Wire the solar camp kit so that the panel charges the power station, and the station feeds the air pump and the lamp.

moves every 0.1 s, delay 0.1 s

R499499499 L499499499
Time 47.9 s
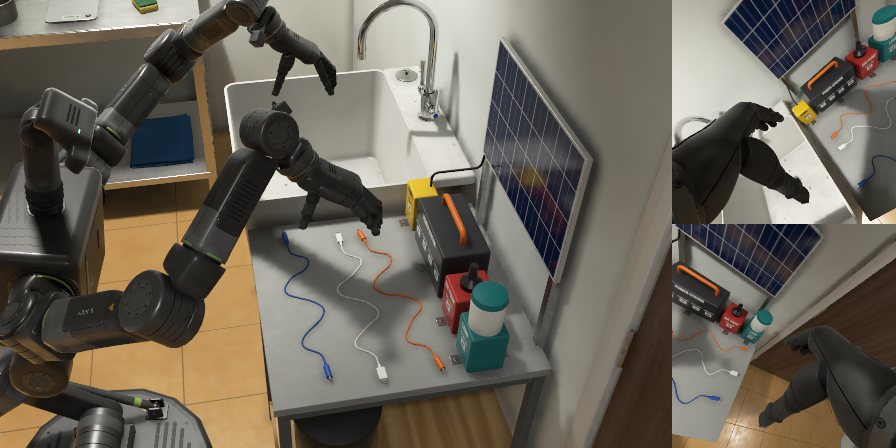C542 R495715489500600500600500506096t515488623i521606624m504606625r487607622l472604602e430711437 L477721603500600500400500494096t515512623i521394624m504394625r487393622l472396602e401720637

Rm500498500
Ri498500500m500481499r500489501l500498501
Ri496500500m500456485r500458494l502476507
Ri495500500m502445462r502437467l506446496
Rm502460457r503450448l507440468
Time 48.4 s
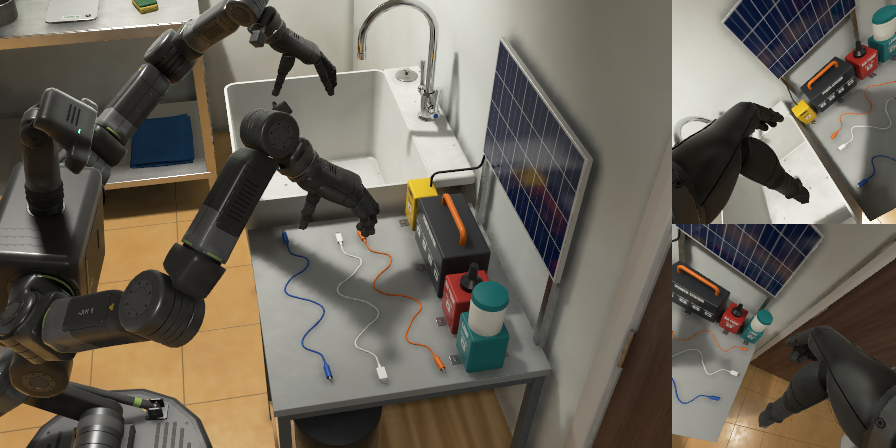C542 R495715489500600500600500506080t515488623i517606624m504560608r488561613l474575609e430711437 L477721603499600500400499494096t515512623i521394624m504394625r487393622l472396602e401720637

Ri498500500m502483470l505463455
Rr501497480l501490465
Rm500499494l500500486
Rm500500495r500501495l500501494
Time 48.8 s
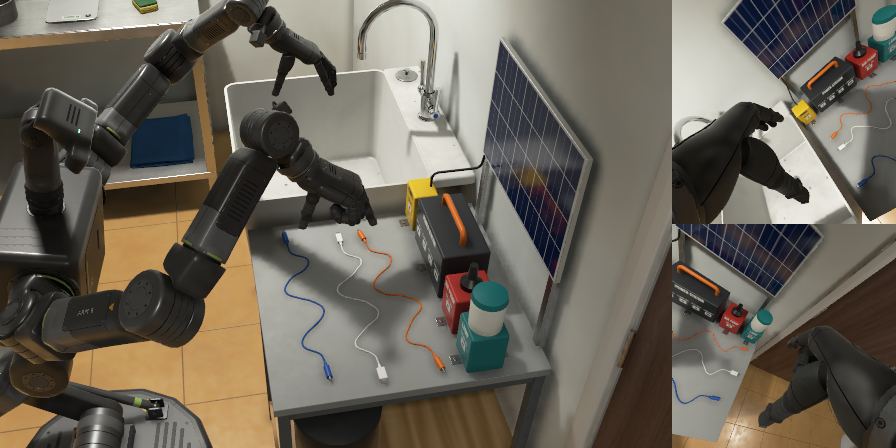C542 R495715489500600500600500506072t515488623i515605624m506543578r490539570l478538563e430711437 L477721603499600500400499494096t515512623i521394624m504394625r487393622l472396602e401720637

Lm500502500
Rr500500498 Li498500500m500519499r500511501l500502501
Rr500500499 Li496500500m500544485r500542494l502524507
Li495500500m502554462r502563467l506554496
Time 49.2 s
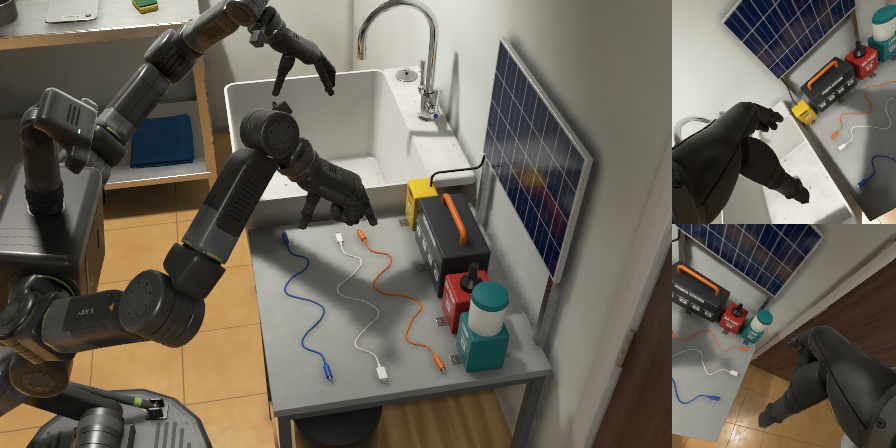C542 R495715489500600500600500506072t515488623i515606624m506543574r490540567l479539560e430711437 L477721603499600500400499494091t515512623i519394624m504417622r487411622l472403606e401720637

Lm502540457r503550448l507560468
Li498500500m502517470l505537455
Ll501510465
Lm500501494l500500486
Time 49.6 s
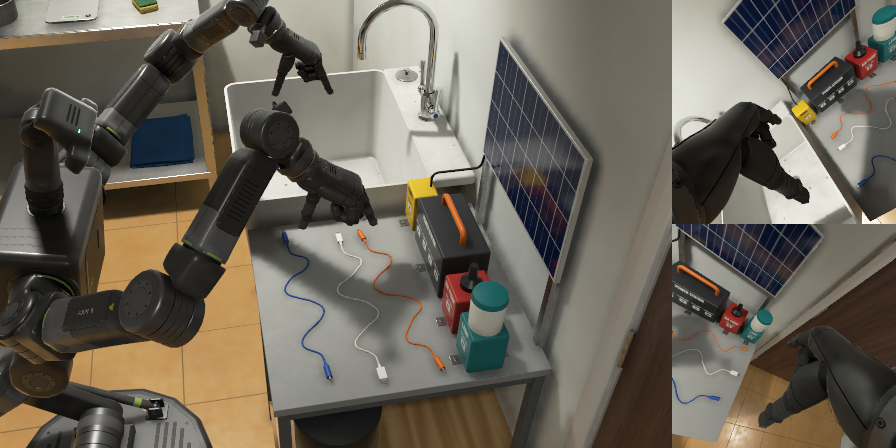C542 R495715489500600500600500506072t515488623i515606624m506543574r490540566l479539560e430711437 L477721603499600500400500494071t515512623i515395624m506457579r490461571l479462566e401720637

Lm500500495r500499495l500499494
B504501500
B516504500
B530508500
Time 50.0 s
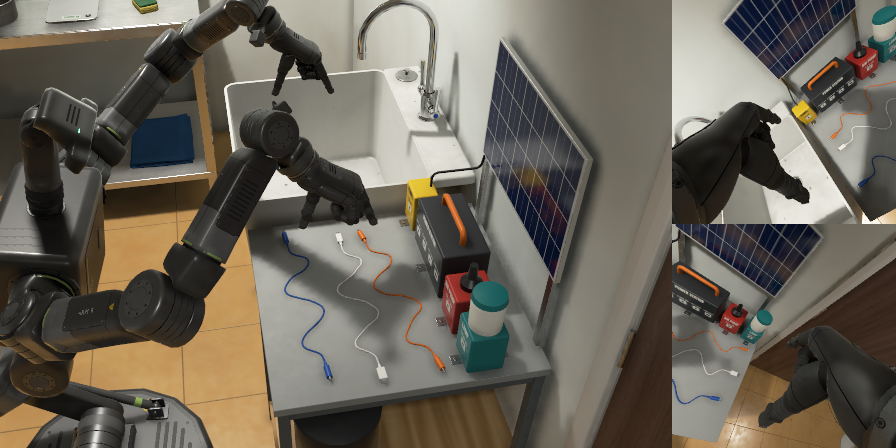C542 R497713489501600500600499506072t515488623i515605624m506543574r490540566l479539560e432711438 L479720604500600500400500494072t515512623i515394624m506457574r490460566l479461560e403720638

B540510500
B544511500
B542511500
B532509500
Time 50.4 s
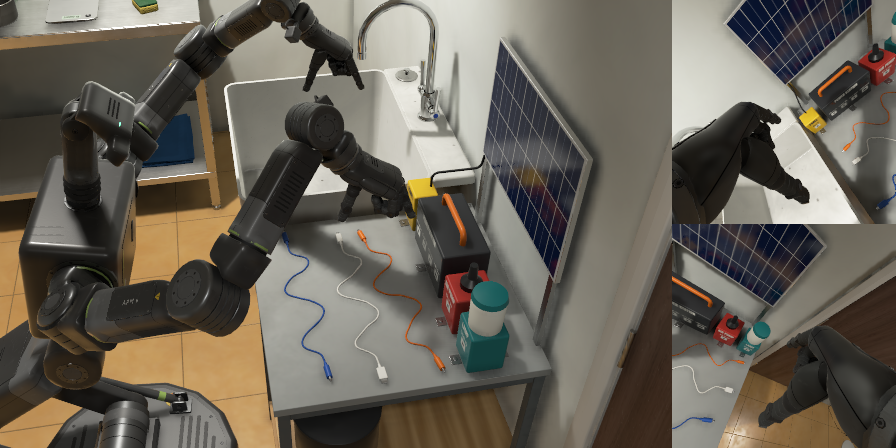C542 R517716496499600500600501506072t515488623i515606624m506543574r490540566l479539560e450711444 L499722610499600500400499494072t515512623i515394624m506457574r490460566l479461560e421720643

B519505500
hold
hold
hold
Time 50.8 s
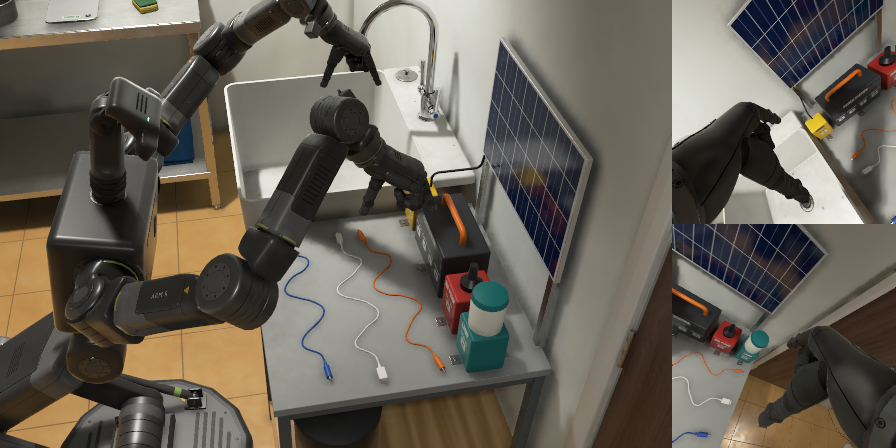C542 R519714497500600500600500506072t515488623i515606624m506543574r490540566l479539560e454711444 L501721611500600500400500494072t515512623i515394624m506457574r490460566l479461560e425720646

hold
L505503501
hold
hold
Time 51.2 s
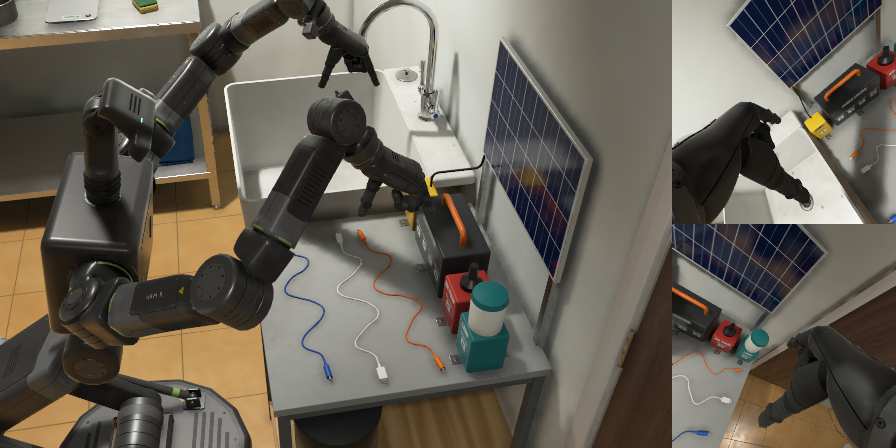C542 R521715497499600500600501506072t515488623i515606624m506543574r490540566l479539560e455711445 L502722611499600500400499494072t515512623i515394624m506457574r490460566l479461560e426720645

hold
hold
hold
hold
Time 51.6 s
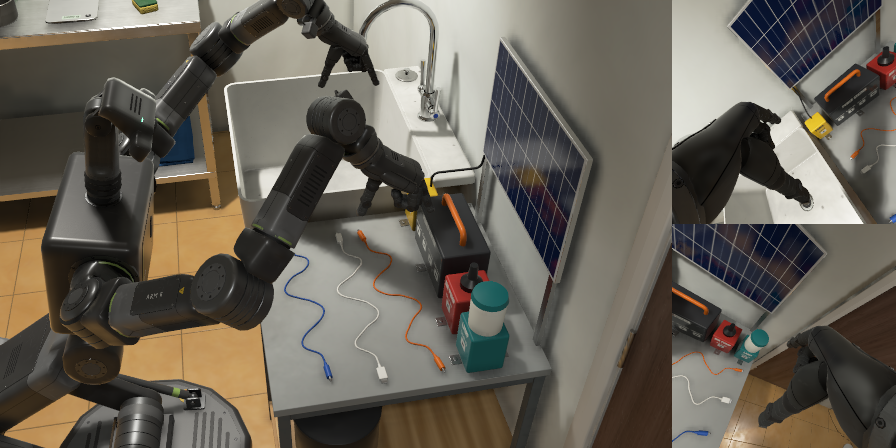C542 R520714497500600500600500506072t515488623i515606624m506543574r490540566l479539560e455711445 L502721611500600500400500494072t515512623i515394624m506457574r490460566l479461560e425720645

R500500500501500500500
R499502503503500501500
R499505507505500502500
R499509512508501503500e502502500
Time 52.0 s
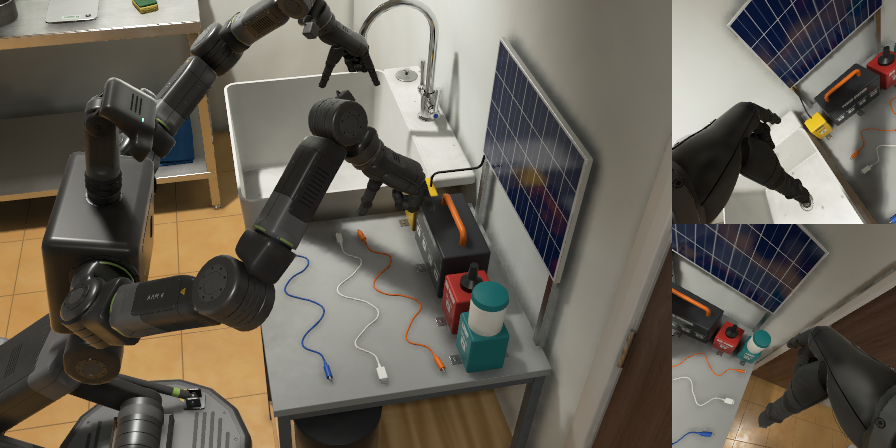C542 R520716499498600504600502506072t515488623i515606624m506543574r490540566l479539560e455712445 L502721611499600500400499494072t515512623i515394624m506457574r490460566l479461560e426720645

R499513518511501504500e502505498
R499516521515502506500e503507497
R498519525518503509500e503509496
R496520529521504511500e504510496
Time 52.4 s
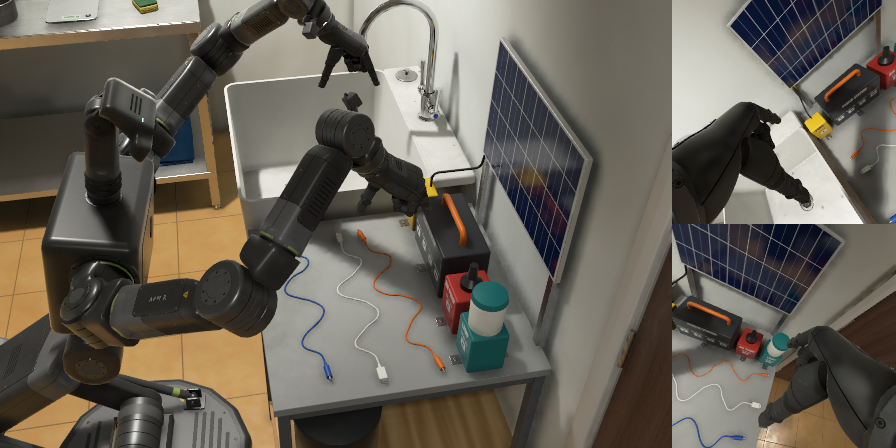C542 R520723509489596524599510504072t515488623i515606624m506543574r490540566l479539560e456715444 L502721611499600500400499494072t515512623i515394624m506457574r490460566l479461560e426720645

R493520533524506514500e504510496
R492521534526508518500e504513495
R491520534528510521500e505513495
R490518534529512526500e504515494
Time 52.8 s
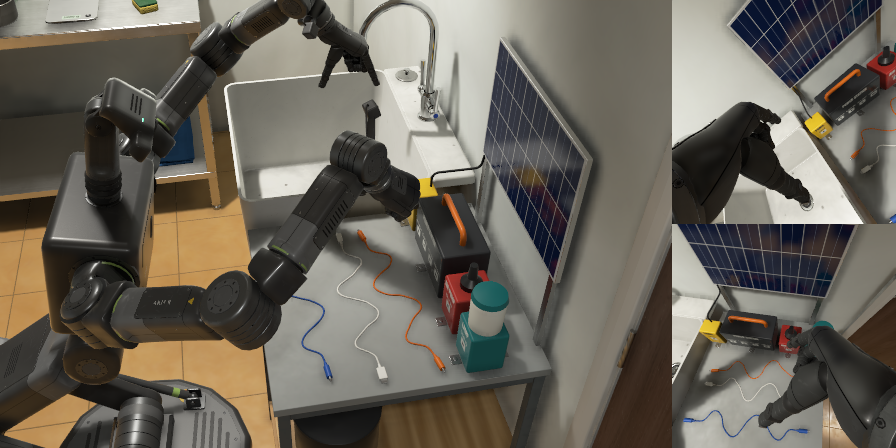C542 R516731525472575560594534501072t515488623i515606624m506543574r490540566l479539560e458720442 L502721611499600500400499494072t515512623i515394624m506457574r490460566l479461560e426720645

R490516533531515531500e505517494
R492514530532518536500e505520493
R496512525531521540500e504519492
R501511521531523545500e504519493
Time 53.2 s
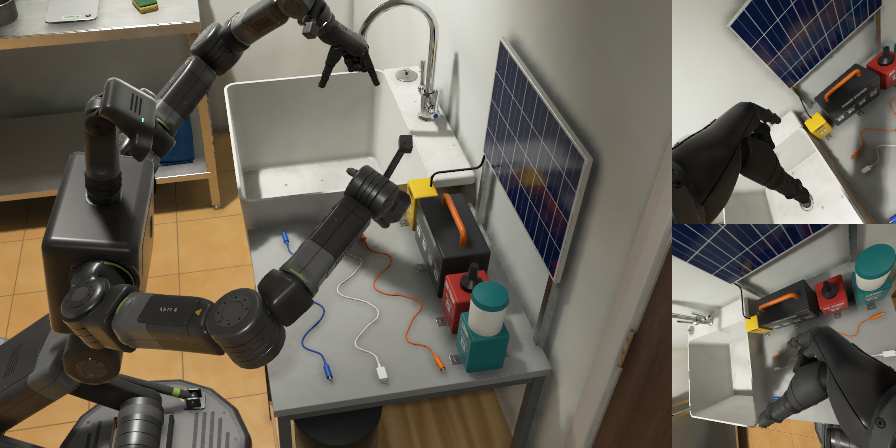C542 R513736540467522592565576505072t515488623i515606624m506543574r490540566l479539560e460727439 L502721611499600500400499494072t515512623i515394624m506457574r490460566l479461560e425720645

R507511515530525550500e503519493
R514514508530526554500e503520493
R521514502530528556500e501518492
R526517495529530557500e500516492
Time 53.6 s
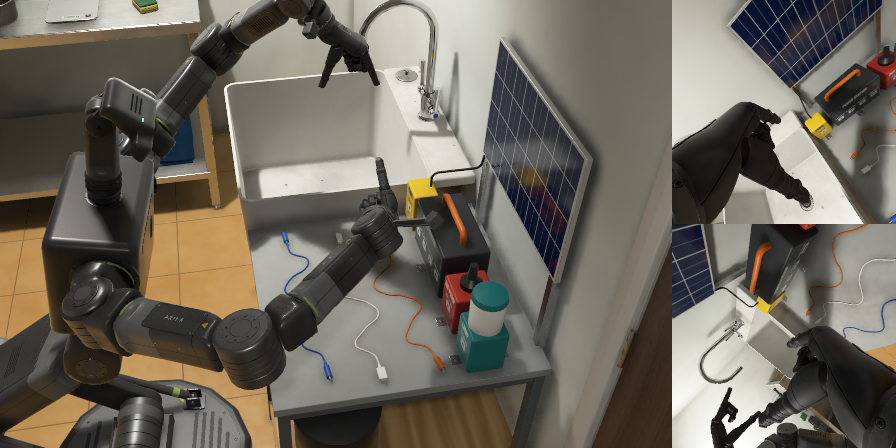C542 R521740545511468594501595532072t515488623i515606624m506543574r490540566l479539560e460735435 L502721611499600500400499494072t515512623i515394624m506457574r490460566l479461560e426720645

R529519489529531557500e499515492
R530518483528531553500
R528517478526531548500
R523515476524530543500
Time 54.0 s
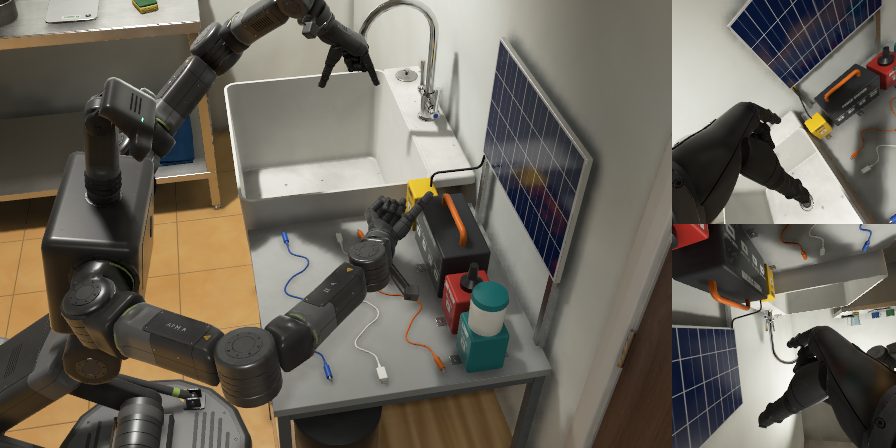C542 R536748537576471558463554575072t515488623i515606624m506543574r490540566l479539560e459740431 L502721611500600500400500494072t515512623i515394624m506457574r490460566l479461560e425720645

R518511474521529537500
R512509474518528532500
R506508474516526527500e497497496
R501509474514525525500e496499494
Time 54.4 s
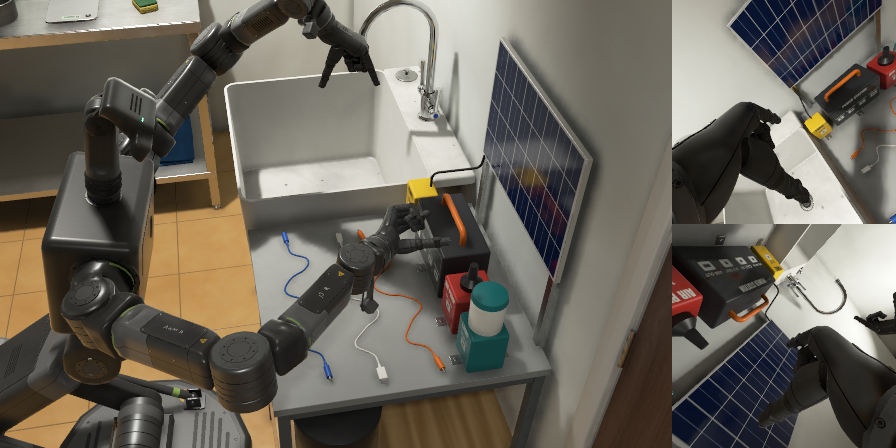C542 R543754525598505517482514597072t515488623i515606624m506543574r490540566l479539560e457739429 L502721611499600500400499494072t515512623i515394624m506457574r490460566l479461560e425720645

R496511474512524524500
R492511476510522521500
R489513477509521520500
R486512478507519518500
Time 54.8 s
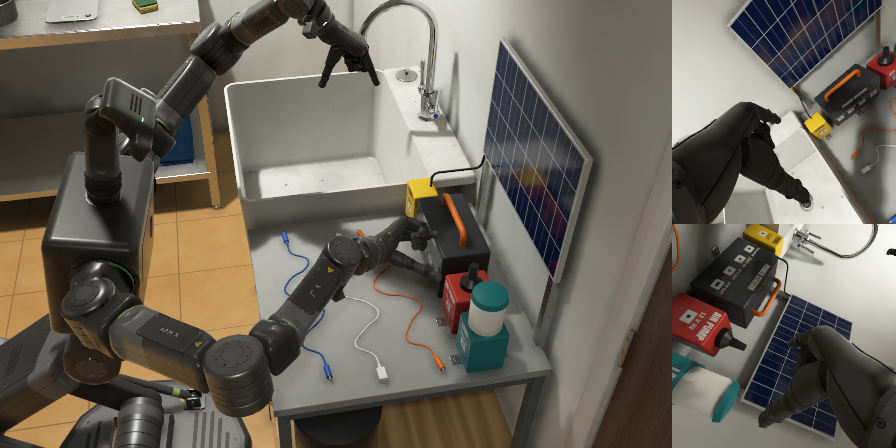C542 R540762513592537488514497599072t515488623i515606624m506543574r490540566l479539560e456738427 L502721611499600500400500494072t515512623i515394624m506457574r490460566l479461560e426720645

R484512480505517516500
R484512482504515515500
R484511484503514513500
R484509486502512511500
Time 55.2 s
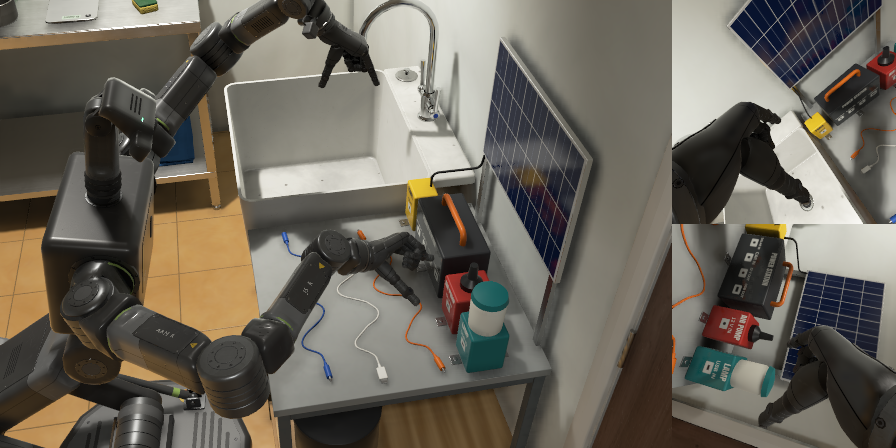C542 R533768505577558471537497593072t515488623i515606624m506543574r490540566l479539560e454736425 L502721611499600500400499494072t515512623i515394624m506457574r490460566l479461560e426720645

R486507488502510509500
R489504490501508507500
R491503493501506505500
R494502496500504503500
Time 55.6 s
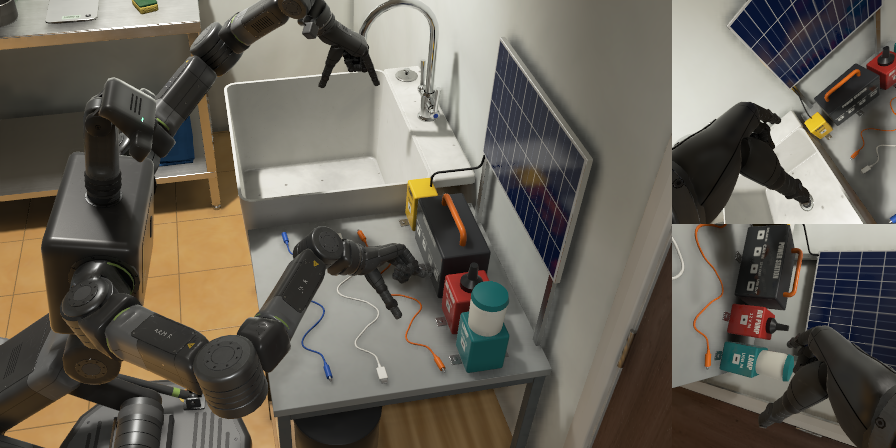C542 R528771500565566464549499587072t515488623i515606624m506543574r490540566l479539560e454735425 L502721611499600500400499494072t515512623i515394624m506457574r490460566l479461560e426720645

hold
R498499499
hold
hold
hold
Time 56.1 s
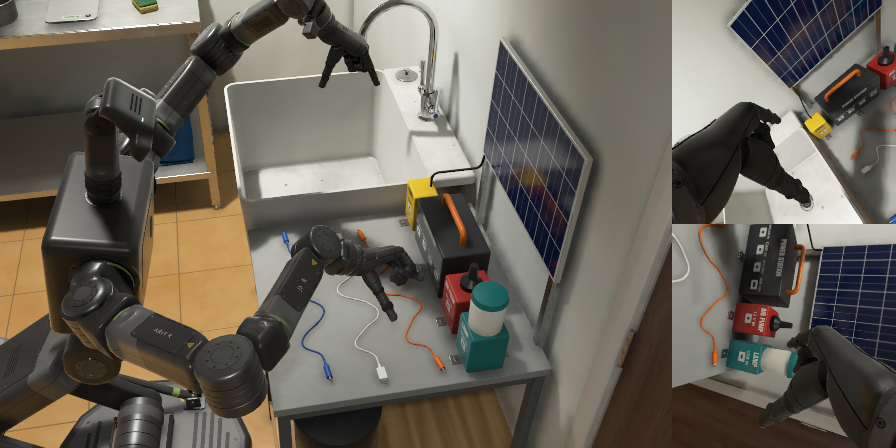C542 R527771500565567463550500587072t515488623i515606624m506543574r490540566l479539560e454735425 L502721611499600500400499494072t515512623i515394624m506457574r490460566l479461560e426720645

hold
hold
R499498499
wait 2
R500500500 L499499499501501500500
R506510502501505500500t500506502i500495502 L500503499504505498500t500494502i500505502
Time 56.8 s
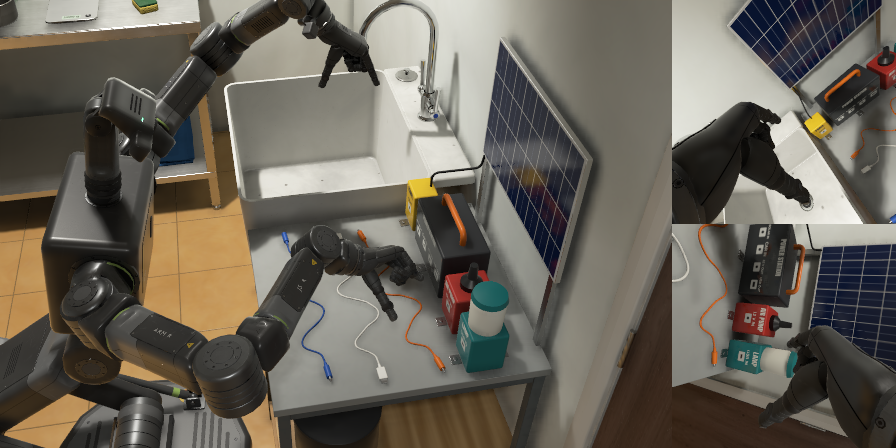C542 R527771500565567463550500587072t515488623i515606624m506543574r490540566l479539560e454735425 L502721611499600501400500494072t515512623i515394624m506457574r490460566l479461560e426720645

R514522503501510500500t500511502i500489502 L500508500507510496500t500489502i500511502
R522536505500515500500t500511501i500489501 L501514501511515493500t500489501i500511501
R526545506500519500500t500511500i500488500e524520536 L502517502514519492500t500489500i500512500
R525551506500520500500t500509499i500490499e523525539 L503518501516521492500t500491499i500510499
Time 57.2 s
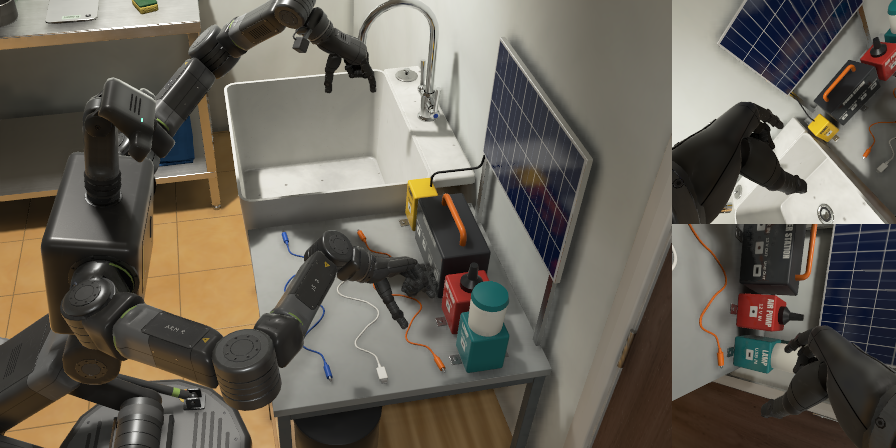C542 R536786501555567451567500574052t515501625i515592626m506543574r490540566l479539560e462742436 L503727612510598515401507516052t515499625i515408626m506457574r490460566l479461560e423724649

R522551505500520500500t500510500i500489500e520527541 L502518501516521491500t500490500i500512500
R516547503500518500500t500512500i500488500e515527537 L501519500515521491500t500488500i500512500
R510538502500515499500t500512500i500495500e510524530 L501518501515521491500t500488500i500512500
R504529501500509499500i500495500e506519520 L501518501516521492500t500490500i500511500
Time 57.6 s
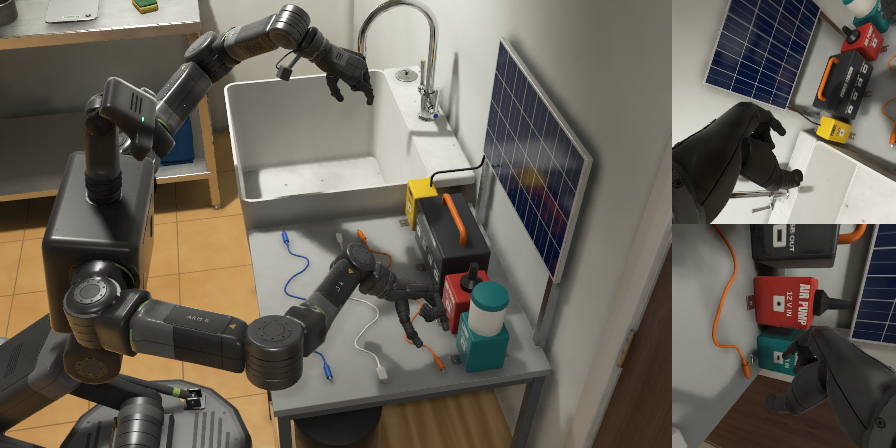C542 R543808503539567437585500553030t515516625i515579625m506543574r490540566l479539560e468753451 L506736614532589533415512552028t515484625i515425625m506457574r490460566l479461560e418732654

R502519500t500502500i500497500e503512510 L502519501516521492500t500491500i500505500
R500509499t500497500i499500500 L502519501515521491500t500502500i500501500
R499503498500500500500t501513498i501486498m500500499r500500499l500500499 L501519502515520491500t501486497i502517496m500500499r500500498l500500499
R499499499t500502500i500499500m500501500r500501500l501500500 L501516502514518492500t500498500i500502500m500500501r499500500l501500500
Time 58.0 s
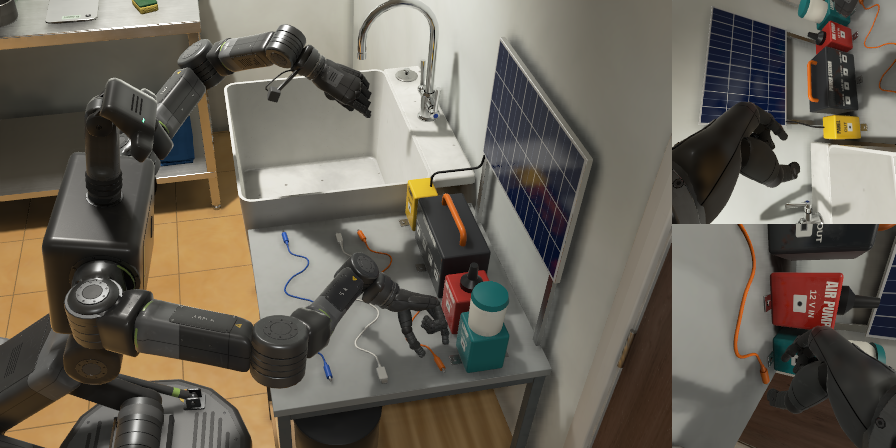C542 R544812503538567437586500551025t515519624i515574625m506543574r490540566l478539559e469756453 L507744615552577538434507574019t515478624i516432625m506457574r490460566l479461559e412739659

Rt500512498i501488498m500500499r500500499l500500499 L501514502512516494500t501487498i501510498m500500499r500500499l500500499
Rt499495501i499506501m500500501r500500501l500500501 L501510501508512496500t499503501i498492502m500500501r500500501l500500501
L500506500505508497500
Ri499507501 L499502499
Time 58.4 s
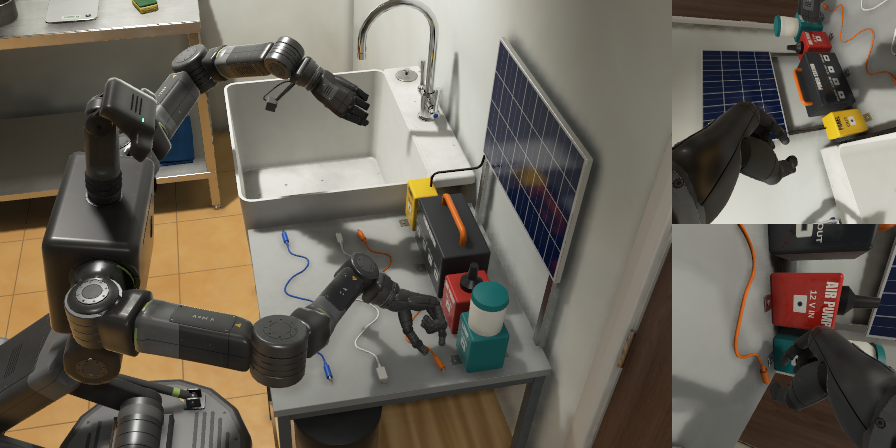C542 R544812503538567437586500551022t515521624i515573625m506543574r490540566l478539560e469756453 L509748616564567537449501586014t515474624i515432625m506457574r490460566l478461560e409743661

Rt500497500 L499500499501501500500
hold
hold
hold
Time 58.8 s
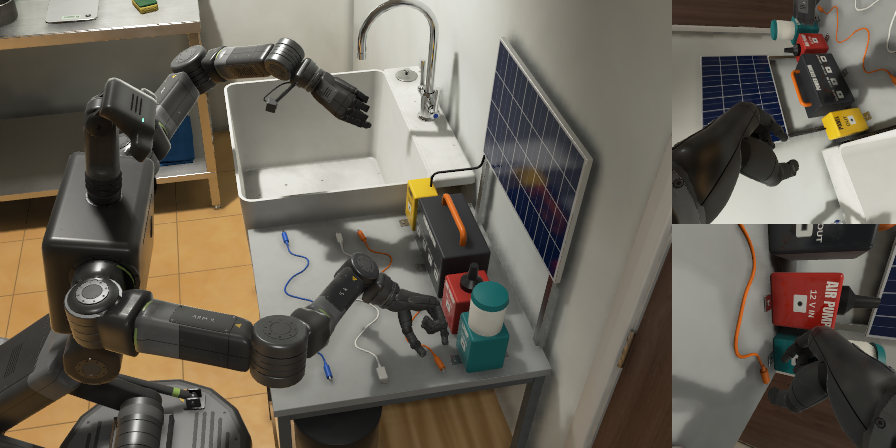C542 R544812503538567437586500551026t515518624i515575626m506543574r490540566l478539560e469756453 L509749616564567537450500587018t515476624i515430626m506457575r490460566l478461560e409743661

hold
L498497498
hold
hold
hold
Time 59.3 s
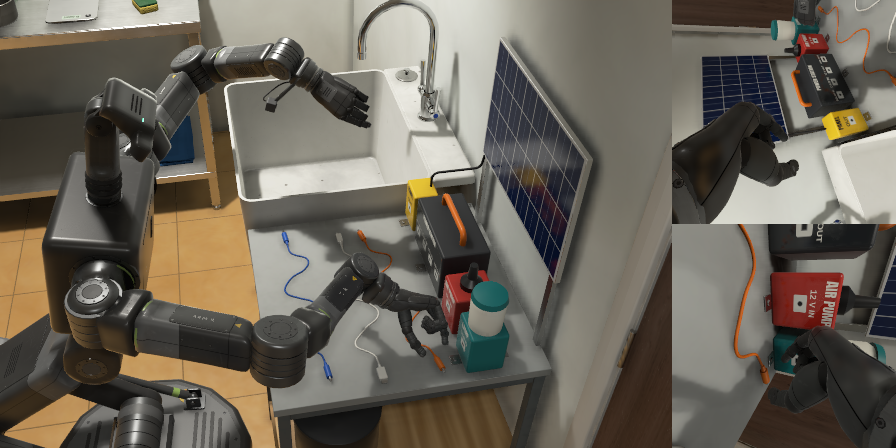C542 R544812503538567437586500551026t515518624i515575626m506543574r490540566l478539560e469756453 L508748616564567537450500586018t515476624i515430626m506457575r490460566l478461560e409743661

R503505495500506500500t500506500i500494500
R507512492500511500500
R507515493500512500500t500506500i500494500
R505513495500510499500t500505500i500494500
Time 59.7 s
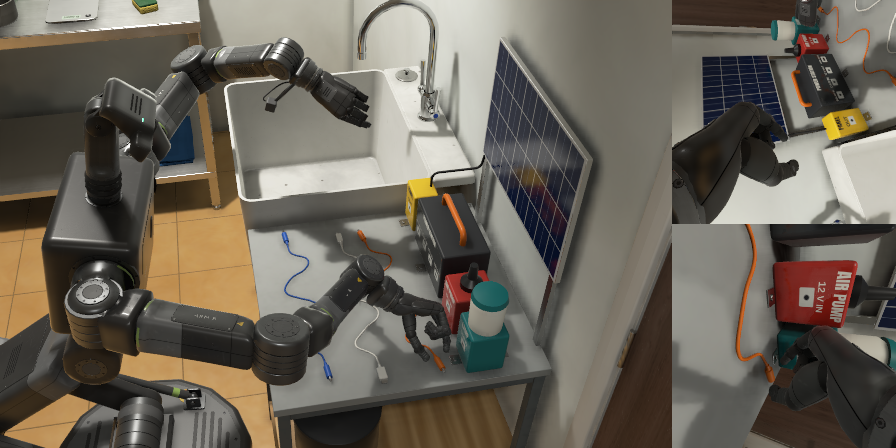C542 R546816501530567432591500540018t515524625i515570626m506543574r490540566l478539560e470759458 L509748616564567537450500586018t515476624i515430626m506457575r490460566l478461560e409743661

R501509497500506499500t500504500i500494500
R500505498t500504500i500494500
Rt500505500i500494500
Rt500505500i500494500
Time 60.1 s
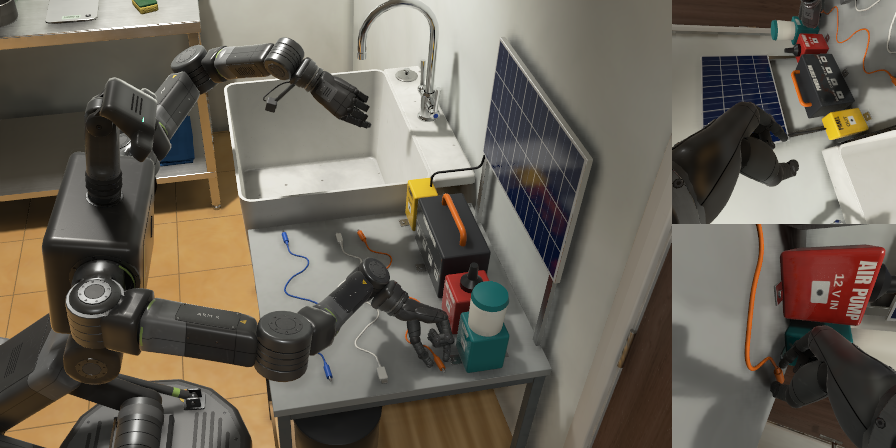C542 R546819500527567431594499535009t515529625i515563626m506543574r490540567l478539560e470761461 L508748616564567537450500586018t515476624i515430626m506457575r490460566l478461560e409743661

Rt501505500i501493500
Rt500505500i501492500
Rt500505500i501491499
Rt500501500
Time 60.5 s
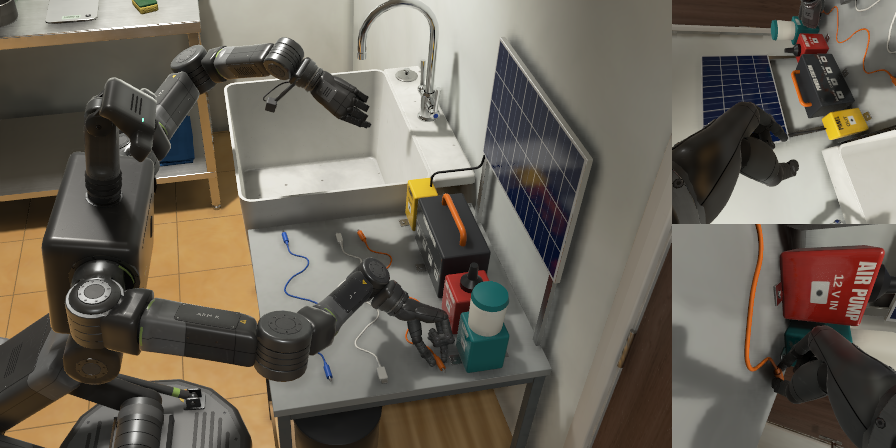C542 R547819500527567431593499536002t515534625i516558627m506543574r490540567l478539560e470761461 L508748616564567537450500586018t515476624i515430626m506457575r490460566l478461560e409743661

Rt501505498i502491497m500500499r500500499l500500499
Rt501510496i502488495m500500497r500500497l501500497
Rt501512496i502487495
Rm500500497r500500497l501500497
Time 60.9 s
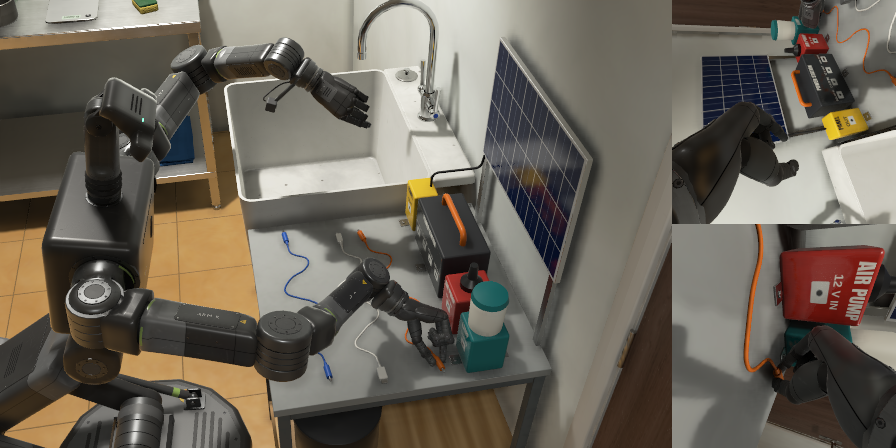C542 R547819500527567431593499536001t515534624i516557626m506543572r490540564l479539558e470761461 L508748616564567537450500586018t515476624i515430626m506457575r490460566l478461560e409743661

Rt501511497m500500497r500500497l501500497
Rm500500497r500500497
R498499498t502513496i503485495m500500497r500500497l500500498
R495494498500498501500t502517494i503481493m500500497r500500497l500500498
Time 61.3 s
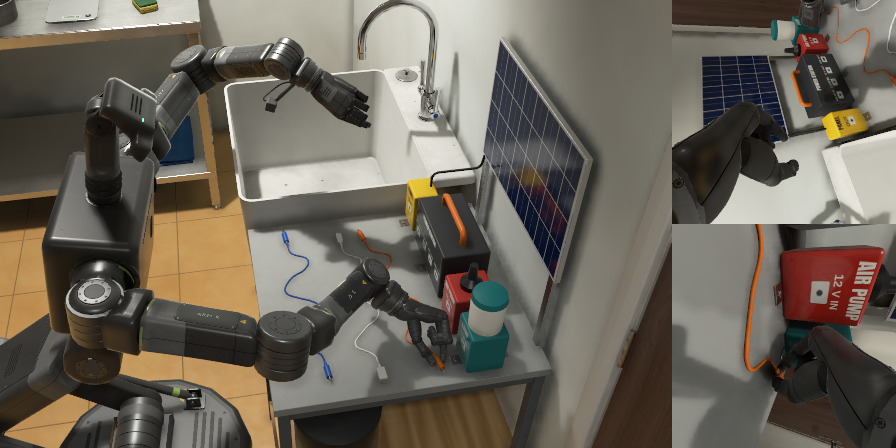C542 R546819500527567431593499536001t515534624i516557626m506544568r491540561l479539555e470761461 L508748616564567537450500586018t515476624i515430626m506457575r490460566l478461560e409743661

R493488498500495501500t502518494m500500497l500500498
R492482499500489500500t502513496i503486495m500500497r500501498l500501498
R490480500500483500500t501509498i501491497m500500497e494483472
R488478502500478500500m500501498r499501499e491481467
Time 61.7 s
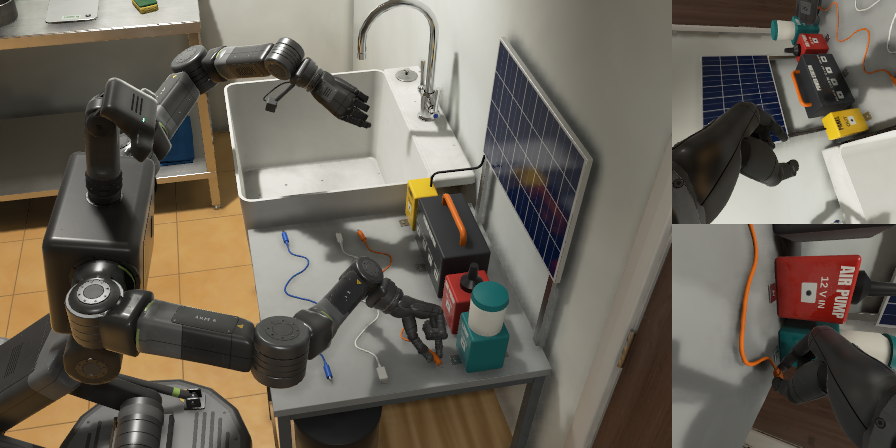C542 R544813500537567435587500550001t515534624i516556626m506544565r491541558l479540552e469757452 L508748616564567537450500586018t515476624i515430626m506457575r490460566l478461560e409742661

R486476505500474500500t501510497i501490497r499501499l500501499e489482464
R485477509500472500500t502513496i502488496m500501499e488485467
R486480513501473500500t502514495i503486495r500501499l500501499e488487472
R489484518501473500500t502515495i503484494r500501499e490489480
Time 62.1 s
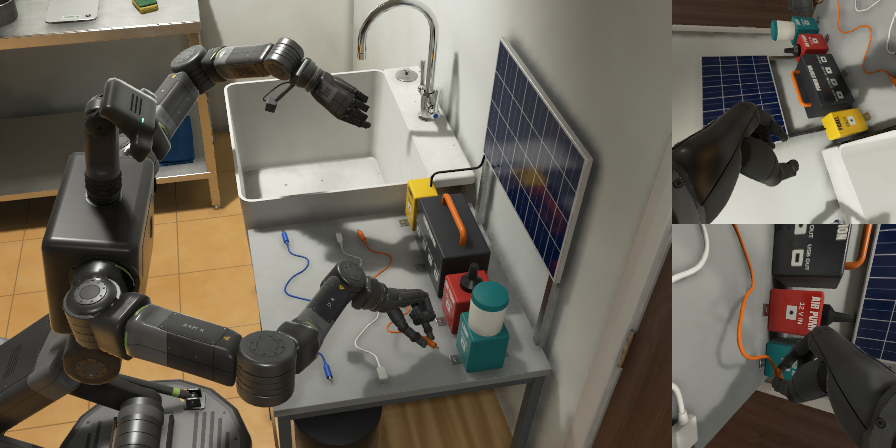C542 R539803505559567455561500579002t515534624i516556626m506545563r490541557l478541551e464750438 L508748615564567537450500586018t515476624i515430626m506457575r490460566l478461560e409742661

R490490520500472500500t502517494i503482493e493491487 L499499499
R494495522500472500500t502518493i502481492r500501499
R498501523500473501500
R502506523500472501500t502518494
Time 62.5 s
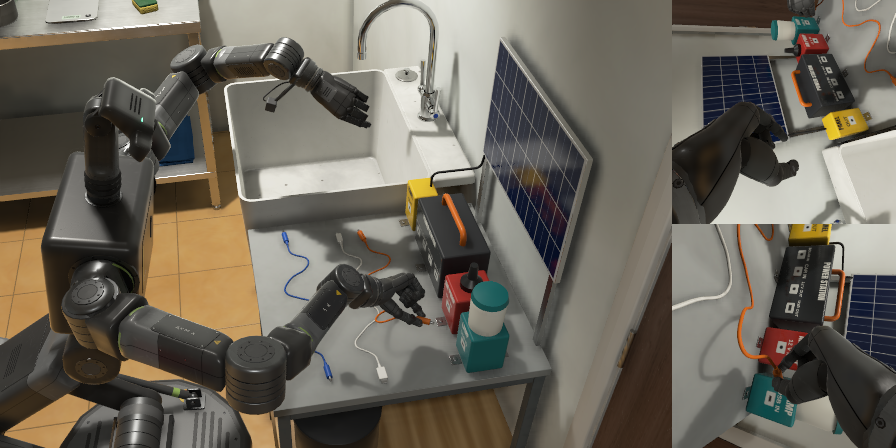C542 R537802516572567482524501597001t515534624i516556626m506545563r490542556l478542551e462746435 L508748615564567537450500586018t515476624i515430626m506457575r490460566l478461560e409742661

R505508521501473500500e505475517
R506508516501477500500
R508506510501483500500
R510504506501488499500t502510497i502490497m500500499e505465543
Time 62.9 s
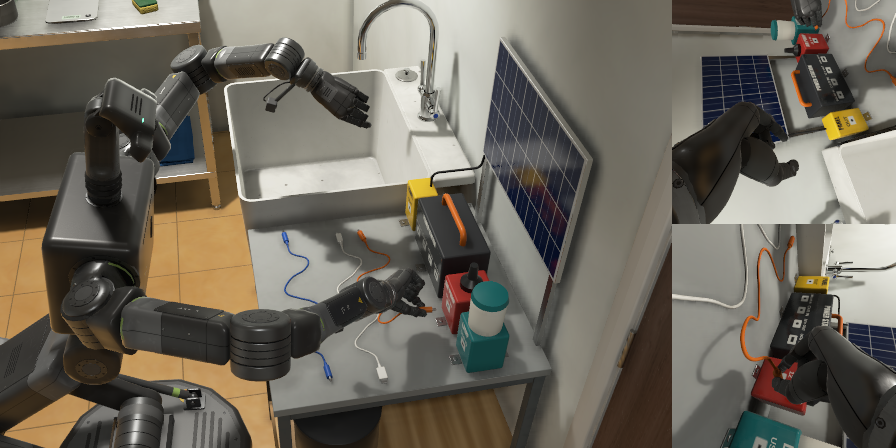C542 R540806524574567507490500600001t515534624i516556626m506545563r490543556l478542551e464731446 L509748615564567537450500586018t515476624i515430626m506457575r490460566l478461560e409742661

R510505504500492500500t501509497i501491497e505486533
R507507503500496501500e506502519
Rm500500501e503503508
R500501499
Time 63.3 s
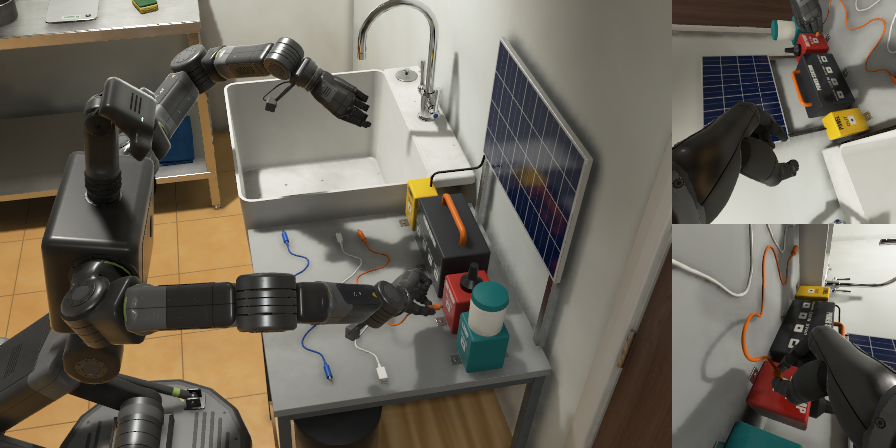C542 R543808526573567513483500599002t515534624i516556626m506545563r490543556l478542551e466729455 L509749616564567537450500586018t515476624i515430626m506457575r490460566l478461560e409743661

hold
hold
R500500501500498500500
R503500501
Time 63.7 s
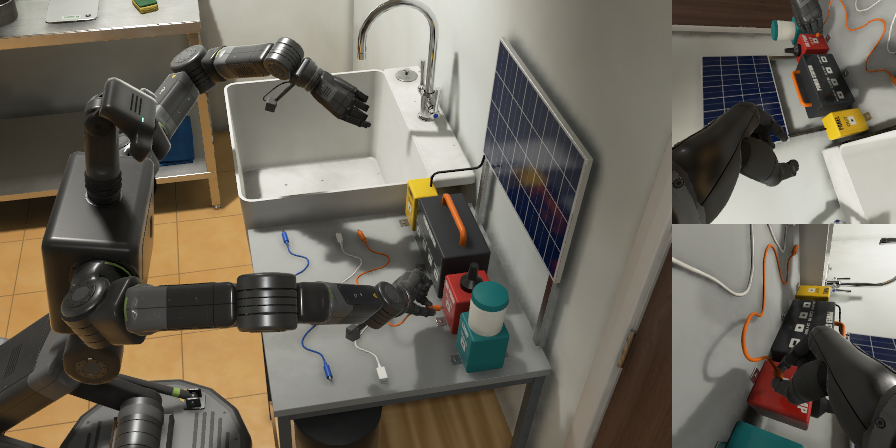C542 R543808526573567514482500598002t515534624i516556626m506545563r490543556l478542551e466728456 L508748615564567537450500586018t515476624i515430626m506457575r490460566l478461560e409742661

R504498501500498500500
R502498500e501500506
R502498499e501503501
R502499499e501504500
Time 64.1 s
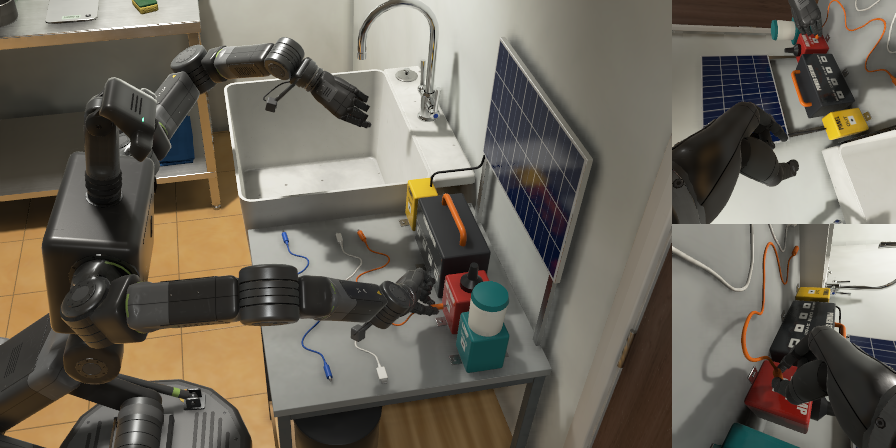C542 R545808527573567515480500598002t515534624i516556626m506545563r490543556l478542551e466728458 L508748616564567537450500586018t515476624i515430626m506457575r490460566l478461560e409742661

R503499499e501503502
R503499500e502504503
R504498499e502505501
R505499499500501500500t501511497i502489496
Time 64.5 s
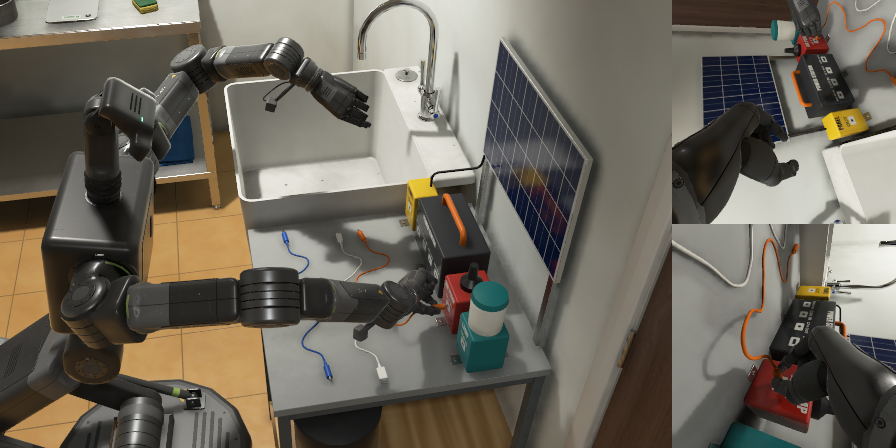C542 R546808527572567515480500598002t516534624i516556626m506545563r490543556l478542551e467729459 L508748616564567537450500586018t515476624i515430626m506457575r490460566l478461560e409742661

R506499498t500513496i502487495
Rt500515496i503485495m500500499
Rt500516495i503484494e501505497
R501499498t499518494i503482493
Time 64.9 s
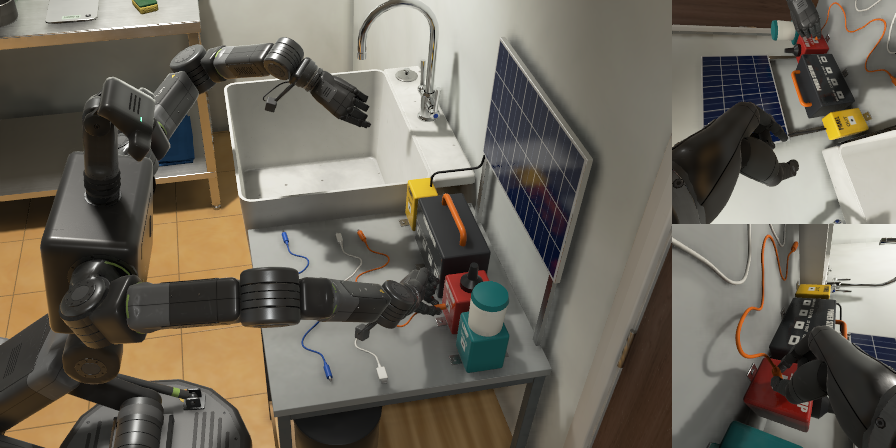C542 R547808527572568514480500598001t518535624i517556626m506545563r490543556l478542551e467730459 L508748616564567537450500586018t515476624i515430626m506457575r490460566l478461560e409742661

R500499498i503481492
hold
Ri501481492
hold
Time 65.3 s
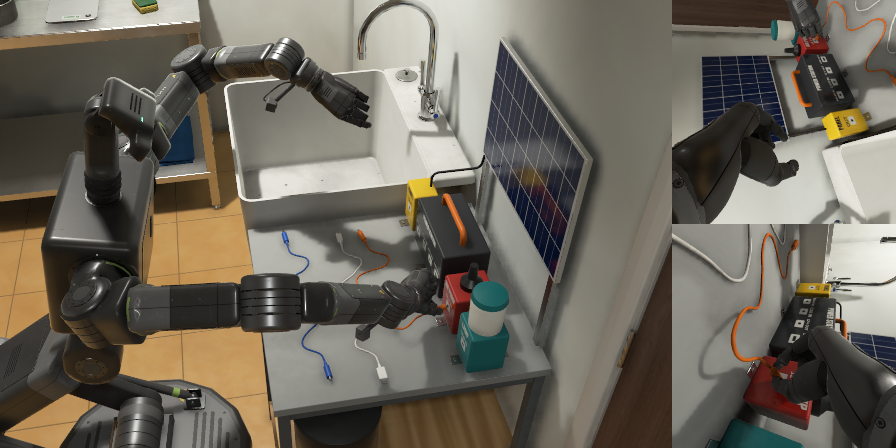C542 R547808526573567514481500598000t516535624i523555626m506545563r490543556l478542551e467731457 L509748615564567537450500586018t515476624i515430626m506457575r490460566l478461560e409742661

Rt502518494i496482492
hold
Rt502513496i494483493
Rt502504499i492495498
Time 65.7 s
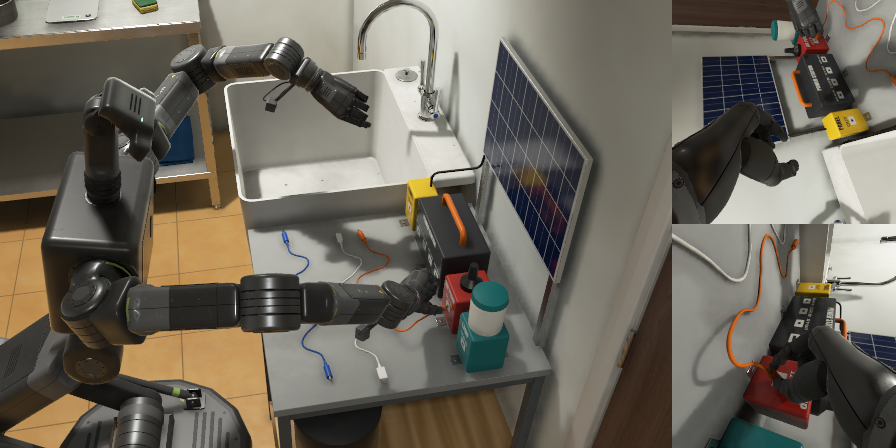C542 R547808526573567514481500598000t513535624i526552626m506545563r490543556l478542551e467731457 L508748615564567537450500586018t515476624i515430626m506457575r490460566l478461560e409742661

R499499500t502499500i498503500
Rt501491501i501514502m500499504r500498502l500499501
R498498497t501489501i499516502m500499506r500498506l501498505e499502495
R494500496t500493501i495511501m500500506r500500505l500499504
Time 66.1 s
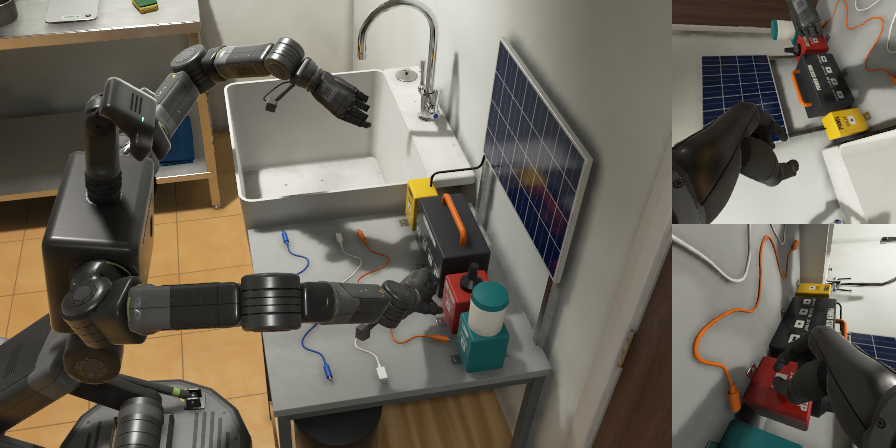C542 R547808526573567514481500598006t515531624i522560626m506544566r490541558l478540553e467731457 L508748616564567537450500586018t515476624i515430626m506457575r490460566l478461560e408742661

R491503495500501499500t500498500i495505500m500500506r500500503l500499503
R489504495m500499505r500500502l500500502
R490504495501501500500i497500499m500499504r500500502
R493502497501501500500r500500502l500500502
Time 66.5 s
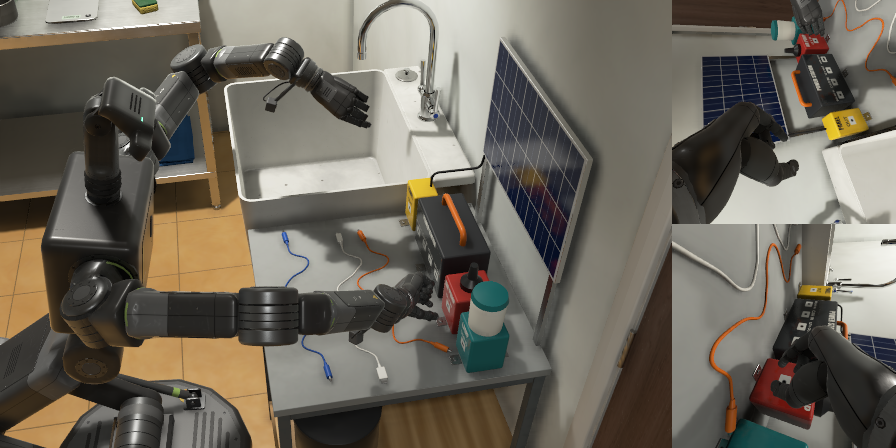C542 R544809525573567513482500598010t515529624i516565626m506543573r490541562l478540556e466733451 L508748615564567537450500586018t515476624i515430626m506457575r490460566l478461560e408742661

Rr500500502
Rm500500501r500500502l500500502
Rr500500502
R499498499500501500500t500496500i500503500l501500501
R496493498500506500500t500490500i500509500r500499501
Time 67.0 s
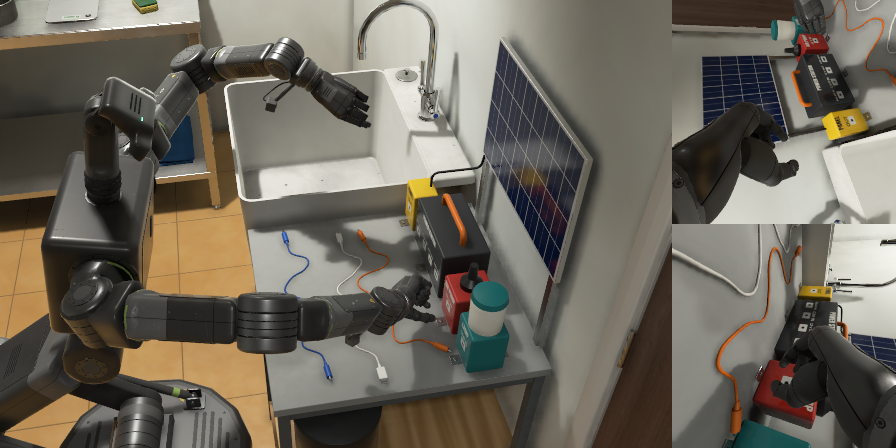C542 R543810524573567513483500599011t515528624i515566625m506543574r490541565l478540559e466734450 L508748616564567537450500586018t515476624i515430626m506457575r490460566l478461560e408742661

R492488497500513500500t500490500i500509500l501499501
R492485491500519500500
R494486484500524500500
R501494479500526500500
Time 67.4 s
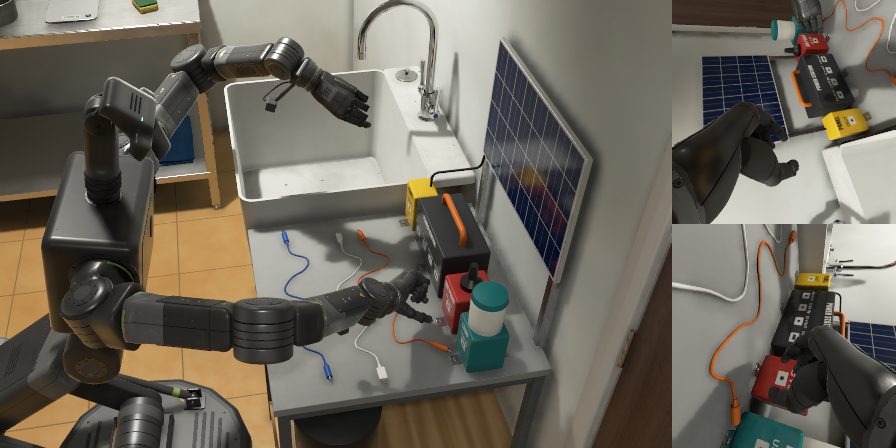C542 R541805521574567497504500600025t515519624i515574625m506543574r490540566l479539560e464736442 L508748616564567537450500586018t515476624i515430626m506457575r490460566l478461560e408742661

R507504478500526500500
R509511482500524500500
R507513487500520499500
R505513493500513499500
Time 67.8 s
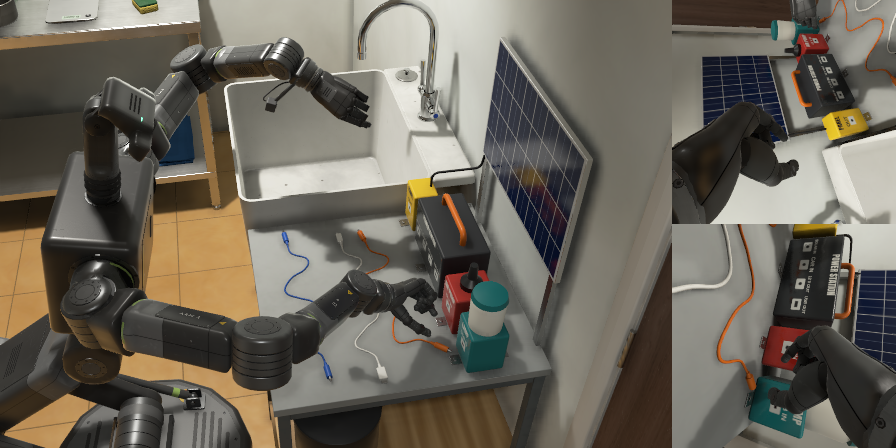C542 R543808512568567471540500592026t515518624i515575625m506543574r490540566l479539560e465744442 L509748616564567537450500586018t515476624i515430626m506457575r490460566l478461560e409742661

R502511496500507499500
R500506498
hold
R499499499500500500500
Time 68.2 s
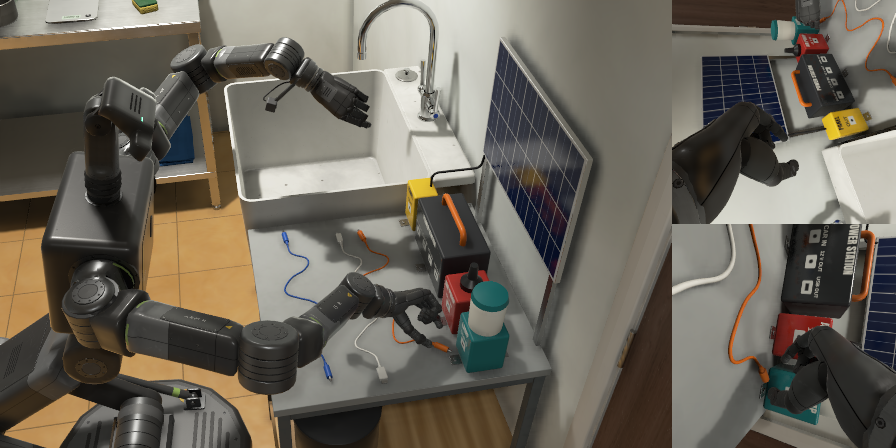C542 R544812511565567464549499587026t515518624i515575625m506543574r490540566l479539560e466747444 L508748615564567537450500586018t515476624i515430626m506457575r490460566l478461560e408742661

hold
R500500499t500503500i500498500
R504506497500501500500t500505500i500496500
R507512496500502501500t500505500i500496500e503504507
R506514496500503501500t500504500i500496500
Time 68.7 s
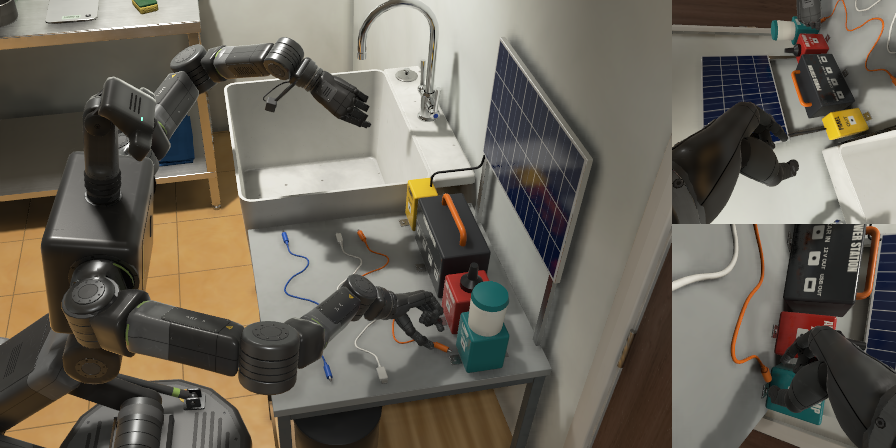C542 R546815510564567463550500587020t515523624i515572625m506543574r490540566l479539560e467749445 L508748616564567537450500586018t515476624i515430626m506457575r490460566l478461560e409742661

R504512497t500503500i500496500
R501509498500501500500t500503500i500496500
R500505499t500503500i500496500
Rt500503500i500496500
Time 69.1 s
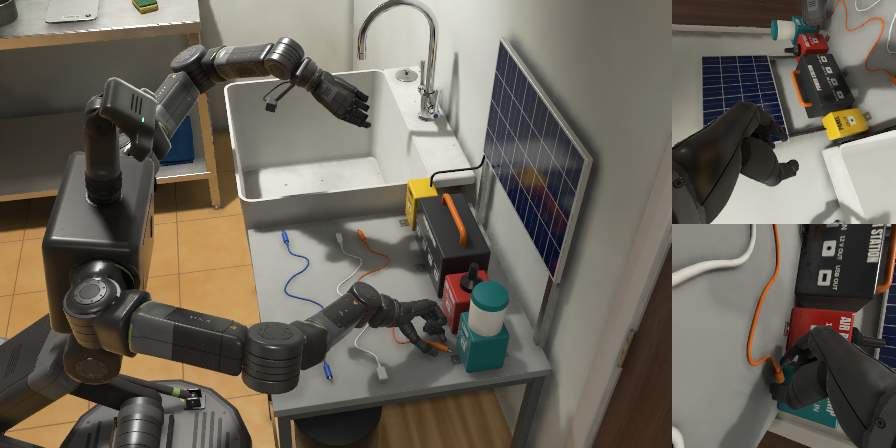C542 R547819509563567462552500586014t515526624i515567625m506543574r490540566l479539560e467751446 L508748615564567537450500586018t515476624i515430626m506457575r490460566l478461560e409742661

Rt500504500i500496500
Rt500504500i500495500
Rt500504500i500494500
Rt501504500i501494500
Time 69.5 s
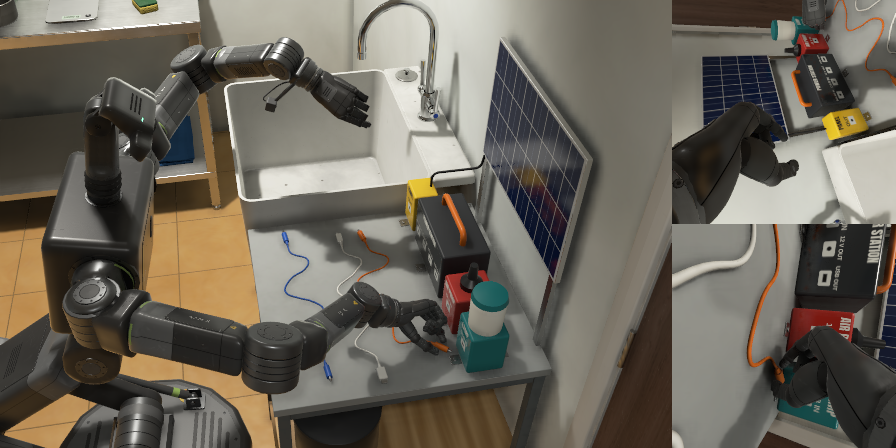C542 R547819510563567462552500586009t515530624i515564626m506543574r490540566l479539560e467752447 L508748616564567537450500586018t515476624i515430626m506457575r490460566l478461560e409742661

Rt500504500i501493499
R499501498t500504500i501492499
Rt500504500i501493499
Rt500504500i501493500
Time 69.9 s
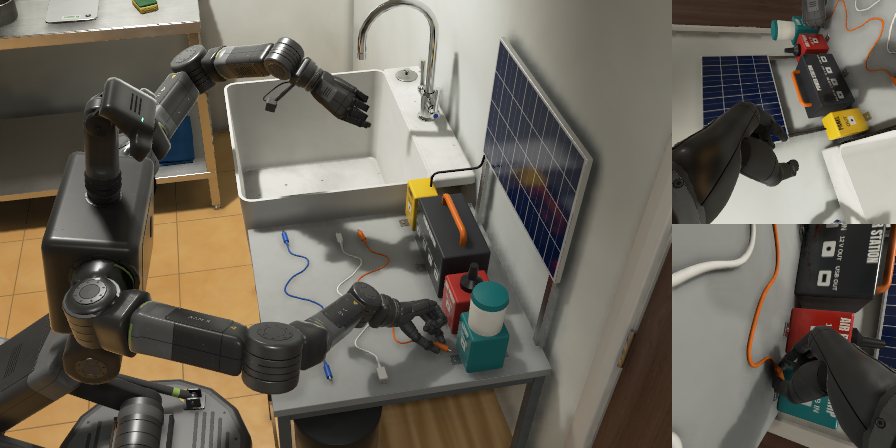C542 R547819510563567462552500586002t515534624i515560626m506543574r490540566l479539560e467752447 L508748616564567537450500586018t515476624i515430626m506457575r490460566l478461560e409742661

Rt500502499i501495498
Rt501506498i502491497m500500498r500500498l500501498
Rt501510496i502488495m500500497r500500497l500500497
Rt501509497i502489496m500500497r500500497l501500497
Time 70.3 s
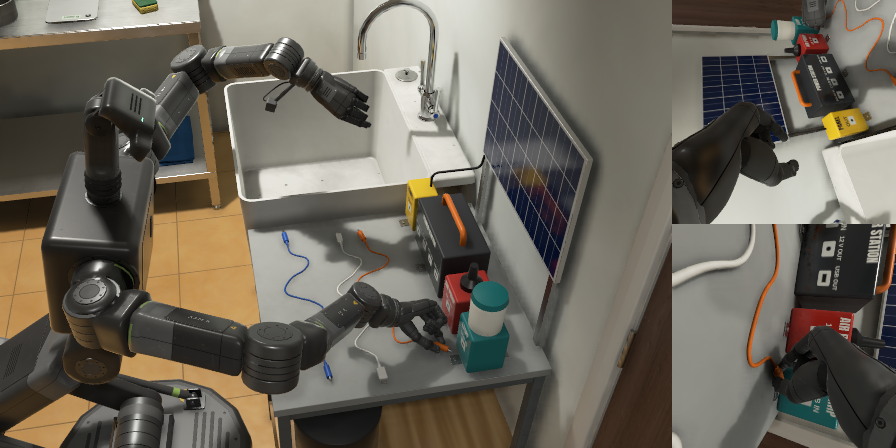C542 R547819510563567462552500586001t515535624i516558626m506543573r490540564l479539558e467752447 L508748616564567537450500586018t515476624i515430626m506457575r490460566l478461560e409742661

Rt501509497i502488496m500500497r500500497l501500497
Rm500500497r500500497
Rm500500497r500500497l500500498
Rm500500497r500500497l500500498
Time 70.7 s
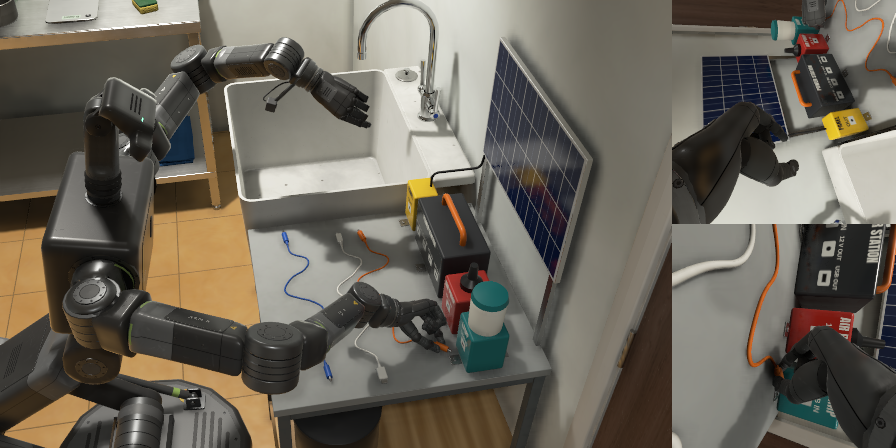C542 R547819510563567462552500586000t515536624i516558626m507544569r491540561l479539555e467752446 L508748616564567537450500586018t515476624i515430626m506457575r490460566l478461560e409742661

hold
Rm500500497r500501497l500501498
hold
R498500498t501511497i502486495m500500497
R496494498499498500500t502515495i503482493r499501499l500501499
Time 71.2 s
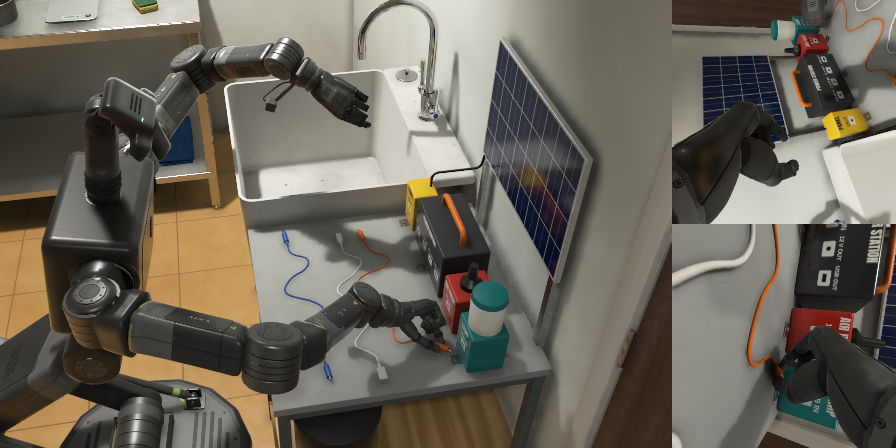C542 R547819510563567462552500586000t515536624i516558626m507544565r491541557l479540552e467752446 L508748616564567537450500586018t515476624i515430626m506457575r490460566l478461560e409742661

R493487498499495500500t502516495i503482493m500501498
R490478498500490500500t502514495i503485494r499501499l500501499
R486473499501484500500t501509498i502490497m500501499r500502499l500501499
R483469504501479500500t501508498i502491497
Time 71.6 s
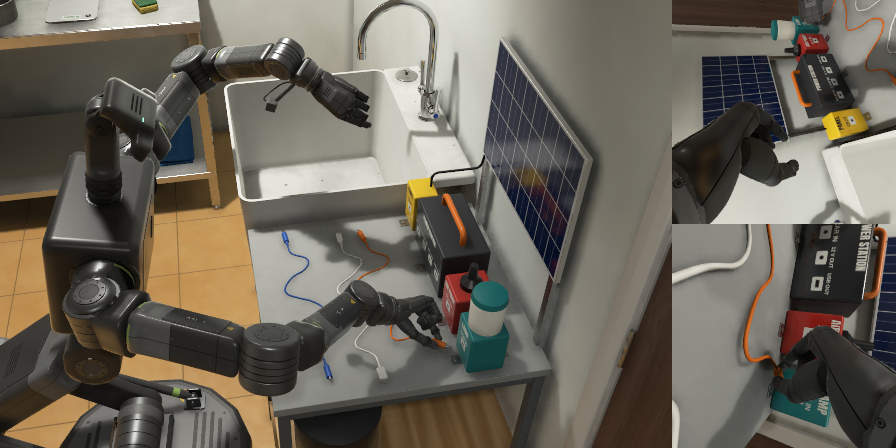C542 R544813509567567468542501591001t515535624i516557626m507545563r490541556l478541551e464745440 L509748616564567537450500586018t515476624i515430626m506457575r490460566l478461560e409742661

R481469510500476500500i501491497e489464489
R485480521500475500500t501510496i501489496
R491493529500475501500t501512496i501487496
R502507526500477501500t501510497i502489497
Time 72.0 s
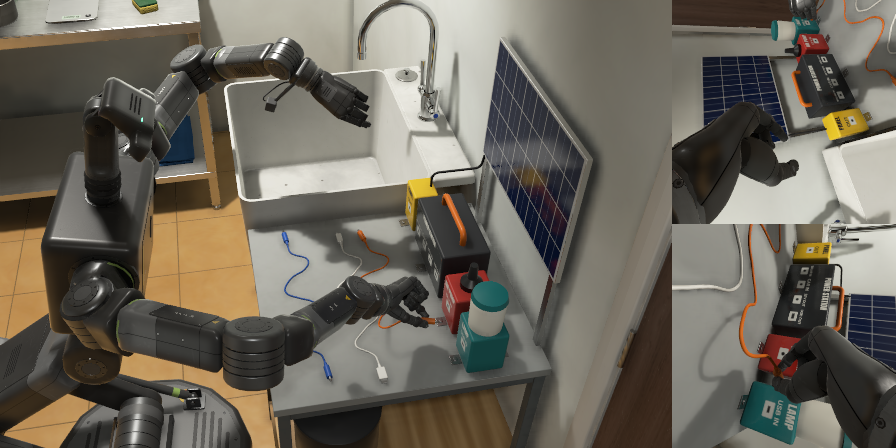C542 R538803517574567494508500600001t515535624i516557626m507545563r490543556l478542551e462733440 L508748615564567537450500586018t515476624i515430626m506457575r490460566l478461560e408742661

R511511519500481500500t501509498i502491497
R513511511500488500500t501510497i502489496
R511507505501494500500t501508498i501492497
R505504501
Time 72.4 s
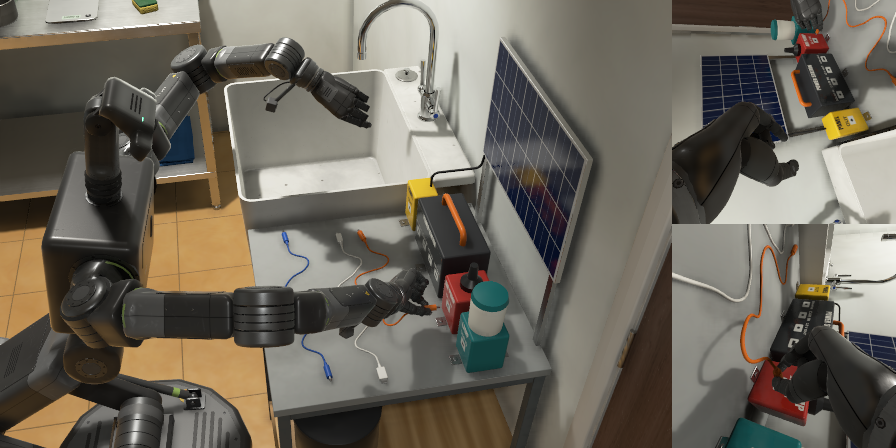C542 R543807525573567511484501599002t515535624i516557626m507545563r490543556l478542551e466730452 L509749616564567537450500586018t515476624i515430626m506457575r490460566l478461560e409742661

R501501499500499500500l500500501
Rr500500501
hold
hold
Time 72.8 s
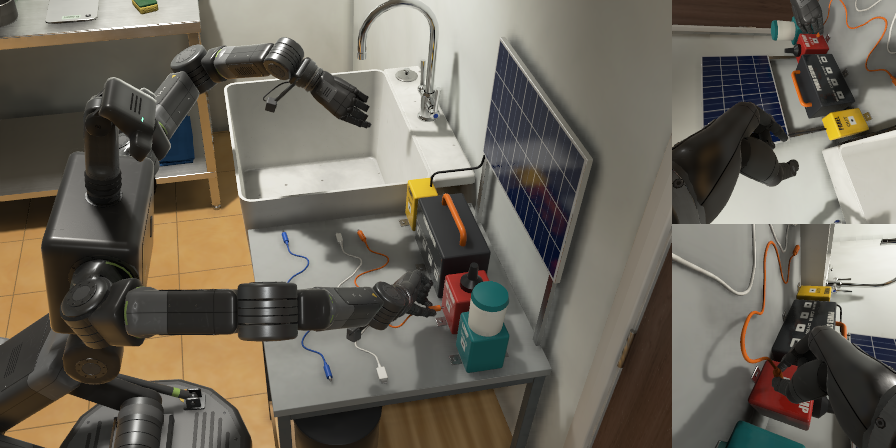C542 R544808526573567513482500598002t515535624i516557626m507545563r490543556l478542551e466731453 L508748615564567537450500586018t515476624i515430626m506457575r490460566l478461560e409742661

R500498501500502500500
R502498502500503500500
R503498501
R503498500
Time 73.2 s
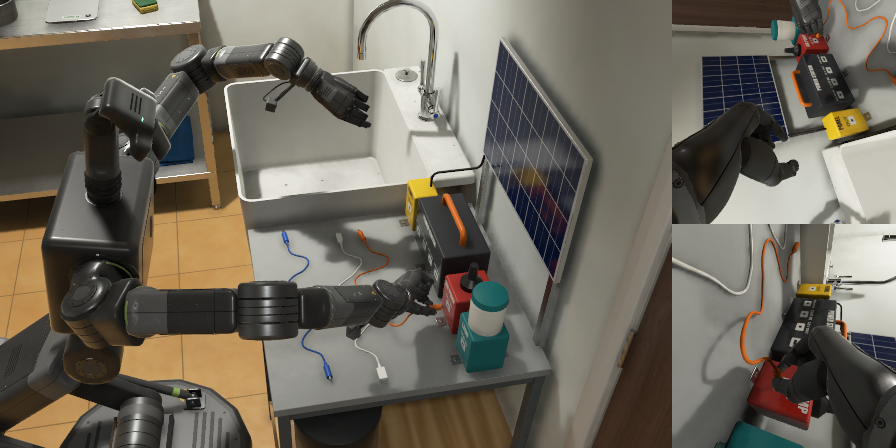C542 R544808526573567511485501599002t515535624i516557626m507545563r490543557l478542552e466731454 L508748616564567537450500586018t515476624i515430626m506457575r490460566l478461560e409742661

R503498499
R503499499
R503499499500501500500
R503499499
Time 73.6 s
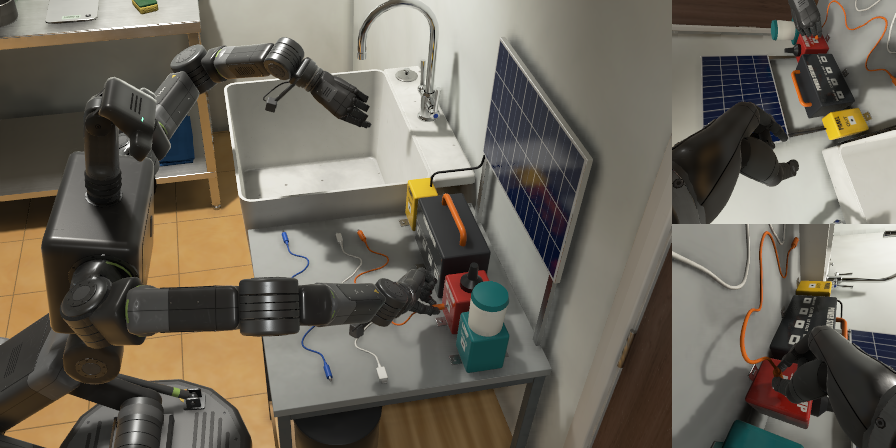C542 R546808526573567511485500599002t516534624i516557626m507545563r490543557l478542552e467731456 L508748616564567537450500586018t515476624i515430626m506457575r490460566l478461560e409742661

R504498499t501510497m500500501
R505498499t501512496i501490497r500500499
R506498498t500513496i501489496m499500500
R506499498t500514495i502486495m500500499l501500499
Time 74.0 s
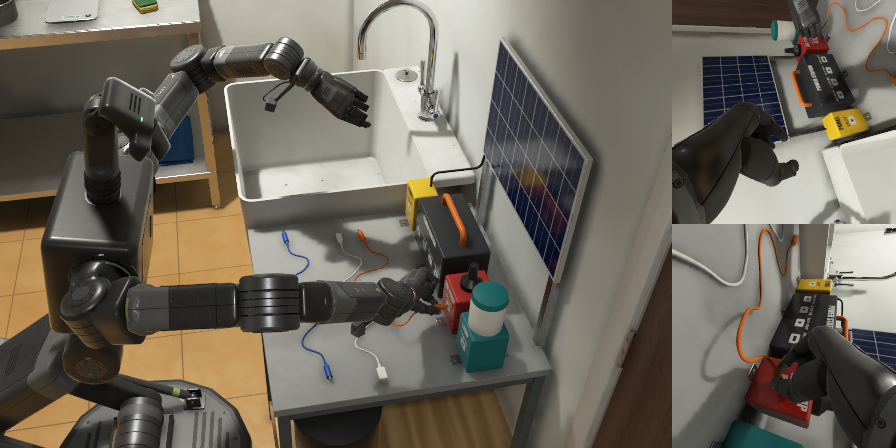C542 R547808527573568510486500599001t517535624i516558626m507545564r490543556l478542552e467730458 L508748616564567537450500586018t515476624i515430626m506457575r490460566l478461560e409742661

R503499498t499515495i503484494
R498500499t500508497i502491496
Rt500509497i502490496
Rt499499502i500500502m499498512r500498510l500497509
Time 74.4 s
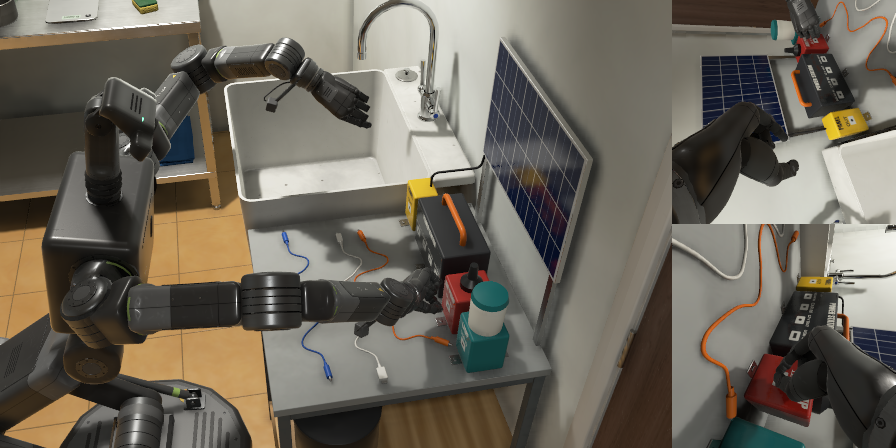C542 R548808526573568510486501599000t516541623i517551624m507545563r490543556l478542551e467731458 L509748616564567537450500586018t515476624i515430626m506457575r490460566l478461560e409742661

Ri499501502
R499499500t499501501i499499500
R499499499i500497499m500501502
R497496499500504500500t500499500i500502500
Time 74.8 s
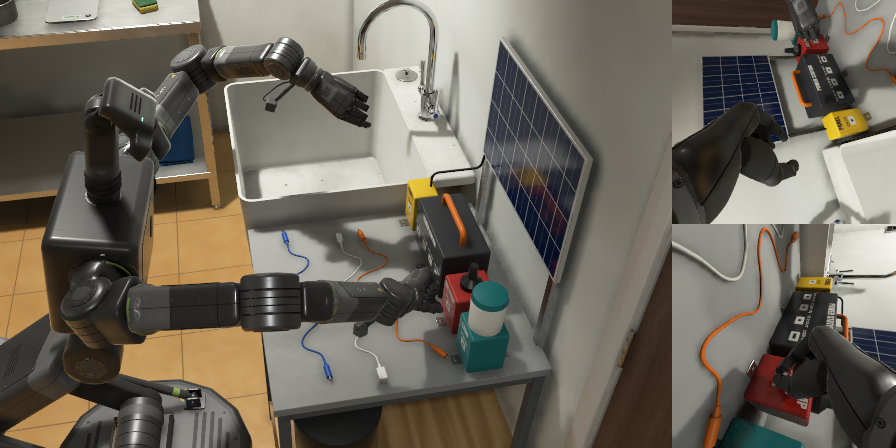C542 R548808527573568510486501599000t515539625i517551625m506543574r490541566l478539560e467731458 L508748616564567537450500586018t515476624i515430626m506457575r490460566l478461560e409742661

R494493498500509500500t500490500i499513501l501500500
R489490497500515500500t500482500i498523501
R487488494500520500500t500482499i499521499
R487489489500522499500i499514499
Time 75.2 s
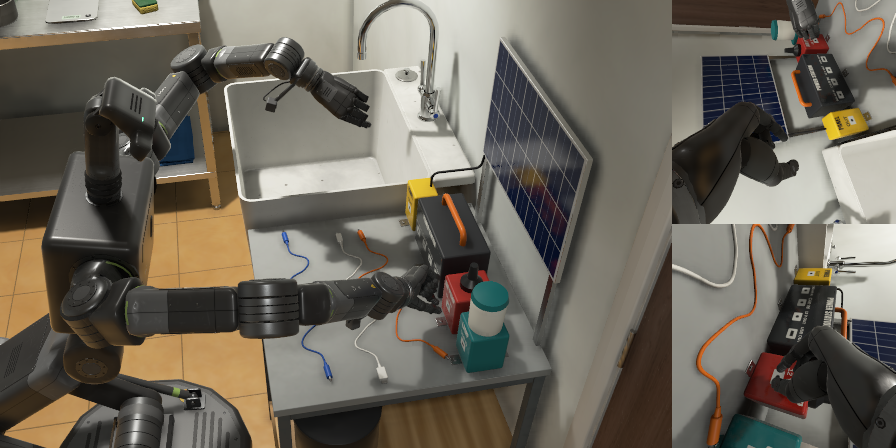C542 R545805525574568498502501600014t515526625i516566626m506544574r490541566l479539560e466733450 L508748616564567537450500586018t515476624i515430626m506457575r490460566l478461560e409742661

R490492485500523499500
R494497483500524499500
R498502482500524499500
R500508483500523500500e504508508
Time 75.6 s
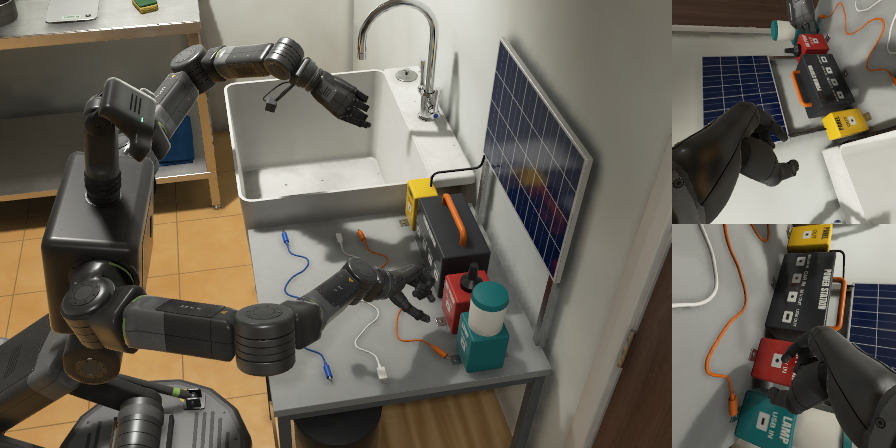C542 R542803517568567470540500592026t515518624i515575626m506544574r490541566l479539560e465740445 L508748616564567537450500586018t515476624i515430626m506457575r490460566l478461560e409742661

R502511485500523500500
R502512488500521499500
R502512492500518499500
R501512495500513500500
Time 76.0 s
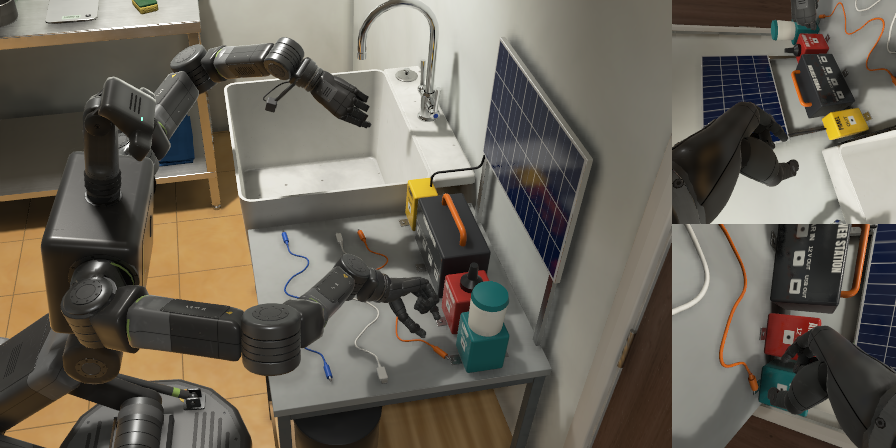C542 R542808512556567451566500575026t515518624i515575626m506544574r490541566l479539560e468744451 L509748616564567537450500586018t515476624i515430626m506457575r490460566l478461560e409742661

R500511497500507500500
R499507498
R500502498
hold
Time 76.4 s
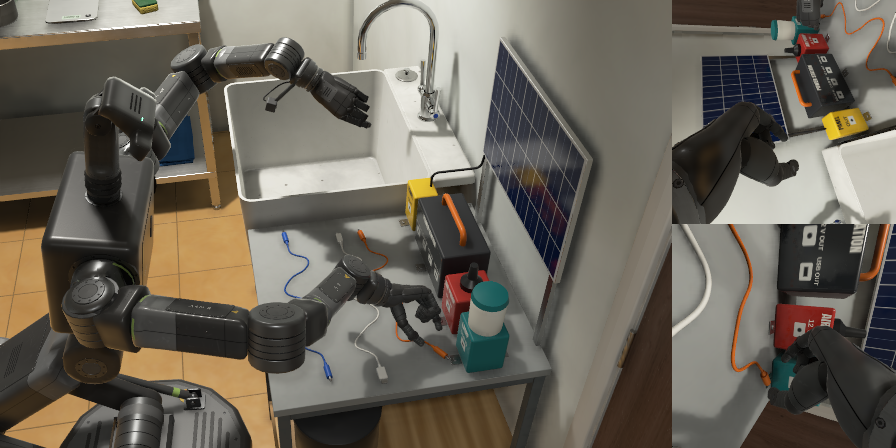C542 R542812511553567448571500571026t515518624i515575626m506544574r490541566l479539560e469747453 L508748616564567537450500586018t515476624i515430626m506457575r490460566l478461560e409742661

hold
R503505496500502500500t500501501i500499500
R506511493500503500500t500505501i500495500
R505514494500503500500t500505500e502508507
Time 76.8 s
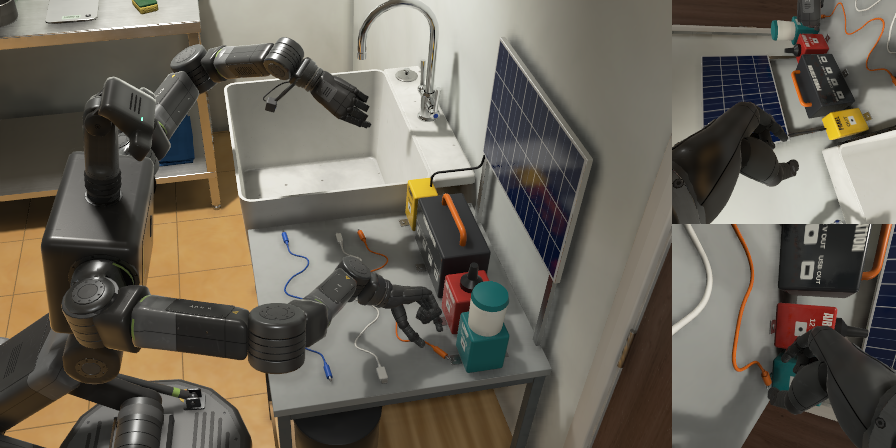C542 R543814510551567447572500569026t515519624i515575626m506544574r490541566l479539560e469749454 L508748616564567537450500586018t515476624i515430626m506457575r490460566l478461560e409742661

R504512496500503500500t500506500i500495500
R501509498t500505500i500494500
R500505498t500504500i500494500
R500501499t500505500i500494500
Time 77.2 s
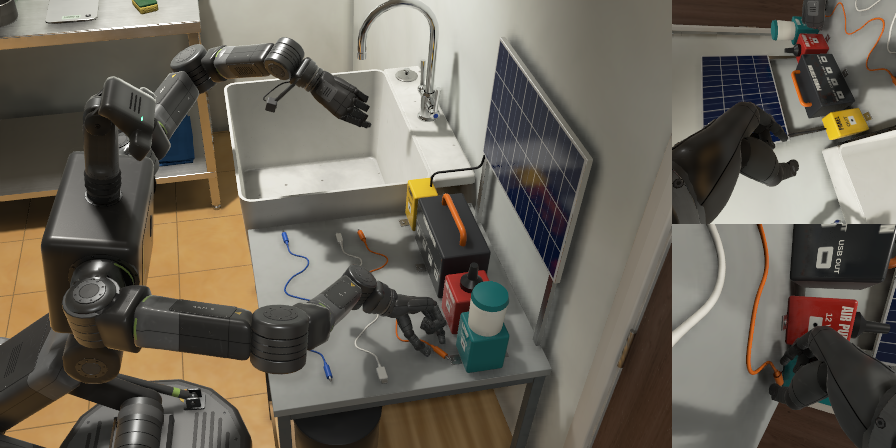C542 R545819509550567445574500567016t515525625i515568626m506544574r490541566l479539560e469751456 L508748616564567537450500586018t515476624i515430626m506457575r490460566l478461560e408742661

Rt500505500i500494500
Rt500505500i500493500
Rt501505500i501493500
Rt500506499i501492499
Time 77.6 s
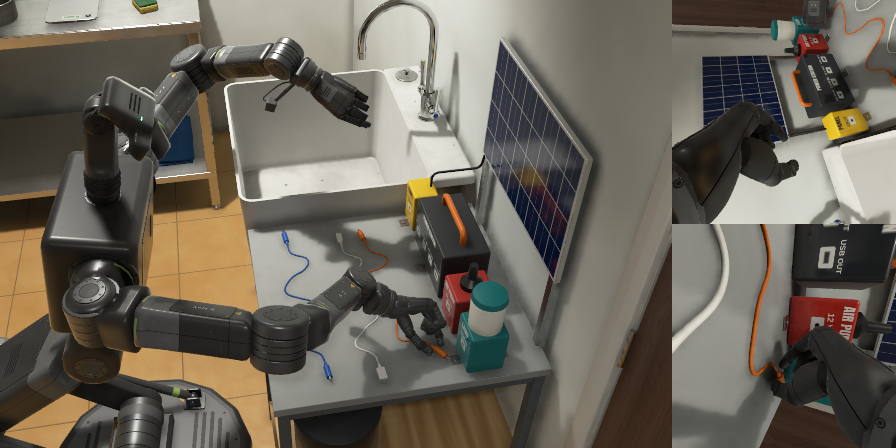C542 R545819509550567445574500567008t515531625i515563626m506544574r490541566l479539560e469751456 L508748616564567537450500586018t515476624i515430626m506457575r490460566l478461560e408742661

Rt500505500i501491499
Rt500505500i501491499
Rt501500500i501494499
Rt501504498i501493497l500500499
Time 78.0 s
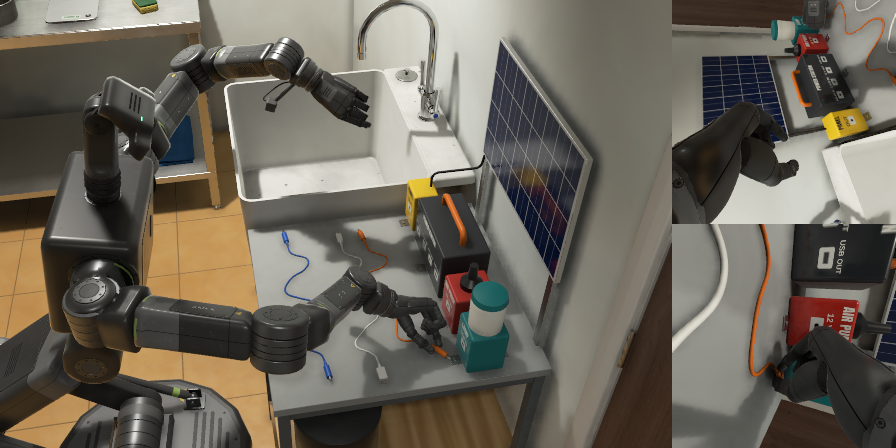C542 R545819509550567445574500567000t515536625i516556627m506544574r490541566l479539560e470751456 L508748616564567537450500586018t515476624i515430626m506457575r490460566l478461560e409742661

Rt501509497i502488496m500500497r500500497l500500498
R498501498t501511497i502488496l500500497
Ri502487496m500500497r500500497
R499499499500500500500t501510497m500500497r500500497l501501497
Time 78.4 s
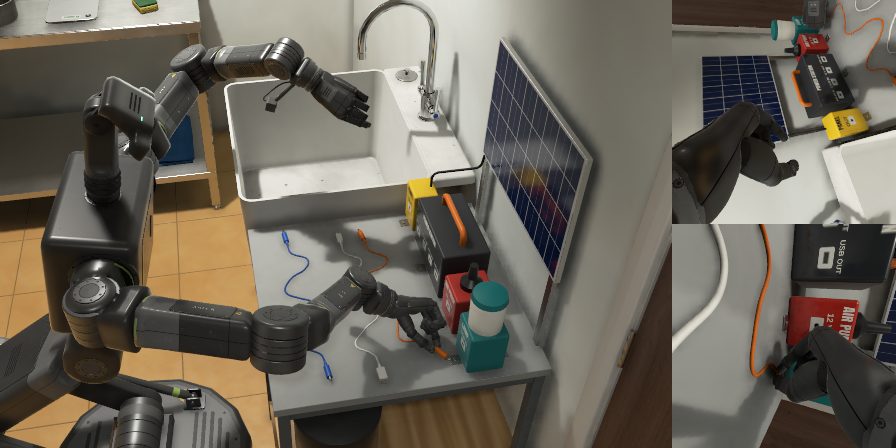C542 R545819509550567445574500567000t515538624i516555626m506544571r490541563l479539557e469751456 L508748616564567537450500586018t515476624i515430626m506457575r490460566l478461560e409742661

Rm500500497
Rm500500497r500500497l501501498
Rm500500497r500500497l500500498
hold
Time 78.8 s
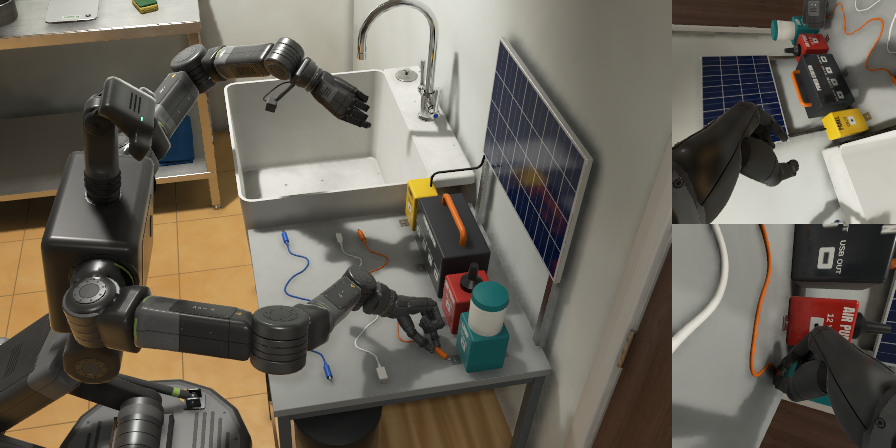C542 R545819509550567445574500567000t515538624i516554626m506544567r490541559l479540554e469751456 L508748616564567537450500586018t515476624i515430626m506457575r490460566l478461560e409742661

Rt500505498i501494497m501500500r499500500
Rt500493500i500507500m500500502r500500502l500500503
Rt500483501i499519500m500500505r500500506l500499503
Rt500482500i499521500
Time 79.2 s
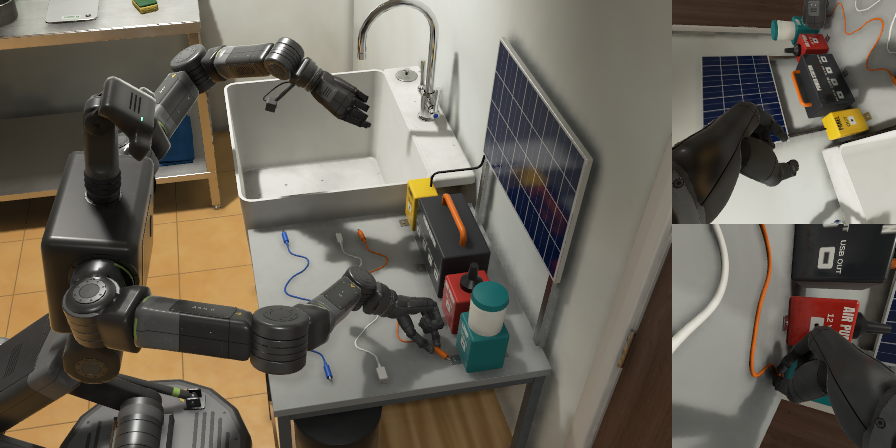C542 R545819509550567445574500567013t515527625i516565626m506544570r490540563l479539556e469751456 L508748615564567537450500586018t515476624i515430626m506457575r490460566l478461560e408742661

Rt500487500i499519499m500501503r500500504l500500502
Rt500495500i499509499m500500502l500500502
Ri500501500m500499503r500500502
Rl500500502
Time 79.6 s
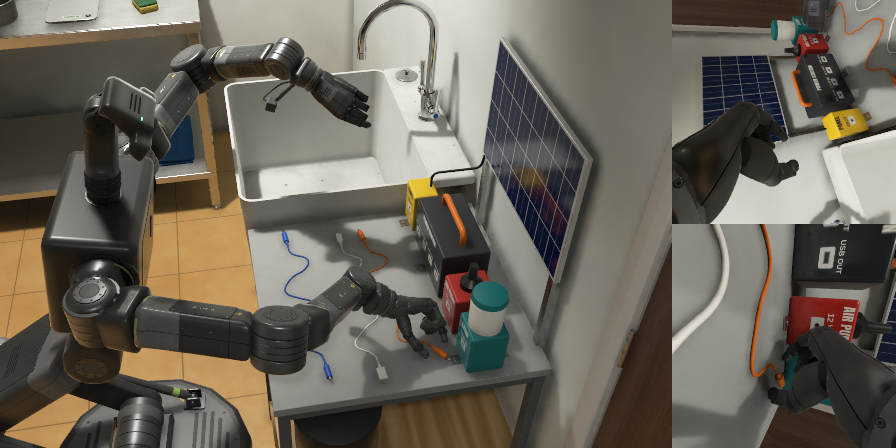C542 R545819509550567445574500567027t515519625i515578625m506544573r490540566l478539558e469751456 L508748616564567537450500586018t515476624i515430626m506457575r490460566l478461560e408742661

hold
Ri500499500
R498496500500499500500i500499500
R496492501500498500500
R495488501500498500500
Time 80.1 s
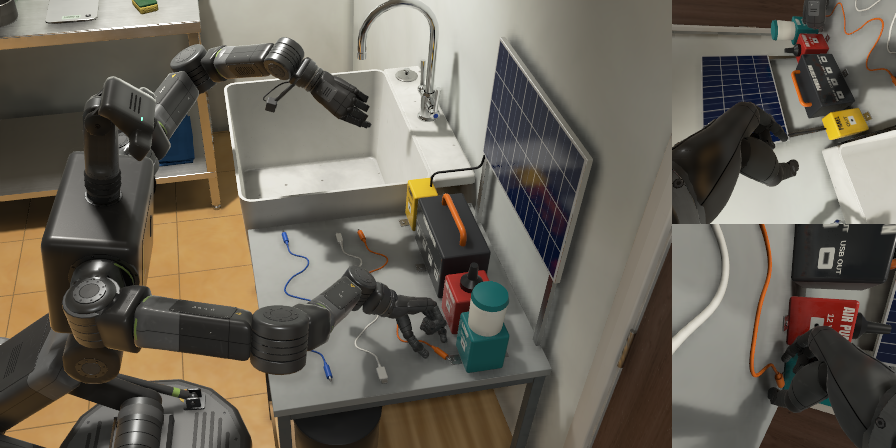C542 R545818509551567445573500568026t515519625i515575625m506543574r490540566l478539559e469750455 L509748616564567537450500586018t515476624i515430626m506457575r490460566l478461560e408742661

R495487502500498500500
R495487502500497500500
R495488502500497500500
R497491501
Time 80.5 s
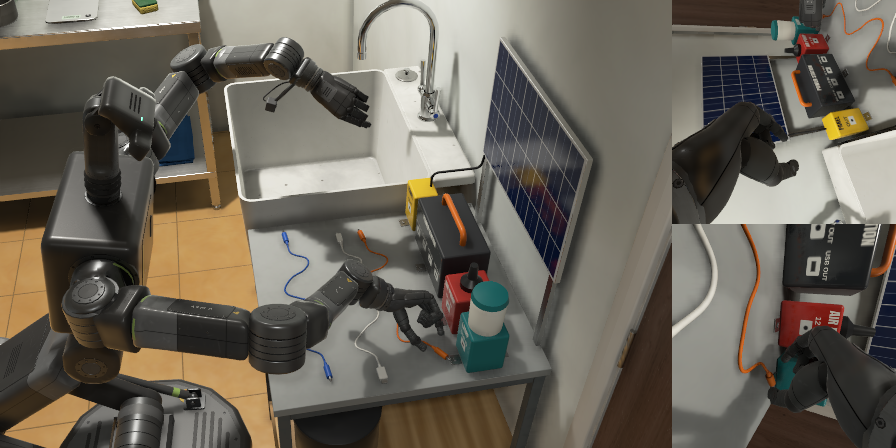C542 R543813510553567447571500571026t515519625i515575625m506543574r490540566l478539559e469747453 L508748616564567537450500586018t515476624i515430626m506457575r490460566l478461560e408742661

hold
hold
hold
hold
R503506496500501500500t500502500i500499500
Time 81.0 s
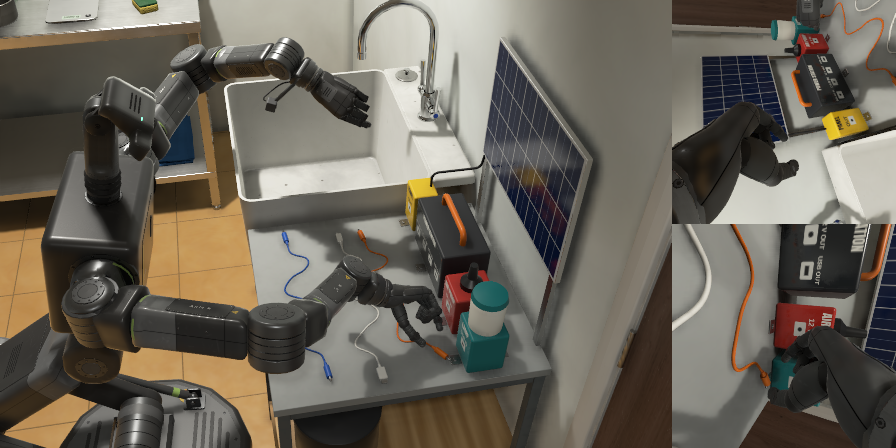C542 R543812511553567448570500571026t515519625i515575625m506543574r490540566l478539559e469747453 L508748616564567537450500586018t515476624i515430626m506457575r490460566l478461560e408742661

R506512492500503500500t500506500i500496500
R506515492500503500500i500496500
R504513495501502500500t500505500i500496500e501507504
R501510497t500505500i500496500
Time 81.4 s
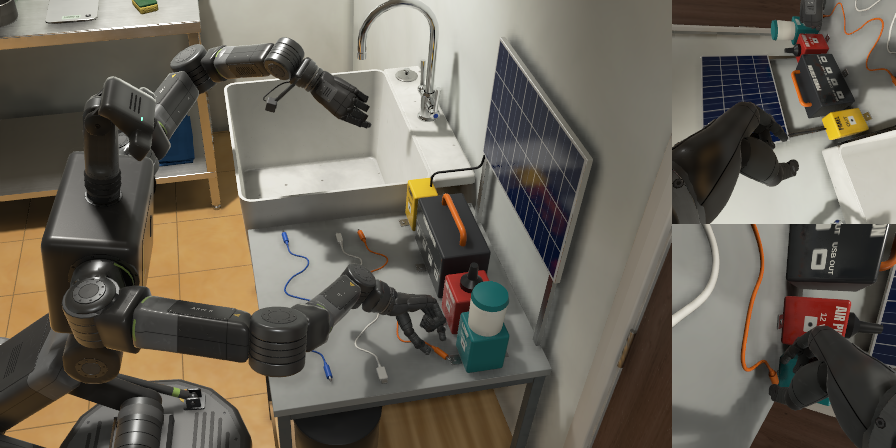C542 R545818508551567446573500568017t515525625i515571625m506543574r490540566l478539559e469751454 L509748615564567537450500586018t515476624i515430626m506457575r490460566l478461560e408742661

R500504499500501500500t500505500i500496500
Rt500505500i500496500
R499501499500500500500t501505500i500495500
Rt501505500i500495500
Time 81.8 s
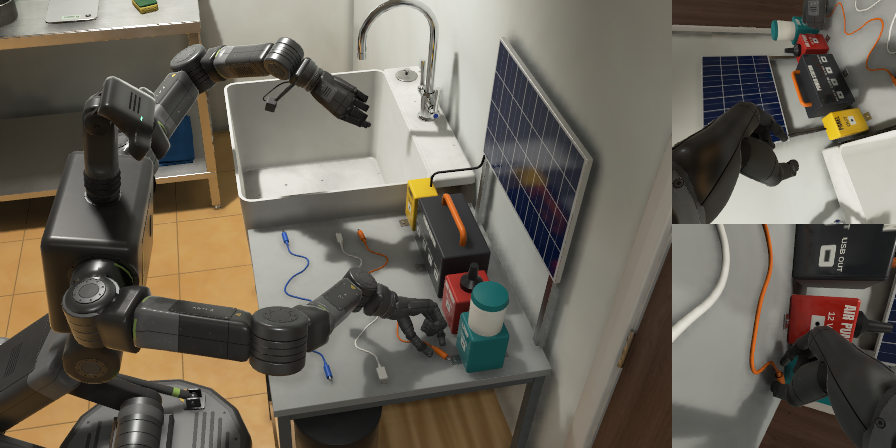C542 R545819508550567445573500568011t514529625i515568626m506543574r490540566l478539559e469751455 L508748616564567537450500586018t515476624i515430626m506457575r490460566l478461560e408742661

Rt501506500i500494500
Rt501506500i501494500
Rt501507500i501493500
Rt501507499i501492499
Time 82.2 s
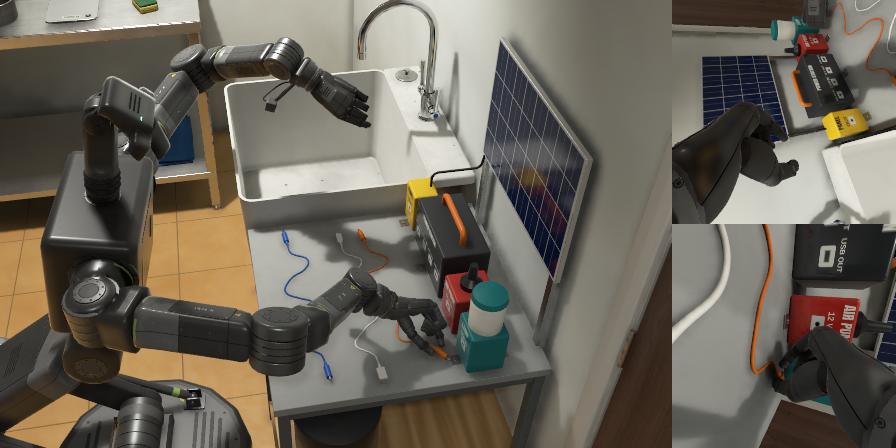C542 R545819508551567446573500568003t514536625i515564626m506543574r490540566l478539559e469751455 L508748616564567537450500586018t515476624i515430626m506457575r490460566l478461560e408742661

Rt500507499i501491499
Rt500501499
Rt500505499i501492498r500500499
Rt501507498i502491497m500500497r500500497l501500498
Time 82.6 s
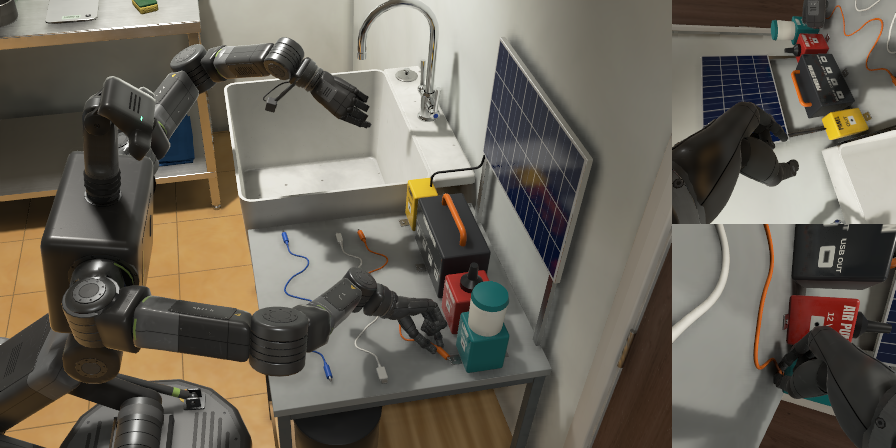C542 R546819508551567446573500568000t515539624i515560626m506543574r490540566l478539559e469751455 L508748616564567537450500586018t515476624i515430626m506457575r490460566l478461560e409742661

hold
Rt501508497i502491497m500500497r500500497l501500497
Rt501509497i502490497m500500497r500500497
Rt501509497i502488496m500500497l500500498
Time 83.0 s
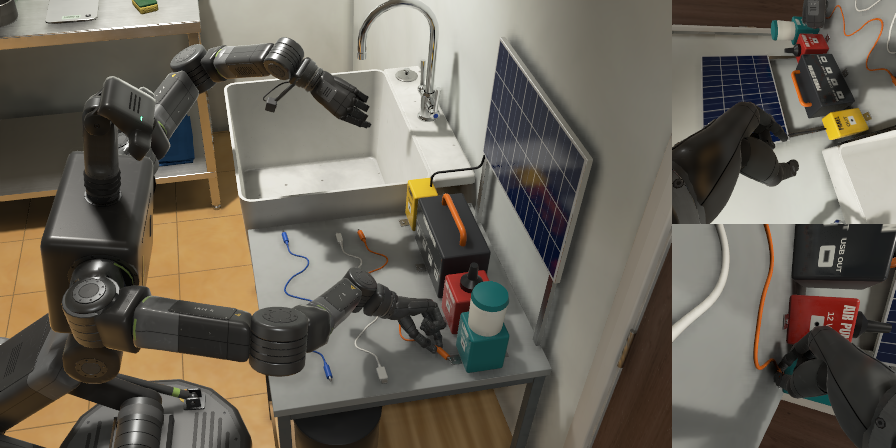C542 R546819508551567446573500568000t515542624i516559626m506543571r490540562l479539556e469751455 L508748616564567537450500586018t515476624i515430626m506457575r490460566l478461560e409742661

Rm500500497r500500497l500500498
hold
Rt501509497i502488496m500500497r500500497l501501498
hold
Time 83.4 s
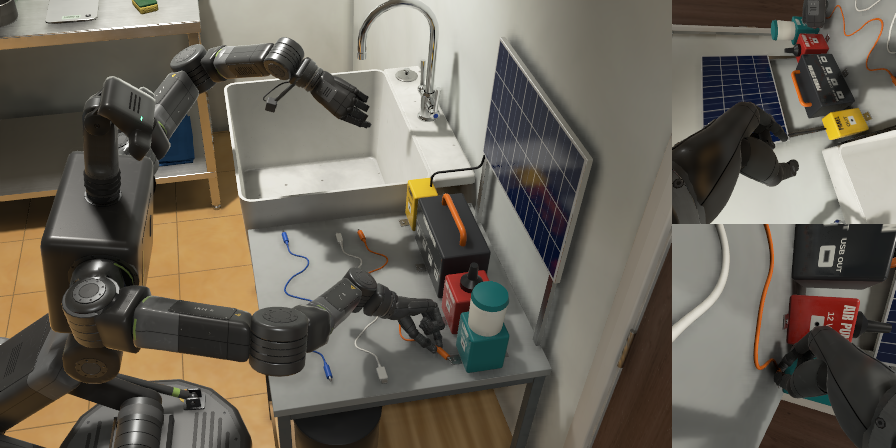C542 R545819508551567446573500568000t515542624i516559626m507543567r491540559l479540554e469751455 L508748616564567537450500586018t515476624i515430626m506457575r490460566l478461560e409742661

R499499499500500500500m500500497r499501498l500501498
hold
Rm500501498r499501498
Rm500501498l500501499
Rr500501499
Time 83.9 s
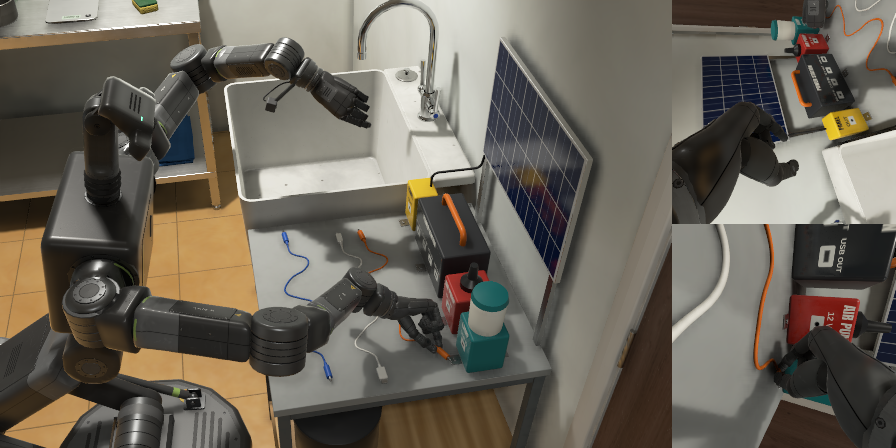C542 R545819508551567445573500568000t515541624i516558626m507544564r490541557l479541552e469751455 L509748616564567537450500586018t515476624i515430626m506457575r490460566l478461560e408742661

Rt500504498i501493497m500500501r500501501l500500501
Rt500490500i500505499m500498504r500499504
Rt500480500i499515500m500498507r500499507l500499505
Rt500479500i499518500m500500508r500499505l500499504
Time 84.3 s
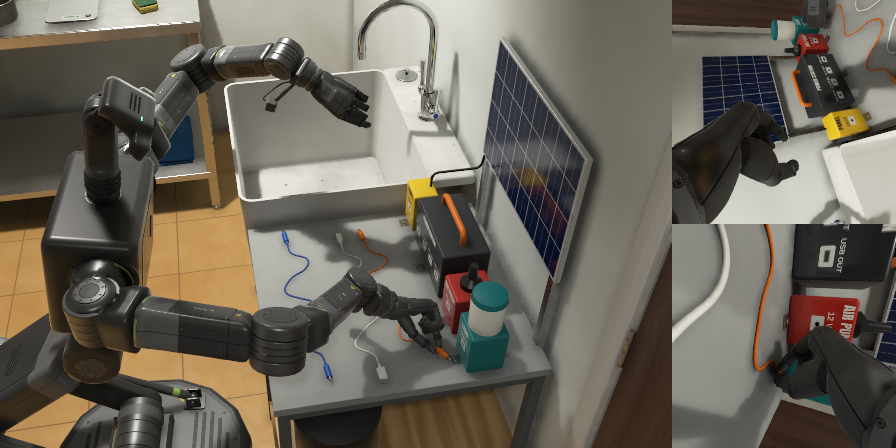C542 R545819508551567445573500568000t515536624i516560625m507543566r490541559l478541553e469751455 L508748616564567537450500586018t515476624i515430626m506457575r490460566l478461560e408742661

Ri499515500
Rt500494500i500505500m499501504r500500502l500500502
Rr500500502
Rm500500501r500500502l501500502
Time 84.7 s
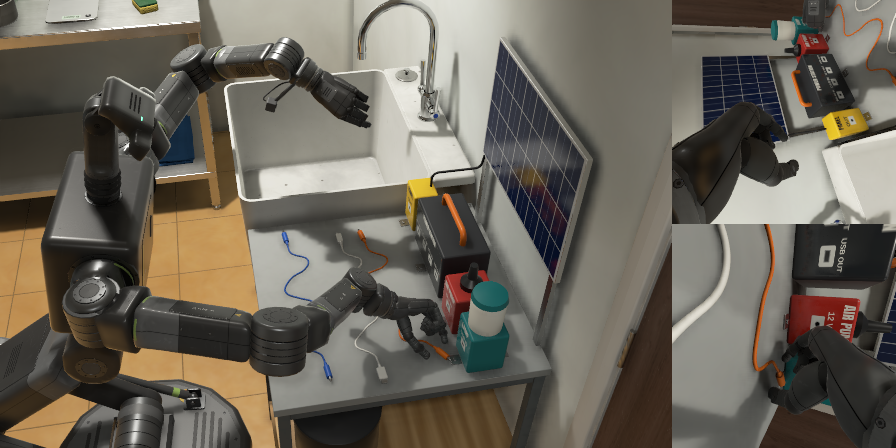C542 R545819508551567445573500568027t515518624i515576625m506544574r490540564l478540557e469751455 L508748616564567537450500586018t515476624i515430626m506457575r490460566l478461560e408742661

Ri500499500r500500502
hold
R498496500500499500500l500499501
R496492501500498500500
R495488502500497500500
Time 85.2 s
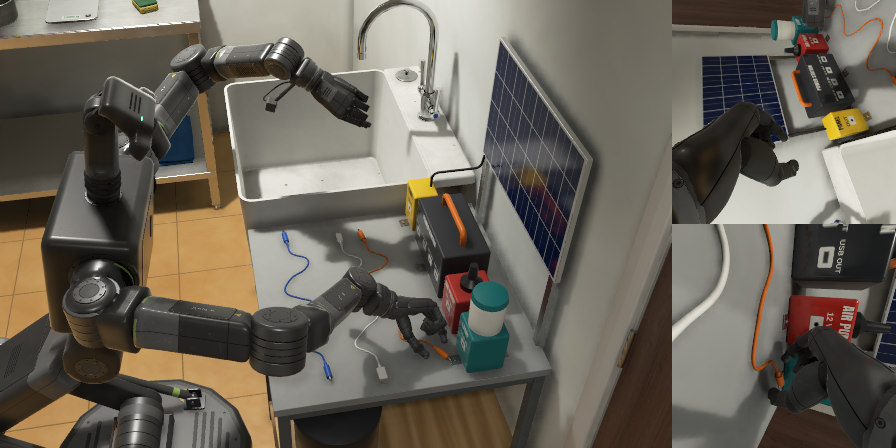C542 R545818508551567446572500569026t515518624i515575625m506544574r490540566l478539559e469750454 L509748616564567537450500586018t515476624i515430626m506457575r490460566l478461560e408742661

R495487502500497500500
R495487502500497500500
R495488502500497500500
R497491501
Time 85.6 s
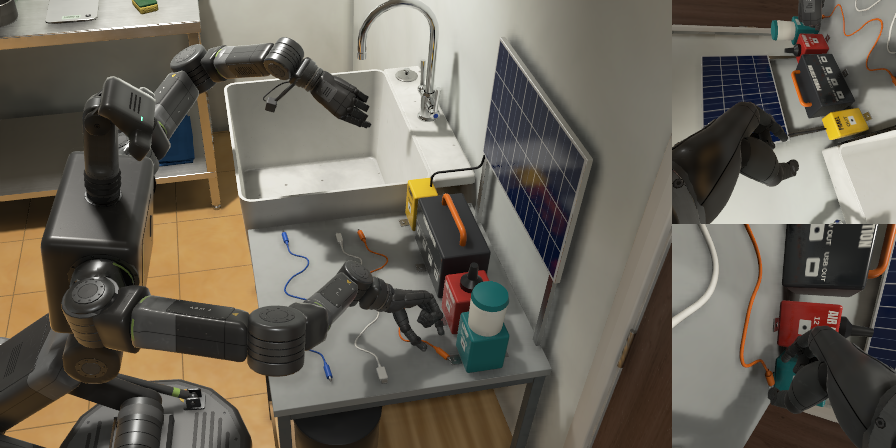C542 R543812510554567448569500572026t515518624i515575625m506544574r490540566l478539559e468747452 L508748616564567537450500586018t515476624i515430626m506457575r490460566l478461560e408742661

hold
hold
R504506496501503500500t500501500i500499500
R507513494501506501500t500505500i500496500
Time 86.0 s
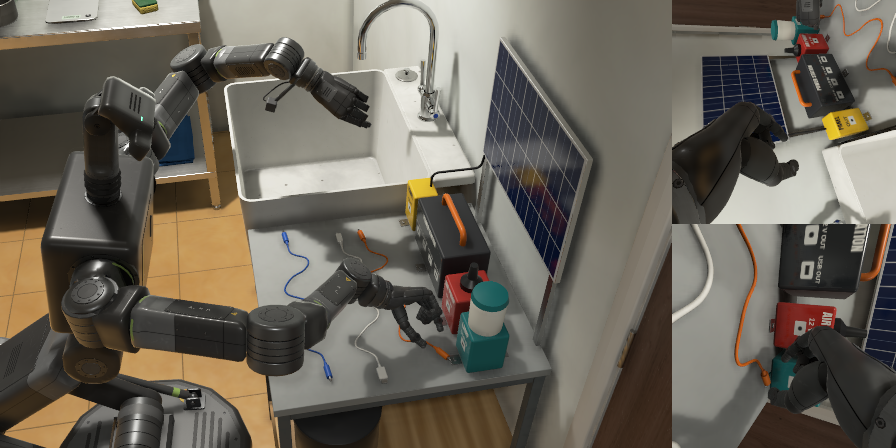C542 R544813509553567448570500571026t515519624i515575625m506544574r490540566l478539559e469748452 L508748616564567537450500586018t515476624i515430626m506457575r490460566l478461560e408742661

R507515494500506501500i500496500
R505513496500505500500t500504500i500496500
R502509498500503499500t500504500i500496500e502505508
R500505499t500504500i500496500
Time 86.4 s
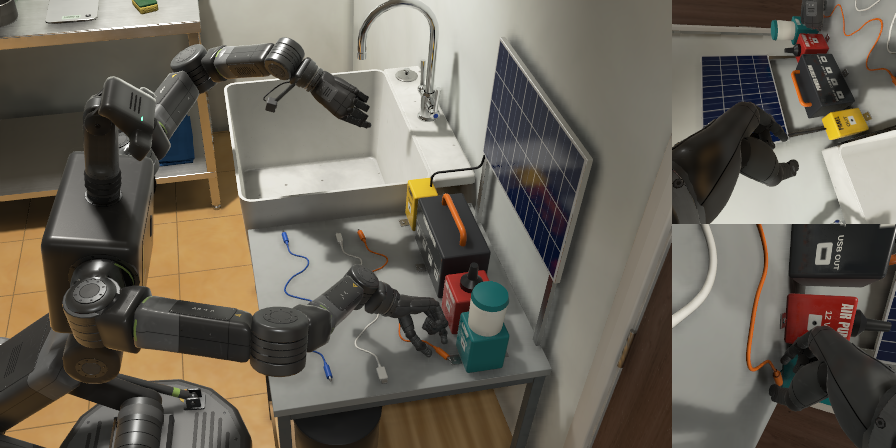C542 R546819508549567444575500566018t515524624i515570625m506544574r490540566l478539559e470751456 L509748616564567537450500586018t515476624i515430626m506457575r490460566l478461560e408742661

Rt500504500i500496500
R499501498t501504500i500495500
Rt501504500i500495500
Rt501505500i501494500
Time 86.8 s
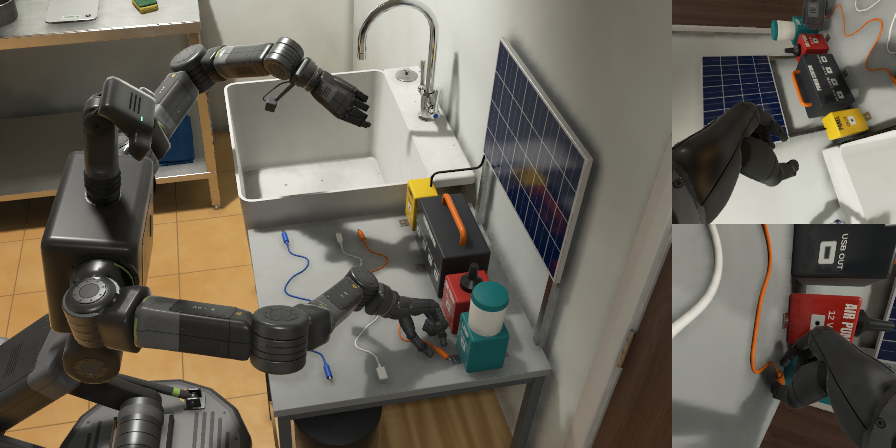C542 R546819508549567444575500566013t514528624i515567626m506544574r490540566l478539559e470751456 L508748616564567537450500586018t515476624i515430626m506457575r490460566l478461560e408742661

Ri501494500
R499501499t501505500i501493500
Rt501505500i501492499
Rt500505500i501491499
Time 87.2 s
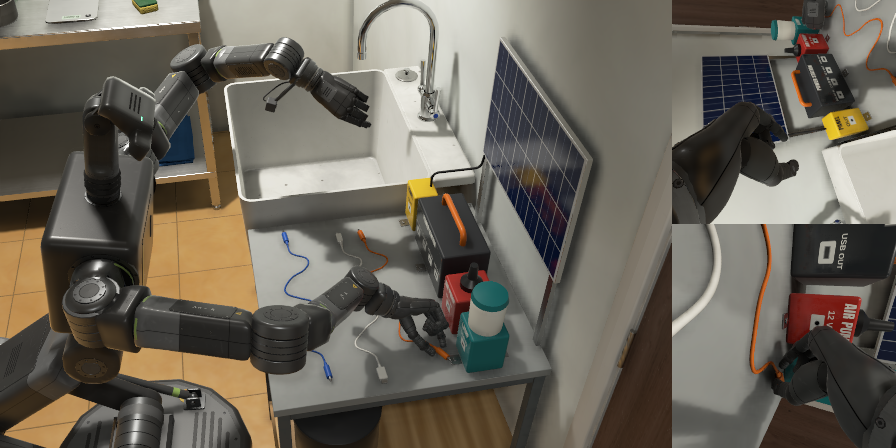C542 R546819508549567444575500566004t515534625i515561626m506544574r490540566l478539559e470752456 L508748616564567537450500586018t515476624i515430626m506457575r490460566l478461560e409742661

Rt500505500i501492499
Rt500505500i501492500
Rt500500499
Rt501504498i501492497r500500499
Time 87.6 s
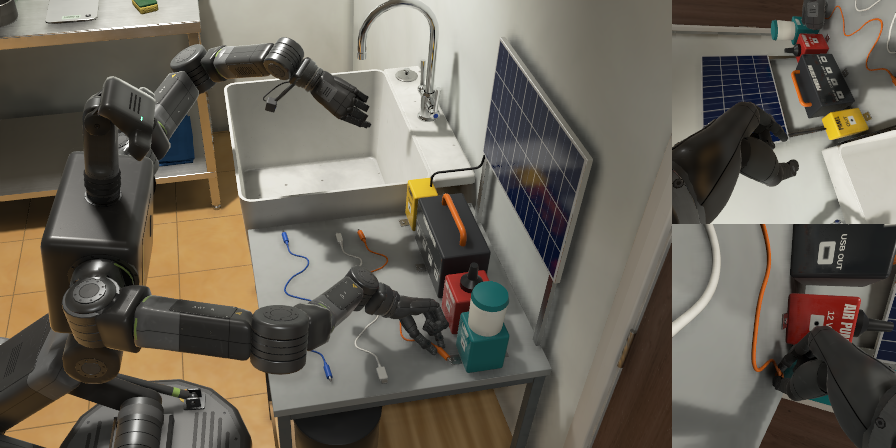C542 R546819508549567444575499566000t515537625i516558627m506544574r490540566l478539559e470752456 L508748616564567537450500586018t515476624i515430626m506457575r490460566l478461560e409742661

Rt501507498i502490496m500500497r500500497l501501498
Rt501507498
Rt501509497i502489496m500500497r500500497l501501497
Rt500509497i502488496m500500497r500500497
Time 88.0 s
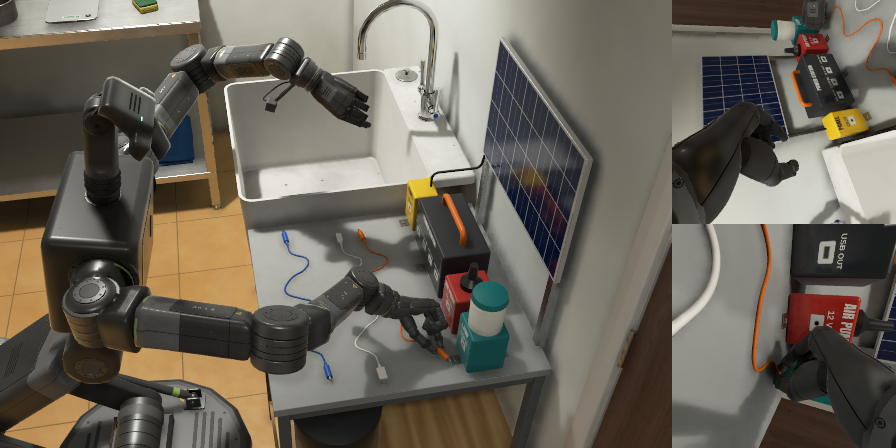C542 R546819508549567444575499566000t515539624i516556626m506544571r490540563l479540557e470752456 L508748616564567537450500586018t515476624i515430626m506457575r490460566l478461560e409742661

Rm500500497r500500497l500500498
Rm500500497r500500497l500500498
Rm500500497r500500497l500500498
hold
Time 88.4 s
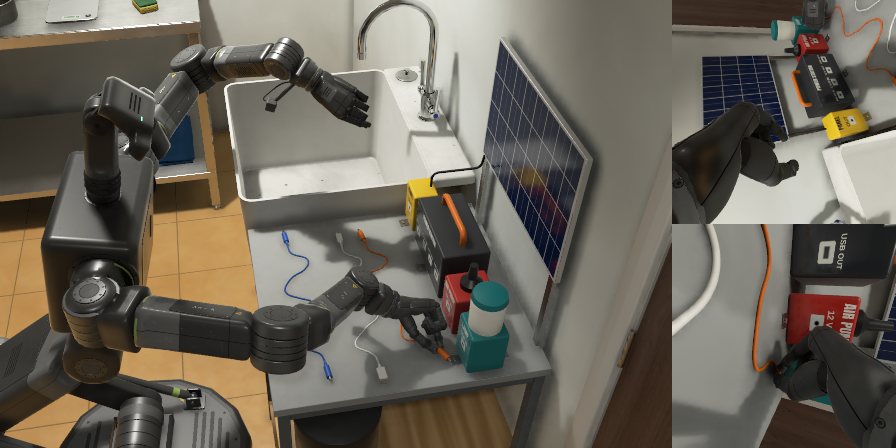C542 R546819508549567444575499566000t515539624i516556626m507544567r490540560l479540554e470752456 L508748616564567537450500586018t515476624i515430626m506457575r490460566l478461560e409742661

R499499499500500500500m500500497r500501497l500501498
hold
hold
Rt501509497m500501498r500501499l500501498
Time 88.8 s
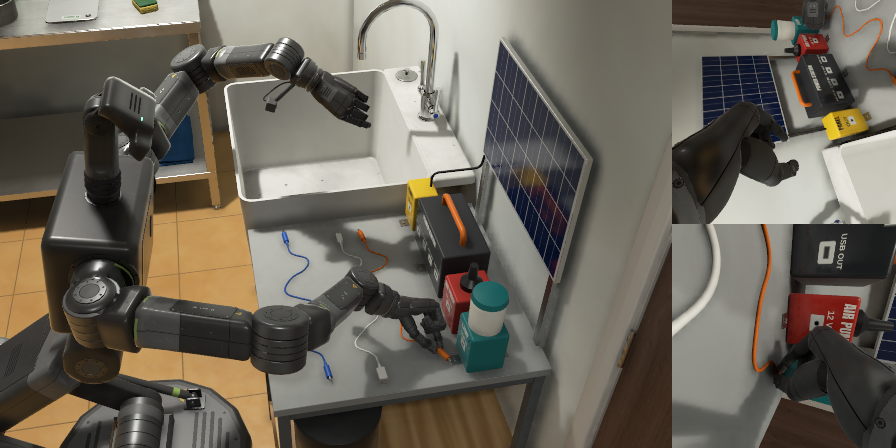C542 R546819508549567444575499566000t515539624i516555626m507544565r490541557l478541552e470751456 L509748615564567537450500586018t515476624i515430626m506457575r490460566l478461560e409742661

hold
Rt501505498i502493497m500500501r500501501l500500501
Rt500497500i500502499m500499505r500499504
Rt500490501i499510500m500499509r500499508l501498505
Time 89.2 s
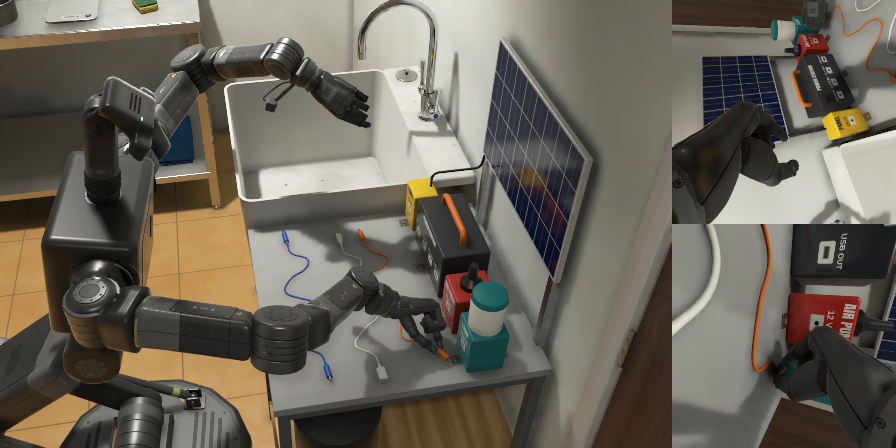C542 R546819508549567444575500566000t515538624i517556625m507544565r490542558l478541552e470751456 L508748615564567537450500586018t515476624i515430626m506457575r490460566l478461560e408742661

Rt500489501i499511500m500499505r500499507l501498507
Rt500491500i499511500m500500502
Ri499505500m500500502r500500502
Ri499501500
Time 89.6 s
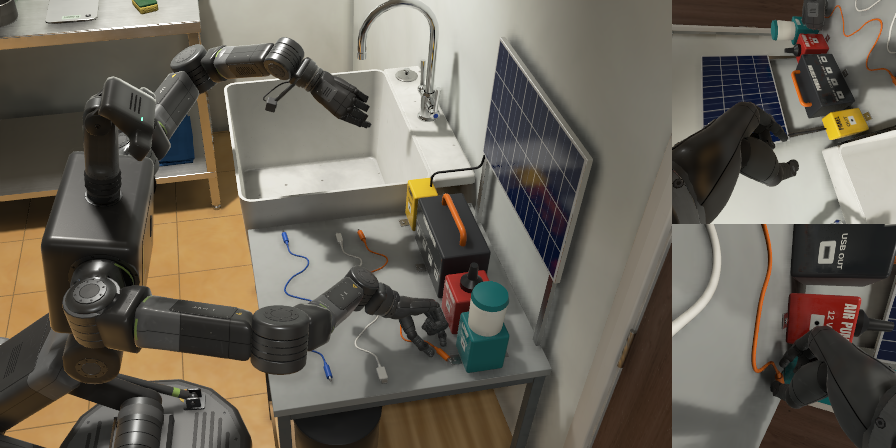C542 R546819508549567444575500566014t515527624i515568625m507544571r490541565l479539559e470751456 L508748616564567537450500586018t515476624i515430626m506457575r490460566l478461560e408742661

hold
Rt500500501m499500502
R499499498500500501500i500499500
R500498497t500501500
R503497495501501500500
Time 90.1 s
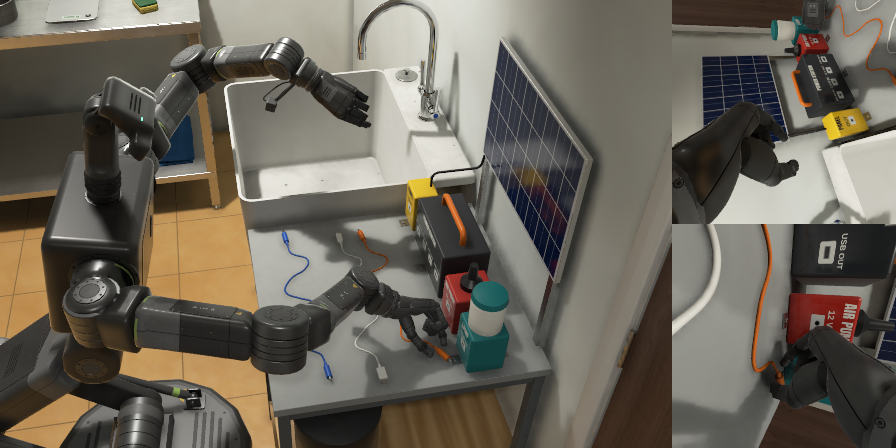C542 R546819508549567444575500566014t515527625i515567625m506543574r490541566l479539559e470751456 L508748616564567537450500586018t515476624i515430626m506457575r490460566l478461560e408742661

R505497494501505500500
R505498494500509500500
R503499497500508500500
hold
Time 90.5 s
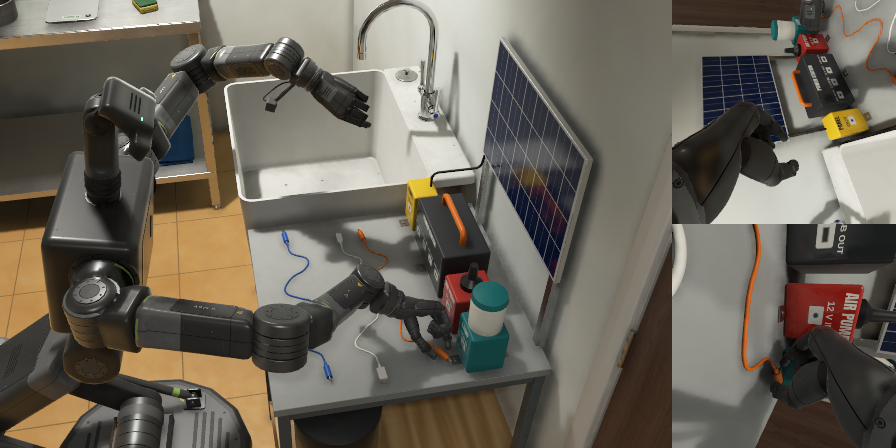C542 R548818506543568440581500558013t515527624i515567625m506543574r490541566l479539559e470752458 L508748616564567537450500586018t515476624i515430626m506457575r490460566l478461560e408742661

hold
hold
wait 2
R500499499
hold
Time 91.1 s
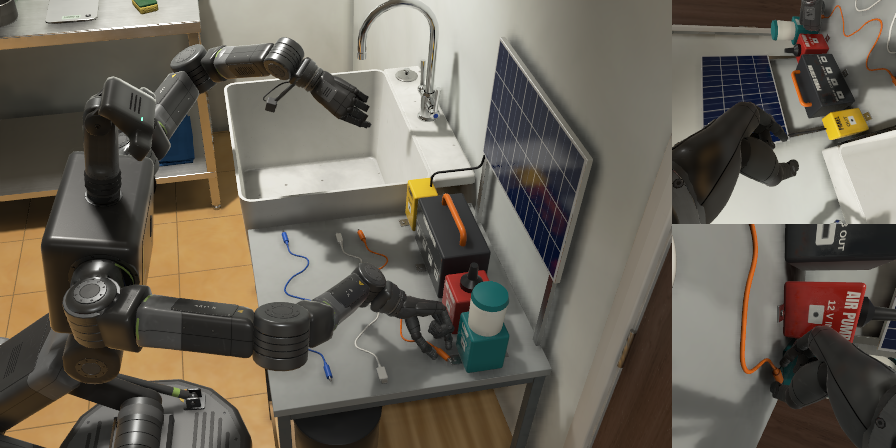C542 R549818506543568440581500558013t515527624i515567625m506543574r490541566l479539559e470752459 L508748616564567537450500586018t515476624i515430626m506457575r490460566l478461560e408742661

hold
R498500498499498499500t500501500i500498500
R498501498499496499500t500504500i500495500
R498501498
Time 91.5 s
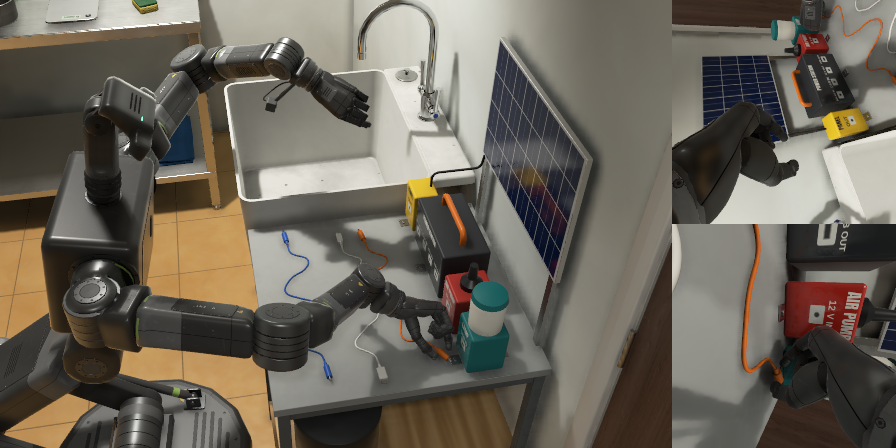C542 R548819505545567441579500561010t515529624i515564626m506543574r490541566l479539559e470752458 L508748616564567537450500586018t515476624i515430626m506457575r490460566l478461560e408742661

R498501499t500504500i501495500
Rt500504500i500495500
Ri501494500
Rt500504500i501493499
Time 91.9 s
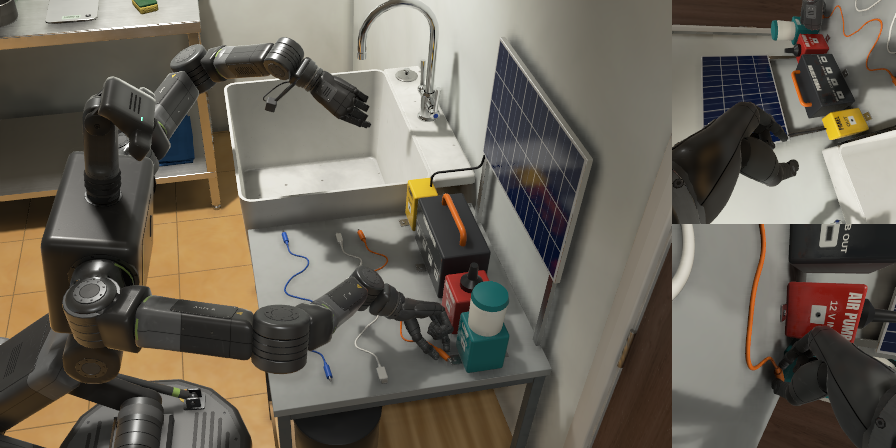C542 R548819505546567441579500561004t515533624i515562626m506543574r490541566l479539559e470752457 L508748616564567537450500586018t515476624i515430626m506457575r490460566l478461560e408742661

Rt500504500i501492499
Rt500502500i501492499
Rt501503499i501494498
R499501498t501507497i502490496m500500497r500500498l500500498
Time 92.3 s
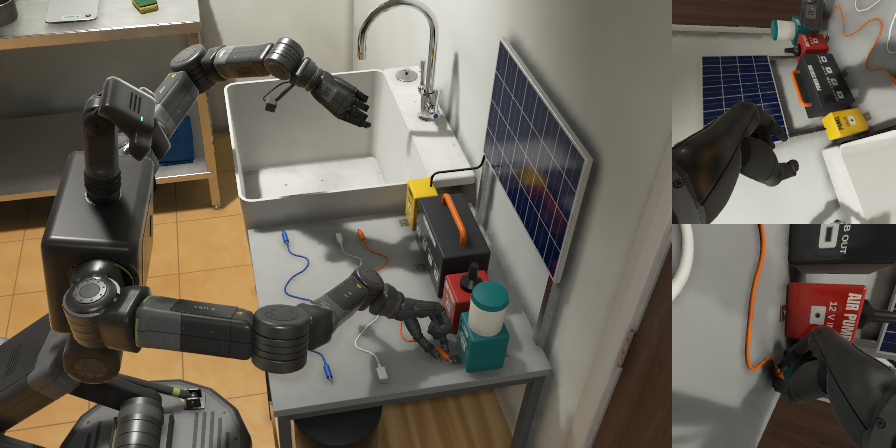C542 R548819506546567441579500561002t515534625i516558626m506543574r490541566l479539559e470752457 L508748616564567537450500586018t515476624i515430626m506457575r490460566l478461560e409742661

Rt501510497i502489496r500500497
Rt501510497m501500497l501500497
Rt501510497m501500497r500500497
Rm500500497r500500497l501501498
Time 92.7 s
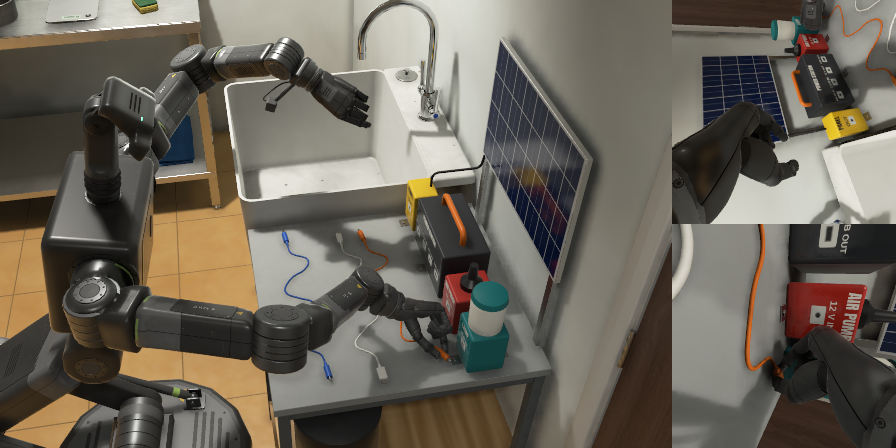C542 R548819505546567441579500561001t515535624i516558626m507544571r490541562l479539556e470752457 L508748616564567537450500586018t515476624i515430626m506457575r490460566l478461560e409742661

Rm500500497l500500498
Ri502489496m500500497r500500497l500500498
hold
Rm500500497r500501497l500501498
R497499498t501511497i502487496m500500497l500501498
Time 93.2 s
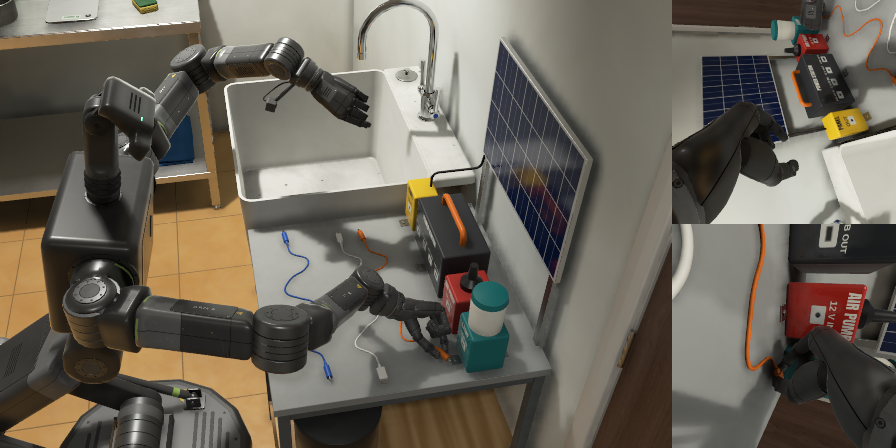C542 R548819505546567441579500561001t515535624i516558626m507544566r491541558l479540553e470753457 L508748616564567537450500586018t515476624i515430626m506457575r490460566l478461560e409742661

R492493498t501513496i502485495m500500497
R487485499500499501500t502514496m500501498r499501499l500501499
R478478504501496501500t501510497i502490497m500501498r499501499l500501499e497482489
R469476507501494501500t501507498i501494498m500501499r499501499e495479485
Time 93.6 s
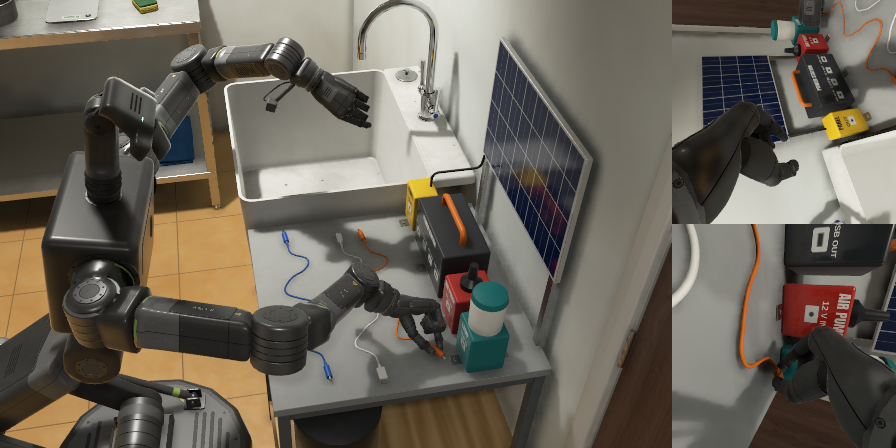C542 R543814506546567443578500563001t515535624i516557626m507545563r490542557l478542551e469748453 L509748615564567537450500586018t515476624i515430626m506457575r490460566l478461560e408742661

R464478511502493502500i501493498m500500501r500501500e495482486
R464483513502493502500t501509498i501491497m500500501e496488490
R463487516502493502500t501510497i502489496e497490494
R462490518501493502500t501512496i502488495m500500499e498492497
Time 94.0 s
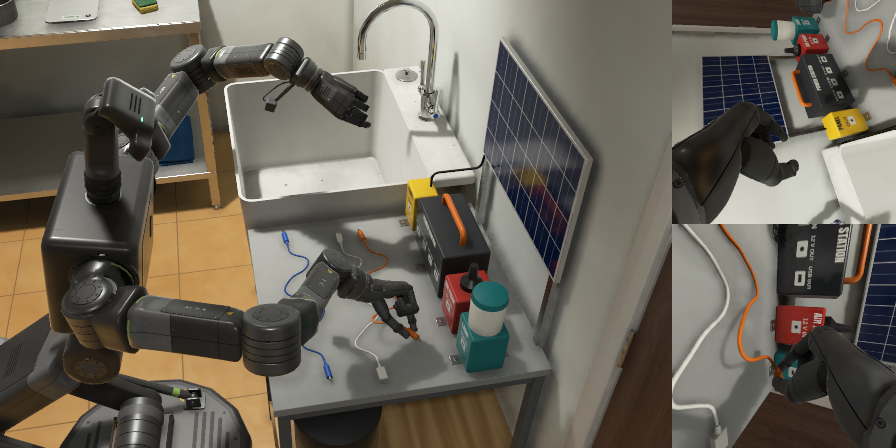C542 R528806512551570450570500571001t515535624i516557626m507545564r490543557l478542551e467742448 L508748616564567537450500586018t515476624i515430626m506457575r490460566l478461560e409742661

R462494518501493502500t501513495i502487495r500500499e499495500
R463497519502493502500t501512496i502489496e500497502
R463501519502493502500t501507498i501493498e502500507
R465505518501494502500t501506498i501494498m500500501r500500501l500500501e503502509
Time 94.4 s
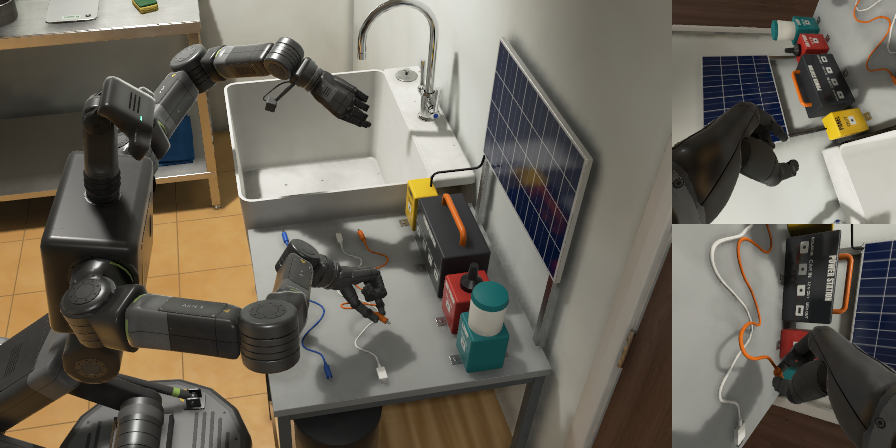C542 R512806521554572457562500578001t515535624i516557626m507545563r490543556l478542551e467740449 L508748616564567537450500586018t515476624i515430626m506457575r490460566l478461560e409742661

R471514514
R480522509i501493498m500499502
R495524498
R508517490
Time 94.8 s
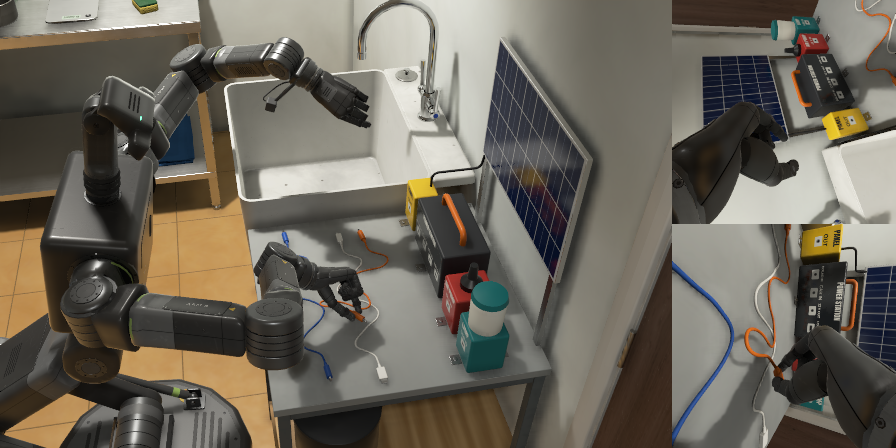C542 R505815524554573458560501580001t515535624i516558626m507544565r490543557l478542552e468746453 L508748616564567537450500586018t515476624i515430626m506457575r490460566l478461560e409742661

R512511488
R510508490
R507504493
R505502495
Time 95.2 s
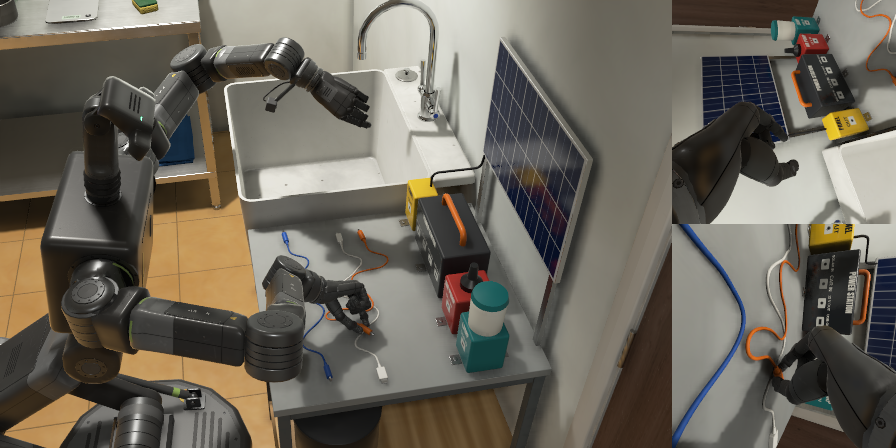C542 R508818521554573458560501580001t515535624i516558626m507544565r490543557l478542552e468748449 L508748615564567537450500586018t515476624i515430626m506457575r490460566l478461560e408742661

hold
hold
hold
hold
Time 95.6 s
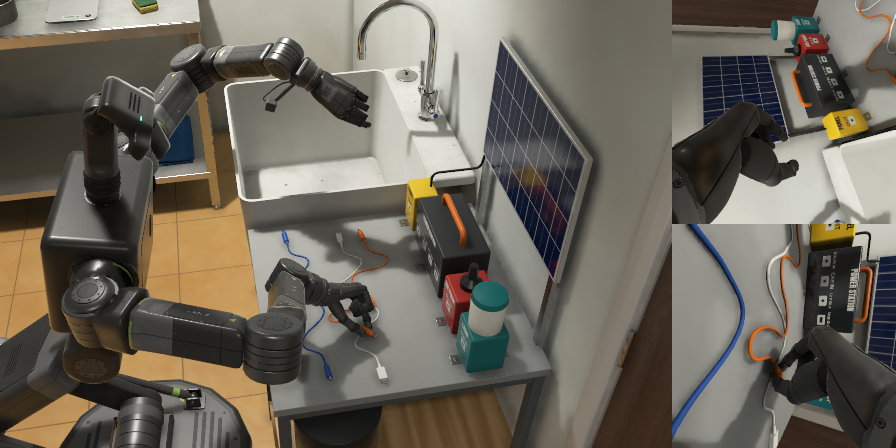C542 R509818520554573458560501580001t515535624i516558626m507544565r490543557l478542552e468748449 L508748616564567537450500586018t515476624i515430626m506457575r490460566l478461560e408742661

Rt501503499i501496499
Rt501500500i500499500
Rt500499500i500501500
Rt500499500i500502500
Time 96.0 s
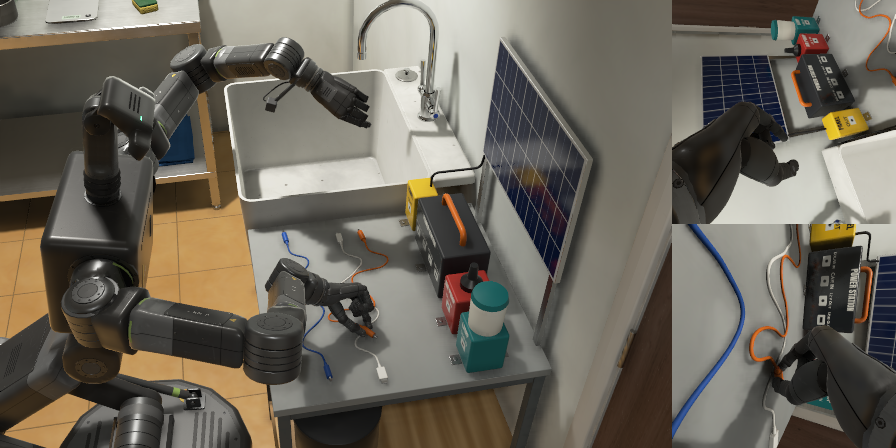C542 R509818520554573458560501580004t515533624i516559626m507544565r490543557l478542552e468748449 L508748616564567537450500586018t515476624i515430626m506457575r490460566l478461560e408742661

Rt500498500i500502500
Rt500497500i499503500
Rt500498500
Rt501500500i499503499m500499503r500498503l500498503
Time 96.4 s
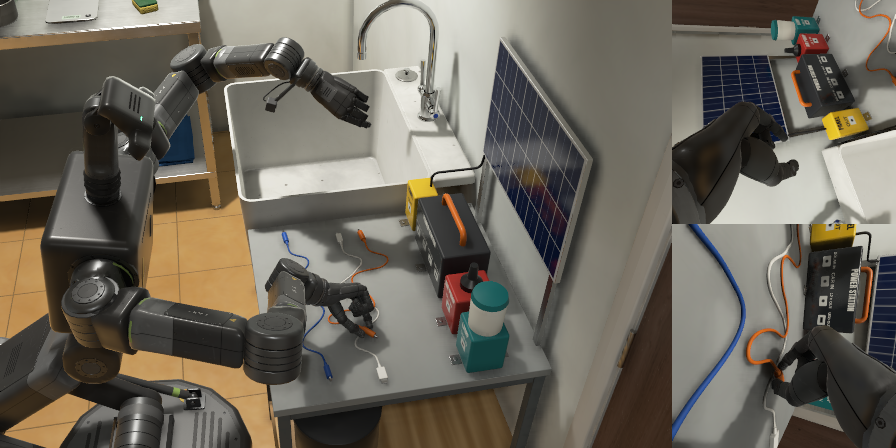C542 R509818520554573458560501580007t514531624i515562626m507544565r490543557l478542552e468748449 L508748616564567537450500586018t515476624i515430626m506457575r490460566l478461560e408742661

Ri500501499m500498504r500497504l500499503
Rm499500507r500497504l501498505
Rr500500505l501499504
hold
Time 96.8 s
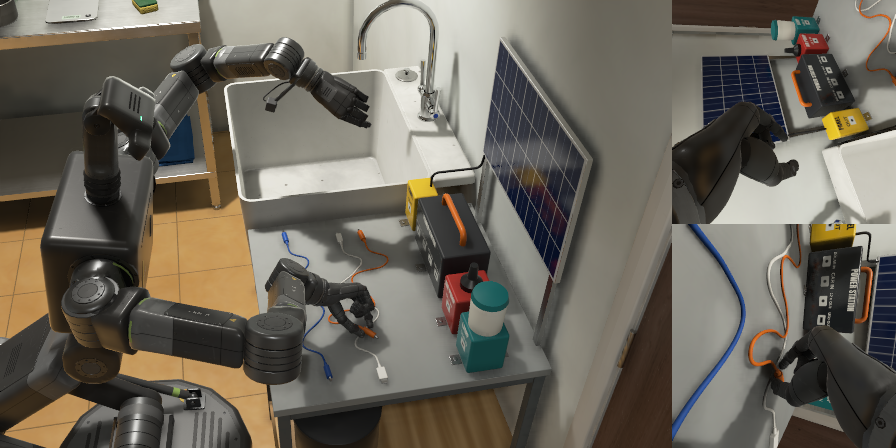C542 R509818520554573458560501580007t515531624i515563625m506543572r490539562l479539557e468748449 L508748616564567537450500586018t515476624i515430626m506457575r490460566l478461560e408742661

R498498500r500500502l500500502
R496497502m500500501r500500501e501496503
R495497503e501496504
R494498504e502499505
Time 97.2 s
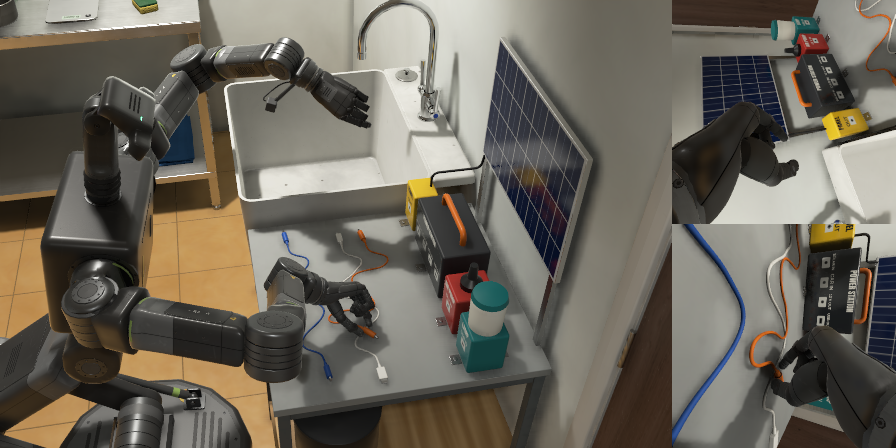C542 R508818521554573458560501580007t515531624i515563625m506543573r490540565l478539559e468747450 L508748616564567537450500586018t515476624i515430626m506457575r490460566l478461560e408742661

R494499503m500500501r500500501e502501504
Re501501501
hold
hold
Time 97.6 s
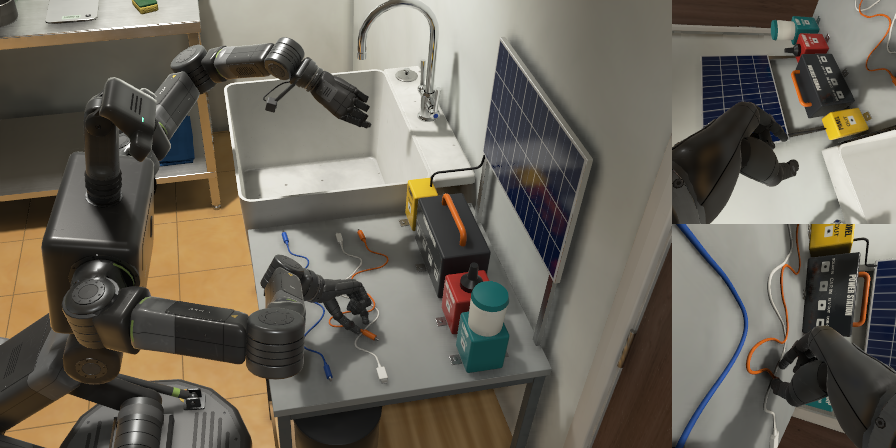C542 R507817522554573458560501580007t515531624i515563625m506543574r490540566l478539559e468748451 L509748616564567537450500586018t515476624i515430626m506457575r490460566l478461560e409742661

hold
Rl501500501
Rt500496500i500504500
R500498498500500499500t500493500i500506500
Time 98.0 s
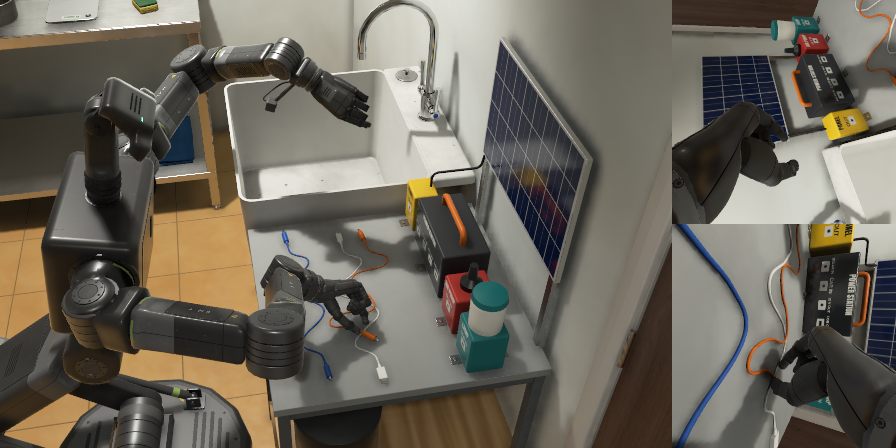C542 R507818522554573458560501580008t515531624i515563625m506543574r490540566l479539560e468748451 L508748616564567537450500586018t515476624i515430626m506457575r490460566l478461560e409742661

R501496496499499498500
R503496493499499497500
R504498492498499497500t500499500
R504500491498499497500
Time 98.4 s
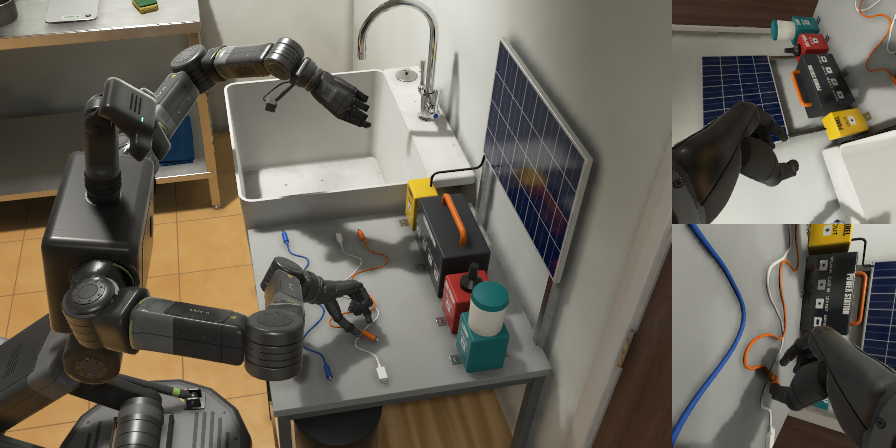C542 R509817520558570458559500581016t515525624i516569625m506544574r490540566l479539560e468747449 L508748615564567537450500586018t515476624i515430626m506457575r490460566l478461560e409742661

R504501492498499497500
R503502493498499498500
R502502494499499498500
hold
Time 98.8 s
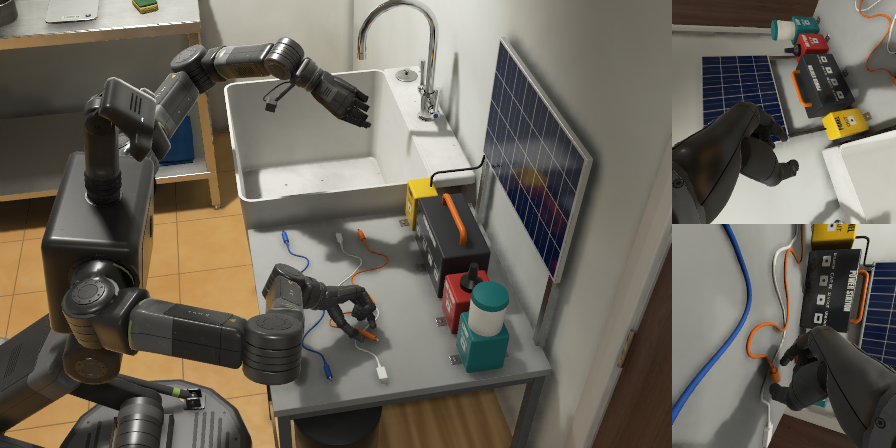C542 R510817517560567457558500581017t515525624i516569625m506544574r490540566l479539560e467748447 L508748616564567537450500586018t515476624i515430626m506457575r490460566l478461560e409742661

hold
hold
R499500500t500505500i500496500
R500502500
R500503499
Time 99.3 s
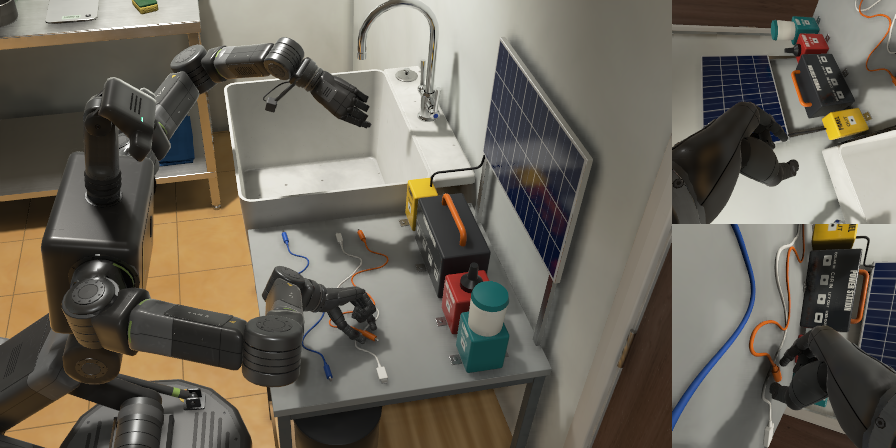C542 R510818517561567457558500582012t515528624i516566625m506543574r490540566l479539560e467749448 L508748616564567537450500586018t515476624i515430626m506457575r490460566l478461560e409742661

R499502499t500504500i500496500
Ri500496500
Rt500503500i500496500
Rt500504500i500495500
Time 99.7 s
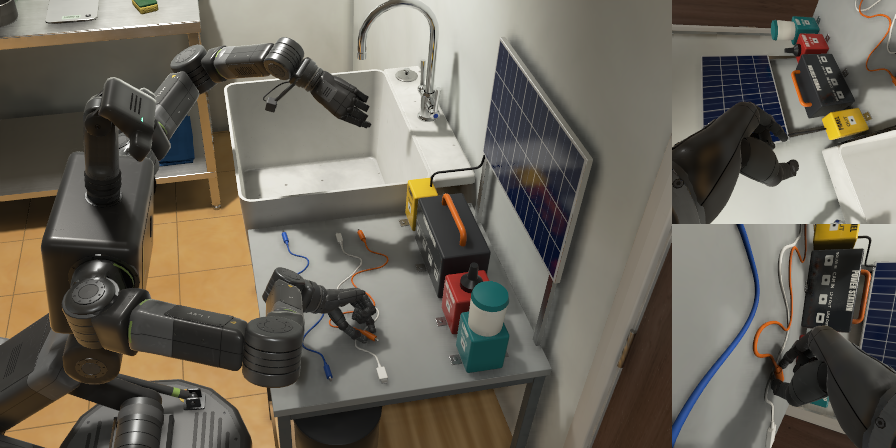C542 R510819517561567457558500581006t515532624i516562625m506543574r490540566l479539560e467749448 L508748616564567537450500586018t515476624i515430626m506457575r490460566l478461560e409742661

Ri500495500
R500500499t500504500i501494500
Rt500504500i501494500
Rt500501500i500497499
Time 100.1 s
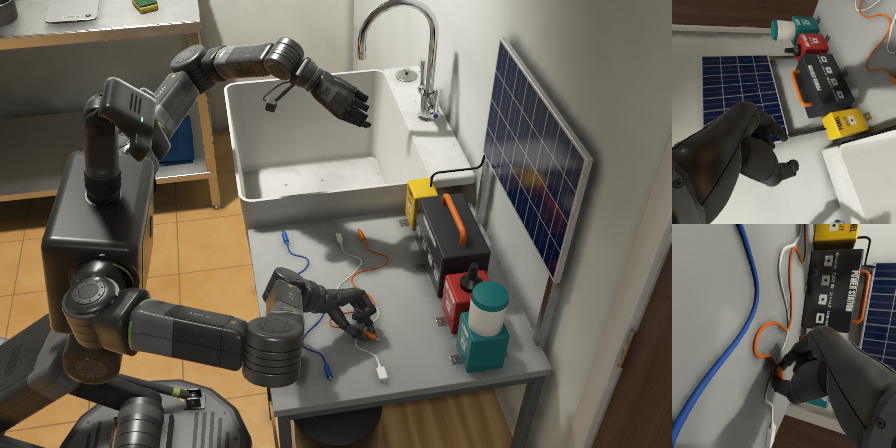C542 R510819518561567457558500582002t515534625i516559626m506543574r490540566l479539560e467749448 L508748616564567537450500586018t515476624i515430626m506457575r490460566l478461560e409742661

Rt501504499i501495498m500500498r500501498l500500498
Rt501504498m500500497r500500497
Rt501507498i501492498m500500497r500500497l500500497
Rm500500497r500500497
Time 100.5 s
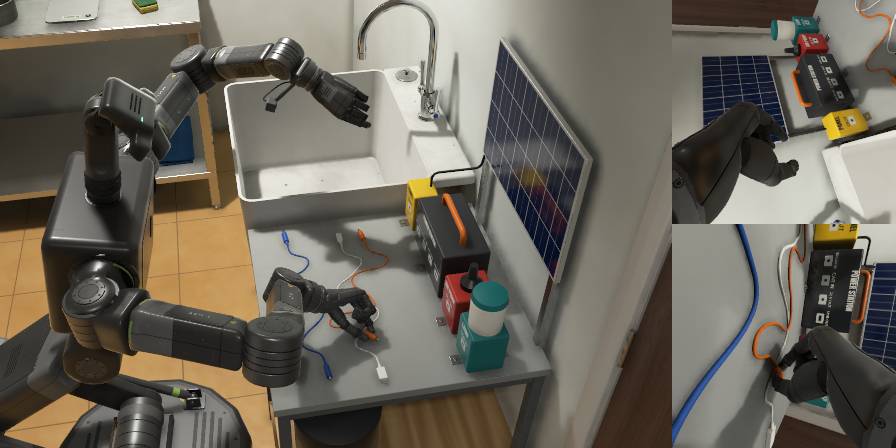C542 R510819518561567457558500582001t515535624i516559626m506544571r490540563l479539557e467749448 L508748616564567537450500586018t515476624i515430626m506457575r490460566l478461560e409742661

hold
R499500498t501505499m500500498r500501498l500501498
R499497498501500503500
R498494499503500505500
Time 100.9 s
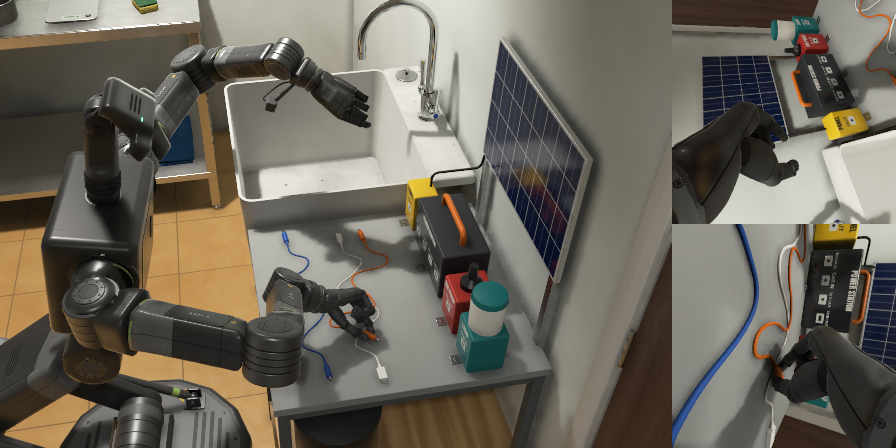C542 R510819517560568457558500582001t515534625i516558626m506544569r490541561l479540555e467749447 L508748616564567537450500586018t515476624i515430626m506457575r490460566l478461560e409742661

R497494501504500506500e498492496
R495496503504500506500
R496499501504500505500
R499501500503500504500
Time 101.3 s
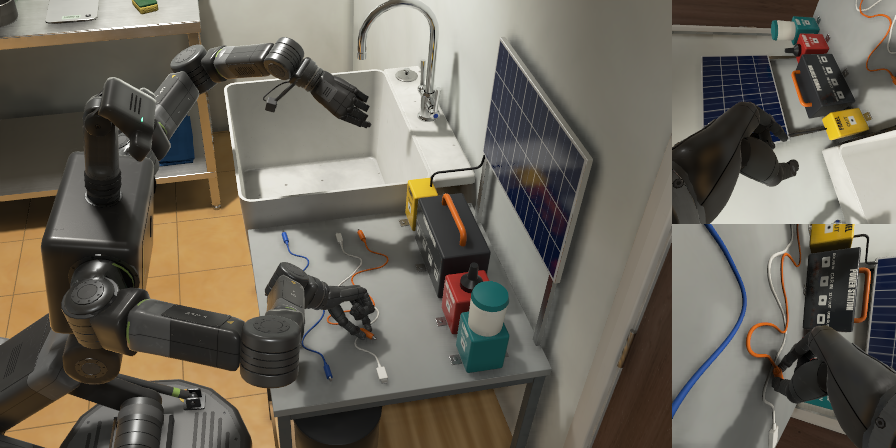C542 R509818518554575462558500582002t515534625i516557626m506544569r490541561l479540555e466747445 L508748616564567537450500586018t515476624i515430626m506457575r490460566l478461560e409742661

R500503499
R499503499
hold
R499502499
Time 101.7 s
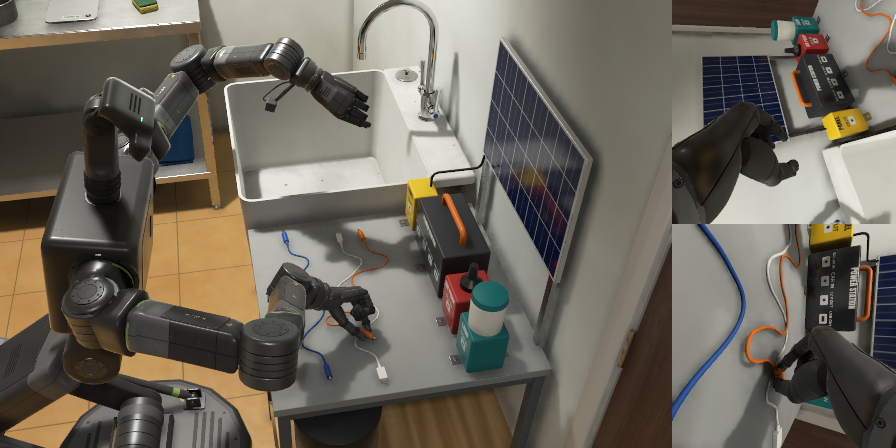C542 R509818518553576462558500582002t514534625i516557626m506544569r490541561l479540555e466747445 L508748616564567537450500586018t515476624i515430626m506457575r490460566l478461560e409742661

Rt504507499i501495499
hold
hold
hold
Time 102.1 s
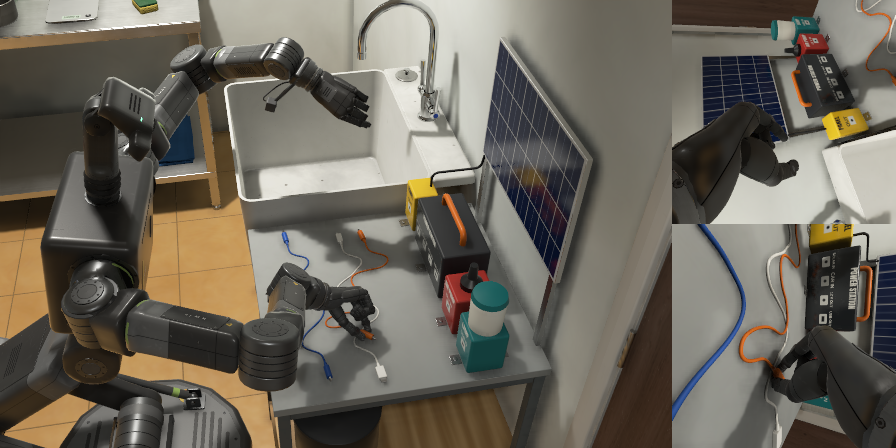C542 R509818518553576462558500582002t515533625i516557626m506544569r490541561l479540555e466747445 L508748616564567537450500586018t515476624i515430626m506457575r490460566l478461560e409742661

hold
hold
hold
hold
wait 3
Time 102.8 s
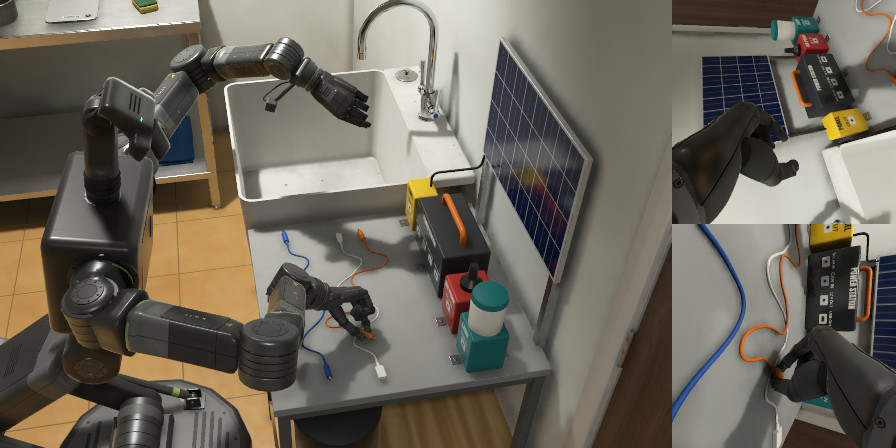C542 R509818518553576462558500582002t515533625i516557626m506544569r490541561l479540555e466747445 L508748616564567537450500586018t515476624i515430626m506457575r490460566l478461560e409742661

R499494497500504500500t502510497i501494498
R501486494500509500500t502515495i502490496m500500498r499501499l500500499
R505479487500517500500i502488496m500500497r499501498l500501498
R507478479499524499500t501509497i501491497m500500497r500501497e502488510
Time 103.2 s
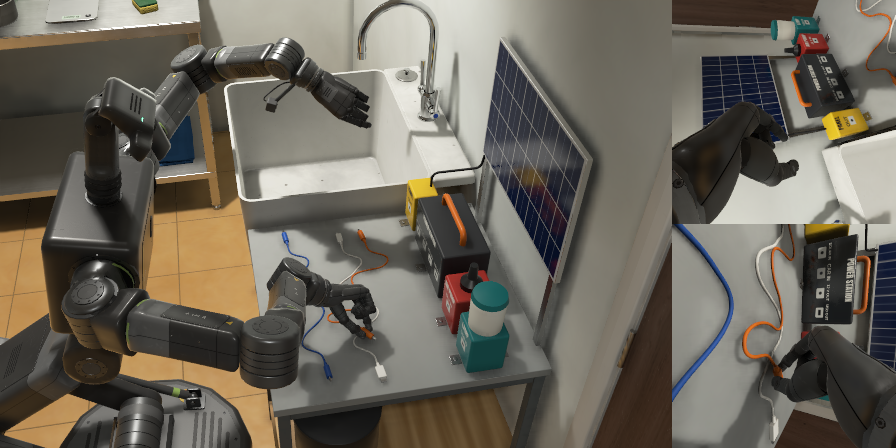C542 R510814515547576456568501573000t516536625i516558626m506544567r490542560l478541554e466745446 L509748616564567537450500586018t515476624i515430626m506457575r490460566l478461560e409742661

R509482474499527499500t501508498i501492498m500501498e502490510
R510487471498528499500t500509497i501490497e502495509
R511492469498528499500t500508497i501491497m500500499l500500499e502499507
R511496467498527499500t501509497i502490497m500500499
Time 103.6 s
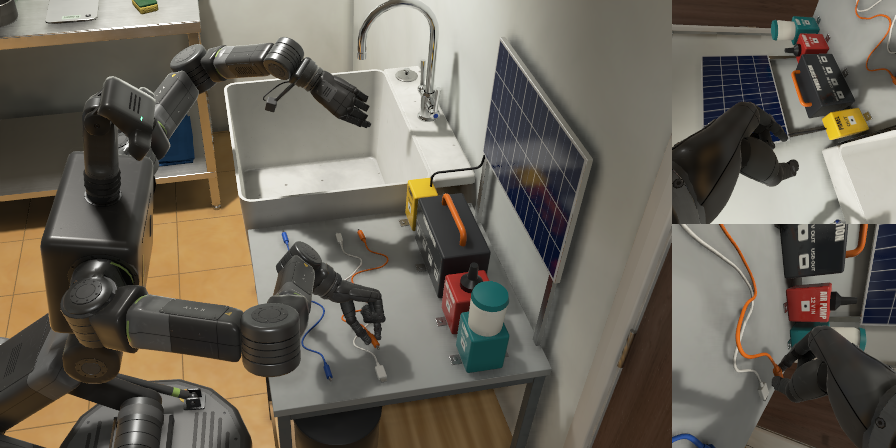C542 R514808503526575439592501539001t515535625i516558626m506545565r490542558l478541553e467742449 L508748616564567537450500586018t515476624i515430626m506457575r490460566l478461560e408742661

R511503467499521500500t501508497i501492497
R510509470499514500500t501509498
R506514483t501508498i501493498m500500501l501500501
R501515498500502499500r500500501
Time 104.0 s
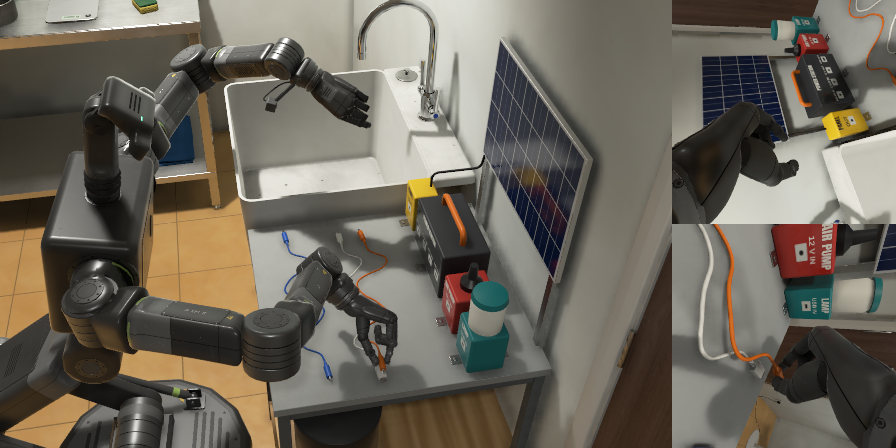C542 R517812491511574434598501518001t516535625i516558626m506545565r490542557l478541552e467746448 L509748615564567537450500586018t515476624i515430626m506457575r490460566l478461560e408742661

R498511507
R498507507
R498504506
R498502503
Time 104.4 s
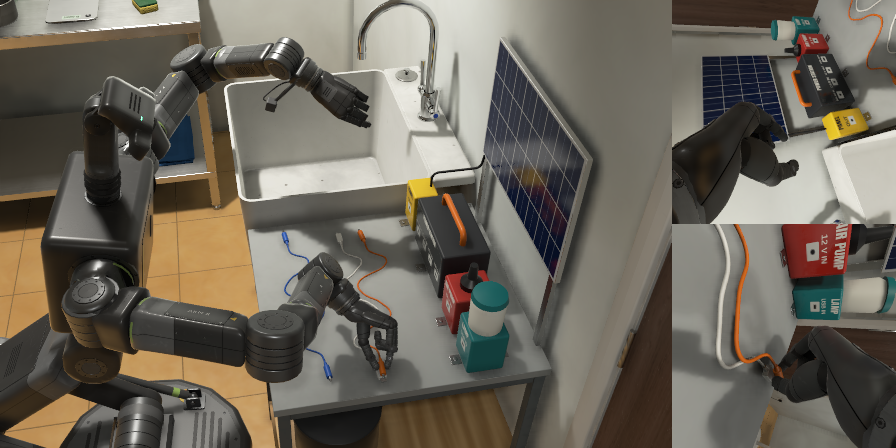C542 R517816494511574434598500517001t516535625i516558626m506545565r490542558l479541553e468749451 L508748616564567537450500586018t515476624i515430626m506457575r490460566l478461560e408742661

hold
hold
R498499500
R497499499
R497499499
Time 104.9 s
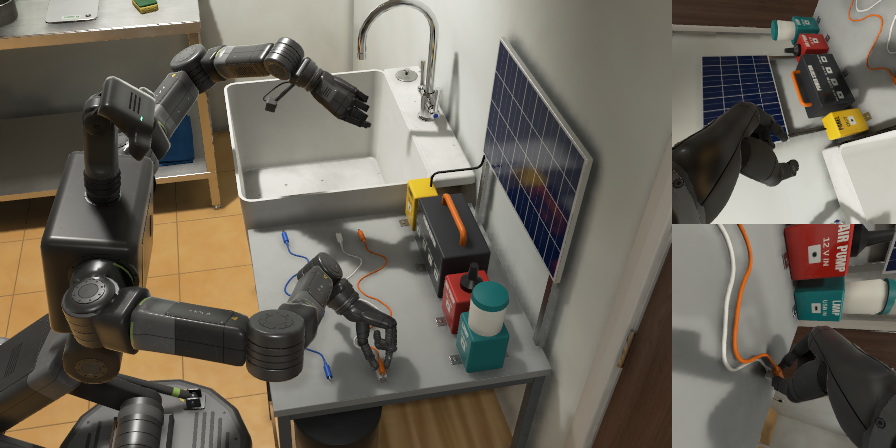C542 R516816495512574434598500517001t516535625i516558626m506545565r490542558l479541553e468749451 L508748616564567537450500586018t515476624i515430626m506457575r490460566l478461560e408742661

R498500499
R498500499
Re501497503
hold
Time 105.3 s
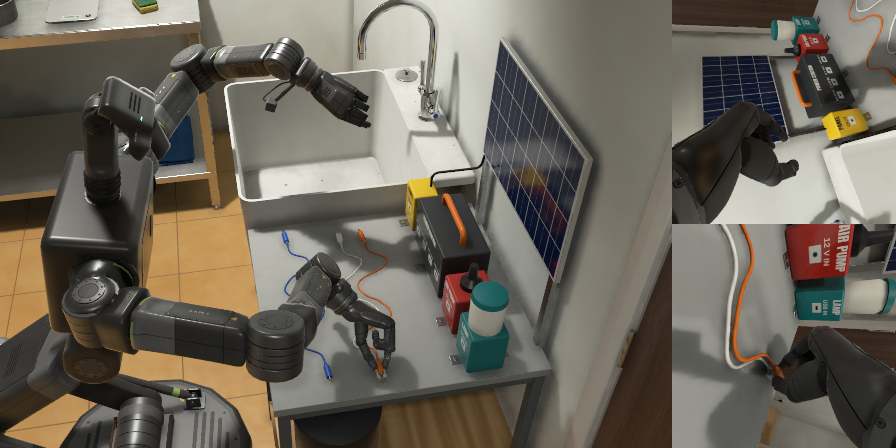C542 R516816495512574434598500517001t516535625i516558626m506545565r490542558l479541553e468749451 L508748616564567537450500586018t515476624i515430626m506457575r490460566l478461560e408742661

hold
Rt500505498i501494498
Rt500502499i500498499
Rt500499500i500501500
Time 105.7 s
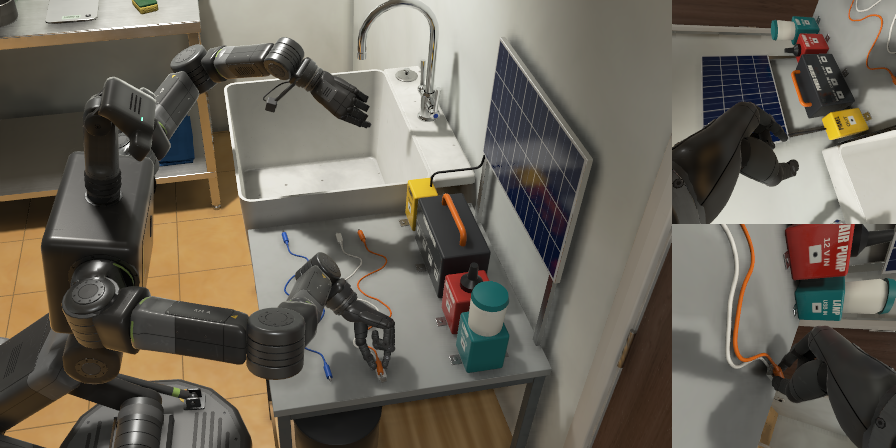C542 R516816495511574434598500517002t515535624i516558626m506545565r490542558l479541553e468748451 L508748616564567537450500586018t515476624i515430626m506457575r490460566l478461560e409742661

Rt500499500i500501500
Rt500498500i500502500
Rt501498500i500503500
Rt500497500
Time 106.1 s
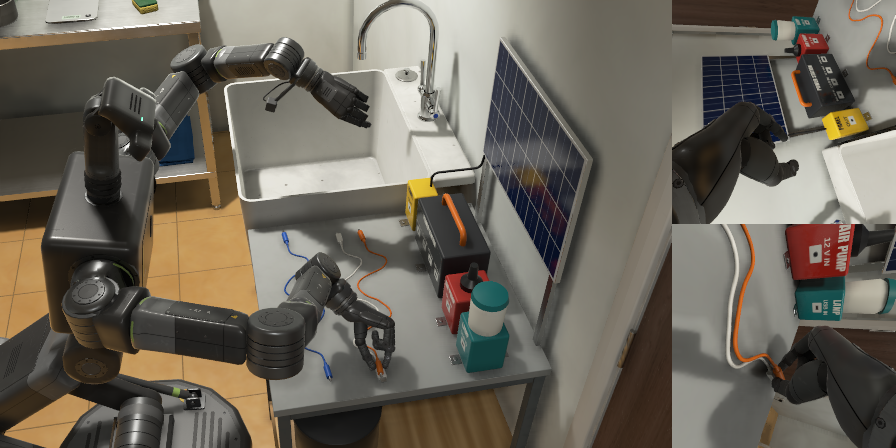C542 R516816495511574434598500517005t515533624i516560626m506545566r490542558l479541553e468748451 L508748616564567537450500586018t515476624i515430626m506457575r490460566l478461560e409742661

Rt500499500i499503500m500500502r500500502l500499501
Rt500501500i500500499m500501503r500499504
Rm500499506r500499505l500499502
Rr500499504
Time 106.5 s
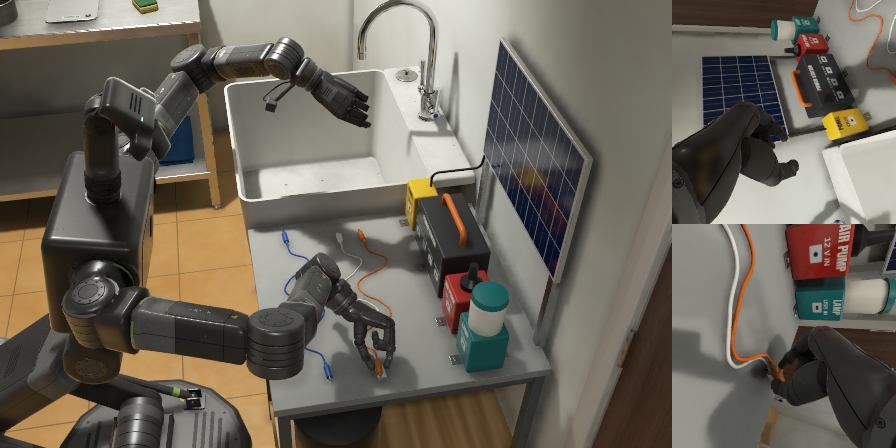C542 R516816495511574434598500517006t515532624i516562625m506545569r490541562l479540554e468748451 L508748616564567537450500586018t515476624i515430626m506457575r490460566l478461560e409742661

R499498502m500499504r500499503l500500502
R499499506l500500502
R498499508
R498500508m500500501l500500502
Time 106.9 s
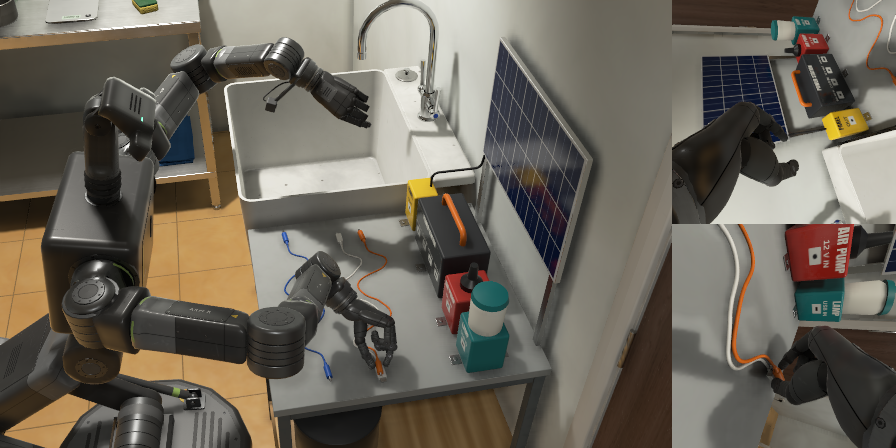C542 R516816497511574434598500517005t516533624i516562625m506544573r491540565l478540557e469749453 L508748615564567537450500586018t515476624i515430626m506457575r490460566l478461560e409742661

Ri500499500
Rr500500501
R499499499m500500501l500500501
Rl501499502
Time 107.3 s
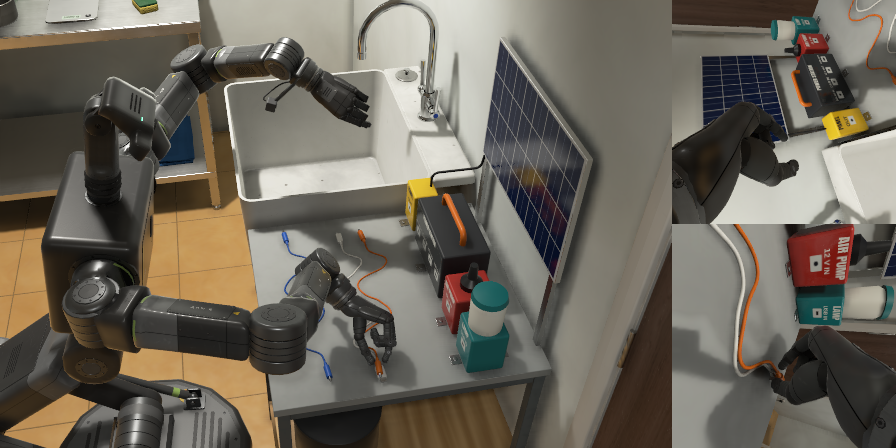C542 R515816498511574434598500517005t516533624i516561625m506544573r491540566l478540558e469749454 L508748616564567537450500586018t515476624i515430626m506457575r490460566l478461560e409742661

hold
R499500500499501500500t500503500i500497500
R498502501494503499500t499505500i500496500
R498503502490505498500t499505500i500495500
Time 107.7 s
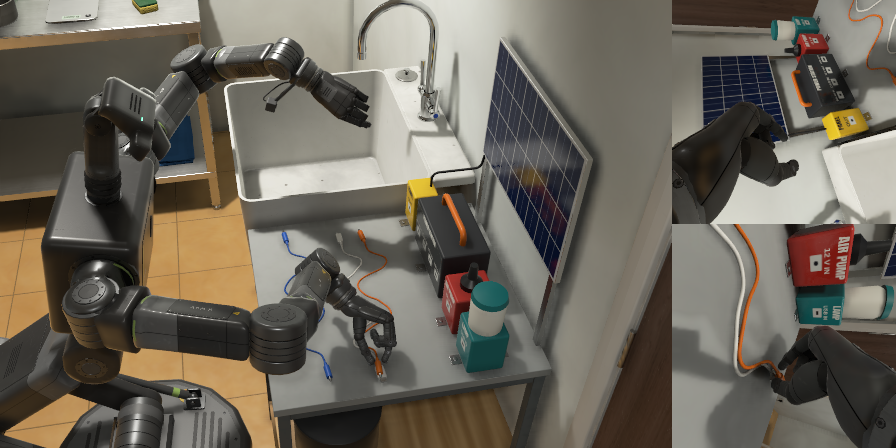C542 R515817498510572431599500515001t515535625i516559625m507544574r491540566l479539560e470749457 L508748615564567537450500586018t515476624i515430626m506457575r490460566l478461560e409742661

R498502502492504499500t500505500i501495500
Rt500505500i500495500
Rt500502499i500498499
Rt501506497i501494497m500500498r499500498l500500498
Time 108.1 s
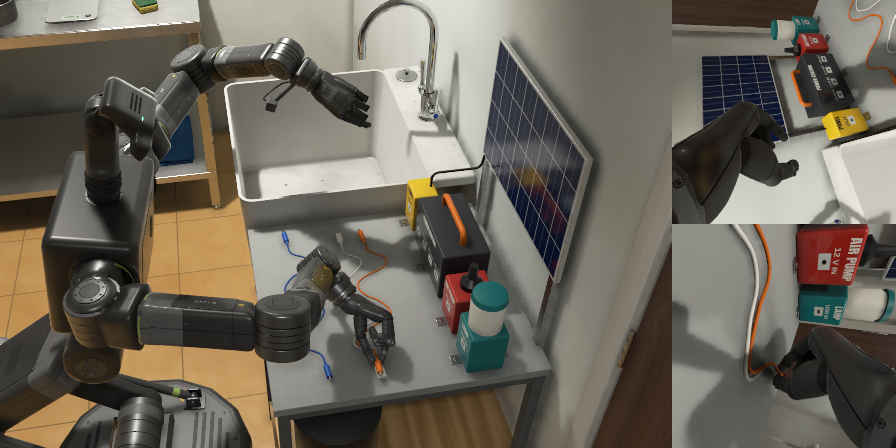C542 R515817499508566426599501512000t515538625i516556626m507544574r491540566l479539560e471751461 L509748616564567537450500586018t515476624i515430626m506457575r490460566l478461560e409742661

Rt501507497i501493497m500500497r500500497l500500497
Rt501508498i501492498m500500497r500500497
Rt501508498m500500497r500500497l501500497
Rm500500497r500500497
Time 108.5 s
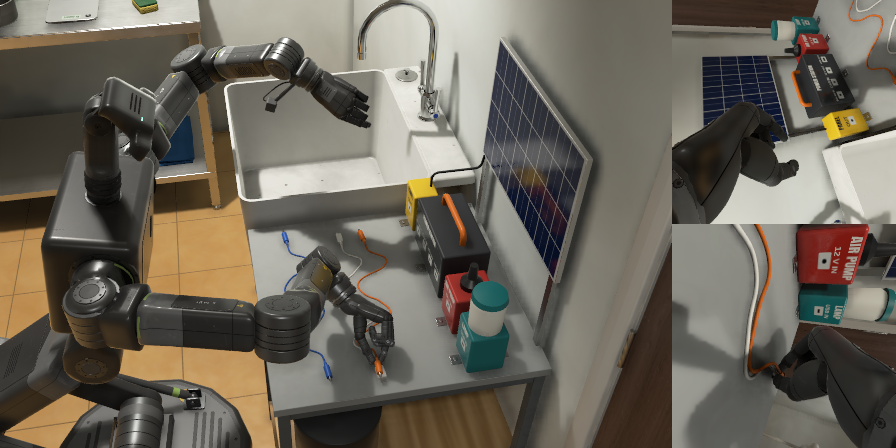C542 R515817499508567426599501512000t515538624i516555626m507544571r490540563l479539557e471751461 L508748615564567537450500586018t515476624i515430626m506457575r490460566l478461560e409742661

Rt501509497i502491497m500500497r500500497l501501498
Rm500500497r500500497l500500498
Rm500500497l500500498
Rt501509497m500500497r500501498l500500498
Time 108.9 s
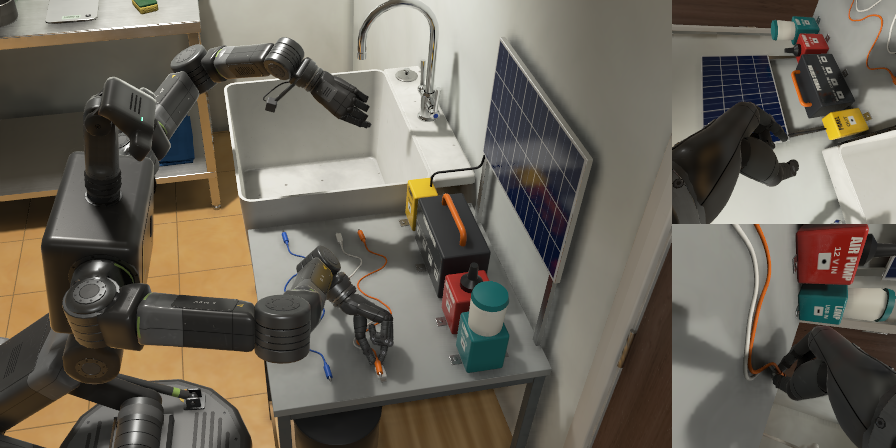C542 R515817499509567426599501512000t515539624i517555626m507544567r491540559l479540554e471751461 L508748616564567537450500586018t515476624i515430626m506457575r490460566l478461560e409742661

Rm500500497r500501498l500501498
R499498499
R500494499t501509497m500501498r499501499l500501499
R500489500500498500500r499501499l500501499
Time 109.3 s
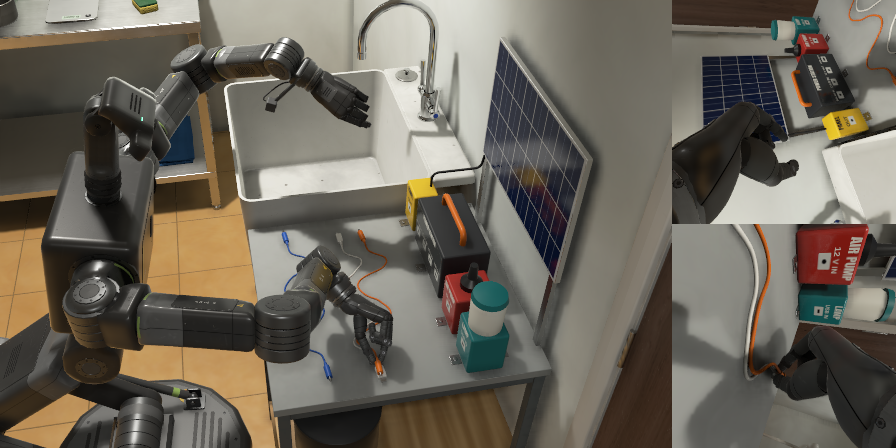C542 R515817499509567426599501512000t515539624i517555626m507544564r491541557l479540552e470750461 L508748616564567537450500586018t515476624i515430626m506457575r490460566l478461560e409742661

R499486500500492500500
R498485501501486499500
R499483504501479500500r500502499e495482482
R501481507500475500500e493479479
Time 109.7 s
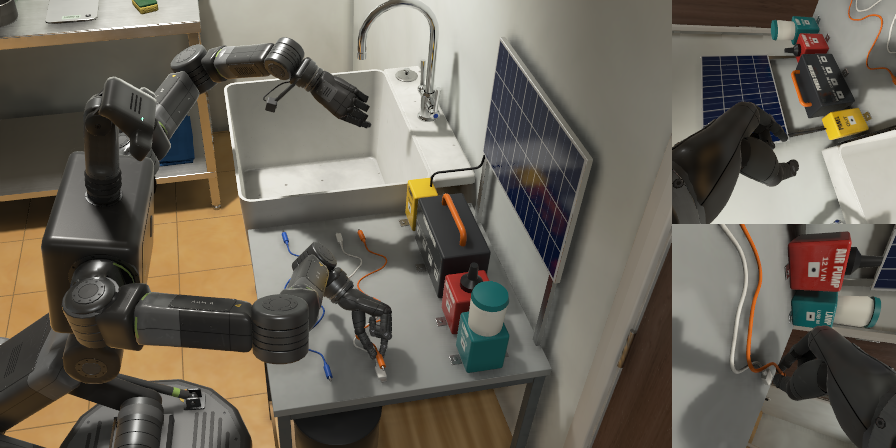C542 R515811500520567428596500527000t515539624i517555626m507545563r490541557l478541551e469744455 L508748616564567537450500586018t515476624i515430626m506457575r490460566l478461560e409742661

R503482510500474500500e492482479
R504485512500474500500e492488480
R506488514500474500500t501510497i501489496e492491480
R508492515501473500500e492493481
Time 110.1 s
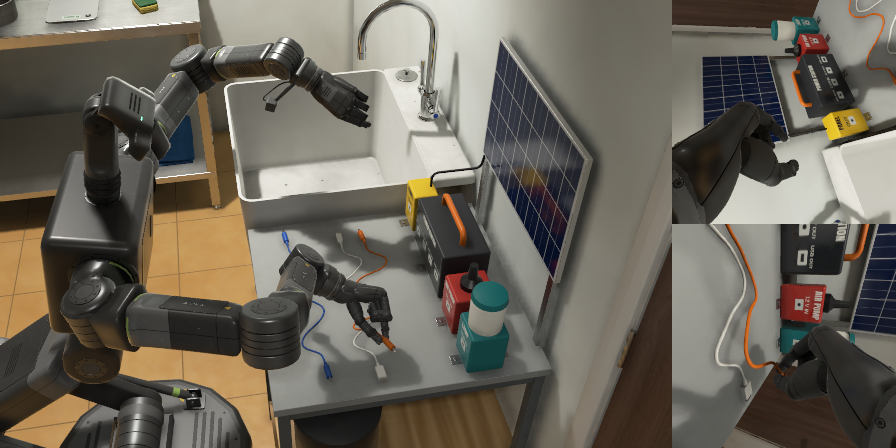C542 R518805505546566441579501561000t515539624i517555626m507545563r490543556l478541551e466738446 L508748615564567537450500586018t515476624i515430626m506457575r490460566l478461560e408742661

R510495515501473500500
R510498514500474500500
R512498514501474500500
R512500513501473500500
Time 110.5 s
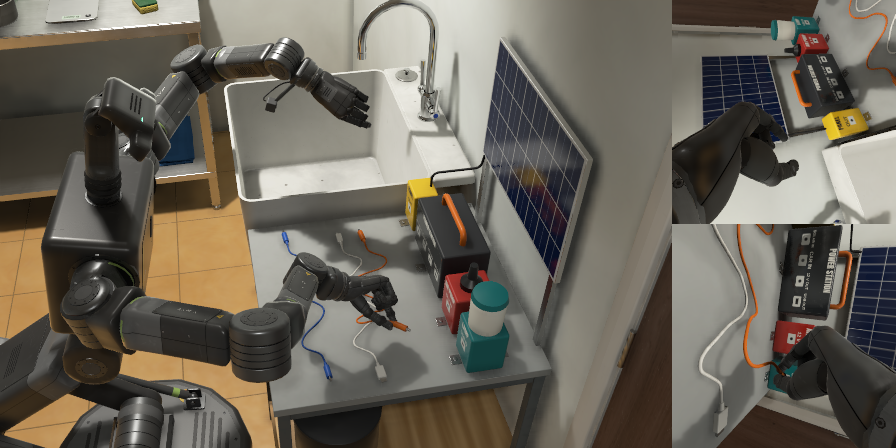C542 R523803513565567463549501587000t514539624i516555626m507545563r490543556l478541551e463737439 L509748616564567537450500586018t515476624i515430626m506457575r490460566l478461560e409742661

R513503512501473500500e496498493
R515505511500473500500
R516506511500473501500
R516506509501475501500
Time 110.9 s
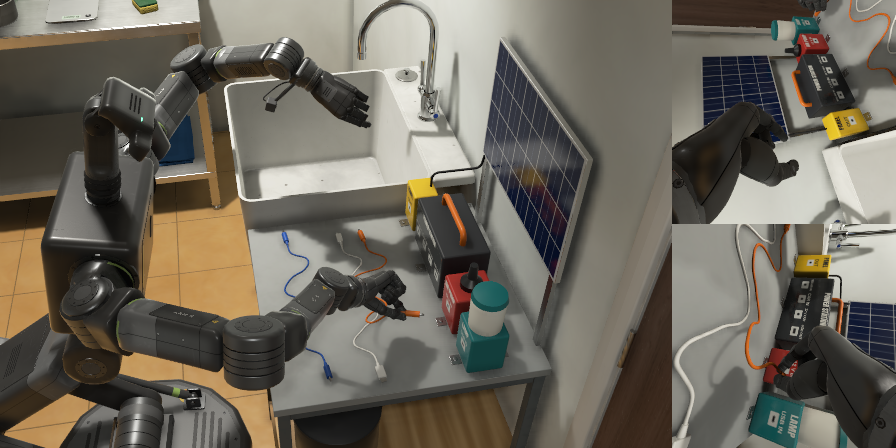C542 R530805520574567491511501599000t514539624i516555626m507545563r490543556l478541551e462735438 L508748615564567537450500586018t515476624i515430626m506457575r490460566l478461560e409742661

R516505507501479500500
R515506506501484500500
R513506505501491500500
R510505503
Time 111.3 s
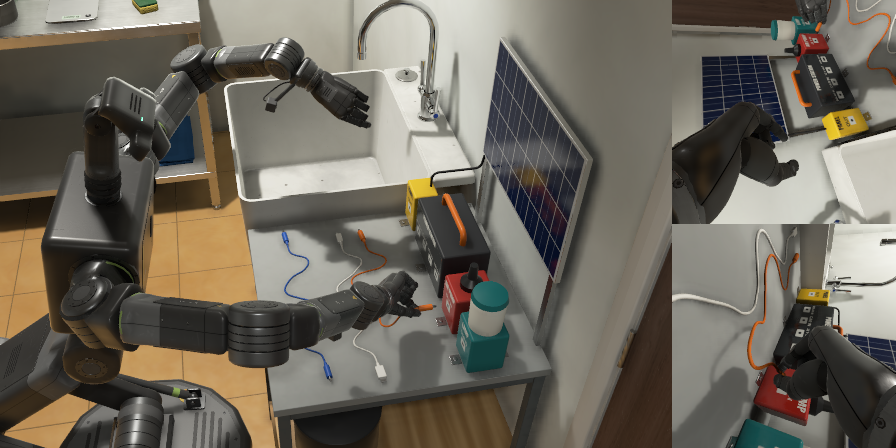C542 R537808524573567512483501599000t514539624i516555626m507545563r490543556l478541551e464733446 L508748616564567537450500586018t515476624i515430626m506457575r490460566l478461560e408742661

R505502501
hold
hold
hold
hold
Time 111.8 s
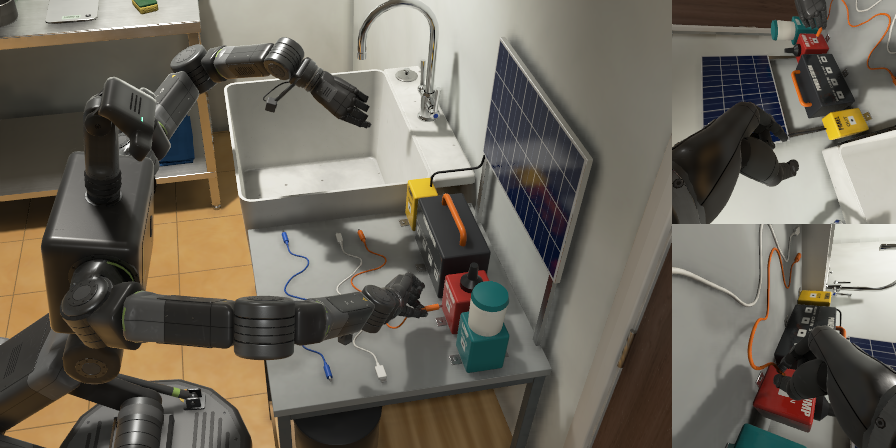C542 R539809525573567513482500598000t514539624i516555626m507545563r490543556l478541551e465733447 L508748615564567537450500586018t515476624i515430626m506457575r490460566l478461560e408742661

R503499501500502503500
R506498501499503505500
R506497501499502504500
R503498500
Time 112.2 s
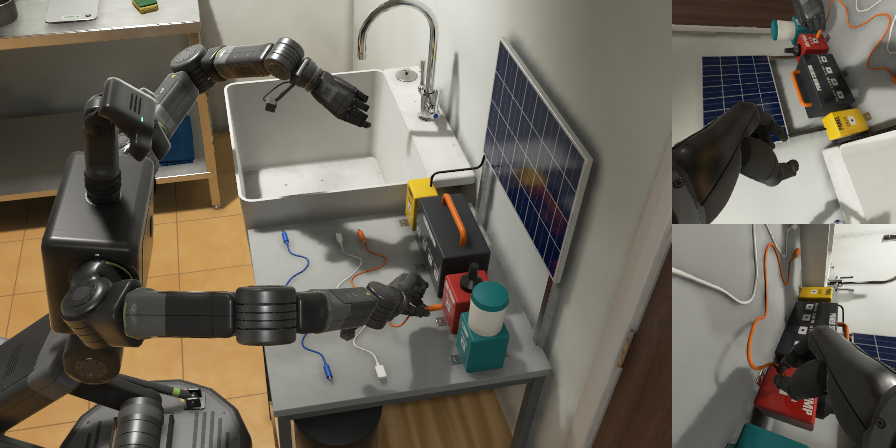C542 R541809525570571510485500599000t514539624i516555626m507545563r490543556l478541551e466730453 L508748616564567537450500586018t515476624i515430626m506457575r490460566l478461560e408742661

R503499499
R503499499
R503499500
R503499500
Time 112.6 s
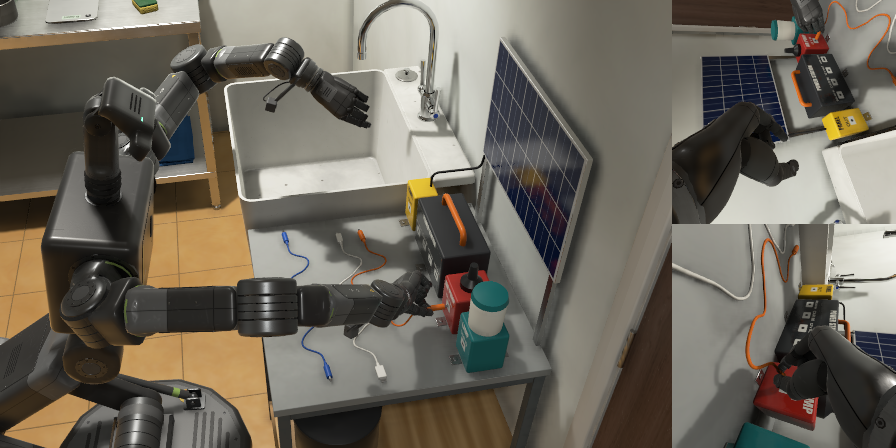C542 R543809526570571510485500599000t515539624i516555626m507545563r490543556l478541551e466730455 L508748615564567537450500586018t515476624i515430626m506457575r490460566l478461560e409742661

R503499500
R503499500
hold
hold
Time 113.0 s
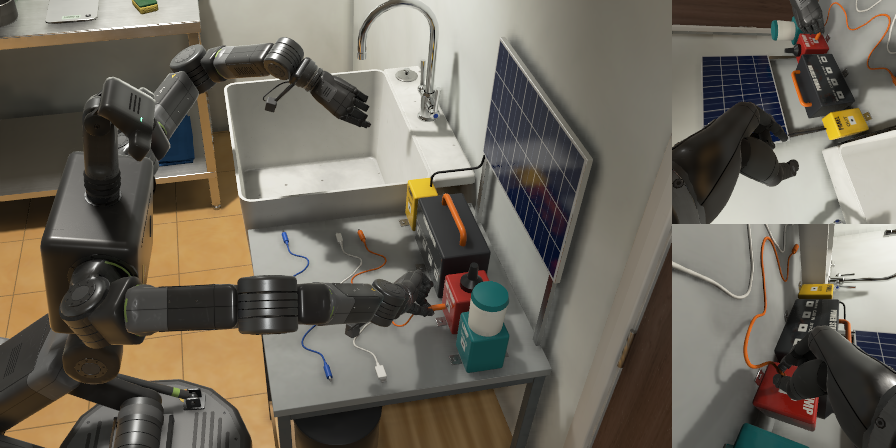C542 R543809526569571510485500599000t515539624i516555626m507545563r490543556l478541551e466730456 L508748616564567537450500586018t515476624i515430626m506457575r490460566l478461560e409742661

hold
R504497498
R505497498
hold
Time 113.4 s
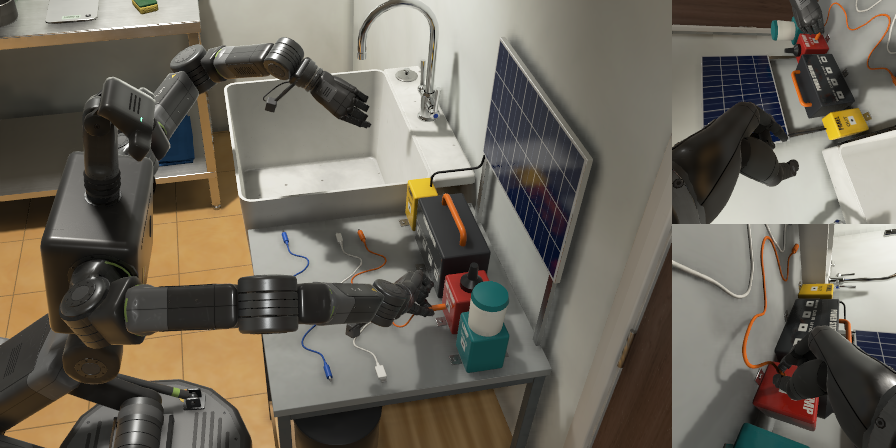C542 R543809526569571511485500599000t516539624i516555626m507545563r490543556l478541551e466730456 L508748615564567537450500586018t515476624i515430626m506457575r490460566l478461560e409742661

R503497498500501499500
hold
hold
R505498498
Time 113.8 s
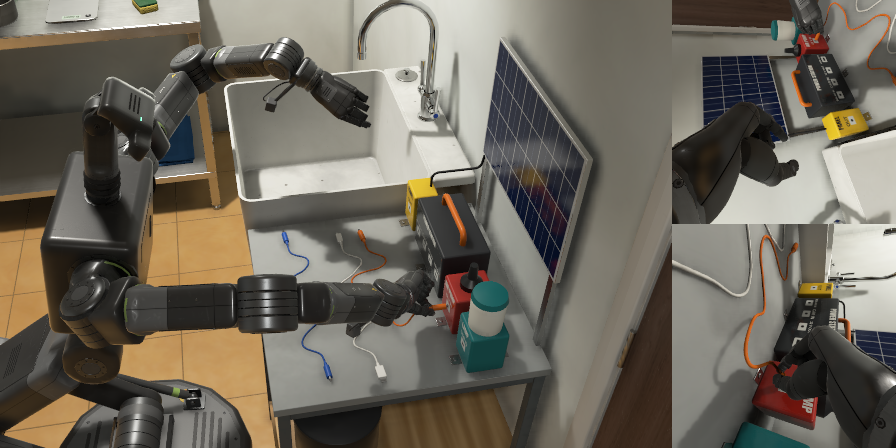C542 R543809526569571510485500599000t516539624i516555626m507545563r490543556l478541551e466730456 L508748616564567537450500586018t515476624i515430626m506457575r490460566l478461560e409742661

hold
R505497498
hold
hold
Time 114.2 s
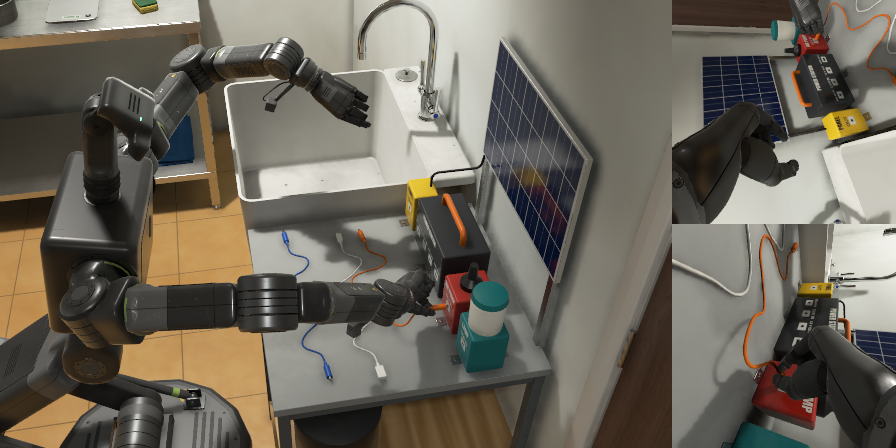C542 R544809526569571510485500599000t516539624i517554626m507545563r490543556l478541551e466729456 L508748616564567537450500586018t515476624i515430626m506457575r490460566l478461560e409742661

R505498498
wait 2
R505498498500501498500
R507498498
R509497498
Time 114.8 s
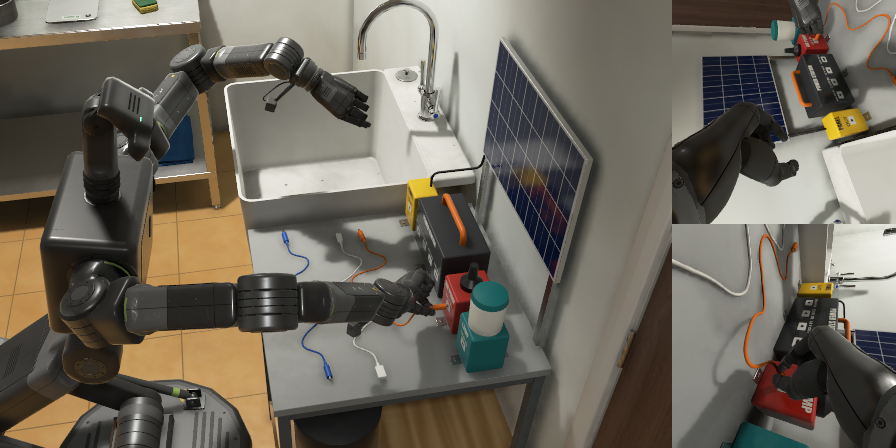C542 R544809526570571510485500599000t516538624i517554625m507545563r490543556l478541551e466730456 L508748616564567537450500586018t515476624i515430626m506457575r490460566l478461560e409742661

R510496498
R511496497
R512496496499502498500
R508498497
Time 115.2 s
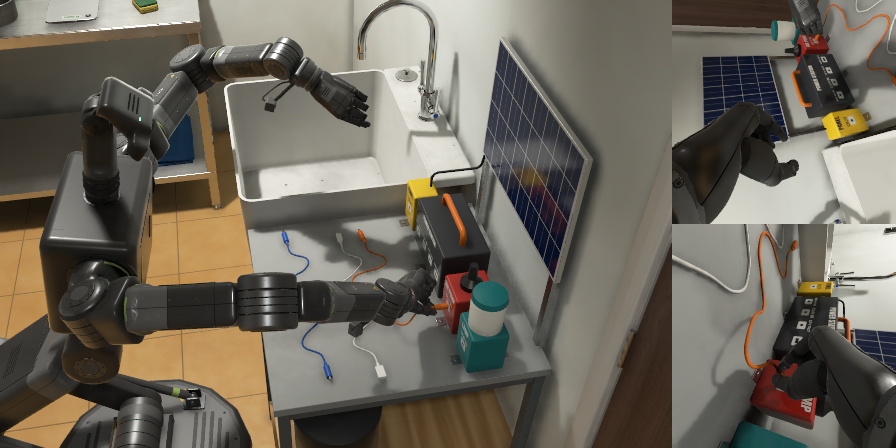C542 R545809526570571510485500599000t517538625i517554625m507545563r490543556l478541551e467730458 L508748616564567537450500586018t515476624i515430626m506457575r490460566l478461560e409742661

R505497497500501498500
R502498497501500499500
R501498498
hold
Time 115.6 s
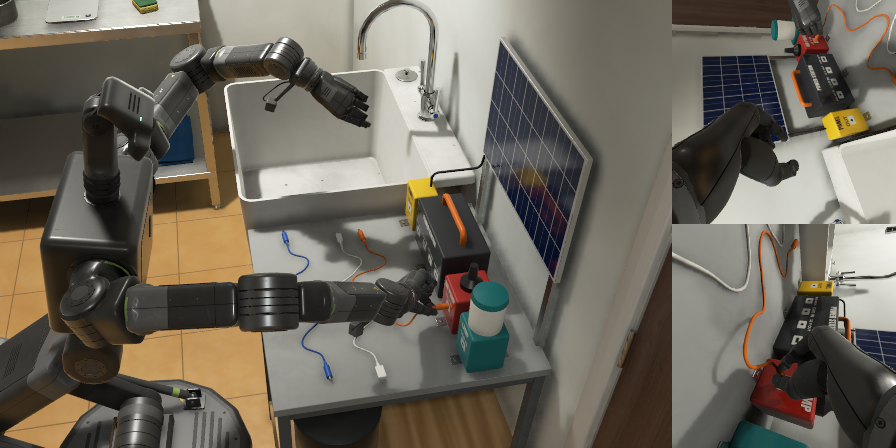C542 R545809526570571510485500599000t516538624i517554625m507545563r490543556l478541551e467730456 L509748616564567537450500586018t515476624i515430626m506457575r490460566l478461560e409742661

hold
hold
R501498498t500509497i501492497m500500501r500500501 L499507494500494500500t500504500i500496500
R500498498t500500499i500502499m500499505r500499502l500499501 L501517488500488500500t500505500i500495500
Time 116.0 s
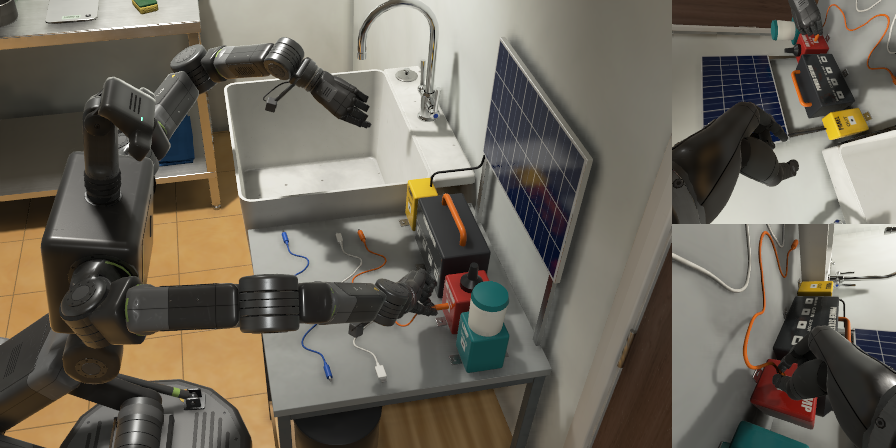C542 R545809526570571510485500599000t516538624i517554625m507545563r490543556l478541551e467730456 L508750615563567539447500585019t515477624i515429626m506457575r490460566l478461560e409742661

R500498498t499489500i499512500m500499509r500499505l501498505 L502526482500482500500
R499497498t499486500i498515500m500499506r500498505l501498508 L502531479500478500500
R495491498t499487500i498514500r500499504 L502535478500476500500
R491484496500501500500i499506500m500500502 L502535478500475500500t500501500
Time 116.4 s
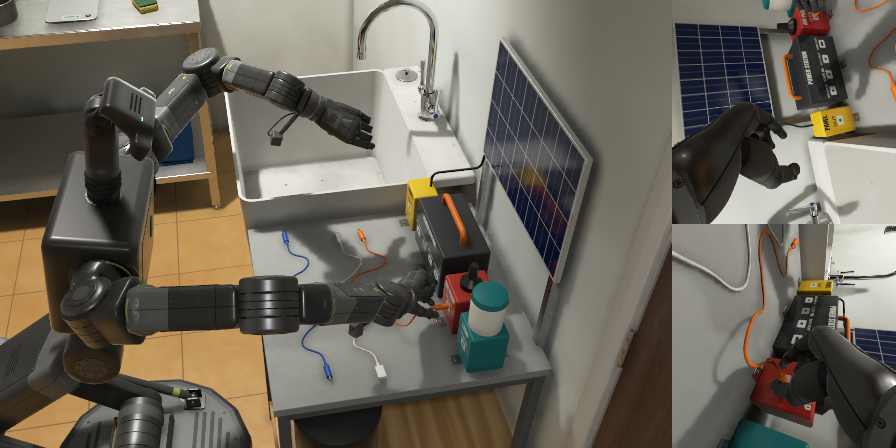C542 R544807525570570510486500599015t515526624i515569625m507544571r490541562l479539558e466729455 L509763608548567556424499565025t515481624i515425626m506457575r490460566l478461560e420743656

R487477491500504499500t500498500r500500502 L502535479500475500500e542501474
R482474484500508499500m499500502r500500502l500500501 L503535480500475500500
R478473473500512498500i500499500m499500502r500500502 L503536481500475499500
R476476465500514498500r500500502 L502537481500476500500
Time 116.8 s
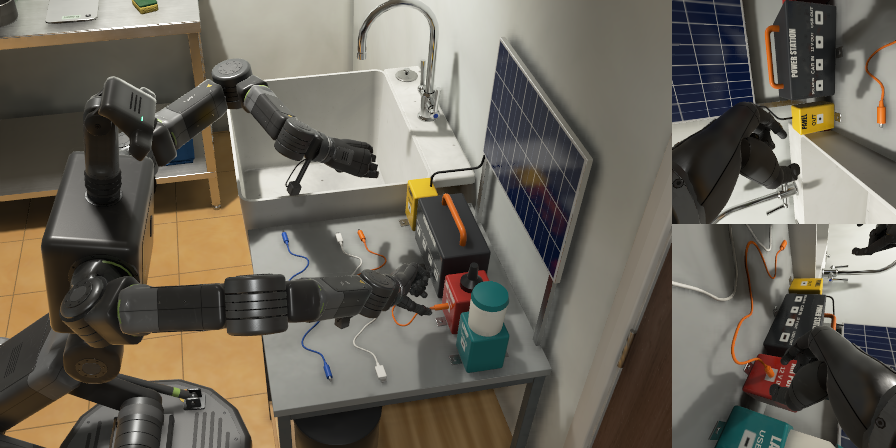C542 R538797518572569502497501600018t515524624i515571625m506543573r490541564l479539560e460721445 L510779600524567570406500533025t515481624i515425626m506457575r490460566l478461560e438745644

R478481465500514498500m500500501 L503537482501476500500
R482487469500512499500r500499501 L503536484501476500500
R487493476500508499500 L503537486500475500500e528520460
R492495484500505499500 L503537488500476500500e523521461
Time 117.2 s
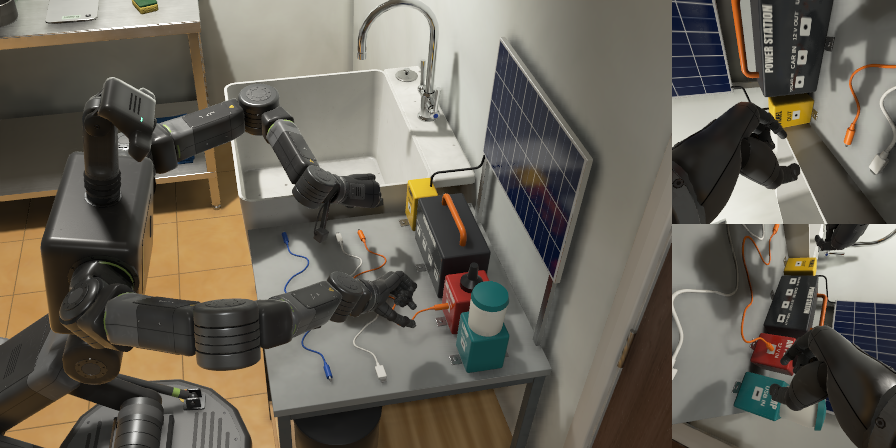C542 R530791504573567489514500599018t515524624i515571625m506543574r490540566l479539560e452720430 L510795593497567574400500497026t515481624i515425626m506457575r490460566l478461560e452754627

R495497492500503500500 L502534490500480500500e517521467
L501530493500484500500e512514474
L500524496500491500500e507505483
L499517499e503503492
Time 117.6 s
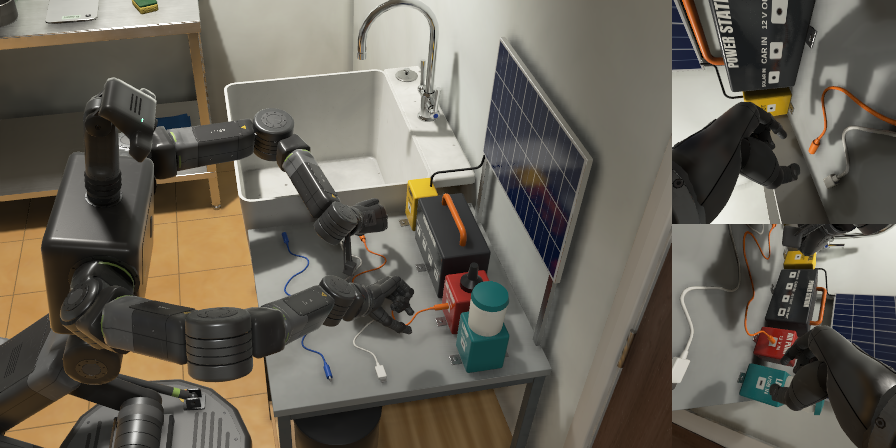C542 R529791502573567488517500599018t515524624i515571625m506543574r490540566l479539560e450720428 L511809590480567572404500473026t515481624i515425626m506457575r490460566l478461560e457760616

R499499501 L498509500
hold
hold
hold
hold
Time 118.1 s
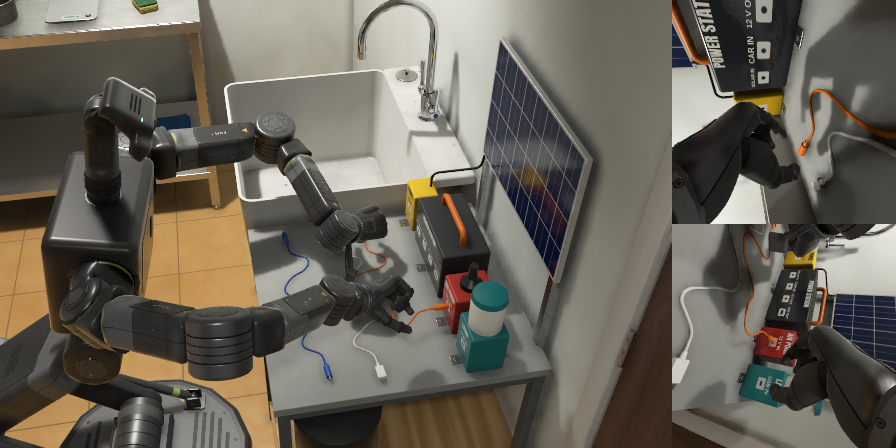C542 R529791502573567488517500599018t515524624i515571625m506543574r490540566l479539560e450720429 L510811590480567572404500473026t515481624i515425626m506457575r490460566l478461560e457760615

hold
R498499502 L500499502
hold
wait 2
L498506504t500495500i500507500
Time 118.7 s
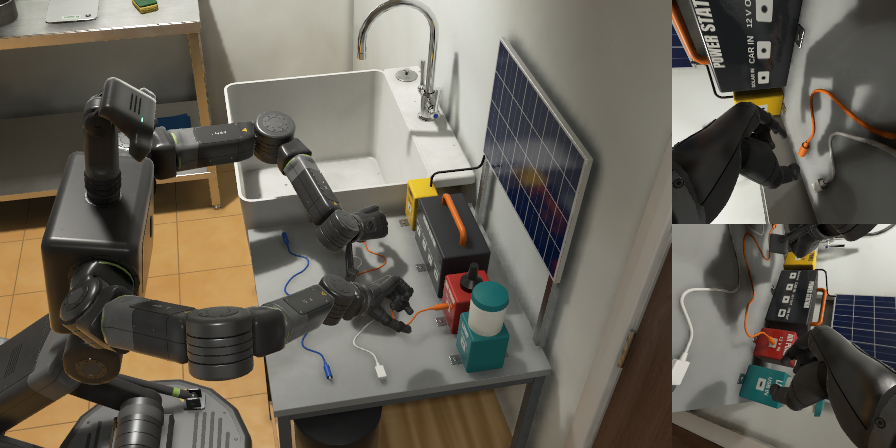C542 R529791502573567488517500599018t515524624i515571625m506543574r490540566l479539560e451720429 L511811590480567572404500473026t515481624i515425626m506457575r490460566l478461560e457760615

L498513508500499499500
L498515508t500495500i500507500
L499513505t500495500i500507500
L499509502t500496500i500507500
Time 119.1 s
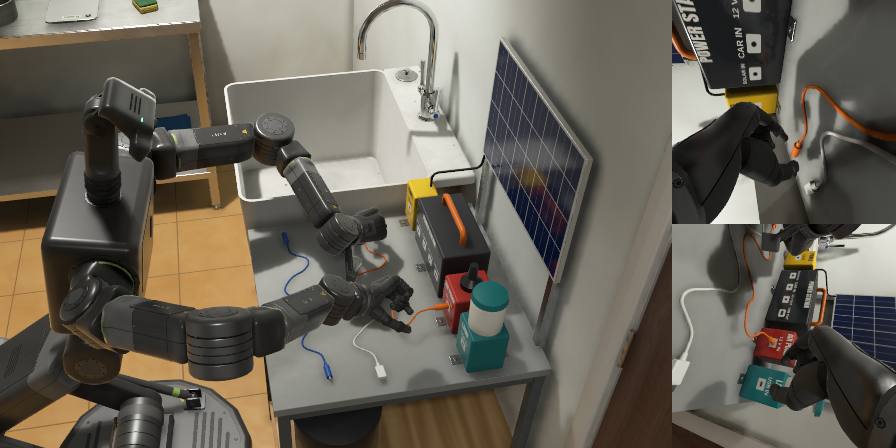C542 R529791502573567488517500599018t515524624i515571625m506543574r490540566l479539560e451720429 L510817593480567572404500472017t515476624i515432626m506457574r490460566l478461560e456764617

L499505501t500496500i500507500
Lt500495500i501507500
Lt500495500i501508500
Lt500495500i501509499
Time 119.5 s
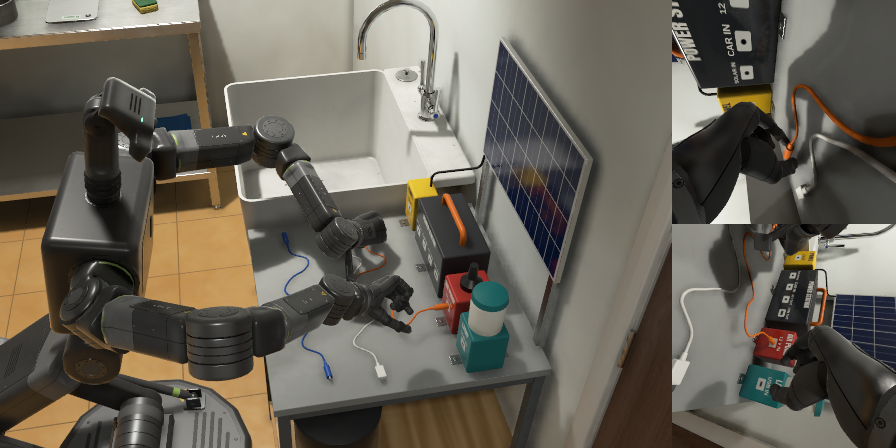C542 R529791502573567488517500599018t515524624i515571625m506543574r490540566l479539560e451720429 L510819593480567572404501473008t515471625i515440627m506457574r490460566l478461560e456764617

L498501500t500495500i501509499
Lt500495500
Lt500496499i501508498m500500499r500500499l500500499
Lt501492497i502513496m500500497r500500497l501500497
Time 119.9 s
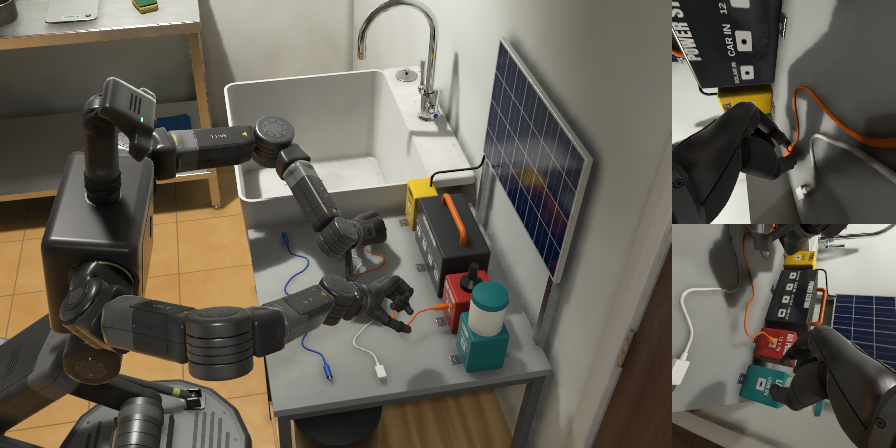C542 R529791502573567488517500599018t515524624i515571625m506543574r490540566l479539560e451720429 L510819593480567572404501472003t515467625i516443627m506457574r490460566l478461560e456764617

Lt502490496i503515494
Li503515495m500500497r500500497l501499497
Lt502489497i503515495m500500497r500500497l501500497
L498501500t501489497m500500497r500500497l500500498
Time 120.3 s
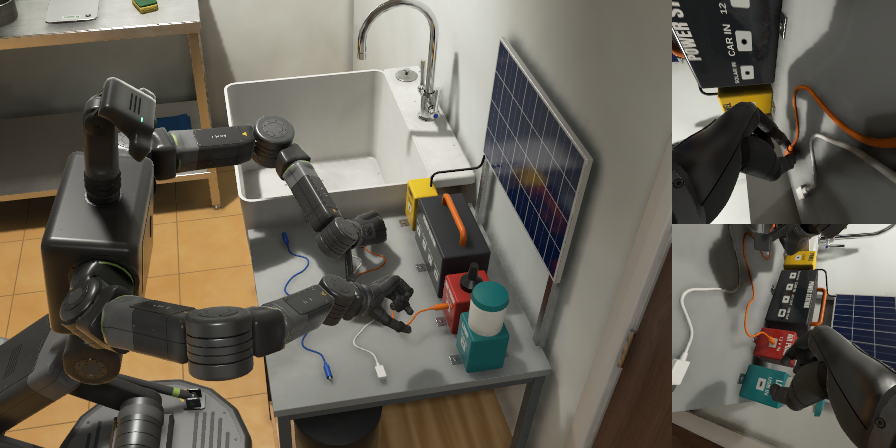C542 R529791502573567488517500599018t515524624i515571625m506543574r490540566l479539560e451720429 L510819593480567572404501472001t515467624i516444627m506457571r490460563l479460556e456764617

Lm500500497r500500497l500500498
L498500500t501487497i502517494m500500497r500500497l500500498
L497494499499502501500t502483495i503522492m500500497l500499498
L497487498499504501500t502482494m500500497r500499498l500499498
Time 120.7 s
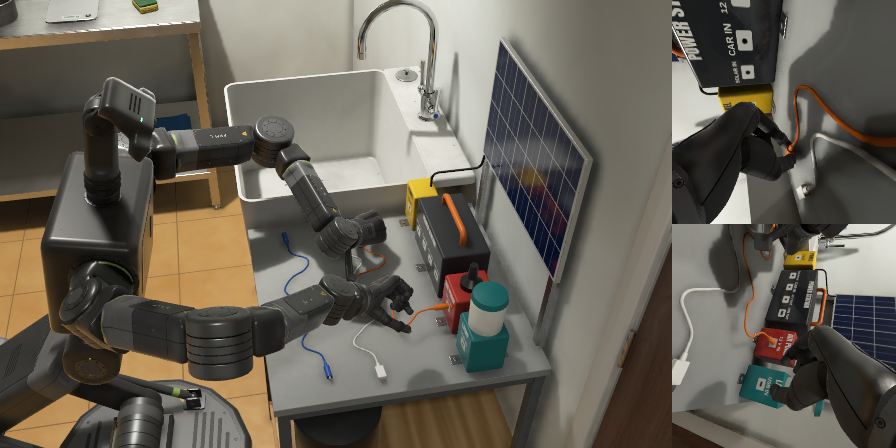C542 R529791502573567488517500599018t515524624i515571625m506543574r490540566l479539560e451720429 L510819593480567572404501473001t515467624i516445627m506457567r490460559l479460554e456764617

L497480497500510500500t502486496i503516495m500500497l500499498
L496478495500516500500t502490497i502510497m500499498r500499499e495483514
L497477492500521500500i501509497r499499499l500499499e493481516
L499476488500524500500t502488497e492481517
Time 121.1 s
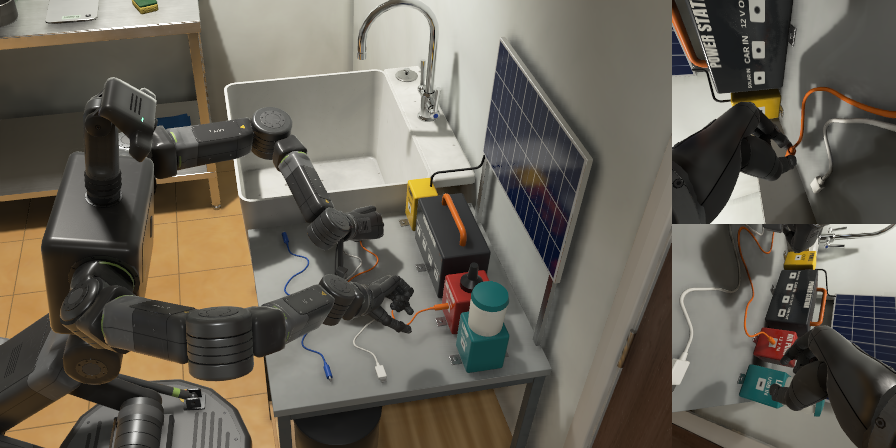C542 R529791502573567488517500599018t515524624i515571625m506543574r490540566l479539560e451720429 L510811591493567574400500491003t515469625i517447626m506456564r490459557l478459552e454757623

L501478484500525500500r500498499e492484515
L504481481500525500500e493487512
L506484479500526499500e493489511
L507489479500526500500t503485496
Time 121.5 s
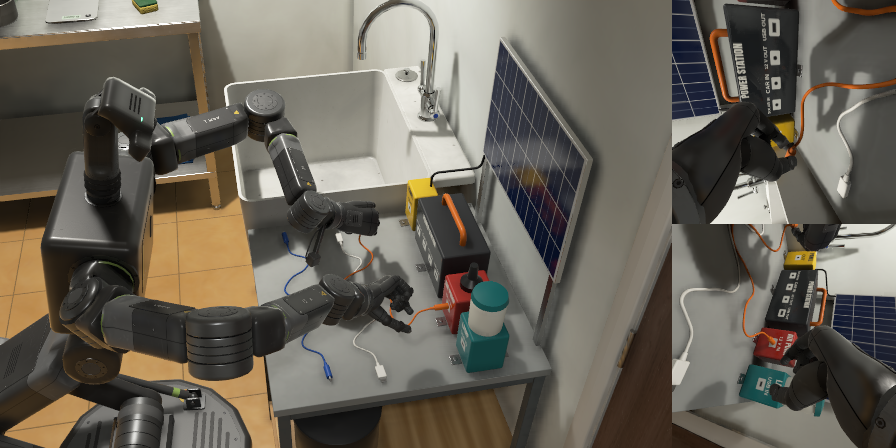C542 R529791502573567488517500599018t515524624i515571625m506543574r490540566l479539560e451720429 L512802584521567572404500528003t515470625i516448626m506456563r490457556l478458551e451751629

L509492478500526500500
L511494478499526500500t503484495i502510497
L513497479499526500500t503482494i502512496
L514500481499526499500t502480494i502513495m500499499e493497509
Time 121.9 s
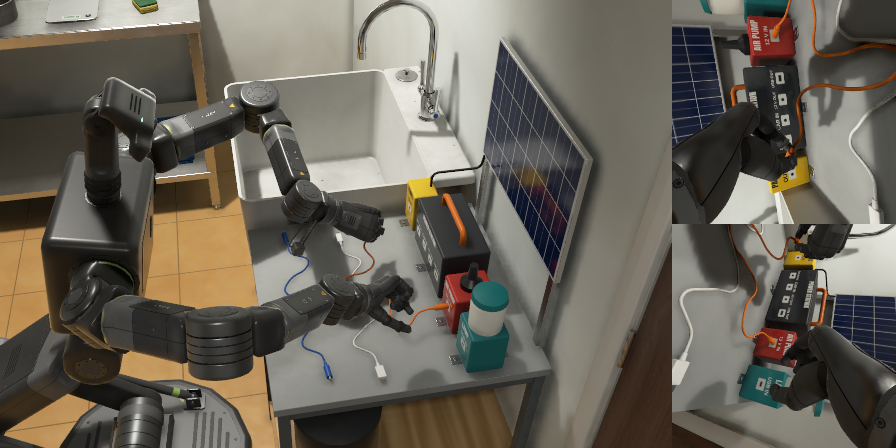C542 R529791502573567488517500599018t515524624i515571625m506543574r490540566l479539560e451720429 L518800574546567558422500563003t515469625i517447626m506456563r490457556l478458551e448750633

L515503482500526499500t503480494i503516494
L517505484500526500500t503479493i504519492
L518508486499526501500t503482494i503521492
L519510489499525501500
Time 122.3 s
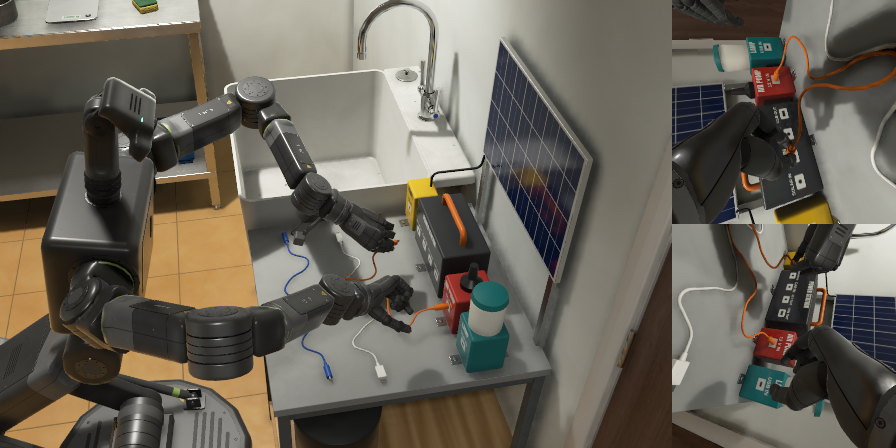C542 R529791502573567488517500599018t515524624i515571625m506543574r490540566l479539560e451720429 L526801565565567536452499588001t515466624i516445627m506455563r490457556l478458551e446749635

L518510493500523500500
L516509496499519499500
L515508498499511499500
L513508500499504500500t501484495i503518494
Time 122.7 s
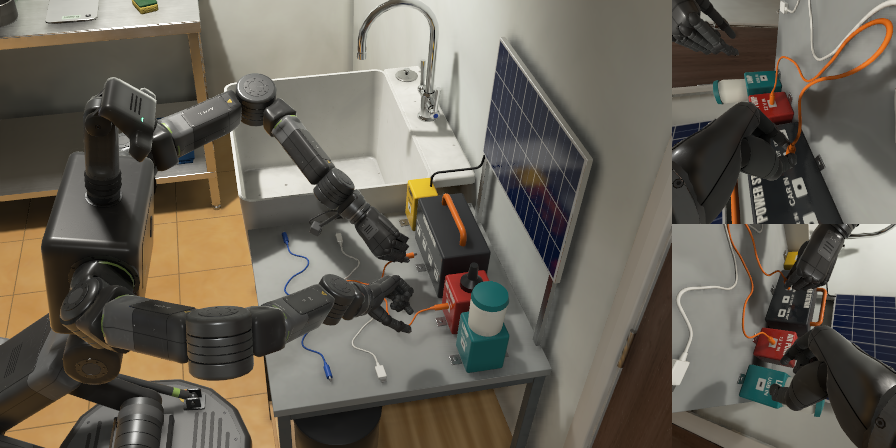C542 R529791503573567488517500599018t515524624i515571625m506543574r490540566l479539560e451720429 L534806561573567515480500598002t516467625i516445626m506455562r490457556l478458551e447746633

L507504500500501500500t501489497i502513496r499500499
L502501500t501491498i502511497
Lt501489497i502509497m500500501
Lr500500501
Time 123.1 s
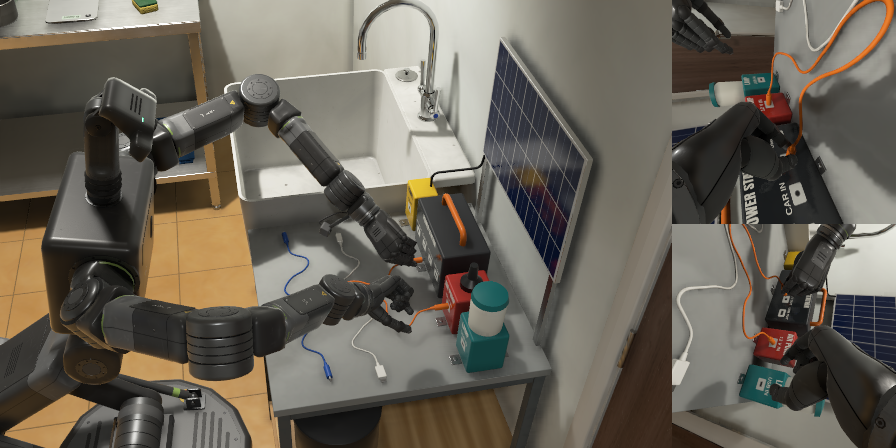C542 R529791502573567488517500599018t515524624i515571625m506543574r490540566l479539560e451720429 L537808561573567514482500598003t516469625i516446626m506455563r490457556l478458551e448746631

hold
hold
hold
L498499499
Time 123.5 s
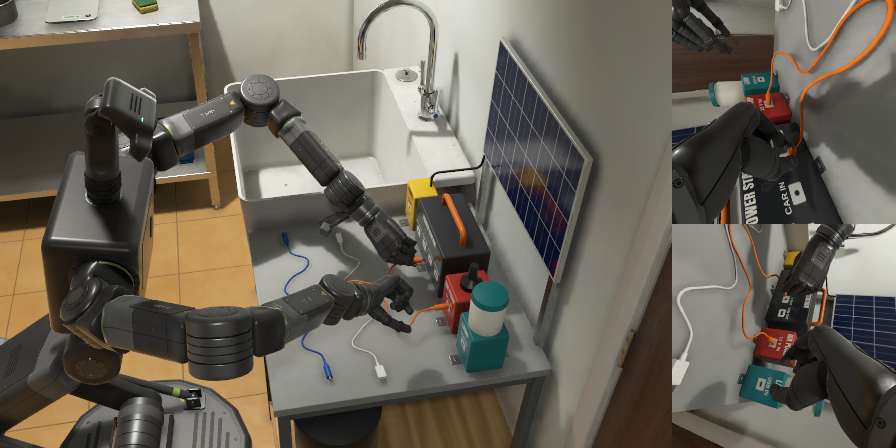C542 R529791502573567488517500599018t515524624i515571625m506543574r490540566l479539560e451720429 L537808561573567514482500598003t516469625i517447626m506455563r490457557l478458551e448746631

hold
hold
Lt502486496
hold
L501499499500499500500
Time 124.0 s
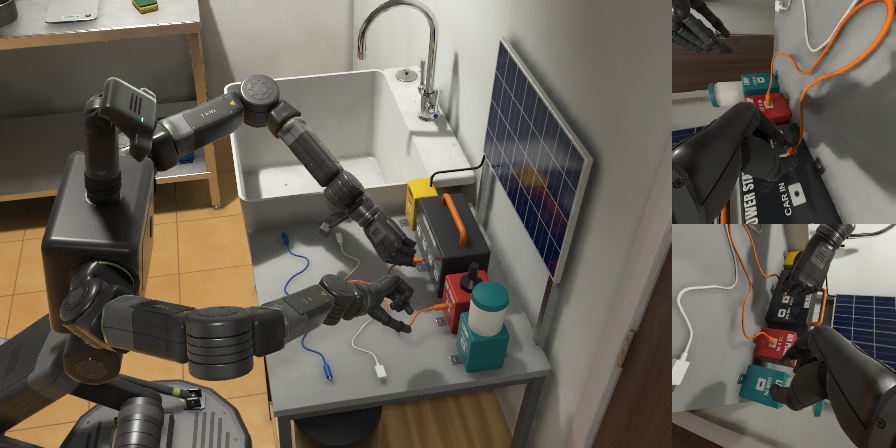C542 R529791502573567488517500599018t515524624i515571625m506543574r490540566l479539560e451720429 L537808561573567514482500598003t516469625i517447626m506455563r490457557l478458551e449746632

L503498497500495499500
L504498497500494499500
L504498499
L504497500
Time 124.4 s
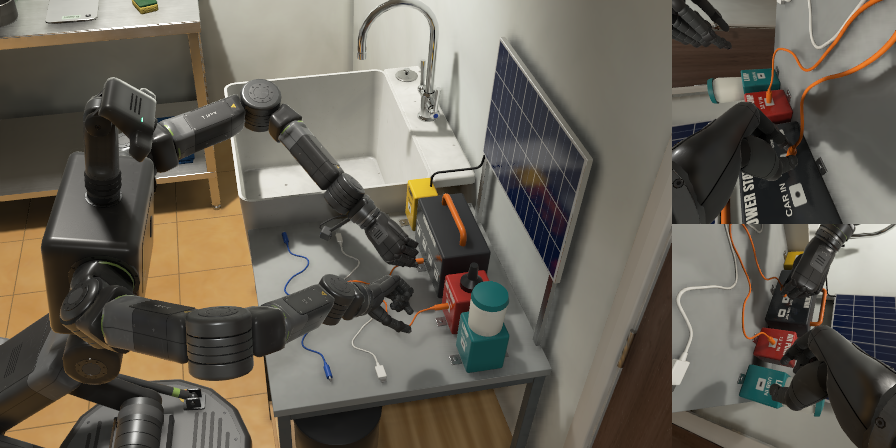C542 R529791502573567488517500599018t515524624i515571625m506543574r490540566l479539560e451720429 L538808560573566518476500597003t516469625i517447626m506455563r490457557l478458551e449749630

L502498500
L502499501
L503499501
L503499502
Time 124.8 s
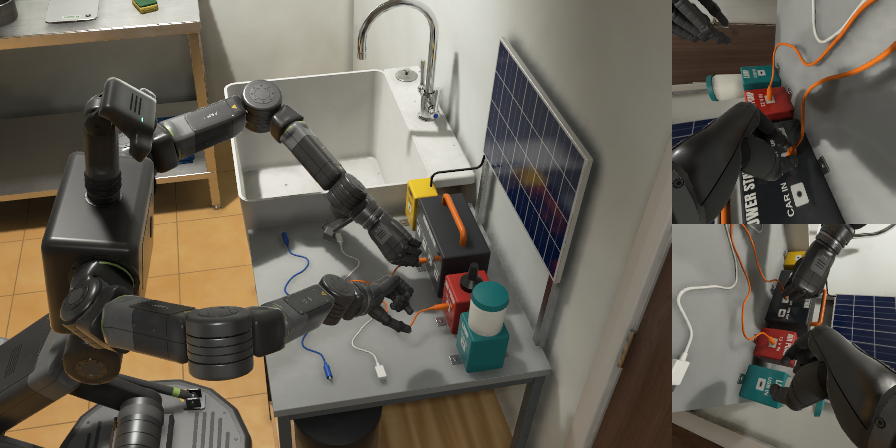C542 R529791502573567488517500599018t515524624i515571625m506543574r490540566l479539560e451720429 L540808561573566518476500597003t516469625i517447626m506455563r490457557l478458551e450748630

L503499503t501484495
R500499500 L503499503t501482495i501510497r500500499
Lt501481494i501512496
Lt501480493i502514495m500500499
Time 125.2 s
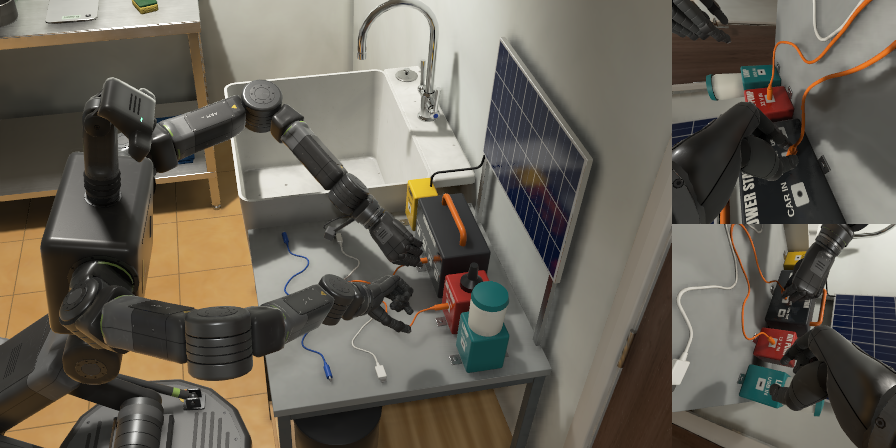C542 R529791502573567488517500599018t515524624i515571625m506543574r490540566l479539560e451720429 L540808561573566518476500597003t517468625i517447626m506455563r490457556l478458551e450748629

Lt501479493i503517494
Lt501479492i503518493
Lt500480493i501519492
hold
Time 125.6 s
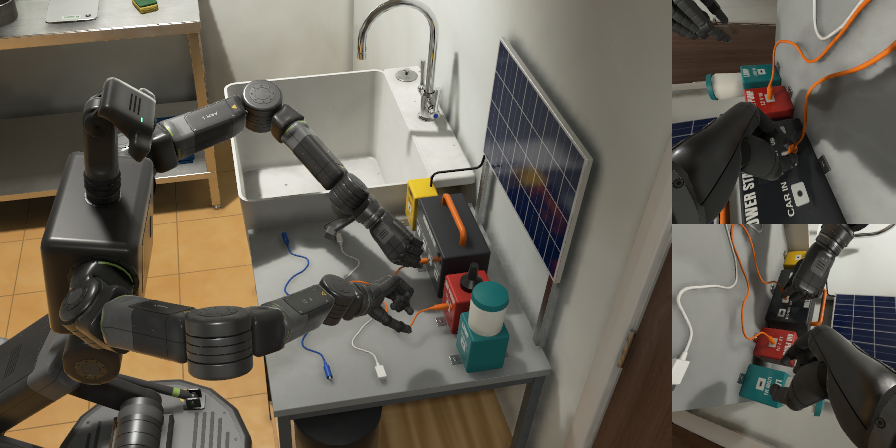C542 R529791502573567488517500599018t515524624i515571625m506543574r490540566l479539560e451720429 L540808561573566518476500597001t517467624i521445627m506455563r490457556l478458551e450748629

hold
Lt501481493i498521491
hold
L502499501t502481493i499520492
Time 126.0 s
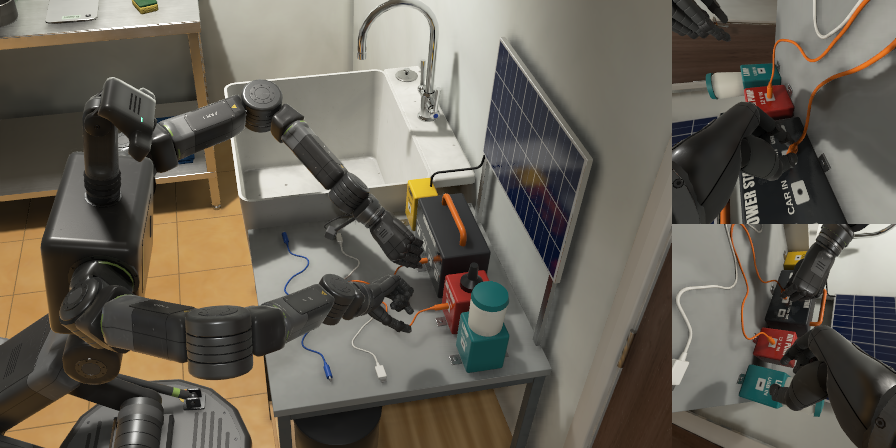C542 R529791502573567488517500599018t515524624i515571625m506543574r490540566l479539560e451720429 L540808561573566518476500597001t516466624i517445626m506455562r490457556l478458551e450748629

L504498503
L504497504500499499500
L503498502i496522491
hold
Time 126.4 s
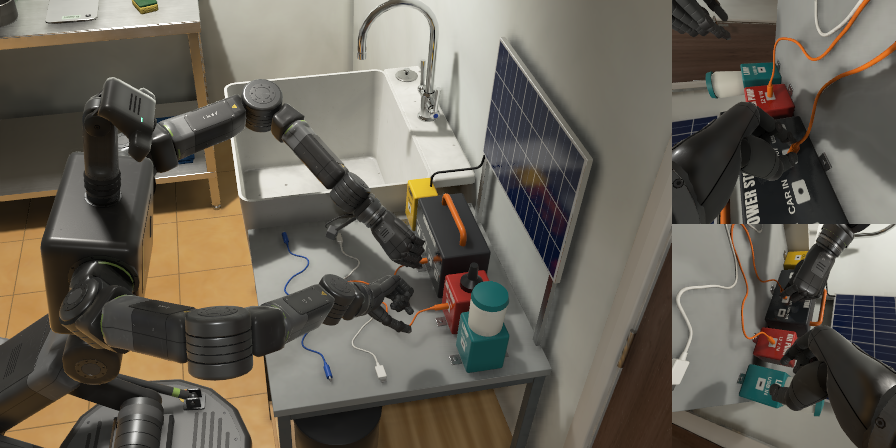C542 R529791503573567488517500599018t515524624i515571625m506543574r490540566l479539560e451720429 L541807562573566518475500597000t517465624i526446627m506455562r490457556l478458551e450748629

L501499500t504482494
L498500500t501485495i503515493
hold
hold
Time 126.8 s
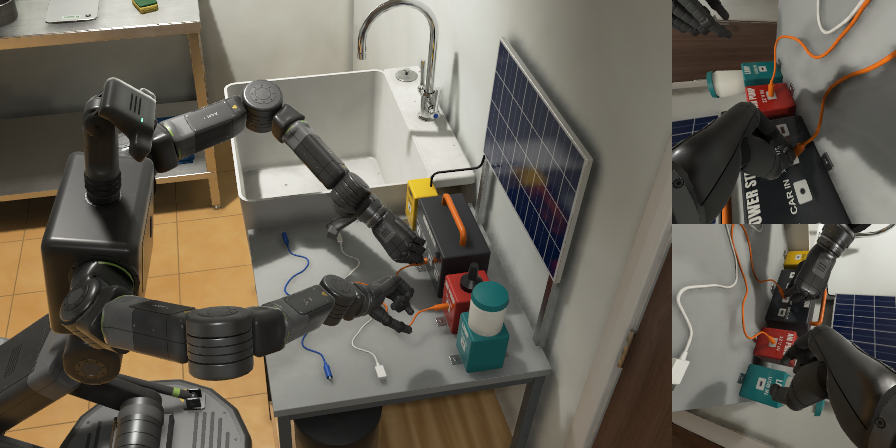C542 R529791502573567488517500599018t515524624i515571625m506543574r490540566l479539560e451720429 L542807561573566518476500597000t516461623i517452625m506455562r490457556l478458551e450748629

Lt501485495
hold
Lt501487496i502514494m500500501
L498499500t501495498i501505498m500501504r500501502l501501502
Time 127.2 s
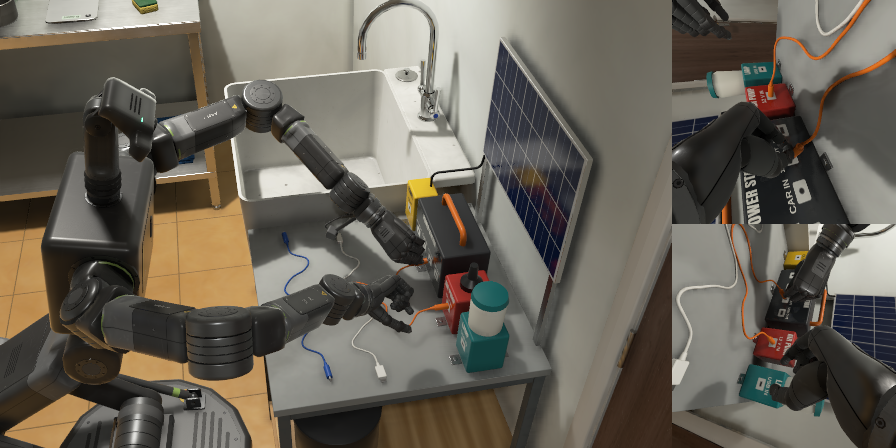C542 R529791502573567488517500599018t515524624i515571625m506543574r490540566l479539560e451720429 L541807561573566518476500597000t515460623i519451625m506455563r490457556l478458551e450748629

L496498500t500506500i498492500m500500507r500502507l500501504
L493497500t499512501i494484500m500501509r500502509l501502508
L490498501500502500500m500500506
L489499501500505501500i498491500m500501505r500500504
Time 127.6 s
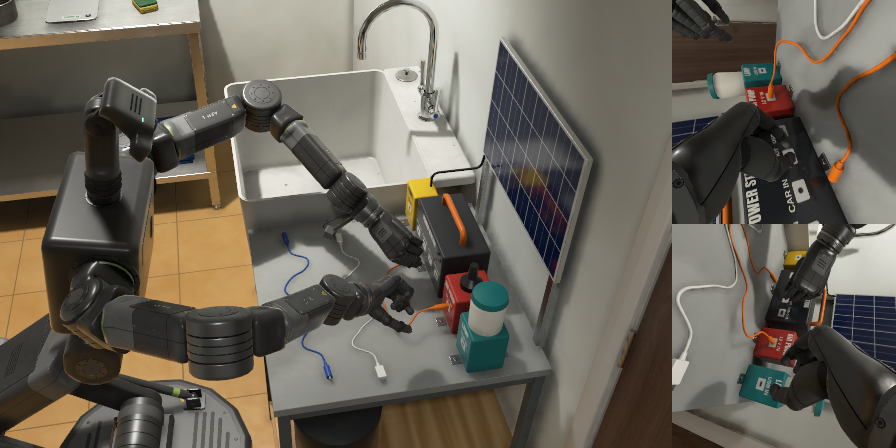C542 R529791502573567488517500599018t515524624i515571625m506543574r490540566l479539560e451720429 L539807561573566518477500597007t515469624i517438625m506456572r490460565l479461558e449748631

L490501501500507501500m500500502
L494505500i499499500
L498508500
L499509500500500501500
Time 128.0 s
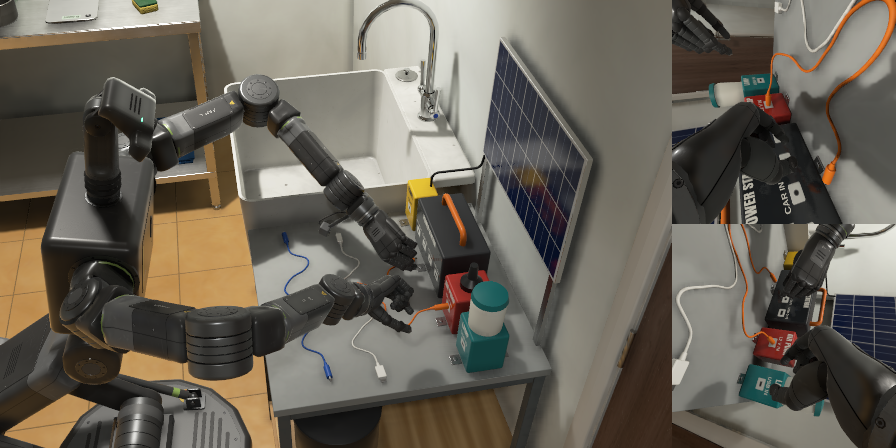C542 R529791502573567488517500599018t515524624i515571625m506543574r490540566l479539560e451720429 L536809562573567513483500598011t515471624i515435625m506456574r490460566l479461559e448747632

L499507500
hold
hold
hold
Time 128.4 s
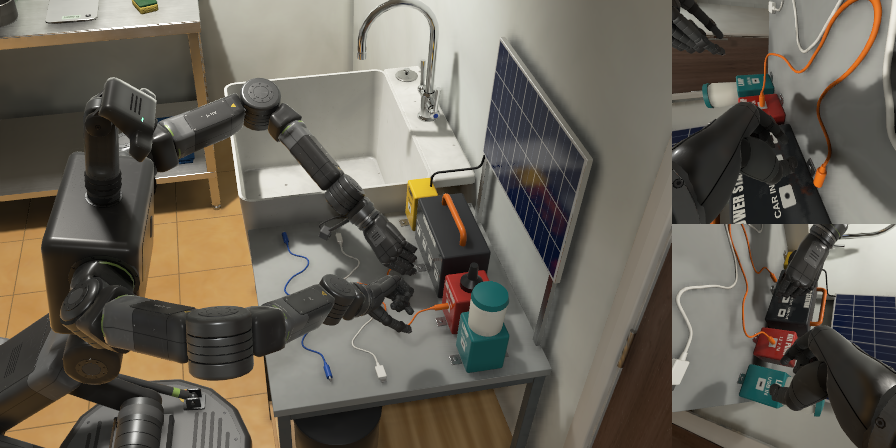C542 R529791502573567488517500599018t515524624i515571625m506543574r490540566l479539560e451720429 L536812561573567513483500598011t515472624i515435625m506456574r490460566l479461559e449748632

L499499500
L496496500500498500500t500505500i500495500
L488488501500493500500t500510500i500490500
L484485508500488500500m500501500
L488493519500485499500
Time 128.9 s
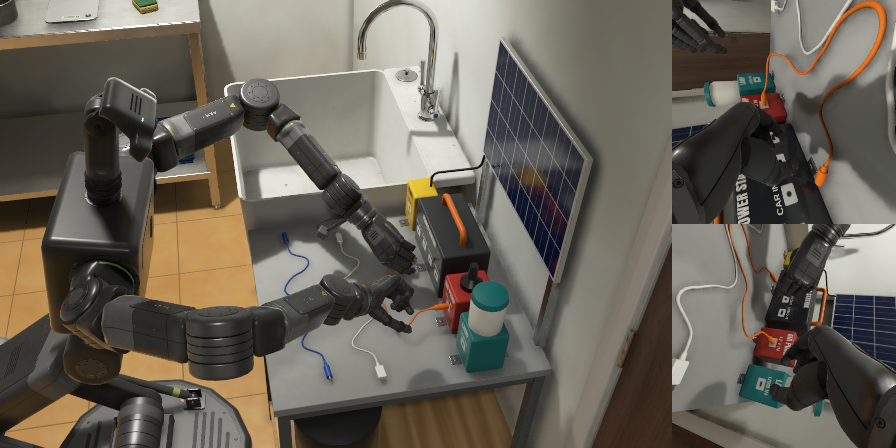C542 R529791502573567488517500599018t515524624i515571625m506543574r490540566l479539560e451720429 L533809562572567518476500597021t515478624i516428625m506456574r490460566l479461559e446751635

L494504524500486499500e492512509
L499511517500490500500e497511503
L500511508500494500500e500510500
L500507502
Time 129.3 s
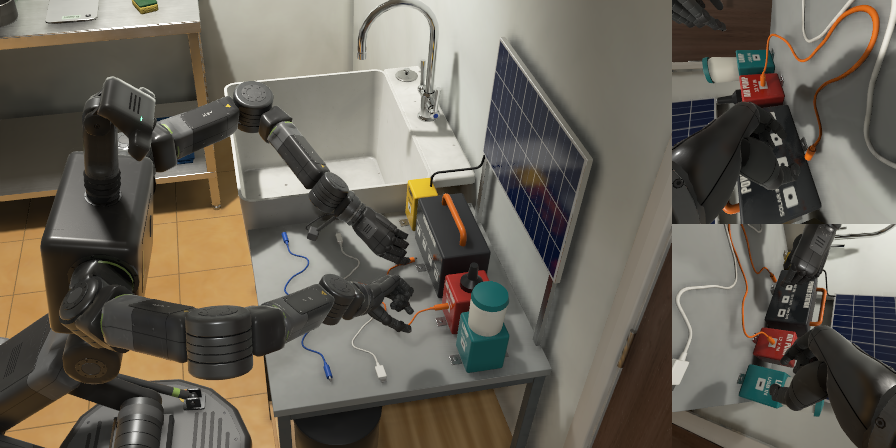C542 R529791503573567488517500599018t515524624i515571625m506543574r490540566l479539560e451720429 L531811570568567530459500591025t515481624i515425625m506457574r490460566l479461559e444756638

hold
hold
hold
hold
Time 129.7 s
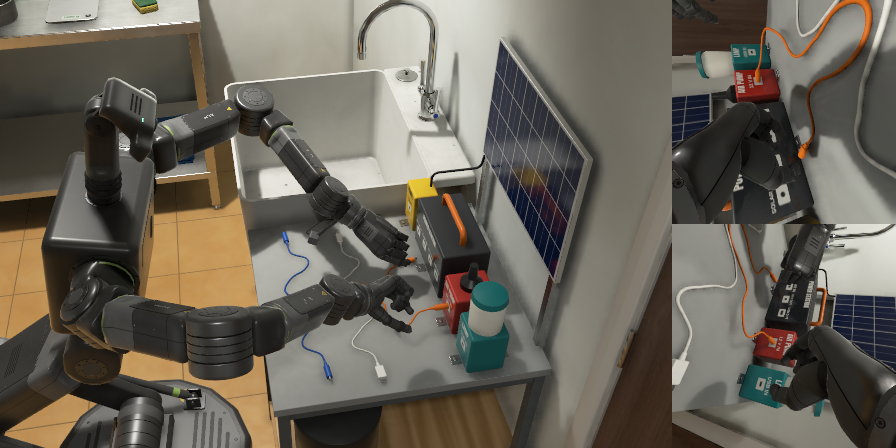C542 R529791502573567488517500599018t515524624i515571625m506543574r490540566l479539560e451720429 L531812571567567531458500591025t515481624i515425625m506457574r490460566l479461559e444756638

L503505501t500498500
L506511503t500495500i499504500
L506514503t500495500
L504513502t500496500i500504500
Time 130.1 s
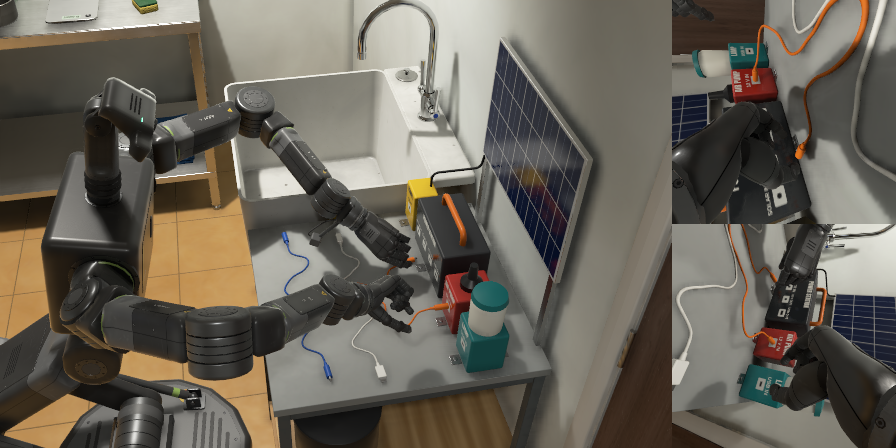C542 R529791502573567488517500599018t515524624i515571625m506543574r490540566l479539560e451720429 L534816572567567531458500591020t515478624i515428625m506457574r490460566l479461559e444759637

L501508501t500496500i500504500
L500505500i500504500
Lt500497500i500504500
L499500500t500496500i500504500
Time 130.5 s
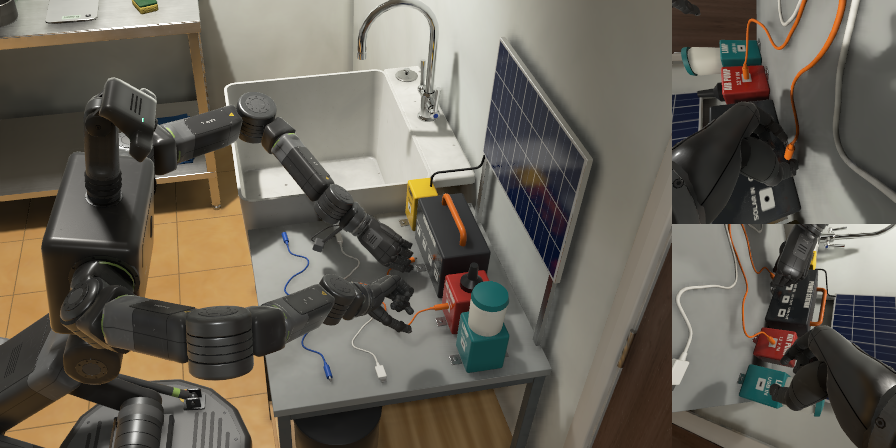C542 R529791502573567488517500599018t515524624i515571625m506543574r490540566l479539560e451720429 L534819572567567531458500591015t515474624i515431625m506457574r490460566l479461559e445761636

Li500504500
Lt500496500i500505500
Lt500496500i500505500
Lt501496500i501505500
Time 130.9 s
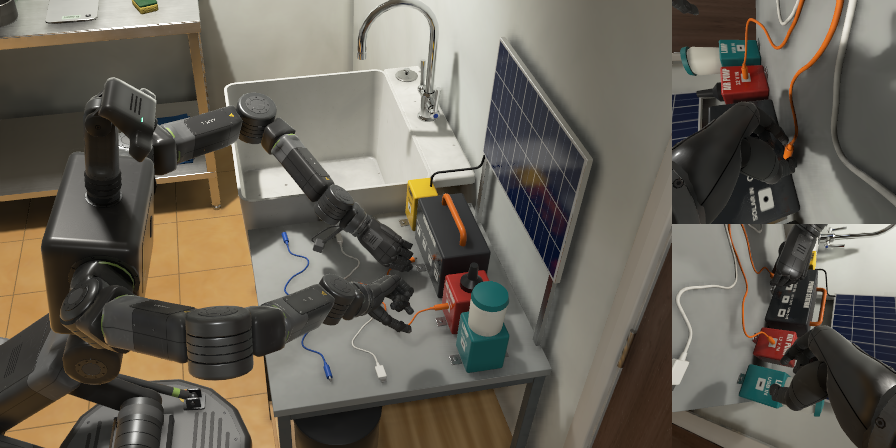C542 R529791502573567488517500599018t515524624i515571625m506543574r490540566l479539560e451720429 L534819572567567531458500591009t514470624i515436625m506457574r490460566l479461559e445761636

Lt501496500i501505500
Lt501496500i501506500
Lt500496500i500506500
Lt500498500i501507499
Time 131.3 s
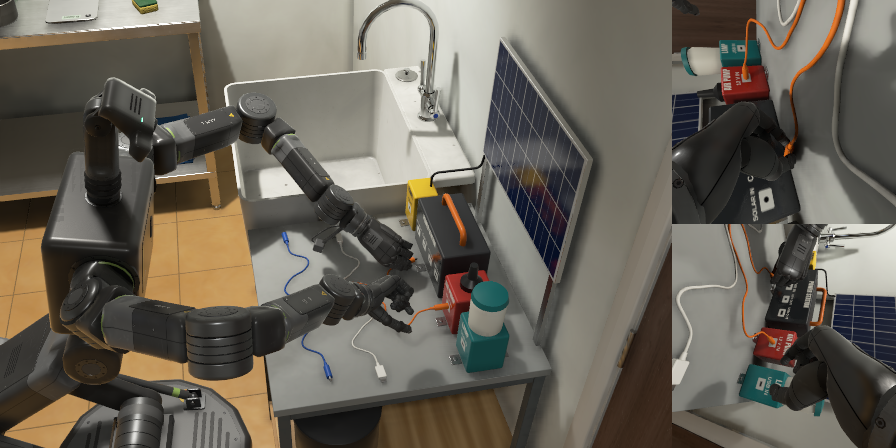C542 R529791502573567488517500599018t515524624i515571625m506543574r490540566l479539560e451720429 L534819572568567531458500591002t515466624i516440626m506457574r490460566l479461559e445761636

Lt500497499i501505498r500500499
Lt501492497i502509496m500500498r500500497l500500498
Lt501489496i502511496m500500497
Lt501490497m500500497r500500497l501500497
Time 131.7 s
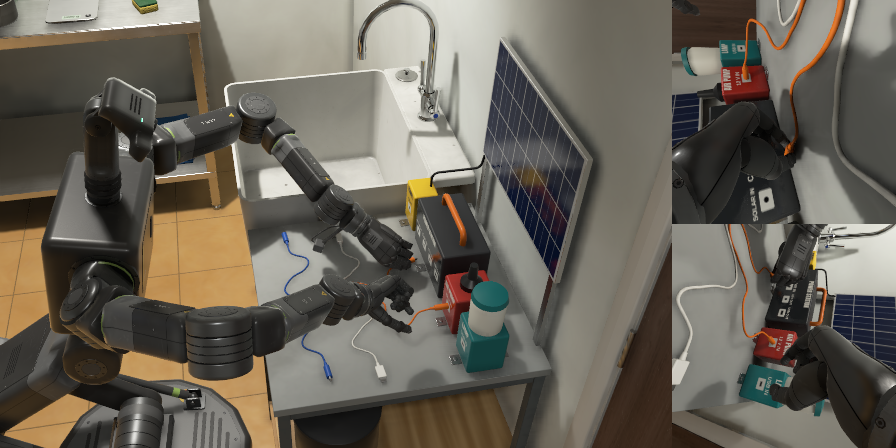C542 R529791502573567488517500599018t515524624i515571625m506543574r490540566l479539560e451720429 L534819572568567531458500591001t515465624i516442626m506457573r490460564l479461558e445761636

Lm500500497r500500497
Lm500500497r500500497l501499498
Lm500500497r500500497l500500498
hold
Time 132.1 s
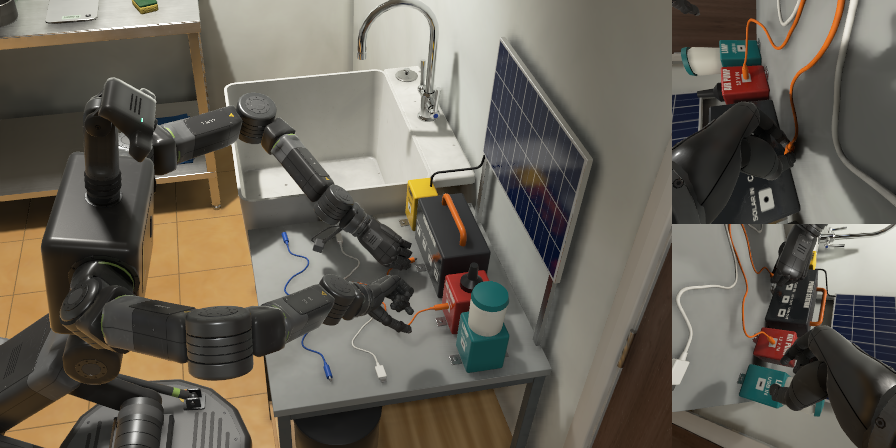C542 R529791502573567488517500599018t515524624i515571625m506543574r490540566l479539560e451720429 L534819572568567531458500591001t515465624i516442626m506456568r490460560l479460555e445761636

Lm500500497r500499497l500500498
L498498500t501489497i502512496m500500497l500499498
L492492500501498500500t501488496i502513495m500500497r500499498l500499498
L486486501501495500500t501490497i502511496m500500497r500499498l500499498
L482482502500487500500t501493498i501507498m500499498
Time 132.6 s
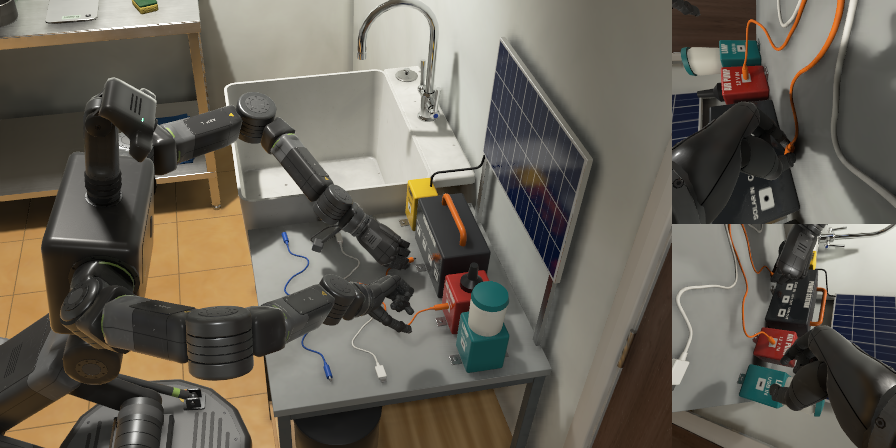C542 R529791503573567488517500599018t515524624i515571625m506543574r490540566l479539560e451720429 L532817572567567533456499590000t515465624i516443625m507456565r490459558l479459552e444760638

L481483504500479500500t501494498i501505498l500499500
L480485506500474500500i501506498m500500501r499499501l500500501e506501492
L480488508500473500500t501492498i501508498m500500501e509500489
L481490510500474500500t501491497i501509497r500499500e510501488
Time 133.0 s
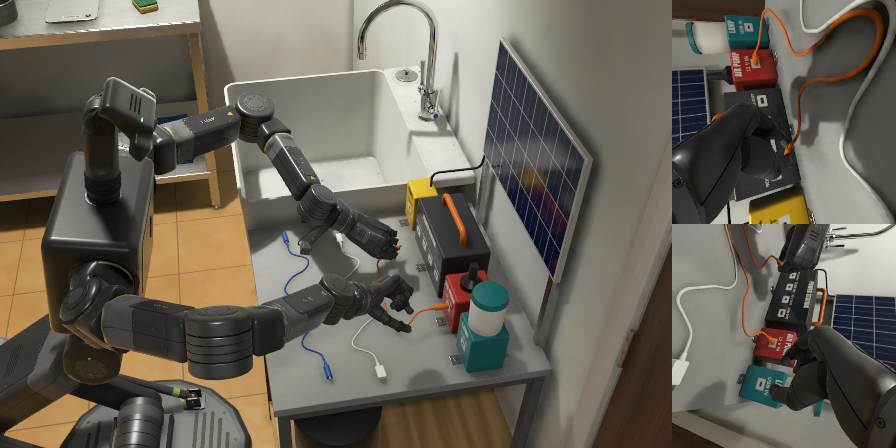C542 R529791502573567488517500599018t515524624i515571625m506543574r490540566l479539560e451720429 L524811575553567551431500572001t515465624i516442626m507456564r490458557l478459552e445761635

L481492512500473500500t501490497i502511496m500499499l500500499e510502487
L481493514500473500500t501489497i502512496r500499499e510502486
L481495515500473500500t501487496i502513496r500500499e510503485
L482497515500473500500m500500499l501499499e509504486
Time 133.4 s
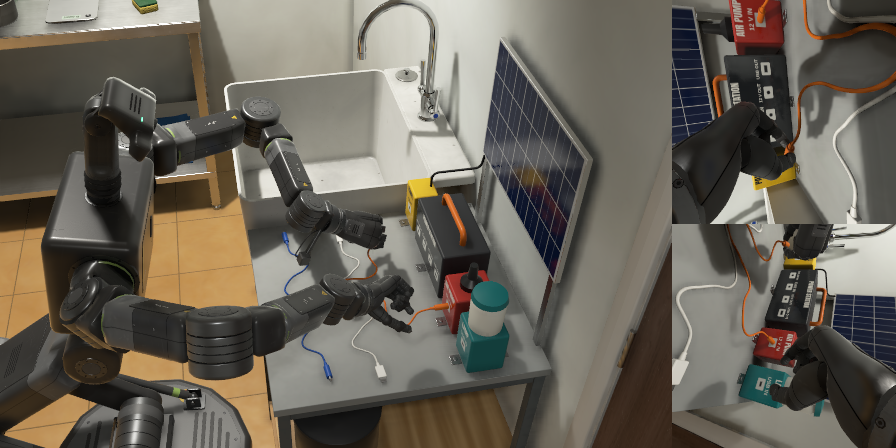C542 R529791502573567488517500599018t515524624i515571625m506543574r490540566l479539560e451720429 L515808581530567567409500540001t515465624i516443626m507455563r490457557l478459551e449762630

L482498515500473500500i502513495
L482500516500473501500
L482502516500474501500
L479506518500478500500e502507496
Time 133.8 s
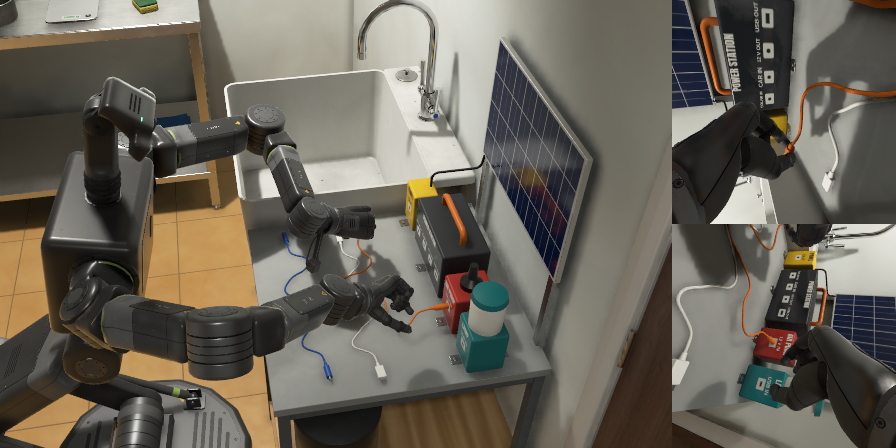C542 R529791502573567488517500599018t515524624i515571625m506543574r490540566l479539560e451720429 L506808588502568573400500502001t515465624i516443626m507455563r490457556l478458551e451765626

L476510516500483500500e501495501
L480513509501490500500t502489497i502510497e501493500
L487513500t502488496i502512496e502499496
L494513494500500501500t502489496i502510496e503504494
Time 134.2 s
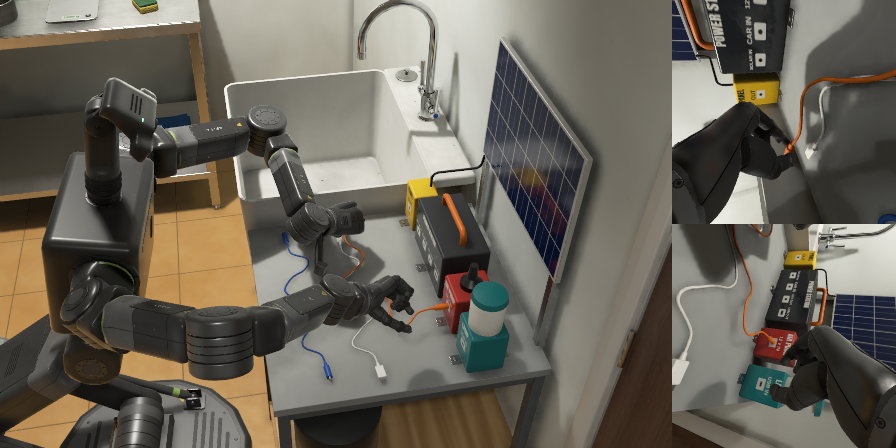C542 R529791502573567488517500599018t515524624i515571625m506543574r490540566l479539560e451720429 L497814593487568572402501481001t515465624i516442626m507455563r490457556l478458551e452764626

L498509493t501494498i501507498e504504493
L500504494t501495498i501506498m500500501l500501501e503500494
L500502496m500501502r500500501l500501502e503497495
Lt500494499r500501502
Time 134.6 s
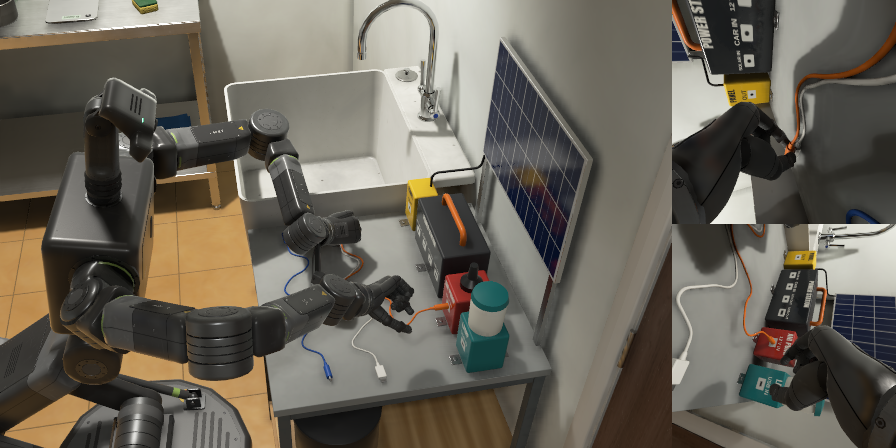C542 R529791502573567488517500599018t515524624i515571625m506543574r490540566l479539560e451720429 L497816591486568572402500481002t516465624i516442626m507455563r490457556l478459551e453764623

Lm500501502
hold
hold
Lt501496499i500504499
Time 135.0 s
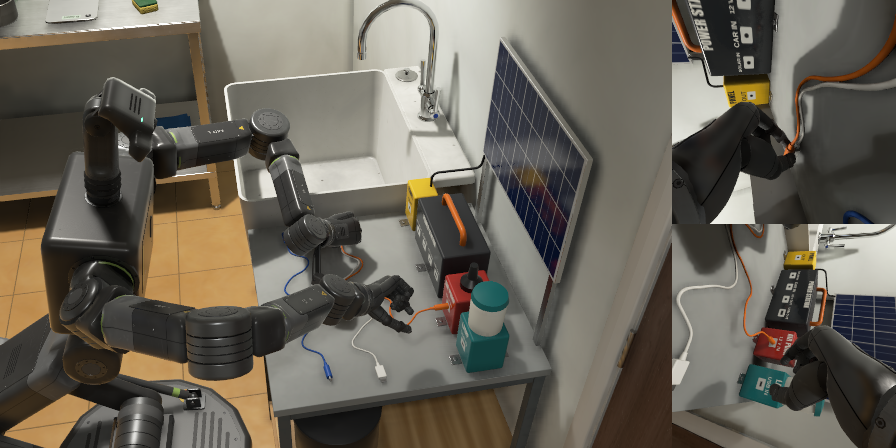C542 R529791502573567488517500599018t515524624i515571625m506543574r490540566l479539560e451720429 L497817590486568572402500482001t515465624i516442626m507456565r490458558l478459553e453764623

Lt500499500i500501500
Lt500501500i500499500
Lt500501500i500499500
Lt500502500i500498500
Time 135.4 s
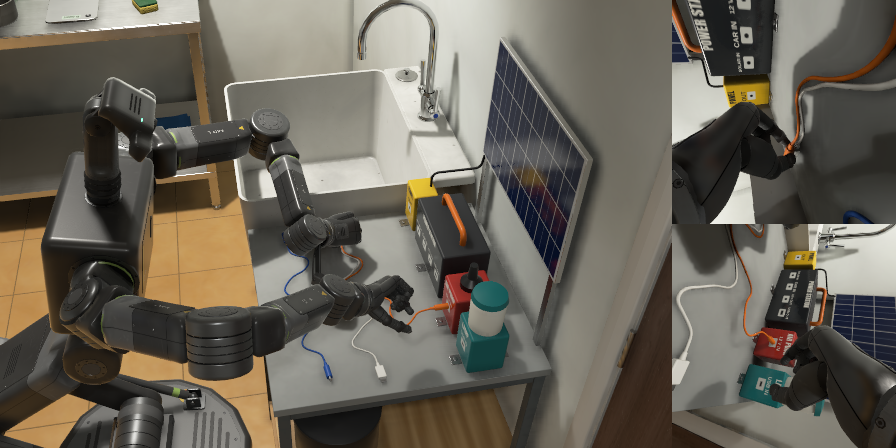C542 R529791502573567488517500599018t515524624i515571625m506543574r490540566l479539560e451720429 L497817590486568572402500482003t514467625i516441626m507456566r490458558l478459553e453764623

hold
hold
Lt501500500m500500502r500500502l500501502
L499499500m500502504r500500503l500501504
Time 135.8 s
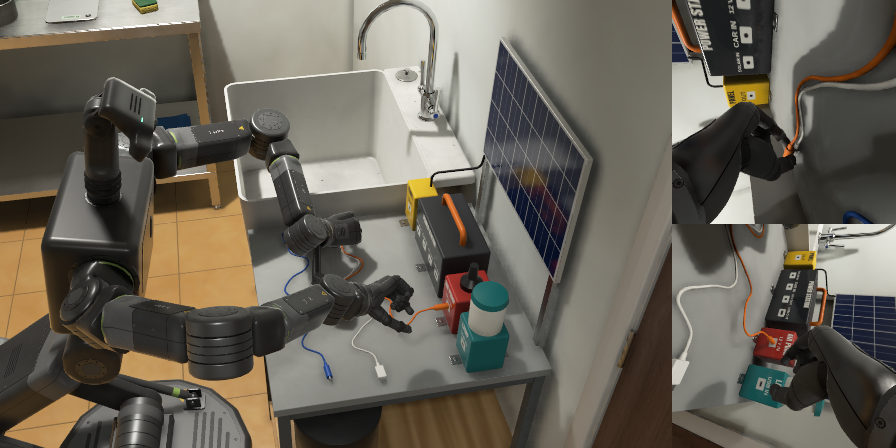C542 R529791502573567488517500599018t515524624i515571625m506543574r490540566l479539560e451720429 L497817590486568572402500482005t514468625i516439626m507456566r490458559l478459553e453764623

Lm500502504r500500504
Lm500501504r500500503l500500503
L499499497
L500499494m500500502r500500502l501500502e504495494
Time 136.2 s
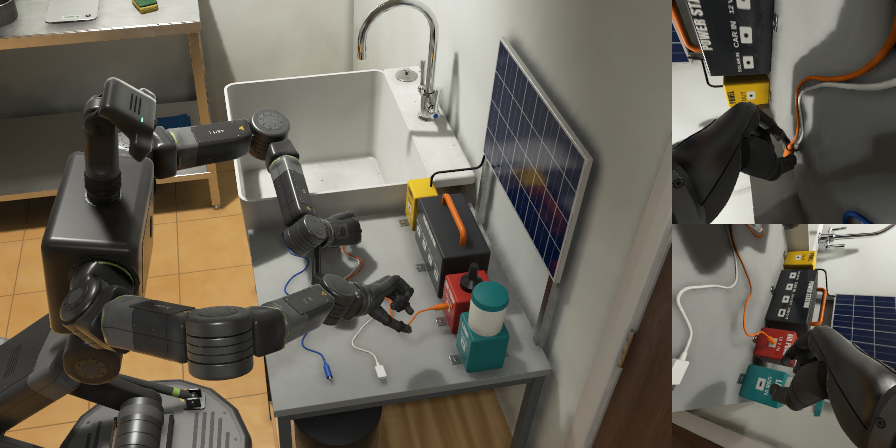C542 R529791502573567488517500599018t515524624i515571625m506543574r490540566l479539560e451720429 L497817590486568572402500482004t515468625i516439626m507458571r490458563l478460557e453764623

L501499492m500499502e506492491
L501499492e505493491
Lr500501501l500501501e503497494
Lm499499501
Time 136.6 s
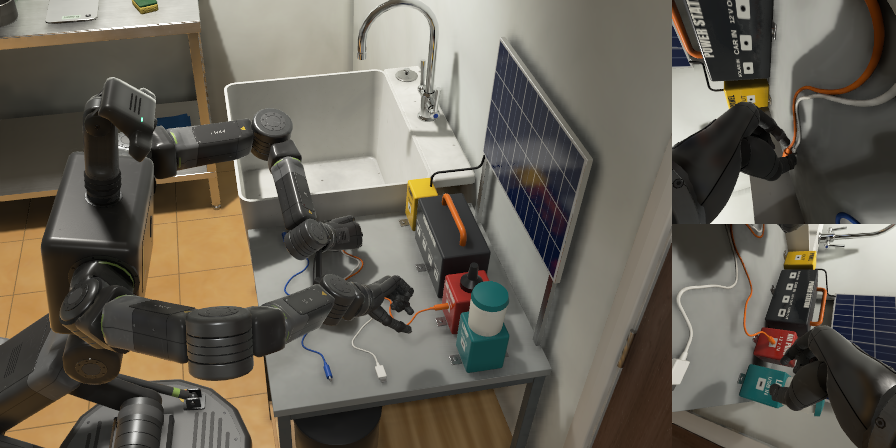C542 R529791502573567488517500599018t515524624i515571625m506543574r490540566l479539560e451720429 L497817587486568572402500481005t515468625i516439626m507457573r490458564l479460559e455761620

Lr500501501
Lr500501501
L499499500m500500501
hold
Lt500494500i500507500
L499500499501499500500e503496496
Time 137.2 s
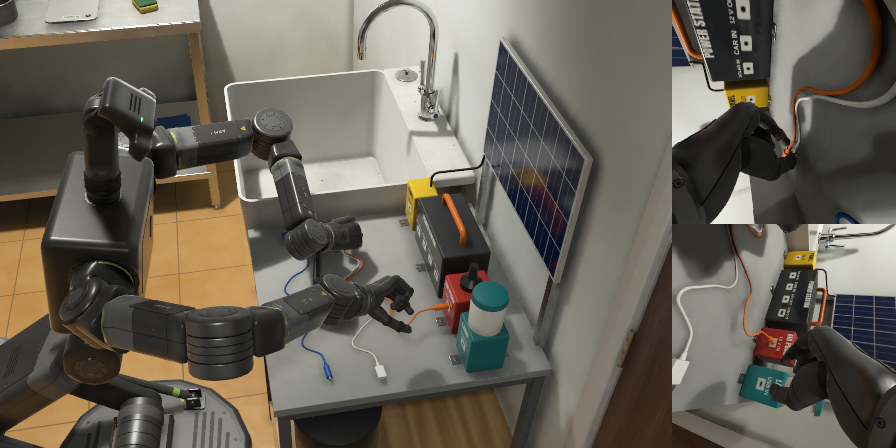C542 R529791502573567488517500599018t515524624i515571625m506543574r490540566l479539560e451720429 L497817587486568572402500481001t515465625i516442627m506457574r490460566l478461559e455761620

Lt500494500i501508499e503495495
Lt500494500i501506499
Lt500495498i501507498m500500499
Lt501491496i502511496m500500497r500500497l501499498
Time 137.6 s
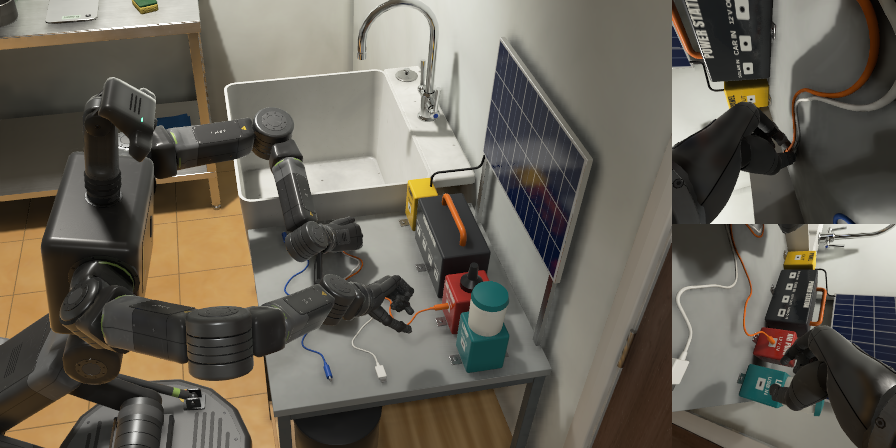C542 R529791502573567488517500599018t515524624i515571625m506543574r490540566l479539560e451720429 L497817587486567573402500481000t515463625i516445627m506457574r490460566l478461559e456760618

Lt501488496i502515495
Lm500500497r500500497l501499497
Lm500500497r500500497
Lt501487496m500500497r500500497l500500498
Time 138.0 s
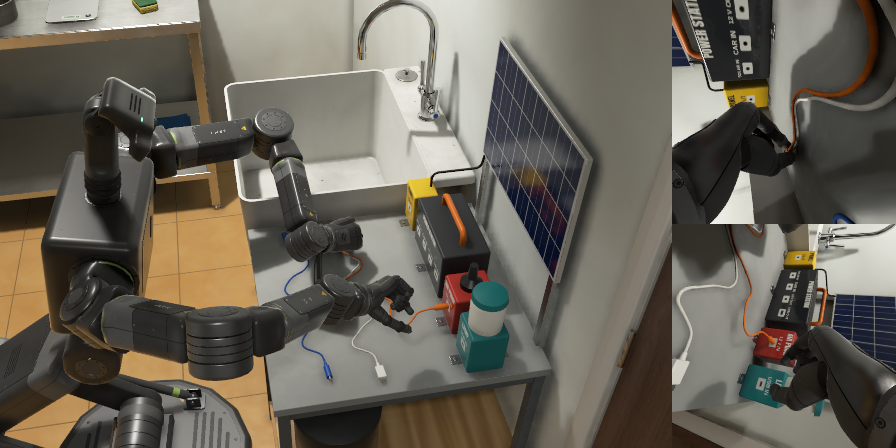C542 R529791502573567488517500599018t515524624i515571625m506543574r490540566l479539560e451720429 L497817587486567573402500481000t515463625i516447626m506457570r490460562l479460556e456760618

Li502513495m500500497r500500497l500500498
Lm500500497r500500497l500500498
Lt501486496i502514495m500500497l500499498
Lm500500497r500499498l500499498
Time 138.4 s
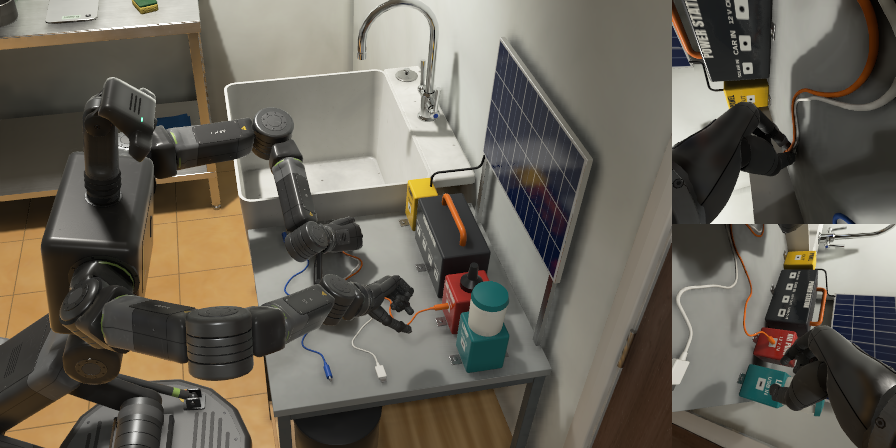C542 R529791502573567488517500599018t515524624i515571625m506543574r490540566l479539560e451720429 L497817587486567573402500481000t514463625i516447626m506456566r490460559l479460554e456760618

hold
L499496500m500499498r500499498l500499498
L500491500e501491499
L500487498500504500500e501486501
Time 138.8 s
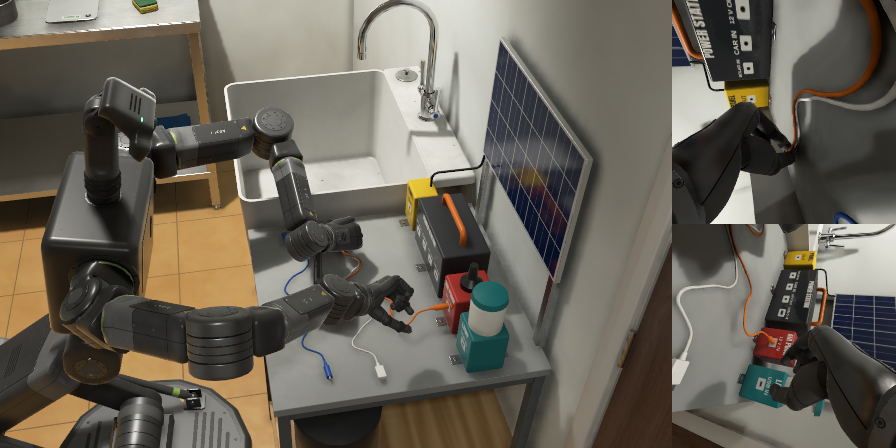C542 R529791502573567488517500599018t515524624i515571625m506543574r490540566l479539560e451720429 L497815587486567573402500481000t514464625i516447626m506456564r491459556l478458551e456758618

L500484496500510500500m500499499r499498499e499485505
L501483494500516500500e496485510
L505480491500522500500e494482511
L507481487500525500500
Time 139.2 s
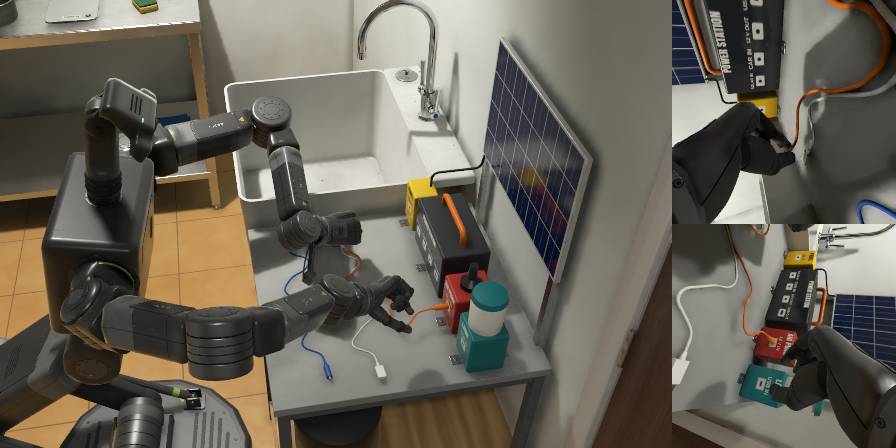C542 R529791502573567488517500599018t515524624i515571625m506543574r490540566l479539560e451720429 L499809584502567574400500503000t514464625i516447626m506455563r490457556l478458551e455751622

L510483484500526499500
L512488483500526499500
L513491482500526500500
L514494483500527500500e491491512
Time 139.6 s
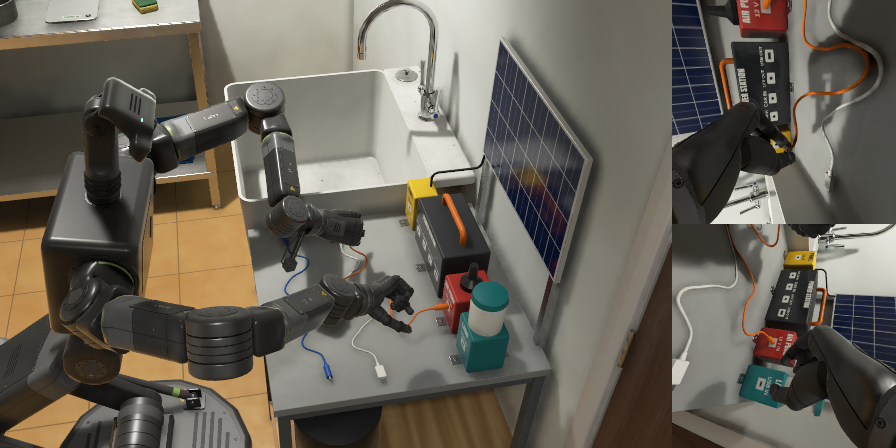C542 R529791502573567488517500599018t515524624i515571625m506543574r490540566l479539560e451720429 L506804576530567568409500541000t514464625i516447626m506455563r490457556l478458551e452747627

L516496483500527500500
L516498484499526500500
L517500485499526500500
L518501486499526500500
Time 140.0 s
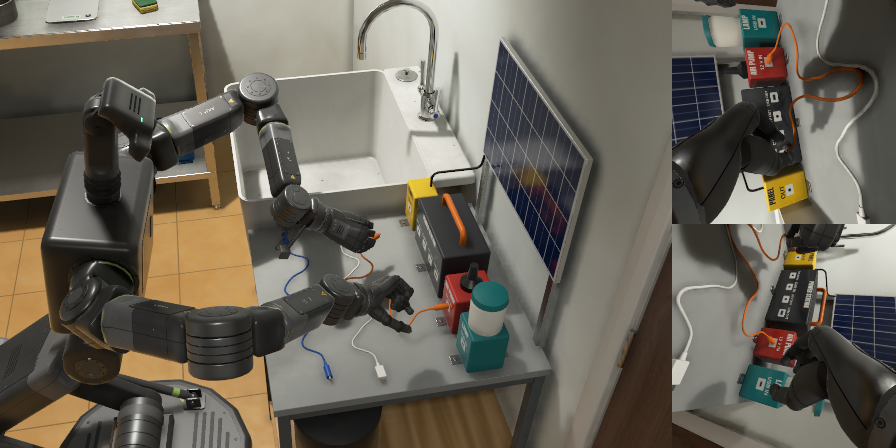C542 R529791502573567488517500599018t515524624i515571625m506543574r490540566l479539560e451720429 L515803568556567549435499576000t514464625i516447626m506455563r490457556l478458551e448745633

L519503487499526500500e492497510
L520504489499527500500
L520506491500527500500
L521507493500523500500
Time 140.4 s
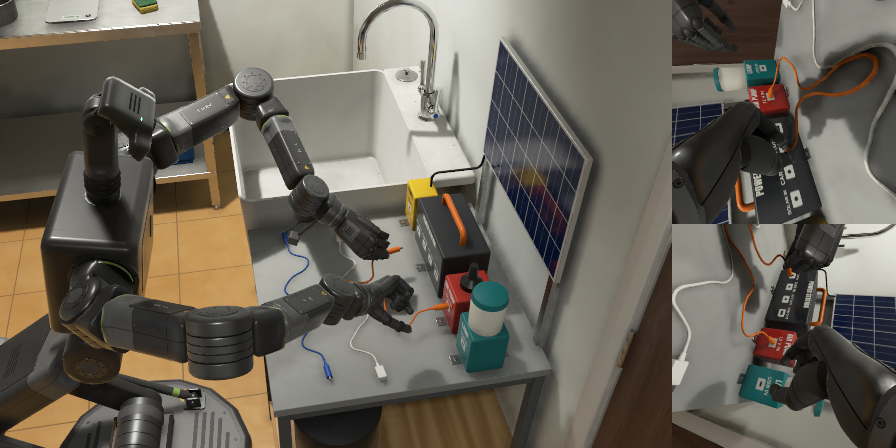C542 R529791502573567488517500599018t515524624i515571625m506543574r490540566l479539560e451720429 L524806562570567524469499595000t514464625i516447626m506455563r490457556l478458551e445743635

L522507495499517500500
L519506497499511500500
L515506499
L510504499
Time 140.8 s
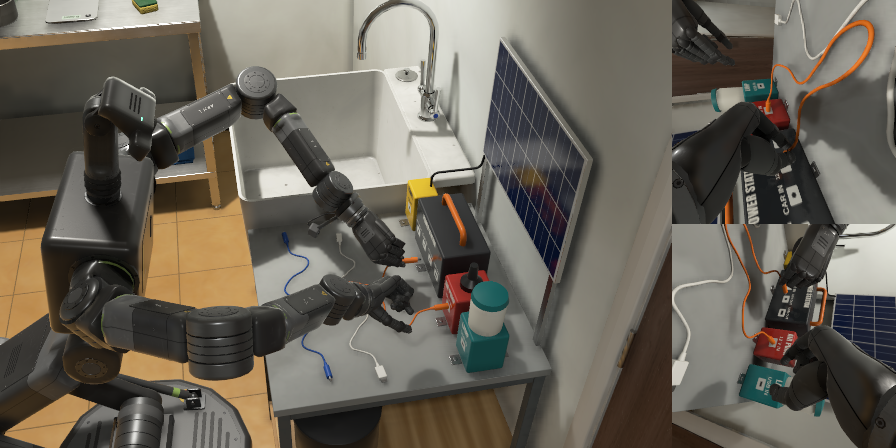C542 R529791502573567488517500599018t515524624i515571625m506543574r490540566l479539560e451720429 L532809560573567514482500598000t514464625i516447626m506455563r490457556l478458551e448741631

hold
hold
hold
L501498500499496501500
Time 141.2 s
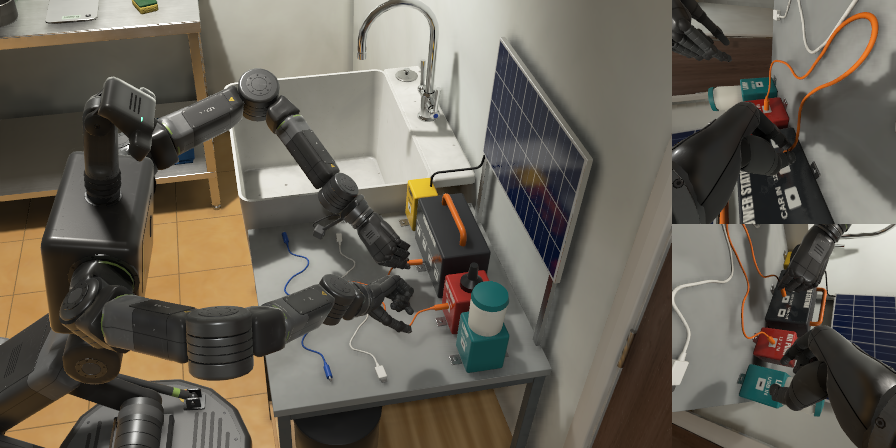C542 R529791502573567488517500599018t515524624i515571625m506543574r490540566l479539560e451720429 L533809560573567514481500598000t514464625i516447626m506455563r490457556l478458551e448741631

L504497500499492503500
L504498500
L503498501500498501500
L503499501
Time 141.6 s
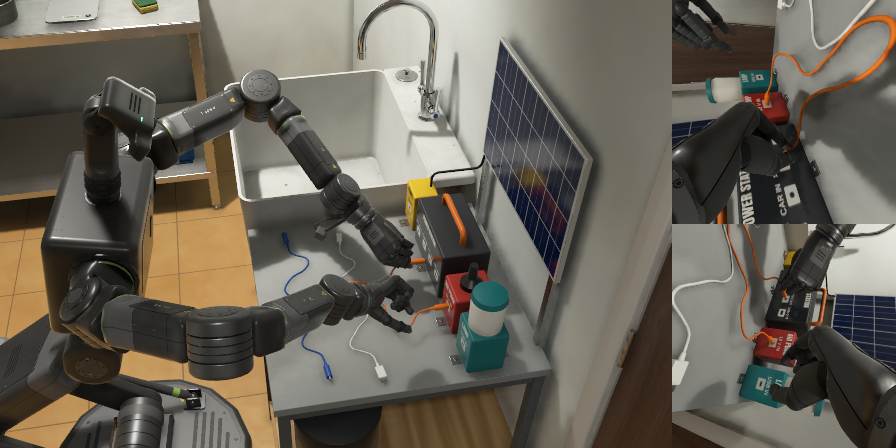C542 R529791502573567488517500599018t515524624i515571625m506543574r490540566l479539560e451720429 L535809561570569518475500597000t514464625i516448626m506455563r490457556l478458551e450741629

L503498501
L502499501
L502498501
L503498501
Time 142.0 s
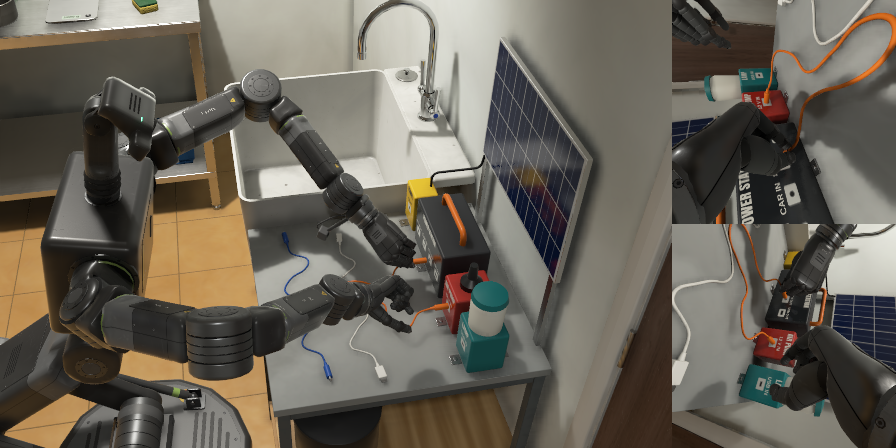C542 R529791502573567488517500599018t515524624i515571625m506543574r490540566l479539560e451720429 L536809561569570518475500597000t514464625i516448626m506455563r490457556l478458551e450740628

L503499501
hold
L502499501
hold
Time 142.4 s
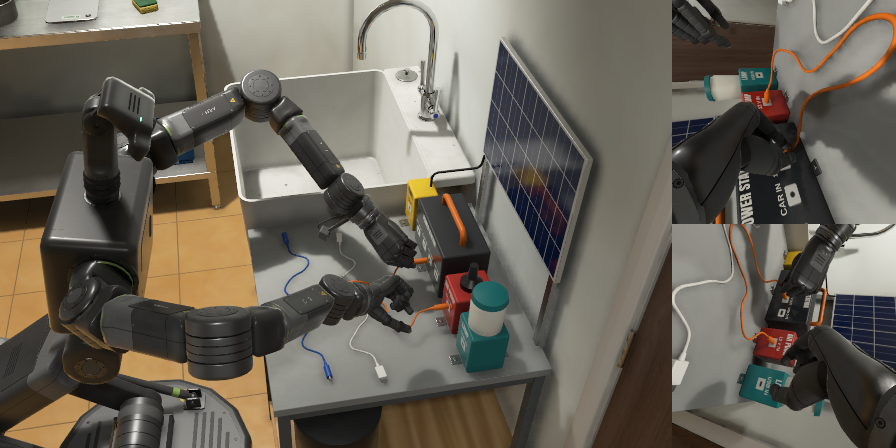C542 R529791502573567488517500599018t515524624i515571625m506543574r490540566l479539560e451720429 L536809561569570518475500597000t515464625i516448626m506455563r490457556l478458551e450740627

hold
L501498502
L502498503
L504498504
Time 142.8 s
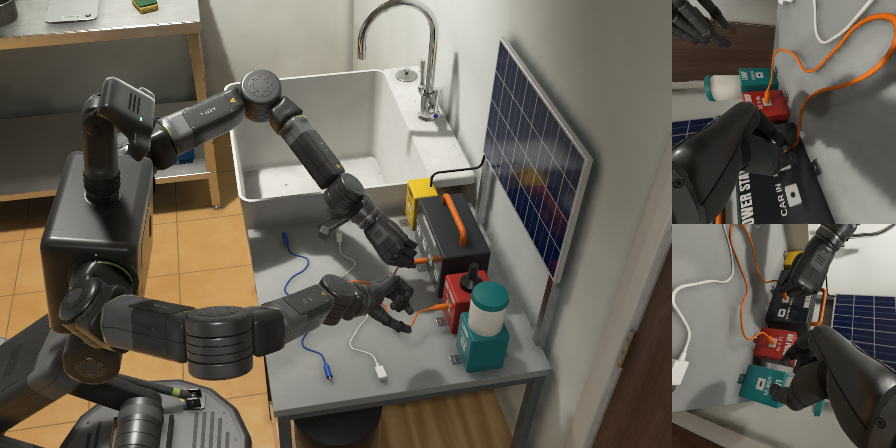C542 R529791502573567488517500599018t515524624i515571625m506543574r490540566l479539560e451720429 L536809561569570518475500597000t515464625i516448626m506455563r490457556l478458551e450740627

L506498504501499499500
L507497505
L508497505
L509497506
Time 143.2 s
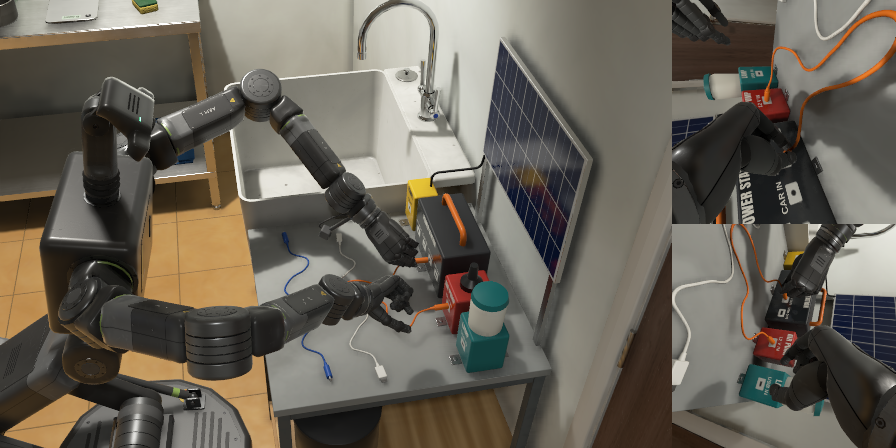C542 R529791502573567488517500599018t515524624i515571625m506543574r490540566l479539560e451720429 L537808561569570519475499597000t516465626i517448626m506455563r490457556l478458551e451739626

hold
L503499503
L499500501
L499500500
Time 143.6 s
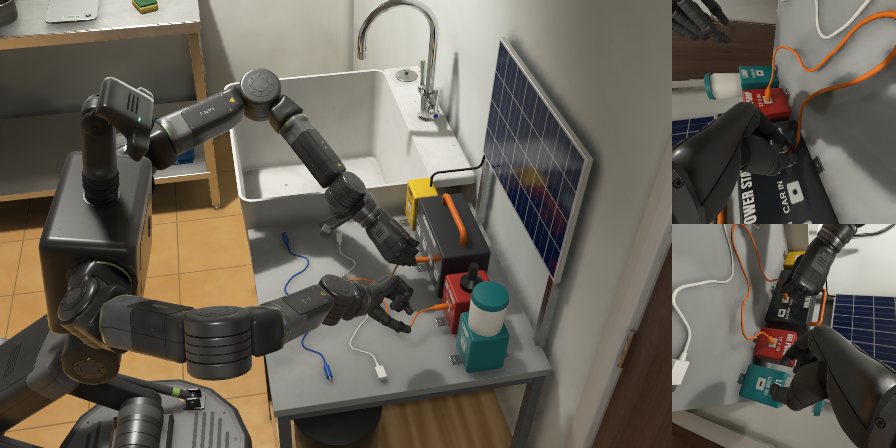C542 R529791502573567488517500599018t515524624i515571625m506543574r490540566l479539560e451720429 L537809561570569519474499597000t515465626i517449625m506455563r490457556l478458551e451739627

L499499501
hold
L500498501499500500500
hold
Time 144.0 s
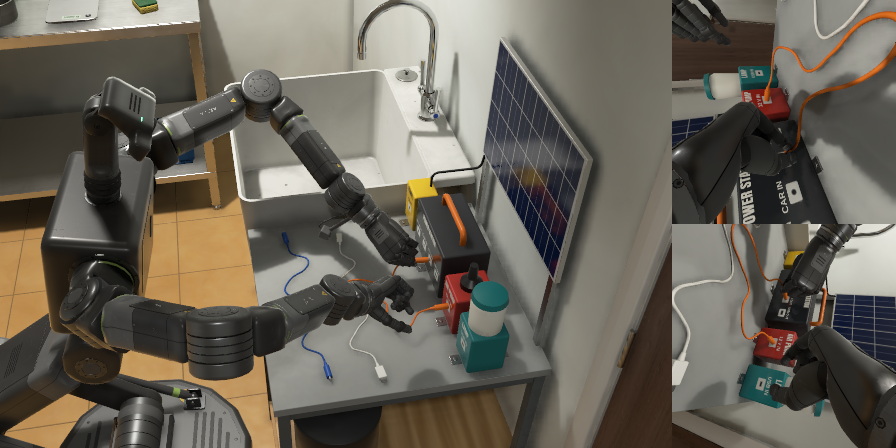C542 R529791502573567488517500599018t515524624i515571625m506543574r490540566l479539560e451720429 L537808561570569519474500597000t515465626i517449625m506455563r490457556l478458551e451740627

L500499501
hold
L500500500
L501500500
L503499501
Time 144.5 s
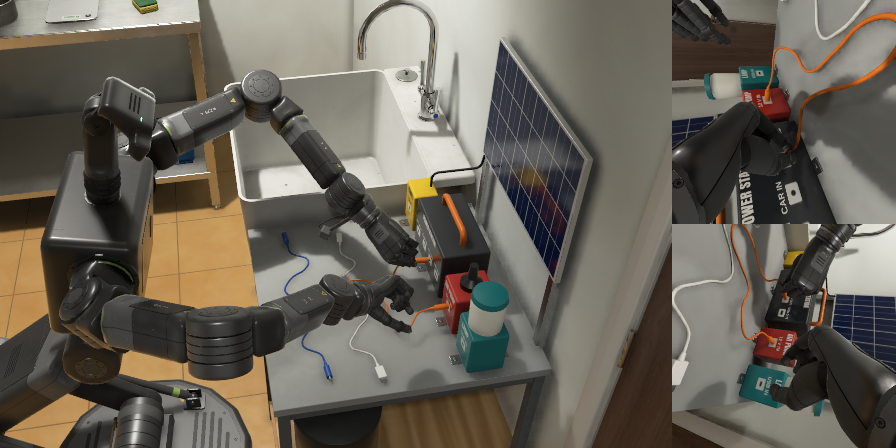C542 R529791502573567488517500599018t515524624i515571625m506543574r490540566l479539560e451720429 L537809561569570518474500597000t515465626i517449625m506455563r490457556l478458551e451740627

L504498502501499499500
L506498504
L508498505
L510497506501499499500e503495494
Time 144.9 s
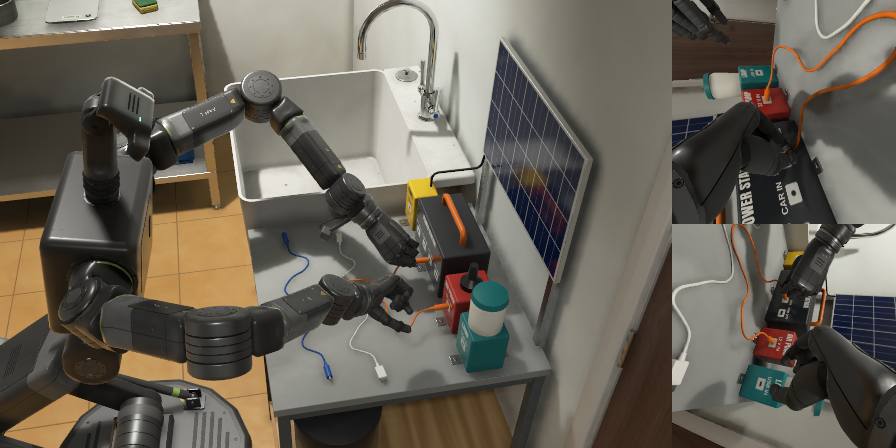C542 R529791502573567488517500599018t515524624i515571625m506543574r490540566l479539560e451720429 L538809561569569519474500597000t516465626i517449625m506455563r490457556l478458551e451740626

L512497507e503495494
L512497508501499498500e503498495
hold
L502499504500499499500
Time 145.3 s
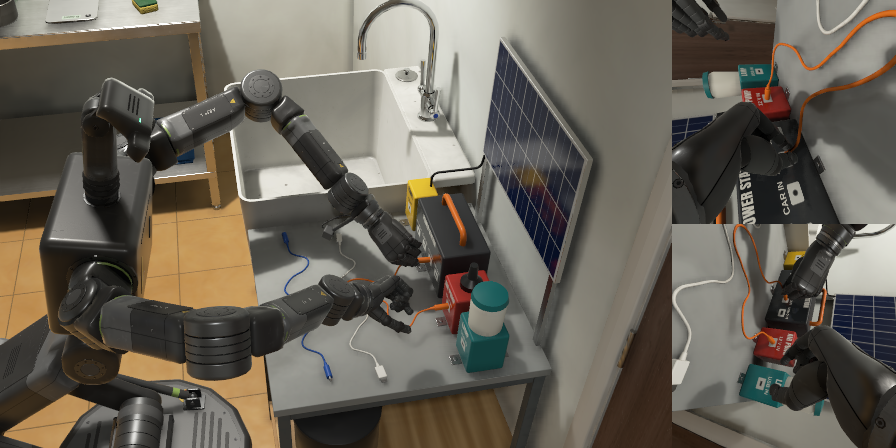C542 R529791502573567488517500599018t515524624i515571625m506543574r490540566l479539560e451720429 L539808561570569519474499597000t517466626i517450625m506455563r490457556l478458551e452738625

L496500501499500500500
L496500500
L497499500
hold
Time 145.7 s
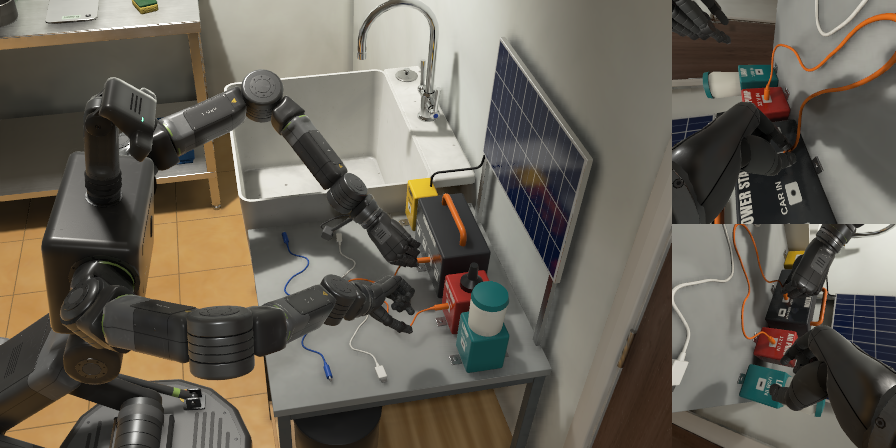C542 R529791503573567488517500599018t515524624i515571625m506543574r490540566l479539560e451720429 L538809561570569519474500597000t514465626i517449626m506455563r490457556l478458551e451739626

hold
hold
hold
R500499494e499507494 Lt502487496i502509497m500501501r500500501
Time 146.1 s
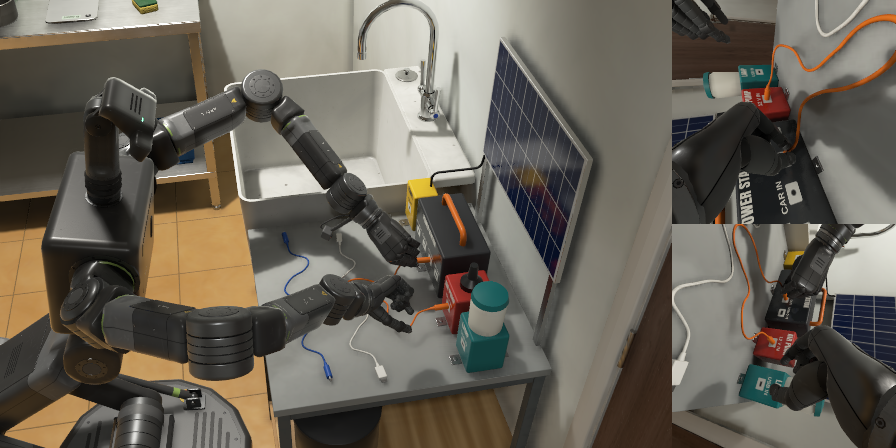C542 R529791502573567488517500599018t515524624i515571625m506543574r490540566l479539560e451720429 L538809561570569519474500597000t514465626i517449626m506455563r490457556l478458551e451739627

R501499487e496508489 Lt502499498i500496500m500501505r500501504l500500502
R502499479e493508486 L499499499t501513499i499481500m500500506r500502508l501503505
R503498475e491505486 L498498499t501517499i498476500m500501508r500501506l501504506
R504499473e490504486 L494491500t500516499i498479498m500501507r500500503l501502506
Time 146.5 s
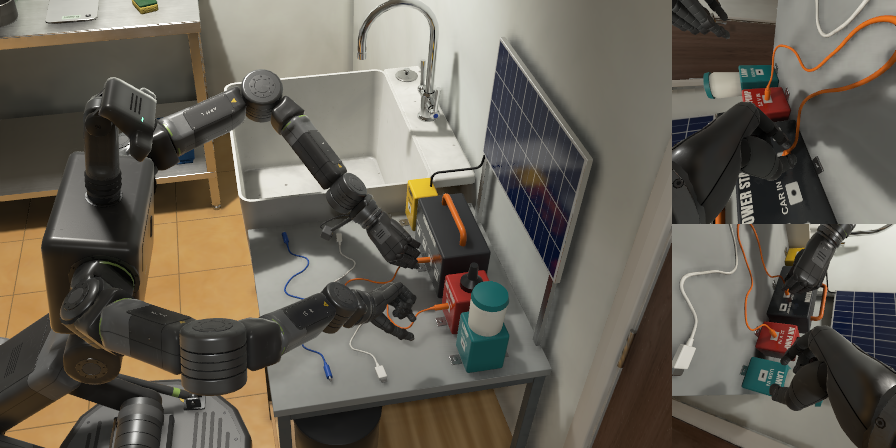C542 R530791495573567488517500599018t515524624i515571625m506543574r490540566l479539560e447723423 L538809561570569519474500597014t515474625i516434626m506456569r490459563l479461556e451739627

R505498473 L491483502500499500500t500508500i499490499m500501504r500500502
R504499473 L486480503500493500500m500500502r500500502
R504499474e491494494 L483480505501487500500
R504499476 L481484507501482500500r500501501
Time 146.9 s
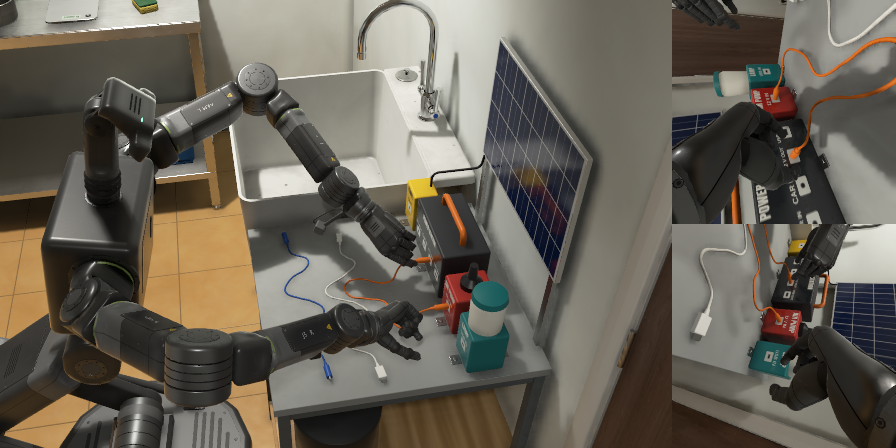C542 R532791483573567488517500599018t515524624i515571625m506543574r490540566l479539560e443722419 L532801562567569526465499594027t515482625i515424625m506457574r490459565l479461559e448736630

R503499477e494495497 L481486508500479500500r500501501
R503499479e494501494 L480489509500479500500
R503498482e493508491 L482491510501481499500
R502499484 L483494510501483499500
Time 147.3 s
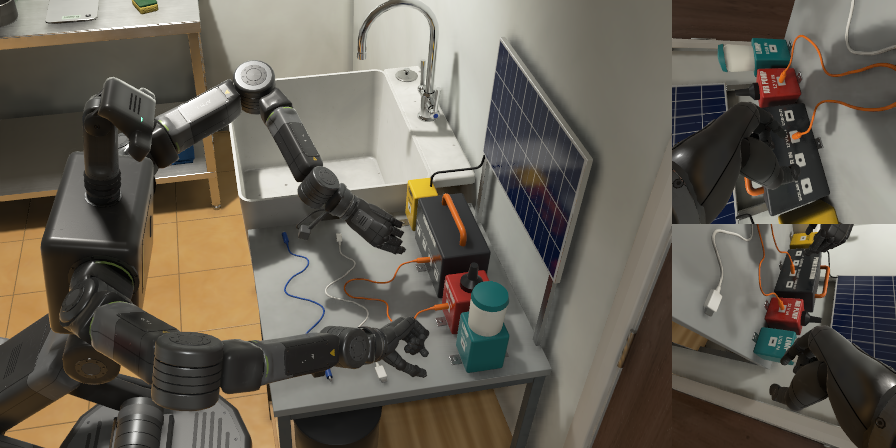C542 R534791474573567488517500599018t515524624i515571625m506543574r490540566l479539560e440722416 L524797567557569545439499579027t515482625i515424625m506457574r490460566l479461559e447736631

R502499483 L482495511501481500500e504494492
R503500478 L479497514501477500500e505493491
R503499474 L476499517501474500500e507497488
R503499473e489528484 L475503519501473500500e508501488
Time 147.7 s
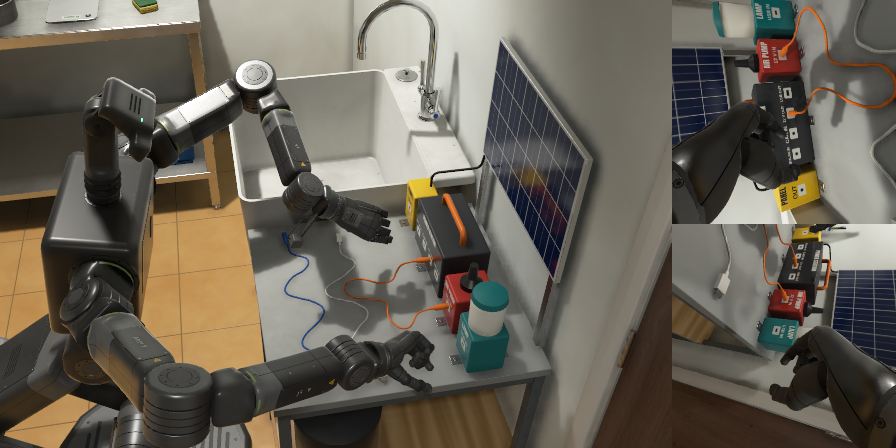C542 R536791464573568488517500599018t515524624i515571625m506543574r490540566l479539560e435734407 L515796573540568561417499555027t515482625i515424625m506457574r490460566l479461559e449734627

R504497474 L476506519501472500500e510504485
R504499474 L477510520501472500500e510507486
R504498474 L478512520501472500500e510510486
R504499474 L480516519501472500500e510514487
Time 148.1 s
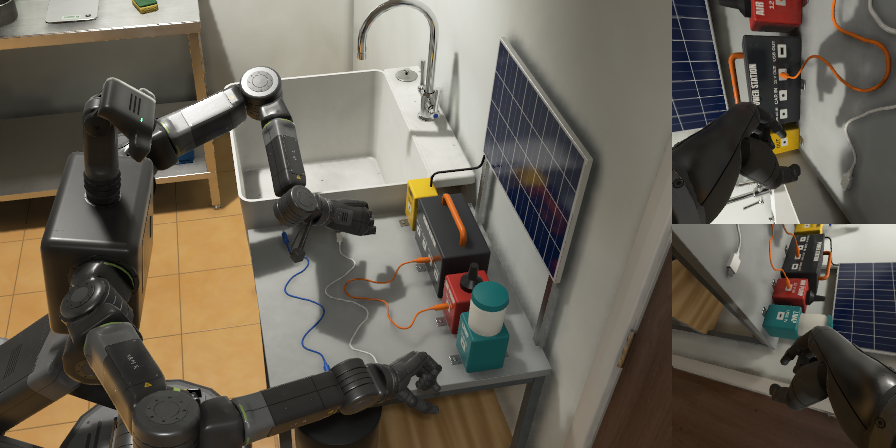C542 R538791452573567488517500599018t515524624i515571625m506543574r490540566l479539560e432742403 L504800582513567573402500518027t515482625i515424625m506457574r490460566l479461559e453737622

R504498475 L483518517501474500500e510517486
R503498478 L487520513500477500500e509512485
R502499482 L491520509500482500500e508505485
R501498488 L495517506500490500500e506506488
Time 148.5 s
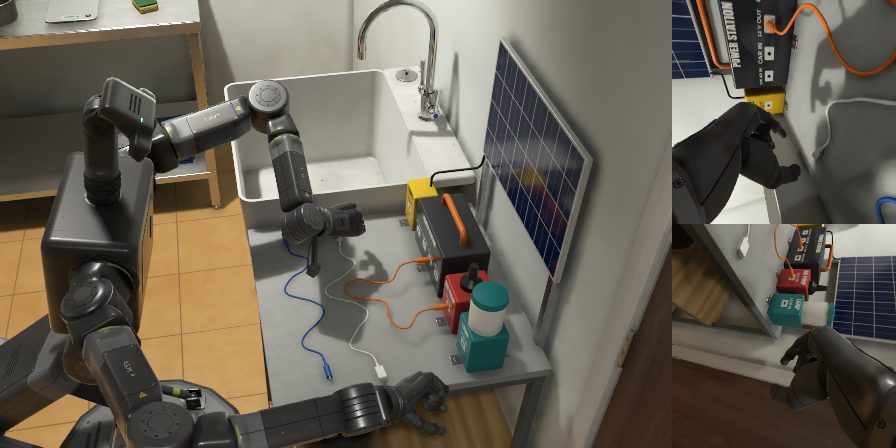C542 R540791442573567488517500599018t515524624i515571625m506543574r490540566l479539560e430745402 L498809588487567573402500482027t515482625i515424625m506457574r490460566l479461559e456741617

R500499493 L497514503500496500500
R500498498 L498507502500499500500
hold
hold
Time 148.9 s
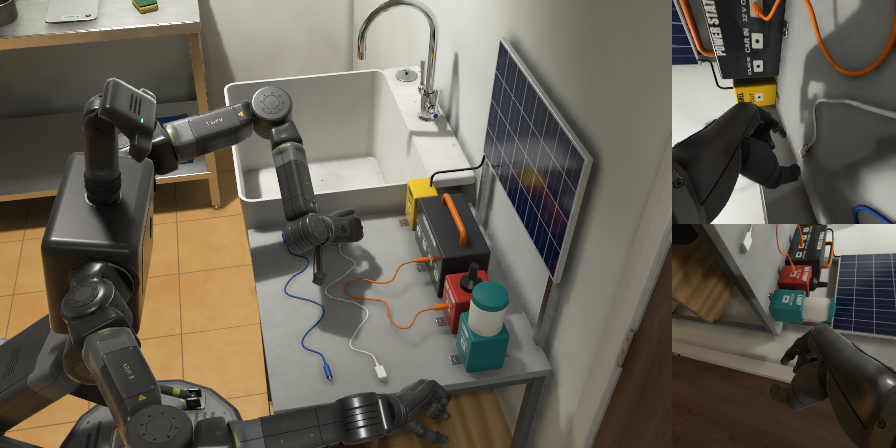C542 R540791440573567488517500599018t515524624i515571625m506543574r490540566l479539560e430745401 L497812588486567573402500481027t515482625i515424625m506457574r490460566l479461559e457744616

R499498501
hold
hold
L500499502
R499497502
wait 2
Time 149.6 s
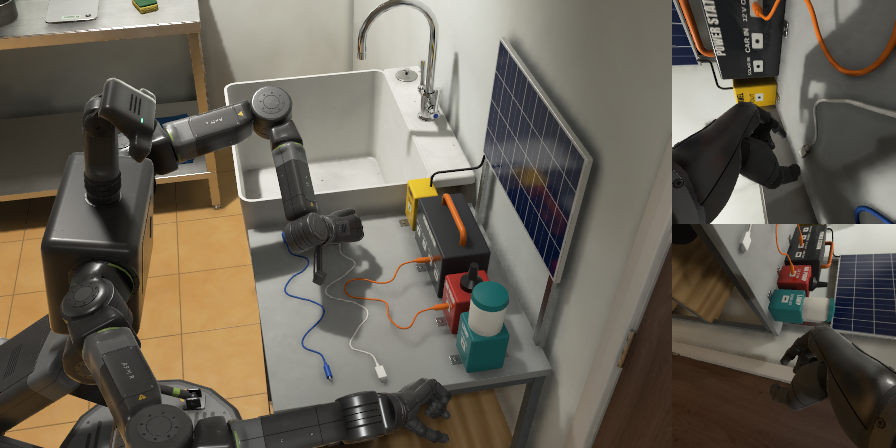C542 R540791441573567488517500599018t515524624i515571625m506543574r490540566l479539560e430745401 L497812588486567573402500481027t515482625i515424625m506457574r490460566l479461559e457744616

hold
L497496501500494500500e502494493
L496494502500487500500e504489486
L494494504500482500500e505488482
L491495506500477501500e504487482
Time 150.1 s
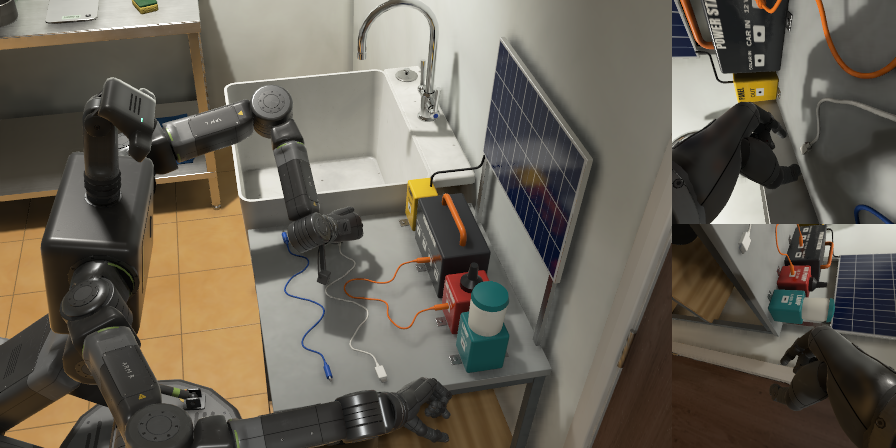C542 R540791441573567488517500599018t515524624i515571625m506543574r490540566l479539560e430745401 L496810589477567571405500469027t515482625i515424625m506457574r490460566l479461559e458740611

L489495507500475500500e504488481
R499498501 L489496507500475500500e503489484
L488498508500475500500e502494489
L489497507500475500500e502496490
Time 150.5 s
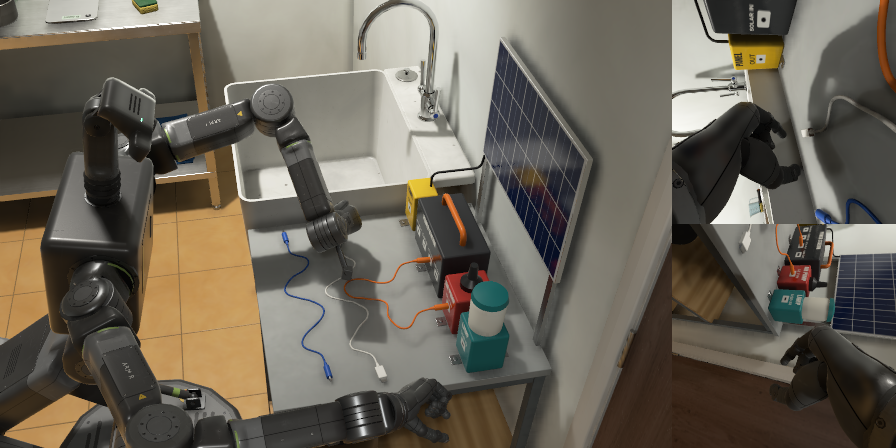C542 R540791441573567488517500599018t515524624i515571625m506543574r490540566l479539560e430745401 L491809591453567558423500436027t515482625i515424625m506457574r490460566l479461559e459735605

L488498508500474500500e501499495
L487499508500474500500e501502498
L487499509500475500500e500500500
L487499509500475500500e500503503
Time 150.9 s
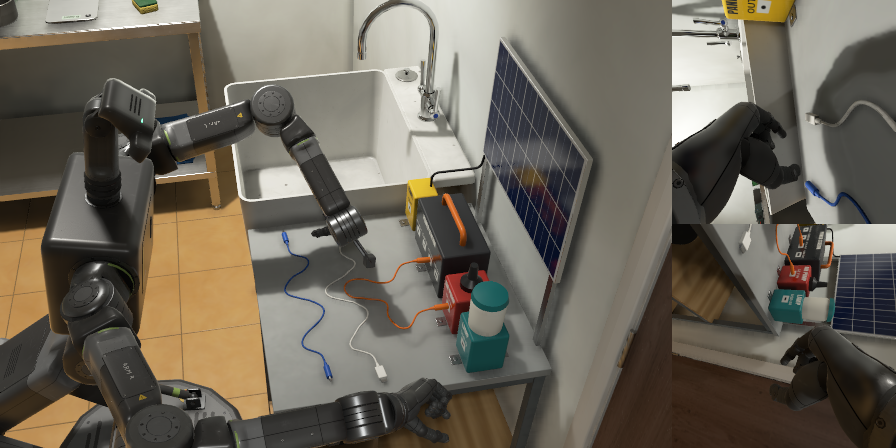C542 R540791441573567488517500599018t515524624i515571625m506543574r490540566l479539560e430745401 L485809593435567536452500412027t515482625i515424625m506457574r490460566l479461559e459735604

L488500508500475500500e499504506
L487501509500475501500e499503506
L487500509500475501500e497500508
L487500509500475500500e497500510
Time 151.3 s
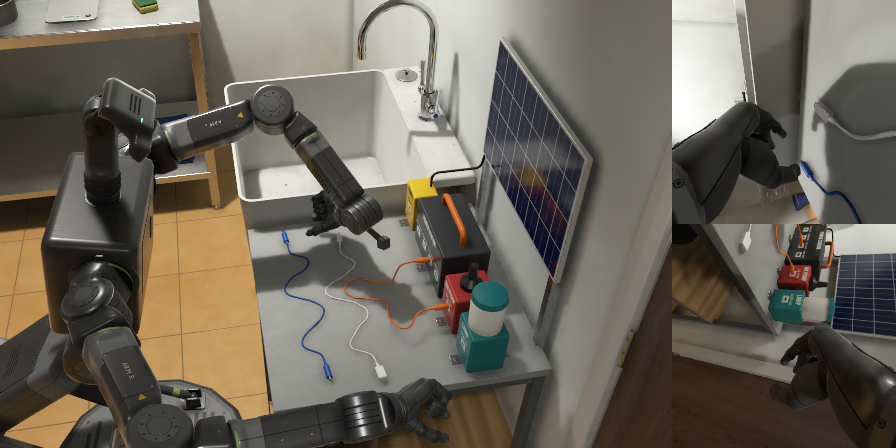C542 R540791441573567488517500599018t515524624i515571625m506543574r490540566l479539560e430745401 L479809595426567509488501401027t515482625i515424625m506457574r490460566l479461559e459735608

L486502509500475500500e496502513
L487503508500476500500e494504517
L490504506500480500500e496505513
L493505505499485500500
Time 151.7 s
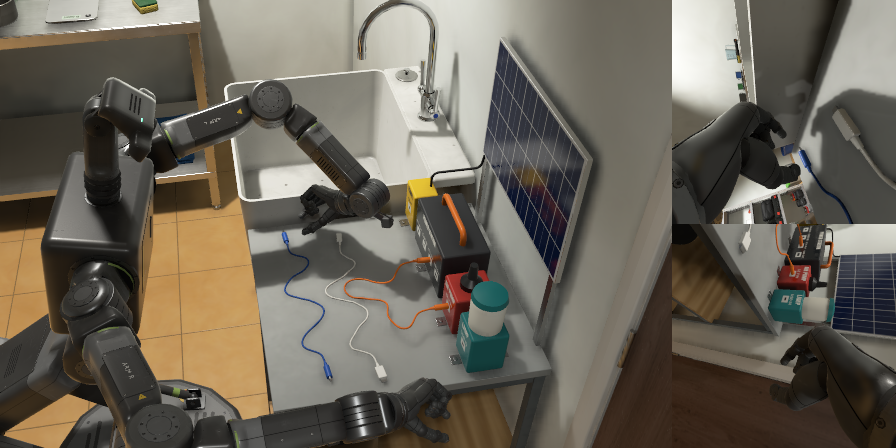C542 R540791441573567488517500599018t515524624i515571625m506543574r490540566l479539560e430745401 L474810597428567482524501403027t515482625i515424625m506457574r490460566l479461559e457736614

L496502502499492500500
L498500501
hold
hold
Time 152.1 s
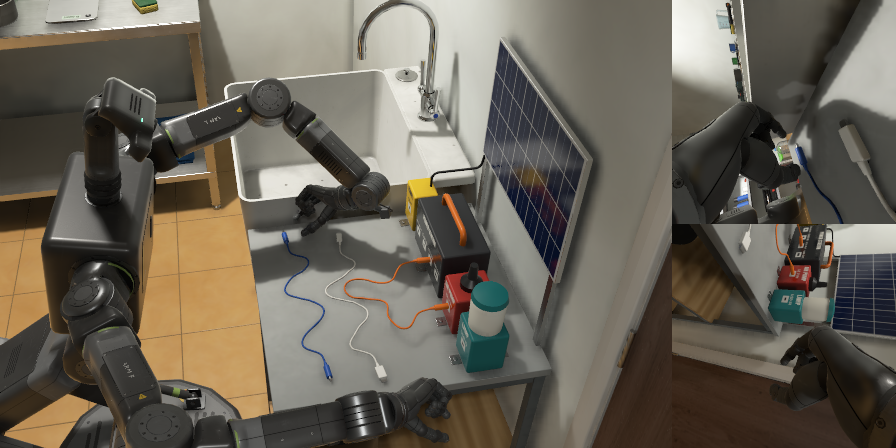C542 R540791441573567488517500599018t515524624i515571625m506543574r490540566l479539560e430745401 L473812598430567475534500406027t515482625i515424625m506457574r490460566l479461559e456737616

L501497499500507500500
L504495498500514500500
L507494495500520500500
L510495493500525500500
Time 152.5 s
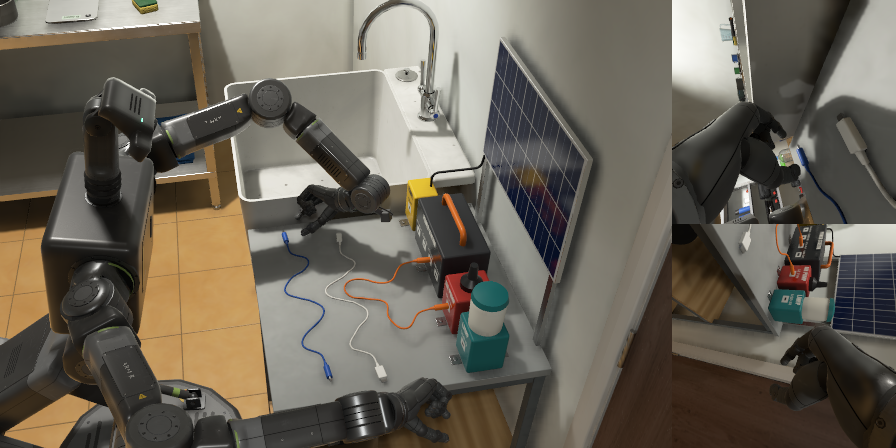C542 R540791441573567488517500599018t515524624i515571625m506543574r490540566l479539560e430745401 L475810597427567484521500402027t515482625i515424625m506457574r490460566l479461559e457736612

L511496492500527500500
L511497493500528499500
L511498493500528499500e503491482
L511498493500528500500e502489481
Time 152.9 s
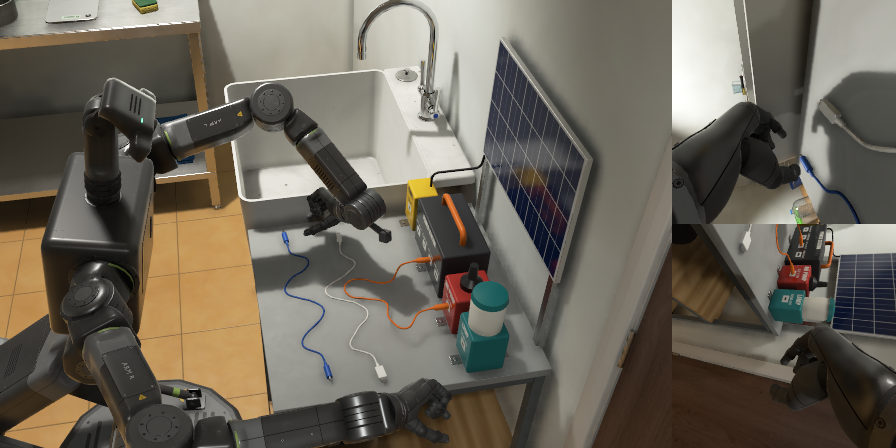C542 R540791440573567488517500599018t515524624i515571625m506543574r490540566l479539560e430745401 L480809595427567514481500402027t515482625i515424625m506457574r490460566l479461559e459733604

L510498493500527500500
L510499493500527499500
L509500493499527499500
L509500493499528500500e499497501
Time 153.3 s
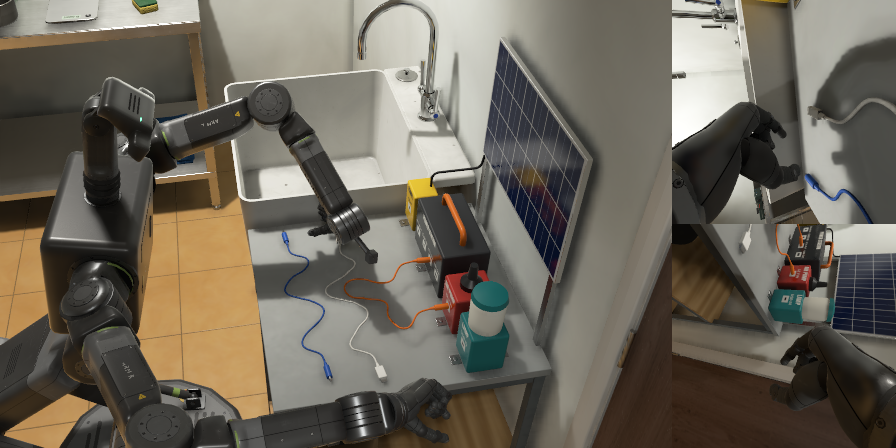C542 R540791440573567488517500599018t515524624i515571625m506543574r490540566l479539560e430745401 L485809593439566543443500418027t515482625i515424625m506457574r490460566l479461559e459728600

L509499494500528500500e499499504
L509500494500527499500e499502507
L509500494500527499500e498502511
L508502495499527500500e497498509
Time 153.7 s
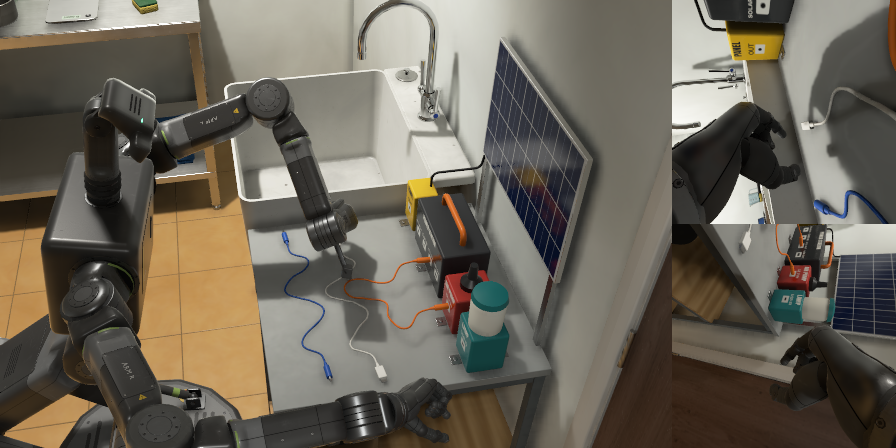C542 R540791440573567488517500599018t515524624i515571625m506543574r490540566l479539560e430745401 L491809590461567564415500448027t515482625i515424625m506457574r490460566l479461559e458728603

L508503495500527500500
L507502496500526499500
L504504497499522500500e496501514
L502503499499516500500e497508517
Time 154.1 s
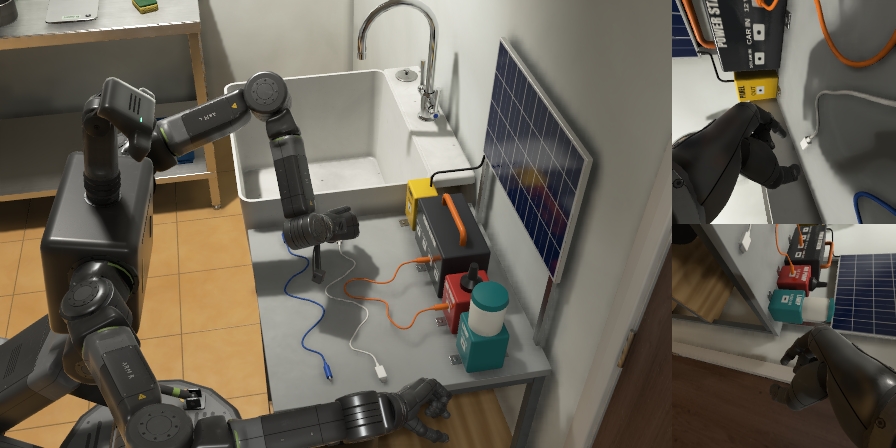C542 R540791440573567488517500599018t515524624i515571625m506543574r490540566l479539560e430745401 L495811588489566574401500485027t515482625i515424625m506457574r490460566l479461559e456726607

L500502501500508500500
hold
hold
L499499500
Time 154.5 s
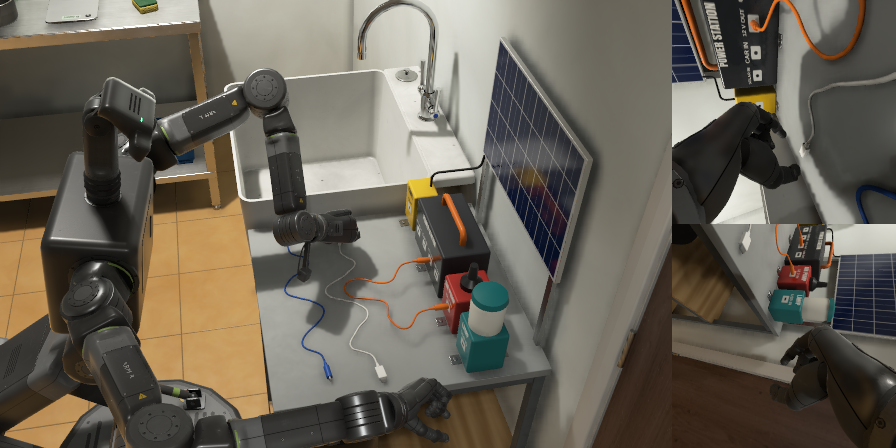C542 R540791441573567488517500599018t515524624i515571625m506543574r490540566l479539560e430745401 L496812588496566575400499496027t515482625i515424625m506457574r490460566l479461559e456728610

L500501501t500497500i500503500
L500507505499499499500t500494500i500505500e501512508
L500512509i500505500e501520513
L500514509t500495500i500505500e501517510
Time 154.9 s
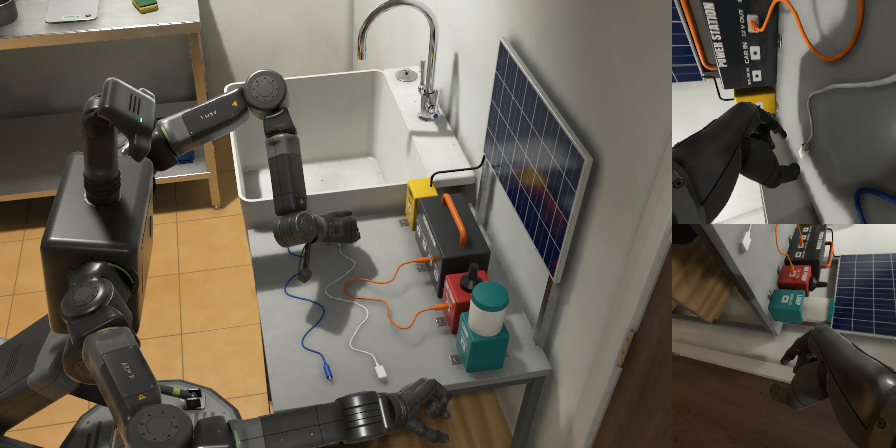C542 R540791440573567488517500599018t515524624i515571625m506543574r490540566l479539560e430745401 L496814589496567574400500495022t515479625i515427625m506457574r490460566l479461559e456732613

L500513507500499499500t500495500i500505500
L499509503t500495500i500505500
L499505501500500500500t500495500i500505500
L499502501t500495500i500505500
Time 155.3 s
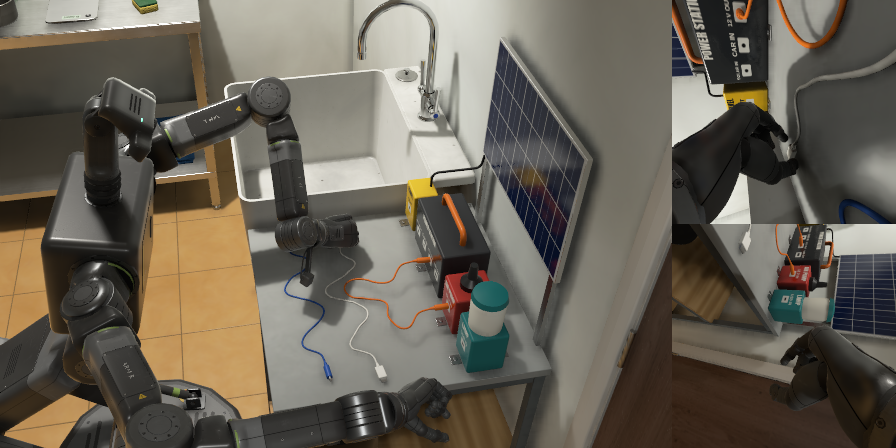C542 R540791440573567488517500599018t515524624i515571625m506543574r490540566l479539560e430745401 L497819591496567574400501494012t514472625i515434626m506457574r490460566l479461559e457736614

Lt501495500i500505500
Lt501494500i501506500
Lt501494500i501507500
Lt501494499i501508499
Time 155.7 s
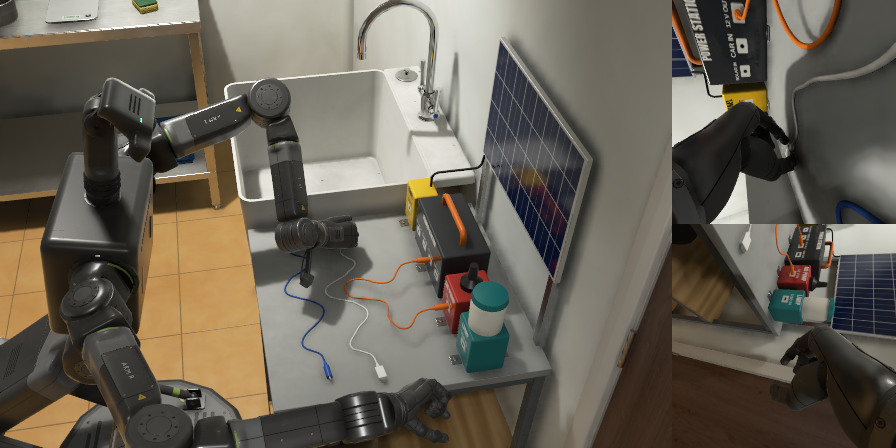C542 R540791440573567488517500599018t515524624i515571625m506543574r490540566l479539560e430745401 L497819591496567574400501494006t514468625i515437626m506457574r490460566l479461559e457736614

Lt501494499i501509499
Lt501498499i501506498
Lt501494498i502509497m500500499r500500499l500500499
Lt501489497i502513496m500500497r500500497l500500497
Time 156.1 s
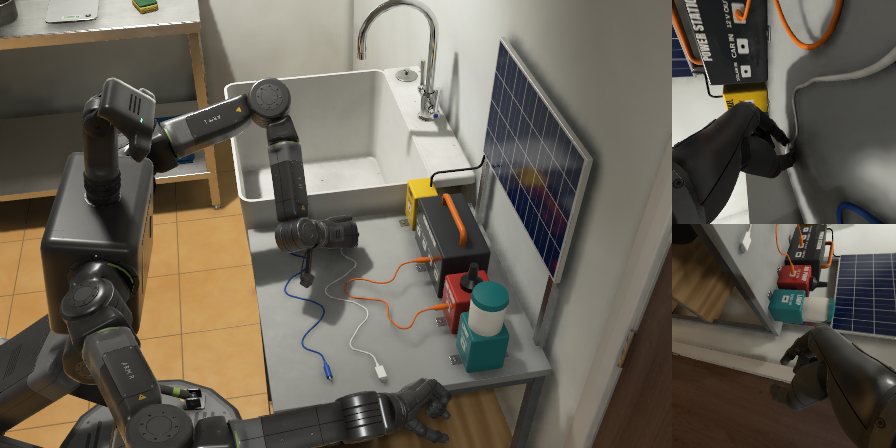C542 R540791440573567488517500599018t515524624i515571625m506543574r490540566l479539560e430745401 L497819591496567574400501494002t515465625i515439626m506457574r490460566l479461559e457736614

Lt501488497i502513496l501500497
Lt501489497m500500497r500500497
Lm500500497r500500497l501499497
L499500501t501488496i502515495m500500497
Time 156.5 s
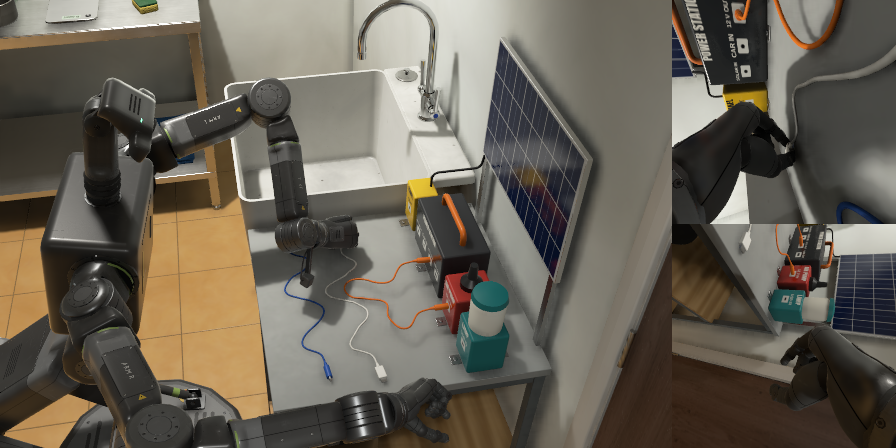C542 R540791441573567488517500599018t515524624i515571625m506543574r490540566l479539560e430745401 L497819591496567574400501494001t515464625i515440626m506456570r490460562l479461556e457736614

L503495500t502484494i503519493m500500497r500500497l500500498
L507489499499503500500t502483494i504520493m500500497r500499497l500500498
L511484493500513500500t501488496i502514495m500500497l500500498e494494512
L511482487500522500500t501492498i501509497m500500497r500499498l500499498e491502521
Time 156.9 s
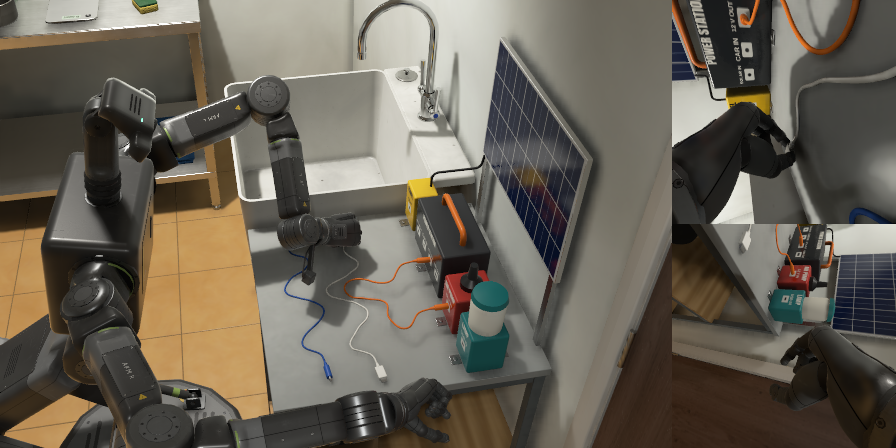C542 R540791440573567488517500599018t515524624i515571625m506543574r490540566l479539560e430745401 L500815590502567574400500502001t515464624i517441626m506456566r490459558l479460553e455734616

L510483483500526500500m500500497e490502522
L509485480500527499500t502490497i502510497m500499498r500499499l500499499
L508487477500527499500t502488496i502512496l500499499
L507489476500527500500t502486495i502513495m500499499r499499499e491501516
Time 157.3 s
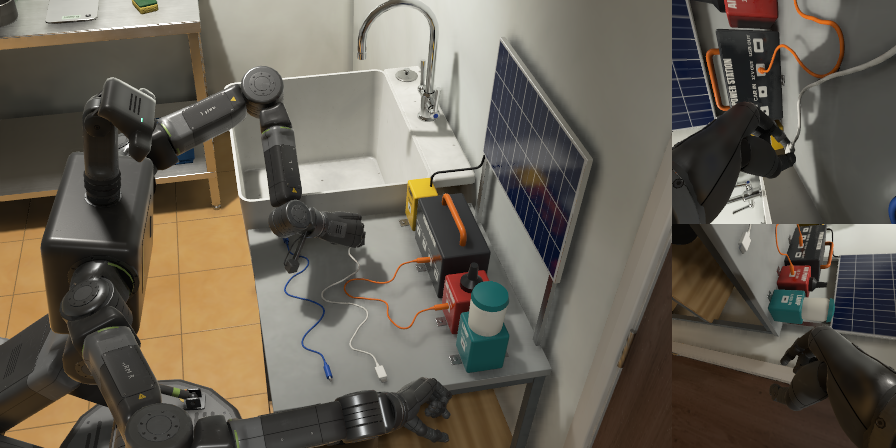C542 R540791441573567488517500599018t515524624i515571625m506543574r490540566l479539560e430745401 L506809581530567568409500540002t515465625i516441626m506455564r490458557l478459551e452733623

L506491476500526500500t501485495i502515495r499499499e491504518
L505492476500526499500t502483494i503517494e492501514
L505493476499526499500t502482493i503519493e492496511
L504494476499527500500e492495509
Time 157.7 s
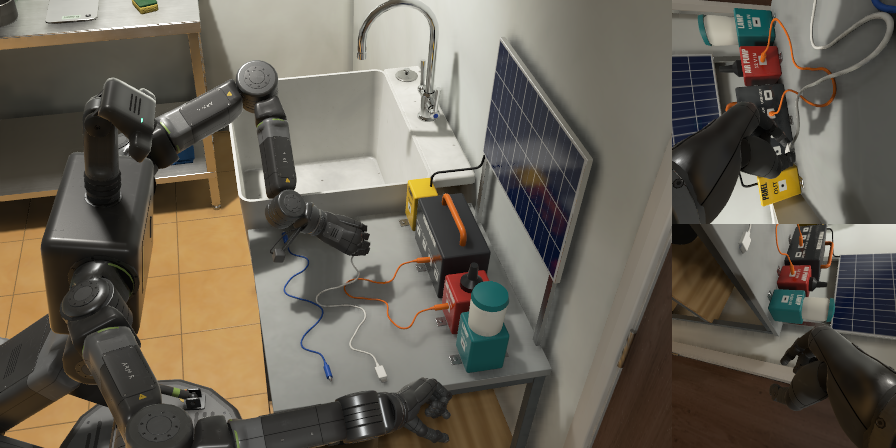C542 R540791441573567488517500599018t515524624i515571625m506543574r490540566l479539560e430745401 L509806569554566551431500572001t515464624i516441626m506455563r490458556l478459551e448733629

L504494475500527500500
R499499501 L503495475500526500500t502483494
L504496476500526500500
L504496476499527500500
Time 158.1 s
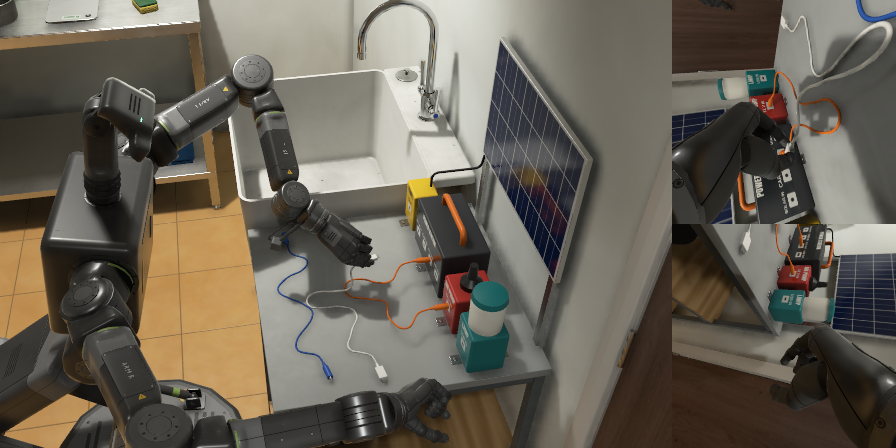C542 R540791441573567488517500599018t515524624i515571625m506543574r490540566l479539560e430745401 L512804557570566527464500593001t515464624i516441626m506455563r490458556l478459551e446732631

L504496475499527500500
L503497475499527500500
L503497474500527500500
L504498475500527500500
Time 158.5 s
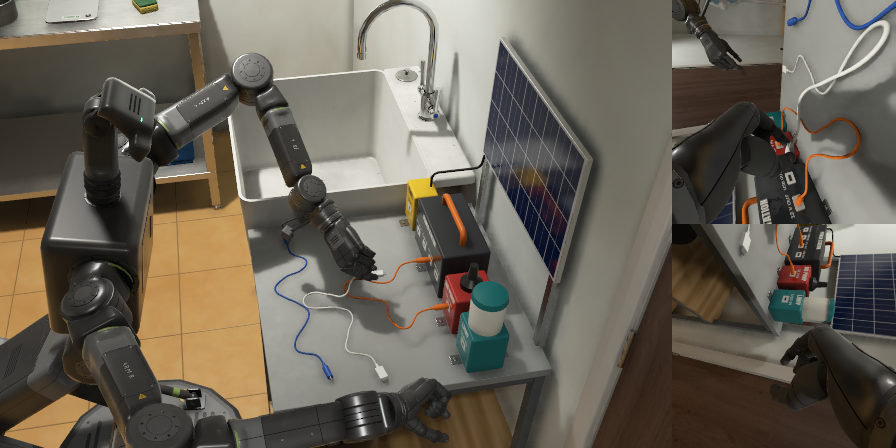C542 R540791441573567488517500599018t515524624i515571625m506543574r490540566l479539560e430745401 L514803545575566497504500600001t515464624i516441626m506455563r490458556l478459551e447730628

L504498474500526500500
L503499474500527500500
L503498474499527500500e514507478
L503499475499526501500e516513476
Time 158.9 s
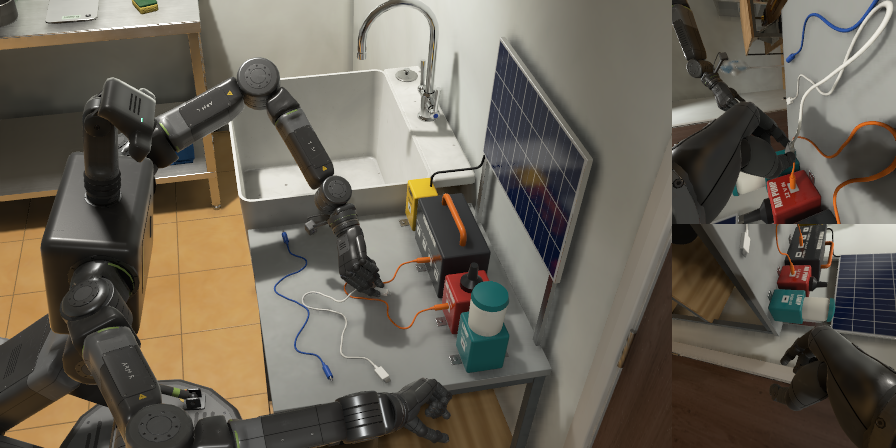C542 R540791440573567488517500599018t515524624i515571625m506543574r490540566l479539560e430745401 L516803532568566469542499591001t515464624i516441626m506455563r490458556l478459551e452729619

L503500475500526501500
L504500474500526500500t502485495i503516494
L504500473500527500500t501491497i502511496
L503501473500526500500t501492498i502509497e516530459
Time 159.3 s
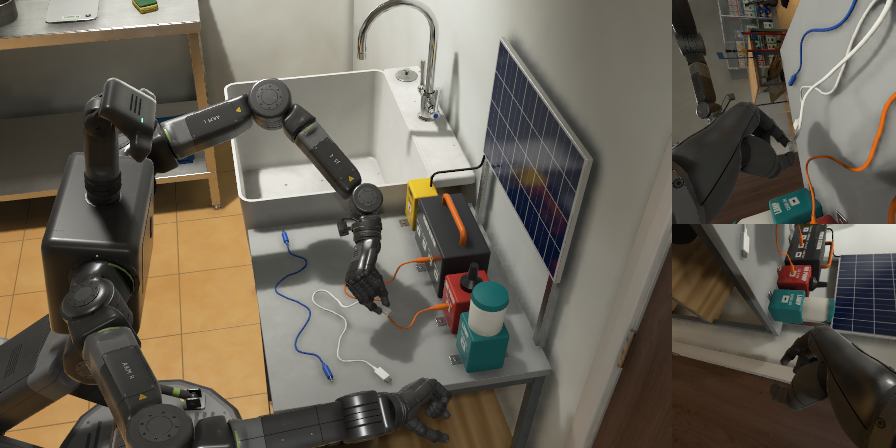C542 R540791441573567488517500599018t515524624i515571625m506543574r490540566l479539560e430745401 L518803520550567445574500568002t515464624i516441626m506455563r490458556l478459551e460736605

L503502470500523500500e513535456
L502504467500517500500t501490497i501510497e510533451
L500507461500509500500t501491497i501509497e506526451
L499509458e502524457
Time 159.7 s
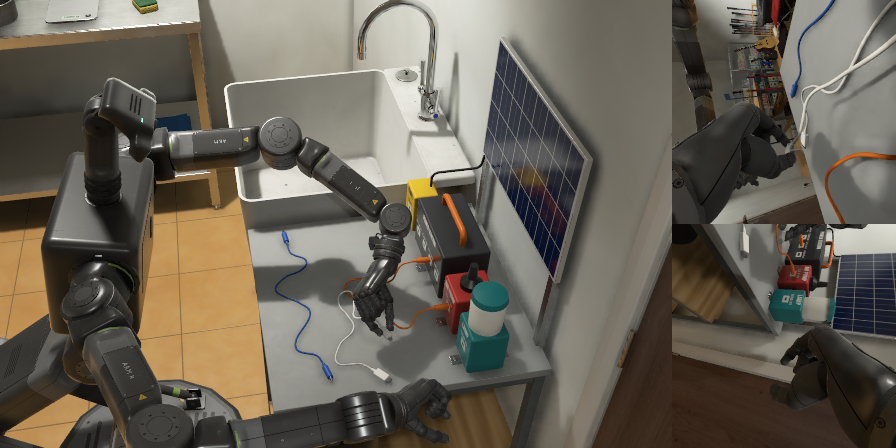C542 R540791441573567488517500599018t515524624i515571625m506543574r490540566l479539560e430745401 L519806504534567434589500546002t515465624i516441626m506455563r490458556l478459551e464749585

L497512467e500523471
L495512481m500501501l500500501e499519485
L494511495e499513498
L494509503
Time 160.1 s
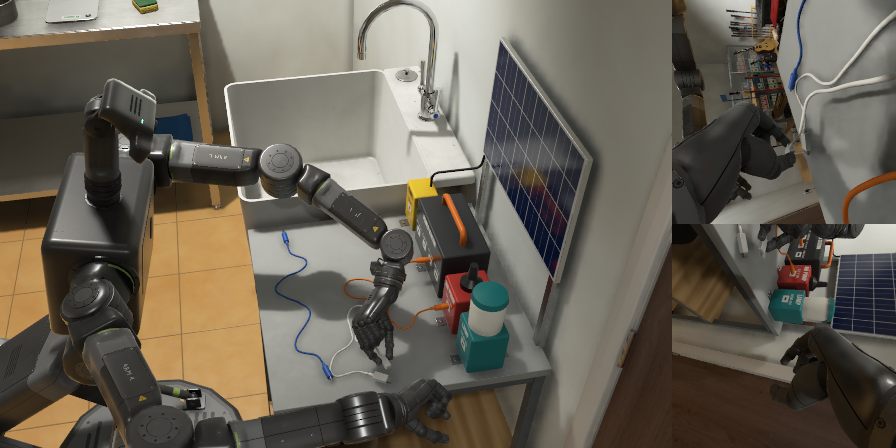C542 R540791440573567488517500599018t515524624i515571625m506543574r490540566l479539560e430745401 L517811494534567434589500546002t515465624i516441626m507455564r490457556l478459551e464757578

L496506505
L498501502
hold
hold
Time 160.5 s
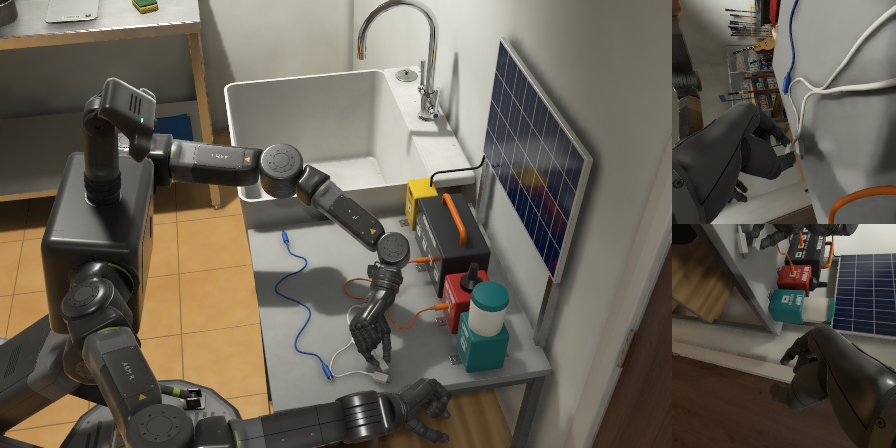C542 R540791441573567488517500599018t515524624i515571625m506543574r490540566l479539560e430745401 L516813495535567434589500546002t515465624i516441626m507456564r490457556l478459552e464757580

hold
hold
L499499498500497501500
L499500494500495503500
L497502492499494503500e500508499
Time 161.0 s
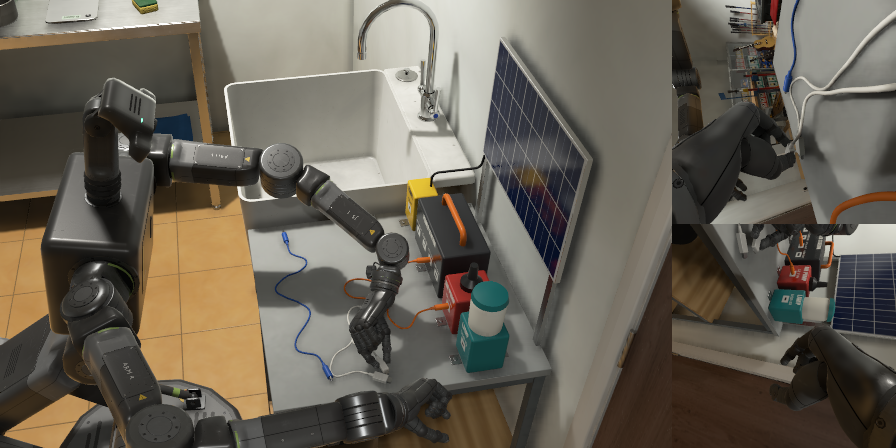C542 R540791441573567488517500599018t515524624i515571625m506543574r490540566l479539560e430745401 L516813494536568436587501549002t515465624i516441626m507456564r490457556l478459552e464757580

L495504493499494503500e500509502
L495504496e500508501
L497503499e499507499
L498502501e499507499
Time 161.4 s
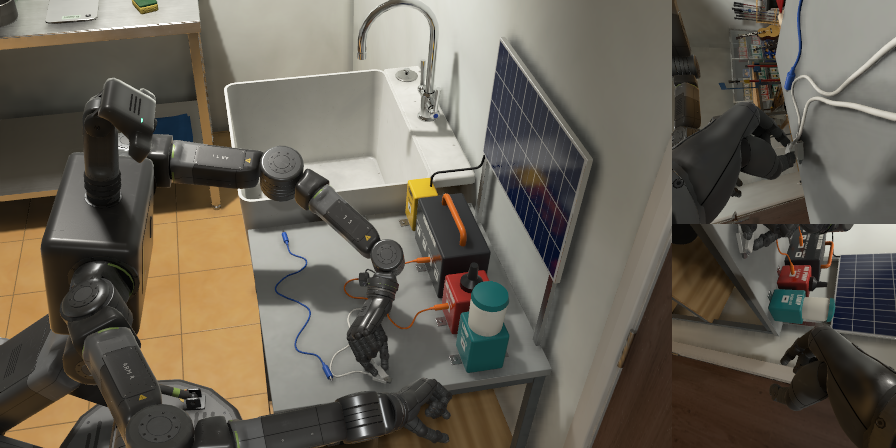C542 R540791441573567488517500599018t515524624i515571625m506543574r490540566l479539560e430745401 L515816491537568437584504554002t515465624i516441626m507456564r490457556l478459552e464761581

L498501501e499506499
Lt502490498e500504498
hold
L499498501
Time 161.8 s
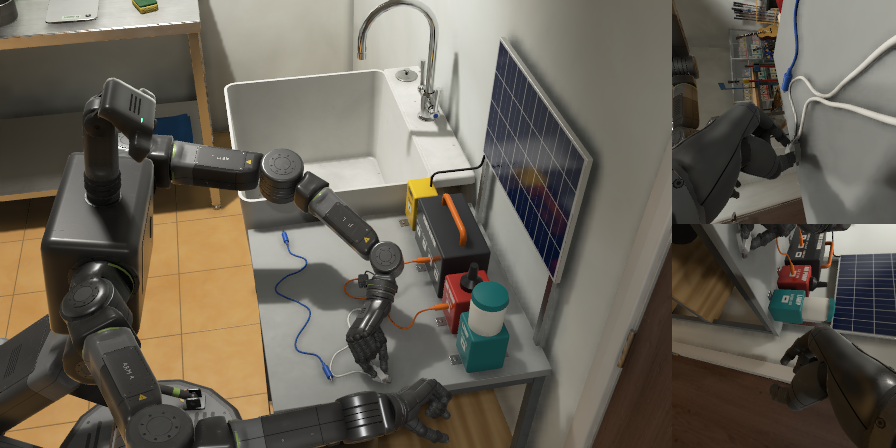C542 R540791441573567488517500599018t515524624i515571625m506543574r490540566l479539560e430745401 L515816491537568437584504554002t515465625i516441626m507456564r490457556l478459552e464762581

hold
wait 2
Lt501495499i501504499
Lt500501500i500501500
Li500499500
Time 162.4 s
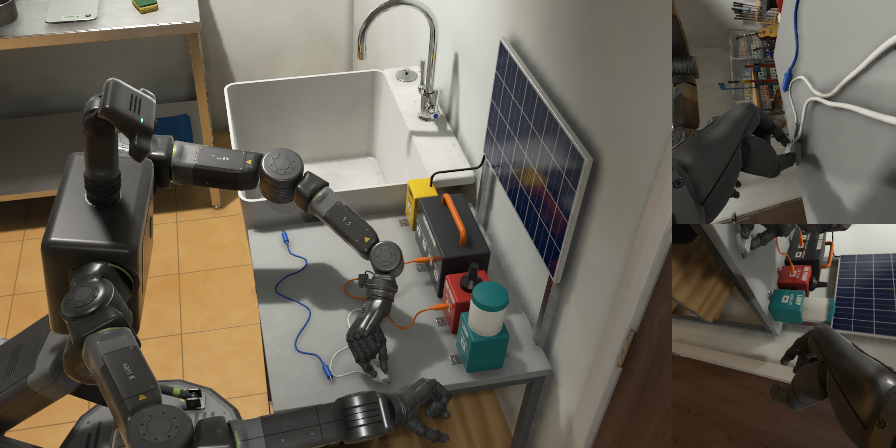C542 R540791441573567488517500599018t515524624i515571625m506543574r490540566l479539560e430745401 L515816491537568437584504554003t515465625i516440626m507456564r490457556l478459552e463762581

Lt500501500i499499500
Lt500501500i499498500
Lt500502500i499497500
Lt500503500
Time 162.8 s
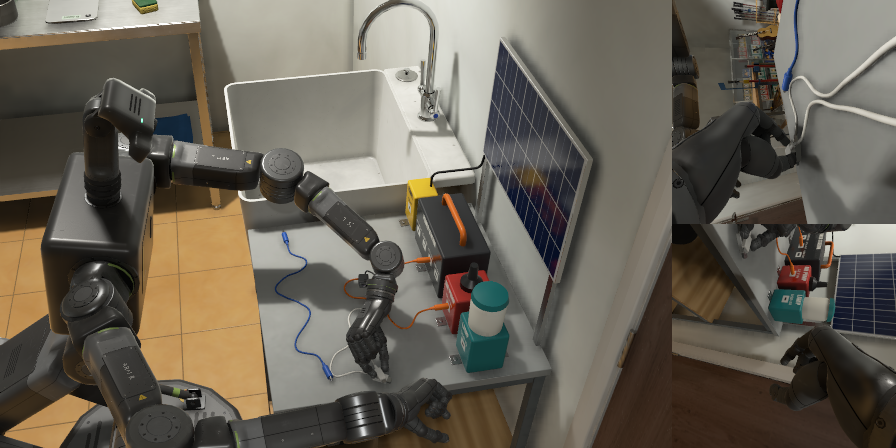C542 R540791440573567488517500599018t515524624i515571625m506543574r490540566l479539560e430745401 L515816491537568437584504554006t515468625i515438626m507456564r490457556l478459552e463762581

Lt500502500i500498500
Li500500499m500500502r500501501l500501501
Lt500500499i500501499m500502504r501503503l501502503
Lt500499499m500501507r500502506l500501502
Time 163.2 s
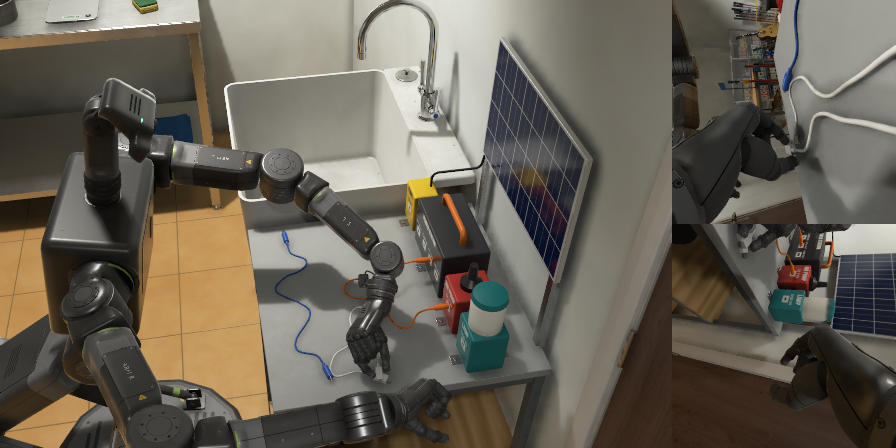C542 R540791440573567488517500599018t515524624i515571625m506543574r490540566l479539560e430745401 L515816491537568437584504554009t515470625i515437625m507456565r490458557l478459552e463762581

Li500501500l501500502
L498499503l501500502
L496499505t501495499i501504499m500499504r500500504l501501505
L495499508t501488497i501511497m500499500r500500501l501500502
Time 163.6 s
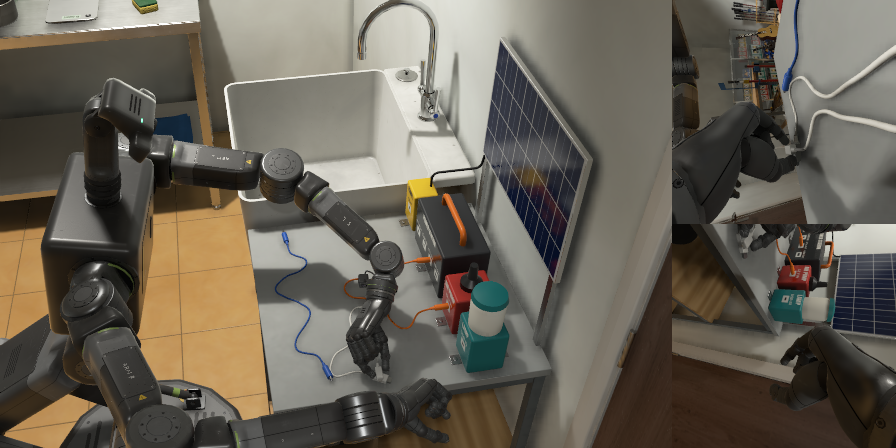C542 R540791440573567488517500599018t515524624i515571625m506543574r490540566l479539560e430745401 L515816492537568437584504554007t515469624i515437625m507457571r490460562l479460555e464762583

L495499509t502483495i503516495m500500497r500499498l500499499
L496499507t501486495i502513495m500500497r500500497l501500498
Lt500490497i501510497m500500497r500500497l500500498
Lt500493498i500507498m500500497r500500497l500499498
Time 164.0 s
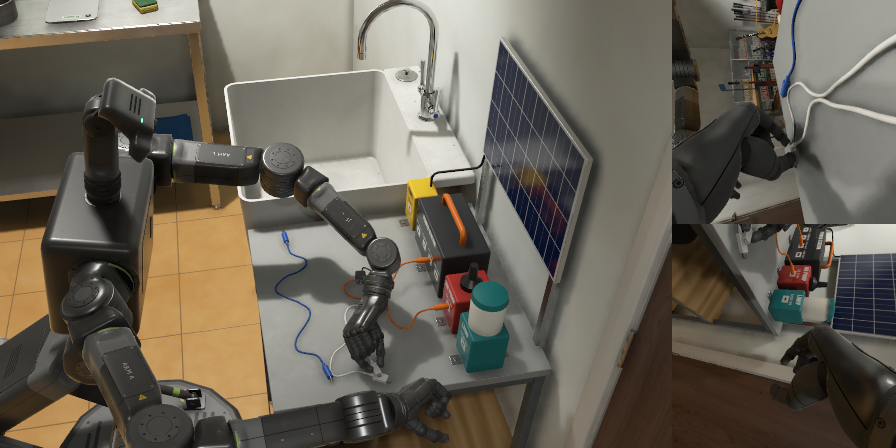C542 R540791441573567488517500599018t515524624i515571625m506543574r490540566l479539560e430745401 L513816494537568437584504554001t516465623i516440625m507456570r490460562l479460556e464761586

Lt500496499i501504499m500500497l500499498
Lt500497499i501503499m500500497r500499498l500499498
L500497500501499501500t500499500i500502499m500500499l500500499
L501496498502497503500i500501499m500500501r500499501l500500501
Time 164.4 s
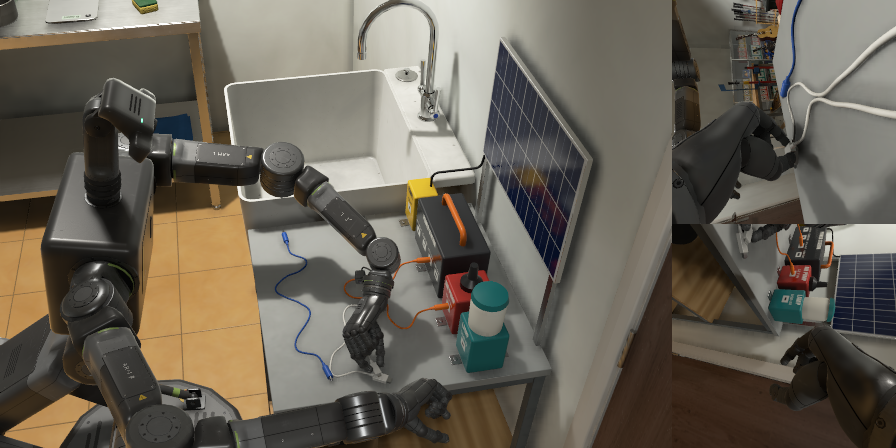C542 R540791440573567488517500599018t515524624i515571625m506543574r490540566l479539560e430745401 L513817494537568437584504554003t515465624i516439625m507456566r490459559l478459553e464761586

L502495495503496504500t500499500i500501500m500500502r500500502l501501502
L503497493504495505500t500499500m500500503r500500503l501501503
L503499493503496504500i500502500e499504485
L502501496m499500502e499508490
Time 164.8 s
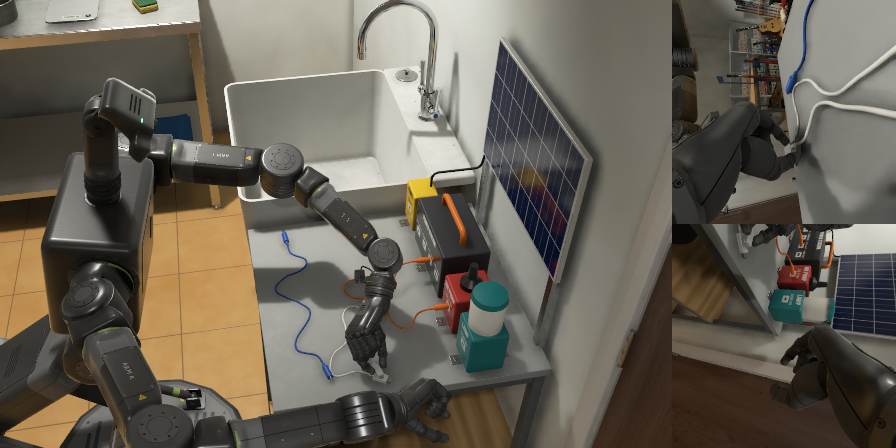C542 R540791440573567488517500599018t515524624i515571625m506543574r490540566l479539560e430745401 L515816492536574443580507559004t515467624i516439625m507456568r490459561l479460555e464760581

L500502499r500500501l500500501e499507494
Lm500500502
L499499501i500501500
Lr500501501l500500501
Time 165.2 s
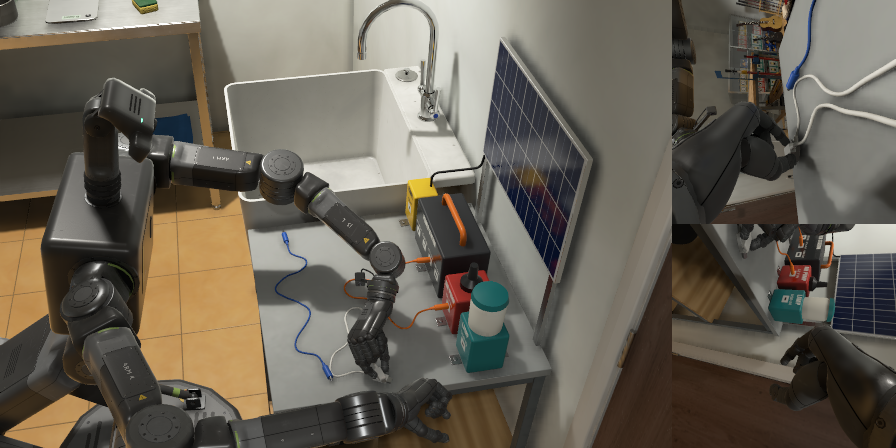C542 R540791441573567488517500599018t515524624i515571625m506543574r490540566l479539560e430745401 L515817491536574443580507560004t515467624i516439625m507456571r490459563l479460557e463762580

hold
Lt500499500i500501500
Lt500501500i500500499r500499499l500500499
Li500499500
Lt500502500i500498500
Lt500502500i499497500
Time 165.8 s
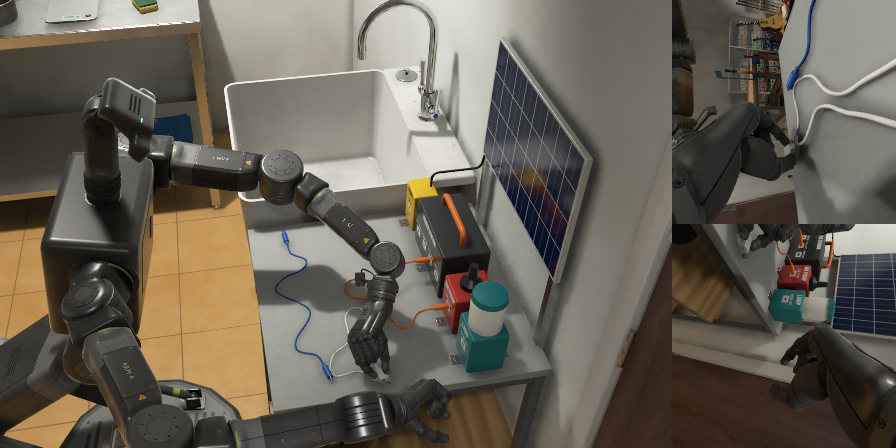C542 R540791441573567488517500599018t515524624i515571625m506543574r490540566l479539560e430745401 L515817491536574443580507560006t514468624i516438625m507456571r490459562l478460556e463762580

Lt500503500i499497500
Li500497500
Lt500503500r500500501l500500501
Lt501502500i500499500m500500502r500500502
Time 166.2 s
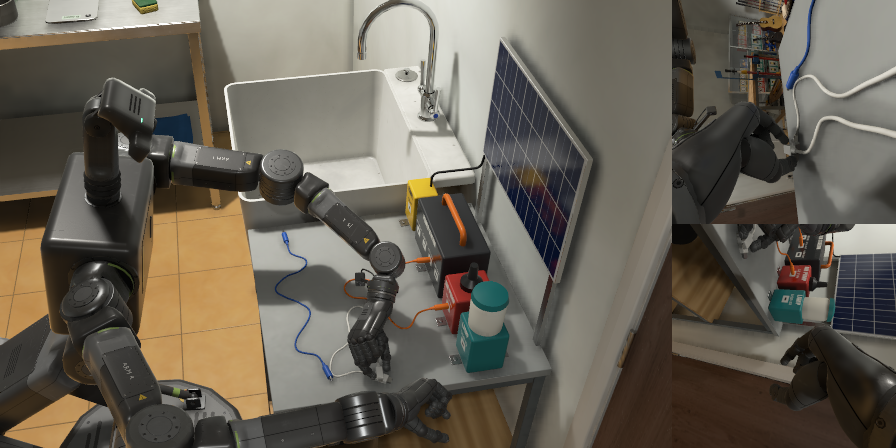C542 R540791441573567488517500599018t515524624i515571625m506543574r490540566l479539560e430745401 L515817491536574443580507560010t514471624i515435625m507456571r490459562l478460556e463762580

Ll500500502
Lr500500502
Lm499500501
L498498503r500501501l501500501
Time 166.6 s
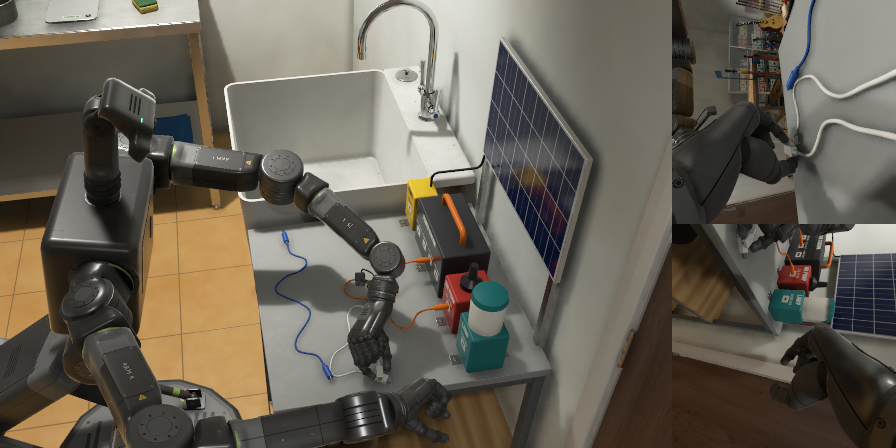C542 R540791441573567488517500599018t515524624i515571625m506543574r490540566l479539560e430745401 L515817491536574443580507560012t515472624i515434625m507456573r490459565l478460558e463762580

L497498506m500500501r500501501
L496499509m500500501l501501501
L495499510
L495499508
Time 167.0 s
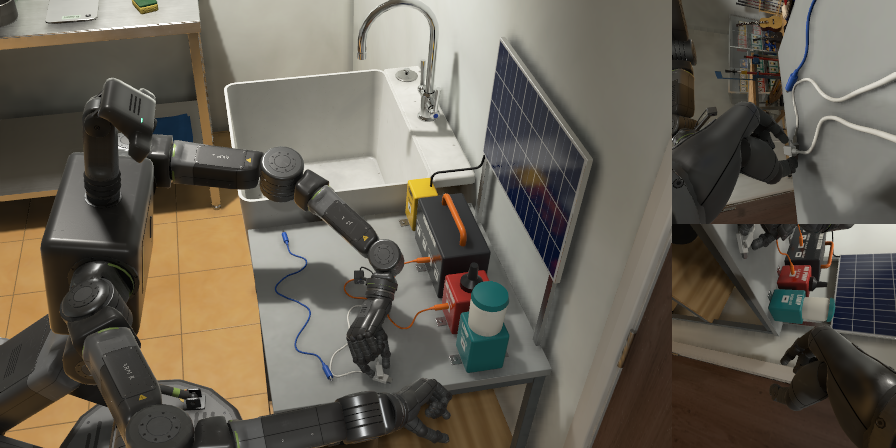C542 R540791441573567488517500599018t515524624i515571625m506543574r490540566l479539560e430745401 L515817493536574443580507560012t515472624i515434625m506456574r490460566l479461559e464761584

hold
hold
hold
hold
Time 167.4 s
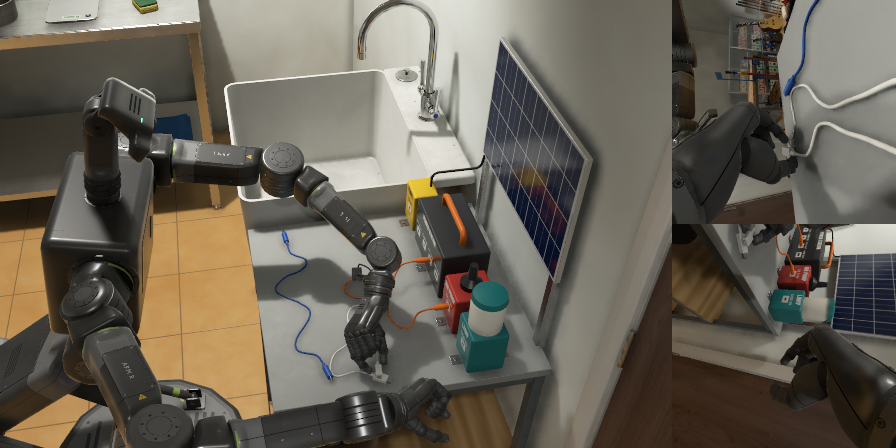C542 R540791441573567488517500599018t515524624i515571625m506543574r490540566l479539560e430745401 L514817495536574443580507560012t515472624i515434625m506456574r490460566l479461560e464761585

L499499501
L500499503499503499500
L501500506497509496500
L501501508495513494500
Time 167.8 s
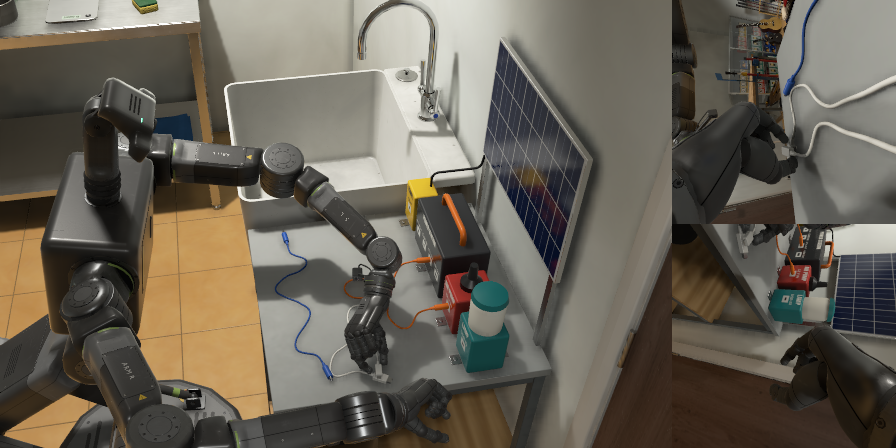C542 R540791440573567488517500599018t515524624i515571625m506543574r490540566l479539560e430745401 L514817495535573441582507557012t515472624i515434625m506456574r490460566l479461560e463762584

L502502507494514494500
L501503505495514494500e497516477
L500503504495514494500
L499502503496511495500
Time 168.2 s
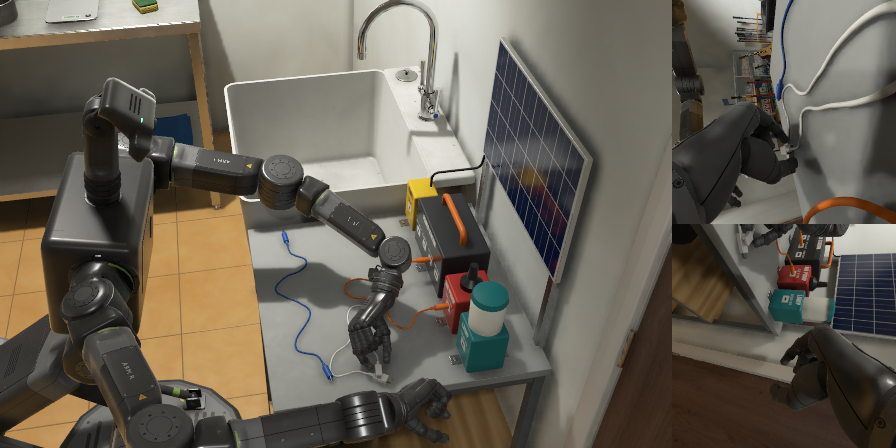C542 R540791441573567488517500599018t515524624i515571625m506543574r490540566l479539560e430745401 L515818497528565429592503538012t515472624i515434625m506456574r490460566l479461560e462768576

hold
hold
L498499501500500500500
hold
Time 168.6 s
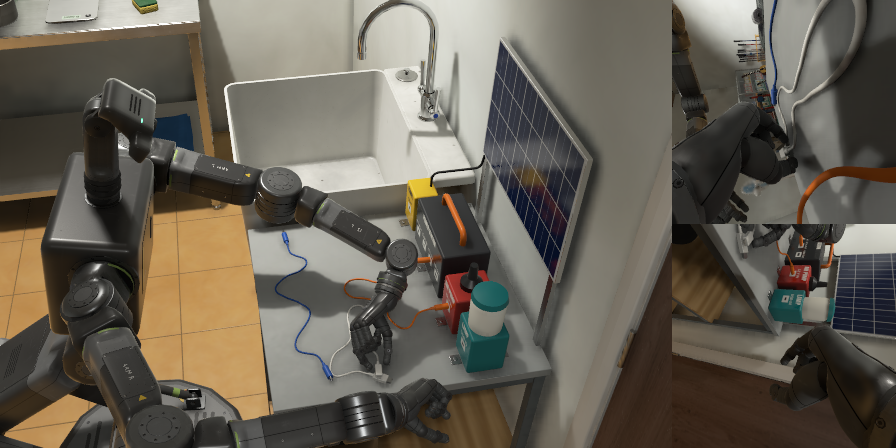C542 R540791440573567488517500599018t515524624i515571625m506543574r490540566l479539560e430745401 L515818497524562426595501532012t515472624i515434625m506456574r490460566l479461560e462769573

hold
Lt500495500i500504500
L497498501
Lt500495500i500505500
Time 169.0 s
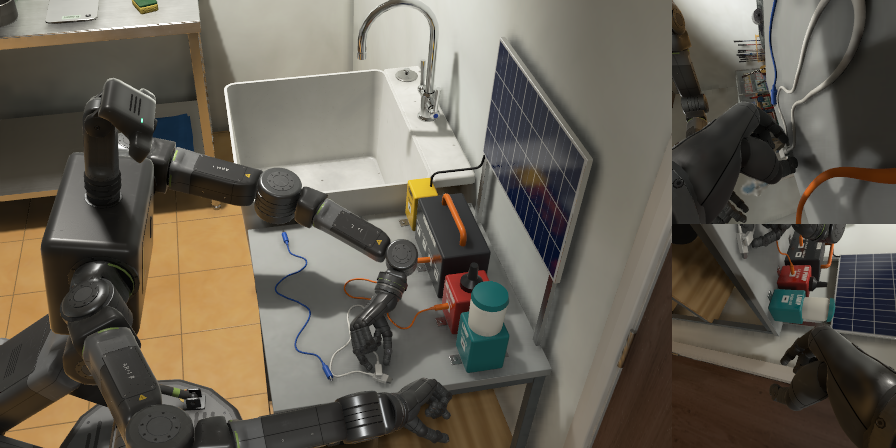C542 R540791440573567488517500599018t515524624i515571625m506543574r490540566l479539560e430745401 L515818497524562426595501531009t515470624i515436625m506456574r490460566l479461560e462769574

Lt500495500i501505500
Lt500496500i501505500
Lt500496500i501505500
Lt500495500i500505500
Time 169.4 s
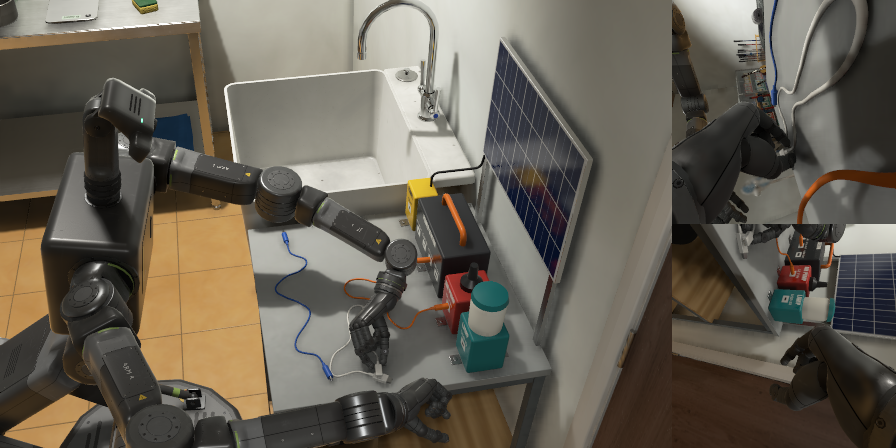C542 R540791441573567488517500599018t515524624i515571625m506543574r490540566l479539560e430745401 L515818497524562426595501531001t515465625i516441626m506456574r490460566l479461560e462769574

Lt500495500i500505500
Lt499500500i500506500
Lt500494498i501506498
Lt501488496i502511496m500500497r500500497l500500498
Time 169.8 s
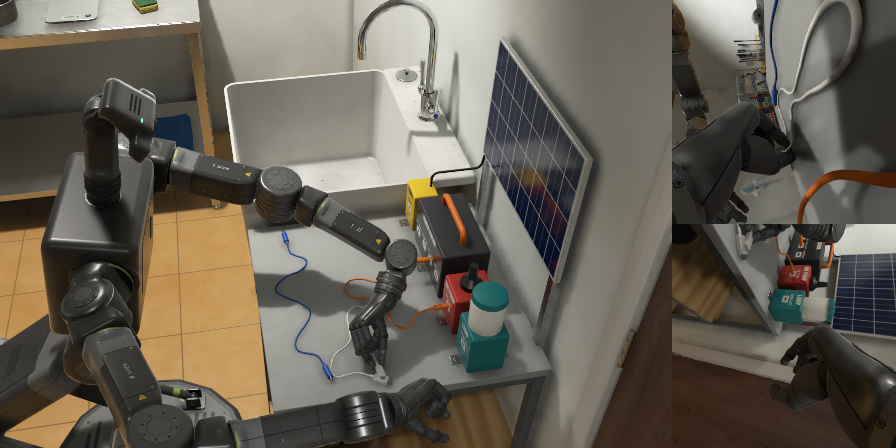C542 R540791441573567488517500599018t515524624i515571625m506543574r490540566l479539560e430745401 L515818497524562426595501531000t515463625i516446626m506456574r490460566l479461560e462769574

Lt501486496i502511496
Lm500500497r500500497l501500497
Lm500500497r500500497
Lm500500497r500500497l501499497
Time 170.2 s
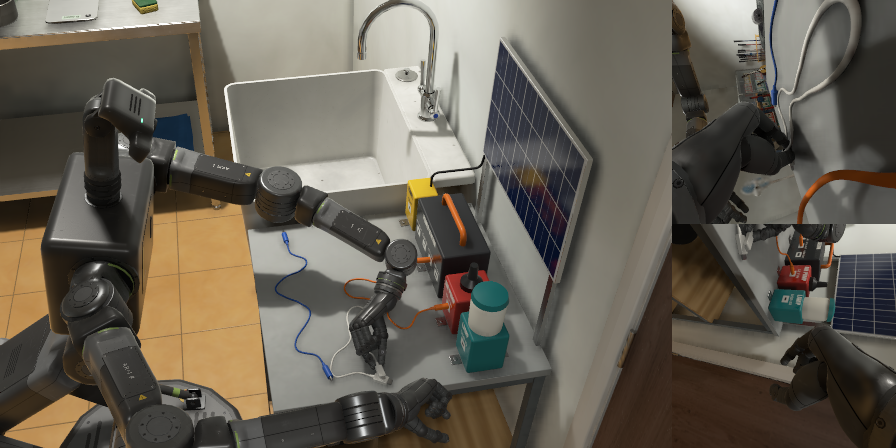C542 R540791441573567488517500599018t515524624i515571625m506543574r490540566l479539560e430745401 L515818497524562426595501531000t515461625i516445626m506456571r490460563l479461557e462769574

Li502512496m500500497r500500497
Lt501488496m500500497r500500497l500500498
Lm500500497r500499497l500500498
Lm500500497l500500498
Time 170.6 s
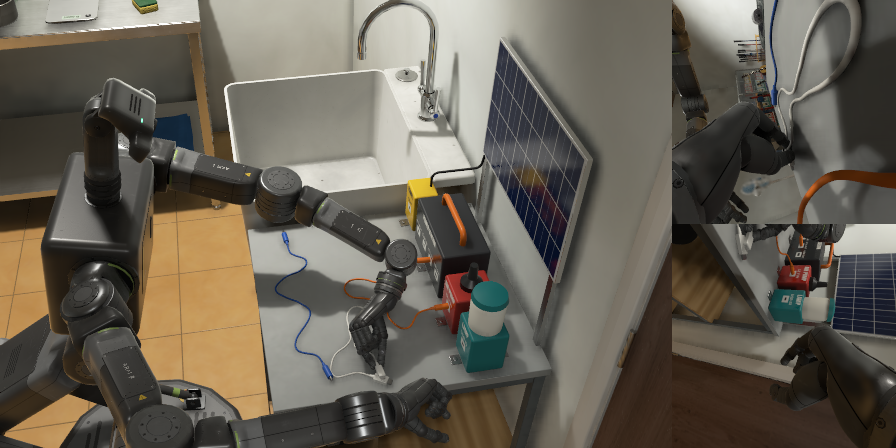C542 R540791441573567488517500599018t515524624i515571625m506543574r490540566l479539560e430745401 L515818497524562426595501531000t515461625i517445626m506456567r490460559l479460554e462769574

L497498502
Lm500499498r499499498l500499499
hold
hold
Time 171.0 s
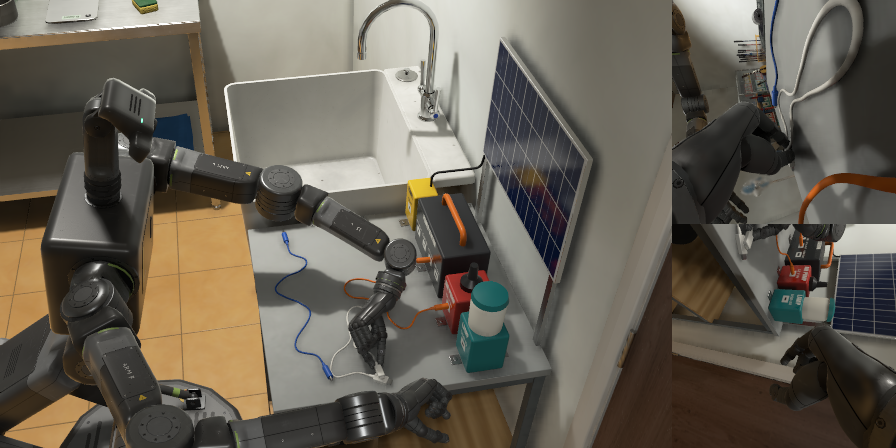C542 R540791441573567488517500599018t515524624i515571625m506543574r490540566l479539560e430745401 L514818497524562426595501531000t515461625i517445626m506455564r490459557l479459552e462769575

L499494501m500500499r500498499l500499499
L499490501500498500500
L499487501500492500500
L499485500501486500500
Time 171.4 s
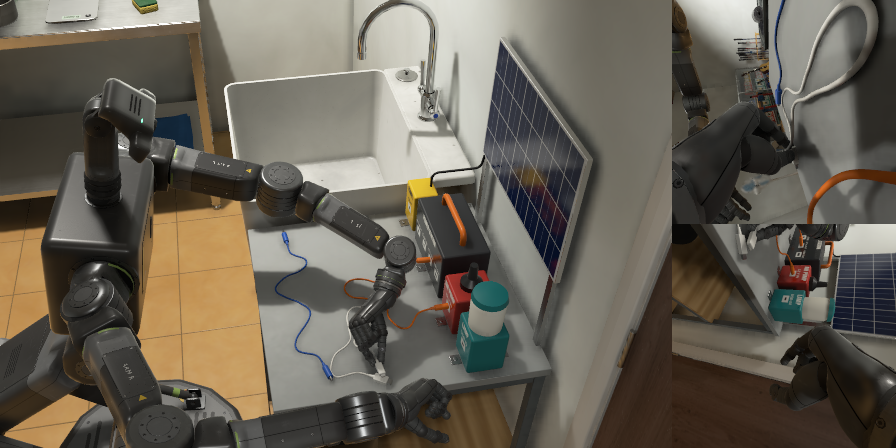C542 R540791440573567488517500599018t515524624i515571625m506543574r490540566l479539560e430745401 L515815497528563427593501536000t515461625i517445626m506455563r490457556l478458551e463767580

L501482500501479501500
L503480499500475501500
L506480499500473501500
L510482499500473502500
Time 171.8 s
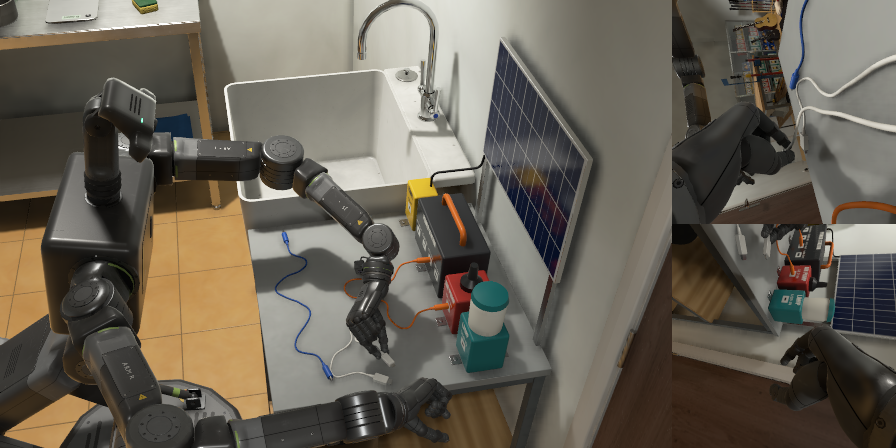C542 R540791441573567488517500599018t515524624i515571625m506543574r490540566l479539560e430745401 L517808497550564442575501566000t515461625i517445626m506455563r490457556l478458551e463759596

L514486498500473502500
L516491498501473501500
L517495498501473501500
L518497498500473502500
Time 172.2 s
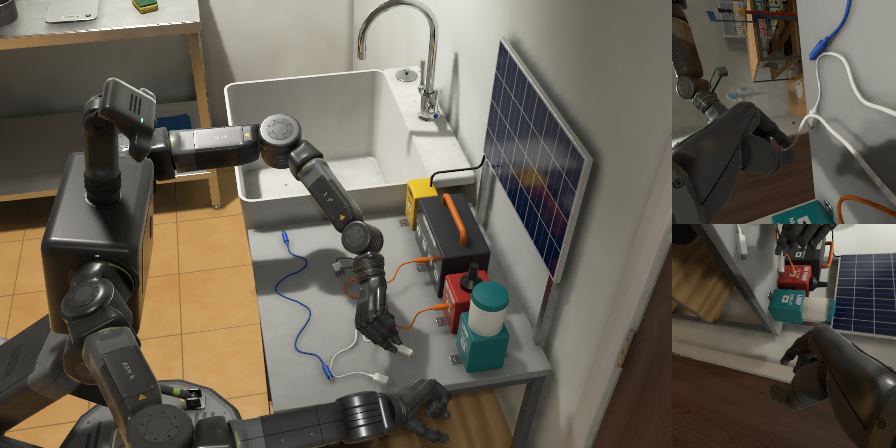C542 R540791440573567488517500599018t515524624i515571625m506543574r490540566l479539560e430745401 L525804497567566467543501590000t514461625i517445626m506455563r490457556l478458551e463745595

L519499498500472502500
L518501498501473501500
L516501499501477500500
L514501500501481500500e489482453
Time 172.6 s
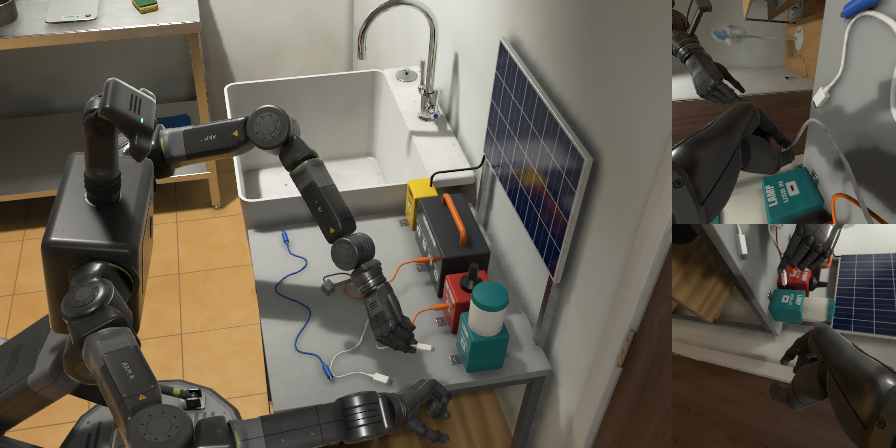C542 R540791440573567488517500599018t515524624i515571625m506543574r490540566l479539560e430745401 L534805498573568497504501600000t514461625i517446626m506455563r490457556l478458551e460728575

L512501501500483501500e491492461
L512502501500485500500e493500471
L511502500501488500500e498508481
L510504501501489501500e501513486
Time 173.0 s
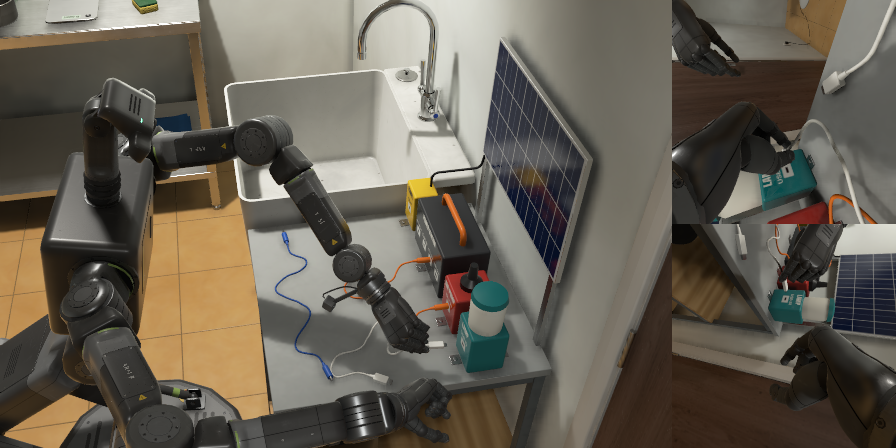C542 R540791441573567488517500599018t515524624i515571625m506543574r490540566l479539560e430745402 L539806498573568511485501599000t514461625i517446626m506455563r490457556l478458551e457727563

L510505502500492501500e501513490
L511505502e502514493
L508505502e503513496
Le501506500
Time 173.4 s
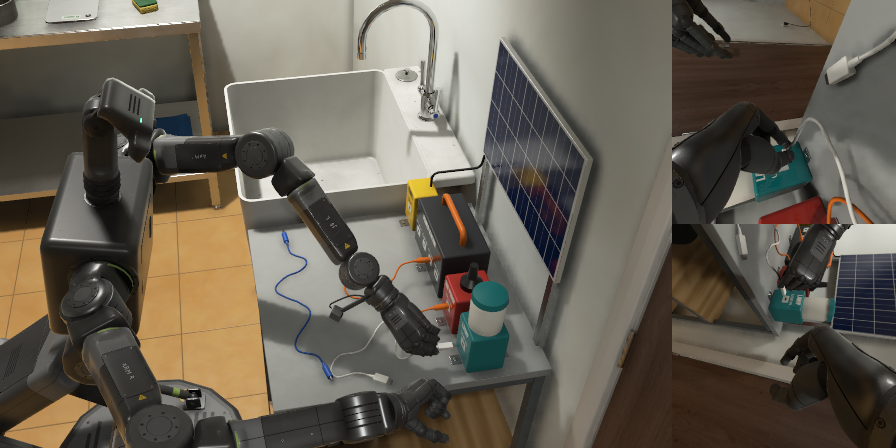C542 R540791441573567488517500599018t515524624i515571625m506543574r490540566l479539560e430745401 L544809499571569516478500597000t514461625i517446626m506455563r490457556l478458551e458732561

hold
hold
hold
hold
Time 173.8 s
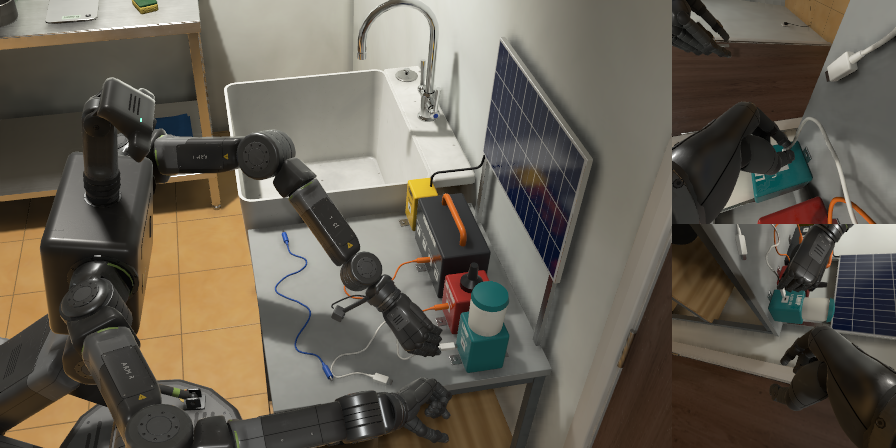C542 R540791440573567488517500599018t515524624i515571625m506543574r490540566l479539560e430745401 L544809499571569516478500598000t514461625i517446626m506455563r490457556l478458551e458732562

hold
L499499501
hold
L499499501
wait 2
L501498502499498500500
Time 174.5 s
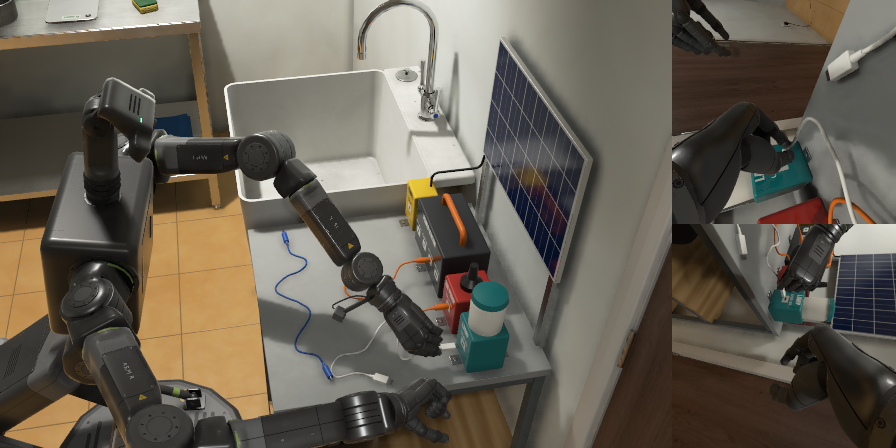C542 R540791441573567488517500599018t515524624i515571625m506543574r490540566l479539560e430745402 L545809499571569516478500598000t514461625i517446626m506455563r490457556l478458551e458733561

L504498503498496499500
L504499502498497499500e503509502
L503499502e502507501
L502499502e501505498
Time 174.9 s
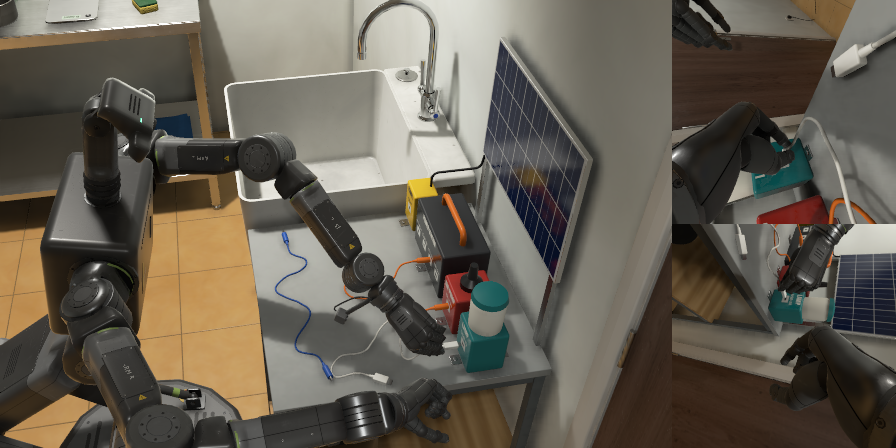C542 R540791440573567488517500599018t515524624i515571625m506543574r490540566l479539560e430745402 L546809499571569517474502597000t514461625i517446626m506455563r490457556l478458551e459735562

L502498502e500503497
L502498502e501505498
L503498502e500504497
Le500503497
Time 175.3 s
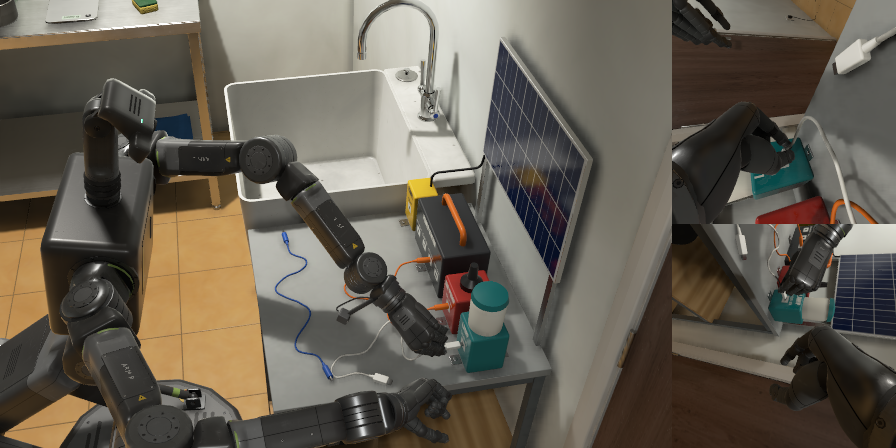C542 R540791440573567488517500599018t515524624i515571625m506543574r490540566l479539560e430745401 L547809499571569517474502597000t515461625i517446626m506455563r490457556l478458551e459736562

hold
hold
hold
L501499505
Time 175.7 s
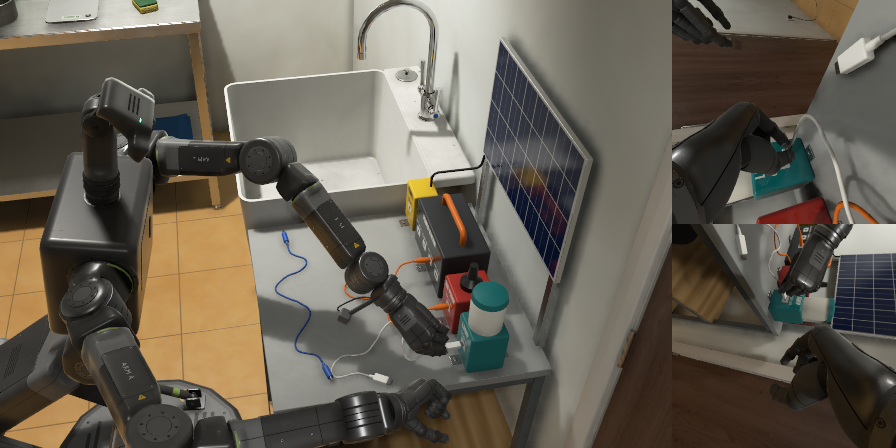C542 R540791440573567488517500599018t515524624i515571625m506543574r490540566l479539560e430745402 L548809499571569517475502597000t515461625i517446626m506455563r490457556l478458551e459736562

L502500506
L504499506500499499500e502505502
L506498506e502506501
L507497508501498499500e501504500
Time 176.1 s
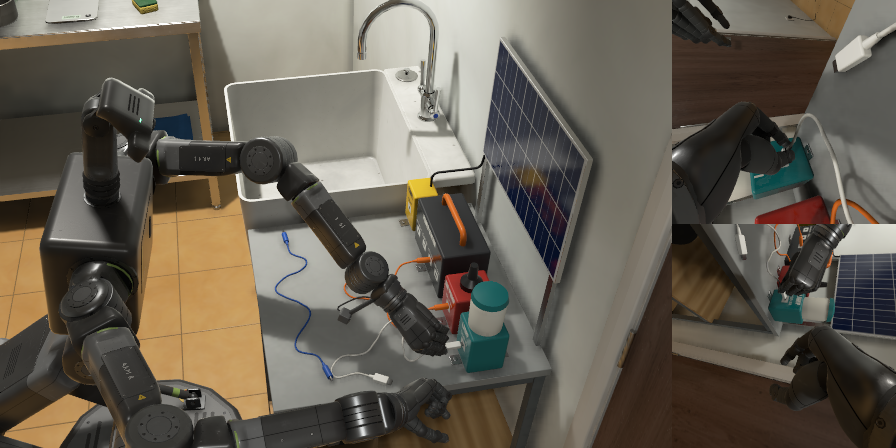C542 R540791440573567488517500599018t515524624i515571625m506543574r490540566l479539560e430745402 L548810500571569517474503597000t515461625i517447626m506455563r490457556l478458551e460738563

L508495509
L509496510
Le501504502
L509496510
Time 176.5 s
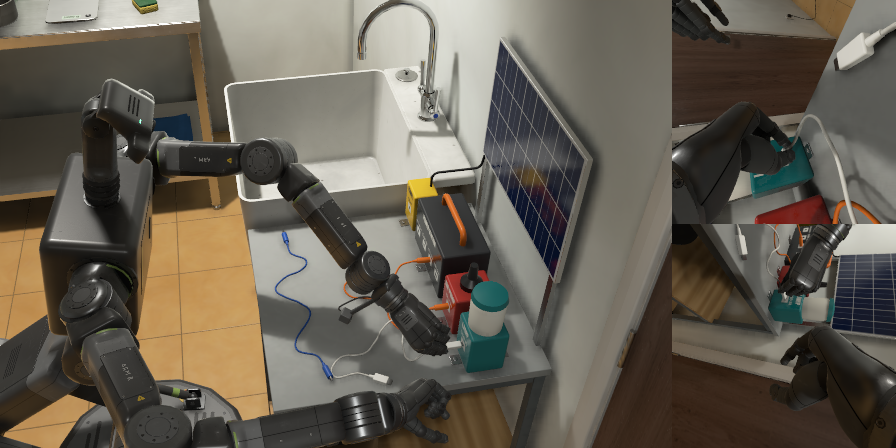C542 R540791440573567488517500599018t515524624i515571625m506543574r490540566l479539560e430745402 L548809500570569517474502597000t516461625i518447626m506455563r490457556l478458551e460738563

hold
hold
hold
L510496510
hold
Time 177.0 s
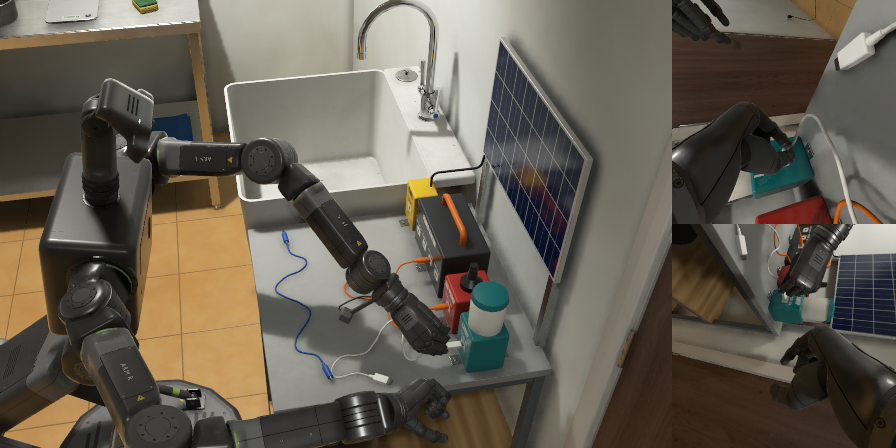C542 R540791440573567488517500599018t515524624i515571625m506543574r490540566l479539560e430745402 L548809500570569517474502597000t516461625i518447626m506455563r490457556l478458551e460738564

L511496511501498497500e502506504
L512496512e503508506
L512497513501497498500e502507504
L512495513e502505501
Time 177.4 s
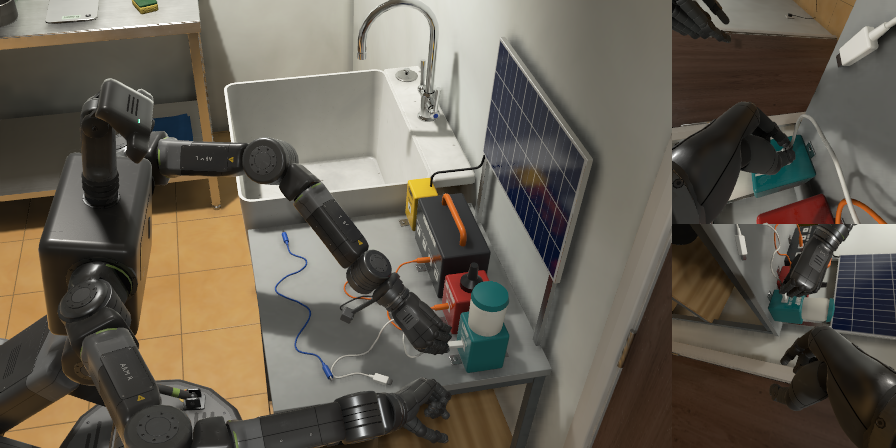C542 R540791440573567488517500599018t515524624i515571625m506543574r490540566l479539560e430745402 L549809500571568518474502597000t516461625i518448625m506455563r490457556l478458551e461740565

Le502505502
L513495514
hold
hold
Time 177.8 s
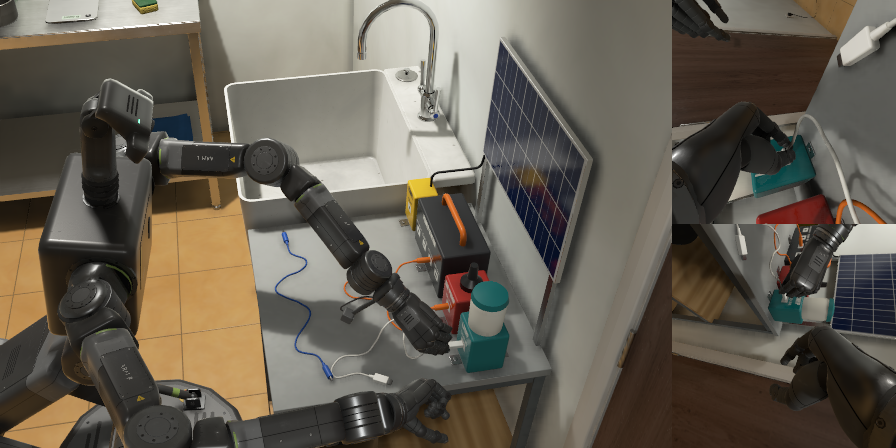C542 R540791440573567488517500599018t515524624i515571625m506543574r490540566l479539560e430745402 L549809500571569518474502597000t516461625i518448625m506455563r490457556l478458551e461741566

hold
R491501512499505500500t500503500i500497500 L506497509500498499500e502505504
R483502522499510500500t500502500i500498500 L501498504500499500500t500495498i500503498m500500502r500501502l500501501e502507507
R481500525500511500500t501507499i501494499m500500499r500500499l500500498 L500499503t499506499i498491500m500501507r500502506l501501503
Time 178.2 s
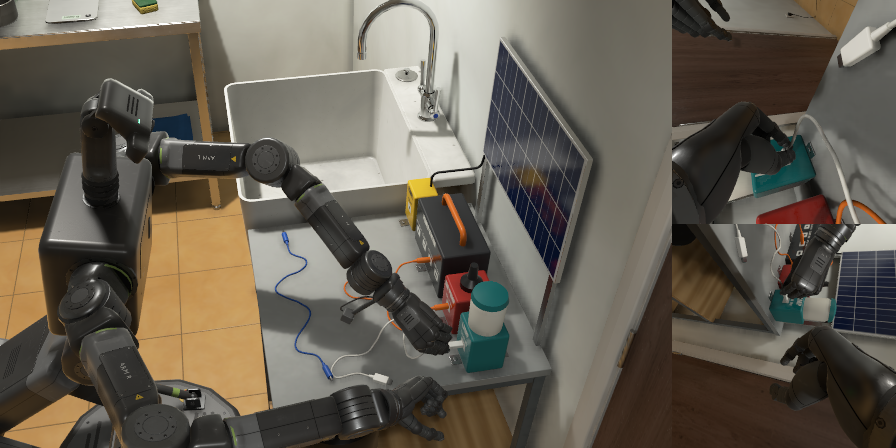C542 R537792444572567482524501597015t515526624i515569625m506543574r490540566l479539560e428741401 L549809500570569518474502596000t516461625i518447626m506455563r490457556l478459551e462742568

R481500522500509500500t501500500i500499500m500500501r500500501l501500500e495485500 L500499503t499515500i497484500m500501507r500501506l501502507
R481500519500508500500t500503499i500496499m500501500r500501500l500500499e496498498 L499498502500500499500t499516500i497483500r500501504l500501504
R482502518501508500500t500499500i499500500m500500501r500500501l500500501e497509496 L499497501i497482500m500500502r500500502
R483501519501509500500t500502500i500498500e499514497 L498498500t500504500i499491500m500500502r500500502l500500502e501503501
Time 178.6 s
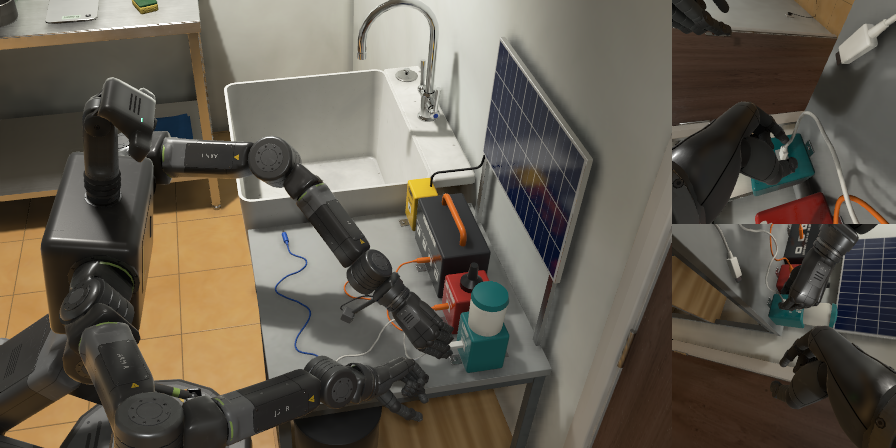C542 R528793454569567472537500593011t515528624i515566625m506543574r490540566l479539559e427738401 L549809500571569518474502596019t515476624i515428625m506456571r490459562l478460556e462743569

R477504526500513500500t500505499i501495499m500500498r500500498l500500499e504520499 L494494502i500499500m500500502r500500502e502501508
R470504536499517500500t500509498i501491498m500500497r500500497l501500497e513516505 L491486507m500500502r500500502e502495516
R464504543500520499500t500499500i500501500m500500501r499500500l501500500e525508514 L488481517i500503500m500500502r500500502l501500501e503494529
R461505546500522499500t500495501i499504501r500500502l500500502 L484479529m500500502l501500501e502494545
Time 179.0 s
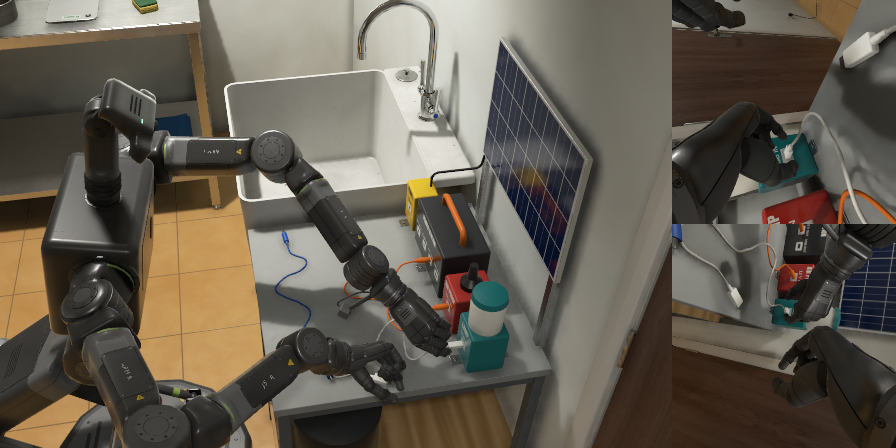C542 R517795466561567458556501583003t515534623i516561624m506543572r490540564l479539558e432744403 L546804503571568518474502596019t515477624i515429625m506457573r490459565l479461559e463741577

R462509546500522499500l500500502 L481479542r500501501e499490554
R462511546500522500500t500497501 L479478552500501500500
R461514545500523500500e557504561 L478479558
R461518544499523500500e555508573 L478482560501502500500
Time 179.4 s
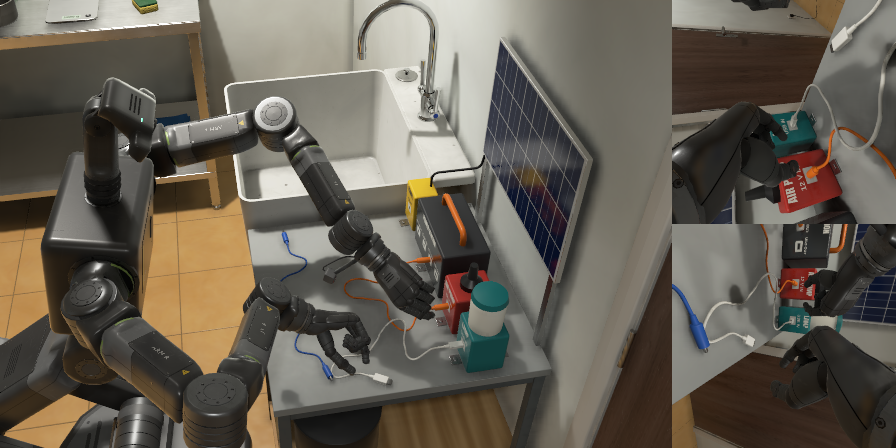C542 R500800485545567442580499561011t515528624i515565625m506543574r490540566l479539560e454746423 L538796524571568517475502597019t515477624i515429625m506457574r490460566l479461559e460735602

R466520538499520500500e543514571 L478484561
R472523531499516501500e530513563 L478486562
R482522521499510501500e518504546 L479486562500501501500
R490519511e509497529 L480487562501502500500
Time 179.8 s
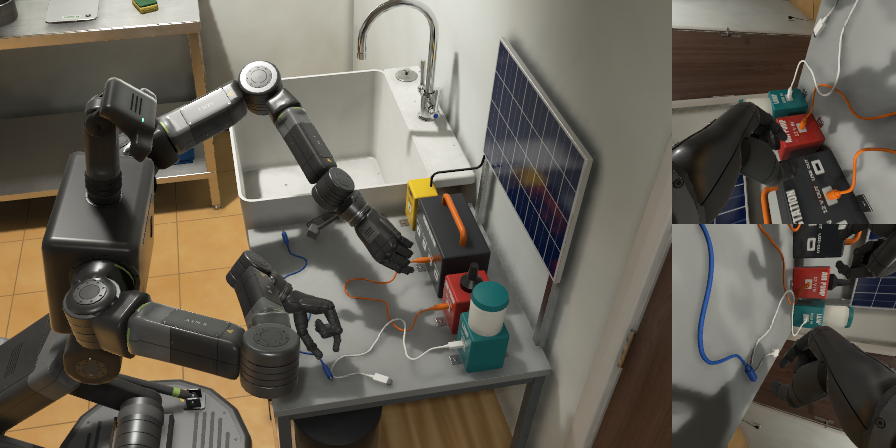C542 R488809498531567432591500541011t515528624i515565625m506543574r490540566l479539560e468750449 L529789550572568516477502597019t515477624i515429625m506457574r490460566l479461559e448729626

R495512503500502500500e504497514 L480488561501502500500
R498505500e501498505 L480488561e458486538
L481489559501501501500e458494536
L483491556e460498531
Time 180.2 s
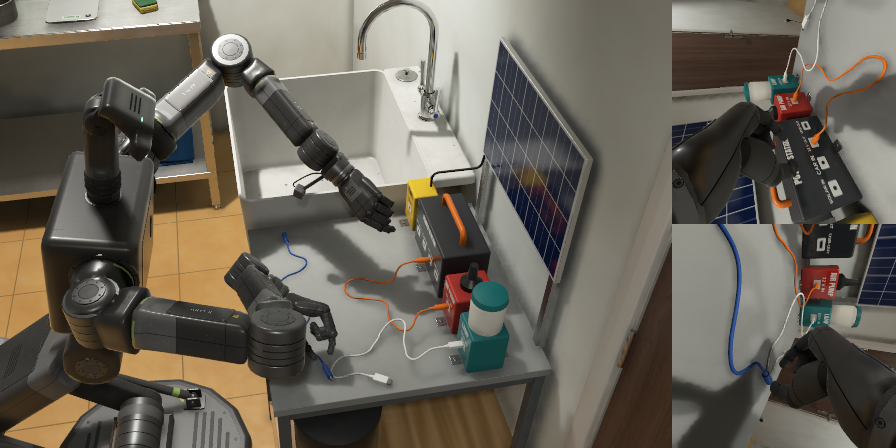C542 R486813499529567432592500540011t515528624i515565625m506543574r490540566l479539560e469749452 L520784579572568515479501598019t515477624i515429625m506457574r490460566l479461559e430724644

L485492553501501500500e462508529
L485491551e460527533
L484491552500501500500e458540533
L484492551
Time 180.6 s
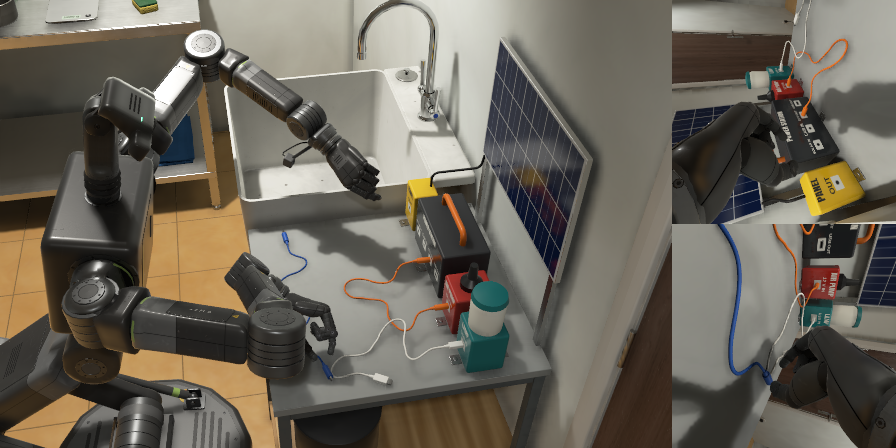C542 R486813499529567432592500540011t515528624i515565625m506543574r490540566l479539560e469749452 L514781599573567514481501598019t515477624i515429625m506457574r490460566l479461559e412734658

L486492546501501500500
L490494533
L493495522501501500500
L496498511
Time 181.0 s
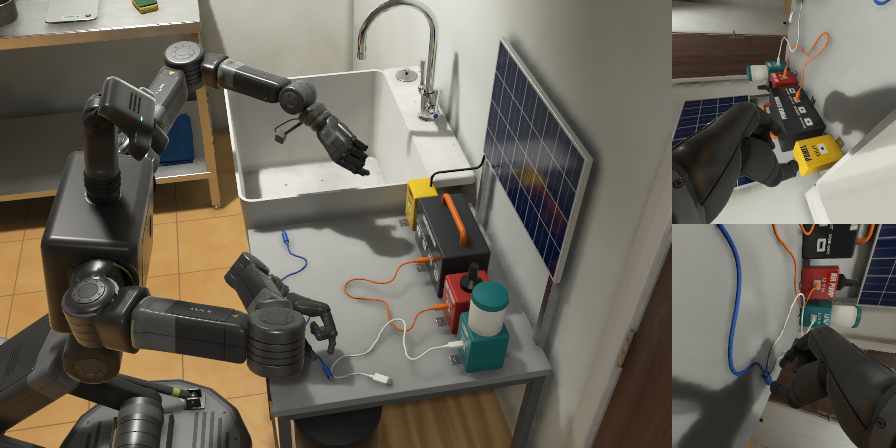C542 R486813499529567432592500540011t515528624i515565625m506543574r490540566l479539560e469749452 L509779614573567513482501598019t515477624i515429625m506457574r490460566l479461559e401742663

hold
hold
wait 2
L499498499
R499500498 L499498497
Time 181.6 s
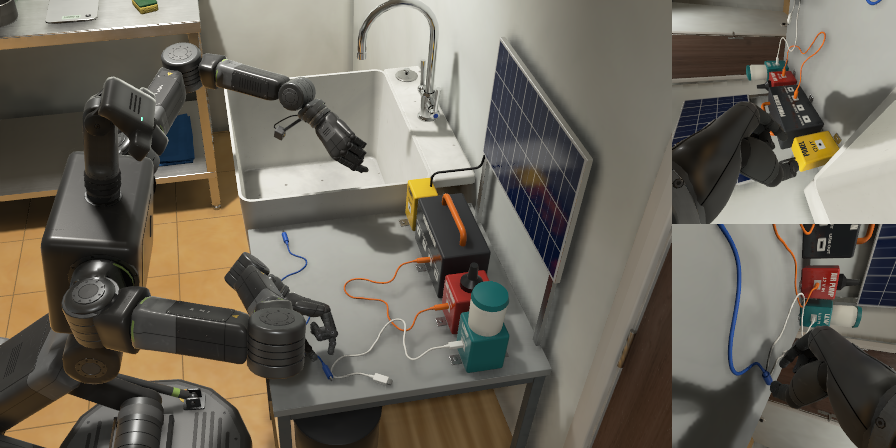C542 R486813499529567432592500540011t515528624i515565625m506543574r490540566l479539560e469749452 L509779615573567513482501598019t515477624i515429625m506457574r490460566l479461559e401742663

hold
hold
hold
R497505500500499500500
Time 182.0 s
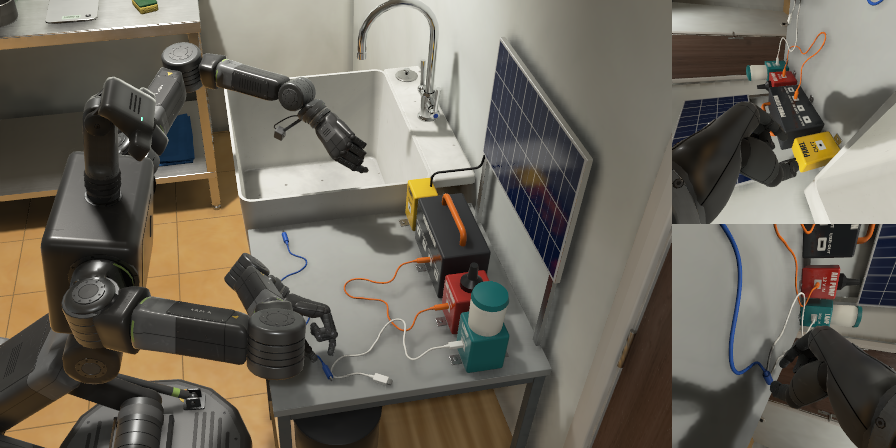C542 R486813499529567432592500540011t515528624i515565625m506543574r490540566l479539560e469749452 L509779615573567513482500598019t515477624i515429625m506457574r490460566l479461559e401742663

R496511500
R496513499
R499510498
R501506496
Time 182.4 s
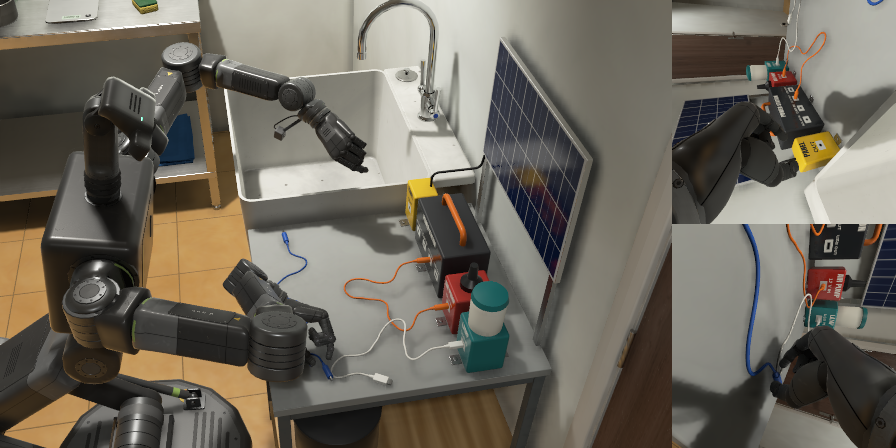C542 R486818499530567432591500540011t515528624i515565625m506543574r490540566l479539560e469753453 L509779615573567513482501598019t515477624i515429625m506457574r490460566l479461559e401742663

R502502493
R503500491
R503499491
R503499492
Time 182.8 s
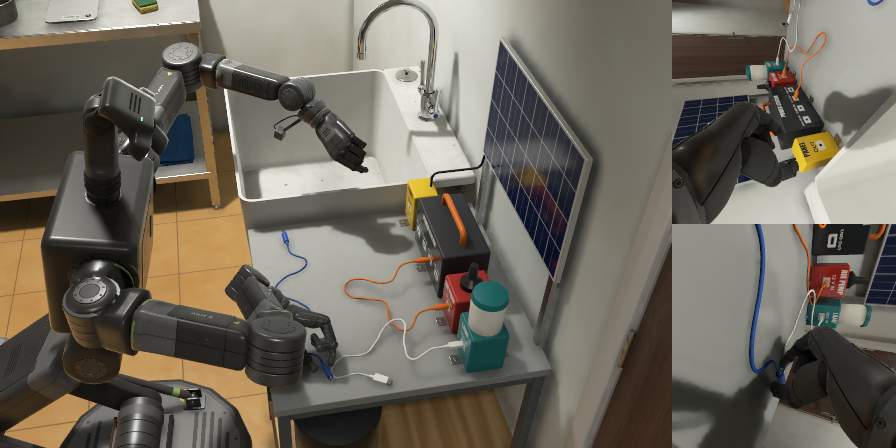C542 R487819496530567432591500540011t515528624i515565625m506543574r490540566l479539560e468752450 L509779615573567513482501598019t515477624i515429625m506457574r490460566l479461559e401742663

R502499494
R501499497
hold
hold
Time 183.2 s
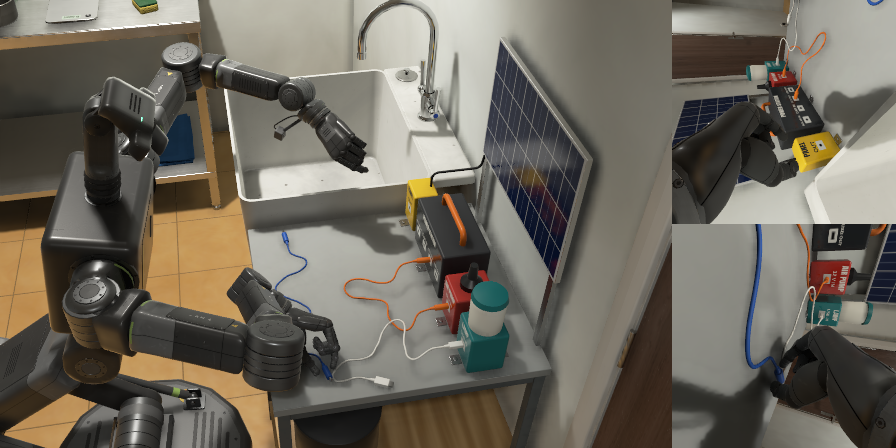C542 R488819495530567432591500540011t515528624i515565625m506543574r490540566l479539560e468752448 L509779615573567513482500598019t515477624i515429625m506457574r490460566l479461559e401742663

hold
hold
hold
hold
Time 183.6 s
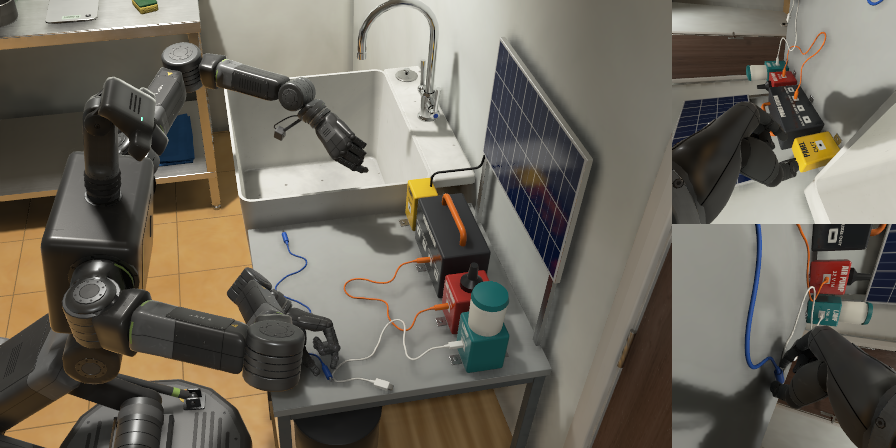C542 R488819495530567432591500540011t515528624i515565625m506543574r490540566l479539560e468752448 L509779615573567513482500598019t515477624i515429625m506457574r490460566l479461559e401742663

hold
hold
R500500499500501500500t500503500i500499500
R500500498500502500500t500505500i500497500
Rt500505500
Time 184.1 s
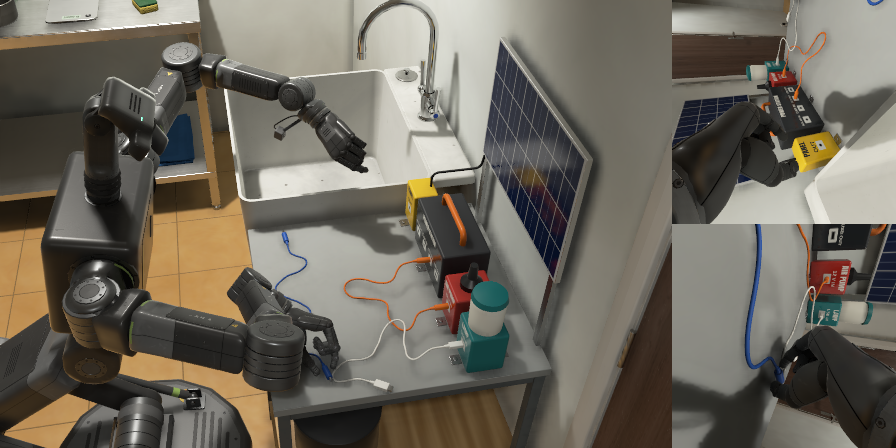C542 R488819495529567431592500539009t515530624i515564625m506543574r490540566l479539560e468752448 L509779615573567513482501598019t515477624i515429625m506457574r490460566l479461559e401742663

Rt500505500i500497500
Rt500504500i500496500
Rt500504500
Rt500505500i500496500
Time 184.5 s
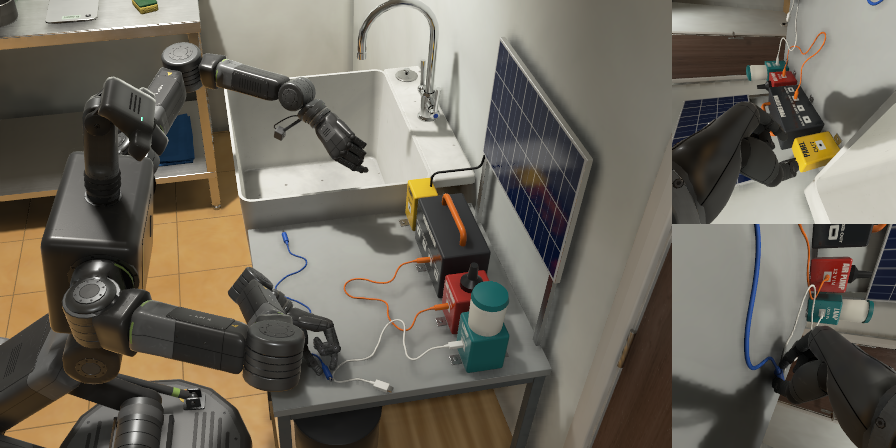C542 R488819495529567431592500539003t515535624i515562625m506543574r490540566l479539560e468752448 L509779615573567513482501598019t515477624i515429625m506457574r490460566l479461559e401742663

Ri501495500
Rt500502499i500498499
Rt501505498i501494498m500500499r500500499l500500499
Rt502510496i502490496m500500497r500500497l500500497
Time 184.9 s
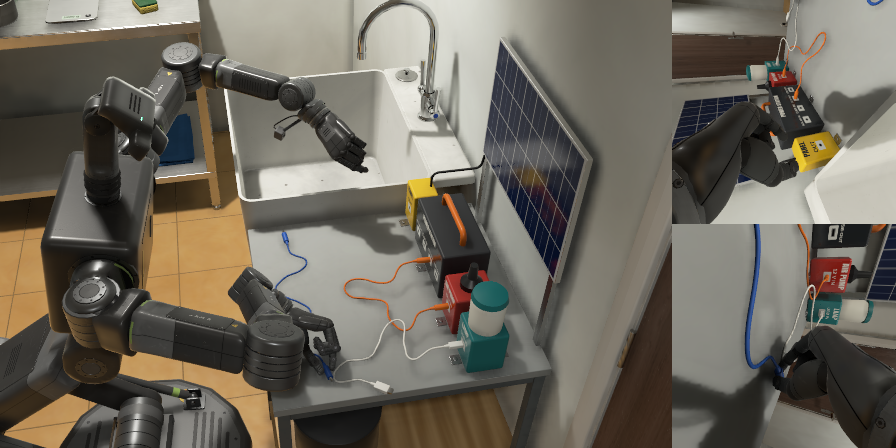C542 R488819495529567431592500539001t514536625i515561626m506543574r490540566l479539560e468752448 L509779615573567513482501598019t515477624i515429625m506457574r490460566l479461559e401742663

Rl501500497
R499499499t501509497i502490497m500500497r500500497 L499498499
R498495500m500500497r500500497l501501497
R497490503500499500500m500500497
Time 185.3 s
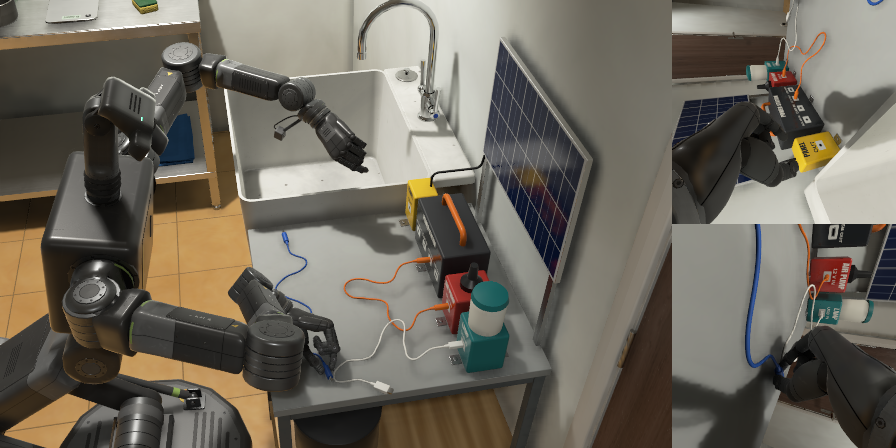C542 R488819495529567431592500539000t515538624i516560625m506543571r490540563l479539557e468752448 L509779615573567513482500598019t515477624i515429625m506457574r490460566l479461559e401742663

R491486510500498500500t501505498i501493498m500500497r500500497l500500498e503491510
R485485518500497500500t500503499i500496499m500500497l500501498e505486522
R481489524500496500500r499501498e507480532
R480496525500497500500l500501500e506482539
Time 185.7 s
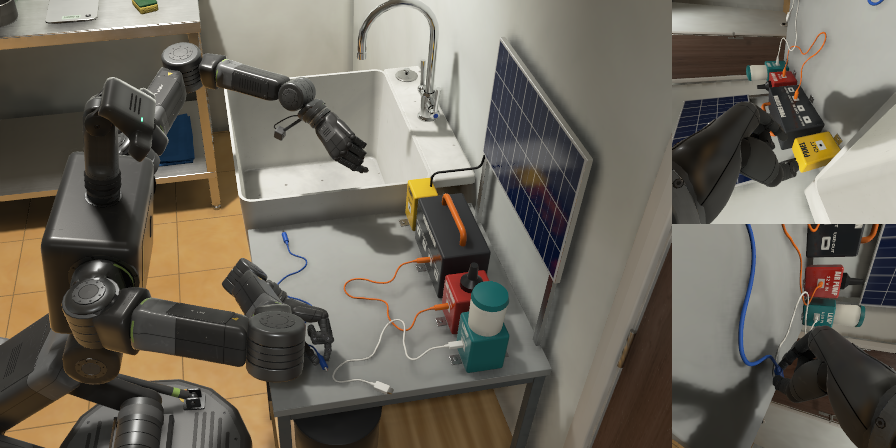C542 R484813500531567433591500542000t515536624i516560625m506544567r491540559l479540553e469746456 L509779615573567513482500598019t515477624i515429625m506457574r490460566l479461559e401742663

R480503524500497500500t501504499r500501500l500500501e505495538
R481506523500497500500e504507532
R484510517500497500500e503511524
R491510511
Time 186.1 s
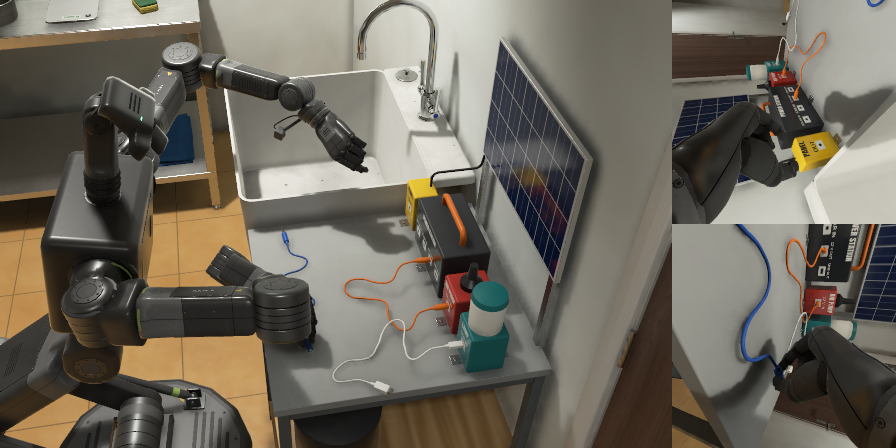C542 R475816512535567434588500547001t515536624i516560625m507544567r490541559l479541554e471747470 L509779615573567513482501598019t515477624i515429625m506457574r490460566l479461559e401742663

R494509505501499500500m500500501r500500501
R497506501
R499503500
hold
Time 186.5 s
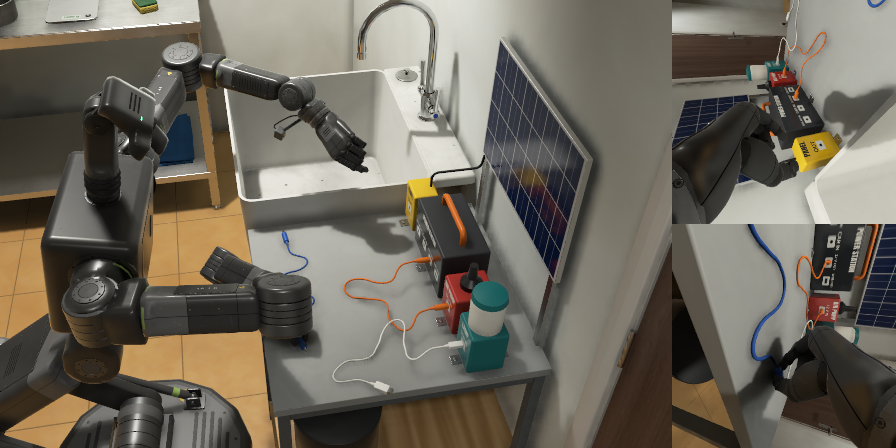C542 R474819513535567435588500548001t515536624i516560625m507543567r490541560l479541554e471750473 L509779615573567513482500598019t515477624i515429625m506457574r490460566l479461559e401742663

Rt501505499
Rt501506498i501495498r499500499
R499500499500499500500t501505499i501496499m500500499
Rt500502500i500499500m500500499r500501500
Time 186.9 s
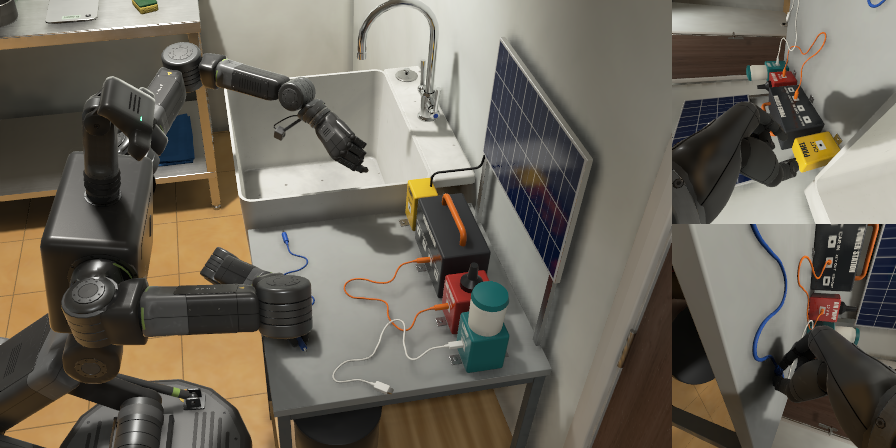C542 R474819513536567435588500548000t515536624i516560625m507544567r490541560l479541554e471750473 L509779615573567513482501598019t515477624i515429625m506457574r490460566l479461559e401742663

Rt500499500i500501500m500500501r501500501
Rt500498500i500501500m500500501
Rt500498500i500502500
Rt500497500i499503500
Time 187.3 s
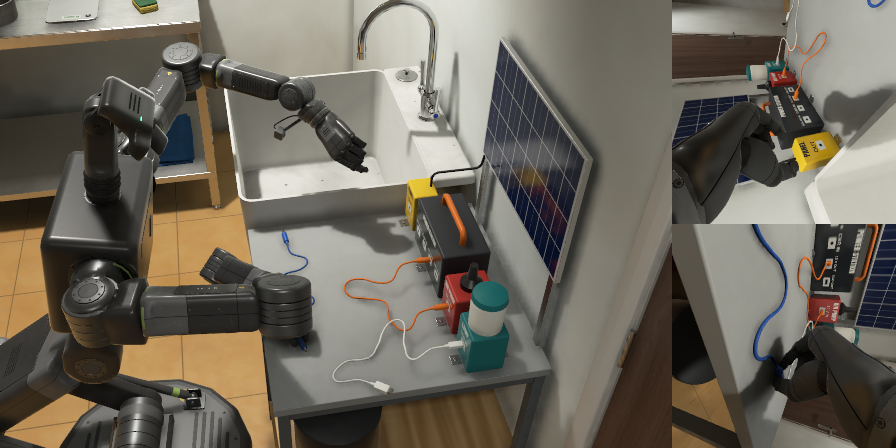C542 R474819513536567435588500548003t515534624i515561625m507544568r491541560l479541554e471750473 L509779615573567513482501598019t515477624i515429625m506457574r490460566l479461559e401742663

Rt500493500i499507500m500500501l500500501
Rt501488500i500515500m500500502r499500502l500499502
Rt501484500i500521500m500501503l500498503
Rt501484500i500519500m500501503l501498503
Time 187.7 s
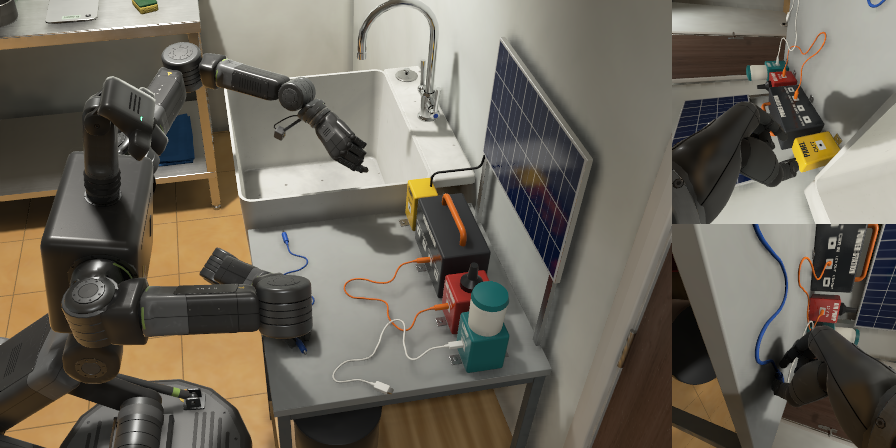C542 R474819513536567435588500548021t514523624i515575625m507544570r490541562l478539556e471750473 L509779615573567513482500598019t515477624i515429625m506457574r490460566l479461559e401742663

Rt501487499i500513499m500500504r500500502
Rr500500502l500500502
Rt501498500i500499500r500499503l500501502
Rt501503501i500493501
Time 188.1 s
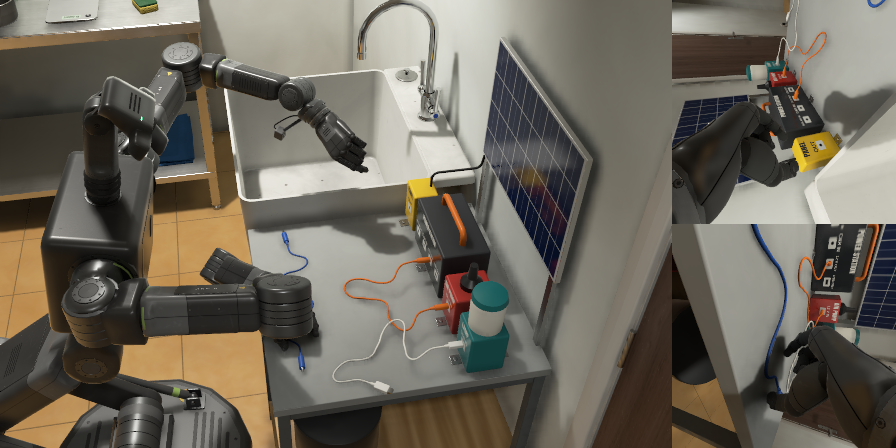C542 R474819513536567435588500548039t514512623i515587624m507544574r490541564l479538559e471750473 L509779615573567513482500598019t515477624i515429625m506457574r490460566l479461559e401742663

R500497499t501504501i500493501
R501490498i500494500
R504481495t500502500i500497500
R513474488500496500500t500507499i501493500m500500498r500501498l500500498
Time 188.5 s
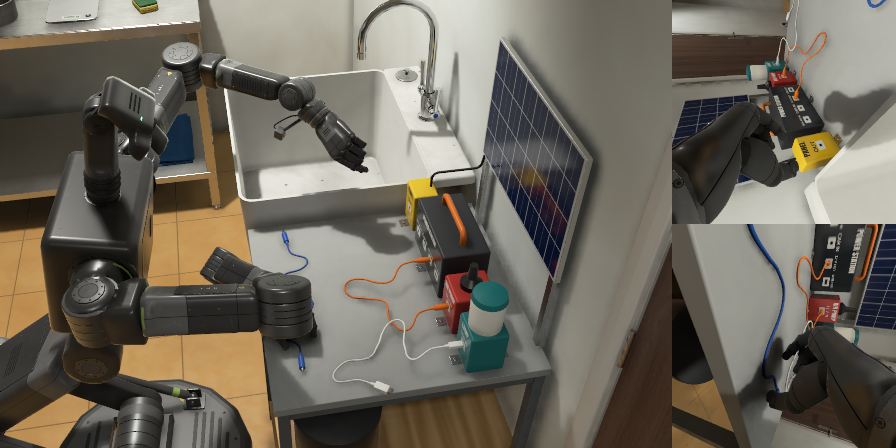C542 R474816513536567435588500548032t515515624i515579625m507544574r490540566l479539560e471747471 L509779615573567513482501598019t515477624i515429625m506457574r490460566l479461559e401742663

R523472481500490500500t500499500i500499500m500500501r500501500l501500500
R534475471500483500500t500503500i500495500m499500500l500500499e483462438
R543481463500478500500t500498500i500502500m499500501r500500501l500500501e471466421
R547489459500475500500t500499500i500502500
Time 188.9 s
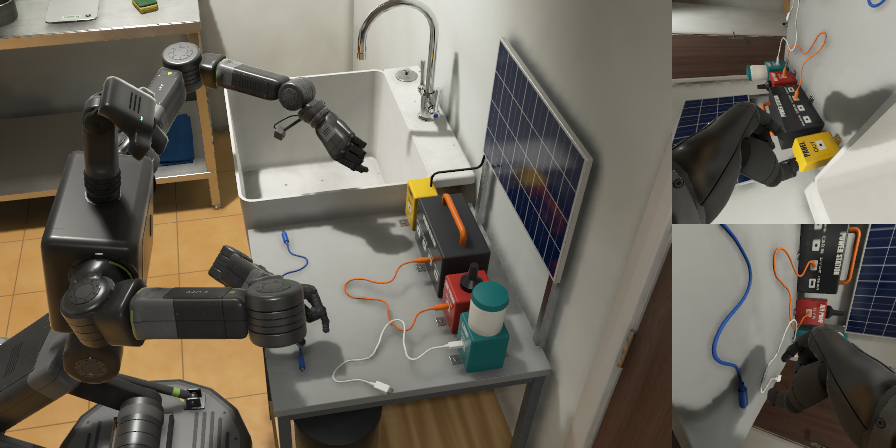C542 R487806504547567442577500563027t515518624i515575625m506544574r490541566l479539559e464732445 L509779615573567513482501598019t515477624i515429625m506457574r490460566l479461559e401741663

R548498459501475500500m500500501e455507414
R542508464501477500500e457530427
R535513470500481500500e464536447
R523513480500488499500
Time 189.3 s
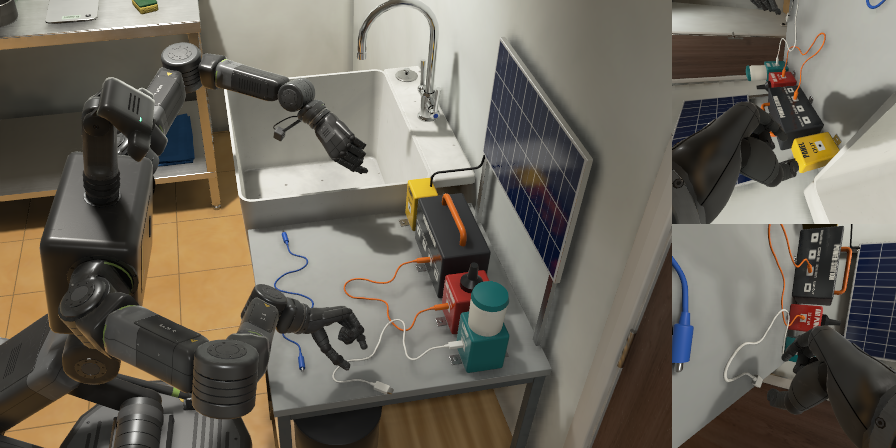C542 R507807489563567462552501586029t515516624i515578625m506544574r490541566l479539560e447740415 L509779615573567513482500598019t515477624i515429625m506457574r490460566l479461559e401742663

R511515489500494499500
R504510496
hold
hold
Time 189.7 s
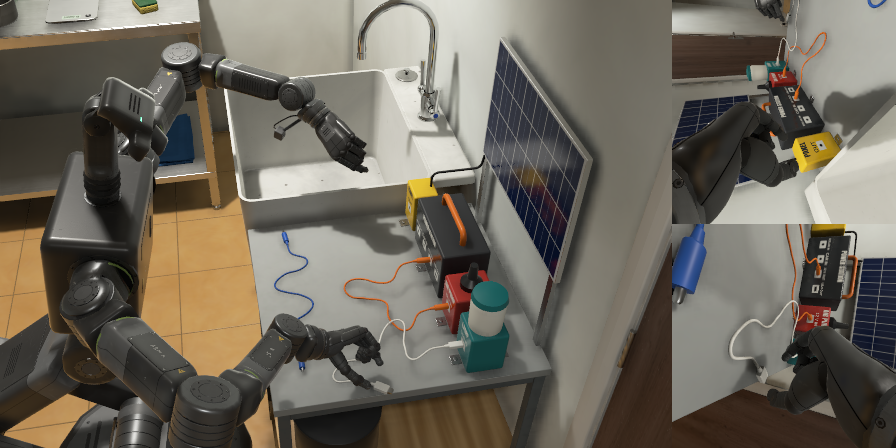C542 R512811485567567467544501590029t515516624i515578625m506544574r490541566l479539560e445744413 L509779615573567513482500598019t515477624i515429625m506457574r490460566l479461559e401742663

R499500499
R500501499t500503500i500498500
R503506498501501500500t500505500i500496500
R506512497t500505500i500496500
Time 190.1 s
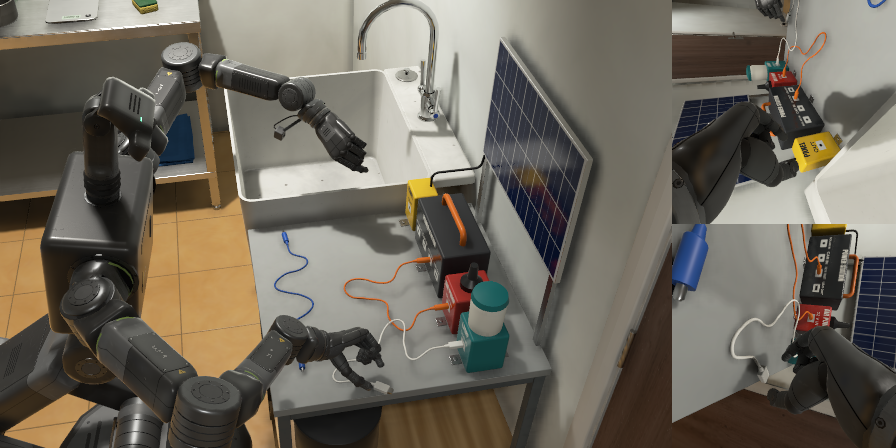C542 R512813485567567467545500589026t515519624i515576625m506544574r490541566l479539560e445745413 L509779615573567513482500598019t515477624i515429625m506457574r490460566l479461559e401742663

R505515497t500504500i500496500
R503513497t500504500i500496500
R501509498t500504500i500496500
R501505499t500504500i500496500
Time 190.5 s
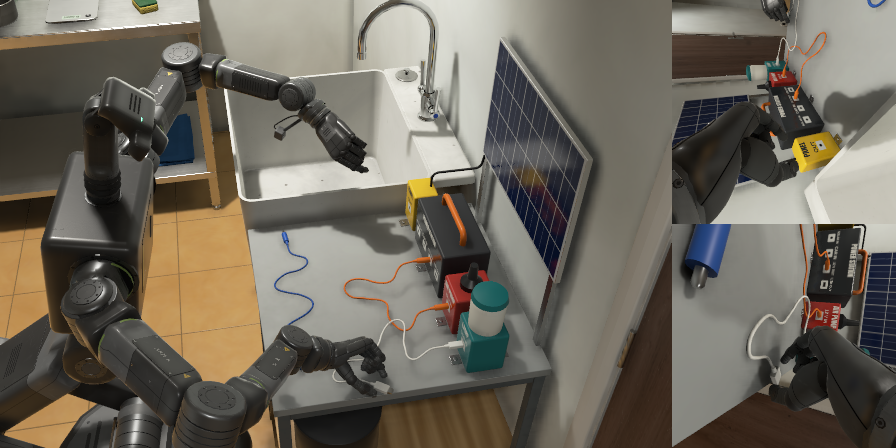C542 R514819484566567467545500589019t515524624i516571625m506544574r490541566l479539560e446748413 L509779615573567513482500598019t515477624i515429625m506457574r490460566l479461559e401742663

Rt500504500i500496500
Rt500504500i500496500
Rt500504500i500496500
Rt500504500i500495500
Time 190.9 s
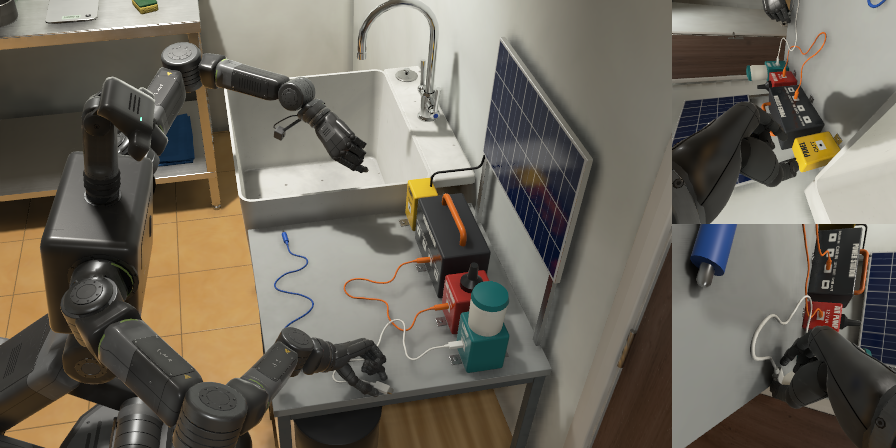C542 R515819484567567467545500589013t515529624i515568625m506544574r490541566l479539560e446749413 L509779615573567513482501598019t515477624i515429625m506457574r490460566l479461559e401742663

Rt500504500i500495500
Rt499504500i500494500
Rt500499500i501493500
R499500499500500501500i501493500
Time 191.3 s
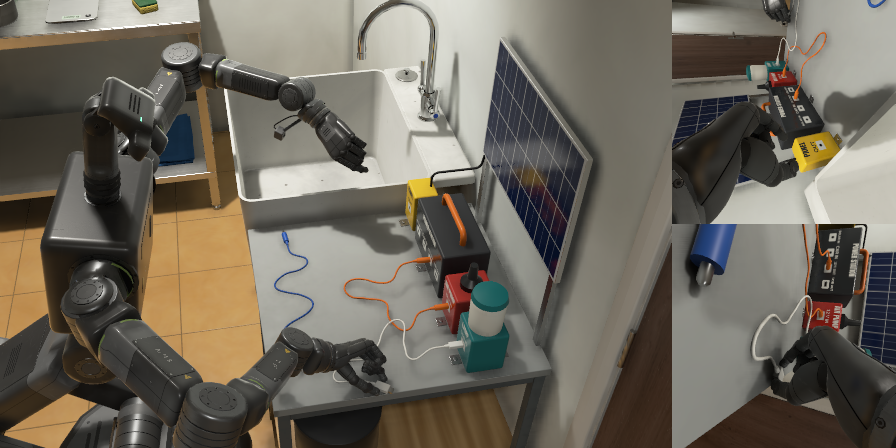C542 R515819484567567467545499589008t515531625i515565626m506544574r490541566l479539560e446749413 L509779615573567513482500598019t515477624i515429625m506457574r490460566l479461559e401742663

Ri501492499
Ri501491499
Ri501491499
Rt500502500i501495499
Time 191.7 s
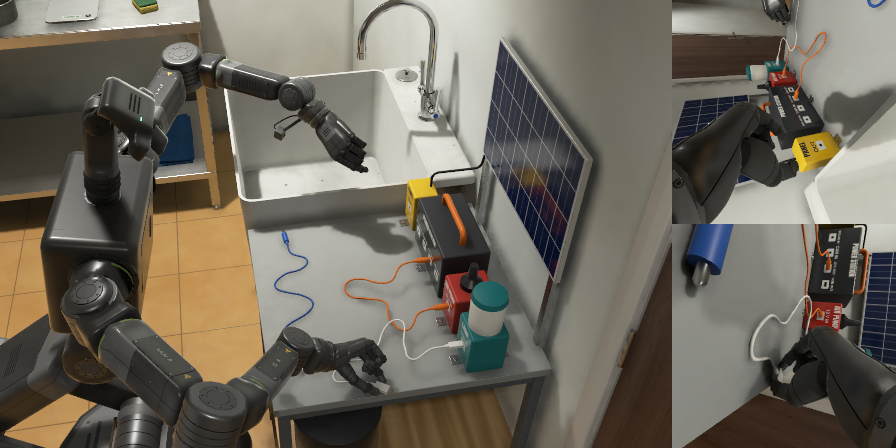C542 R515819484566567467545500589008t515528625i515559627m506544575r490541566l479539560e446749413 L509779615573567513482500598019t515477624i515429625m506457574r490460566l479461559e401742663

Rt500507498i501493497m500500499r500500499l500500499
Rt501512497i502490496m500500497r500500497l500500497
Rt501512497i502488496l501500497
R498501499m500500497r500500497
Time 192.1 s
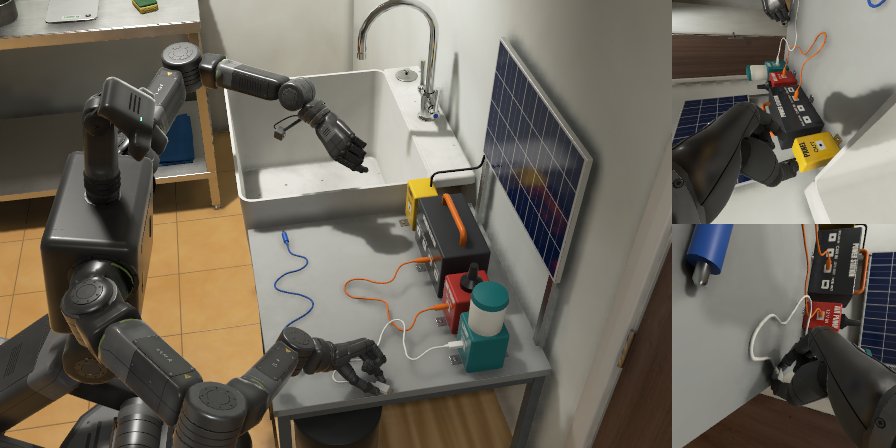C542 R515819484566567467545500589006t515531624i516559626m506544572r490541563l479539557e446749413 L509779615573567513482500598019t515477624i515429625m506457574r490460566l479461559e401742663

Rm500500497r500500497l501501498
Rm500500497l501501498
Rm500500497r500500497l500500498
Rm500500497l500500498
R498498501m500500497r500501497l500500498
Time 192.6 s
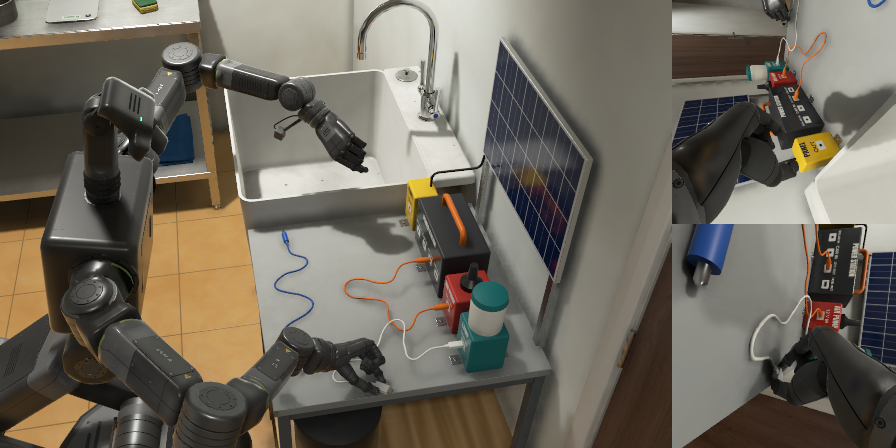C542 R515819484566567467545500589006t515531624i516559626m506544568r490540560l479540554e446749413 L509779615573567513482500598019t515477624i515429625m506457574r490460566l479461559e401742663

R497496505
R494494512500498500500t501508498i502490497m500500497r500501498l500501498
R490494519500497500500t500505499i501493498r499501499l500501499
R488496523500497500500i501494498m500500499r499501500l500501500e511499512
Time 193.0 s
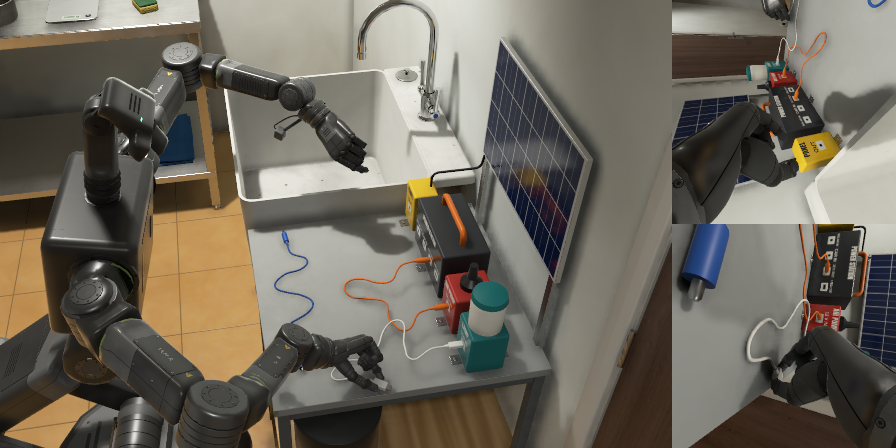C542 R513817488567567468543500590006t515530624i516559626m506544565r490541557l479541552e448748415 L509779615573567513482500598019t515477624i515429625m506457574r490460566l479461559e401742663

R487498525500498500500t501505499m500500502r500500502l500500502e514499515
R488500523500498500500e513501514
R491501517500498500500m500500502r500500502e509503511
R496502506501500500500e504503505
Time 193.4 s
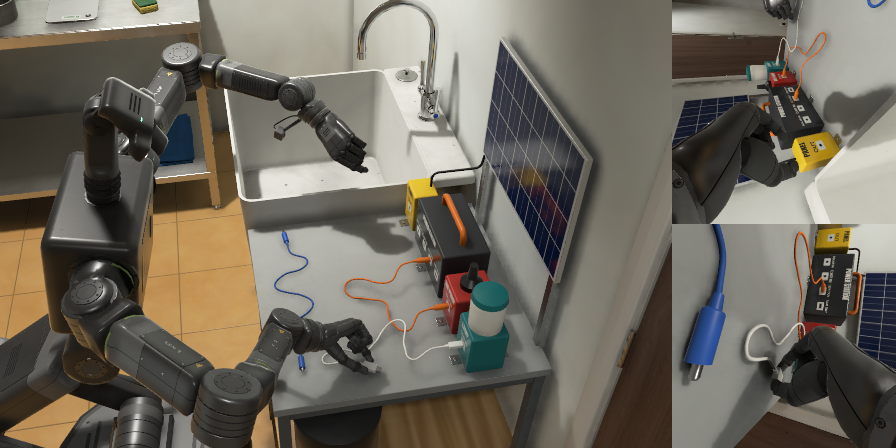C542 R508817498568567470540500592007t515530625i516559626m506544566r490542559l478541554e453749421 L509779615573567513482500598019t515477624i515429625m506457574r490460566l479461559e401742663

R501503496501503499500
R503504492500504500500
R503502493
R501501496500501500500
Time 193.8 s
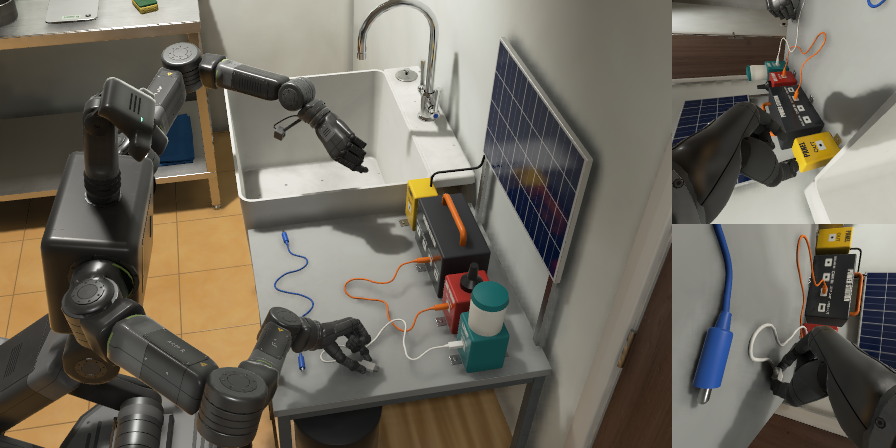C542 R509819497567567468543500590007t515530625i516559626m506544567r490542560l478541554e453750421 L509779615573567513482500598019t515477624i515429625m506457574r490460566l479461559e401742663

Rt501506498l501499501
Rt501507498i501492498l501500500
Rt501508498m500500499r500500499
Rt501507499i501493498 L499499498500499500500t500504500i500497500
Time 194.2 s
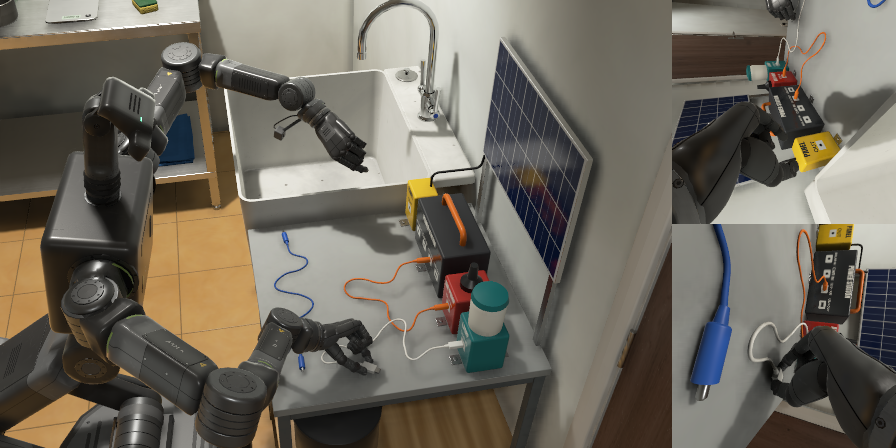C542 R509819497567567468544499590007t515530624i516559626m506544567r490542560l479541554e453750421 L509779615573567513482501598019t515477624i515429625m506457574r490460566l479461559e401742663

Rt500502499i500498499 L493501495501494500500t500505500i500496500
Rt500499500i500501500m500500501r500500501 L487504490501488500500
Rt500499500i500502500 L482505487500484500500
Rt500498500i500503500 L481506486500483500500e496505502
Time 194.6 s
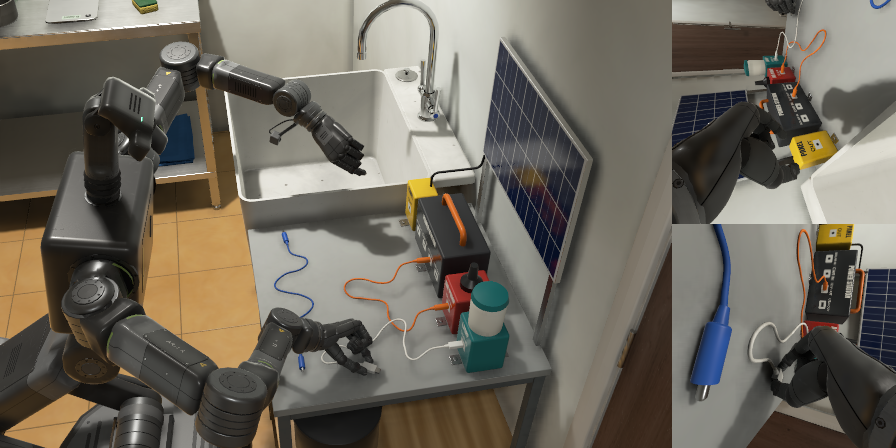C542 R509819497567567468544499590008t515528624i516559626m506544567r490542560l479541554e453750421 L506781613571567522471500596025t515481624i515426625m506457574r490460566l479461559e399741663

Ri500503500 L483505488500483500500e501508502
Rt500494500i499508500m500500501r500500501l500499501e496513495 L491502493499489499500
Rt500491500i499514500m500499503r500500502e492526492 L497498497
Rt500494500i499513500m500498504l500499502e489531490
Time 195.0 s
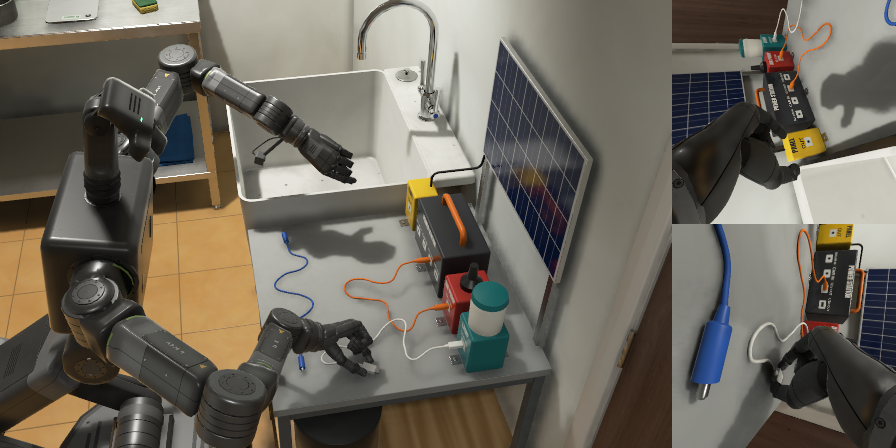C542 R509819497567567468544499590014t514525624i515564625m506544568r490542561l479540554e451755419 L500783609566567534453501588026t515482624i515425625m506457574r490460566l479461559e399744664

Rt501496500i500510500m500499504r500500502e489531492
Ri500505499r500500502l500500502e489531493
Ri501501499m500501503r500500502e489530495
Rt501503500i500499500r500499503l501499503e489529497
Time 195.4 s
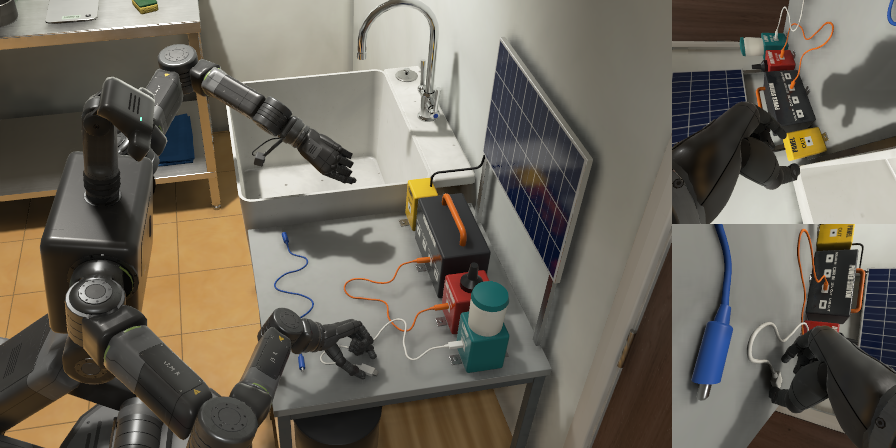C542 R509819497566568468544500590024t514520624i515576625m506543572r490542563l478540557e447768416 L500783609566567534453501588026t515482624i515425625m506457574r490460566l479461559e399744664

Rt502508499i501493500m500501500r500499501l501500502e488529499
Rt502512498i501489499m500500497r500500498l500501498e488530500
Rl501500497e488530502
Rt501507499i501493499m500500497r500500497l501500498e488530504
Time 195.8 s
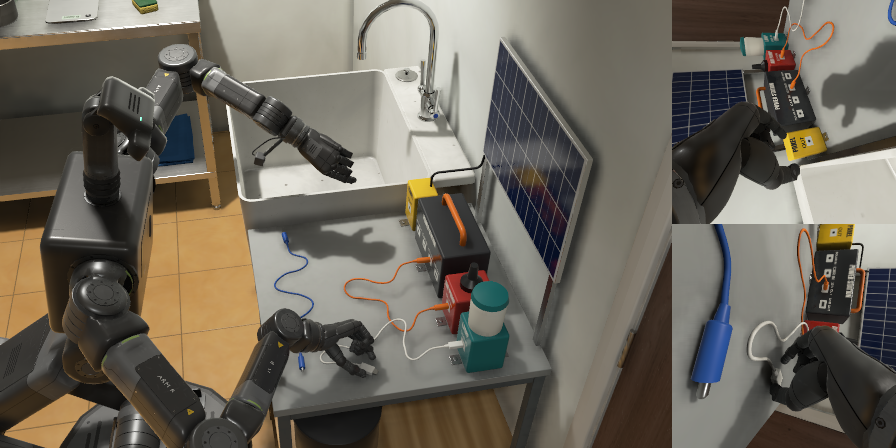C542 R509819496566567468544500590013t515528623i516568624m506544572r490541563l479540557e442780416 L500782609566567534453501588026t515482624i515425625m506457574r490460566l479461559e399744664

Rt501503500m500500497r500500497l501501498e487530505
Rt500499500i500498500m500500497l500500498e486531507
Rt500497501i500500501m500500497r500500497l500500498e486531509
Rt500492501i499505501r500501499l500500499e485531512
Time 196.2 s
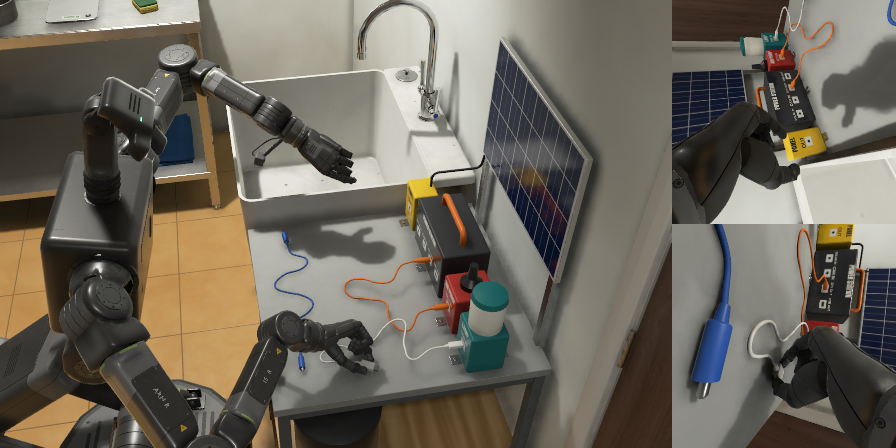C542 R509819497566568468544499590008t515531623i516564624m507544568r490541560l479540554e436793419 L500782609566567534453501588026t515482624i515425625m506457574r490460566l479461559e399744664

Rm500500501r500500501l500500501e485532514
Rt500495501m500500503r500500503l500500503e485532517
Rm500500504r500499503e484532520
R500495499r500499503l500500502e489523517 L493502495501494501500
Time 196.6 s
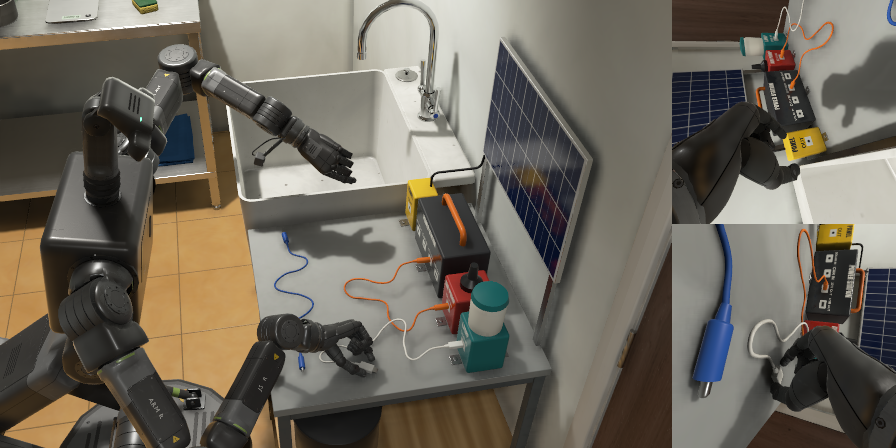C542 R509819496566568468544499590016t514525624i515569625m507544569r490541561l479540556e429807426 L500782609566567534453501588026t515482624i515425625m506457574r490460566l479461559e399744664

R500488498m500500502e499508509 L483508488501483501500
R503478494500499499500t501498500i500501500m500500502r500500502l500500502 L476510482500476500500
R508470487500497499500t500499500m500500502r500500502 L474510480500473499500
R515469477500491500500m500500502 L475511481500473500500
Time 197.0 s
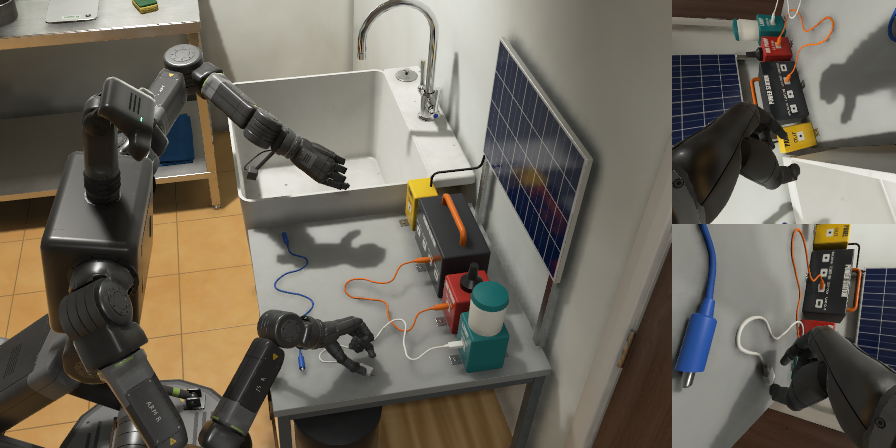C542 R510813495567567468543500590019t515523624i515570625m507543572r491540564l478540558e431806426 L492786605554567550432500574026t515482624i515425625m506457574r490460566l479461559e408742661

R522471465500483501500m500500502l500500501 L476513482500473500500
R527476457500477500500 L476514482500473500500e558490467
R530482454501476500500l501499501 L476514483500473500500e558489460
R530486454501479500500e497473482 L476516484500473501500e555496456
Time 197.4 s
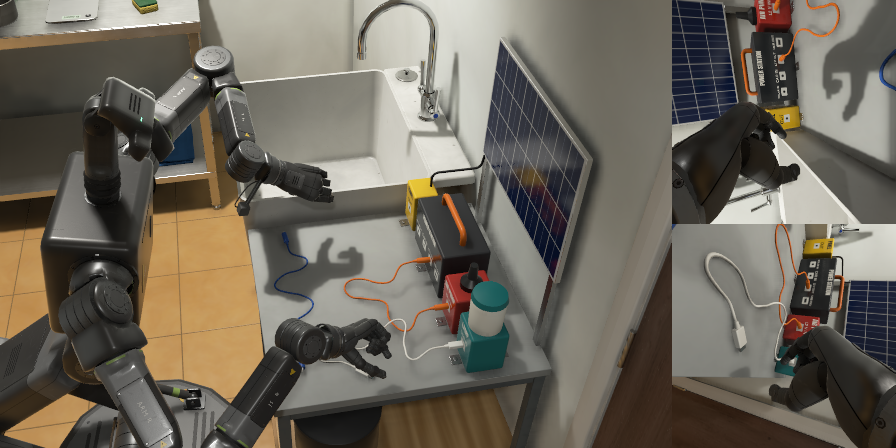C542 R520802481572568486518501598019t515523624i515571625m507543574r491540565l478540559e430788411 L481792598531567567409501542026t515482624i515425625m506457574r490460566l479461559e431738648

R526491460501482499500 L478518485500473501500e551500452
R520495470501484499500 L479520486500473502500e545496448
R514496479501488499500 L479521487501473502500e538485445
R508497488500492499500 L481520489501474501500e529484448
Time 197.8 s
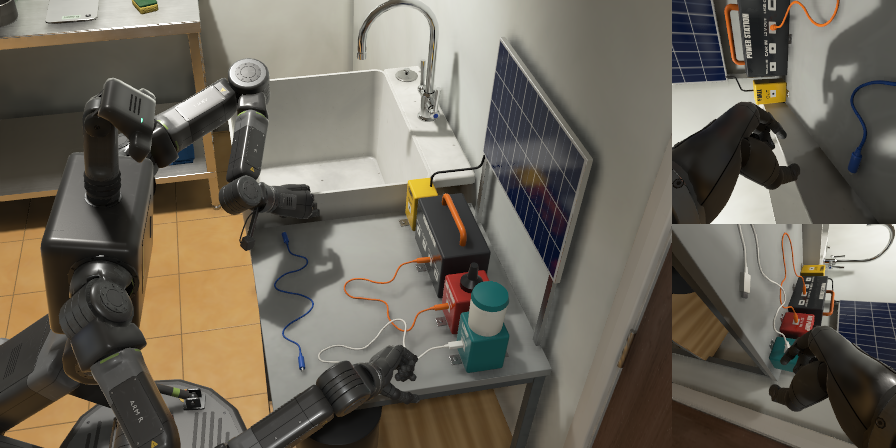C542 R532799465574567508491499600019t515523624i515571625m507543574r491540565l479539560e432785410 L470801591499568574400500499026t515482624i515425625m506457574r490460566l479461559e449736628

Rr499500501 L484519492501477500500e521492457
R499500500 L489520495500483500500e515501470
R499499502 L493520497e510500479
L496515499499498501500e505499486
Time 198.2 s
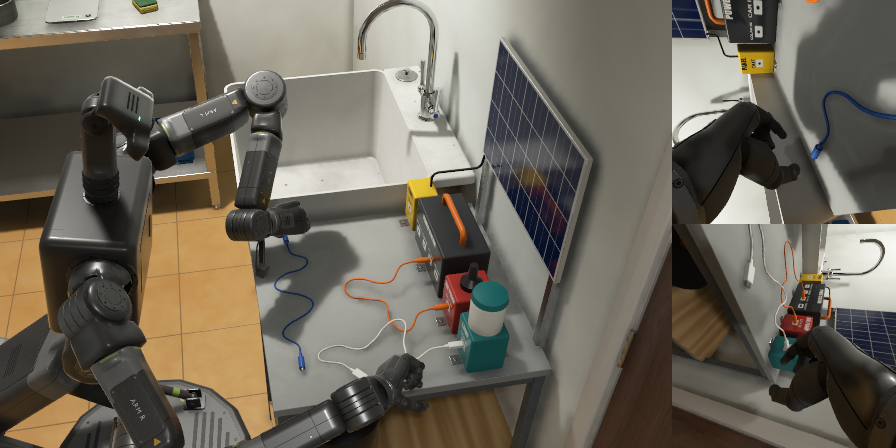C542 R532800463574567510488499599019t515523624i515571625m507543574r490540566l479539560e433785411 L465809588482567572403500475026t515482624i515425625m506457574r490460566l479461559e457734613

L498505500e501497493
hold
L499500501500500500500
hold
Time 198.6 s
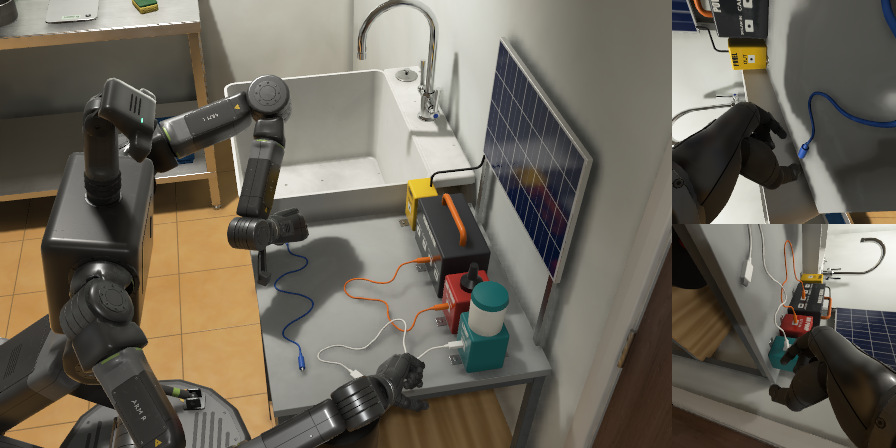C542 R533799463574567510488499599019t515523624i515571625m507543574r490540566l479539560e433785411 L464812588481567572403500475026t515482624i515425625m506457574r490460566l479461559e457733611

hold
hold
R499498502 L499499502
hold
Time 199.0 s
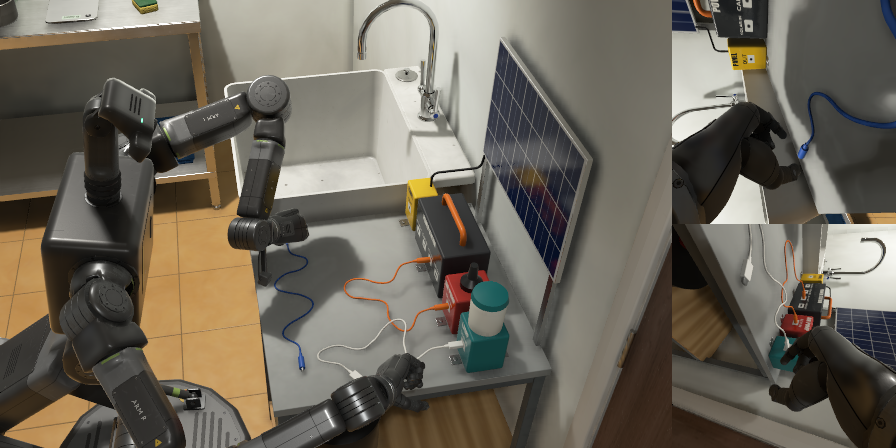C542 R533799463574567510488499599019t515523624i515571625m507543574r490540566l479539560e433785411 L465812588481567572403500475026t515482624i515425625m506457574r490460566l479461559e457733611

hold
L499500501
hold
L499500501t500496500i500501500
L498505504t500494500i500504500e500499498
L497512508t500494500e501496494
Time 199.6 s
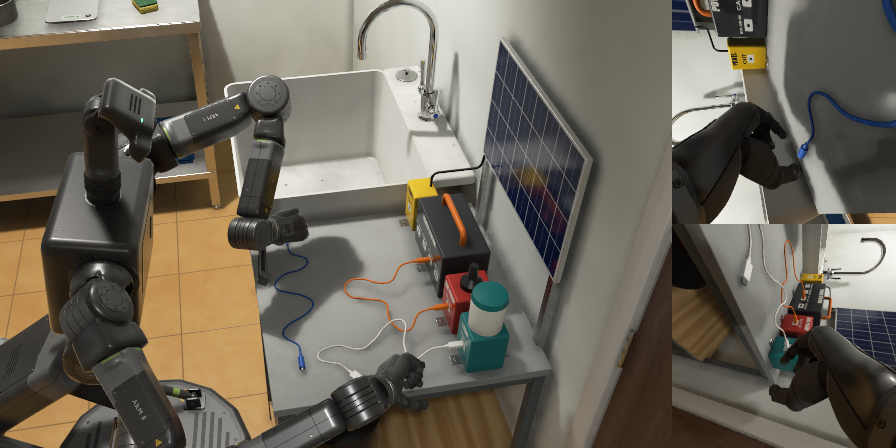C542 R533799463574567510488499599019t515523624i515571625m507543574r490540566l479539560e433784411 L464813589481567572403500475022t515478624i515427625m506457574r490460566l479461559e457733611

L497514508t500495500i500504500e502499494
L497513506500501500500t500496500i500504500
L498509503t500496500i500504500
L499506502t500496500i500504500
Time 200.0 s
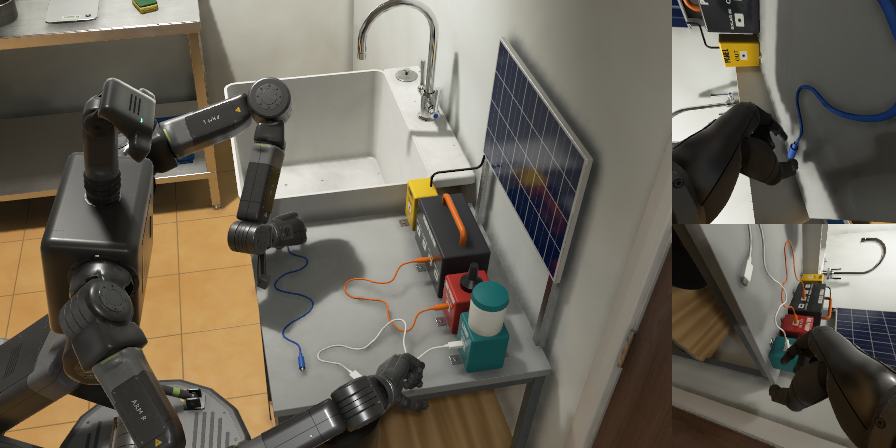C542 R533799463574567510488499599019t515523624i515571625m507543574r490540566l479539560e433785411 L464818591481567572403499475015t515473624i515431625m506457574r490460566l479461559e458735610

Lt500496500i500504500
L499501501t501496500i500504500
Lt501495500i500505500
Lt501495500i501505500
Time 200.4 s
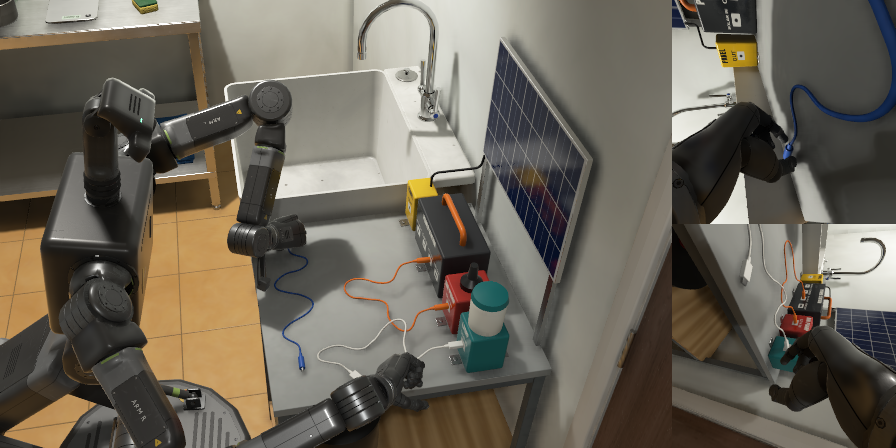C542 R533799463574567510488499599019t515523624i515571625m507543574r490540566l479539560e433785411 L464819591482567572403500476009t514469625i515434626m506457574r490460566l479461559e458735610

Lt501495500i501506500
Lt501495500i501507500
Lt501495500i501508500
Lt500495500i501510499
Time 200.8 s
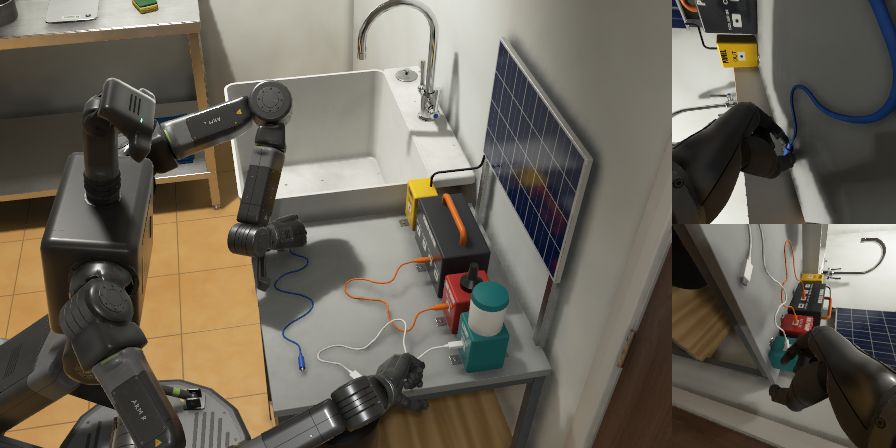C542 R533799463574567510488499599019t515523624i515571625m507543574r490540566l479539560e433785411 L464819591482567572403500476002t515463625i515436627m506457574r490460566l479461559e458735610

Lt500495500i501511499
Lt500498499i501509498
Lt501494497i502512496m500500499r500500499
Lt502489496i503516495m500500497r500500497l500500497
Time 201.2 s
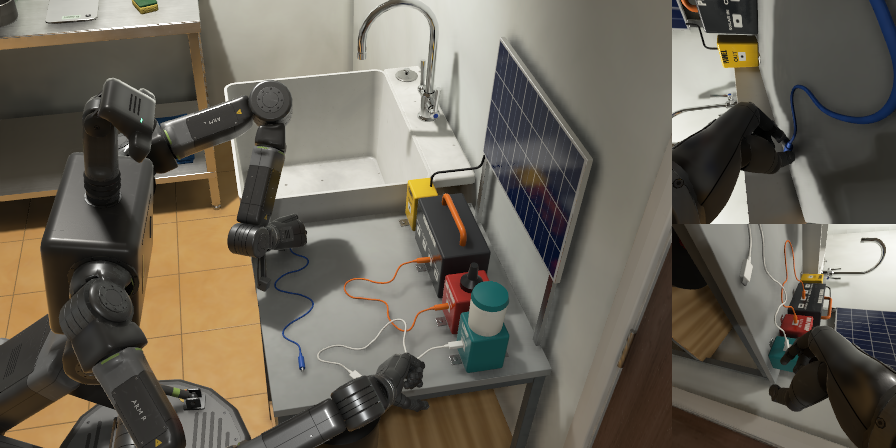C542 R533799463574567510488499599019t515523624i515571625m507543574r490540566l479539560e433785411 L464819591482567572403501476000t514462625i515438628m506457574r490460566l479461559e458735610

Li503516495
Lm500500497r500500497
Lm500500497r500500497l501499498
Lm500500497l501499498
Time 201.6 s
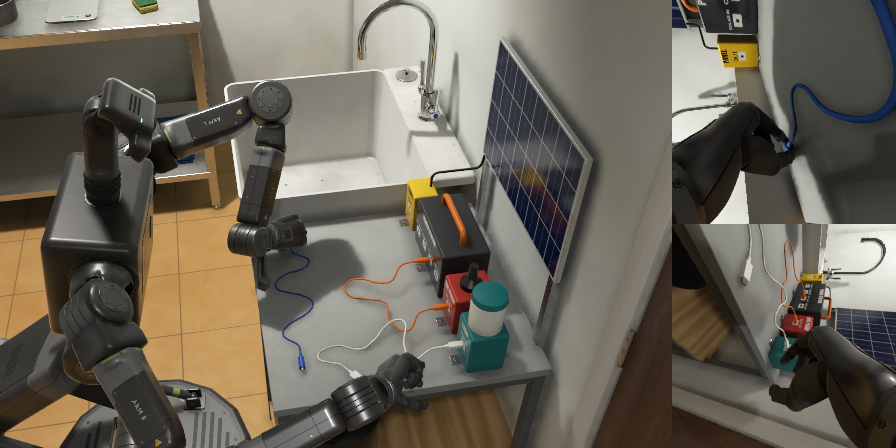C542 R533799463574567510488499599019t515523624i515571625m507543574r490540566l479539560e433785411 L464819591482567572403501476000t515461624i515439627m506456568r490460560l479460554e458735610

Lm500500497r500500497l500499498
hold
Lm500500497r500499497l500500498
Lt501489496i503517494m500500497l500499498
R500499498 L500498498t501487496i503518494m500500497
R500500495 L505493495499501501500t502487495m500499497r499499498l500499498
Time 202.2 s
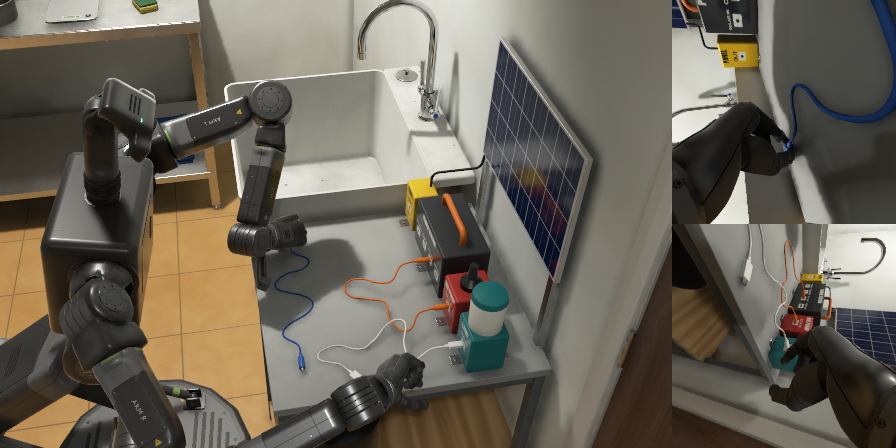C542 R533799463574567510488499599019t515523624i515571625m507543574r490540566l479539560e433785411 L464819591482567572403500476000t515462625i515440627m507456565r490459557l478459552e458735609

R501501492500499500500 L511485489500507500500t502488496i503515495
R501502490 L514478484500514500500t501492497i502510497r500499499
R501502488500499500500 L516474479500521500500t501493498i501509497m500500501r500499501l500500501
R500503488500499500500 L517472476500525500500t501492497e492472496
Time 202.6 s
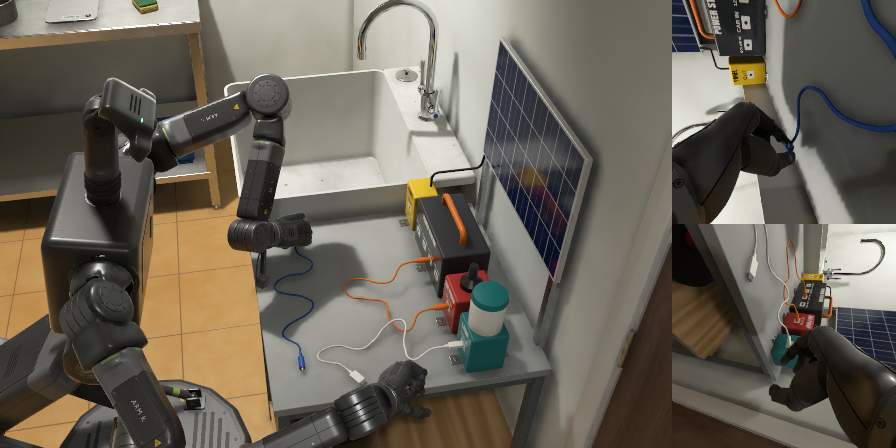C542 R534800459574567511487499599019t515523624i515571625m507543574r490540566l479539560e432785410 L471811584495567574400500494000t515463625i516440627m507455563r490458556l478458551e456727608

R501503489500499500500 L517474475500527500500t501491497m500501502r500500502l501501502e490472498
R501502489500499500500 L516477475500527500500t501489497i502511497r500500501l501501501e489475501
R501504489 L514482475500527500500t501488496i502512496m499500500r500500499l501500500e489480503
R502500488499499500500 L514483474499527499500t501487496i502513496m500499499r500499498l500499499
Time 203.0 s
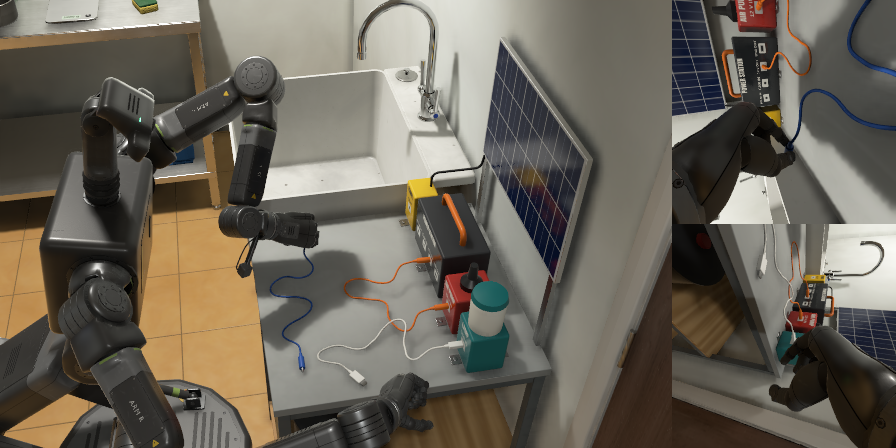C542 R535802453573567512485499599019t515523624i515571625m507543574r490540566l479539560e432785410 L480800571528566569408499538000t515463625i516440626m506456564r490458557l479459552e452717607

R501502489 L512489473499527500500t501486495i502515495
R501502489500499500500 L511494473500527500500t502485495i503516495m500500499l500500499
R501502490500499500500 L509497474500526500500m500500499
R501501492500499500500 L509499473499526500500t502486495e498509518
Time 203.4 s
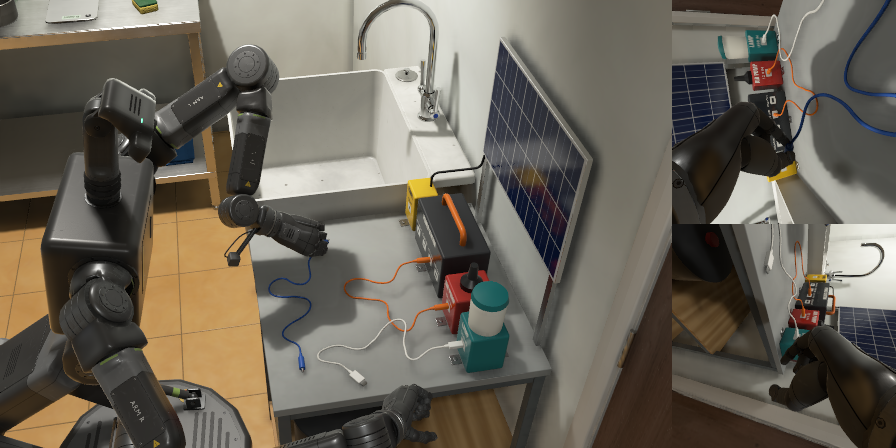C542 R535804448573567513483499599019t515523624i515571625m507543574r490540566l479539560e433785411 L486798560550566556426499568000t515462625i517440627m506455563r490457556l478458551e449714611

R500500494 L509499473499527501500e497512521
R500500496 L508500474499527501500e496508517
L507500473499527500500e496503512
L507499472499526500500
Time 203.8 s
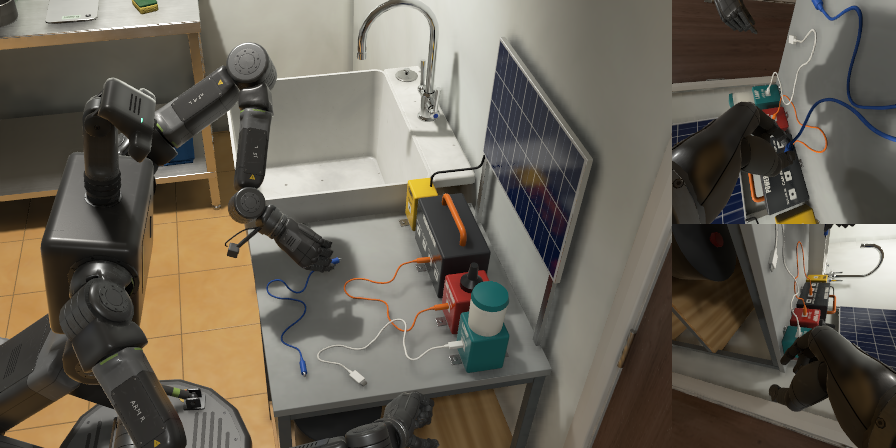C542 R536804446573567513483499599019t515523624i515571625m507543574r490540566l479539560e433784411 L490798547567567532459498591000t515462624i517440627m506455563r490457556l478458551e448717617

L507499472500527501500
L506499472500527501500
L506500473499527501500
L506500472499526501500
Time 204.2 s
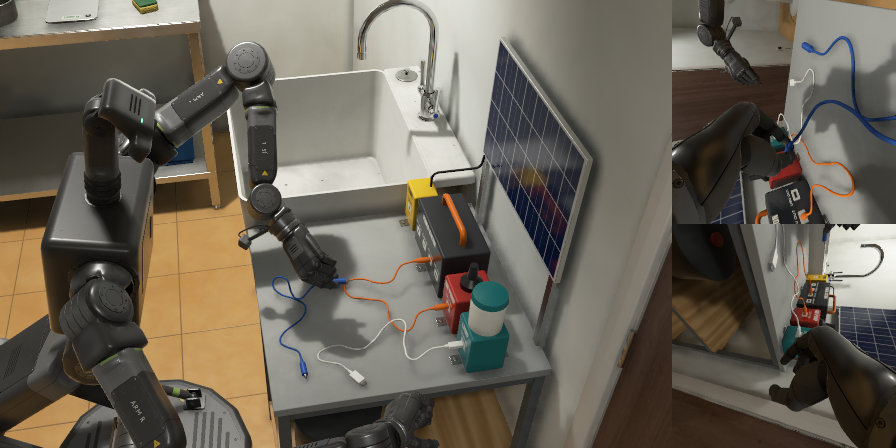C542 R536804446573567513483499599019t515523624i515571625m507543574r490540566l479539560e433785411 L493798533574567503498497600000t515462624i517440627m506455563r490457556l478458551e448718619

L506500472499526501500
L505499471499527501500
L505499471499527501500
L504499471499526501500
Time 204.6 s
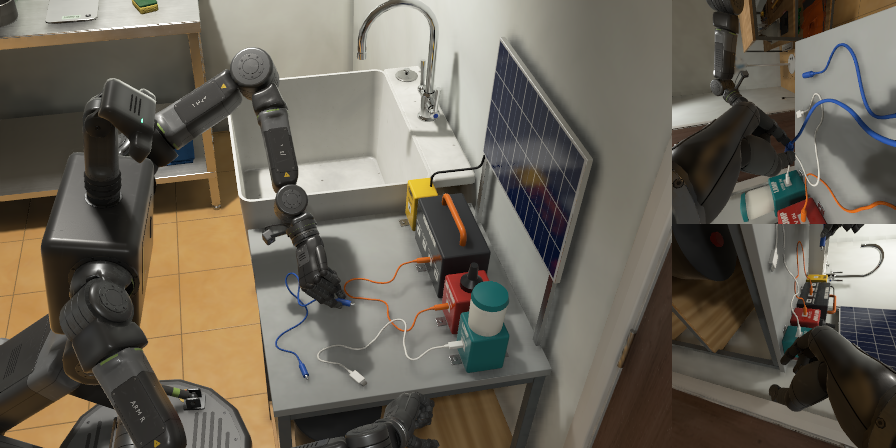C542 R536804446573567513483499599019t515523624i515571625m507543574r490540566l479539560e433784411 L496798519569568475536498593000t515462624i517440627m506455563r490457556l478458551e451720615

L504502470499527501500
Re500500501 L504504470500527501500t503485495i501515495e517521477
L504508471500527501500e518527473
L504511471500527501500
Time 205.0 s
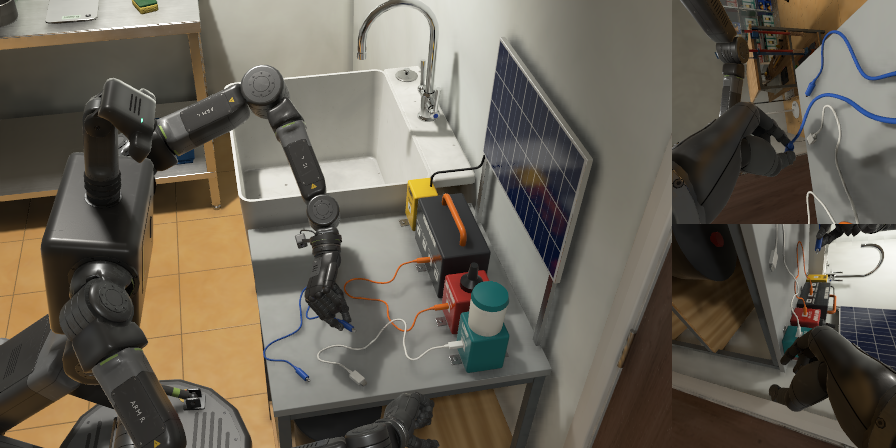C542 R536804446573567513483499599019t515523624i515571625m507543574r490540566l479539560e433784411 L498800505552569450570499572000t516462625i516440627m507455563r490457556l478458551e458728604

L504512470499527501500
L504511470499525501500
L502508470499517500500
L500505473500508500500t502487496i502513496
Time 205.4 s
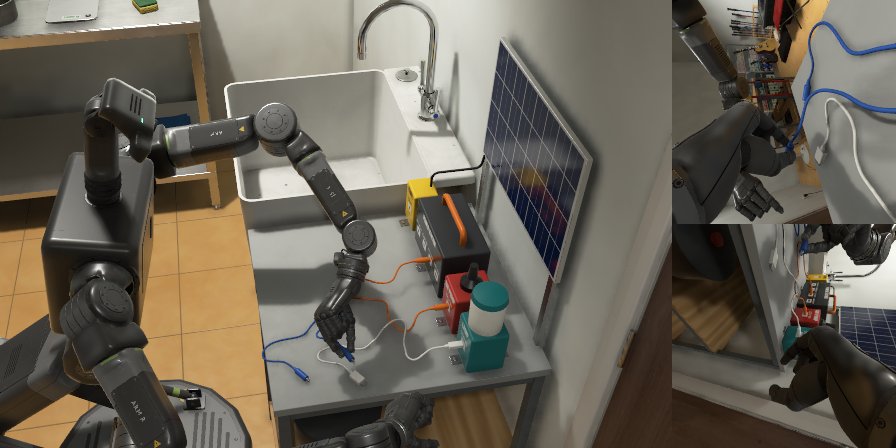C542 R536804446573567513483499599019t515523624i515571625m507543574r490540566l479539560e433784411 L499805491531569435590500543000t516462625i515440627m507455563r490457556l478458551e463740587

L503504488t501491497i501509497e502516483
L508505505t501493498i501508498m500500501r500500501e502518499
L510507513t501492498m500500502l500500501
L509510512r500501502
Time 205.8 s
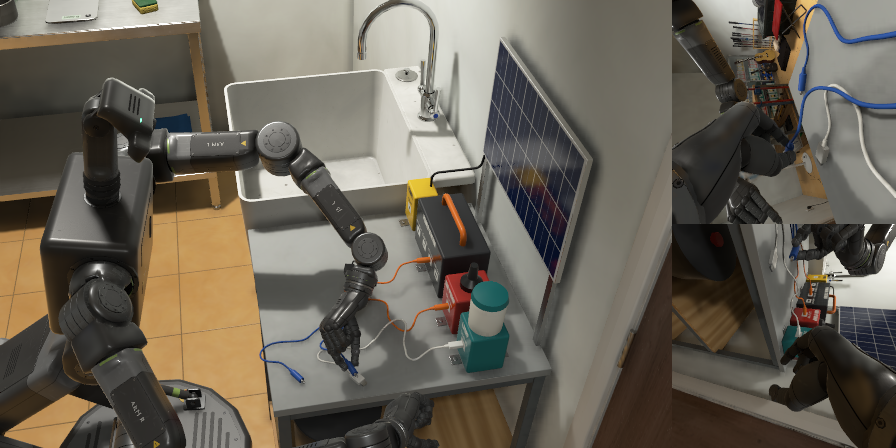C542 R536804446573567513483499599019t515523624i515571625m507543574r490540566l479539560e433784411 L502808490530569434591500541000t516463625i515440627m507455564r490457557l478458551e464746584

L505508507l501501501
L502506503m500501501l501501501
hold
hold
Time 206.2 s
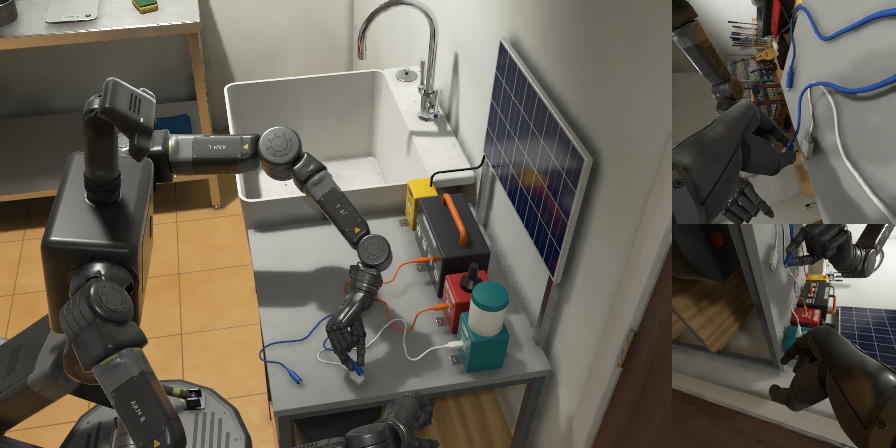C542 R536804446573567513483499599019t515523624i515571625m507543574r490540566l479539560e433784411 L504811492530569434591500542000t516463625i515440627m507456565r490458558l479459553e464749584

hold
L499499501
hold
L498503502499501499500
L498508504497501498500t500492497
L498509504
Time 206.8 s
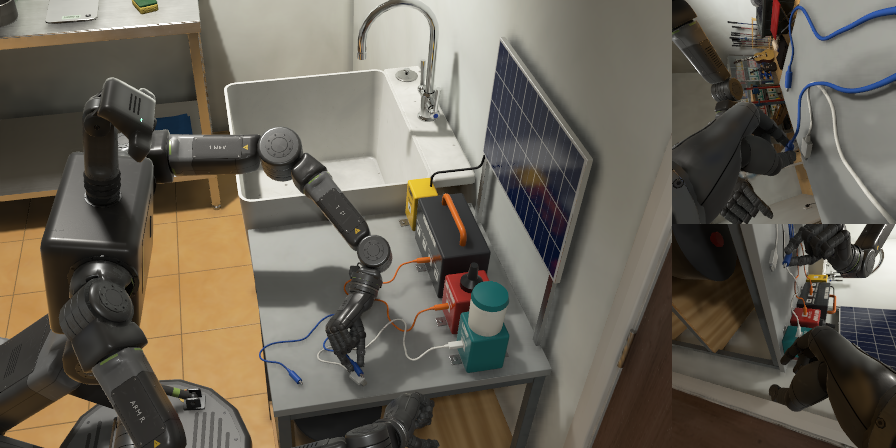C542 R536804446573567513483499599019t515523624i515571625m507543574r490540566l479539560e433784411 L503813492530568433591500541000t516462625i515440627m507456565r490458558l479459553e464751585

L499508502
L499505501
L499503501
hold
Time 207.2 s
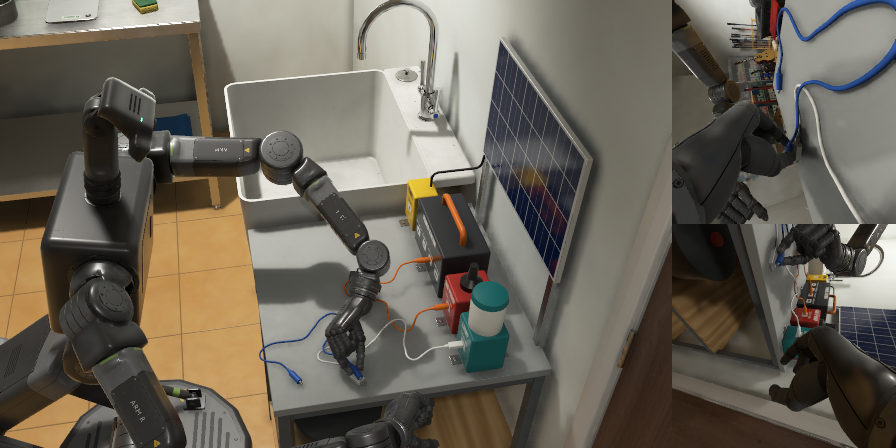C542 R536804446573567513483499599019t515523624i515571625m507543574r490540566l479539560e433784411 L503816492530567432591500541000t516463624i515440627m507456565r490458558l479459553e464753585

hold
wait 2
Lt500493498i501507498
Lt500498499i500503499
Lt500501500i500499500
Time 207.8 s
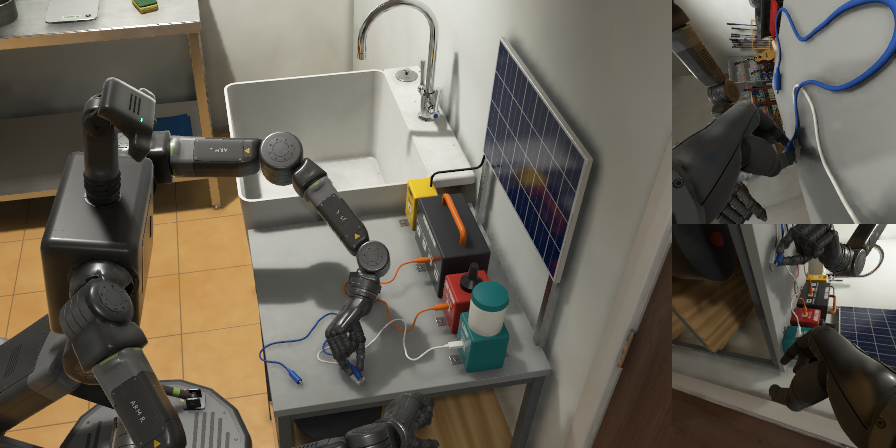C542 R536804446573567513483499599019t515523624i515571625m507543574r490540566l479539560e433784411 L503816493530567432591500541000t516463625i515439627m507456565r490458558l479459553e464753585

Lt500501500i500499500
Lt500501500i500498500
Lt500502500i499498500
Lt500504500i499496500
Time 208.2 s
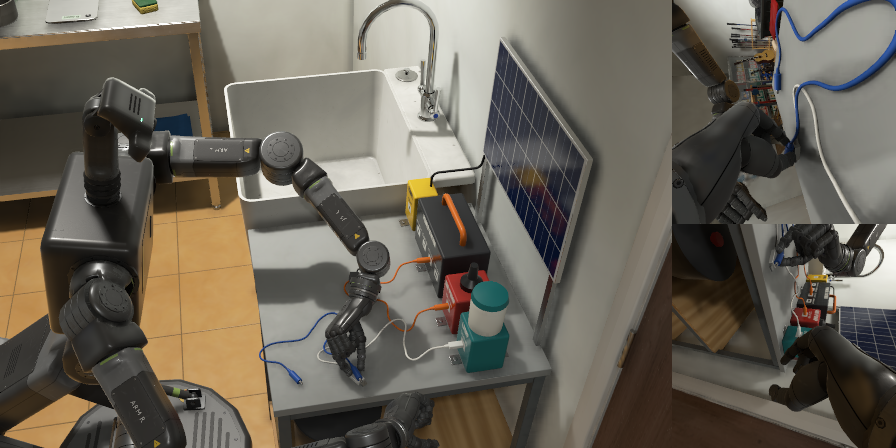C542 R536804446573567513483499599019t515523624i515571625m507543574r490540566l479539560e433784411 L503816492530567432591500541003t516465625i515437627m507456565r490458558l479459553e464753585

Lt500503500m500500501r500500501l500500501
Li500500499m500501503r500500502l500502502
Li501503499m500502504l501502503
Lm500502504r500500502l501502503
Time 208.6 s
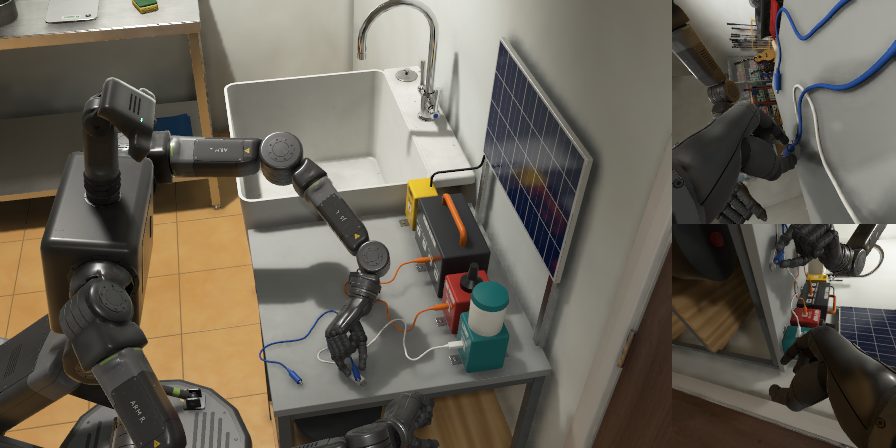C542 R536804446573567513483499599019t515523624i515571625m507543574r490540566l479539560e433784411 L503816492530567432591500541006t515468625i515436626m507457568r490458560l479461555e464753585

Lm500501503r500500502l500500502
Li500502500m500500502l500500502
L497499503m500500502r499500502
L496499505m500499502l500500502
L496499507r500500502
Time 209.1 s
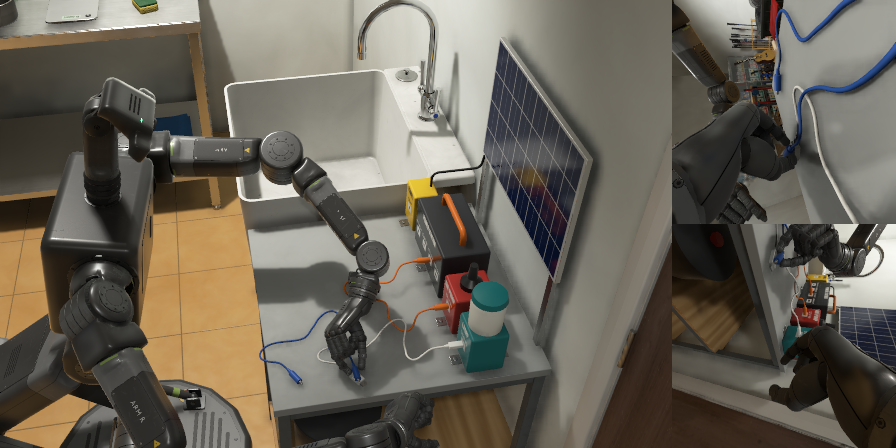C542 R536804446573567513483499599019t515523624i515571625m507543574r490540566l479539560e433784411 L503816493530567432591500541004t515468625i516439626m507458572r490458563l479462558e464753587

L496499507r500500502
L497499505m499499501l500499501
Lr500501501
Lm500499501r500501501
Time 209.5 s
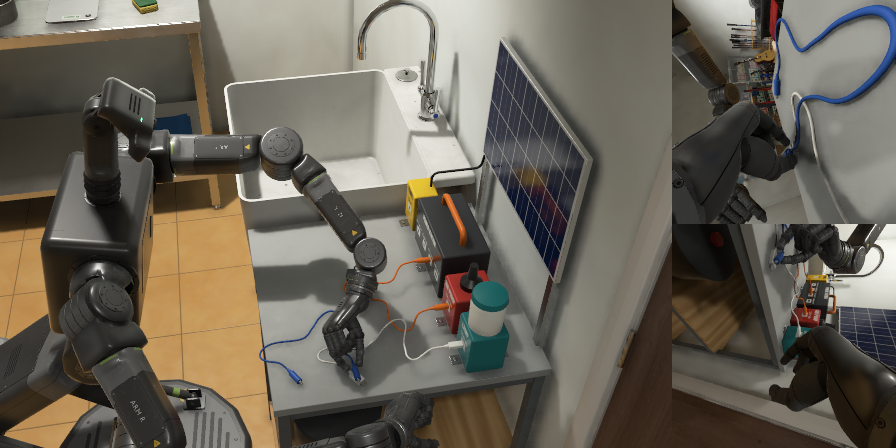C542 R536804446573567513483499599019t515523624i515571625m507543574r490540566l479539560e433784411 L502817495530567432591500541005t515468625i516439626m506457574r490459565l478461560e464752589

hold
Lt499497500i500504500
L499499501500505500500t500494500i501507500
L500500501500510500500i501507500
L502501501499512500500t500494500i501507499
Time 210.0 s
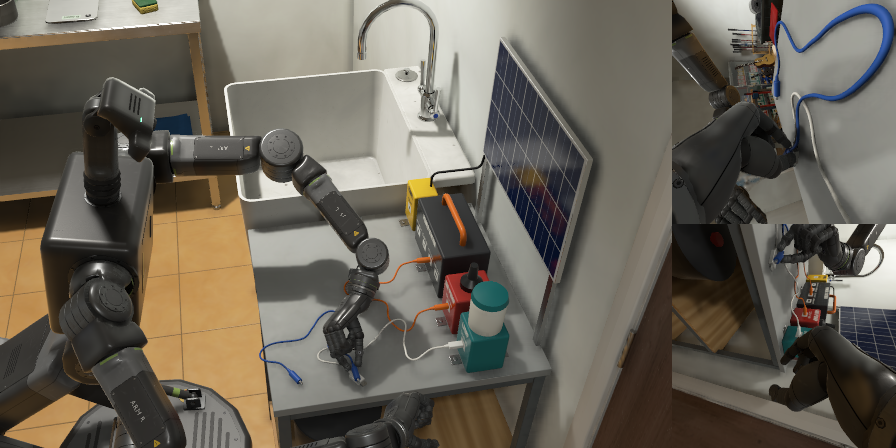C542 R536804446573567513483499599019t515523624i515571625m507543574r490540566l479539560e433784411 L502817495524567430595500532000t515464625i516444627m507456574r490459566l478461560e464754586

L502501501499512500500t500497499e499518479
L500501501500508500500t500491497i501509497m500500499r500500499l501500499
Lt501487496i502515495m500500497r500500497l501500497
L499499501
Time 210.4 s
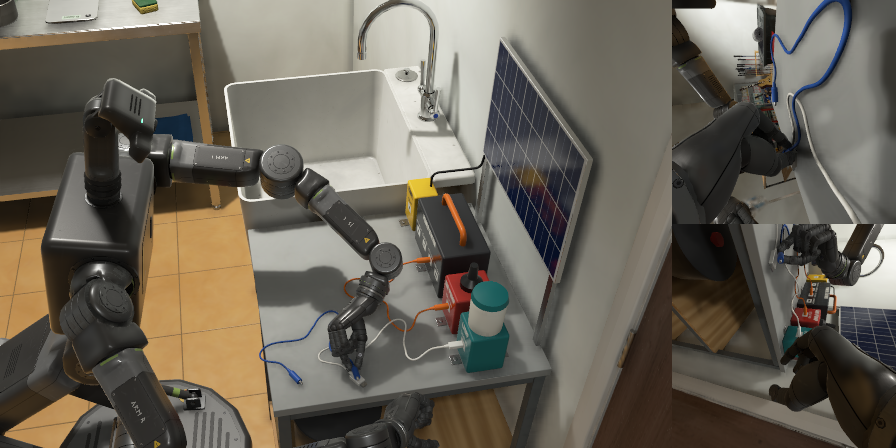C542 R536804446573567513483499599019t515523624i515571625m507543574r490540566l479539560e433784411 L502817495517567428597500523000t515462625i516446626m507456573r490459564l479461558e464758580

Lm500500497r500500497l501500497
Lm500500497r500500497
Lm500500497l501500498
Lm500500497r500500497l500500498
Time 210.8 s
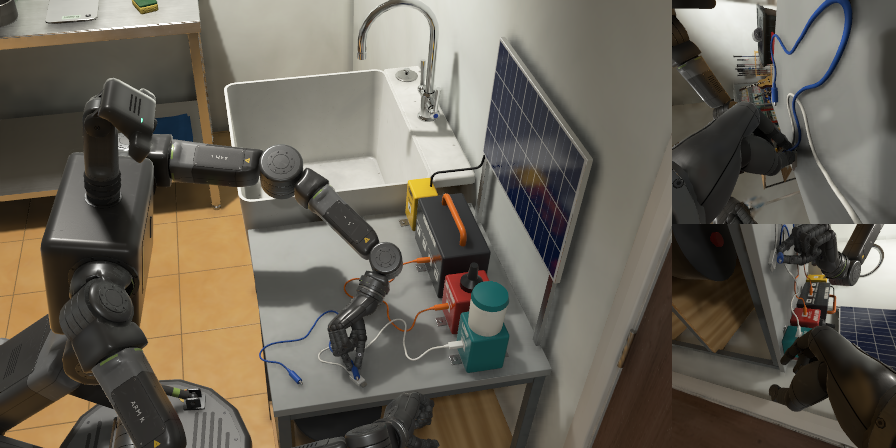C542 R536804446573567513483499599019t515523624i515571625m507543574r490540566l479539560e433784411 L502817495517567428597500523000t514463625i516446626m507456568r490460560l479460555e464758580

hold
Lm500500497r500499497l500500498
hold
Lm500500497r500499498l500499498
hold
Lm500499498
Lt501491497i501509497m500500501r500500501l500500501
L499499501t501498499i500501499m500500506r500502503l501502503
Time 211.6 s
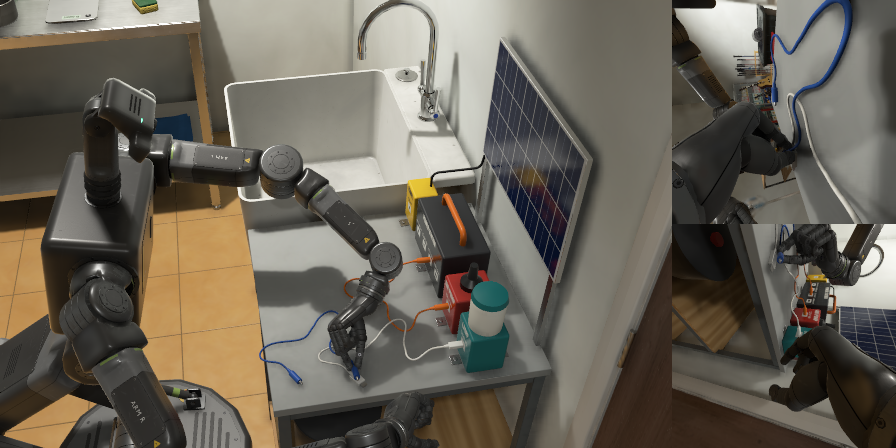C542 R536804446573567513483499599019t515523624i515571625m507543574r490540566l479539560e433784411 L502817495517567428597500523000t514463625i516446626m507456563r490459557l478460552e464758580

Lt501503499i500494499m500502508r500501506l500501505
Lt500504500i499494499m500501508
Lt500504500i499494499m500500502r500500503l500500503
Lm500500502r500500502
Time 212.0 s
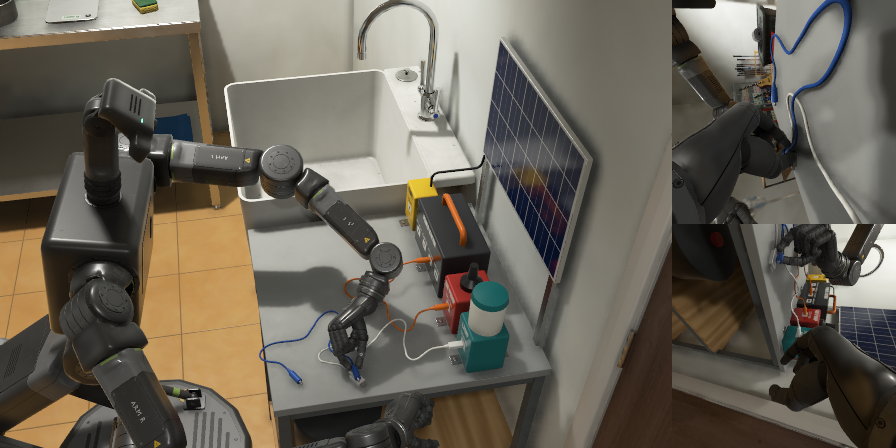C542 R536804446573567513483499599019t515523624i515571625m507543574r490540566l479539560e433784411 L502817495517567428597500523001t515466624i516441625m507457572r490460562l478461557e464758580

Li500499500m500499502r500500502l501500502
Lr500500502
Lr500500502l500500502
Lt500499500l500500501
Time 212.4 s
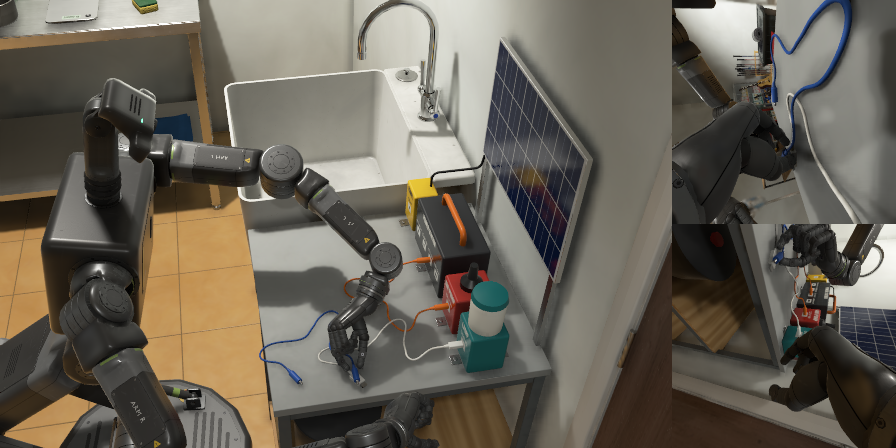C542 R536804446573567513483499599019t515523624i515571625m507543574r490540566l479539560e433784411 L502817495517567428597500523004t515467625i516439625m507456574r490460566l479461560e464758580

hold
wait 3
Le500505499
L498498501
R499498501
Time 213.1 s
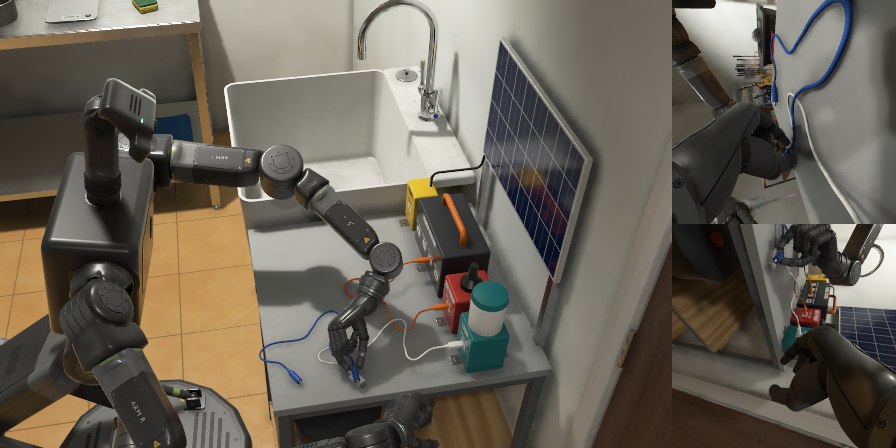C542 R536804446573567513483499599019t515523624i515571625m507543574r490540566l479539560e433785411 L502817495517567428597500523004t515467625i516439625m507456574r490460566l479461560e464759581

hold
hold
L499499499500502500500
L500499498500503500500
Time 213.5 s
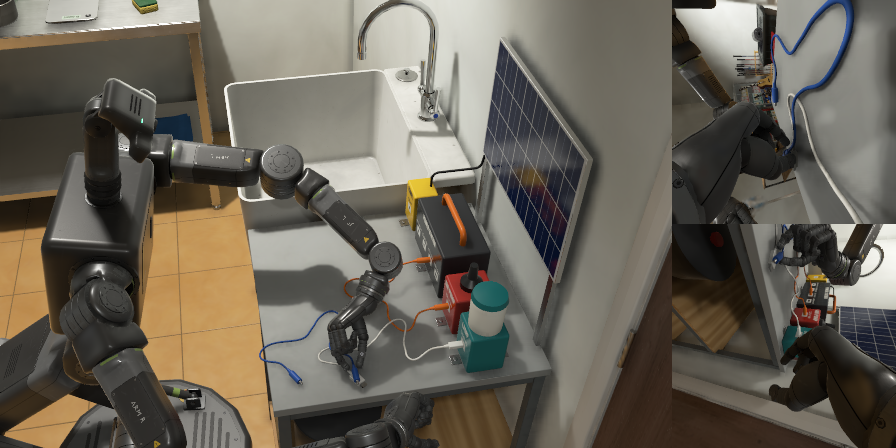C542 R536804446573567513483499599019t515523624i515571625m507543574r490540566l479539560e433784411 L502817495516567428598500522004t515467625i516439625m507456574r490460566l479461560e464759580

hold
hold
hold
Lt500497500i500502500
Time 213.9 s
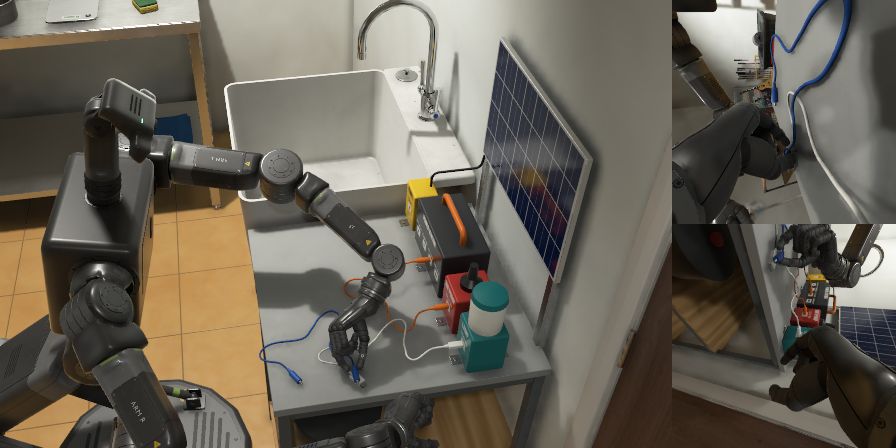C542 R536804446573567513483499599019t515523624i515571625m507543574r490540566l479539560e433784411 L502817494515567427598500520004t515467625i516439625m507456574r490460566l479461560e464760578

Lt500495500i500504501
Lt500495500i500504500
Lt500495500i501506500
Lt500498500i501506500
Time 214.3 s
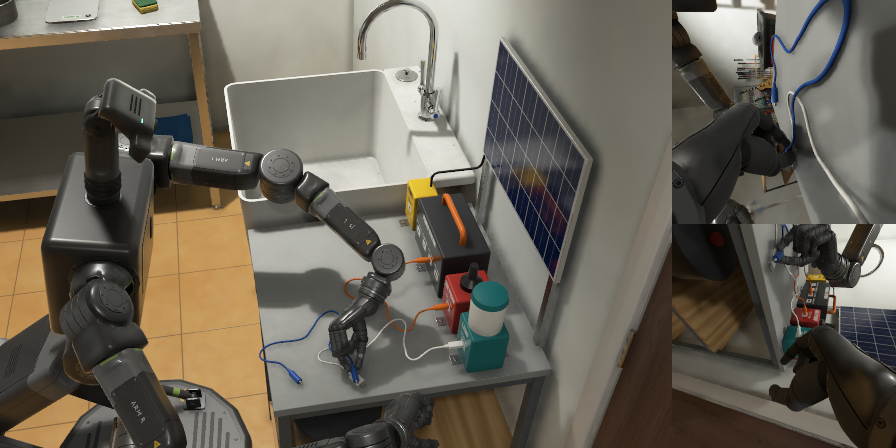C542 R536804446573567513483499599019t515523624i515571625m507543574r490540566l479539560e433784411 L502817494515567427598500521000t515462625i516443626m507456574r490460566l479461560e464760578

Lt501496498i501505498m500500499
Lt501491496i501509496m500500497r500500497l500500497
Lt501487496i502512496l501500497
Lm500500497r500500497
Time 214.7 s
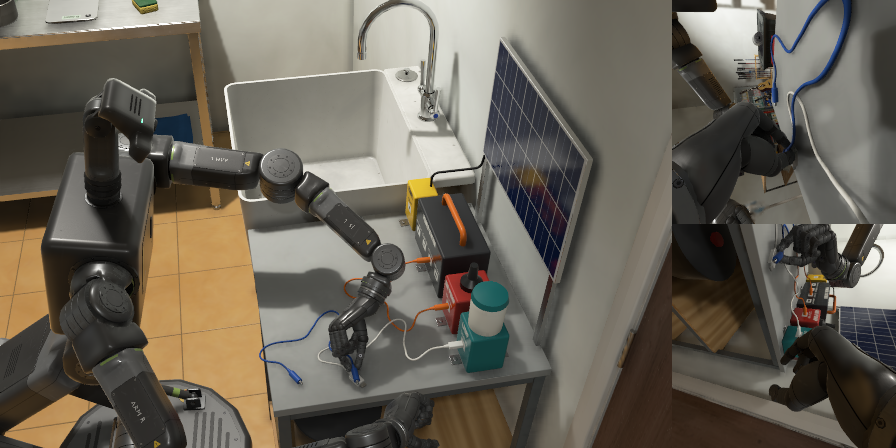C542 R536804446573567513483499599019t515523624i515571625m507543574r490540566l479539560e433784411 L502817494515567427598500521000t515461624i516444626m507456572r490460563l479461557e464760578

Lm500500497r500500497l501499497
Li502512496m500500497
Lt502488496m500500497r500500497l500500498
Li502513495m500500497r500500497l500500498
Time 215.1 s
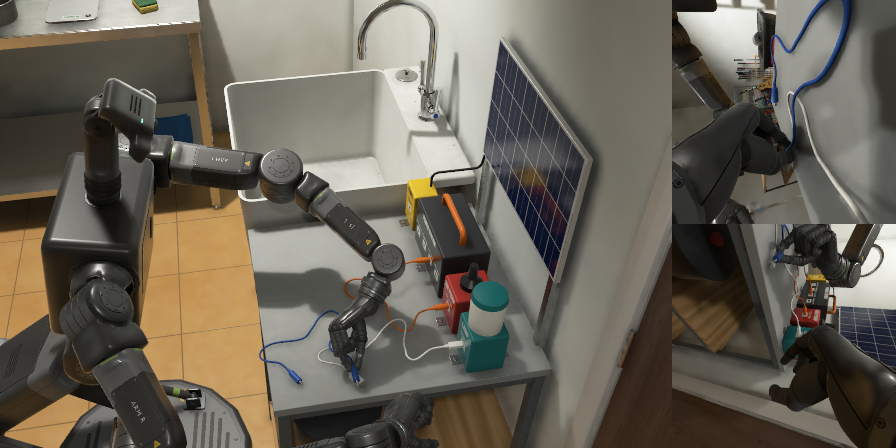C542 R536804446573567513483499599019t515523624i515571625m507543574r490540566l479539560e433784411 L502817494515567427598500521000t515461625i517445626m507456568r491460560l479460554e464760578

Lt502487496m500500497l500500498
Lt501487496m500500497r499499498l500499498
hold
Lm500499498r500499499l500499499
Rt500496500i500504500 L498498501
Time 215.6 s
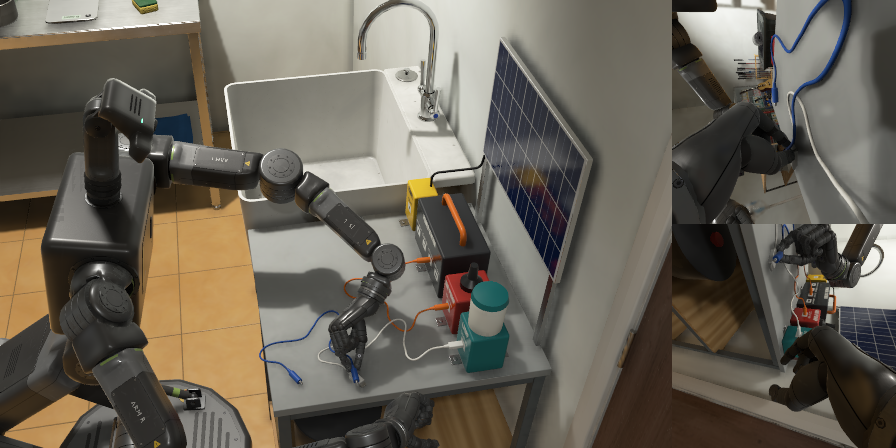C542 R536804446573567513483499599019t515523624i515571625m507543574r490540566l479539560e433784411 L502817494515567427598500521000t515461625i517445626m507456564r490459557l479459552e464760578

L498494501m500499498r500499499l500499499e500503501
L499488502e500501503
L499480505e500497507
L500472511500499499500r500499499e501493516
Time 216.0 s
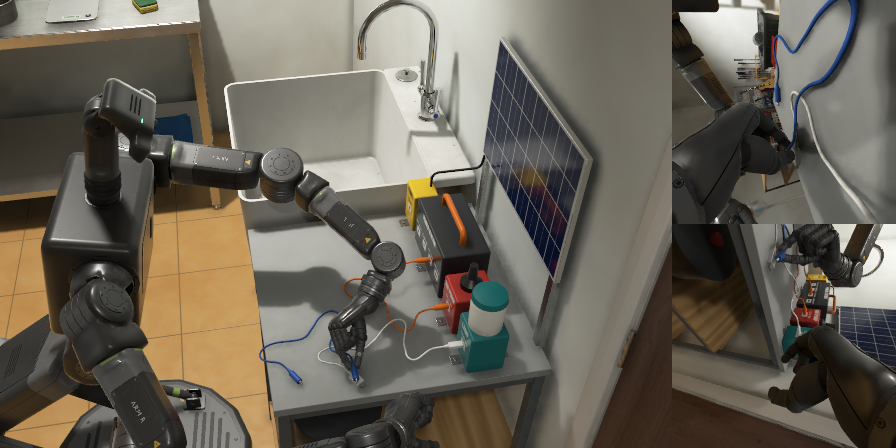C542 R536804446573567513483499599025t515519624i515575625m507543574r490540566l479539560e433784411 L502814495515567427598500521000t515461625i517445626m507455562r490458557l478458551e464759581

L502467522501492498500
R498497502 L501467532502485498500
R495489505499506500500 L501471540503480498500
R491481508499513500500 L502478543504479497500
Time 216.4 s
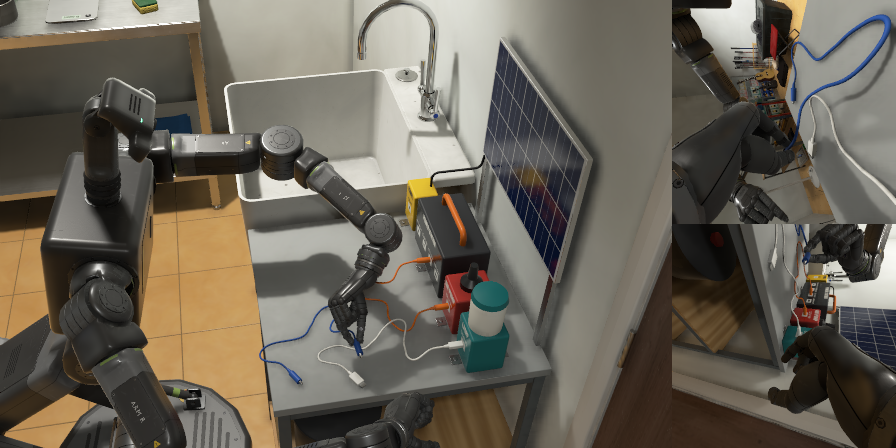C542 R536804446573567512484499599025t515519624i515575625m507543574r490540566l479539560e431784410 L504801505528568432593497535000t515461625i517445626m507455562r490458556l478458551e462749602

R481480515500519500500 L502484544504479497500
R473482523500522500500 L503489543503480498500
R468487529500524500500 L504493543503480498500
R467491531500524500500e487497492 L504496543504480497500
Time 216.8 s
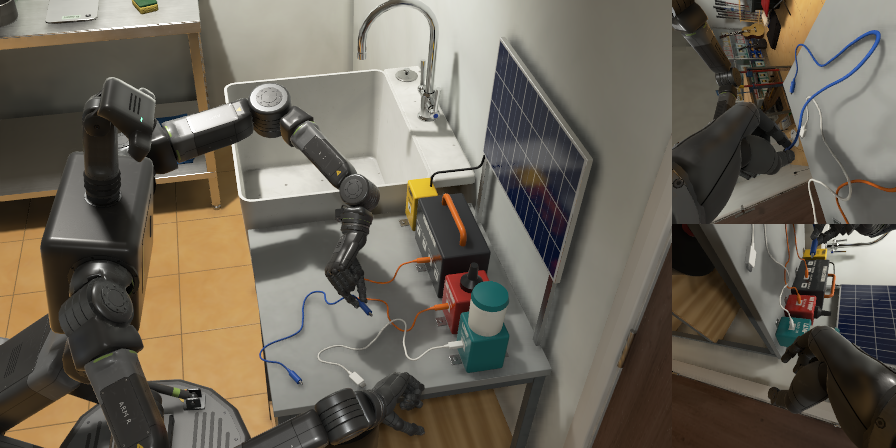C542 R527796453573567490513501599025t515519624i515575625m507543574r490540566l479539560e422779402 L506795524549570448578491562000t515461625i517445626m507455562r490458556l478458551e454739622

R466494531501525500500e497509502 L505498544504479497500
R466496531501526500500e508520512 L506499545504478497500
R465498532500528500500 L507500547504478497500
R466500531500528500500 L507502546504478497500e479470511
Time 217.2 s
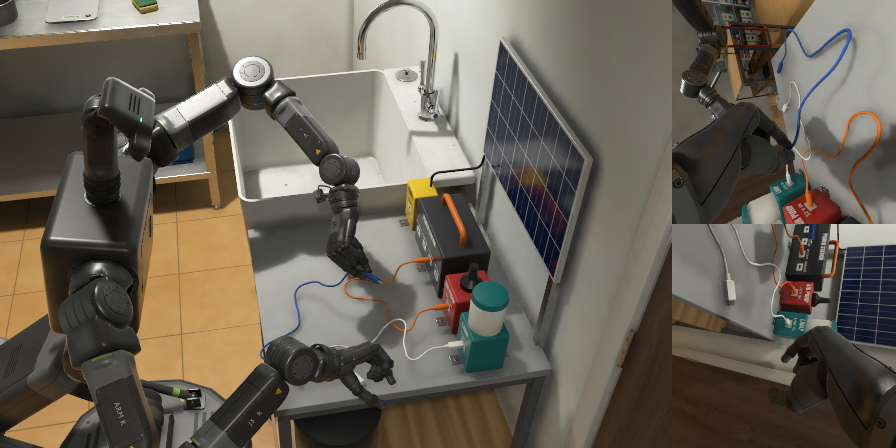C542 R510795467563568461552500585025t515519624i515575625m507543574r490540566l479539560e424786406 L510795547567570475550483585000t515461625i517445626m507455562r490458556l478458551e444729633

R466502531500528500500 L508505546504478497500e482467503
R466504530500528500500 L508506545504478497500e485466496
R473502524500522500500 L507504535504482498500e491473492
R484502513499513500500 L503503520502490499500e497485492
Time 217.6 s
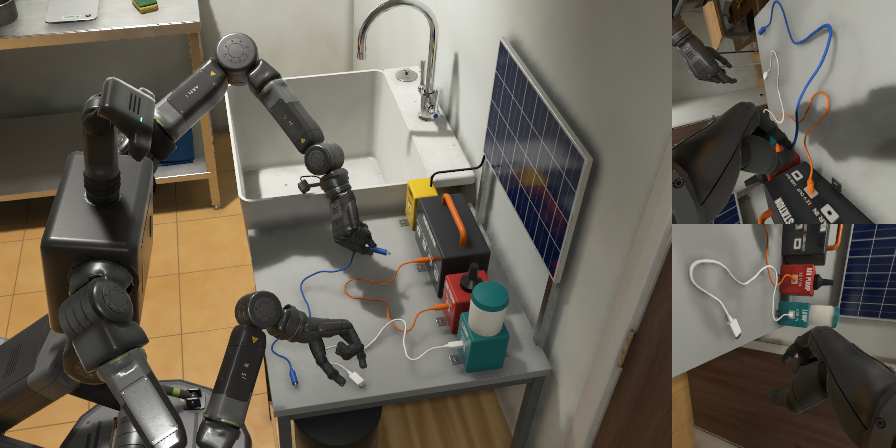C542 R497796477546568443578499562025t515519624i515575625m507543574r490540566l479539560e438798425 L514797565574568498523477595000t515461625i517445626m507455562r490458556l478458551e437716632

R493501505499506501500 L501501508501496500500e499491494
R495501504500504501500 L501501505502497500500e500495496
R495501504500504500500 L501500506502497499500e500499499
R494501505499504500500 L501500507501496499500e499500501
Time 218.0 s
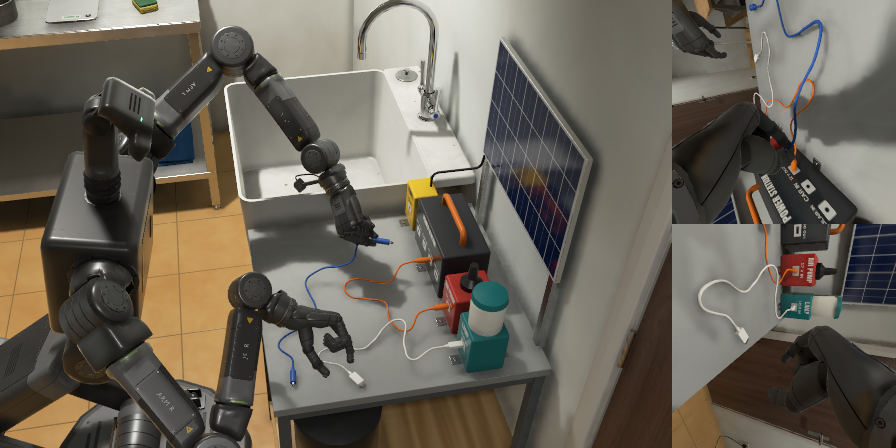C542 R494797480540568438584500554025t515519624i515575625m507543574r490540566l479539560e441800430 L515798570574567505516475595000t515461625i517445626m507455562r490458556l478458551e437713631

R494500505500504500500 L501500507500496499500e499501502
R496497516501500499500e519477500 L501501506500497499500e500502502
R496496521501498499500e533442488 L500501506501497500500e500503503
R495500508500502500500e533420480 L501500506501497500500e500503503
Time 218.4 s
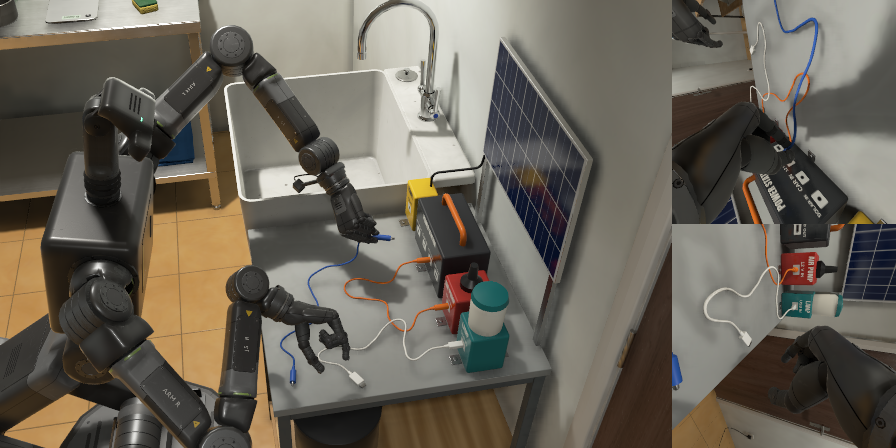C542 R492797485539567438585498552025t515519624i515575625m507543574r490540566l479539560e449789430 L516799573574566509511474596000t515461625i517445626m507455562r490458556l478458551e436714632

R493505490500508502500e520424482 L501500506500497499500e499502503
R493505489500509502500e512448493 L500500506500496499500e499502502
R494502498500506501500e510471504 L500500506501496500500e500502502
R494501504500504501500e510479509 L501501506501497500500e500503502
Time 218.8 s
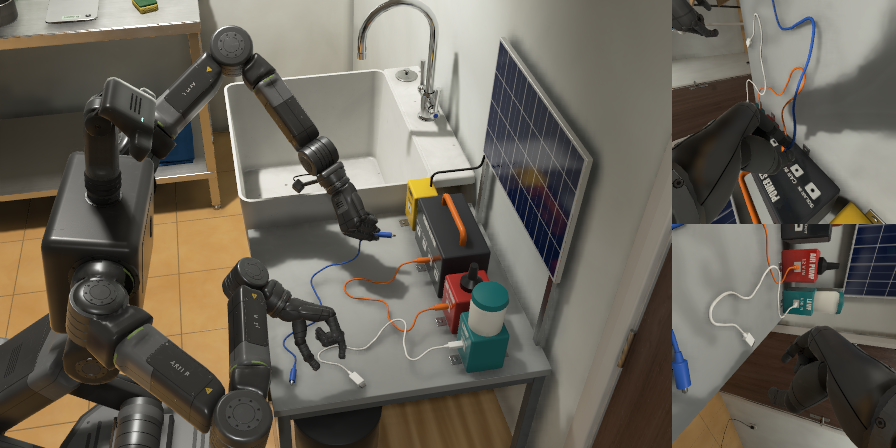C542 R489798483533567434590500544025t515519624i515575625m507543574r490540566l479539560e456766427 L516799576574566514506474596000t515461625i517445626m507455562r490458556l478458551e436715633

R491502509501506501500e517460519 L502502508501496499500e500506505
R488504511501510501500e522443532 L503503511501494499500e500511509
R486505512500512500500e520444541 L503504513501493499500
R486505511500513500500e515458543 L504503514501493499500
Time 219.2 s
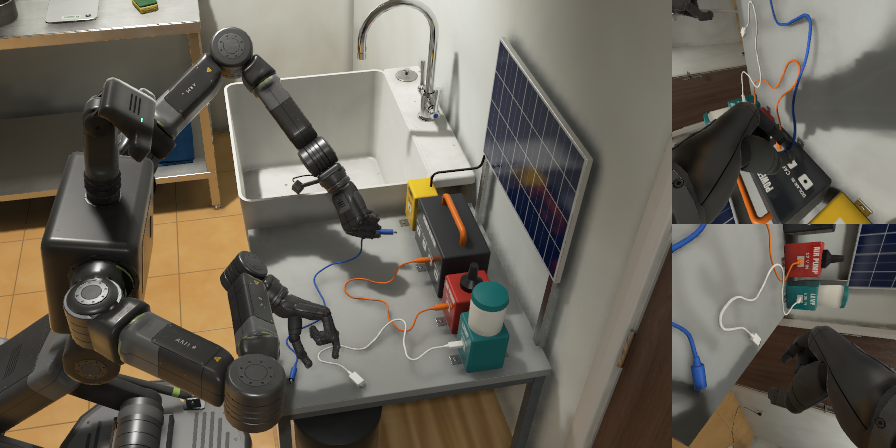C542 R485800487525568431594500534025t515519624i515575625m507543574r490540566l479539560e464746439 L518801580573565520499472596000t515461625i517445626m507455562r490458556l478458551e435719637

R483508513500511500500e513472543 L504503514501494499500e497520515
R478516516500507500500e512487545 L504504512501497499500e497520513
R477521518e510495544 L504503510e498513509
R484521512e506498533 L502501505
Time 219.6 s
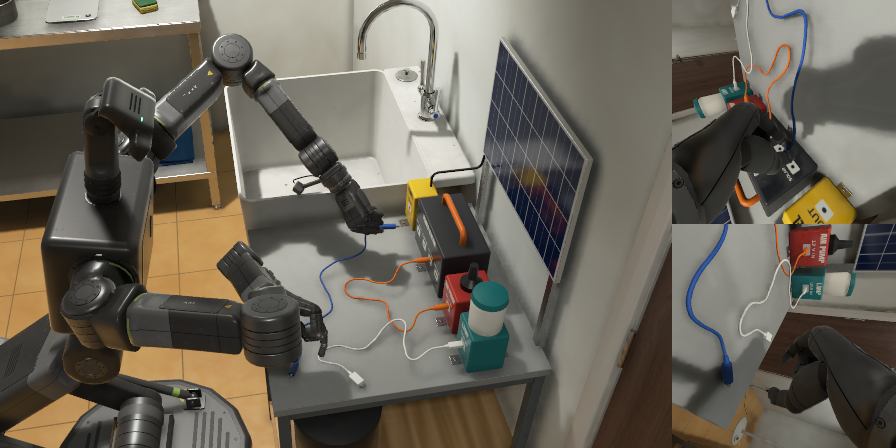C542 R477806493516567427598500521025t515519624i515575625m507543574r490540566l479539560e469739458 L520803586572564526492471595000t515461625i517445626m507455562r490458556l478458551e434726642

R492515505e502498520
R497508500e501499507
Re500499501
R499499500
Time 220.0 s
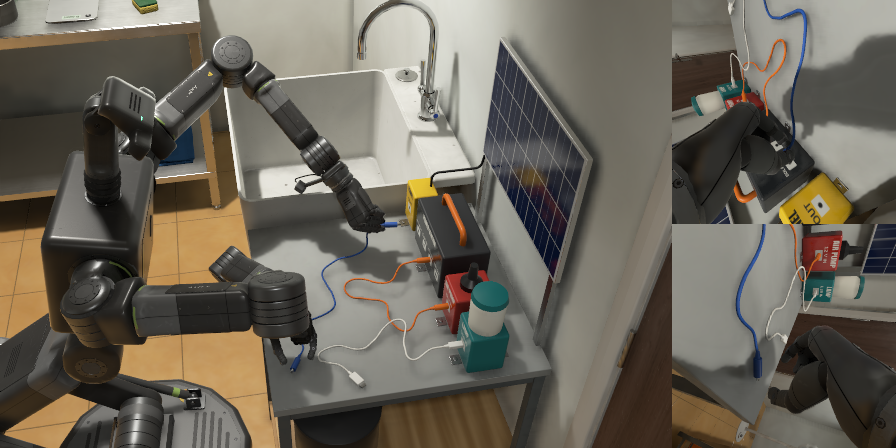C542 R474812495515567428598500521025t515519624i515575625m507543574r490540566l479539560e469738463 L520803587573564526492471595000t515461625i517445626m507455562r490458556l478458551e434726642

R499498500
hold
hold
R499500498 L499499498
hold
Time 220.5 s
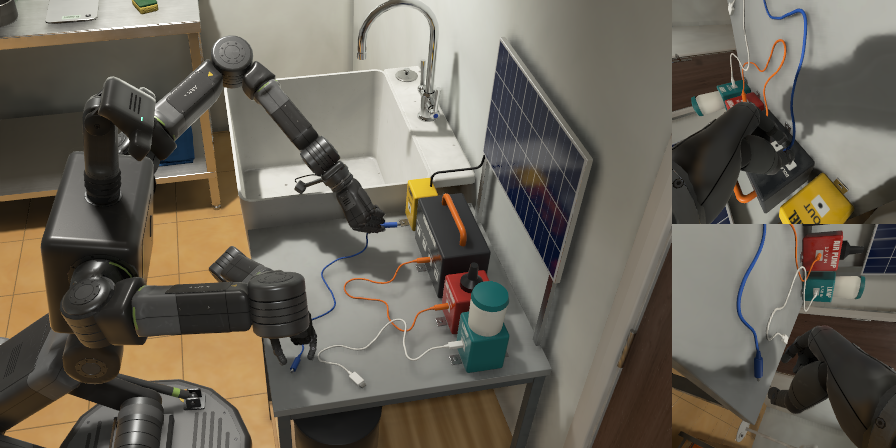C542 R474812496515567428598500521025t515519624i515575625m507543574r490540566l479539560e469738463 L520803587573564526492471595000t515461625i517445626m507455562r490458556l478458551e434726642

R499499498 L499499498
hold
hold
R500499502500508500500e501497508
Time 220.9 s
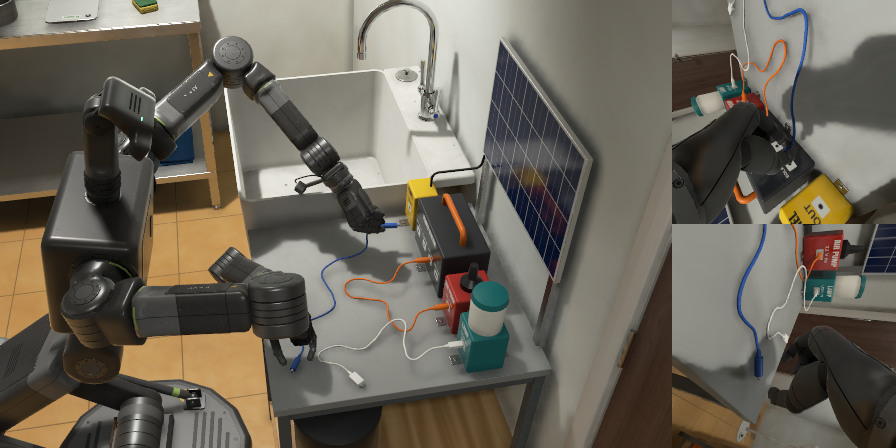C542 R474812495515567428598500521025t515519624i515575625m507543574r490540566l479539560e469738463 L520804587573564526492471595000t515461625i517445626m507455562r490458556l478458551e434726642

R501498505500516500500e500493520
R501501507500521500500e500491526
R501504507500522500500e499492527
R500503504500514500500e499497518
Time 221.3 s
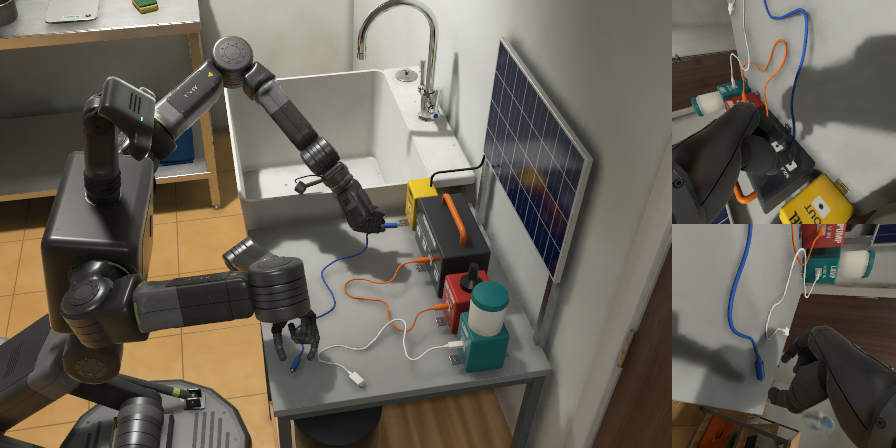C542 R474813498495567426600500493025t515519624i515575625m507543574r490540566l479539560e469735473 L520804587573564526492471595000t515461625i517445626m507455562r490458556l478458551e434727642

R499499501500505500500
hold
hold
R501504501500510500500t500504500i500498500e499498511
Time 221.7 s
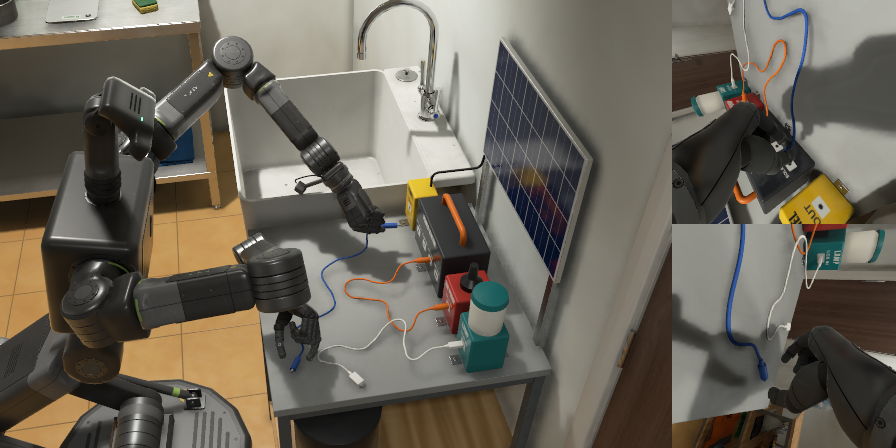C542 R473813498491567426599500488025t515519624i515575625m507543574r490540566l479539560e469734474 L520803587573564526492471595000t515461625i517445626m507455562r490458556l478458551e434726642

R502508503500520500500t500506500i500496500e500503515
R501510503500516499500e501508512
R500512502500508500500t500504500i500496500
R499510500t500504500i500496500
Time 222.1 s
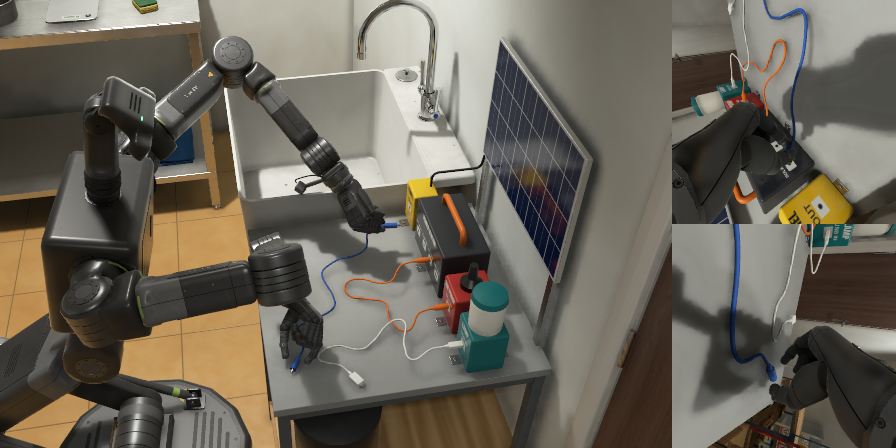C542 R474817500476567430595500468017t515525624i515571625m507543574r490540566l479539560e469737479 L520804587573564526492471595000t515461625i517445626m507455562r490458556l478458551e434727642

R499506500
R499502500t500504500i500496500
Rt500504500i500496500
Rt501504500i500496500
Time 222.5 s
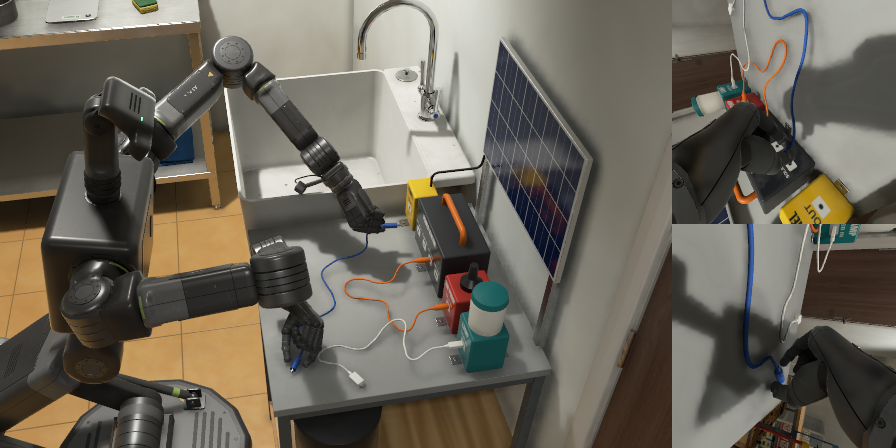C542 R474819500476567430595500467011t515529624i515567625m507543574r490540566l479539560e470738480 L520803587573564526492471595000t515461625i517445626m507455562r490458556l478458551e434726642

Rt500504500i500496500
Rt500504500i500495500
Rt501504500i501495500
Rt501504500i501494500
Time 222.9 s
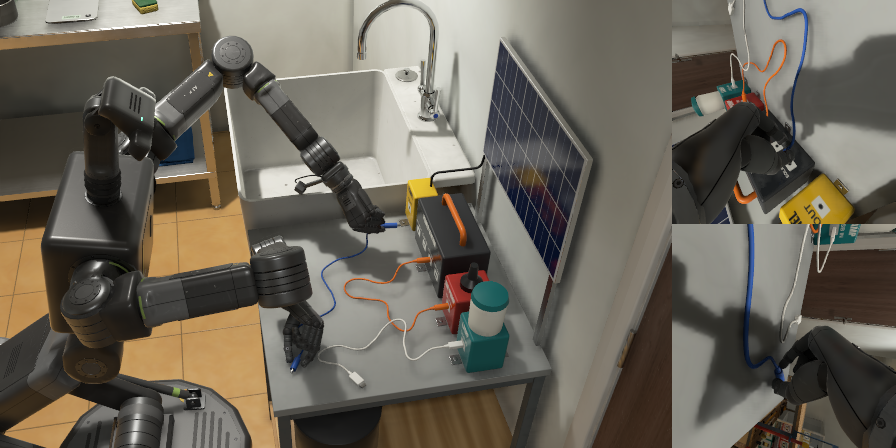C542 R474819500476567430595500468004t515534624i515563626m507543574r490540566l479539560e470738480 L520804587573564526492471595000t515461625i517445626m507455562r490458556l478458551e434726642

Rt500504500i501494500
Rt500504500i501493500
Rt500501500i501495499
Rt501504498i501492497r500500499l500500499
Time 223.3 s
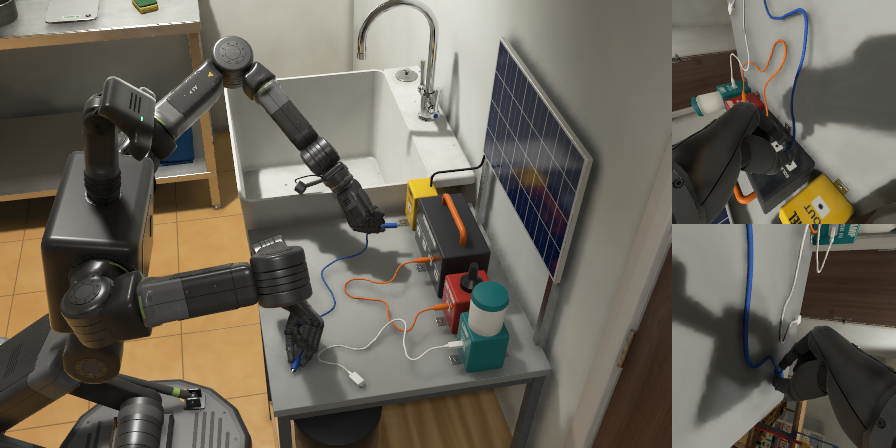C542 R474819500476567430595500468001t515536625i515560627m507543574r490540566l479539560e470738480 L520804587573564526492471595000t515461625i517445626m507455562r490458556l478458551e434726642

Rt501509497i502489496m500500497r500500497l500500498
Rt501511496i502489496l501500497
Rm500500497r500500497
Rm500500497r500500497l501501497
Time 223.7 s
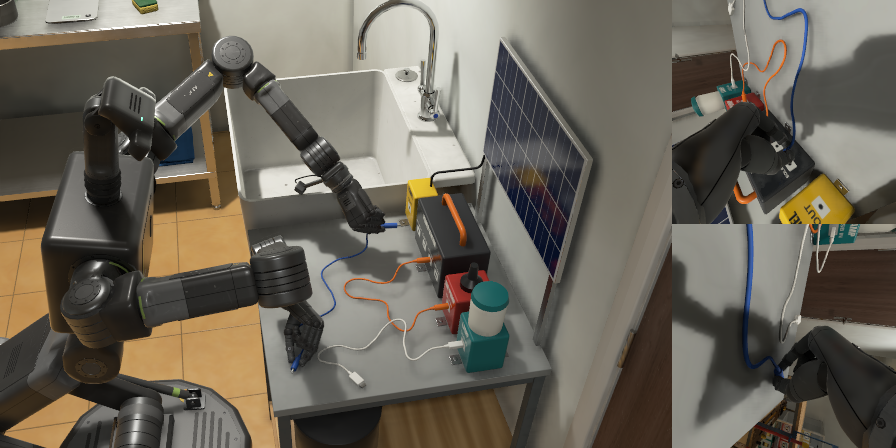C542 R474819500476567430595500468000t515537624i516559626m507544571r490540563l479539557e470738480 L520804587573564526492471595000t515461625i517445626m507455562r490458556l478458551e434726642

Rm500500497r500500497
Ri502489496m500500497r500500497l500500498
Rm500500497r500501497l500500498
hold
Rm500500497r500501498l500501498
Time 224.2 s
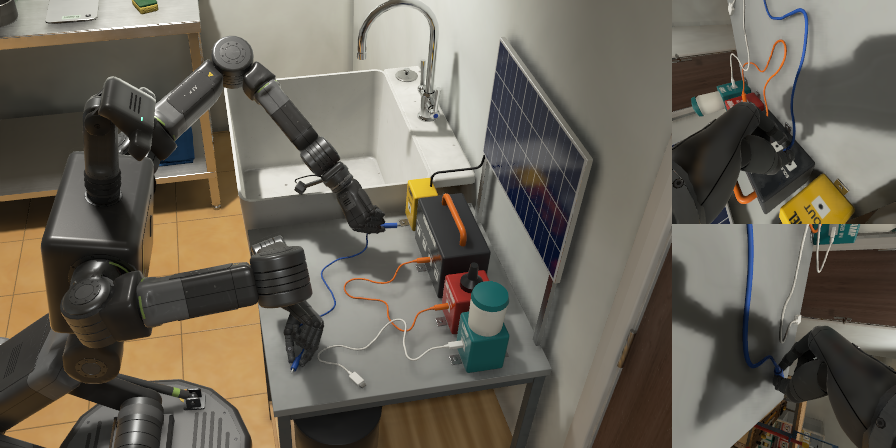C542 R474819500476567430595500468000t515537624i516559626m507544567r490540559l479540553e470738480 L520804587573564526492471595000t515461625i517445626m507455562r490458556l478458551e434726642

R499499499
R500493499501499500500m500500497r500501498l500501498 L497499496500501500500
R501486498500497500500t501508498i502490498m500501498 L494499493500502500500e499507504
R502476497500492500500t501505499i501494499r500502499 L491499490500503500500e498510506
R504469497500487500500t500504499i500495499m500500502r500501501l500500501 L489499489500504500500e498511506
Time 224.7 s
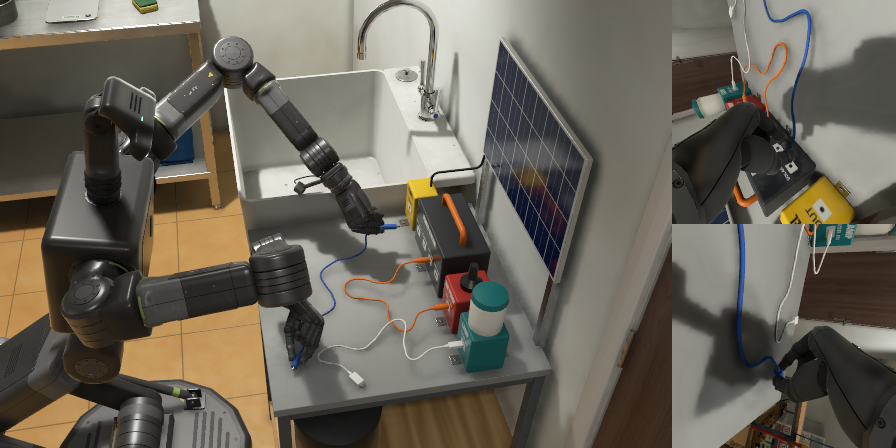C542 R474815500478567429596500471001t515536624i516559626m507545563r490541557l478541551e469734478 L519804585573564524494471596000t515461625i517445626m507455562r490458556l478458551e433729643

R507469494500481500500r500500502l501500502 L489499487500505500500e498511506
R510475491500477500500m499499503r500499503l501500503 L489499486500505500500e498514505
R514486487500475500500t501505498 L489500486500505500500e500514504
R517495485500475499500 L489500487500504500500e499514505
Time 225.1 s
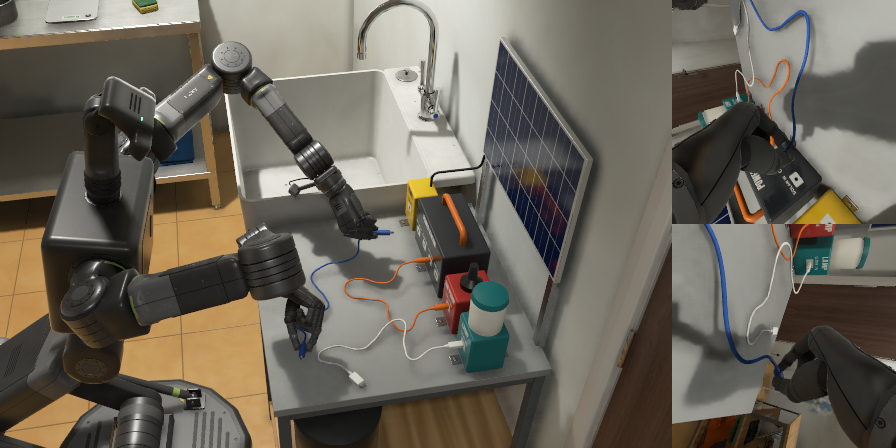C542 R479804497500567426600500500001t515536624i516559626m506544566r490541559l479541554e465722469 L514804579574564519501471596000t515461625i517445626m507455562r490458556l478458551e433734646

R518500484500475500500t501506498i501494498m500500501 L490500488500504500500e500512503
R520500484501475500500t500507498i501493497m500501500 L490499488500505500500
R521501483501475500500t500508498i501492497m500501499r499501499l500500499e489500451 L491498489500504499500
R521505483500476500500t501509497i502491497m500501498r499501498l500500498e490515443 L491500490500503500500
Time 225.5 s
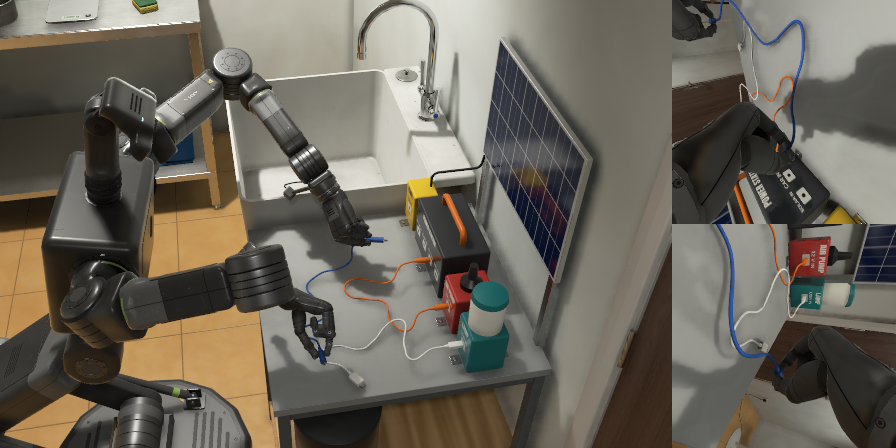C542 R489804491527567431593500537001t515536624i516559626m506544567r490541560l479541554e461719452 L511804574576564514507471596000t515461625i517445626m507455562r490458556l478458551e432737647

R521506485500481499500t501510497i502490497m500500497r500501497e490521449 L494500492500503500500
R519506489501487499500t501511497l500501498e490518460 L496499494
R515508498500493500500t501510497m500500498r500501498e498520479
R512506507t501508498i501491497e504521493
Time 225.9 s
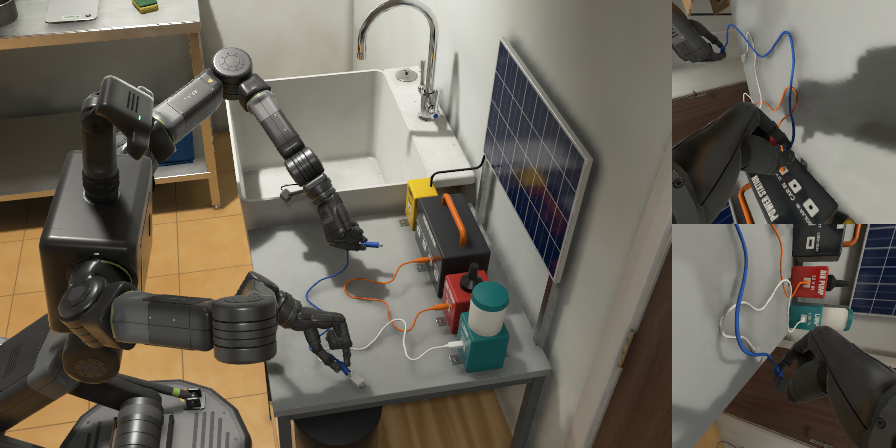C542 R498807486543567440581500559000t516536624i516559626m506544564r490542557l478542552e458728436 L508805571576564511510471595000t515461625i517445626m507455562r490458556l478458551e433738647

R510506510t500505499i500494498e507521500
R507509508t500504499i500495499m500500502r500499502l501499501e507523501
R504508505m500499503l501499502e504520497
R502505502m500499504r500499503l501499502e502513498 L499498499
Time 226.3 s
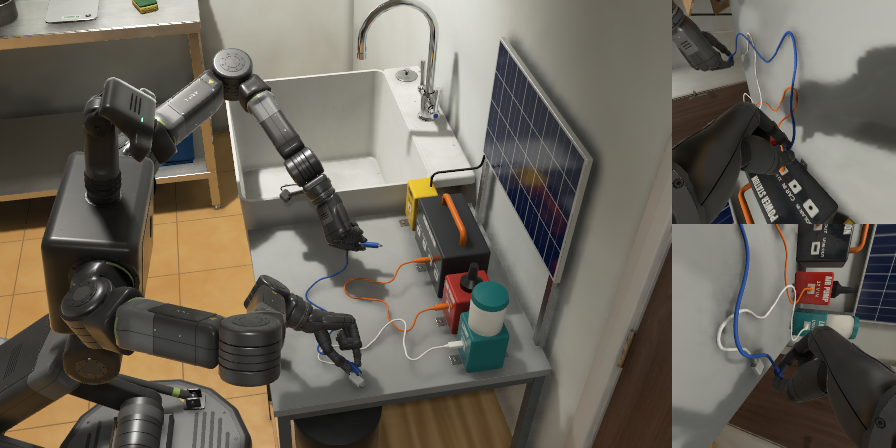C542 R502811490544567440580501560001t515536624i516559626m506544565r490542558l479541552e461737436 L509804571576564511510471595000t515461625i517445626m507455562r490458556l478458551e433737647

R499502500501500499500l500499502e501507499
R499501499
hold
hold
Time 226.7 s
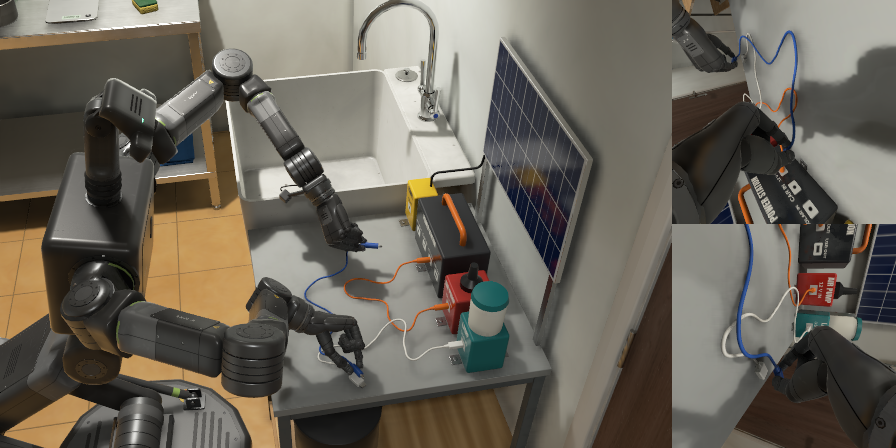C542 R503811490544567441580499560001t515536624i516559626m506544567r490542560l478540554e461738435 L508804571576564511510471595000t515461625i517445626m507455562r490458556l478458551e433737647

hold
hold
R499500500
L499499500
R499499500
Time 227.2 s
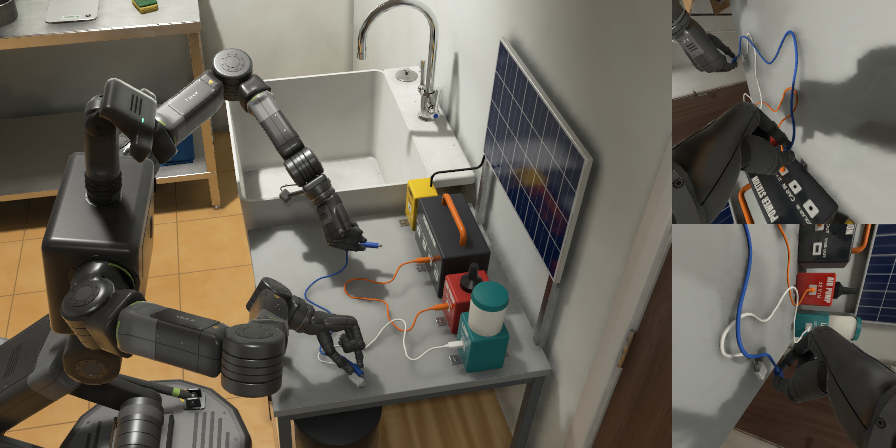C542 R503812490544567441580499560001t515536624i516559626m506544567r490542560l478540554e461738435 L508804571576564511510471595000t515461625i517445626m507455562r490458556l478458551e433737647

hold
hold
R498503501501499502500
R497507501502499503500
R498509501
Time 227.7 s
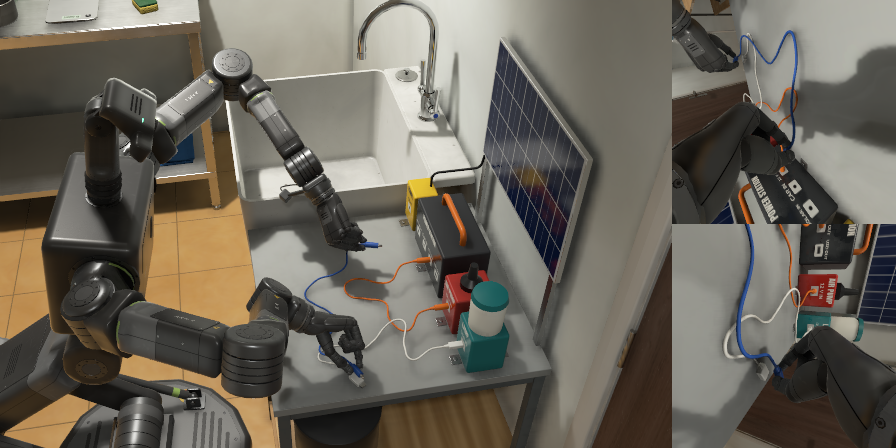C542 R502813490543569442580501560001t515536624i516559626m506544567r490542560l478540554e461739435 L508804571576564511510471595000t515461625i517445626m507455562r490458556l478458551e433737647

R499507501
R499505500
R499502499
R499500499
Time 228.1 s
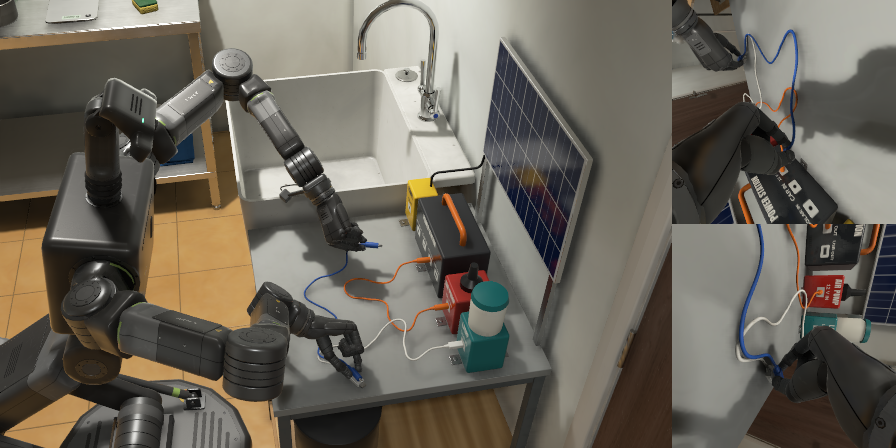C542 R502816491543569442580501560001t515536624i516559626m506544567r490542560l478540554e461741435 L508804571576564511510471595000t515461625i517445626m507455562r490458556l478458551e433737647

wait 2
Rt500503499i500497499
R499499500t499500500i500499500
Rt500499500i500501500
Rt500498500i500502500
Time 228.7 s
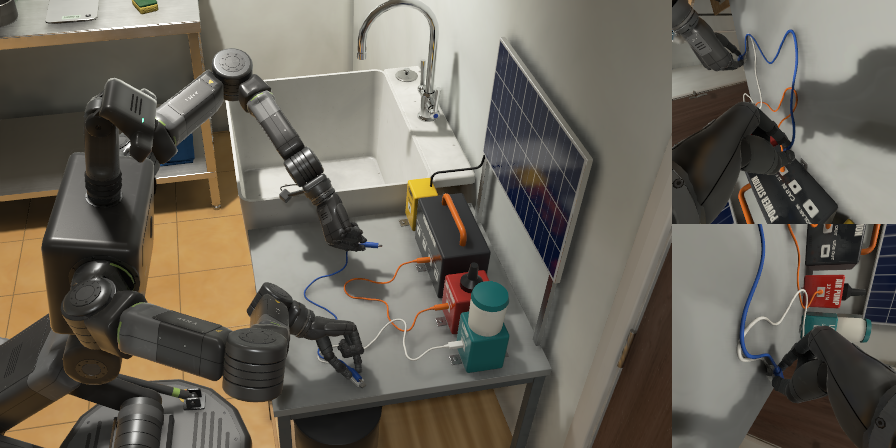C542 R502816490543569442580501560003t515534625i515560626m506544567r490542560l478540554e462741435 L508804571576564511510471595000t515461625i517445626m507455562r490458556l478458551e433737647

Rt501498500i500502500
Rt500498500
Rt500499500m500500502r500500502l500500502
Rr500498503l501499503
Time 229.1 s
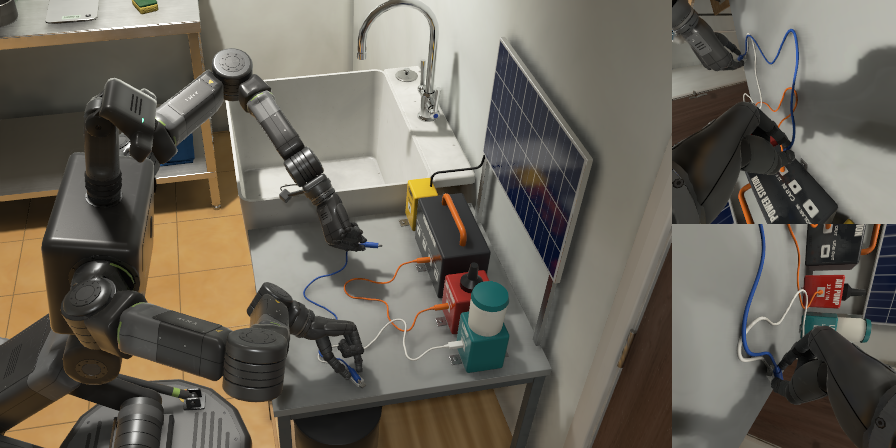C542 R502816491543569442580501560005t515532625i516562626m506544568r490542560l478540555e462741435 L508804571576564511510471595000t515461625i517445626m507455562r490458556l478458551e433737647

Ri500500499m500500502r500499505
Rm500500502r500499503l501499503
R498499501m500500502r500500502l500500502
R496499504m500500502r500500502
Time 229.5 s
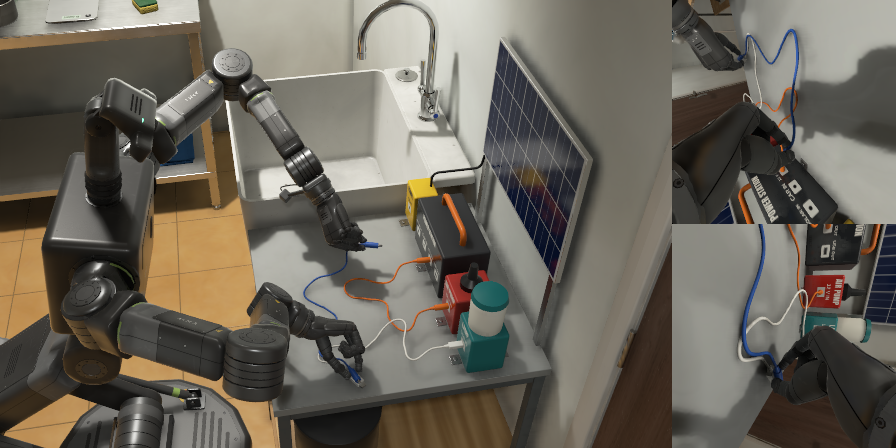C542 R502816491543569442580501560005t515533624i516561625m506544571r490540565l479539559e462741435 L508804571576564511510471595000t515461625i517445626m507455562r490458556l478458551e433737647

R495500506m500500502l500500501
R495501507m500500502
R496501505i500499500m500500502
R497501502m500500502
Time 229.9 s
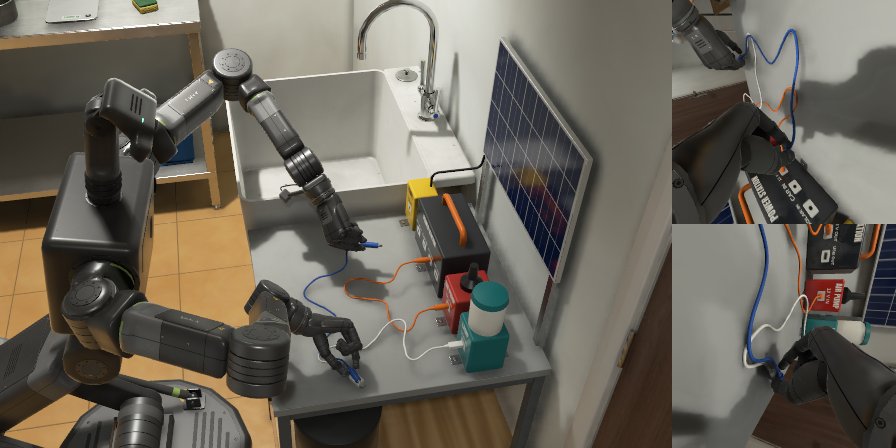C542 R500817493543569442580501560005t515533624i516561625m506543573r490540566l479539559e463742438 L508804571576564511510471595000t515461625i517445626m507455562r490458556l478458551e433737647

hold
hold
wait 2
R500499500500506500500t499505500i500496500
R501499501500512500500e507502516
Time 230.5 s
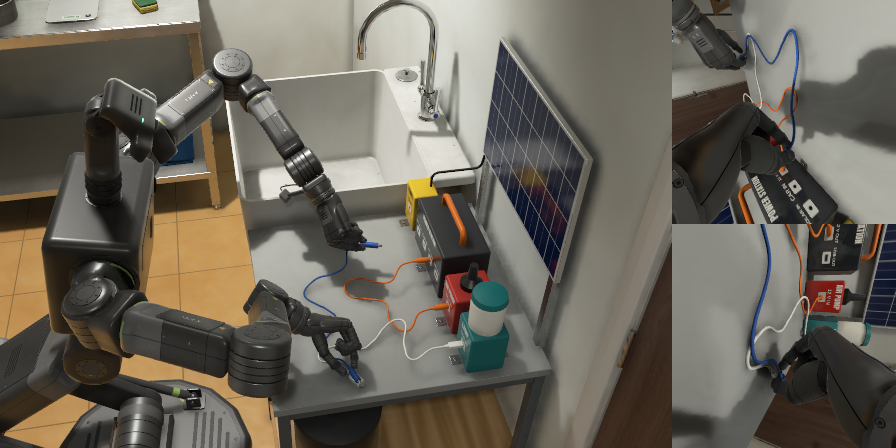C542 R500817493542569442580501559005t515533624i516561625m506544574r490540566l479539559e464743439 L508804571576564511510471595000t515461625i517445626m507455562r490458556l478458551e433737647

R500499501500509500500t500505500i501495500
Rt500505500i500495500
R499499499t500505500i500497500
Rt501504498i501496498
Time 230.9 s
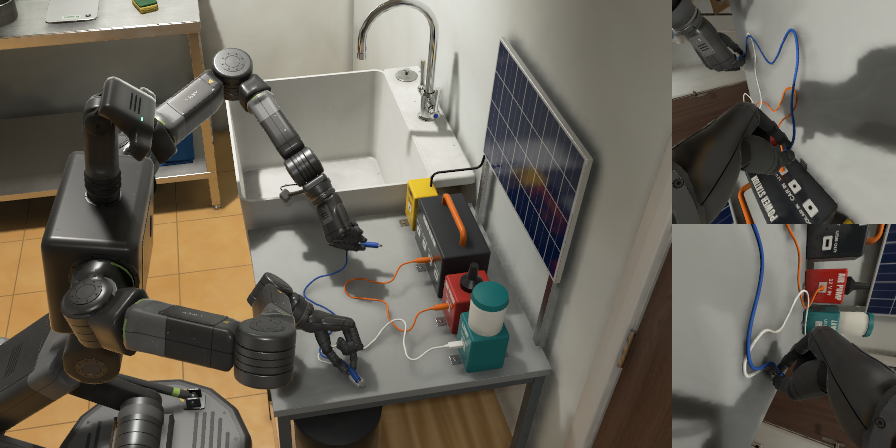C542 R500817494536569438586501551000t515538625i516556626m506544574r490540566l479539559e465743442 L508804572576564511510471595000t515461625i517445626m507455562r490458556l478458551e433737647

Rt501511496i502489496m500500497r500500497l500501498
Rt501513496i502487496l501500497
Rm500500497r500500497l501501497
Rm500500497r500500497l501501498
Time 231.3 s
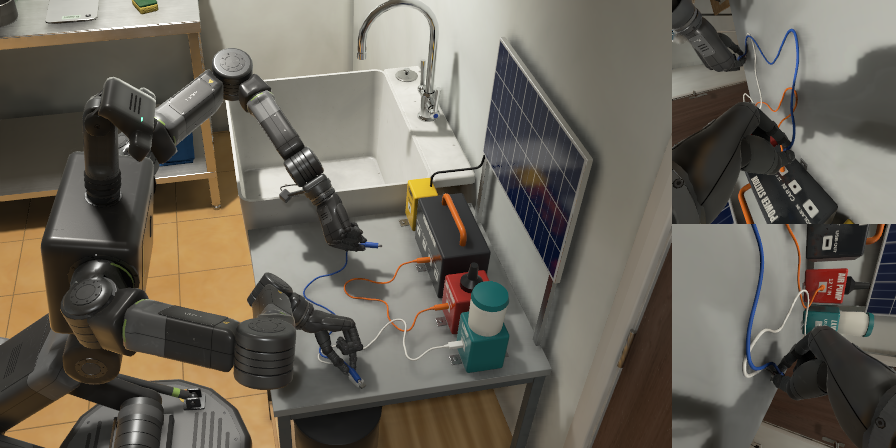C542 R500817494536569438586501551000t515539625i516555626m506544572r490540563l479539557e465743442 L508804571576564511510471595000t515461625i517445626m507455562r490458556l478458551e433737647

Rm500500497r500500497l501500498
Rm500500497r500500497l500500498
hold
Rm500500497r500501497l500500498
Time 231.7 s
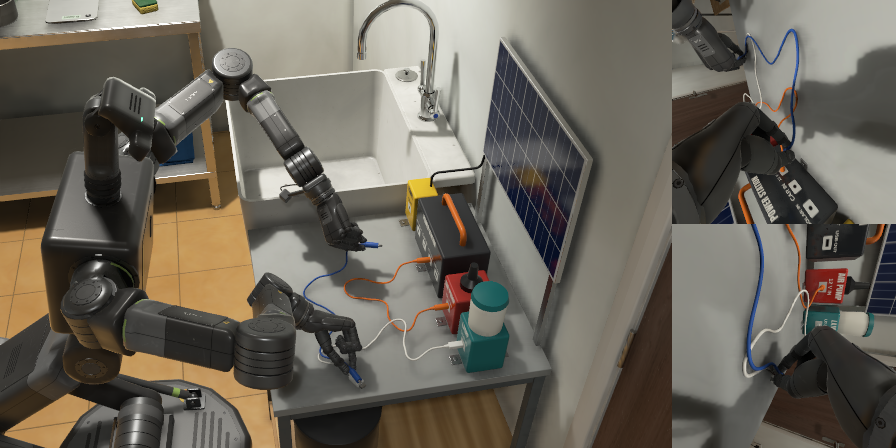C542 R500817494536569438586501551000t514539625i516555626m507544567r490540559l479540554e465743442 L508804571576564511510471595000t515461625i517445626m507455562r490458556l478458551e433737647

hold
R500499499m500500497r500501498l500501498
hold
Rm500501498r499501498
hold
Rm500501498r500501499l500501499
R499495500
R499490500
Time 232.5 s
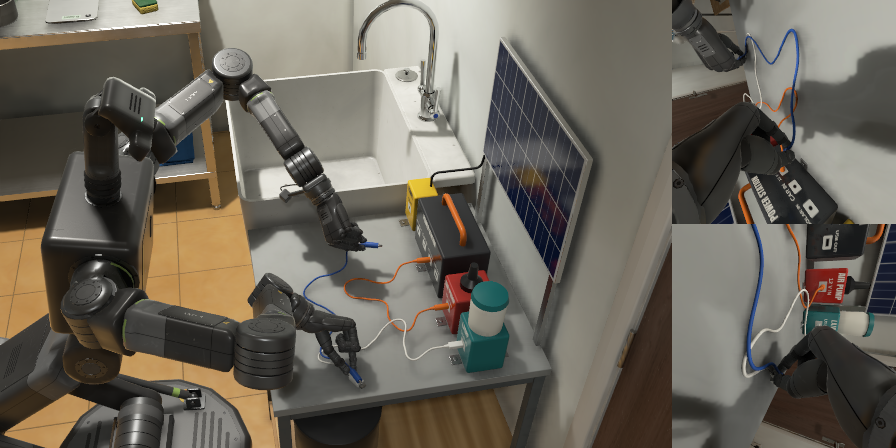C542 R500817493536569438586501551000t514539625i516555626m507545563r490542556l478542551e465743442 L508804571576564511510471595000t515461625i517445626m507455562r490458556l478458551e433737647

R500482502 L499498502
R501474504500498500500 L498497505
R504468511500491499500e494479495 L498497510502499500500
R507465519500481499500e490475490 L499497515504497500500
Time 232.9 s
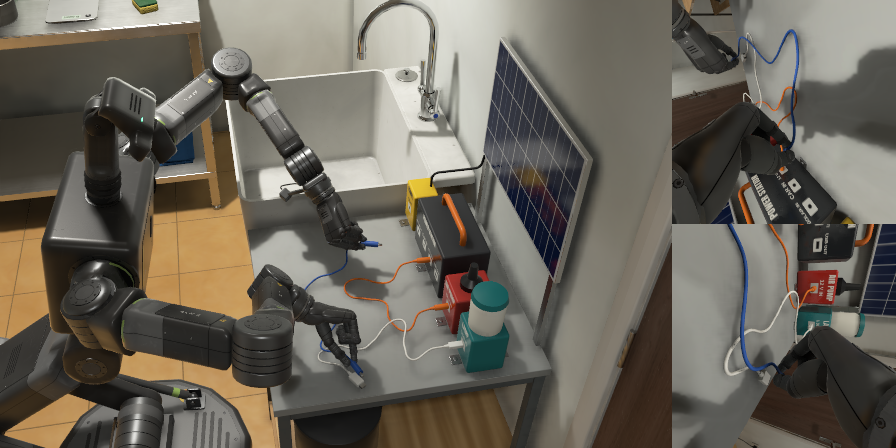C542 R501808495538569439584501554000t514539625i516555626m507545562r490542556l478542551e463736440 L508804573576564512510471595000t515461625i517445626m507455562r490458556l478458551e431737648

R510468526500475499500e489478487 L501498520506495500500
R513473531500472499500e491486491 L503499526507493500500
R515482535500472499500e495491495 L505501530508492500500
R517487538500472499500e498494500 L508502530509492500500
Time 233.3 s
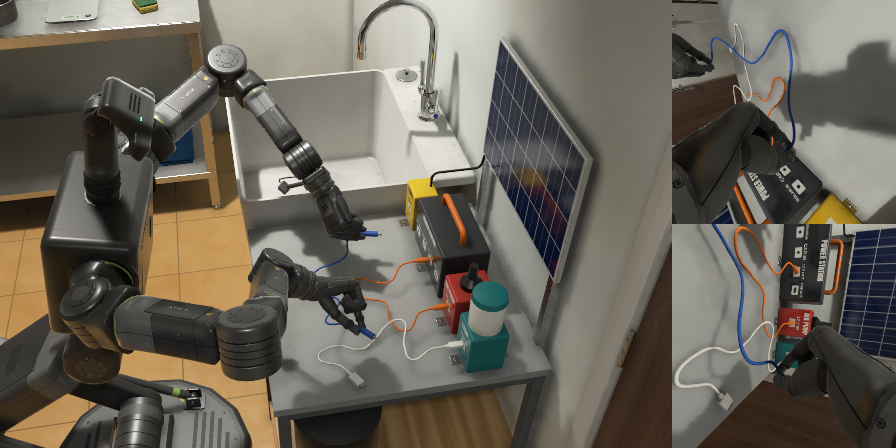C542 R507796508559568457559500580000t514539625i516555626m507545562r490542556l478542551e459729437 L509804583574563524502463593000t515461625i517445626m507455562r490458556l478458551e428736650

R517492540500471499500e501498504 L510503529509492500500
R516496541501471499500e504500507 L512503528509492500500e503504498
R515502540501472499500e506501512 L514505526509492500500e506510498
R515504540500472499500e508501518 L517505524509491500500
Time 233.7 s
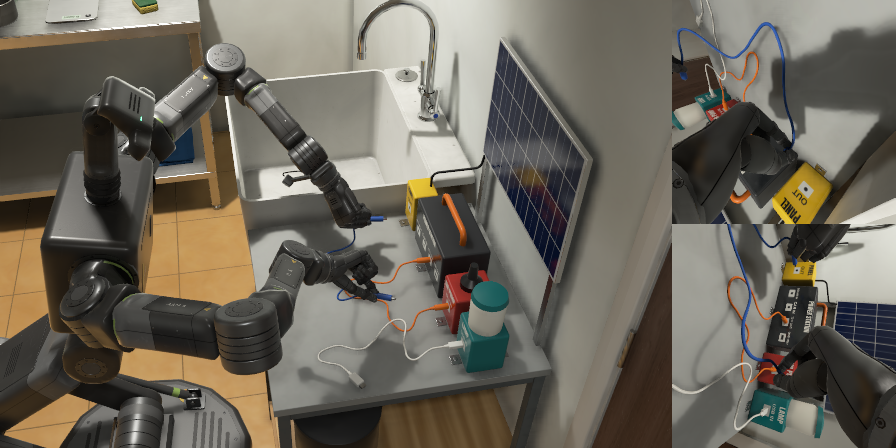C542 R514793526572568484522500598000t514539625i516555626m507545562r490542556l478542551e461728441 L514805597571558540492451587000t515461625i517445626m507455562r490458556l478458551e429737649

R513506538500473499500e508498522 L519506521508493500500
R510507533501477500500e508497525 L519504515505496500500
R506507526501483500500 L516503509503498500500
R502506519500490500500 L511502505
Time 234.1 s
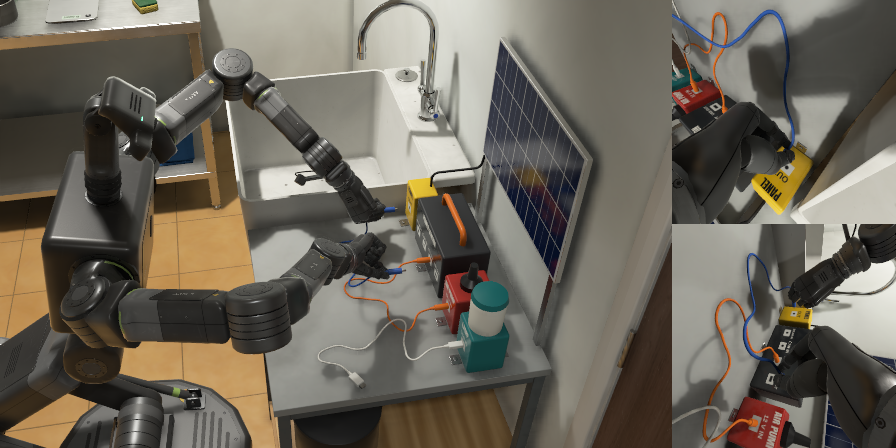C542 R520797544573567512484500599000t514539625i516555626m507545562r490542556l478542551e464727450 L523808606566554552484442580000t515461625i517445626m507455562r490458556l478458551e434738646

R499504511500495500500 L507500501
hold
R499500500
L499498499
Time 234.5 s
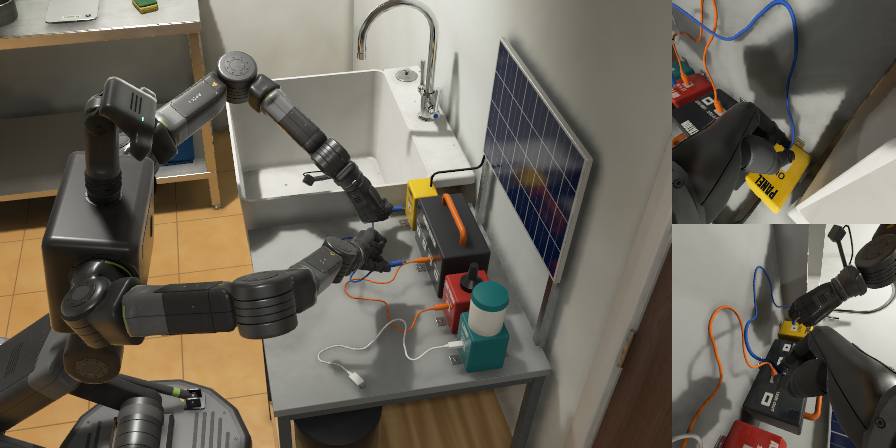C542 R520798547573567515479500598000t514539625i516555626m507545562r490542556l478542551e465727453 L525809607566554552484442580000t515461625i517445626m507455562r490458556l478458551e435738645

hold
L501499500500499499500
L503500500500499498500
L504500499500499498500
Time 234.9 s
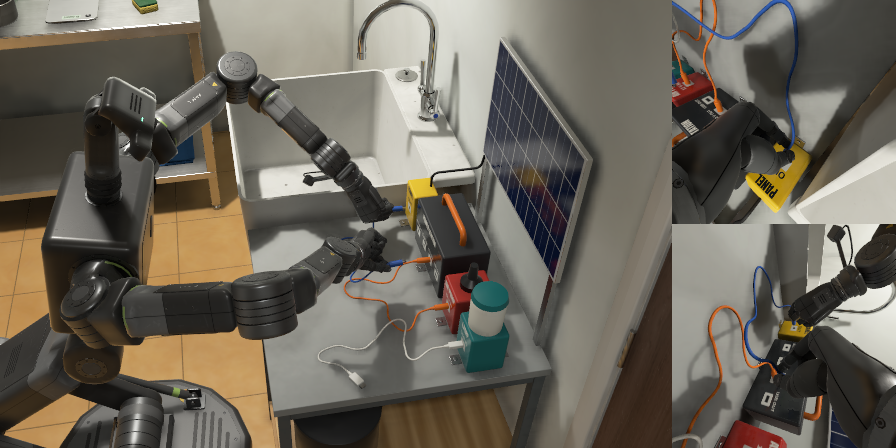C542 R520798548573567516479500598000t514539625i516555626m507545562r490542556l478542551e465727453 L526809607566553552483443580000t515461625i517445626m507455562r490458556l478458551e435739645

L504498499
L503498499
L502498500
L502498500
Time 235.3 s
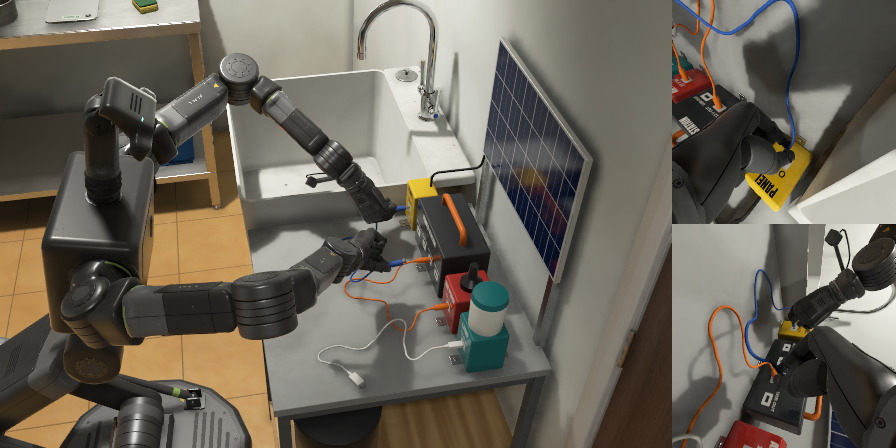C542 R520798548573567516479500598000t514539625i516555626m507545562r490542556l478542551e465727453 L527809607567553553482443580000t515461625i517445626m507455562r490458556l478458551e436739644

L503498499
L503499499
L503499500
L502498500
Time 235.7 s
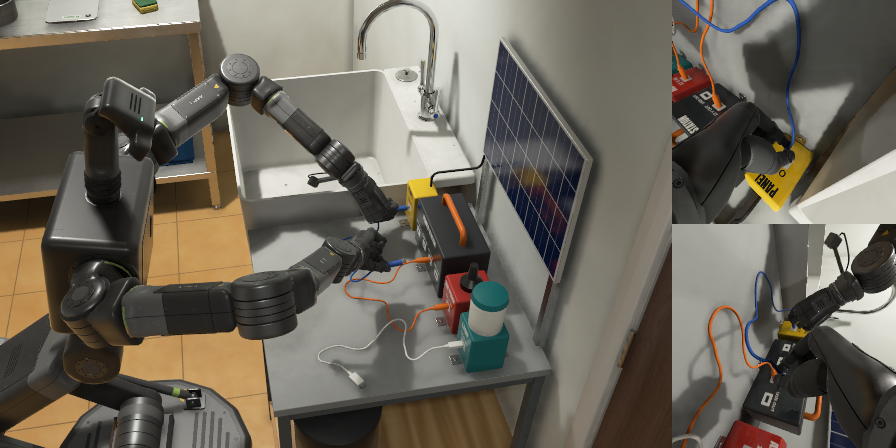C542 R520798548573567516479500598000t514539625i516555626m507545562r490542556l478542551e465727453 L528809607567553553482443580000t515461625i517445626m507455562r490458556l478458551e437739644

hold
hold
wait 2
L502499500
L504498500
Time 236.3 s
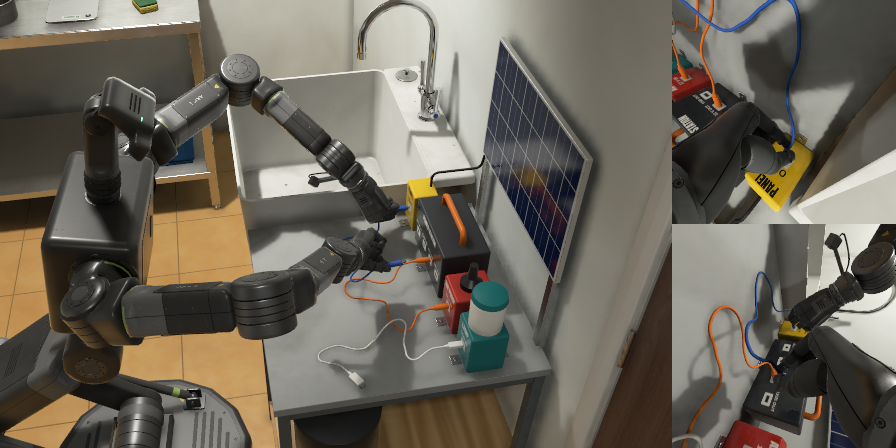C542 R520798548573567515479500598000t514539625i516555626m507545562r490542556l478542551e465727453 L529809607567553553482443580000t515461625i517445626m507455562r490458556l478458551e437739644

L505497500501500499500
L506497501
L507497501
L508497501
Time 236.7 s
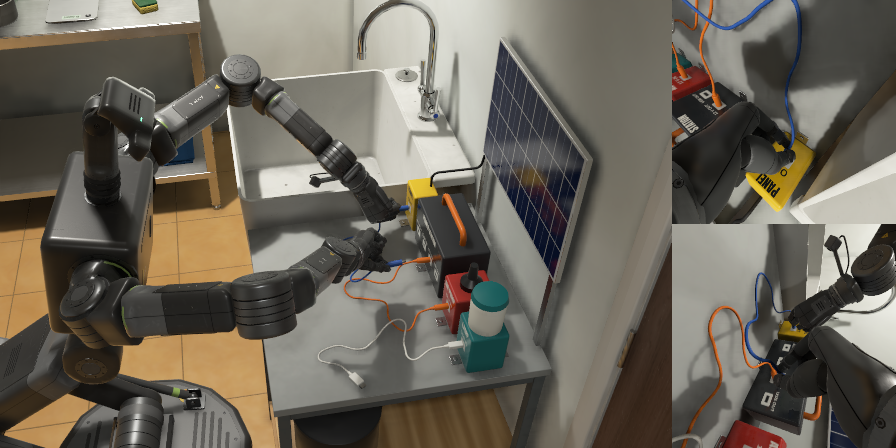C542 R520798548573567516479500598000t514539625i516555626m507545562r490542556l478542551e465727454 L530809607567552553482442580000t516461625i517445626m507455562r490458556l478458551e438739643

L508496500500501498500
L508496501
hold
L502498501501500499500
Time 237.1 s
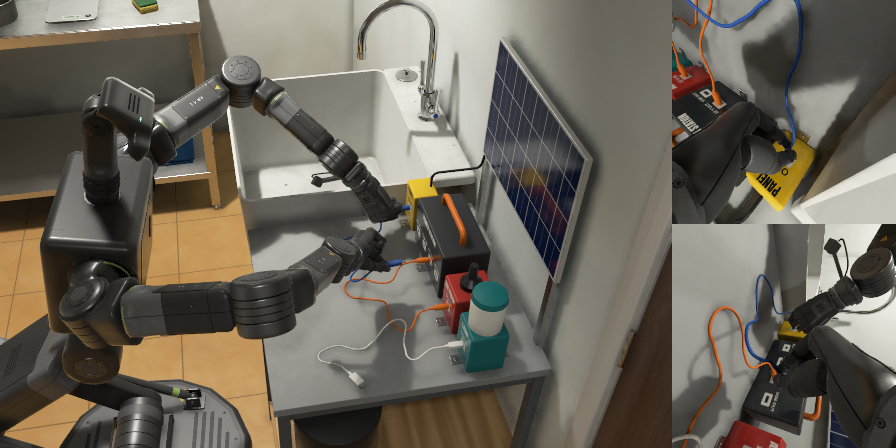C542 R520798548573567516479500598000t514539625i516555626m507545562r490542556l478542551e465727454 L531809607567552552482443580000t517462625i517445626m507455562r490458556l478458551e438740642

L496499501500499500500
L495499501
hold
hold
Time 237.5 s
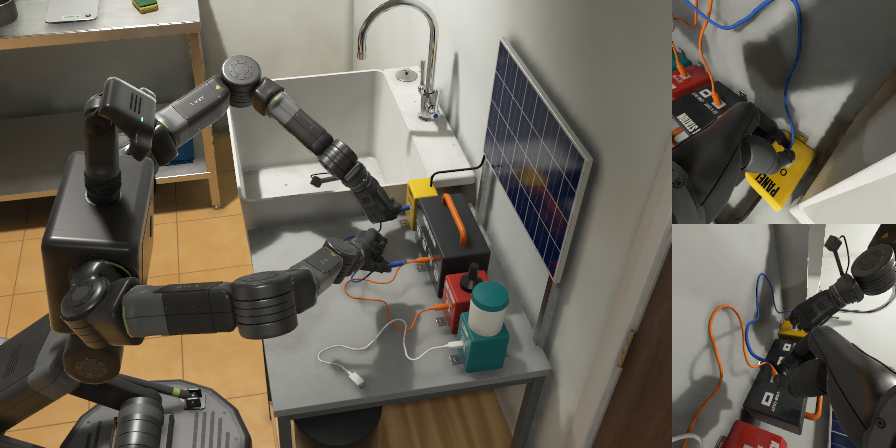C542 R521798547572567515479500598000t514539625i516555626m507545562r490542556l478542551e465727453 L530809607567552553482443580000t515461625i517445626m507455562r490458556l478458551e437740644

hold
hold
hold
Lt501490496i501510496m500501501r499500501
L499499499t501500499i500500499m500501505r500501504l501502502
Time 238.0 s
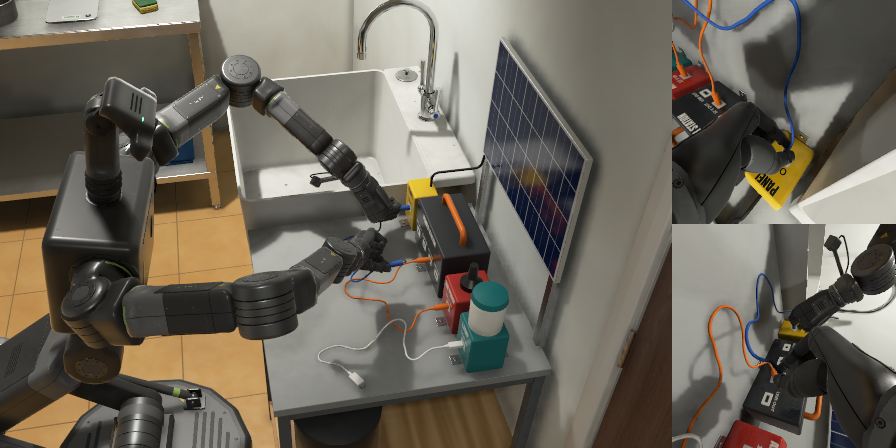C542 R520798548573567515479500598000t514539625i516555626m507545562r490542556l478542551e465727453 L530809607567552553481443580000t514461625i517445626m507455562r490458556l478458551e437740644

Lt501511500i499489500m500501509r500502508l500501504
Lt501514500i499486500m500501506r500501505l500502505
Lt501513500i499487500
Lt500507500m499500502r500500502l500500502
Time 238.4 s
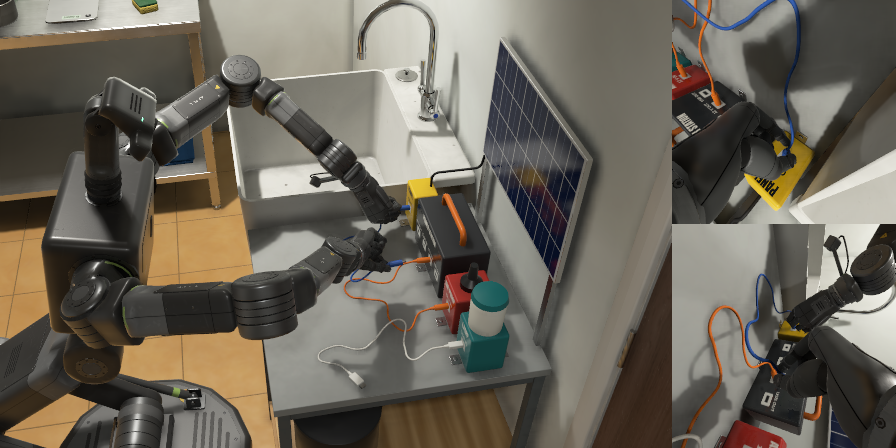C542 R520798548573567516479500598000t514539625i516555626m507545562r490542556l478542551e465727453 L529809607567552553481443580012t515472625i516434626m507456570r490459562l478460556e437740644

Li500498500l501500502
Lm500500502r500500502
Lm500500502r500500502l500500502
Lm500500502l500500502
Lm500500502
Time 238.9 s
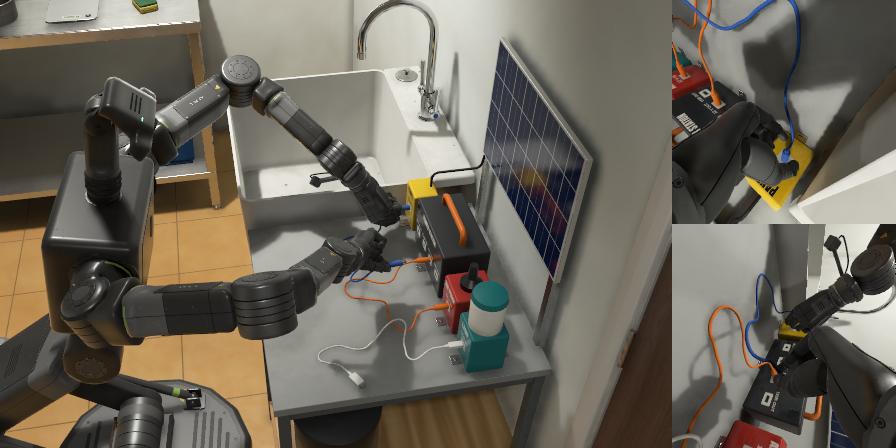C542 R520798548573567515479500598000t514539625i516555626m507545562r490542556l478542551e465727453 L530809607567552553481443580019t515477625i515430626m506457574r490459566l478461559e437740644

L499499499
L498495497
L495489494e500491498
R498498502 L490480495498500500500e493490504
R497498507 L486474498493501499500e483493513
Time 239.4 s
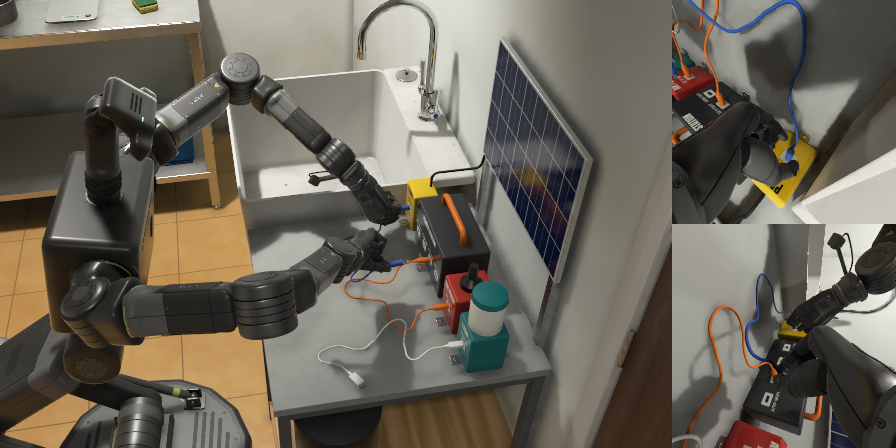C542 R520798548573567516479500598000t514539625i516555626m507545562r490542556l478542551e465727454 L528805606567553552482444581019t515477625i515430626m506457574r490459566l478461560e435737644

R496500515 L481469505486501498500e471496522
R496501522 L478466513481501497500
R496501529500501501500 L476465520478501496500
R496504535 L475469525477501497500
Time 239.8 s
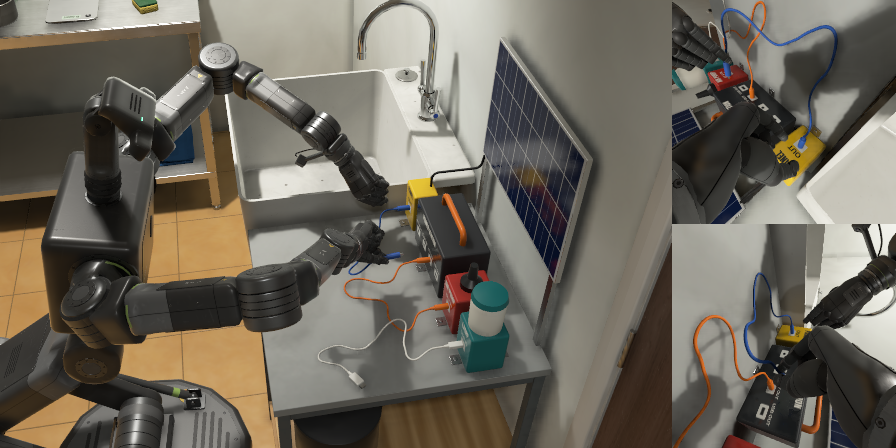C542 R519799557572568515480500598000t514539625i516555626m507545562r490542556l478542551e467728462 L519792610570562536481467592019t515477625i515430626m506457574r490459566l478461560e419738656

R499506538500501501500 L477472525478501497500
R501507538500501502500 L481476523481501497500
R504509536500501502500 L485482519486501498500
R508510534500501501500 L489488513490501499500
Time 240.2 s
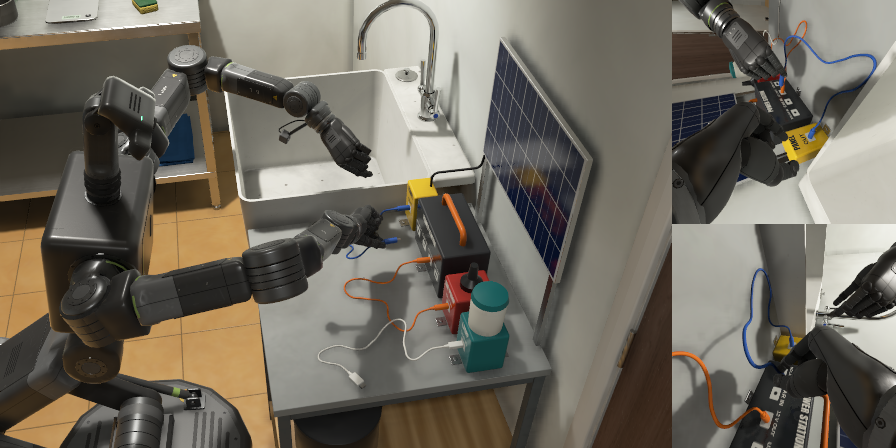C542 R519802574570570514481500598000t514539625i516555626m507545562r490542556l478542551e468730479 L511782620573566517482495598019t515477625i515430626m506457574r490459566l478461560e401745663

R513512528500501501500 L494493507494501499500
R516511522500500501500
R516508514
R512504507
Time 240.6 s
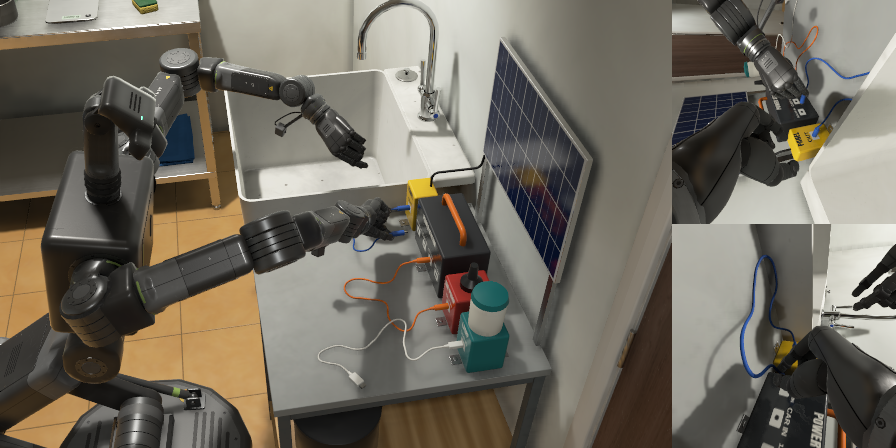C542 R526808584569571513482500598000t514539625i516555626m507545562r490542556l478542551e465731497 L510781622574566513483500598019t515477625i515430626m506457574r490459566l478461560e399746664

R507502502 L498498498
R503500500
hold
L499499499
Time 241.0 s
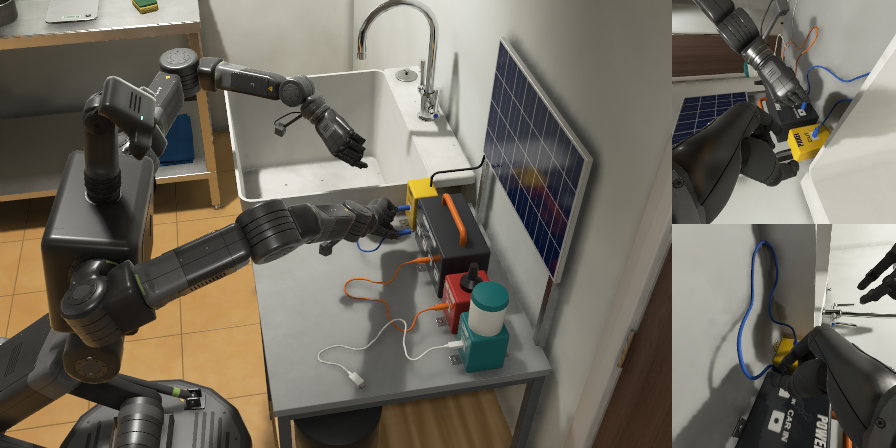C542 R528809585569571513482500598000t514539625i516555626m507545562r490542556l478542551e463731501 L509781622574566513483500598019t515477625i515430626m506457574r490459566l478461560e399746664

hold
R498499498
hold
R501498499500501501500
R504498499500501503500e492496515
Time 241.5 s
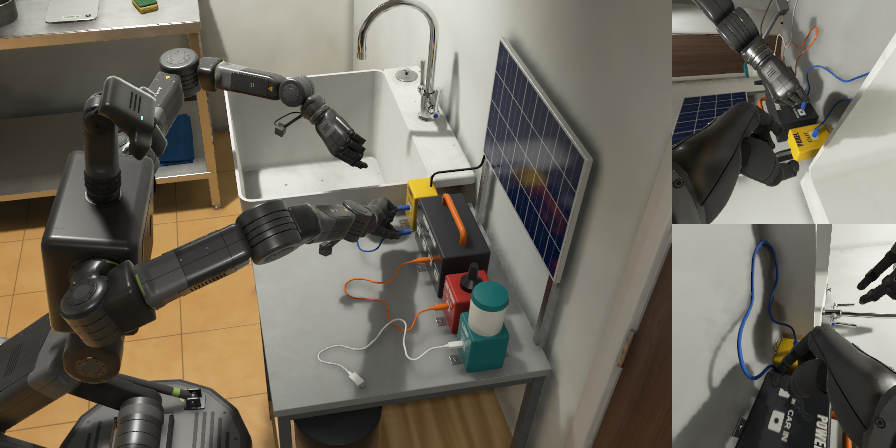C542 R528809585569571513482500598000t514539625i516555626m507545562r490542556l478542551e463731502 L509781622574566513483500598019t515477625i515430626m506457574r490459566l478461560e399746664

R504498499e495499511
R503499498e498502506 Le500498500
R503498499e499503503
R502498499e500504503
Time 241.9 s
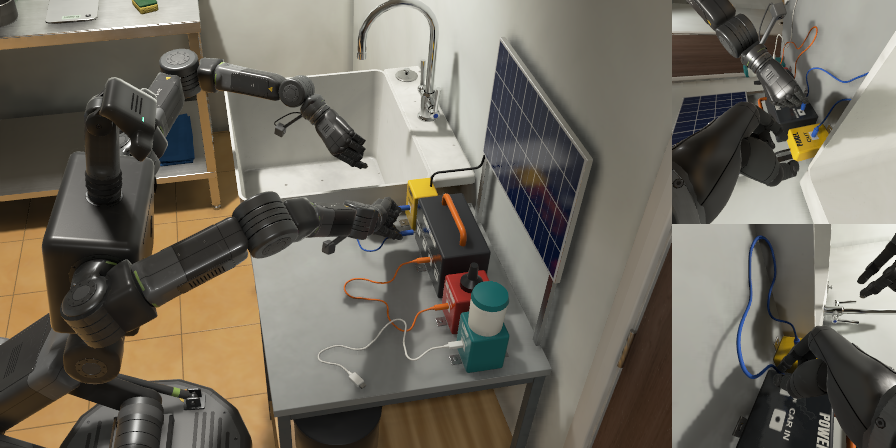C542 R531808585568573512483500598000t514539625i516555626m507545562r490542556l478542551e462731504 L509781622574566513483500598019t515477625i515430626m506457574r490459566l478461560e399746664

R501500499e500504502
R503498500e499504504
R503498500e500505503
R504497499e500504503
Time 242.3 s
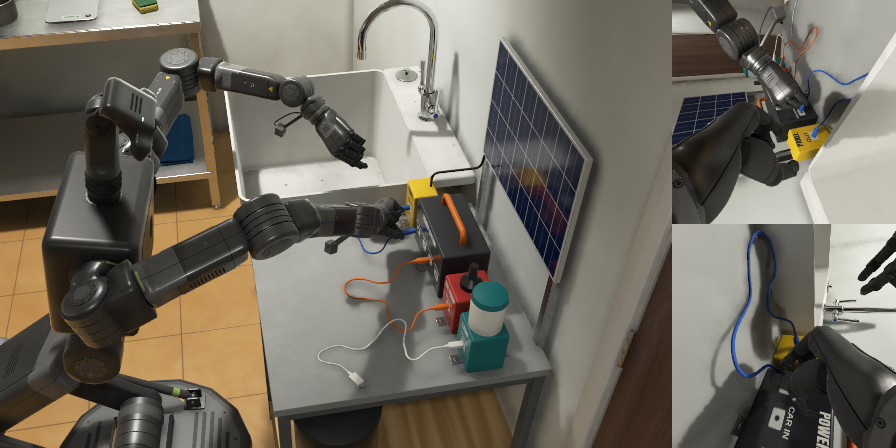C542 R531808586567573513482500598000t515539625i516555626m507545562r490542556l478542551e462732505 L509780622574566513483500598019t515477625i515430626m506457574r490459566l478461560e399745664

Re501505503
hold
hold
hold
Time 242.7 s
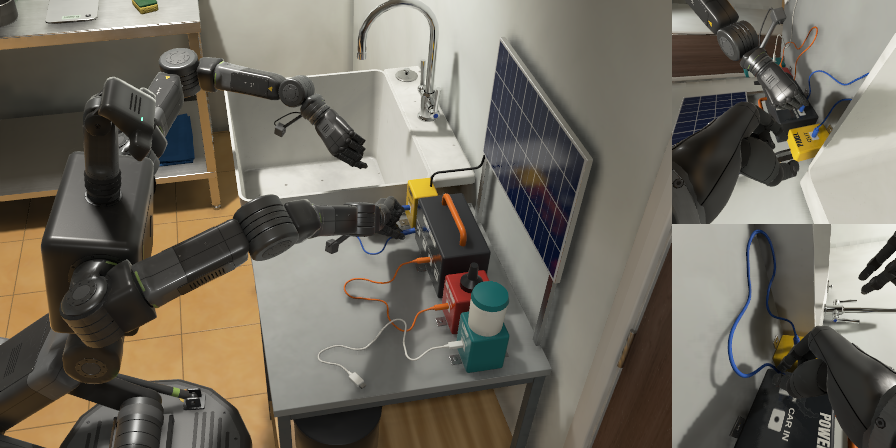C542 R532809586567573513482500598000t516539625i516555626m507545562r490542556l478542551e462733505 L509781622574566513483500598019t515477625i515430626m506457574r490459566l478461560e399746664

R500498497
R497498497
R495498497
R493498498
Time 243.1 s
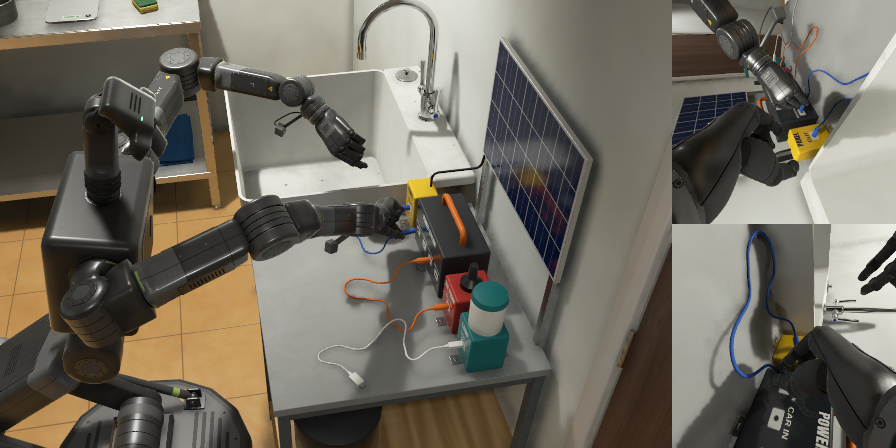C542 R531808585568573512483500598000t514539625i516555626m507545562r490542556l478542551e462732503 L509781622574566513483500598019t515477625i515430626m506457574r490459566l478461560e399746664

hold
hold
hold
R499499499
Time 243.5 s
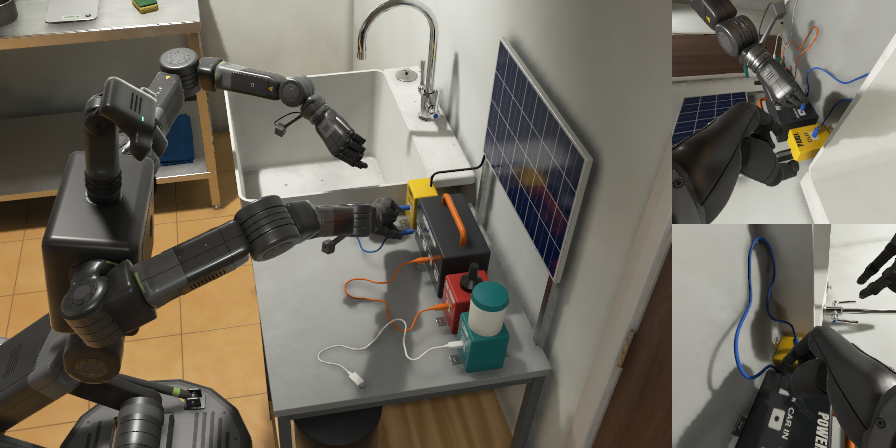C542 R530808585568573512483500598000t514539625i516555626m507545562r490542556l478542551e463731503 L509781622574566513483500598019t515477625i515430626m506457574r490459566l478461560e399746664

hold
hold
hold
R498499498
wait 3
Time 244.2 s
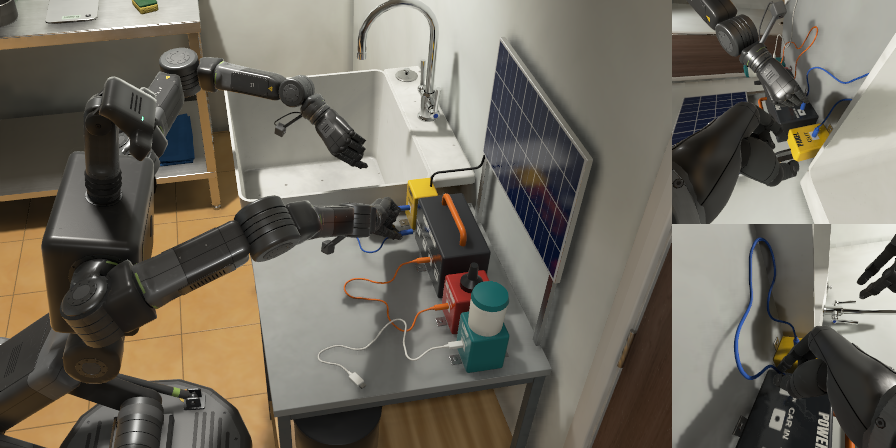C542 R530809585568573512483500598000t514539625i516555626m507545562r490542556l478542551e463731502 L509781622574566513483500598019t515477625i515430626m506457574r490459566l478461560e399746664

R500498500500501502500e497500508
R501498500499502504500e495500512
R501498500499502503500
R501498499e499503504
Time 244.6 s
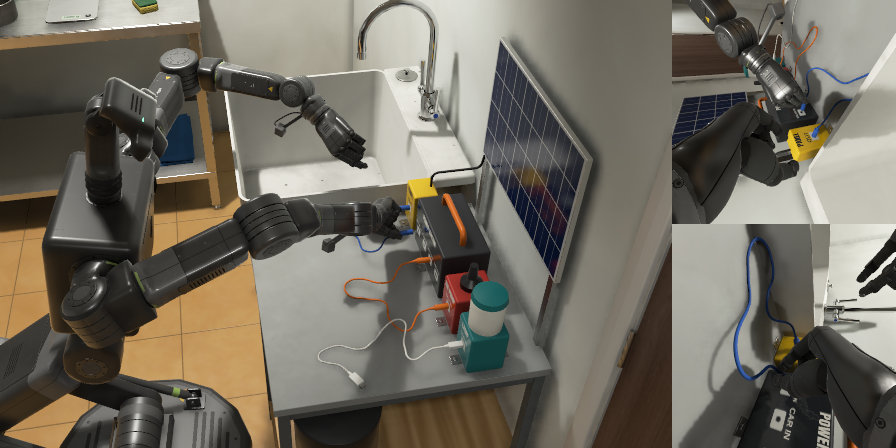C542 R530808585565575510484500599000t514539625i516555626m507545562r490542556l478542551e461731505 L509781622574566513483500598019t515477625i515430626m506457574r490459566l478461560e399745664

R501500499e502506501
R502498499e502505501
R502499500
R502496500
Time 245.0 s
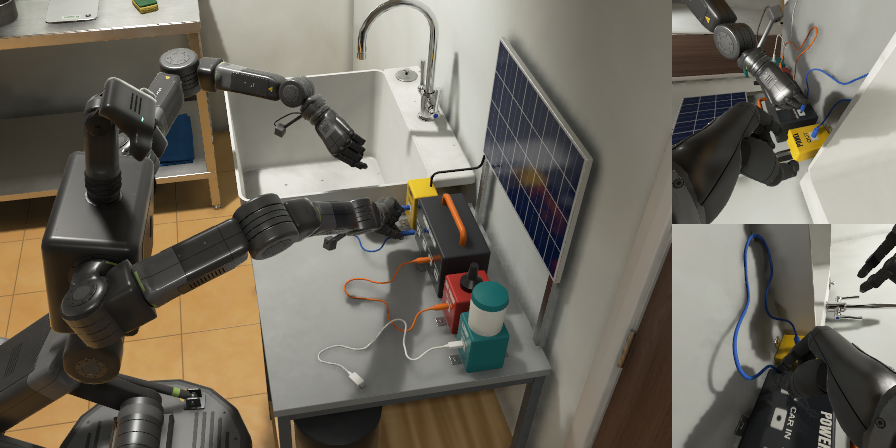C542 R531809585565576510485500599000t514539625i516555626m507545562r490542556l478542551e462732505 L509781622573567513483500598019t515477625i515430626m506457574r490459566l478461560e399746664

R500499499500500500500
R501499499
hold
hold
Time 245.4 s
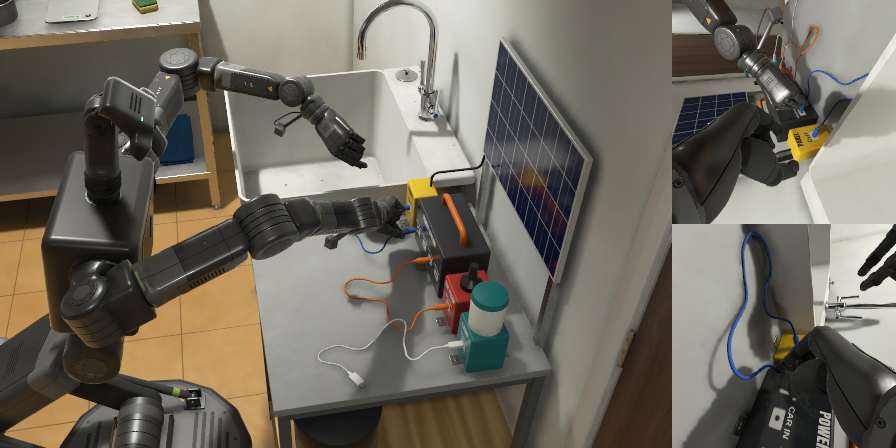C542 R531808586565576510485500599000t514539625i516555626m507545562r490542556l478542551e462733505 L509781622574566513483500598019t515477625i515430626m506457574r490459566l478461560e399746664

hold
R498499498
R496499498
R496500498
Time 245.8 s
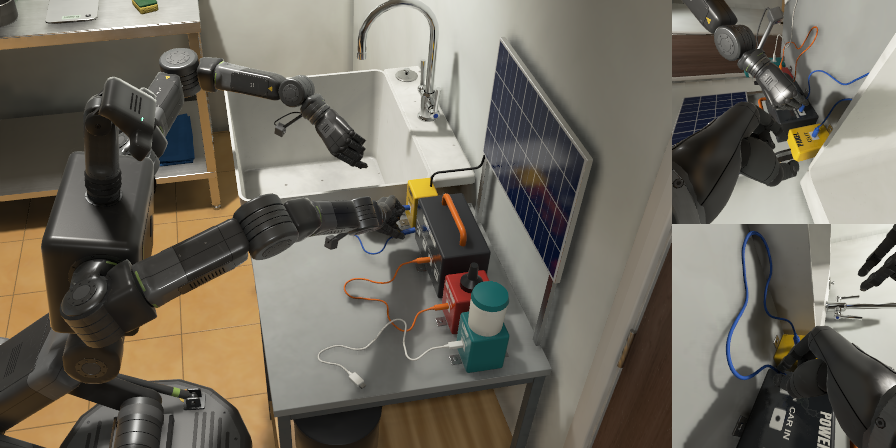C542 R531809585565576510485500599000t514539625i516555626m507545562r490542556l478542551e462732505 L509781622574566513483500598019t515477625i515430626m506457574r490459566l478461560e399746664

R497500498e501502498
Re501503499
R498499499
hold
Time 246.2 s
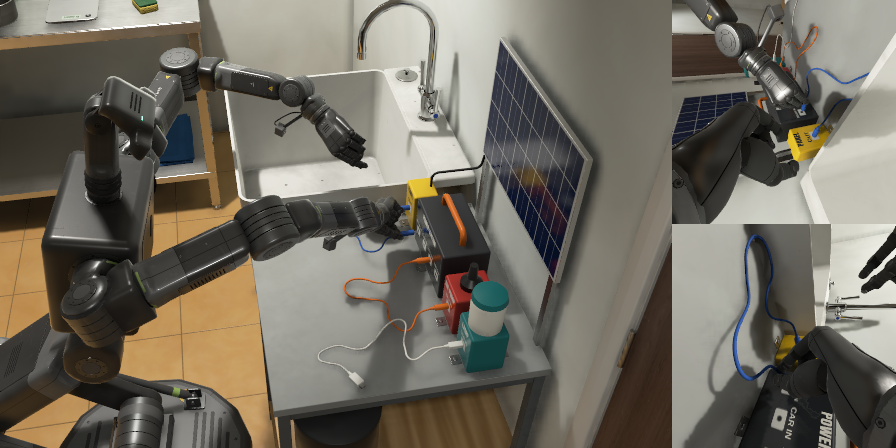C542 R530809585565576510485500599000t514539625i516555626m507545562r490542556l478542551e462732504 L509781622574566513483500598019t515477625i515430626m506457574r490459566l478461560e399745664

hold
hold
R500497498
R501497498
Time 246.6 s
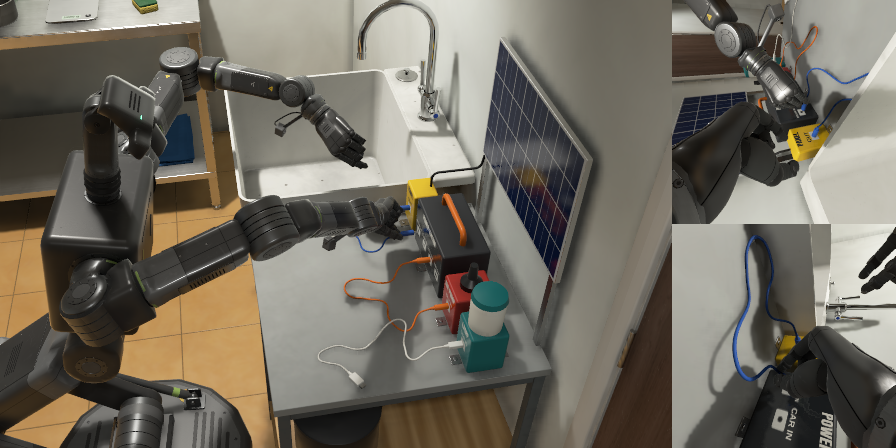C542 R530809585565576510485500599000t514539625i516555626m507545562r490542556l478542551e462732504 L509781622574566513483500598019t515477625i515430626m506457574r490459566l478461560e399745664

R502498499
hold
R501498499e501504500
Re502504499
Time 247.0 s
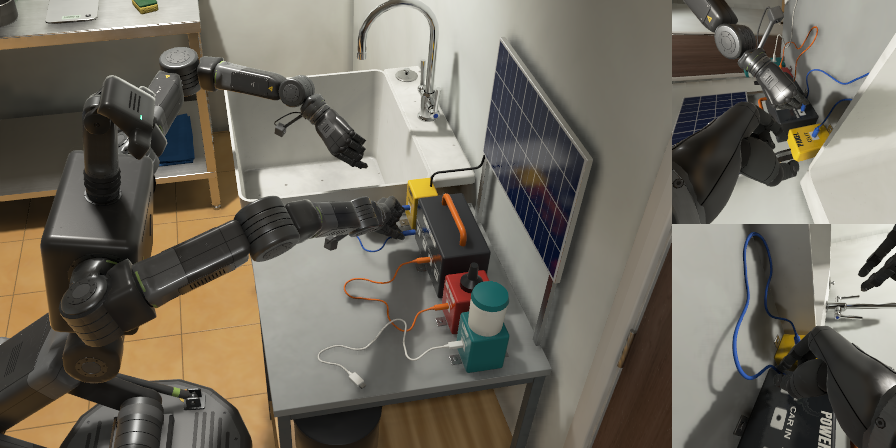C542 R531809585565576510485500599000t514539625i516555626m507545562r490542556l478542551e462733504 L509781622574566513483500598019t515477625i515430626m506457574r490459566l478461560e399745664

R501498499
hold
hold
R500498499
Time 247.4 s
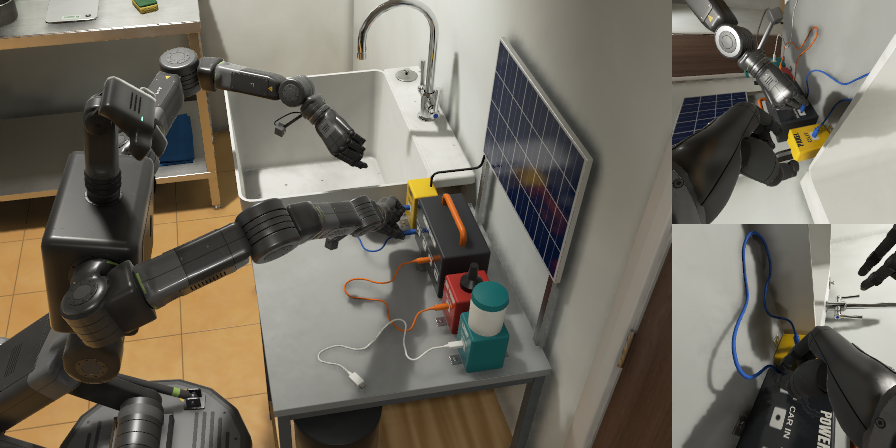C542 R531809585565576510485500599000t514539625i516555626m507545562r490542556l478542551e463733504 L509781622574566513483500598019t515477625i515430626m506457574r490459566l478461560e399746664

hold
hold
R501498499
hold
R503498499
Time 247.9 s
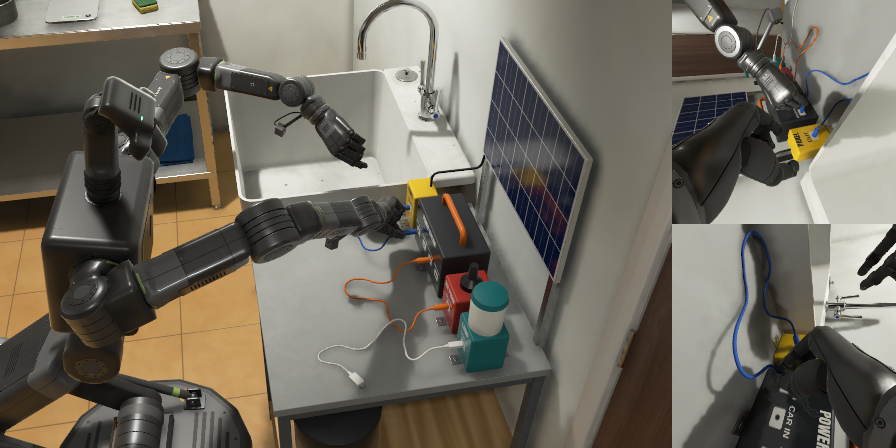C542 R532808585565576510485500599000t514539625i516555626m507545562r490542556l478542551e463734504 L509781622574566513483500598019t515477625i515430626m506457574r490459566l478461560e399746664

R505498498500501499500e502506501
R505497498
R505497498
hold
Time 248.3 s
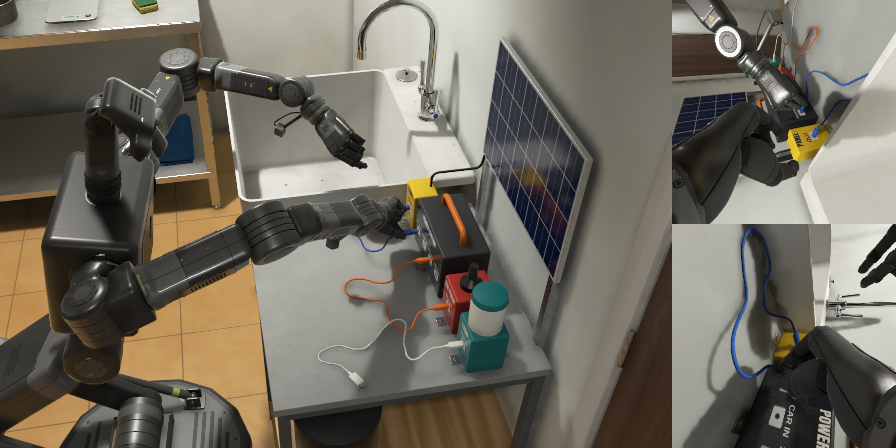C542 R533808585565576509485500599000t515539625i516555626m507545562r490542556l478542551e463734503 L509781622574566513483500598019t515477625i515430626m506457574r490459566l478461560e399746664

hold
hold
R503499499
R504500499
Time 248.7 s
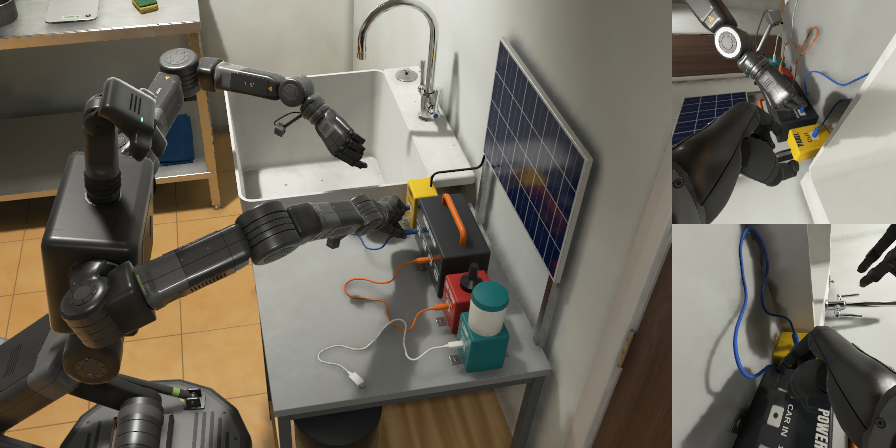C542 R533808585565576509485500599000t515539625i516555626m507545562r490542556l478542551e463735503 L509781622574566513483500598019t515477625i515430626m506457574r490459566l478461560e399746664

R505499499
R507497498501501498500
R509496497e502506498
R510496496501501498500e503508496
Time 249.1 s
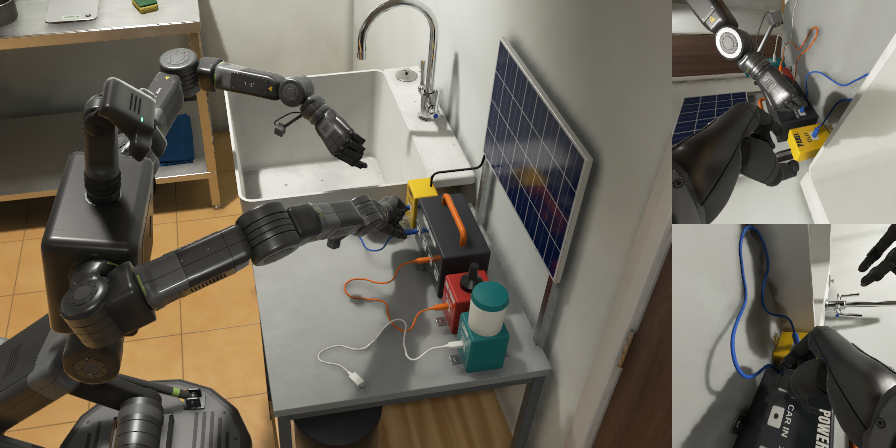C542 R533808586565575510485500599000t516539625i516555626m507545562r490542556l478542551e464736503 L509781622574566513483500598019t515477625i515430626m506457574r490459566l478461560e399746664

R511495496e502507498
R513495496501502497500e501505501
R513496496e501505501
Re502506499
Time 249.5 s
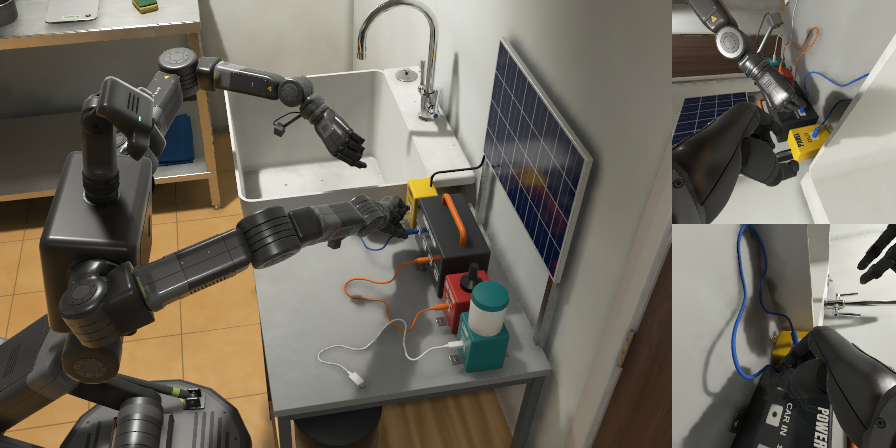C542 R534808585566575510486500599000t516538625i517554626m507545562r490542556l478542551e464737502 L509781622574566513483500598019t515477625i515430626m506457574r490459566l478461560e399746664

R507498497500501499500
R502500498500500500500
R501500499
hold
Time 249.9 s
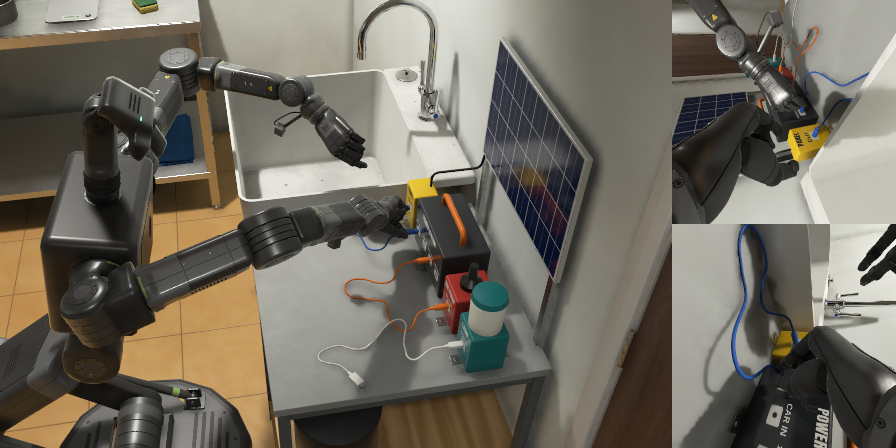C542 R533808586566575510485500599000t516538625i516555626m507545562r490542556l478542551e464736502 L509781622574566513483500598019t515477625i515430626m506457574r490459566l478461560e399746664

hold
R502498498
hold
R502498499
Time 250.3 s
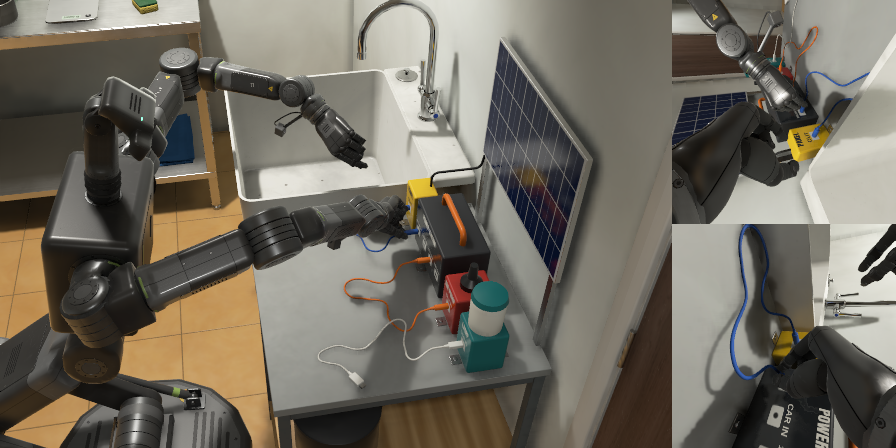C542 R533808586566575510486500599000t515538625i516555626m507545562r490542556l478542551e464736502 L509781622574566513483500598019t515477625i515430626m506457574r490459566l478461560e399746664

R503498499
R505497499e502508499
R507496498500501499500
R509496496501501498500
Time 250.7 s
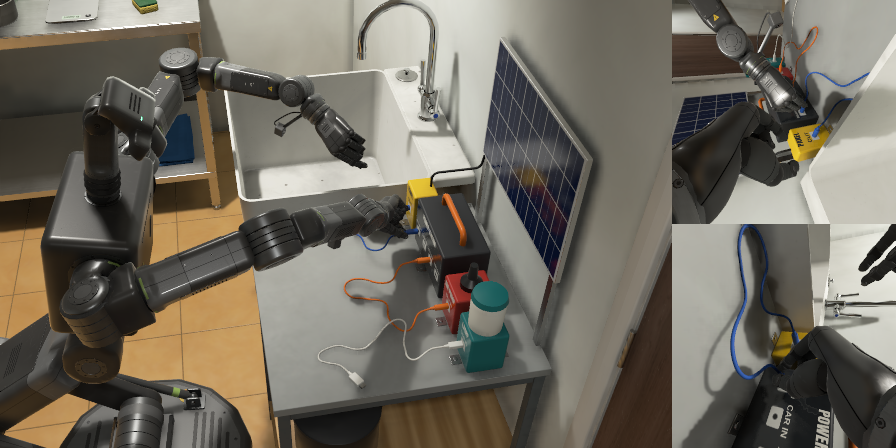C542 R534808586566575509486500599000t516538625i516555626m507545562r490542556l478542551e464738502 L509781622574566513483500598019t515477625i515430626m506457574r490459566l478461560e399746664

R511495496501501498500
R513495495501502498500
R515494495501502497500
R516494495e502509497
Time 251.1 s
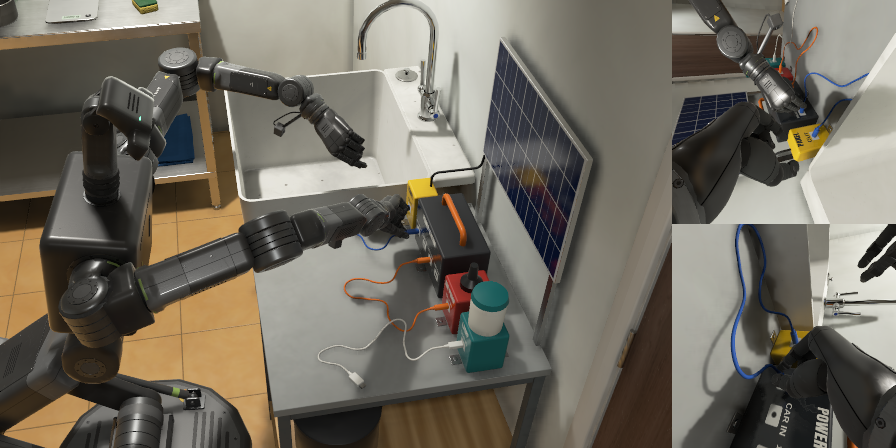C542 R534808586566575510486499599000t517538625i517555626m507545562r490542556l478542551e465738502 L509781622574566513482500598019t515477625i515430626m506457574r490459566l478461560e399746664

R515494495e503509497
R508497496500501499500e501504498
R501500498500500500500e500500499
R500500498e501501500
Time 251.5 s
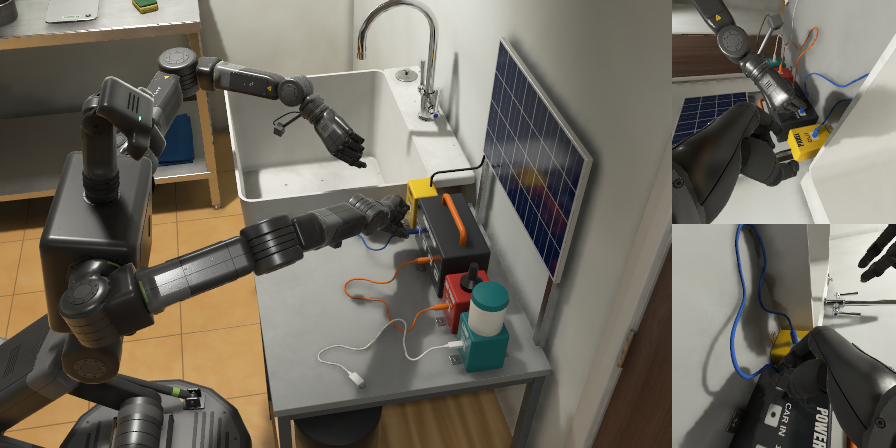C542 R534808586566575510486500599000t516538625i516555626m507545562r490542556l478542551e465739500 L509781622574566513483500598019t515477625i515430626m506457574r490459566l478461560e399746664

R501500498
hold
hold
hold
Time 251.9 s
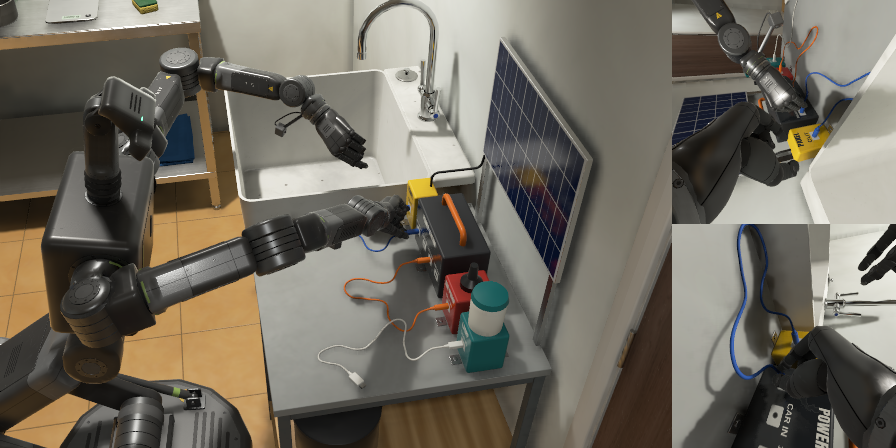C542 R534808586566575510486500599000t516538625i516555626m507545562r490542556l478542551e465739500 L509781622574566513483500598019t515477625i515430626m506457574r490459566l478461560e399746664

R501498498r499501500
R500498498t500505498i501496498m500500502r500500501l500499501
R499498498t499489500i499511500m500499507r500498506l501499502
R498497498t500479499i499521499m500500507l501498507
R495490496t500478499i499522499m500499508r500499508e501494496
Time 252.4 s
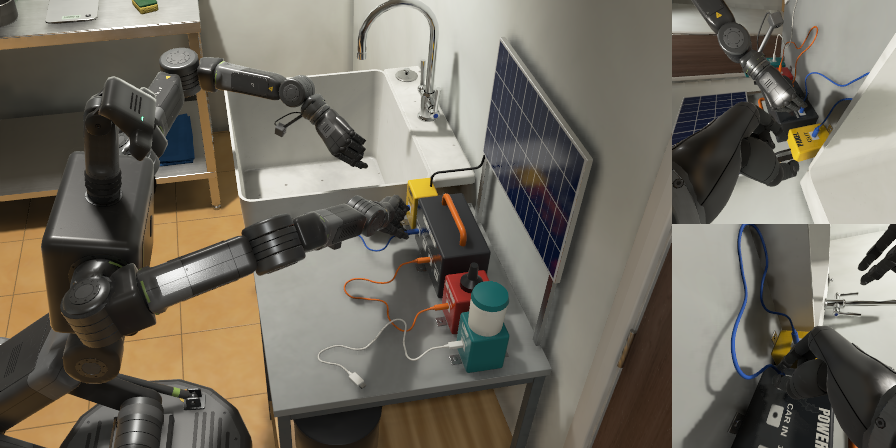C542 R534808586566574510486500599003t515534625i516560626m507544567r490541560l478541553e465738500 L509781622574566513483500598019t515477625i515430626m506457574r490459566l478461560e399746664

R490483492t500486499e499482492
R485478482500502500500i500505500m500499504r500500502l500499502e493463492
R482479474499504500500t500499500r500500501
R486485477499504500500l500500501
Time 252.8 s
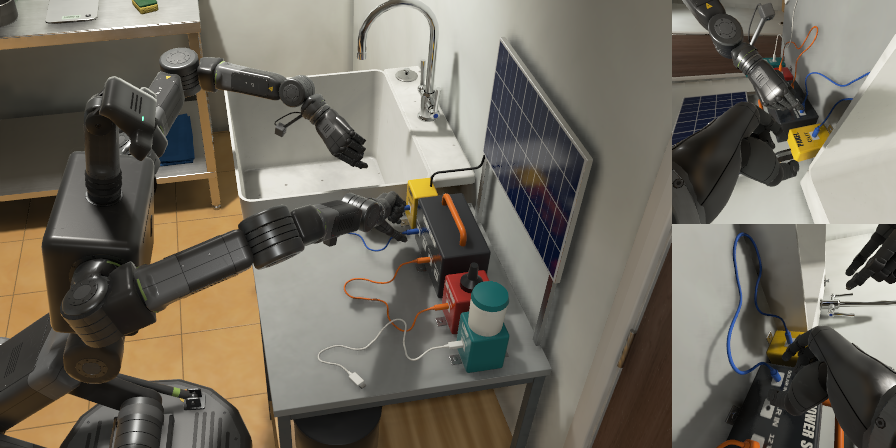C542 R530801580566574508488500599030t515516624i515579625m507543574r490540565l479539559e462723497 L509781622574566513483500598019t515477625i515430626m506457574r490459566l478461560e399746664

R492493486500503500500i500499500
R495498490500503500500
R496497491500503500500e493490505
R495496491500503500500e496492499
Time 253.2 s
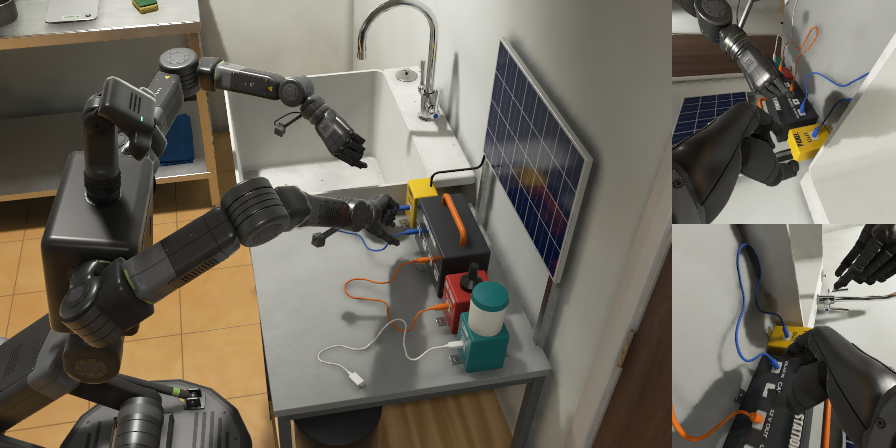C542 R526799574567574505493500600030t515516624i515578625m507543574r490540566l479539559e458715498 L509781622574566513483500598019t515477625i515430626m506457574r490459566l478461560e399746664

R496496490500503499500e498494497
R496495490500504499500e497493497
R495498490499504500500e497494497
R496497490499503500500e497494499
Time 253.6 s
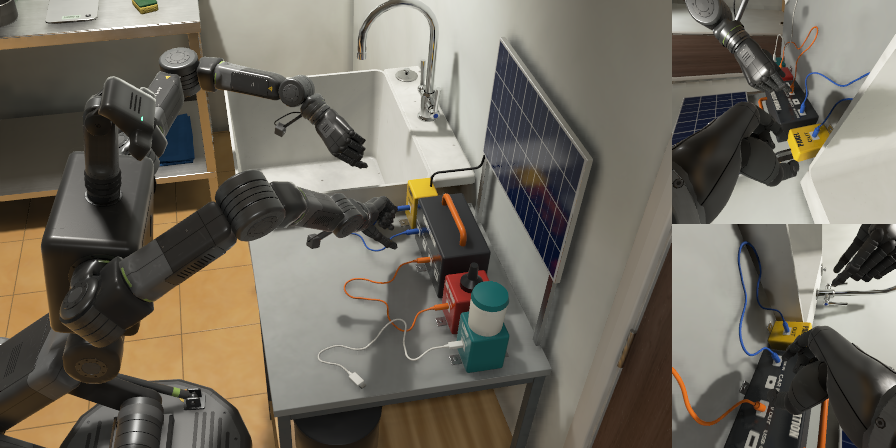C542 R525797570568574501498500600030t515516624i515578625m507543574r490540566l479539559e457712496 L509781622574566513483500598019t515477625i515430626m506457574r490459566l478461560e399746664

R496496490500503500500
R495496490500503499500
R495497490500503499500
R493496483500506500500e495491496
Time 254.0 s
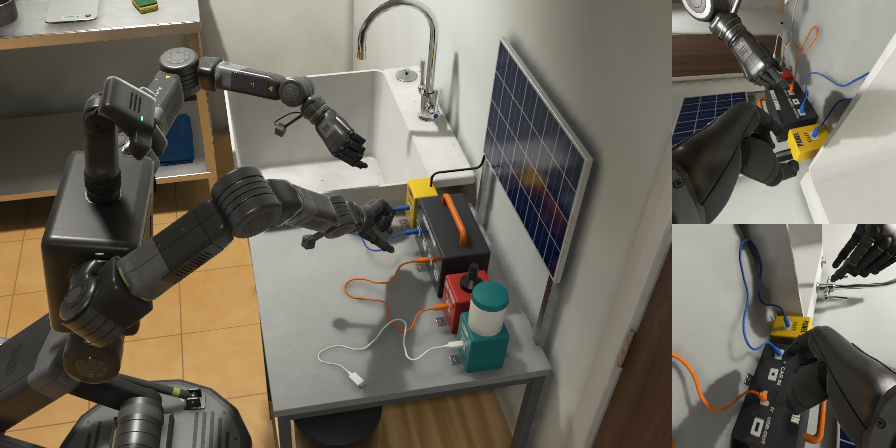C542 R523796566568573498503501600030t515516624i515578625m507543574r490540566l479539559e455709495 L509781622574566513483500598019t515477625i515430626m506457574r490459566l478461560e399746664

R487495465500513499500e493483484
R481495448499518498500e493480473
R479496441499520498500e498486463
R480500441499520498500e504497457
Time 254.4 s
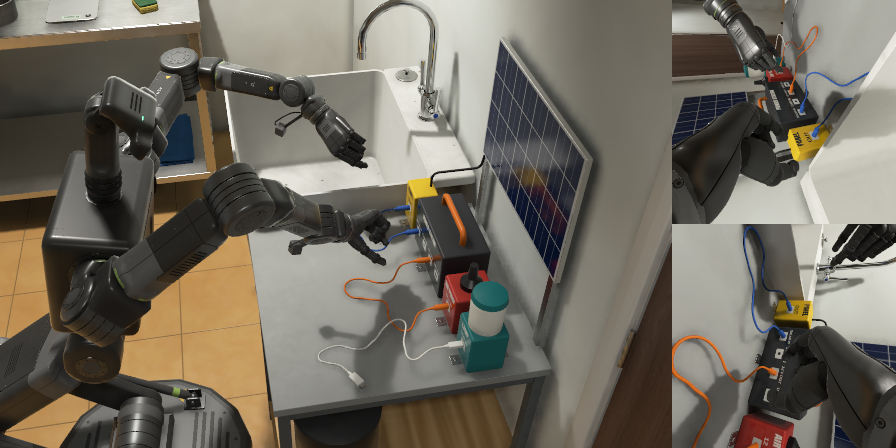C542 R518795549568572484522501597030t515516624i515578625m507543574r490540566l479539559e453702483 L509781622574566513483500598019t515477625i515430626m506457574r490459566l478461560e399746664

R482503441499520498500e509508451
R482506441498520498500e512518448
R483508441498520498500e513527447
R483511441499521498500e513537447
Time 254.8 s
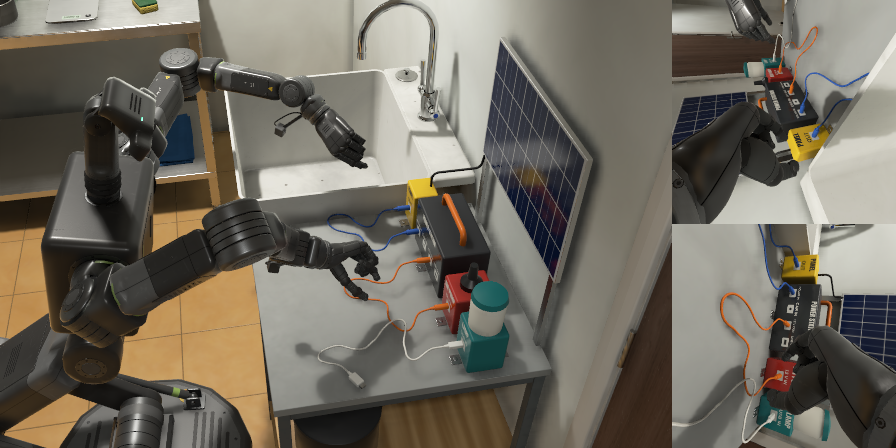C542 R510796524562570464549501587029t515516624i515578625m507543574r490540566l479539559e458709460 L509781622574566513483500598019t515477625i515430626m506457574r490459566l478461560e399746664

R484514442499521498500e511545448
R486518446499519498500e508551454
R489521455499516498500e504548461
R491522466499512499500e502538476 Le501501501
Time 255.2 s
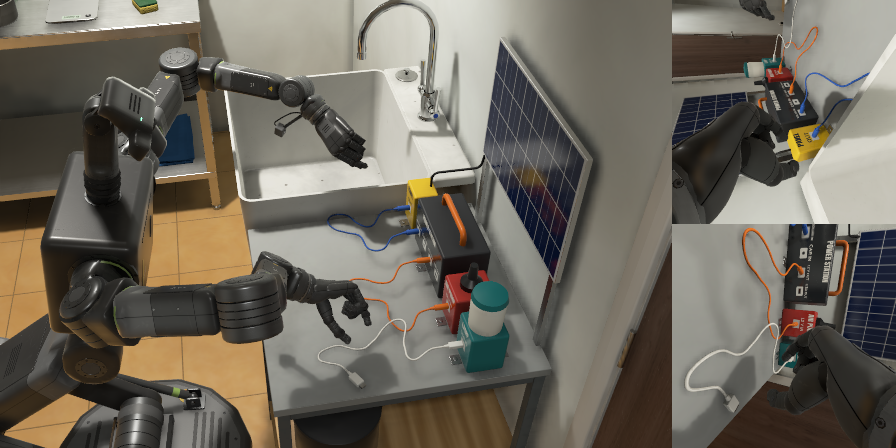C542 R503803499551568447572500569029t515516624i515578625m507543574r490540566l479539559e461729440 L509781622574566513483500598019t515477625i515430626m506457574r490459566l478461560e399745664

R494520481e502525489
R497515491e501518492
R499505497
hold
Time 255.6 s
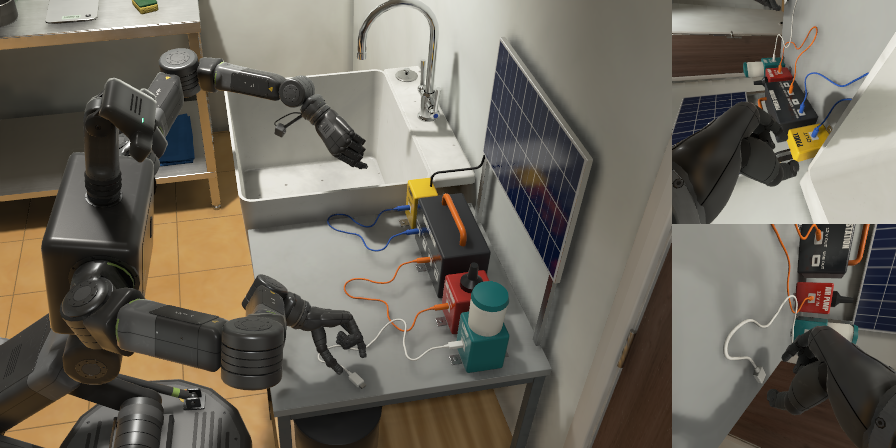C542 R501811492547567443577501564029t515516624i515578625m507543574r490540566l479539559e461737436 L509781622574566513483500598019t515477625i515430626m506457574r490459566l478461560e399746664

R499500499
hold
R500502498t500504500i500496500
R503508495t500505500
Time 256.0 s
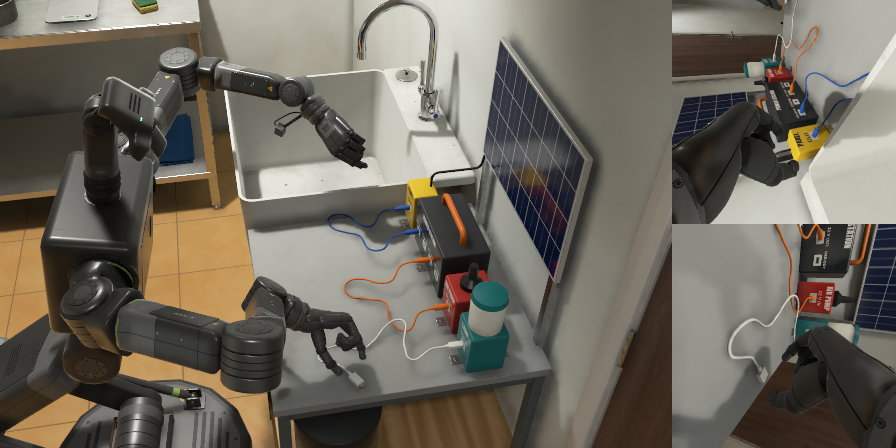C542 R501811492547567442577500564029t515516624i515577625m507543574r490540566l479539559e461737436 L509781622574566513483500598019t515477625i515430626m506457574r490459566l478461560e399746664

R504514494501501499500i500496500e500520493
R503515494t500504500i500496500e500523493
R501512496t500503500i500496500e500516496
R501508498t500503500i500496500
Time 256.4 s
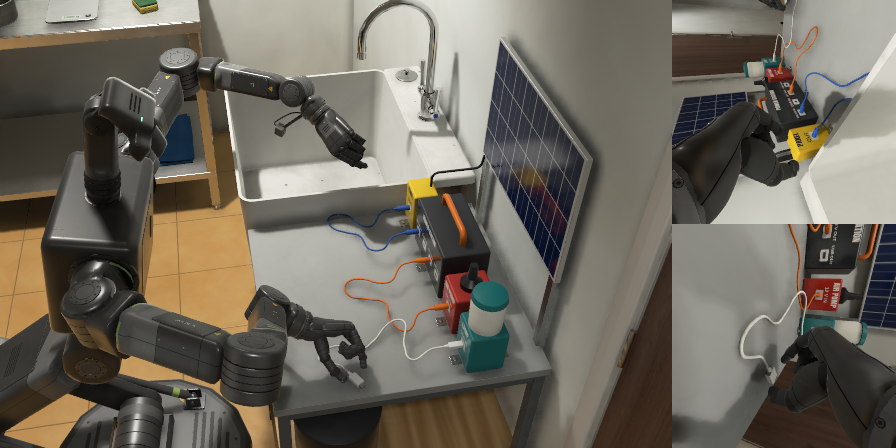C542 R502817490547567442578500563021t515522624i515572625m507543574r490540566l479539559e461745433 L509781621574566513483500598019t515477625i515430626m506457574r490459566l478461560e399746664

R500504499t500503500i500496500
Rt500504500i500496500
Rt500504500i499496500
Rt501504500i500496500
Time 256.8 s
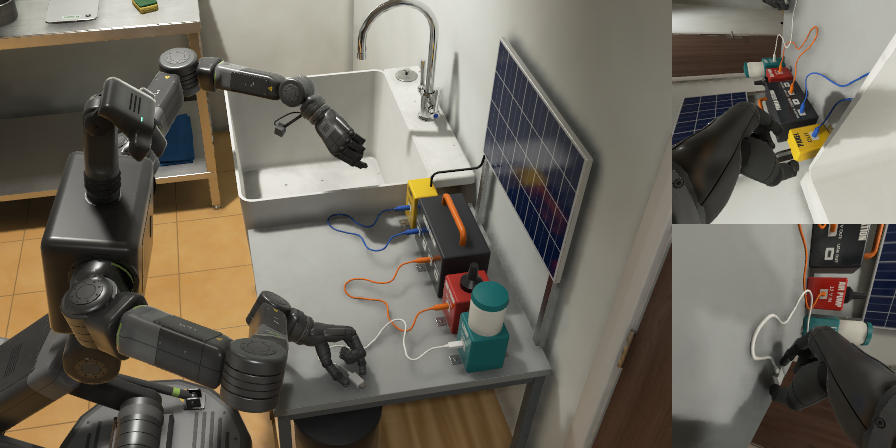C542 R502819490547567443578499563015t515525624i515567625m507543574r490540566l479539559e461746433 L509781622574566513483500598019t515477625i515430626m506457574r490459566l478461560e399746664

Rt501504500i500496500
Rt501504500i501496500
Rt501505500i501495500
Ri500495500
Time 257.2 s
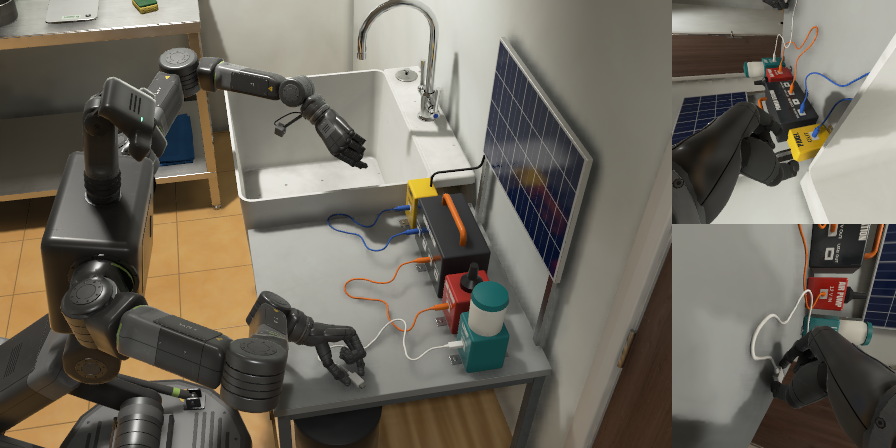C542 R503819490547567443578499563008t515530624i516563626m507543574r490540566l479539559e461746433 L509781622574566513483500598019t515477625i515430626m506457574r490459566l478461560e399746664

Rt500504500i500495500
R499500499t500502499i500498499
Rt501506498i501494498m500500499r500500499l500500499
Rt501509498i501491497m500500497r500500497l501500497
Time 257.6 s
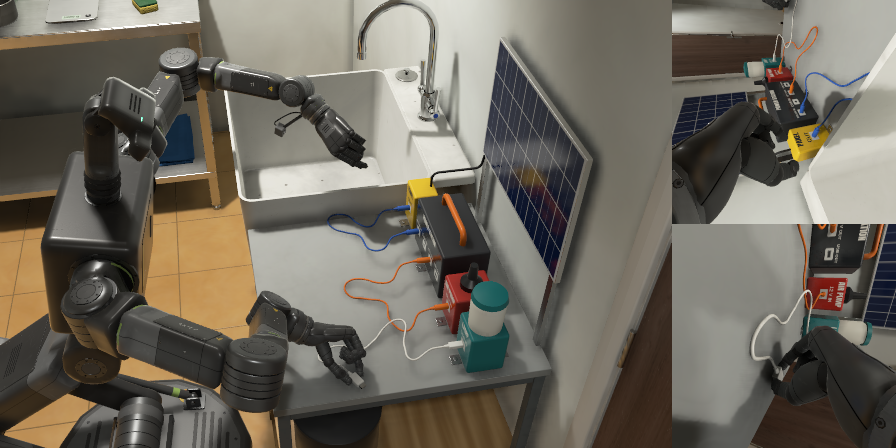C542 R503819490547567443578499563007t515531624i515561626m507543574r490540566l479539559e461746433 L509781622574566513483500598019t515477625i515430626m506457574r490459566l478461560e399746664

Rt501509498i501490497
Ri502490497m500500497r500500497l501501497
Rm500500497r500500497
Rm500500497r500500497l500500498
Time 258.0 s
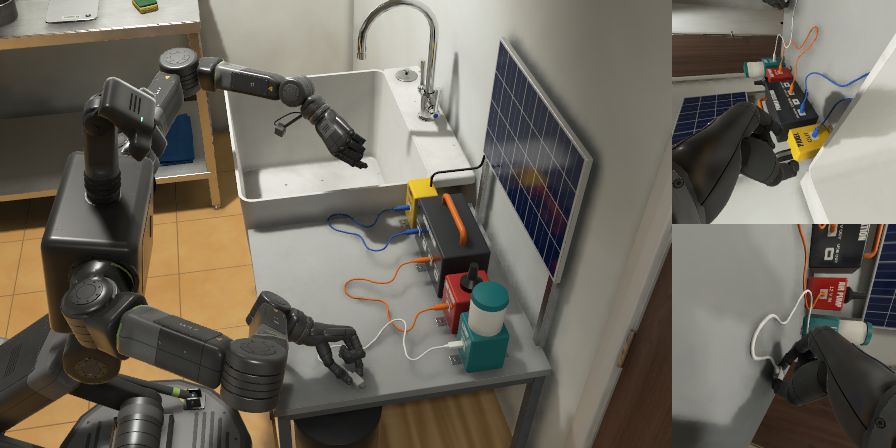C542 R503819490547567443578499563005t515532624i516561625m507544571r490540562l479540556e461746433 L509781622574566513483500598019t515477625i515430626m506457574r490459566l478461560e399746664

Rm500500497r500500497l500500498
hold
Rm500500497r500501497l500501498
hold
R499496500t502513496i502486495m500500497l500501498
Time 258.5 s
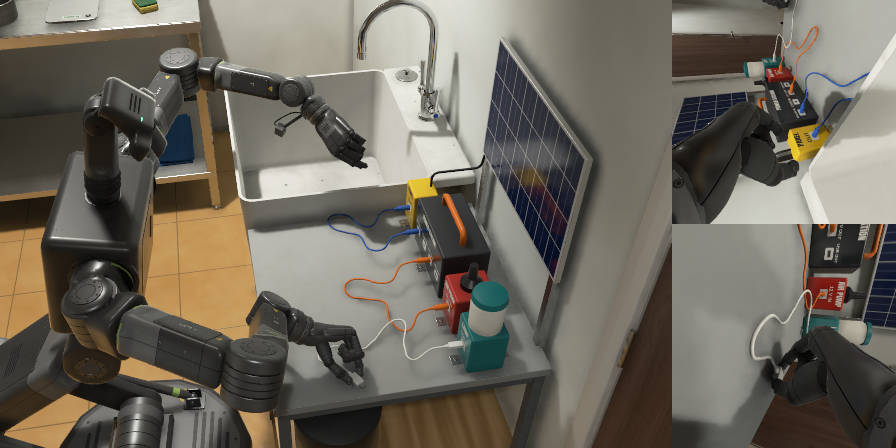C542 R503819490547567443578499563005t515532624i516561625m507544566r491541558l479541552e461746433 L509781622574566513483500598019t515477625i515430626m506457574r490459566l478461560e399746664

R499488501500499500500t502518494i503481493m500501498r499501499
R501477505500496500500t502514496i502486495m500501498l500501499
R503468513500490500500t501508498i501492498r499501499e494477495
R506464524500483500500r500501499e494472498
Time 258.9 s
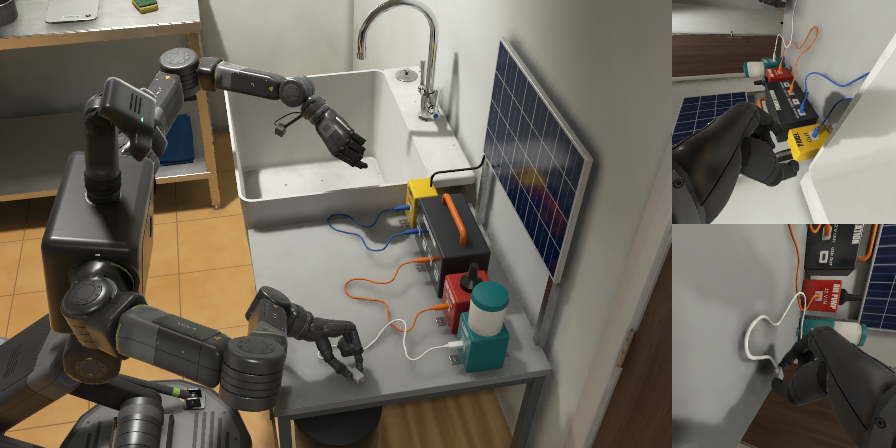C542 R503811493551567446573500568005t515532624i516560625m507545563r490542557l478542551e460740432 L509781622574566513483500598019t515477625i515430626m506457574r490459566l478461560e399746664

R511465538500477500500
R516472548500474500500t501510497i502489496r500501499
R521479553500474500500t501512496i502487495e505486516
R523488554500474500500t501514496i502486495e509492523
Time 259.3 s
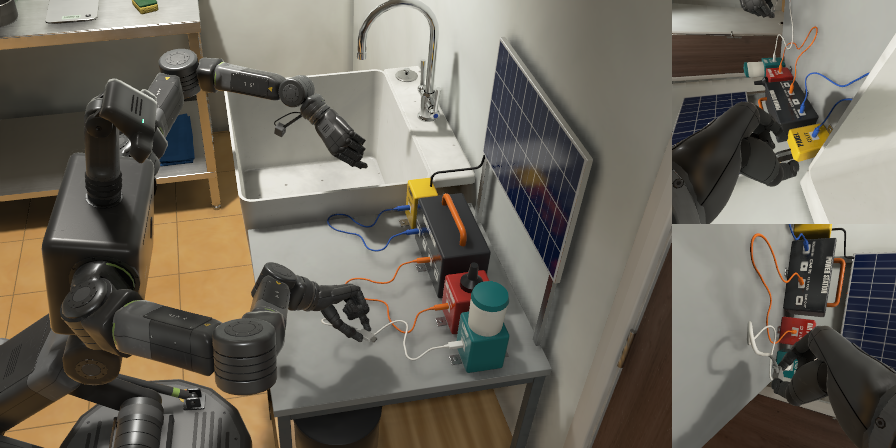C542 R509800510565567464549500587006t515532624i516560625m507545563r490543556l478542551e460732436 L509781622574566513483500598019t515477625i515430626m506457574r490459566l478461560e399746664

R526495555501473499500t502516494i503485494e511497526
R530503553501473500500t502518494i503483494e512500528
R535507549501473500500t502519493i503482493e513503534
R537513542501474500500e513504540
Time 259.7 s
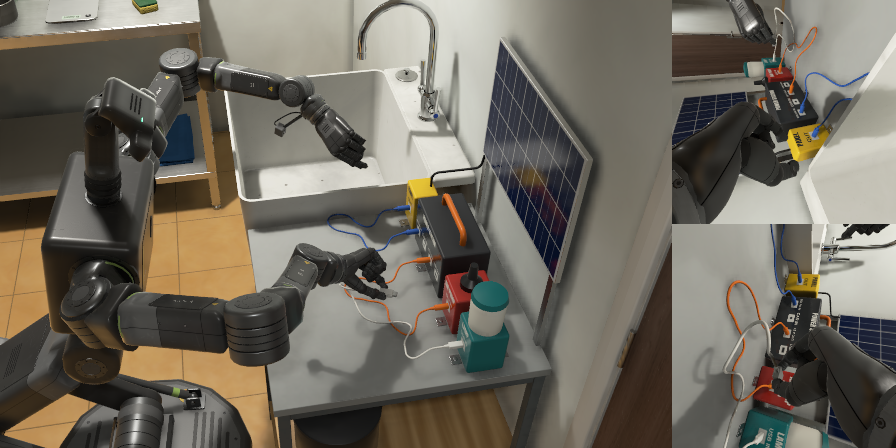C542 R522798534574567491512500599005t515532624i516560625m507545563r490543556l478542551e465730449 L509781622574566513483500598019t515477625i515430626m506457574r490459566l478461560e399746664

R537516532501478500500t502518494
R531517521501484500500
R523515511501492499500
R515510504t502516495i503483494
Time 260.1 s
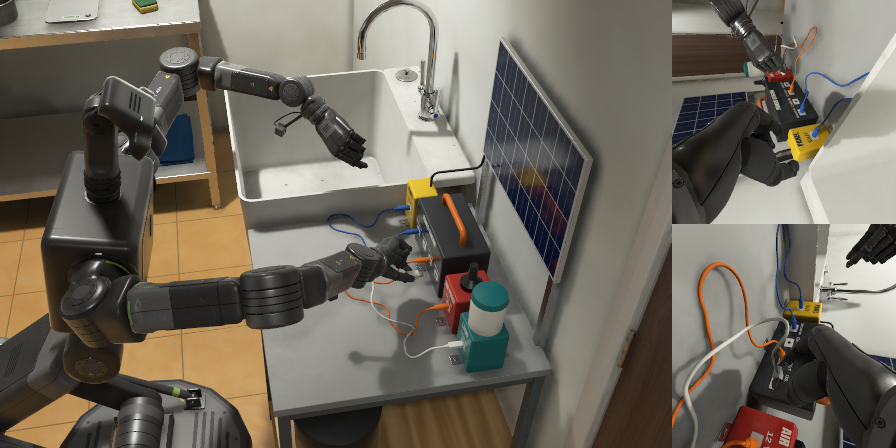C542 R536805548573567512483500599005t515533624i516560625m507545563r490543556l478542551e468732464 L509781622574566513482500598019t515477625i515430626m506457574r490459566l478461560e399746664

R507504500500500500500t501510497i502489496m500500499
Rt501507498i501492497
hold
Ri501492498
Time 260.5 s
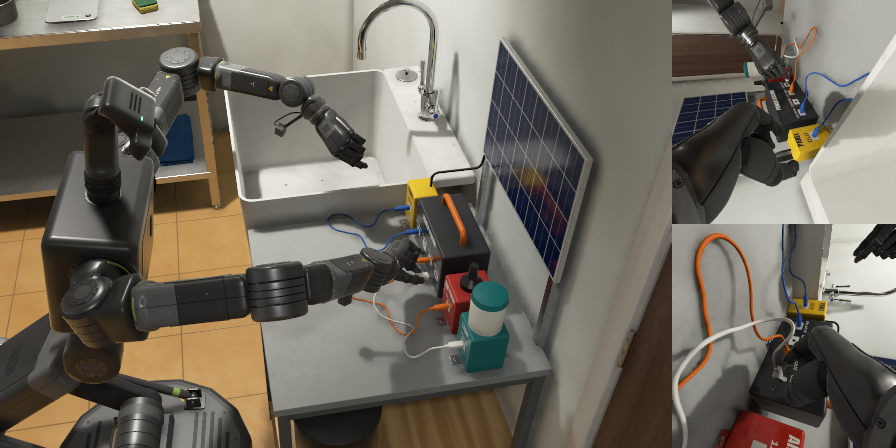C542 R539807549573567513483500599006t515532624i516560625m507545562r490543556l478542551e469733466 L509781622574566513483500598019t515477625i515430626m506457574r490459566l478461560e398746664

R499500499501500499500
R501502500503499499500
R502502500504499499500
R503500499
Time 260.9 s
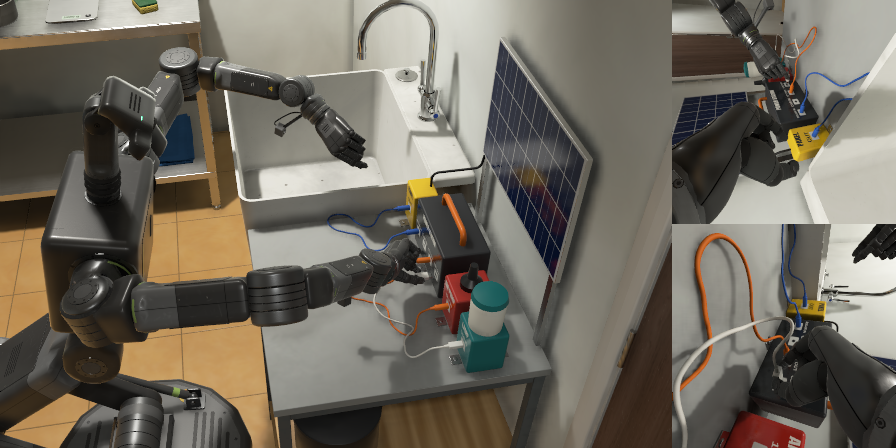C542 R540808549574566515482497598006t515532624i515561626m507545562r490543556l478542551e469737464 L509781622574566513483500598019t515477625i515430626m506457574r490459566l478461560e399746664

R503499499
R502499500
R501499500
R502499500
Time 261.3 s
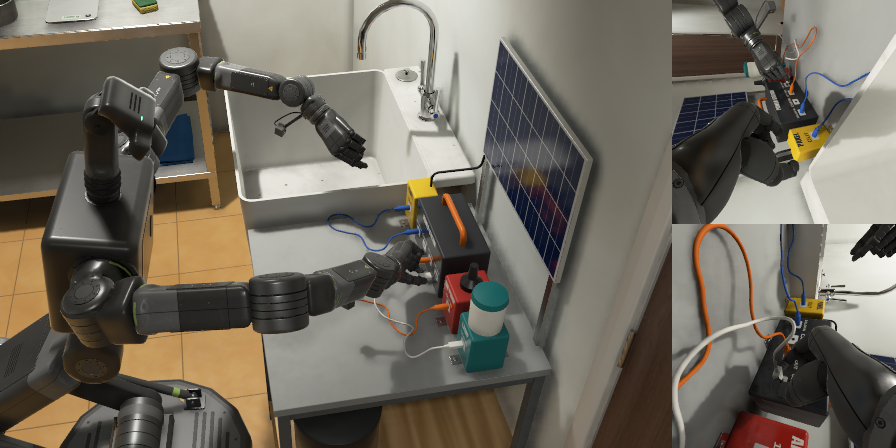C542 R541808550574565516482496598006t515532624i515561626m507545562r490543556l478542551e470738465 L509781622574566513483500598019t515477625i515430626m506457574r490459566l478461560e398746664

hold
hold
hold
hold
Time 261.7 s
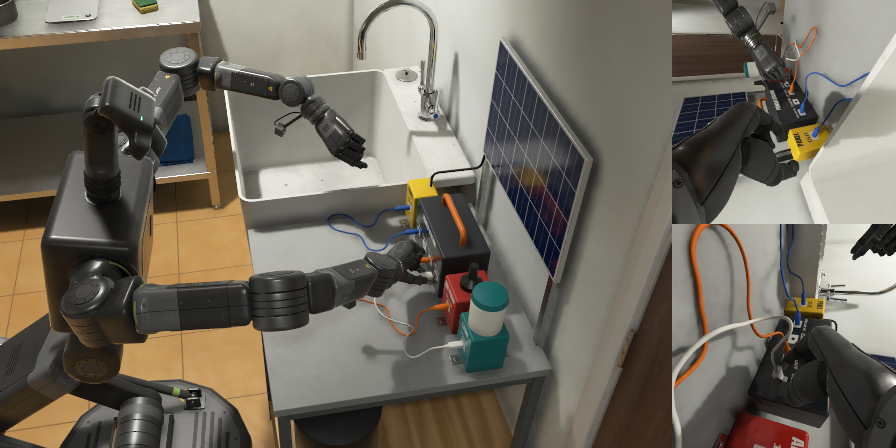C542 R542808550574565516482496598006t515532624i515560626m507545562r490543556l478542551e470738465 L509781622574566513483500598019t515477625i515430626m506457574r490459566l478461560e399746664

hold
R501498498t500509498i502489497
Rt501515496i503484494m499500501
Rt502520493i504479491
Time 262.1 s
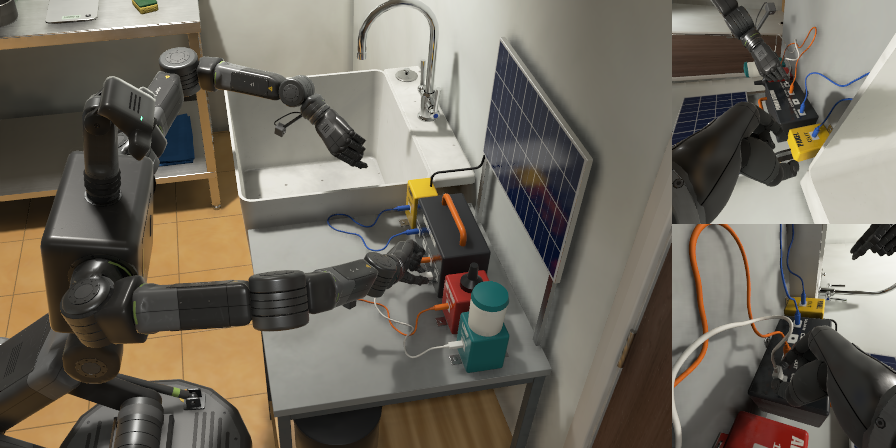C542 R542808550574565516482496598005t515532624i516560625m507545562r490543556l478542551e470737465 L509781622574566513483500598019t515477625i515430626m506457574r490459566l478461560e399746664

Rt502524491i504476489
Rt503527489i504474488
Rt503530487i504471486
Rt504531486i505470485
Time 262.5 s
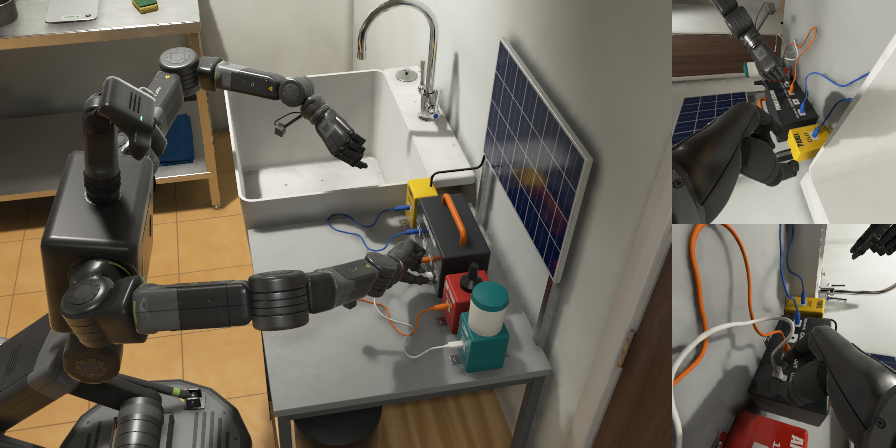C542 R542808550574565516482496598004t515533624i516559625m506545563r490543556l478542551e470737465 L509781622574566513483500598019t515477625i515430626m506457574r490459566l478461560e399746664

hold
R501499499i506470484
R502499499
R504498498
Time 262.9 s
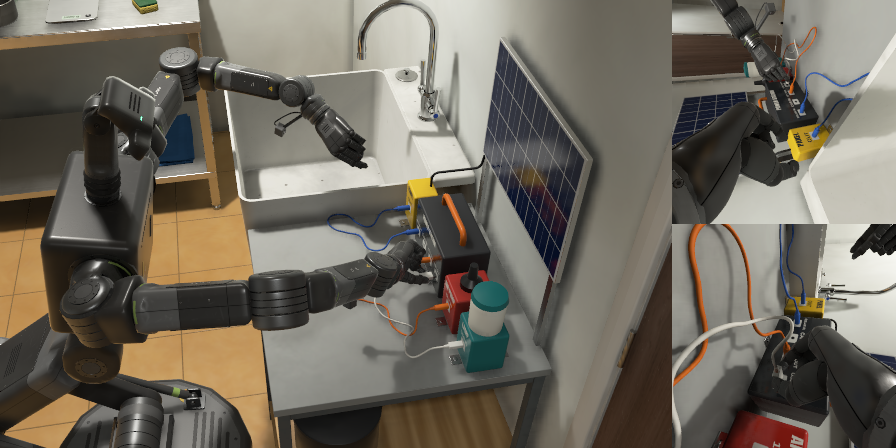C542 R542808550574566516482496598004t515533624i516559625m506545563r490543556l478542551e470737466 L509781622574566513483500598019t515477625i515430626m506457574r490459566l478461560e399746664

R506498498500499499500
R507498498
R509499497500499499500
R510499497
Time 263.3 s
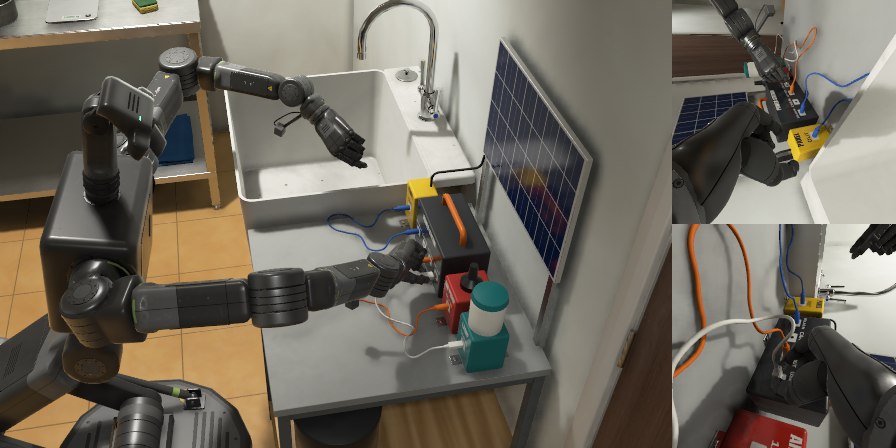C542 R543807550574565518480496598004t517533624i516559625m506545563r490543556l478542551e470737467 L509781622574566513483500598019t515477625i515430626m506457574r490459566l478461560e399745664

R510499497499500499500
R510499497
R507499497500501499500
R500501498
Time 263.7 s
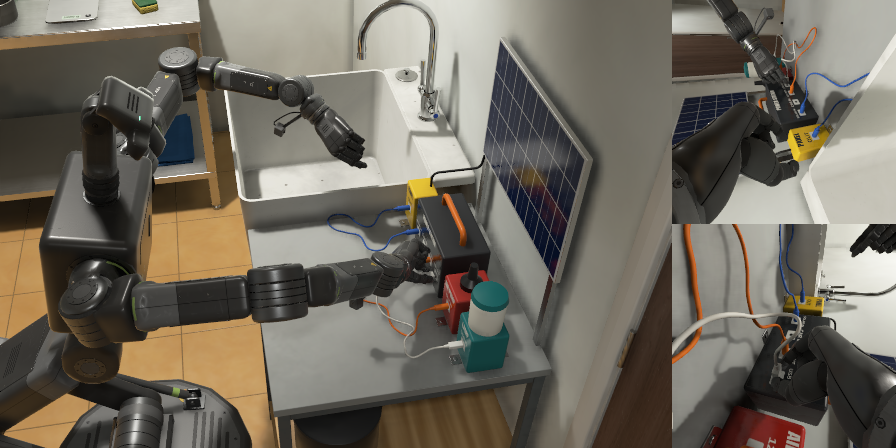C542 R545807550574565518479497598004t516534624i516560625m506545563r490543556l478542551e470737468 L509781622574566513483500598019t515477625i515430626m506457574r490459566l478461560e399745664

R499500498
R499500498500501500500
R500499498
hold
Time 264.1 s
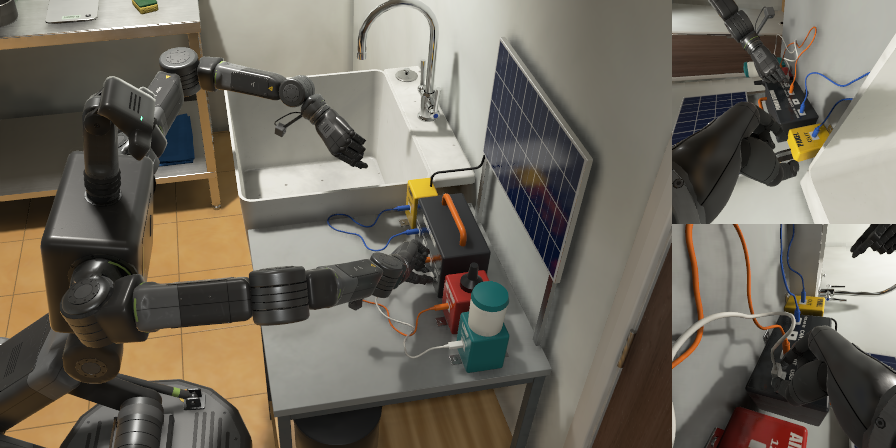C542 R544807549574565517480496598004t515534624i516560625m506545563r490543556l478542551e470737467 L509781622574566513483500598019t515477625i515430626m506457574r490459566l478461560e399746664

hold
hold
R501500499t503530486i506468483m500500499
R502500499t503531485i506467482
R504500498
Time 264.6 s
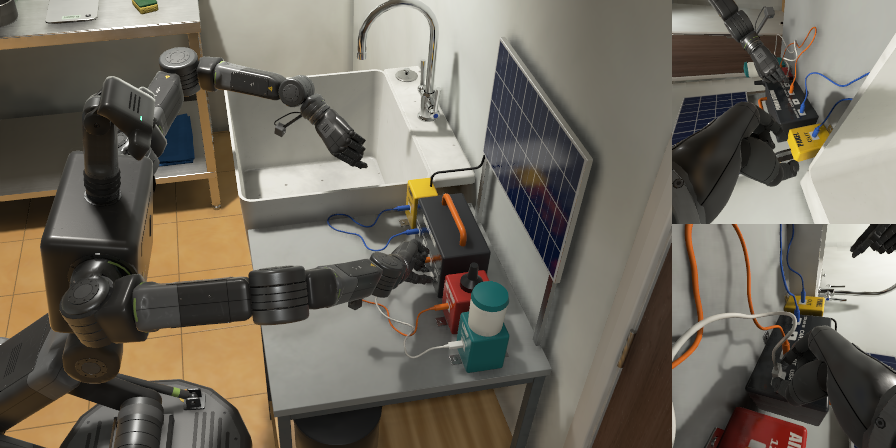C542 R544807550574565517480496598004t515534624i516560625m506545563r490543556l478542551e470737468 L509781622574566513483500598019t515477625i515430626m506457574r490459566l478461560e399746664

R506499497501500499500t503532485
R508499496
R509500496500501499500
R506500497
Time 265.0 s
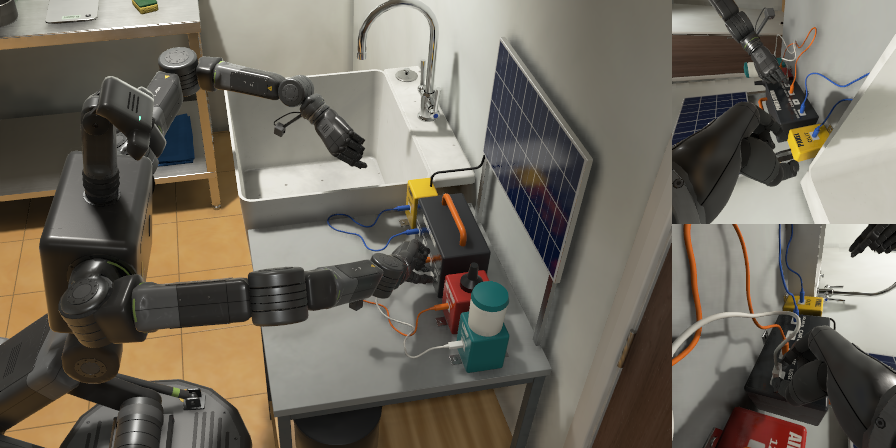C542 R545807549574565519479496598004t516534623i517560625m506545562r490543556l478542551e470738468 L509781622574566513483500598019t515477625i515430626m506457574r490459566l478461560e399745664

R503501498
R503502498500501500500
hold
hold
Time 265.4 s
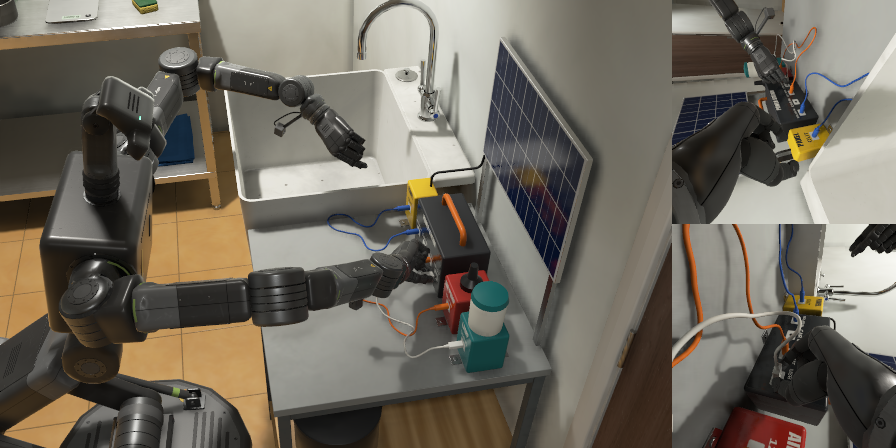C542 R544807550574565518480496598004t516534623i517560625m506545562r490543556l478542551e470738467 L509781622574566513483500598019t515477625i515430626m506457574r490459566l478461560e399745664

hold
hold
R502499497
R501498498
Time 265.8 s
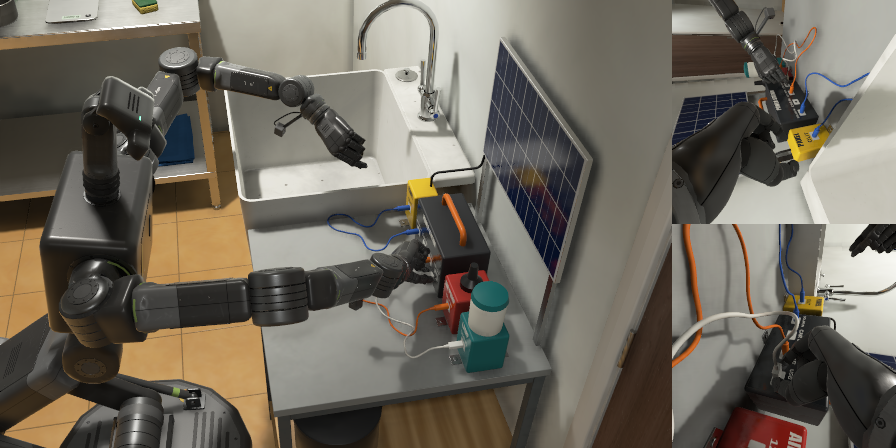C542 R544807549574565518480496598004t516534623i517560625m506545562r490543556l478542551e470737467 L509781622574566513483500598019t515477625i515430626m506457574r490459566l478461560e399746664

R501498498
hold
hold
hold
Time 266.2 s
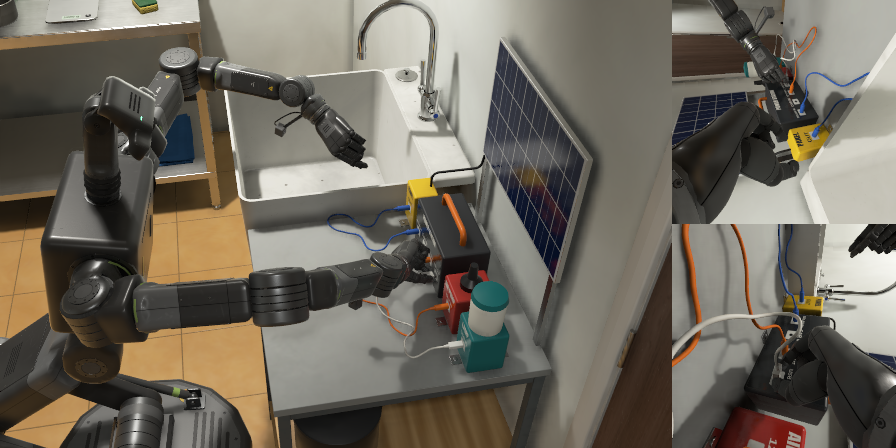C542 R544807550574565518480496598004t516534624i516560625m506545562r490543556l478542551e470737467 L509781622574566513483500598019t515477625i515430626m506457574r490459566l478461560e399746664

R500500498t501517494i502482493
Rt500501500i500499500
R500500499t500499500i500501500
R499499499t500499500i501501500
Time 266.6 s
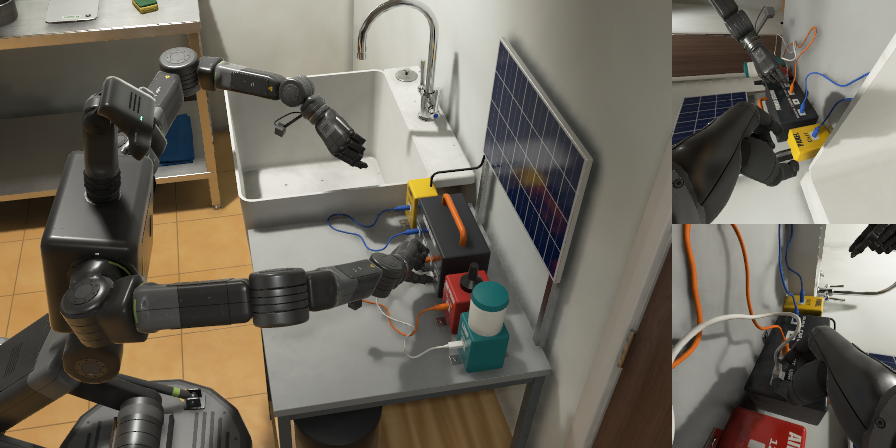C542 R544807549574565518480496598006t516532624i516562625m506545562r490543556l478542551e470737467 L509781622574566513483500598019t515477625i515430626m506457574r490459566l478461560e399746664

R495500499499501500500t500498500i500501500
R491500499498501501500t500498500i500502500
R488500499t500495500i500505500m500499504r500499504l500498502
R488500499498500501500i500504500l500499502
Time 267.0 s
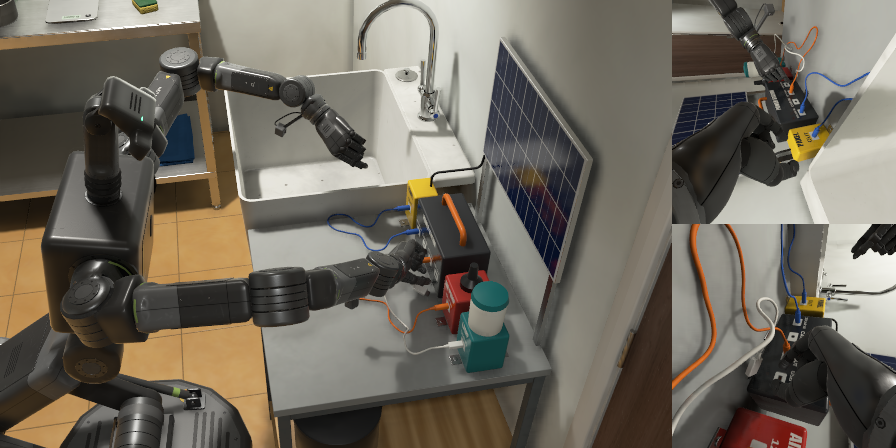C542 R542807549574566516481498598010t515529624i516565625m506544563r490542557l478542551e469736466 L509781622574566513483500598019t515477625i515430626m506457574r490459566l478461560e399746664

R489501498498501501500i499502500m500499509r500497504l501498506
R490501499498501501500r500499505l500500504
R493501499i499500500r500499505l500499502
Rm500500502r500500504l500500502
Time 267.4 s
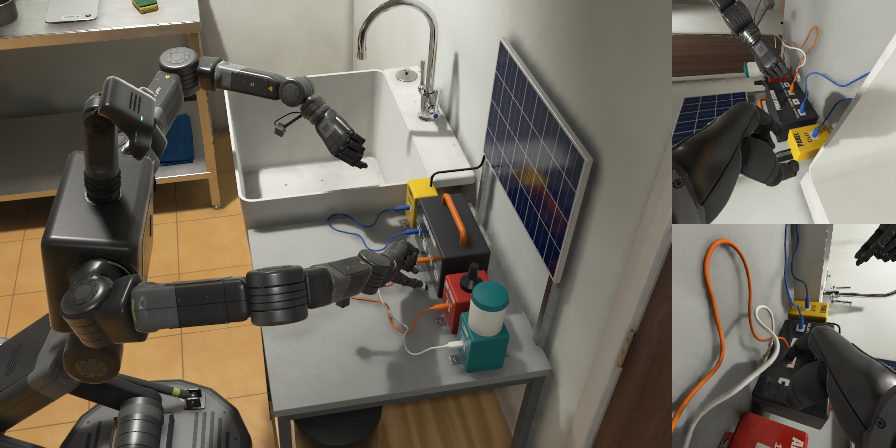C542 R538808549573567513482500598014t515526624i515567625m506543572r490540563l478540556e469734465 L509781622574566513483500598019t515477625i515430626m506457574r490459566l478461560e398746664

Rm500500502
Rr500500502
Rt500501501i500497500m500501502l501499502
R497500500502503504500t500504501i500495500
R495501502504506510500t500504500i500496500
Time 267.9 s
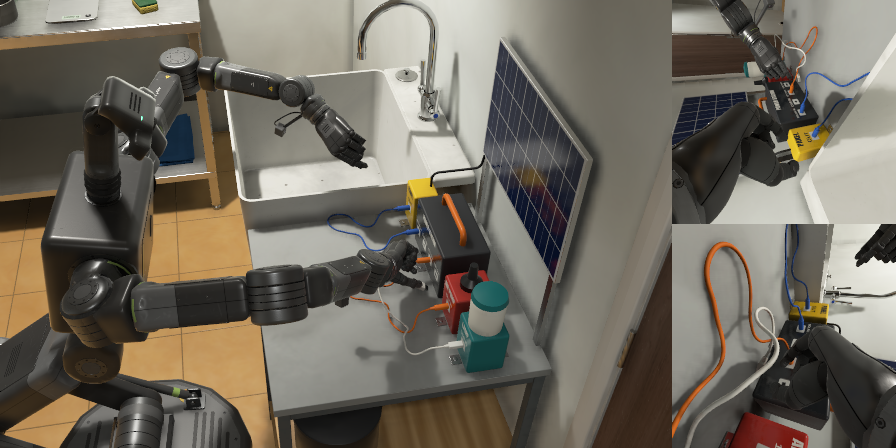C542 R537809549572569513484499599012t515527625i515565626m506543574r490540566l479539559e469734466 L509781622574566513483500598019t515477625i515430626m506457574r490459566l478461560e399746664

R496503505506509514500t500505499i501495499
R497505506506510516500t501515495i502485495m500500498r500500497l500501498
R498508505506510516500t500501500i500501500m500499500r500500499l500501500
R499507504506509514500i499505501m500500501l500500501
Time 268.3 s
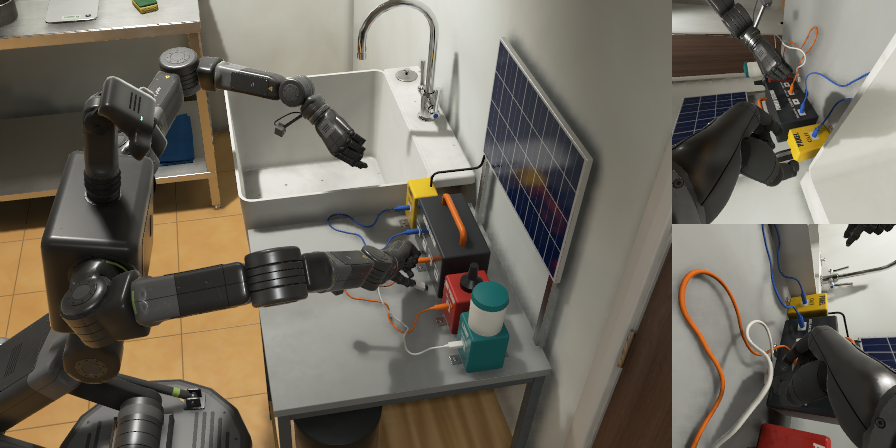C542 R536812552554584510501487599000t516536623i516558624m506543574r490540565l479540559e468730475 L509781622574566513482500598019t515477625i515430626m506457574r490459566l478461560e398746664

R498507503503505508500m500500501r500500501
R498506502r500500501
R499504501500500500500
R499503500
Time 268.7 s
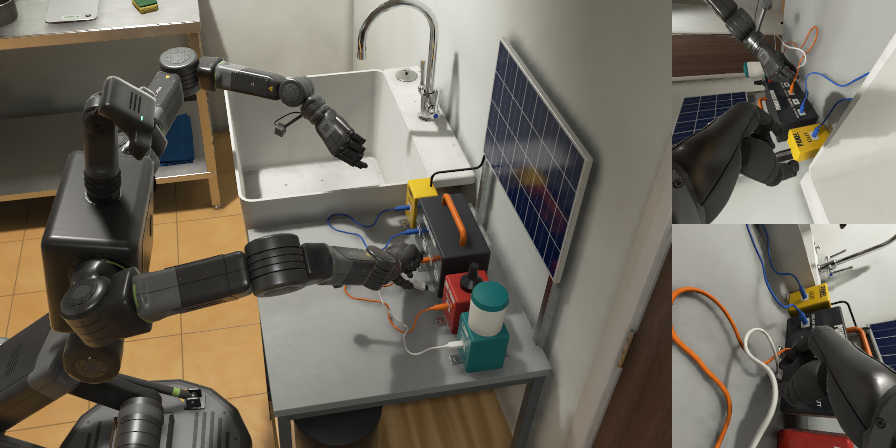C542 R536815553550586510505485599006t515532624i515562625m506544574r490540566l479539560e468731478 L509781622574566513483500598019t515477625i515430626m506457574r490459566l478461560e399746664

hold
Ri500501501
hold
hold
R497502499500498497500i500499500
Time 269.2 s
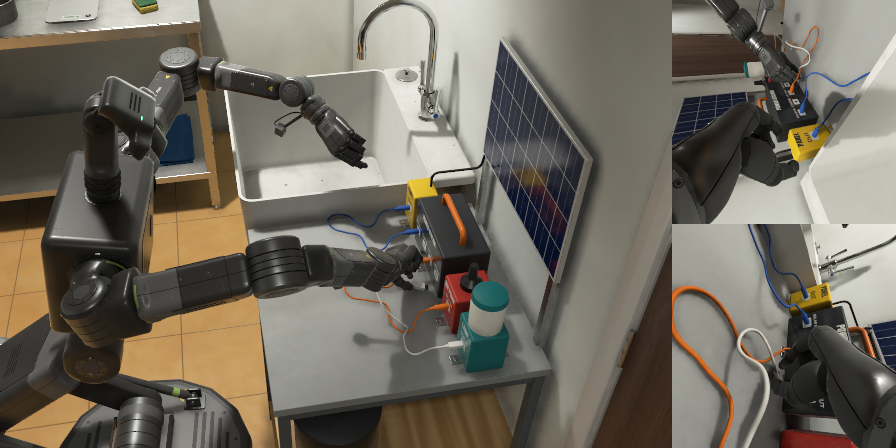C542 R535816553550586510505486599007t515531624i515563626m506544574r490540566l479539560e468731478 L509781622574566513483500598019t515477625i515430626m506457574r490459566l478461560e399746664

R496505499500497495500t500506499i501493498m500500499r500500499l500500499
R496504499500498496500t500501500i500498499m499500500r500501500l501500500
R498500499m499500500
Ri499502501m500500501r500500501
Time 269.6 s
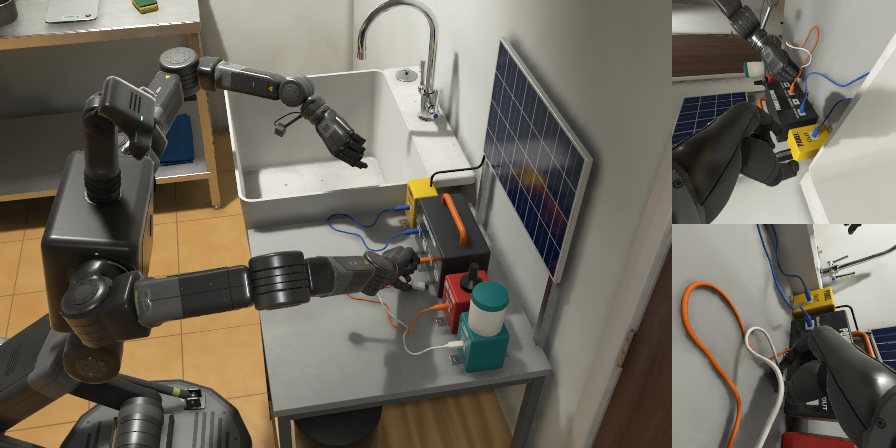C542 R535817553554583511501486599002t515534624i516559625m506544574r490540566l479539560e469735473 L509781621574566513483500598019t515477625i515430626m506457574r490459566l478461560e399746664

hold
Ri500501501
Ri500501500
Rt500502500i500499500
R498501500500500498500t500505499i501493498m500500499r500500499l500500499
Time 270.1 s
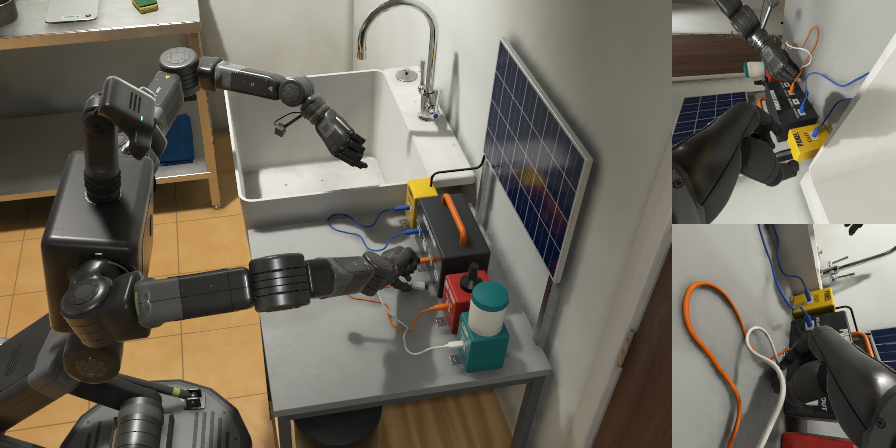C542 R535817553554583511501486599005t515533624i515561626m506544575r490540567l479539560e469735473 L509781622574566513483500598019t515477625i515430626m506457574r490459566l478461560e399746664

R498502500499501496500t500501500i500499500l499500500
R498502499
R499500499500500499500
Rl501500500
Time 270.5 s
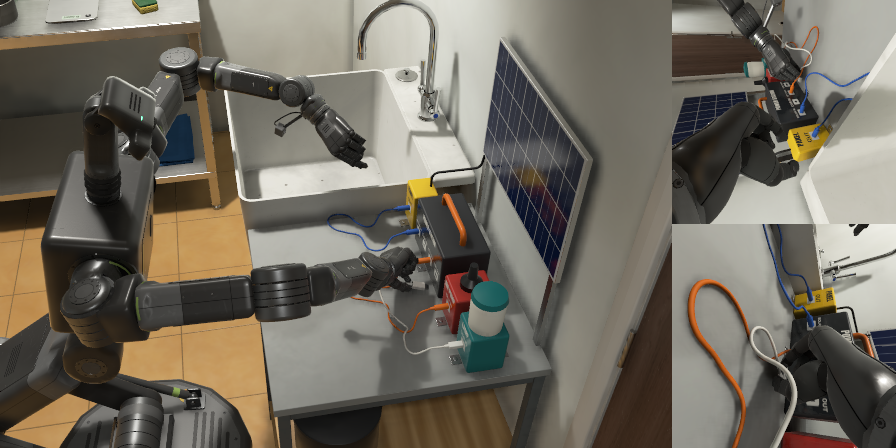C542 R534818553557581510501486599002t515534624i516559626m506544574r490540566l478539560e470739470 L509781622574566513483500598019t515477625i515430626m506457574r490459566l478461560e399746664

hold
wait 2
R500499499
R501499499
hold
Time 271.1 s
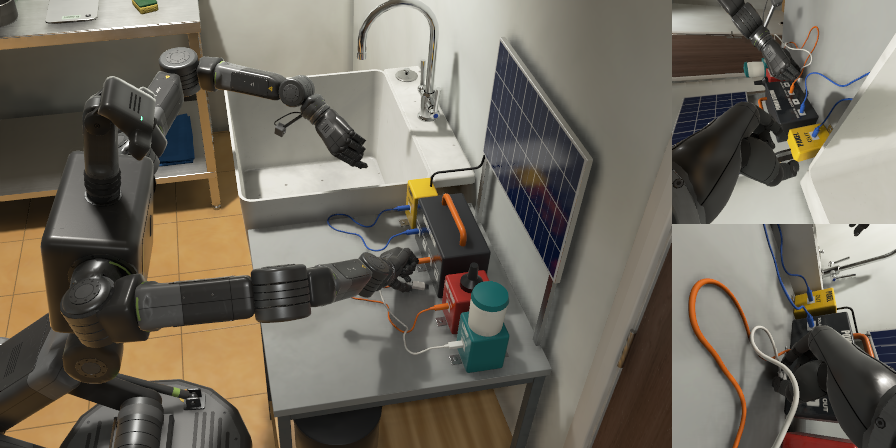C542 R535818553557581511501486599002t515534624i516559626m506544574r490540566l479539560e470739471 L509781622574566513483500598019t515477625i515430626m506457574r490459566l478461560e399746664

Rt500499501
Ri500501500
hold
Rt500503500i500497500
Rt500506500i500495500
Rt500506500
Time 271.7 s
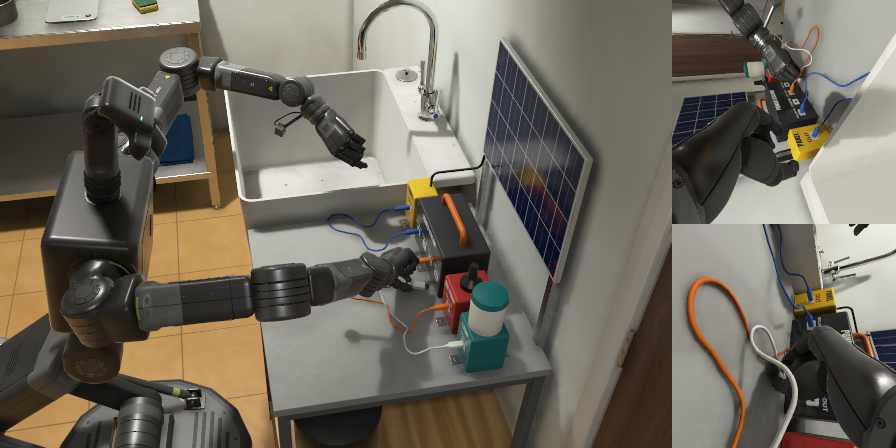C542 R535818553557581510501486599000t515537625i516557626m506544574r490540566l479539560e470739471 L509781622574566513483500598019t515477625i515430626m506457574r490459566l478461560e399746664

Rt500506500i501494500
Rt501505499i501495499
Rt501510497i502489497m500500498r500500498l500500498
Rt501515495i502485495m500500497r500500497
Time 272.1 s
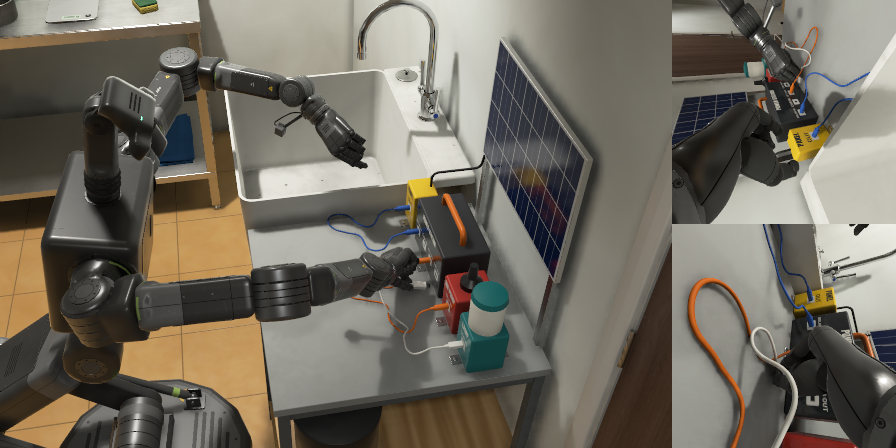C542 R535818553557581511501486599000t515538626i516554626m506544573r490540565l479539559e470739471 L509781622574566513483500598019t515477625i515430626m506457574r490459566l478461560e399746664

R499499499m500500497r500500497l501500497
Rm500500497r500500497
Ri502488496m500500497r500500497l501501497
Rm500500497r500500497
hold
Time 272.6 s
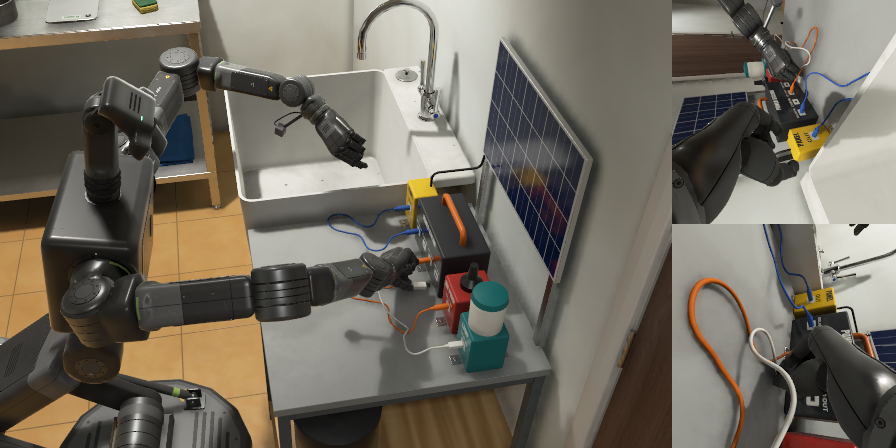C542 R535818553557581511501486599000t514538626i516553626m506544568r490540560l479540555e470739471 L509781622574566513483500598019t515477625i515430626m506457574r490459566l478461560e399746664

Rm500500497r500501497l500500498
hold
Rm500500497l500500498
L499499498500499501500t500502500i500498500
R499497499m500501498r499501499l500501499 L500499495499499503500
R499495499 L502499490499500505500t500501500
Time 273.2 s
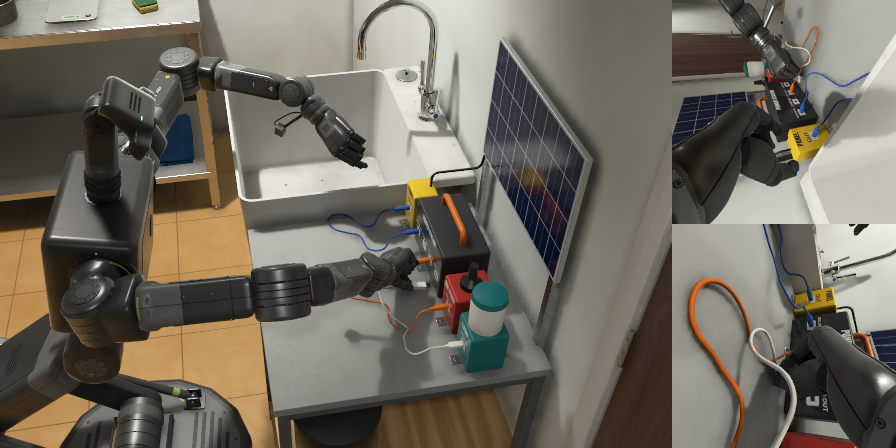C542 R535818553557581510501486599000t514538626i516553626m506544564r491541557l479540552e470738471 L509781621573567513482500598020t515478625i516429626m506457574r490459566l478461560e399745664

R498491499 L504499483498500509500
R497489499r500501499l500501499 L505499477497499513500
R495484498501498498500 L507499471496498517500
R492481497501496496500 L509500467496498520500
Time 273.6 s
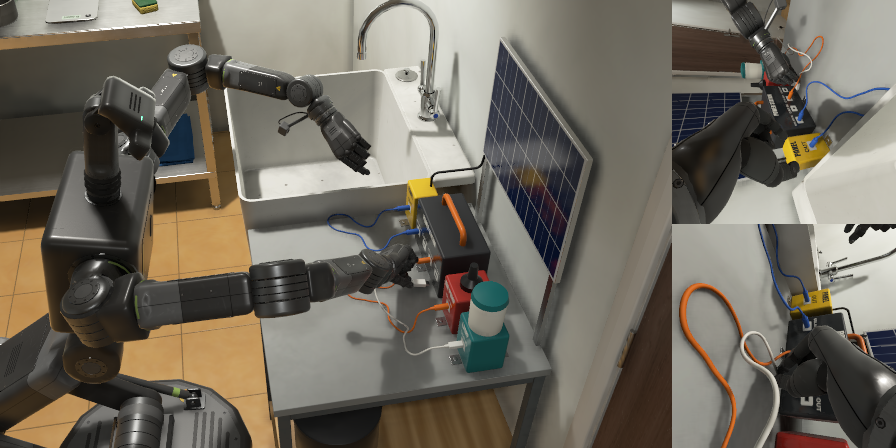C542 R534814553557581511501486599000t514538626i516553626m506545563r490542556l478541551e469735470 L511782614561578511481501598021t515478625i516428626m506457574r490459566l478461560e410740660

R489481496502495495500 L509500465496499520500
R486483496502494495500 L509501465495499520500
R483485496502494495500 L509502465495498521500
R482486496502494494500 L509502466496498520500
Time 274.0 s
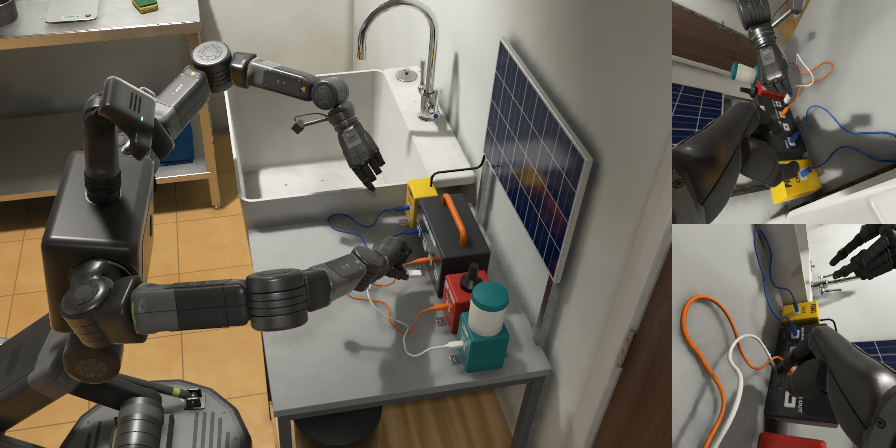C542 R530807552562576518492484598000t514538626i516553626m506545563r490542556l478542551e468735459 L514783599534594506478502598021t515478625i516428626m506457574r490459566l478461560e427735650

R480489495502494494500 L509501466496499520500
R480490495502494494500 L509501466495499520500
R479491495502494494500 L510502466495498520500
R479492495502494494500 L510503467496498520500
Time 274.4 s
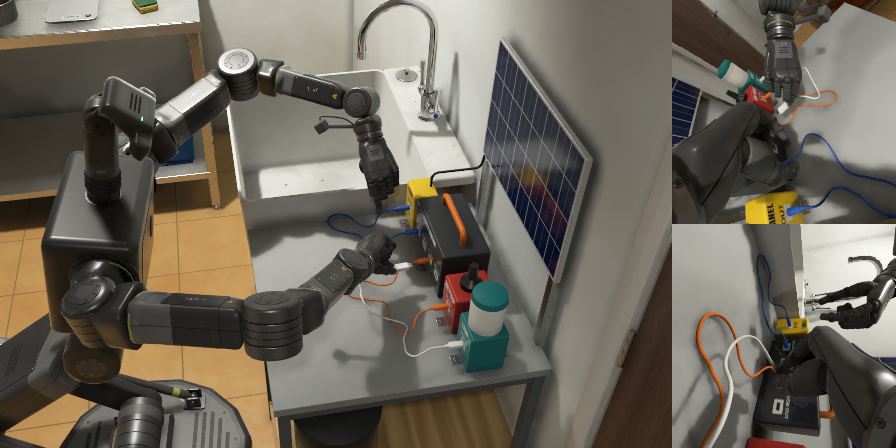C542 R522802551567570525482482597000t514538626i516553626m506545563r490542556l478542551e467740448 L518785584504600500476501597021t515478625i516428626m506457574r490459566l478461560e443735635

R482493496502496496500 L508502471496499517500
R486494497501498498500 L505501476497499513500
R489495498 L503501483498499507500
R492497499500499500500 L501501488
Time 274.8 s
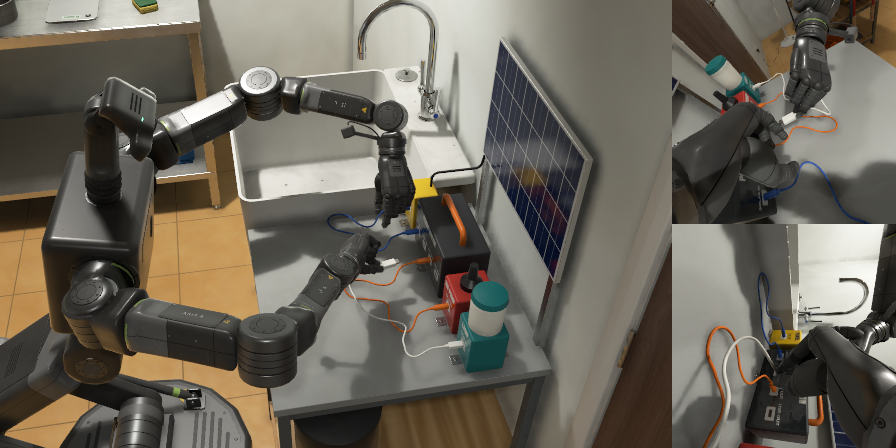C542 R515799549569566530476482595000t514538626i516553626m506545563r490542556l478542551e465743443 L520786572480598494474500596021t515478625i516428626m506457574r490459566l478461560e453738622

R495498499 L500500494
hold
hold
hold
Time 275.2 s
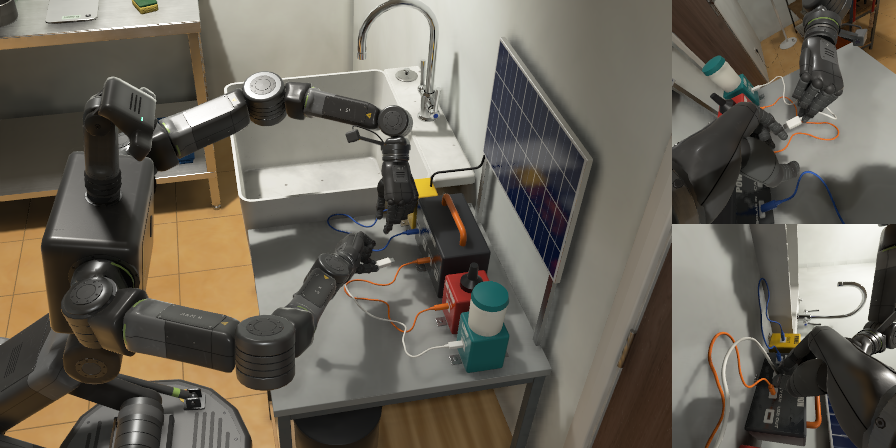C542 R514799549569566530475482595000t514538626i516553626m506545563r490542556l478542551e465742442 L521786570480598494473501596021t515478625i516428626m506457574r490459566l478461560e454738621

hold
R499499500
R499499501 L499498500
hold
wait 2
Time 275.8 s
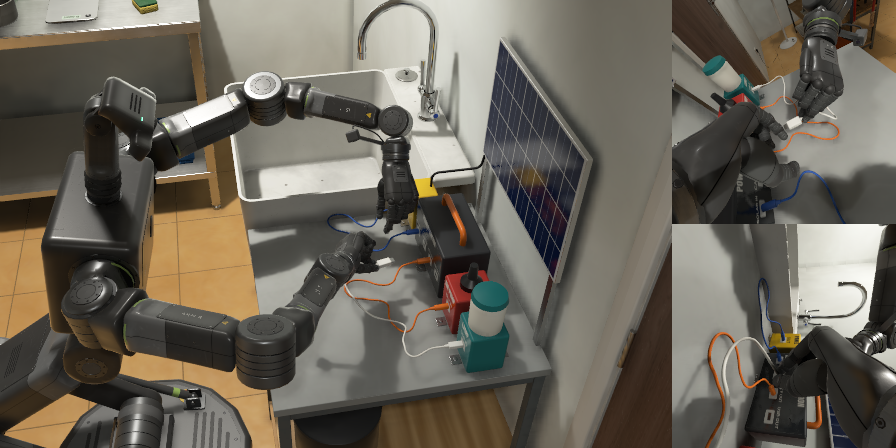C542 R514799550569566530476482595000t514538626i516553626m506545563r490542556l478542551e465742443 L521786571480598494473501596021t515478625i516428626m506457574r490459566l478461560e454738621

L500499494t500497499i500503499
L501499488499499501500t500492499i500508499m500500498r500500499l500500499
L502499481498498501500t500498500i500502500m499500500r500501500l501500500
L504500476498497501500t500495499i500504499m500500499r500500499l501500499
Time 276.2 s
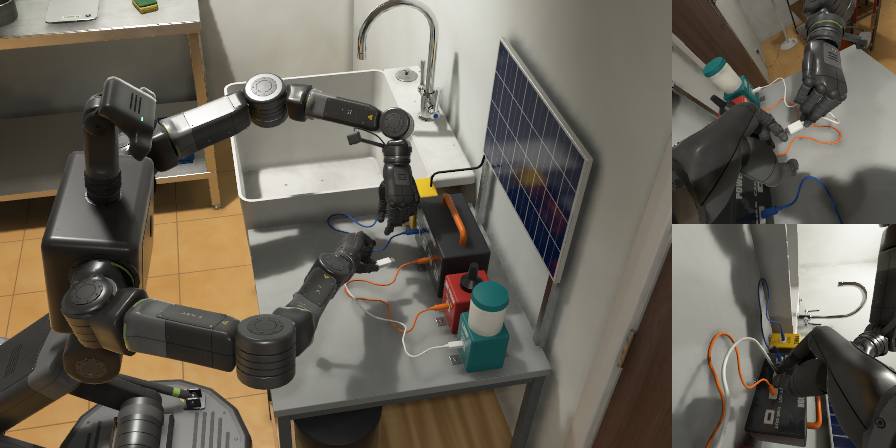C542 R514799550569566530476482595000t514538626i516553626m506545563r490542556l478542551e465743443 L522786566479598492472502596014t515473624i516433625m506457573r490460565l479461559e455738619

L504503474497497501500t500502500i499498500m500500501r500500501l500500501
L503507476497498500500
L500512480498498500500t500503501
L498516484
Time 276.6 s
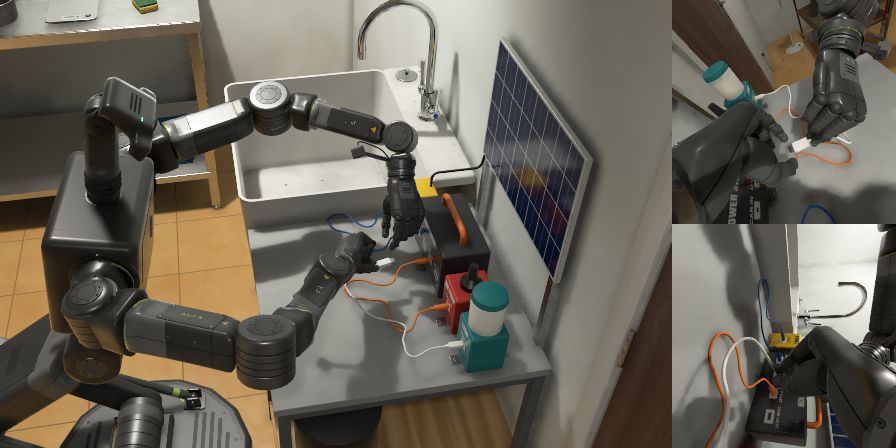C542 R514799549569566530476482595000t514538626i516552626m506545563r490542556l478542551e465743443 L523790556479597488469505595016t515475624i515431625m506457574r490460566l478461560e457741614

L497517490
L497515494
L497512497
L497509498
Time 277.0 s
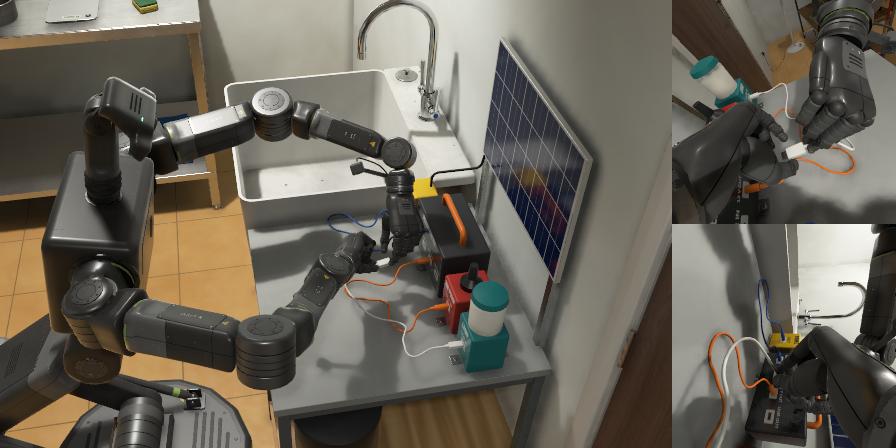C542 R514799549569566530475482595000t514538626i516552626m506545563r490542556l478542551e465742443 L523797552479597488468505595017t515475625i515431625m506457574r490460566l478461560e458744614

L497505499
L498503500
L498501500
hold
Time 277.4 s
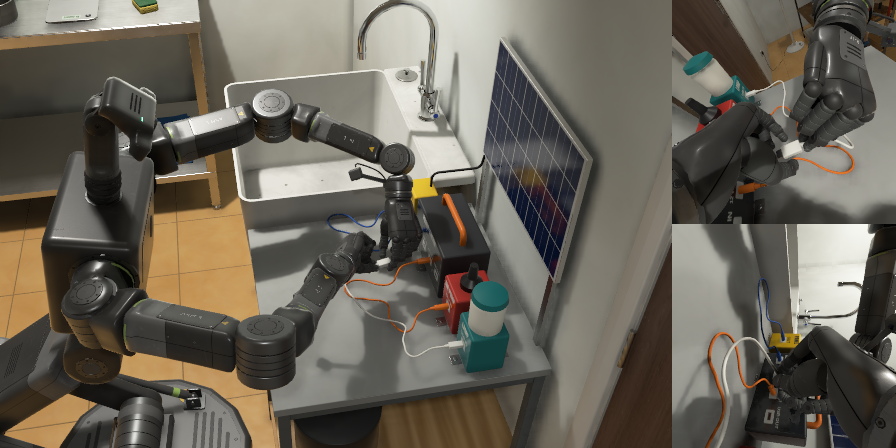C542 R514799549569566530475482595000t514538626i516552626m506545563r490542556l478542551e465742443 L522799552479597488468505595017t515475625i515431625m506457574r490460566l478461560e458745614

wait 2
Lt500494500i500504500
L499499499
Lt500494500i500504500
Lt500495500i500504500
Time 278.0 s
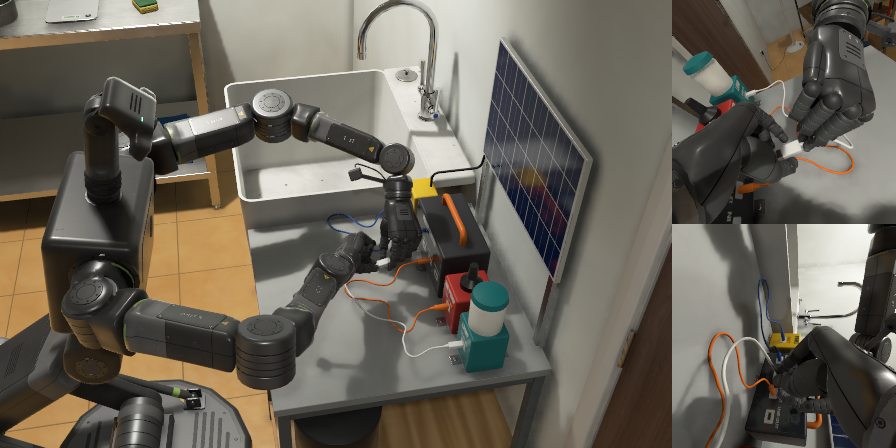C542 R514799549569566530476482595000t514538626i516552626m506545563r490542556l478542551e465743443 L522799552479597488468505595010t515470625i515434625m506457574r490460566l478461560e458745614

Lt500495500i500504500
Lt500497500i501505500
Lt500500499i500503500
Lt500494498i500504499r500500499l501500499
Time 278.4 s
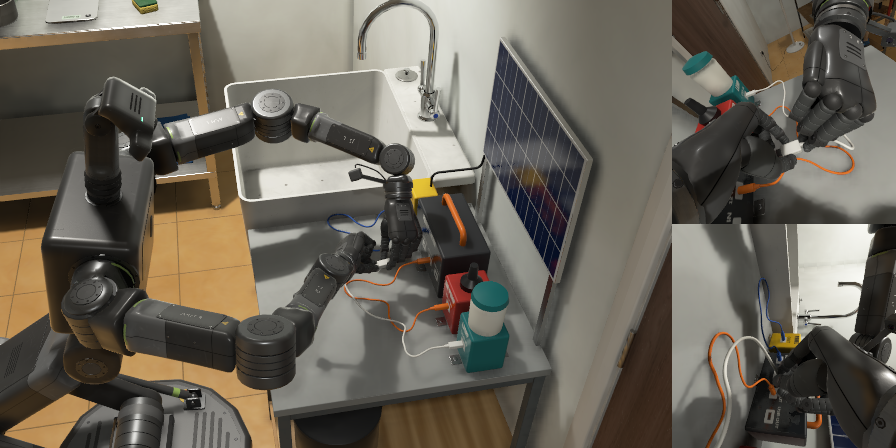C542 R514799549569566530476482595000t514538626i516553626m506545563r490542556l478542551e465743443 L522799552479597488468505595006t515468625i516437626m506457574r490460566l478461560e458745614

Lt501488496i501508497m500500497r500500497l501500497
Lt501485496i502512496
Lm500500497r500500497l501500497
Lm500500497r500500497l500500498
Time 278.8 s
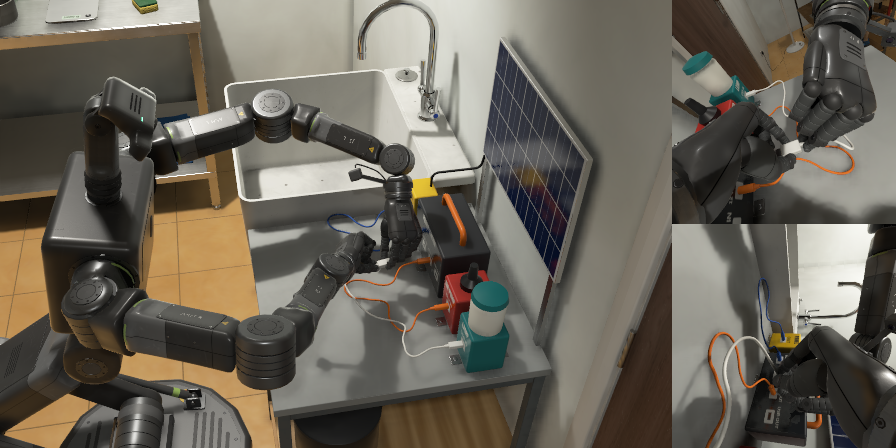C542 R514799549569566530476482595000t514538626i516553626m506545563r490542556l478542551e465743443 L522799552479597488468505595004t515466624i515438625m506456572r490460564l479461557e458745614

Lm500500497r500500497l500500498
Lm500500497r500500497l500500498
hold
Lm500500497r500499497l500499498
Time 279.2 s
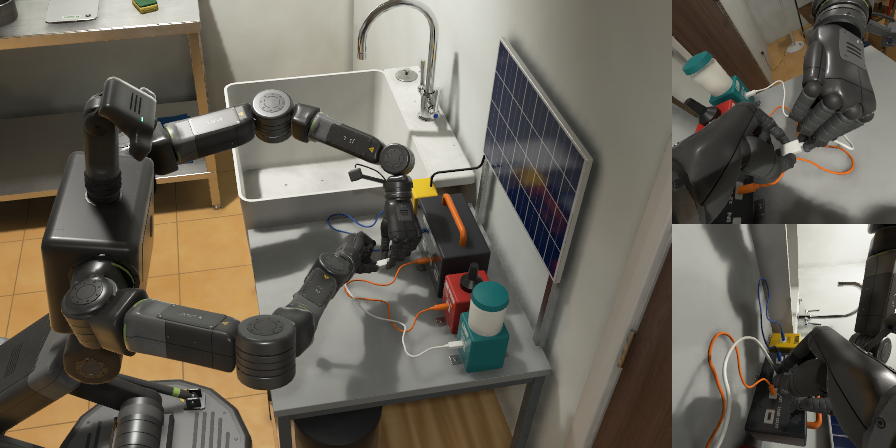C542 R514799549569566530476482595000t514538626i516553626m506545563r490542556l478542551e465743443 L522799552479597488468505595004t515466624i515438625m506456568r490460560l479460554e458745614

hold
Lt502487496m500500497r500499498l500499498
hold
Rt502514495i502490496l500500501 Lm500499498r499499499l500499498
Rt501507497i500497498m500499504r500499504l501498502
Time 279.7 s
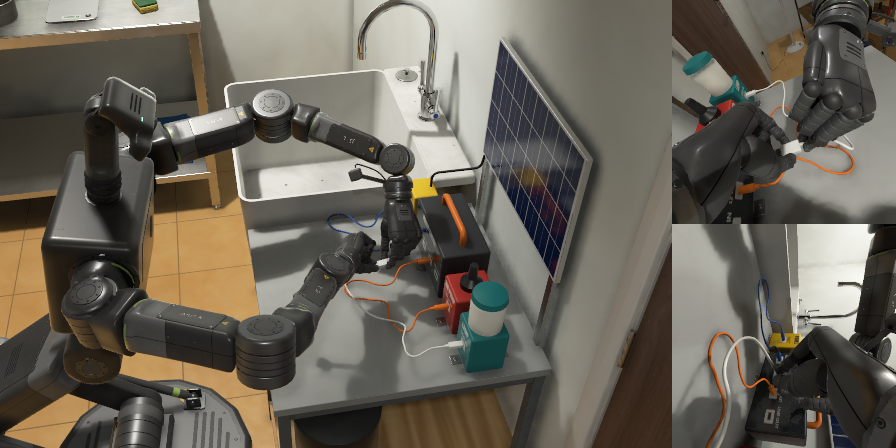C542 R514799549569566530476482595000t514538626i516553626m506545563r490542556l478542551e465743443 L522799552479597488468505595004t515466624i515438625m506456564r490459557l478459552e458745614

Rt501498498i500505499m500500506r500498508l500499504
Rt500494499i499507499m500499510l500498505 Lm500500499r500499499
Rt501494500i499507500
Rm500499504r500500502l500500502
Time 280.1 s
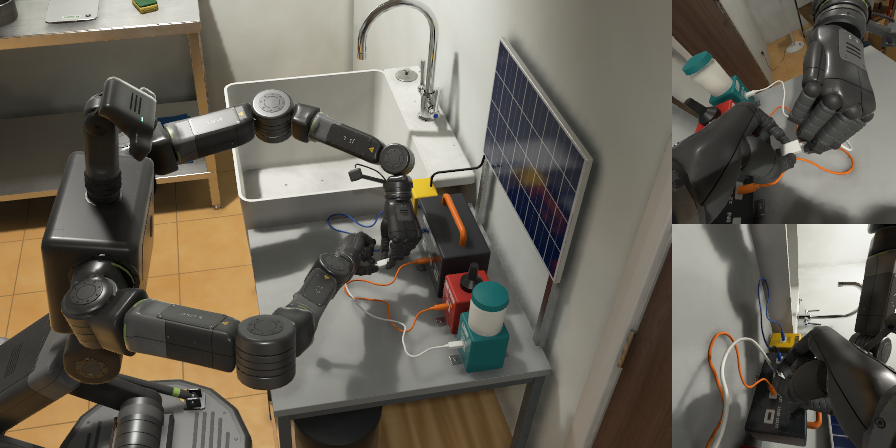C542 R514799549569566531475481595003t515533624i516560625m506543573r490540564l478539556e465743443 L522799552479597488468505595004t515466624i515438625m507455563r490458556l478458551e458745614

Ri500501500m500500501r500500502l501500502
Rt500501500r500500502
Rt500501500
Rl500500502
R500499500498500498500
R500501501494500494500l500500501
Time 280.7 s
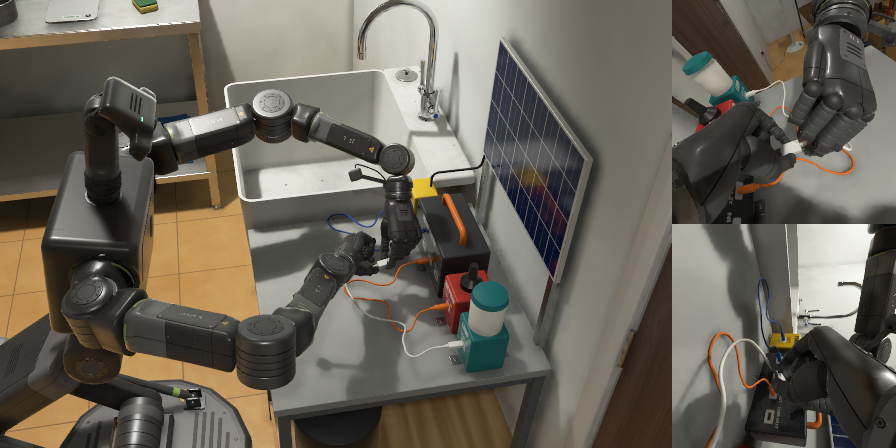C542 R514799549569566530475483595004t515533625i516561625m506543574r490540566l479539560e465742443 L522799552479597488468505595004t515466624i515438625m507455563r490458556l478458551e458745614

R500502501491499491500
R500502501490499490500e503485515
R500501501492499492500 Le502498497
hold
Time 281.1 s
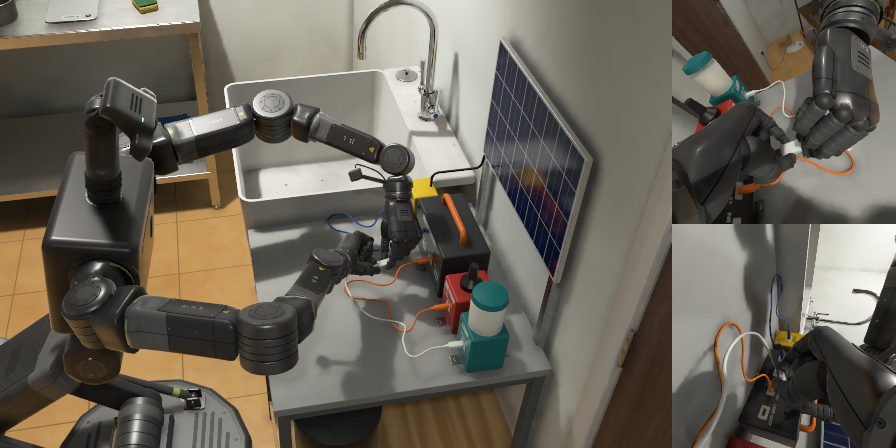C542 R515800550577560523473499596004t515533625i516561625m506543574r490540566l478539560e466737448 L522799552479597488468505595004t515466624i515438625m507455563r490458556l478458551e458744614

hold
hold
hold
R500499500500500498500t500506500i500496501
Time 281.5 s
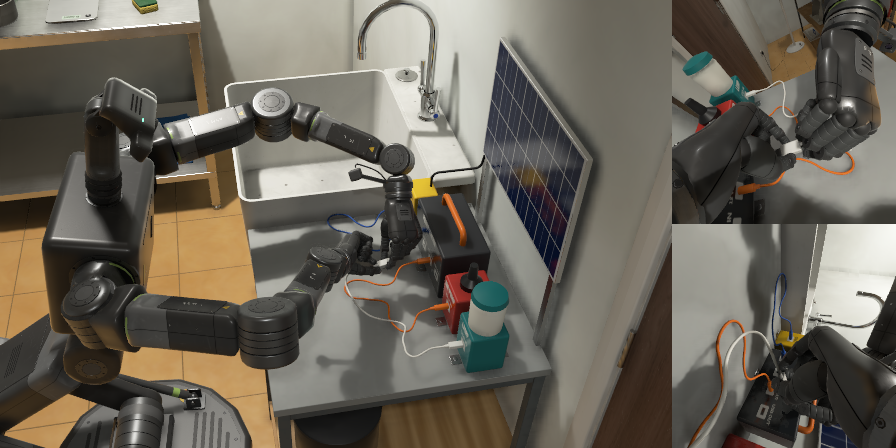C542 R515800550577560522473499596004t515533625i516561625m506543574r490540566l478539560e466737448 L522799552479597488468505595004t515466624i515438625m507455563r490458556l478458551e458744614

R500500500500500497500
R500500500501500498500t499500500i501494500
Rt500504498i501496498
R500499500500500499500t500508497i501493497m500500498r500500498l500500498
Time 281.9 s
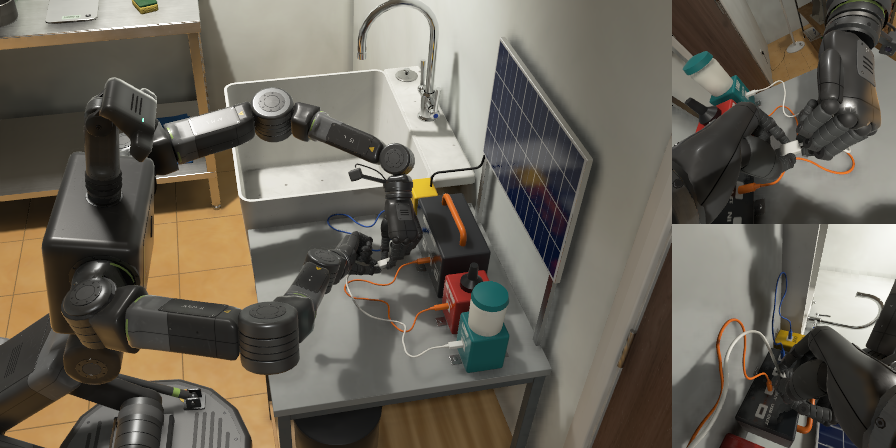C542 R515801550579557523473499596000t516535625i516556626m506543574r490540566l478539560e466740447 L522799552479597488468505595004t515466624i515438625m507455563r490458556l478458551e458744614

Rt500512497i501490497m500500497r500500497l501500497
Rt500511497i501490497m500500497r500500497
R499498500m500500497r500500497l501501497
Rm500500497r500500497
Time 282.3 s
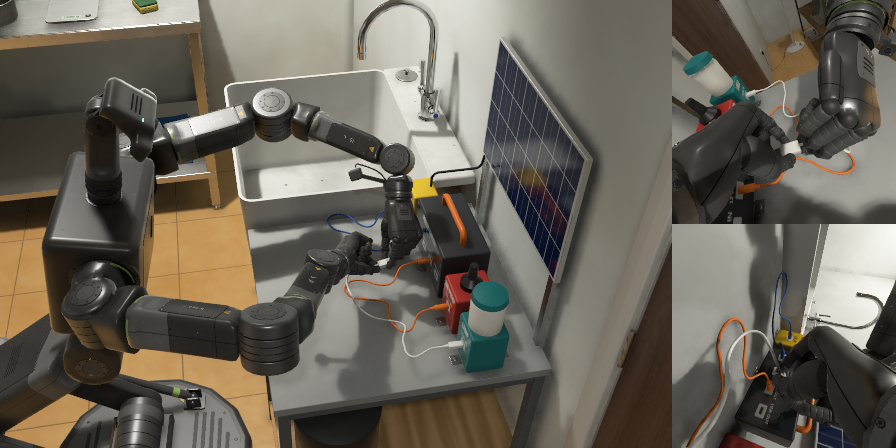C542 R515801550579557523473500596000t516538624i516555625m506544571r490540563l479540556e466740447 L522799552479597488468505595004t514466624i515438625m507455563r490458556l478458551e458744614

Rm500500497r500500497l500500498
Ri502491497m500500497r500500497l500500498
Rm500500497l500500498
Rm500500497r500501497l500501498 Lt502491497i501509497
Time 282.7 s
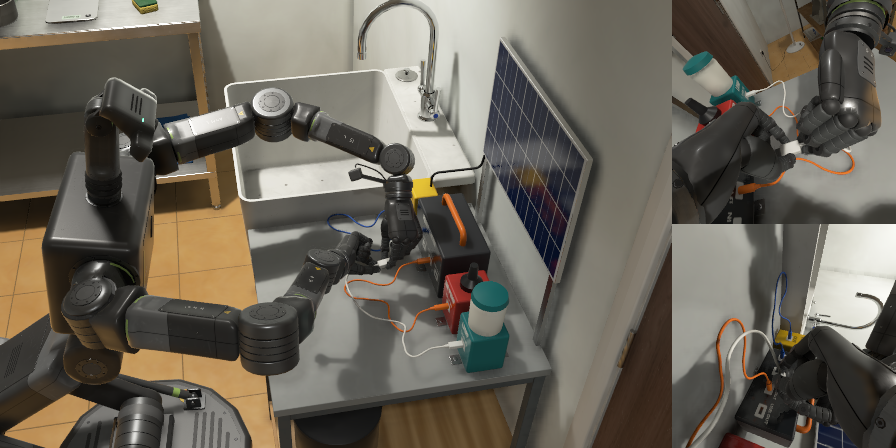C542 R515800550579557523473500596000t516538624i517555626m506544566r490540559l479540553e466739447 L522799552479597488468505595004t514466624i515438625m507455563r490458556l478458551e458744614

Rm500500497l500501498 Lt501497499i501503499
Lt500501500i500499500
Rt500509497i501492497m500501498r499501499l500501499 Lt500501500i500499500
Rt499506498i500495498m500501499r499502499 Lt500501500i499498500
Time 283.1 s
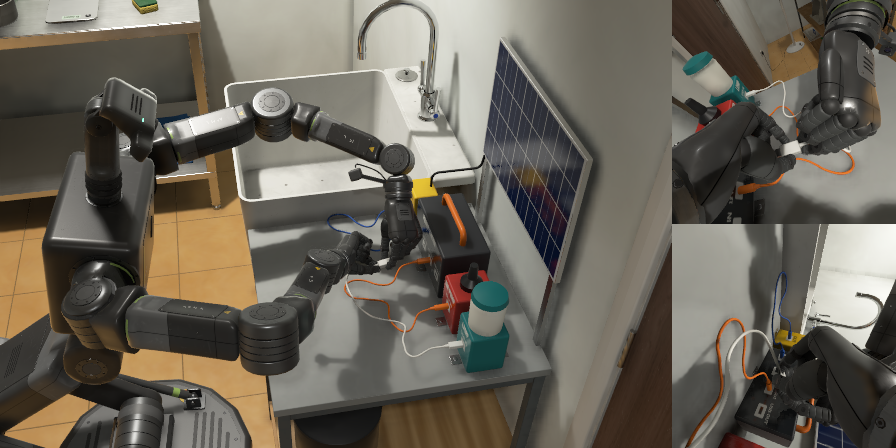C542 R515800550579557523473500596000t516538624i517555626m507544564r490541557l478541552e466739447 L522799552479597488468505595007t514468624i515437625m507455563r490458556l478458551e458744614

Rt499505499i500496499m500500501r500501501l500500501 Lt501502500i500498500
Rm500500503r500500502l501499502 Lt501507500i500494500m500500502r500501501l500501501
Rr500499503l501499502 Lt501509500i500493500r500503503
Ri501494498m500500503l501499502 Lt500507500i500495500m500502507r500502506l500501504
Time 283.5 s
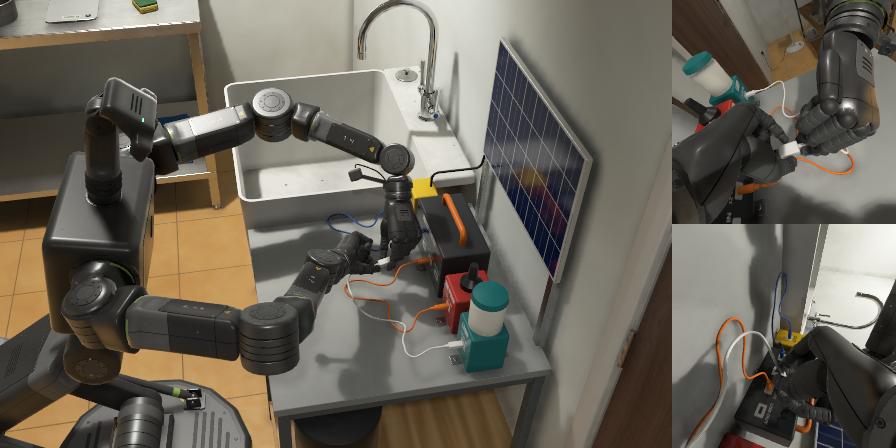C542 R515800550579557523473500596000t515538625i516556626m507544566r490542559l479541553e466739447 L522799552479597488468505595016t515474624i515431625m507455564r490459557l478459551e458744614

Lm500502508
Lt500501500m500501507r500500503l501501506
Lm500499504r500500502
L499498500m500499502r500500502l501501504
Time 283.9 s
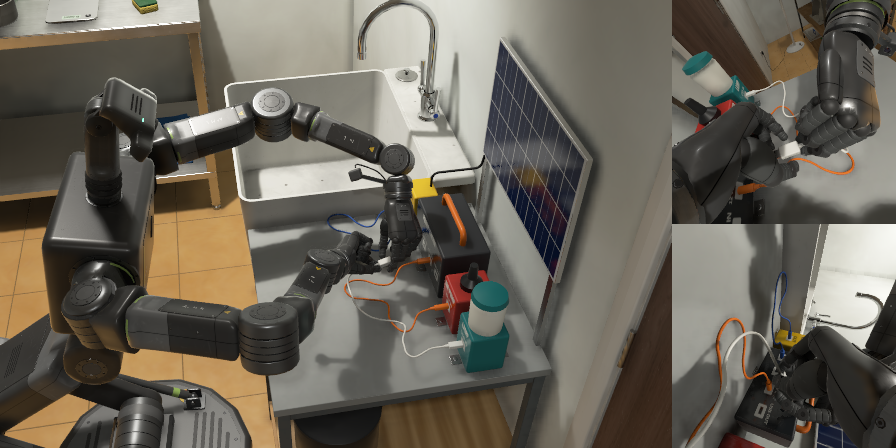C542 R515800550579557523473500596000t515538625i517555626m507544568r490541560l479540554e466739447 L522799552479597488468505595019t515478624i515429625m507457573r490460563l479461557e458744614

L500494501m500499502r500500502l500500502
L501489502r500500502
L502483505r500500502
L502478510
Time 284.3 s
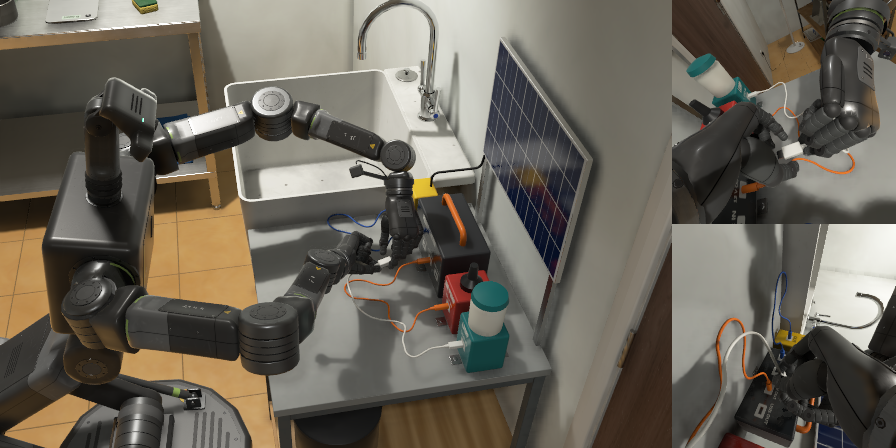C542 R515800550579557523473500596000t515538625i517555626m507544568r490541560l479540554e466739447 L523795553479597488468505595020t515478624i515429625m507456574r490460565l478461559e458742614

L500476521
L497478532500500499500
L494485538502501494500
R500500500 L491492539504503487500
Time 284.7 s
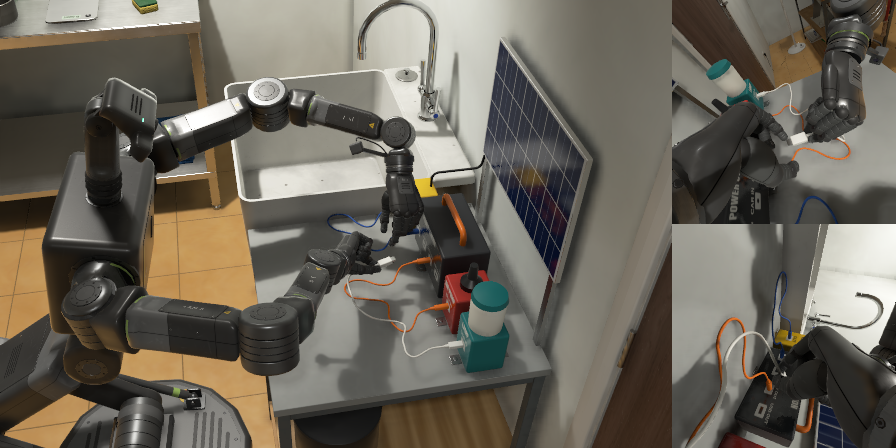C542 R515800550579557523473500596000t515538625i517555626m507544568r490541560l479540554e466739447 L523787565482598489469505595020t515478624i515429625m507456574r490460566l478461560e454738621

R503503500500501501500 L489497539506504481500
R507506500500502502500 L488500538508504478500
R515511498500503504500 L487501537508504476500
R523514495500504506500 L487502536508504477500
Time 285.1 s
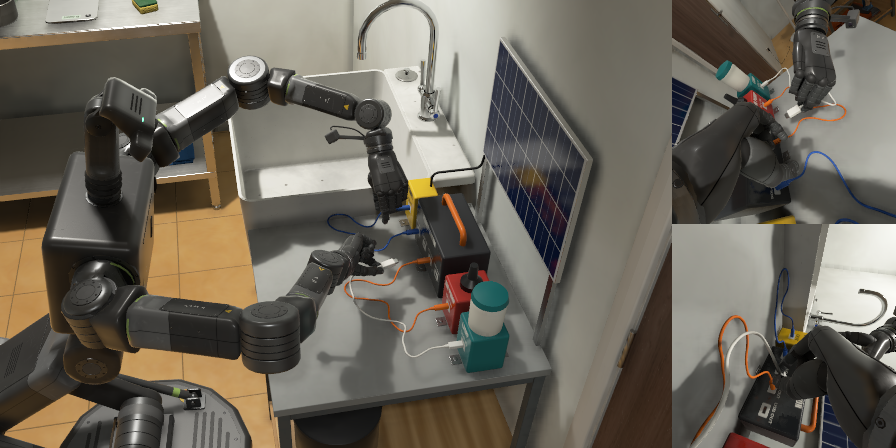C542 R519804550578559521475499597000t515538625i517555626m507544568r490541560l479540554e467741449 L519787583513599500476504597020t515478624i515429625m507456574r490460566l478461560e440735639

R527513494500504507500 L489502531507504480500
R528508495500504506500 L492500525506503483500
R524504497500503504500 L494500519504502487500
R519501500 L495499512503502492500
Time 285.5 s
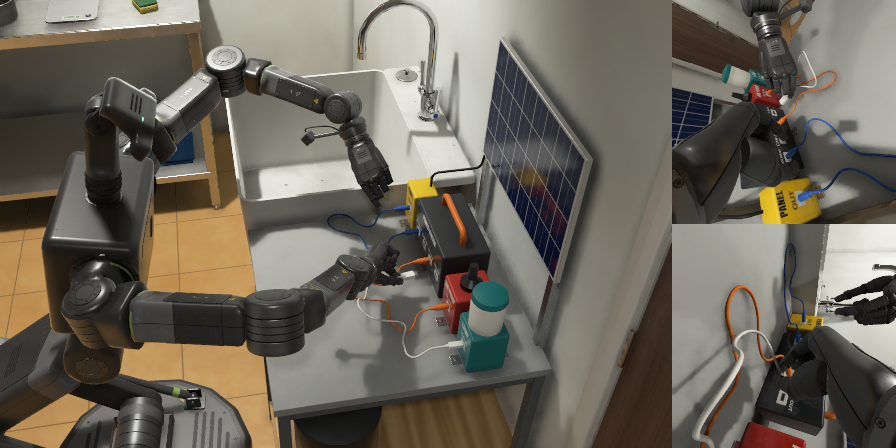C542 R530808548573566516481497598000t515538625i517555626m507544568r490541560l479540554e468738456 L517787595539592507481501598020t515478624i515429625m507456574r490460566l478461560e427737650

R514500500 L497499506502501496500
R510499500 L498499501
R505499500
hold
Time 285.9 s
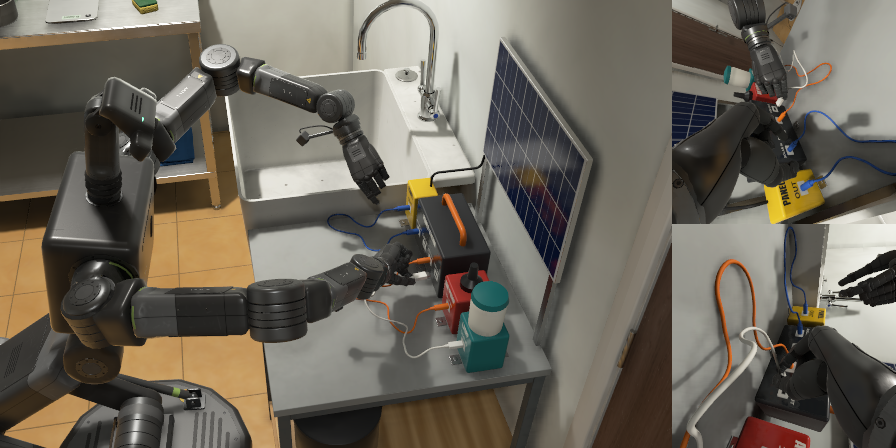C542 R535809549573566516481497598000t515538625i517555626m507544568r490541560l479540554e469737460 L516788596542590508482500598020t515478624i515429625m507456574r490460566l478461560e425737652

hold
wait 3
R499499498 L500498498
Le502496498
L499499498
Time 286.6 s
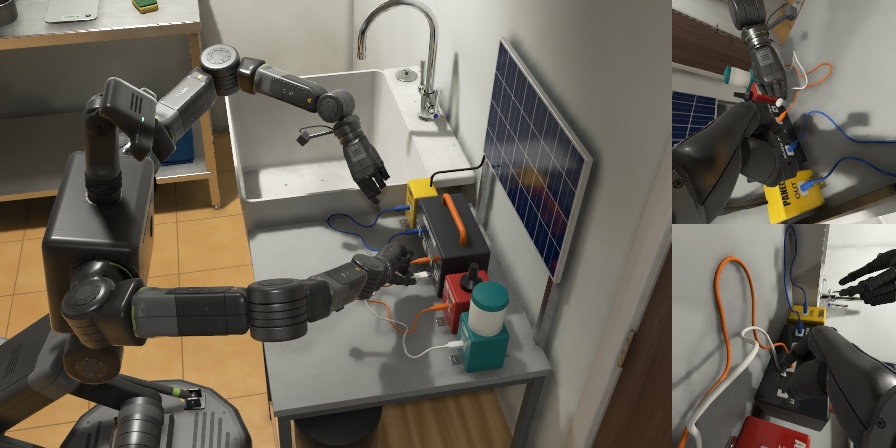C542 R535809548573566516481497598000t515538625i517555626m507544568r490541560l479540554e469738460 L516788596542591508482500598020t515478624i515429625m507456574r490460566l478461560e426736651

hold
hold
R500499499502502502500
R502499499504503503500
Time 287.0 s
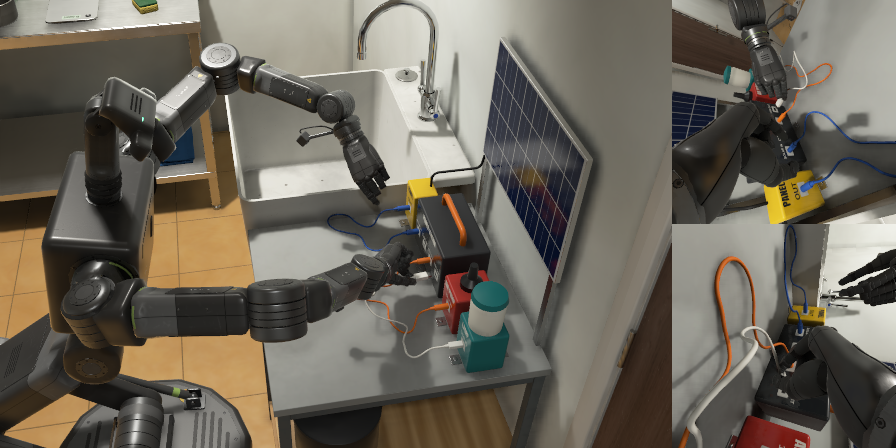C542 R535809548573567516482496598000t515538625i517555626m507544568r490541560l479540554e469738460 L516788596542591508482500598020t515478624i515429625m507456574r490460566l478461560e426736651

R504498499505503504500
R503498499505503504500
R501498500 L499498499
hold
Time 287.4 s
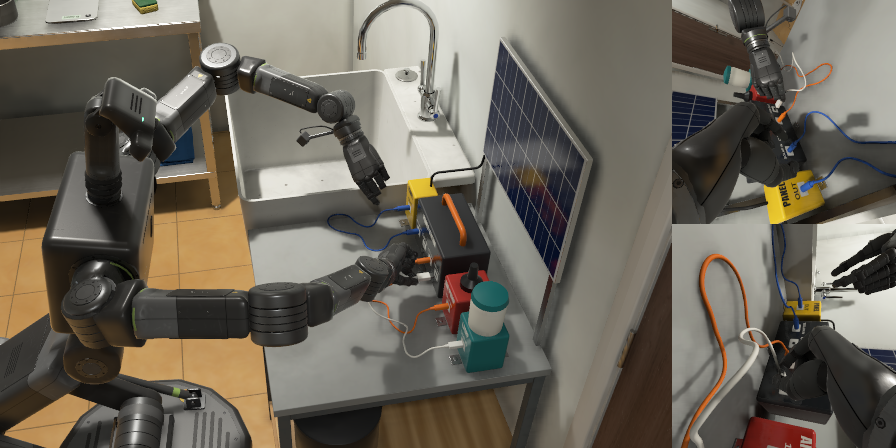C542 R537809548570570517486489598000t515538625i517555626m507544568r490541560l479540554e469740459 L516788596542591508482500598020t515478624i515429625m507456574r490460566l478461560e426736651

hold
hold
R500499499
R501499499500501499500
R501498499
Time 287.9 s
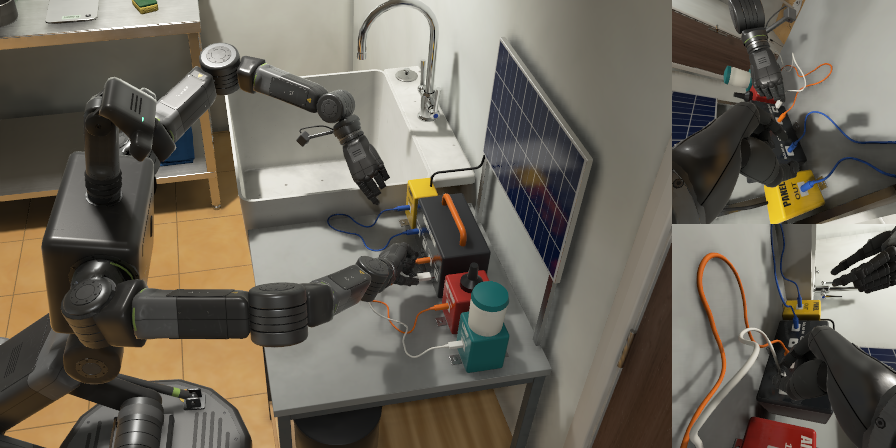C542 R537809549570569517487489599000t515538625i517555626m507544568r490541560l479540554e469740460 L516787596542591508482500598020t515478624i515429625m507456574r490460566l478461560e426736651

R502498499
R502498500
R502499500
hold
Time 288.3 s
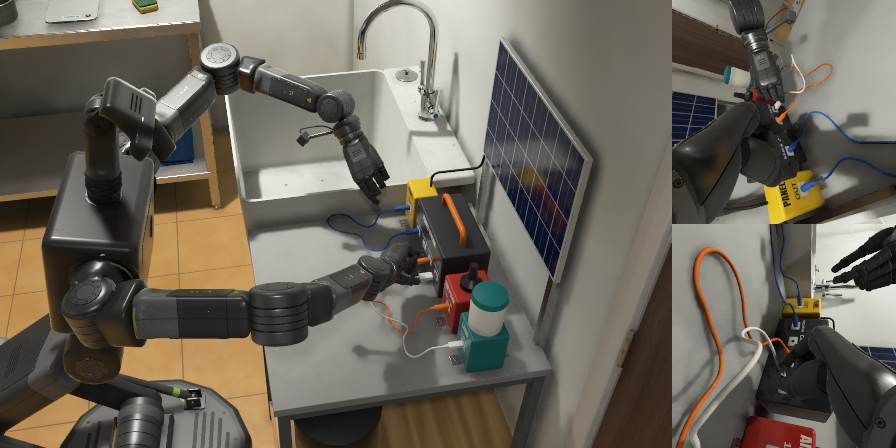C542 R538809549570569517487489599000t516538625i517555626m507544568r490541560l479540554e469740460 L516787596542591508482500598020t515478624i515429625m507456574r490460566l478461560e426736651

Rt500507498i501494498
Rt500508498i501493498m500500499
Rt500509497i501492497m500500498r500501498l500501499
Rt500511496i501489496m500500497l500501498
Rt500512496i501487496r500501498
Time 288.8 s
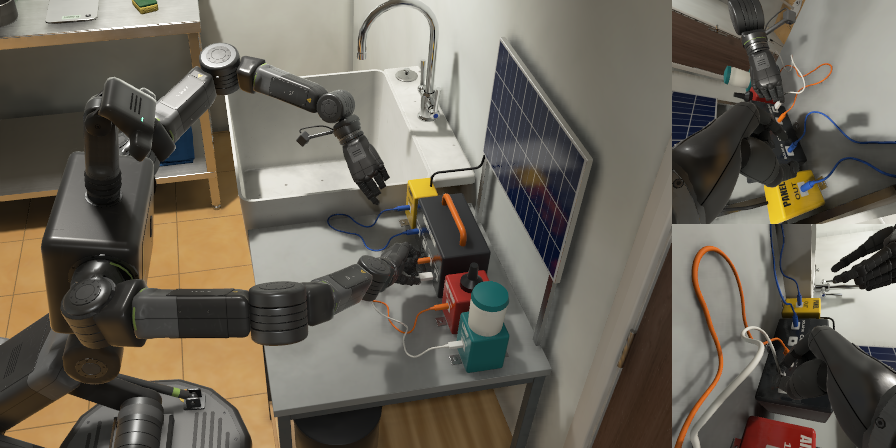C542 R538809549570569517487489599000t516538625i517555626m507544566r490542559l479541554e469740461 L516787596542591508482500598020t515478624i515429625m507456574r490460566l478461560e426736651

R502499498m500501498r500501498l500501498
R504498497i502488495m500501498
R506498497t500513496i502487495r500501498
R507498497
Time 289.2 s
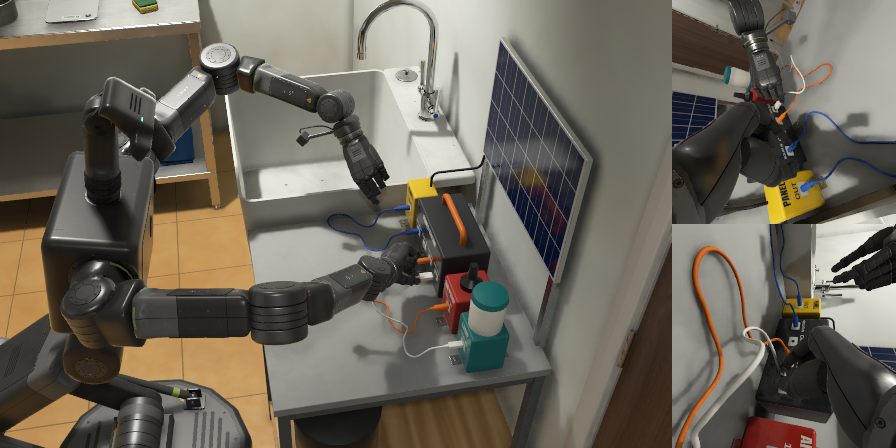C542 R538809549570569517486489598000t516538625i516555626m507545563r490543557l478542551e469740461 L516787596542591508482500598020t515478624i515429625m507456574r490460566l478461560e426736651

R507498497500501499500
hold
hold
R507498496500499499500
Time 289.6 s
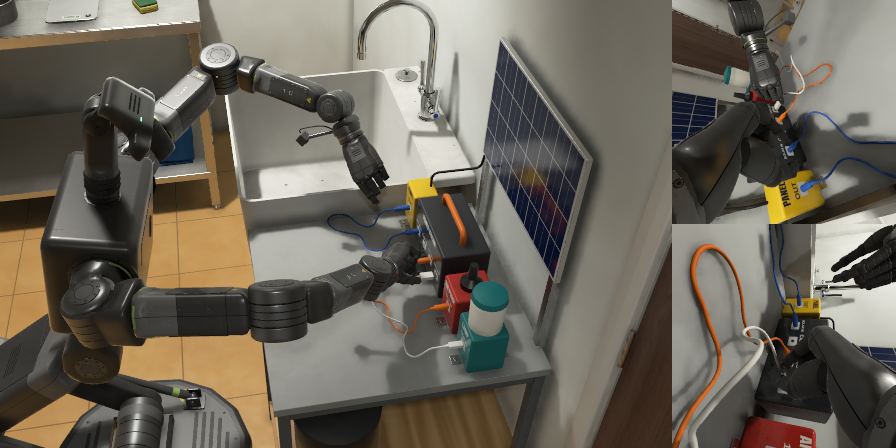C542 R538809549570569517486489598000t516539625i516555626m507545563r490543556l478542551e469740461 L516787596542591508482500598020t515478624i515429625m507456574r490460566l478461560e426736651

R507498495500498499500
R508497495
R510497496
R512497496
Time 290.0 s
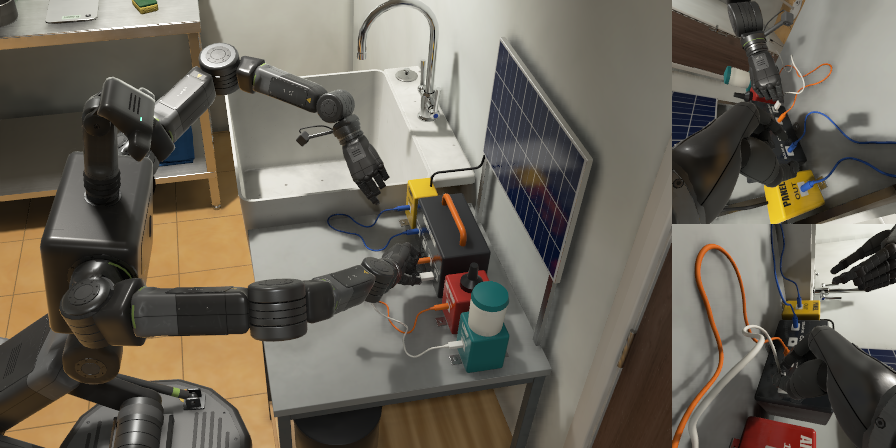C542 R539809549569569520483489598000t516539625i516555626m507545563r490543556l478542551e469739462 L516787596542591508482500598020t515478624i515429625m507456574r490460566l478461560e426736651

R513497495
R513497495500502498500
R513497495
hold
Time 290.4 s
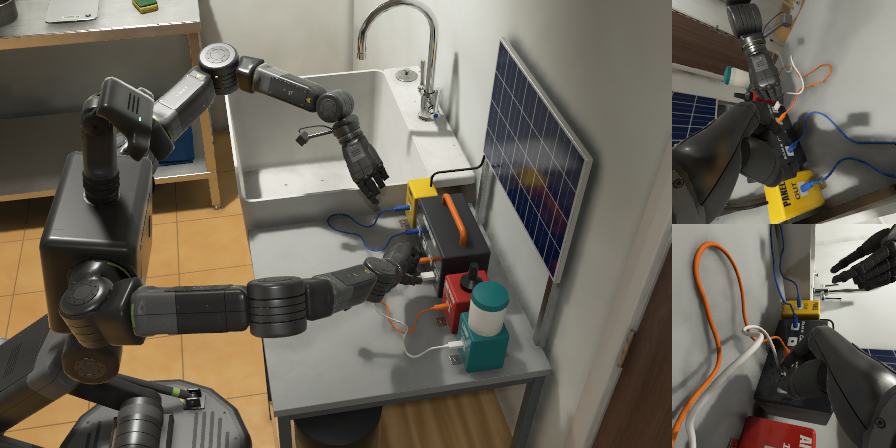C542 R539808549569569520483489598000t516539625i516555626m507545563r490543556l478542551e470739463 L516787596542590508482500598020t515478624i515429625m507456574r490460566l478461560e426736651

hold
R513497494
R514497494
R515497494
R516497494499503498500
R518497494
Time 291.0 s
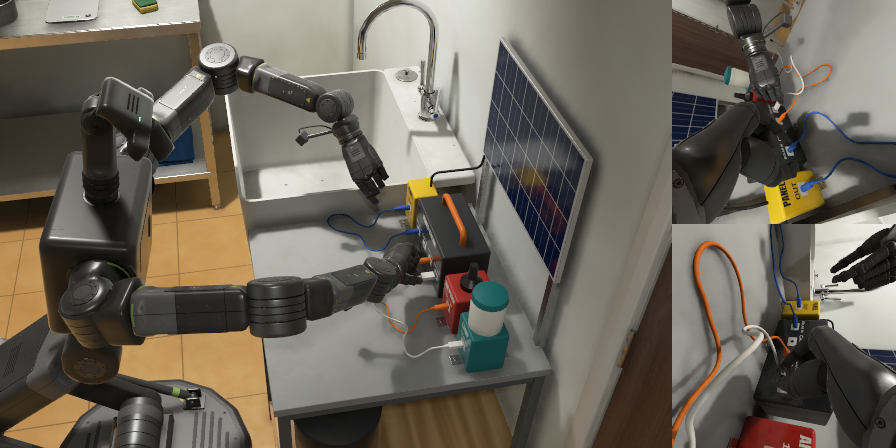C542 R539808549569569520482489598000t516539625i516555626m507545563r490543556l478542551e470738463 L516787596542590508482500598020t515478624i515429625m507456574r490460566l478461560e426736651

R519497494
R517498494
R517496493500503497500
hold
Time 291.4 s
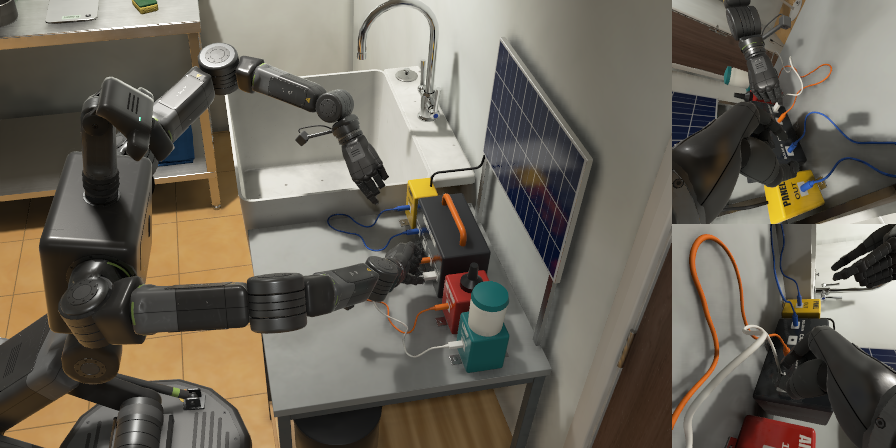C542 R540808549569569520483490598000t517539625i516555626m507545563r490543556l478542551e470738464 L516787596542590508482500598020t515478624i515429625m507456574r490460566l478461560e426736651

hold
R509497495500502499500
R502498497500501499500
R499499498
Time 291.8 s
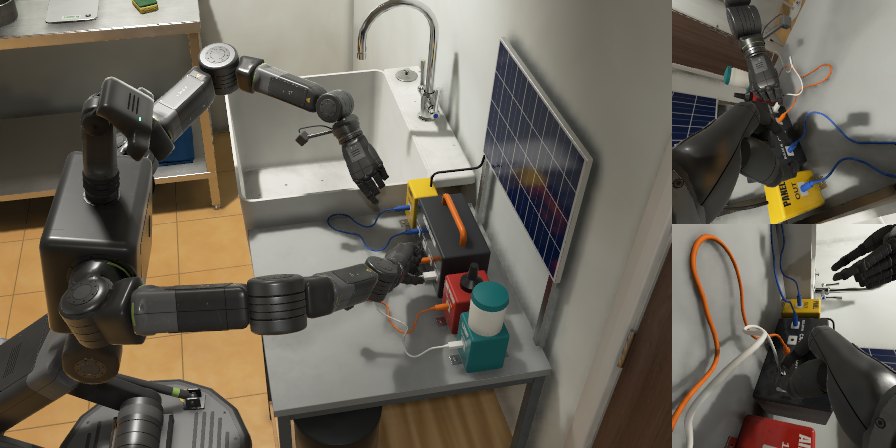C542 R540809549570569520483490598000t516539625i516555626m507545563r490543556l478542551e470738463 L516788596542591508482500598020t515478624i515429625m507456574r490460566l478461560e426736651

R498499499501500500500
hold
hold
Rt500509497i502490497
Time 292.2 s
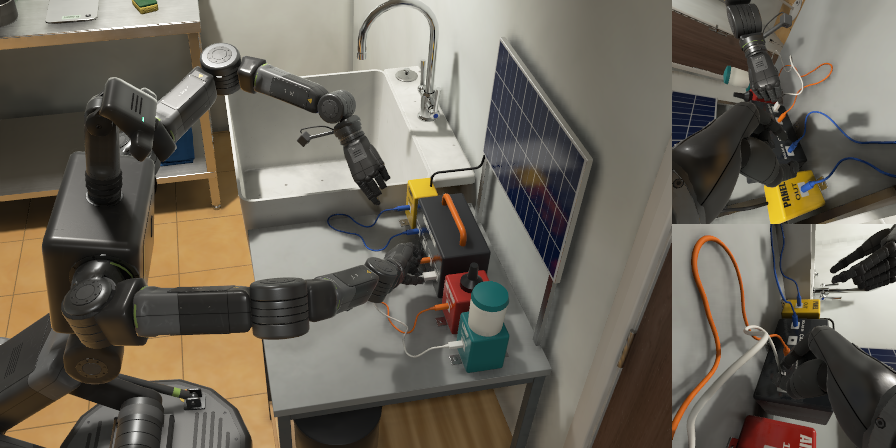C542 R540809549569569520483489598000t516539625i516555626m507545563r490543556l478542551e470739462 L516788596542591508482500598020t515478624i515429625m507456574r490460566l478461560e426736651

Rt500506498i501493498m500499501r500500501
Rm500499502r500499502l501499501
R498499499m500499503l501499502
Rt500504498i501495498r500499502l501499502
Rt500495500i500505500m500499503l501498502
Rt500484500i499516500m500497505r500498507l501498506
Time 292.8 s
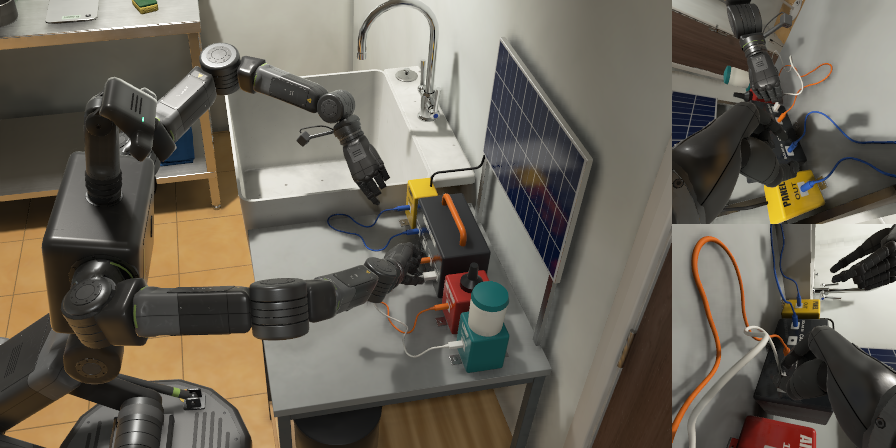C542 R540809549569569520483489598000t515537624i516556626m507544567r490542559l479540553e470739462 L516788596542591508482500598020t515478624i515429625m507456574r490460566l478461560e426736651

Rt500481500i499519499m500500507l500499505
Ri499514499
Rm500502503r500500502l500500502
hold
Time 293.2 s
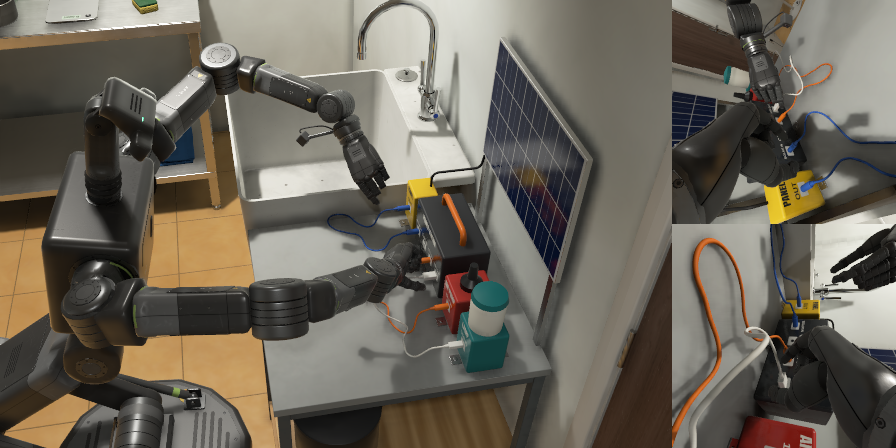C542 R540809549569569520483489598025t515519624i515574625m507544573r490540565l479539559e470739462 L516787596542591508482500598020t515478624i515429625m507456574r490460566l478461560e426736651

hold
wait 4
R498495499
R495490498
R491482497
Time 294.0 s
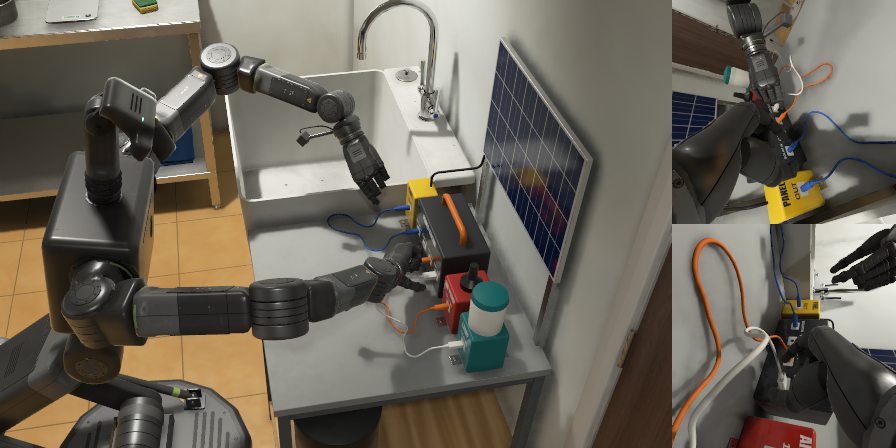C542 R539808549569569520483489598026t515518624i515575625m507544574r490540566l479539559e469737461 L516788596542591508482500598020t515478624i515429625m507456574r490460566l478461560e426736651

R487476496
R482469495
R477465494
R475465495
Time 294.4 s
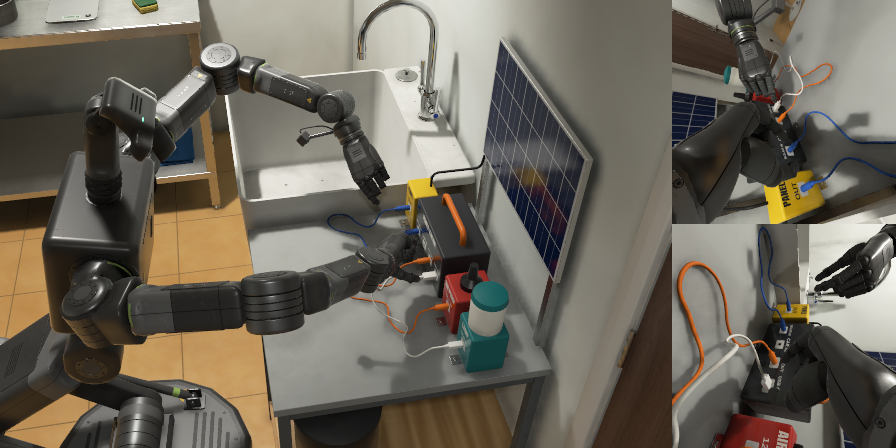C542 R533797547570569520483489598026t515518624i515575625m507544574r490540566l479539559e465726456 L516788596542591508482500598020t515478624i515429625m507456574r490460566l478461560e426736651

R476471496
R479478497
R485485497
R491491498
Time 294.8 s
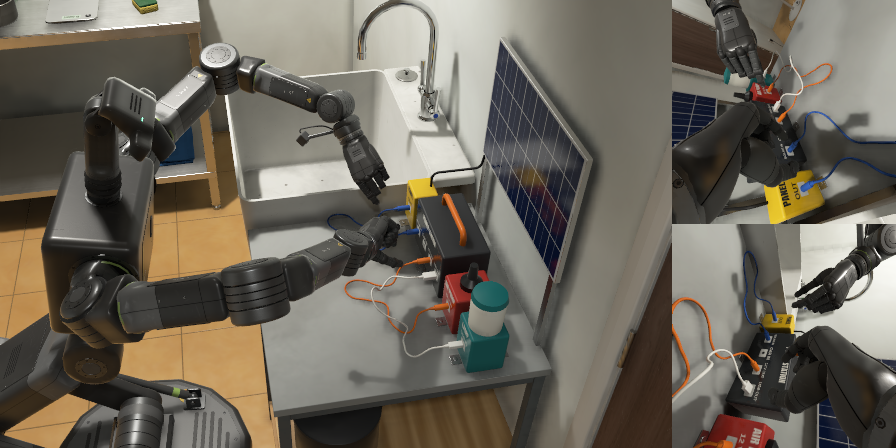C542 R524786546570569520483489598026t515518624i515575625m507544574r490540566l479539559e461717452 L516787596542591508482500598020t515478624i515429625m507456574r490460566l478461560e426736651

R496496499
hold
R499499499
hold
L500499495500500498500t500495500i500505500
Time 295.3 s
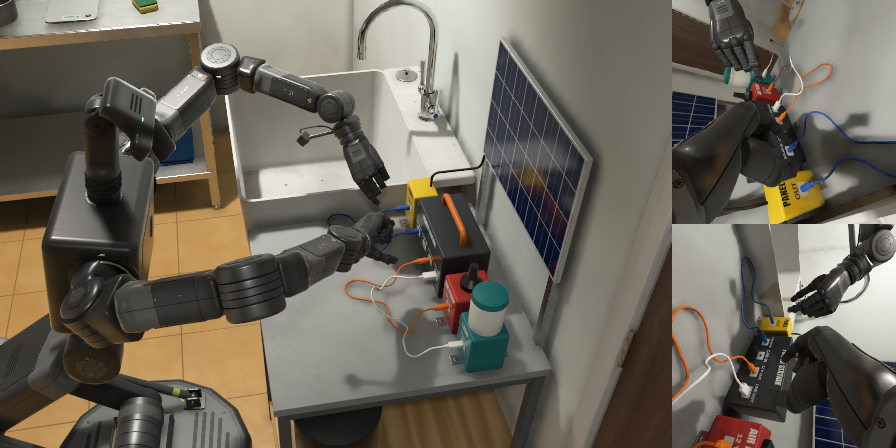C542 R522784546569569520483489598026t515518624i515575625m507544574r490540566l479539559e460717452 L516788596542591508482500598020t515478624i515429625m507456574r490460566l478461560e426736651

L503500489501500494500
L508505484502500490500t500495500i500505500
L514510481503500486500t500498500
L518516482503500484500t500496499i500504499m500500499r500500499
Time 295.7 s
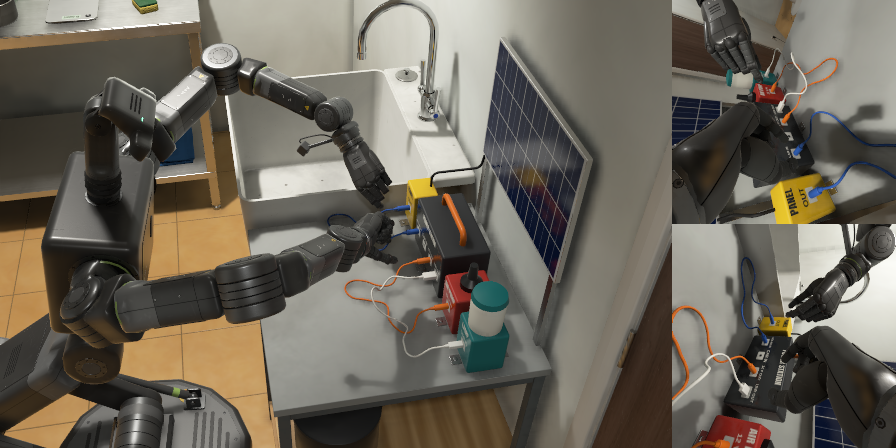C542 R522784546569569520483489598026t515518624i515575625m507544574r490540566l479539559e460717452 L522791590556582511482500598012t515472624i515435625m507456574r490460566l478461560e428736650

L519519485503500483500t500498500i500502500m499500500r500499500
L518523489502500484500t500498499i500502499
L516525492502500487500t501494499i501506499m500500498r500500499l501500498e514509491
L513524494502500491500t500499500i500501500m501500500r500501500l501500500e512518494
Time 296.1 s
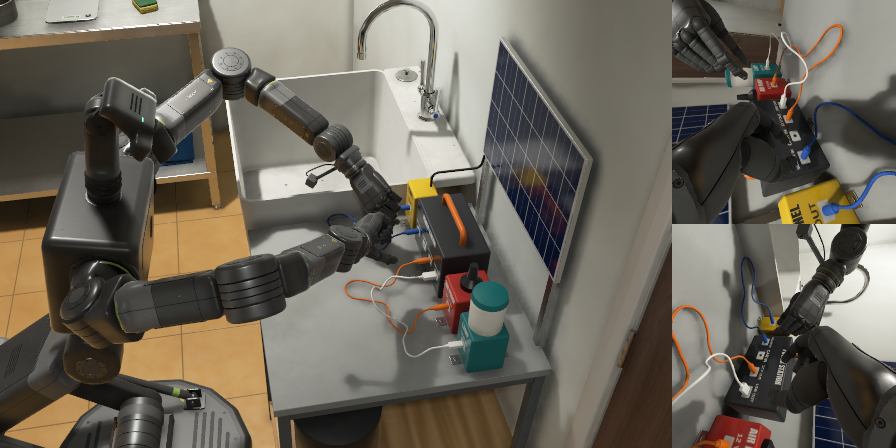C542 R522784546569569520483489598026t515518624i515575625m507544574r490540566l479539559e460717452 L530801586572569513482500598005t516467623i516439624m506456573r490460565l479461559e433738646

L509519496t500496499i500503499m500500499r500500499l500500499e508520497
L506514498t499503501i499497501m500500501r500500501l500500501e505516498
L504510500500500499500t500498500i500502500r500499500
L501507499t501494498i501506498m500500498r500499498l500500498
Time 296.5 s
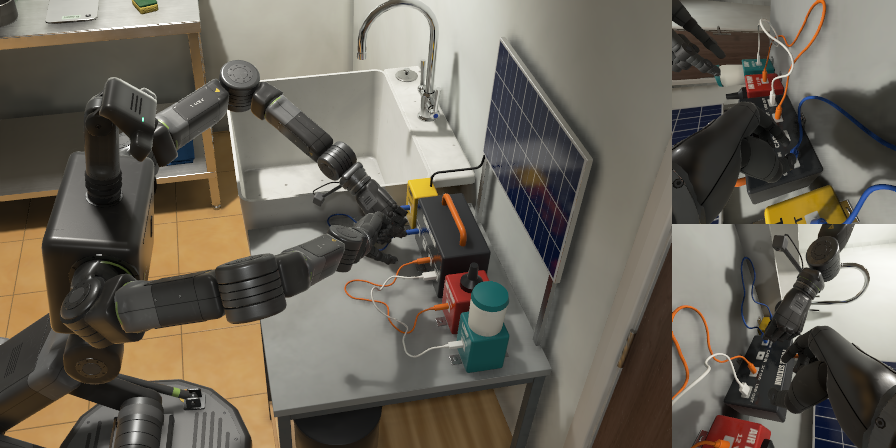C542 R522784546569569520483489598026t515518624i515575625m507544574r490540566l479539559e460716452 L533807585573567513482500598005t515468624i516438625m506456574r490460566l479461559e436745645

L500505499t500502500i500498500m500500501r500500501l500500501
L500502499l500500501
Lt499506502i499495502
Lt500502501
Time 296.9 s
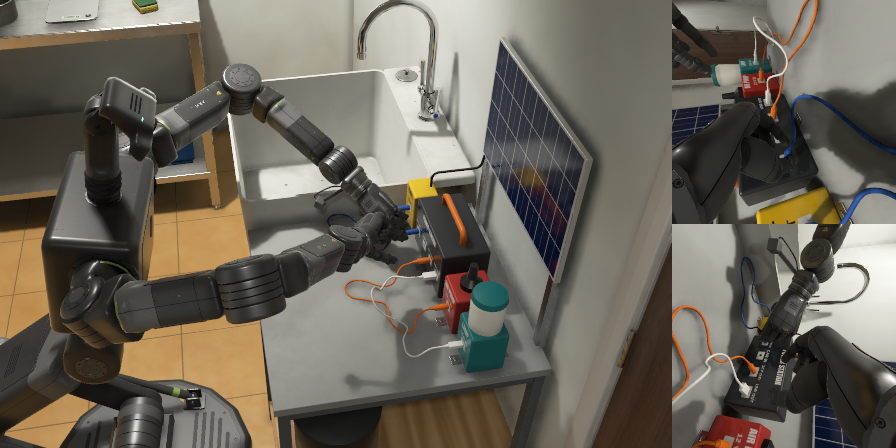C542 R522784546569569520483489598026t515518624i515575625m507544574r490540566l479539559e460717452 L534808585573567513482500598008t515470624i515437625m506456575r490460566l479461560e436746645

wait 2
L498500500t500494500i500505500
L497500502
Lt500495500i501506500
Lt500495500i501506500
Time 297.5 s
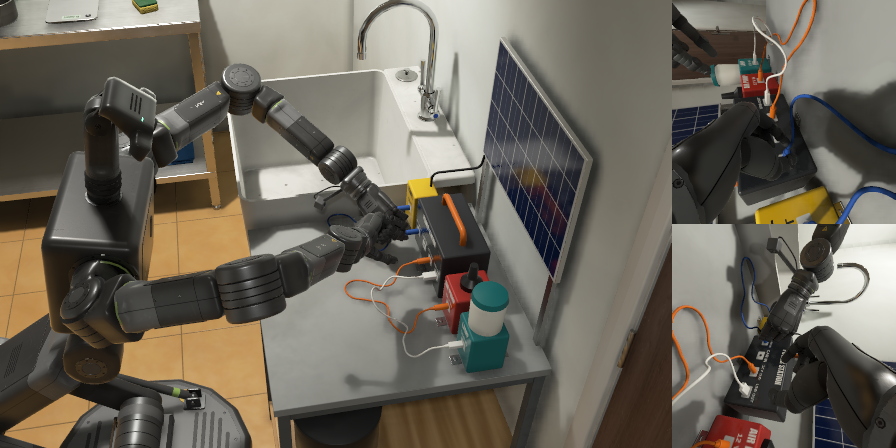C542 R522784546569569520483489598026t515518624i515575625m507544574r490540566l479539559e460717452 L533809586573567513482500598001t515465624i516441626m506456575r490460566l479461560e436747646

L499499498t500495500i500501500
Lt500495500
Lt500497499i501505499r500500499
Lt501494498i502511497m500500498r500500498l500500498
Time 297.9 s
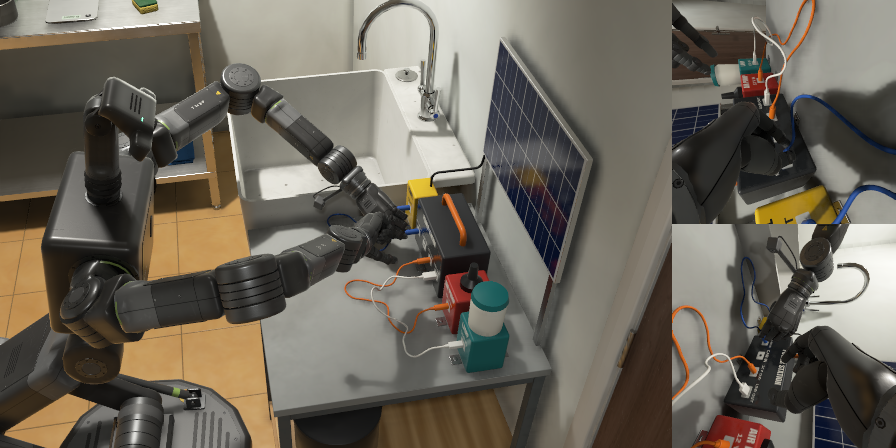C542 R522784546569569520483489598026t515518624i515575625m507544574r490540566l479539559e460717452 L533809586573567513482500598000t515461625i516442626m506456575r490460566l479461560e436747646

L500499499t501489495i503516495m500500497r500500497l501500497
L501499500t501488496i502515495m500500497r500500497
L503498500m500500497r500500497l501499497
L505497500m500500497r500500497
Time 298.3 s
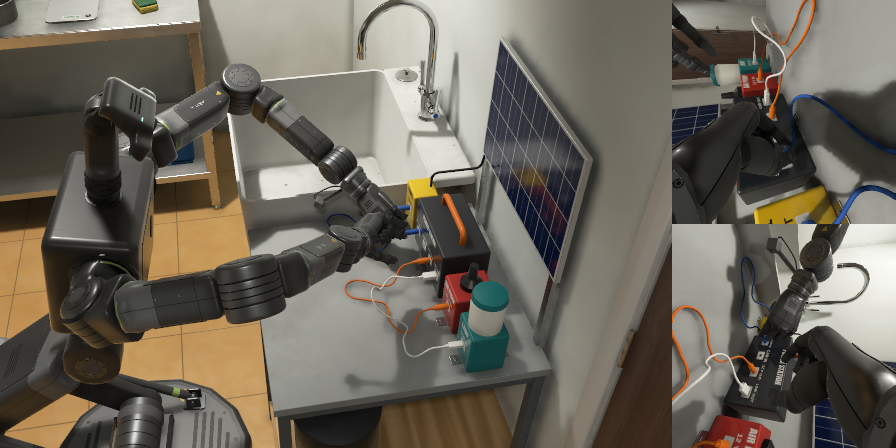C542 R522784546569569520483489598026t515518624i515575625m507544574r490540566l479539559e460717452 L533809586573567513482500598000t516462625i516446626m506456571r490460563l479460556e436746645

L506497501m500500497r500500497l500500498
L507497502m500500497r500500497l500500498
L507497502500499498500
L507497502m500500497r500499497l500499498
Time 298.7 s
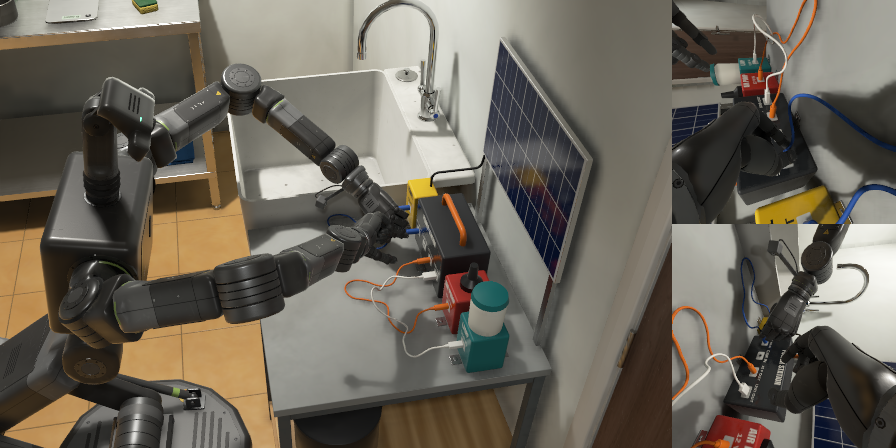C542 R522784546569569520483489598026t515518624i515575625m507544574r490540566l479539559e460717452 L534809586573567513482500598000t517462625i516446626m507456568r490460559l479460554e437746644

hold
Lm500500497l500499498
Lr499499499
hold
Lm500499499
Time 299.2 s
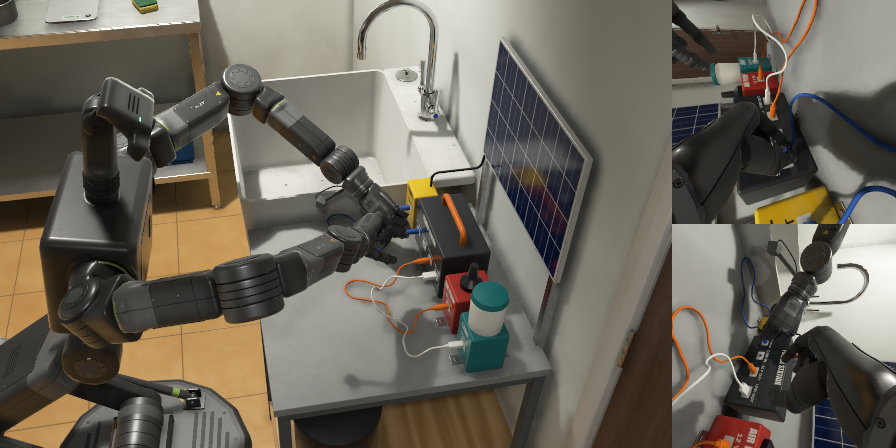C542 R522784546569569520483489598026t515518624i515575625m507544574r490540566l479539559e460717453 L534809586573567513482501598000t518463625i516447626m507456564r490458557l478459551e437746644

L503497501t498494497i501504498m500500501r500500502l500500501
L500497500500500499500t497508499i499489500m500501507r500501506l501502505
L499498499500500500500t498518500i499480500m500501506r500501505e497505503
L497497498t498519500i498478500m500500508l501502506e496507504
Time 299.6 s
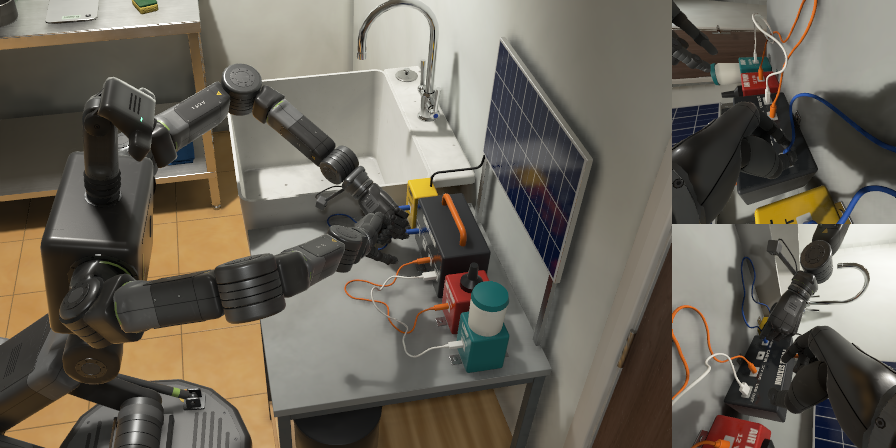C542 R523785546569569520483489598026t515518624i515575625m507544574r490540566l479539559e460717453 L535808586574566513482501598008t516470624i516437626m507457569r490459562l479460555e437747645

L493492498i499486500r500500502
L491483499t500505500i500496500r500500502l500500502
L487477499t500501500r500500502l500500501
L483472502i500501500r500500502
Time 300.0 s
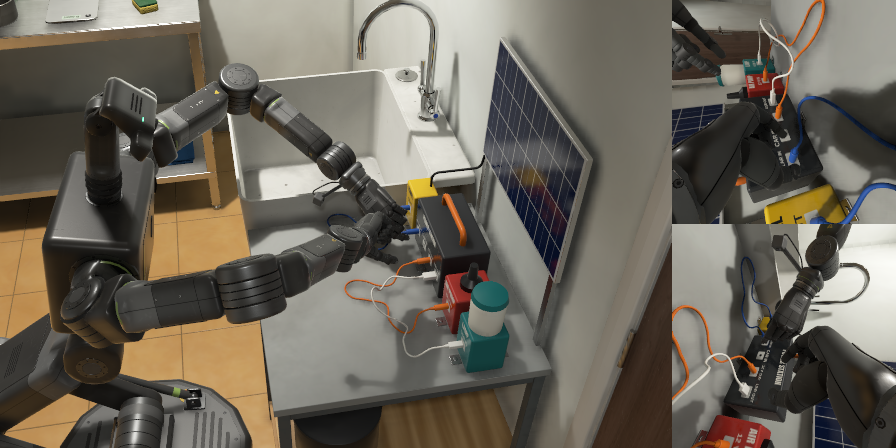C542 R522784546569569520483489598026t515518624i515575625m507544574r490540566l479539559e460717452 L530802586574567513482501598027t515482624i515425626m507456574r490459564l479461559e433746648

L477466505t500499500r500500502l500500501
L472464508e474486516
L471468510e472488516
L475475510e477493512
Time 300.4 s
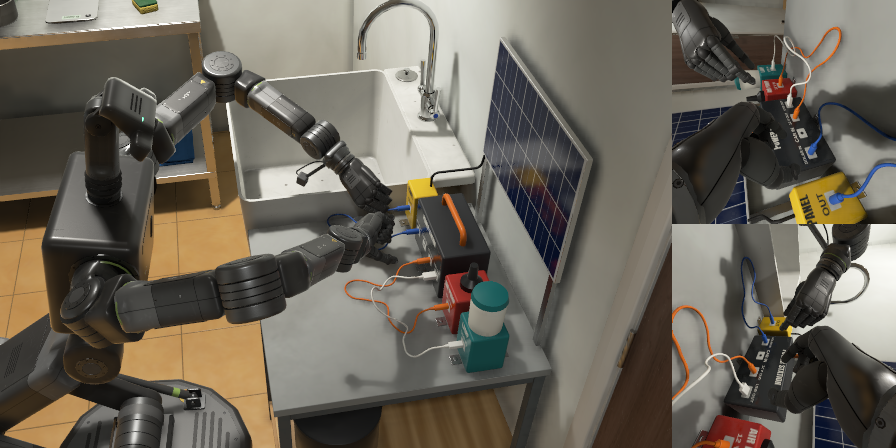C542 R522784546569569520483489598026t515518624i515575625m507544574r490540566l479539559e460717452 L520789589574566513482501598026t515482624i515425626m507456574r490460566l478461560e422741654

L482483508
L488488506
L493494503
hold
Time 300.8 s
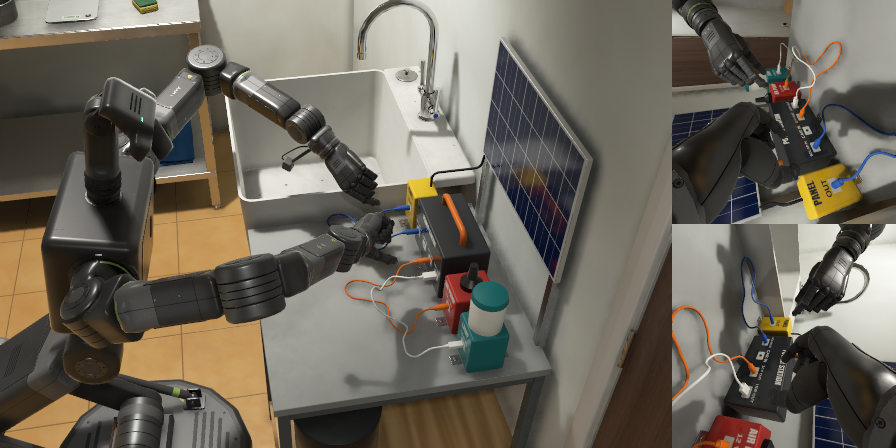C542 R522784546569569520483489598026t515518624i515575625m507544574r490540566l479539559e460717452 L515784593573567513482501598026t515482624i515425626m507456574r490459566l478461560e416741658

hold
hold
hold
hold
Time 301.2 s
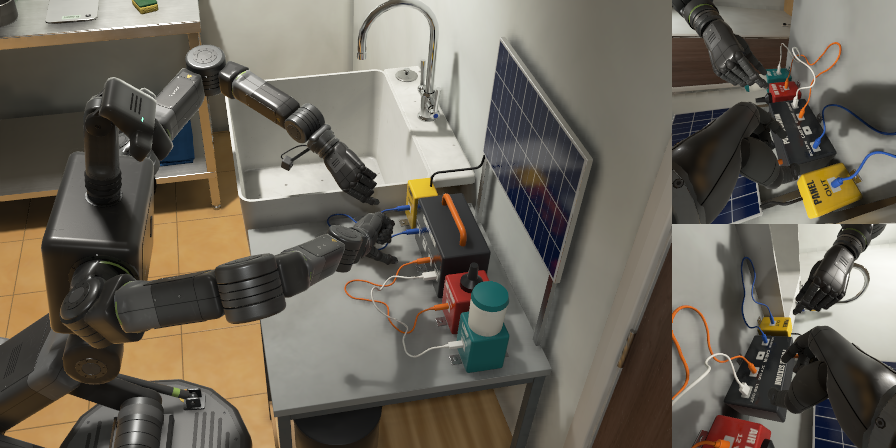C542 R522784546569569520483489598026t515518624i515575625m507544574r490540566l479539559e460717452 L515784593573567513482501598026t515482624i515425626m507456574r490459566l478461560e416741658

hold
hold
hold
hold
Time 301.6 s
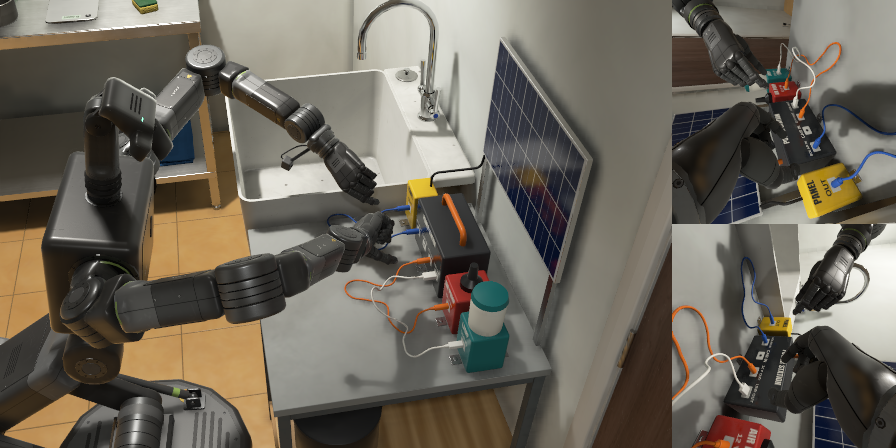C542 R522784546569569520483489598026t515518624i515575625m507544574r490540566l479539559e460717452 L515784593573567513482501598026t515482624i515425626m507456574r490459566l478461560e416741658

done
